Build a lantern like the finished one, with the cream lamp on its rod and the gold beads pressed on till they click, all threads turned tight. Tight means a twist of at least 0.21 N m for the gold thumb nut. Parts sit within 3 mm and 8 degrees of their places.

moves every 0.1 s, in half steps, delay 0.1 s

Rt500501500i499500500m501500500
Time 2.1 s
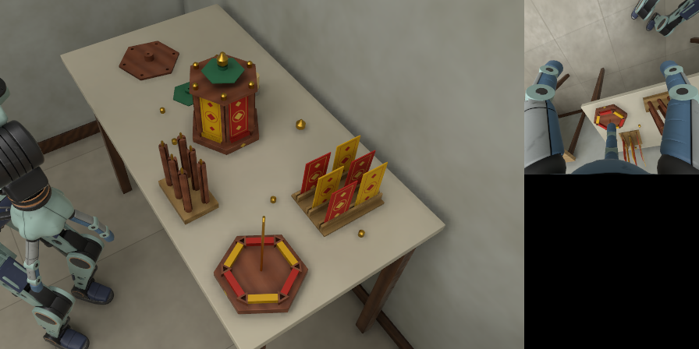C552 R417691359500600500527500596142t500418647i571541647m429541647e364582410

R504500509t500512500i490494500m510494500
R508502522
R518502547501502497500t500510499i491495499m509495499
R525502572502506495500t500507499i491495499m509495499
R531504595502508493500t500506500i490495500m510495500
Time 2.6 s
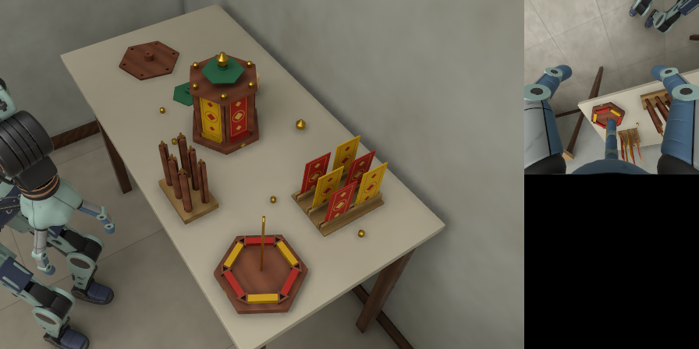C552 R421691369501600501529499596118t500432646i558533647m442533647e363581413

R536504608504508492500t500506500i490494500m510494500
R537504614503508490500t500506500i489494500m511494500
R535504615505510490500t500507500i490494500m510494500
R533504616507512489500t500508500i490494500m510494500
R532506618507512489500t500508500i490494500m510494500
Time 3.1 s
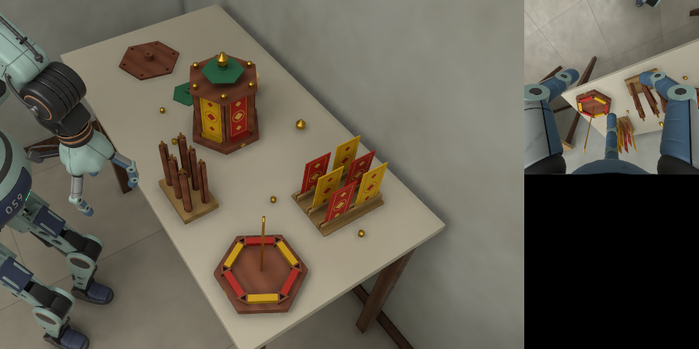C552 R431693400510599502538494593088t500443647i542525647m458525647e358579421

R531504617506512487500t500509500i490494500m510494500
R528504620508514486500t500509500i496497500m504497500
R525504619508514488500t500511500i496497500m504497500
R525504619508512488500t500512500
R524506621510512486500t500506499i490494498m510494498
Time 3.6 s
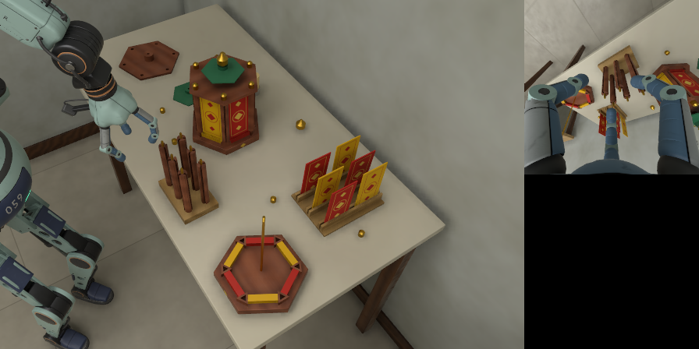C552 R439694432521598505547486587063t500458647i534519647m466519647e357578425

R520506621510514486500t500521494i470483487m530483487
R518504621510514488500t500508498i490495497m510495497
R518504621510512488500t500498502i509506503m491506503
R515506620508512488500
R514506623509512490500
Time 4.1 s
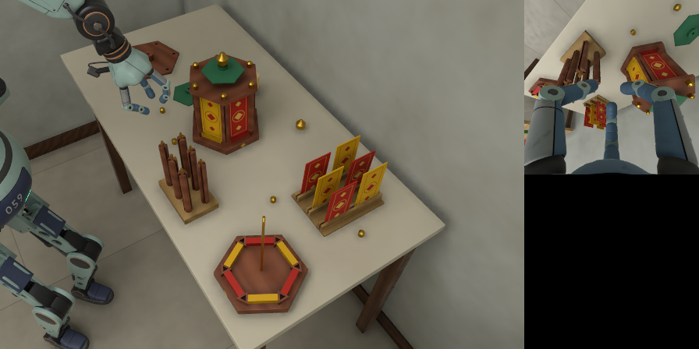C552 R444695465534594508556474579050t500465646i527516646m473516646e363580432

R512506624509510490500
R512506624509510490500t500499500
R510506622509510490500
R507506621509508490500
R504504614508506493500
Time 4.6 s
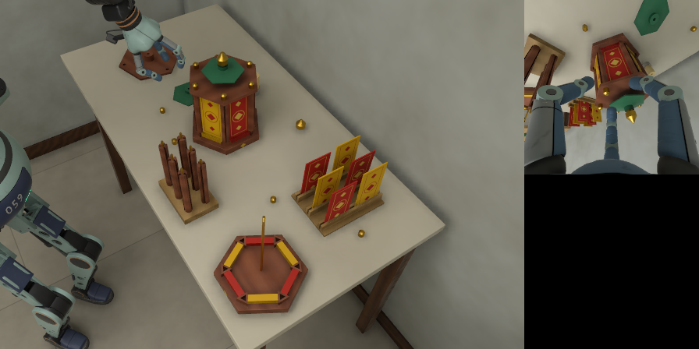C552 R447697499542590510560464571058t500463647i532519647m468519647e372585446

R503504604506506493500
R502502580504504494500
R501502555503502497500
R502500527
R499500509502500499500
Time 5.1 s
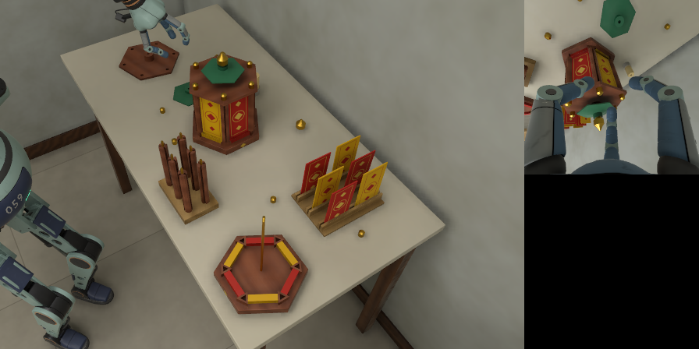C552 R448697518546588511561459568058t500463647i532519647m468519647e375590457

R500500500
hold
hold
hold
hold
R511502507502504499500
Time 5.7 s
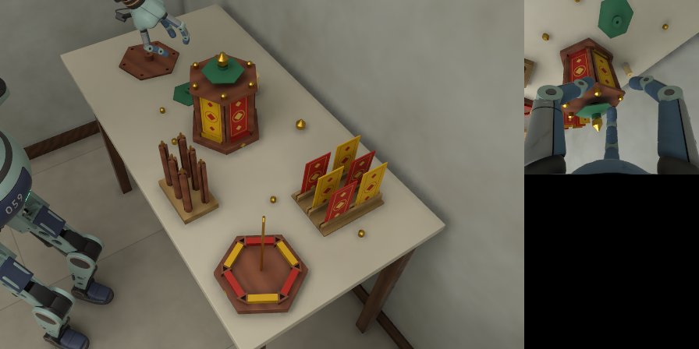C552 R448697518546588512561459568058t500463647i532519647m468519647e375590457

R525508516502508499500
R545514528504518499500
R562518541507528497500
R577522550513542495500
R587526555518552491500
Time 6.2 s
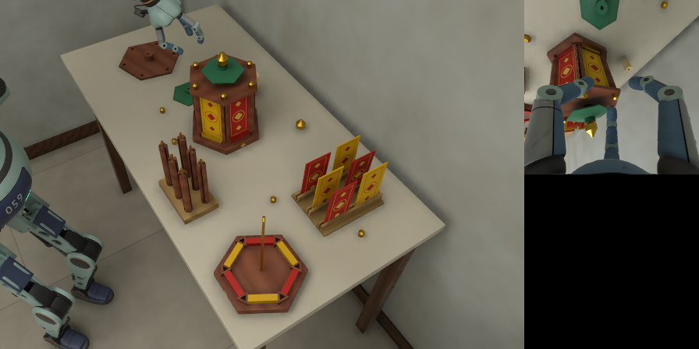C552 R462701527550586506574454549058t500463647i532519647m468519647e384600467

R591528560521556488500
R588528559521556488500
R579536551521550488500
R565550542518542487500
R542568527515532488500
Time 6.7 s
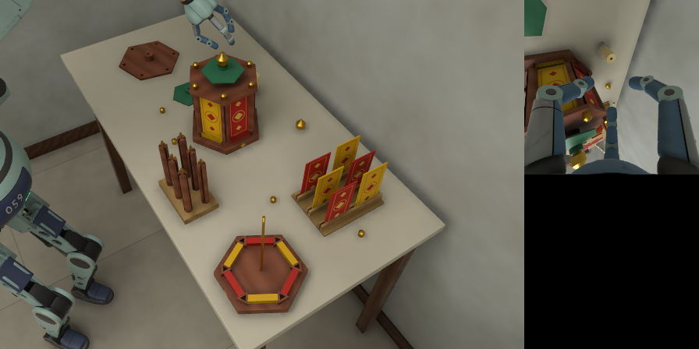C552 R486713542559581494581441498058t500463647i532519647m468519647e396625484

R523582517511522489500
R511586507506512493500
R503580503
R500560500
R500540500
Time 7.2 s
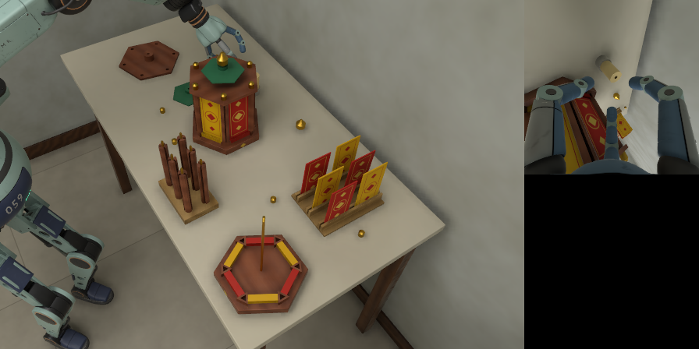C552 R488732543561579492578438489058t500463647i532519647m468519647e399641490

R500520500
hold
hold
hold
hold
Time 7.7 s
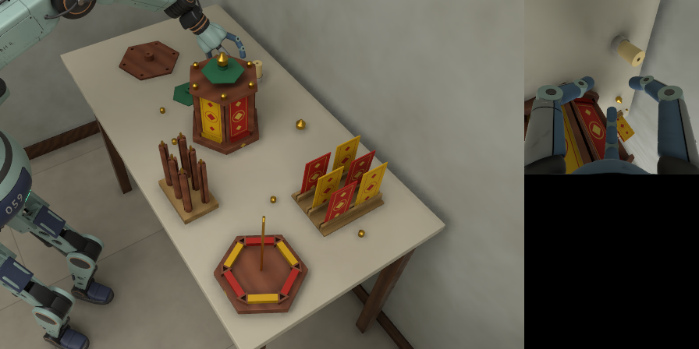C552 R488734543561579492578438490058t500463647i532519647m468519647e400642490

hold
hold
R501500504500494500500
R504500509501486502500
R506500515499474503500
R508500521501464502500
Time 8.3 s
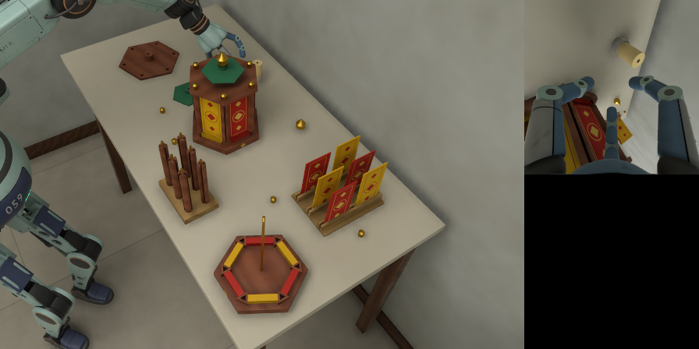C552 R488734544561579497579439496058t500463647i532519647m468519647e400641489

R510500522500458500500
R510500522499460498500
R507500519501470497500
R504500511502480499500
R502500506500490500500
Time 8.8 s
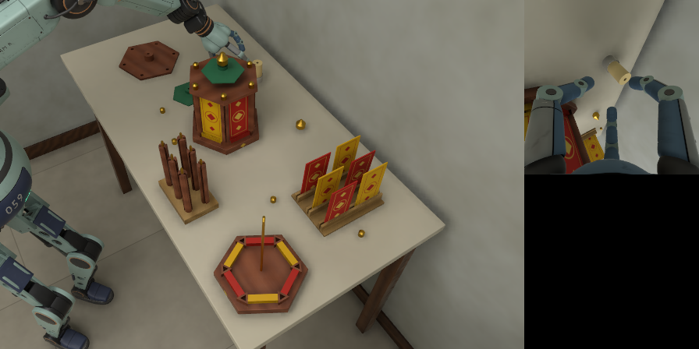C552 R490735551559579517576439521058t500463647i532519647m468519647e402639486

hold
R500500500
hold
hold
R507508502
R515520505
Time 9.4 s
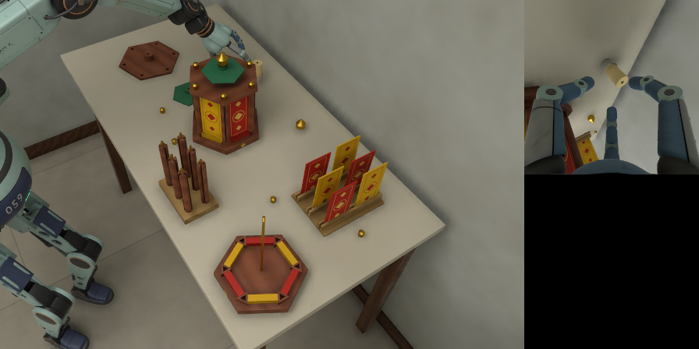C552 R491735551559579518575439524058t500463647i532519647m468519647e403640486

R522532509
R528538511
R530540512
R530540512
R525532510
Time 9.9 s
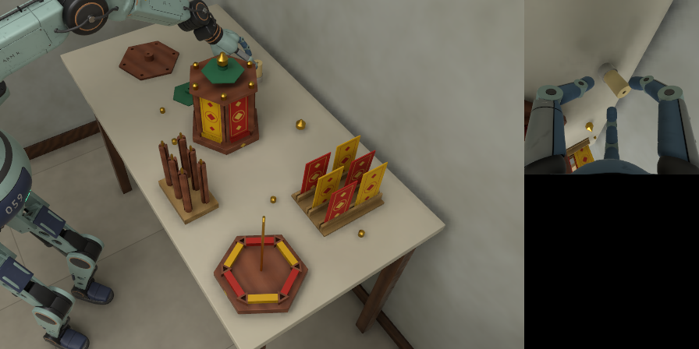C552 R498744554558579518576439524058t500463647i532519647m468519647e406657489

R517524506
R510512503
hold
hold
hold
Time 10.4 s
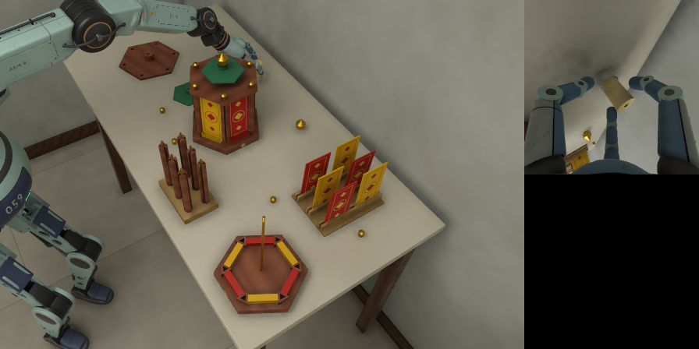C552 R501748555559579518575439524058t500463647i532519647m468519647e406663489

Rt500505500i495497502m505497502
hold
Ri494496502m506496502
Ri492495500m508495500
Ri491495499m509495499
Ri490494498m510494498
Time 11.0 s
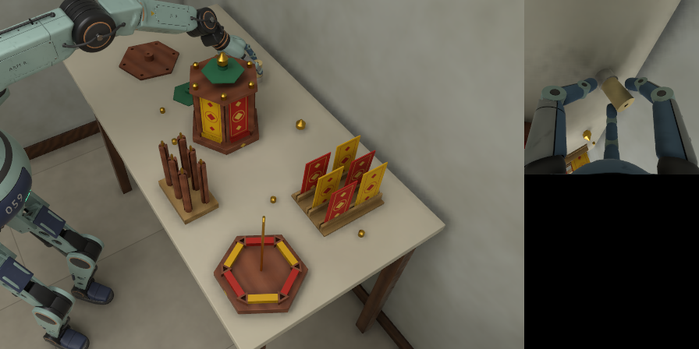C552 R501748555559579518575439524043t500468647i524514649m476514649e406663489

Ri491494498m509494498
Ri490495498m510495498
hold
Ri490497497m510497497
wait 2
R500486500
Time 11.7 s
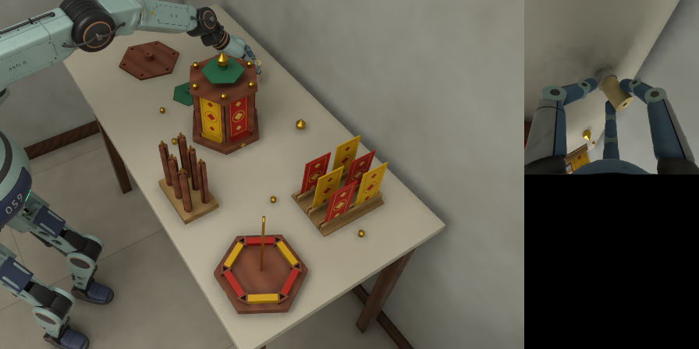C552 R501748555559579518575438523037t500468647i521510649m479510649e406663489

R500464500
R501434497
R501412491
R502394482
R505384468
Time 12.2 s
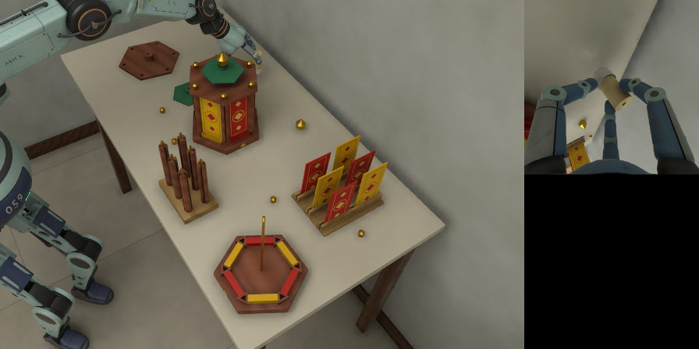C552 R501732553559579518575438524036t500468647i521509649m479509649e405647486

R511388449
R515396432500502500500
R518412416
R520426400
R521444392
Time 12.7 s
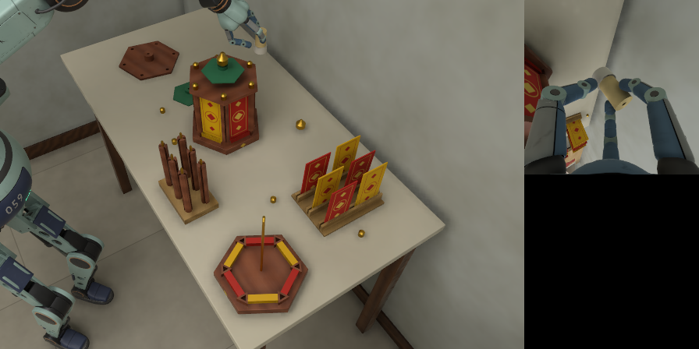C552 R505704536559578518575438523036t500468647i521509649m479509649e404623472

R523458385501502502500
R523472380
R523482380
R522486376498502501500
R516488377
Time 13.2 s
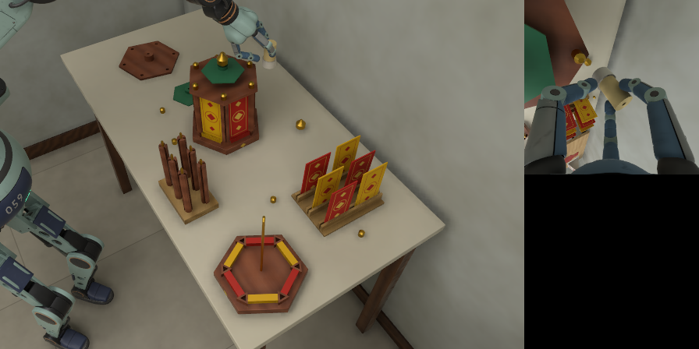C552 R511695503559579518576438522036t500468647i521509649m479509649e403610453

R512486374
R509486377
R505486376500502500500
R502488375
R500488374
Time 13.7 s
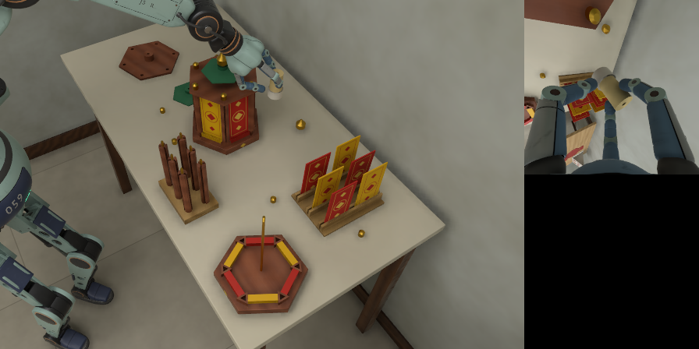C552 R513691469559579517576438521036t500468647i521509649m479509649e400603437

R498486375
R497486377498502501500
R494488376
R491488375
R491486375
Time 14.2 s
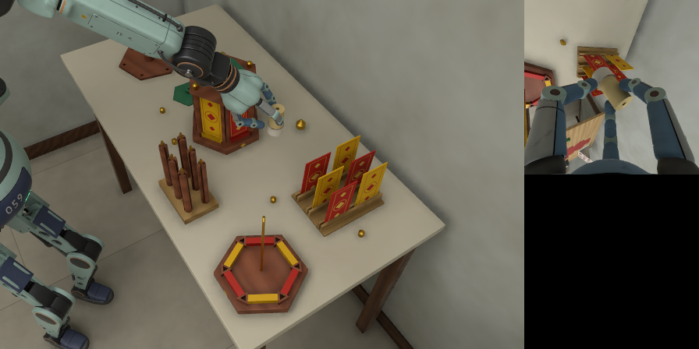C552 R512688434559579516576438520036t500468647i521509649m479509649e396599423

R490488376
R488488376
R487486375500502500500
R486488377
R487490387
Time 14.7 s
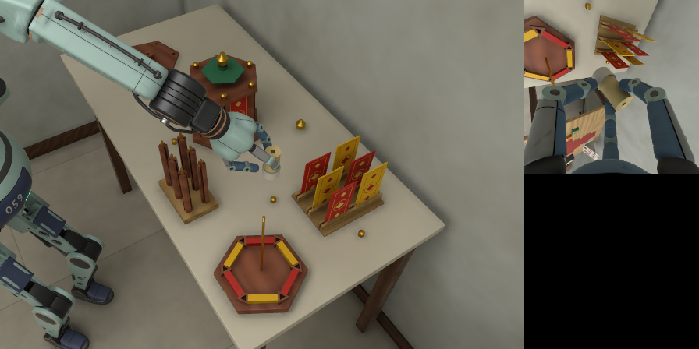C552 R509684399559579516576438519036t500468647i521509649m479509649e395600410

R489490402
R490490429
R493494453
R498498477
hold
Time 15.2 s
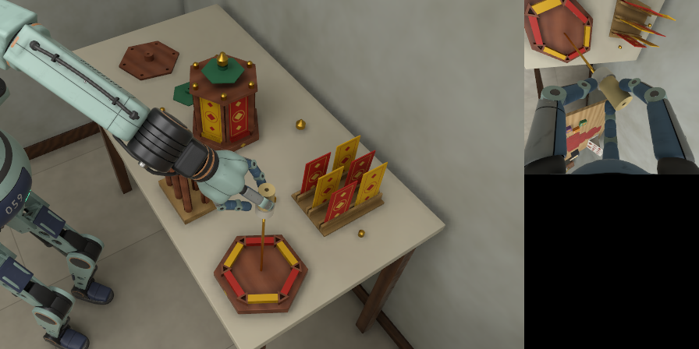C552 R506682379559579516576438519036t500468647i521509649m479509649e395602403

hold
hold
hold
hold
hold
R498500501499502498500
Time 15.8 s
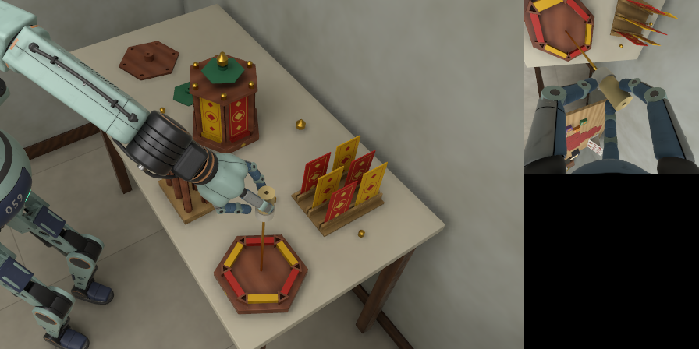C552 R506682379559579516576438519036t500468647i521509649m479509649e395602403

R494502502500502496500
R494504502
R498508501
R500510500
R500510500
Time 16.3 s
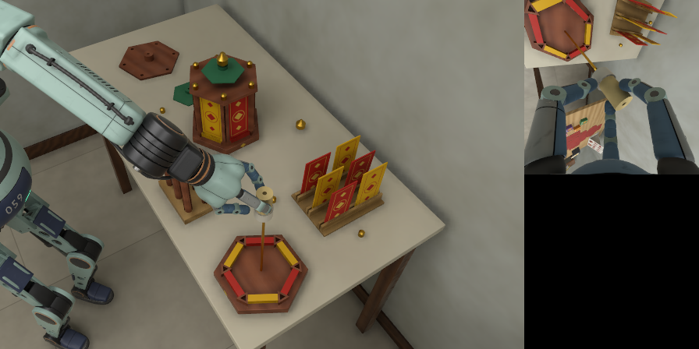C552 R505683379561578516575437518036t500468647i521509649m479509649e394601403

R500510500
R500510500
R500510500
R500510500
R500508500
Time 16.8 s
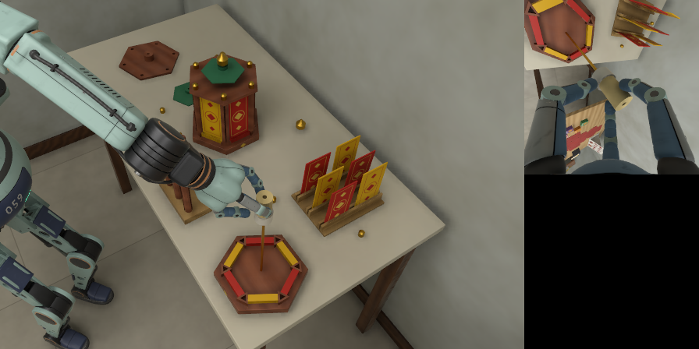C552 R505686379561578516575437518036t500468647i521509649m479509649e395602403

hold
hold
hold
R500514500
R500530500
R500546500
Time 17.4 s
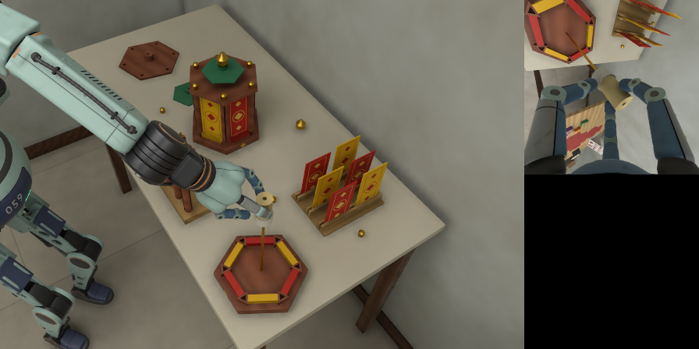C552 R505689379561578516575437518036t500468647i521509649m479509649e396603402

R500560500499500498500
R500580500
R500598500
R502606499
R500604500
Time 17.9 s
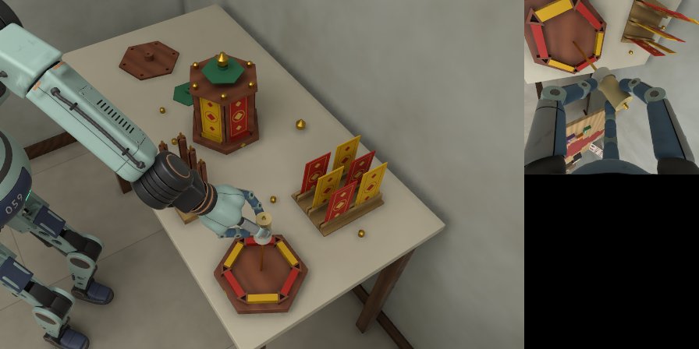C552 R505710379562577516575436519036t500468647i521509649m479509649e403613399

R500606500
R500600500
R500586500
R500568500
R500544500
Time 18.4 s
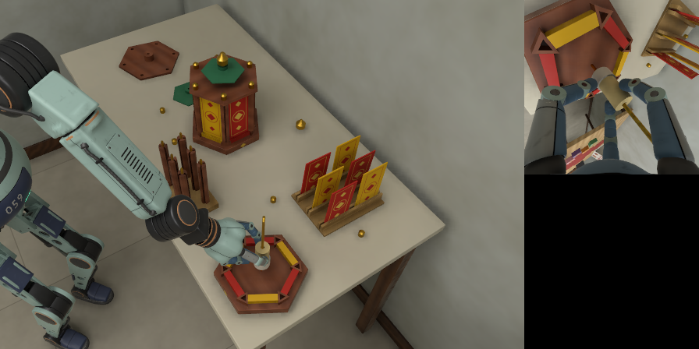C552 R505737379561577516575437519036t500468647i521509649m479509649e412627395

R500528500
R500512500
hold
hold
Ri495499499m505499499
Ri499500500m500499500
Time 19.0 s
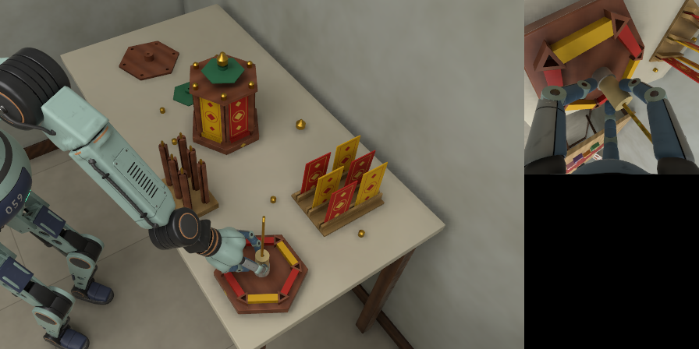C552 R505742379562577516575436519036t500468647i521509649m479509649e413630395

Rt500498500i502501500m498501500
Rt500495500i504502499m497503499
Rt500494500i509507498m491507498
R500498500t500499500i507507498m493507498
R493490498t500505500i503505499m497505499
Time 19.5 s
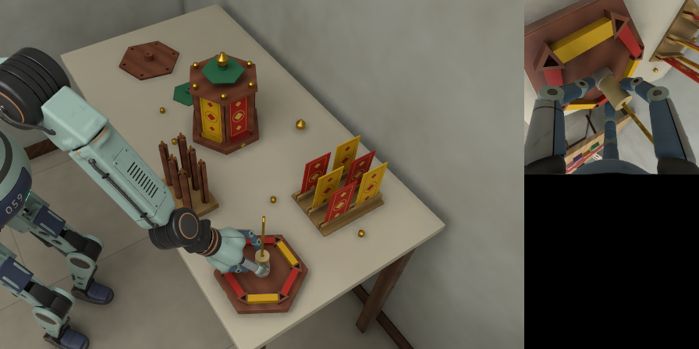C552 R505742379562577515575436519049t500463647i527513648m473513648e413630395

R482478496i500502499m501502499
R467460491i498500499
R457446488
R456446491
R456454497
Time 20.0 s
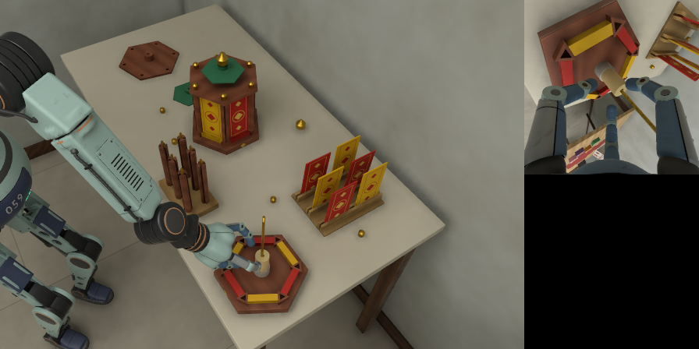C552 R498732377562577515575436518048t500468647i527516646m472516647e406618395

R449456506
R438454517m501500500
R426446524
R414440528
R411440529
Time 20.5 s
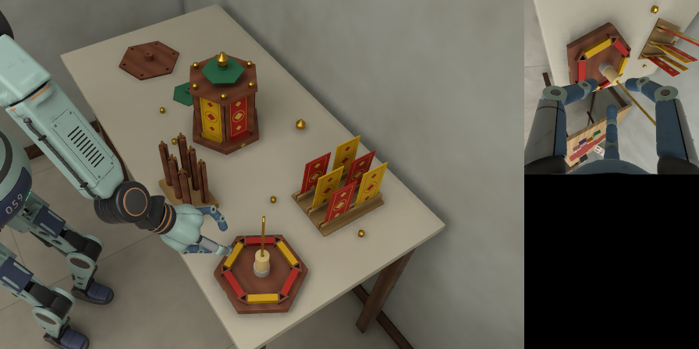C552 R480718381562577515575436518047t500468647i527516646m473516647e392600400

R412440529
R423446527
R434454523
R453466516
R471480509
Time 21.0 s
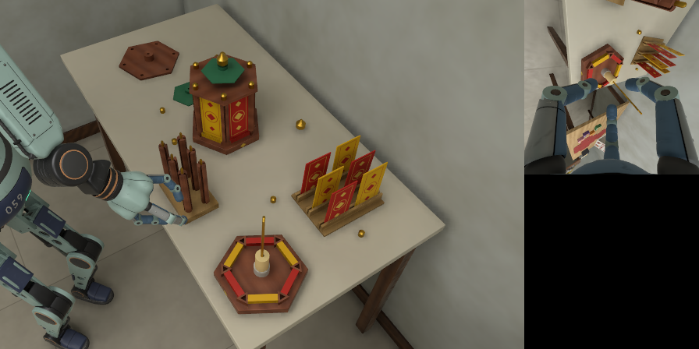C552 R459703388562577515575436518047t500468647i527516646m473516647e374586409

R487492505
R496498501
hold
hold
B501499502
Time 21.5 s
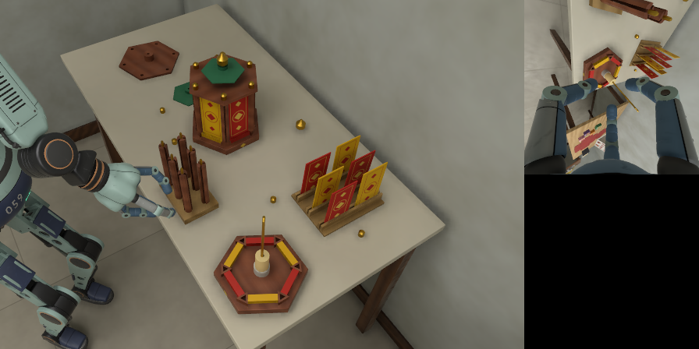C552 R457701389562577516575436518047t500468647i527516646m473516647e372585410

B502497509
B504494519
B507491528
B510488537
B513486546
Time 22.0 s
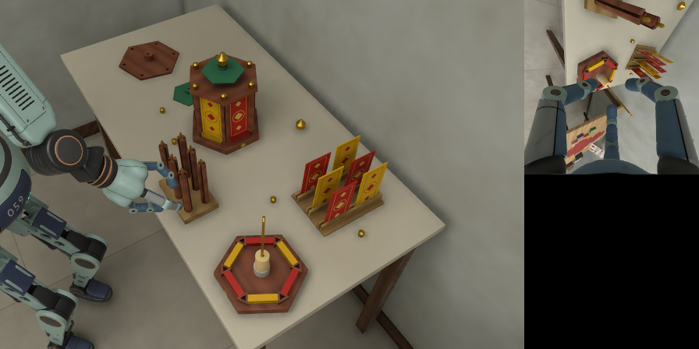C552 R461701394560577520573436525047t500468647i527516646m473516647e375585408

B515484555
B516482560
B517480566
B519478572
B520477575
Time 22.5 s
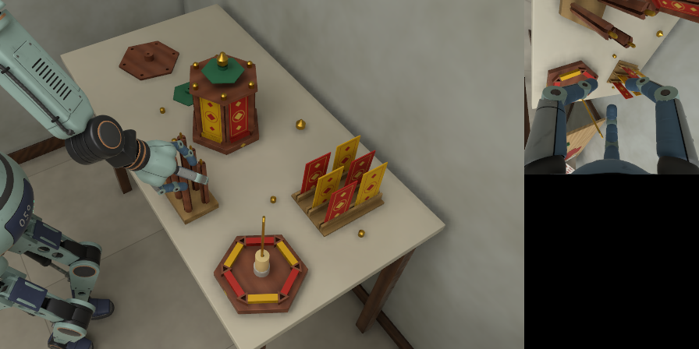C552 R472701412553577534565436542047t500468647i527516646m473516647e385585405

B521477577
B522477578
B522476578
B521476578
B520477576
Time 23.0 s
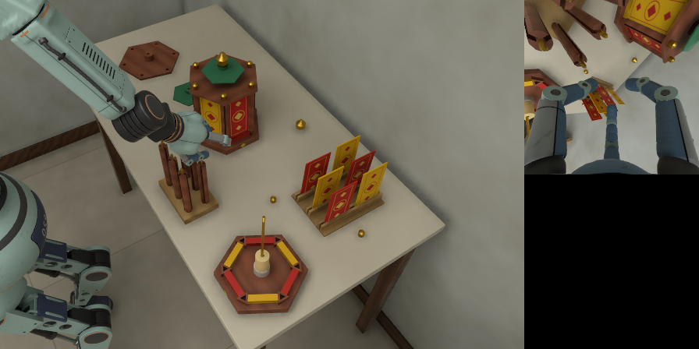C552 R480701436541577549550437559047t500468647i527516646m473516647e399585404

B519479572
B518480567
B517482561
B515483554
B512485547
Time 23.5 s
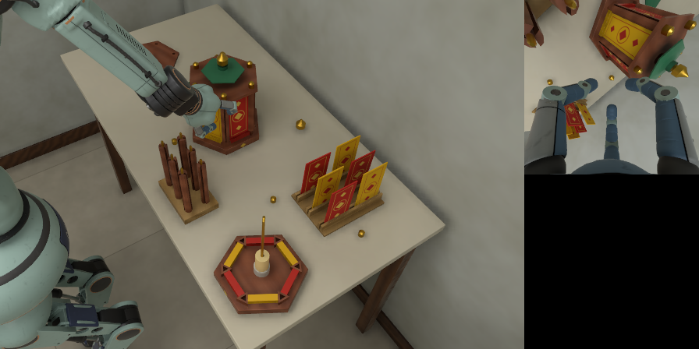C552 R481701458527577557534437570047t500468647i527516646m473516647e410585407

B510488538
B508491530
B505494521
B502497511
hold
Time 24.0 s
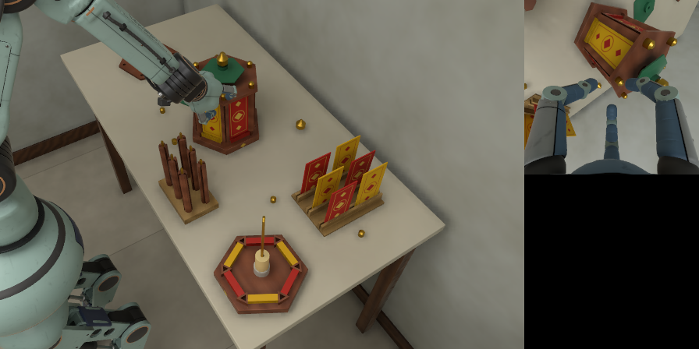C552 R479701467521577560526437573047t500468647i527516646m473516647e415585408

hold
hold
hold
R491502493494500502500
R482504486489500504500
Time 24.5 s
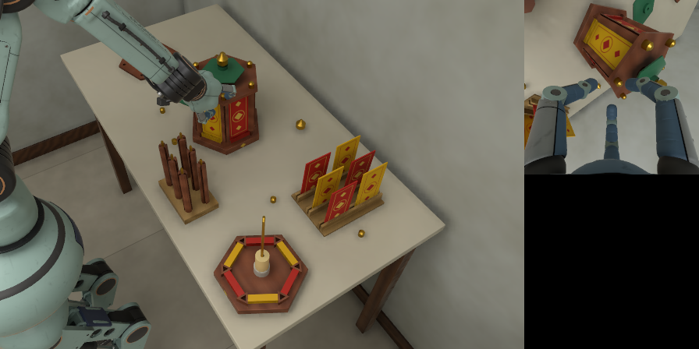C552 R478701467521578559527438574047t500468647i527516646m473516647e414585408

R473506478481500507500
R467510474472500511500
R464510473464500513500
R464508473460500513500
R463510471456500514500
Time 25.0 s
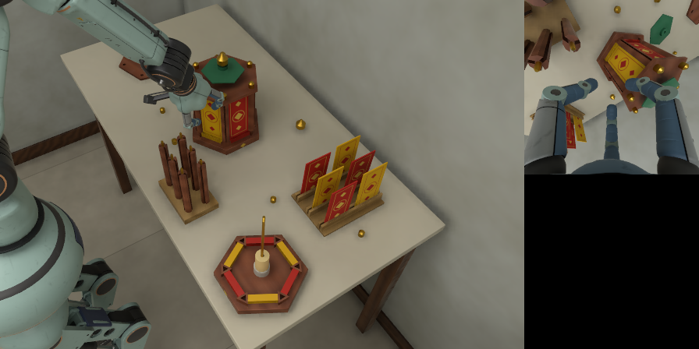C552 R469704459512593536531462587047t500468647i527516646m473516647e408583408

R463510471457500516500
R465510470461500515500
R468510471466500511500
R474510478475500507500
R480506482485500506500
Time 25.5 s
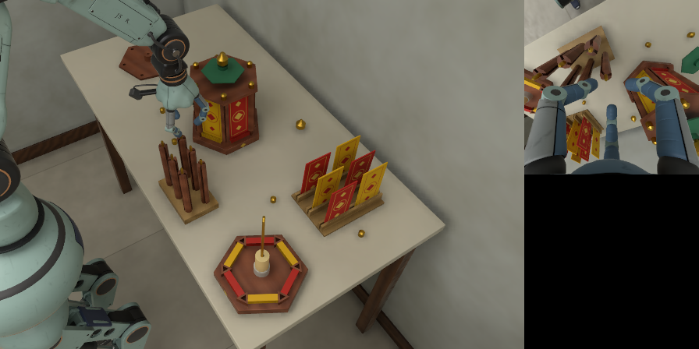C552 R460707451501600503534496594047t500468647i527516646m473516647e408584411

R488502490493500503500
hold
hold
hold
hold
R500512500t500506500i496498500m504497500
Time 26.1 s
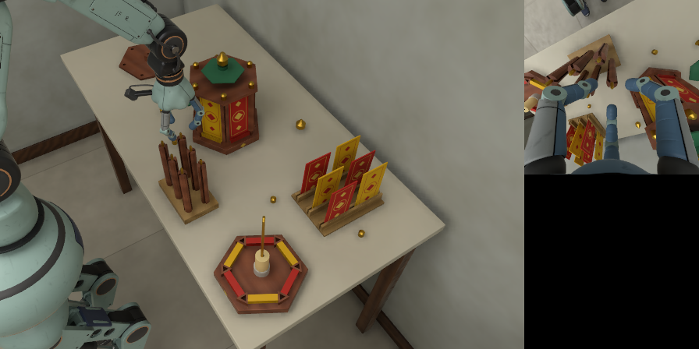C552 R458707449500600500534500594047t500468647i527516646m473516647e408584411

R500526500
R501540502t500506500i496498500m505497500
R501546504500498500500t500506500i496498500m505497500
R501542502t500506500i496498500m505497500
R500530500t500506500i496498500m505497500
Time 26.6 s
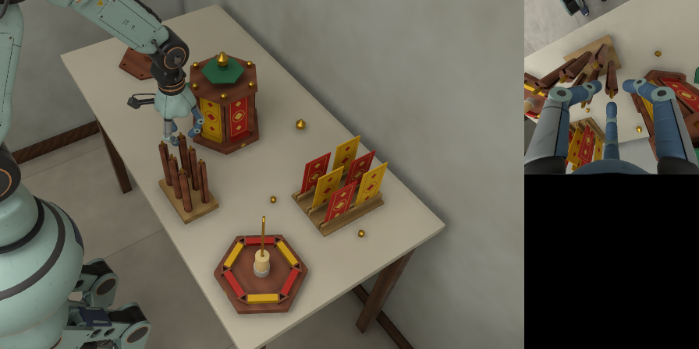C552 R458716450500600500533500594033t500477647i522513646m479512647e414587416

R500516500t500506500i496498500m505497500
R500504500t500506500i496498500m505497500
Rt500506500i496498500m505497500
Rt500506500i496497500m505497500
Rt500505498i494496498m506496497
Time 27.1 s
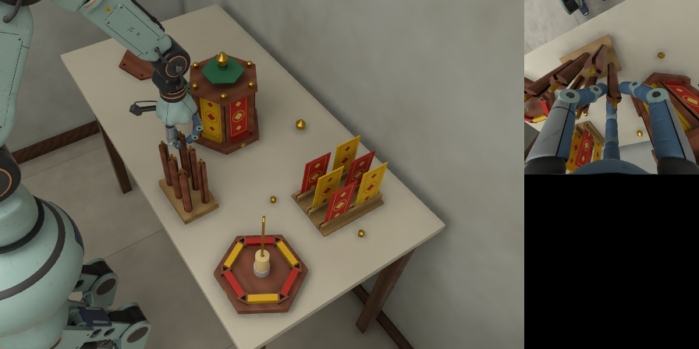C552 R458719450500600500533500594019t500485647i518511647m485509647e415588417

Rt500513492i482489489m518490488
Rt500521486i472484480m528484479
Rt500524484i469483477m530484476
R500498500t500523486i470483478m530485478
R500488500t500522486
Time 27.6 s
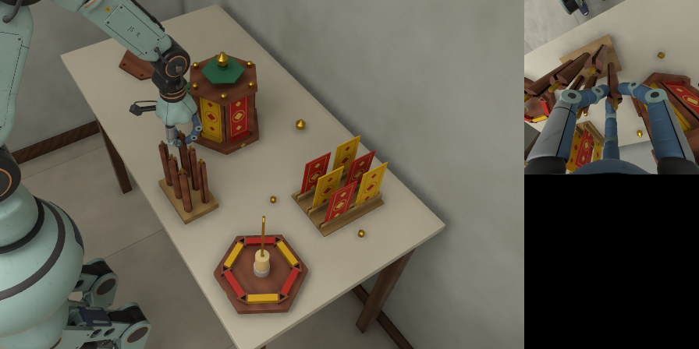C552 R458719450500600500533500594014t500488645i516510646m486506646e415588417

R500476500
R500462500i471482478
R499452498
R500454500
R500466500m530487477
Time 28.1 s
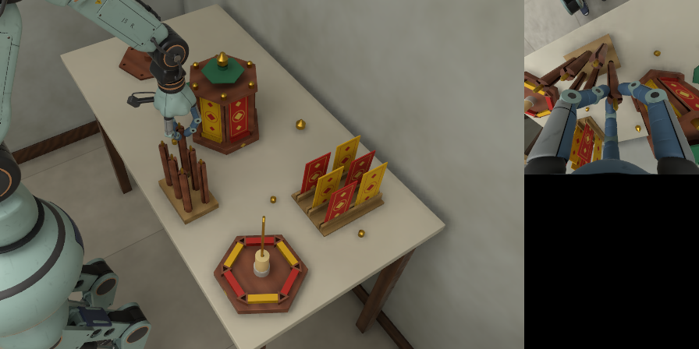C552 R458710450500600500533500594014t500488645i516510646m487506646e409584412

R500484500
hold
hold
hold
B501502505
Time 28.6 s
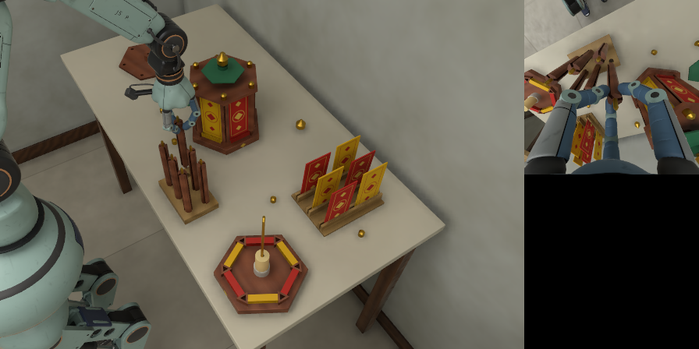C552 R458707450500600500533500594014t500488645i516510646m487507646e408584411

B502504511
R501500502t500521487i471482478m531487478 B502503511
hold
hold
hold
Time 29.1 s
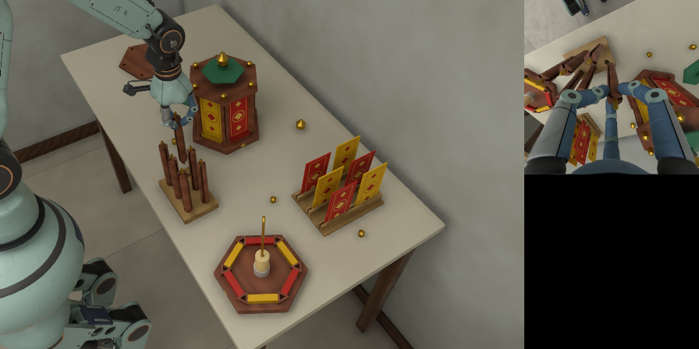C552 R457707453500600500530500595014t500488645i516510646m487507646e407584413

hold
hold
Rm531488478
hold
hold
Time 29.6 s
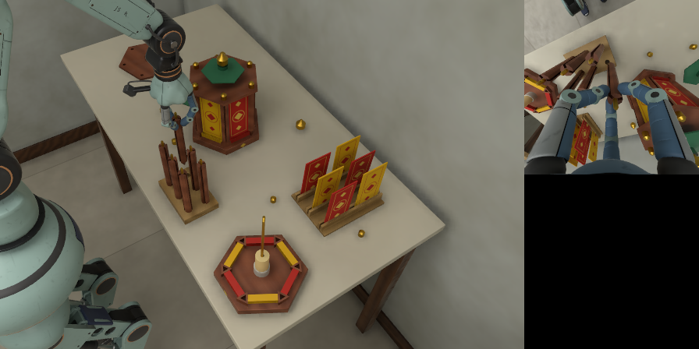C552 R457707453500600500531500595014t500488645i516510646m487507646e407584413

R515498501500504500500
R534496500499508498500
R561494498497512499500
R586490495497518497500
R605488490496528495500
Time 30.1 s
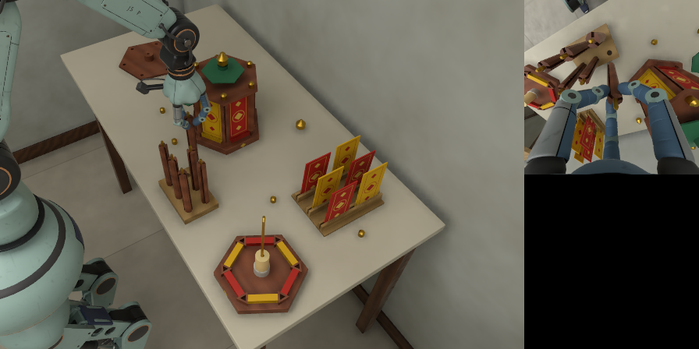C552 R470705452501600499540501592014t500488645i516509646m487507646e413587415

R613488483493534494500
R617486471493540492500
R611486460495542491500
R602484440494542489500i470483477m531489478
R586484423494542489500
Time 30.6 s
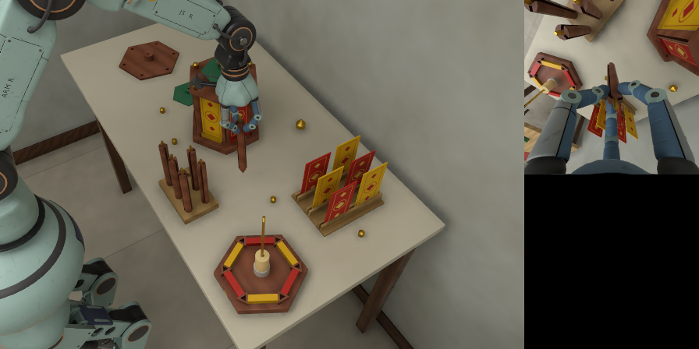C552 R500701442505599491570502571014t500488645i516510646m487507646e428595416

R564484403493542488500
R542488390495542487500
R525498386496538489500
R518512389496532491500
R514532411497524493500
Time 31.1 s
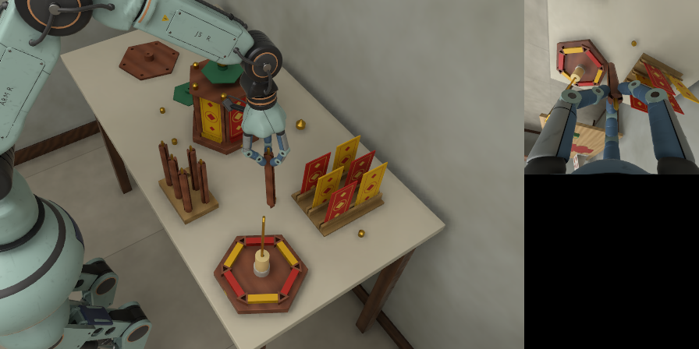C552 R512700412510598485591497540014t500488645i517510646m487508646e432595407

R508546441496518495500
R504548471497512497500
R502538493
R499522498t500520488i469483477
hold
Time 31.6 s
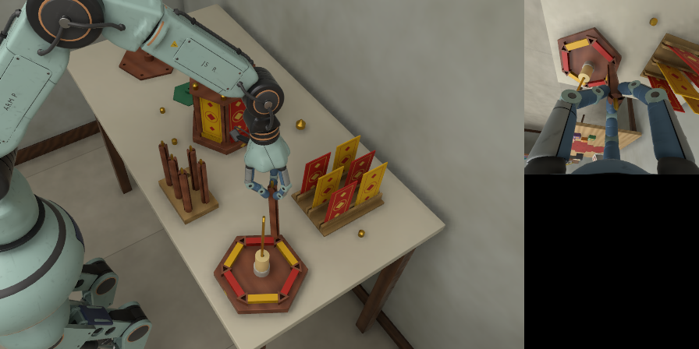C552 R513711404511598482595495532014t500488645i517510646m487508646e436598406

hold
hold
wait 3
R500502500502500499500
R502506499505498496500
R503510497505498496500
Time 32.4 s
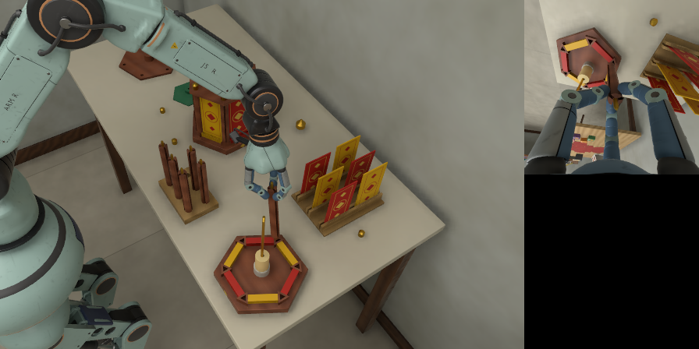C552 R513711404513598484594493533014t500488645i517510646m487507646e436597405

R502508495504498499500
R501508497
R500506500502500499500
Rt501519488i469483476
R499502503
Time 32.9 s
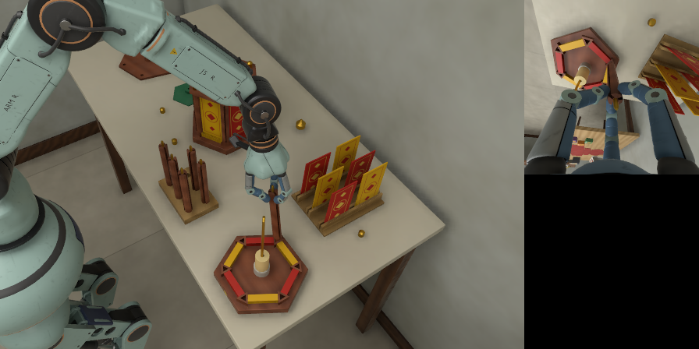C552 R513713404514598486594491533014t500488645i517510646m487507646e437598405

R496502506
R499502503501500502500
R502500495505500502500
R507502489508500505500
R507502489508500505500t501519489i468483476
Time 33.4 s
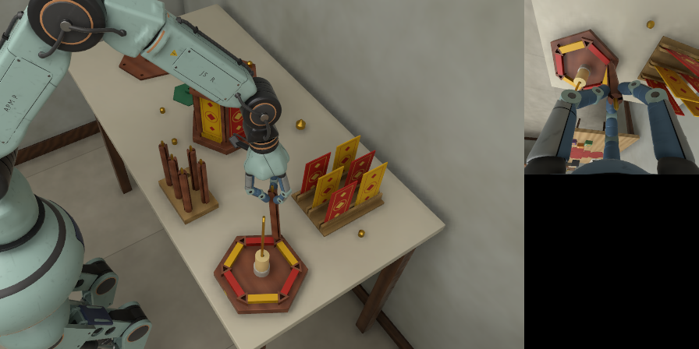C552 R514713403512599490594492533014t500488645i517510646m487507646e438598404

R507502489506500504500
R507502491506500504500
R507502491508500505500
R507502489508500505500
R505504490506500504500
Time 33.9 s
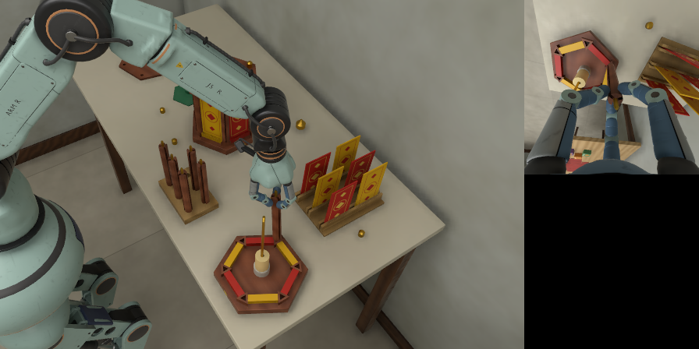C552 R515714401507600496594495532014t500488645i516510646m487507646e440600401

R505504492506500504500
R507502491508500504500
R507502491508500504500t501518490m531490479
R505506492505500502500
R505508492503500503500
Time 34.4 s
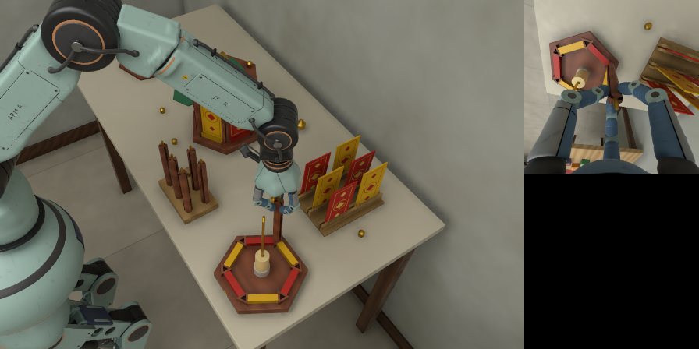C552 R517715398504600502595496532014t500488645i517510646m487508646e443602398

R504506494503500503500
hold
R500500500
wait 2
Rt500509495i482491490m517494491
Rt500499500i499500500m501500500
Rt500498500i502501500m498501500
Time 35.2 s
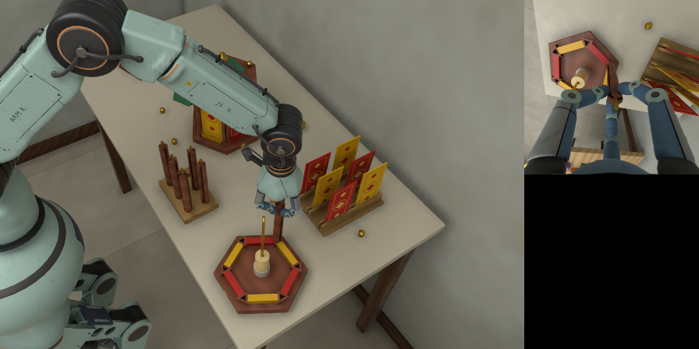C552 R517716398503600503595496532016t500487646i517510646m487508646e444603397

Rt500496500i503502500m497502500
Rt500488500i508505500m491505500
R500498500t500483501i513508500m486508500
R500486500i509505500m489506500
R500470500t500493500i502501500m494503500
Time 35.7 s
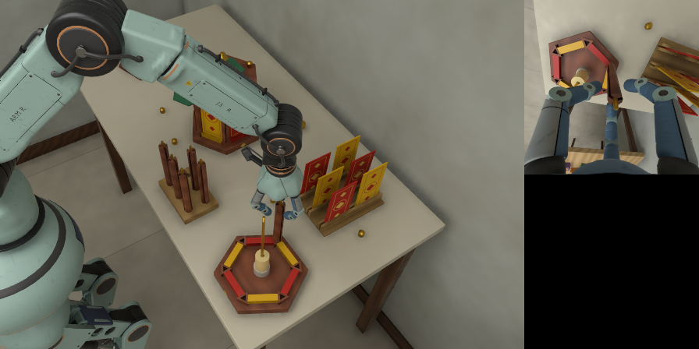C552 R517715398503600503595496532045t500471647i529517646m474515646e444603397

R498450501500498500500t500498500m499501500
R493434505500494500500
R476438515500490500500
R455450528500486500500
R433472542498480501500
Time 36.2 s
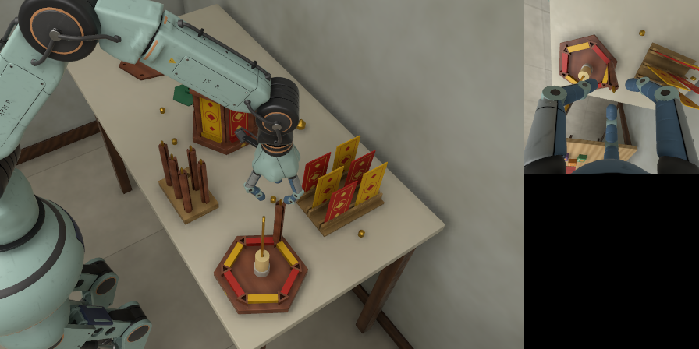C552 R512700401503600504592496539047t500469647i527516646m473516646e434595399

R414490556498474501500
R406504563498468501500
R406512563496466501500
R406516561496464501500
R406516561499464503500
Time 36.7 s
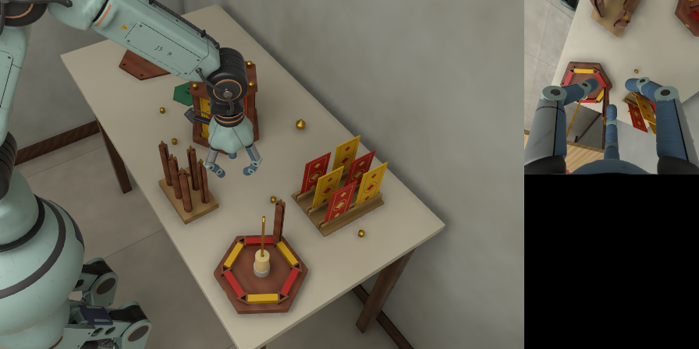C552 R487701418502600501577498564047t500469647i527516646m473516646e417586404

R406516563499464503500
R408516562499464503500
R406516561499466503500
R406514561501470502500
R416512555501476502500
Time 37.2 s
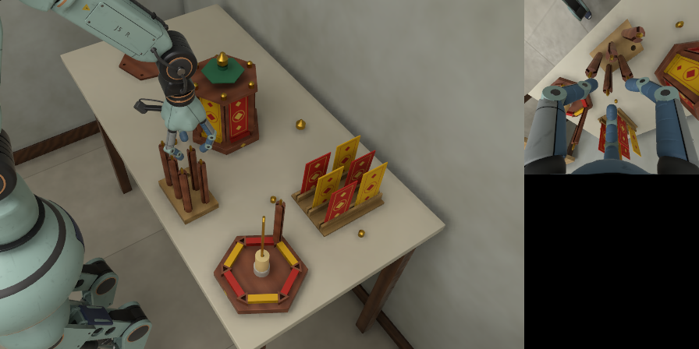C552 R461705435501600500552499586046t500469647i527516646m473516646e405581407

R430512546501482502500
R451508534501488502500
R470504522501494502500
R486504509
R497502503
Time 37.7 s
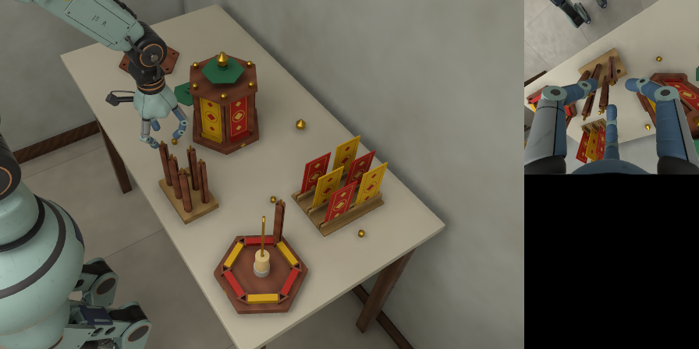C552 R449707443501600500543500590046t500469647i527516646m473516646e401580408

R500500500
hold
hold
R500512500t500505500i496498500m504498500
R498524501
R498538501t500505500i496498500m504498500
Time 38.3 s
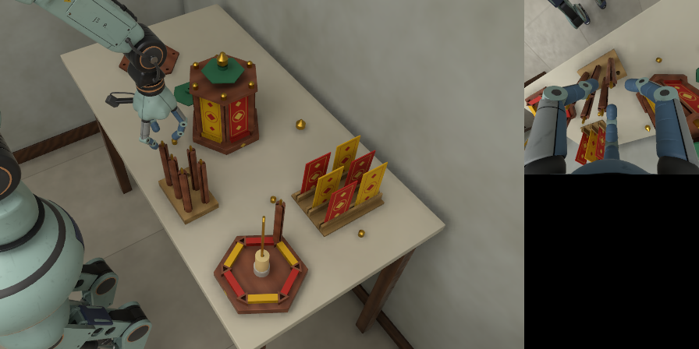C552 R448710443500600500543500590040t500472647i525514646m476514646e402581409

R496546501t500505500i496498500m504498500
R496542500t500505500i496497500m504498500
R497530499t500505500i496497500m504498500
R500516500t500505500i496497500m504497500
R500504500t500505500i496498500m504497500
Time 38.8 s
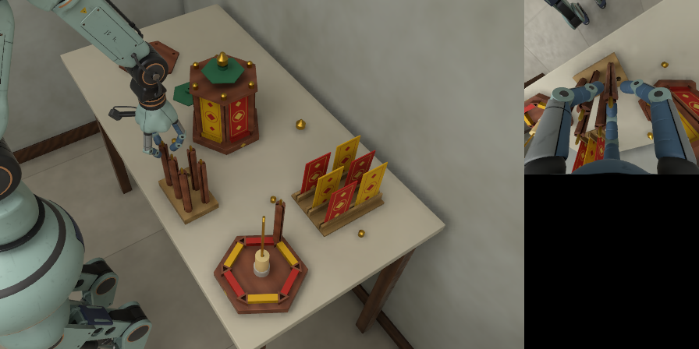C552 R448719443500600500543500590027t500480647i519511646m481511646e408584414

Rt500505500i496498500m504497500
Rt500505500i496498500m504498500
Rt500505500i496498500m504498500
Rt500501500i499499500m501499500
Rt500509495i488493493m512493493
Rt500518489i477486484m523486484
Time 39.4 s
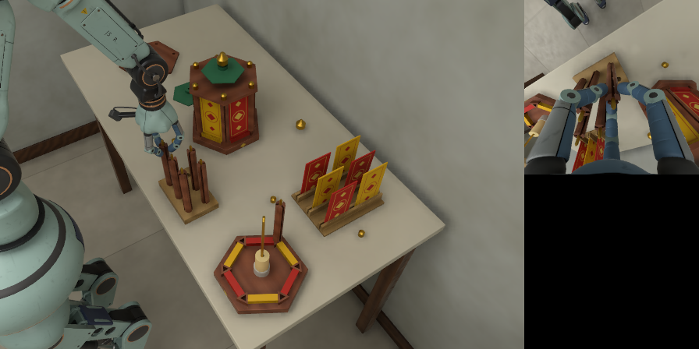C552 R448719443500600500543500590018t500485647i516509647m484509647e408584413

R500498500t500524485i470482477m530483477
R500486500i471483478m529483478
R500472500
R499452498m528483479
R500432500
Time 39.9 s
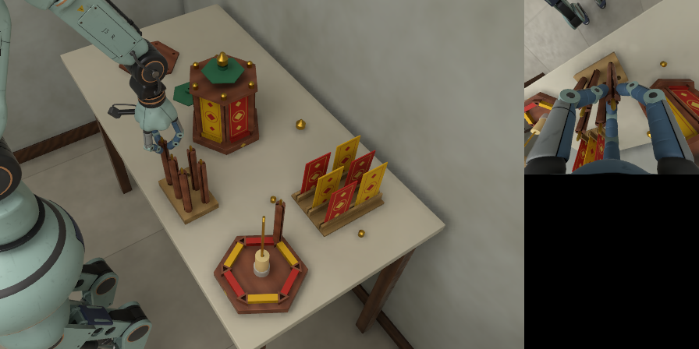C552 R448714443500600500543500590015t500487646i514508646m486508645e404582410

R498410501497500499500
R498390501495500498500
R500380500495500498500
R499380498495500498500
R504382492495500498500
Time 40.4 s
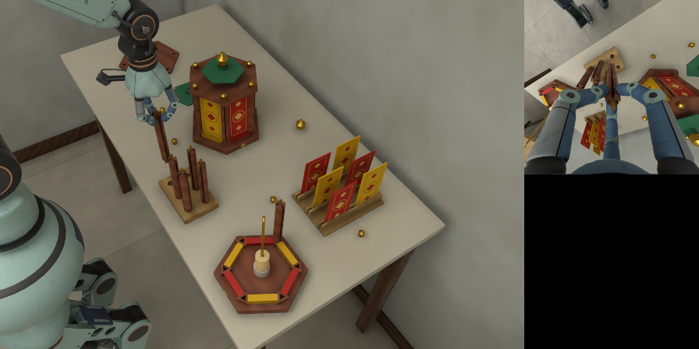C552 R448686443502600498543501590015t500487646i514508646m486508645e387576397

R509390484495502498500
R520420469495502498500
R531452452495500498500
R545492432495500498500
R554524416494500496500
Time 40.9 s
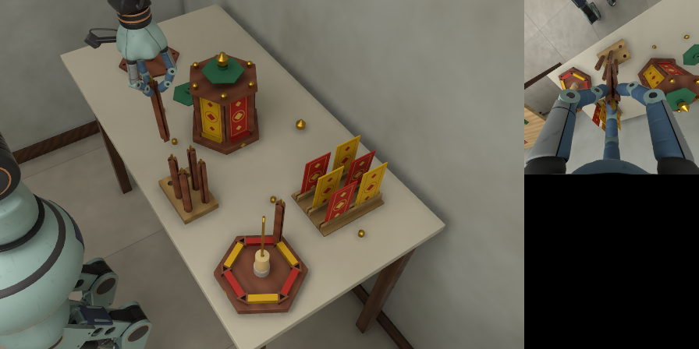C552 R453664434505600494543504590015t500487646i514508646m486508645e380576393

R558542410492500496500
R558552410492500496500
R559556407492500495500
R558556405493500494500
R557556408493500494500
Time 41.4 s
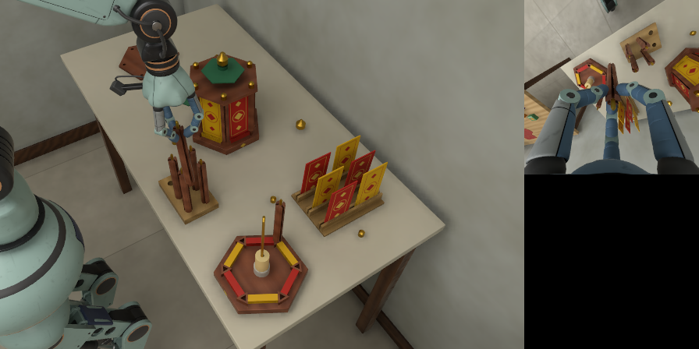C552 R469677409508599488544507590015t500487646i514508646m486508645e389577398

R558562410492500495500
R553576418
R543590433494502496500
R527594453
R516592475497500497500
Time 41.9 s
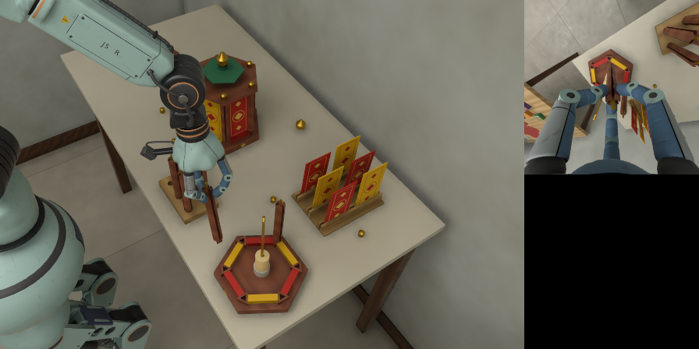C552 R482697387510598484545510589015t500487646i514508646m486508645e409581398

R507572491
R501546497
R500522500
R500508500499500498500
R498500501
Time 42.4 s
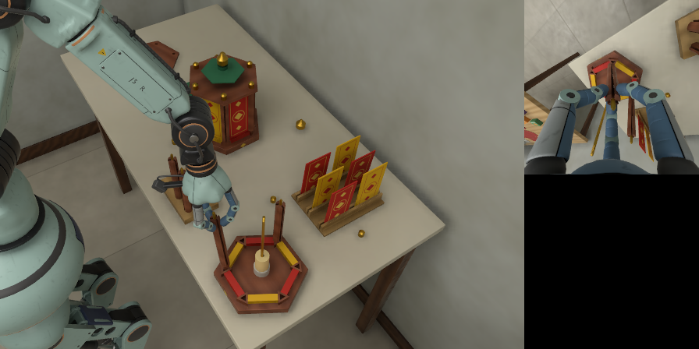C552 R484711385512598483545510589015t500487646i514508646m486508645e417585398

hold
hold
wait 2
R500502500
R497506499501502502500
R497510499503502501500
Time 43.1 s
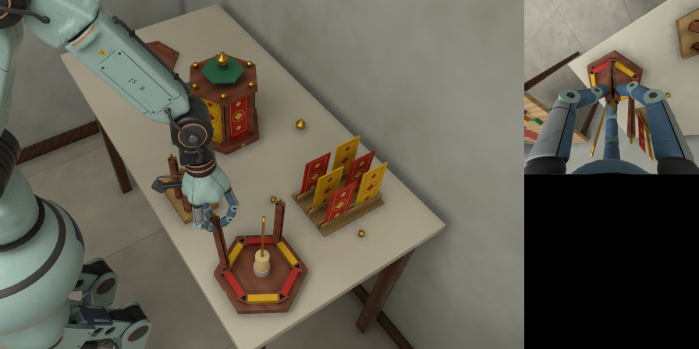C552 R483711385511598483545510589015t500487646i514508646m486508645e418585398

R498510501
R498508501
R500504500
R500502500
R497502503
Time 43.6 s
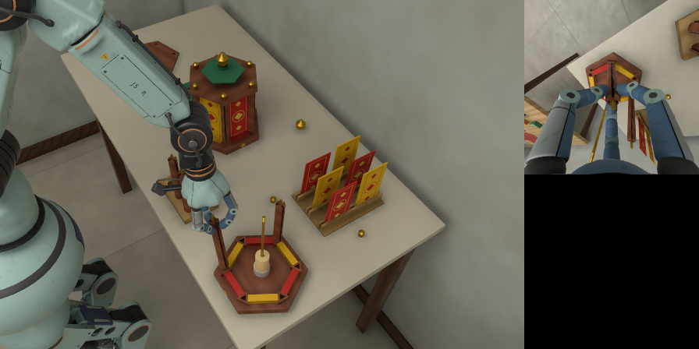C552 R483713385511598484546510589015t500487646i514508646m486508645e419585398

R496502506501500502500
R502500499503500503500
R505500492507500506500
R507502489508500505500
R507502489508500505500
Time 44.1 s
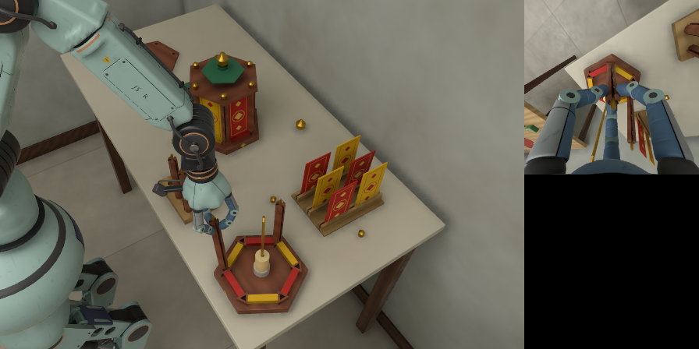C552 R483713384508599488545507589015t500487646i514508646m486508645e420586397

R507502489507500506500
R507502491506500504500
R507502491508500504500
R505502492508500504500
R505504490506500504500
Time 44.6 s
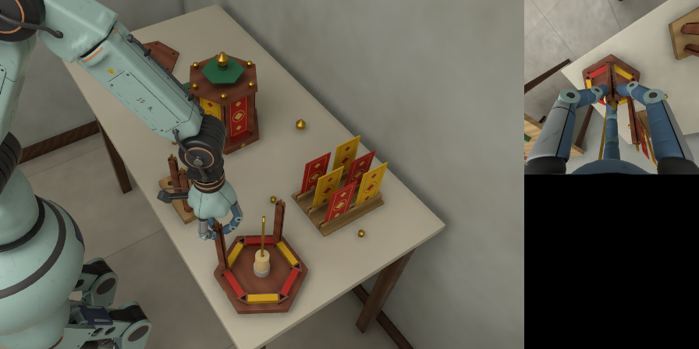C552 R485714381504600495545503589015t500487646i514508646m486508645e424588394

R507504489506500504500
R507504491506500504500
R505504492506500504500
R505506492505500502500
R505506492505500502500
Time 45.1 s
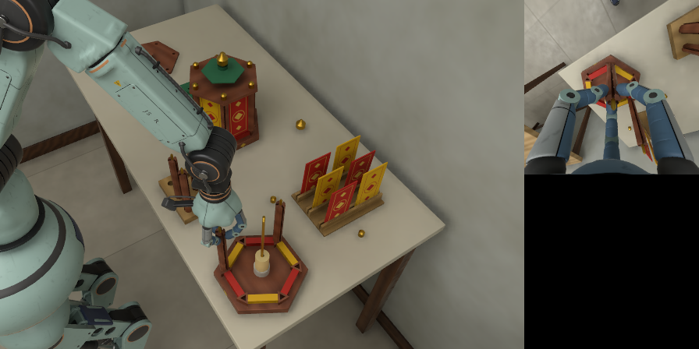C552 R486715379500600500545500589015t500487646i514508646m486508645e427590392

hold
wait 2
Rt500513493i483490490m517490490
Rt500501499i498499499m502499499
R500500500500498500500t500498500i501501500m499501500
Rt500497500i503502500m497502500
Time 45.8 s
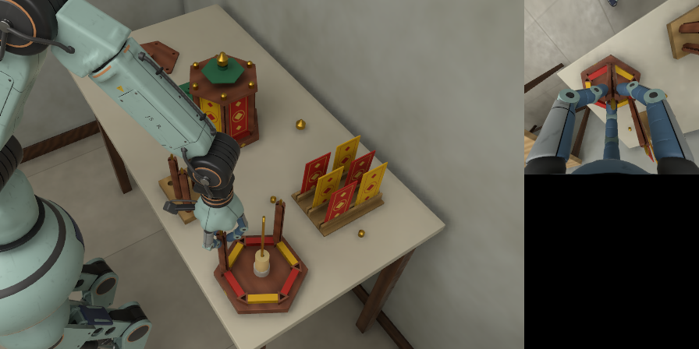C552 R487715379500600501544499590018t500485646i515509646m485509646e428590391

Rt500490500i508504500m492504500
R500498500t500483500i513508500m486508500
R500484500t500487500i510505500m490505500
R500468500i505503500m495503500
R499454503500502500500
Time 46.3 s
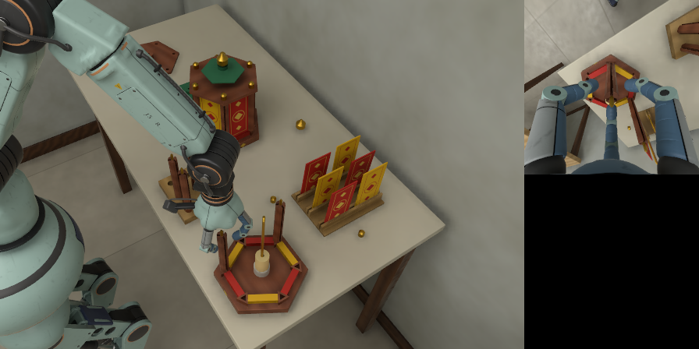C552 R487712379500600501544499590046t500469646i527516646m473515646e426589392

R495446508500506500500m500500501
R480458531500514500500t500500501
R466476558500524500500
R454494582501538502500
R445508598501550502500
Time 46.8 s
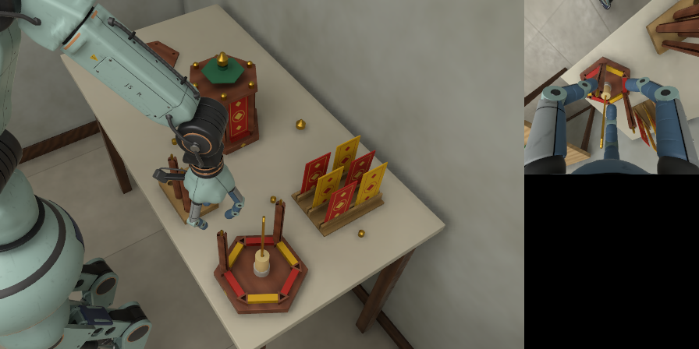C552 R480703391500600501561499579047t500469647i527516646m473516647e414583396

R441512604500554500500
R439512604500556500500
R444510596501548502500
R452510582503538501500
R466508562503526501500
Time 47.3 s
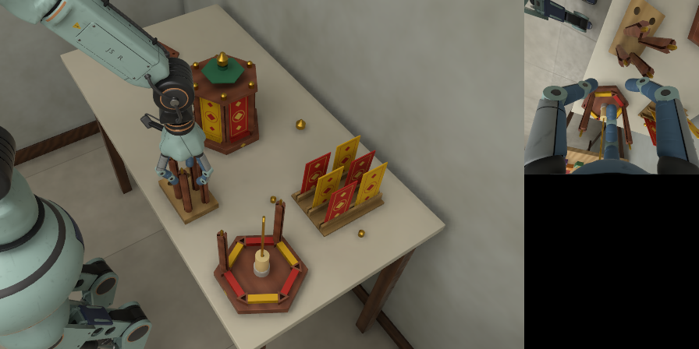C552 R465706417500600499590500544047t500469647i527516646m473516647e405581403

R478506538501512502500
R490502519
R496500508502502499500
hold
hold
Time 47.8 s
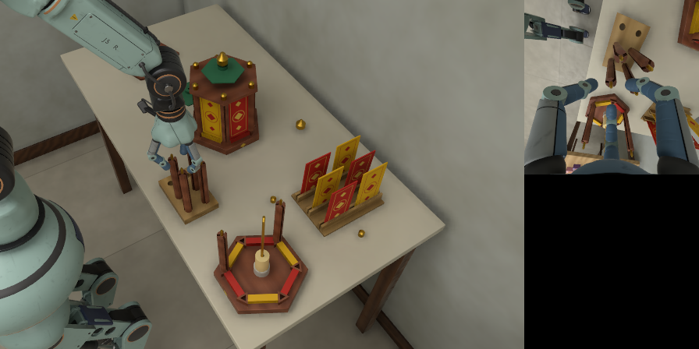C552 R462707422500600500592500538047t500469647i527516646m473516647e404581404

hold
R500512500t500506500i497498501m505497500
R500526500
R500540500t500506499i496498500m505497499
R500548500t500506500i495497500m505497500
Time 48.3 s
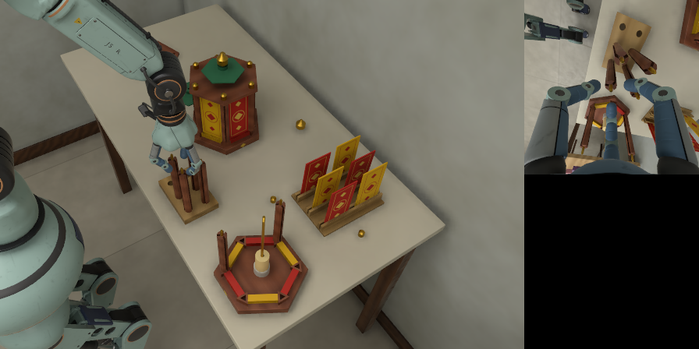C552 R462712422500600500592500538037t500474647i524514647m477513647e408582405

R501542502t500505500i495497500m505497500
R501530502t500505500i495497500
R498516501t500505500i495497500m505497500
Rt500505500i495497500m505497500
Rt500505500i495497500m505497500
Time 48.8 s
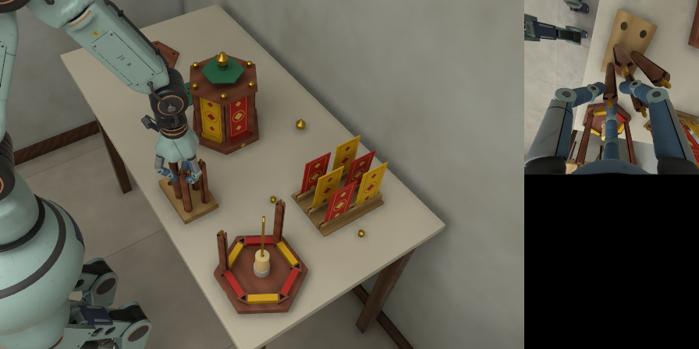C552 R462719423500600500592500538021t500482647i517510647m484509647e414585407

Rt500505500i495497500m505497500
Rt500505497i493496496m507496496
Rt500514492i481489488m519489488
Rt500523486i471483478m529484478
Rt500524485i470483477m530483476
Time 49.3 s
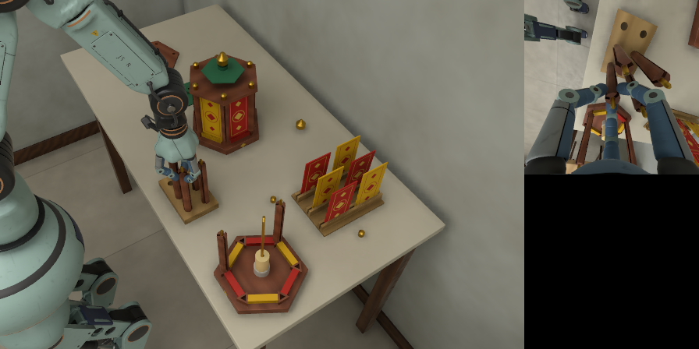C552 R462719423500600500592500538016t500485646i515508646m486508646e414585407

R500498500
R500488500t500523486m529484477
R500474500m529484478
R500456500
R503440497499496498500
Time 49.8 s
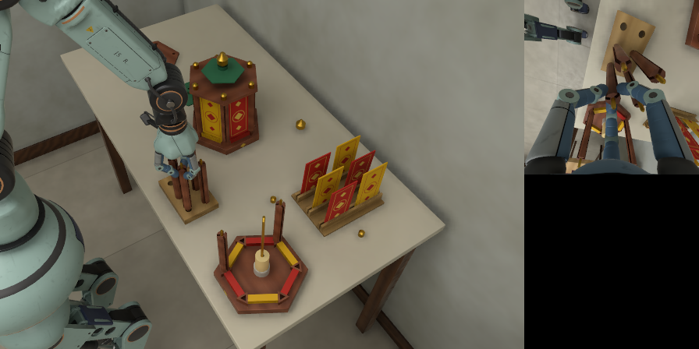C552 R462713423500600500592500538015t500486646i515508646m487508646e409583406

R511430489499490496500
R522432479500486494500
R541452461499480492500
R559472446498476490500
R572486435497472486500
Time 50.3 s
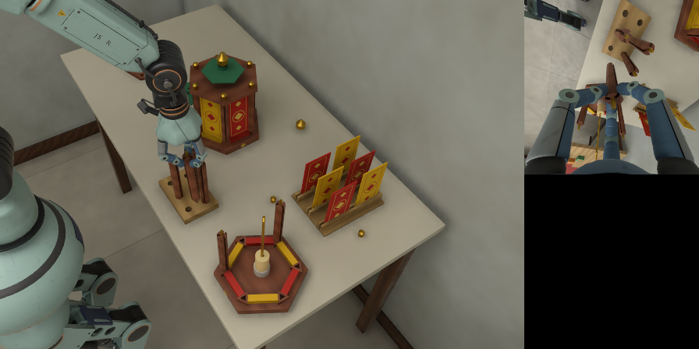C552 R470698414507600500585494552015t500486645i515508646m487508646e401579401

R580494429496468484500
R572504436495472487500
R559516446494476489500
R542538463496482489500
R524556478496486491500
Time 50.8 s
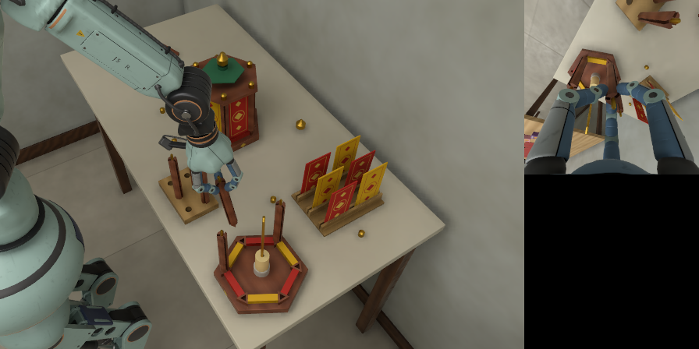C552 R488702399518598501569487572015t500486645i515508646m487508646e411582399

R509552490
R502540499499496498500
R500520500499498498500
R500504500
hold
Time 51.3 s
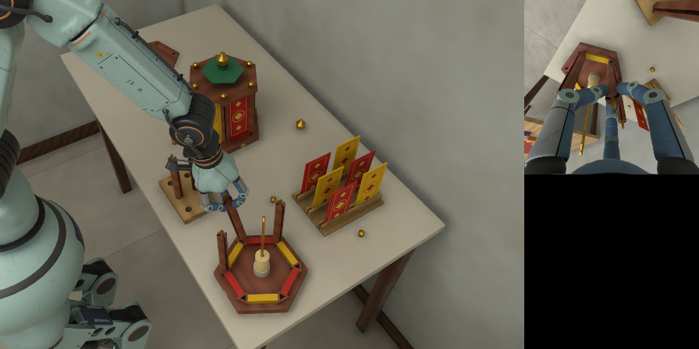C552 R489710397520598500565486575015t500486645i515508646m487508646e418585399

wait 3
Rt500522487i469484477
hold
hold
R499504498502502499500
R499508496506504500500
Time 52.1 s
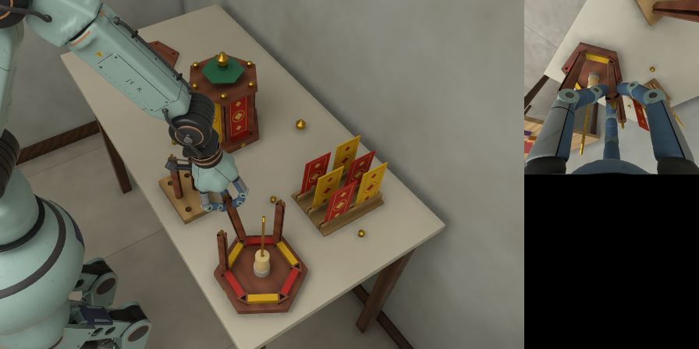C552 R489710397521598500565486574015t500486646i515509646m487508646e418585399

R500510496509506501500
R500508496506504500500
R501506497
R500506500
R498504501
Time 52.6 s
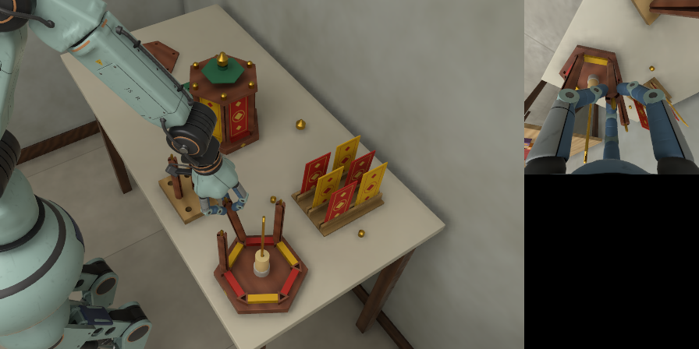C552 R489713397521598504567483572015t500486646i515509646m487508646e419586398

R496502500
R494502500
R498502501501500502500
R507500502500500506500
R511500500500500511500
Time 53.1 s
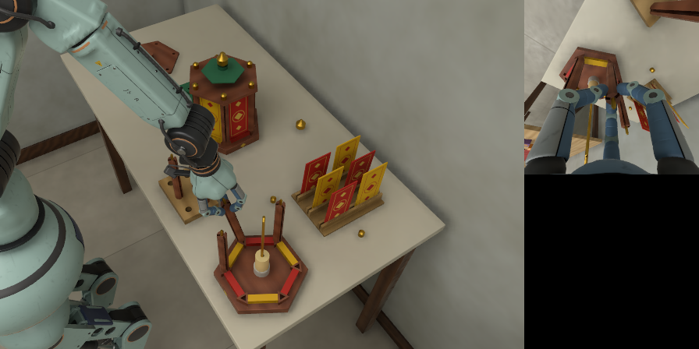C552 R489713397520598505568483572015t500486646i515509646m487508646e420586398

R513502500500500511500
R513502500499500509500
R511502502498500507500
R511502502498500507500
R511502500501500508500
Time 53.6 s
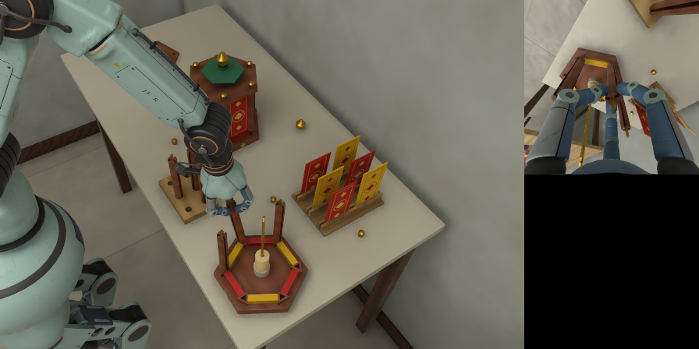C552 R492714397511599504569490572015t500486646i515509646m487508646e425589398

R511502500501500508500
R513502500498500507500
R511502502498500507500
R511504502501500508500
R511506500500500506500
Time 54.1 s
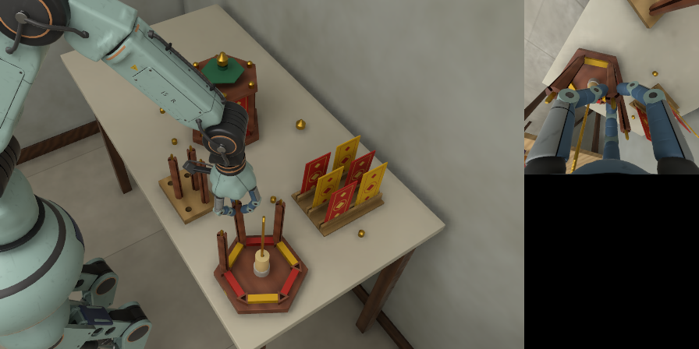C552 R495714397504600503569495572015t500486646i515509646m487508646e430592398

R508508499500500504500
R506506500500500504500i469483476m530485478
hold
hold
hold
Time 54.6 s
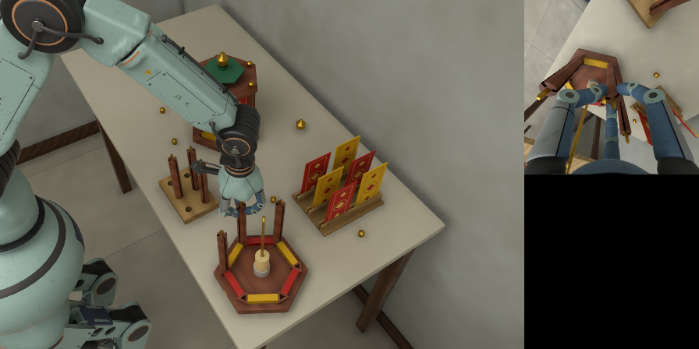C552 R497716397500600503570498572015t500486645i515509646m487508646e433594398

Rt500513494i481490489m518491490
Rt500501499i498499499m502499499
Rt500498500i501501500m499501500
Rt500496500i503502500m497502500
Rt500491500i507504500m492505500
R503498501t500485500i512507499m487508499
R502486499t500488501i509505500m490506500
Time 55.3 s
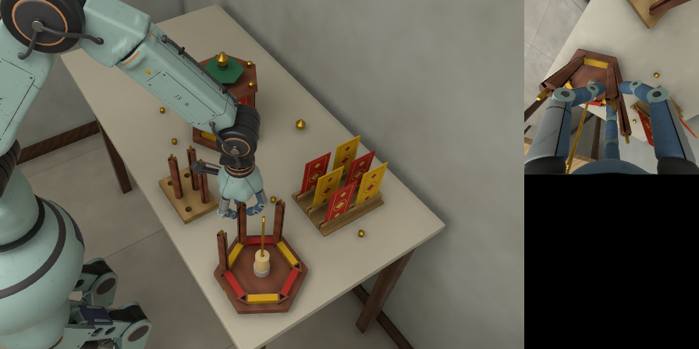C552 R497716397500600503570498572034t500475646i522513646m479513646e433594398

R500470500i505503500
R498448501
R493430505500502500500
R480434516500508500500
R464452530498512501500
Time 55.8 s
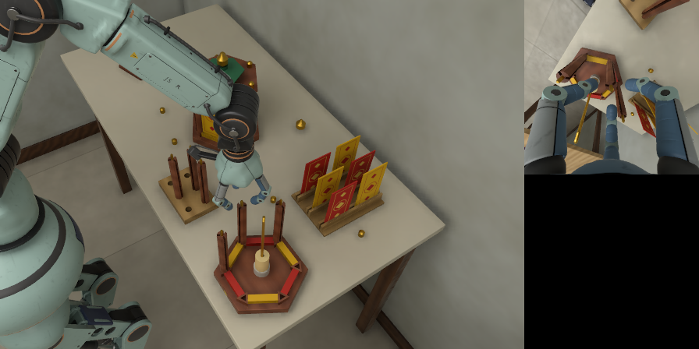C552 R495702398500600503572498570047t500469647i527516646m473516646e424588398

R446478548498516501500
R429500561499520503500
R419514569499526503500
R416520572500528500500
R412522574500528500500
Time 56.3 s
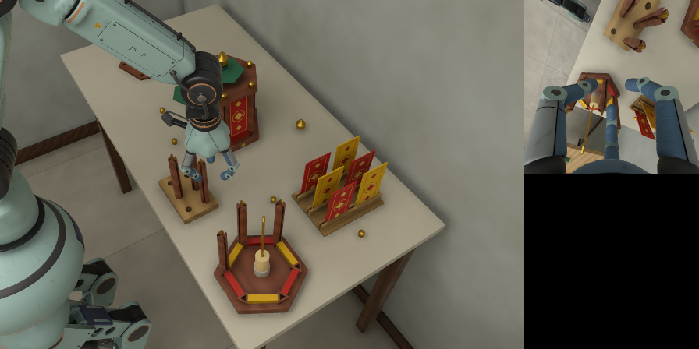C552 R475701415500600501585499553047t500469647i527516646m473516646e410582403

R415520570498526501500
R424520565501522502500
R438518556501516502500
R453512541501510502500
R471506526
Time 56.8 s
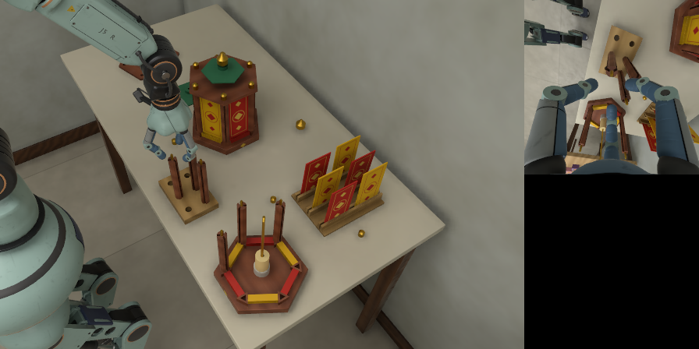C552 R457706431501600499593500537047t500469647i527516646m473516646e402580405

R485504512501502502500
hold
hold
hold
hold
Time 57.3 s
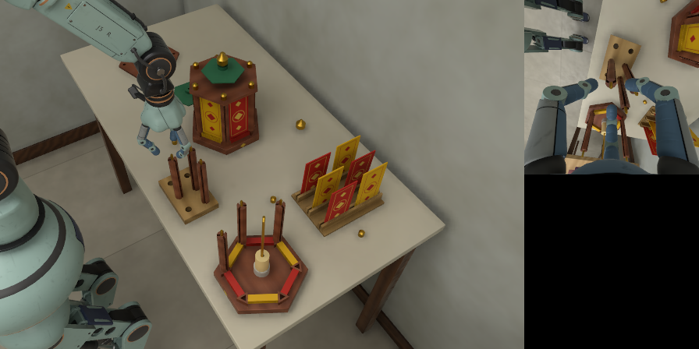C552 R455706433500600500593500536047t500469647i527516646m473516646e402580405

R500512500t500506500i496498500m504498500
R500526500
R502540499t500506500i496498500m504498500
R501548497t500506500i496498500m504498500
R499544498t500506500i496498500m503498500
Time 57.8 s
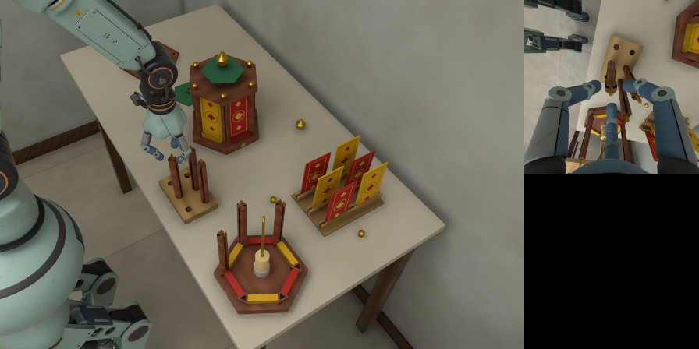C552 R455715433500600500593501537035t500476647i523513646m477514646e408583409

R500532500t500506500i496497500m503497500
R500516500t500506500i496497500m503497500
Rt500506500i496497500m504498500
Rt500506500i496498500m504498500
Rt500506500i496498500m504498500
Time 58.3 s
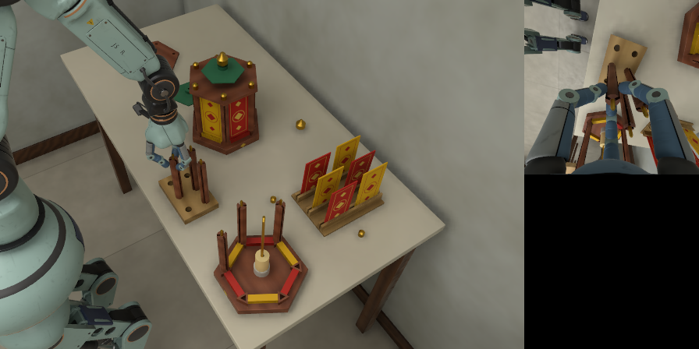C552 R455719432500600500593500537020t500486647i517510647m482510646e411584410

Rt500506500i496498500m504498500
Rt500505497i494496497m506496497
Rt500514491i482489489m518489489
Rt500522485i472484479m528483479
Rt500523485i470484478m530483478
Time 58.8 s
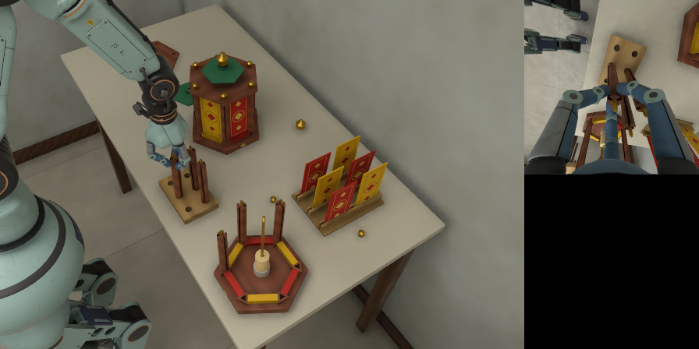C552 R455719433500600500593500537014t500490645i515506646m484509646e411584410

Ri470486479
Rt500514491i478489484m521489485
hold
Rt500494505i503502504m496503505
Rt500495506m497502505
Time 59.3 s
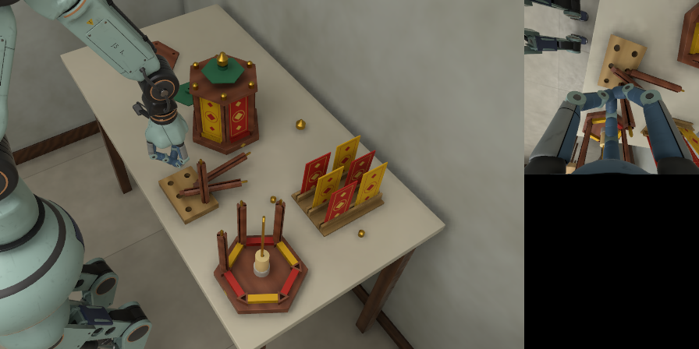C552 R455719433500600500593500537000t500497642i509504643m491504643e411584410

Ri501501503
Rt500501502i497500501m502499501
Ri497499501m504498500
Ri496498500m505498500
Ri495497500m505497500
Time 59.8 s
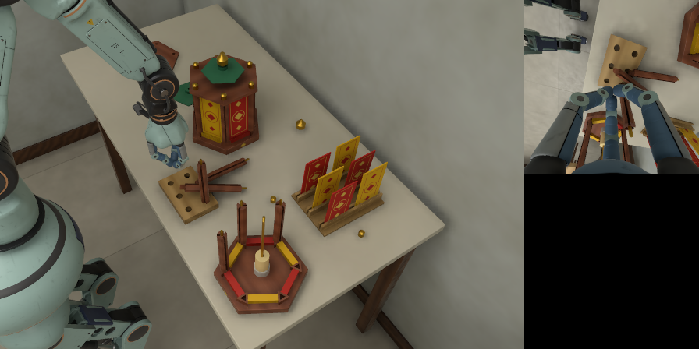C552 R455719433500600500593500537002t500494647i509505647m491505647e411584410

R500496500t500490499i505502499m496503499
R500482500500502500500t500478499i516509499m485509499
R504462499500506500500t500477499i519511499m481511499
R509440496500514500500t500484500
R519432493500518500500
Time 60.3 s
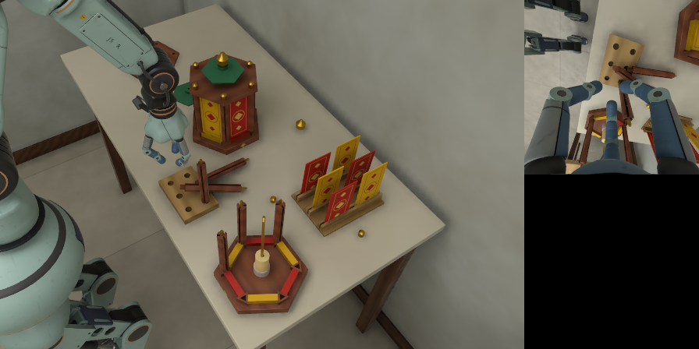C552 R456711432500600500595500531040t500471647i524514646m476514646e405582407

R534448487500518500500
R552472480498520501500
R575494472498526501500
R588510467500530500500
R590518466500526500500
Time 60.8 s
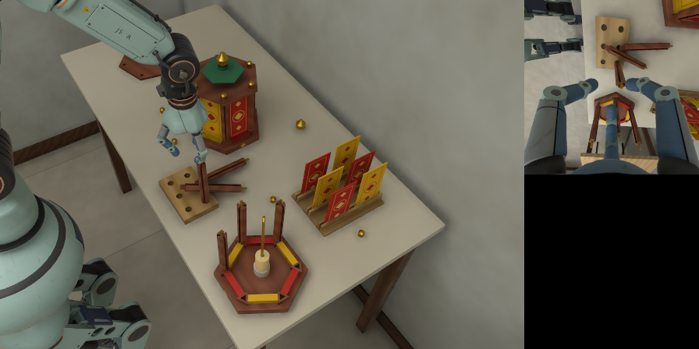C552 R472704426499600500600501509047t500469647i527516646m473516646e411583406

R582516467499522498500
R559512476499514498500
R537506486499506498500
R515502494499502498500
R504500499
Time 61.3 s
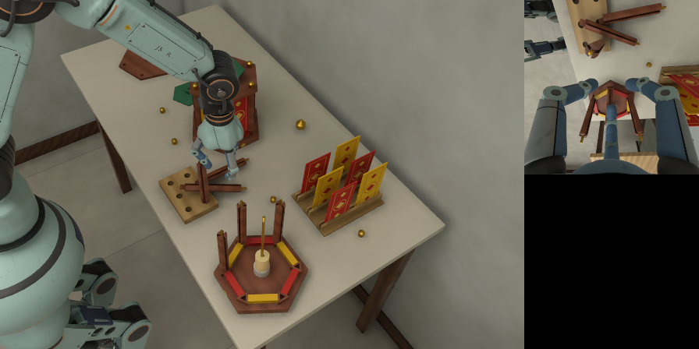C552 R486707420499600500600501498047t500469647i527516646m473516646e421588406

hold
hold
hold
R497488503500508500500
R491478505500516500500
R479482512500528500500
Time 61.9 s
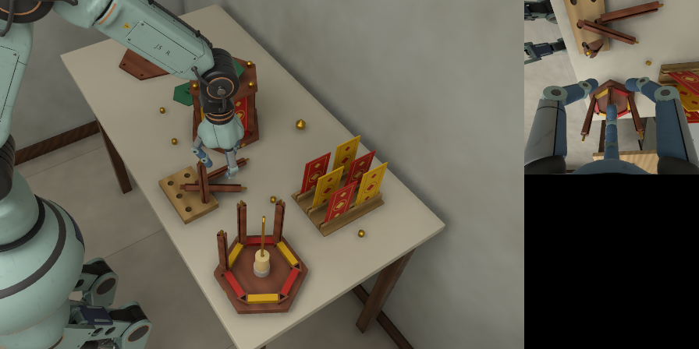C552 R485705421500600500600500492047t500469647i527516646m473516646e419587406

R465494520500538500500
R455506528500546500500
R452514531500550500500
R459514526502540499500
R468510518503526501500
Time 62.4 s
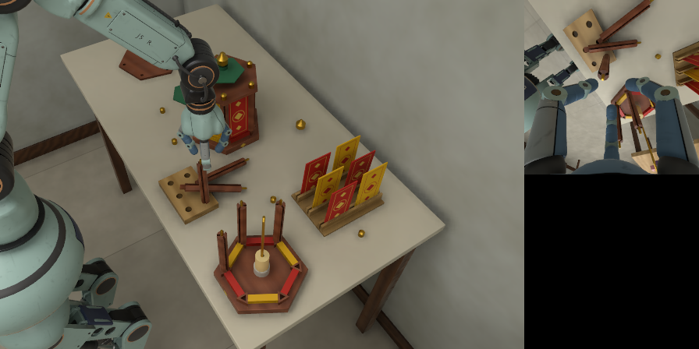C552 R474706428500600499588499453047t500469647i527516646m473516646e413584407

R484506508501512502500
hold
hold
hold
hold
R500512500t500505500i496498500m504498500
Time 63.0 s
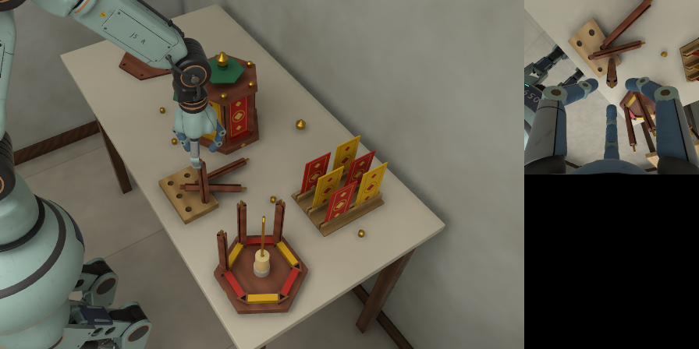C552 R472707429500600500586500449047t500469647i527516646m473516646e413584408

R500526500
R500540500t500505500i496498500m504498500
R500548500t500503500i496498500m504498500
R500542500t500507497i492495497m508495497
R500530500t500501500i498499500m502499500
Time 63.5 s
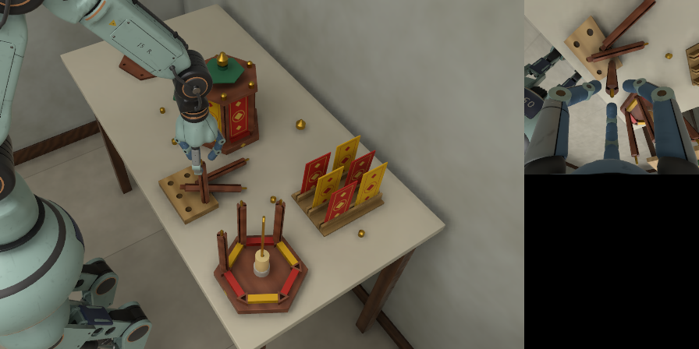C552 R472716429499600500586500449035t500475647i522513646m478513646e419588410

R500514500t500509497i490494496m510494496
R500506500t500499501i501500501m499500501
Rt500497501i503502501m497501501
hold
Ri503502501m497502501
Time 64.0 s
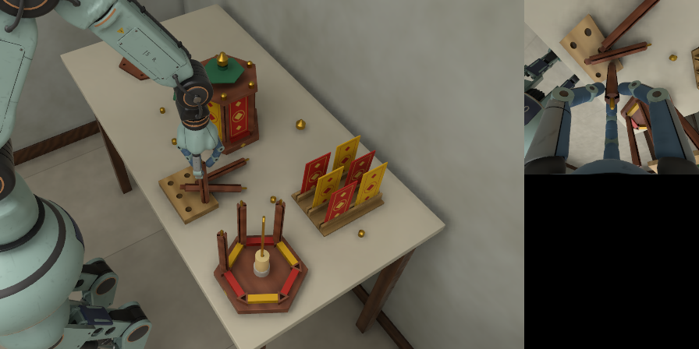C552 R472719429499600500586500449028t500477646i519511646m481511646e421589411

Rt500504501i497498501m503499501
Rt500505500
Rt500505500i496498500m504498500
Rt500506500i495497500m505497500
Rt500505500i495497500
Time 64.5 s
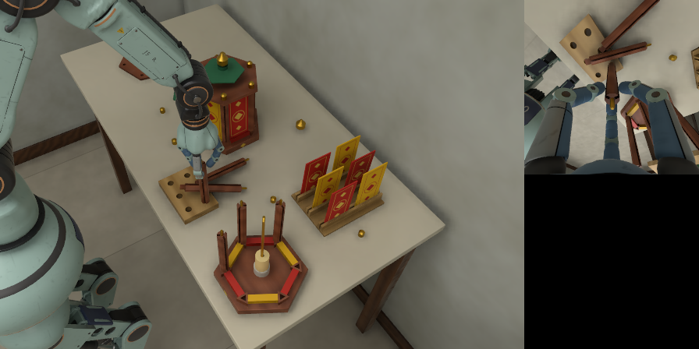C552 R472719429500600500586500449023t500481647i517510647m483510647e420589411

Rt500505500m504497500
Rt500506497i492495496m508495496
Rt500516491i481489487m520489487
Rt500524485i471483477m529483477
Rt500525485i470483477m529483477
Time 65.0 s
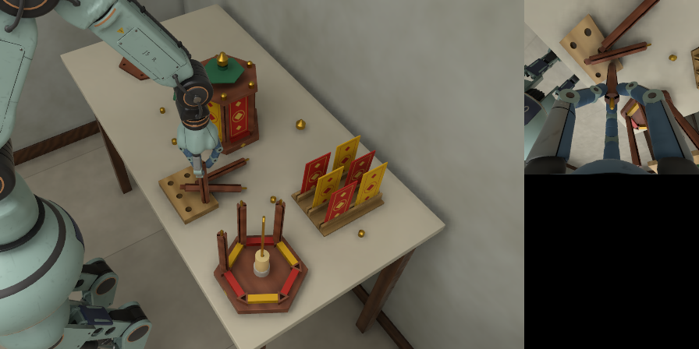C552 R472719429500600500586500449015t500486646i513508646m487508646e420589411

Rt500524485i471483478
Rm528483478
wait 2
R500486500
R500470500
R500448500
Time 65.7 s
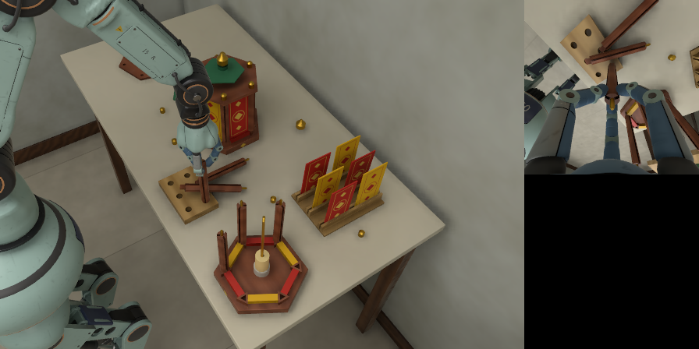C552 R472716429500600500586500449014t500486646i513508646m487508646e418587410

R500428500
R499404498500502500500
R503386497499504498500
R510378492499508496500
R515380484500510496500
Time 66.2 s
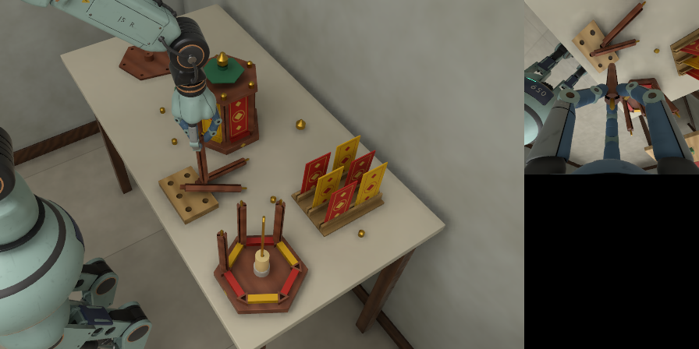C552 R473689428502600500584498446014t500486646i513508646m487508646e403580403

R529390470500512496500
R546408457500512496500
R564438442500512496500
R576468429500514496500
R585486419500514494500
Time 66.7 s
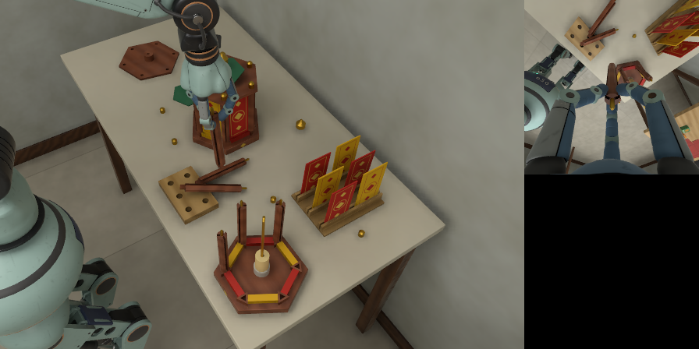C552 R487667415506600501577496436014t500486646i513508646m487508646e401579400

R590494415501514491500
R593496412501516491500
R591500412501516491500
R581514420501514491500
R571532433502512493500
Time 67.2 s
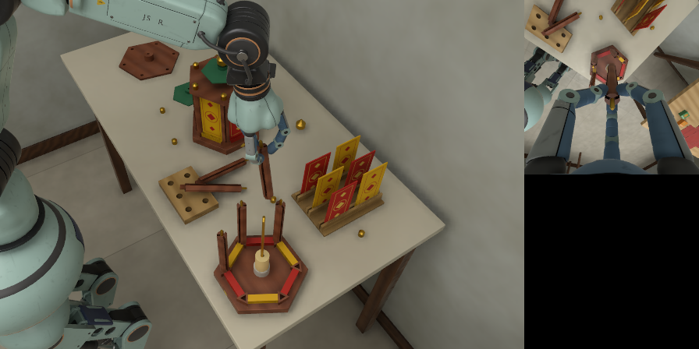C552 R511667391513599501567492426014t500486646i513508646m487508646e418585396

R557564447502512493500
R545596460502512493500
R531614474502512493500
R518622485502512493500
R507616491502510493500
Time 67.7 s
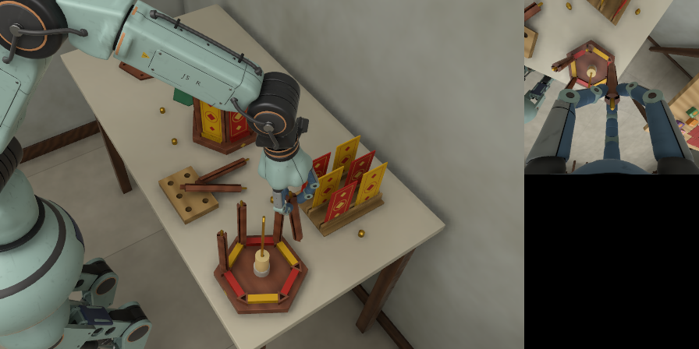C552 R522692381518598502557491419014t500486646i513508646m487508646e433593391

R503602497500506496500
R502576499500504496500
R500550500
R498524501
R499506503500500500500
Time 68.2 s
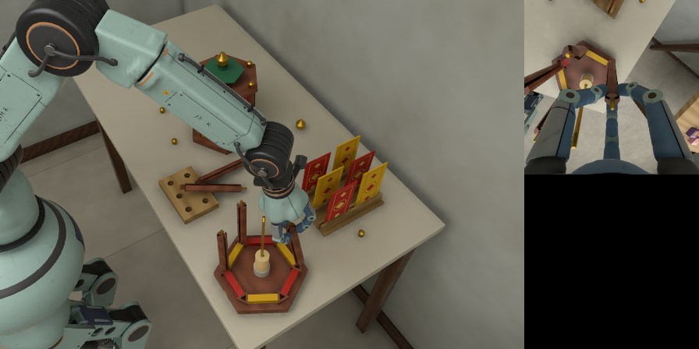C552 R523710380521598502554490417014t500486646i513508646m487508646e439598391

Rt500523486i472482478m528482479
R500500500
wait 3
R500502500
R498506501
R498510501500502500500
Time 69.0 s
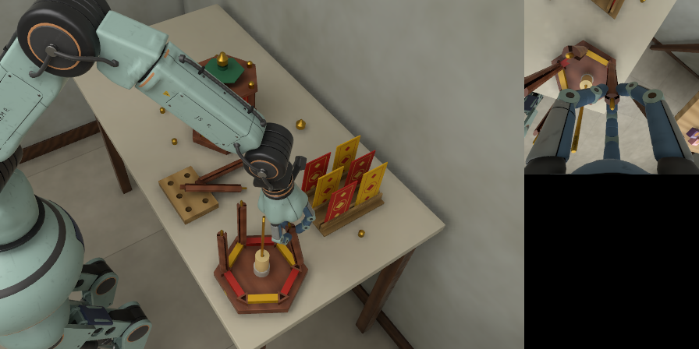C552 R523710380521598502554490417014t500486646i513508646m487508646e439599391

R497510499
R499510498
R500508500
R498504501
R496504501
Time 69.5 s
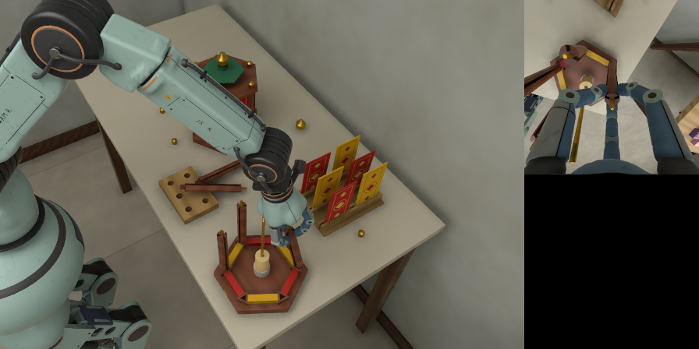C552 R522713380521598501554490416014t500486646i513508646m487508646e440599391

R496502500
R496502500501500502500
R502500499500500504500
R509500501499500509500
R511500502500500511500
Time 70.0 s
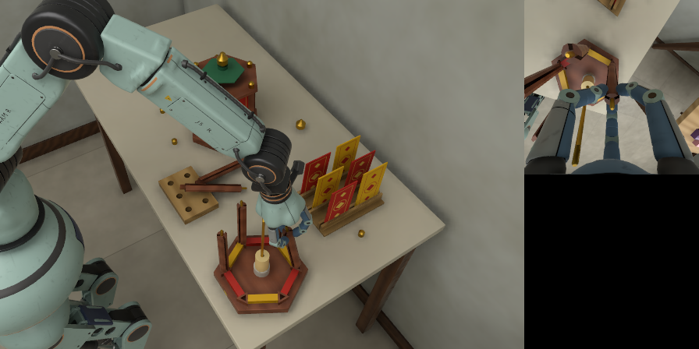C552 R522713380518598501554491416014t500486646i513508646m487508646e442601391

R513502500499500509500
R513502500499500509500
R511502502499500509500
R511502500498500507500m527481479
R513502500500500506500
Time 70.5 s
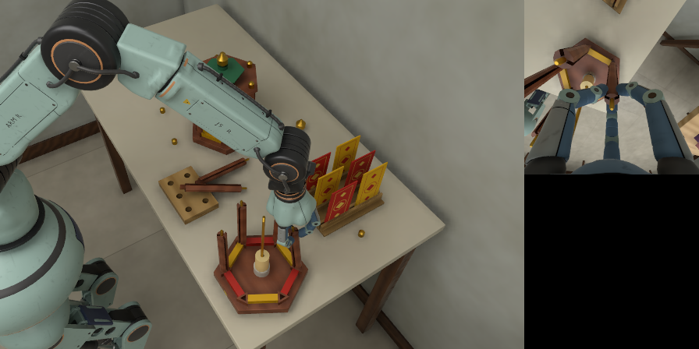C552 R525714381510600501554495416014t500486646i513508646m487508646e446605390

R511504500501500508500
R511504500498500507500
R511502502498500507500
R511502500500500506500
R508506499500500506500
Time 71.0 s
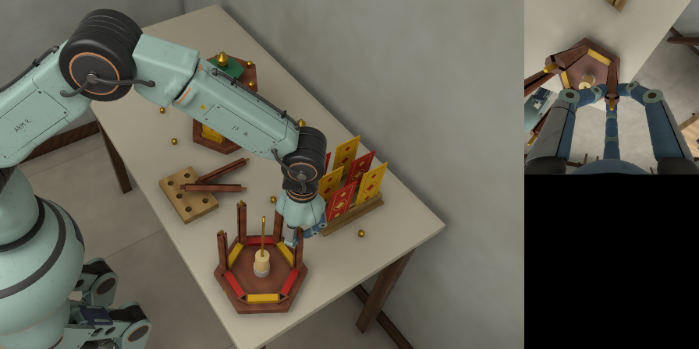C552 R528714381503600500555499416014t500486646i513508646m486508646e451610390

R508508499500500504500
hold
hold
R500500500
hold
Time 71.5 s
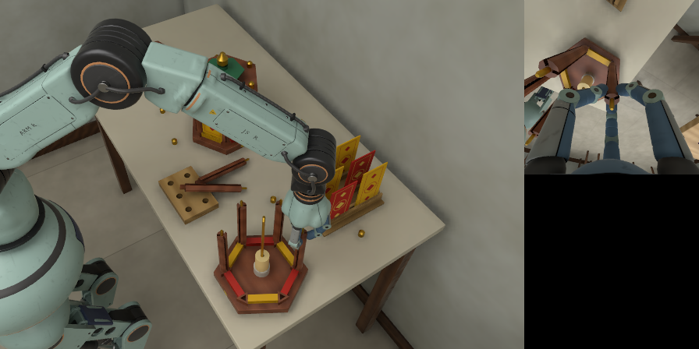C552 R529716381500600500555500416014t500486646i513508646m486508646e453612390

Rt500519489i477484483m523485484
Rt500508496i491494495m509494495
Rt500499500i501500500m499500500
Rt500497500i502502500m498502500
Rt500496500i504502500m496502500
Rt500487500i511506500m489506500
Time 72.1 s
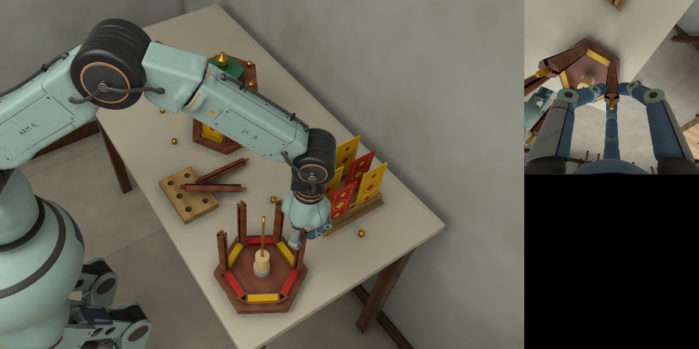C552 R529716381500600500555500416020t500482646i516509646m484509646e453612390

R500498500
R500486500t500492500i507504500m493504500
R500472500t500498500
R499450503
R496436508501504502500
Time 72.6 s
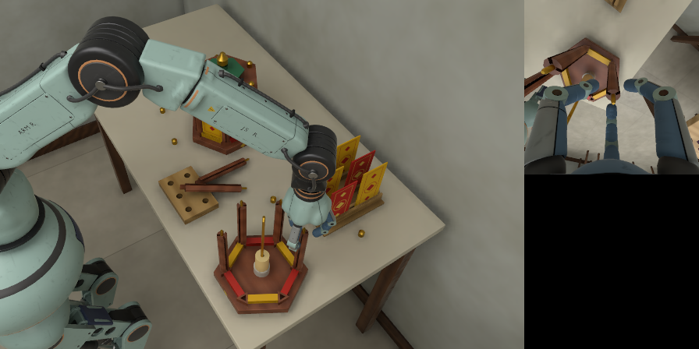C552 R529711381500600500555500416043t500471646i525515646m475515646e451610390

R488440526501512502500
R480458548501518502500
R469482576501526502500
R461504596503534503500
R458518604503542503500
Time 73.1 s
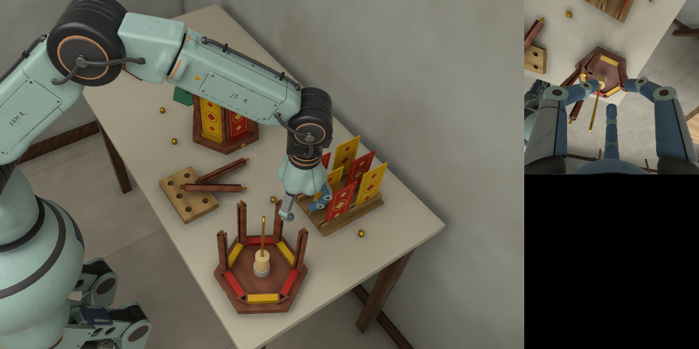C552 R524700394499600501539501408043t500471647i526515646m474515646e444603397

R458526604504546505500
R457530606504548505500
R456530604504550505500
R458530604502552506500
R458530604503554507500
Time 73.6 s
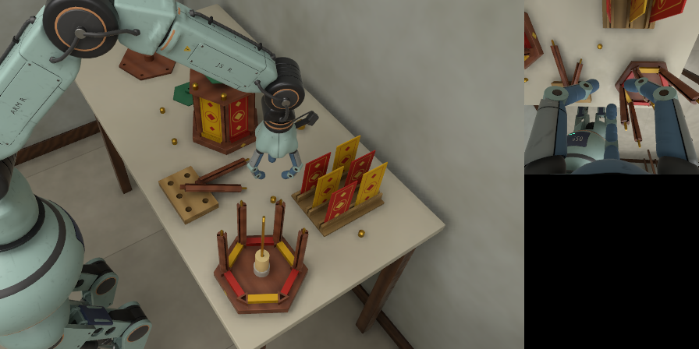C552 R512708423496600504495504400043t500471647i526515646m474515646e440602409

R456530604503554507500
R460530603502552506500
R458540599503552507500
R461554594503550507500
R468574580502544506500
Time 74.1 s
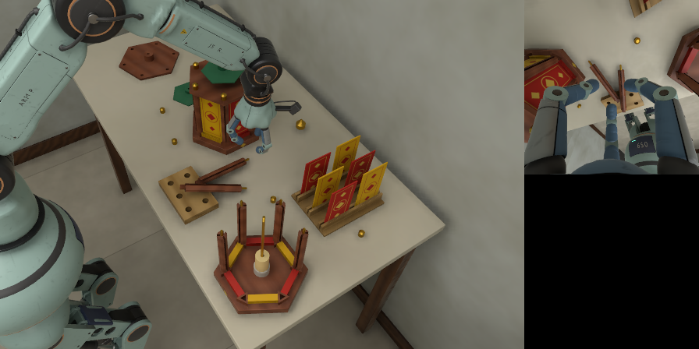C552 R500718451493599508447503415043t500471647i526515646m474515646e439606421

R475590563500540506500
R483594541500532506500
R491586521501524504500
R496564508503516501500
R499544503
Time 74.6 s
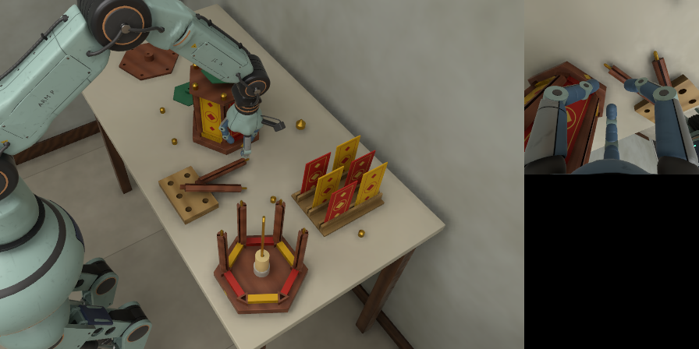C552 R495741464491599510424499435043t500471647i526515646m474515646e446619429

R500522500500502500500
hold
hold
hold
hold
hold
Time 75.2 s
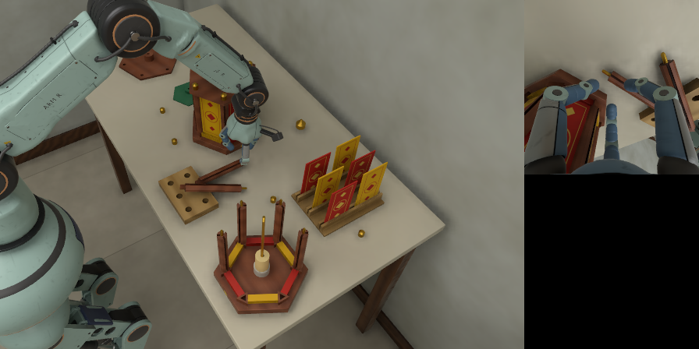C552 R495745464491599510422499437043t500471647i526515646m474515646e447620430

hold
R500512500
R502524499
R502532499
R499536498
R499532498
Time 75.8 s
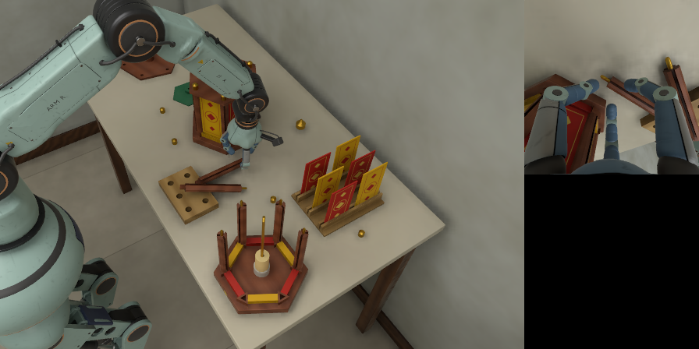C552 R495751464491599510423499437043t500471647i526515646m474515646e449625431

R499526498
R499516498
hold
hold
hold
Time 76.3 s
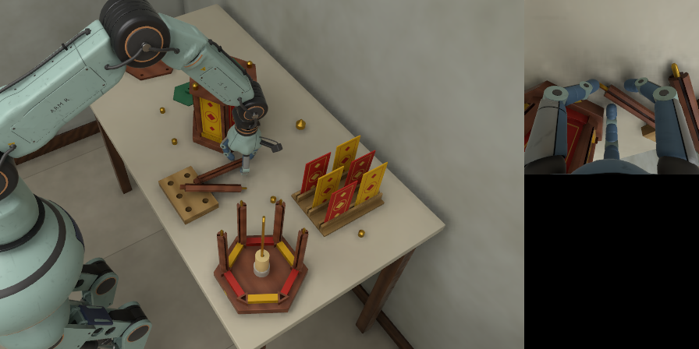C552 R495755464491599510423500437043t500471646i526515646m474515646e450627431

Ri496498501m504498501
hold
hold
Ri496498501m504498501
Ri496498501m504498501
hold
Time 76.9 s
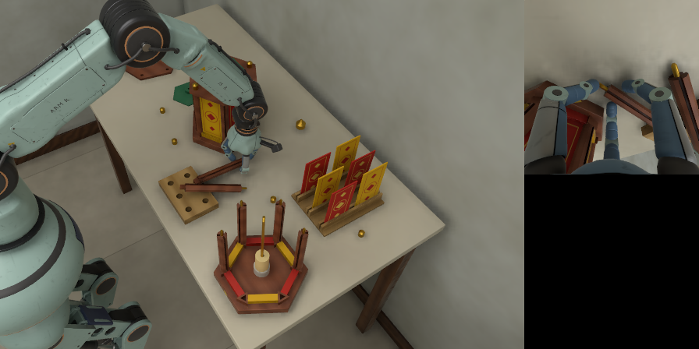C552 R495755464491599510423500437036t500471647i521512648m479512648e450627431

Ri496498500m503498500
Ri496498500m504498500
Ri496498500
Ri497498500m504498500
Ri497498500m504498500
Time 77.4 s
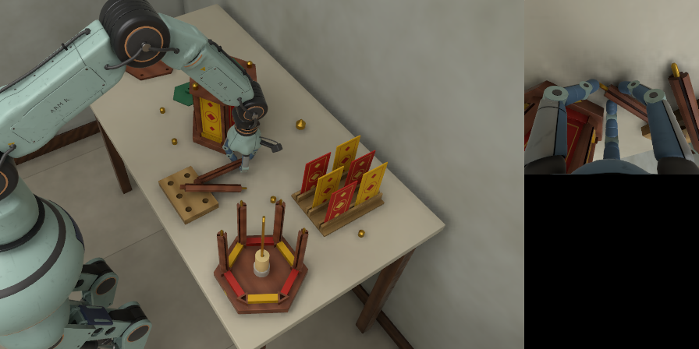C552 R495755464491599510423500437031t500471646i517510649m482510649e450627431

Ri497498500
Ri496498500m504498500
Ri496498500m504498500
Ri495498499m505498499
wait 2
R500486500
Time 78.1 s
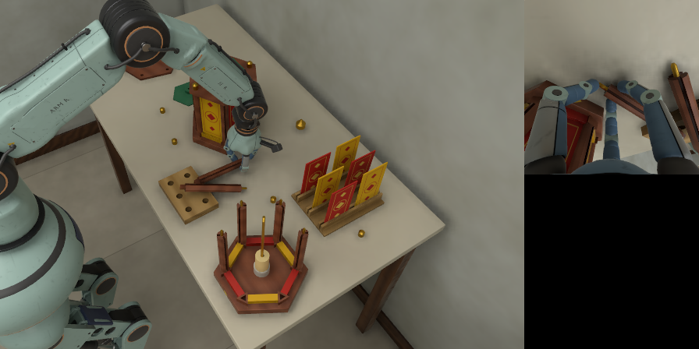C552 R495755464491599510423500437029t500470647i517509650m483509650e450627431

R500470500
R500460500
R500456500
R500454500
R500456500
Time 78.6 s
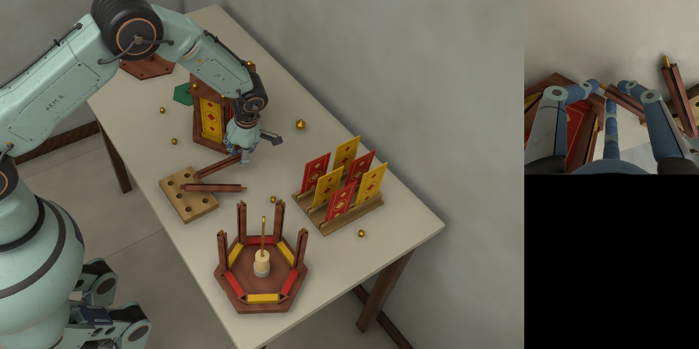C552 R495746464491599511422500437029t500470647i517509650m483509650e447620429

R500454500
R500456500
R500456500
R500454500
R500454500
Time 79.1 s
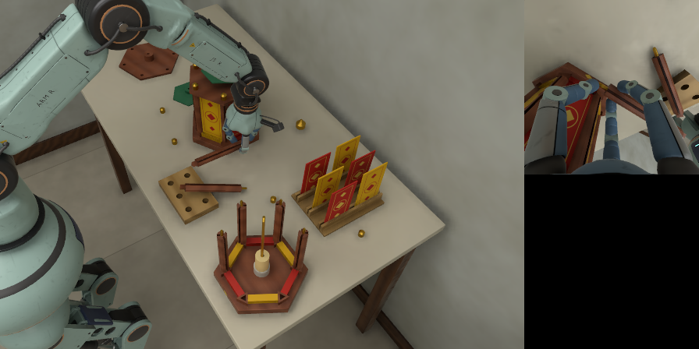C552 R495733464491599511422500437029t500470647i517509650m483509650e442612427

R500454500
R500456500
R500456500
R500456500
R502456499
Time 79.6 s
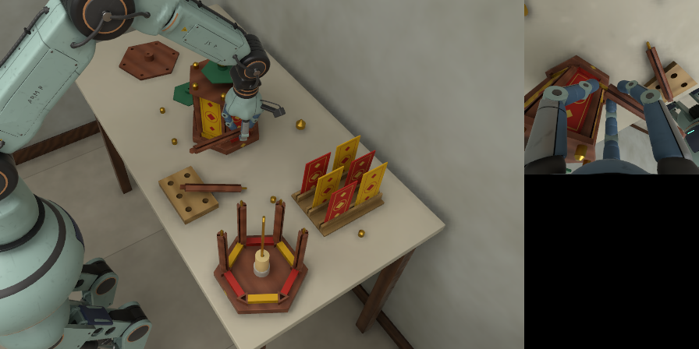C552 R495721464491599510423500437029t500470647i517509650m483509650e438606424

R502460499
R501466502
R500482500
R500494500
hold
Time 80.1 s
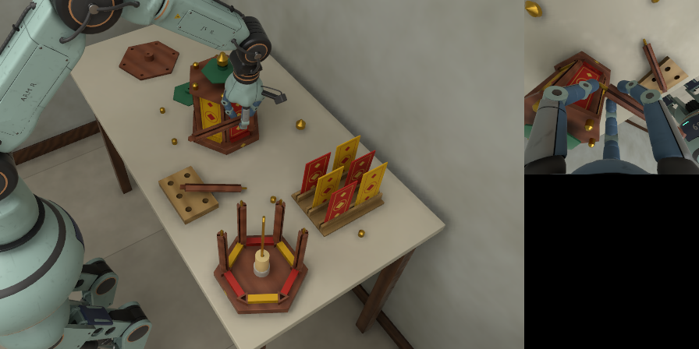C552 R495713464491599511422500437029t500470647i517509650m483509650e436604423

hold
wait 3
R500516500
R500534500
R500548500
R500558500
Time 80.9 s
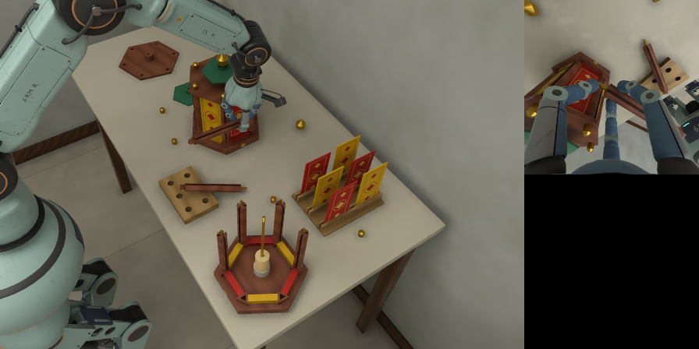C552 R495718464491599510423499437029t500470647i517509650m483509650e438606424

R501562502
R501564502
R500564500
R500562500
R500562500
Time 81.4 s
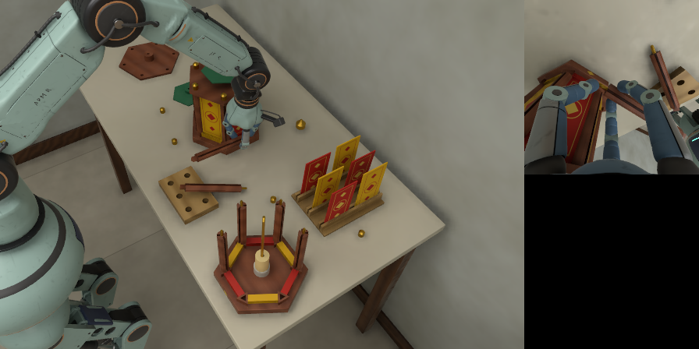C552 R495735464491599510423499437029t500470647i517509650m483509650e444615428

R500560500
R500552500
R500538500
R500520500
hold
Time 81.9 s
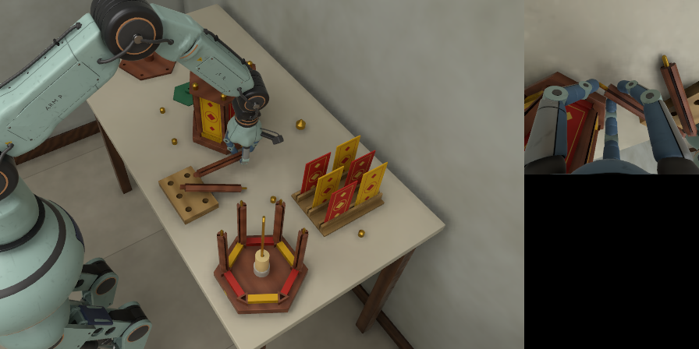C552 R495749464491599510423499437029t500470647i517509650m483509650e448623430

hold
hold
Rt500491500
hold
Rt500490500
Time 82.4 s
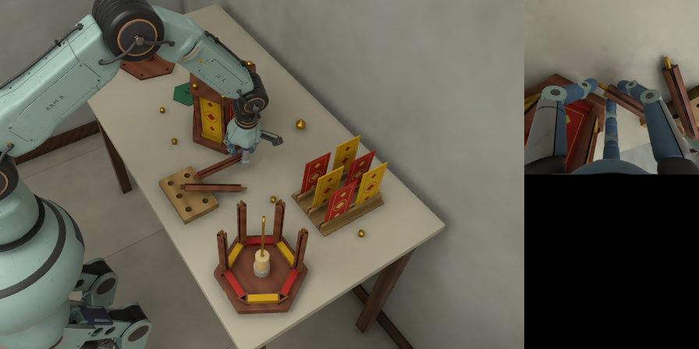C552 R495749464491599510423500437033t500464647i517508650m483509650e448623430

Rt500490500
Rt500495500
hold
hold
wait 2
R500486500
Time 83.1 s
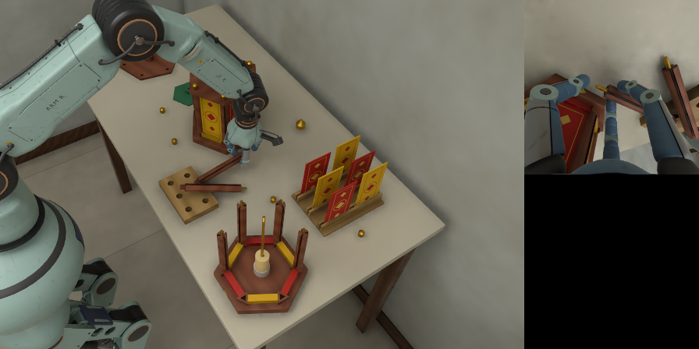C552 R495749464491599510423499437038t500456647i517508650m483509650e448623430

R500472500
R500462500
R500458500
R500454500
R500454500
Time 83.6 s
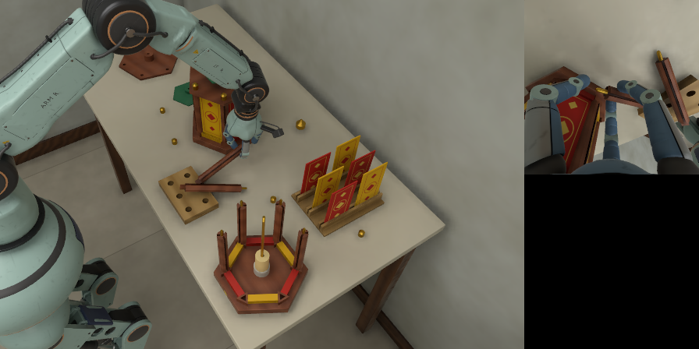C552 R495739464491599511423500437038t500456647i517508650m483509650e445616428

R500456500
R500456500
R500456500
R500456500
R500456500
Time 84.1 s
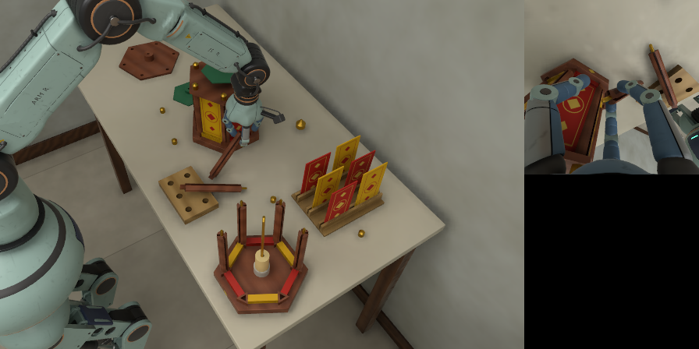C552 R495726464491599510423500437038t500456647i517508650m483509650e440610426

R500456500
R500456500
R500458500
R500462500
R500468500
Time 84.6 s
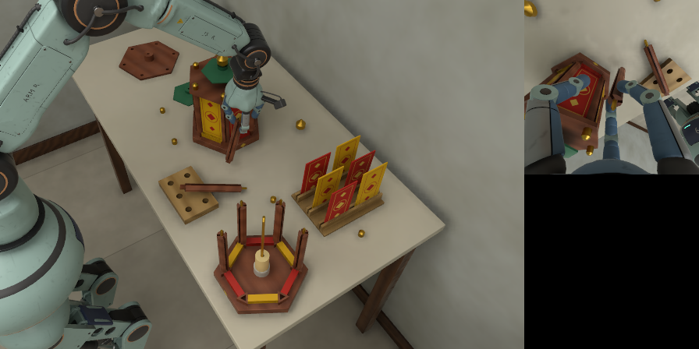C552 R495715464491599511422500437038t500456647i517508650m483509650e436604424

R500480500
hold
hold
hold
hold
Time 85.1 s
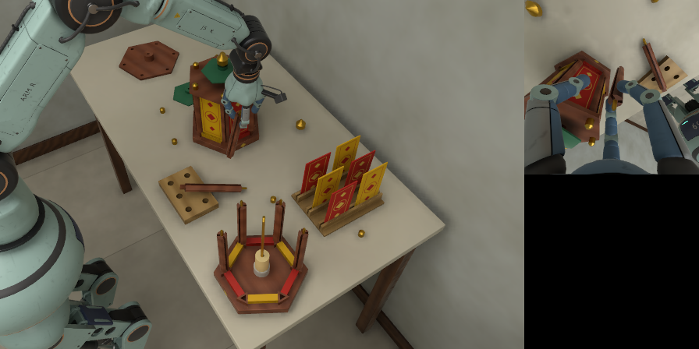C552 R495712464491599510423500437038t500456647i517508650m483509650e435604423

hold
hold
R500484500
R500466500
R501452497
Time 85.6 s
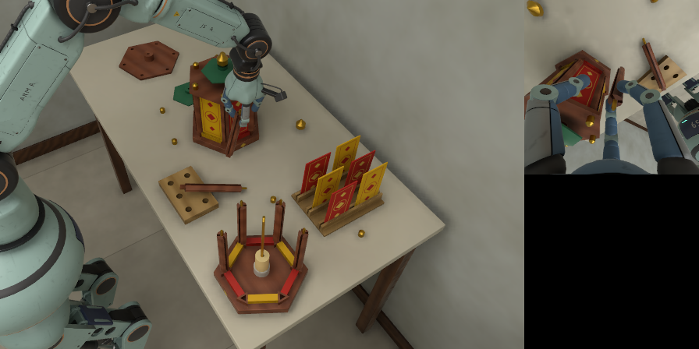C552 R495709464491599510423500437038t500456647i517508650m483509650e434602422

R500444496
R502438493502502499500
R501438491
R500440487
R501440485500502500500
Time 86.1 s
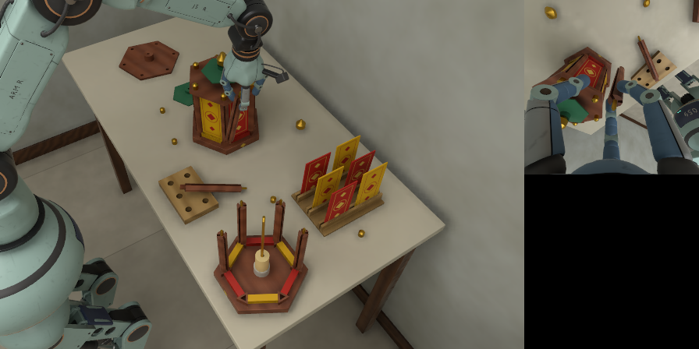C552 R495692462492599511422501437038t500456647i517508650m483509650e429596418

R502442482502502499500
R502446478
R504446471
R504450464502502499500
R503454458
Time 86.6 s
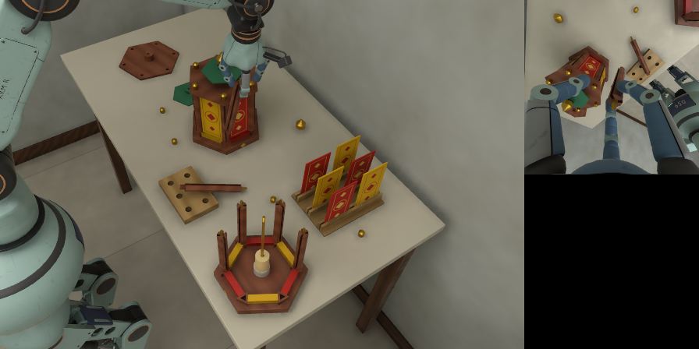C552 R496677455493599513421502439038t500456647i517508650m483509650e424591413

R504462454
R504468449502502499500
R506476447
R504484443
R505490440500502500500
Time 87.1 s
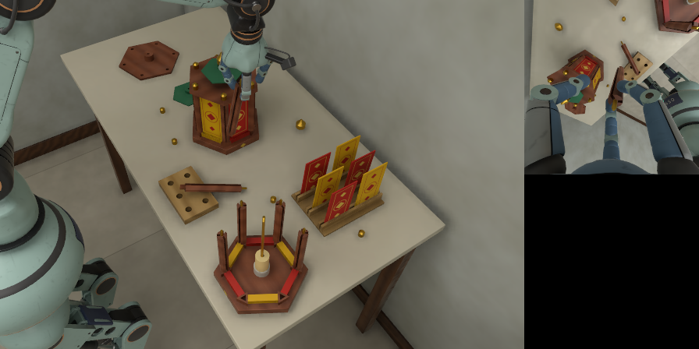C552 R497669440493599515420504440038t500456647i517508650m483509650e420587407

R506494438502502499500
R506498438502502499500
R505498440502502499500
R505496440
R505498438500502500500
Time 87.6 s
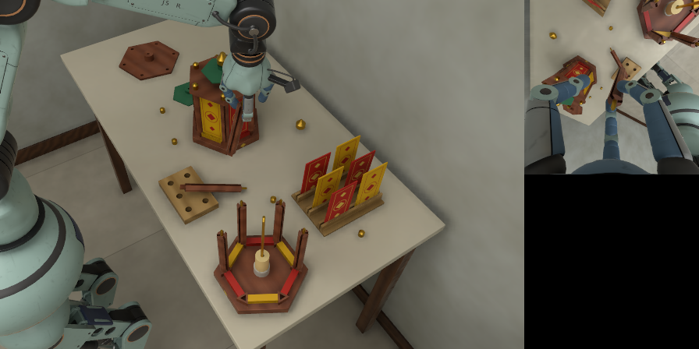C552 R499668424494598517419506441038t500456647i517508650m483509650e418586402

R506498438502502499500
R507498440502502499500
R507498440
R505498440502502499500
R505498438
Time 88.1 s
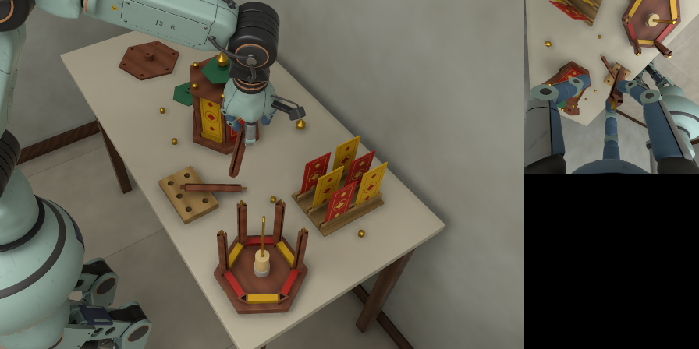C552 R500667407495598520418508443038t500456647i517508650m483509650e419585397

R505496438
R506498438502502499500
R507498440
R505498440502502499500
R505498438
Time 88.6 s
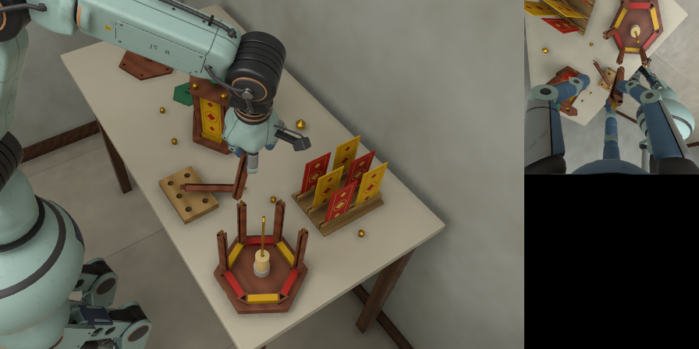C552 R502667390496598522417509445038t500456647i517508650m483509650e421586391

R505498438500502500500
R507500440
R505506440502502499500
R505514440
R506520442501502497500
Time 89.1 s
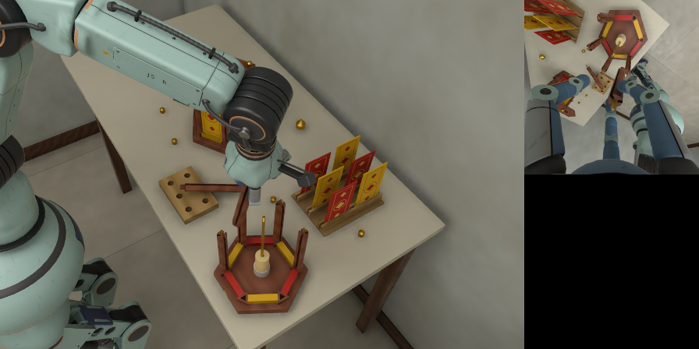C552 R503668373497597524416511446038t500456647i517508650m483509650e424588385

R506530448
R504538454
R504546460502502499500
R503550467
R503554473
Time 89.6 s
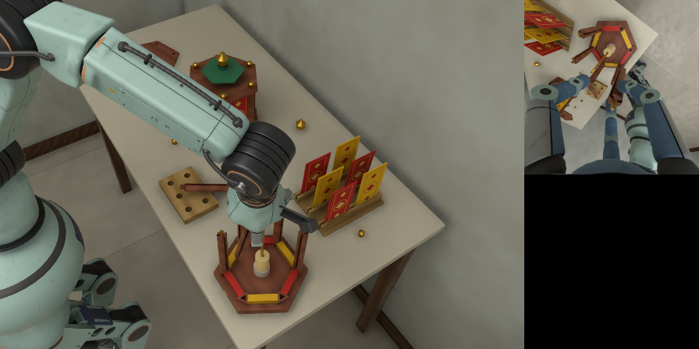C552 R504680360499597525416512448038t500456647i517508650m483509650e429592379

R502556478500502500500
R502558482502502499500
R501560485
R500560489
R502560493500502500500
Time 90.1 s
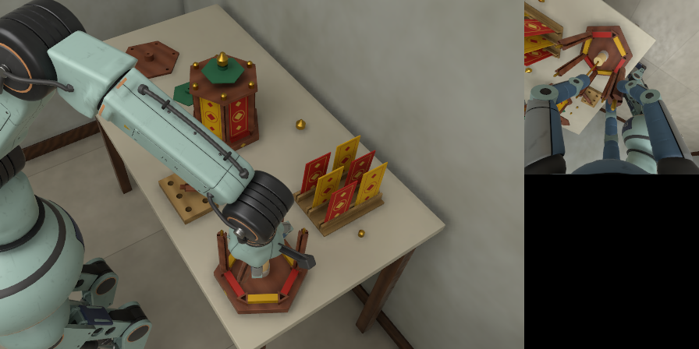C552 R505695356499596526415513449038t500456647i517508650m483509650e435596375

R502558495
R501558497
R499550498502500499500
R500538500
R500522500
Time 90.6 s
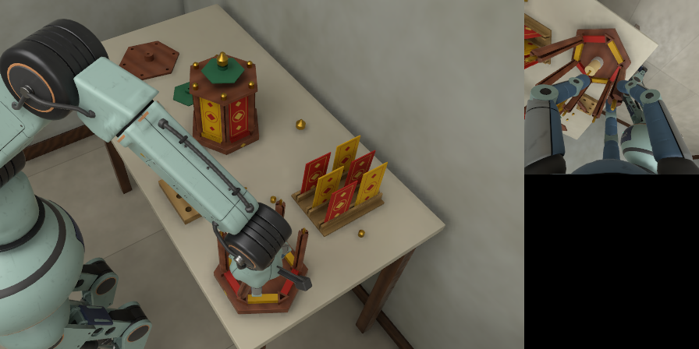C552 R505710355499596527415514449038t500456647i517508650m483509650e441602372

hold
hold
hold
hold
hold
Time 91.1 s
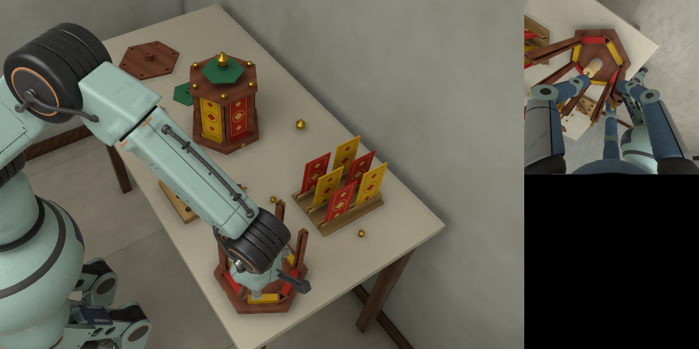C552 R505710355499596527415514449038t500456647i517508650m483509650e441602372

hold
R498502501501502497500
R496506500503504497500
R496508500503502497500
R498506501
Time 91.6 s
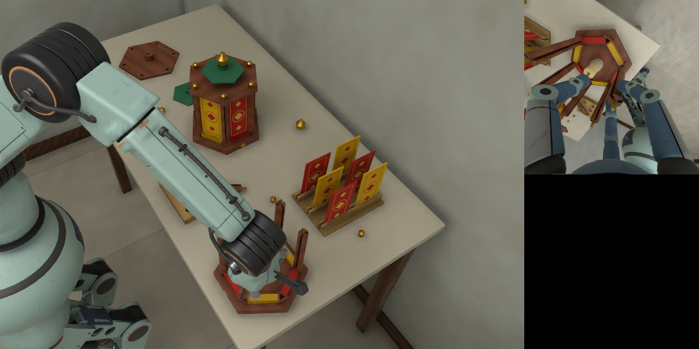C552 R504711355502596529414516451038t500456647i517508650m483509650e440602371

R500506500502500499500
hold
R501504497
R502502495
R503502497497500499500
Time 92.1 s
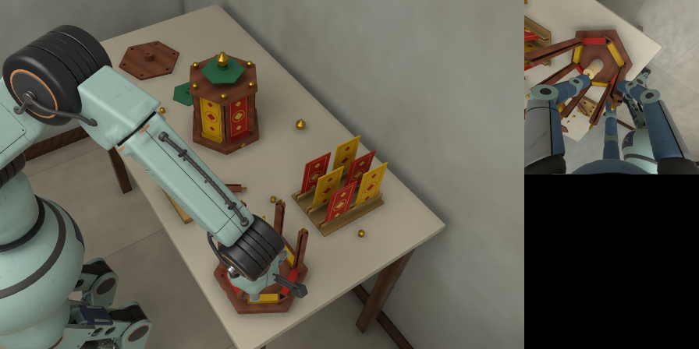C552 R505713355502596529414517451038t500456647i517508650m483509650e441602371

R499502503494500496500
R493500509492500495500
R493498511492500495500
R493502511494500496500
R495502510494500496500
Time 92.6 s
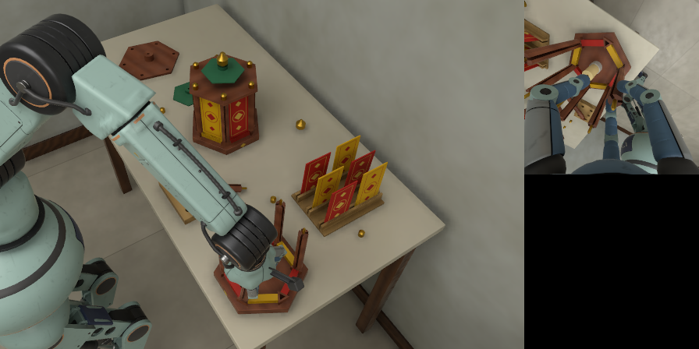C552 R503713357506597523415517450038t500456647i517508650m483509650e438599374

R493502509492500496500
R491502510492500496500
R493500511494500496500
R495502510494500496500
R495504508494500496500
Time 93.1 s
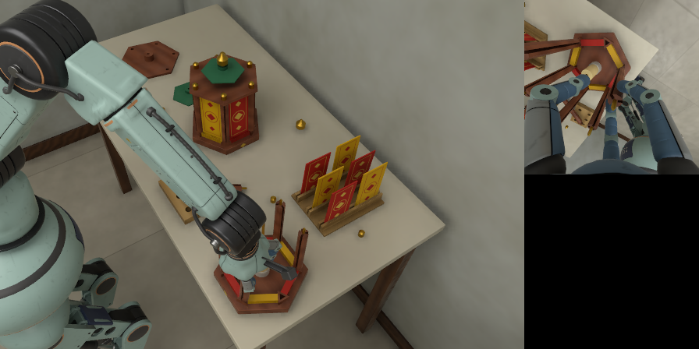C552 R502714359510598517416517449038t500456647i517508650m483509650e436596378

R493502509494500496500
R493504509494500496500
R495506508495500498500
R496506506497500497500
R499502503
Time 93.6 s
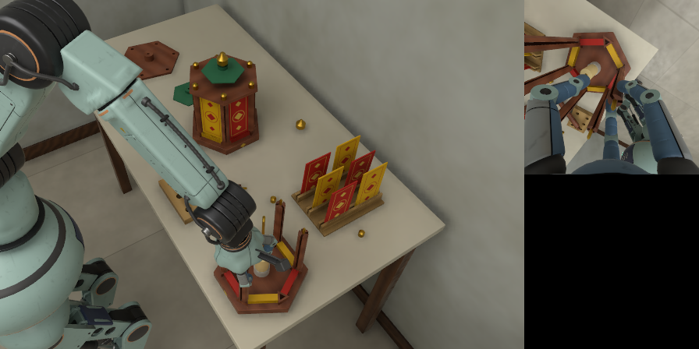C552 R500715361513598512416518448038t500456647i517508650m483509650e434594380

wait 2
Rt500501500i497499499m503499499
Rt500501500i499500500m501500500
Rt500498500i501501500m499501500
Ri502502500m498502500
Rt500501500
R500498500t500505500
R500486500t500508500i505503498m495503498
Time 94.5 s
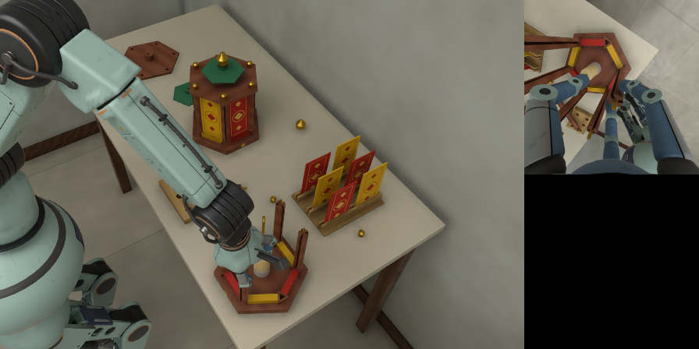C552 R500715361514598512417518448041t500457647i519510650m481510650e433594380

R500472500t500509500i510507497m490506497
R498456501t500509500i508506497m492505497
R500446500t500507500i505504498m495503498
R500454500i501501499m499501499
R500466500
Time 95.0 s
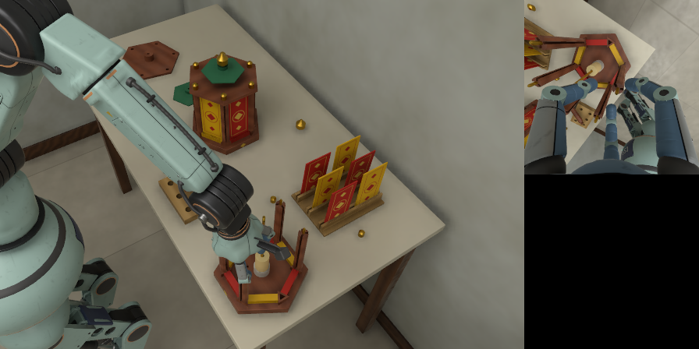C552 R500704361514598512417518448046t500469647i527515647m473515647e428590382

R500482500i499500500
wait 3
Rm501500500
hold
hold
R501484502t500490500i509505500m491505500
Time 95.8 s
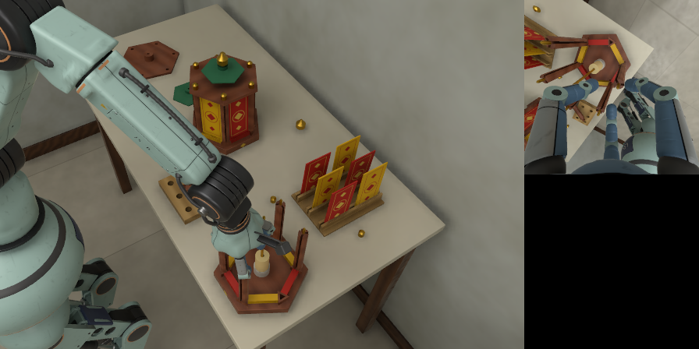C552 R500701361514598512417518448044t500470647i526515647m474515647e427589383

R500466506501502502500m491505500
R497450520
R495442538501504502500
R494460569501506504500
R492488593502508506500
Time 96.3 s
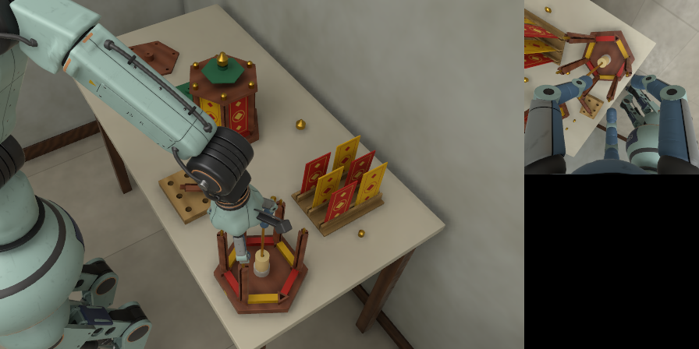C552 R499690370512598513415517451064t500460647i535520647m465520647e420586388

R491512608503510507500
R490528615503510507500
R489536618505510507500
R489538618505512507500
R490538615505512509500
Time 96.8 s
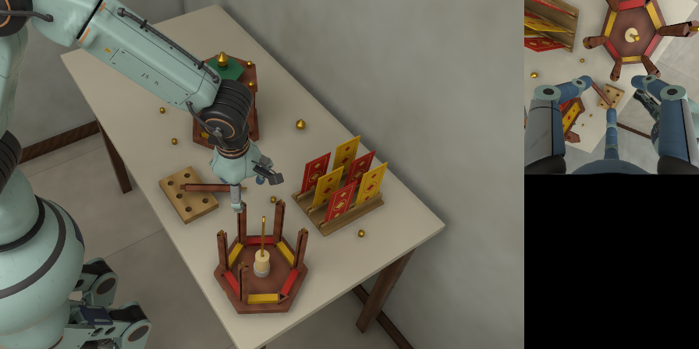C552 R497697402507599513409512460065t500460647i535520647m465520647e420586397

R490538615505512509500
R489544613503512507500
R491552608503512507500
R492572593503512507500
R494590575505512507500
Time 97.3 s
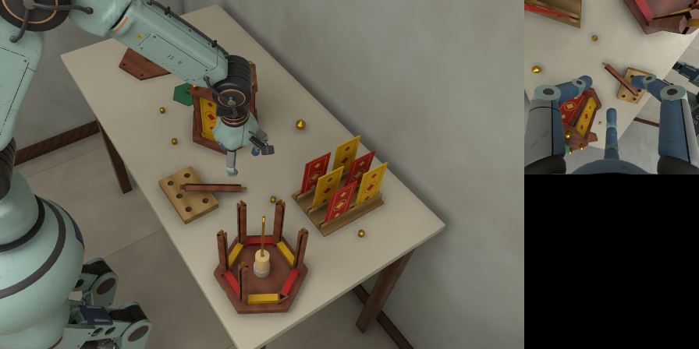C552 R494711431501599515404505471065t500460647i535520647m465520647e428593408

R497606555505510507500
R498612535502510506500
R499610520501508504500
R500594511503506501500
R500570504503504501500
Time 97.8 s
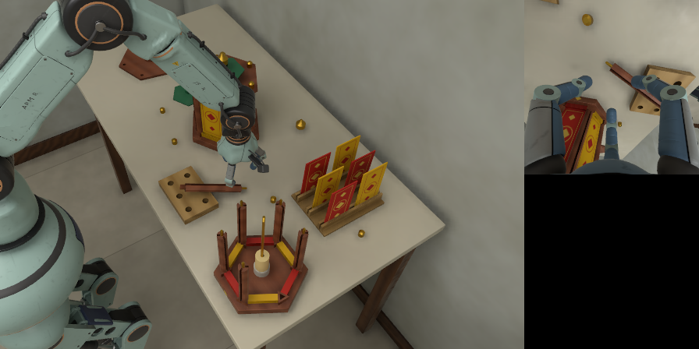C552 R493740441497599517402500479065t500460647i535520647m465520647e444609416

R500546500501502502500
R499522498
hold
R500498500
hold
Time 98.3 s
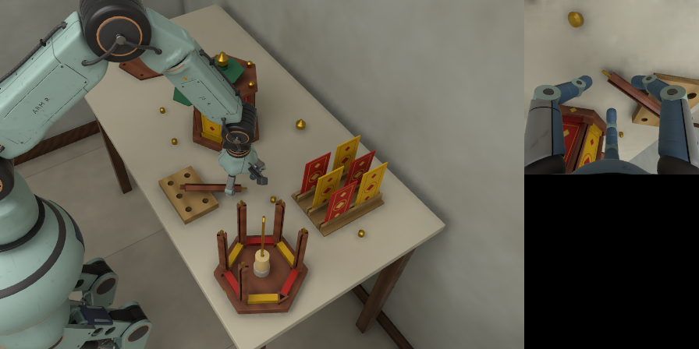C552 R493746441496598517402500480065t500460647i535520647m465520647e447613417

hold
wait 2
R500510500
R500520500
R500526500
R499530498
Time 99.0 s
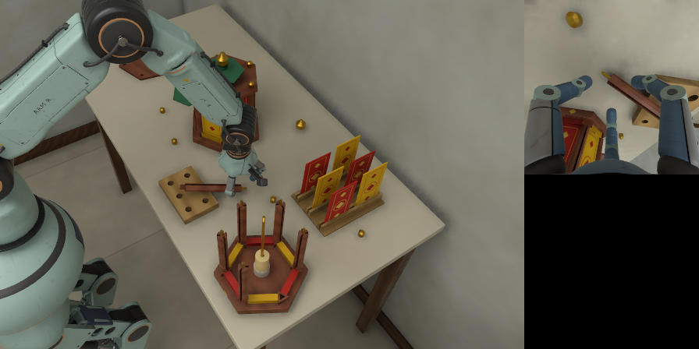C552 R493749441496598517402500480065t500460647i535520647m465520647e449615418

R499528498
R501522497
hold
R500502500
hold
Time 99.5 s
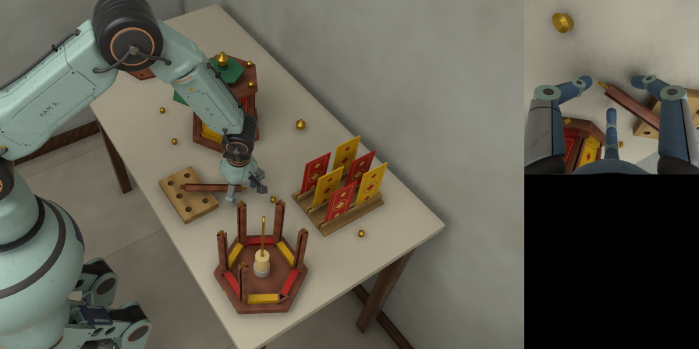C552 R493754441496598517402500480065t500460647i535520647m465520647e451618418

hold
Ri495497500m505497500
Ri497498502m503498502
Ri497498502m503498502
Ri497498501m504498501
Ri497498501m504498501
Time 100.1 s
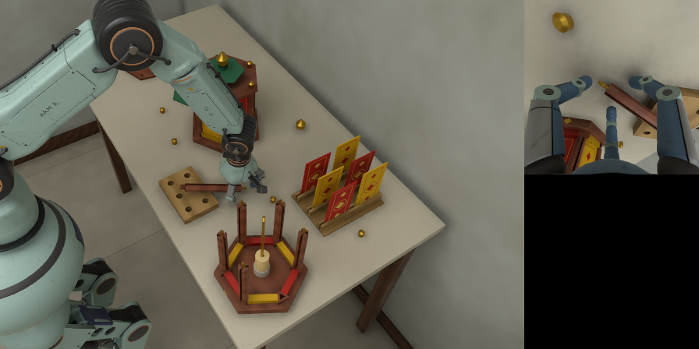C552 R493754441496598517402500480059t500460647i531518648m469518648e451618418

Ri497498501m504498501
Ri496498501m504498501
hold
Ri496498501m504498501
Ri496498501m504498501
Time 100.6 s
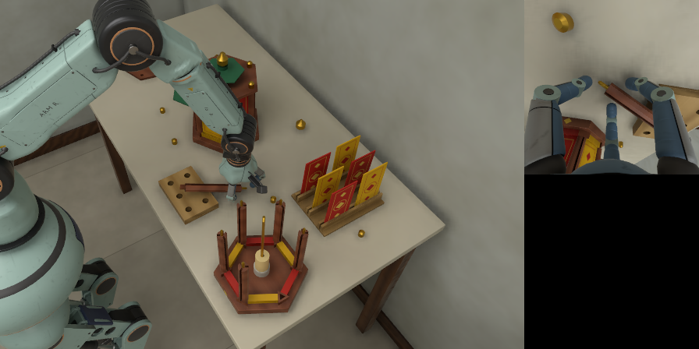C552 R493754441496598517402500480051t500460647i527515650m474515650e451618418

hold
Ri495497500m505497500
Ri495497500m505497500
Ri494497499m506497499
Ri494496499m506496499
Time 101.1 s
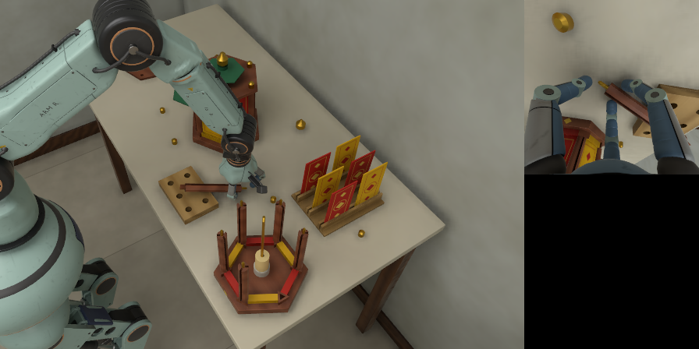C552 R493754441496598517402500480041t500460647i520512650m481511650e451618418

Ri494496499m506496499
Ri494496498m506496498
Ri493497498m508497497
hold
Ri493499498m507499498
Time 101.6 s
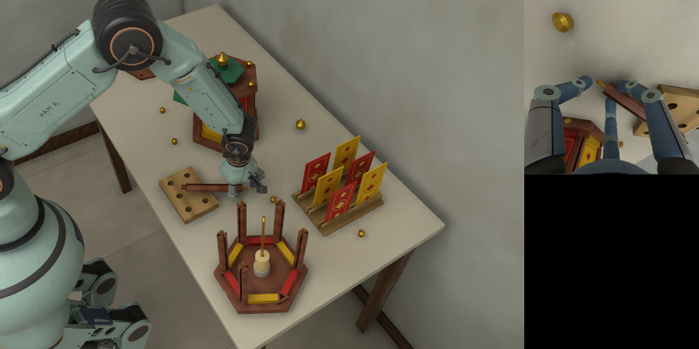C552 R493754441496598517402500480036t500460647i518508650m484508650e451618418

hold
hold
R500486500500498500500
R500472500500496500500
R500462500499494498500
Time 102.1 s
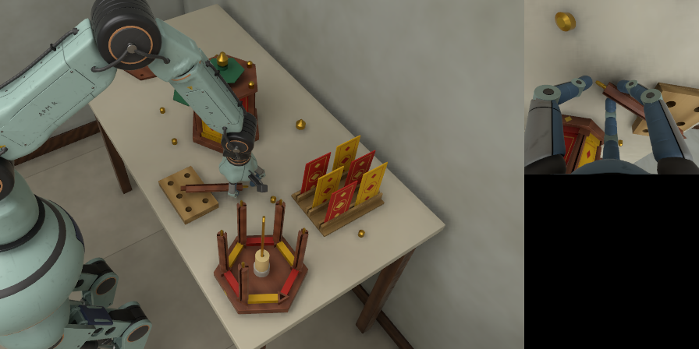C552 R493751441496598517402500479036t500460647i517508650m484508650e449616418

R500458500499494498500
R500454500500494500500
R499454498500492500500
R499456498500492500500
R500456500502494499500
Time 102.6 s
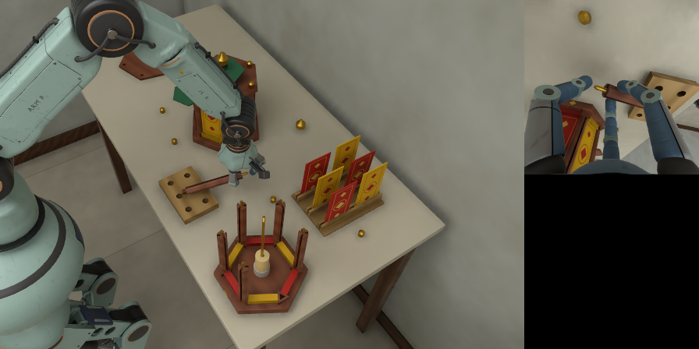C552 R493739441496599517404501472035t500460647i517508650m484507650e444608416

R500456500502494499500
R500456500499492498500
R500456500499492498500
R500454500500494500500
R500456500500494500500
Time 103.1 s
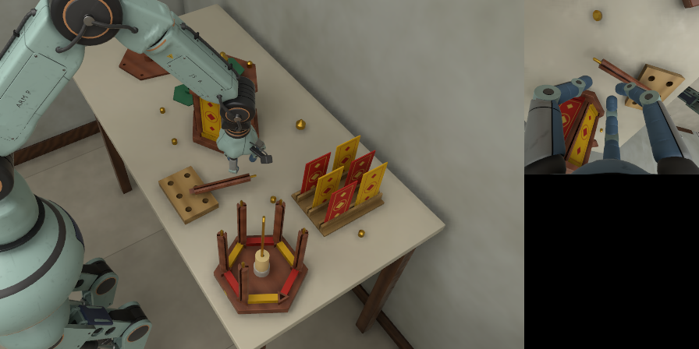C552 R493726441496599517406502466028t500460647i511508648m489507648e437601414

R501458502500494500500
R500474500500496500500
hold
hold
R504498500499488498500t500506500i504502500m496502500
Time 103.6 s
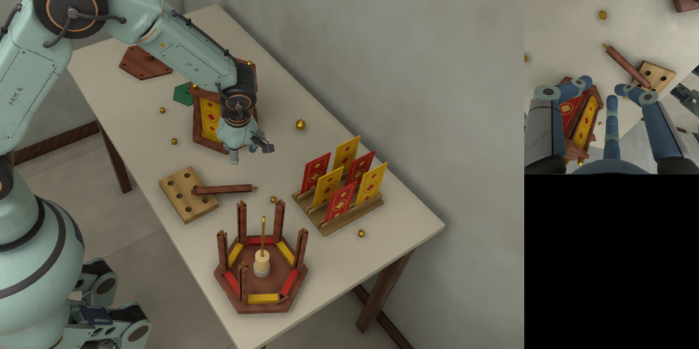C552 R493721441496599517407503463028t500460647i511507648m490507648e435598413

R507494502500472494500t500501500i523512499m476513499
R512492504499452492500
R517488504498432488500
R518488504497416486500
R518490504499406485500
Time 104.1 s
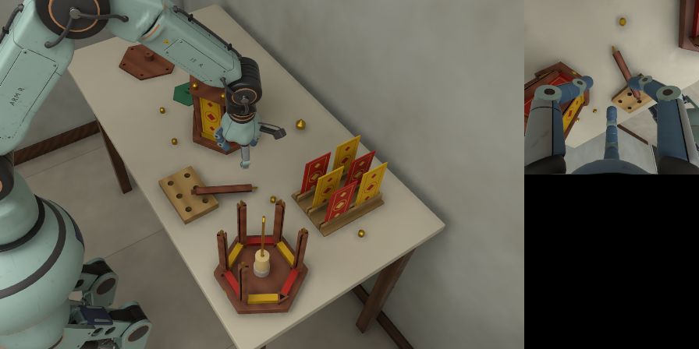C552 R497718441497599514439509421061t500461647i533519647m467519647e435599413

R514500503499402485500
R510510503497400486500
R505516502495400487500
R503518503496402489500
R501518502496400491500
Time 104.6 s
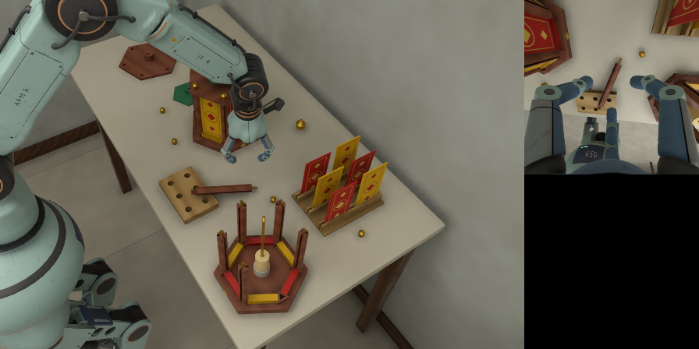C552 R499721442498600509529509405062t500461647i534519647m466520647e437602415

R502518499496400491500
R503516501496402491500
R501516502497400493500
R501516502495400493500
R500516500493400494500
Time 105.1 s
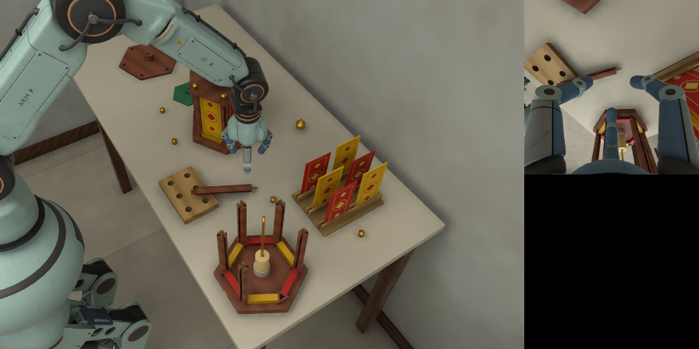C552 R499725442499600504595502469062t500461647i534519647m466520647e439604417

R500516500494400496500
R500516500495400498500
R501516502495400498500
R501516502495400498500
R500516500493400498500
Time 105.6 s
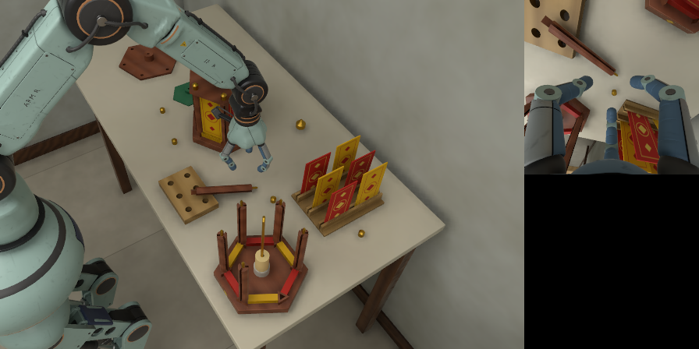C552 R499730442501600499580500560062t500461647i534519647m466520647e441607420

R500516500494400500500
R500516500493400503500
R500516500493400503500
R501518502493400503500
R501518502493400503500
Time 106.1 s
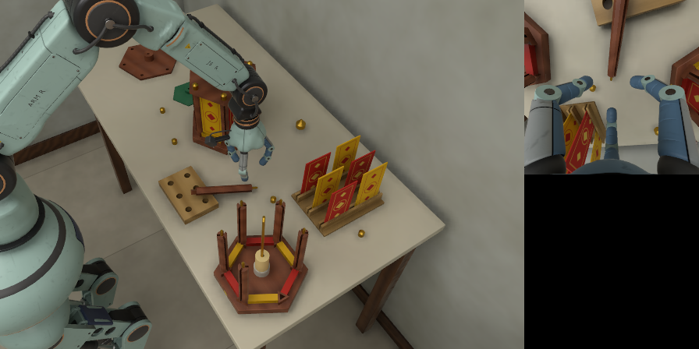C552 R500734442502600494497506600062t500461647i534519647m466520647e442609422

R500518500493400505500
R500518500492400507500
R501518502492402507500
R501520502492400507500
R500522500490400508500
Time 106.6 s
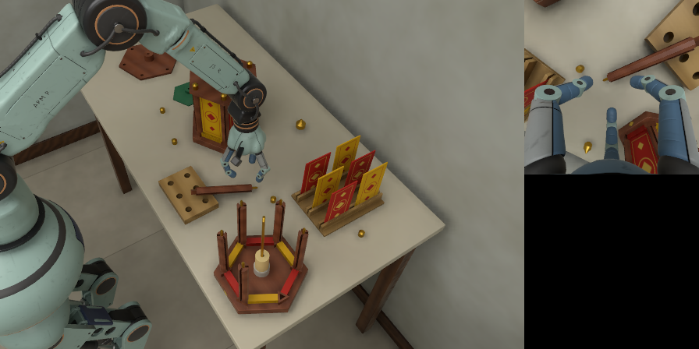C552 R500740442503599490416508554062t500461647i534519647m466520647e444613424

R500522500491402510500
R498522501491412510500
R498522501493424509500
R500516500496444506500
R500512500497466503500
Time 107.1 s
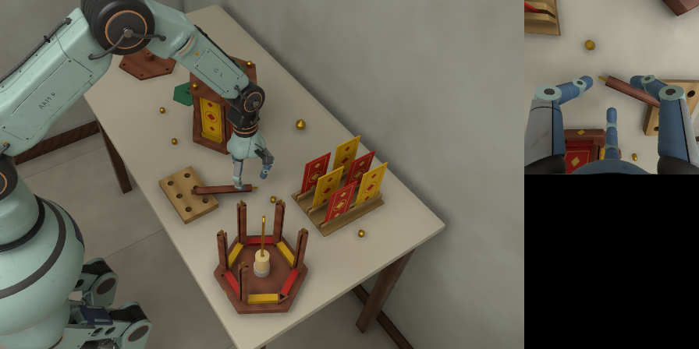C552 R500745442504599485402501480062t500461647i534519647m466520647e446617427

R500506500499482503500
hold
hold
hold
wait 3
R500510500
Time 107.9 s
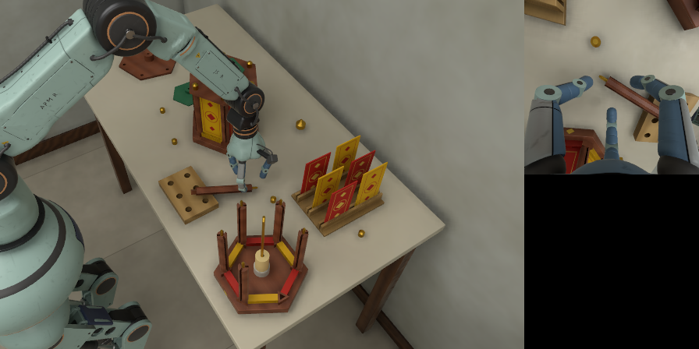C552 R500746442504599485404500473062t500461647i534519647m466520647e446617427

R502520499500502500500
R501528497
R501532497497502499500
R499530498497504499500
R500522500
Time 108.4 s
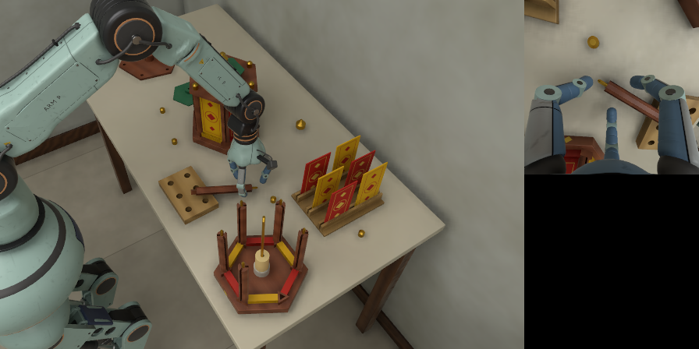C552 R500752442504599484403500474062t500461647i534519647m466520647e449622429

R499512498
hold
hold
R500500500
Ri494497500m505497500
Ri496498502m503498502
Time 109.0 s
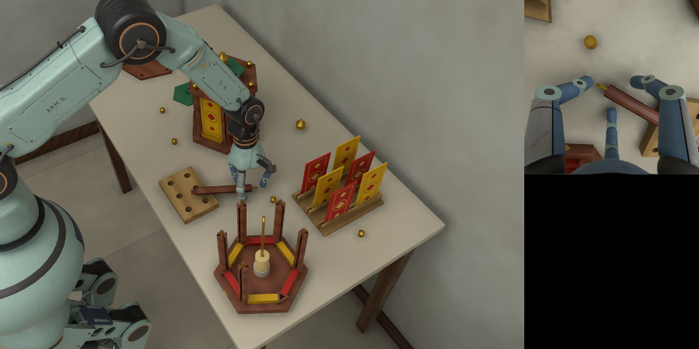C552 R500755441504599484403500475062t500461647i534519647m466520647e449623429

Rm503498501
Ri497498501m503498501
Ri497498501m503498501
Ri496498501m503498501
Ri496498501m504498501
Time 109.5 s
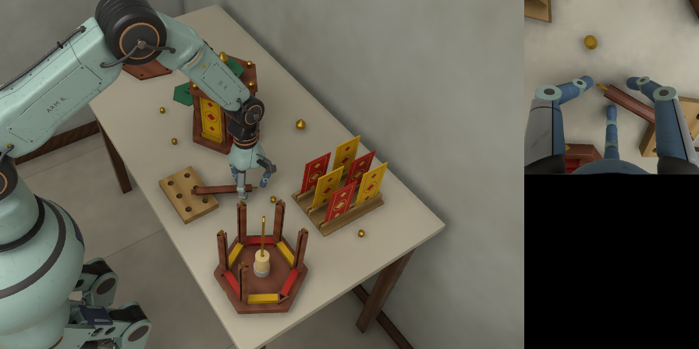C552 R500755441504599484403500475054t500461647i528516649m471517649e449623429

hold
Ri496498501m504498501
Ri496498501m504498501
Ri496497500m503498501
Ri494496499m503498501
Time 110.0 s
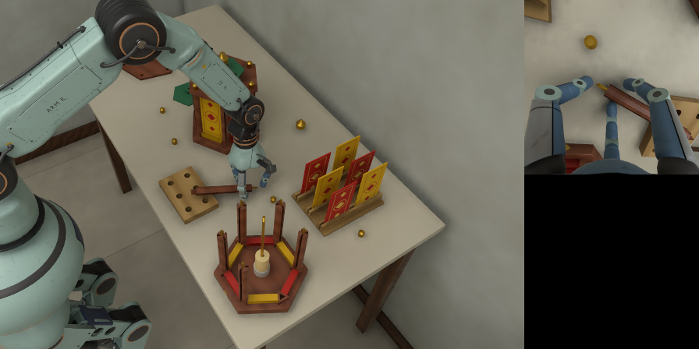C552 R500755441504599484403500475046t500461647i523513651m476514650e449623429

Ri494496499m503497501
Ri494497499m504497500
Ri494497499m505497500
Ri494497498m504497499
Ri493496498
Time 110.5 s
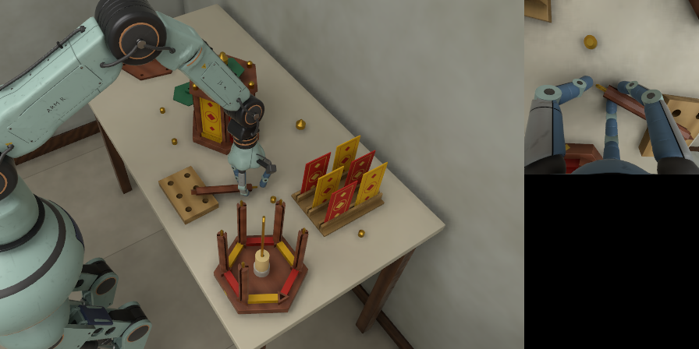C552 R500755441504599484403500475037t500461647i515509649m480511651e449623429

hold
Ri494498498
R500488500m503500500
R500472500i496500499
R500462500m505500499
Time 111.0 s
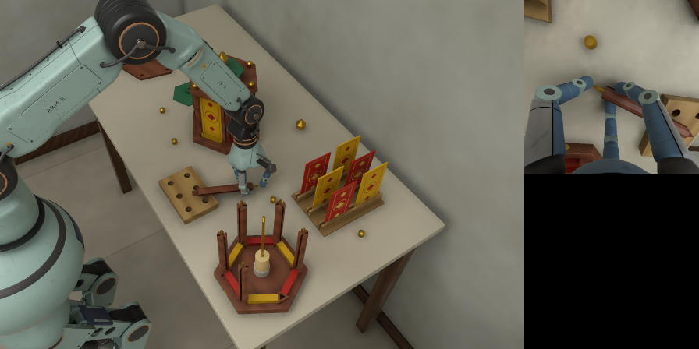C552 R500753441504599484403500475035t500461647i513506649m479510651e448621428

R500458500m505499498
R500456500
R500454500
R500454500
R500456500
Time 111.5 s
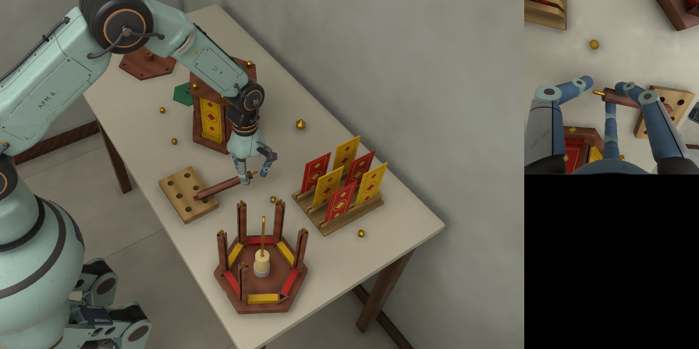C552 R500741441504599484403500475035t500461647i513507649m480510651e444613426

R500456500
R500456500
R500456500
R500456500
R500456500
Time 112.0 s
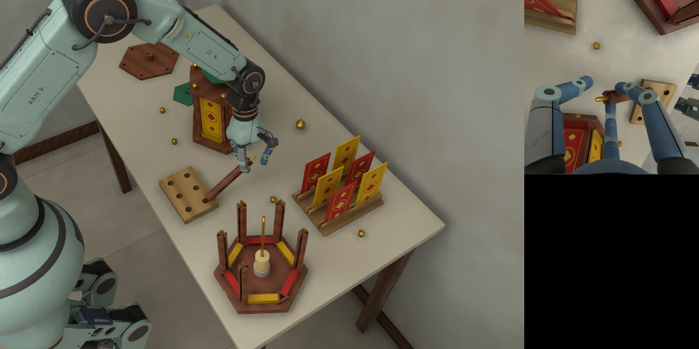C552 R500728441504599484403500475035t500461647i513507649m480510651e439607423

R500456500
R500454500
R500456500
R501460502
R500468500
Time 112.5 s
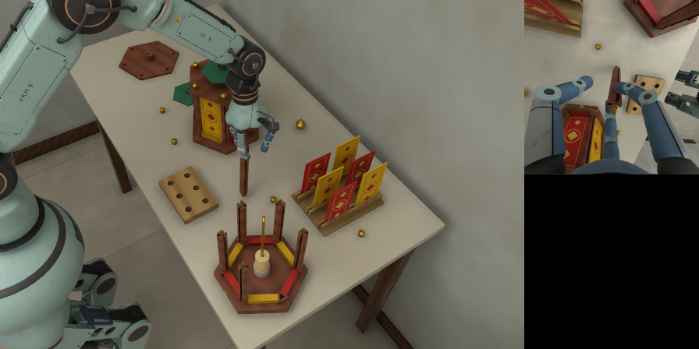C552 R500716441504599484403500475035t500461647i513507649m480510651e434601421

R500480500
R500494500
hold
hold
hold
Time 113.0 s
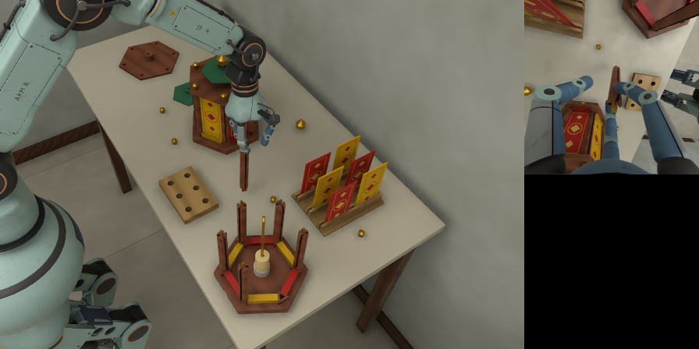C552 R500713441504599484403500475035t500461647i513507649m480510651e433600420

hold
hold
R500484500500504500500
R500466500500508500500
R501450497500510500500
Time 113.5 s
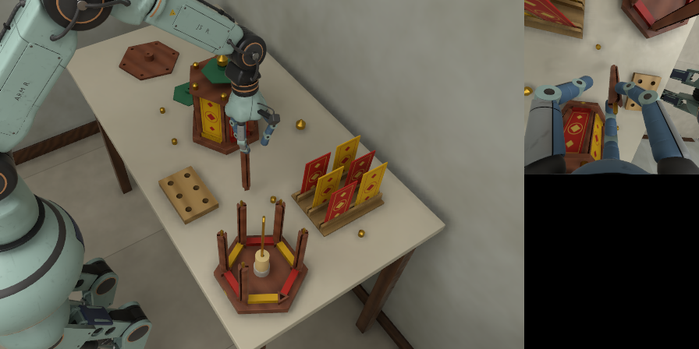C552 R500710442504599484403500477035t500461647i513507649m480510651e432599420

R501442497502512499500
R503438497502514499500
R504438494500516500500
R507438491500518500500
R508438488502520499500
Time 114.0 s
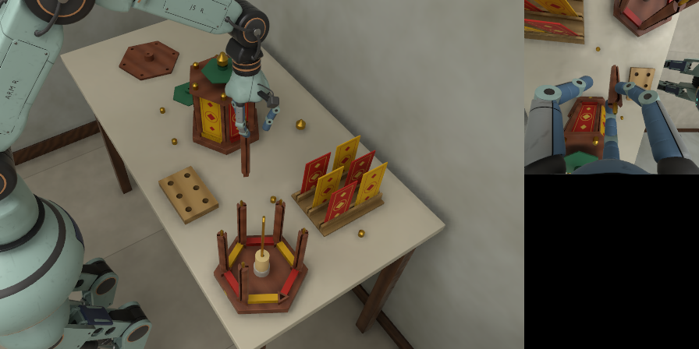C552 R501694440503599484400501490035t500461647i513507649m480510651e427595416

R510442486502520499500
R513442482500520500500
R518446478501522502500
R521448475501522502500
R524454467500524500500
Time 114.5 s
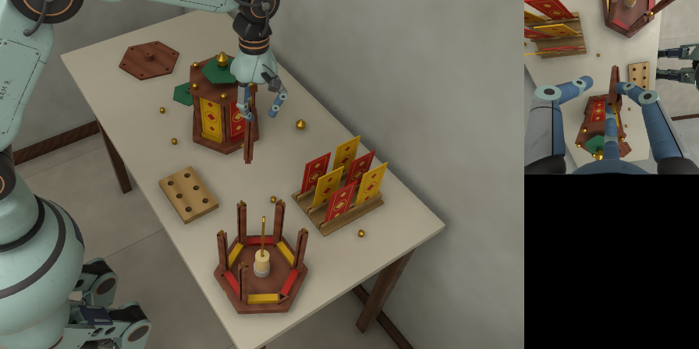C552 R504678436499599486401501511035t500461647i513507649m480510651e427593413

R528462462500524500500
R533472458500524500500
R536480454500524500500
R537486452500526500500
R535494451500526500500
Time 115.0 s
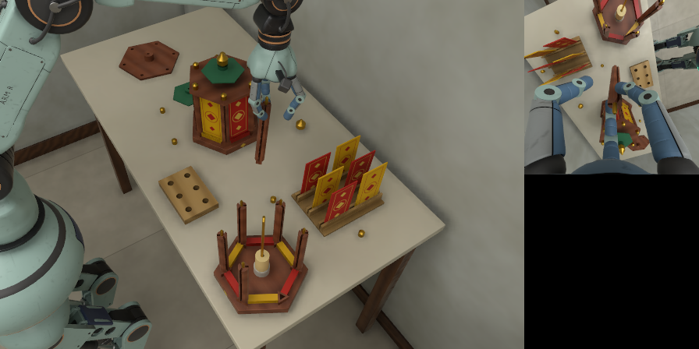C552 R513669424496599487406501534035t500461647i513507649m480510651e433596409

R534498449500526500500
R533498447499526498500
R530496444499528498500
R526496443500528500500
R521498443498526501500
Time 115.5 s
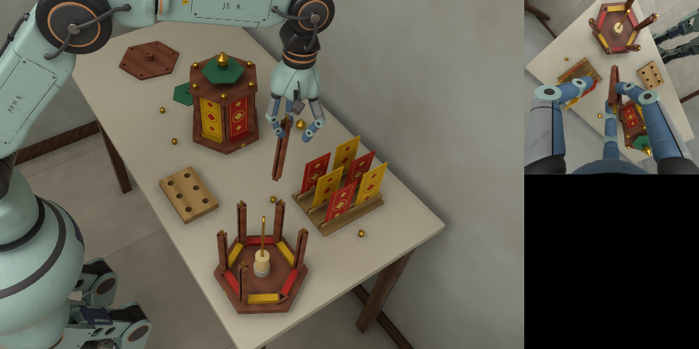C552 R522668409493599488418501557035t500461647i513507649m480510651e441601403

R521498441498526501500
R518498440498528501500
R514496439498528501500
R509498439498526501500
R506498438498526501500
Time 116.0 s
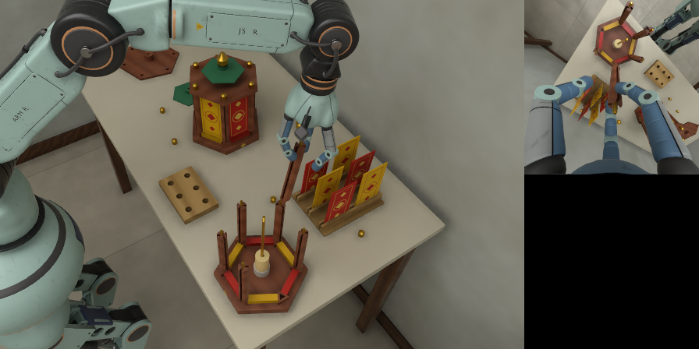C552 R526667393489599489435501576035t500461647i513507649m480510651e446605396

R504498437497526499500
R500500438498526501500
R499506441498526501500
R500516442498524501500
R499528445496524501500
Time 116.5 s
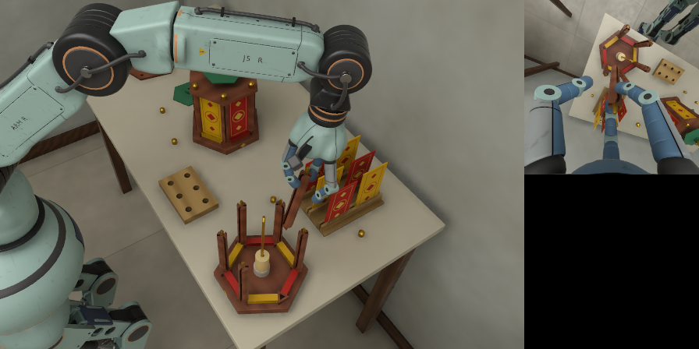C552 R527668376487599491456502590035t500461647i513507649m480510651e449607388

R499538453496524501500
R500546461496522501500
R501552468498522501500
R500556472498522501500
R500556478496520500500
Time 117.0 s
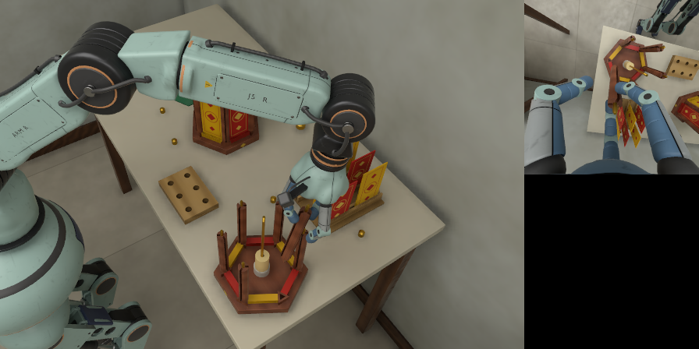C552 R526680364483598492477504597035t500461647i513507649m480510651e452611384

R501560485496518500500
R502560489498518501500
R501562491498518501500
R500562494498516501500
R500562496498514501500
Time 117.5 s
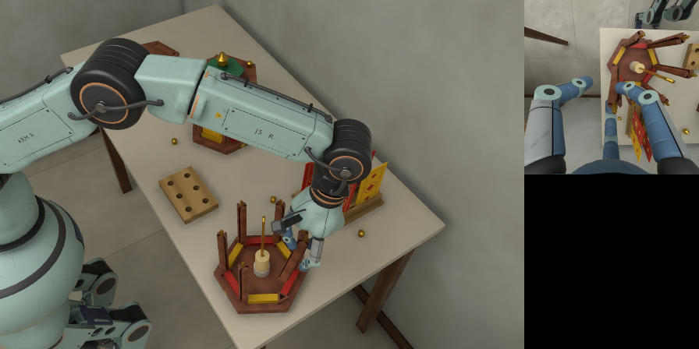C552 R526697361481598492495507600035t500461647i513507649m480510651e455617382

R501558497498512501500
R501550497497508499500
R500540500499504498500
R498520501
hold
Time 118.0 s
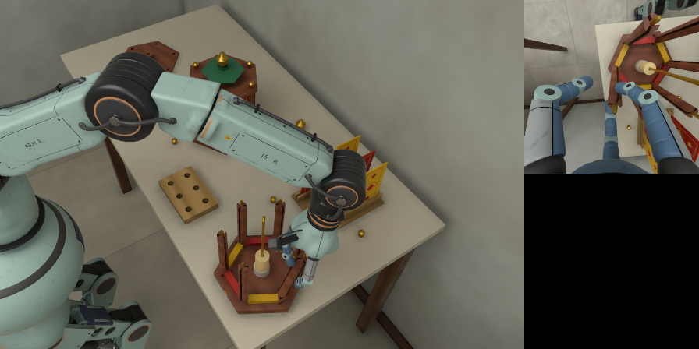C552 R526711360480598493503508600035t500461647i513507649m480510651e458621381

R500500500
hold
hold
hold
hold
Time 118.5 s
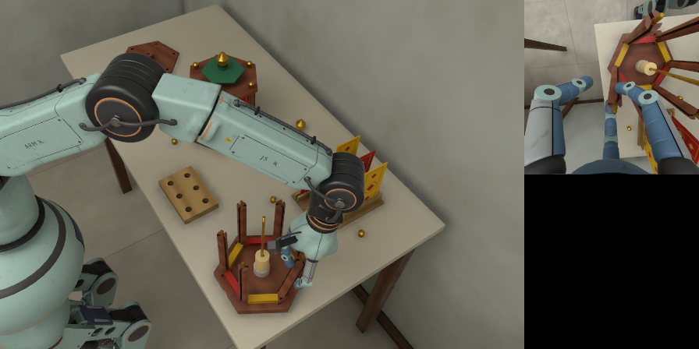C552 R526711360480598493503508600035t500461647i513507649m480510651e458621381

R502502499
R503506501503500501500
R503508501505500502500
R500508500
R500506500
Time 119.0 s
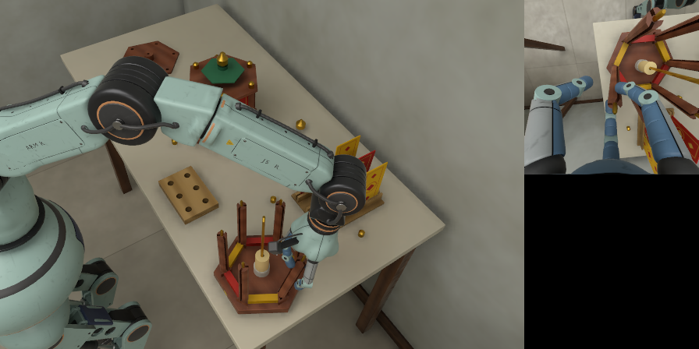C552 R527712360480598495503506600035t500461647i513507649m480510651e459622380

R501504502
R503504501
R506504500
R504502499499500498500
R497500499500500494500
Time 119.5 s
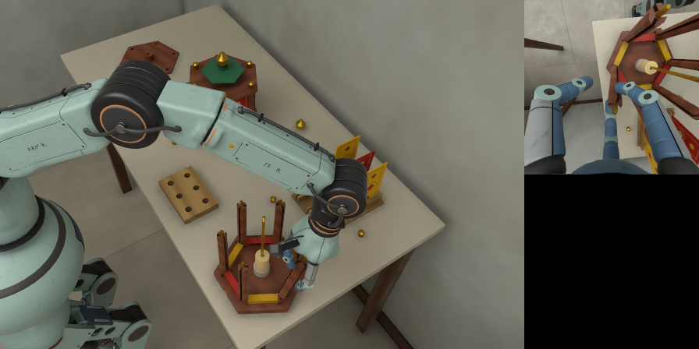C552 R527714360480598495503506600035t500461647i513507649m480510651e459623380

R491500499501500491500
R487500500501500491500
R487500500501500491500
R489500500501500491500
R489502498501500491500
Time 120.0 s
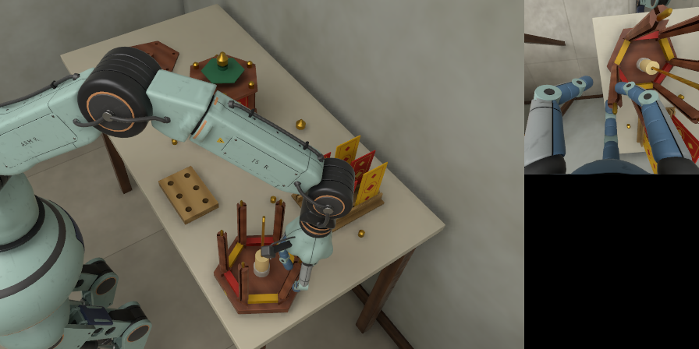C552 R525714360488599495503505600035t500461647i513507649m480510651e455616381

R487502499501500491500
R487502500500500494500
R489502500500500494500
R489502500502500493500
R489504500502500493500
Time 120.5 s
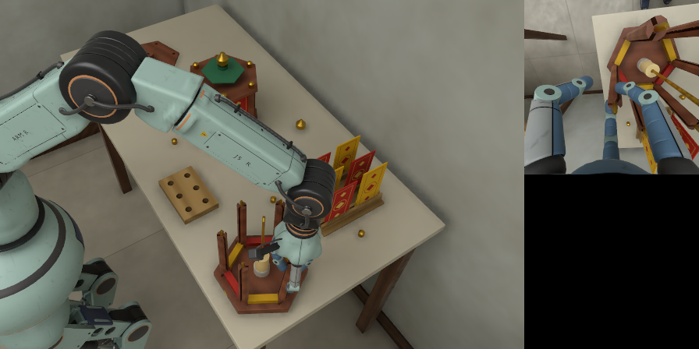C552 R522715360495600496503504600035t500461647i513507649m480510651e450610382

R489504498500500494500
R489506498500500494500
R491506499500500496500
hold
hold
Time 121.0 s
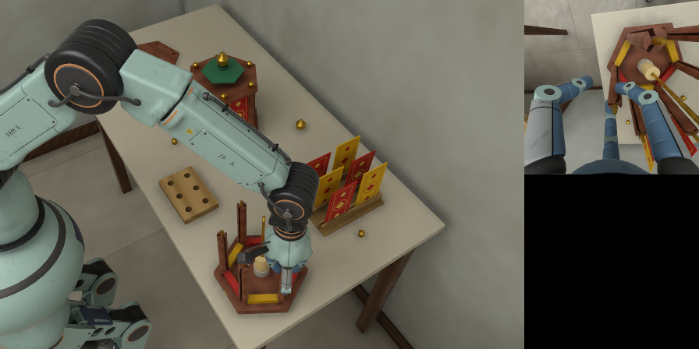C552 R519716360500600496504504600035t500461647i513507649m480510651e448607382

R500500500
Ri498500499m502500499
Ri501500500m499500500
Rt500497500i502501500m498501500
Rt500495500i504502500m496502500
Rt500497500i504503500
R500498500t500502500i507505499m494504498
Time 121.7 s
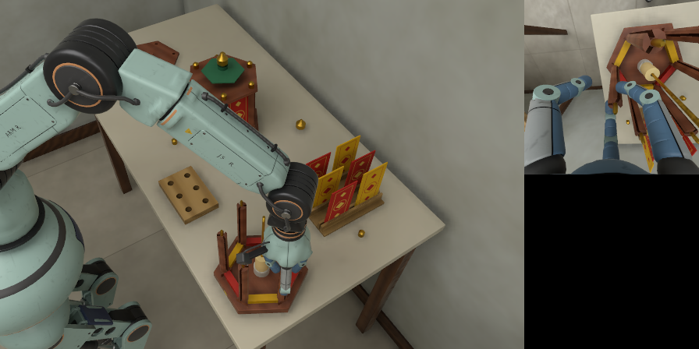C552 R519716360500600496504504600043t500457647i517508649m476511651e448607382

R500486500t500506500i511508498m494505497
R500472500t500509500i509506498m497504497
R500456500t500509500i505504499m499502498
R500446500t500507500i502501499m501500499
R498452501m501500499
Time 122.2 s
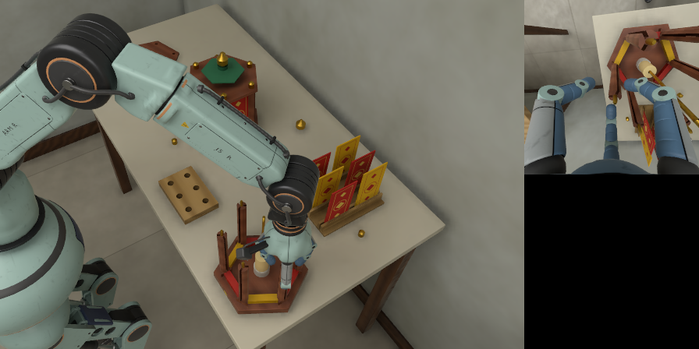C552 R519708360500600496504504600047t500467647i526515647m472515647e445604383

R498466501
R500482500
hold
hold
hold
hold
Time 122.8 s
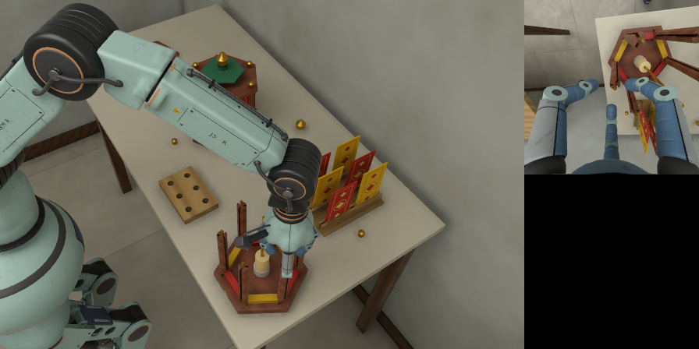C552 R519702360500600496504504600045t500470647i527515646m473515647e443602383

R500494500t500505500i496498500m504498500
R500486500
R500484500t500505500i496498500m504498500
R500486500t500502499i498499499m502499499
R500490500t500506498i493496497m508496497
Rt500503499i497499499m503498499
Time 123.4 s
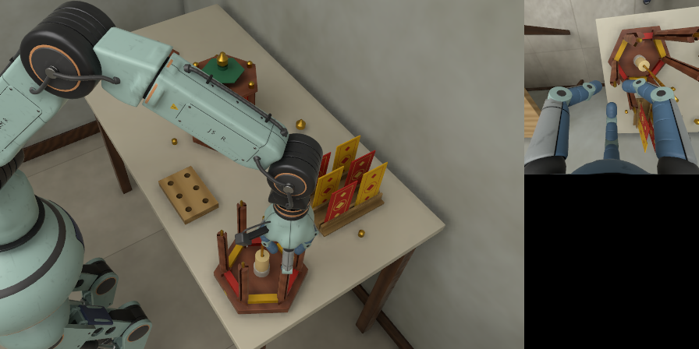C552 R519699360500600496504504600034t500476646i522513646m478513646e442601383

Rt500506498i493496497m507496497
Rt500498501i503502502m497501502
Rt500496501i503501502m497501502 B501500500
Rm496502502 B508499500
Rt500498501 B521497500
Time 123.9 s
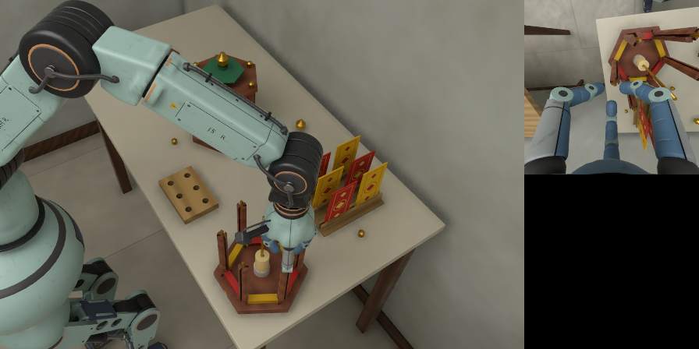C552 R519698360500600496504504600031t500477646i520512646m480511646e443601384

B536494500
B548493499
B555492499
B556492499
B554492500
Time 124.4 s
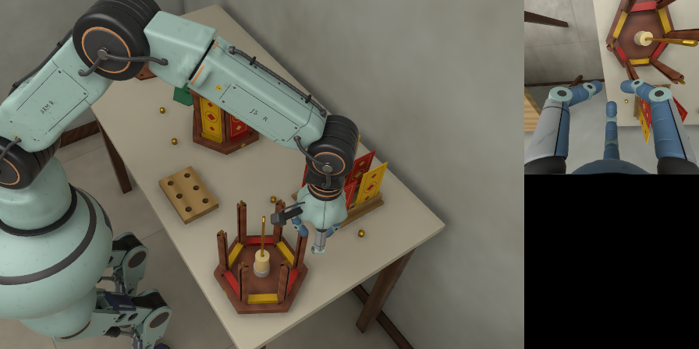C552 R539699373500600496504504600032t500476647i521512646m479512646e464601398

B546493500
B534495500
B519497499
hold
hold
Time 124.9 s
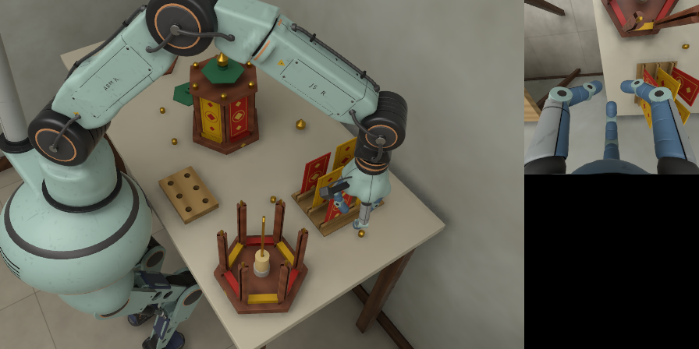C552 R556699384500600496504504600032t500476647i521512646m479512646e478601407

hold
hold
hold
hold
hold
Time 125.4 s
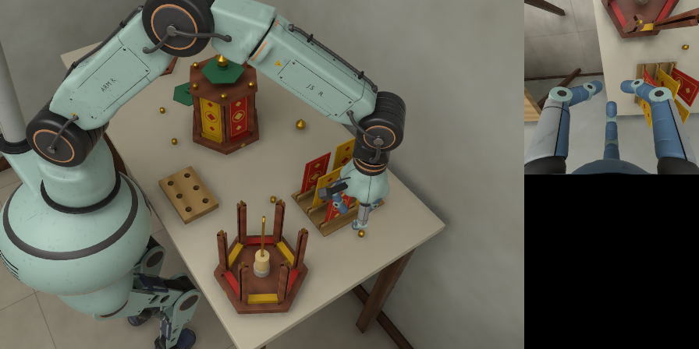C552 R555699383500600496504504600032t500476647i521512646m479512646e478601406

R500506513500496500500
R502512529500490500500
R503522548501478502500
R504530567503466501500
R507540587503452501500
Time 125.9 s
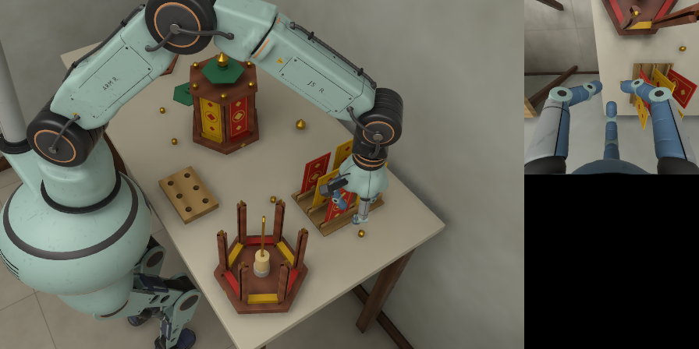C552 R555702391500600497492503600032t500476647i521512646m479512646e479602410

R506544596503444501500
R506542590504448500500
R505534575504458500500
R503524554502474499500
R503516535502486499500
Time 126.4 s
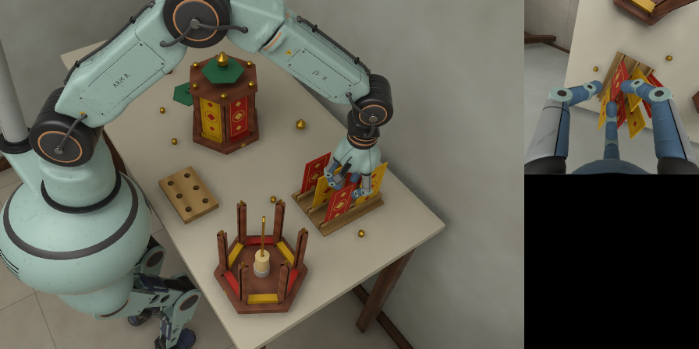C552 R557713414500600499450500586032t500476647i521512646m479512646e482606419

R502508516
hold
R500500500500500500500
hold
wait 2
R496514500
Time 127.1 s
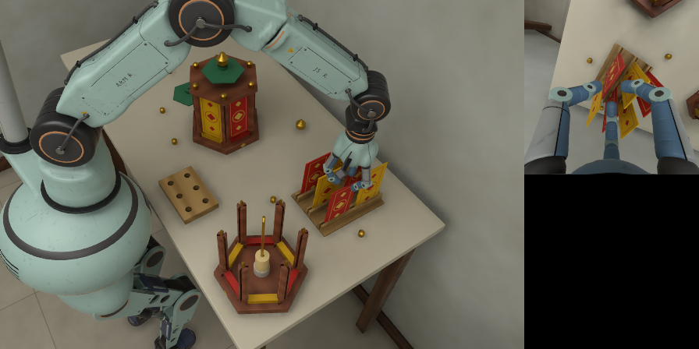C552 R557714417500600500446500584032t500476647i521512646m479512646e483606420

R491530499
R493538498
R497536499
R498522501
hold
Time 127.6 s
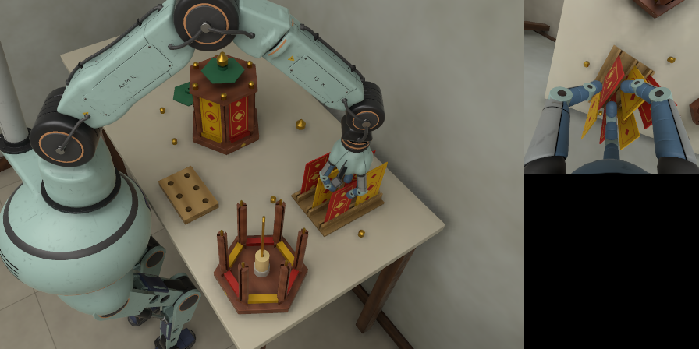C552 R556722417500600500446500584032t500476647i521512646m479512646e485609420

hold
R500500500
Rt500505502i496498501m504498501
Rt500505501
Rt500505501
Rt500507499i496498500m504498500
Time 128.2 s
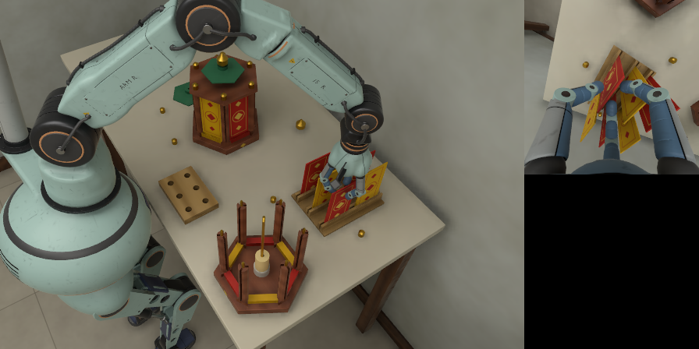C552 R556722417500600500446500584025t500480648i518510647m482510647e485609420

Rt500507499i495498500m505497500
Rt500508498i495497499m505497499
Rt500508498m504498499
Rt500508497
Rt500508498
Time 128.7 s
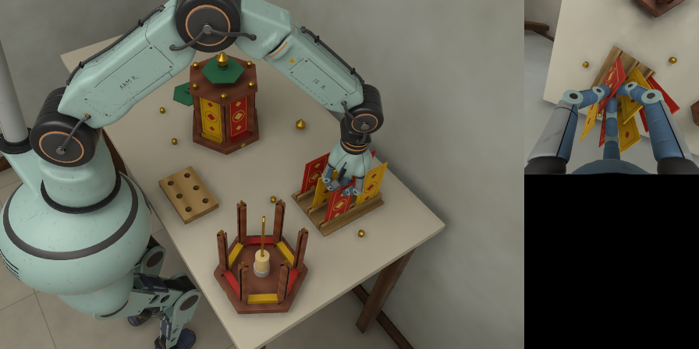C552 R556722417500600500446500584010t500491646i513508647m487508647e485609420

Rt500508498i498498500m502498500
Rt500508498i497497499m502496499
Rt500509496i496495498m503494498
Rt500509495i495493497m504492497
Rt500510494i495491497m504491497
Rt500509494i496490496m504490496
hold
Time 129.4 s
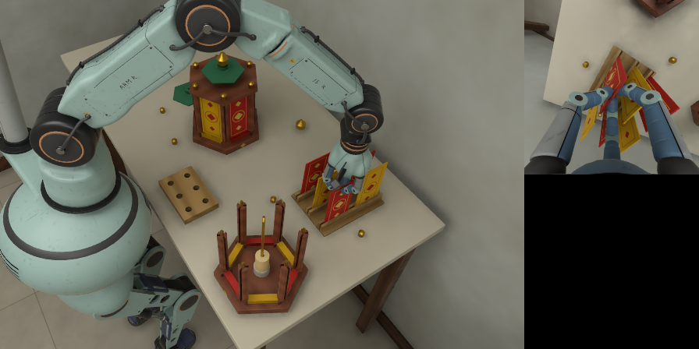C552 R556722417500600500446500584007t500493646i512507647m488507647e485609420

hold
R500496500
R500486500
R500472500
R499456498500502500500
R499442498500506500500
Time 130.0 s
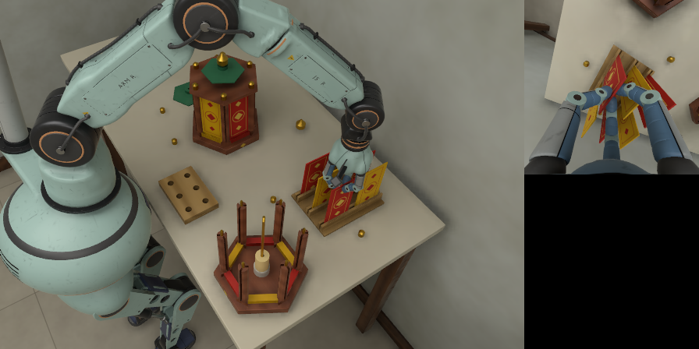C552 R556718417500600500446500584007t500493646i512507647m488507647e483606420

R497418499500514500500
R494394496500524500500
R486382492500534500500
R480380486497540499500
R468384478497546499500
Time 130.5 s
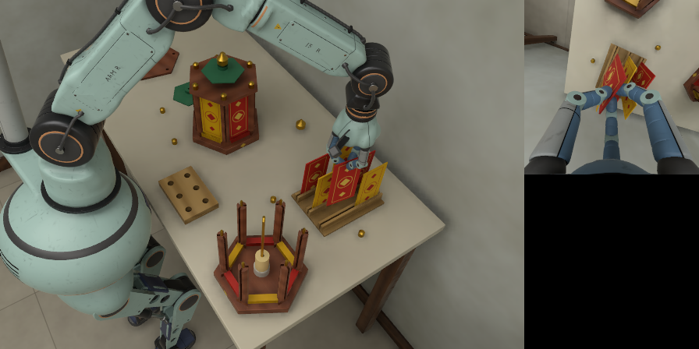C552 R554691416501600500466501594007t500493646i512507647m488507647e471595419

R454392468500550500500
R436412454502550499500
R421436444499552498500
R410454436499554498500
R404468432500554500500
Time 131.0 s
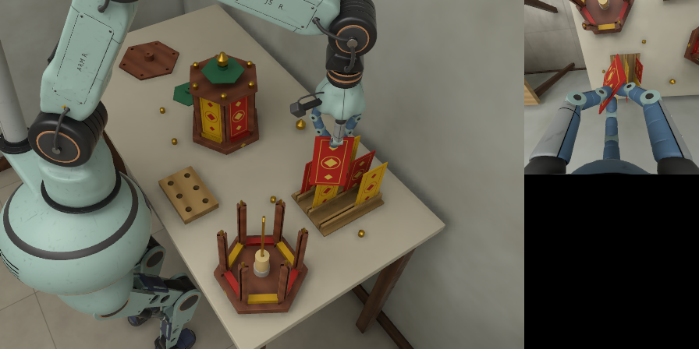C552 R537667404503600498514502599007t500493646i512507647m488507647e449583417

R401472430500554500500
R400472428499554498500
R400474427499552498500
R400476427500550500500
R403490430500546500500
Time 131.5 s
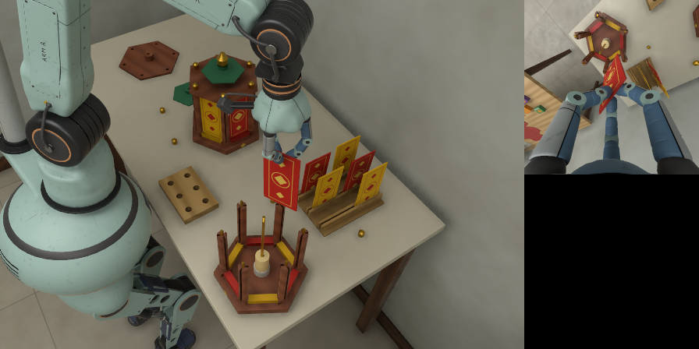C552 R510659384505600497561500580007t500493646i512507647m488507647e427577420

R411510435500538500500
R432538451500530500500
R456558468500524500500
R478558482498516501500
R493542492498510501500
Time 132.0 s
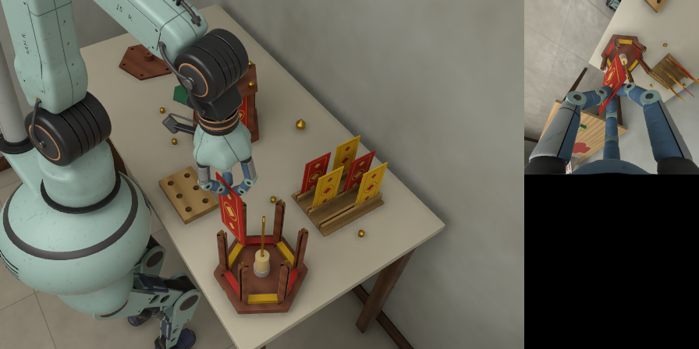C552 R491667371505600497582498557007t500493646i512507647m488507647e422576422

R497524499
hold
R500500500
hold
hold
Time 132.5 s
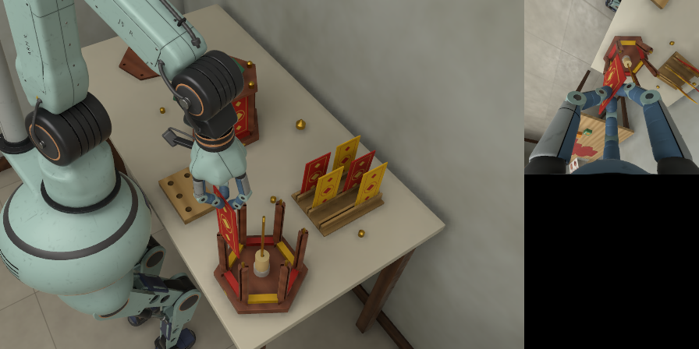C552 R491671371505600496584498555007t500493646i512507647m488507647e422576422

hold
hold
R503500501
R507502502
R510502503
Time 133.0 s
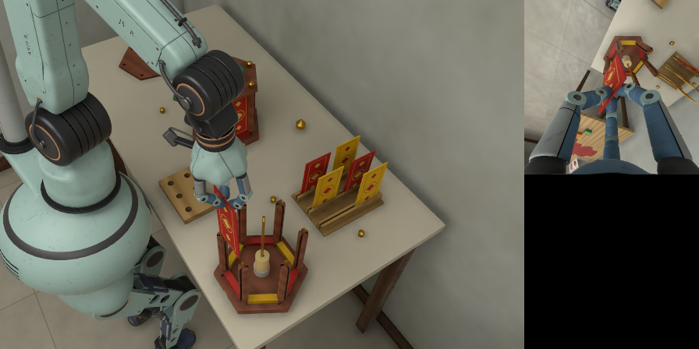C552 R491671371504600496584499555007t500493646i512507647m488507647e423576421

R508504504
R503506503
R500508500
R500510500
R498508501
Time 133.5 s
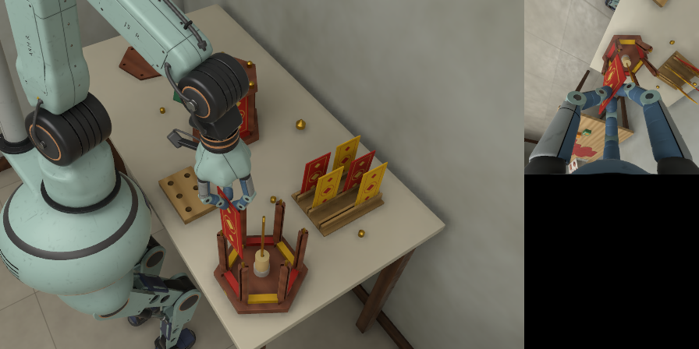C552 R492673372504600496584499555007t500493646i512507647m488507647e424577421

R497506503
R497506503
R499510503
R500510500
R502510499
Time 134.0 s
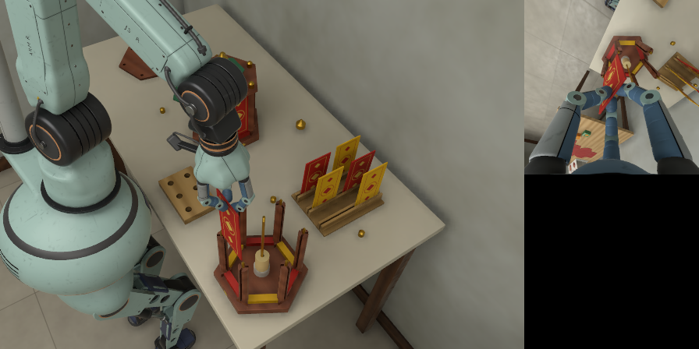C552 R492675372504600496584499555007t500493646i512507647m488507647e424577421

R502510499
R500510500
R498508501
R496506501
R497506503
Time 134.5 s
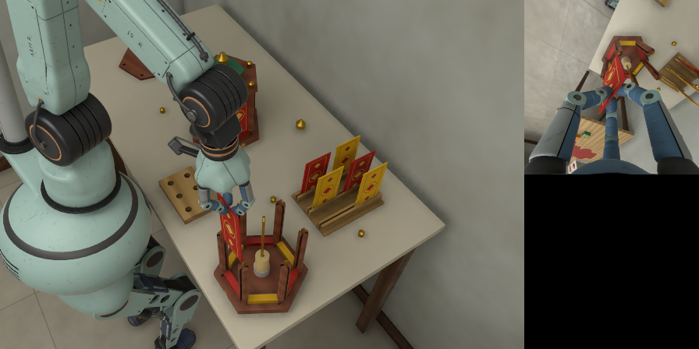C552 R492678372504600496584499555007t500493646i512507647m488507647e425577420

R499506503
R500508500
R499510498
hold
hold
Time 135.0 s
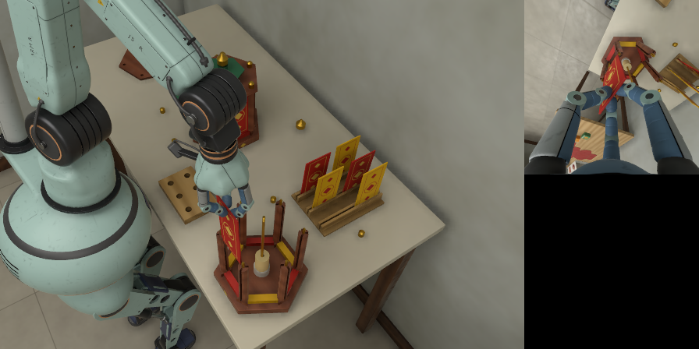C552 R491680372504600496584499555007t500493646i512507647m488507647e426577420

R504512494503502501500
R507526491506502504500
R509544490506502504500
R507558491505500502500
R503570497503500501500
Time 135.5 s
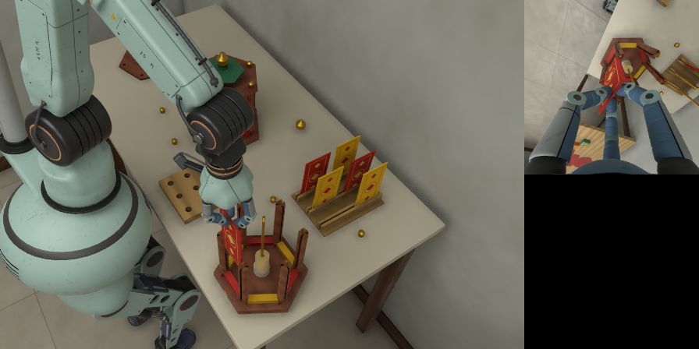C552 R493689370502600500584499554007t500493646i512507647m488507647e434578414

R500576500
R500578500500500500500
R500576500
R500562500
R498546501
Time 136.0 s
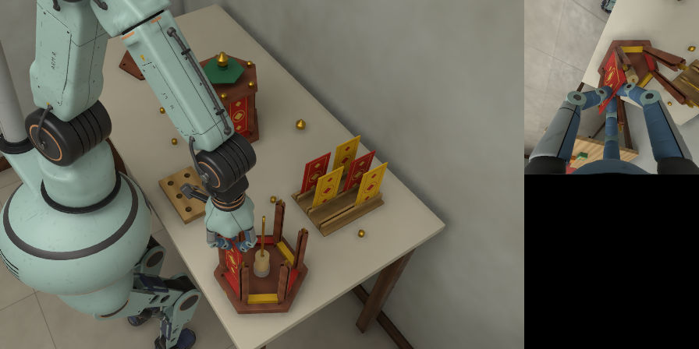C552 R493709370501600501584499554007t500493646i512507647m488507647e447582407

R501532502
R501522502
R500512500
hold
hold
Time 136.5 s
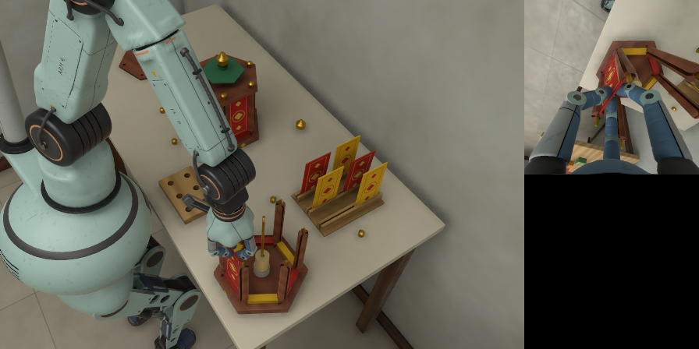C552 R493715371501600500584499554007t500493646i512507647m488507647e450583405

hold
Rt500502499i500500499m501500500
R503500501t500499500i499500500m501500500
R503498503t500498500i502501500m498501500
R504498505t500496500i504501500m496501500
R503496503t500488500i510504500m490504500
R503492501t500485500i509505500m490505500
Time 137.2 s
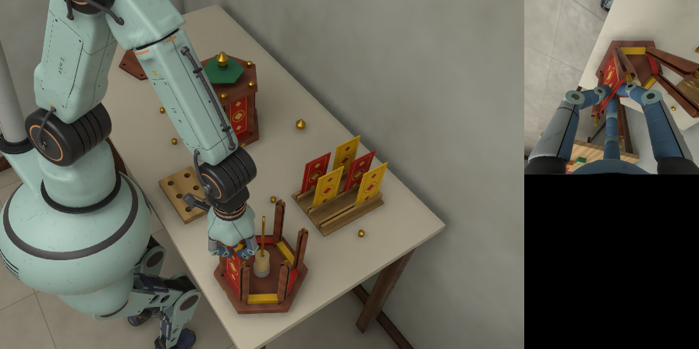C552 R494714371501600500584499554014t500489647i514508647m486508647e450583405

R502480499t500489500i505503500m495503500
R500464500500502500500
R501436502500506500500
R504412505500514500500
R511406519501524502500
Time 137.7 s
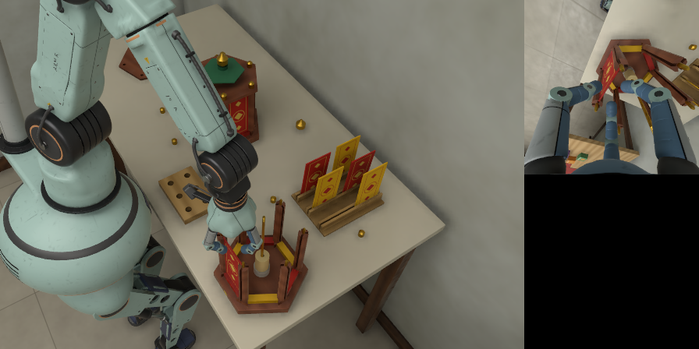C552 R494703372502600500586499551033t500476647i521512647m479512647e441580411

R525414538501534502500
R542448559503542501500
R555484578503548501500
R565516589503558501500
R568538594502564499500
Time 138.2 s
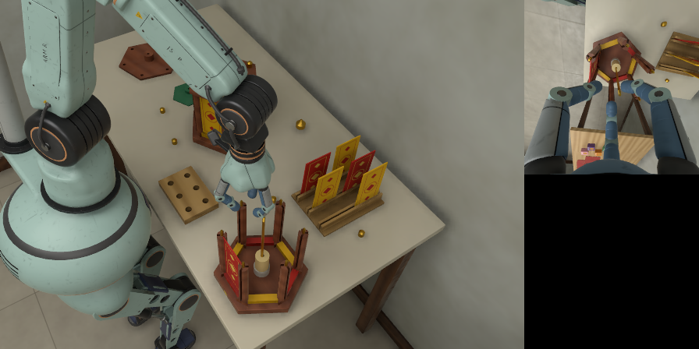C552 R504688386500600500599500515033t500476647i521512647m479512647e439579416

R569548598502568499500
R569550598502570499500
R569550598502570499500
R568550596502566499500
R568550596504562499500
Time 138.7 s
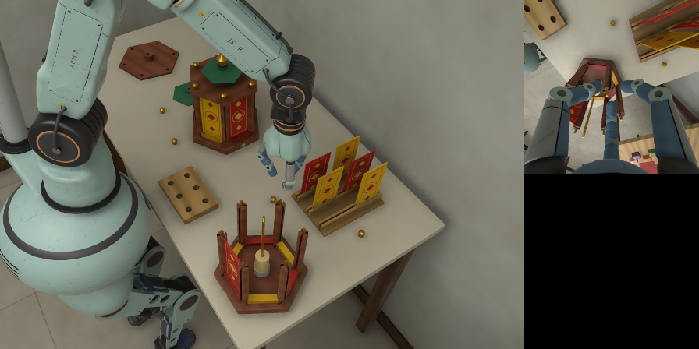C552 R523701413499600499587500451033t500476647i521512647m479512647e457586420

R566548595503558497500
R561546588501548497500
R554540576502536499500
R541530557502524499500
R525520538502514499500
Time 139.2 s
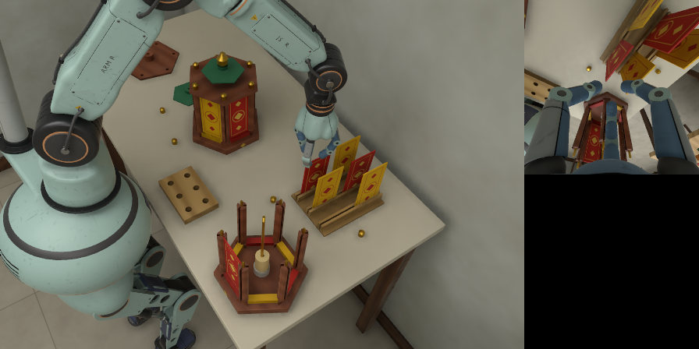C552 R540712436499600499557500418033t500476647i521512647m479512647e472598428

R511510519
R504504505
hold
hold
hold
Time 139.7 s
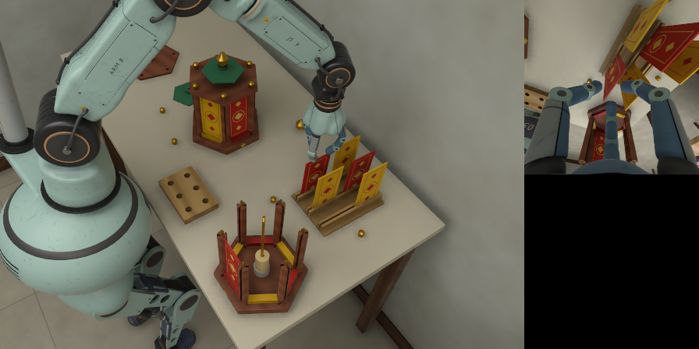C552 R542714439500600500554500416033t500476647i521512647m479512647e473599429

R500508500
R502518499
R502528499
R501534497
R501530497500502500500
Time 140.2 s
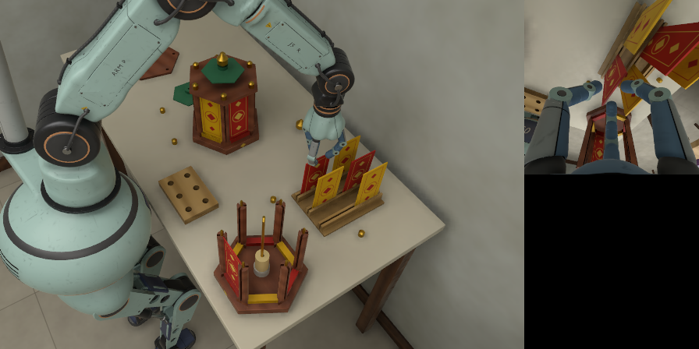C552 R543720439500600500554500416033t500476647i521512647m479512647e476602430

R502520499
R500512500
hold
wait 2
Rt500505501i496498501m504498501
hold
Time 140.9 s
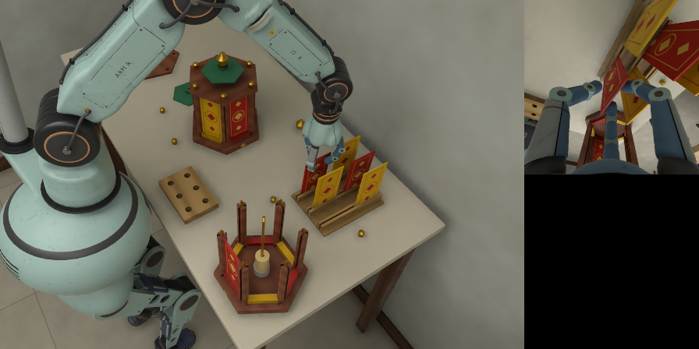C552 R543723439500600500553500415032t500476647i521512647m479512647e477603430

Rt500505501
Rt500506500i495497499m505497499
Rt500507500i495497499m506497499
Rt500508499i495497499m505497499
Rt500509498
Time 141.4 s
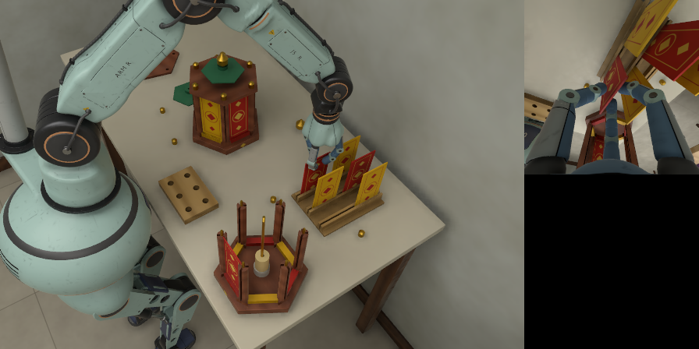C552 R543723439500600500553500415015t500486648i514508647m486508647e477603430

Rt500509497
Rt500507498
Rt500510496i499498499m501498499
Rt500511495i498497499
Rt500512494i498495499m502495498
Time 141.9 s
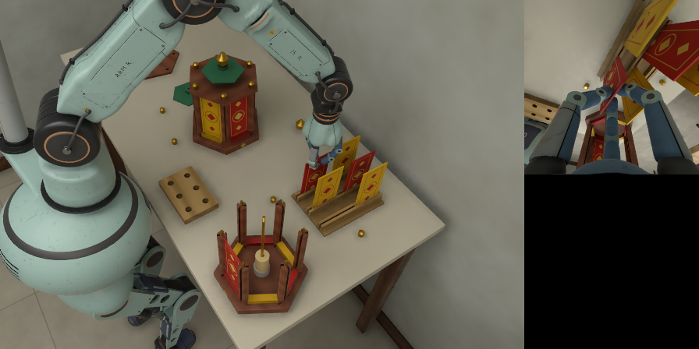C552 R543723439500600500553500415008t500494646i512509647m488509647e477603430

Rt500512493i497493498m502493497
Rt500511493i497491497m502491497
Rt500509493i496490496m503491496
hold
R500498500
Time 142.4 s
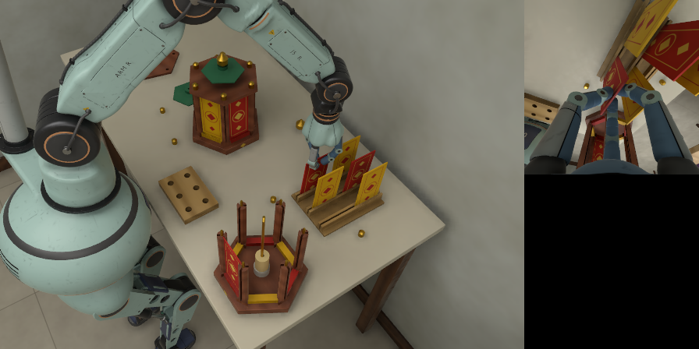C552 R543723439500600500553500415007t500494645i512508647m488508646e477603430

R500486500
R500474500
R500460500
R499446498500502500500
R496424495501508502500
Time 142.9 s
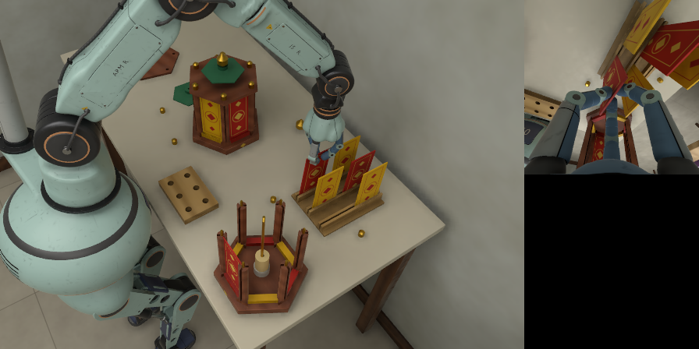C552 R543716439500600500553500415007t500493645i512507647m488507646e473599429

R492404490499514503500
R483394478499518503500
R470398464499522503500
R457412448500524504500
R447430432498526505500
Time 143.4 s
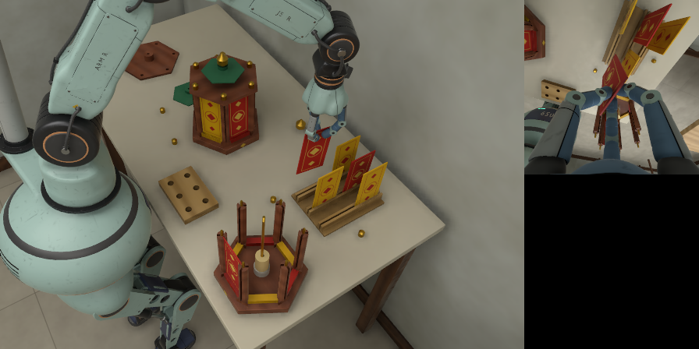C552 R537690433498600500539501408007t500493645i512507647m488507646e459588424

R439440423498528505500
R432446417498528505500
R432448415498526505500
R434450416497524503500
R440460426497518503500
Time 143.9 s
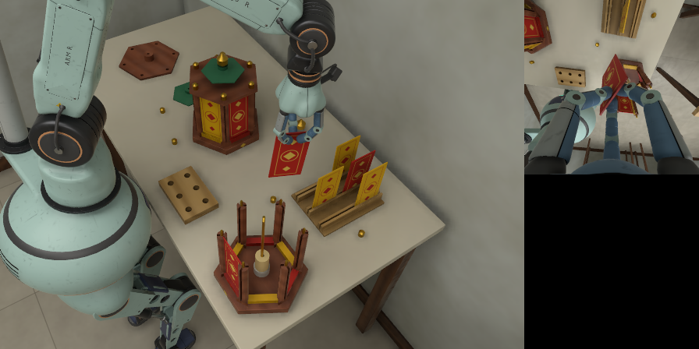C552 R520673411495600500515501401007t500493645i512507647m488507646e440580419

R448474436497514503500
R466496455497508503500
R482512475497504503500
R492512490
hold
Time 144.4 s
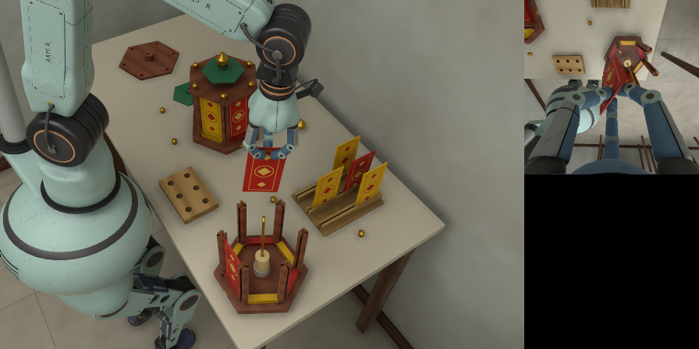C552 R510670398493600499505499400007t500493645i512507647m488507646e434578419

R500500500
hold
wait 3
R501502497
R504504494
R506506493
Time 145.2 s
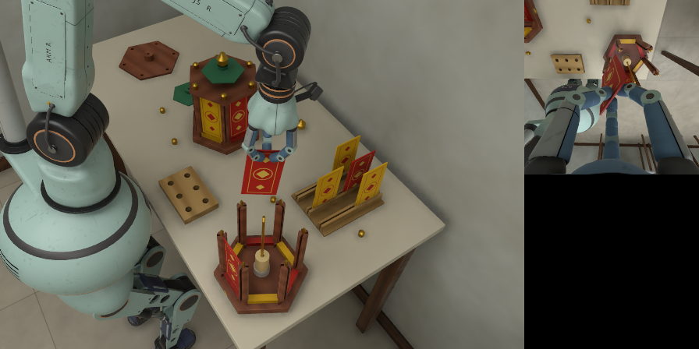C552 R510671398493600498505499400007t500493645i512507647m488507646e435578419

R506506493
R503506497
R500508500
R500510500
R500510500
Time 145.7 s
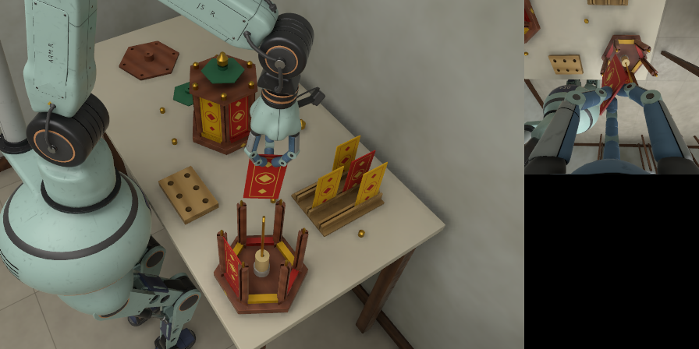C552 R511673397493600498505499400007t500493645i512507647m488507646e437579418

R503508501
R504506500
R502508499
R500510500
R500510500
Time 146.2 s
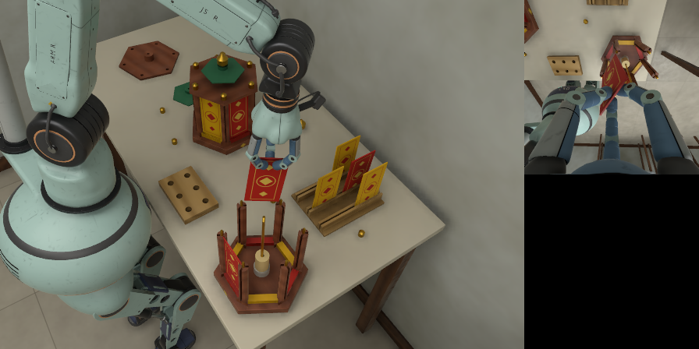C552 R511675397493600498505499400007t500493645i512507647m488507646e438579418

R500510500
R500508500
R500508500
R502508499
R504506500
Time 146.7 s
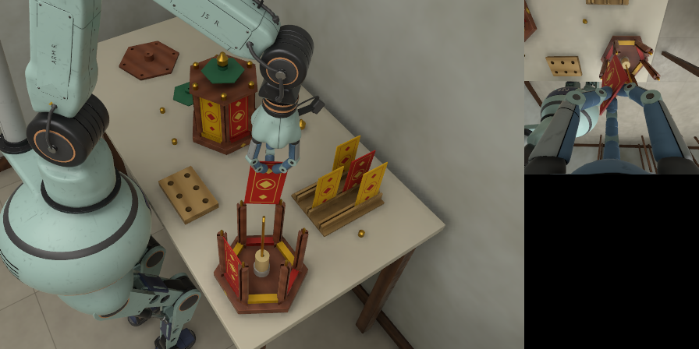C552 R511678397493600498505499400007t500493645i512507647m488507646e439579418

R504506500
R502506499
R497508499
R497508499
R498506501
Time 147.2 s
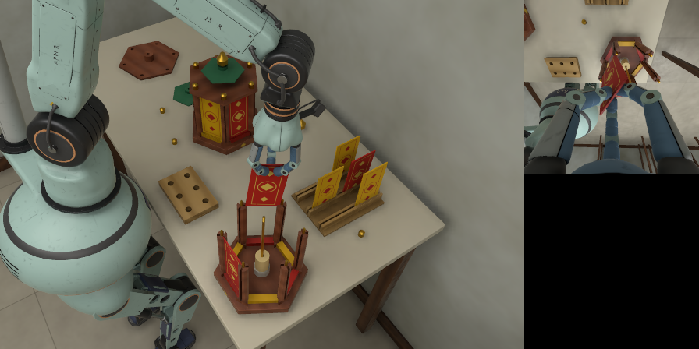C552 R512680397493600498505499400007t500493645i512507647m488507646e440580417

hold
hold
R494508502498500494500
R486520503496500489500
R481538505495500487500
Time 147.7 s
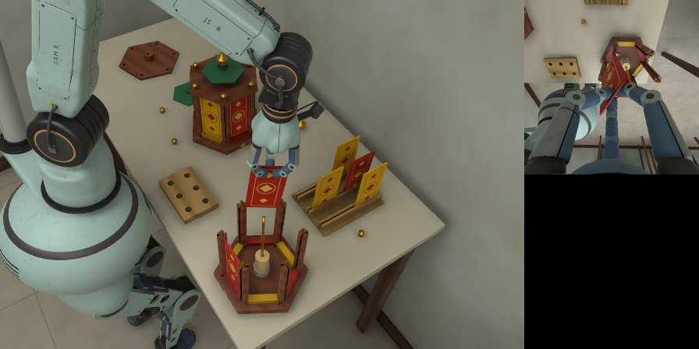C552 R511682397496600497505497400007t500493645i512507647m488507646e438579418

R481554507496498489500
R489568504497498493500
R496576500
R499580498
R502576499
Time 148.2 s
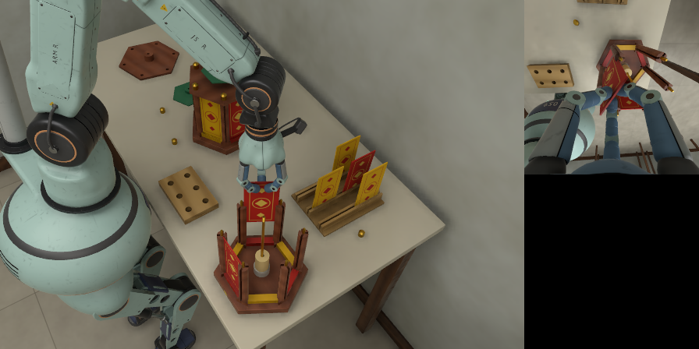C552 R508699398502600494506494400007t500493645i512507647m488507646e443581418

R500564500
R500550500
R500536500
R500522500
R498510501
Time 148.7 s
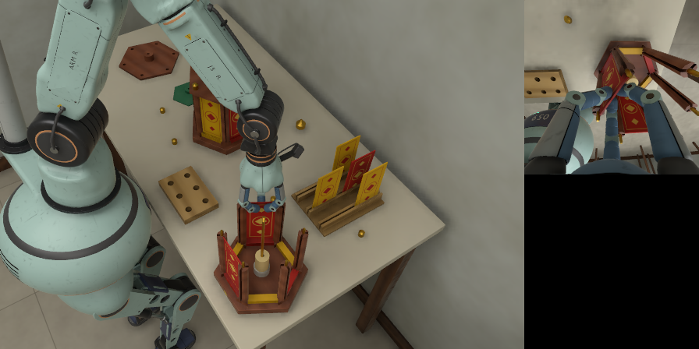C552 R508714398502600495506494400007t500493645i512507647m488507646e453584416

hold
R500500500
hold
Rt500502500i500499500m500500501
R501500497t500501500i500499500m500500501
Rt500499500i501500500m499500500
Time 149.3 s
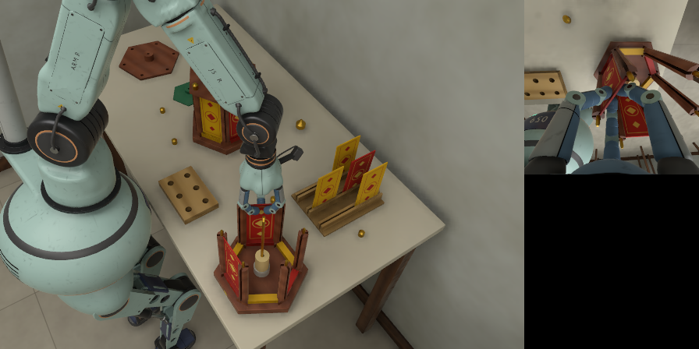C552 R508715398503600494506494400009t500492646i512508647m488508647e453584416

R500500496t500498499i503501500m497501499
R500498494t500496499i504502499m495502499
R500496496t500485500i511506500m489505500
R499492498i508504500m492504501
R500482500t500490501i504502500m496502501
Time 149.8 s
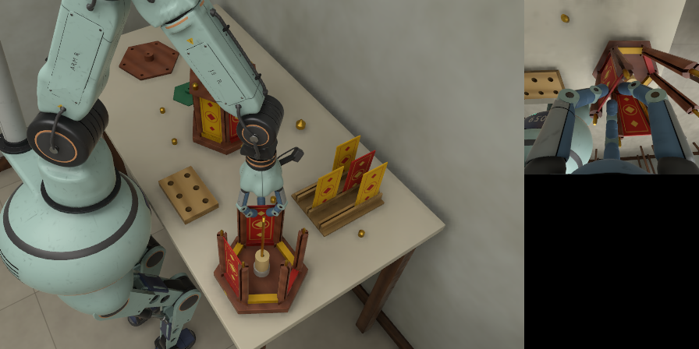C552 R508714397503600495506494400030t500479646i520512647m479512646e453584416

R500470500
R500448500500498500500
R503432503500496500500
R516436513501492502500
R533456524503488501500
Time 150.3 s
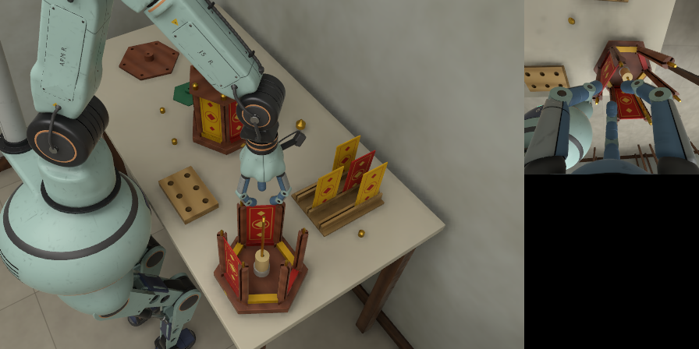C552 R509700398503600495509495401033t500476647i521512647m479512647e443581418

R555488539503482501500
R571516552501476504500
R581534561501470504500
R584540565503468503500
R586544564504468500500
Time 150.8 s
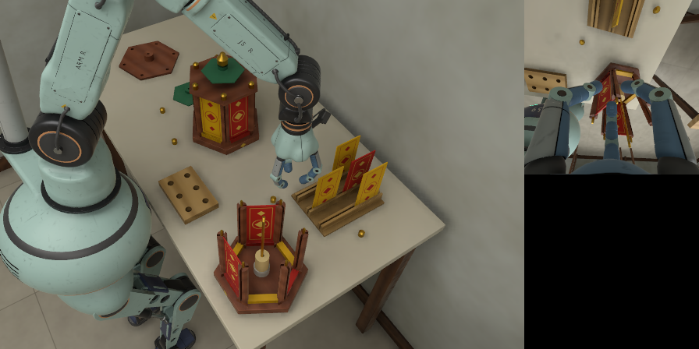C552 R529703412500600497533497406033t500476647i521512647m479512647e459588420

R583544563504468500500
R576540559504474500500
R567534552504480499500
R548524536502486499500
R529516521502492499500
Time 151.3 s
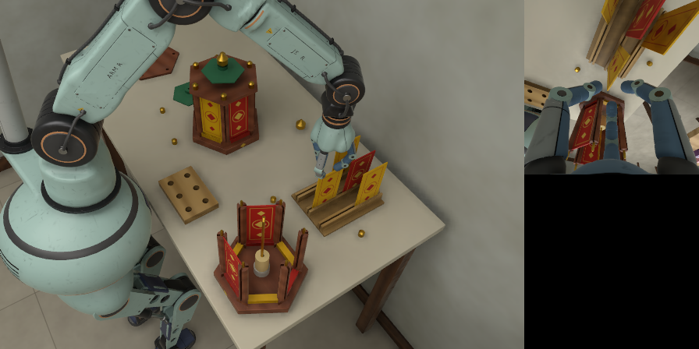C552 R548713427499600499553500415033t500476647i521512647m479512647e476601424

R514508510
hold
hold
hold
hold
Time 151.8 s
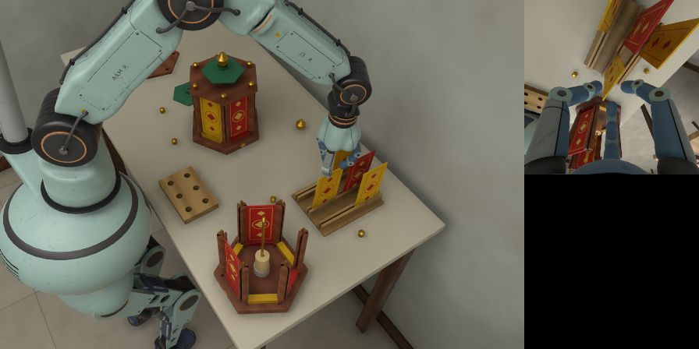C552 R549714428500600500554500416033t500476647i521512647m479512647e478602425

R500516500
R500532500
R500538500
R500534500500502500500
R499522498
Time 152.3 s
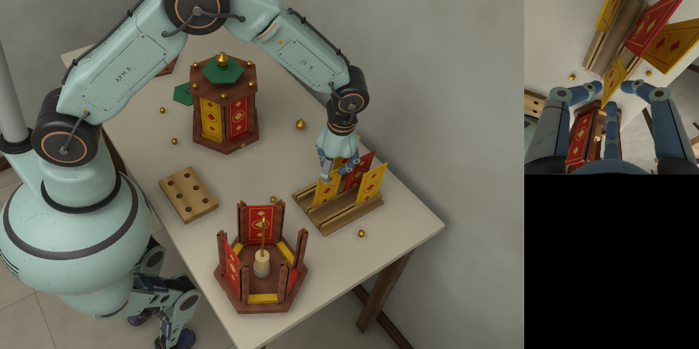C552 R549722428500600500553500415033t500476647i521512647m479512647e481605425

hold
hold
hold
Rt500505501i497498501m503498501
hold
Rt500505501i497498501m504498501
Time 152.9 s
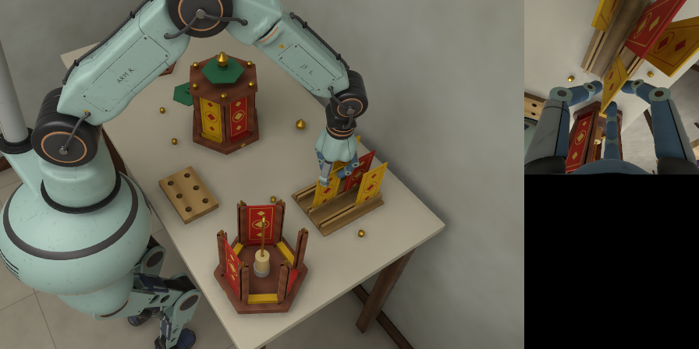C552 R549722428500600500553500415029t500478647i520512647m480512648e481605425

Rt500506500i496498500m505497499
Rt500507500i495497500m505497499
Rt500507499i495497499m505497499
Rt500508498i496497499m504498499
Rt500509497
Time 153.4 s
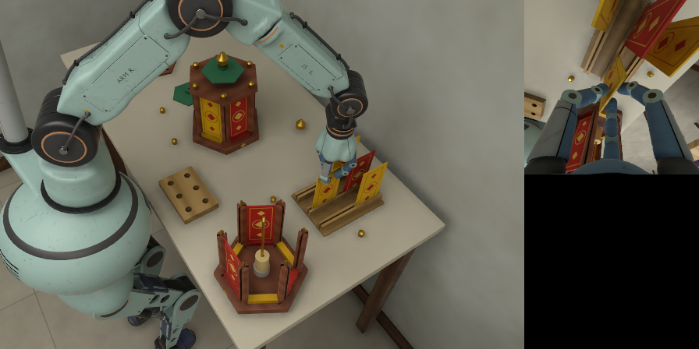C552 R549722428500600500553500415013t500488647i514508647m487508647e481605425

hold
Rt500509496i498499499m501498499
Rt500510496i497497499m502497499
Ri497496498m502495499
Rt500510496i497494498m503493499
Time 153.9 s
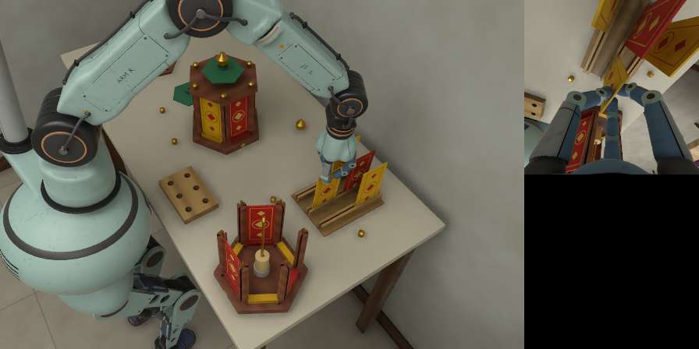C552 R549722428500600500553500415008t500494646i512509647m488509647e481605425

Rt500509495i496492497m502491498
Rt500510494i496490497m503491498
hold
R500498500
R500488500
R500476500
R500462500
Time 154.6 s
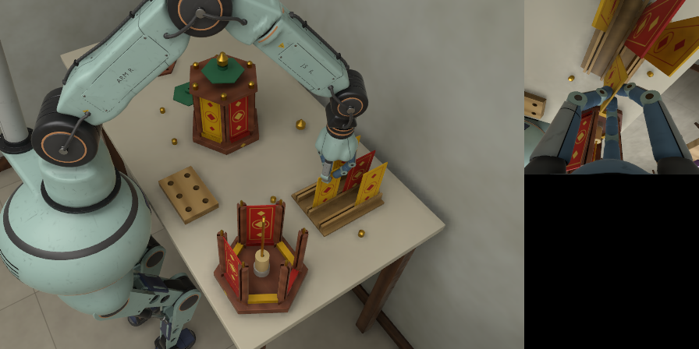C552 R549721428500600500553500415007t500493646i512507647m488507648e480604425

R500450500500504500500
R499430498501518502500
R499410496501534502500
R496398495501548502500
R495388491501560504500
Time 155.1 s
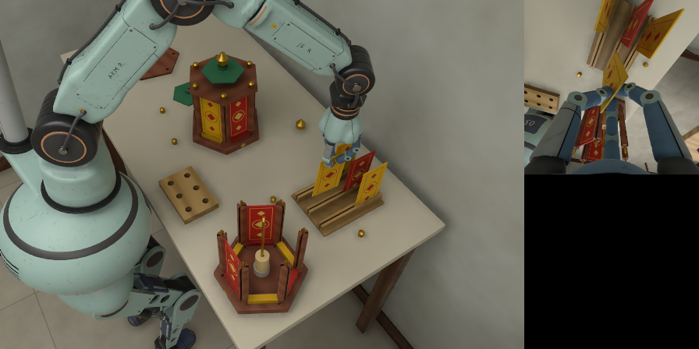C552 R549702427499600501537501407007t500493646i512507647m488507648e472596424

R490390485501568504500
R487394477501570504500
R481414467500564504500
R475438456500560504500
R465468441500558504500
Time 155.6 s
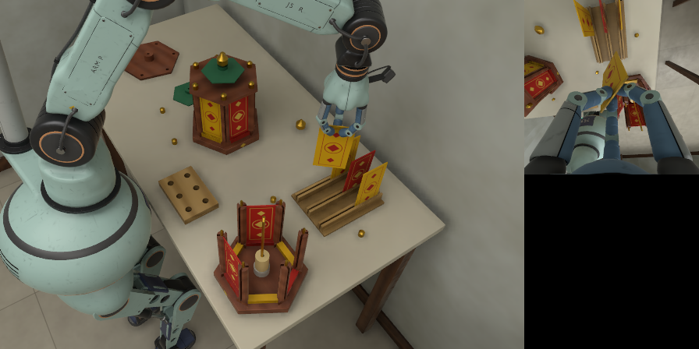C552 R545675421497600502476502403007t500493646i512507647m488507648e462589420

R455488427500560504500
R448494413500562504500
R445496405500562504500
R447498411498552505500
R455498425498540505500
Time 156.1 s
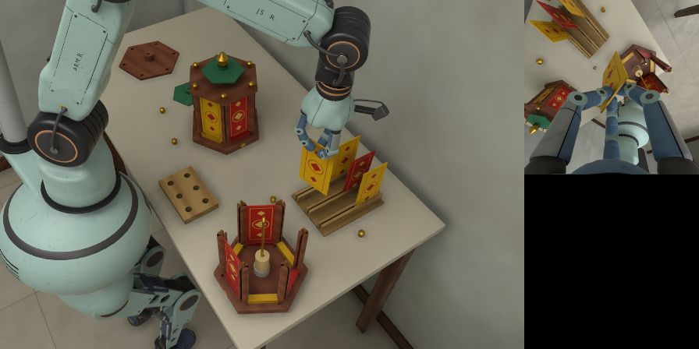C552 R532671399496600505427500432007t500493646i512507647m488508648e452584414

R470498447499524503500
R481498467499514503500
R492500484
hold
R500500500
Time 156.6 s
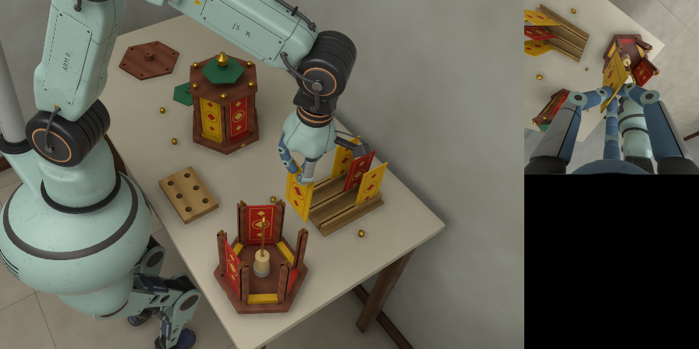C552 R525671388494600505416498446007t500493646i512507647m488507648e450583412

hold
hold
hold
hold
R498500501
R494502500
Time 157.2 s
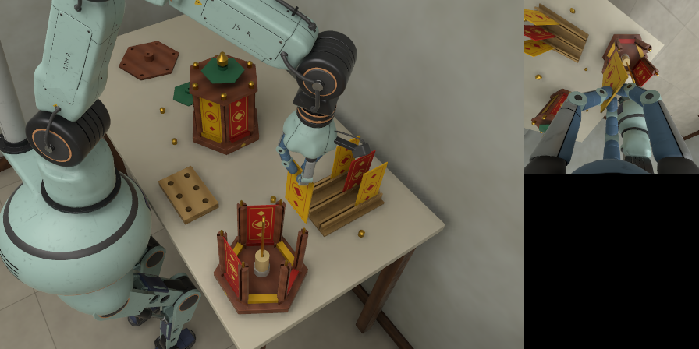C552 R525671388494600505416498445007t500493646i512507647m488507648e450583412

R489502500
R489502500
R494506500
R497508499
R500508500
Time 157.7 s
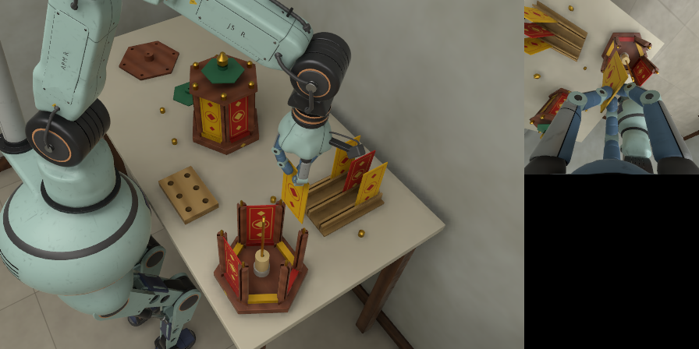C552 R523672388494600505416498445007t500493646i512507647m488507648e449582413

R500508500
R501508497
R503508497
R501508497
R500510500
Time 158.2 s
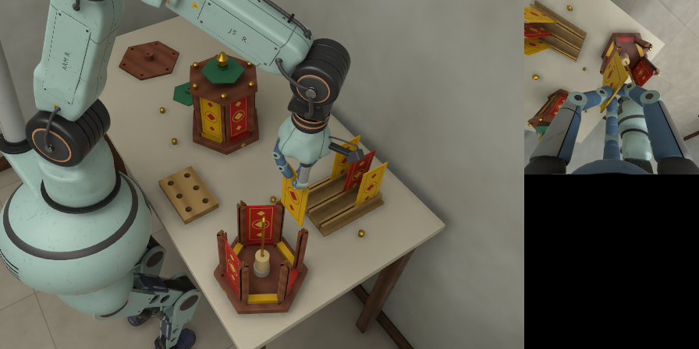C552 R524674388494600505416498445007t500493646i512507647m488507648e450583412

R500510500
R500510500
R500510500
R500508500
R502506499
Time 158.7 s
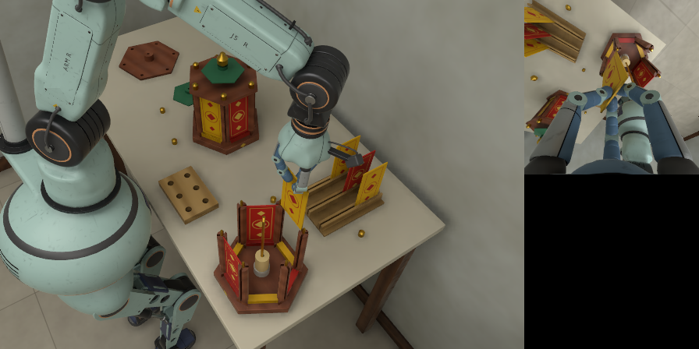C552 R523677388494600505416498445007t500493646i512507647m488507648e451583412

R503506497
R503506497
R502506499
R499508503
R499510503
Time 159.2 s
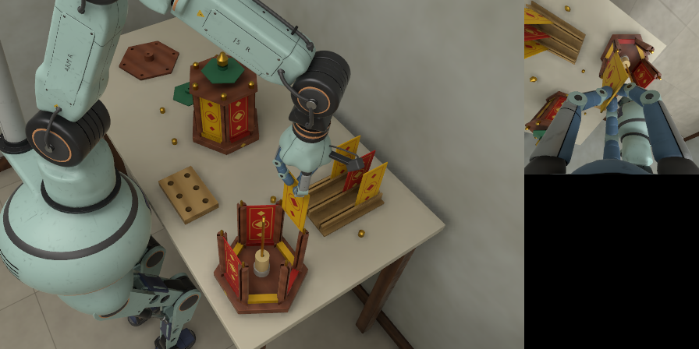C552 R524679387494600505416498445007t500493646i512507647m488507648e452584412

hold
hold
hold
R500512506496500500500
R500526511492502501500
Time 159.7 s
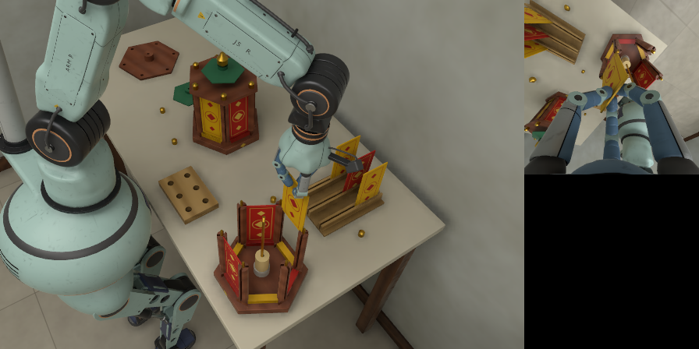C552 R524680387494600504416497446007t500493646i512507647m488507648e452584412

R499544513490502502500
R500560511492500501500
R500570506496500500500
R501574502
R500578500
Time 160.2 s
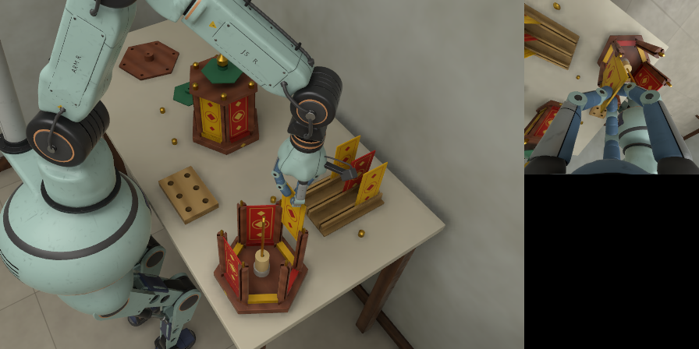C552 R524696390493600498416493447007t500493646i512507647m488507648e458587412

R500574500
R500564500
R500548500
R499532498
R499520498
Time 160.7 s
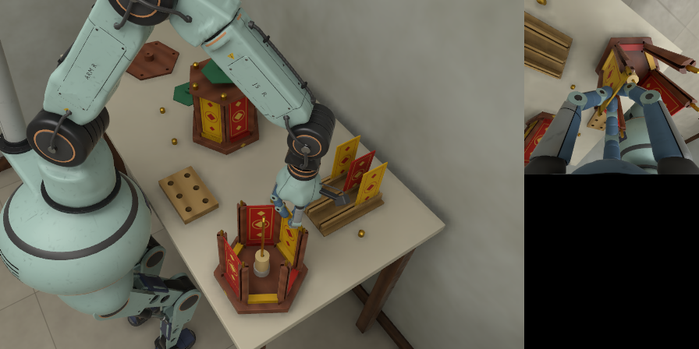C552 R524713390493600498416493447007t500493646i512507647m488507648e466592411

R500510500
hold
R500500500
hold
Rt500502499i500500499m500499499
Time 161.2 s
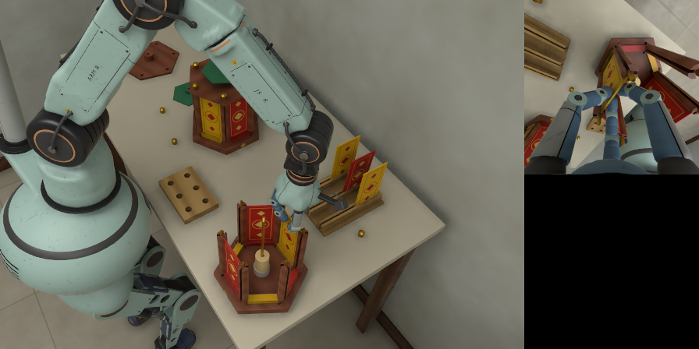C552 R524715390494600498416493447007t500493646i512507647m488507648e467592410

R499500498t500501500i500499500m500500499
R497500497t500499500i501500500m499500500
R495498498t500497500i503501500m497501500
R495498498t500495499i504502499m495502500
R497496499t500483499i512506499m489506499
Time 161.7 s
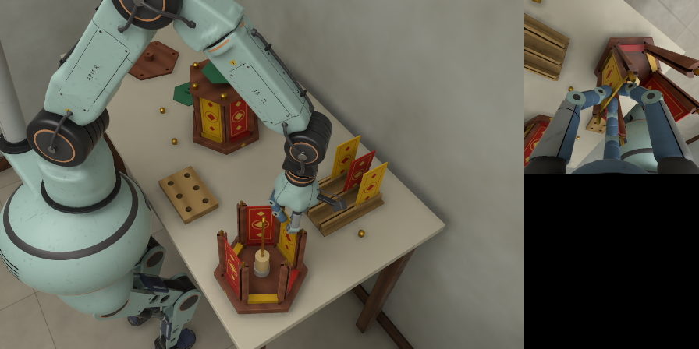C552 R523715389494600498416493447014t500489647i514509647m485509648e467592410

R497492499t500485499i508504499m493504499
R497480499t500491500i504502500m496502499
R500468500
R501452504500498500500
R506446511500492500500
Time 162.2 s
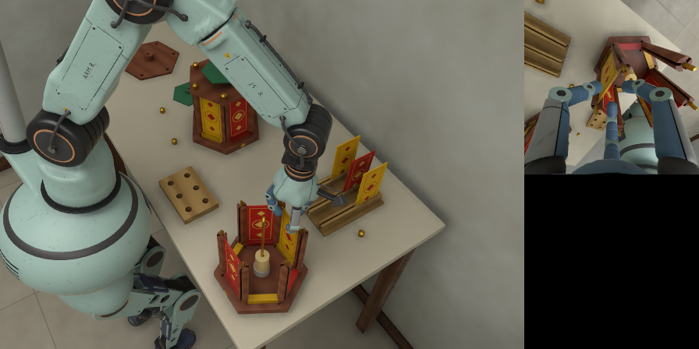C552 R523707389494600498416494446033t500476646i521513647m479513646e462589411

R521460533501482502500
R537482559503468501500
R552504581504450499500
R559516595506436498500
R561522601506426498500
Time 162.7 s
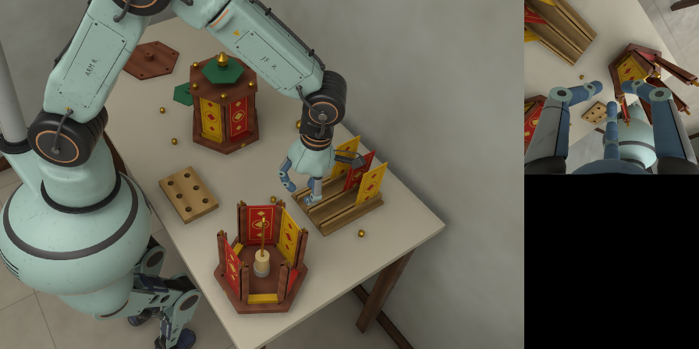C552 R534703407495600498442495419033t500476646i521513647m479513646e466591417

R560522597506422498500
R559522595506418498500
R559522595505418496500
R560524597505422496500
R561524599503426497500
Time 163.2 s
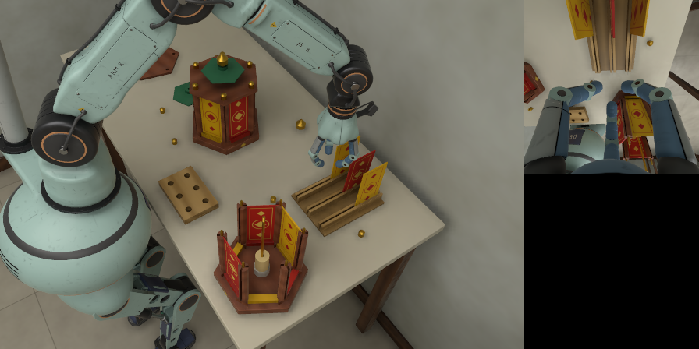C552 R550709433498600499514499401033t500476646i521513647m479513646e477602427

R559522595503434497500
R553518583503450497500
R538514561503468497500
R523510538501482497500
R511504517501492497500
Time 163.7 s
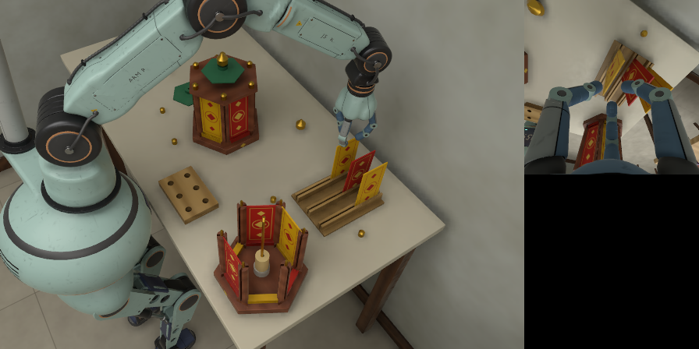C552 R563714453500600500553500415033t500476646i521513647m479513646e486614435

hold
hold
R501500497500500500500
R502500499
hold
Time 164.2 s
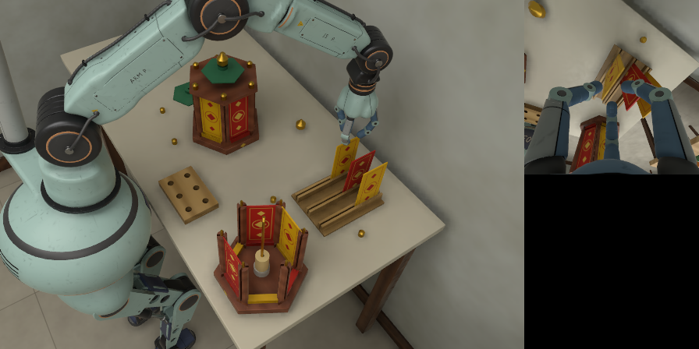C552 R563714453500600500554500416033t500476646i521513647m479513646e486614435

hold
hold
R500516500
R501532497
R503540497
R501536497500502500500
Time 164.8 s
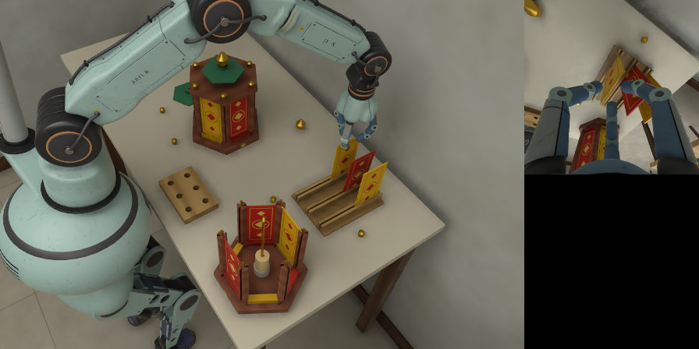C552 R563720453500600500554500416033t500476646i521513647m479513646e488617436

R500522500
R500506500
hold
hold
Rt500505501i497498501m503498501
hold
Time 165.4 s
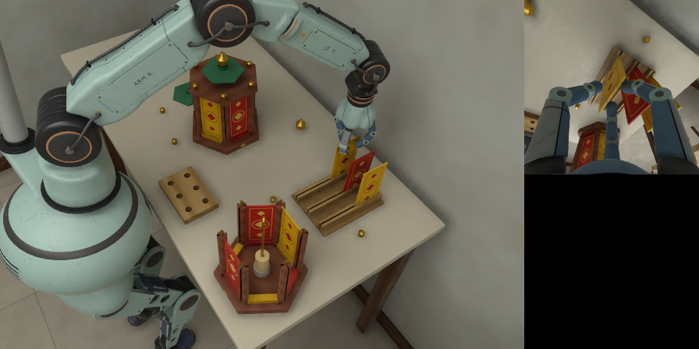C552 R563723453500600500553500415031t500477647i521512647m479512647e489618436

Rt500505501i497498501m503498501
Rt500505500i496497500m504498500
Rt500506500i495497500m504497500
Rt500507499i495497499m505497499
Rt500508498i496497499m505497499
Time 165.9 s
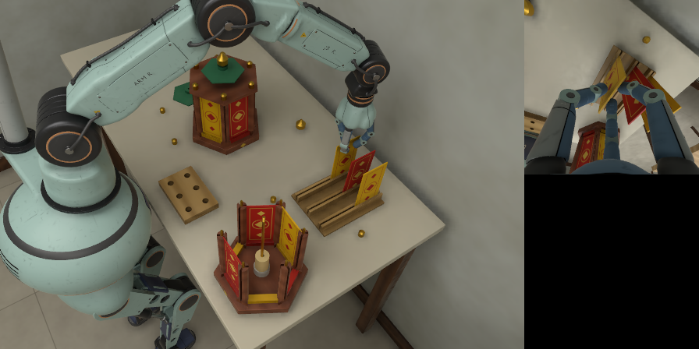C552 R563723453500600500553500415016t500486647i515508648m485509647e489618436

Rt500509497
Rt500507498m502499500
Rt500508497i498499499m501499500
Rt500508498i497498499m502497500
Rt500508497i496496498m502495498
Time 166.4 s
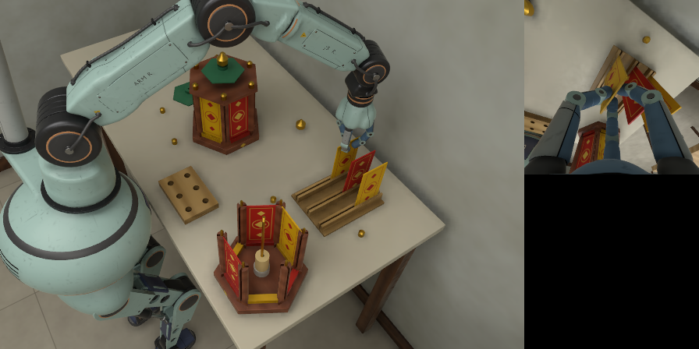C552 R563723453500600500553500415009t500493646i512509647m488509647e489618436

Rt500509497i496494498m503493498
Rt500509495i495492497m503492497
Rt500509494i495490496m502491497
hold
R500498500
R500486500
R500472500
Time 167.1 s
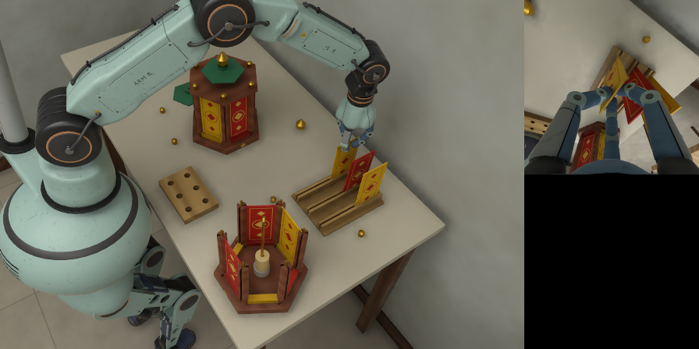C552 R563721453500600500553500415007t500493646i512507647m488507647e488618436

R500458500
R499442498500498500500
R497418497498494501500
R494396496498492501500
R485386489498490501500
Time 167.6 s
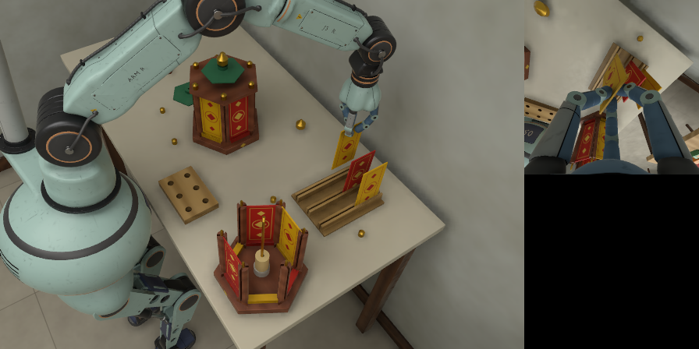C552 R563702452500600499556499417007t500493646i512507647m488507647e483610434

R478382481498486501500
R465390468498484501500
R451402456499484503500
R435430441497484503500
R422458429497482503500
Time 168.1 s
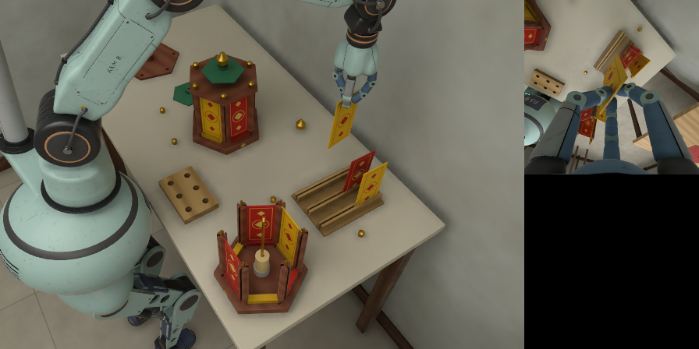C552 R551675442500600498568498427007t500493646i512507647m488507647e467594428

R413478422497482503500
R409492417496482501500
R409498417496482501500
R409500417495480504500
R408500415495482504500
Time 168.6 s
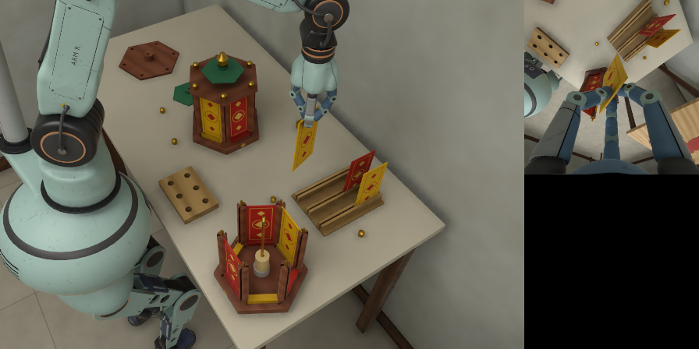C552 R526671420500600495580498440007t500493646i512507647m488507647e444581422

R408500415497484503500
R406498414497484503500
R406498416497484503500
R416500425497488503500
R425500432497492503500
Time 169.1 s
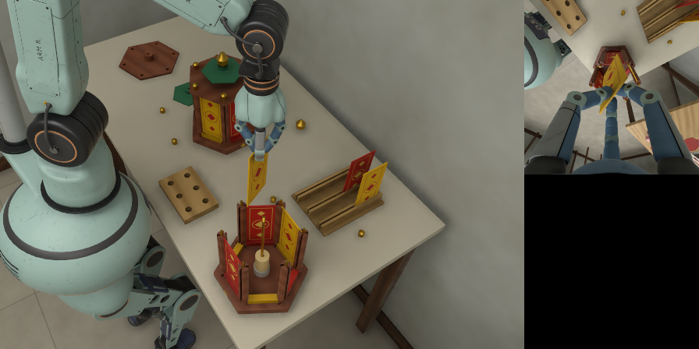C552 R501671397499600494588498452007t500493646i512507647m488507647e423576421

R447500450497494503500
R466500468
R485500484
hold
hold
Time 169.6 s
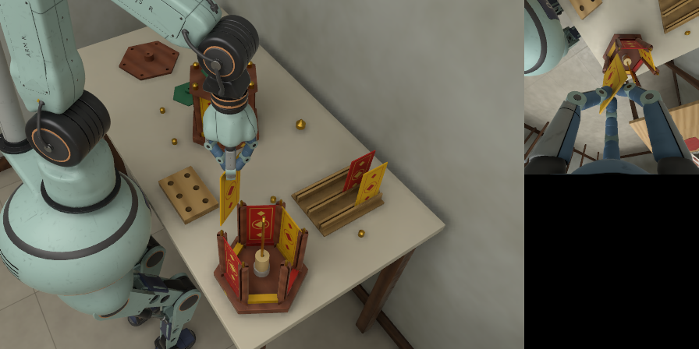C552 R493671390498600493589499455007t500493646i512507647m488507647e418576423

hold
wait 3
R501502502
R501504504
R503506503
R503508501
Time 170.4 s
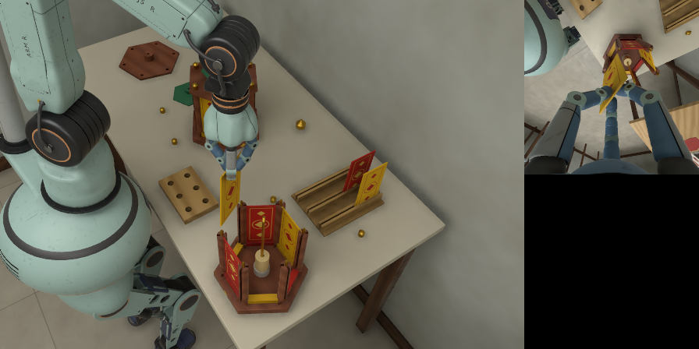C552 R493671390498600493589499455007t500493646i512507647m488507647e419576423

R500508500
R500508500
R501508502
R501508504
R501508504
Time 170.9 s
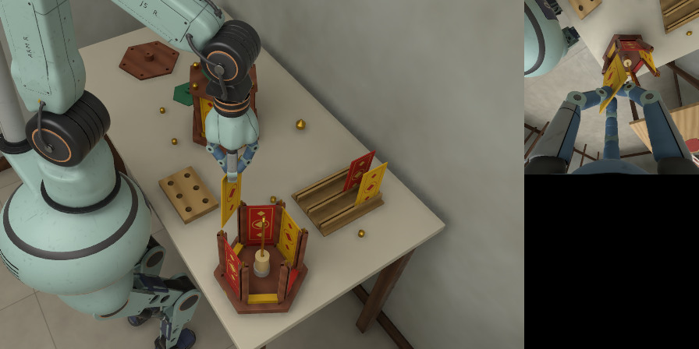C552 R493674390498600493589499455007t500493646i512507647m488507647e420576422

R501508502
R500510500
R499510498
R499510498
R500510500
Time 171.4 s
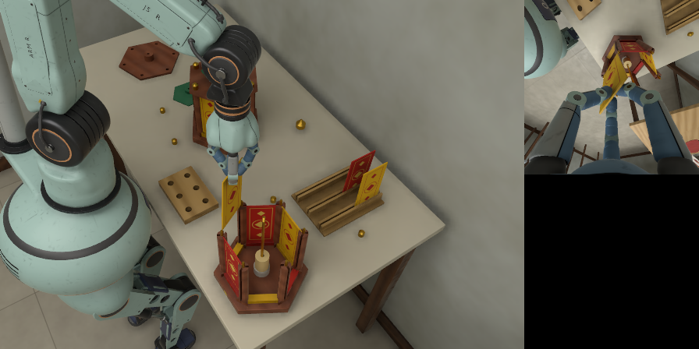C552 R493676391498600493589499455007t500493646i512507647m488507647e421576422

R501508502
R503506503
R503506503
R501506502
R500506500
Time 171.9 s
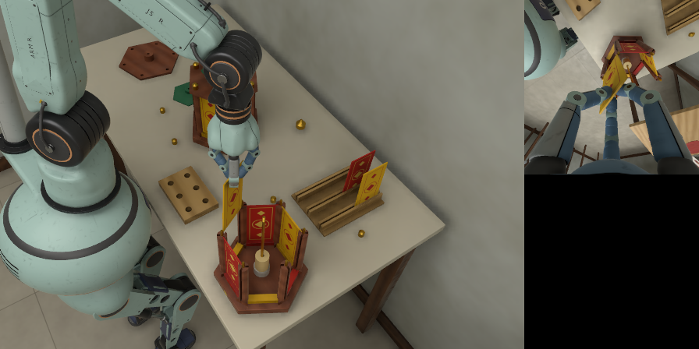C552 R494678391498600493589499455007t500493646i512507647m488507647e422576421

R500508500
R500508500
hold
hold
hold
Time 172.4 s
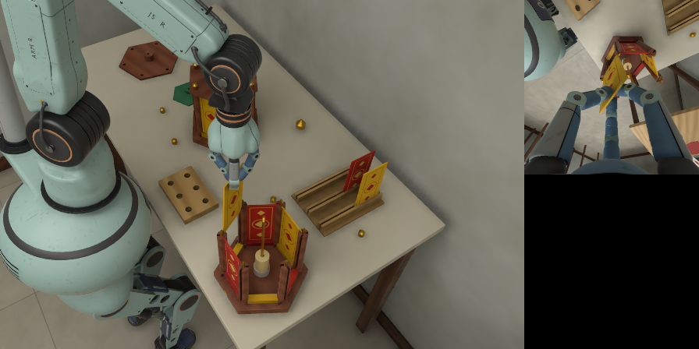C552 R494680391498600493589499455007t500493646i512507647m488507647e423576421

R495510493505500496500
R493524488509500495500
R492542484509500495500
R492558486509498495500
R497570493
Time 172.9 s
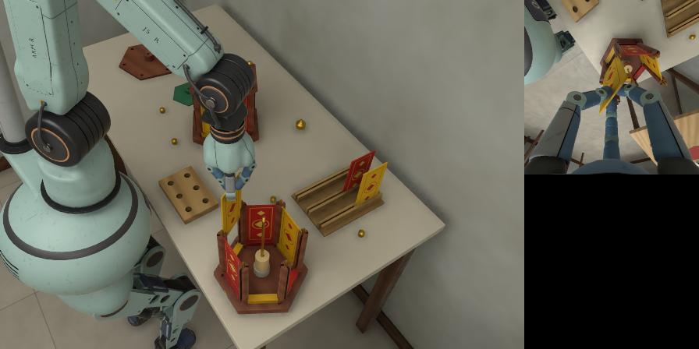C552 R492689388502600499589498455007t500493646i512507647m488507647e426577420

R499576498502500499500
R501578502
R500576500
R500562500
R500546500
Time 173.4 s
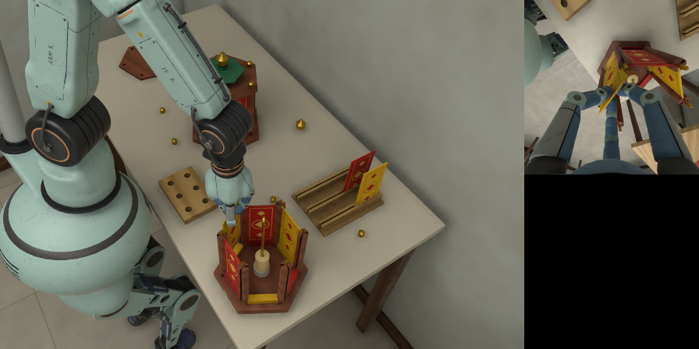C552 R492709388502600500589499455007t500493646i512507647m488507647e441580414

R500534500
R500524500
hold
R500502500
hold
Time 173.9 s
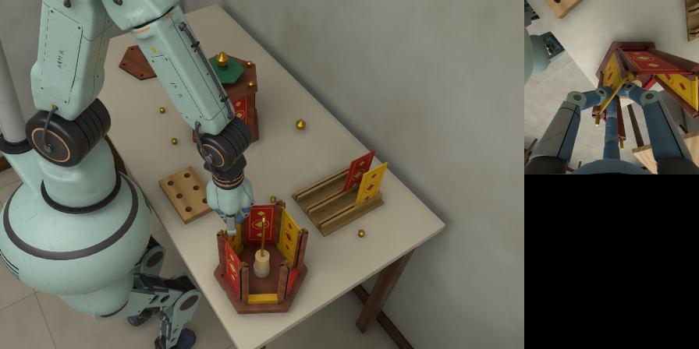C552 R492715388502600500589498455007t500493646i512507647m488507647e446581413

hold
Rt500502499i500499500m501500500
R502500499t500501500i500499500m501500500
R506500498t500499500i501500500m499500500
R506498498t500497500i503501500m497501500
R504496499t500496499i504502499m495502499
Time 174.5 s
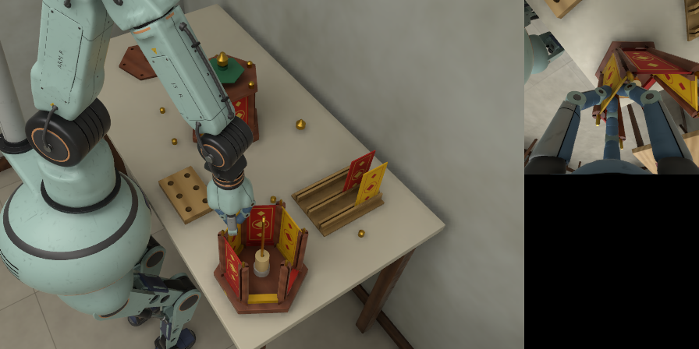C552 R493715388502600500589498455010t500491647i512508647m487508647e446581412

R502492499t500484499i511506499m489506499
R500480500t500486500i507504500m493503500
R500466500t500490500m496502500
R503440501500492500500t500498500i501500500
R508420504500482500500
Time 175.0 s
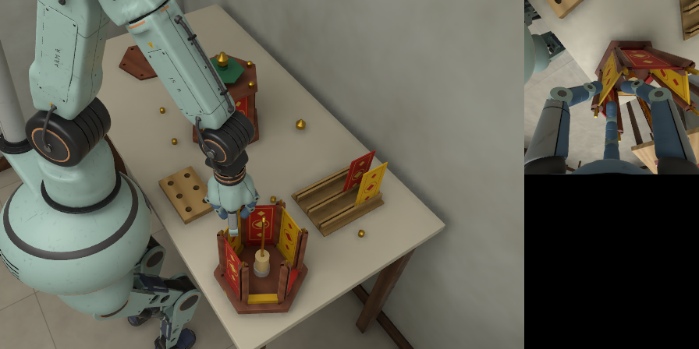C552 R493709388502600500590498456033t500476646i521512647m479512647e440579415

R525420514500470500500
R546434525498456501500
R571464535498440501500
R588492546498430501500
R590512547498424501500
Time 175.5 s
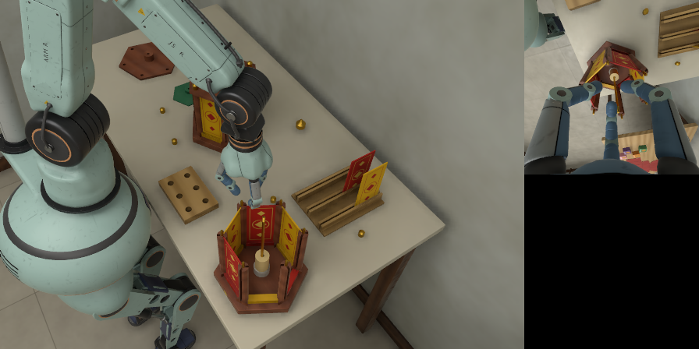C552 R506692394502600500600498496032t500476646i521512647m479512647e439579417

R585522545500422500500
R580526543500422500500
R578526541500422500500
R578526541499420498500
R577526539499422498500
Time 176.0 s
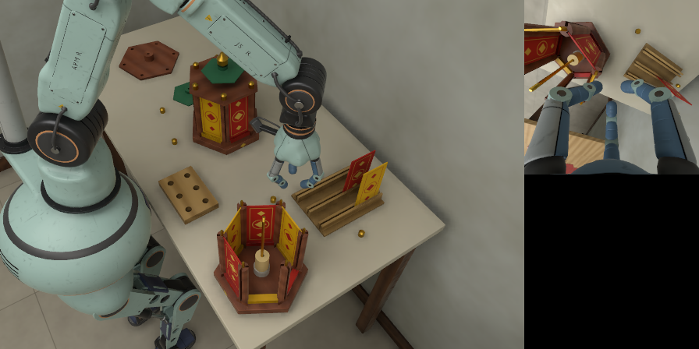C552 R529698406500600500576500565032t500476646i521512647m479512647e459587417

R577526539499422498500
R577526539500422500500
R578526541500422500500
R581526544499422498500
R589528548499420498500
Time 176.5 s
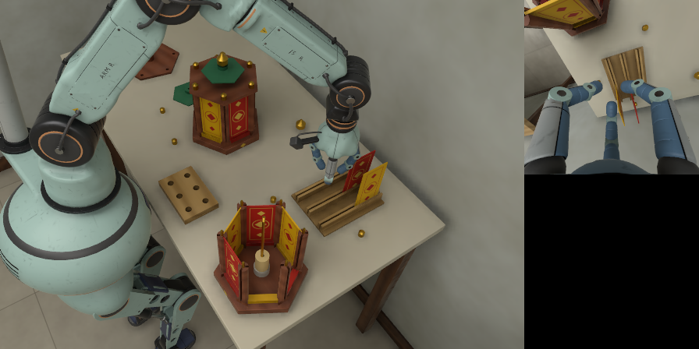C552 R550705417500600500511500599032t500476646i521512647m479512647e477600421

R593530548499424498500
R590532545500434500500
R579528541500448500500
R559520531501466497500
R537512520501480497500
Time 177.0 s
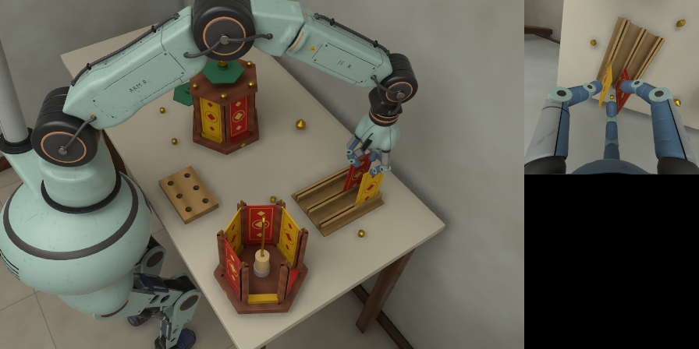C552 R574713429499600500451500587032t500476646i521512647m479512647e493621425

R516504509
hold
hold
hold
hold
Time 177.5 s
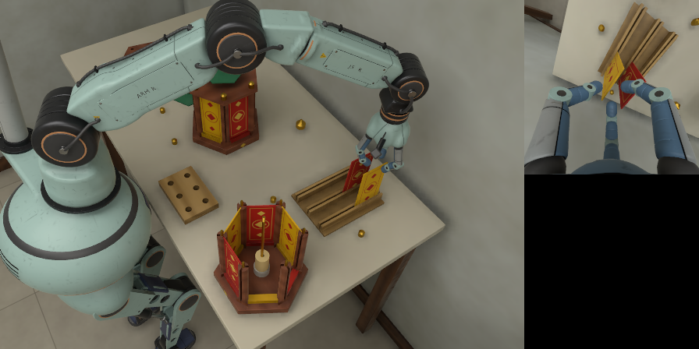C552 R577714431500600500447500584032t500476646i521512647m479512647e495624425

R500516500
R500532500
R500538500
R500534500
R498520501
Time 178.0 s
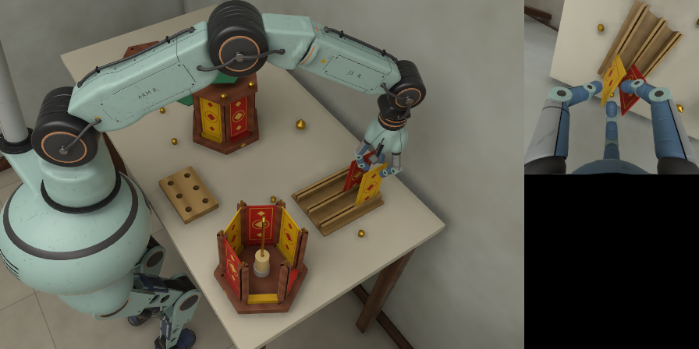C552 R577721431500600500447500585032t500476646i521512647m479512647e496627425

hold
R500500500
hold
Rt500504502i496498501m504498501
Rt500505501
Rt500505501
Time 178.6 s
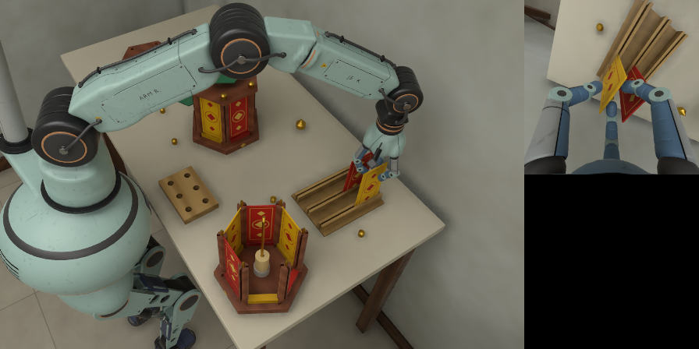C552 R577722431500600500447500585029t500478647i520511647m480511647e496627425

Rt500506500i496497500m504497500
Rt500506500i495497500m505497500
Rt500507499i495497499m505497499
Rt500508498
Rt500509497
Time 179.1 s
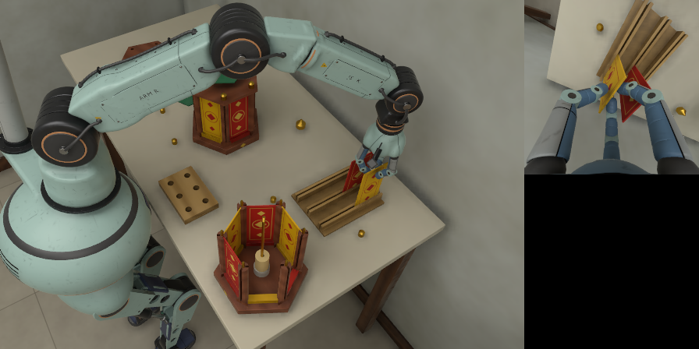C552 R577722431500600500447500585013t500488647i513507647m487508647e496627425

hold
Rt500509497i499499500m501499500
Ri498497499m502497499
Rt500509497i497496499m502496499
Rt500509496i497494498m503494498
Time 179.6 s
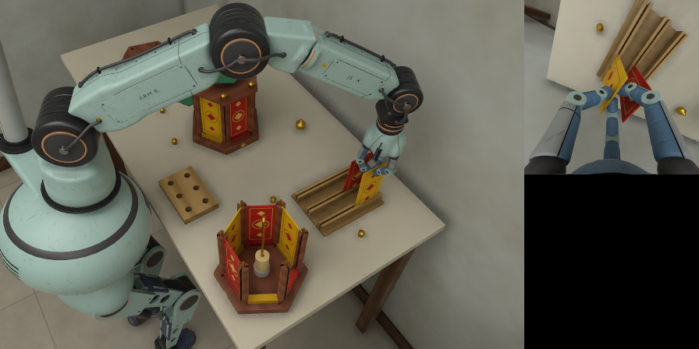C552 R577722431500600500447500585008t500494646i512509647m488509647e496627425

Rt500510495i497492497m503492497
Rt500510493i497491496m504490496
hold
hold
R500498500
R500486500
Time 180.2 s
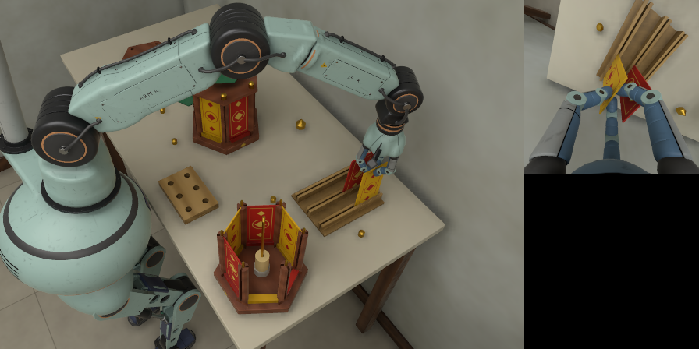C552 R577722431500600500447500585007t500493646i512507646m488507647e496627425

R500474500
R500460500
R499446498500502500500
R497422499500504500500
R495402498500506500500
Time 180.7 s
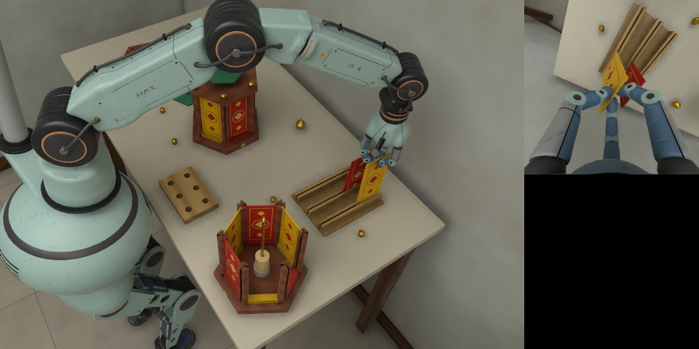C552 R577709431500600500448500585007t500493646i512507646m488507647e493621425

R490390491500510500500
R486384486501512497500
R476384477501512497500
R466392468500512500500
R455406455500514500500
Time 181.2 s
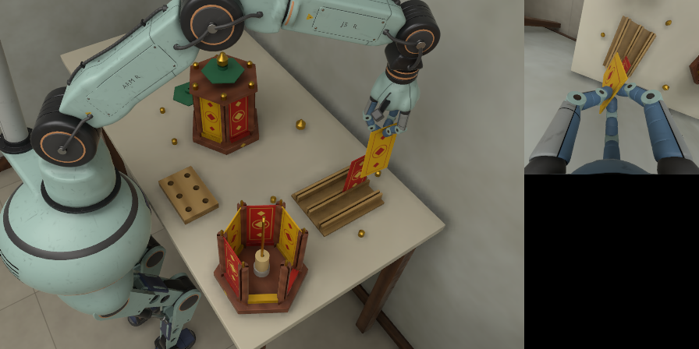C552 R572678426502600500457501590007t500493646i512507646m488507647e483607422

R444428442502514499500
R430458428502516499500
R420484419500516500500
R419498415500516500500
R417504416500516500500
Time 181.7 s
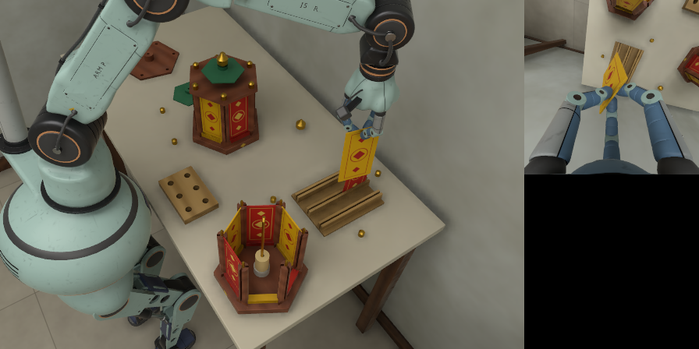C552 R552668406504600501471500596007t500493646i512507646m488507647e464591416

R416506414500516500500
R416506412499514498500
R414506413499514498500
R414506415502514499500
R416506414500514500500
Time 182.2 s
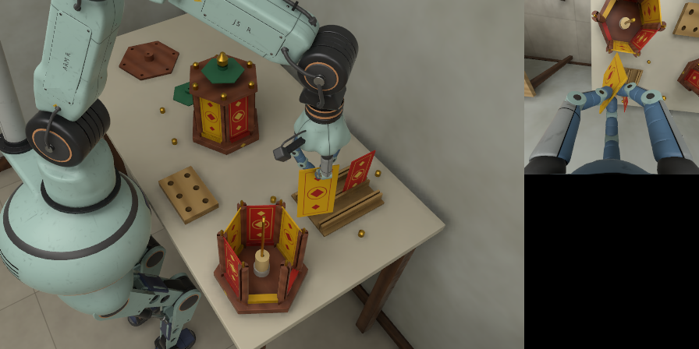C552 R526670380507600503487498599007t500493646i512507646m488507647e447582412

R419506415500512500500
R425504421500510500500
R434504433499508503500
R454502451499504503500
R471502468
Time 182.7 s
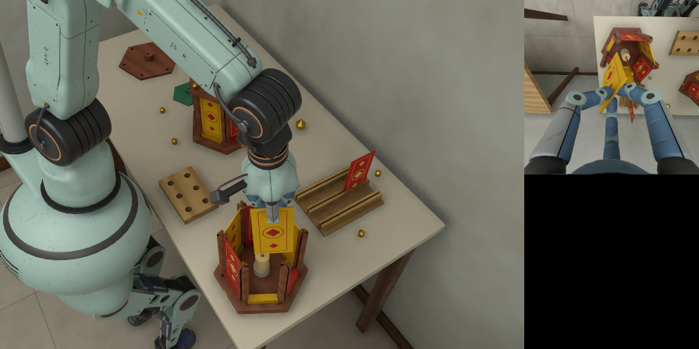C552 R509671363507600503494498600007t500493646i512507646m488507647e439579410

R488500485
R497500497
R500500500
hold
hold
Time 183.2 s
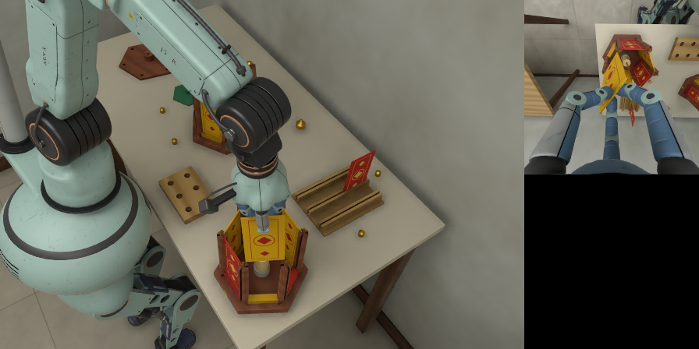C552 R507671361507600502494498600007t500493646i512507646m488507647e438579410

hold
hold
R501502502
R501504504
R501506504
R501508504
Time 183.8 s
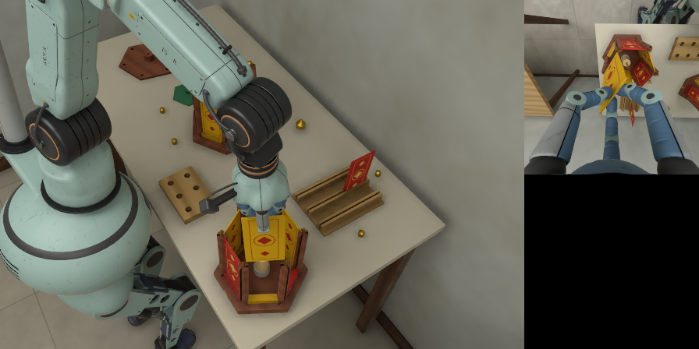C552 R508671362507600502494498600007t500493646i512507646m488507647e439579410

R501510502
R500510500
R498508501
R496506500
R496506500
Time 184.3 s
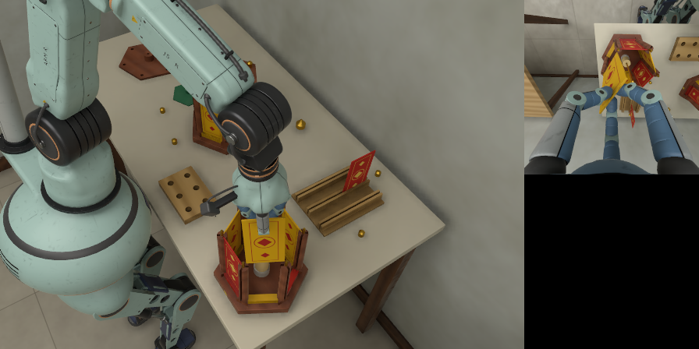C552 R508674362506600502494498600007t500493646i512507646m488507647e439579410

R498508501
R500510500
R502512499
R502510499
R500508500
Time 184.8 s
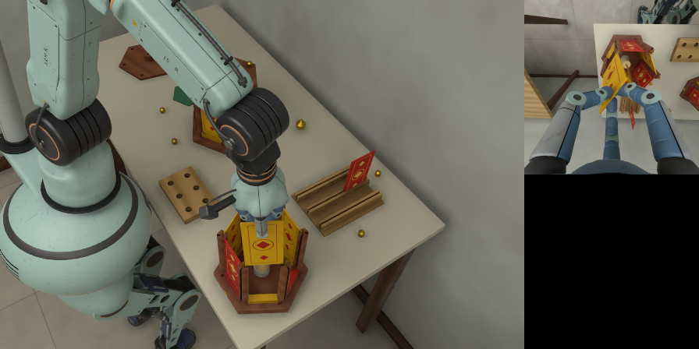C552 R507677362506600502494498600007t500493646i512507646m488507647e440579409

R498508501
R496506501
R496506500
R497506499
R500508500
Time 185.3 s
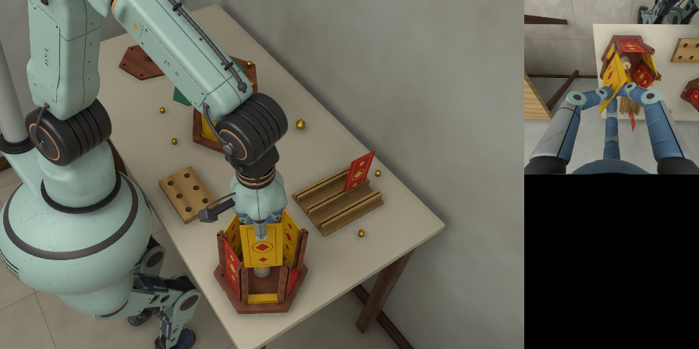C552 R507679362507600502494498600007t500493646i512507646m488507647e440579409

R503508501
R503506501
R500504500
hold
hold
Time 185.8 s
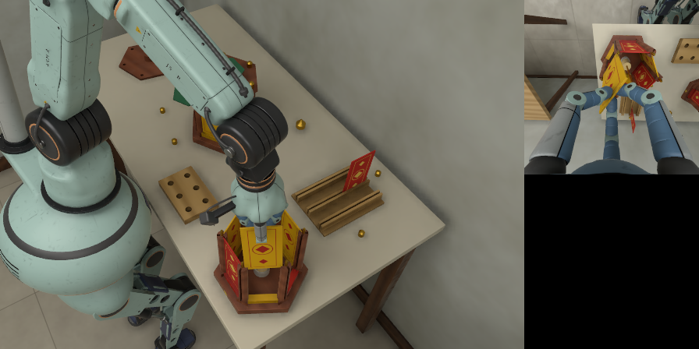C552 R507680362506600502494498600007t500493646i512507646m488507647e441580409

hold
R506510498501500504500
R511526496503500507500
R513546495503500507500
R509560496502500506500
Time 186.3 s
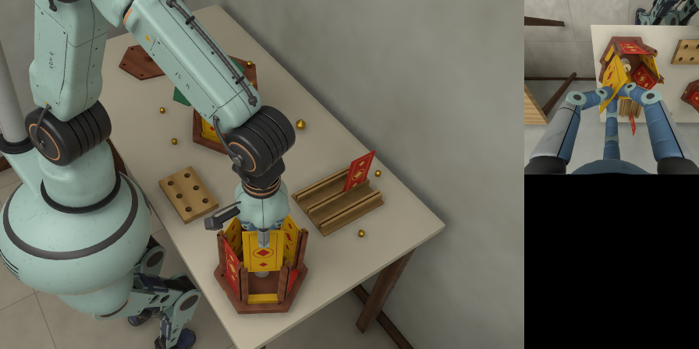C552 R509686362502600504494496600007t500493646i512507646m488507647e446582406

R504570500
R501576502
R500578500
R500574500
R500560500
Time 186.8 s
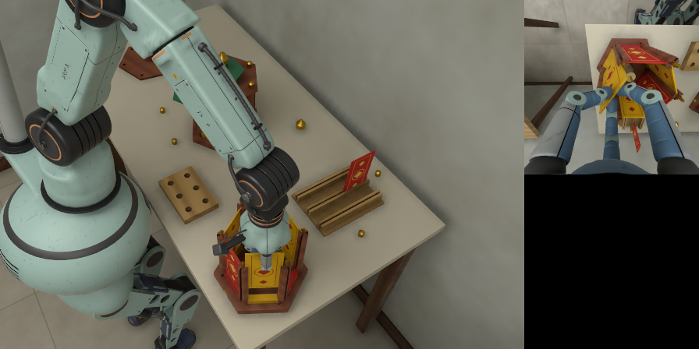C552 R509706362501600504494496600007t500493646i512507646m488507647e456587400

R498546501
R498532501
R500520500
R500510500
hold
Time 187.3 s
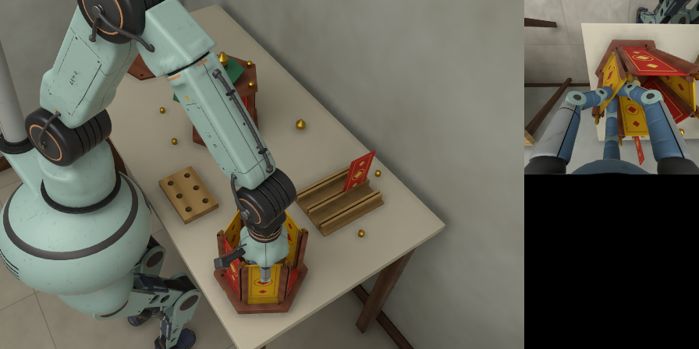C552 R509715362501600504494496600007t500493646i512507646m488507647e461590397

R500500500
hold
Rt500502499i500499500m500499500
R501500502t500501500i500499500m500499500
R500500504t500499500i501500500m499500500
R500500504t500498500i503501500m497501500
R500498504t500496499i505502499m495502499
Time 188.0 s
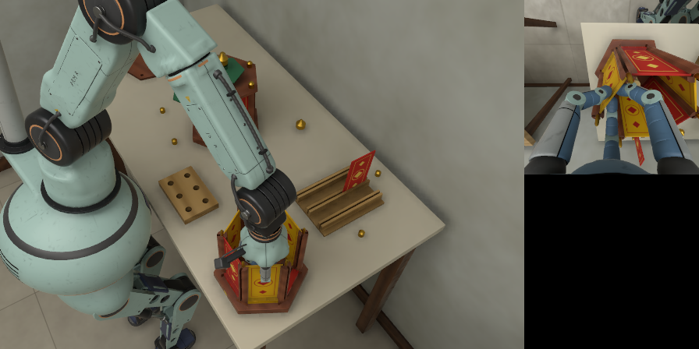C552 R509715362501600504494496600010t500491647i513508647m487508647e461590397

R500496504t500484499i511506499m488506499
R499492503t500485500i507504500m492504500
R499482503t500490500m496502500
R500466500i500500501
R503440501500498500500
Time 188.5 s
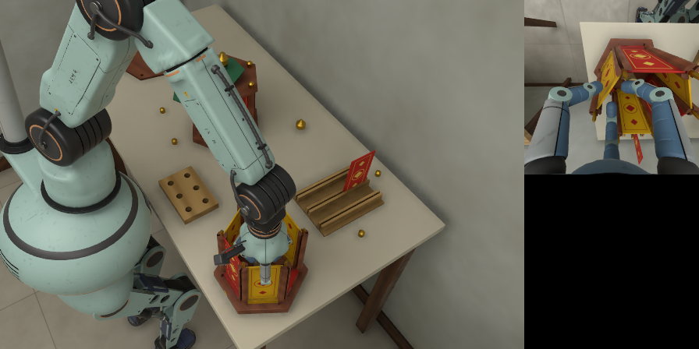C552 R509712363501600504494496600033t500476646i521513646m478512646e458588399

R505420507500496500500
R517422523500494500500t500500501
R534436545500492500500
R553462568500488500500
R566492584500486500500
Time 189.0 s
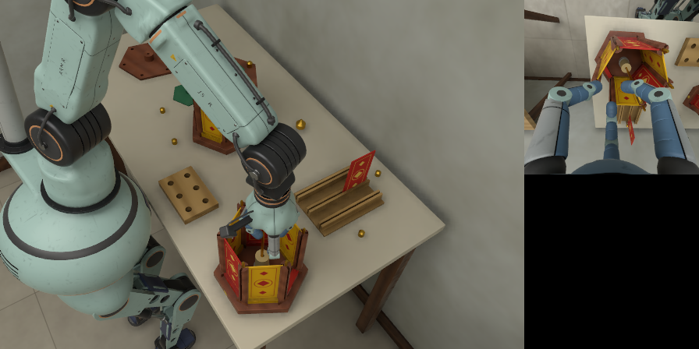C552 R514693370502600504488497599033t500476647i521512647m479512646e451584407

R573514592500484500500
R574526594500482500500
R574532594500482500500
R574534594499480498500
R574534594499480498500
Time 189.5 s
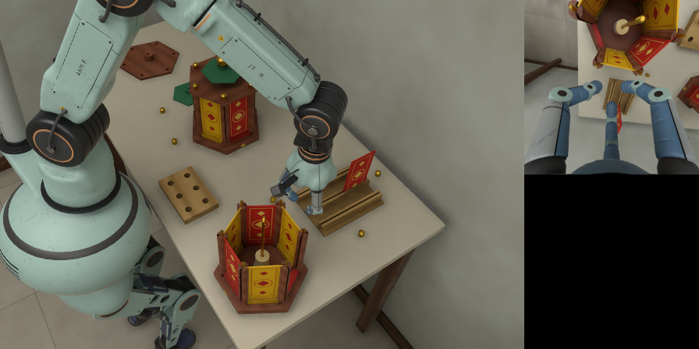C552 R534698395500600502472498596033t500476647i521512647m479512646e464590413

R574534594499480498500
R574534594499480498500
R573534592499482498500
R573534592499484498500
R571534591499484498500
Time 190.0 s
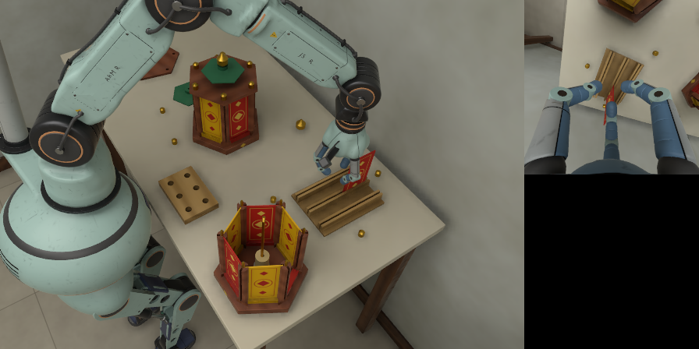C552 R555707421500600500455500589033t500476647i521512647m479512646e480604422

R565530582500488500500
R557526572502490499500
R541520553501494497500
R525514533501496497500
R512506515
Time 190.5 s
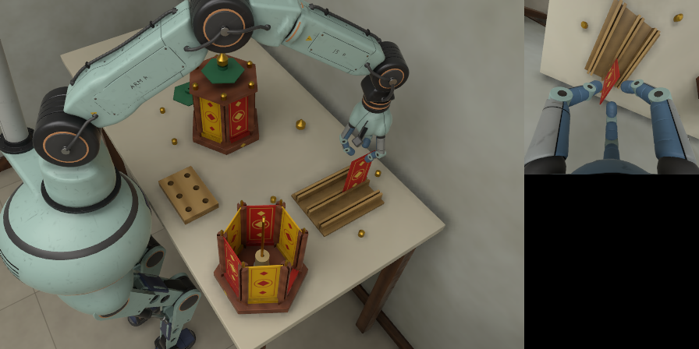C552 R569714440500600500447500585033t500476647i521512647m479512646e490618430

hold
R502500499500500500500
hold
hold
hold
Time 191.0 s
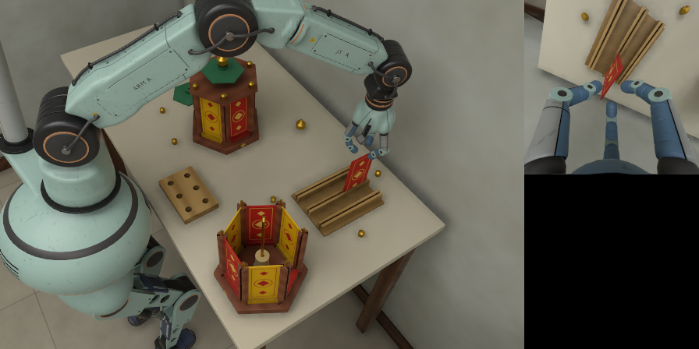C552 R571714441500600500446500584033t500476647i521512647m479512646e491619430

R500516500
R500532500
R501538502
R501536502500502500500
R498522501
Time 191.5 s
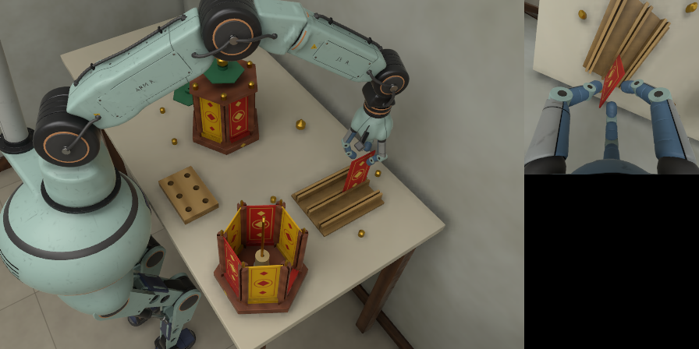C552 R571722441500600500447500585033t500476647i521512647m479512646e493622430

hold
R500500500
hold
Rt500504502i497498501m504498501
Rt500505501
Rt500505501i497498501
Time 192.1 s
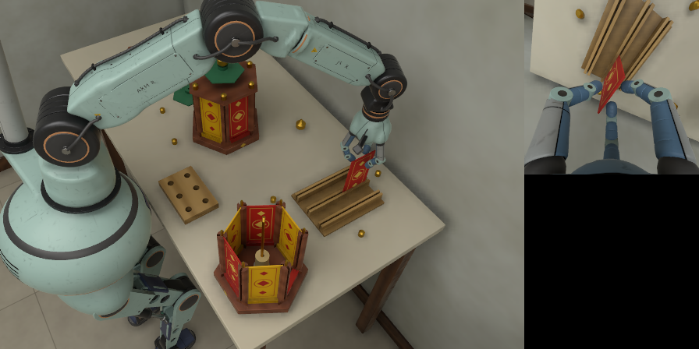C552 R571723441500600500447500585030t500477648i520512648m480511647e493622430

Rt500507499i495497499m504498500
Rt500508499i495497499m504497500
Rt500508499i495497499m505497500
Rt500509498m504497499
Rt500508497
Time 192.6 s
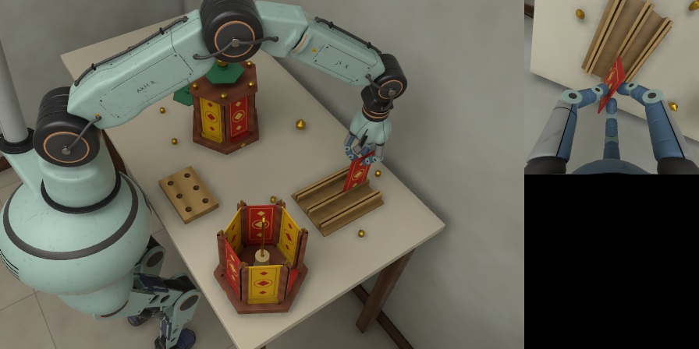C552 R571723441500600500447500585013t500489647i513508647m486508647e493622430

Rt500507497m502499499
Rt500509496i498498499m503498499
Rt500511495i497496498m504497498
Rt500511495i497495498m505495498
Rt500511494i497493497m505493497
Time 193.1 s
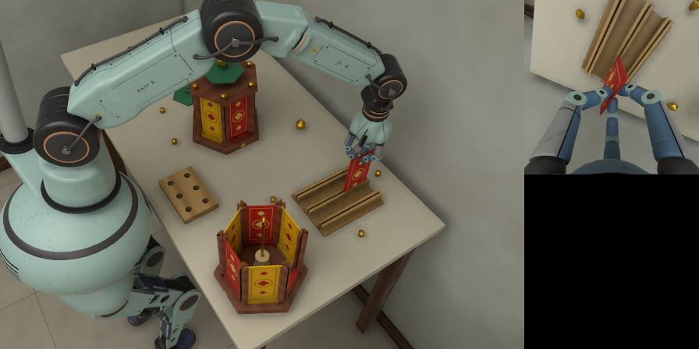C552 R571723441500600500447500585008t500494646i512509647m488509647e493622430

Ri496491496m504491497
Ri496490496m504490497
hold
hold
R500498500
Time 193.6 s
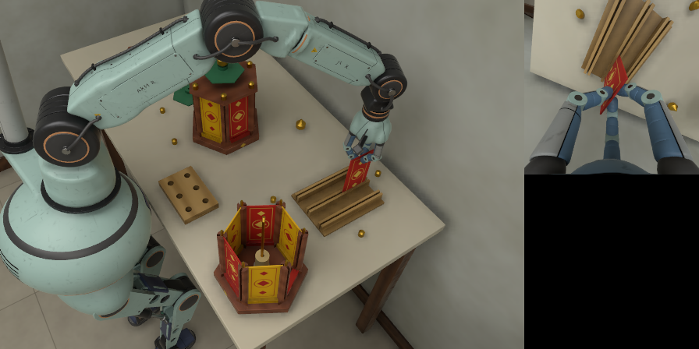C552 R571723441500600500447500585007t500494646i512508647m488508647e493622430

R500486500
R500472500
R500458500500504500500
R499444498500510500500
R499420496498526501500
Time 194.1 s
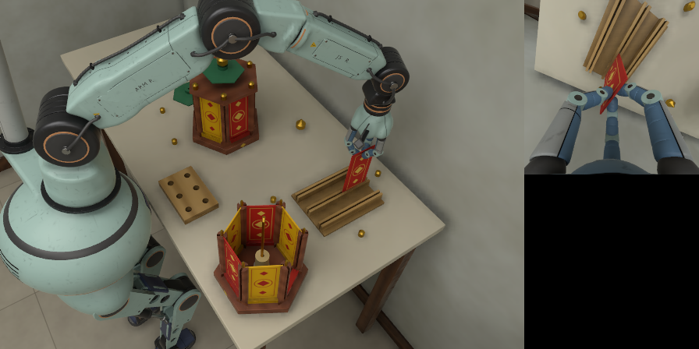C552 R571715441500600500449500586007t500494646i512508647m488508647e490618430

R496398495498546501500
R491386488498562501500
R484382480498572501500
R480392469498578501500
R474408459498580501500
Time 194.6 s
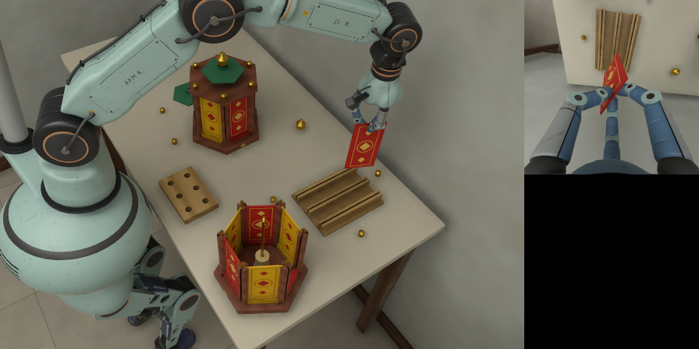C552 R568686438500600498500502600007t500494646i512508647m488508647e482607427

R464432443498580501500
R455452431498580501500
R450474425497580499500
R449492421497580499500
R448498419497578499500
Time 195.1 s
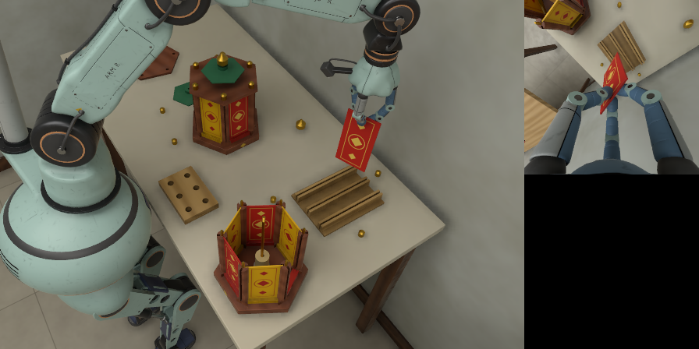C552 R557672420499600497570503572007t500494646i512508647m488508647e470595420

R447498415497580499500
R444498414497580497500
R441498411495580498500
R437496406496580500500
R437496402497576497500
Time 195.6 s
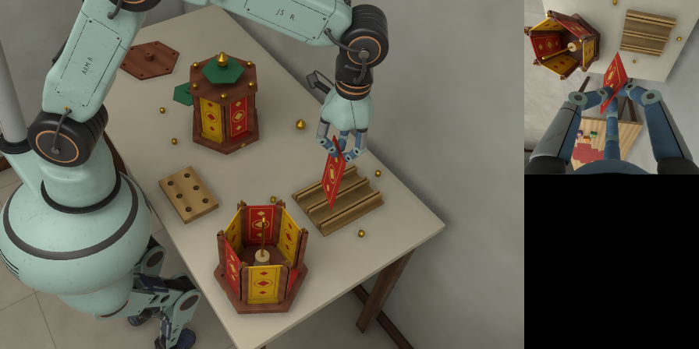C552 R541672396498600495600502503007t500494646i512508647m488508647e457586414

R441498407497564497500
R448498419497550499500
R461498442497532499500
R475500462498518501500
R489500483498508501500
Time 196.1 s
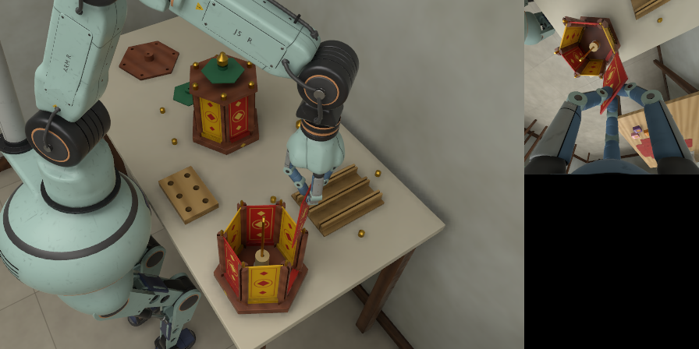C552 R527671375498600494590499456007t500494646i512508647m488508647e450583410

R498500494
hold
hold
hold
hold
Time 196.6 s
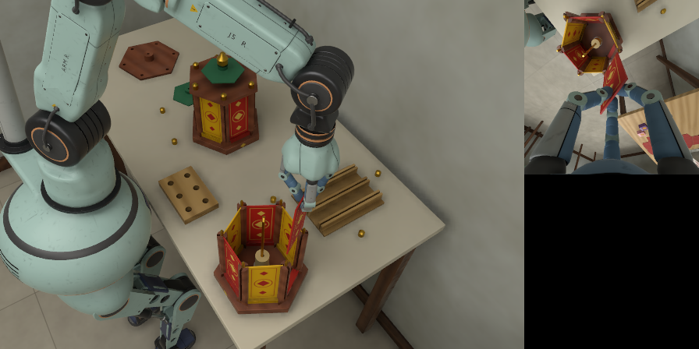C552 R526671373498600494589499454007t500494646i512508647m488508647e450583410

hold
R500500500498500501500
R501502502493502498500
R501504502
R498506501
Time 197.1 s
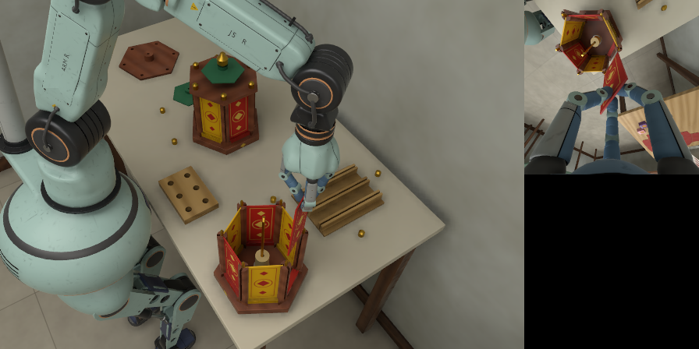C552 R526671374499600491588497453007t500494646i512508647m488508647e450583411

R500510500
R500510500
R501508502
R501506504
R501508504
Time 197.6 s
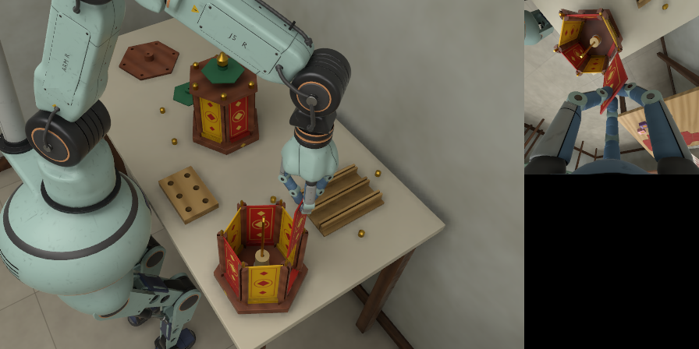C552 R526674374498600491588497453007t500494646i512508647m488508647e450583411

R501508502
R500510500
R499512498
R500510500
R500508500
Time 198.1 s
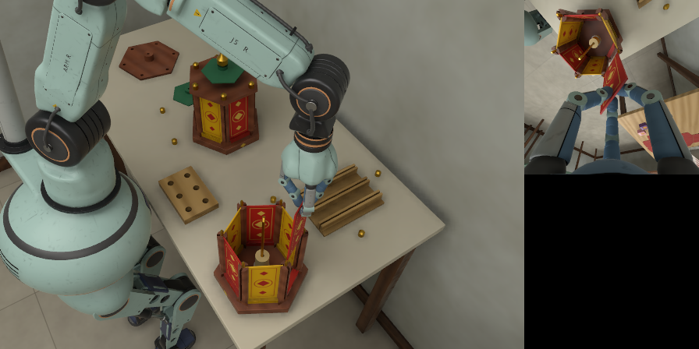C552 R526677374498600491588497453007t500494646i512508647m488508647e451583410

R501508502
R503508503
R503506503
R501506502
R498508501
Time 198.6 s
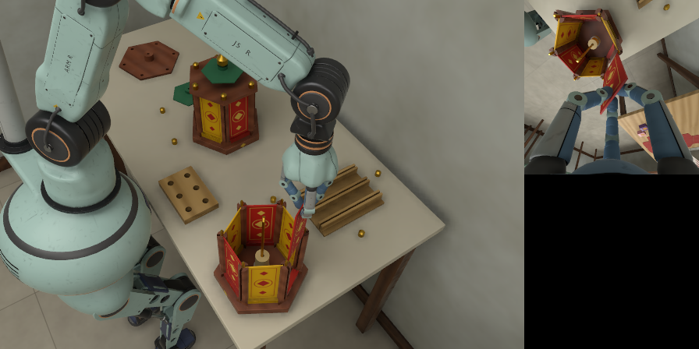C552 R526679375499600491588497453007t500494646i512508647m488508647e452584410

R499508498
R499506498
hold
hold
R500500500
hold
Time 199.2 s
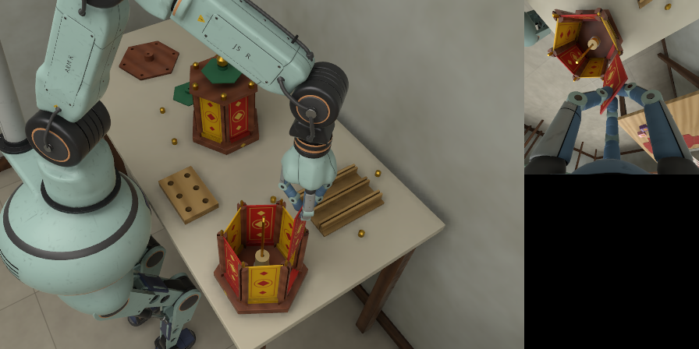C552 R526680374499600491588497453007t500494646i512508647m488508647e452584410

R499506496502500499500
R496516491505500496500
R493532488507500495500
R493550488509500495500
R496566491507500497500
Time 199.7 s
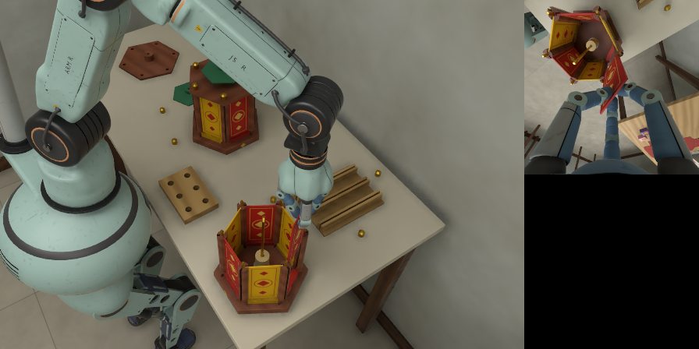C552 R525687372502600496588496453007t500494646i512508647m488508647e454585408

R499574496
R500578500
R500576500
R500568500
R500556500
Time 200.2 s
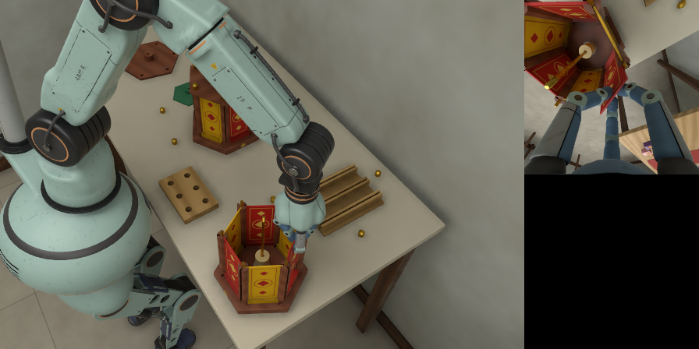C552 R525708372502600497588497453007t500494646i512508647m488508647e463590404

R500540500
R500528500
R500516500
R500506500
hold
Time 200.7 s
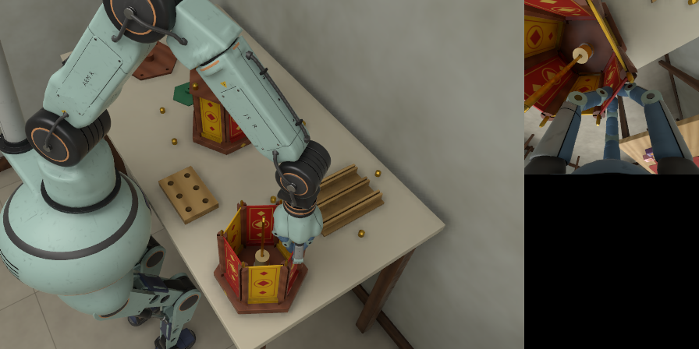C552 R525715372502600497588497453007t500494646i512508647m488508647e467593403

hold
R502500499t500501499i500499500m500499500
R504500499t500501500i499500500m501500500
R504500499t500498500i502501500m498501500
R503498497t500497500i504502500m496502500
R503496497t500487499i510504499m490504499
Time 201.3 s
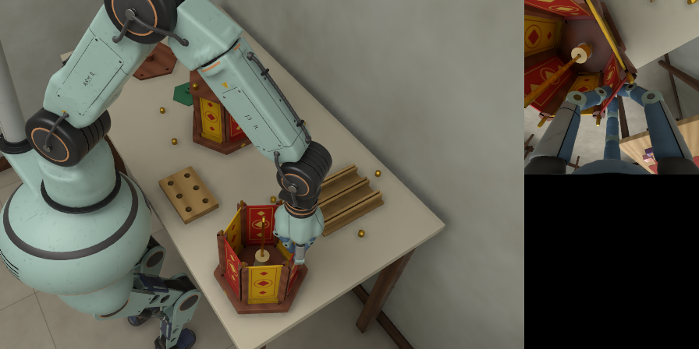C552 R526715371502600497588497453012t500491647i514509647m487509648e467593403

R504492499t500474499i519510499m482509499
R502480499t500475500i517509500m484508499
R500464500t500485500i510505500
R499436503
R495414508
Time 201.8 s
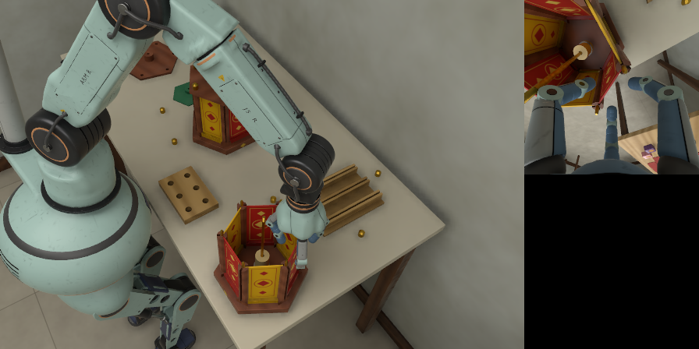C552 R526706371502600497588497453055t500464646i531518646m469518646e463590404

R485408527500498500500
R472416549
R457438578500498500500
R447464597501496502500
R441484605
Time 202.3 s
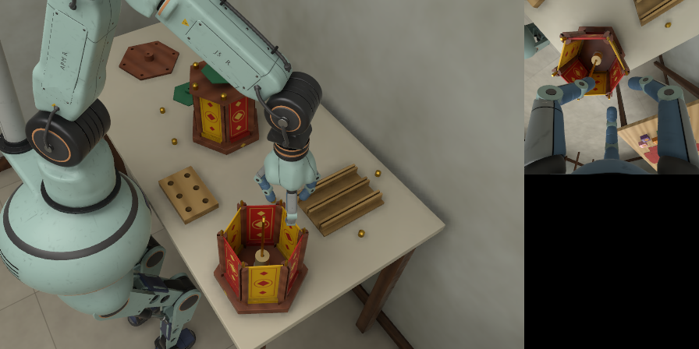C552 R517687387503600496589496455056t500464646i531518646m469518646e444581415

R439498611501496502500
R439508611503496501500
R438512609503496501500
R438514609503496501500
R439516611503496501500
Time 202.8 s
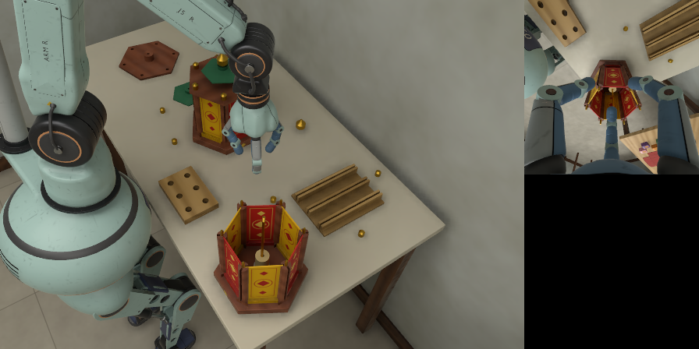C552 R500688418503600496591496458056t500464646i531518646m469518646e426577421

R441514610503494503500
R441514610503494503500
R441514610503496501500
R439514611503496501500
R438514613503494503500
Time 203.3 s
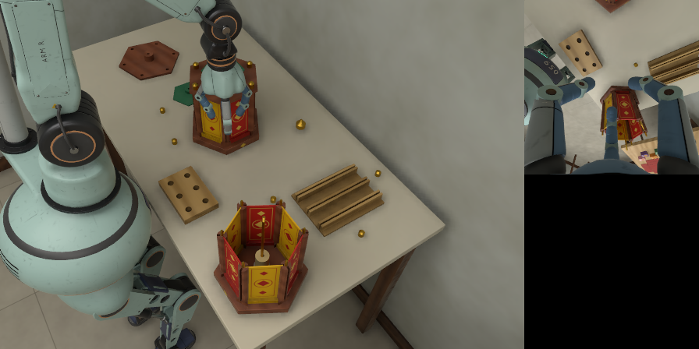C552 R484691448502600496593497463056t500464646i531518646m469518646e420576419

R439514611503494503500
R439514611505494502500
R439514611505494502500
R437514611503494501500
R438514613503494501500
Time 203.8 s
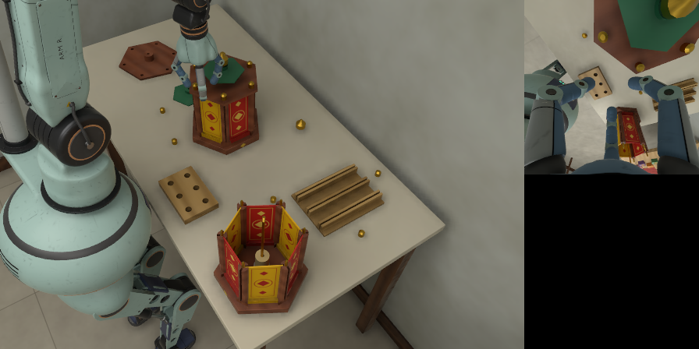C552 R467695477502600497595497468056t500464646i531518646m469518646e426577425

R440514612503494503500
R439514611503496503500
R436516614503496501500
R438516613503494501500
R438514613503494503500
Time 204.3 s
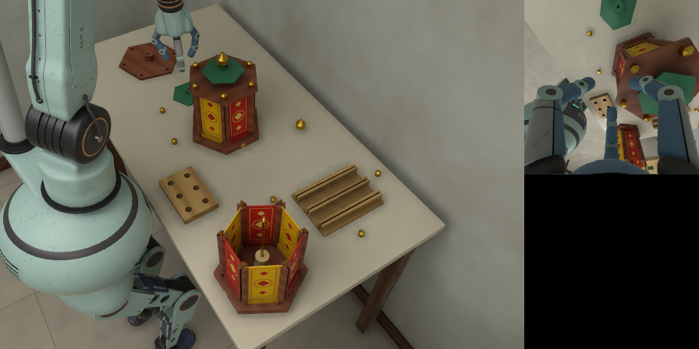C552 R451698508502600498596498473056t500464646i531518646m469518646e430582443

R439514611503494503500
R439516611503494501500
R437520611503496501500
R437524611503496501500
R439528611503494501500
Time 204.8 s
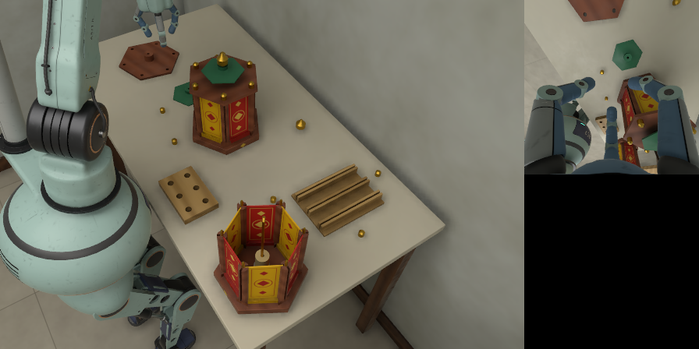C552 R434702538501600499597499477056t500464646i531518646m469518646e428593465

R440536608
R441544605503496501500
R443558603503496501500
R447570593503496501500
R456586581503496501500
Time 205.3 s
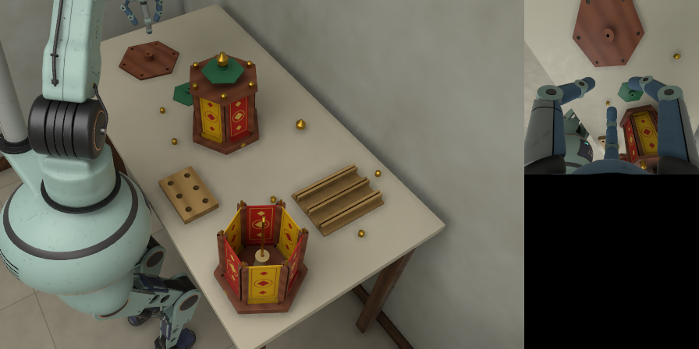C552 R419715565501600499598499481056t500464646i531518646m469518646e421614488

R463598567503496501500
R473602548
R483596530503498501500
R491576516
R496550508
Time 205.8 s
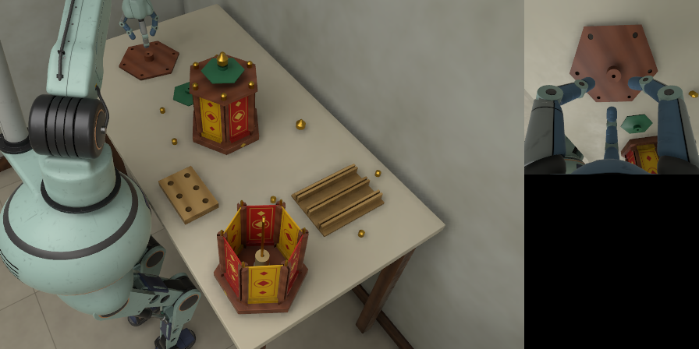C552 R412741577500600499599500484056t500464646i531518646m469518646e417636500

R499524503
R500508500
hold
hold
hold
R504512499t500504500i496498500m504497500
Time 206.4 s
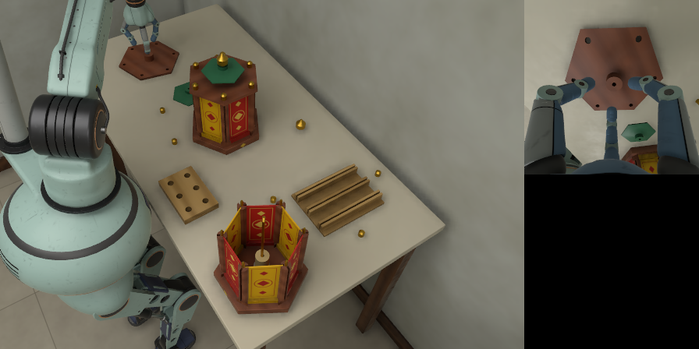C552 R412743578500600500599500484056t500464646i531518646m469518646e417638501

R506524498
R506536500t500504500i496498500
R506544500t500504500i496498500m504498500
R504542499t500504500i496498500m504498500
R500530500t500504500i496498500m504498500
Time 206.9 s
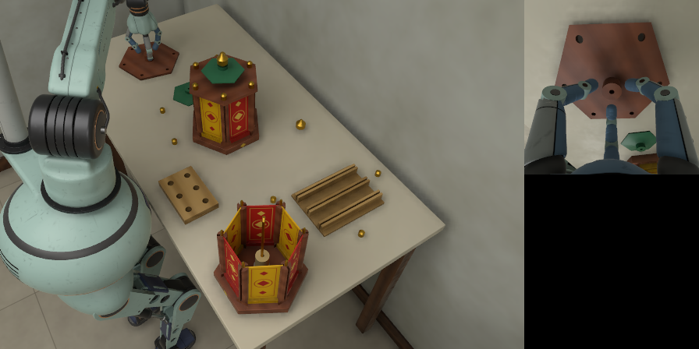C552 R414752577500600500599500484043t500471646i525515646m474515646e417644503

R500514500t500504500i496498500m504498500
Rt500504500i496498500m504498500
Rt500504500i496498500m504498500
Rt500504500i496498500m504498500
Rt500504500i496498500m504498500
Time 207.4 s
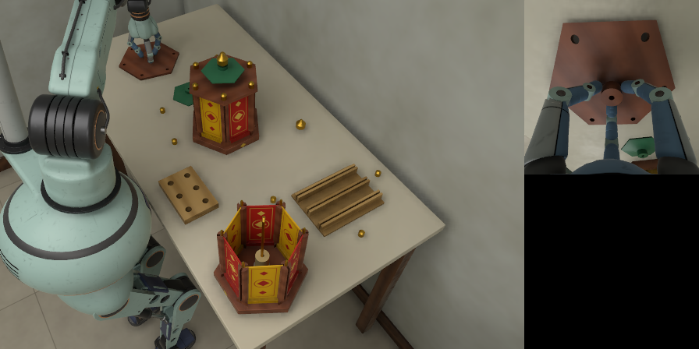C552 R414754577500600500599500484031t500477646i520512646m480512647e417645503

Rt500501500i496497500m504497500
Rt500504498i494496497m507496497
Rt500514494i482489490m518489490
R500498500t500523488i472484481m528484481
R500484500t500524487i471483479m529483479
R500464500i471484480
R501436497m528483481
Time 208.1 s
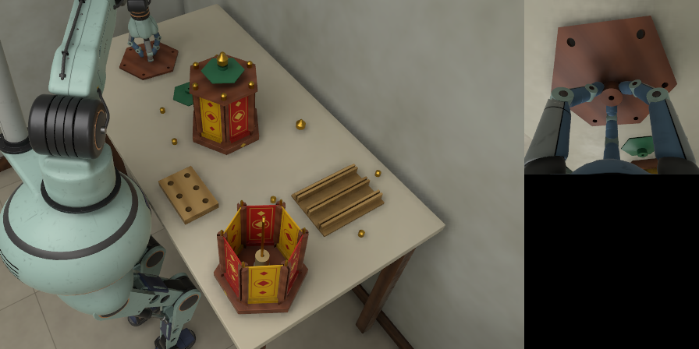C552 R414752577500600500599500484025t500479645i518510646m483510645e417642502

R502412495500502500500
R507392491
R511384483500502500500
R516382475500504500500
R521384466498504501500
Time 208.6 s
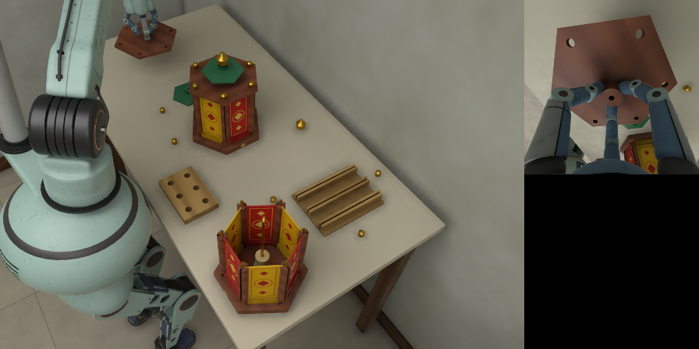C552 R416722573500600501598500482025t500479645i518510646m483511646e419622494

R529390457498504501500
R537398445498504501500
R546408434497504499500
R551418425499504498500
R556434417500504500500
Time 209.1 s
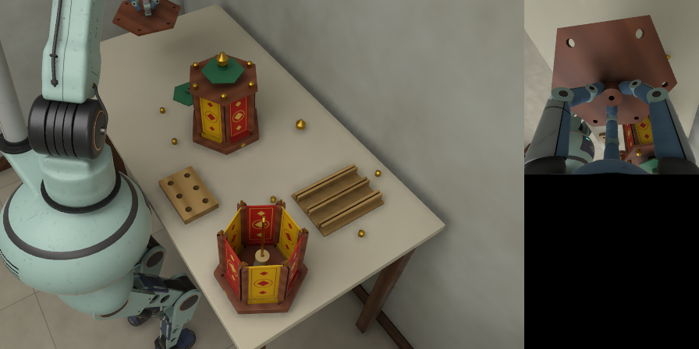C552 R425697560500600501598500478025t500479645i518510646m483511646e424601476

R564446408498506501500
R566460403
R566472403497504499500
R568480397497506499500
R570486397498506501500i470485480m527482481
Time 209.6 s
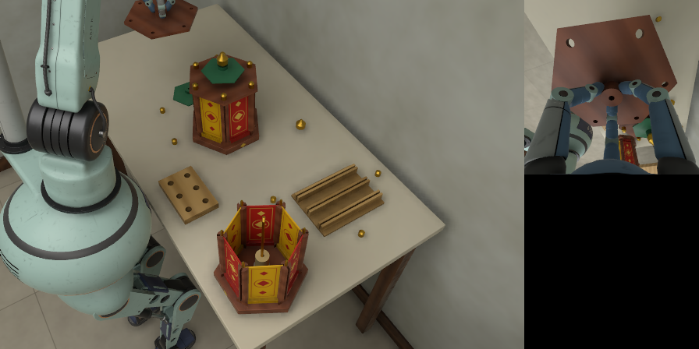C552 R442685534500600501597500474025t500479645i518510646m483511646e429586452

R568490396498506501500
R565490394499506498500
R561490396499506498500
R560490394497506499500
R560490392497504499500
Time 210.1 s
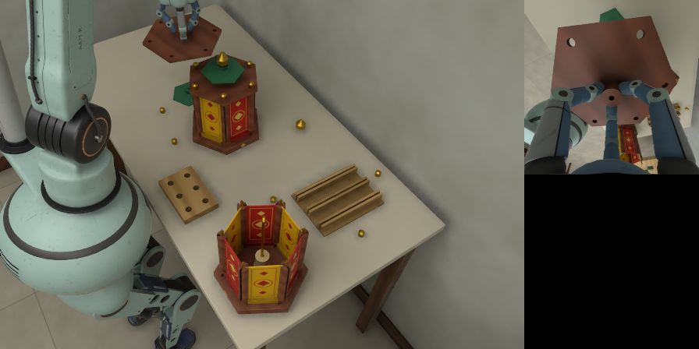C552 R460682505500600501595501468025t500479645i518510646m483510646e428579431

R557490391497504499500
R557490389497506499500
R554490388497506499500
R553490386497506499500
R551490387497506499500
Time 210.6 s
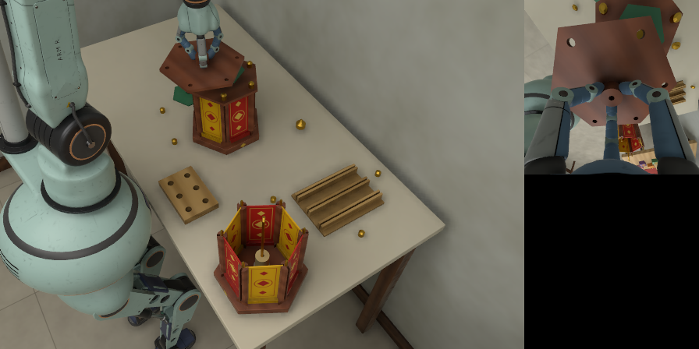C552 R475679474500600501593501464025t500479645i518510646m483510646e420576418

R549490387497504499500
R549490385497504499500
R547490386497506499500
R546490384497506499500
R546490382497504499500
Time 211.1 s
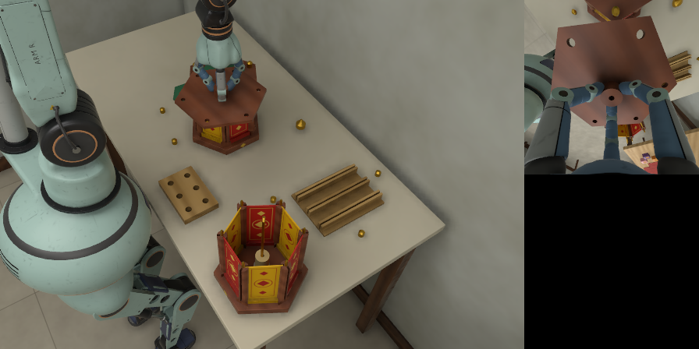C552 R487676443500600502591501459025t500479645i518510646m483510646e413576418

R546490382496504500500
R544490383496504500500
R541492382497504499500
R541494382497504499500
R542500379497504499500
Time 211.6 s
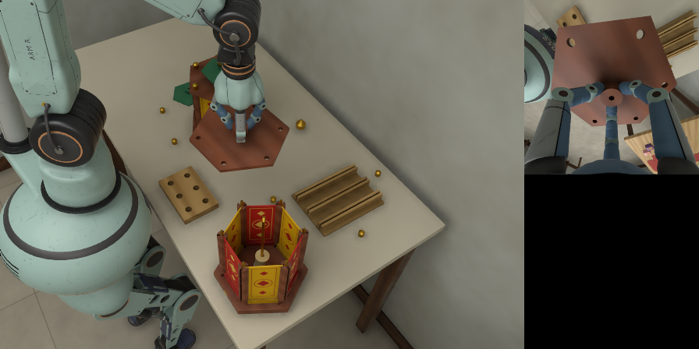C552 R498674412500600502590501456025t500479645i518510646m483510646e421576422

R540512380496504501500
R537526388496504501500
R531546407
R524560433497502499500
R515556460
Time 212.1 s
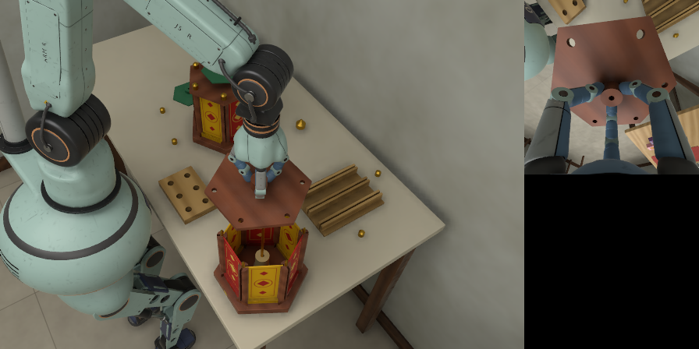C552 R507681383499600501588501453025t500479645i518510646m483510646e439579415

R506542483
R502522495
hold
hold
hold
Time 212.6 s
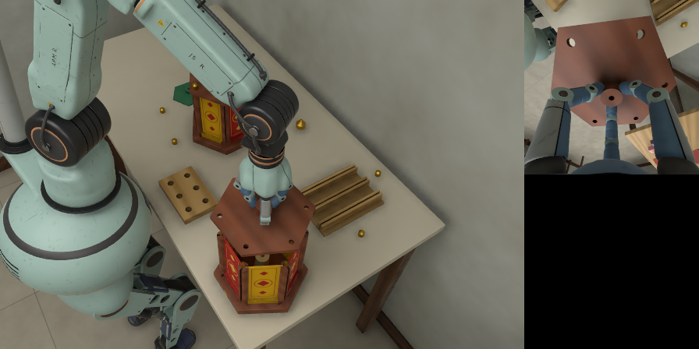C552 R508689380500600500588500452025t500479645i518510646m483510646e442580413

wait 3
R500500500502506499500
R500504500502514499500
R501506497502514499500
R502508499
R500508500500502500500
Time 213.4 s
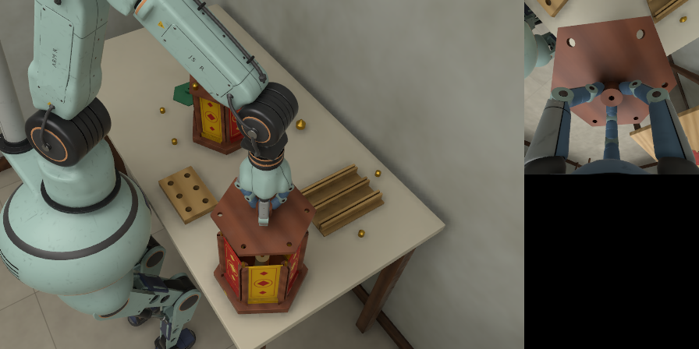C552 R509690379500600501584500446025t500479645i518510646m483510646e443580412

R498506501
R500506500
R500506500
R500506500
R500508500m526481481
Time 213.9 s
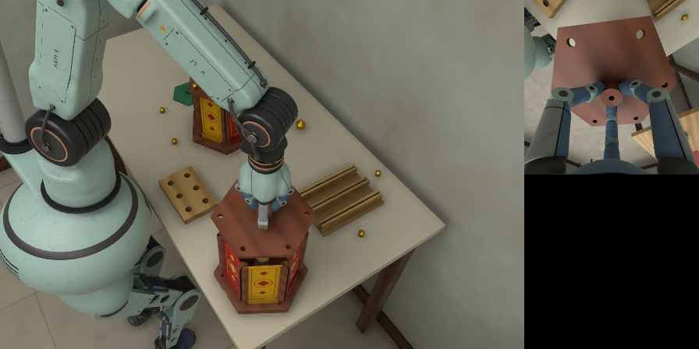C552 R509692380500600501584500445025t500479645i518510646m483510646e444581412

R500510500
R500510500
R500510500
R500510500m528484481
R500510500
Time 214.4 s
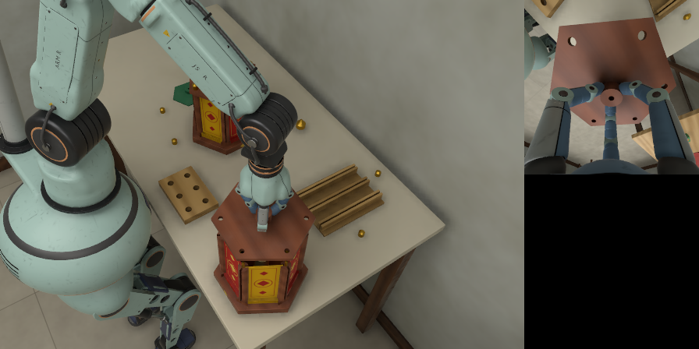C552 R509695380500600501584500445025t500479645i517511646m481508645e446581411

R500510500
R500510500
R500512500
R500512500
R500510500
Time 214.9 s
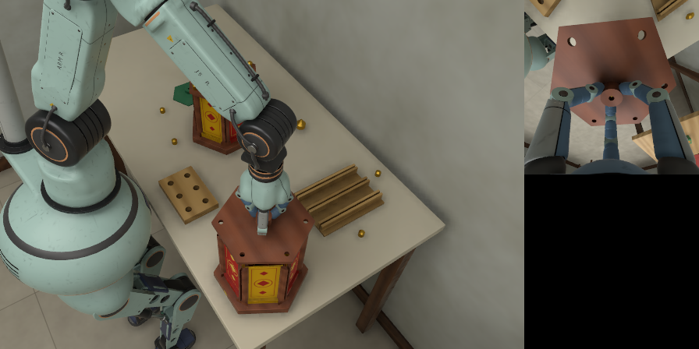C552 R509698380500600501584501445025t500479645i517511646m482509646e448582411

R500508500
R500510500i471483480m529485481
R500510500
R500510500
R500510500
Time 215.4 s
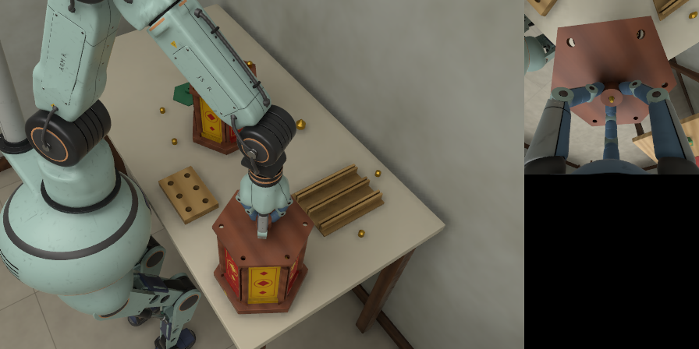C552 R509701380500600501584500445025t500479645i518510646m482509645e449583410

R500510500
R500510500
R500510500
R500510500
R500510500
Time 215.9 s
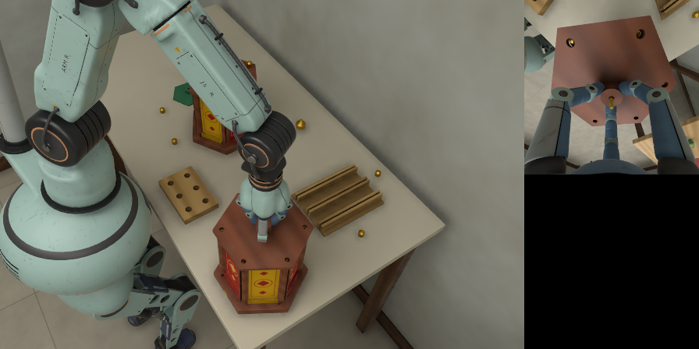C552 R509704380500600501584501445025t500479645i518510646m482509645e451583409

R500510500
R500512500
R500510500
R500508500
Rm529486481
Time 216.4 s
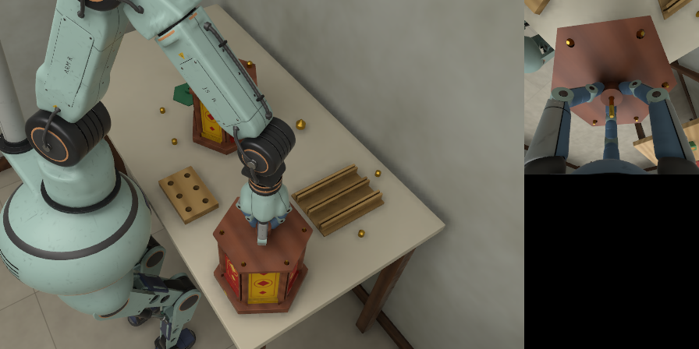C552 R509707380500600501584501445025t500479645i518510646m482509645e453584409

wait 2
Rt500521489i472485481m527486483
Rt500510495i485492492m514493493
Rt500499500i500500501m500500501
Rt500498500i502501500m498501500
Rt500496500i503502500m497502500
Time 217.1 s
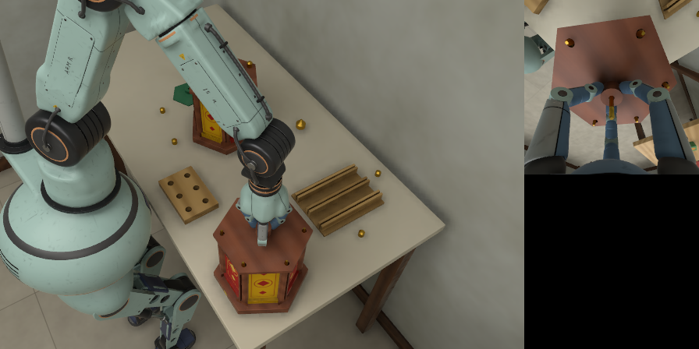C552 R509707380500600501584500445029t500477646i520511647m481511646e453584409

Rt500494500i505503499m495503499
R500498500t500494501i505504500m494504500
R500486500t500497501i504502501m496503501
R500470500
R498446501500498500500
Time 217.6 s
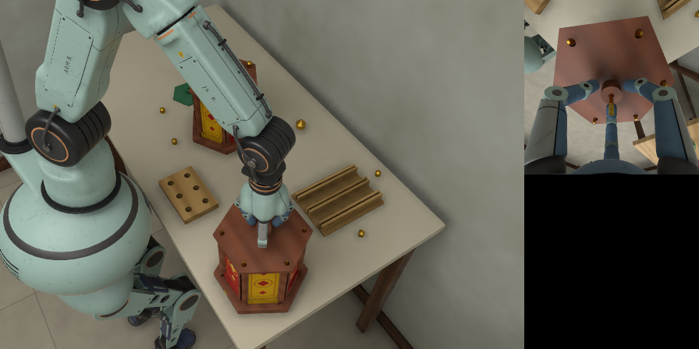C552 R509704380500600501584500445042t500471646i525514647m475515647e451583409

R500426504
R502424516500496500500
R503440531500494500500
R506472551500494500500t500499500
R510504567500494500500
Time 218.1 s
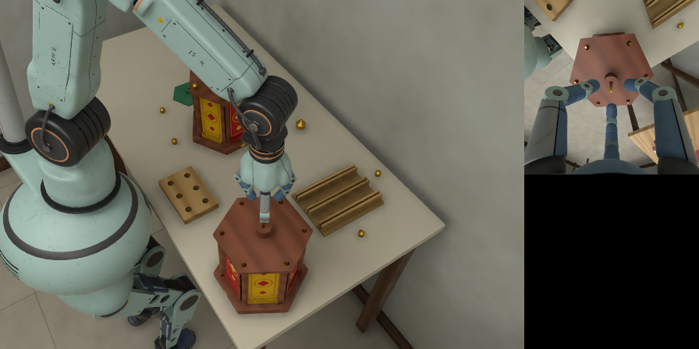C552 R509688386501600501586500449042t500471646i526514647m475515647e441580415

R514536582501492502500
R514556593501490502500
R513564596500488500500
R513564596502488499500
R513566596502486499500
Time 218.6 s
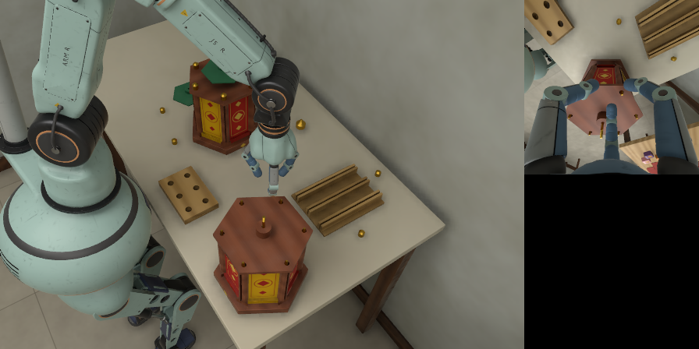C552 R513702411500600500590500457043t500471646i526514647m475515647e448582420

R515568591502486499500
R513582581502488499500
R510594567501488497500
R507604547501488497500
R503610531500490500500
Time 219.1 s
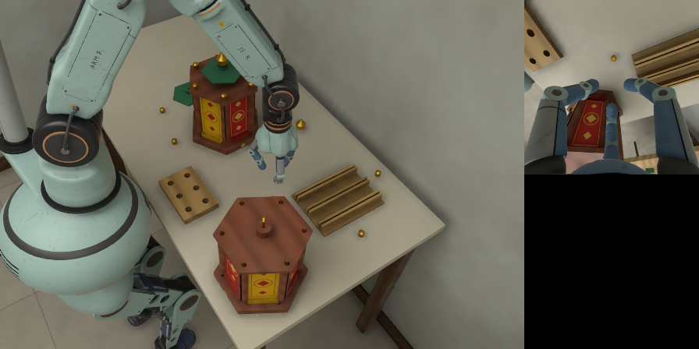C552 R516725431500600500595500469043t500471646i526514647m475515647e465592427

R503604518500492500500
R502588510502494499500
R501564504502496499500
R500540500
R500518500499498498500
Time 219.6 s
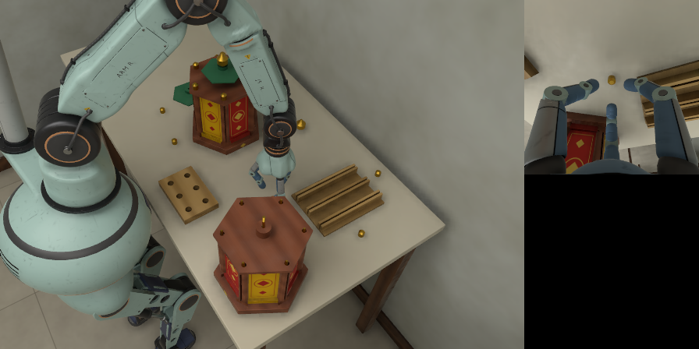C552 R516746433500600500596500473043t500471646i526514647m475515647e479605431

hold
R500500500
hold
hold
R500508500t500505500i495497500m505497500
R500518500
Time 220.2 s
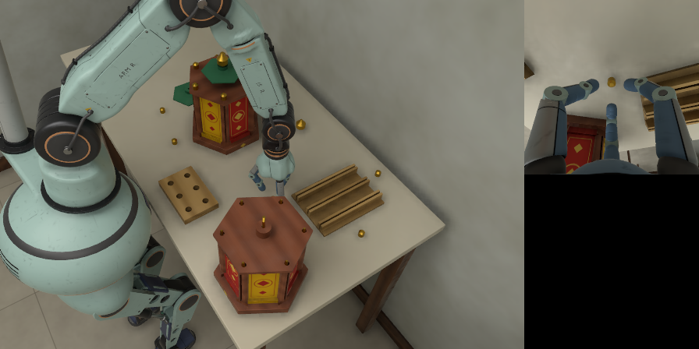C552 R516748433500600499597500474041t500472646i525514647m476514647e480606432

R500530500t500505500i494497500m505497500
R500538500t500505500i494497499m505497499
R502534499t500505500i494497500m505497500
R500524500t500505500i495497500m504497500
R498512501t500505500i495498500m504498500
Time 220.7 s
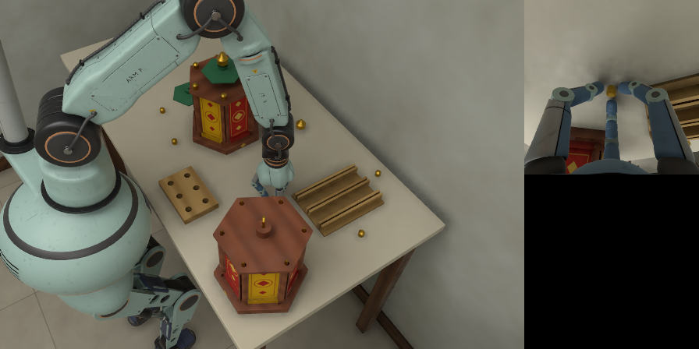C552 R516756433500600499597500474023t500480646i516509647m483510647e485612433

Rt500505500i495497500m505497500
Rt500505500i495497500
Rt500505500i495497500m505497500
Rt500501500i499499499m501499499
Rt500504498i493496496m507496496
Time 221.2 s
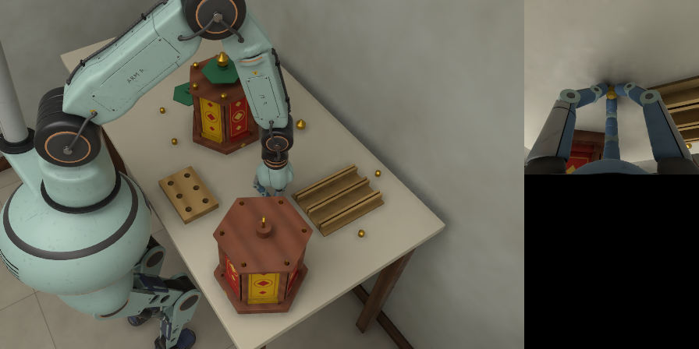C552 R516756434500600500597500474013t500485647i512507648m487507647e485612433

Rt500509495i487493492m513493492
Rt500513493i483490489m517491490
Ri484491490m516491491
Rm515491491
R500496500t500511494m514490491
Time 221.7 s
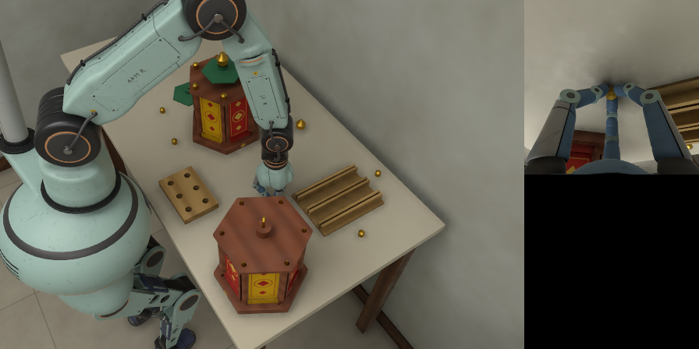C552 R516756433500600499597500474010t500487646i511506646m489507646e485612433

R500484500
R500466500
R499438498500498500500
R497412497500496500500
R495392491500494500500
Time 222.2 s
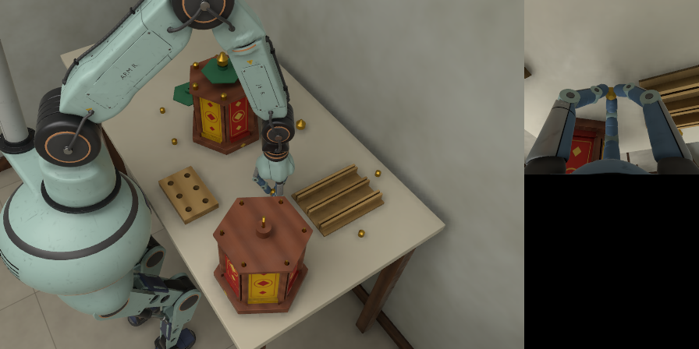C552 R516743433501600500597499476010t500486646i511506646m489507646e477602431

R490384485501494502500
R482382475501494502500
R474384465498492501500
R464400449498490501500
R455416431499490503500
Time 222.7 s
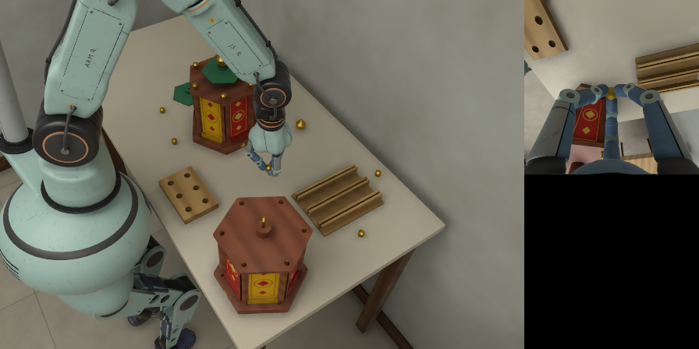C552 R510712425501600500598499483010t500486646i511506646m489507646e452584424

R447438415499492503500
R444456402498492501500
R451466392498490501500
R461468386499490503500
R479470382499490503500
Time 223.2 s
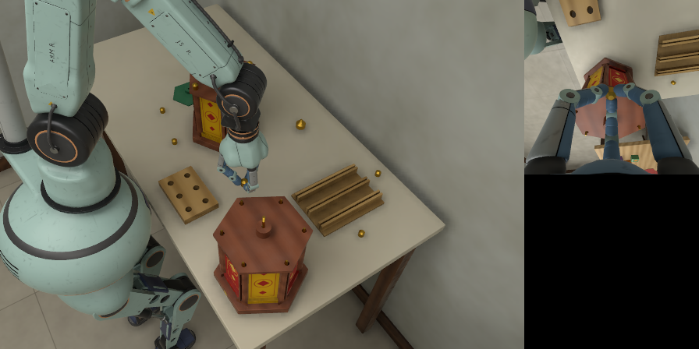C552 R497699398501600501600499491010t500486646i511506646m489507646e435578418

R495470378498492501500
R507474378498492501500
R514482379498492501500
R515506398
R513526422496496501500
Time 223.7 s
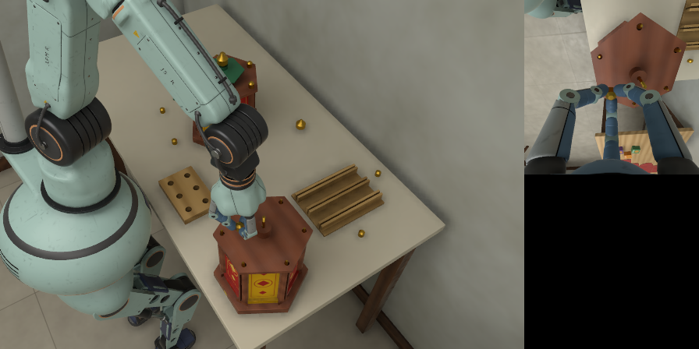C552 R498694367501600501600499498010t500486646i511506646m489507646e441580409

R508536452t500512494m513490491
R505534479
R500522494
hold
R500500500
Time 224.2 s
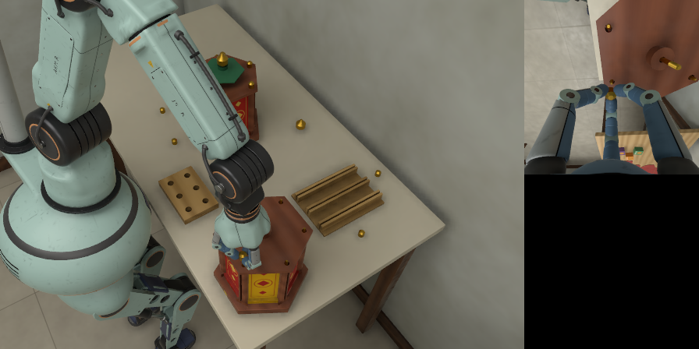C552 R499700361500600500600500499010t500486646i510506646m489506646e447582404

hold
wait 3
R501502502
R501506504
R501510504i486491492m513490492
R501512502
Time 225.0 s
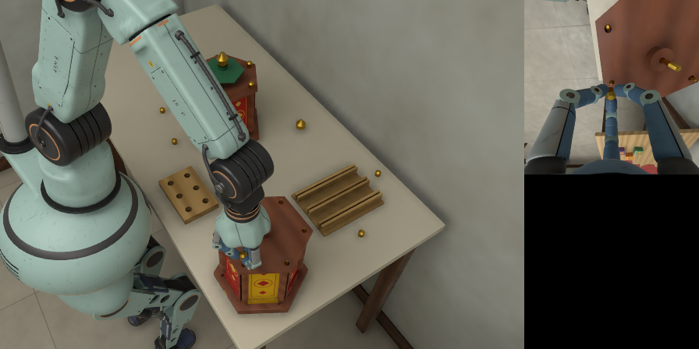C552 R499701361500600500600500499010t500486646i510506646m489506646e448582404

R500512500
R500512500
R500510500
R500510500
R500510500
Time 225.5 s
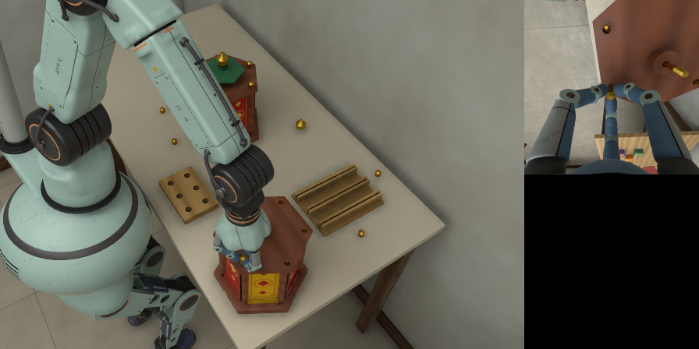C552 R499704361500600500600500499010t500486646i510506646m488506646e450583403

R500508500
R500508500
R500508500
R500506500
R500506500
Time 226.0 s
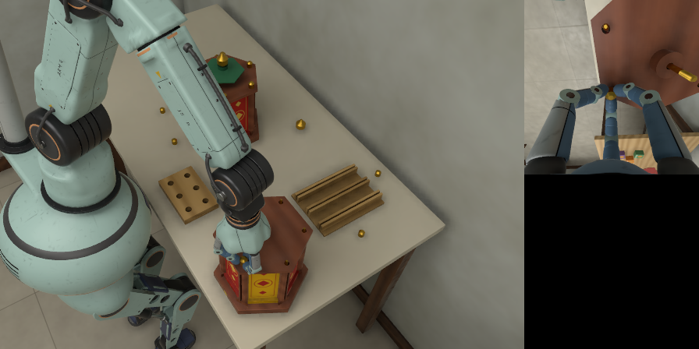C552 R499707361500600500600500499010t500486646i510506646m488506646e451584402

R500506500
hold
hold
hold
Rt500506497i493495496m507495496
Rt500499500i499500500m501500500
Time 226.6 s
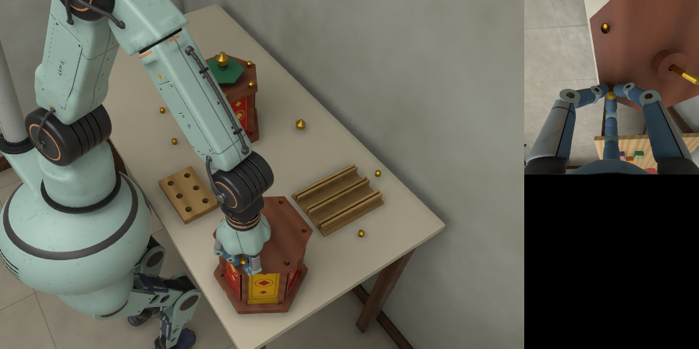C552 R499708361500600500600500499010t500486646i511506646m488506646e451584402

R500500500500498500500t500498500i502501500m498501500
Rt500496500i503502500m496502500
Rt500490500i510506500m491505500
R500498500t500486500i514509500m488507500
R500484500t500490500i511507500
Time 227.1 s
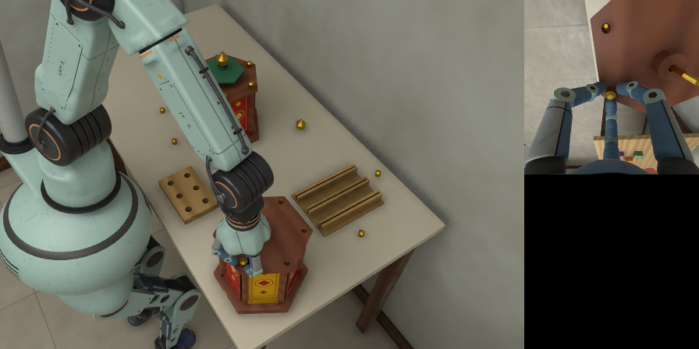C552 R499707361500600500600500500031t500475646i519511647m480511646e451584402

R500466500t500496500m495504500
R503440501i502501500
R508420505
R523424517
R543446529
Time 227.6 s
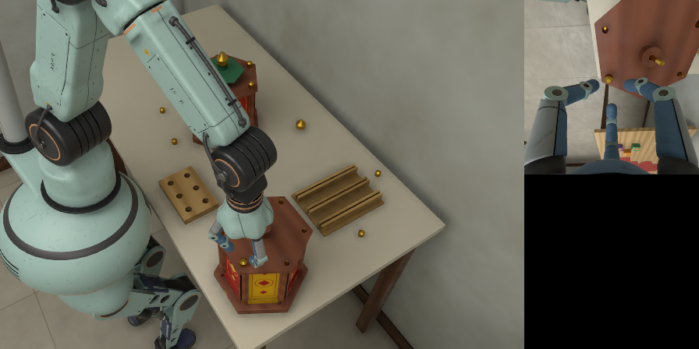C552 R502691363500600499600500500042t500471646i525515647m475515646e444581408

R570478544
R589508556
R596532562
R594544563
R594548563
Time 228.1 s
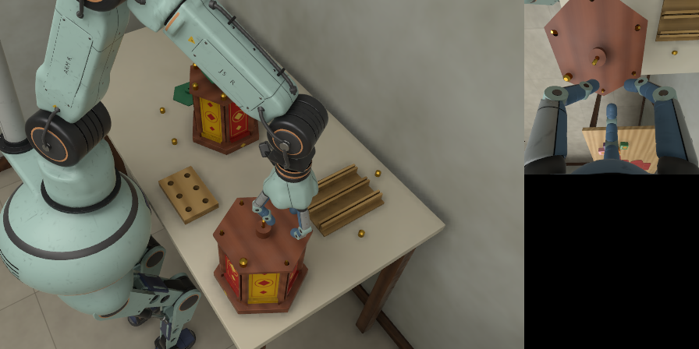C552 R525694378499600499600501500042t500471646i525515647m475515646e457586408

R596548562
R596548562
R596548562
R594550563
R593556561
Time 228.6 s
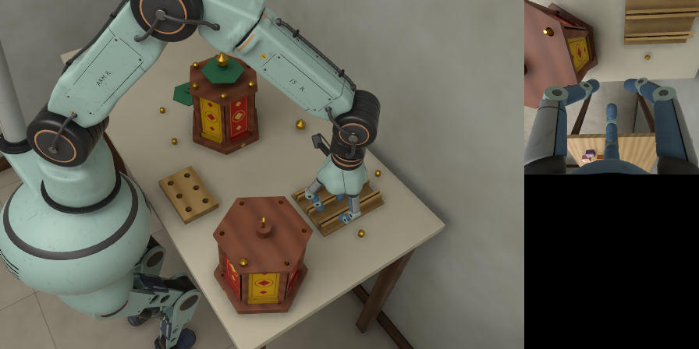C552 R551707395499600499600501500042t500471646i525515647m475515646e477601411

R587568555
R578582550
R562598539
R545610528
R528608517503500497500
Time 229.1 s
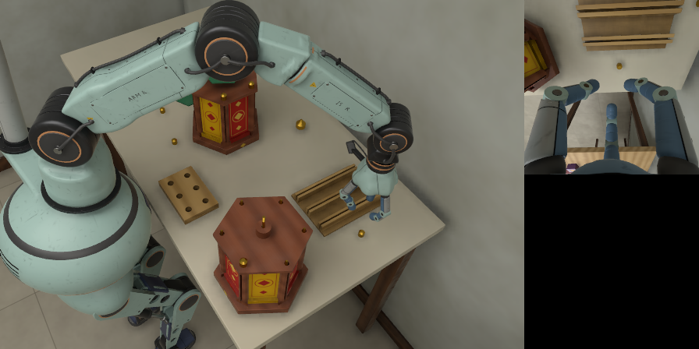C552 R570730407499600499600501500042t500471646i525515647m475515646e495623414

R516598509
R508572504
R503546501
R500522500
hold
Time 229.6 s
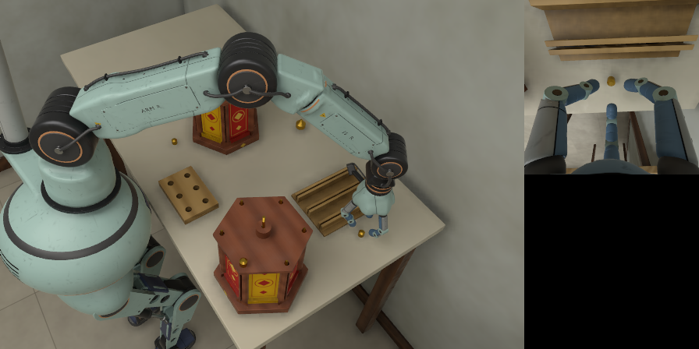C552 R572747408500600500600500500042t500471646i525515647m475515646e501634414

hold
hold
hold
R500510500t500504500i496498500m503498500
R500520500
R500532500t500504500i496497500m503498500
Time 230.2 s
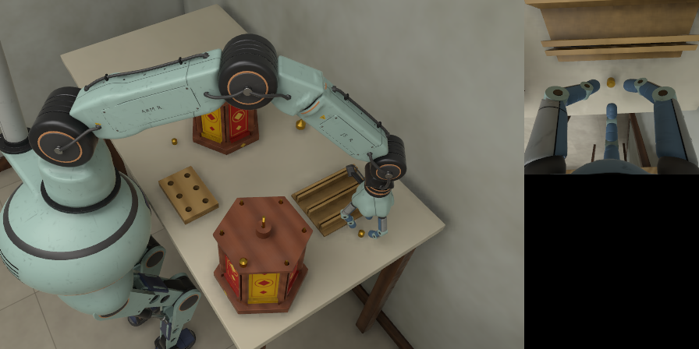C552 R572749408500600500600500500037t500474646i523513647m477513646e501636414

R499538498t500504500i496497500m504498500
R499534498t500504500i496497500m504498500
R500524500t500504500i495498500m504498500
R500512500t500504500i495498500m504498500
Rt500504500i495498500m504498500
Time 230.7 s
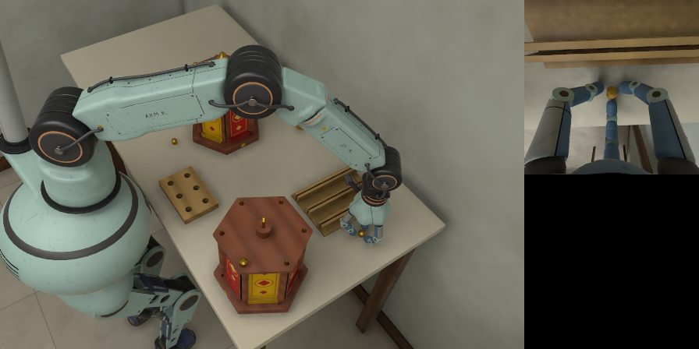C552 R572757408500600500600500500024t500480646i517510647m482511646e503641414

Rt500504500i495497500m504498500
R500500500t500504500i496497500m504497500
Rt500504500i495497500m504497500
Rt500504500i495497500m504497500
Rt500499500i499499499m501500500
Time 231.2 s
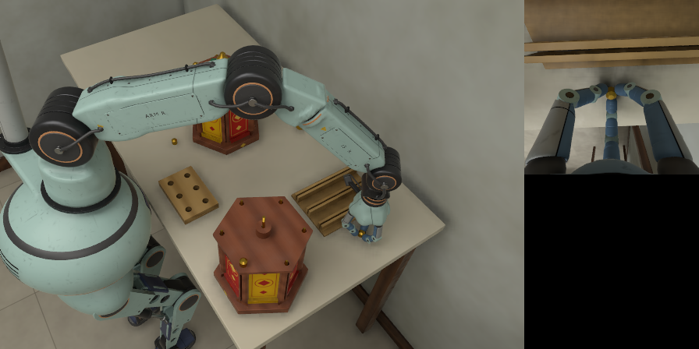C552 R572756408500600500600500500013t500485647i512507647m487508647e503641414

Rt500504498i493496496m506496497
Rt500509495i487493492m512493492
Rt500513494i484491490m516491490
R500498500t500512494
R500484500
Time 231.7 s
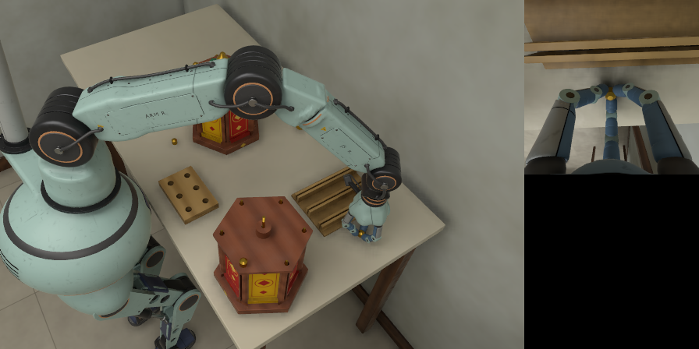C552 R572757408500600500600500500010t500486646i510505646m488507646e503641414

R500466500i485493491
R498440501
R496416500m514491491
R490398497
R484386497
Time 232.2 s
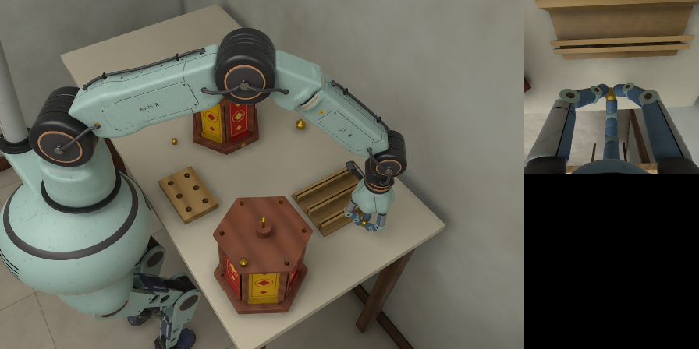C552 R571738408501600500600499500010t500486646i510505646m488507646e498628414

R473386495
R459394492
R443416490
R425440488
R406456484
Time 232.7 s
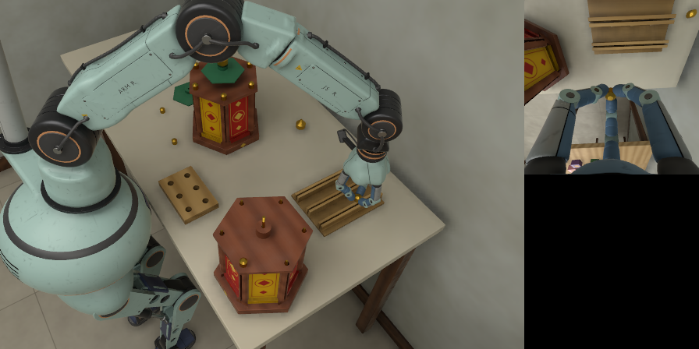C552 R558713406501600500600499500010t500486646i510505646m488507646e482606415

R394464480
R387466478
R388466480499500503500
R397470483
R411474484
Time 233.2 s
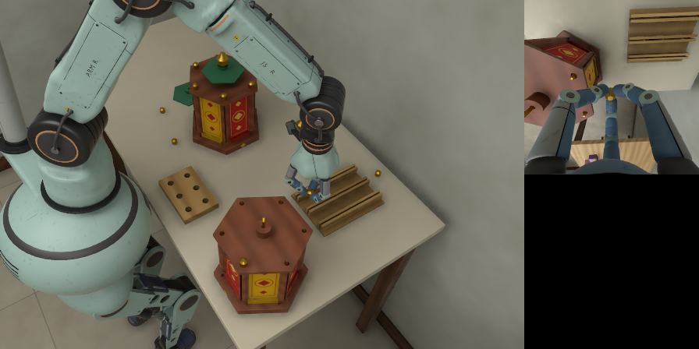C552 R528703401501600500600499500010t500486646i510505646m488507646e459588415

R436482488
R460488491
R482494496
hold
hold
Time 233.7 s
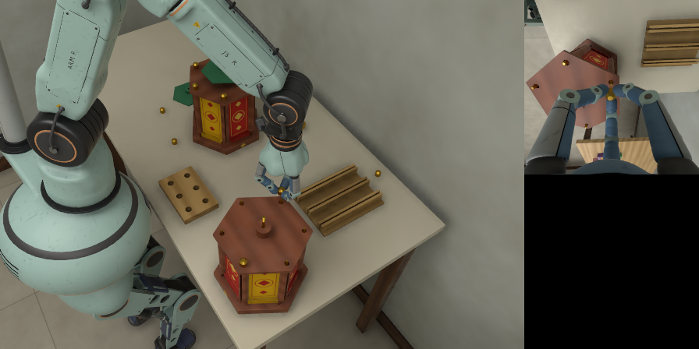C552 R518700399501600500600499500010t500486646i510505646m488507646e451583416

Rt500512494i486493492m514490491
hold
hold
hold
R500504500
R500508500
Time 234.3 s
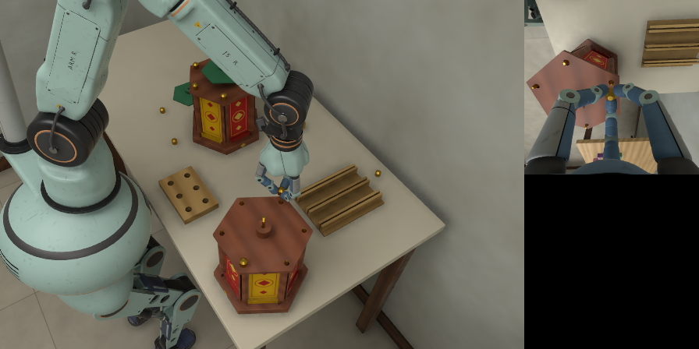C552 R518700399500600500600500500010t500486646i510505646m488507646e452584416

R502510499
R502510499
R500512500
R498512501
R500512500
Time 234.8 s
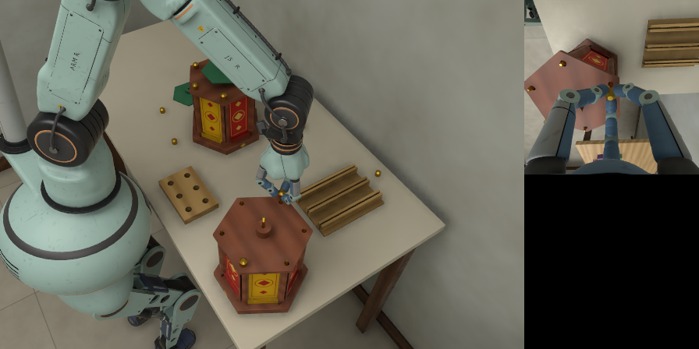C552 R518703399500600500600500500010t500486646i510505646m488507646e453584415

R500512500
R500510500
R501508502
R501506502
R500506500
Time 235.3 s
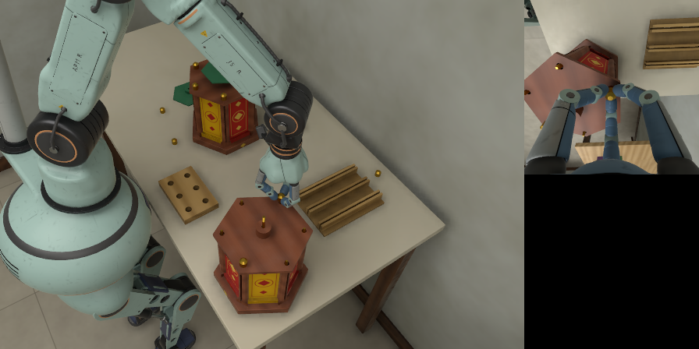C552 R518706399500600500600500500010t500486646i510505646m488507646e455585415

R500508500
R500508500
R500506500
hold
hold
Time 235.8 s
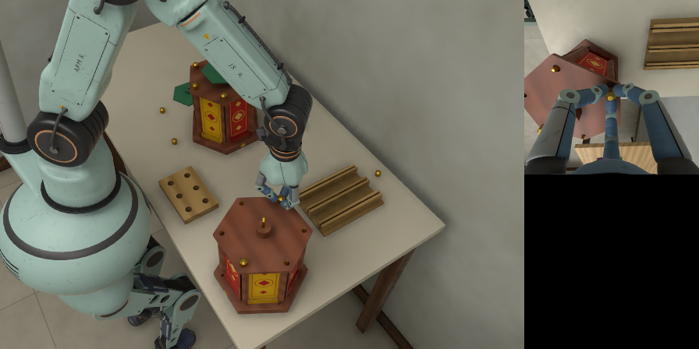C552 R518708399500600500600500500010t500486646i510505646m488507646e456586415

Rt500511494i488494493m513491492
Rt500505498i494497498m506496497
Rt500499500i501500500m499500500
Rt500497500i502501500m498501500
Rt500496500i504502500m496502500
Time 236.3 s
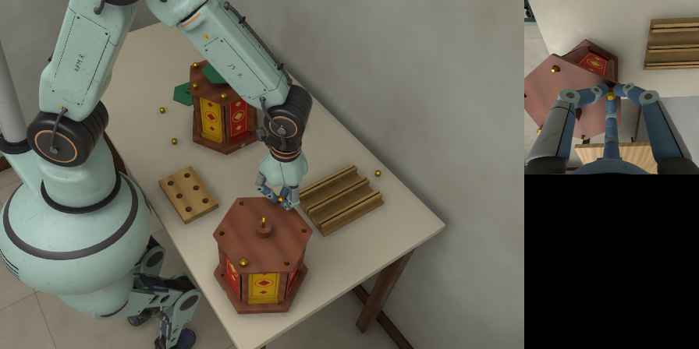C552 R518708399500600500600500500013t500485646i511506646m486507646e456586415

R500498500t500487500i514508500m489506500
R500486500i514508500m489507500
R500468500i510506500m492505500
R499448503
R495432510
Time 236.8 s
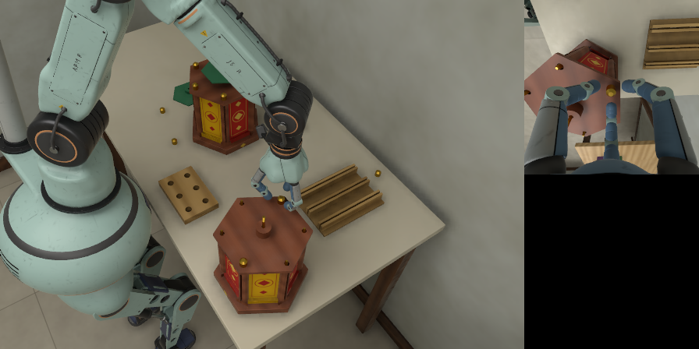C552 R518702399500600500600500500040t500472646i524514646m475514646e452584416

R483436534
R471450560
R461472583
R452488599
R450500606
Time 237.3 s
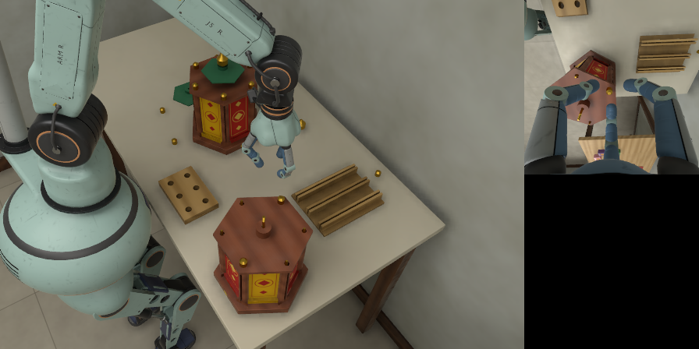C552 R511689414501600499600499500042t500471646i525514646m475514646e437579421

R448508607
R446510606
R443508605
R441510604
R438510602
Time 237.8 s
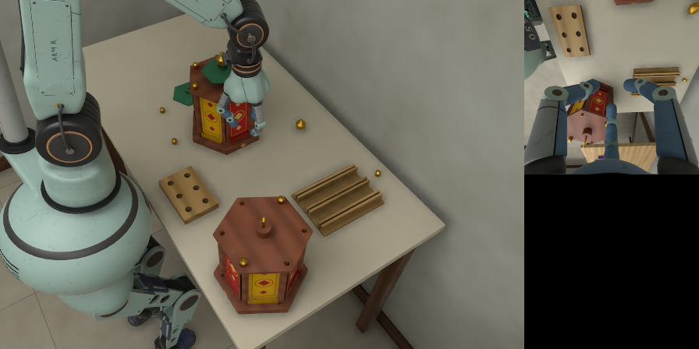C552 R496691444501600499600499500042t500471646i525514646m475514646e428577423

R437510600
R433510600
R428510600
R425510597503500503500
R424510593
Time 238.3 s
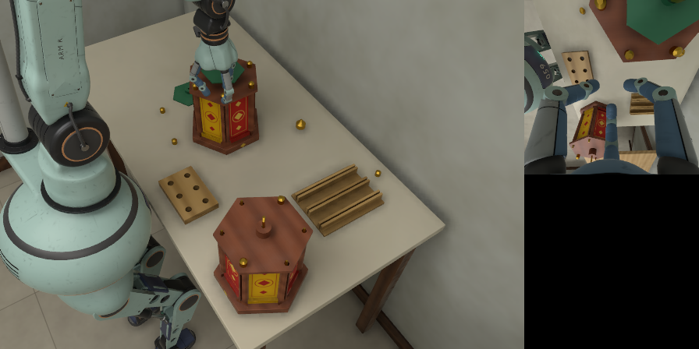C552 R478693471501600499600499500042t500471646i525514646m475514646e427577425

R421512590
R415512587
R414514584
R413522582
R416536577
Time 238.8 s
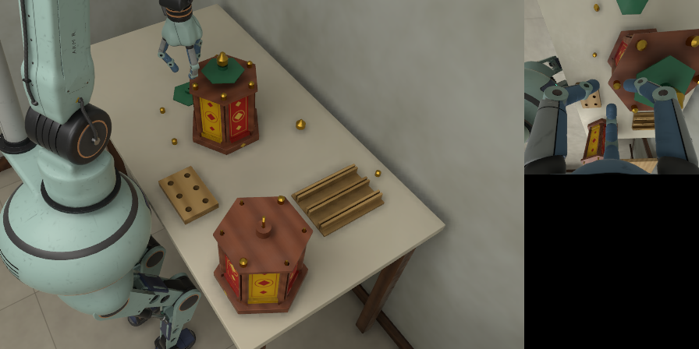C552 R456697494501600499600499500042t500471646i525514646m475514646e429579434

R422556570
R430574563
R441590554
R454604543503502501500
R467612532
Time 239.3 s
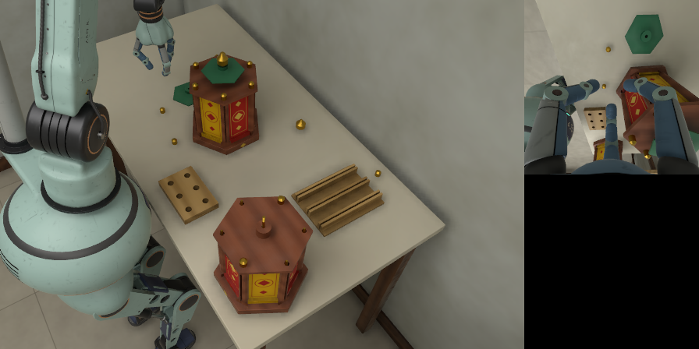C552 R437715511501600499600499500042t500471646i525514646m475514646e430589457

R476616522
R486610514
R492596507
R497570503
R498544501
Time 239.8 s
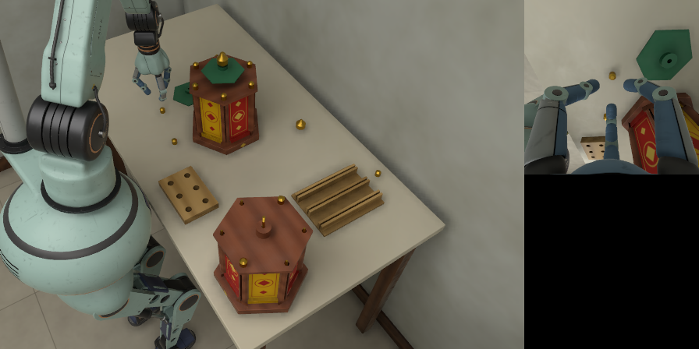C552 R432743516500600499600500500042t500471646i525514646m475514646e431604477

R500520500
hold
hold
hold
hold
R502510499t500504500i496498500m504498500
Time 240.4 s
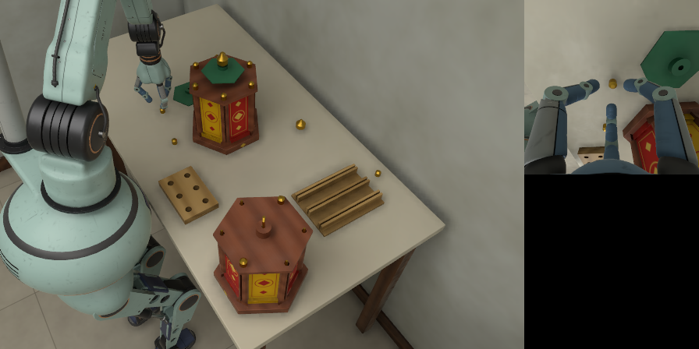C552 R432747516500600500600500499042t500471646i525514646m475514646e431605479

R504520499
R506530498t500504500i496498500
R506536498t500504500i496498500m504498500
R502534499t500504500i496498500m504498500
R500524500t500504500i496498500
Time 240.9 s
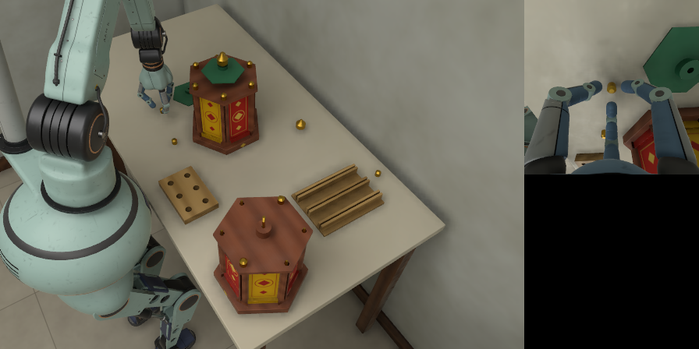C552 R433754515500600500600500500031t500477646i520511646m480512646e433611484

R499512498t500504500i496498500m504498500
Rt500504500i496498500m504498500
Rt500504500i496498500
Rt500504500i496498500m504498500
Rt500504500i496498500m504498500
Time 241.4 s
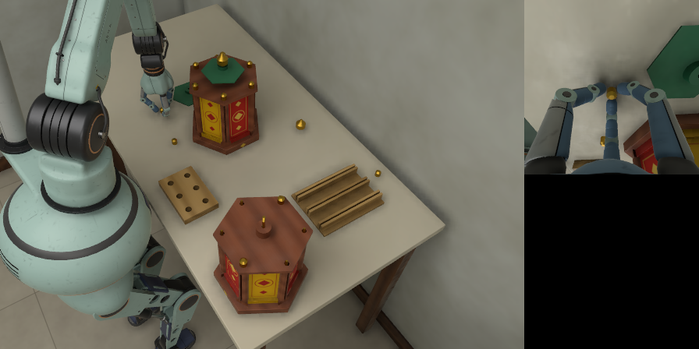C552 R433756515500600500600500499018t500483646i515509647m485509646e433612484

Rt500504500i496497500m504498500
Rt500504500i496497500m504497500
Rt500502499i496497498m504498498
R500502500t500507496i490494494m510494494
Rt500512493i484491489m515491490
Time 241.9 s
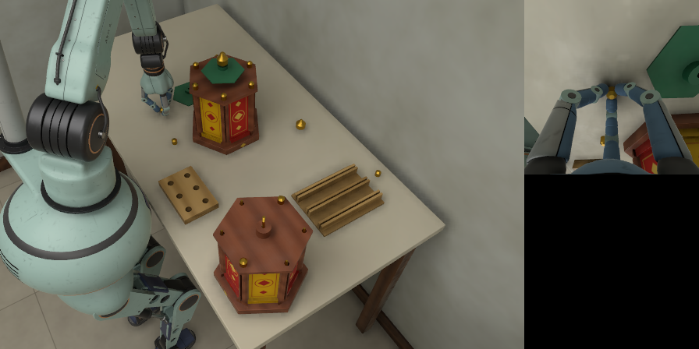C552 R433756515500600500600500500012t500486646i512507647m488507646e433612484

R500498500
R500484500m515492491
R500466500i486492491
R501438497
R503412497
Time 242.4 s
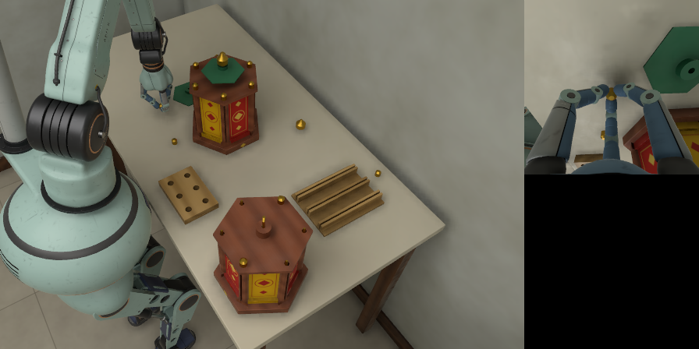C552 R433749515500600500600500500010t500487646i511506646m488506646e432606480

R505392496
R508380493
R514378491
R520380486
R530382478
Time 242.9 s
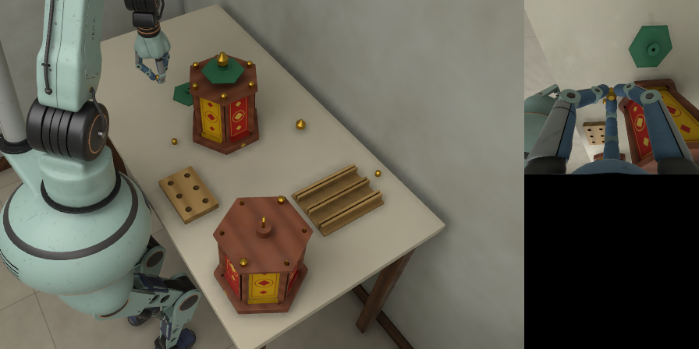C552 R436717513500600501600500500010t500487646i511506646m488506646e430588456

R541388472
R554398462
R568412453
R583438443
R593462435
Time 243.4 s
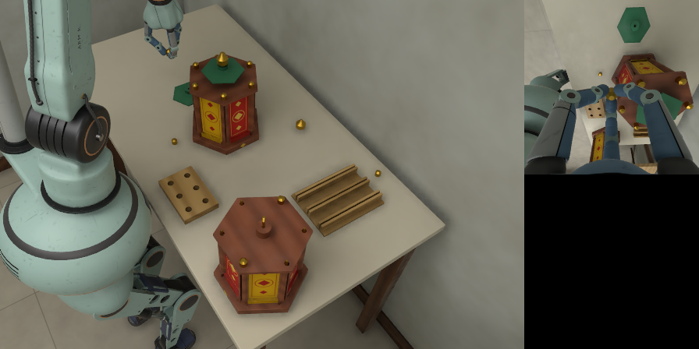C552 R452691501500600501600500500010t500487646i511506646m488506646e428579433

R597486429
R597504423i485493491
R590512415
R580516406
R572516396
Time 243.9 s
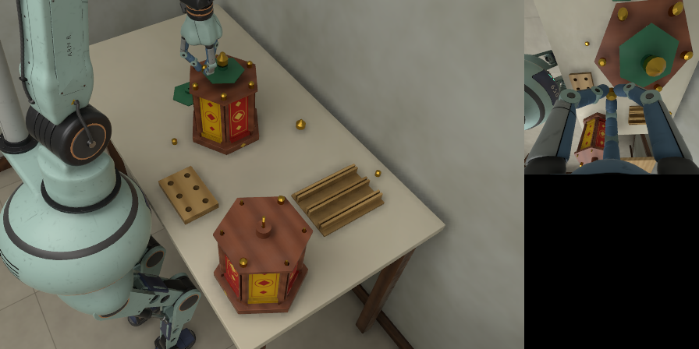C552 R476691479499600501600501500010t500487646i511506646m488506646e428578426

R562516391
R553516386
R546516382497500497500
R538516379
R533516378
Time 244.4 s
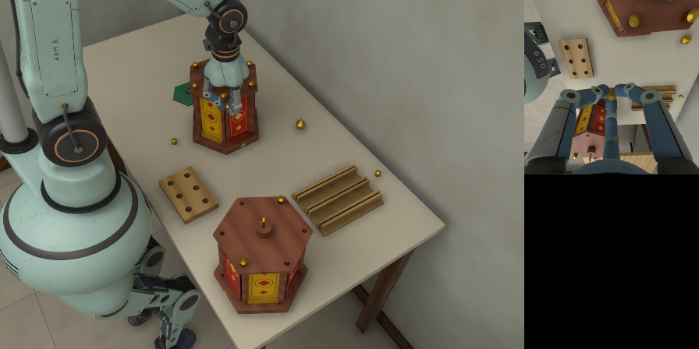C552 R490695448500600501600500500010t500487646i511506646m488506646e427577423

R529516378
R524516378
R521514375
R517514376
R512514384
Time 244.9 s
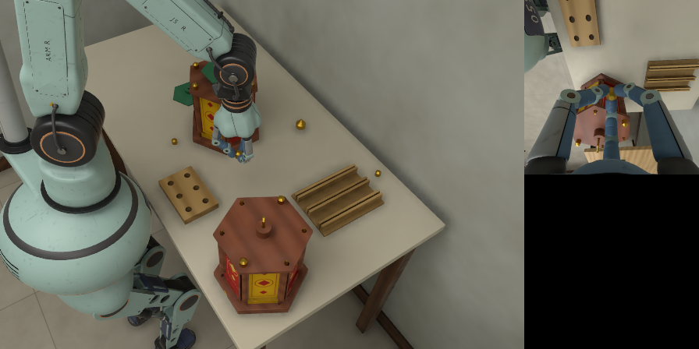C552 R496698415500600502600500500010t500487646i511506646m488506646e431578421

R509514398
R507510427
R503506452
R502504476
hold
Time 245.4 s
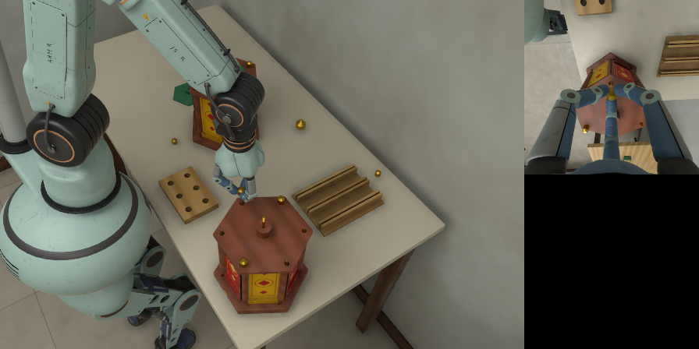C552 R497700398500600501600500500010t500487646i511506646m488506646e436578418

R501502497498500501500
hold
R500500500i486494492m516493491
hold
hold
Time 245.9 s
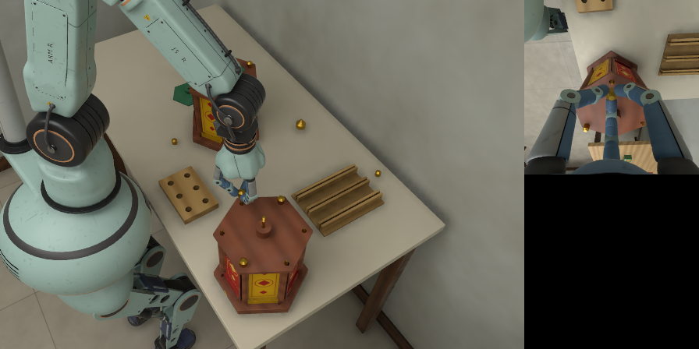C552 R497700397500600500600500500010t500487645i511506646m488507646e436578418

hold
R499504503
R500508504
R500510504
R501512502
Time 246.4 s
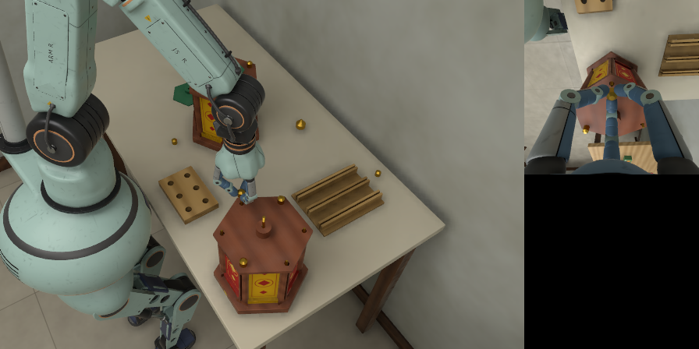C552 R497702398500600500600500500010t500488645i511506646m488507646e437579418

R500512500
R500512500
R500510500
R500510500
R500510500
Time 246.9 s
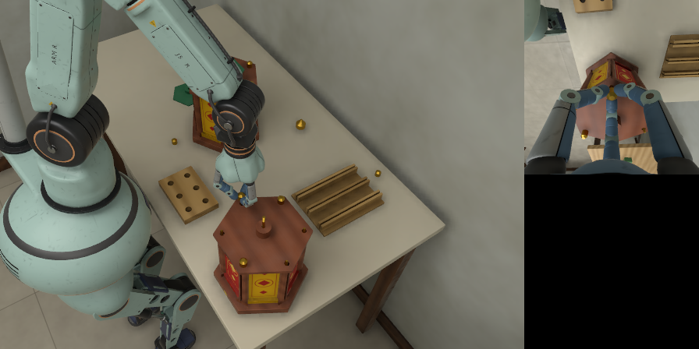C552 R497705398500600500600500500010t500488645i511506646m488507646e439579417

R500508500
R500506500
R500506500
R500508500
R500508500
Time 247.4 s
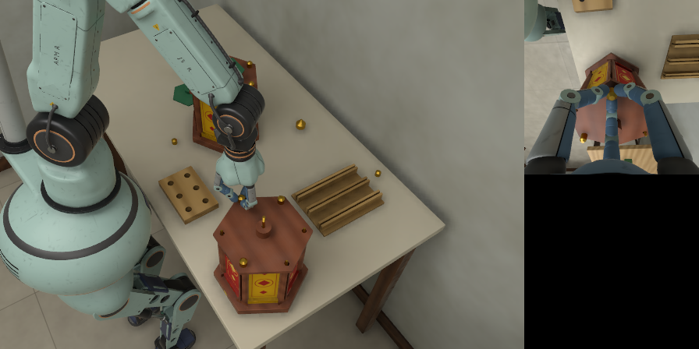C552 R497707398500600500600500500010t500488645i511506646m488507646e441580417

hold
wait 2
Rt500506497i491497495m509496495
Rt500501500i499500500m501500500
R500500500500498500500t500498500i502501500m498501500
Rt500496500i503502500m497502500
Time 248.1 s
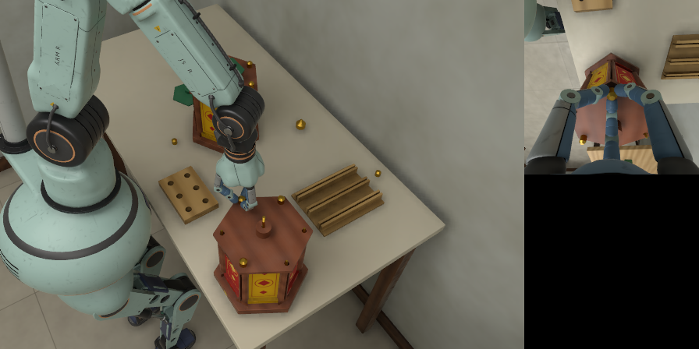C552 R497707398500600500600500500013t500487646i513507647m487508647e442580417

Rt500490500i508505500m493504500
R500498500t500486501i513507500m488507500
R500486500i510506500m490505500
R500470500m494503500
R499456503
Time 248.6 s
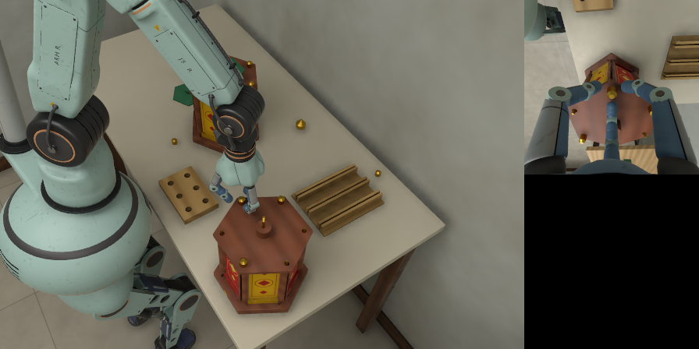C552 R497705398500600500600500501039t500472647i524514646m476514646e439579418

R500452506t500499500
R503468525
R503494548
R506520573
R506538590500502500500
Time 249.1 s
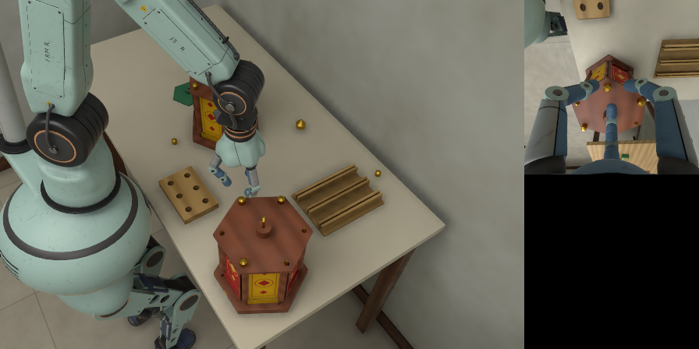C552 R497698406500600500600500500042t500471647i525515646m475515646e434578420

R494550598
R482554599
R468556597
R456558593
R444558589
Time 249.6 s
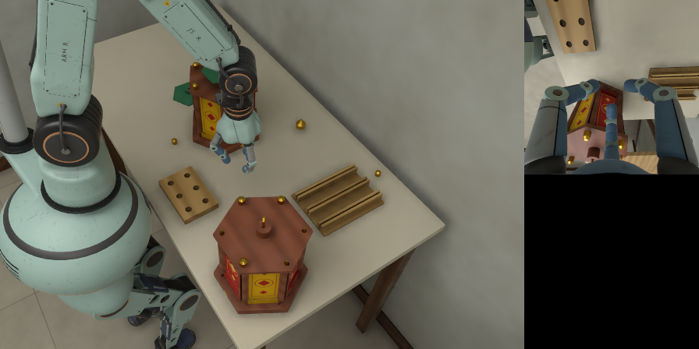C552 R493712432500600498600500500042t500471647i525515646m475515646e441581426

R437556583504502500500
R438550573
R445542557
R458532541
R471520526
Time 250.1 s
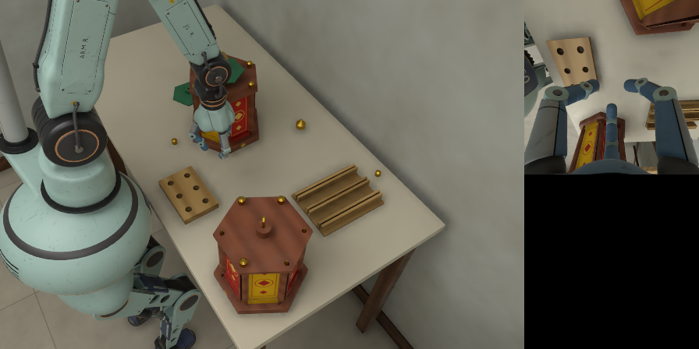C552 R477726451500600499600500499042t500471647i525515646m475515646e445584435

R486508514
hold
R500500500
hold
hold
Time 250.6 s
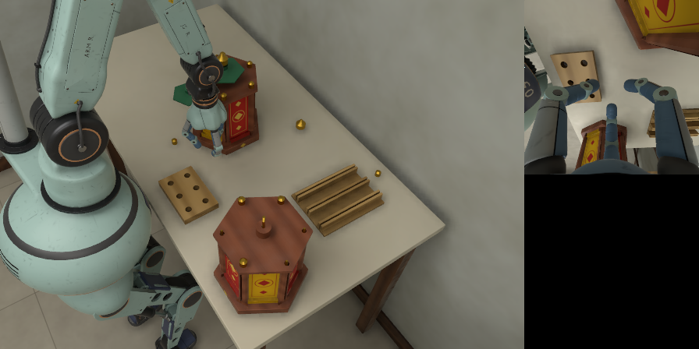C552 R475727454500600500600500499042t500471647i525515646m475515646e446584436

B498497504
B497490511
B495483519
B493477526
B492473531
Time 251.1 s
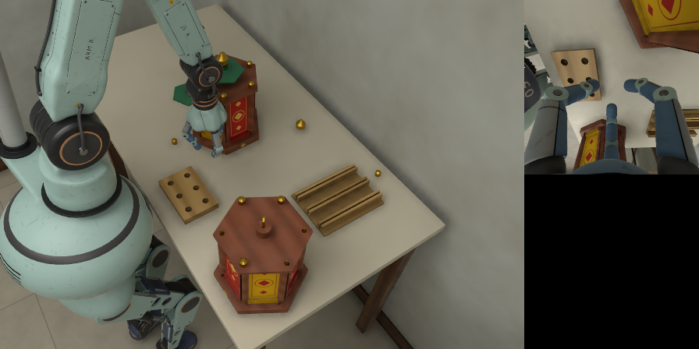C552 R475727451500600500600500503042t500471647i525515646m475515646e447584431

B491470535
B490467538
B490466538
B491467538
B491469536
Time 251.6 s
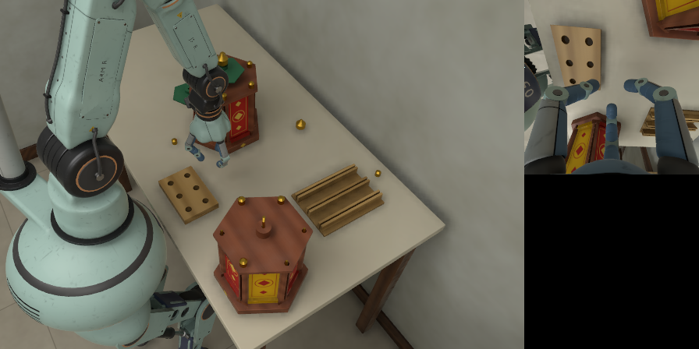C552 R479727442500600500599500517042t500471647i525515646m475515646e454584419

B492473532
B493477527
B495482521
B496488513
hold
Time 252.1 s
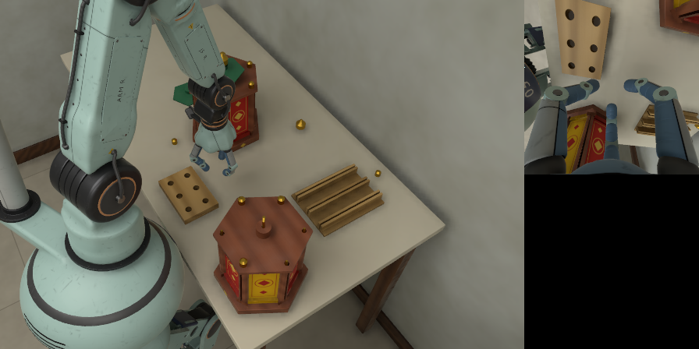C552 R482727436500600500596500527042t500471647i525515646m475515646e459584411

hold
hold
hold
hold
hold
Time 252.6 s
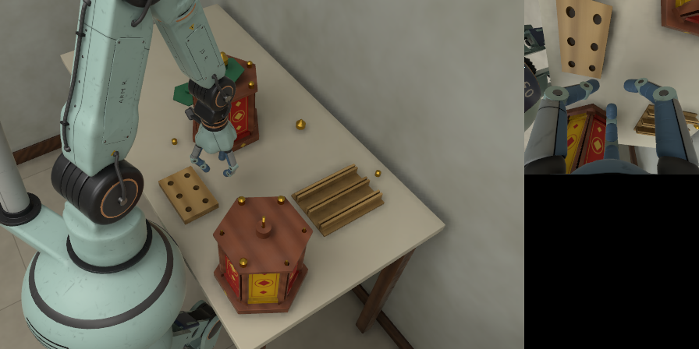C552 R482727436500600500596500528042t500471647i525515646m475515646e459584411

hold
R488504507
R473510514
R452518527
R436524539
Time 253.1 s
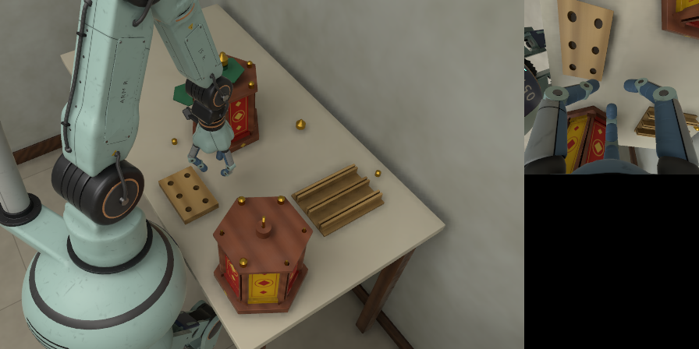C552 R478729439500600500596500528042t500471647i525515646m475515646e458585414

R425528556
R420534566501502502500
R423536578
R430536586
R438536592
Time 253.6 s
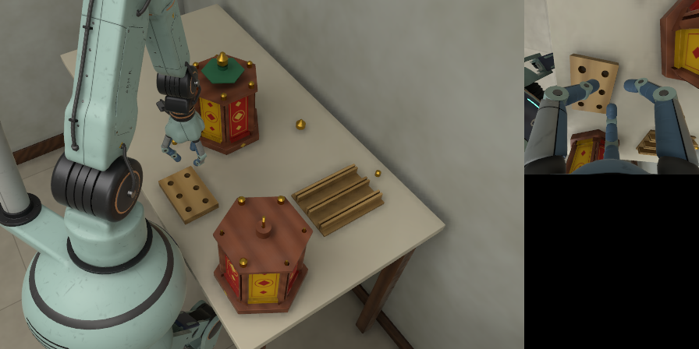C552 R458738456500600499596500527042t500471647i525515646m475515646e452593431

R448536594
R462532591503502501500
R473526581
R483518558
R493512537
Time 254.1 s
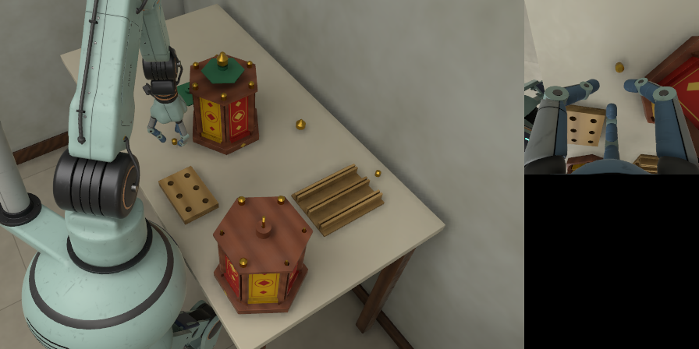C552 R447746480500600500597500526042t500471647i525515646m475515646e447604445

R496506518500500500500
hold
hold
hold
hold
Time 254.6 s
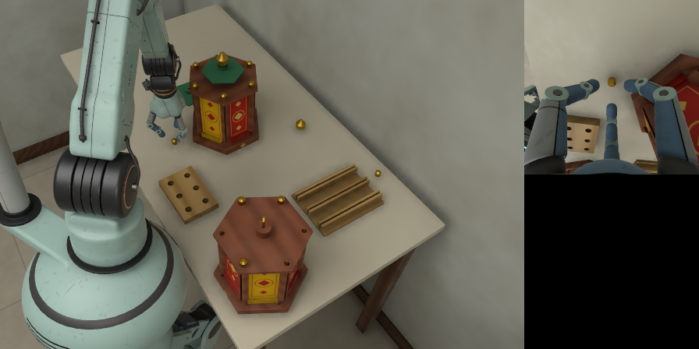C552 R446747483500600500597500526042t500471647i525515646m475515646e446605447

R500508500t500505500i497498500m504498500
R500518500
R499530503t500505500i497498500m504498500
R499538503t500505500i497498500m504498500
R499534503t500505500i497498500m504498500
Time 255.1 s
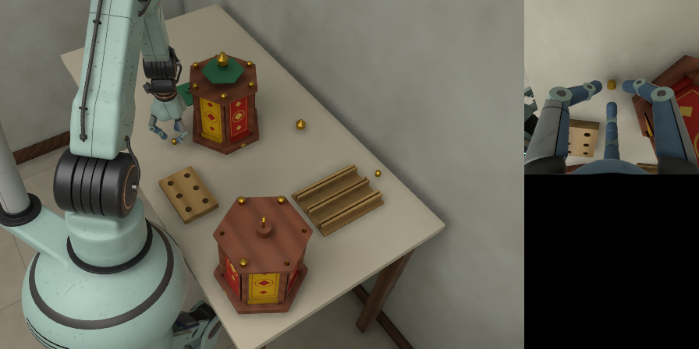C552 R446752483500600500597500526033t500476647i522513646m479513646e447610451

R500522500t500505500i497498500m504498500
R499510498t500505500i497498500m504497500
R500504500t500505500i497498500m504497500
Rt500505500i496498500m504497500
Rt500505500i496498500m504498500
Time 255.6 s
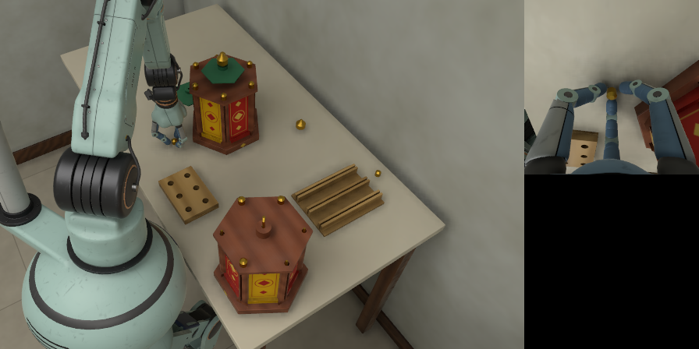C552 R446756483500600500597500526020t500484647i518510646m484509646e447612453

Rt500505500i496498500m504498500
Rt500505500i496498500m504498500
Rt500501500i499499500m501500500
Rt500504497i494496497m506496496
R500502500t500509494i488493493m512493492
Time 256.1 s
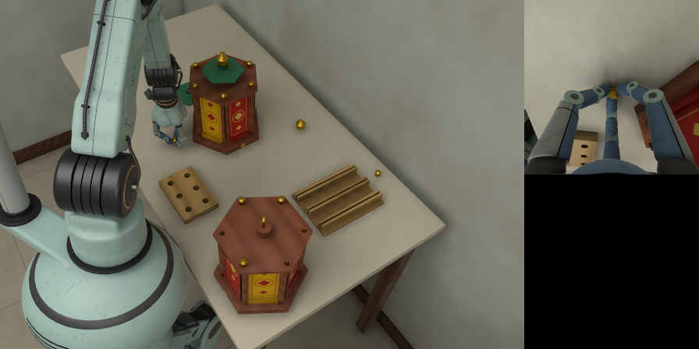C552 R446756484500600500597500526013t500488647i515509647m487507647e447612453

Rt500513493i484491490m516491490
R500498500
R500484500
R500464500
R501436497
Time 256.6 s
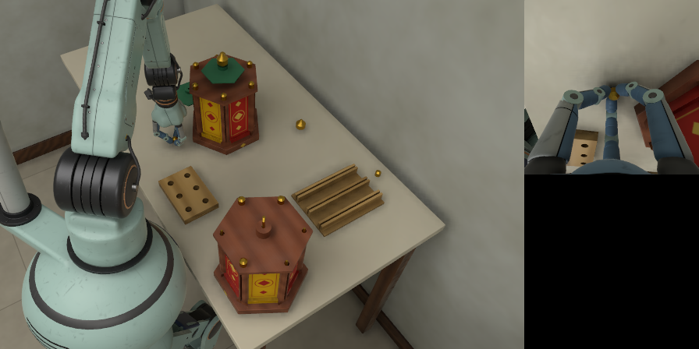C552 R446754484500600500597500526009t500490646i513508646m489506645e446609450

R503410497
R507390495
R510382492
R517378487
R525382480
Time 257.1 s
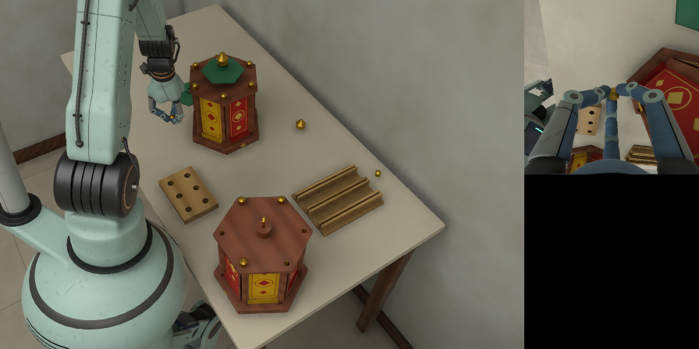C552 R447726482500600500597500526009t500490646i513508646m489506645e446591429

R536384471
R548392463
R565410452
R579430443
R590458432
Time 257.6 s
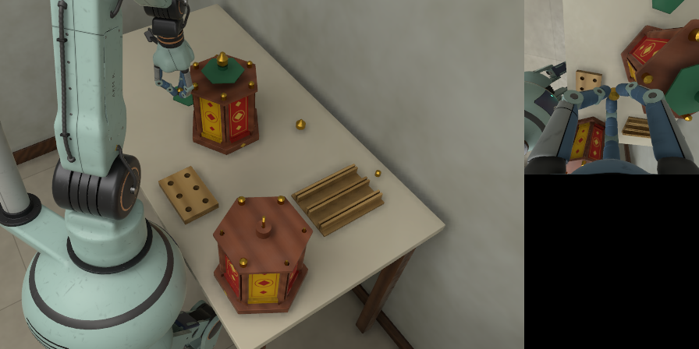C552 R461698472500600501597500526009t500490646i513508646m489506645e446579404

R598482425
R598500420
R596508415
R590510409
R586510406t500510495i485491491m515493492
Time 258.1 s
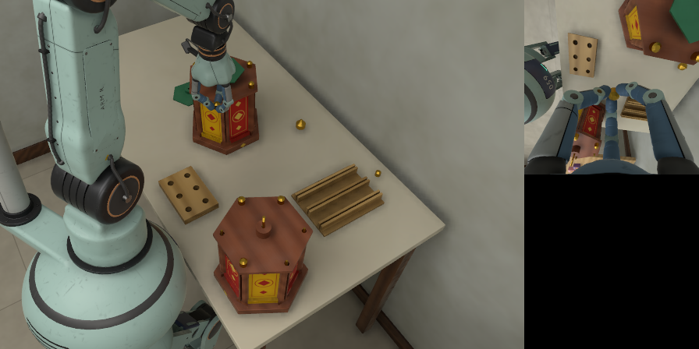C552 R486695450499600501597501526009t500490646i513508646m489506645e445577395

R581510403
R579510398
R576510396
R573512393497500497500
R571512392
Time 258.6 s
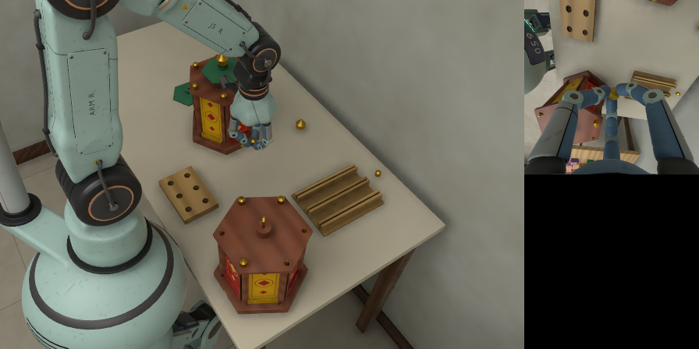C552 R507697423499600501597501526010t500490646i514508646m489506645e448578393

R569510393
R567510389
R564510391
R556510400
R551510408
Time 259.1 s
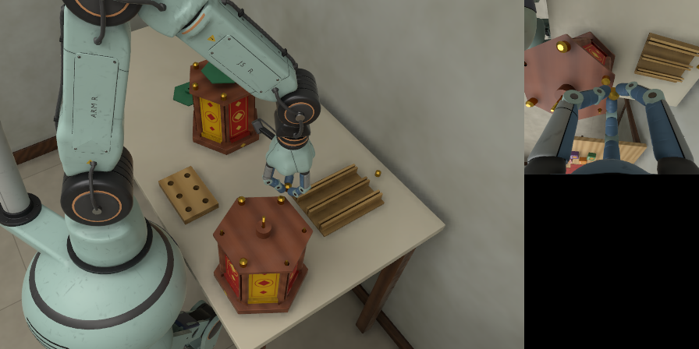C552 R524699394499600501597500526010t500490646i514508646m489506645e460580391

R537508433
R524506455
R513502478
R504502492
hold
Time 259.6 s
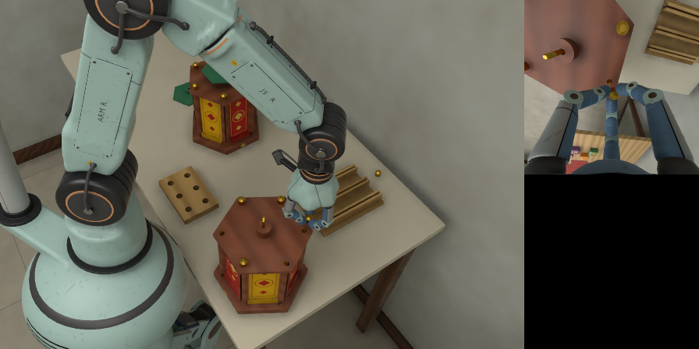C552 R531700381500600500597500526010t500490646i514508646m489506645e465581389

hold
hold
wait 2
R493500498t500511494i484492491
R488500496
R490500497
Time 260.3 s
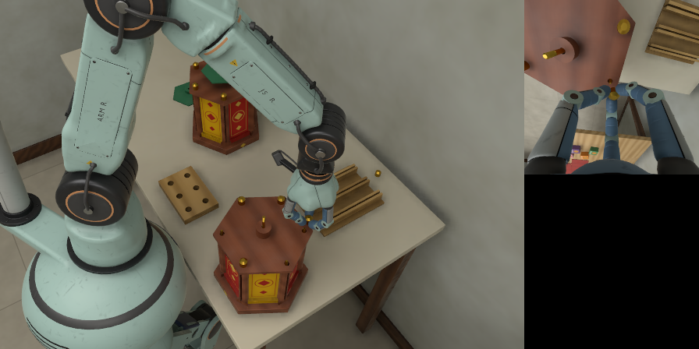C552 R530700380500600500597500526010t500490646i513508646m489506646e464581389

hold
hold
hold
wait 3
R500502500
R500506500
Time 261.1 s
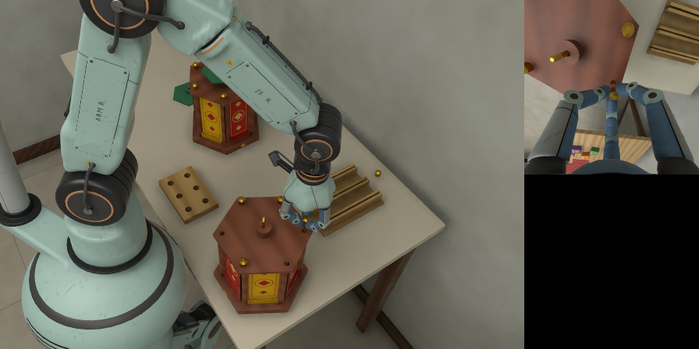C552 R529701380500600500597500526009t500490646i513508646m489507646e464581389

R500510500
R500512500
R500512500
R500510500
R500510500
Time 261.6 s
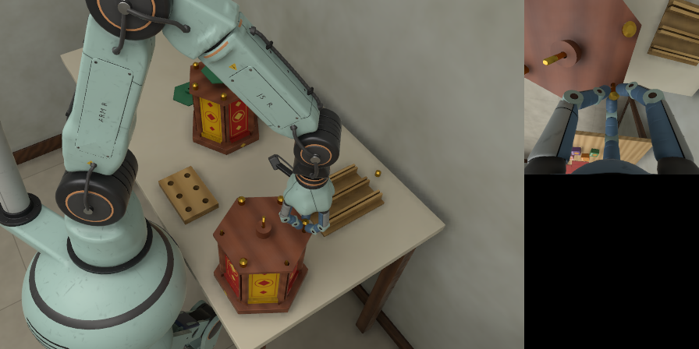C552 R529704380500600500597500526009t500490646i513508646m489507646e466581389

R500512500
R500512500
R500508500
R500506500
R500506500
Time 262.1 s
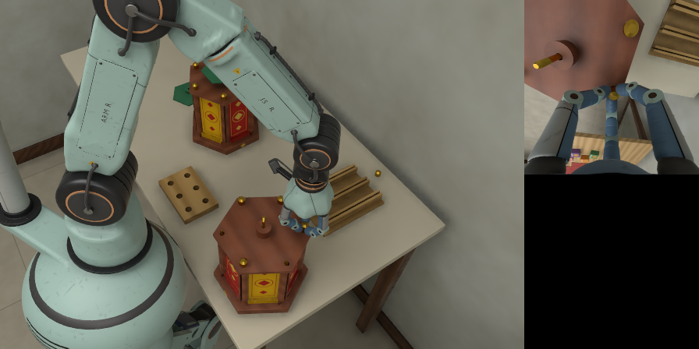C552 R529706380500600500597500526010t500490646i513508646m489507646e468582389

R501508502
R501508502
hold
R500502500
hold
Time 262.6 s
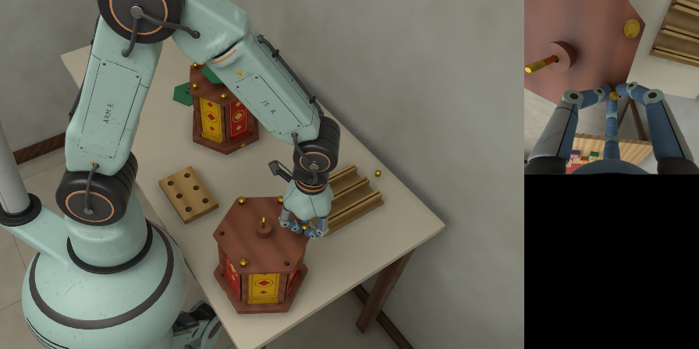C552 R529708380500600500597500526010t500490646i513508646m489507646e469582389

hold
hold
Rt500505498i491496496m508497497
Rt500501500i499500500m501500500
Rt500498500i502501500m498501500
Rt500496499i504502499m497502499
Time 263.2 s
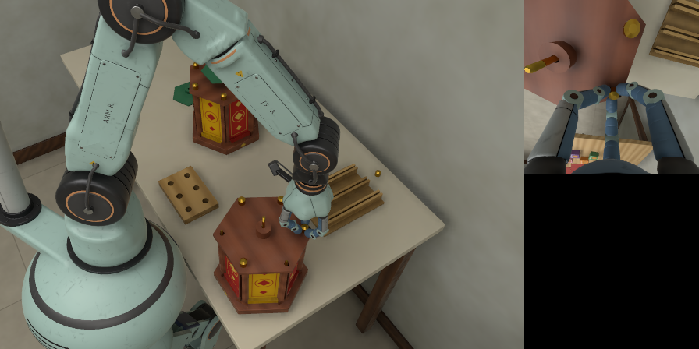C552 R529708380500600500597500526013t500489646i515509646m487508647e469582389

Rt500487500i509505500m491505500
R500498500t500482500i513507500m486508500
R500486500t500486501i508504501m490506501
R500470500t500494500m495503500
R501456502
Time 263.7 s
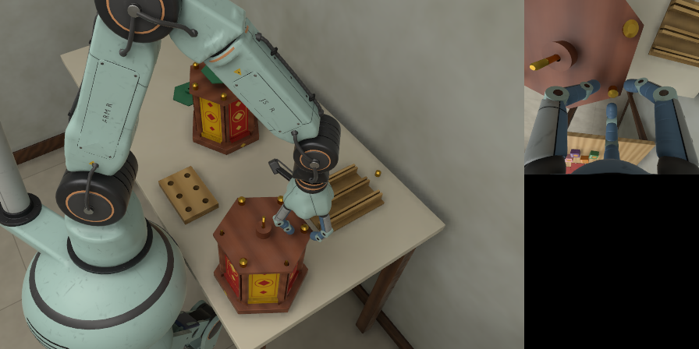C552 R529704380500600500597500526042t500471646i526515646m475515646e467582389

R504452505
R516470520
R529496538
R545520556
R557540571502500499500
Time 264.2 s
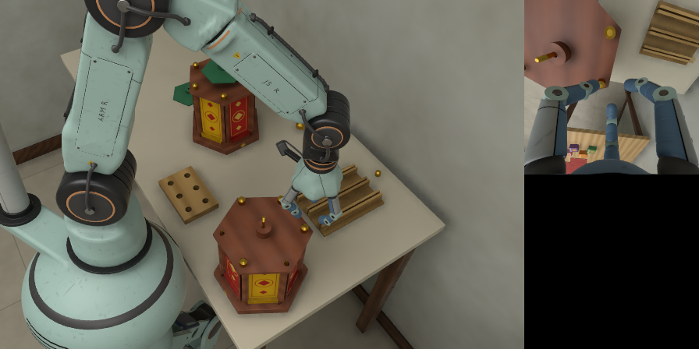C552 R535700388500600500597500526042t500471646i526515647m475515646e468582391

R562552579503500497500
R563554581
R565556582503500497500
R565558582
R566558584503500497500
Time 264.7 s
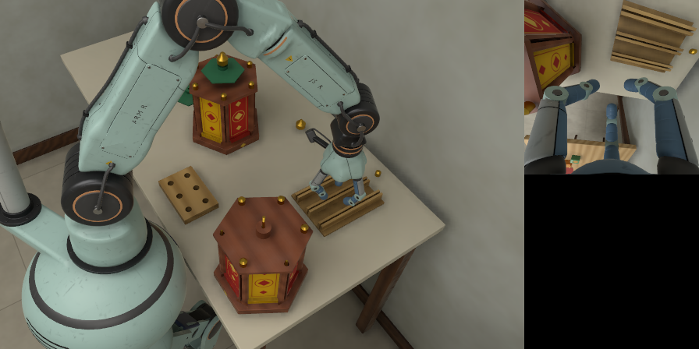C552 R553715410501600501597499526042t500471646i526515647m475515646e488594400

R565556582502500495500
R565556582502500495500
R565558582503500497500
R565558582505500496500
R565556582
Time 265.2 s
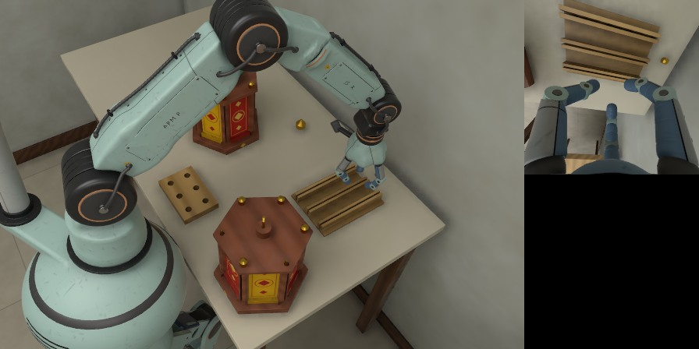C552 R571730433503600502597496526042t500471646i526515647m475515646e504614411

R565556582
R564556580503500497500
R560552574
R552546564
R538534545
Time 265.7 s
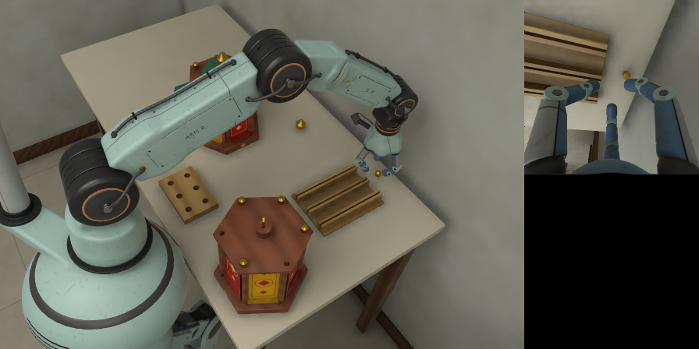C552 R587744453504600503597495526042t500471646i526515647m475515646e514641421

R524520529
R512508515501500497500
R503502503501500497500
hold
hold
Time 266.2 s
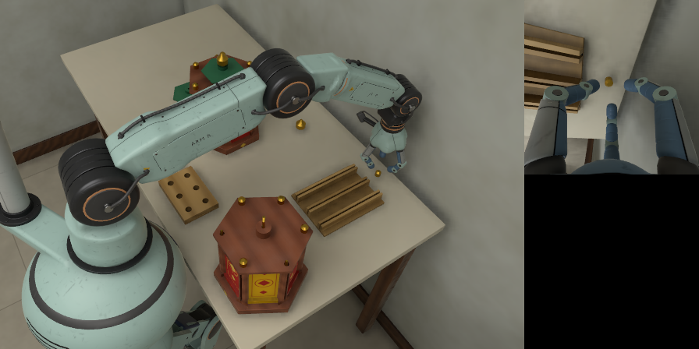C552 R591747457506600504596494526042t500471646i526515647m475515646e516647422

hold
R500510500t500504500i496498500m503498500
R500520500
R499532498t500504500i496498500m503498500
R499538498t500504500i496498500m503498500
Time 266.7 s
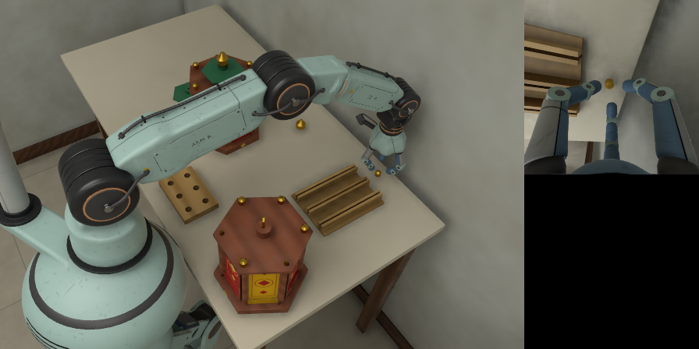C552 R591751457506600504596494526035t500475646i522513647m478513646e516650422

R499532498t500504500i496498500m503498500
R499524498t500504500i496498500m503498500
R500512500t500504500i496497500m504498500
Rt500504500i496497500m504498500
Rt500504500i496497500m504498500
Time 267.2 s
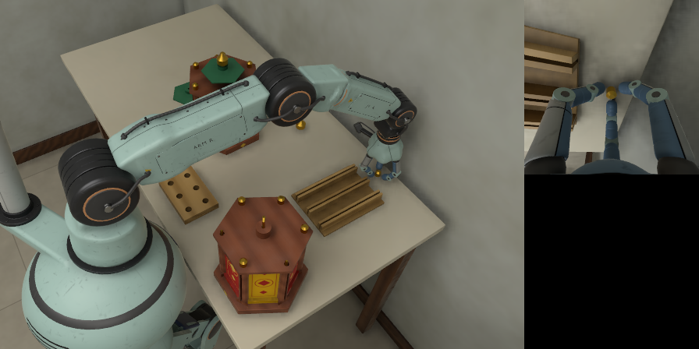C552 R590757457506600504596494526023t500482646i517509647m483510646e517653422

Rt500504500i495498500m504498500
Rt500504500i495498500m504498500
Rt500504500i495498500m504498500
Rt500504500i495497499m504497500
Rt500502499i495497497m504497498
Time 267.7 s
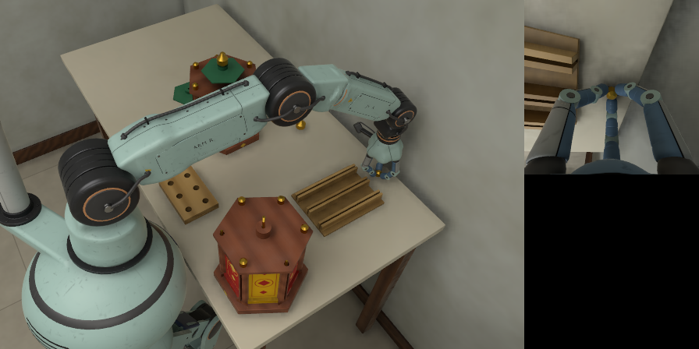C552 R590756457506600504596494526013t500486647i512507648m486508647e517653422

Rt500506496i490494493m510494494
Rt500511493i484491489m516491489
R500498500m516492490
R500484500t500511494i485492491
R499466498
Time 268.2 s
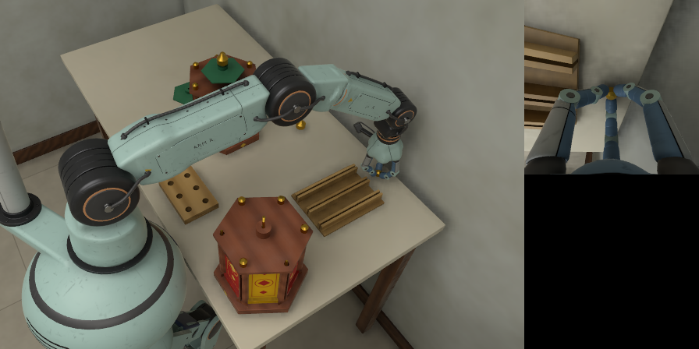C552 R590755457506600504596494526010t500487645i511506646m488507646e517652422

R495442491500496500500
R486422480500492500500
R473412461498488501500
R457414443496486501500
R447422428496484501500
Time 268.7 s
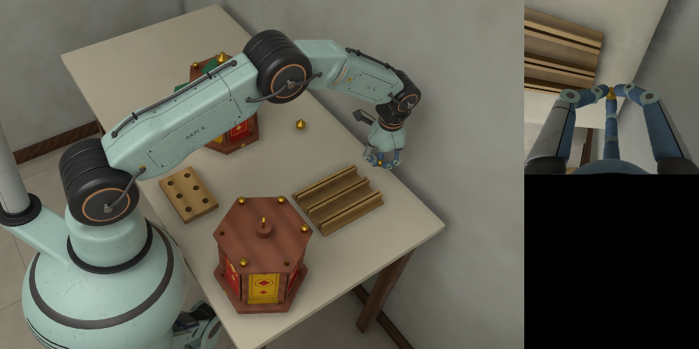C552 R584735449506600504594493534010t500487645i511506646m488507646e511629418

R441436417499482503500
R437446413497478503500
R434452409497478503500
R434456409497478503500
R433456408496476501500
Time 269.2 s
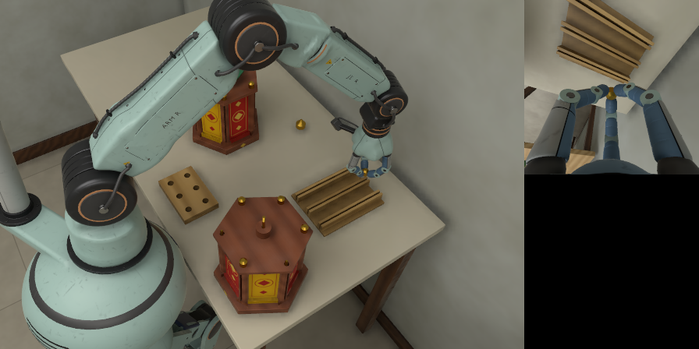C552 R567720425504600503586495551010t500487645i511506646m488507646e497604406

R434456409496476501500
R433456408495476504500
R435456407495476504500
R435458407497476503500
R433458408497476503500
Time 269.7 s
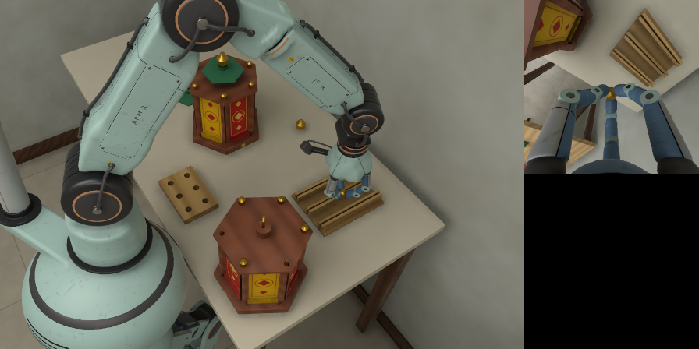C552 R549708400503600502572497570010t500487645i511506646m488507646e480589395

R436456409497478503500
R436456409497480503500
R434458409497480503500
R433462408497482503500
R436470409497484503500
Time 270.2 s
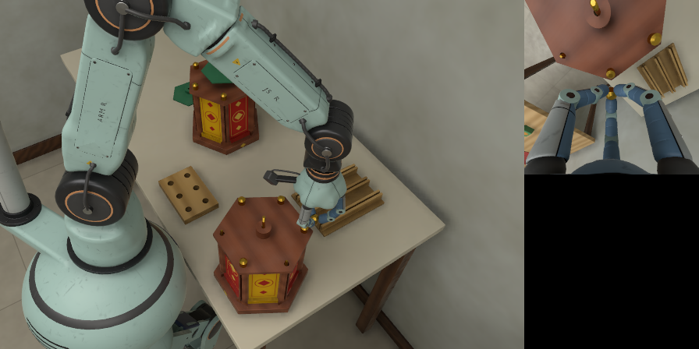C552 R530696375501600501557498582010t500487645i511506646m488507646e462580388

R448494424496486501500
R458516441496490501500
R476528464499494503500
R489530483
R498518494498498501500
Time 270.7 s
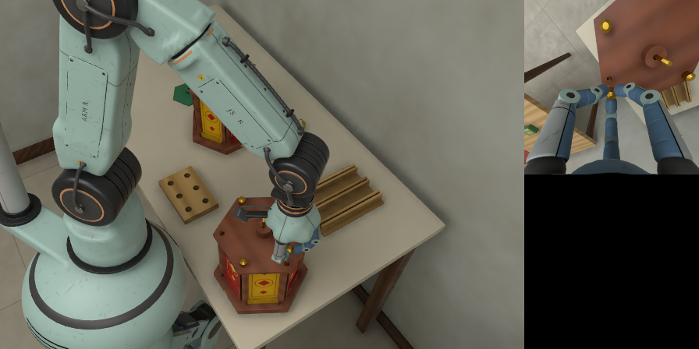C552 R520699362500600501550499587010t500487645i511506646m488507646e459579385

hold
R500500500
Ri486491492m516494491
hold
hold
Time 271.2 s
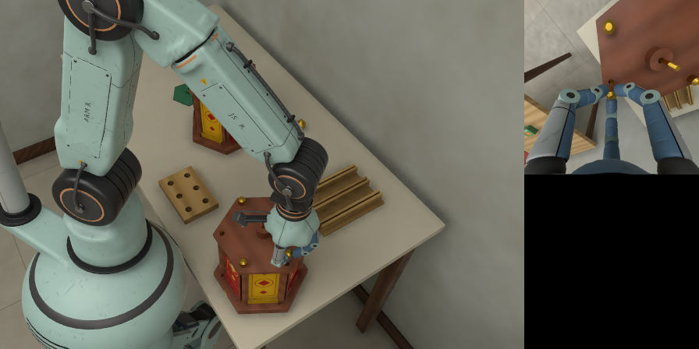C552 R520700362500600500550500587010t500487645i511506646m488508646e460579385

hold
R498502501i484492491m514491492
R497506503
R497510503i483494490
R498510501
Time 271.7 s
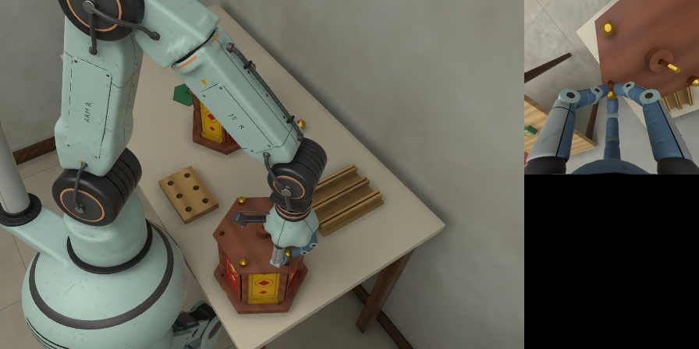C552 R520701362500600500550500587010t500487645i512505646m489508646e460579385

R500512500
R500512500
R500512500
R500510500i484494491m514490491
R500510500
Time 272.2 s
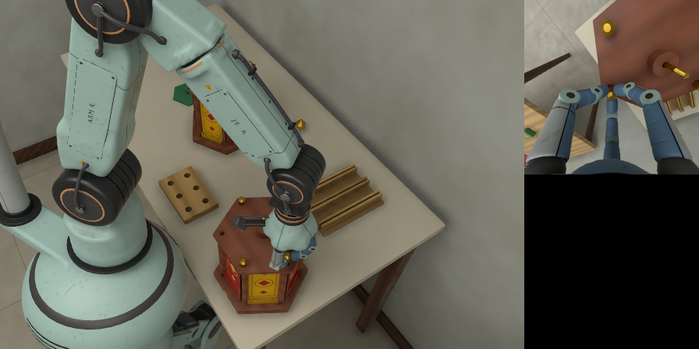C552 R520704362500600500550500587010t500487645i511506646m488508646e463580385

R500508500
R500508500
R500506500t500510495i486492491m516493490
R500506500
R500508500
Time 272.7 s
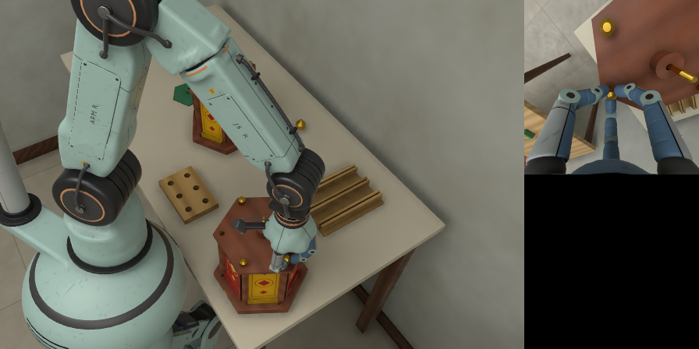C552 R520707362500600500550500587010t500487645i510507646m487506646e464580384

hold
hold
R500500500
hold
Ri486491491m516494491
Rt500505498i492495496m508497496
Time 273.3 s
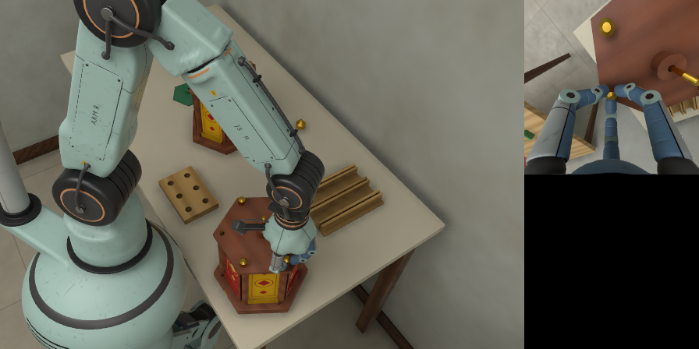C552 R520707362500600500550500587010t500487645i511507646m487506645e465581384

Rt500501500i499500500m500499500
Rt500498500i502501500m498501500
Rt500496500i503502500m497502500
Rt500489500i511506500m491506500
Rt500486501i513507500m488508501
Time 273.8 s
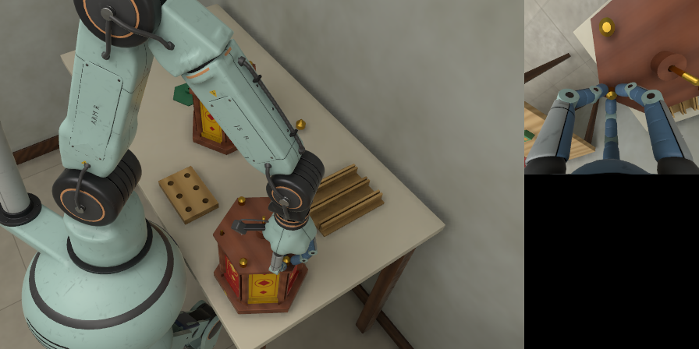C552 R520707362500600500550500587017t500484646i513508646m485508646e465581384

R500492500m491506501
R500476500
R500454500i502501500
R498432501
R498430501
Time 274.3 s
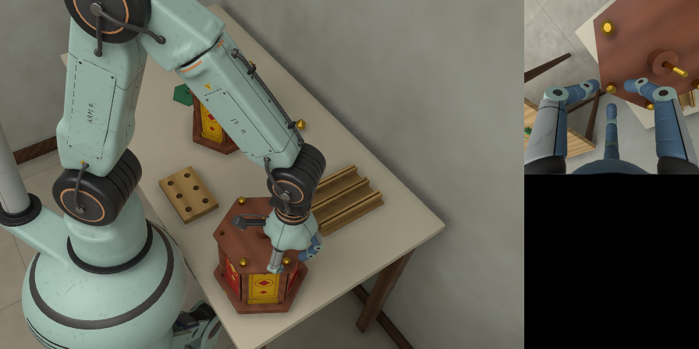C552 R520700362500600500550500587042t500471647i525515646m475515647e457579386

R500446500
R502468499
R502488499
R500498500
hold
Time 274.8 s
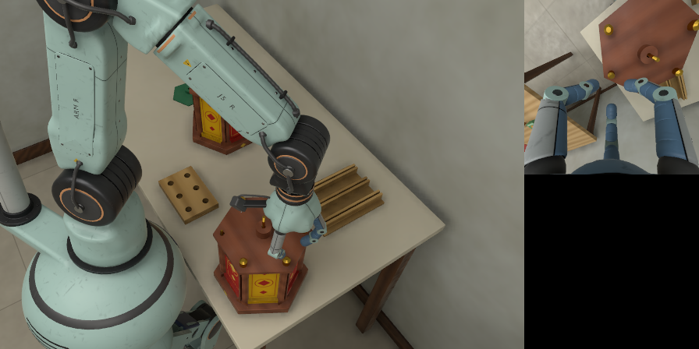C552 R520689362500600500550500587043t500471647i525515646m474515647e452578387

hold
B501502500
B503506500
B506512500
B509518500
B511523500
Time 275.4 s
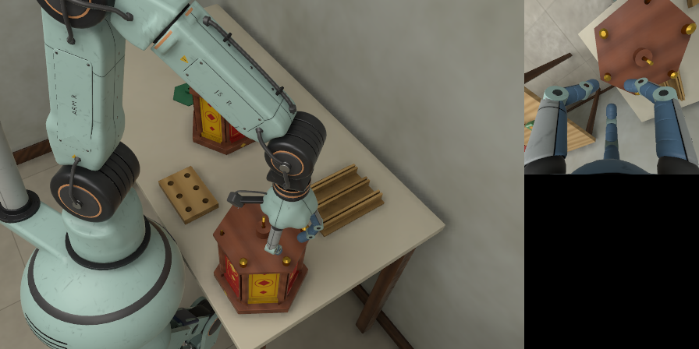C552 R517690366500600500550500587043t500471647i525515646m474515647e449578392

B513527500
B515531500
B516533499
B517535499
B517535500
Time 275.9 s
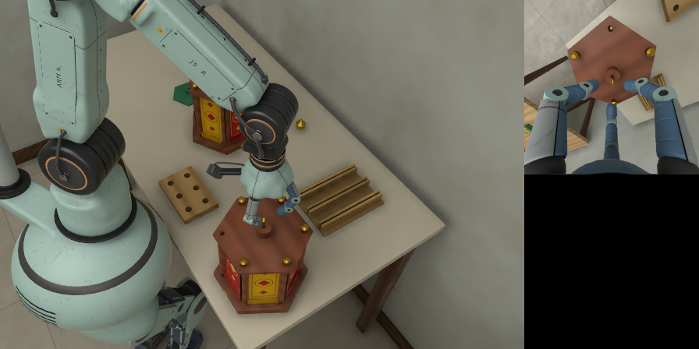C552 R507690383500600500550500587043t500471647i525515646m474515647e439578408

B516534500
B515531500
B514527500
B512523500
B509518500
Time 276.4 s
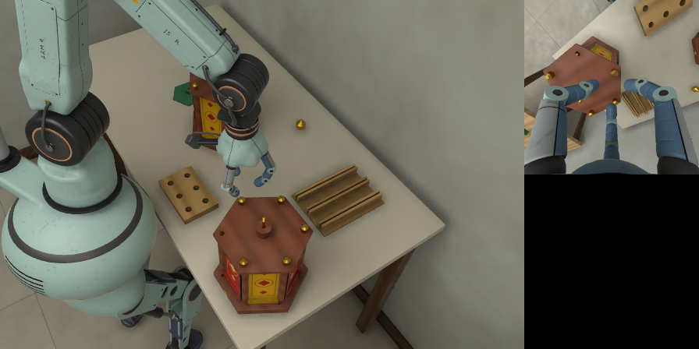C552 R497689398500600500550500587043t500471647i525515646m474515647e429578423

B506513500
B503506500
hold
hold
hold
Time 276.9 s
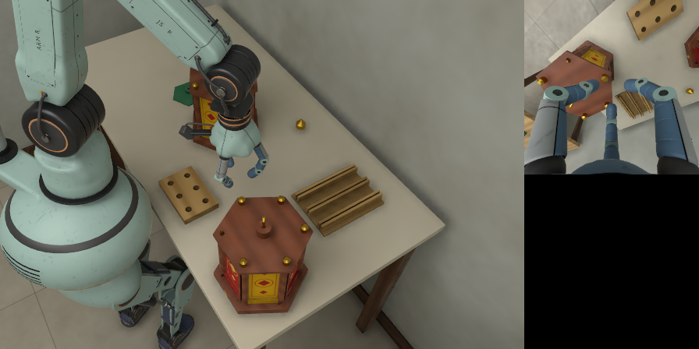C552 R495690401500600500550500587043t500471647i525515646m474515647e427578426

hold
hold
hold
hold
R504500516
R507502536
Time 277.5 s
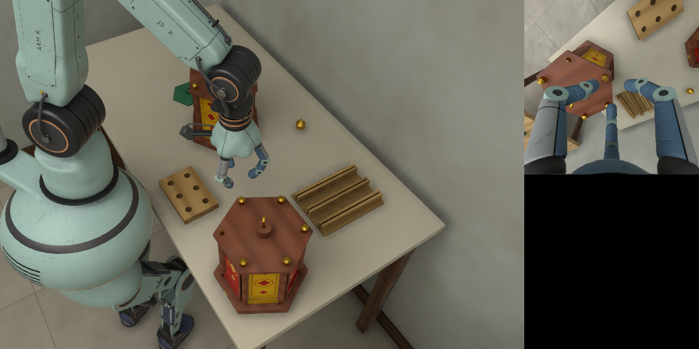C552 R495690402500600500550500587043t500471647i525515646m474515647e427578427

R512504562
R516504584
R518504604
R519504619502502499500
R519506623
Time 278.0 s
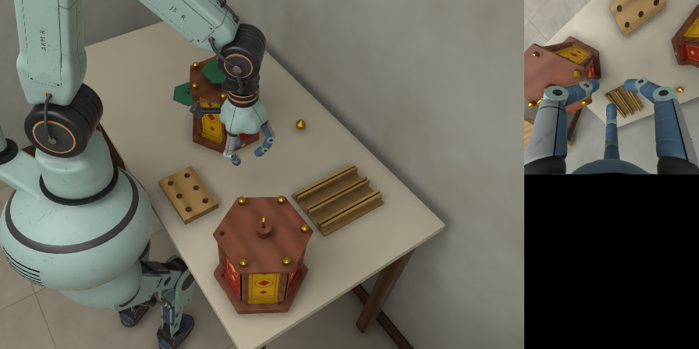C552 R499691423500600499550501587043t500471647i525515646m475515647e428578430

R518506621
R516506622
R512506624
R509506625
R508506623
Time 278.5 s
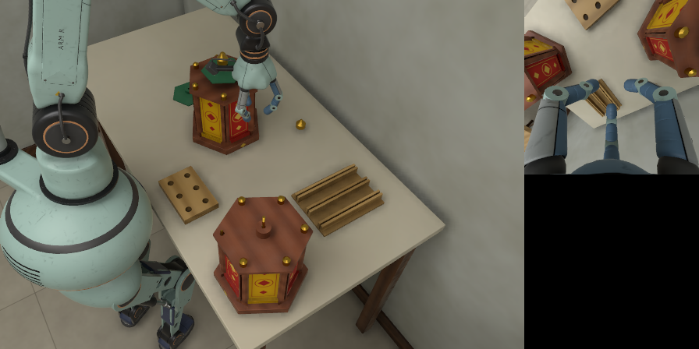C552 R504692457500600499551501586043t500471647i525515646m475515647e435581437

R504506625
R502506625
R499506622
R493506624
R489506624
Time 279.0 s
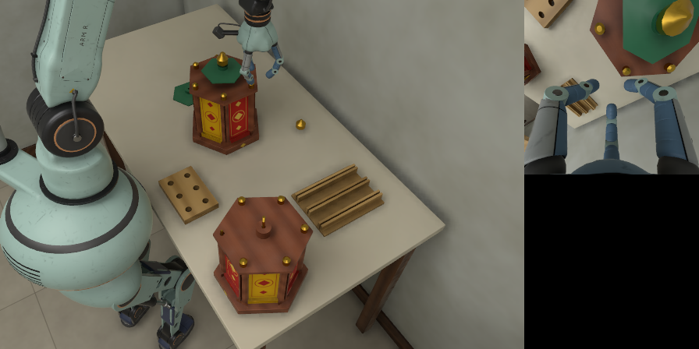C552 R504694491500600499551501586043t500471647i525515646m475515647e443587450

R486506621
R479506621
R472506619
R463506618
R458506616503500501500
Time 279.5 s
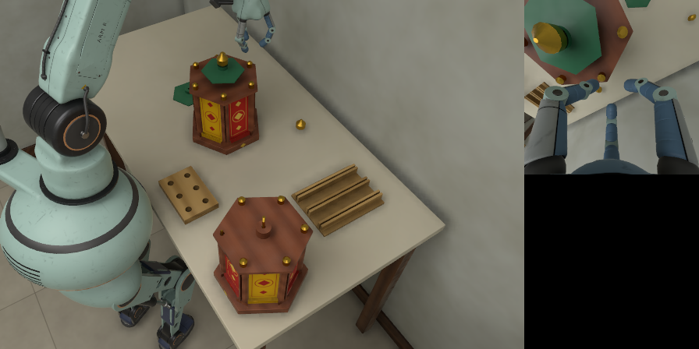C552 R499695524500600499551501586043t500471647i525515646m474515647e447597466

R451508613
R447512610
R446522606
R447534603
R449550598
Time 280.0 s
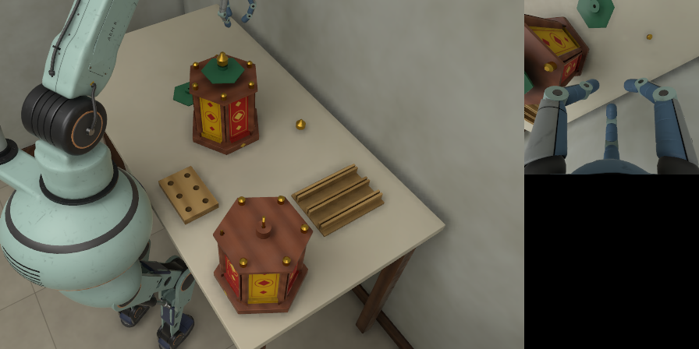C552 R485700555500600499551501586043t500471647i525515646m474515647e445612484

R455564590
R461580577
R465596567
R475608552
R484612536
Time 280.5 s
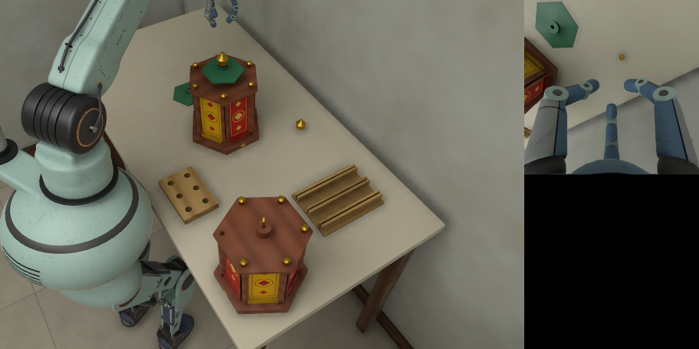C552 R473721577500600499551501586043t500471647i525515646m475515647e443637500

R489606523
R494596513
R500572506
R501546502
R500520500
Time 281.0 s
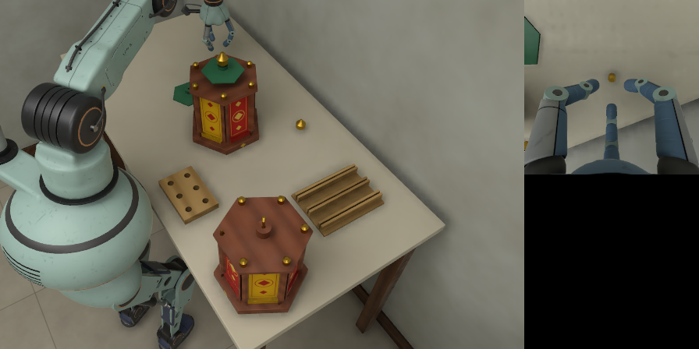C552 R471745582500600499551500586043t500471647i525515646m475515647e443653505

hold
hold
hold
hold
R500510500t500505500i496497500m504497500
R500520500
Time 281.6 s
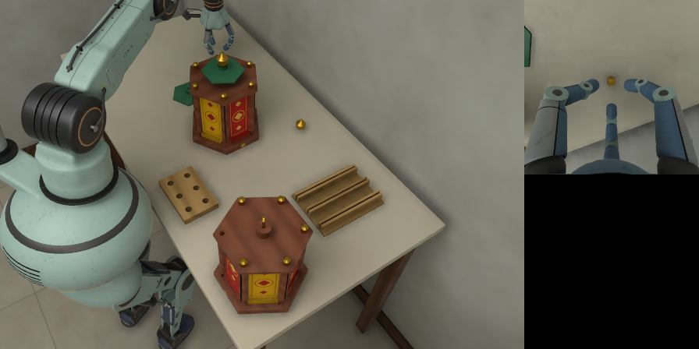C552 R471747581500600500550500586042t500471647i525515646m475515647e443654505

R500532500t500505500m505497500
R500540500t500505500i496498500m505498500
R500534500t500505500i496498500m505498500
R500526500500498500500t500505500i496498500m505498500
R500512500t500505500i496498500m505497500
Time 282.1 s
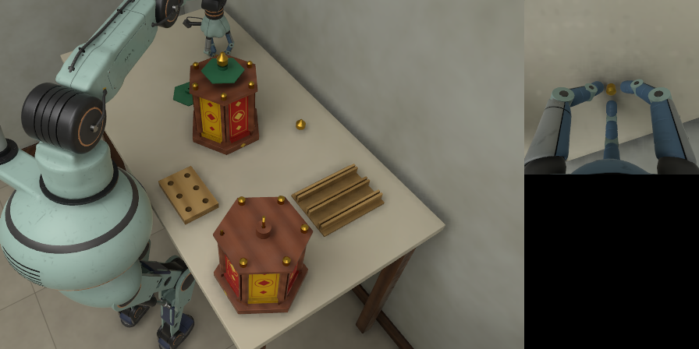C552 R471756581500600500550500586026t500480647i519511647m482511647e443661506

Rt500505500i496498500m505497500
Rt500505500i496498500m505497500
Rt500505500i496497500m505497500
Rt500505500i496497500m505497500
Rt500501499i499499499m502499499
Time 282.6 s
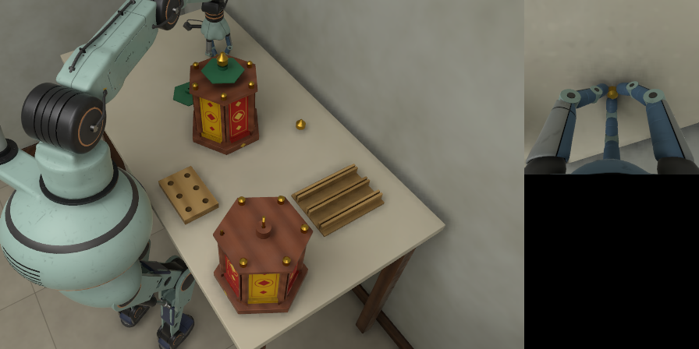C552 R471757581500600500550500587014t500487647i514508647m488507647e443661506

Rt500505497i493496496m507495495
Rt500510494i487493492m513492491
Rt500513493i483491490m516490489
Rm515491491
R500498500
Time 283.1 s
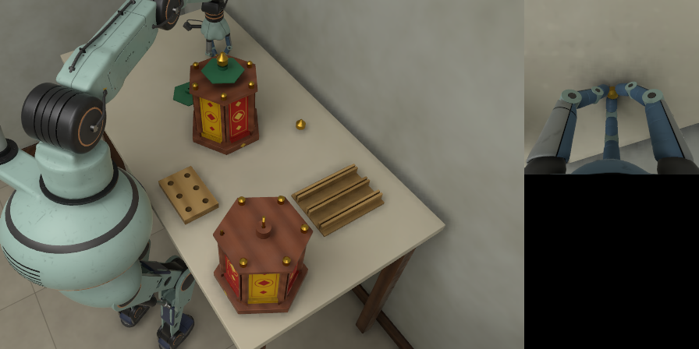C552 R471757581500600500550500587010t500488646i513507646m489506646e443661506

R500484500i485492491
R502464499m516492491
R501436497
R502410495
R504390488
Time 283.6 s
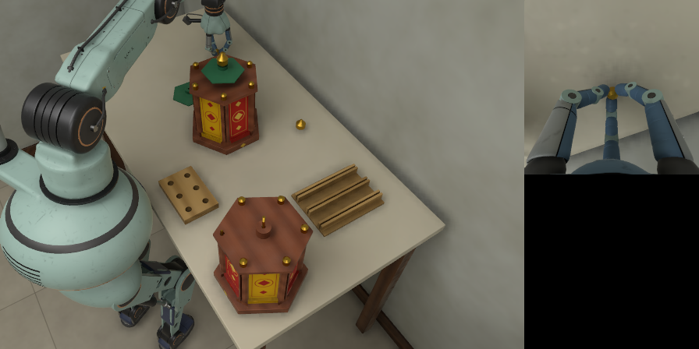C552 R471746581500600500550500587010t500488646i513507646m489506646e443650504

R507382480
R512382470
R517386459
R522392445
R530400431
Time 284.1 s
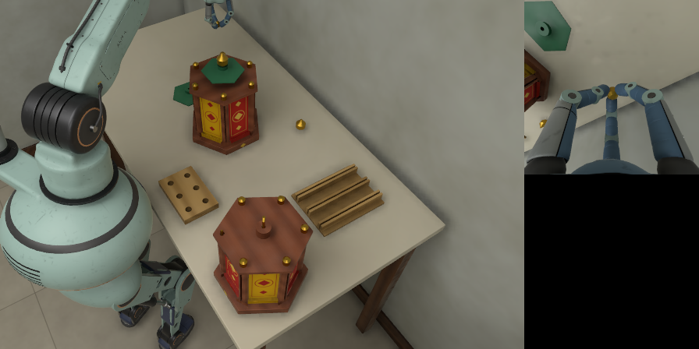C552 R474714573500600500550500587010t500488646i513507646m489506646e443624494

R537418416
R541434404
R544452396
R546468391
R548484388
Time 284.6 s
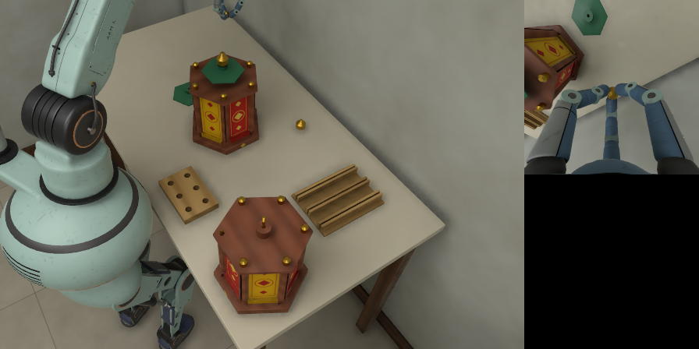C552 R485695548500600501550499587010t500488646i513507646m489506646e444602474

R547494386
R544500385
R539504383
R533506378
R525506379
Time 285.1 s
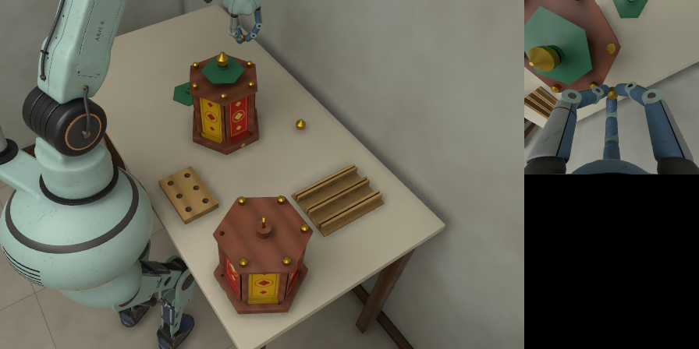C552 R497694515500600501550500587010t500488646i513507646m489506646e444591457

R520506377
R516504377
R510504379
R507506376
R502506375
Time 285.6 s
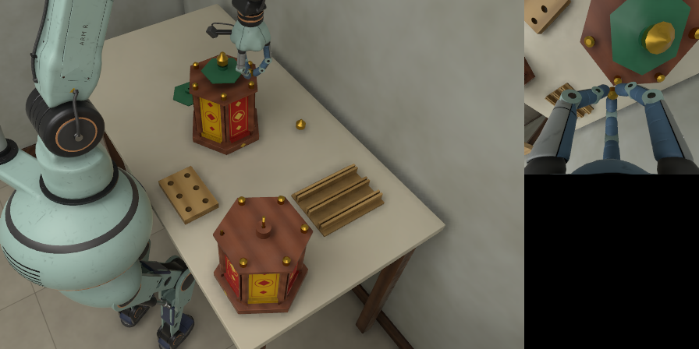C552 R501696481500600501550499587010t500488646i513507646m489506646e439583442

R498504377
R496504375497500499500
R493506374
R491506375i485493492m516491490
R490504376
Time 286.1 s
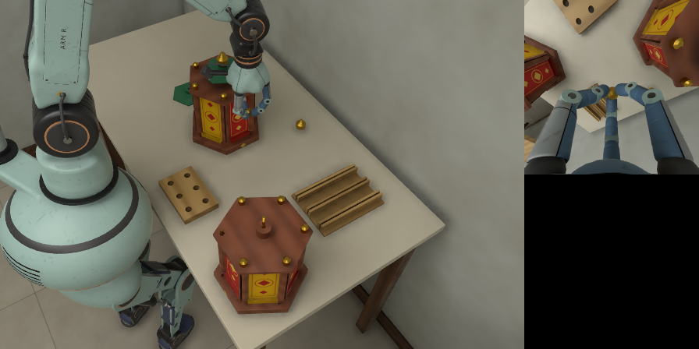C552 R499697447500600501550499587010t500488646i513507646m489506646e432579433

R487504375
R487504375
R483506376
R481506375
R481506375
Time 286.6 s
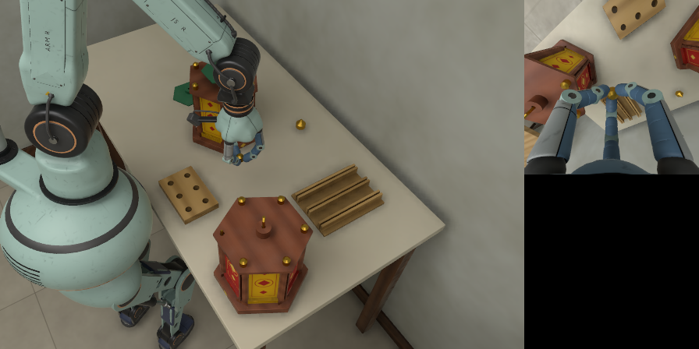C552 R494699412500600502550499587010t500488646i513507646m489506646e431578427

R479506377
R480504386
R482504400496500501500
R487502426
R492502452
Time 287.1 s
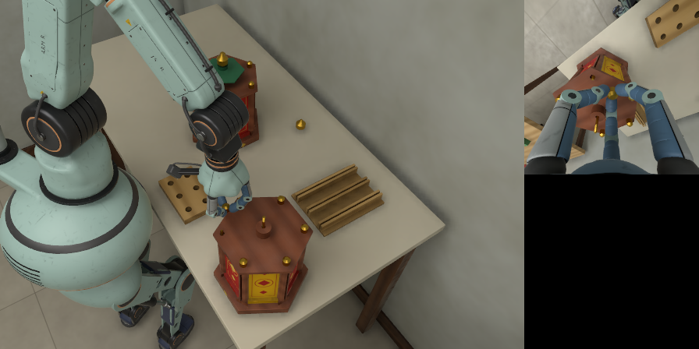C552 R488700383500600501550499587010t500488646i513507646m489506646e435579419

R498500477
R500500494
hold
hold
hold
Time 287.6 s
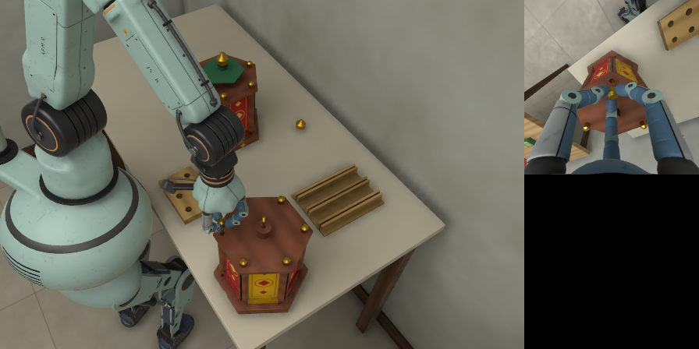C552 R488700378500600500550500587010t500488646i513507646m489506646e436579418

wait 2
R500502500
R498506501
R497510503
R497512503
R498512501
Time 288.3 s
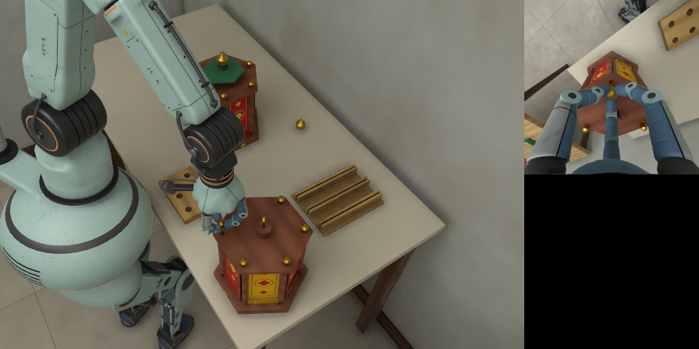C552 R487702379500600500550500587010t500488646i513507646m489506646e437579417

R500510500
R502510499
R502512499
R500512500
R498510501
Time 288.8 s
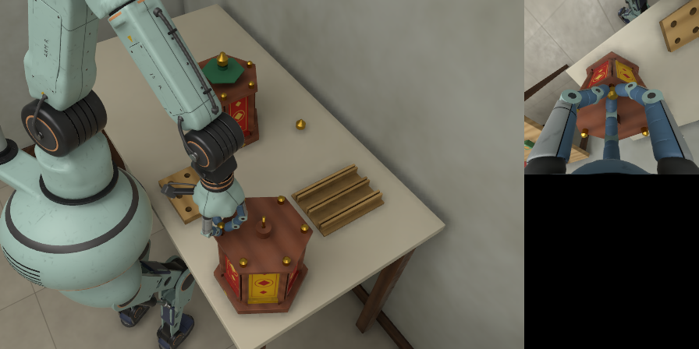C552 R487705379500600500550500587010t500488646i513507646m489506646e439580416

R500506500
R500506500
R500506500
R500508500
R500506500
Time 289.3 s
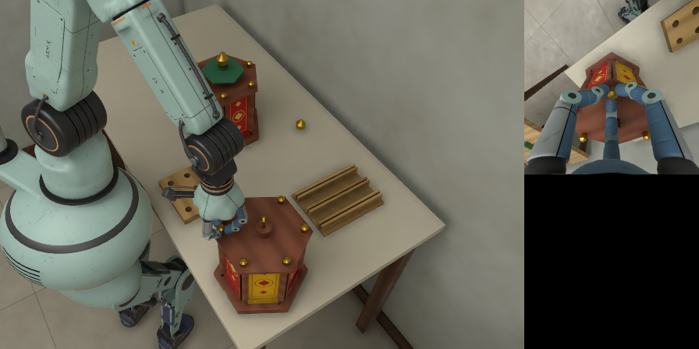C552 R487707379500600500550500587010t500488646i513507646m489506646e440581415

R500504500
hold
Rm517492490
hold
Rt500509496i489494494m513494493
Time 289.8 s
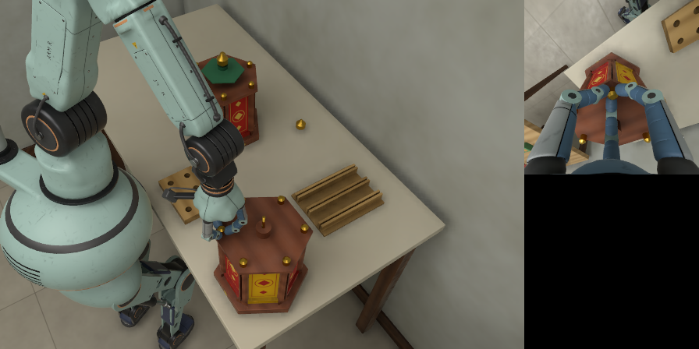C552 R487707379500600500550500587010t500488646i513507646m489506646e441581415

Rt500503499i496498498m504498498
Rt500499500i501501500m499500500
Rt500497500i502502500m497501500
Rt500495500i504502500m496502500
hold
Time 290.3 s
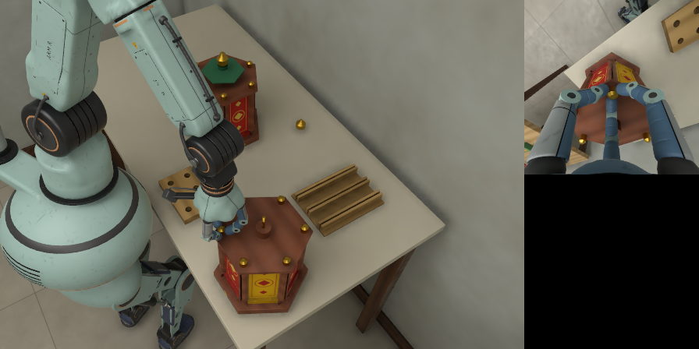C552 R487707379500600500550500587017t500485646i515509646m486508646e441581415

R500498500t500497500i501501500m497502500
R500484500t500498500
R500470500t500498500i500500501
R498464501m499501500
R500466500
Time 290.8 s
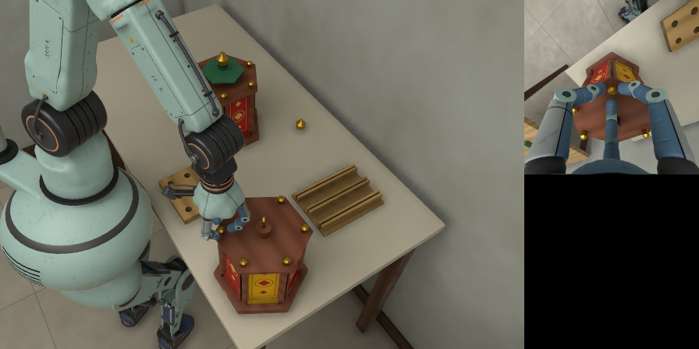C552 R487703379500600500550500587023t500481646i517510647m483509646e437579417

R502480499
R500494500
hold
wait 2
R499506503t500504500i495497499m504498500
R500512504
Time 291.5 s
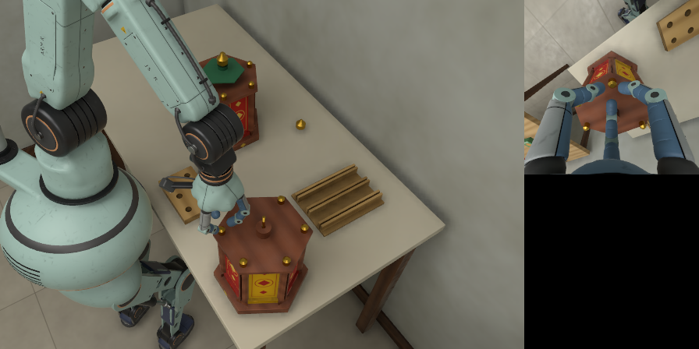C552 R487700379500600500550500587023t500480646i517510647m483510646e436579418

Rt500504500i495497500m504498500
Rt500504500i496498500m504497500
Rt500504500i496498500m504497500
Rt500504500i496497500m504497500
Rt500504500i496497500m504498500
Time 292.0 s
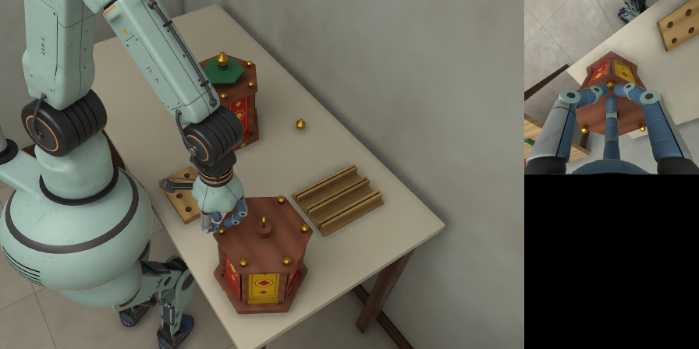C552 R487701379500600500550500587009t500487646i510506647m489506647e436579418

Rt500504500i496497500m505498500
Rt500504500i495497500m505498500
R500502500t500505500i496498500m505497500
R500508500t500503500i498499499m502499499
R500514500t500505498i493496496m507496496
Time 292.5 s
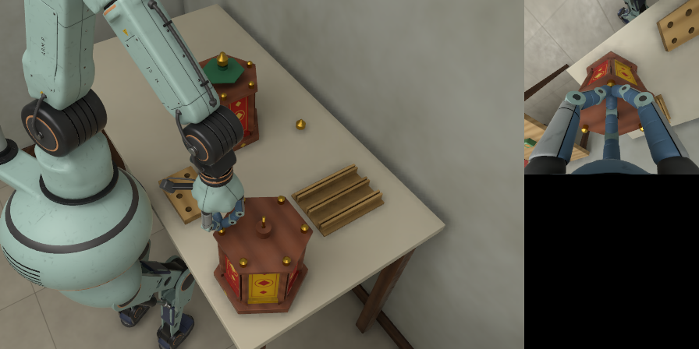C552 R487701379500600500550500587000t500492647i507504648m493504648e437579418

R500518500t500505497i492496496
R500522500
R500522500
R498526501t500507497i490495495m510495495
R497526499
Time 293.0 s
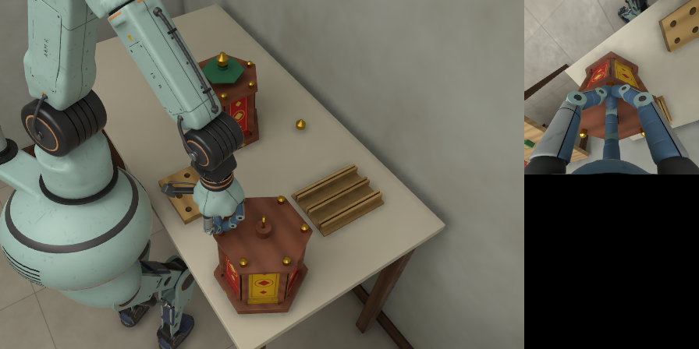C552 R487704379500600500550500587000t500492647i506503648m493503647e439580417

hold
hold
R498506501
R500488496
R514480475
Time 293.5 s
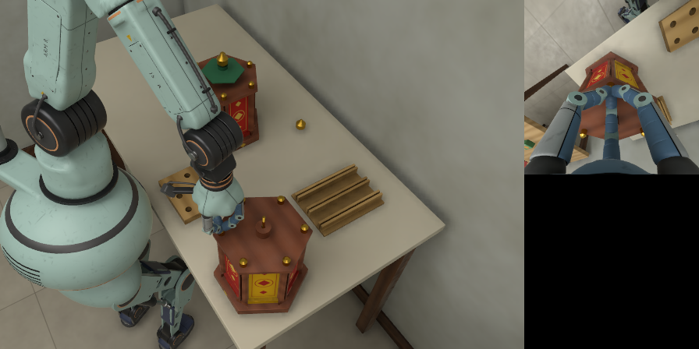C552 R487703379500600500550500587000t500493647i506503648m494504647e438580417

R529478453t500507496i489494493m510494494
R545486432t500508496i488493493m511494494
R550496423t500509495i487493492m512493492
R537508439t500510495i486492491m513492492
R520520467t500510494i485492490m514492491
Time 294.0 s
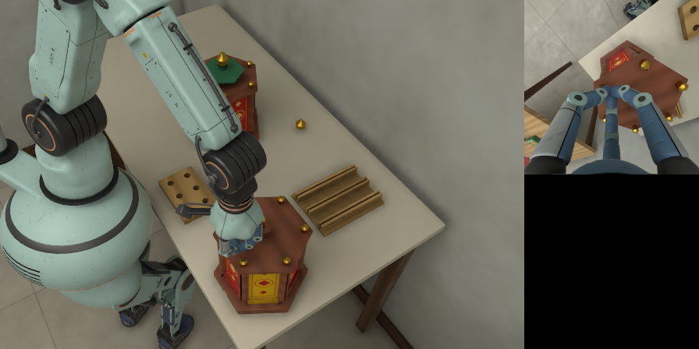C552 R497701362499600501550500587000t500493647i506503648m494503647e447584407

R508524486t500511494i484491490m515491490
R501524497t500505498i492495496m508496496
R499526503t500503498i493497496m505497497
R499532503i493497496m505498498
R498528501t500507496i489495494m509496495
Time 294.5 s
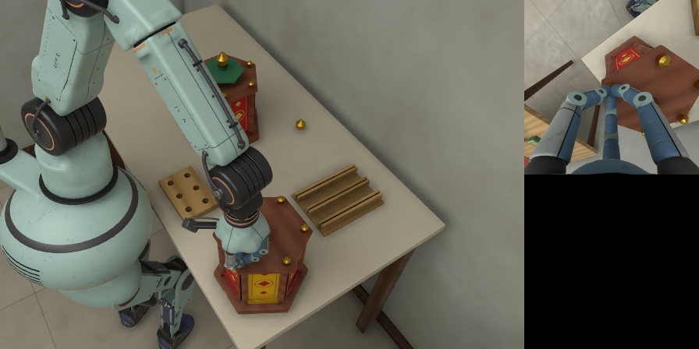C552 R499705361501600500550500587000t500492647i507503648m493503647e450585405

hold
Rm510495496
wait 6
R496506501
R503488501
R527478503m510495495
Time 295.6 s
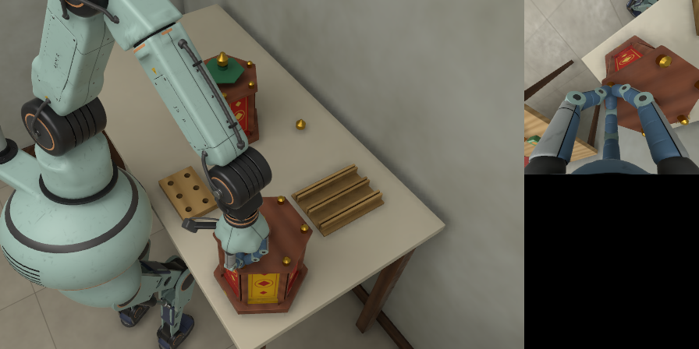C552 R499704361500600500550500587000t500493646i507503648m494503647e449585405

R553476506t500507497
R580484508t500508497i488494493m511494494
R591496509t500509496i487493492m512494493
R570510506t500510495i486493491m513493492
R537520503i485492490m514492491
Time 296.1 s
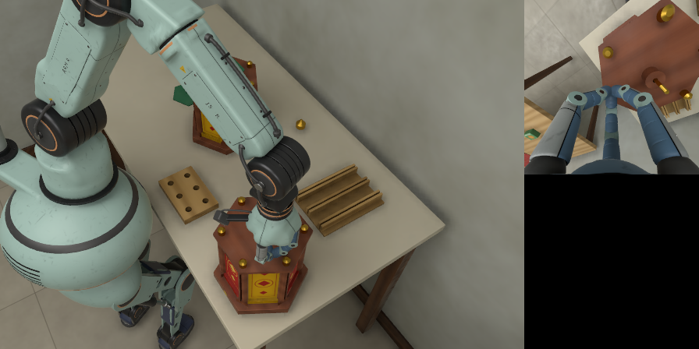C552 R517701362499600500550500587000t500493647i506503648m494503647e459590404

R515524501t500511494i484491490m515491490
R504524500t500509496i487493492m512493493
R500522500t500503498i493496496m506497497
R498528501t500506497i490494494m509495495
R498528501
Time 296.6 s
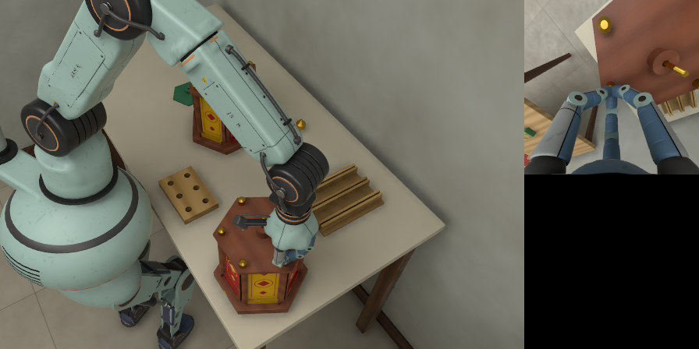C552 R520704362501600500550500587000t500493646i507503648m494504647e461592403

hold
hold
R498508501
R500490504
R511480524
R523476549t500507497i489494494m510494494
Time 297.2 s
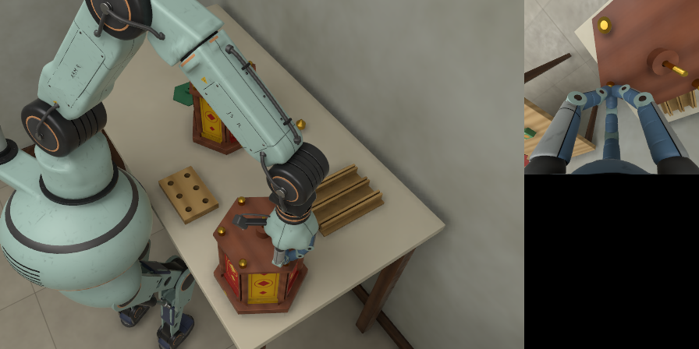C552 R521703363500600500550500587000t500493647i506503648m494503647e460591404

R535484570t500508496i488493493m511494493
R540496579t500509496i487493492m512493493
R531510561t500510495i486492491m513492492
R517520534i485492490m514492491
R507524512t500511494i484491489m515491490
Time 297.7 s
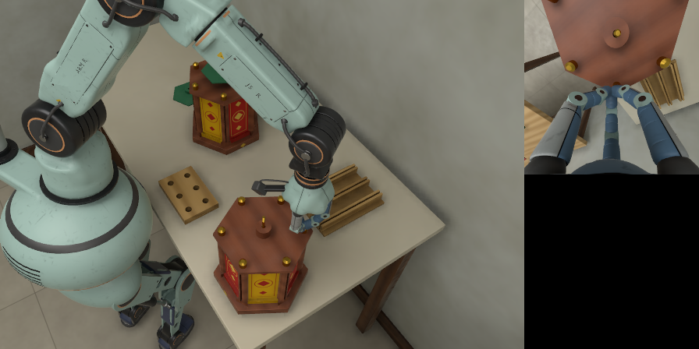C552 R529702380499600500550501587000t500493647i506503648m494503647e463592411

R503526503t500509495i486492491m513493492
R500524500t500503498i493497496m506497497
R497528499t500506497i490495495m509495495
R497528499
hold
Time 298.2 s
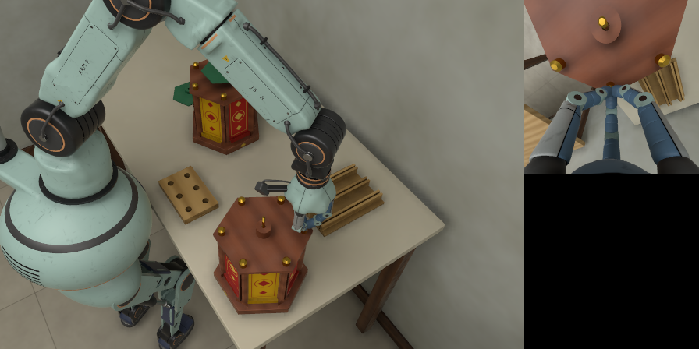C552 R530704381501600500550500587000t500493646i506503647m494503647e464593411

hold
R497508499
R496490501
R486478520
R469474544i489494494
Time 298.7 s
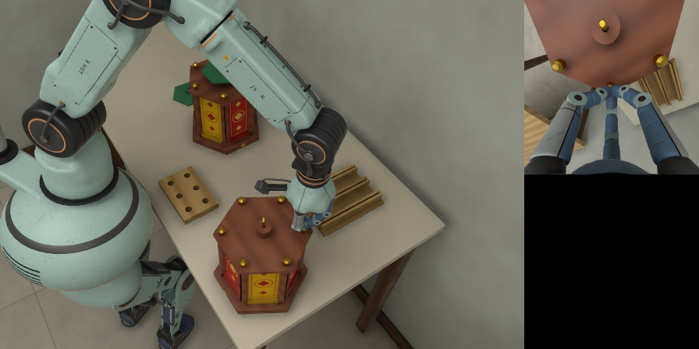C552 R529702383500600500550500587000t500493647i506503648m494503647e462591412

R454484566t500508496i488493493m511494494
R450494577t500509496i487493492m512493493
R462508557t500509495i486492491m513493492
R478520532t500510494i485492490m514492491
R492524514t500511494i484491489m515491490
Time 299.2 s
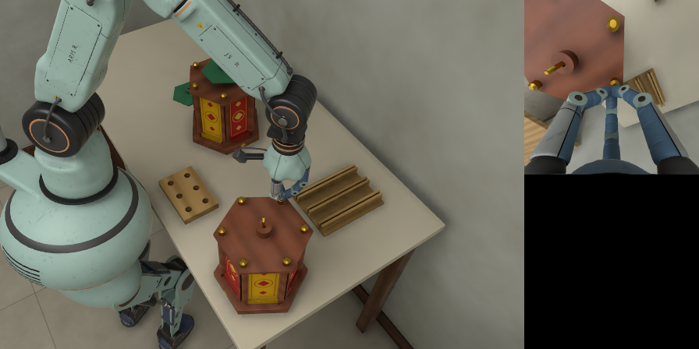C552 R518702398500600500550500587000t500493647i506503648m494503647e453586420

R499524503t500509495i487493491m512493492
R500524500t500503498i493497496m505497496
R497526499t500506497i490495494m509495495
R497526499
hold
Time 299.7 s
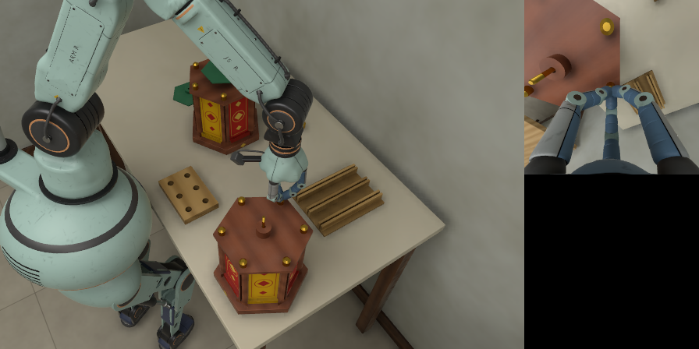C552 R518704399501600500550500587000t500493646i506504647m494504647e454586420

hold
R500506500
R494488500
R471480498i490494495
R445478495t500507497i489494494m510494494
R421486494t500508496i488493493m511494493
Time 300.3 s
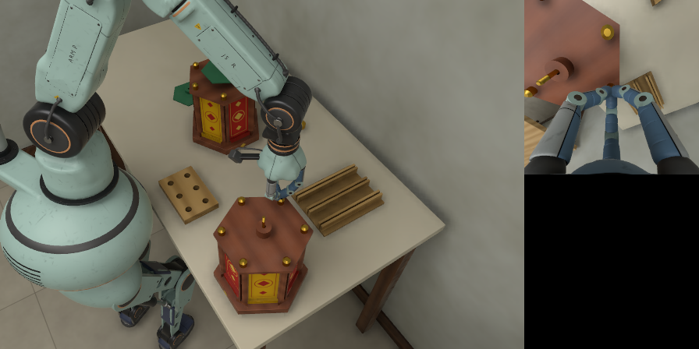C552 R514702399500600500550500587000t500493647i506503648m494503647e448584421

R412496493t500509496i487493492m512493493
R432508496t500510495i486492491m513492492
R463518497i485491490m514492491
R487524499t500511494i484491489m515491490
R497526499t500509495i486492491m513493492
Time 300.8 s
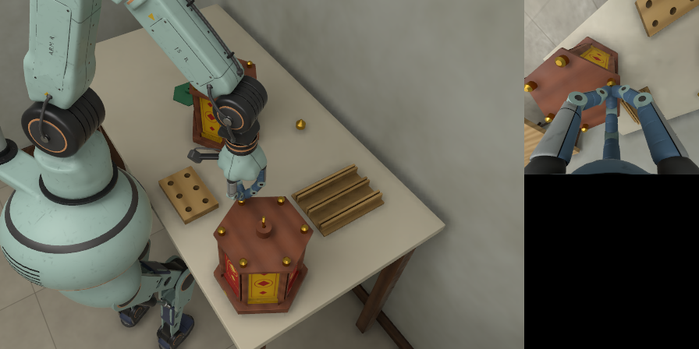C552 R497703398500600500550500587000t500493647i506503648m494503647e439580422

R500524500t500503498i493497496m506497497
R498528501t500506497i490495495m509495495
R500530500
hold
hold
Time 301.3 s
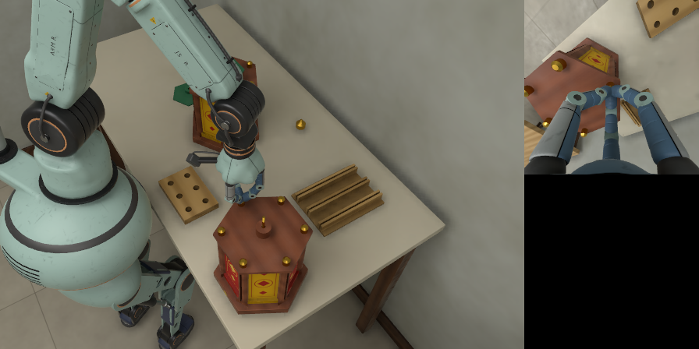C552 R497704398501600500550500587000t500493646i506503647m494503647e440581422

R497512499
R497494499t500498499i498499498m501500498
R499460503t500484501i512508500m487508500
R497424510t500475500i522513499m478513500
R489414532t500477500i522513500m479513500
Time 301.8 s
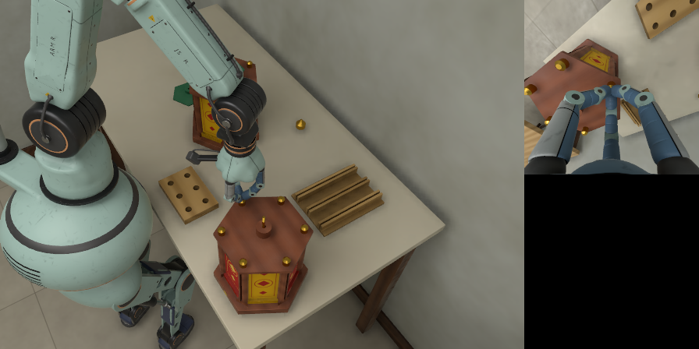C552 R497698398500600500550500587012t500484647i511506647m488506646e433579424

R479424559m486508500
R472444585
R467466604t500499500
R462484615
R462494619
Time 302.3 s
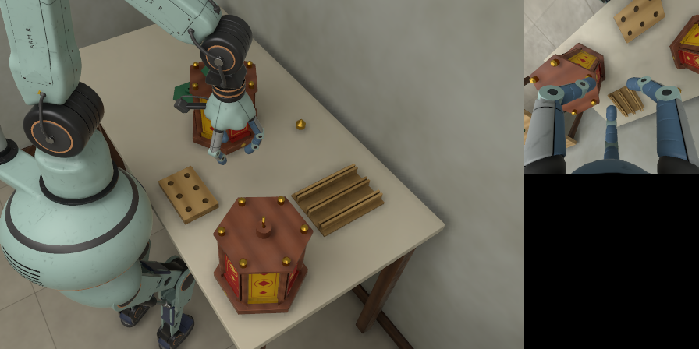C552 R490682419500600499550501587052t500466646i529517647m471517647e413576429

R461502617
R462506619
R463508617
R461508617504500500500
R462508619
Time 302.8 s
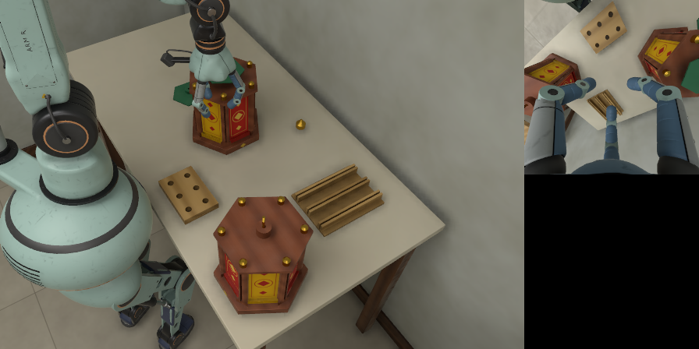C552 R479683451500600498550501587052t500466647i530517647m470517647e409576426

R462508619
R460508622
R462508619
R462508619
R460508620
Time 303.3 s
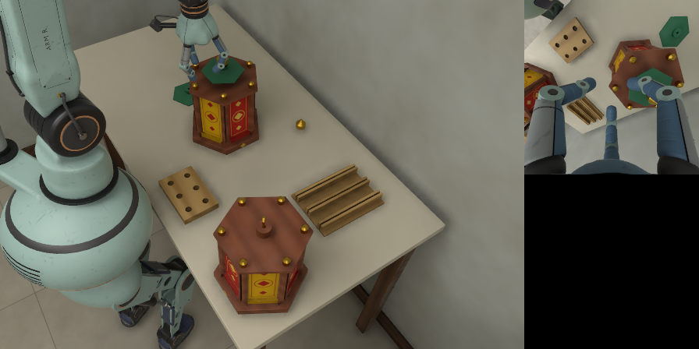C552 R469685483501600499550501587052t500466647i530517647m470517647e419577431

R460510620
R462516619
R463530617
R462546610
R468568596
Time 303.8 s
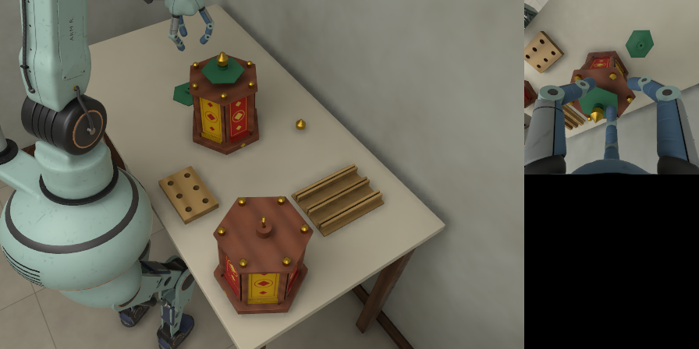C552 R459690515501600499550501587052t500466647i530517647m470517647e427583451

R473588583
R479604568503500501500
R484612553
R488618537
R492622524
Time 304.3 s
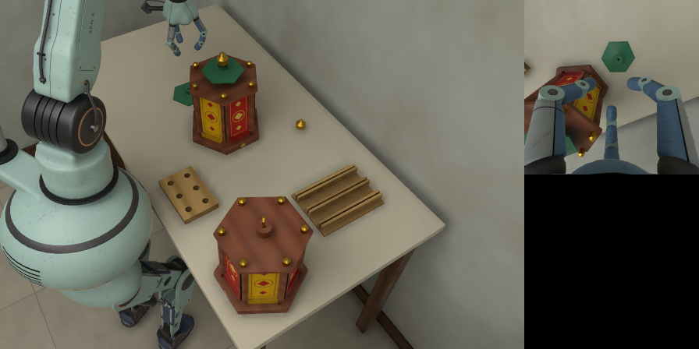C552 R453715534500600499550501587052t500466647i530517647m470517647e432597474

R496616517
R497600510
R498574505
R498546501
R500522500
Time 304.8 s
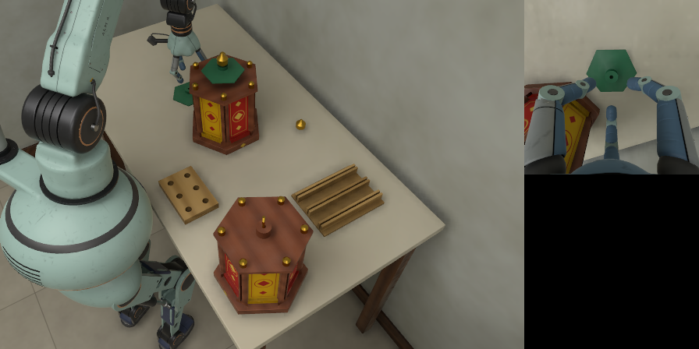C552 R452741537500600499550500587052t500466647i530517647m470517647e436610487

hold
R500500500
hold
hold
R500510500t500505500i495497500m505498500
R500524500
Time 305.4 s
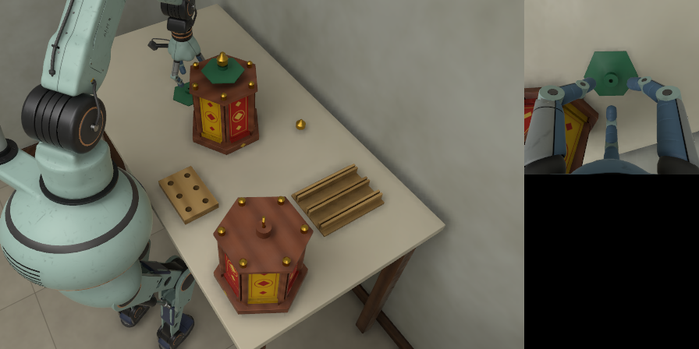C552 R452743537500600500550500587052t500466647i530517647m471517647e436611487

R500536500t500505500i495497500m504498500
R497544499t500505500i495497500m504497500
R497538499t500505500i495497500m504497500
R499528498t500505500i495497500m504497500
R500514500t500505500i495497500m505497500
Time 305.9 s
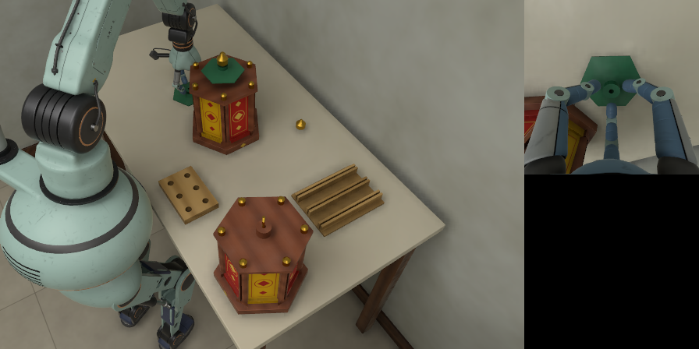C552 R451753537500600500550500587035t500475646i522512647m477513647e437617492

R500504500t500505500i495497500m505498500
Rt500505500i495497500m505498500
Rt500505500i495497500m505497500
Rt500505498i493496497m507496497
Rt500514493i481489488m518489489
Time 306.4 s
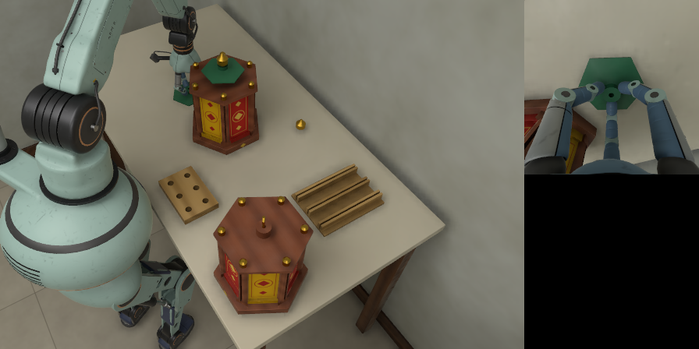C552 R451754537500600500550500587025t500480647i517510648m482511648e437618492

Rt500522487i471484479m528483479
Rt500524486i470483477m530482478
R500498500i471484478
R500484500i472484479m528482479
R500464500m528481479
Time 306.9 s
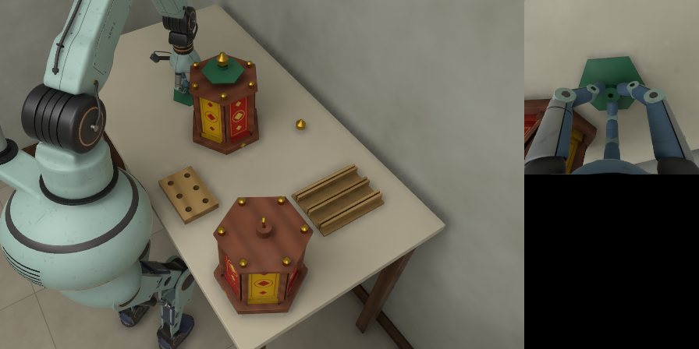C552 R451753537500600500550500587021t500481646i514509646m484511646e437617491

R499436498i473484480
R501410497
R502390493m527479479
R505380490
R507378485
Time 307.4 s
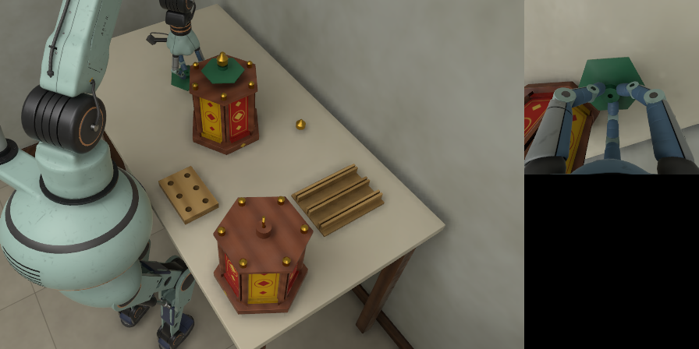C552 R452731536500600500550500587020t500481646i514509645m485512646e433601478

R507378478i474484481m526478479
R510382470
R515382460
R521390447
R525402435498498501500
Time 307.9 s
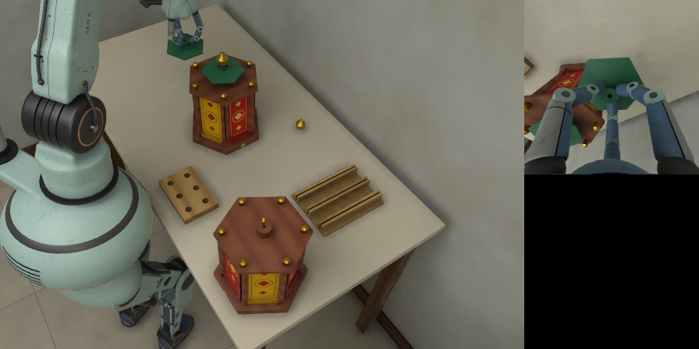C552 R455698527500600501550499587020t500481646i513508645m484511646e428586457

R531418418
R536436403t500524486m526478479
R543460392
R545482387
R544498383
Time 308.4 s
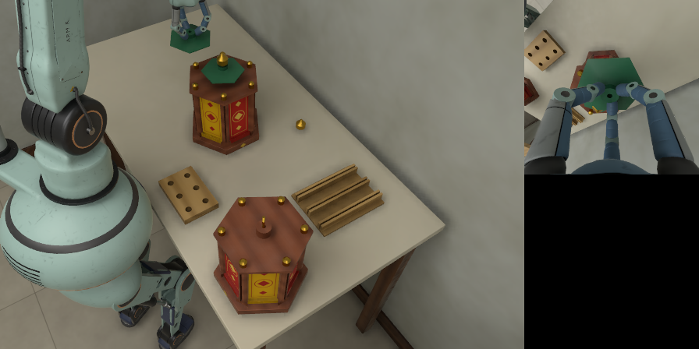C552 R464680502500600501549499587020t500480646i513508645m484510646e421578435

R546506382i476485483m526478479
R546510382
R546512382497498499500
R546512382
R545510381
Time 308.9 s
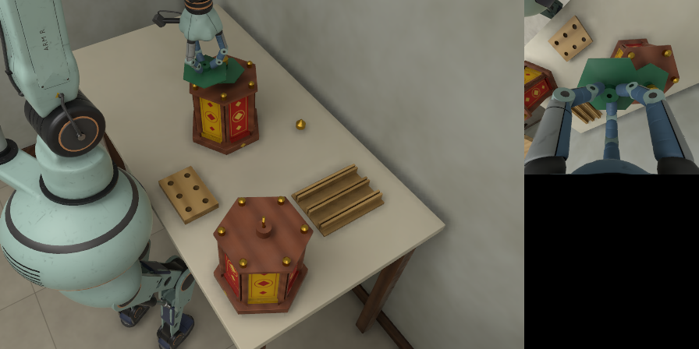C552 R476681470499600501548499588020t500480646i513508645m483510646e413576427

R546510382
R547512380
R547512380
R546510382i477485483m526477478
R547510380
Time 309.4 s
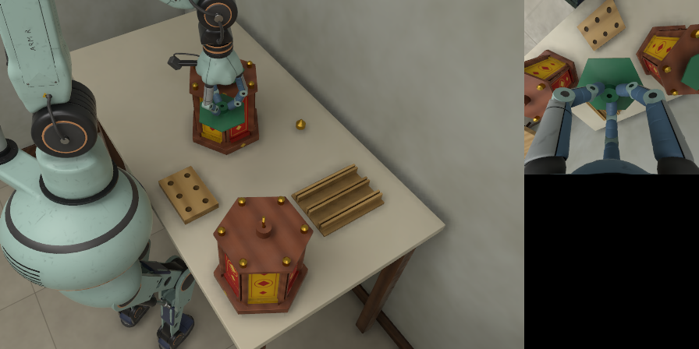C552 R487684438499600502548499588020t500480646i513508645m483510646e414576429

R545512381497498499500
R545512381t500526485i478485484
R545512381
R545510381
R546510382
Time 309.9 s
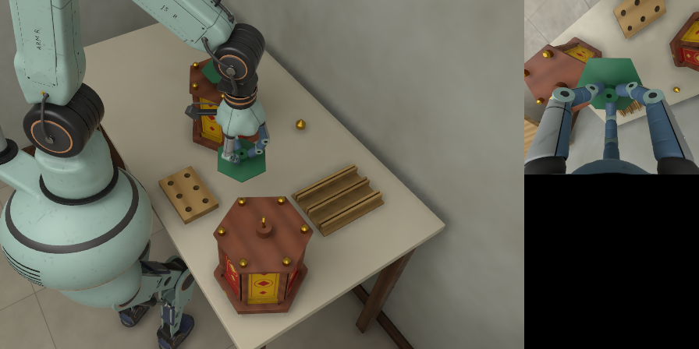C552 R499686406499600502547499588021t500480646i513508645m483509646e430578426

R542510390
R536510403i479485485
R526508428
R517506455
R509502478
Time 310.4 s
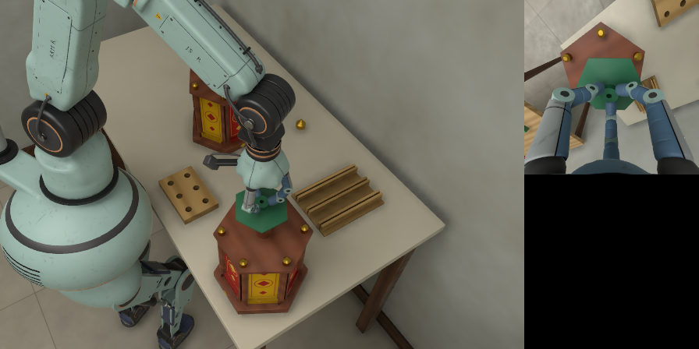C552 R508688381500600502547499588021t500480646i513507645m483509646e443582417

hold
hold
R500500500498500501500t499526485i479486486
hold
hold
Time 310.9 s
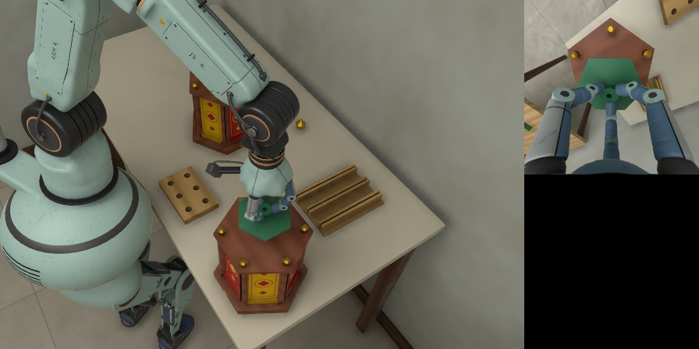C552 R509689380499600501547500588021t500480646i513507645m483509646e444582416

hold
R499502503497500497500
R498504507492498495500
R498506507492496495500t499526485i480486487
R500508504
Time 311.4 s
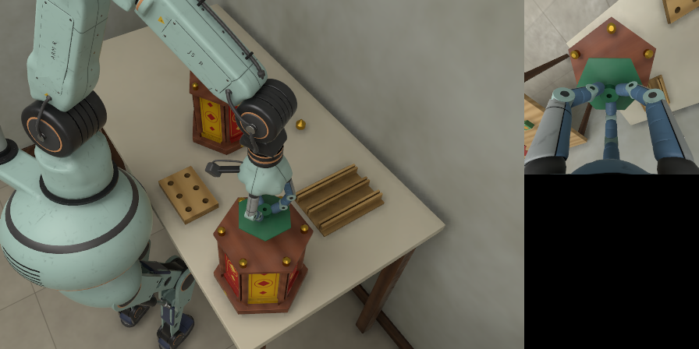C552 R508689380502600497546502589021t500480646i513507645m483509646e442581418

R500510500
R499508498
R500506500
R500506500
R500508500
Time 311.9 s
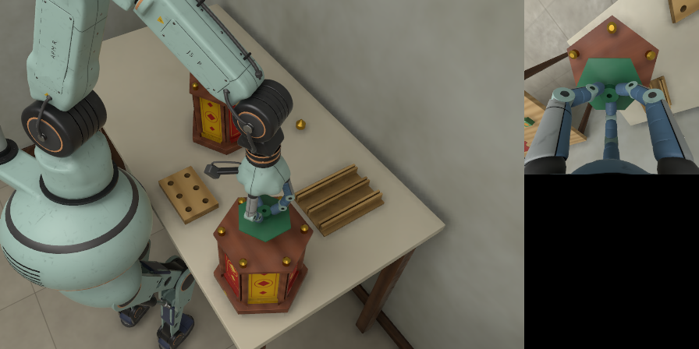C552 R508691380503600496546503589021t500480646i514507646m483509646e443581418

R500510500
R500510500
R500510500
R500510500t499526484i481487487
R498510501
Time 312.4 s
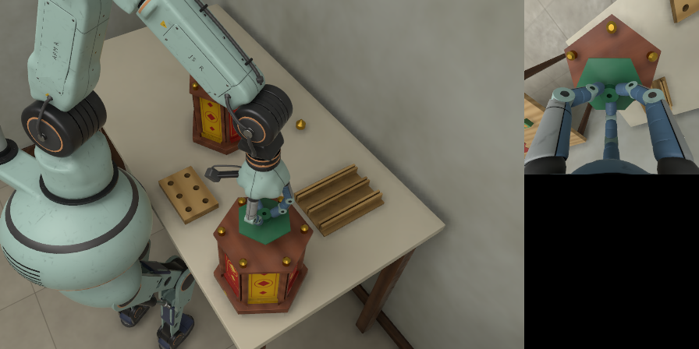C552 R508694380503600496546503589021t500480646i514507646m483509646e444582417

R498510501
R500510500
R502510499
R500510500
R501510502
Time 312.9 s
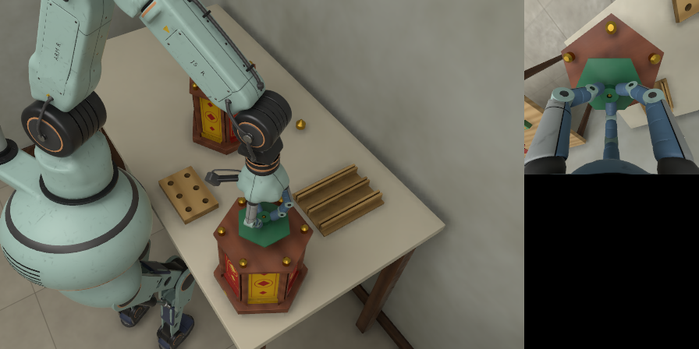C552 R508697380503600496546503589021t500480645i514507646m483509646e445582417

R501510502
R500510500
R499508498
R500506500t499526485i482487488m526477477
hold
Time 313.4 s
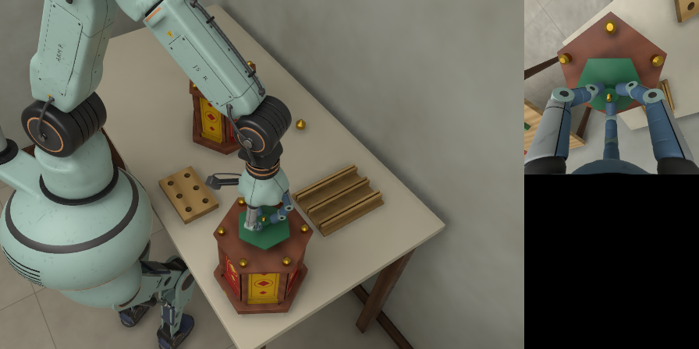C552 R508700380503600496546503589021t500480645i514507646m483509646e447583416

hold
hold
Rt499524487i483489490m526481480
Rt500511495i492495496m512490493
Rt500499500i501500500m499500500
Rt500497500i502501500m497500500
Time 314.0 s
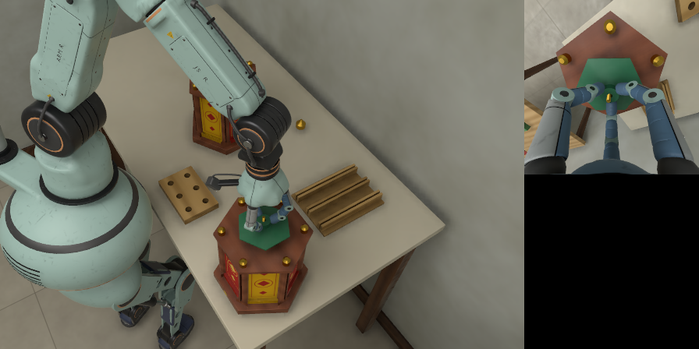C552 R508700381503600496546503589022t500479646i515507646m483510646e447583416

Rt500496500i503502500m496501500
R500498500t500487500i514509500m489506500
R500486500t500485500i514509500m488507500
R500470500500498500500t500492500m491506500
R501450502m496503500
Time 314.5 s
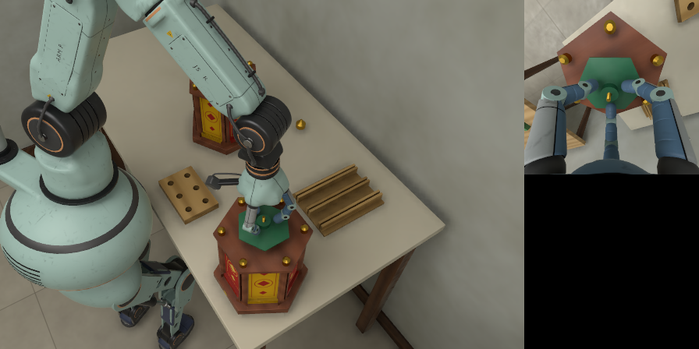C552 R508698381503600496546503589050t500464646i527515646m471516646e445582417

R502436510500496500500
R507448529500494500500
R513472551501492502500
R520504576501488502500
R524528593501482502500
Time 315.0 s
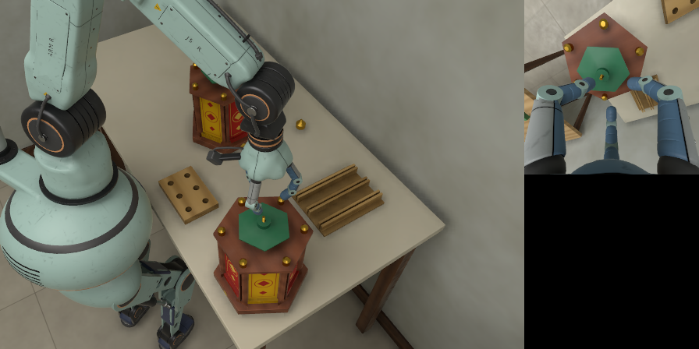C552 R510686389502600496541503591054t500465646i530517646m469517646e440580422

R525544602501480502500
R526552603503478501500
R526556603503474501500
R524556604503472501500
R524556604503472501500
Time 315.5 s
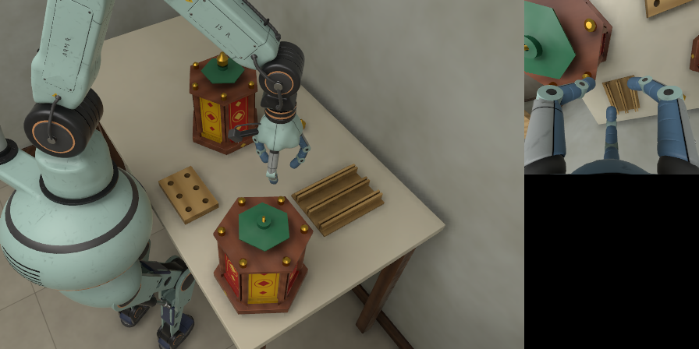C552 R518699417501600496520503598054t500465646i530517646m469517646e449585428

R526556603502472499500
R526556603502472499500
R526556603503470501500
R526556603503470501500
R526554603504470500500
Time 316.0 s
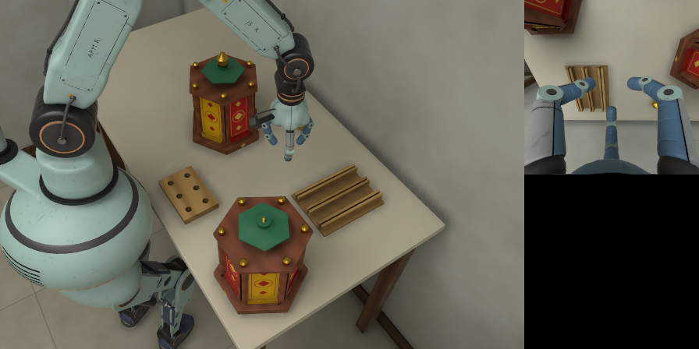C552 R525714445501600497492503600054t500465646i530517646m469517646e462594439

R527554605504470500500
R527554601502472499500
R526556603502474499500
R526556603503476501500
R525556602503476501500
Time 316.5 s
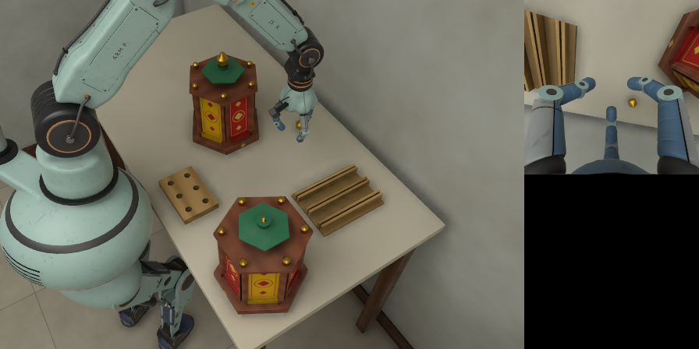C552 R532729474500600498467502594054t500465646i530517646m469517646e473609454

R525556602504478499500
R524548591504484499500
R521542580502488499500
R516532558502490499500
R510520537
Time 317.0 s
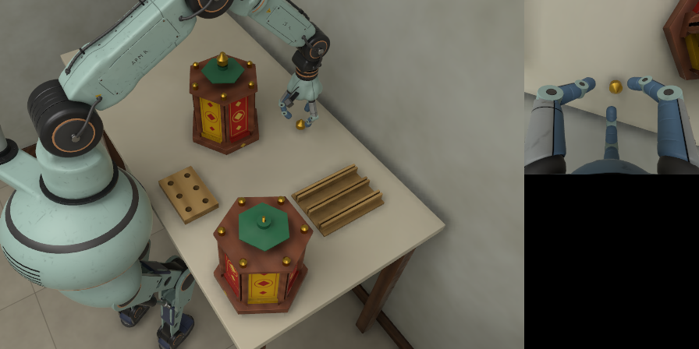C552 R538742499499600499451500587054t500465646i530517646m469517646e479627466

R506510515
R501502504
R500500500
hold
hold
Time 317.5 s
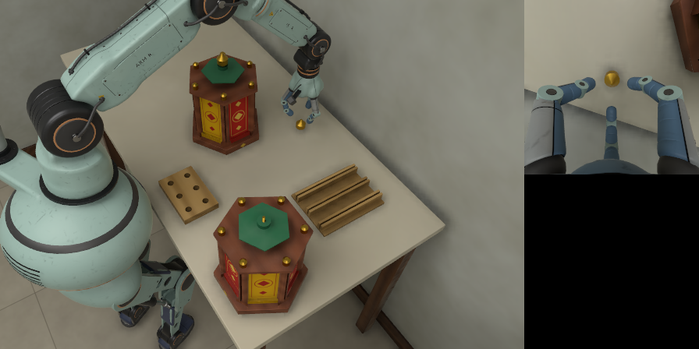C552 R539744502500600500450500587054t500465646i530517646m469517646e479628467

hold
R497510499t500504500i496498500m504498500
R497522499
R496536500m504498500
R496546500t500504500i497498500m504498500
R497540499i497498500m504498500
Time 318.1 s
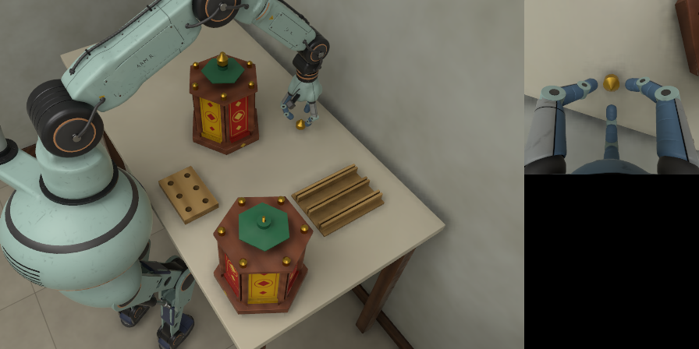C552 R538750502500600500450500587046t500469646i527515646m473515646e481632468

R499526498t500504500i497498500m504498500
R500512500t500504500i497498500m504498500
Rt500503501i497498501m504498501
Rt500503501i497498501
Rt500504500i496498500m504497500
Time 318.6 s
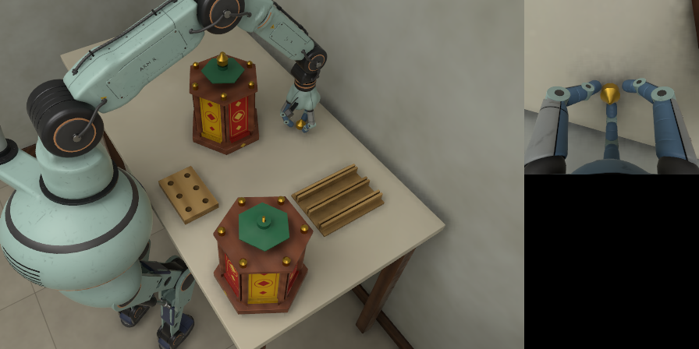C552 R538755502500600500450500587035t500475647i522513647m479512647e482635468

Rt500505500i495498500m505497500
Rt500505500i495498500m505497500
Rt500501500i495498500m501500500
Rt500502499i498499499m503498498
R500498500t500510496i489493494m513492493
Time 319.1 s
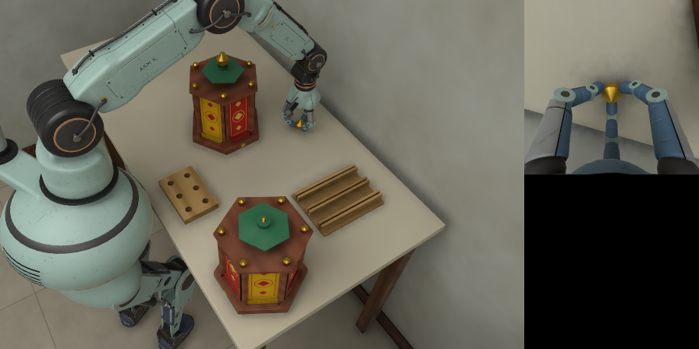C552 R538755502500600500450500587026t500478647i518511647m482511648e482635468

R500486500t500516492i482489489m521488488
R499468496t500516492i482489489
R496444484
R492424467500498500500t500515493m518488489
R486422441500496500500
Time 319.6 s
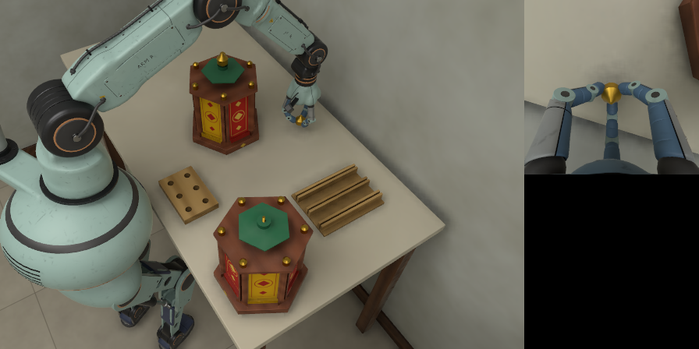C552 R537746499500600500450500587022t500480646i516510646m484510646e478625465

R481428415500494500500t500516493i481488489m519487488
R478438401500494500500t500518491i479487487m522485486
R475446394498494501500t500520490i477485485m524484484
R475452394499494503500t500521489i476485484m525484483
R476452391499494503500
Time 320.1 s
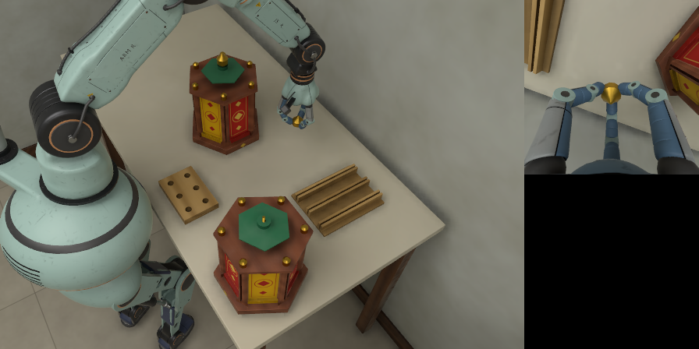C552 R531728475501600501445500584022t500480646i516510646m484510646e470605450

R476452390498492501500
R476452391498492501500
R476452390498492501500
R476452390498492501500
R476452390498492501500
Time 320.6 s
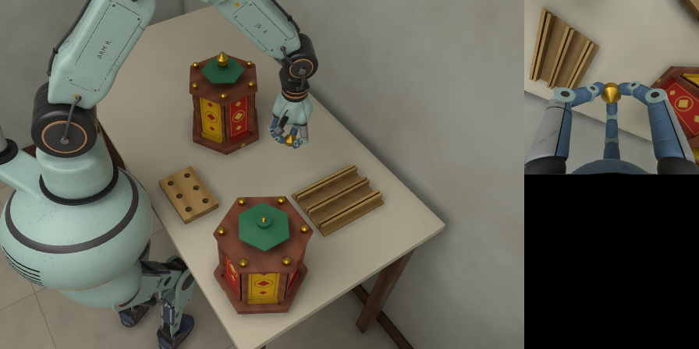C552 R524715445500600501440499580022t500480646i516510646m484510646e460591436

R476454391498492501500
R476452390496494501500
R476452390496494501500i477484484m524483483
R474452392498492501500
R476452390498492501500
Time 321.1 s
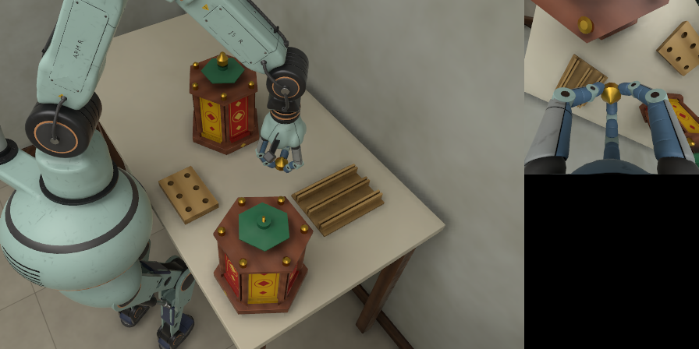C552 R517702415500600501434500575022t500480646i516510646m484509646e449584425

R476452391498494501500
R476452391498496501500
R478458401498496501500
R481464415
R487472437499498503500
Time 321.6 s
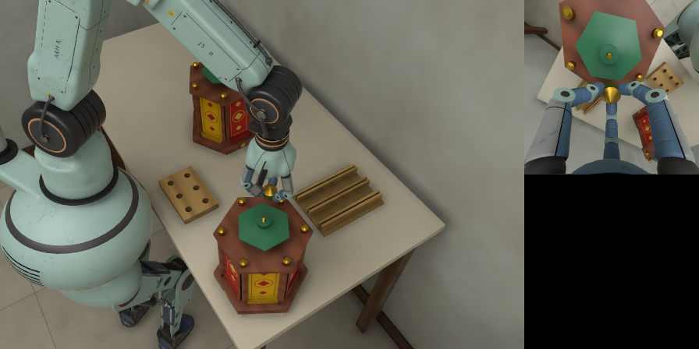C552 R510689387501600501431500572022t500480646i516510646m484509646e442581418

R493482460
R497492480498498501500
hold
Rt500519490i481485487m522485486
Rt500515493i485487491m517487490
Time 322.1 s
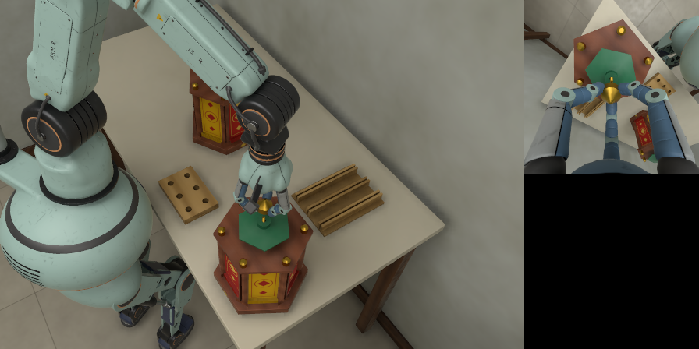C552 R509686380500600500430500571022t500480646i516510646m484509646e442581417

hold
hold
hold
R500502500
R499506503499502498500
R499510503499502496500
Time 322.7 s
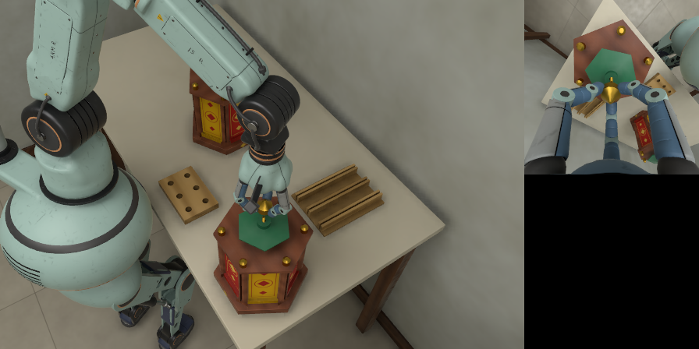C552 R509687380500600500430500572022t500479646i517509646m484509646e442581417

R499510503
R498512501
R500512500
R500510500
R500510500
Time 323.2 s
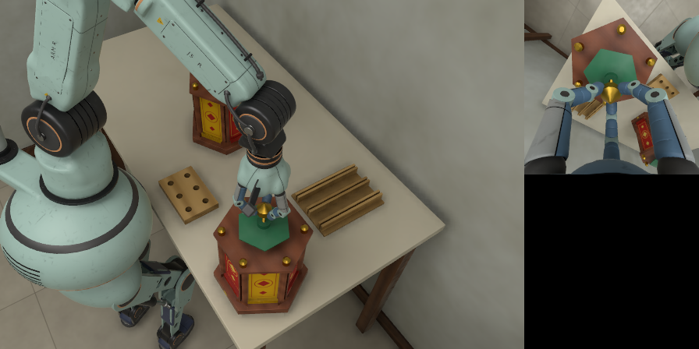C552 R508690380501600500430501572022t500479646i517509646m484509646e443581417

R500510500
R500510500
R500508500
R500506500
R500506500
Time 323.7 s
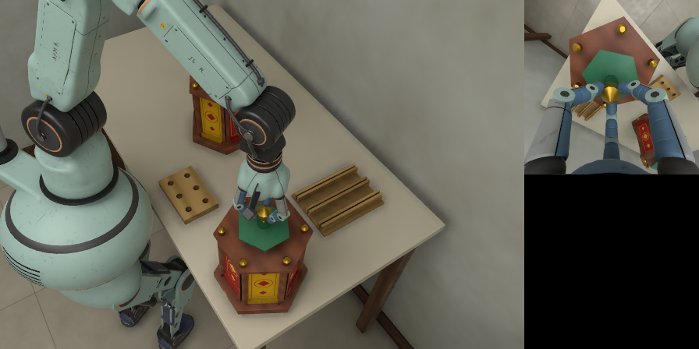C552 R508692380501600500430501572022t500479646i517509646m484509646e444582416

R500508500
R500508500
R500508500t500517492m516487490
R500508500
R500506500
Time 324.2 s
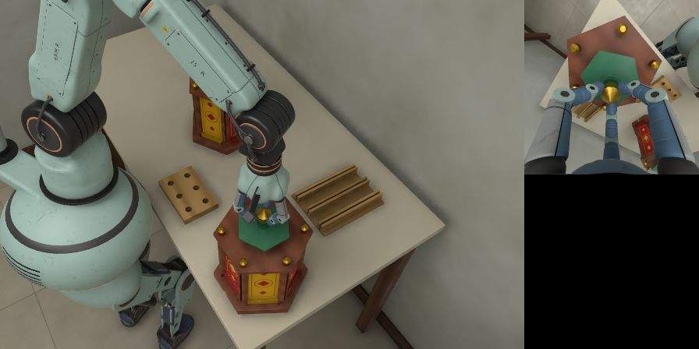C552 R508695380501600500430501572022t500479646i516509646m484509646e445582416

R500506500
hold
R500500500t500519490i482486488m519485487
Rt500520490i481486488
hold
Rm519484487
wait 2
R500500500500508500500
R500500500500518500500t500522489i479484486m522483486
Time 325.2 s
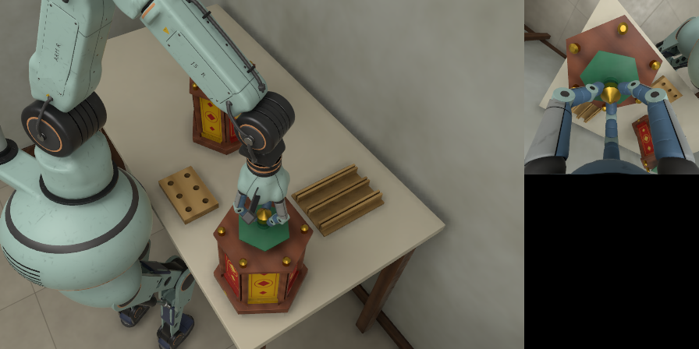C552 R508695380501600500431501572022t500480646i516509646m484509646e445582416

R500500500500538500500t500522488i478484485m522483485
R500500500500558500500
R501500497502578499500
R501500497502594499500
R499500498502602499500t500524487i477483484m524482483
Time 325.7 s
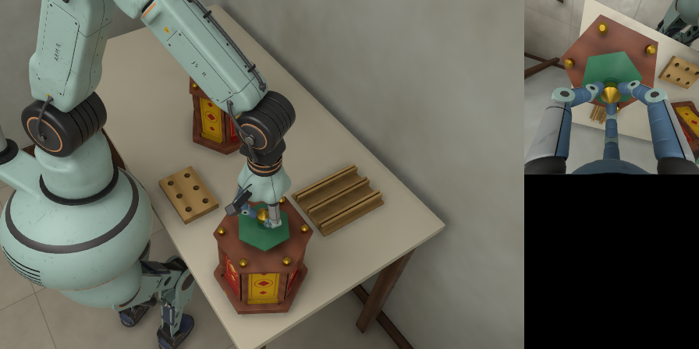C552 R509695380501600499477501597022t500480646i516509646m484509646e446583416

R499500498502604499500t500526485i474481480m527480479
R499500498502604499500t500529483i471480477m530478476
R499500498502604499500t500530482i470479476m531478474
R499500498502604499500
R499500496502604499500
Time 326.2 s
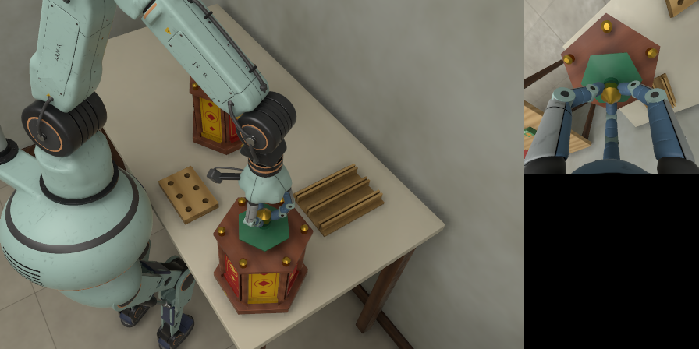C552 R509695380501600499568500573021t500480646i516509646m484509646e446583416

R497500497502604499500
R497500499502602499500
R497500499502602499500
R497500499502604499500
R497500499501604497500
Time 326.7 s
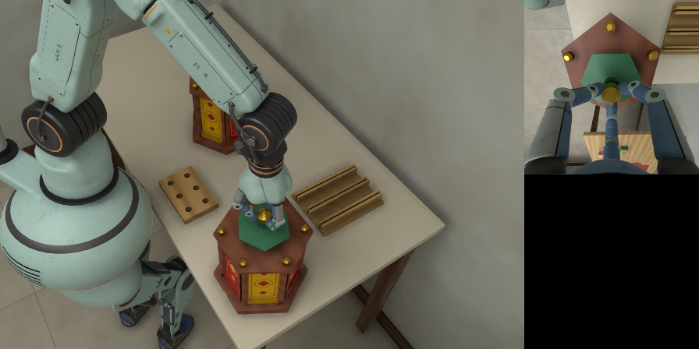C552 R509695379501600499599499484021t500480646i516509646m485509646e446583415

R496500500501604497500
R496500500502604499500
R496500500502602499500
R496500500502604499500
R496500501502604499500
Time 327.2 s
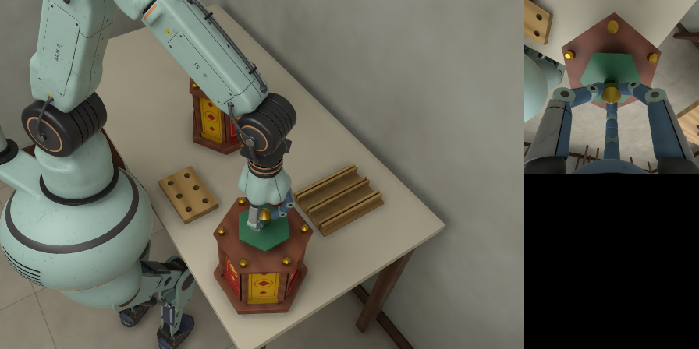C552 R508695379501600499540499408021t500480646i516509646m485509646e446583415

R496500501501602497500
R496500501501604497500
R498500501502604499500
R499500503502604499500t500529482m529477475
R499500503502604499500
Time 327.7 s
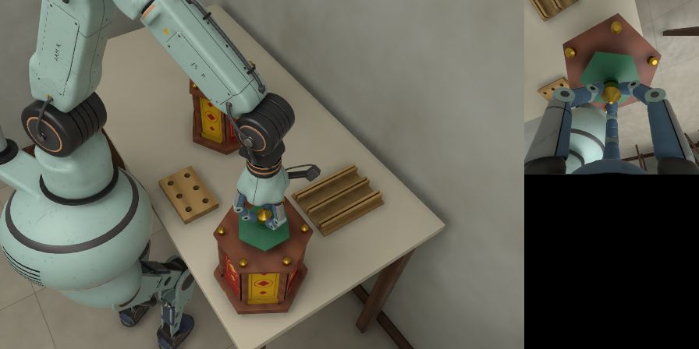C552 R508695379501600499446500416021t500480646i516509646m485509646e445583416

R499500503502604499500
R499500503502602499500
R501500502501602497500
R501500502502604499500
R500500500502596499500
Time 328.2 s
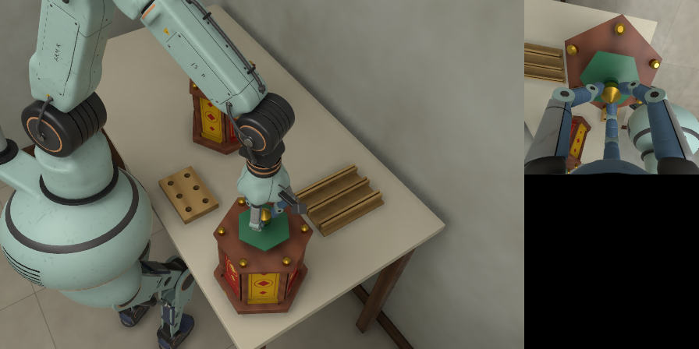C552 R508695380501600499400501499021t500480646i516509646m485509646e445583416

R500500500500560500500
hold
Rt500525486i476482482m523480482
Rt500522489i480484486m520482486
Rt500517492i484488490m516487490
R500500500500492500500t500506497i494496497m506495497
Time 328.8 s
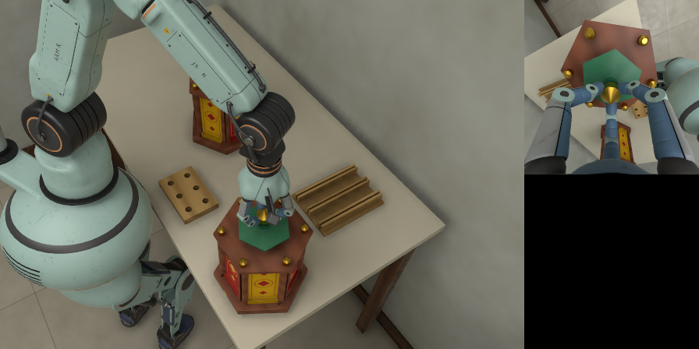C552 R508695380501600499406501534022t500479646i516509646m484508646e445583416

R500502500500482500500t500499500i501501500m500501500
R500502500500462500500t500498500i502501500m498502500
R500502500498442501500t500496500i504502500m497503500
R500500500498420501500t500495500i506503500m494504500
R500500500498404501500t500495500i506503500
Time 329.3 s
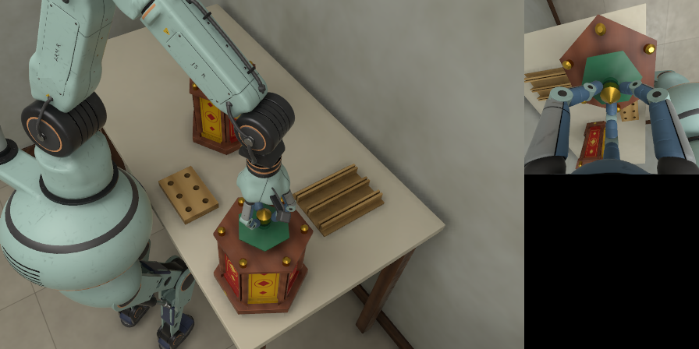C552 R508695380501600499400501499030t500475646i519511646m481511646e445583416

R499500498498398501500t500499500i503502500
R499500498498394501500
R499500498498394501500
R499500498498396501500
R501500497498394501500
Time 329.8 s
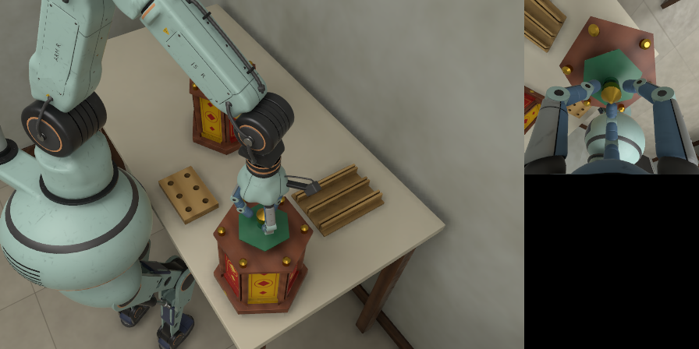C552 R508695380501600499445500416038t500473646i523514646m477513647e445582416

R502500499498396501500
R502500499499396503500
R500500500499396503500
R500500500498396501500
R502500499498394501500
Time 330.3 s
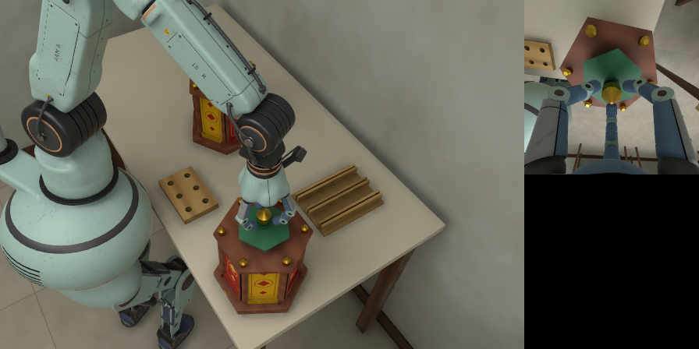C552 R508695379501600499540499408038t500473646i523514646m477513647e446583416

R502500499498396501500
R503500501498396501500
R501500502498396501500
R500500500499394503500
R500500500499396503500
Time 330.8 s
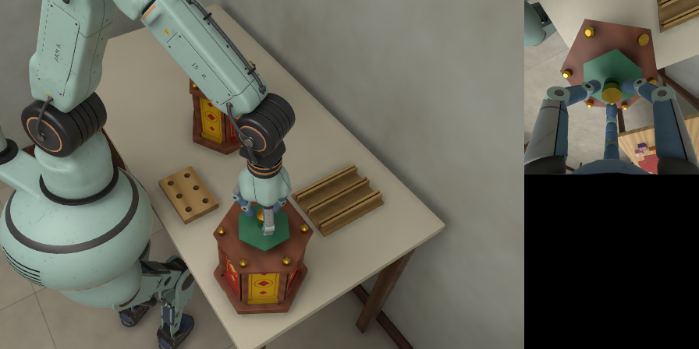C552 R508695379501600499599498484038t500473646i523514646m477513647e446583415

R501500502498394501500
R501500502498396501500
R501500502498394501500
R500500500498396501500
R500500500498396501500
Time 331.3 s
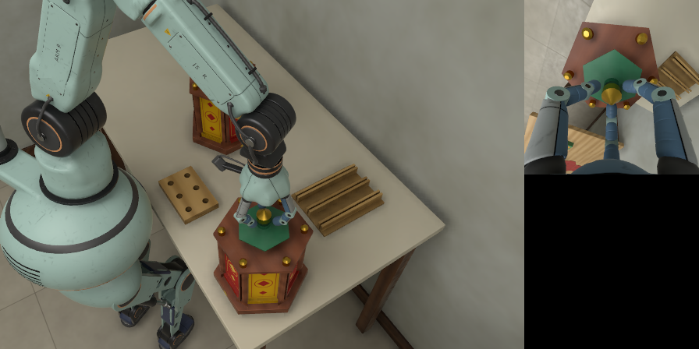C552 R509695380501600500567500575038t500473646i523514646m477513647e446583415

R498500501498396501500
R499500503498396501500
R501500502498396501500
R500500500498394501500
R498500501498394501500
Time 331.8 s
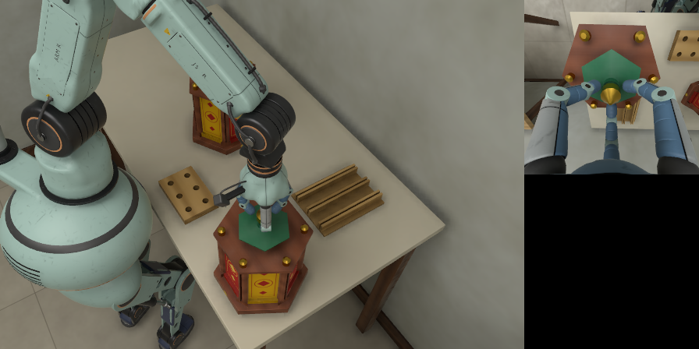C552 R509695380501600500474501596038t500473646i523514646m477513647e446583416

R498500501498402501500
R500500500498440501500
hold
hold
R500500500500500500500
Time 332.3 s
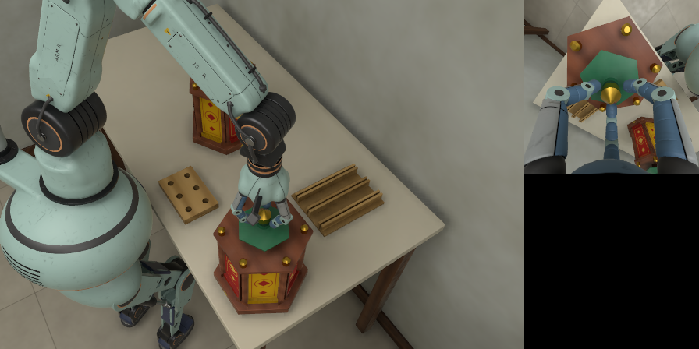C552 R508695380501600499426501567038t500473646i523514646m477513647e446583416

hold
Rt500504500i497498500m504497500
R499498498500508500500
R499496496500518500500t500505500i497498500m504498500
R499496498500538500500t500504500i496498500m505498500
R500500500502558499500t500505500i496498500m505498500
R500502500502580499500t500499500i496498500m501500500
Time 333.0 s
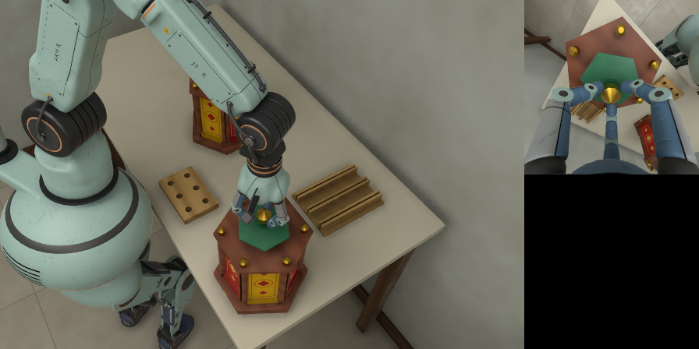C552 R508695380501600499442501581027t500479647i519511646m482511647e446583416

R500500500502596499500t500499500i496498501
R500500500502602499500t500502499i500499500m502497499
R500500500502604499500t500514494i488493493m516488491
R500500500502604499500t500524488i474486482m529482481
R500500500502604499500t500529483i466482473m536478471
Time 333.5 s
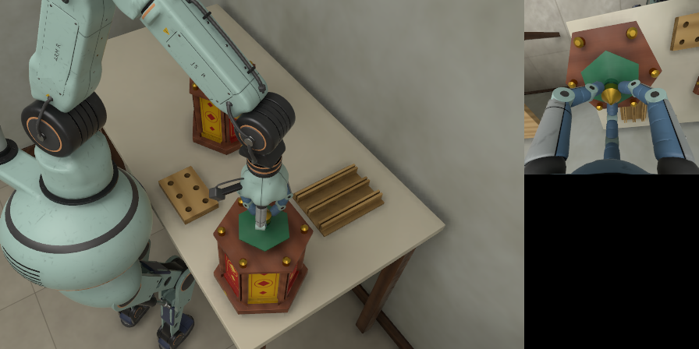C552 R508695380501600500530500596023t500481646i517508646m483511647e445583416

R500500500502606499500
R500498500502606499500t500526484i466484474m534477472
R500498500502604499500i465486474m532476472
R500498500502602499500m532475472
R500498500502606499500
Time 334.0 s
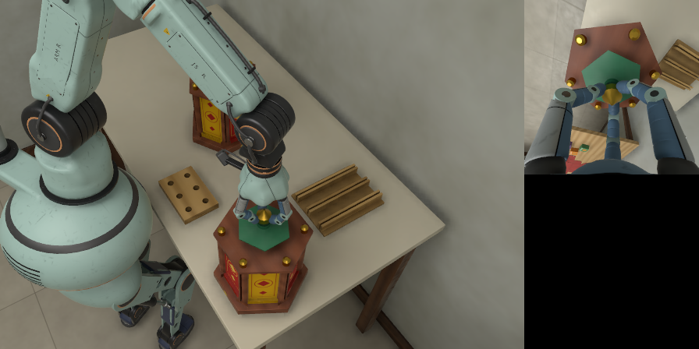C552 R508695380501600499596499527021t500483645i518506646m485513646e446583416

R500498500502606499500
R499498498502606499500
R499498498502606499500i464487474m532475472
R499498498502604499500
R499498498501604497500
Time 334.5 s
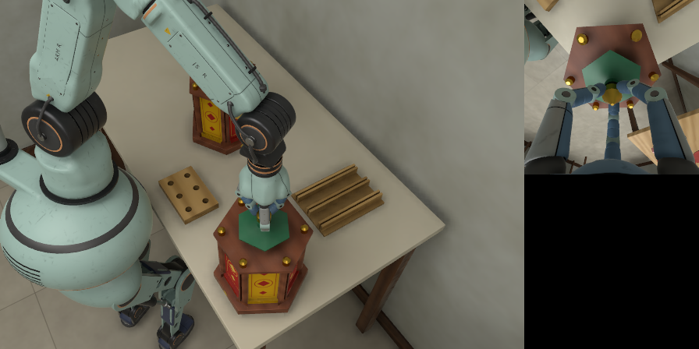C552 R508695380501600499575499434021t500483645i517507646m485513646e446583416

R499498498501604497500
R499498498502604499500i463488474m532474472
R497498497502604499500
R497500497501604497500
R497500499501604497500
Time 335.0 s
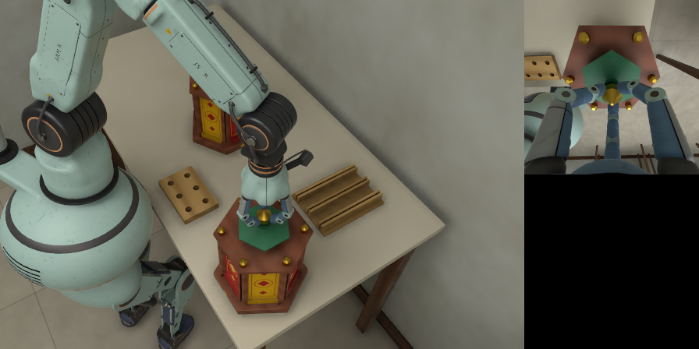C552 R509695380501600499485499401021t500482645i517507646m485512646e446583416

R497498499502606499500
R496500500502604499500i463489474m532475472
R496500500501604497500
R496498500501604497500
R496500500502606499500
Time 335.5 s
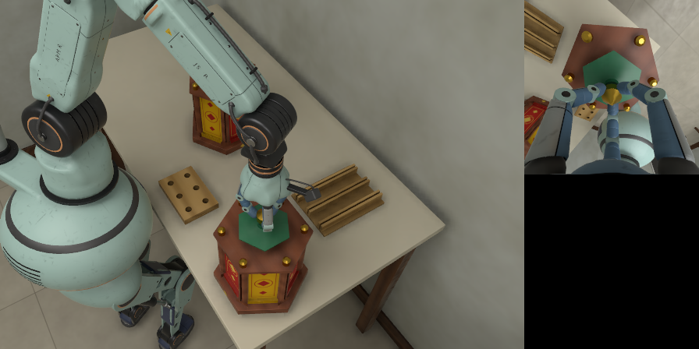C552 R509695379501600499409501459021t500482645i516508646m484511646e446583416

R496500501502604499500
R496500501502598499500
R497500503502560499500
R497498503500520500500
hold
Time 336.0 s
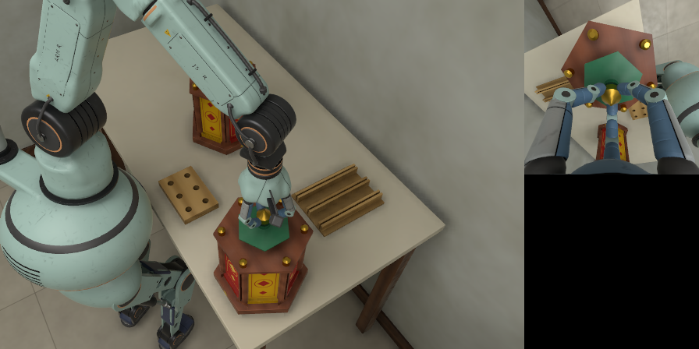C552 R509695379501600500406501534021t500482645i515509645m483511646e446583415

Ri465489475m534477471
R498500501500500500500
hold
hold
R499500503
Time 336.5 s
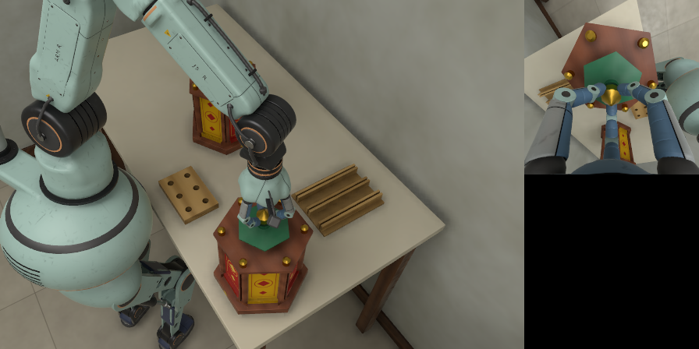C552 R509695379501600500406501534021t500482645i514509645m482510646e446583415

R500500500500500500500i467487476m536478471
hold
hold
hold
Rt500525486i469486477m535479473
R499500503498492501500t500512494i483494491m519489490
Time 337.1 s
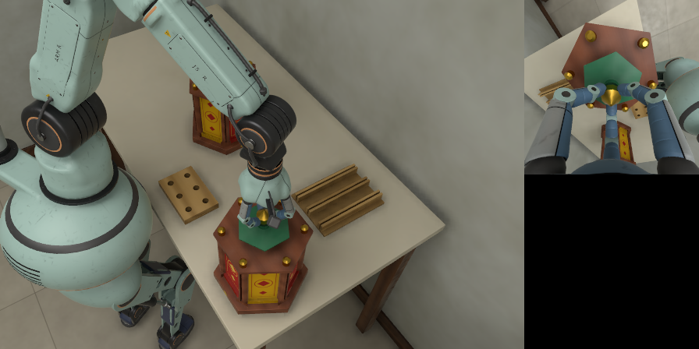C552 R509695379501600500406501534021t500482645i514510645m482510647e446583415

R498498505497480499500t500499500i500500501m500500501
R498500505497460499500t500498500i502501500m498501500
R499500503498442501500t500497500i503502500m496502500
R499500503498420501500t500496499i505504499m495503499
R501500502498402501500t500495500i506504500m497503500
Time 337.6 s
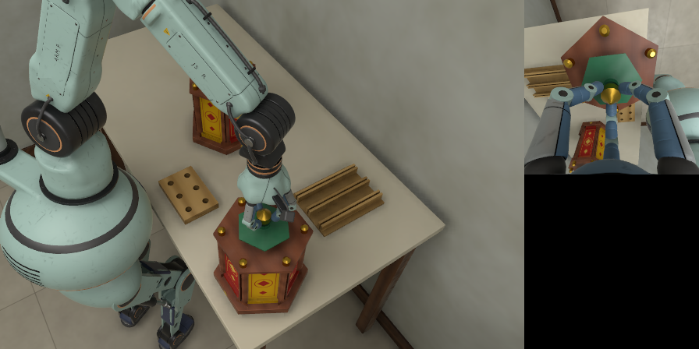C552 R508695380501600499400501490030t500477646i518511646m478512647e445583416

R500500500498396501500i505502501m498501500
R500500500498396501500t500498501
R500500500498396501500
R500500500498394501500
R500500500498396501500
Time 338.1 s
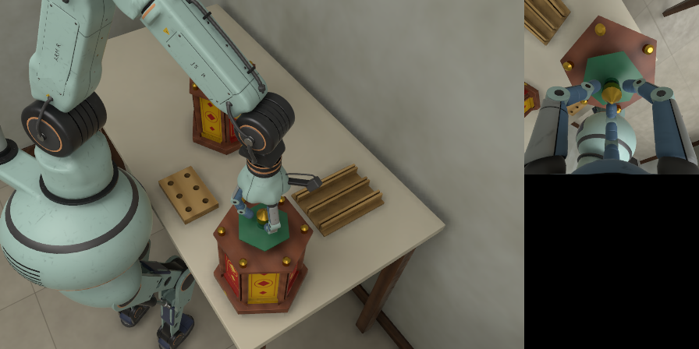C552 R508695380502600499454500411038t500473646i523513647m477513647e445582416

R499500498498396501500
R500500500499398503500
R500500500499396503500
R500500500498396501500
R500500500498396501500
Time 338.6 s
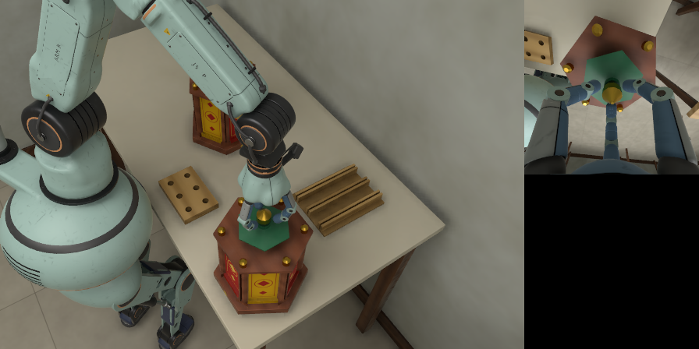C552 R508695380501600499550499413038t500473647i523513647m477513647e446583416

R500500500498396501500
R500500500498394501500
R500500500498396501500
R500500500498396501500
R500500500498396501500
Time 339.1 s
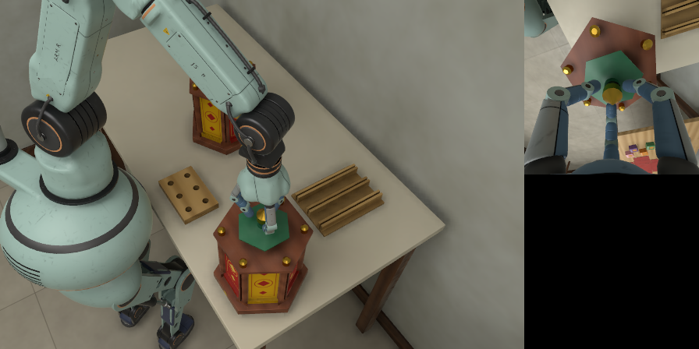C552 R508695380501600499600499494038t500473647i523513647m477513647e445583416

R500500500498396501500
R500500500498396501500
R500500500498394501500
R500500500496394501500
R500500500496396501500
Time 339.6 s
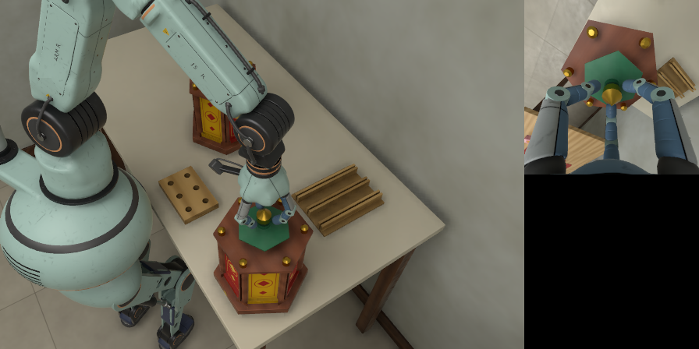C552 R508695380501600499559500581038t500473647i523513647m477513647e445582416

R500500500498396501500
R500500500498396501500
R500500500498396501500
R500500500498396501500
R500500500498396501500
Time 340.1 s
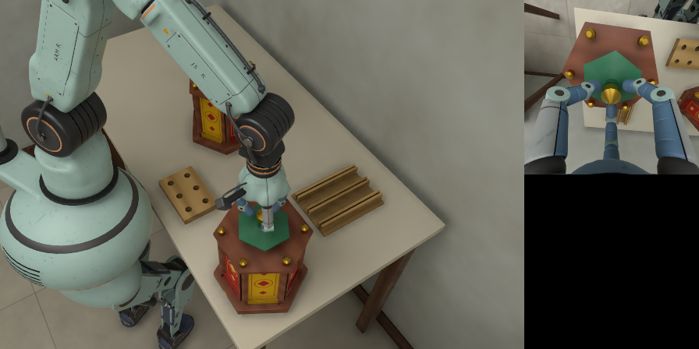C552 R508695380501600500464501593038t500473647i523513647m477513647e445583416

R500500500498404501500
R500500500498440501500
R500500500498478501500
hold
hold
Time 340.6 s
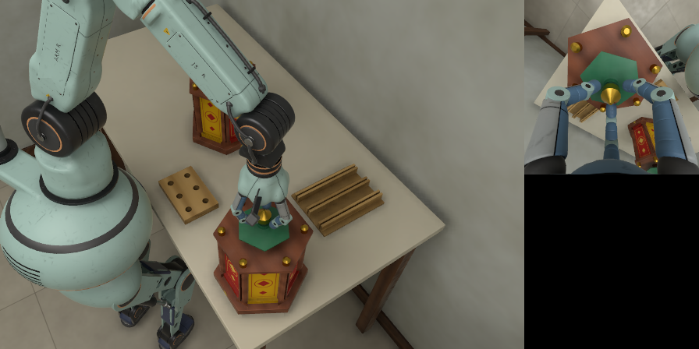C552 R508695380501600499426502567038t500473647i523513647m477513647e446583416

R500500500500508500500t500505500i495497500m505498500
R502500499502520499500
R503500501502538499500t500505500i495497500m505498500
R500500500500558500500t500505500i495497500m505497500
R498500501500580500500t500502500i495497500m505497500
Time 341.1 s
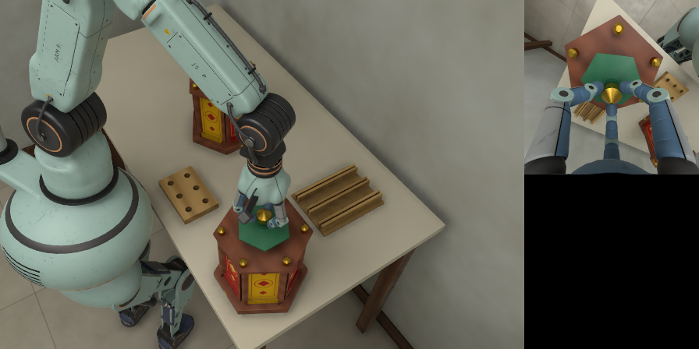C552 R509695380501600499448501585027t500479647i519510647m482511647e446583416

R500500500502596499500i498499499m502499499
R500500500502604499500t500511495i484493492m515491492
R500500500502604499500t500522488i472486481m527483481
R500500500502604499500t500528483i464482472m534478472
R500498500502604499500
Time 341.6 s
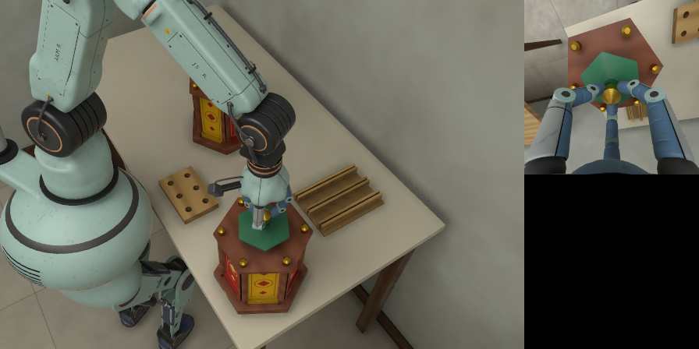C552 R508696380501600499540500592022t500482646i517507646m484511646e446583416

R502498499501604497500i465484473
R502498499501604497500i465484474
R502498499502606499500i465485474
R502498499502604499500
R501498497502604499500
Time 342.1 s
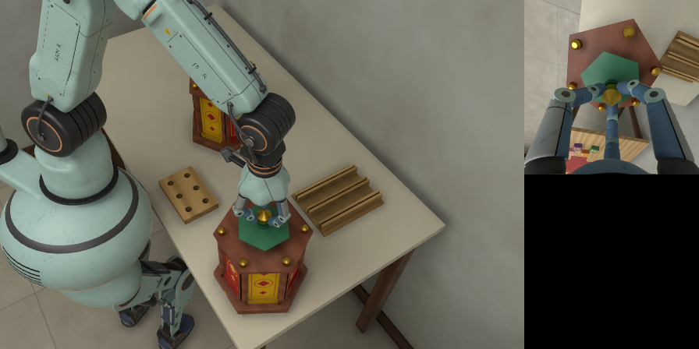C552 R508696380501600499599499517021t500482645i517507646m484511646e446583416

R499498498502604499500
R499498498501604497500
R499498498501604497500
R499498498502604499500t500525485i464486473m533477472
R499498498502606499500
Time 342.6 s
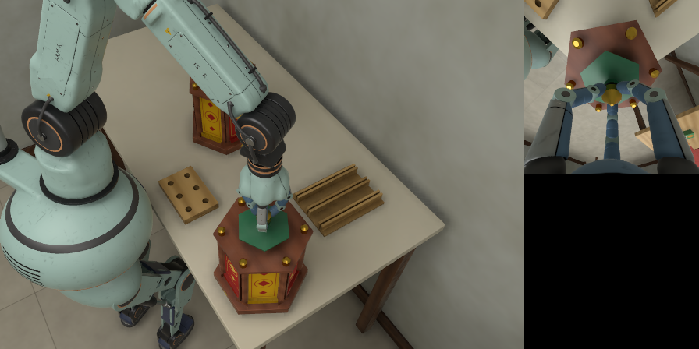C552 R509696380501600499568499426021t500482645i517508646m484511646e446583416

R499498498502606499500
R497498499501604497500
R497498499501604497500
R497498499504604499500
R497498499504606499500
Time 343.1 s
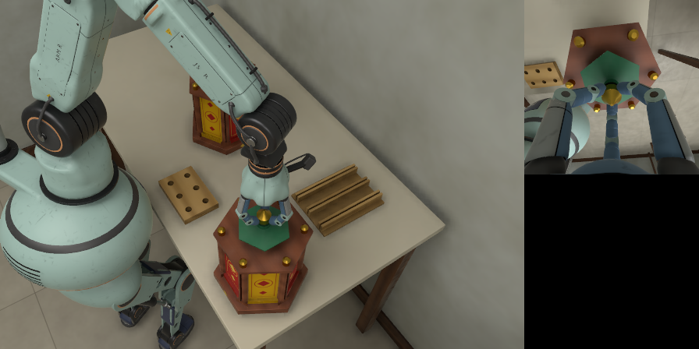C552 R509696380501600500475500403021t500482645i516508646m483510646e446583415

R496498500502604499500
R496498501502604499500i464487473m533477472
R496498501502606499500
R496498501501606497500
R497498503499604498500
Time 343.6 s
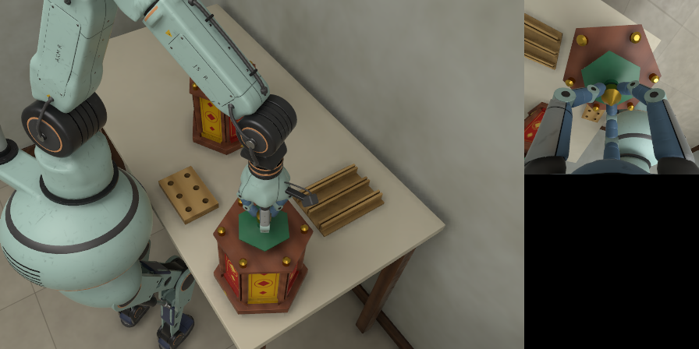C552 R509696379501600500405501469021t500482645i516509646m483510646e446583415

R497498503502606499500
R499498503502598499500
R499498503500560500500
R499498503500520500500
hold
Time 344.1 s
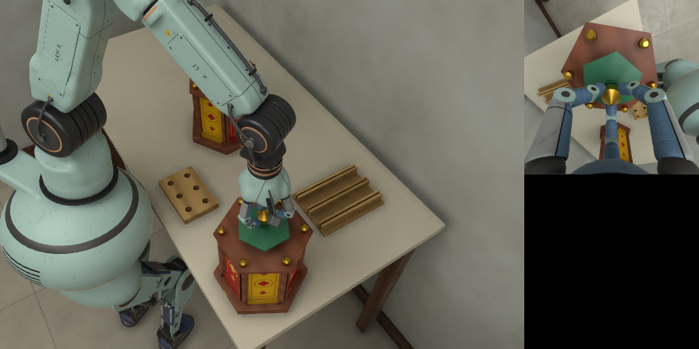C552 R508696379501600499406501535021t500482645i515509646m483510646e446583415

hold
R500498504500490500500t500520490i473488483m527483481
R500498504500480500500t500507497i490496495m510493495
R500498504498462501500t500499500i501500500m500501500
R500498504498440501500t500497500i503501500m498502500
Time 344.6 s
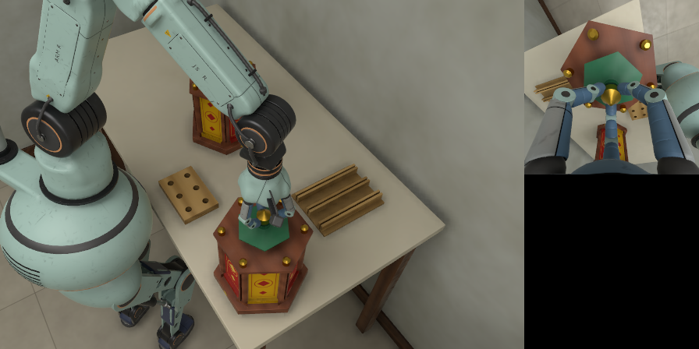C552 R509696379501600499402501521024t500480646i517509646m481510647e446583415

R499500503498418501500t500496500i504502500m496502500
R498500501498402501500t500494500i505503500m495503500
R500500500498396501500t500494500i505503500m497502500
R500500500498394501500t500497500i503502500
R500500500498396501500
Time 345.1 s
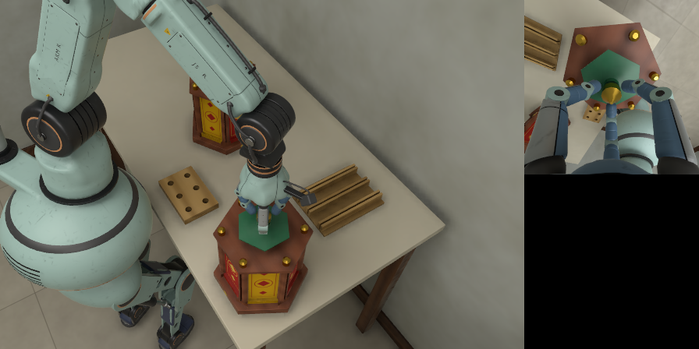C552 R508696380501600499423500436037t500472646i523513646m477513647e446583416

R500500500498396501500
R500500500499396503500
R500500500499396503500
R500500500498396501500
R500500500498396501500
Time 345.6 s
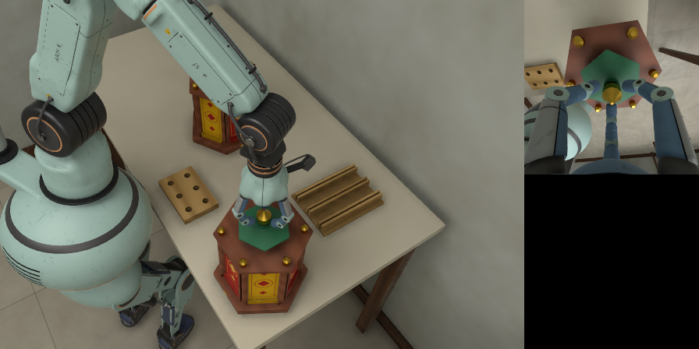C552 R508696380501600499511499401037t500473646i523513646m477513647e446583416

R500500500498394501500
R500500500498394501500
R500500500499396503500
R500500500499396503500
R502500499498396501500
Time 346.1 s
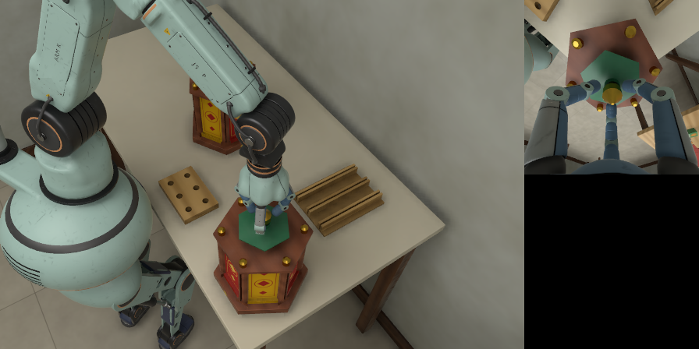C552 R508696380501600499590499457037t500473646i523513646m477513647e446583416

R500500500498396501500
R500500500498396501500
R500500500498396501500
R500500500498394501500
R500500500498396501500
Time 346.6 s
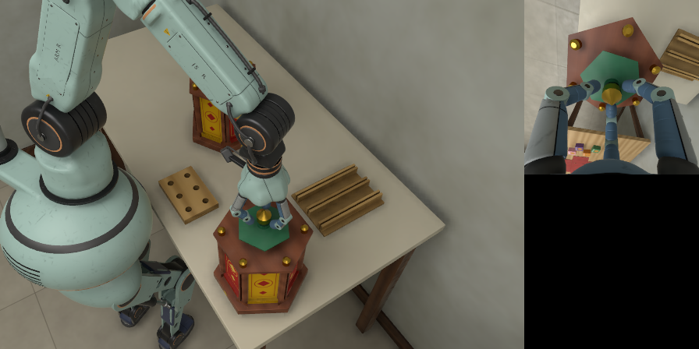C552 R508696380502600499585499552037t500473646i523513646m477513647e446583416

R500500500498396501500
R500500500498394501500
R500500500496396501500
R500500500496396501500
R500500500498396501500
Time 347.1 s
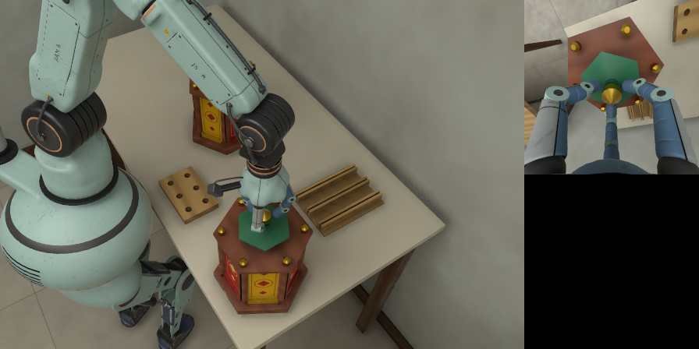C552 R508696380501600499503501600037t500473646i523513646m477513647e446583416

R500500500498396501500
R500500500498396501500
R500500500498404501500
R500500500498438501500
hold
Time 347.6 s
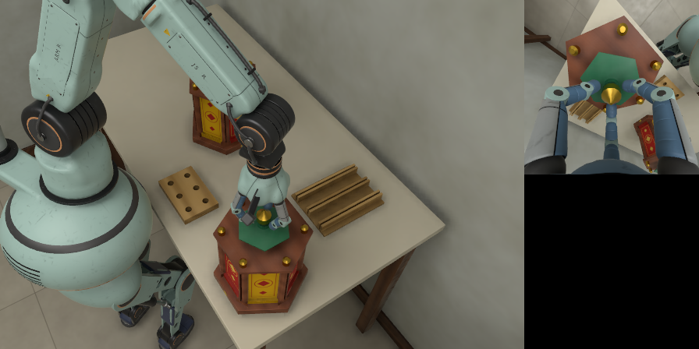C552 R508696380501600499426501568037t500473646i523513646m477513647e446583416

hold
R500500500500500500500
hold
R500500500500502500500t500504500i496498500m505498500
R500498500500508500500
R500498500500518500500i496498500
R500500500500538500500t500504501i496498500m504497500
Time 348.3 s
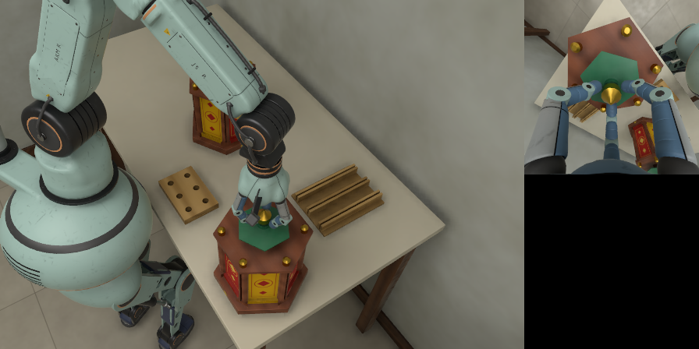C552 R508695380501600499429502570030t500476646i520512646m481511647e446583416

R500500500502558499500i496498500m504497500
R500500500502578499500t500504500i496498500m500499500
R500500500502596499500t500505498i493496497m507495497
R500500500502602499500t500516492i480489488m521486487
R500500500502604499500t500526485i469483477m533480475
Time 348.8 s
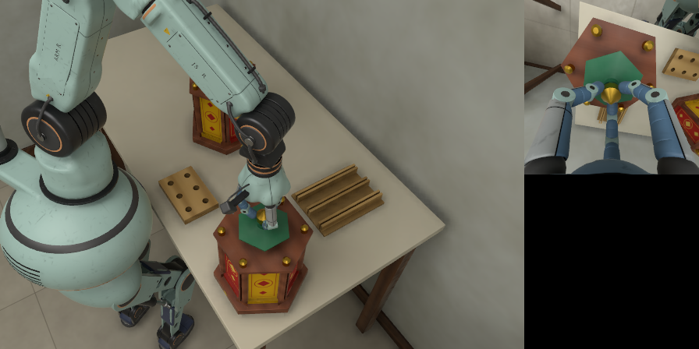C552 R508695380501600499491501600024t500479647i517510647m483511647e446583416

R499500498502604499500t500528483i467481474m535478471
R499498498502606499500m533478472
R498498501502604499500t500526484
R498498501502606499500
R497498499502606499500
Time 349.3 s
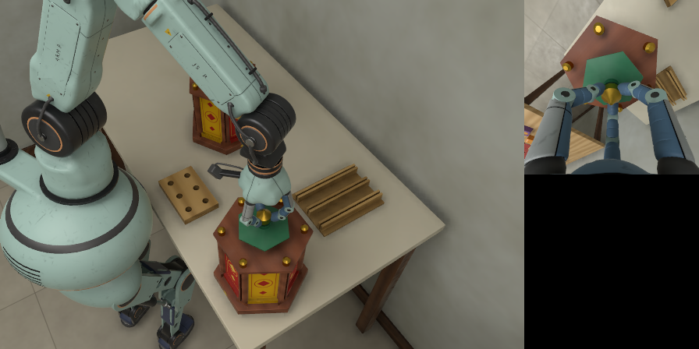C552 R509696380501600499579500562021t500481645i516510646m485511646e446583416

R497498499502604499500
R498498501502604499500
R498498501502602499500
R498498501502606499500
R498498501501606497500
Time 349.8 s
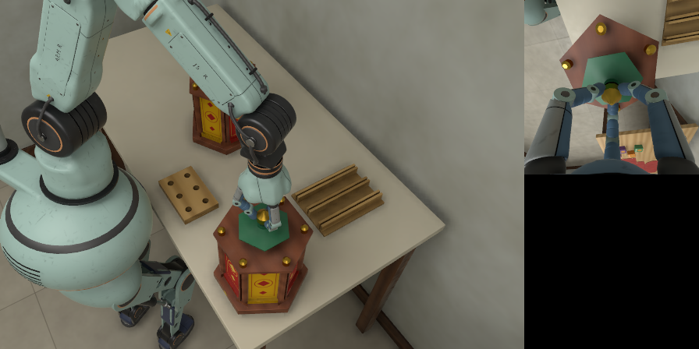C552 R509696380501600499595499468021t500481645i516510646m485511646e446583416

R498498501501604497500m532476472
R498498501504606499500
R498498501504606499500
R498498501502604499500
R498498501502604499500
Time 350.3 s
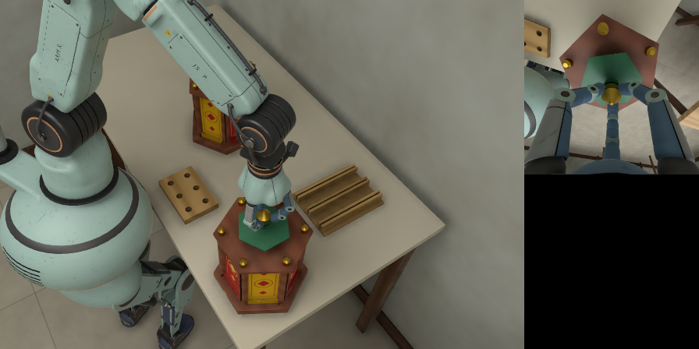C552 R509696380501600499524499403021t500481645i516510646m485511646e446583415

R498498501502606499500
R498498501501604497500
R499498503501606497500
R499498503502604499500t500526485i467482475m531476473
R500498500502604499500
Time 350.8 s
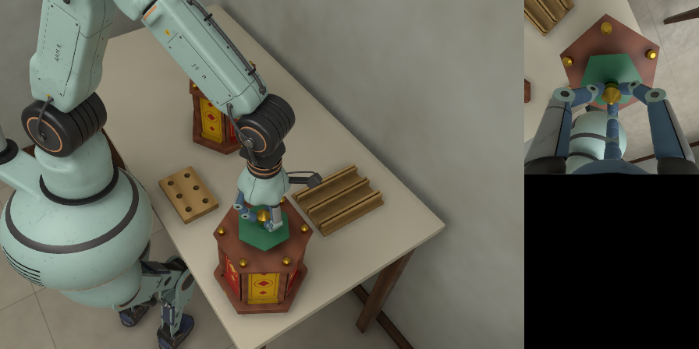C552 R508696380501600499431500427021t500481645i516509646m485511646e446583415

R500498500502604499500
R501498502502606499500
R501498502501606497500
R500498500501596497500
R500498500500560500500
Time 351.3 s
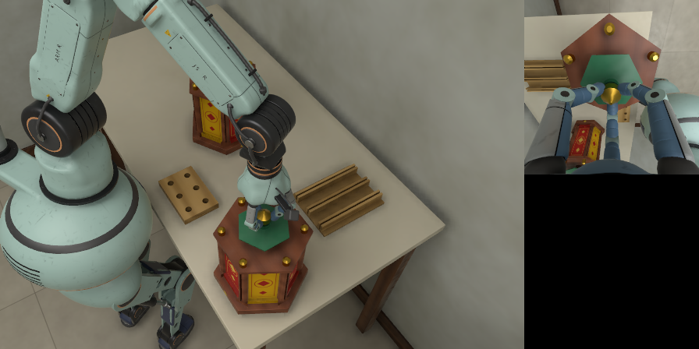C552 R508696380501600500402502518021t500481646i515509646m485510646e446583415

R500498500500520500500
R500498500500504500500
hold
Rt500524486i471484478m529477476
Rt500519490i477487485m522480483
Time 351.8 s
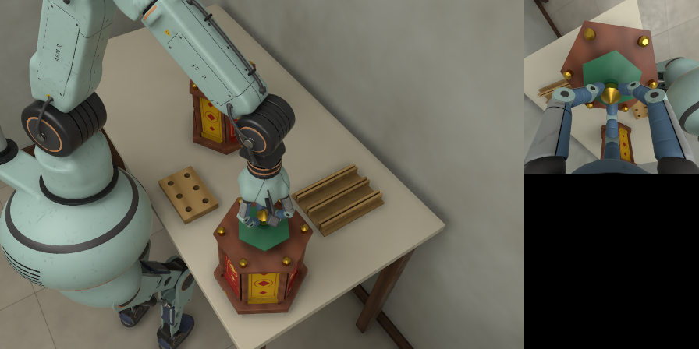C552 R508696380501600500406501535021t500480646i515509646m484510646e446583415

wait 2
R502496499m523482483
hold
Rt500522488i475485482m527480479
Rt500525486i472483479m530478476
Rt500527484i469482475m532477472
R503496501500496500500t500515493i483490490m518487489
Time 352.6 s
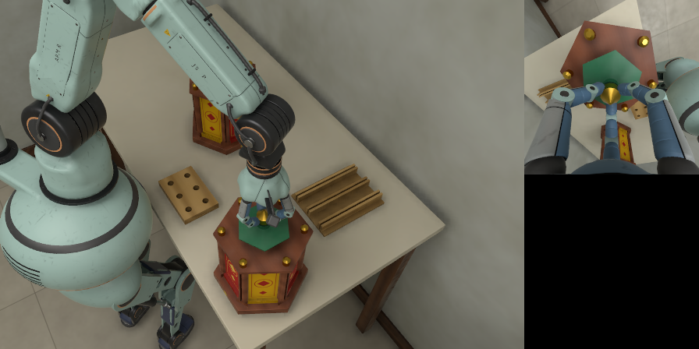C552 R508696380501600500406501534022t500480646i515509645m484509646e446583415

R503496501500488500500t500499500i500500501m500500501
R503496501500472500500t500498500i502501500m498501500
R501498502497454499500t500496500i504501500m497502500
R500500500498432501500t500496500i503500499m497502499
R500500500498410501500i502500499
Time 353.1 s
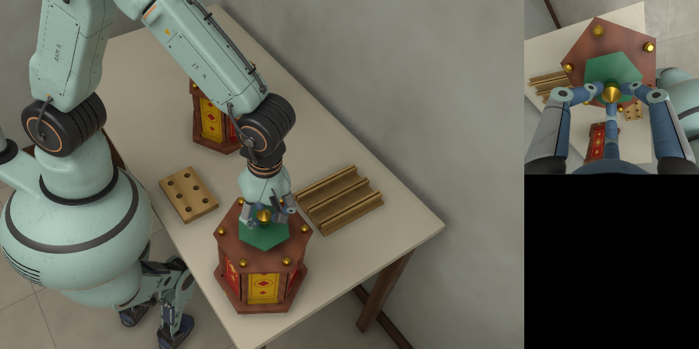C552 R508695380501600499400501507029t500477646i518512646m481511647e446583416

R500500500498400501500t500499500
R500500500498396501500i503501500m498501500
R500500500498396501500t500499500m498501500
R500500500498396501500i503501501
R500500500498394501500
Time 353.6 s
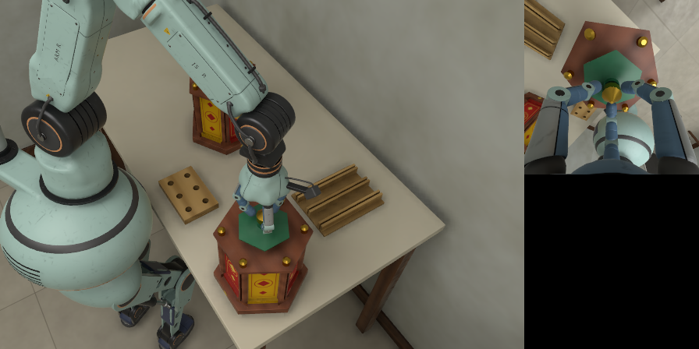C552 R508695380501600499437500423035t500474646i521513646m478512646e446583416

R499500498499396503500m499501500
R499500498499398503500
R500500500498394501500
R500500500498396501500
R500500500498398501500
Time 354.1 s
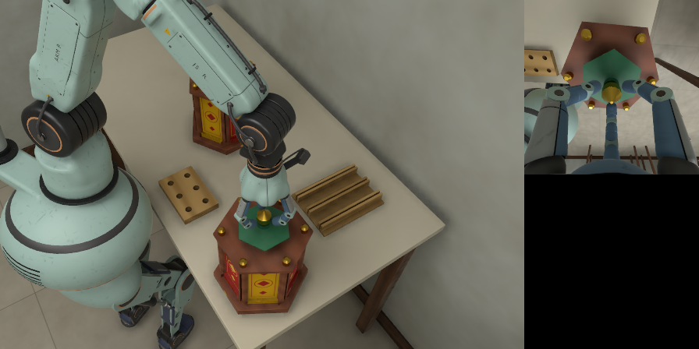C552 R508695380501600499531499405037t500474646i523513647m477513646e446583416

R500500500498396501500
R500500500498396501500
R500500500498396501500
R500500500499396503500
R500500500499396503500
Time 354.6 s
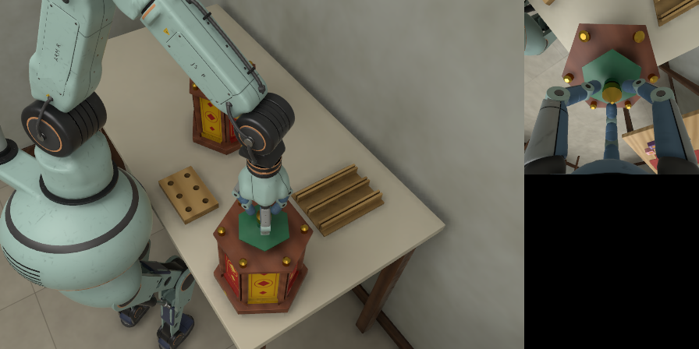C552 R508695380502600499597498475037t500474646i523513647m477513646e446583416

R501500502498396501500
R500500500498396501500
R500500500498394501500
R500500500498394501500
R500500500498396501500
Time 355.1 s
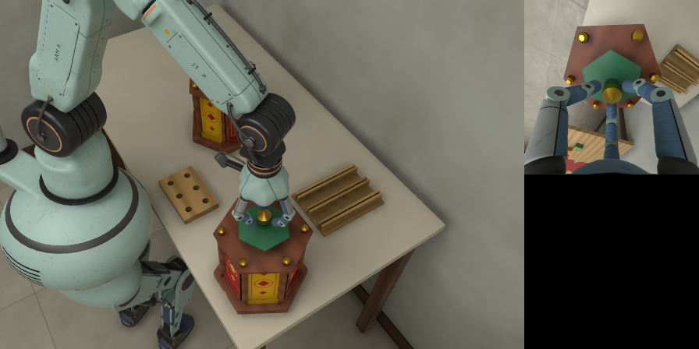C552 R508695380501600500574499568037t500474646i523513647m477513646e446583416

R500500500498396501500
R500500500498396501500
R500500500498398501500
R500500500498398501500
R500500500498396501500
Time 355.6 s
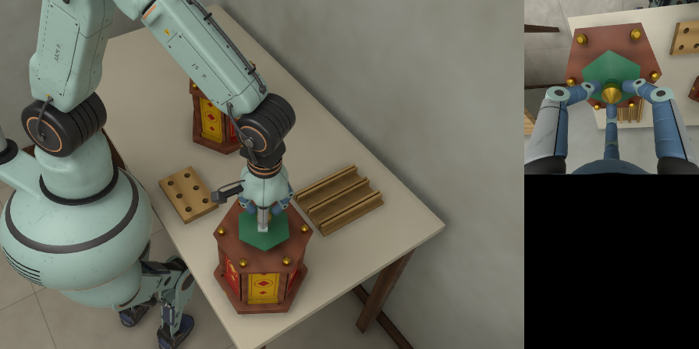C552 R508695380501600500484500599037t500474646i523513647m477513646e446583415

R500500500498396501500
R500500500498418501500
R500500500498462501500
hold
R498500501500500500500
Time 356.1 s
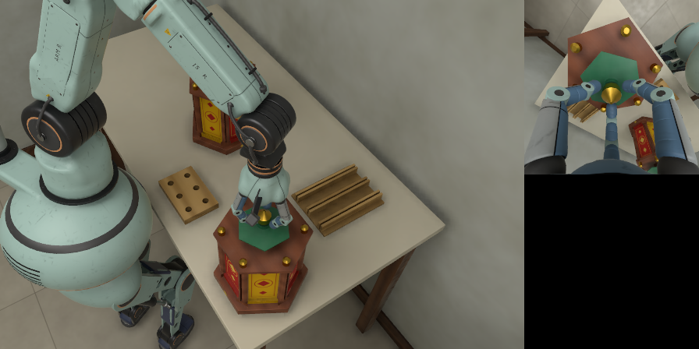C552 R509695380501600499426501568037t500474646i523513647m477513646e446583416

hold
R500500500
hold
hold
R500502500
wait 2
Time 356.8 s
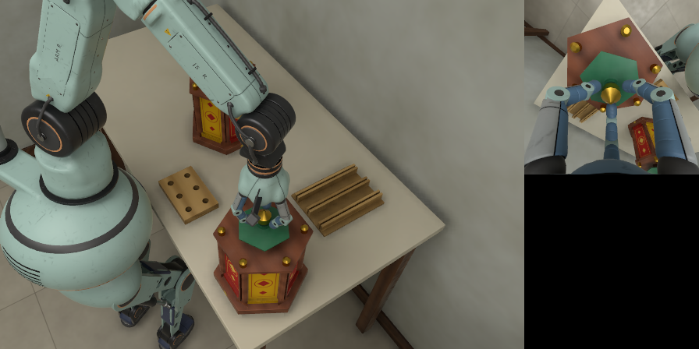C552 R508696380501600499426501568037t500474646i523513647m477513646e446583415

hold
R502502499500508500500t500504500i496497500m504498500
R502502499500518500500
R500500500502536499500i496497500
R500500500501558497500t500504501i495497500m504498500
R500500500501580497500i495498500
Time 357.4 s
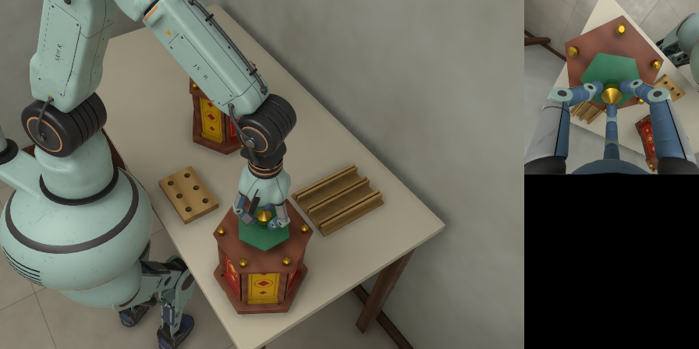C552 R509696380501600500443501582029t500478646i519511647m480512646e446583415

R501500502502594499500t500504500i499500499m504498500
R500500500502602499500t500505497i492496496m506495497
R500502500502606499500t500517491i479488487m519487488
R500500500502604499500t500526485i468482477m530481478
R500500500502604499500t500528483i466480473m533480474
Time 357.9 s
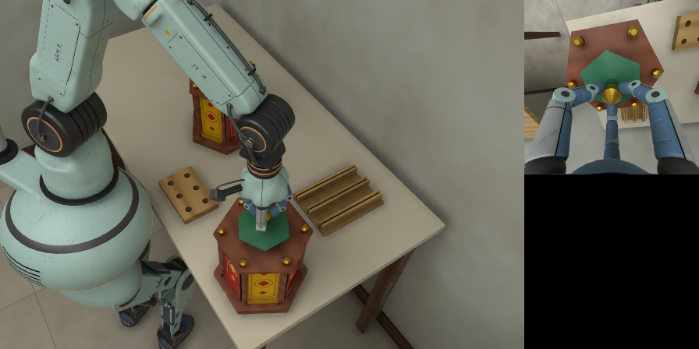C552 R509696380502600499531500595023t500480646i517509646m483510646e446583415

R500498500502604499500
R500498500502606499500
R500498500502602499500
R500498500502602499500
R500498500502606499500
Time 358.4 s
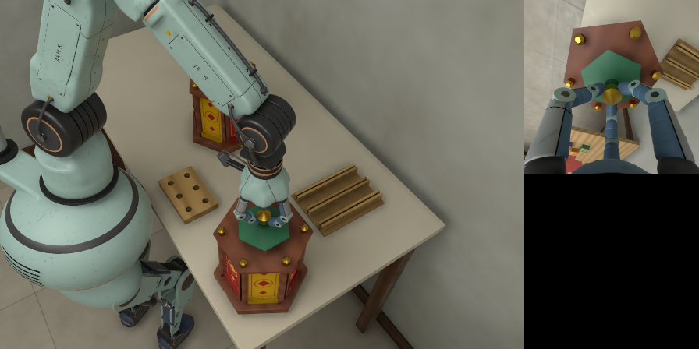C552 R509696380501600499596499526022t500481645i517509646m484510646e446583415

R500498500501604497500
R501498502501604497500
R501498502502604499500
R500498500502604499500
R500498500501602497500
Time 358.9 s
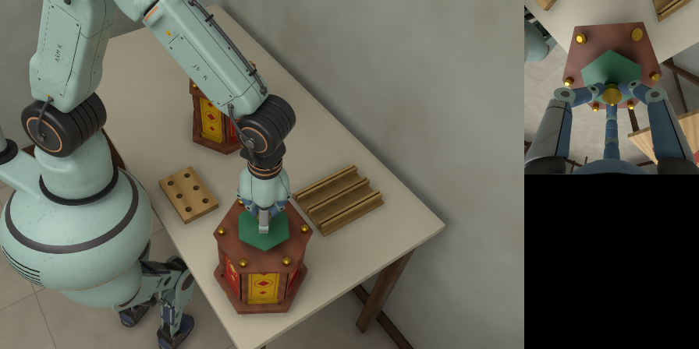C552 R508696380501600499574499433022t500481645i517509646m484510645e446583415

R500498500501604497500
R500498500502606499500
R502498499502604499500
R500498500501604497500
R500498500501604497500
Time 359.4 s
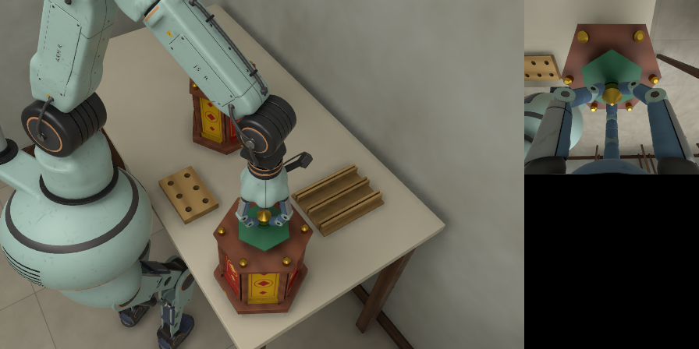C552 R508696380501600499485499401022t500481645i517509646m484510645e446583415

R502498499502604499500
R502498499502604499500t500522488i471484480m526485482
R500498500501604497500t500521489i473485482m524486484
R500498500501606497500t500523487i470483479m527483481
R501498497502606499500t500526485i466482475m529481477
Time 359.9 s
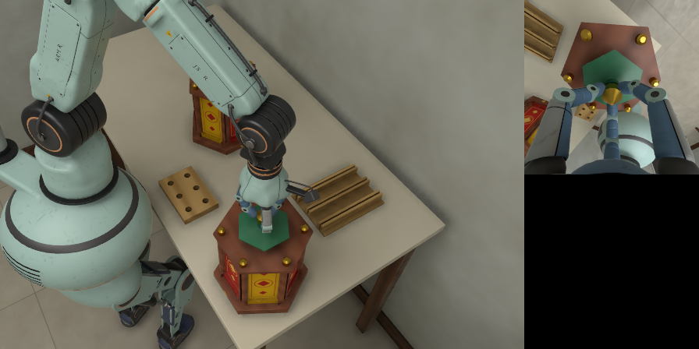C552 R508696380501600499409501459022t500481646i518508646m485511645e446583415

R501500497502604499500t500527484i464482473m530480476
R499500498502596499500m529479476
R499500498500486500500
Ri462485473m526477477
hold
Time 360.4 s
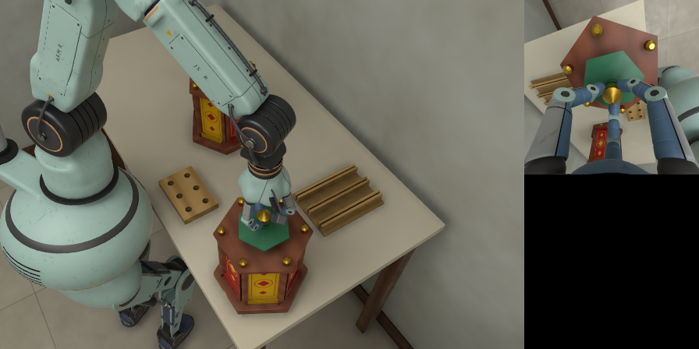C552 R509696380501600500400501503022t500481646i518508646m485510645e446583415

Rm530481476
R500500500500500500500
R500500500500502500500
R500500500500514500500
R500500500502528499500
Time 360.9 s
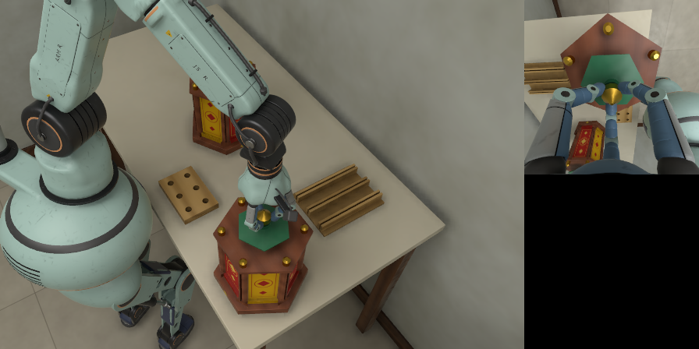C552 R509696380501600499400501506021t500481646i517508646m484509645e446583415

R500500500502536499500
R499500498500536500500
R499500498500532500500
R499500498500526500500t501527484i462485473m527478477
R497500499500514500500
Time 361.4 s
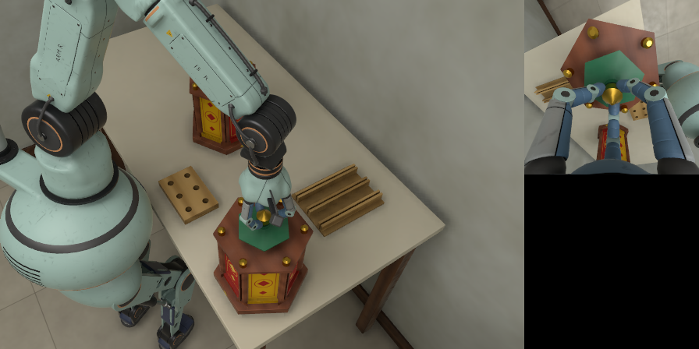C552 R509696380501600499406501535021t500481645i518504646m486513645e446583415

Rt501527484i463488474m527475477
hold
Rt501527483i462490474m526474476
R501500502t501523487i468489479m524480481
R501500502500494500500t500509496i487496494m509491495
R501500502500484500500t500499500i501500500m499500500
R501500502500466500500t500497500i502501500m498501500
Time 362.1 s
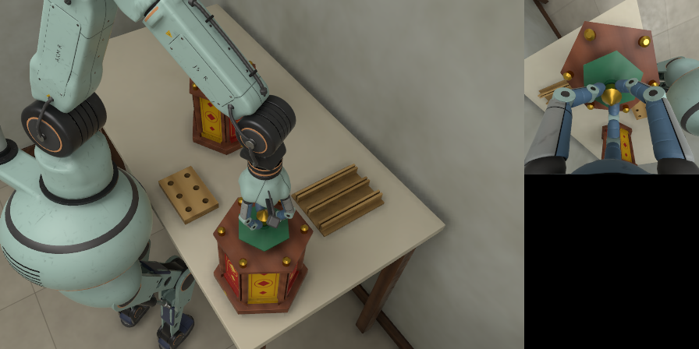C552 R509696380501600499406501533023t500480646i519504646m485513645e446583415

R501500502500444500500t500496500i504502500m497502500
R500500500498422501500t500495500i504505500m495502500
R500500500498406501500i504507500m494501501
R500500500498396501500i502506500m495499501
R500500500498396501500i500503500
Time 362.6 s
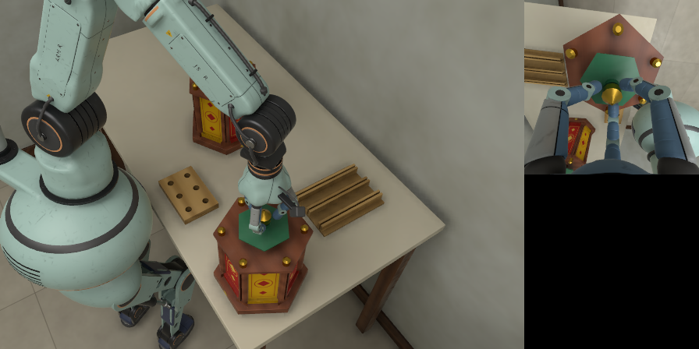C552 R509696380501600499406501466036t500474646i524511646m479515646e446583415

R500500500498394501500i499501500
R500500500500396500500
R500500500500394500500
R499500498498394501500
R500500500498396501500
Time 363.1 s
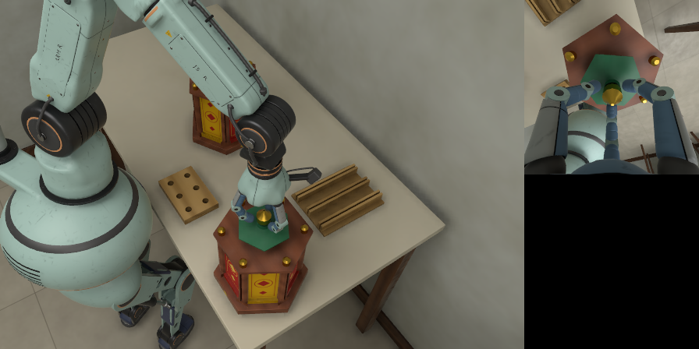C552 R509696380501600500488500401037t500474646i524513646m477513646e446583415

R500500500498396501500
R500500500498394501500
R500500500498394501500
R500500500498396501500
R500500500498396501500
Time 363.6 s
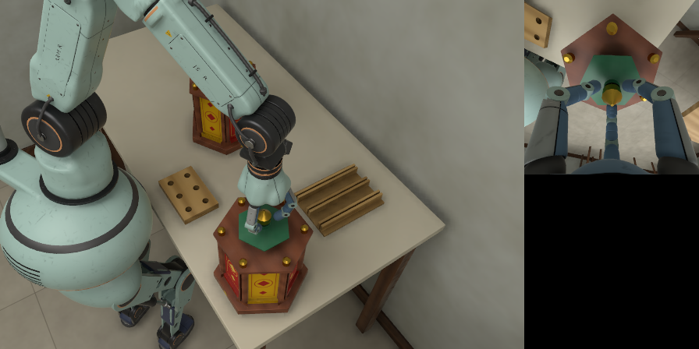C552 R509696380501600500570499429037t500474646i523513646m477513646e446583415

R500500500498394501500
R500500500498396501500
R500500500498394501500
R500500500498394501500
R500500500498396501500
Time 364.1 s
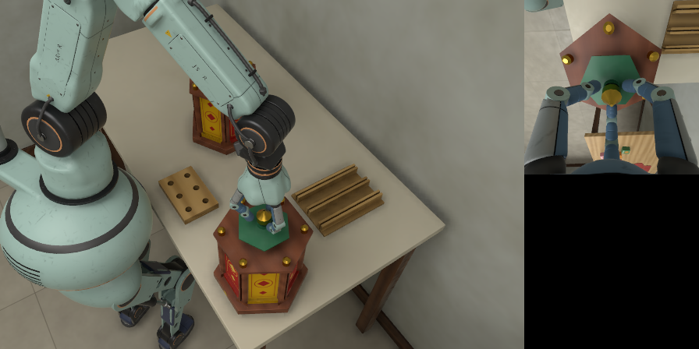C552 R509696380501600500598499521037t500474646i523513646m477513646e446583415

R500500500498396501500
R500500500498396501500
R500500500498396501500
R500500500498394501500
R500500500498396501500
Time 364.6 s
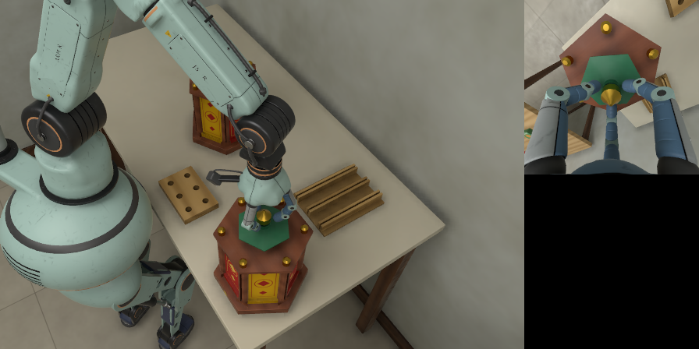C552 R508696380501600500535500594037t500474646i523513646m477513646e446583415

R500500500498396501500
R500500500498394501500
R500500500498396501500
R500500500498402501500
R500500500498436501500
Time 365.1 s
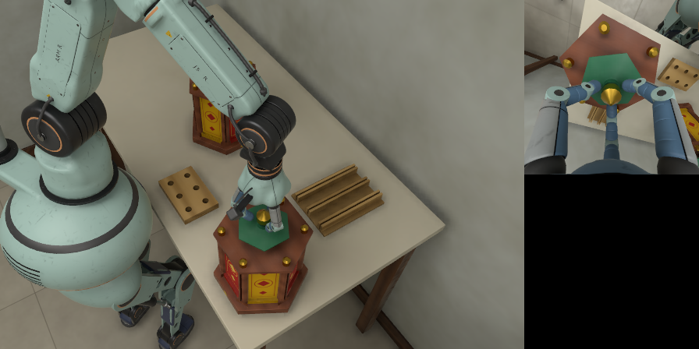C552 R509696380501600500441501581037t500474646i523513646m477513646e447583415

R500500500500476500500
hold
hold
R500498500500508500500t500503500i496499500m504498500
R500496500500518500500i496498500
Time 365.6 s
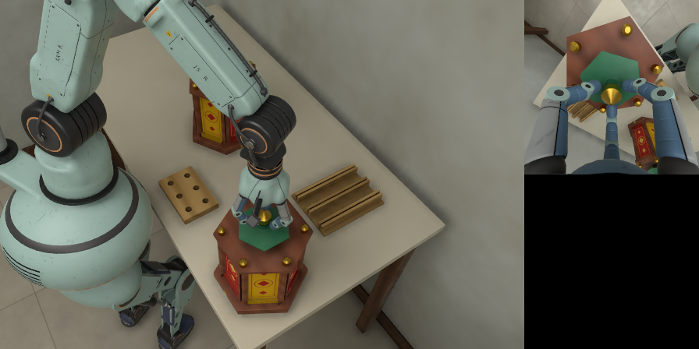C552 R509696380501600500427501568037t500474646i523513646m477513646e446583415

R500496500500538500500t500504500i496498500m504497500
R500498500500558500500t500504500i496498500m504497500
R500500500502580499500i496498500m504497500
R500500500502596499500t500499500i496498500m504498500
R500500500502604499500t500504499i493496497m507496497
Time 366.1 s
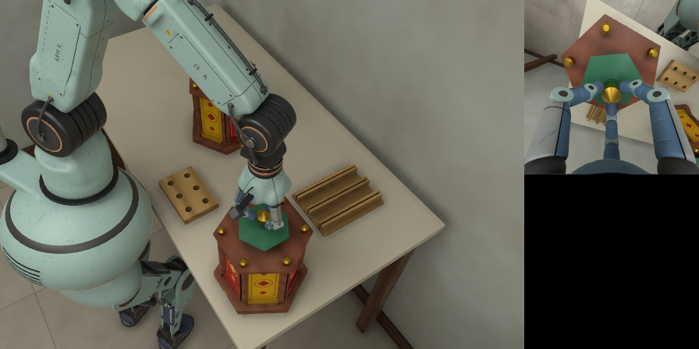C552 R509696380501600500472500596026t500478646i519510647m482511647e446583415

R500500500502604499500t500516493i480489488m520487487
R499502498502604499500t500526486i470484478m530479476
R499500498502604499500t500522488i473488483m525480481
R500498500502606499500t500518491i475493486m520478484
R500498500502600499500t500519490i472497485m518474483
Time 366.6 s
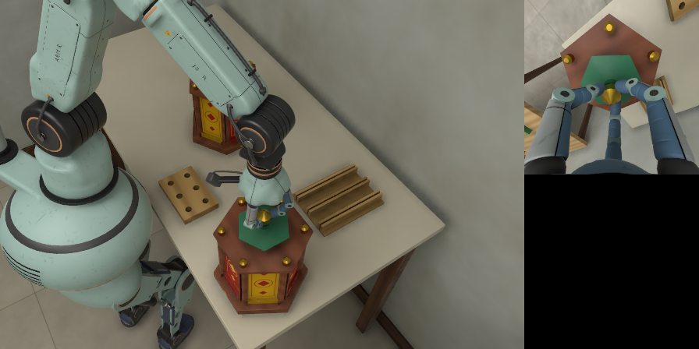C552 R508696380501600500565499576022t500481645i518501645m490516645e446583415

R500500500500490500500t500522488i467498482m518469480
Ri467500482m517468479
Rm519468479
Rm522469477
Ri470498483
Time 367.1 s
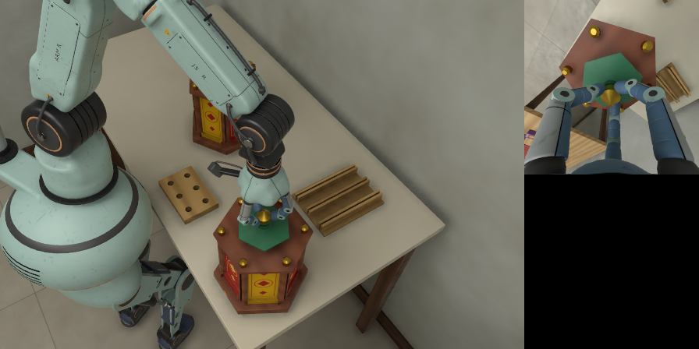C552 R508696380501600500569499572021t500481645i516504645m486514646e446583415

R501500497500502500500t500524486i467497480m525467474
R501500497500514500500t501525485i465496478m526466472
R501500497500528500500i465497478m525466472
R501500497500536500500i465498479m525465472
R501500497500538500500
R501500497502530499500t501525485i465500479m524464472
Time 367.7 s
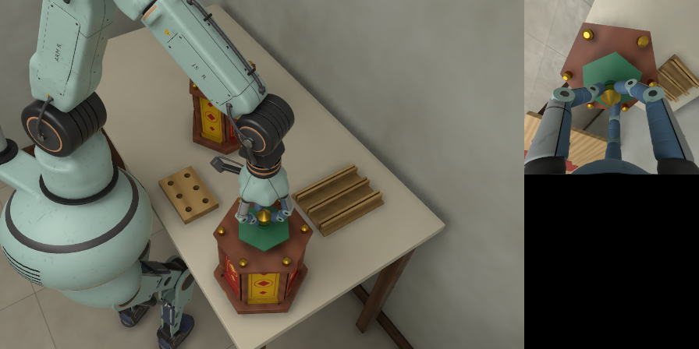C552 R508696380501600499582499557021t500481645i516504645m486515646e446583416

R500500500500500500500
Ri465501479m524462471
hold
Rt501526485i466502480m525463471
hold
Rt501524486i467501481m526464471
Rt500512494i484497492m518482488
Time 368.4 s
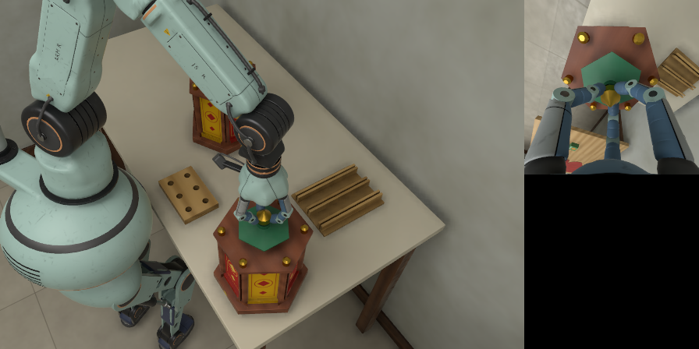C552 R508696380501600499583499555021t500481645i515505645m484513646e446583416

Rt500499500i500499500m501500500
Rt500498500i502501500m498501500
Rt500496500i503503500m496501500
R499502498500500500500t500488501i511510501m488504500
Rt500482501i518515501m482506500
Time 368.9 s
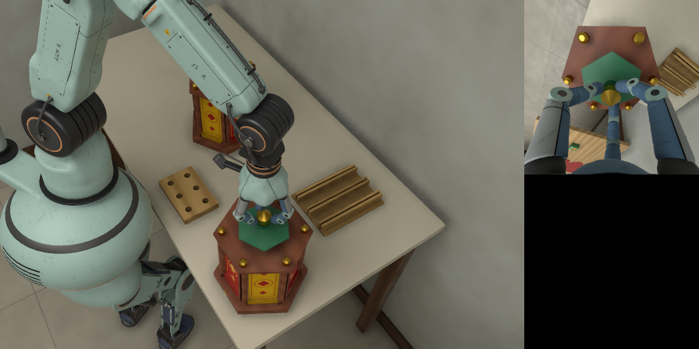C552 R508696380501600499584499555032t500475645i521507645m480515646e446583416

R500490500t500487501i514513501m486505500
R501476502i507507500m493502500
R501456502i501502500
R499436503
R497428514
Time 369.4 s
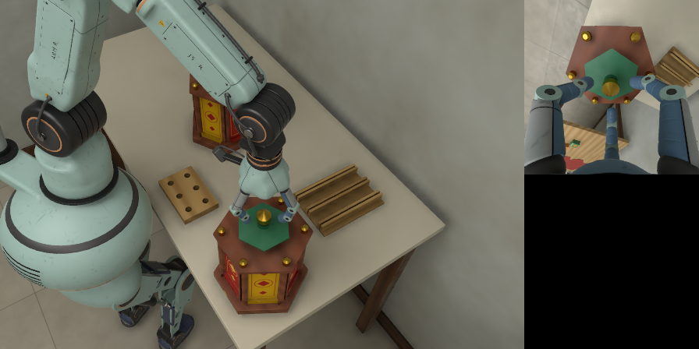C552 R508687380502600499584499555061t500462646i533519646m467520647e441581418

R496432529
R496448551
R493466573
R490478593
R491484606
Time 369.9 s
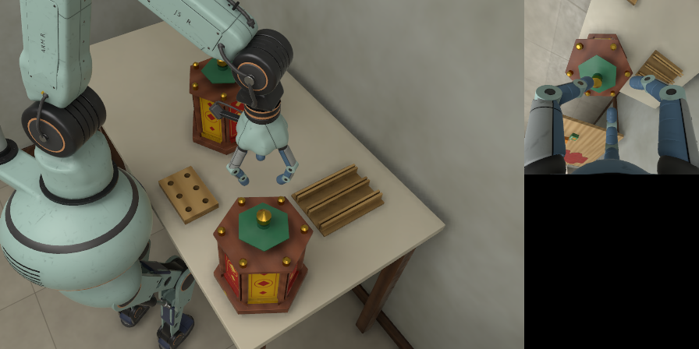C552 R507674397502600499584499555060t500462646i533519646m467520647e430578425

R489488602
R490490592
R493492571
R495494549503502501500
R499498526
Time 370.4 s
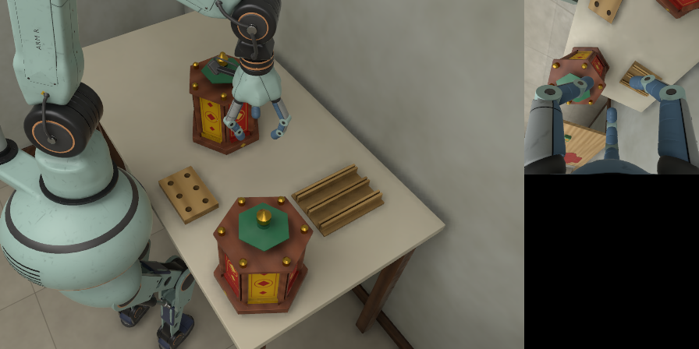C552 R505671419501600499584500554060t500462646i533519646m467520647e423577429

R502500510
R501500502
hold
hold
hold
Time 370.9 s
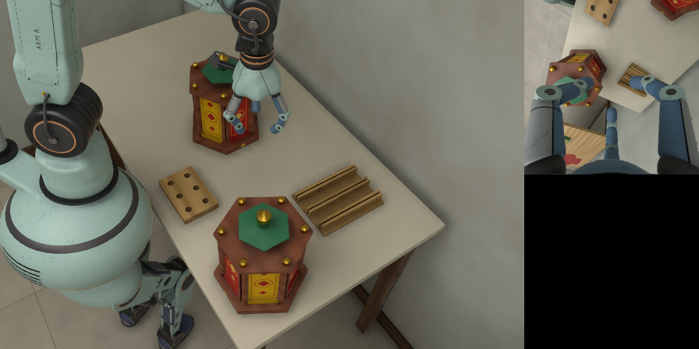C552 R505671420501600499584499554060t500462646i533519646m467520647e423577429

hold
hold
hold
hold
hold
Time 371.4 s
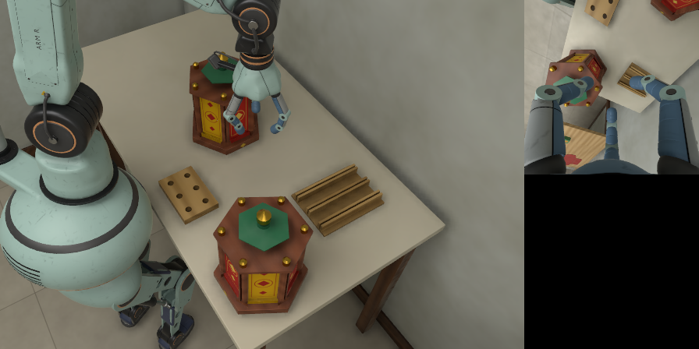C552 R505671420501600499584499554060t500462646i533519646m467520647e423577429

done
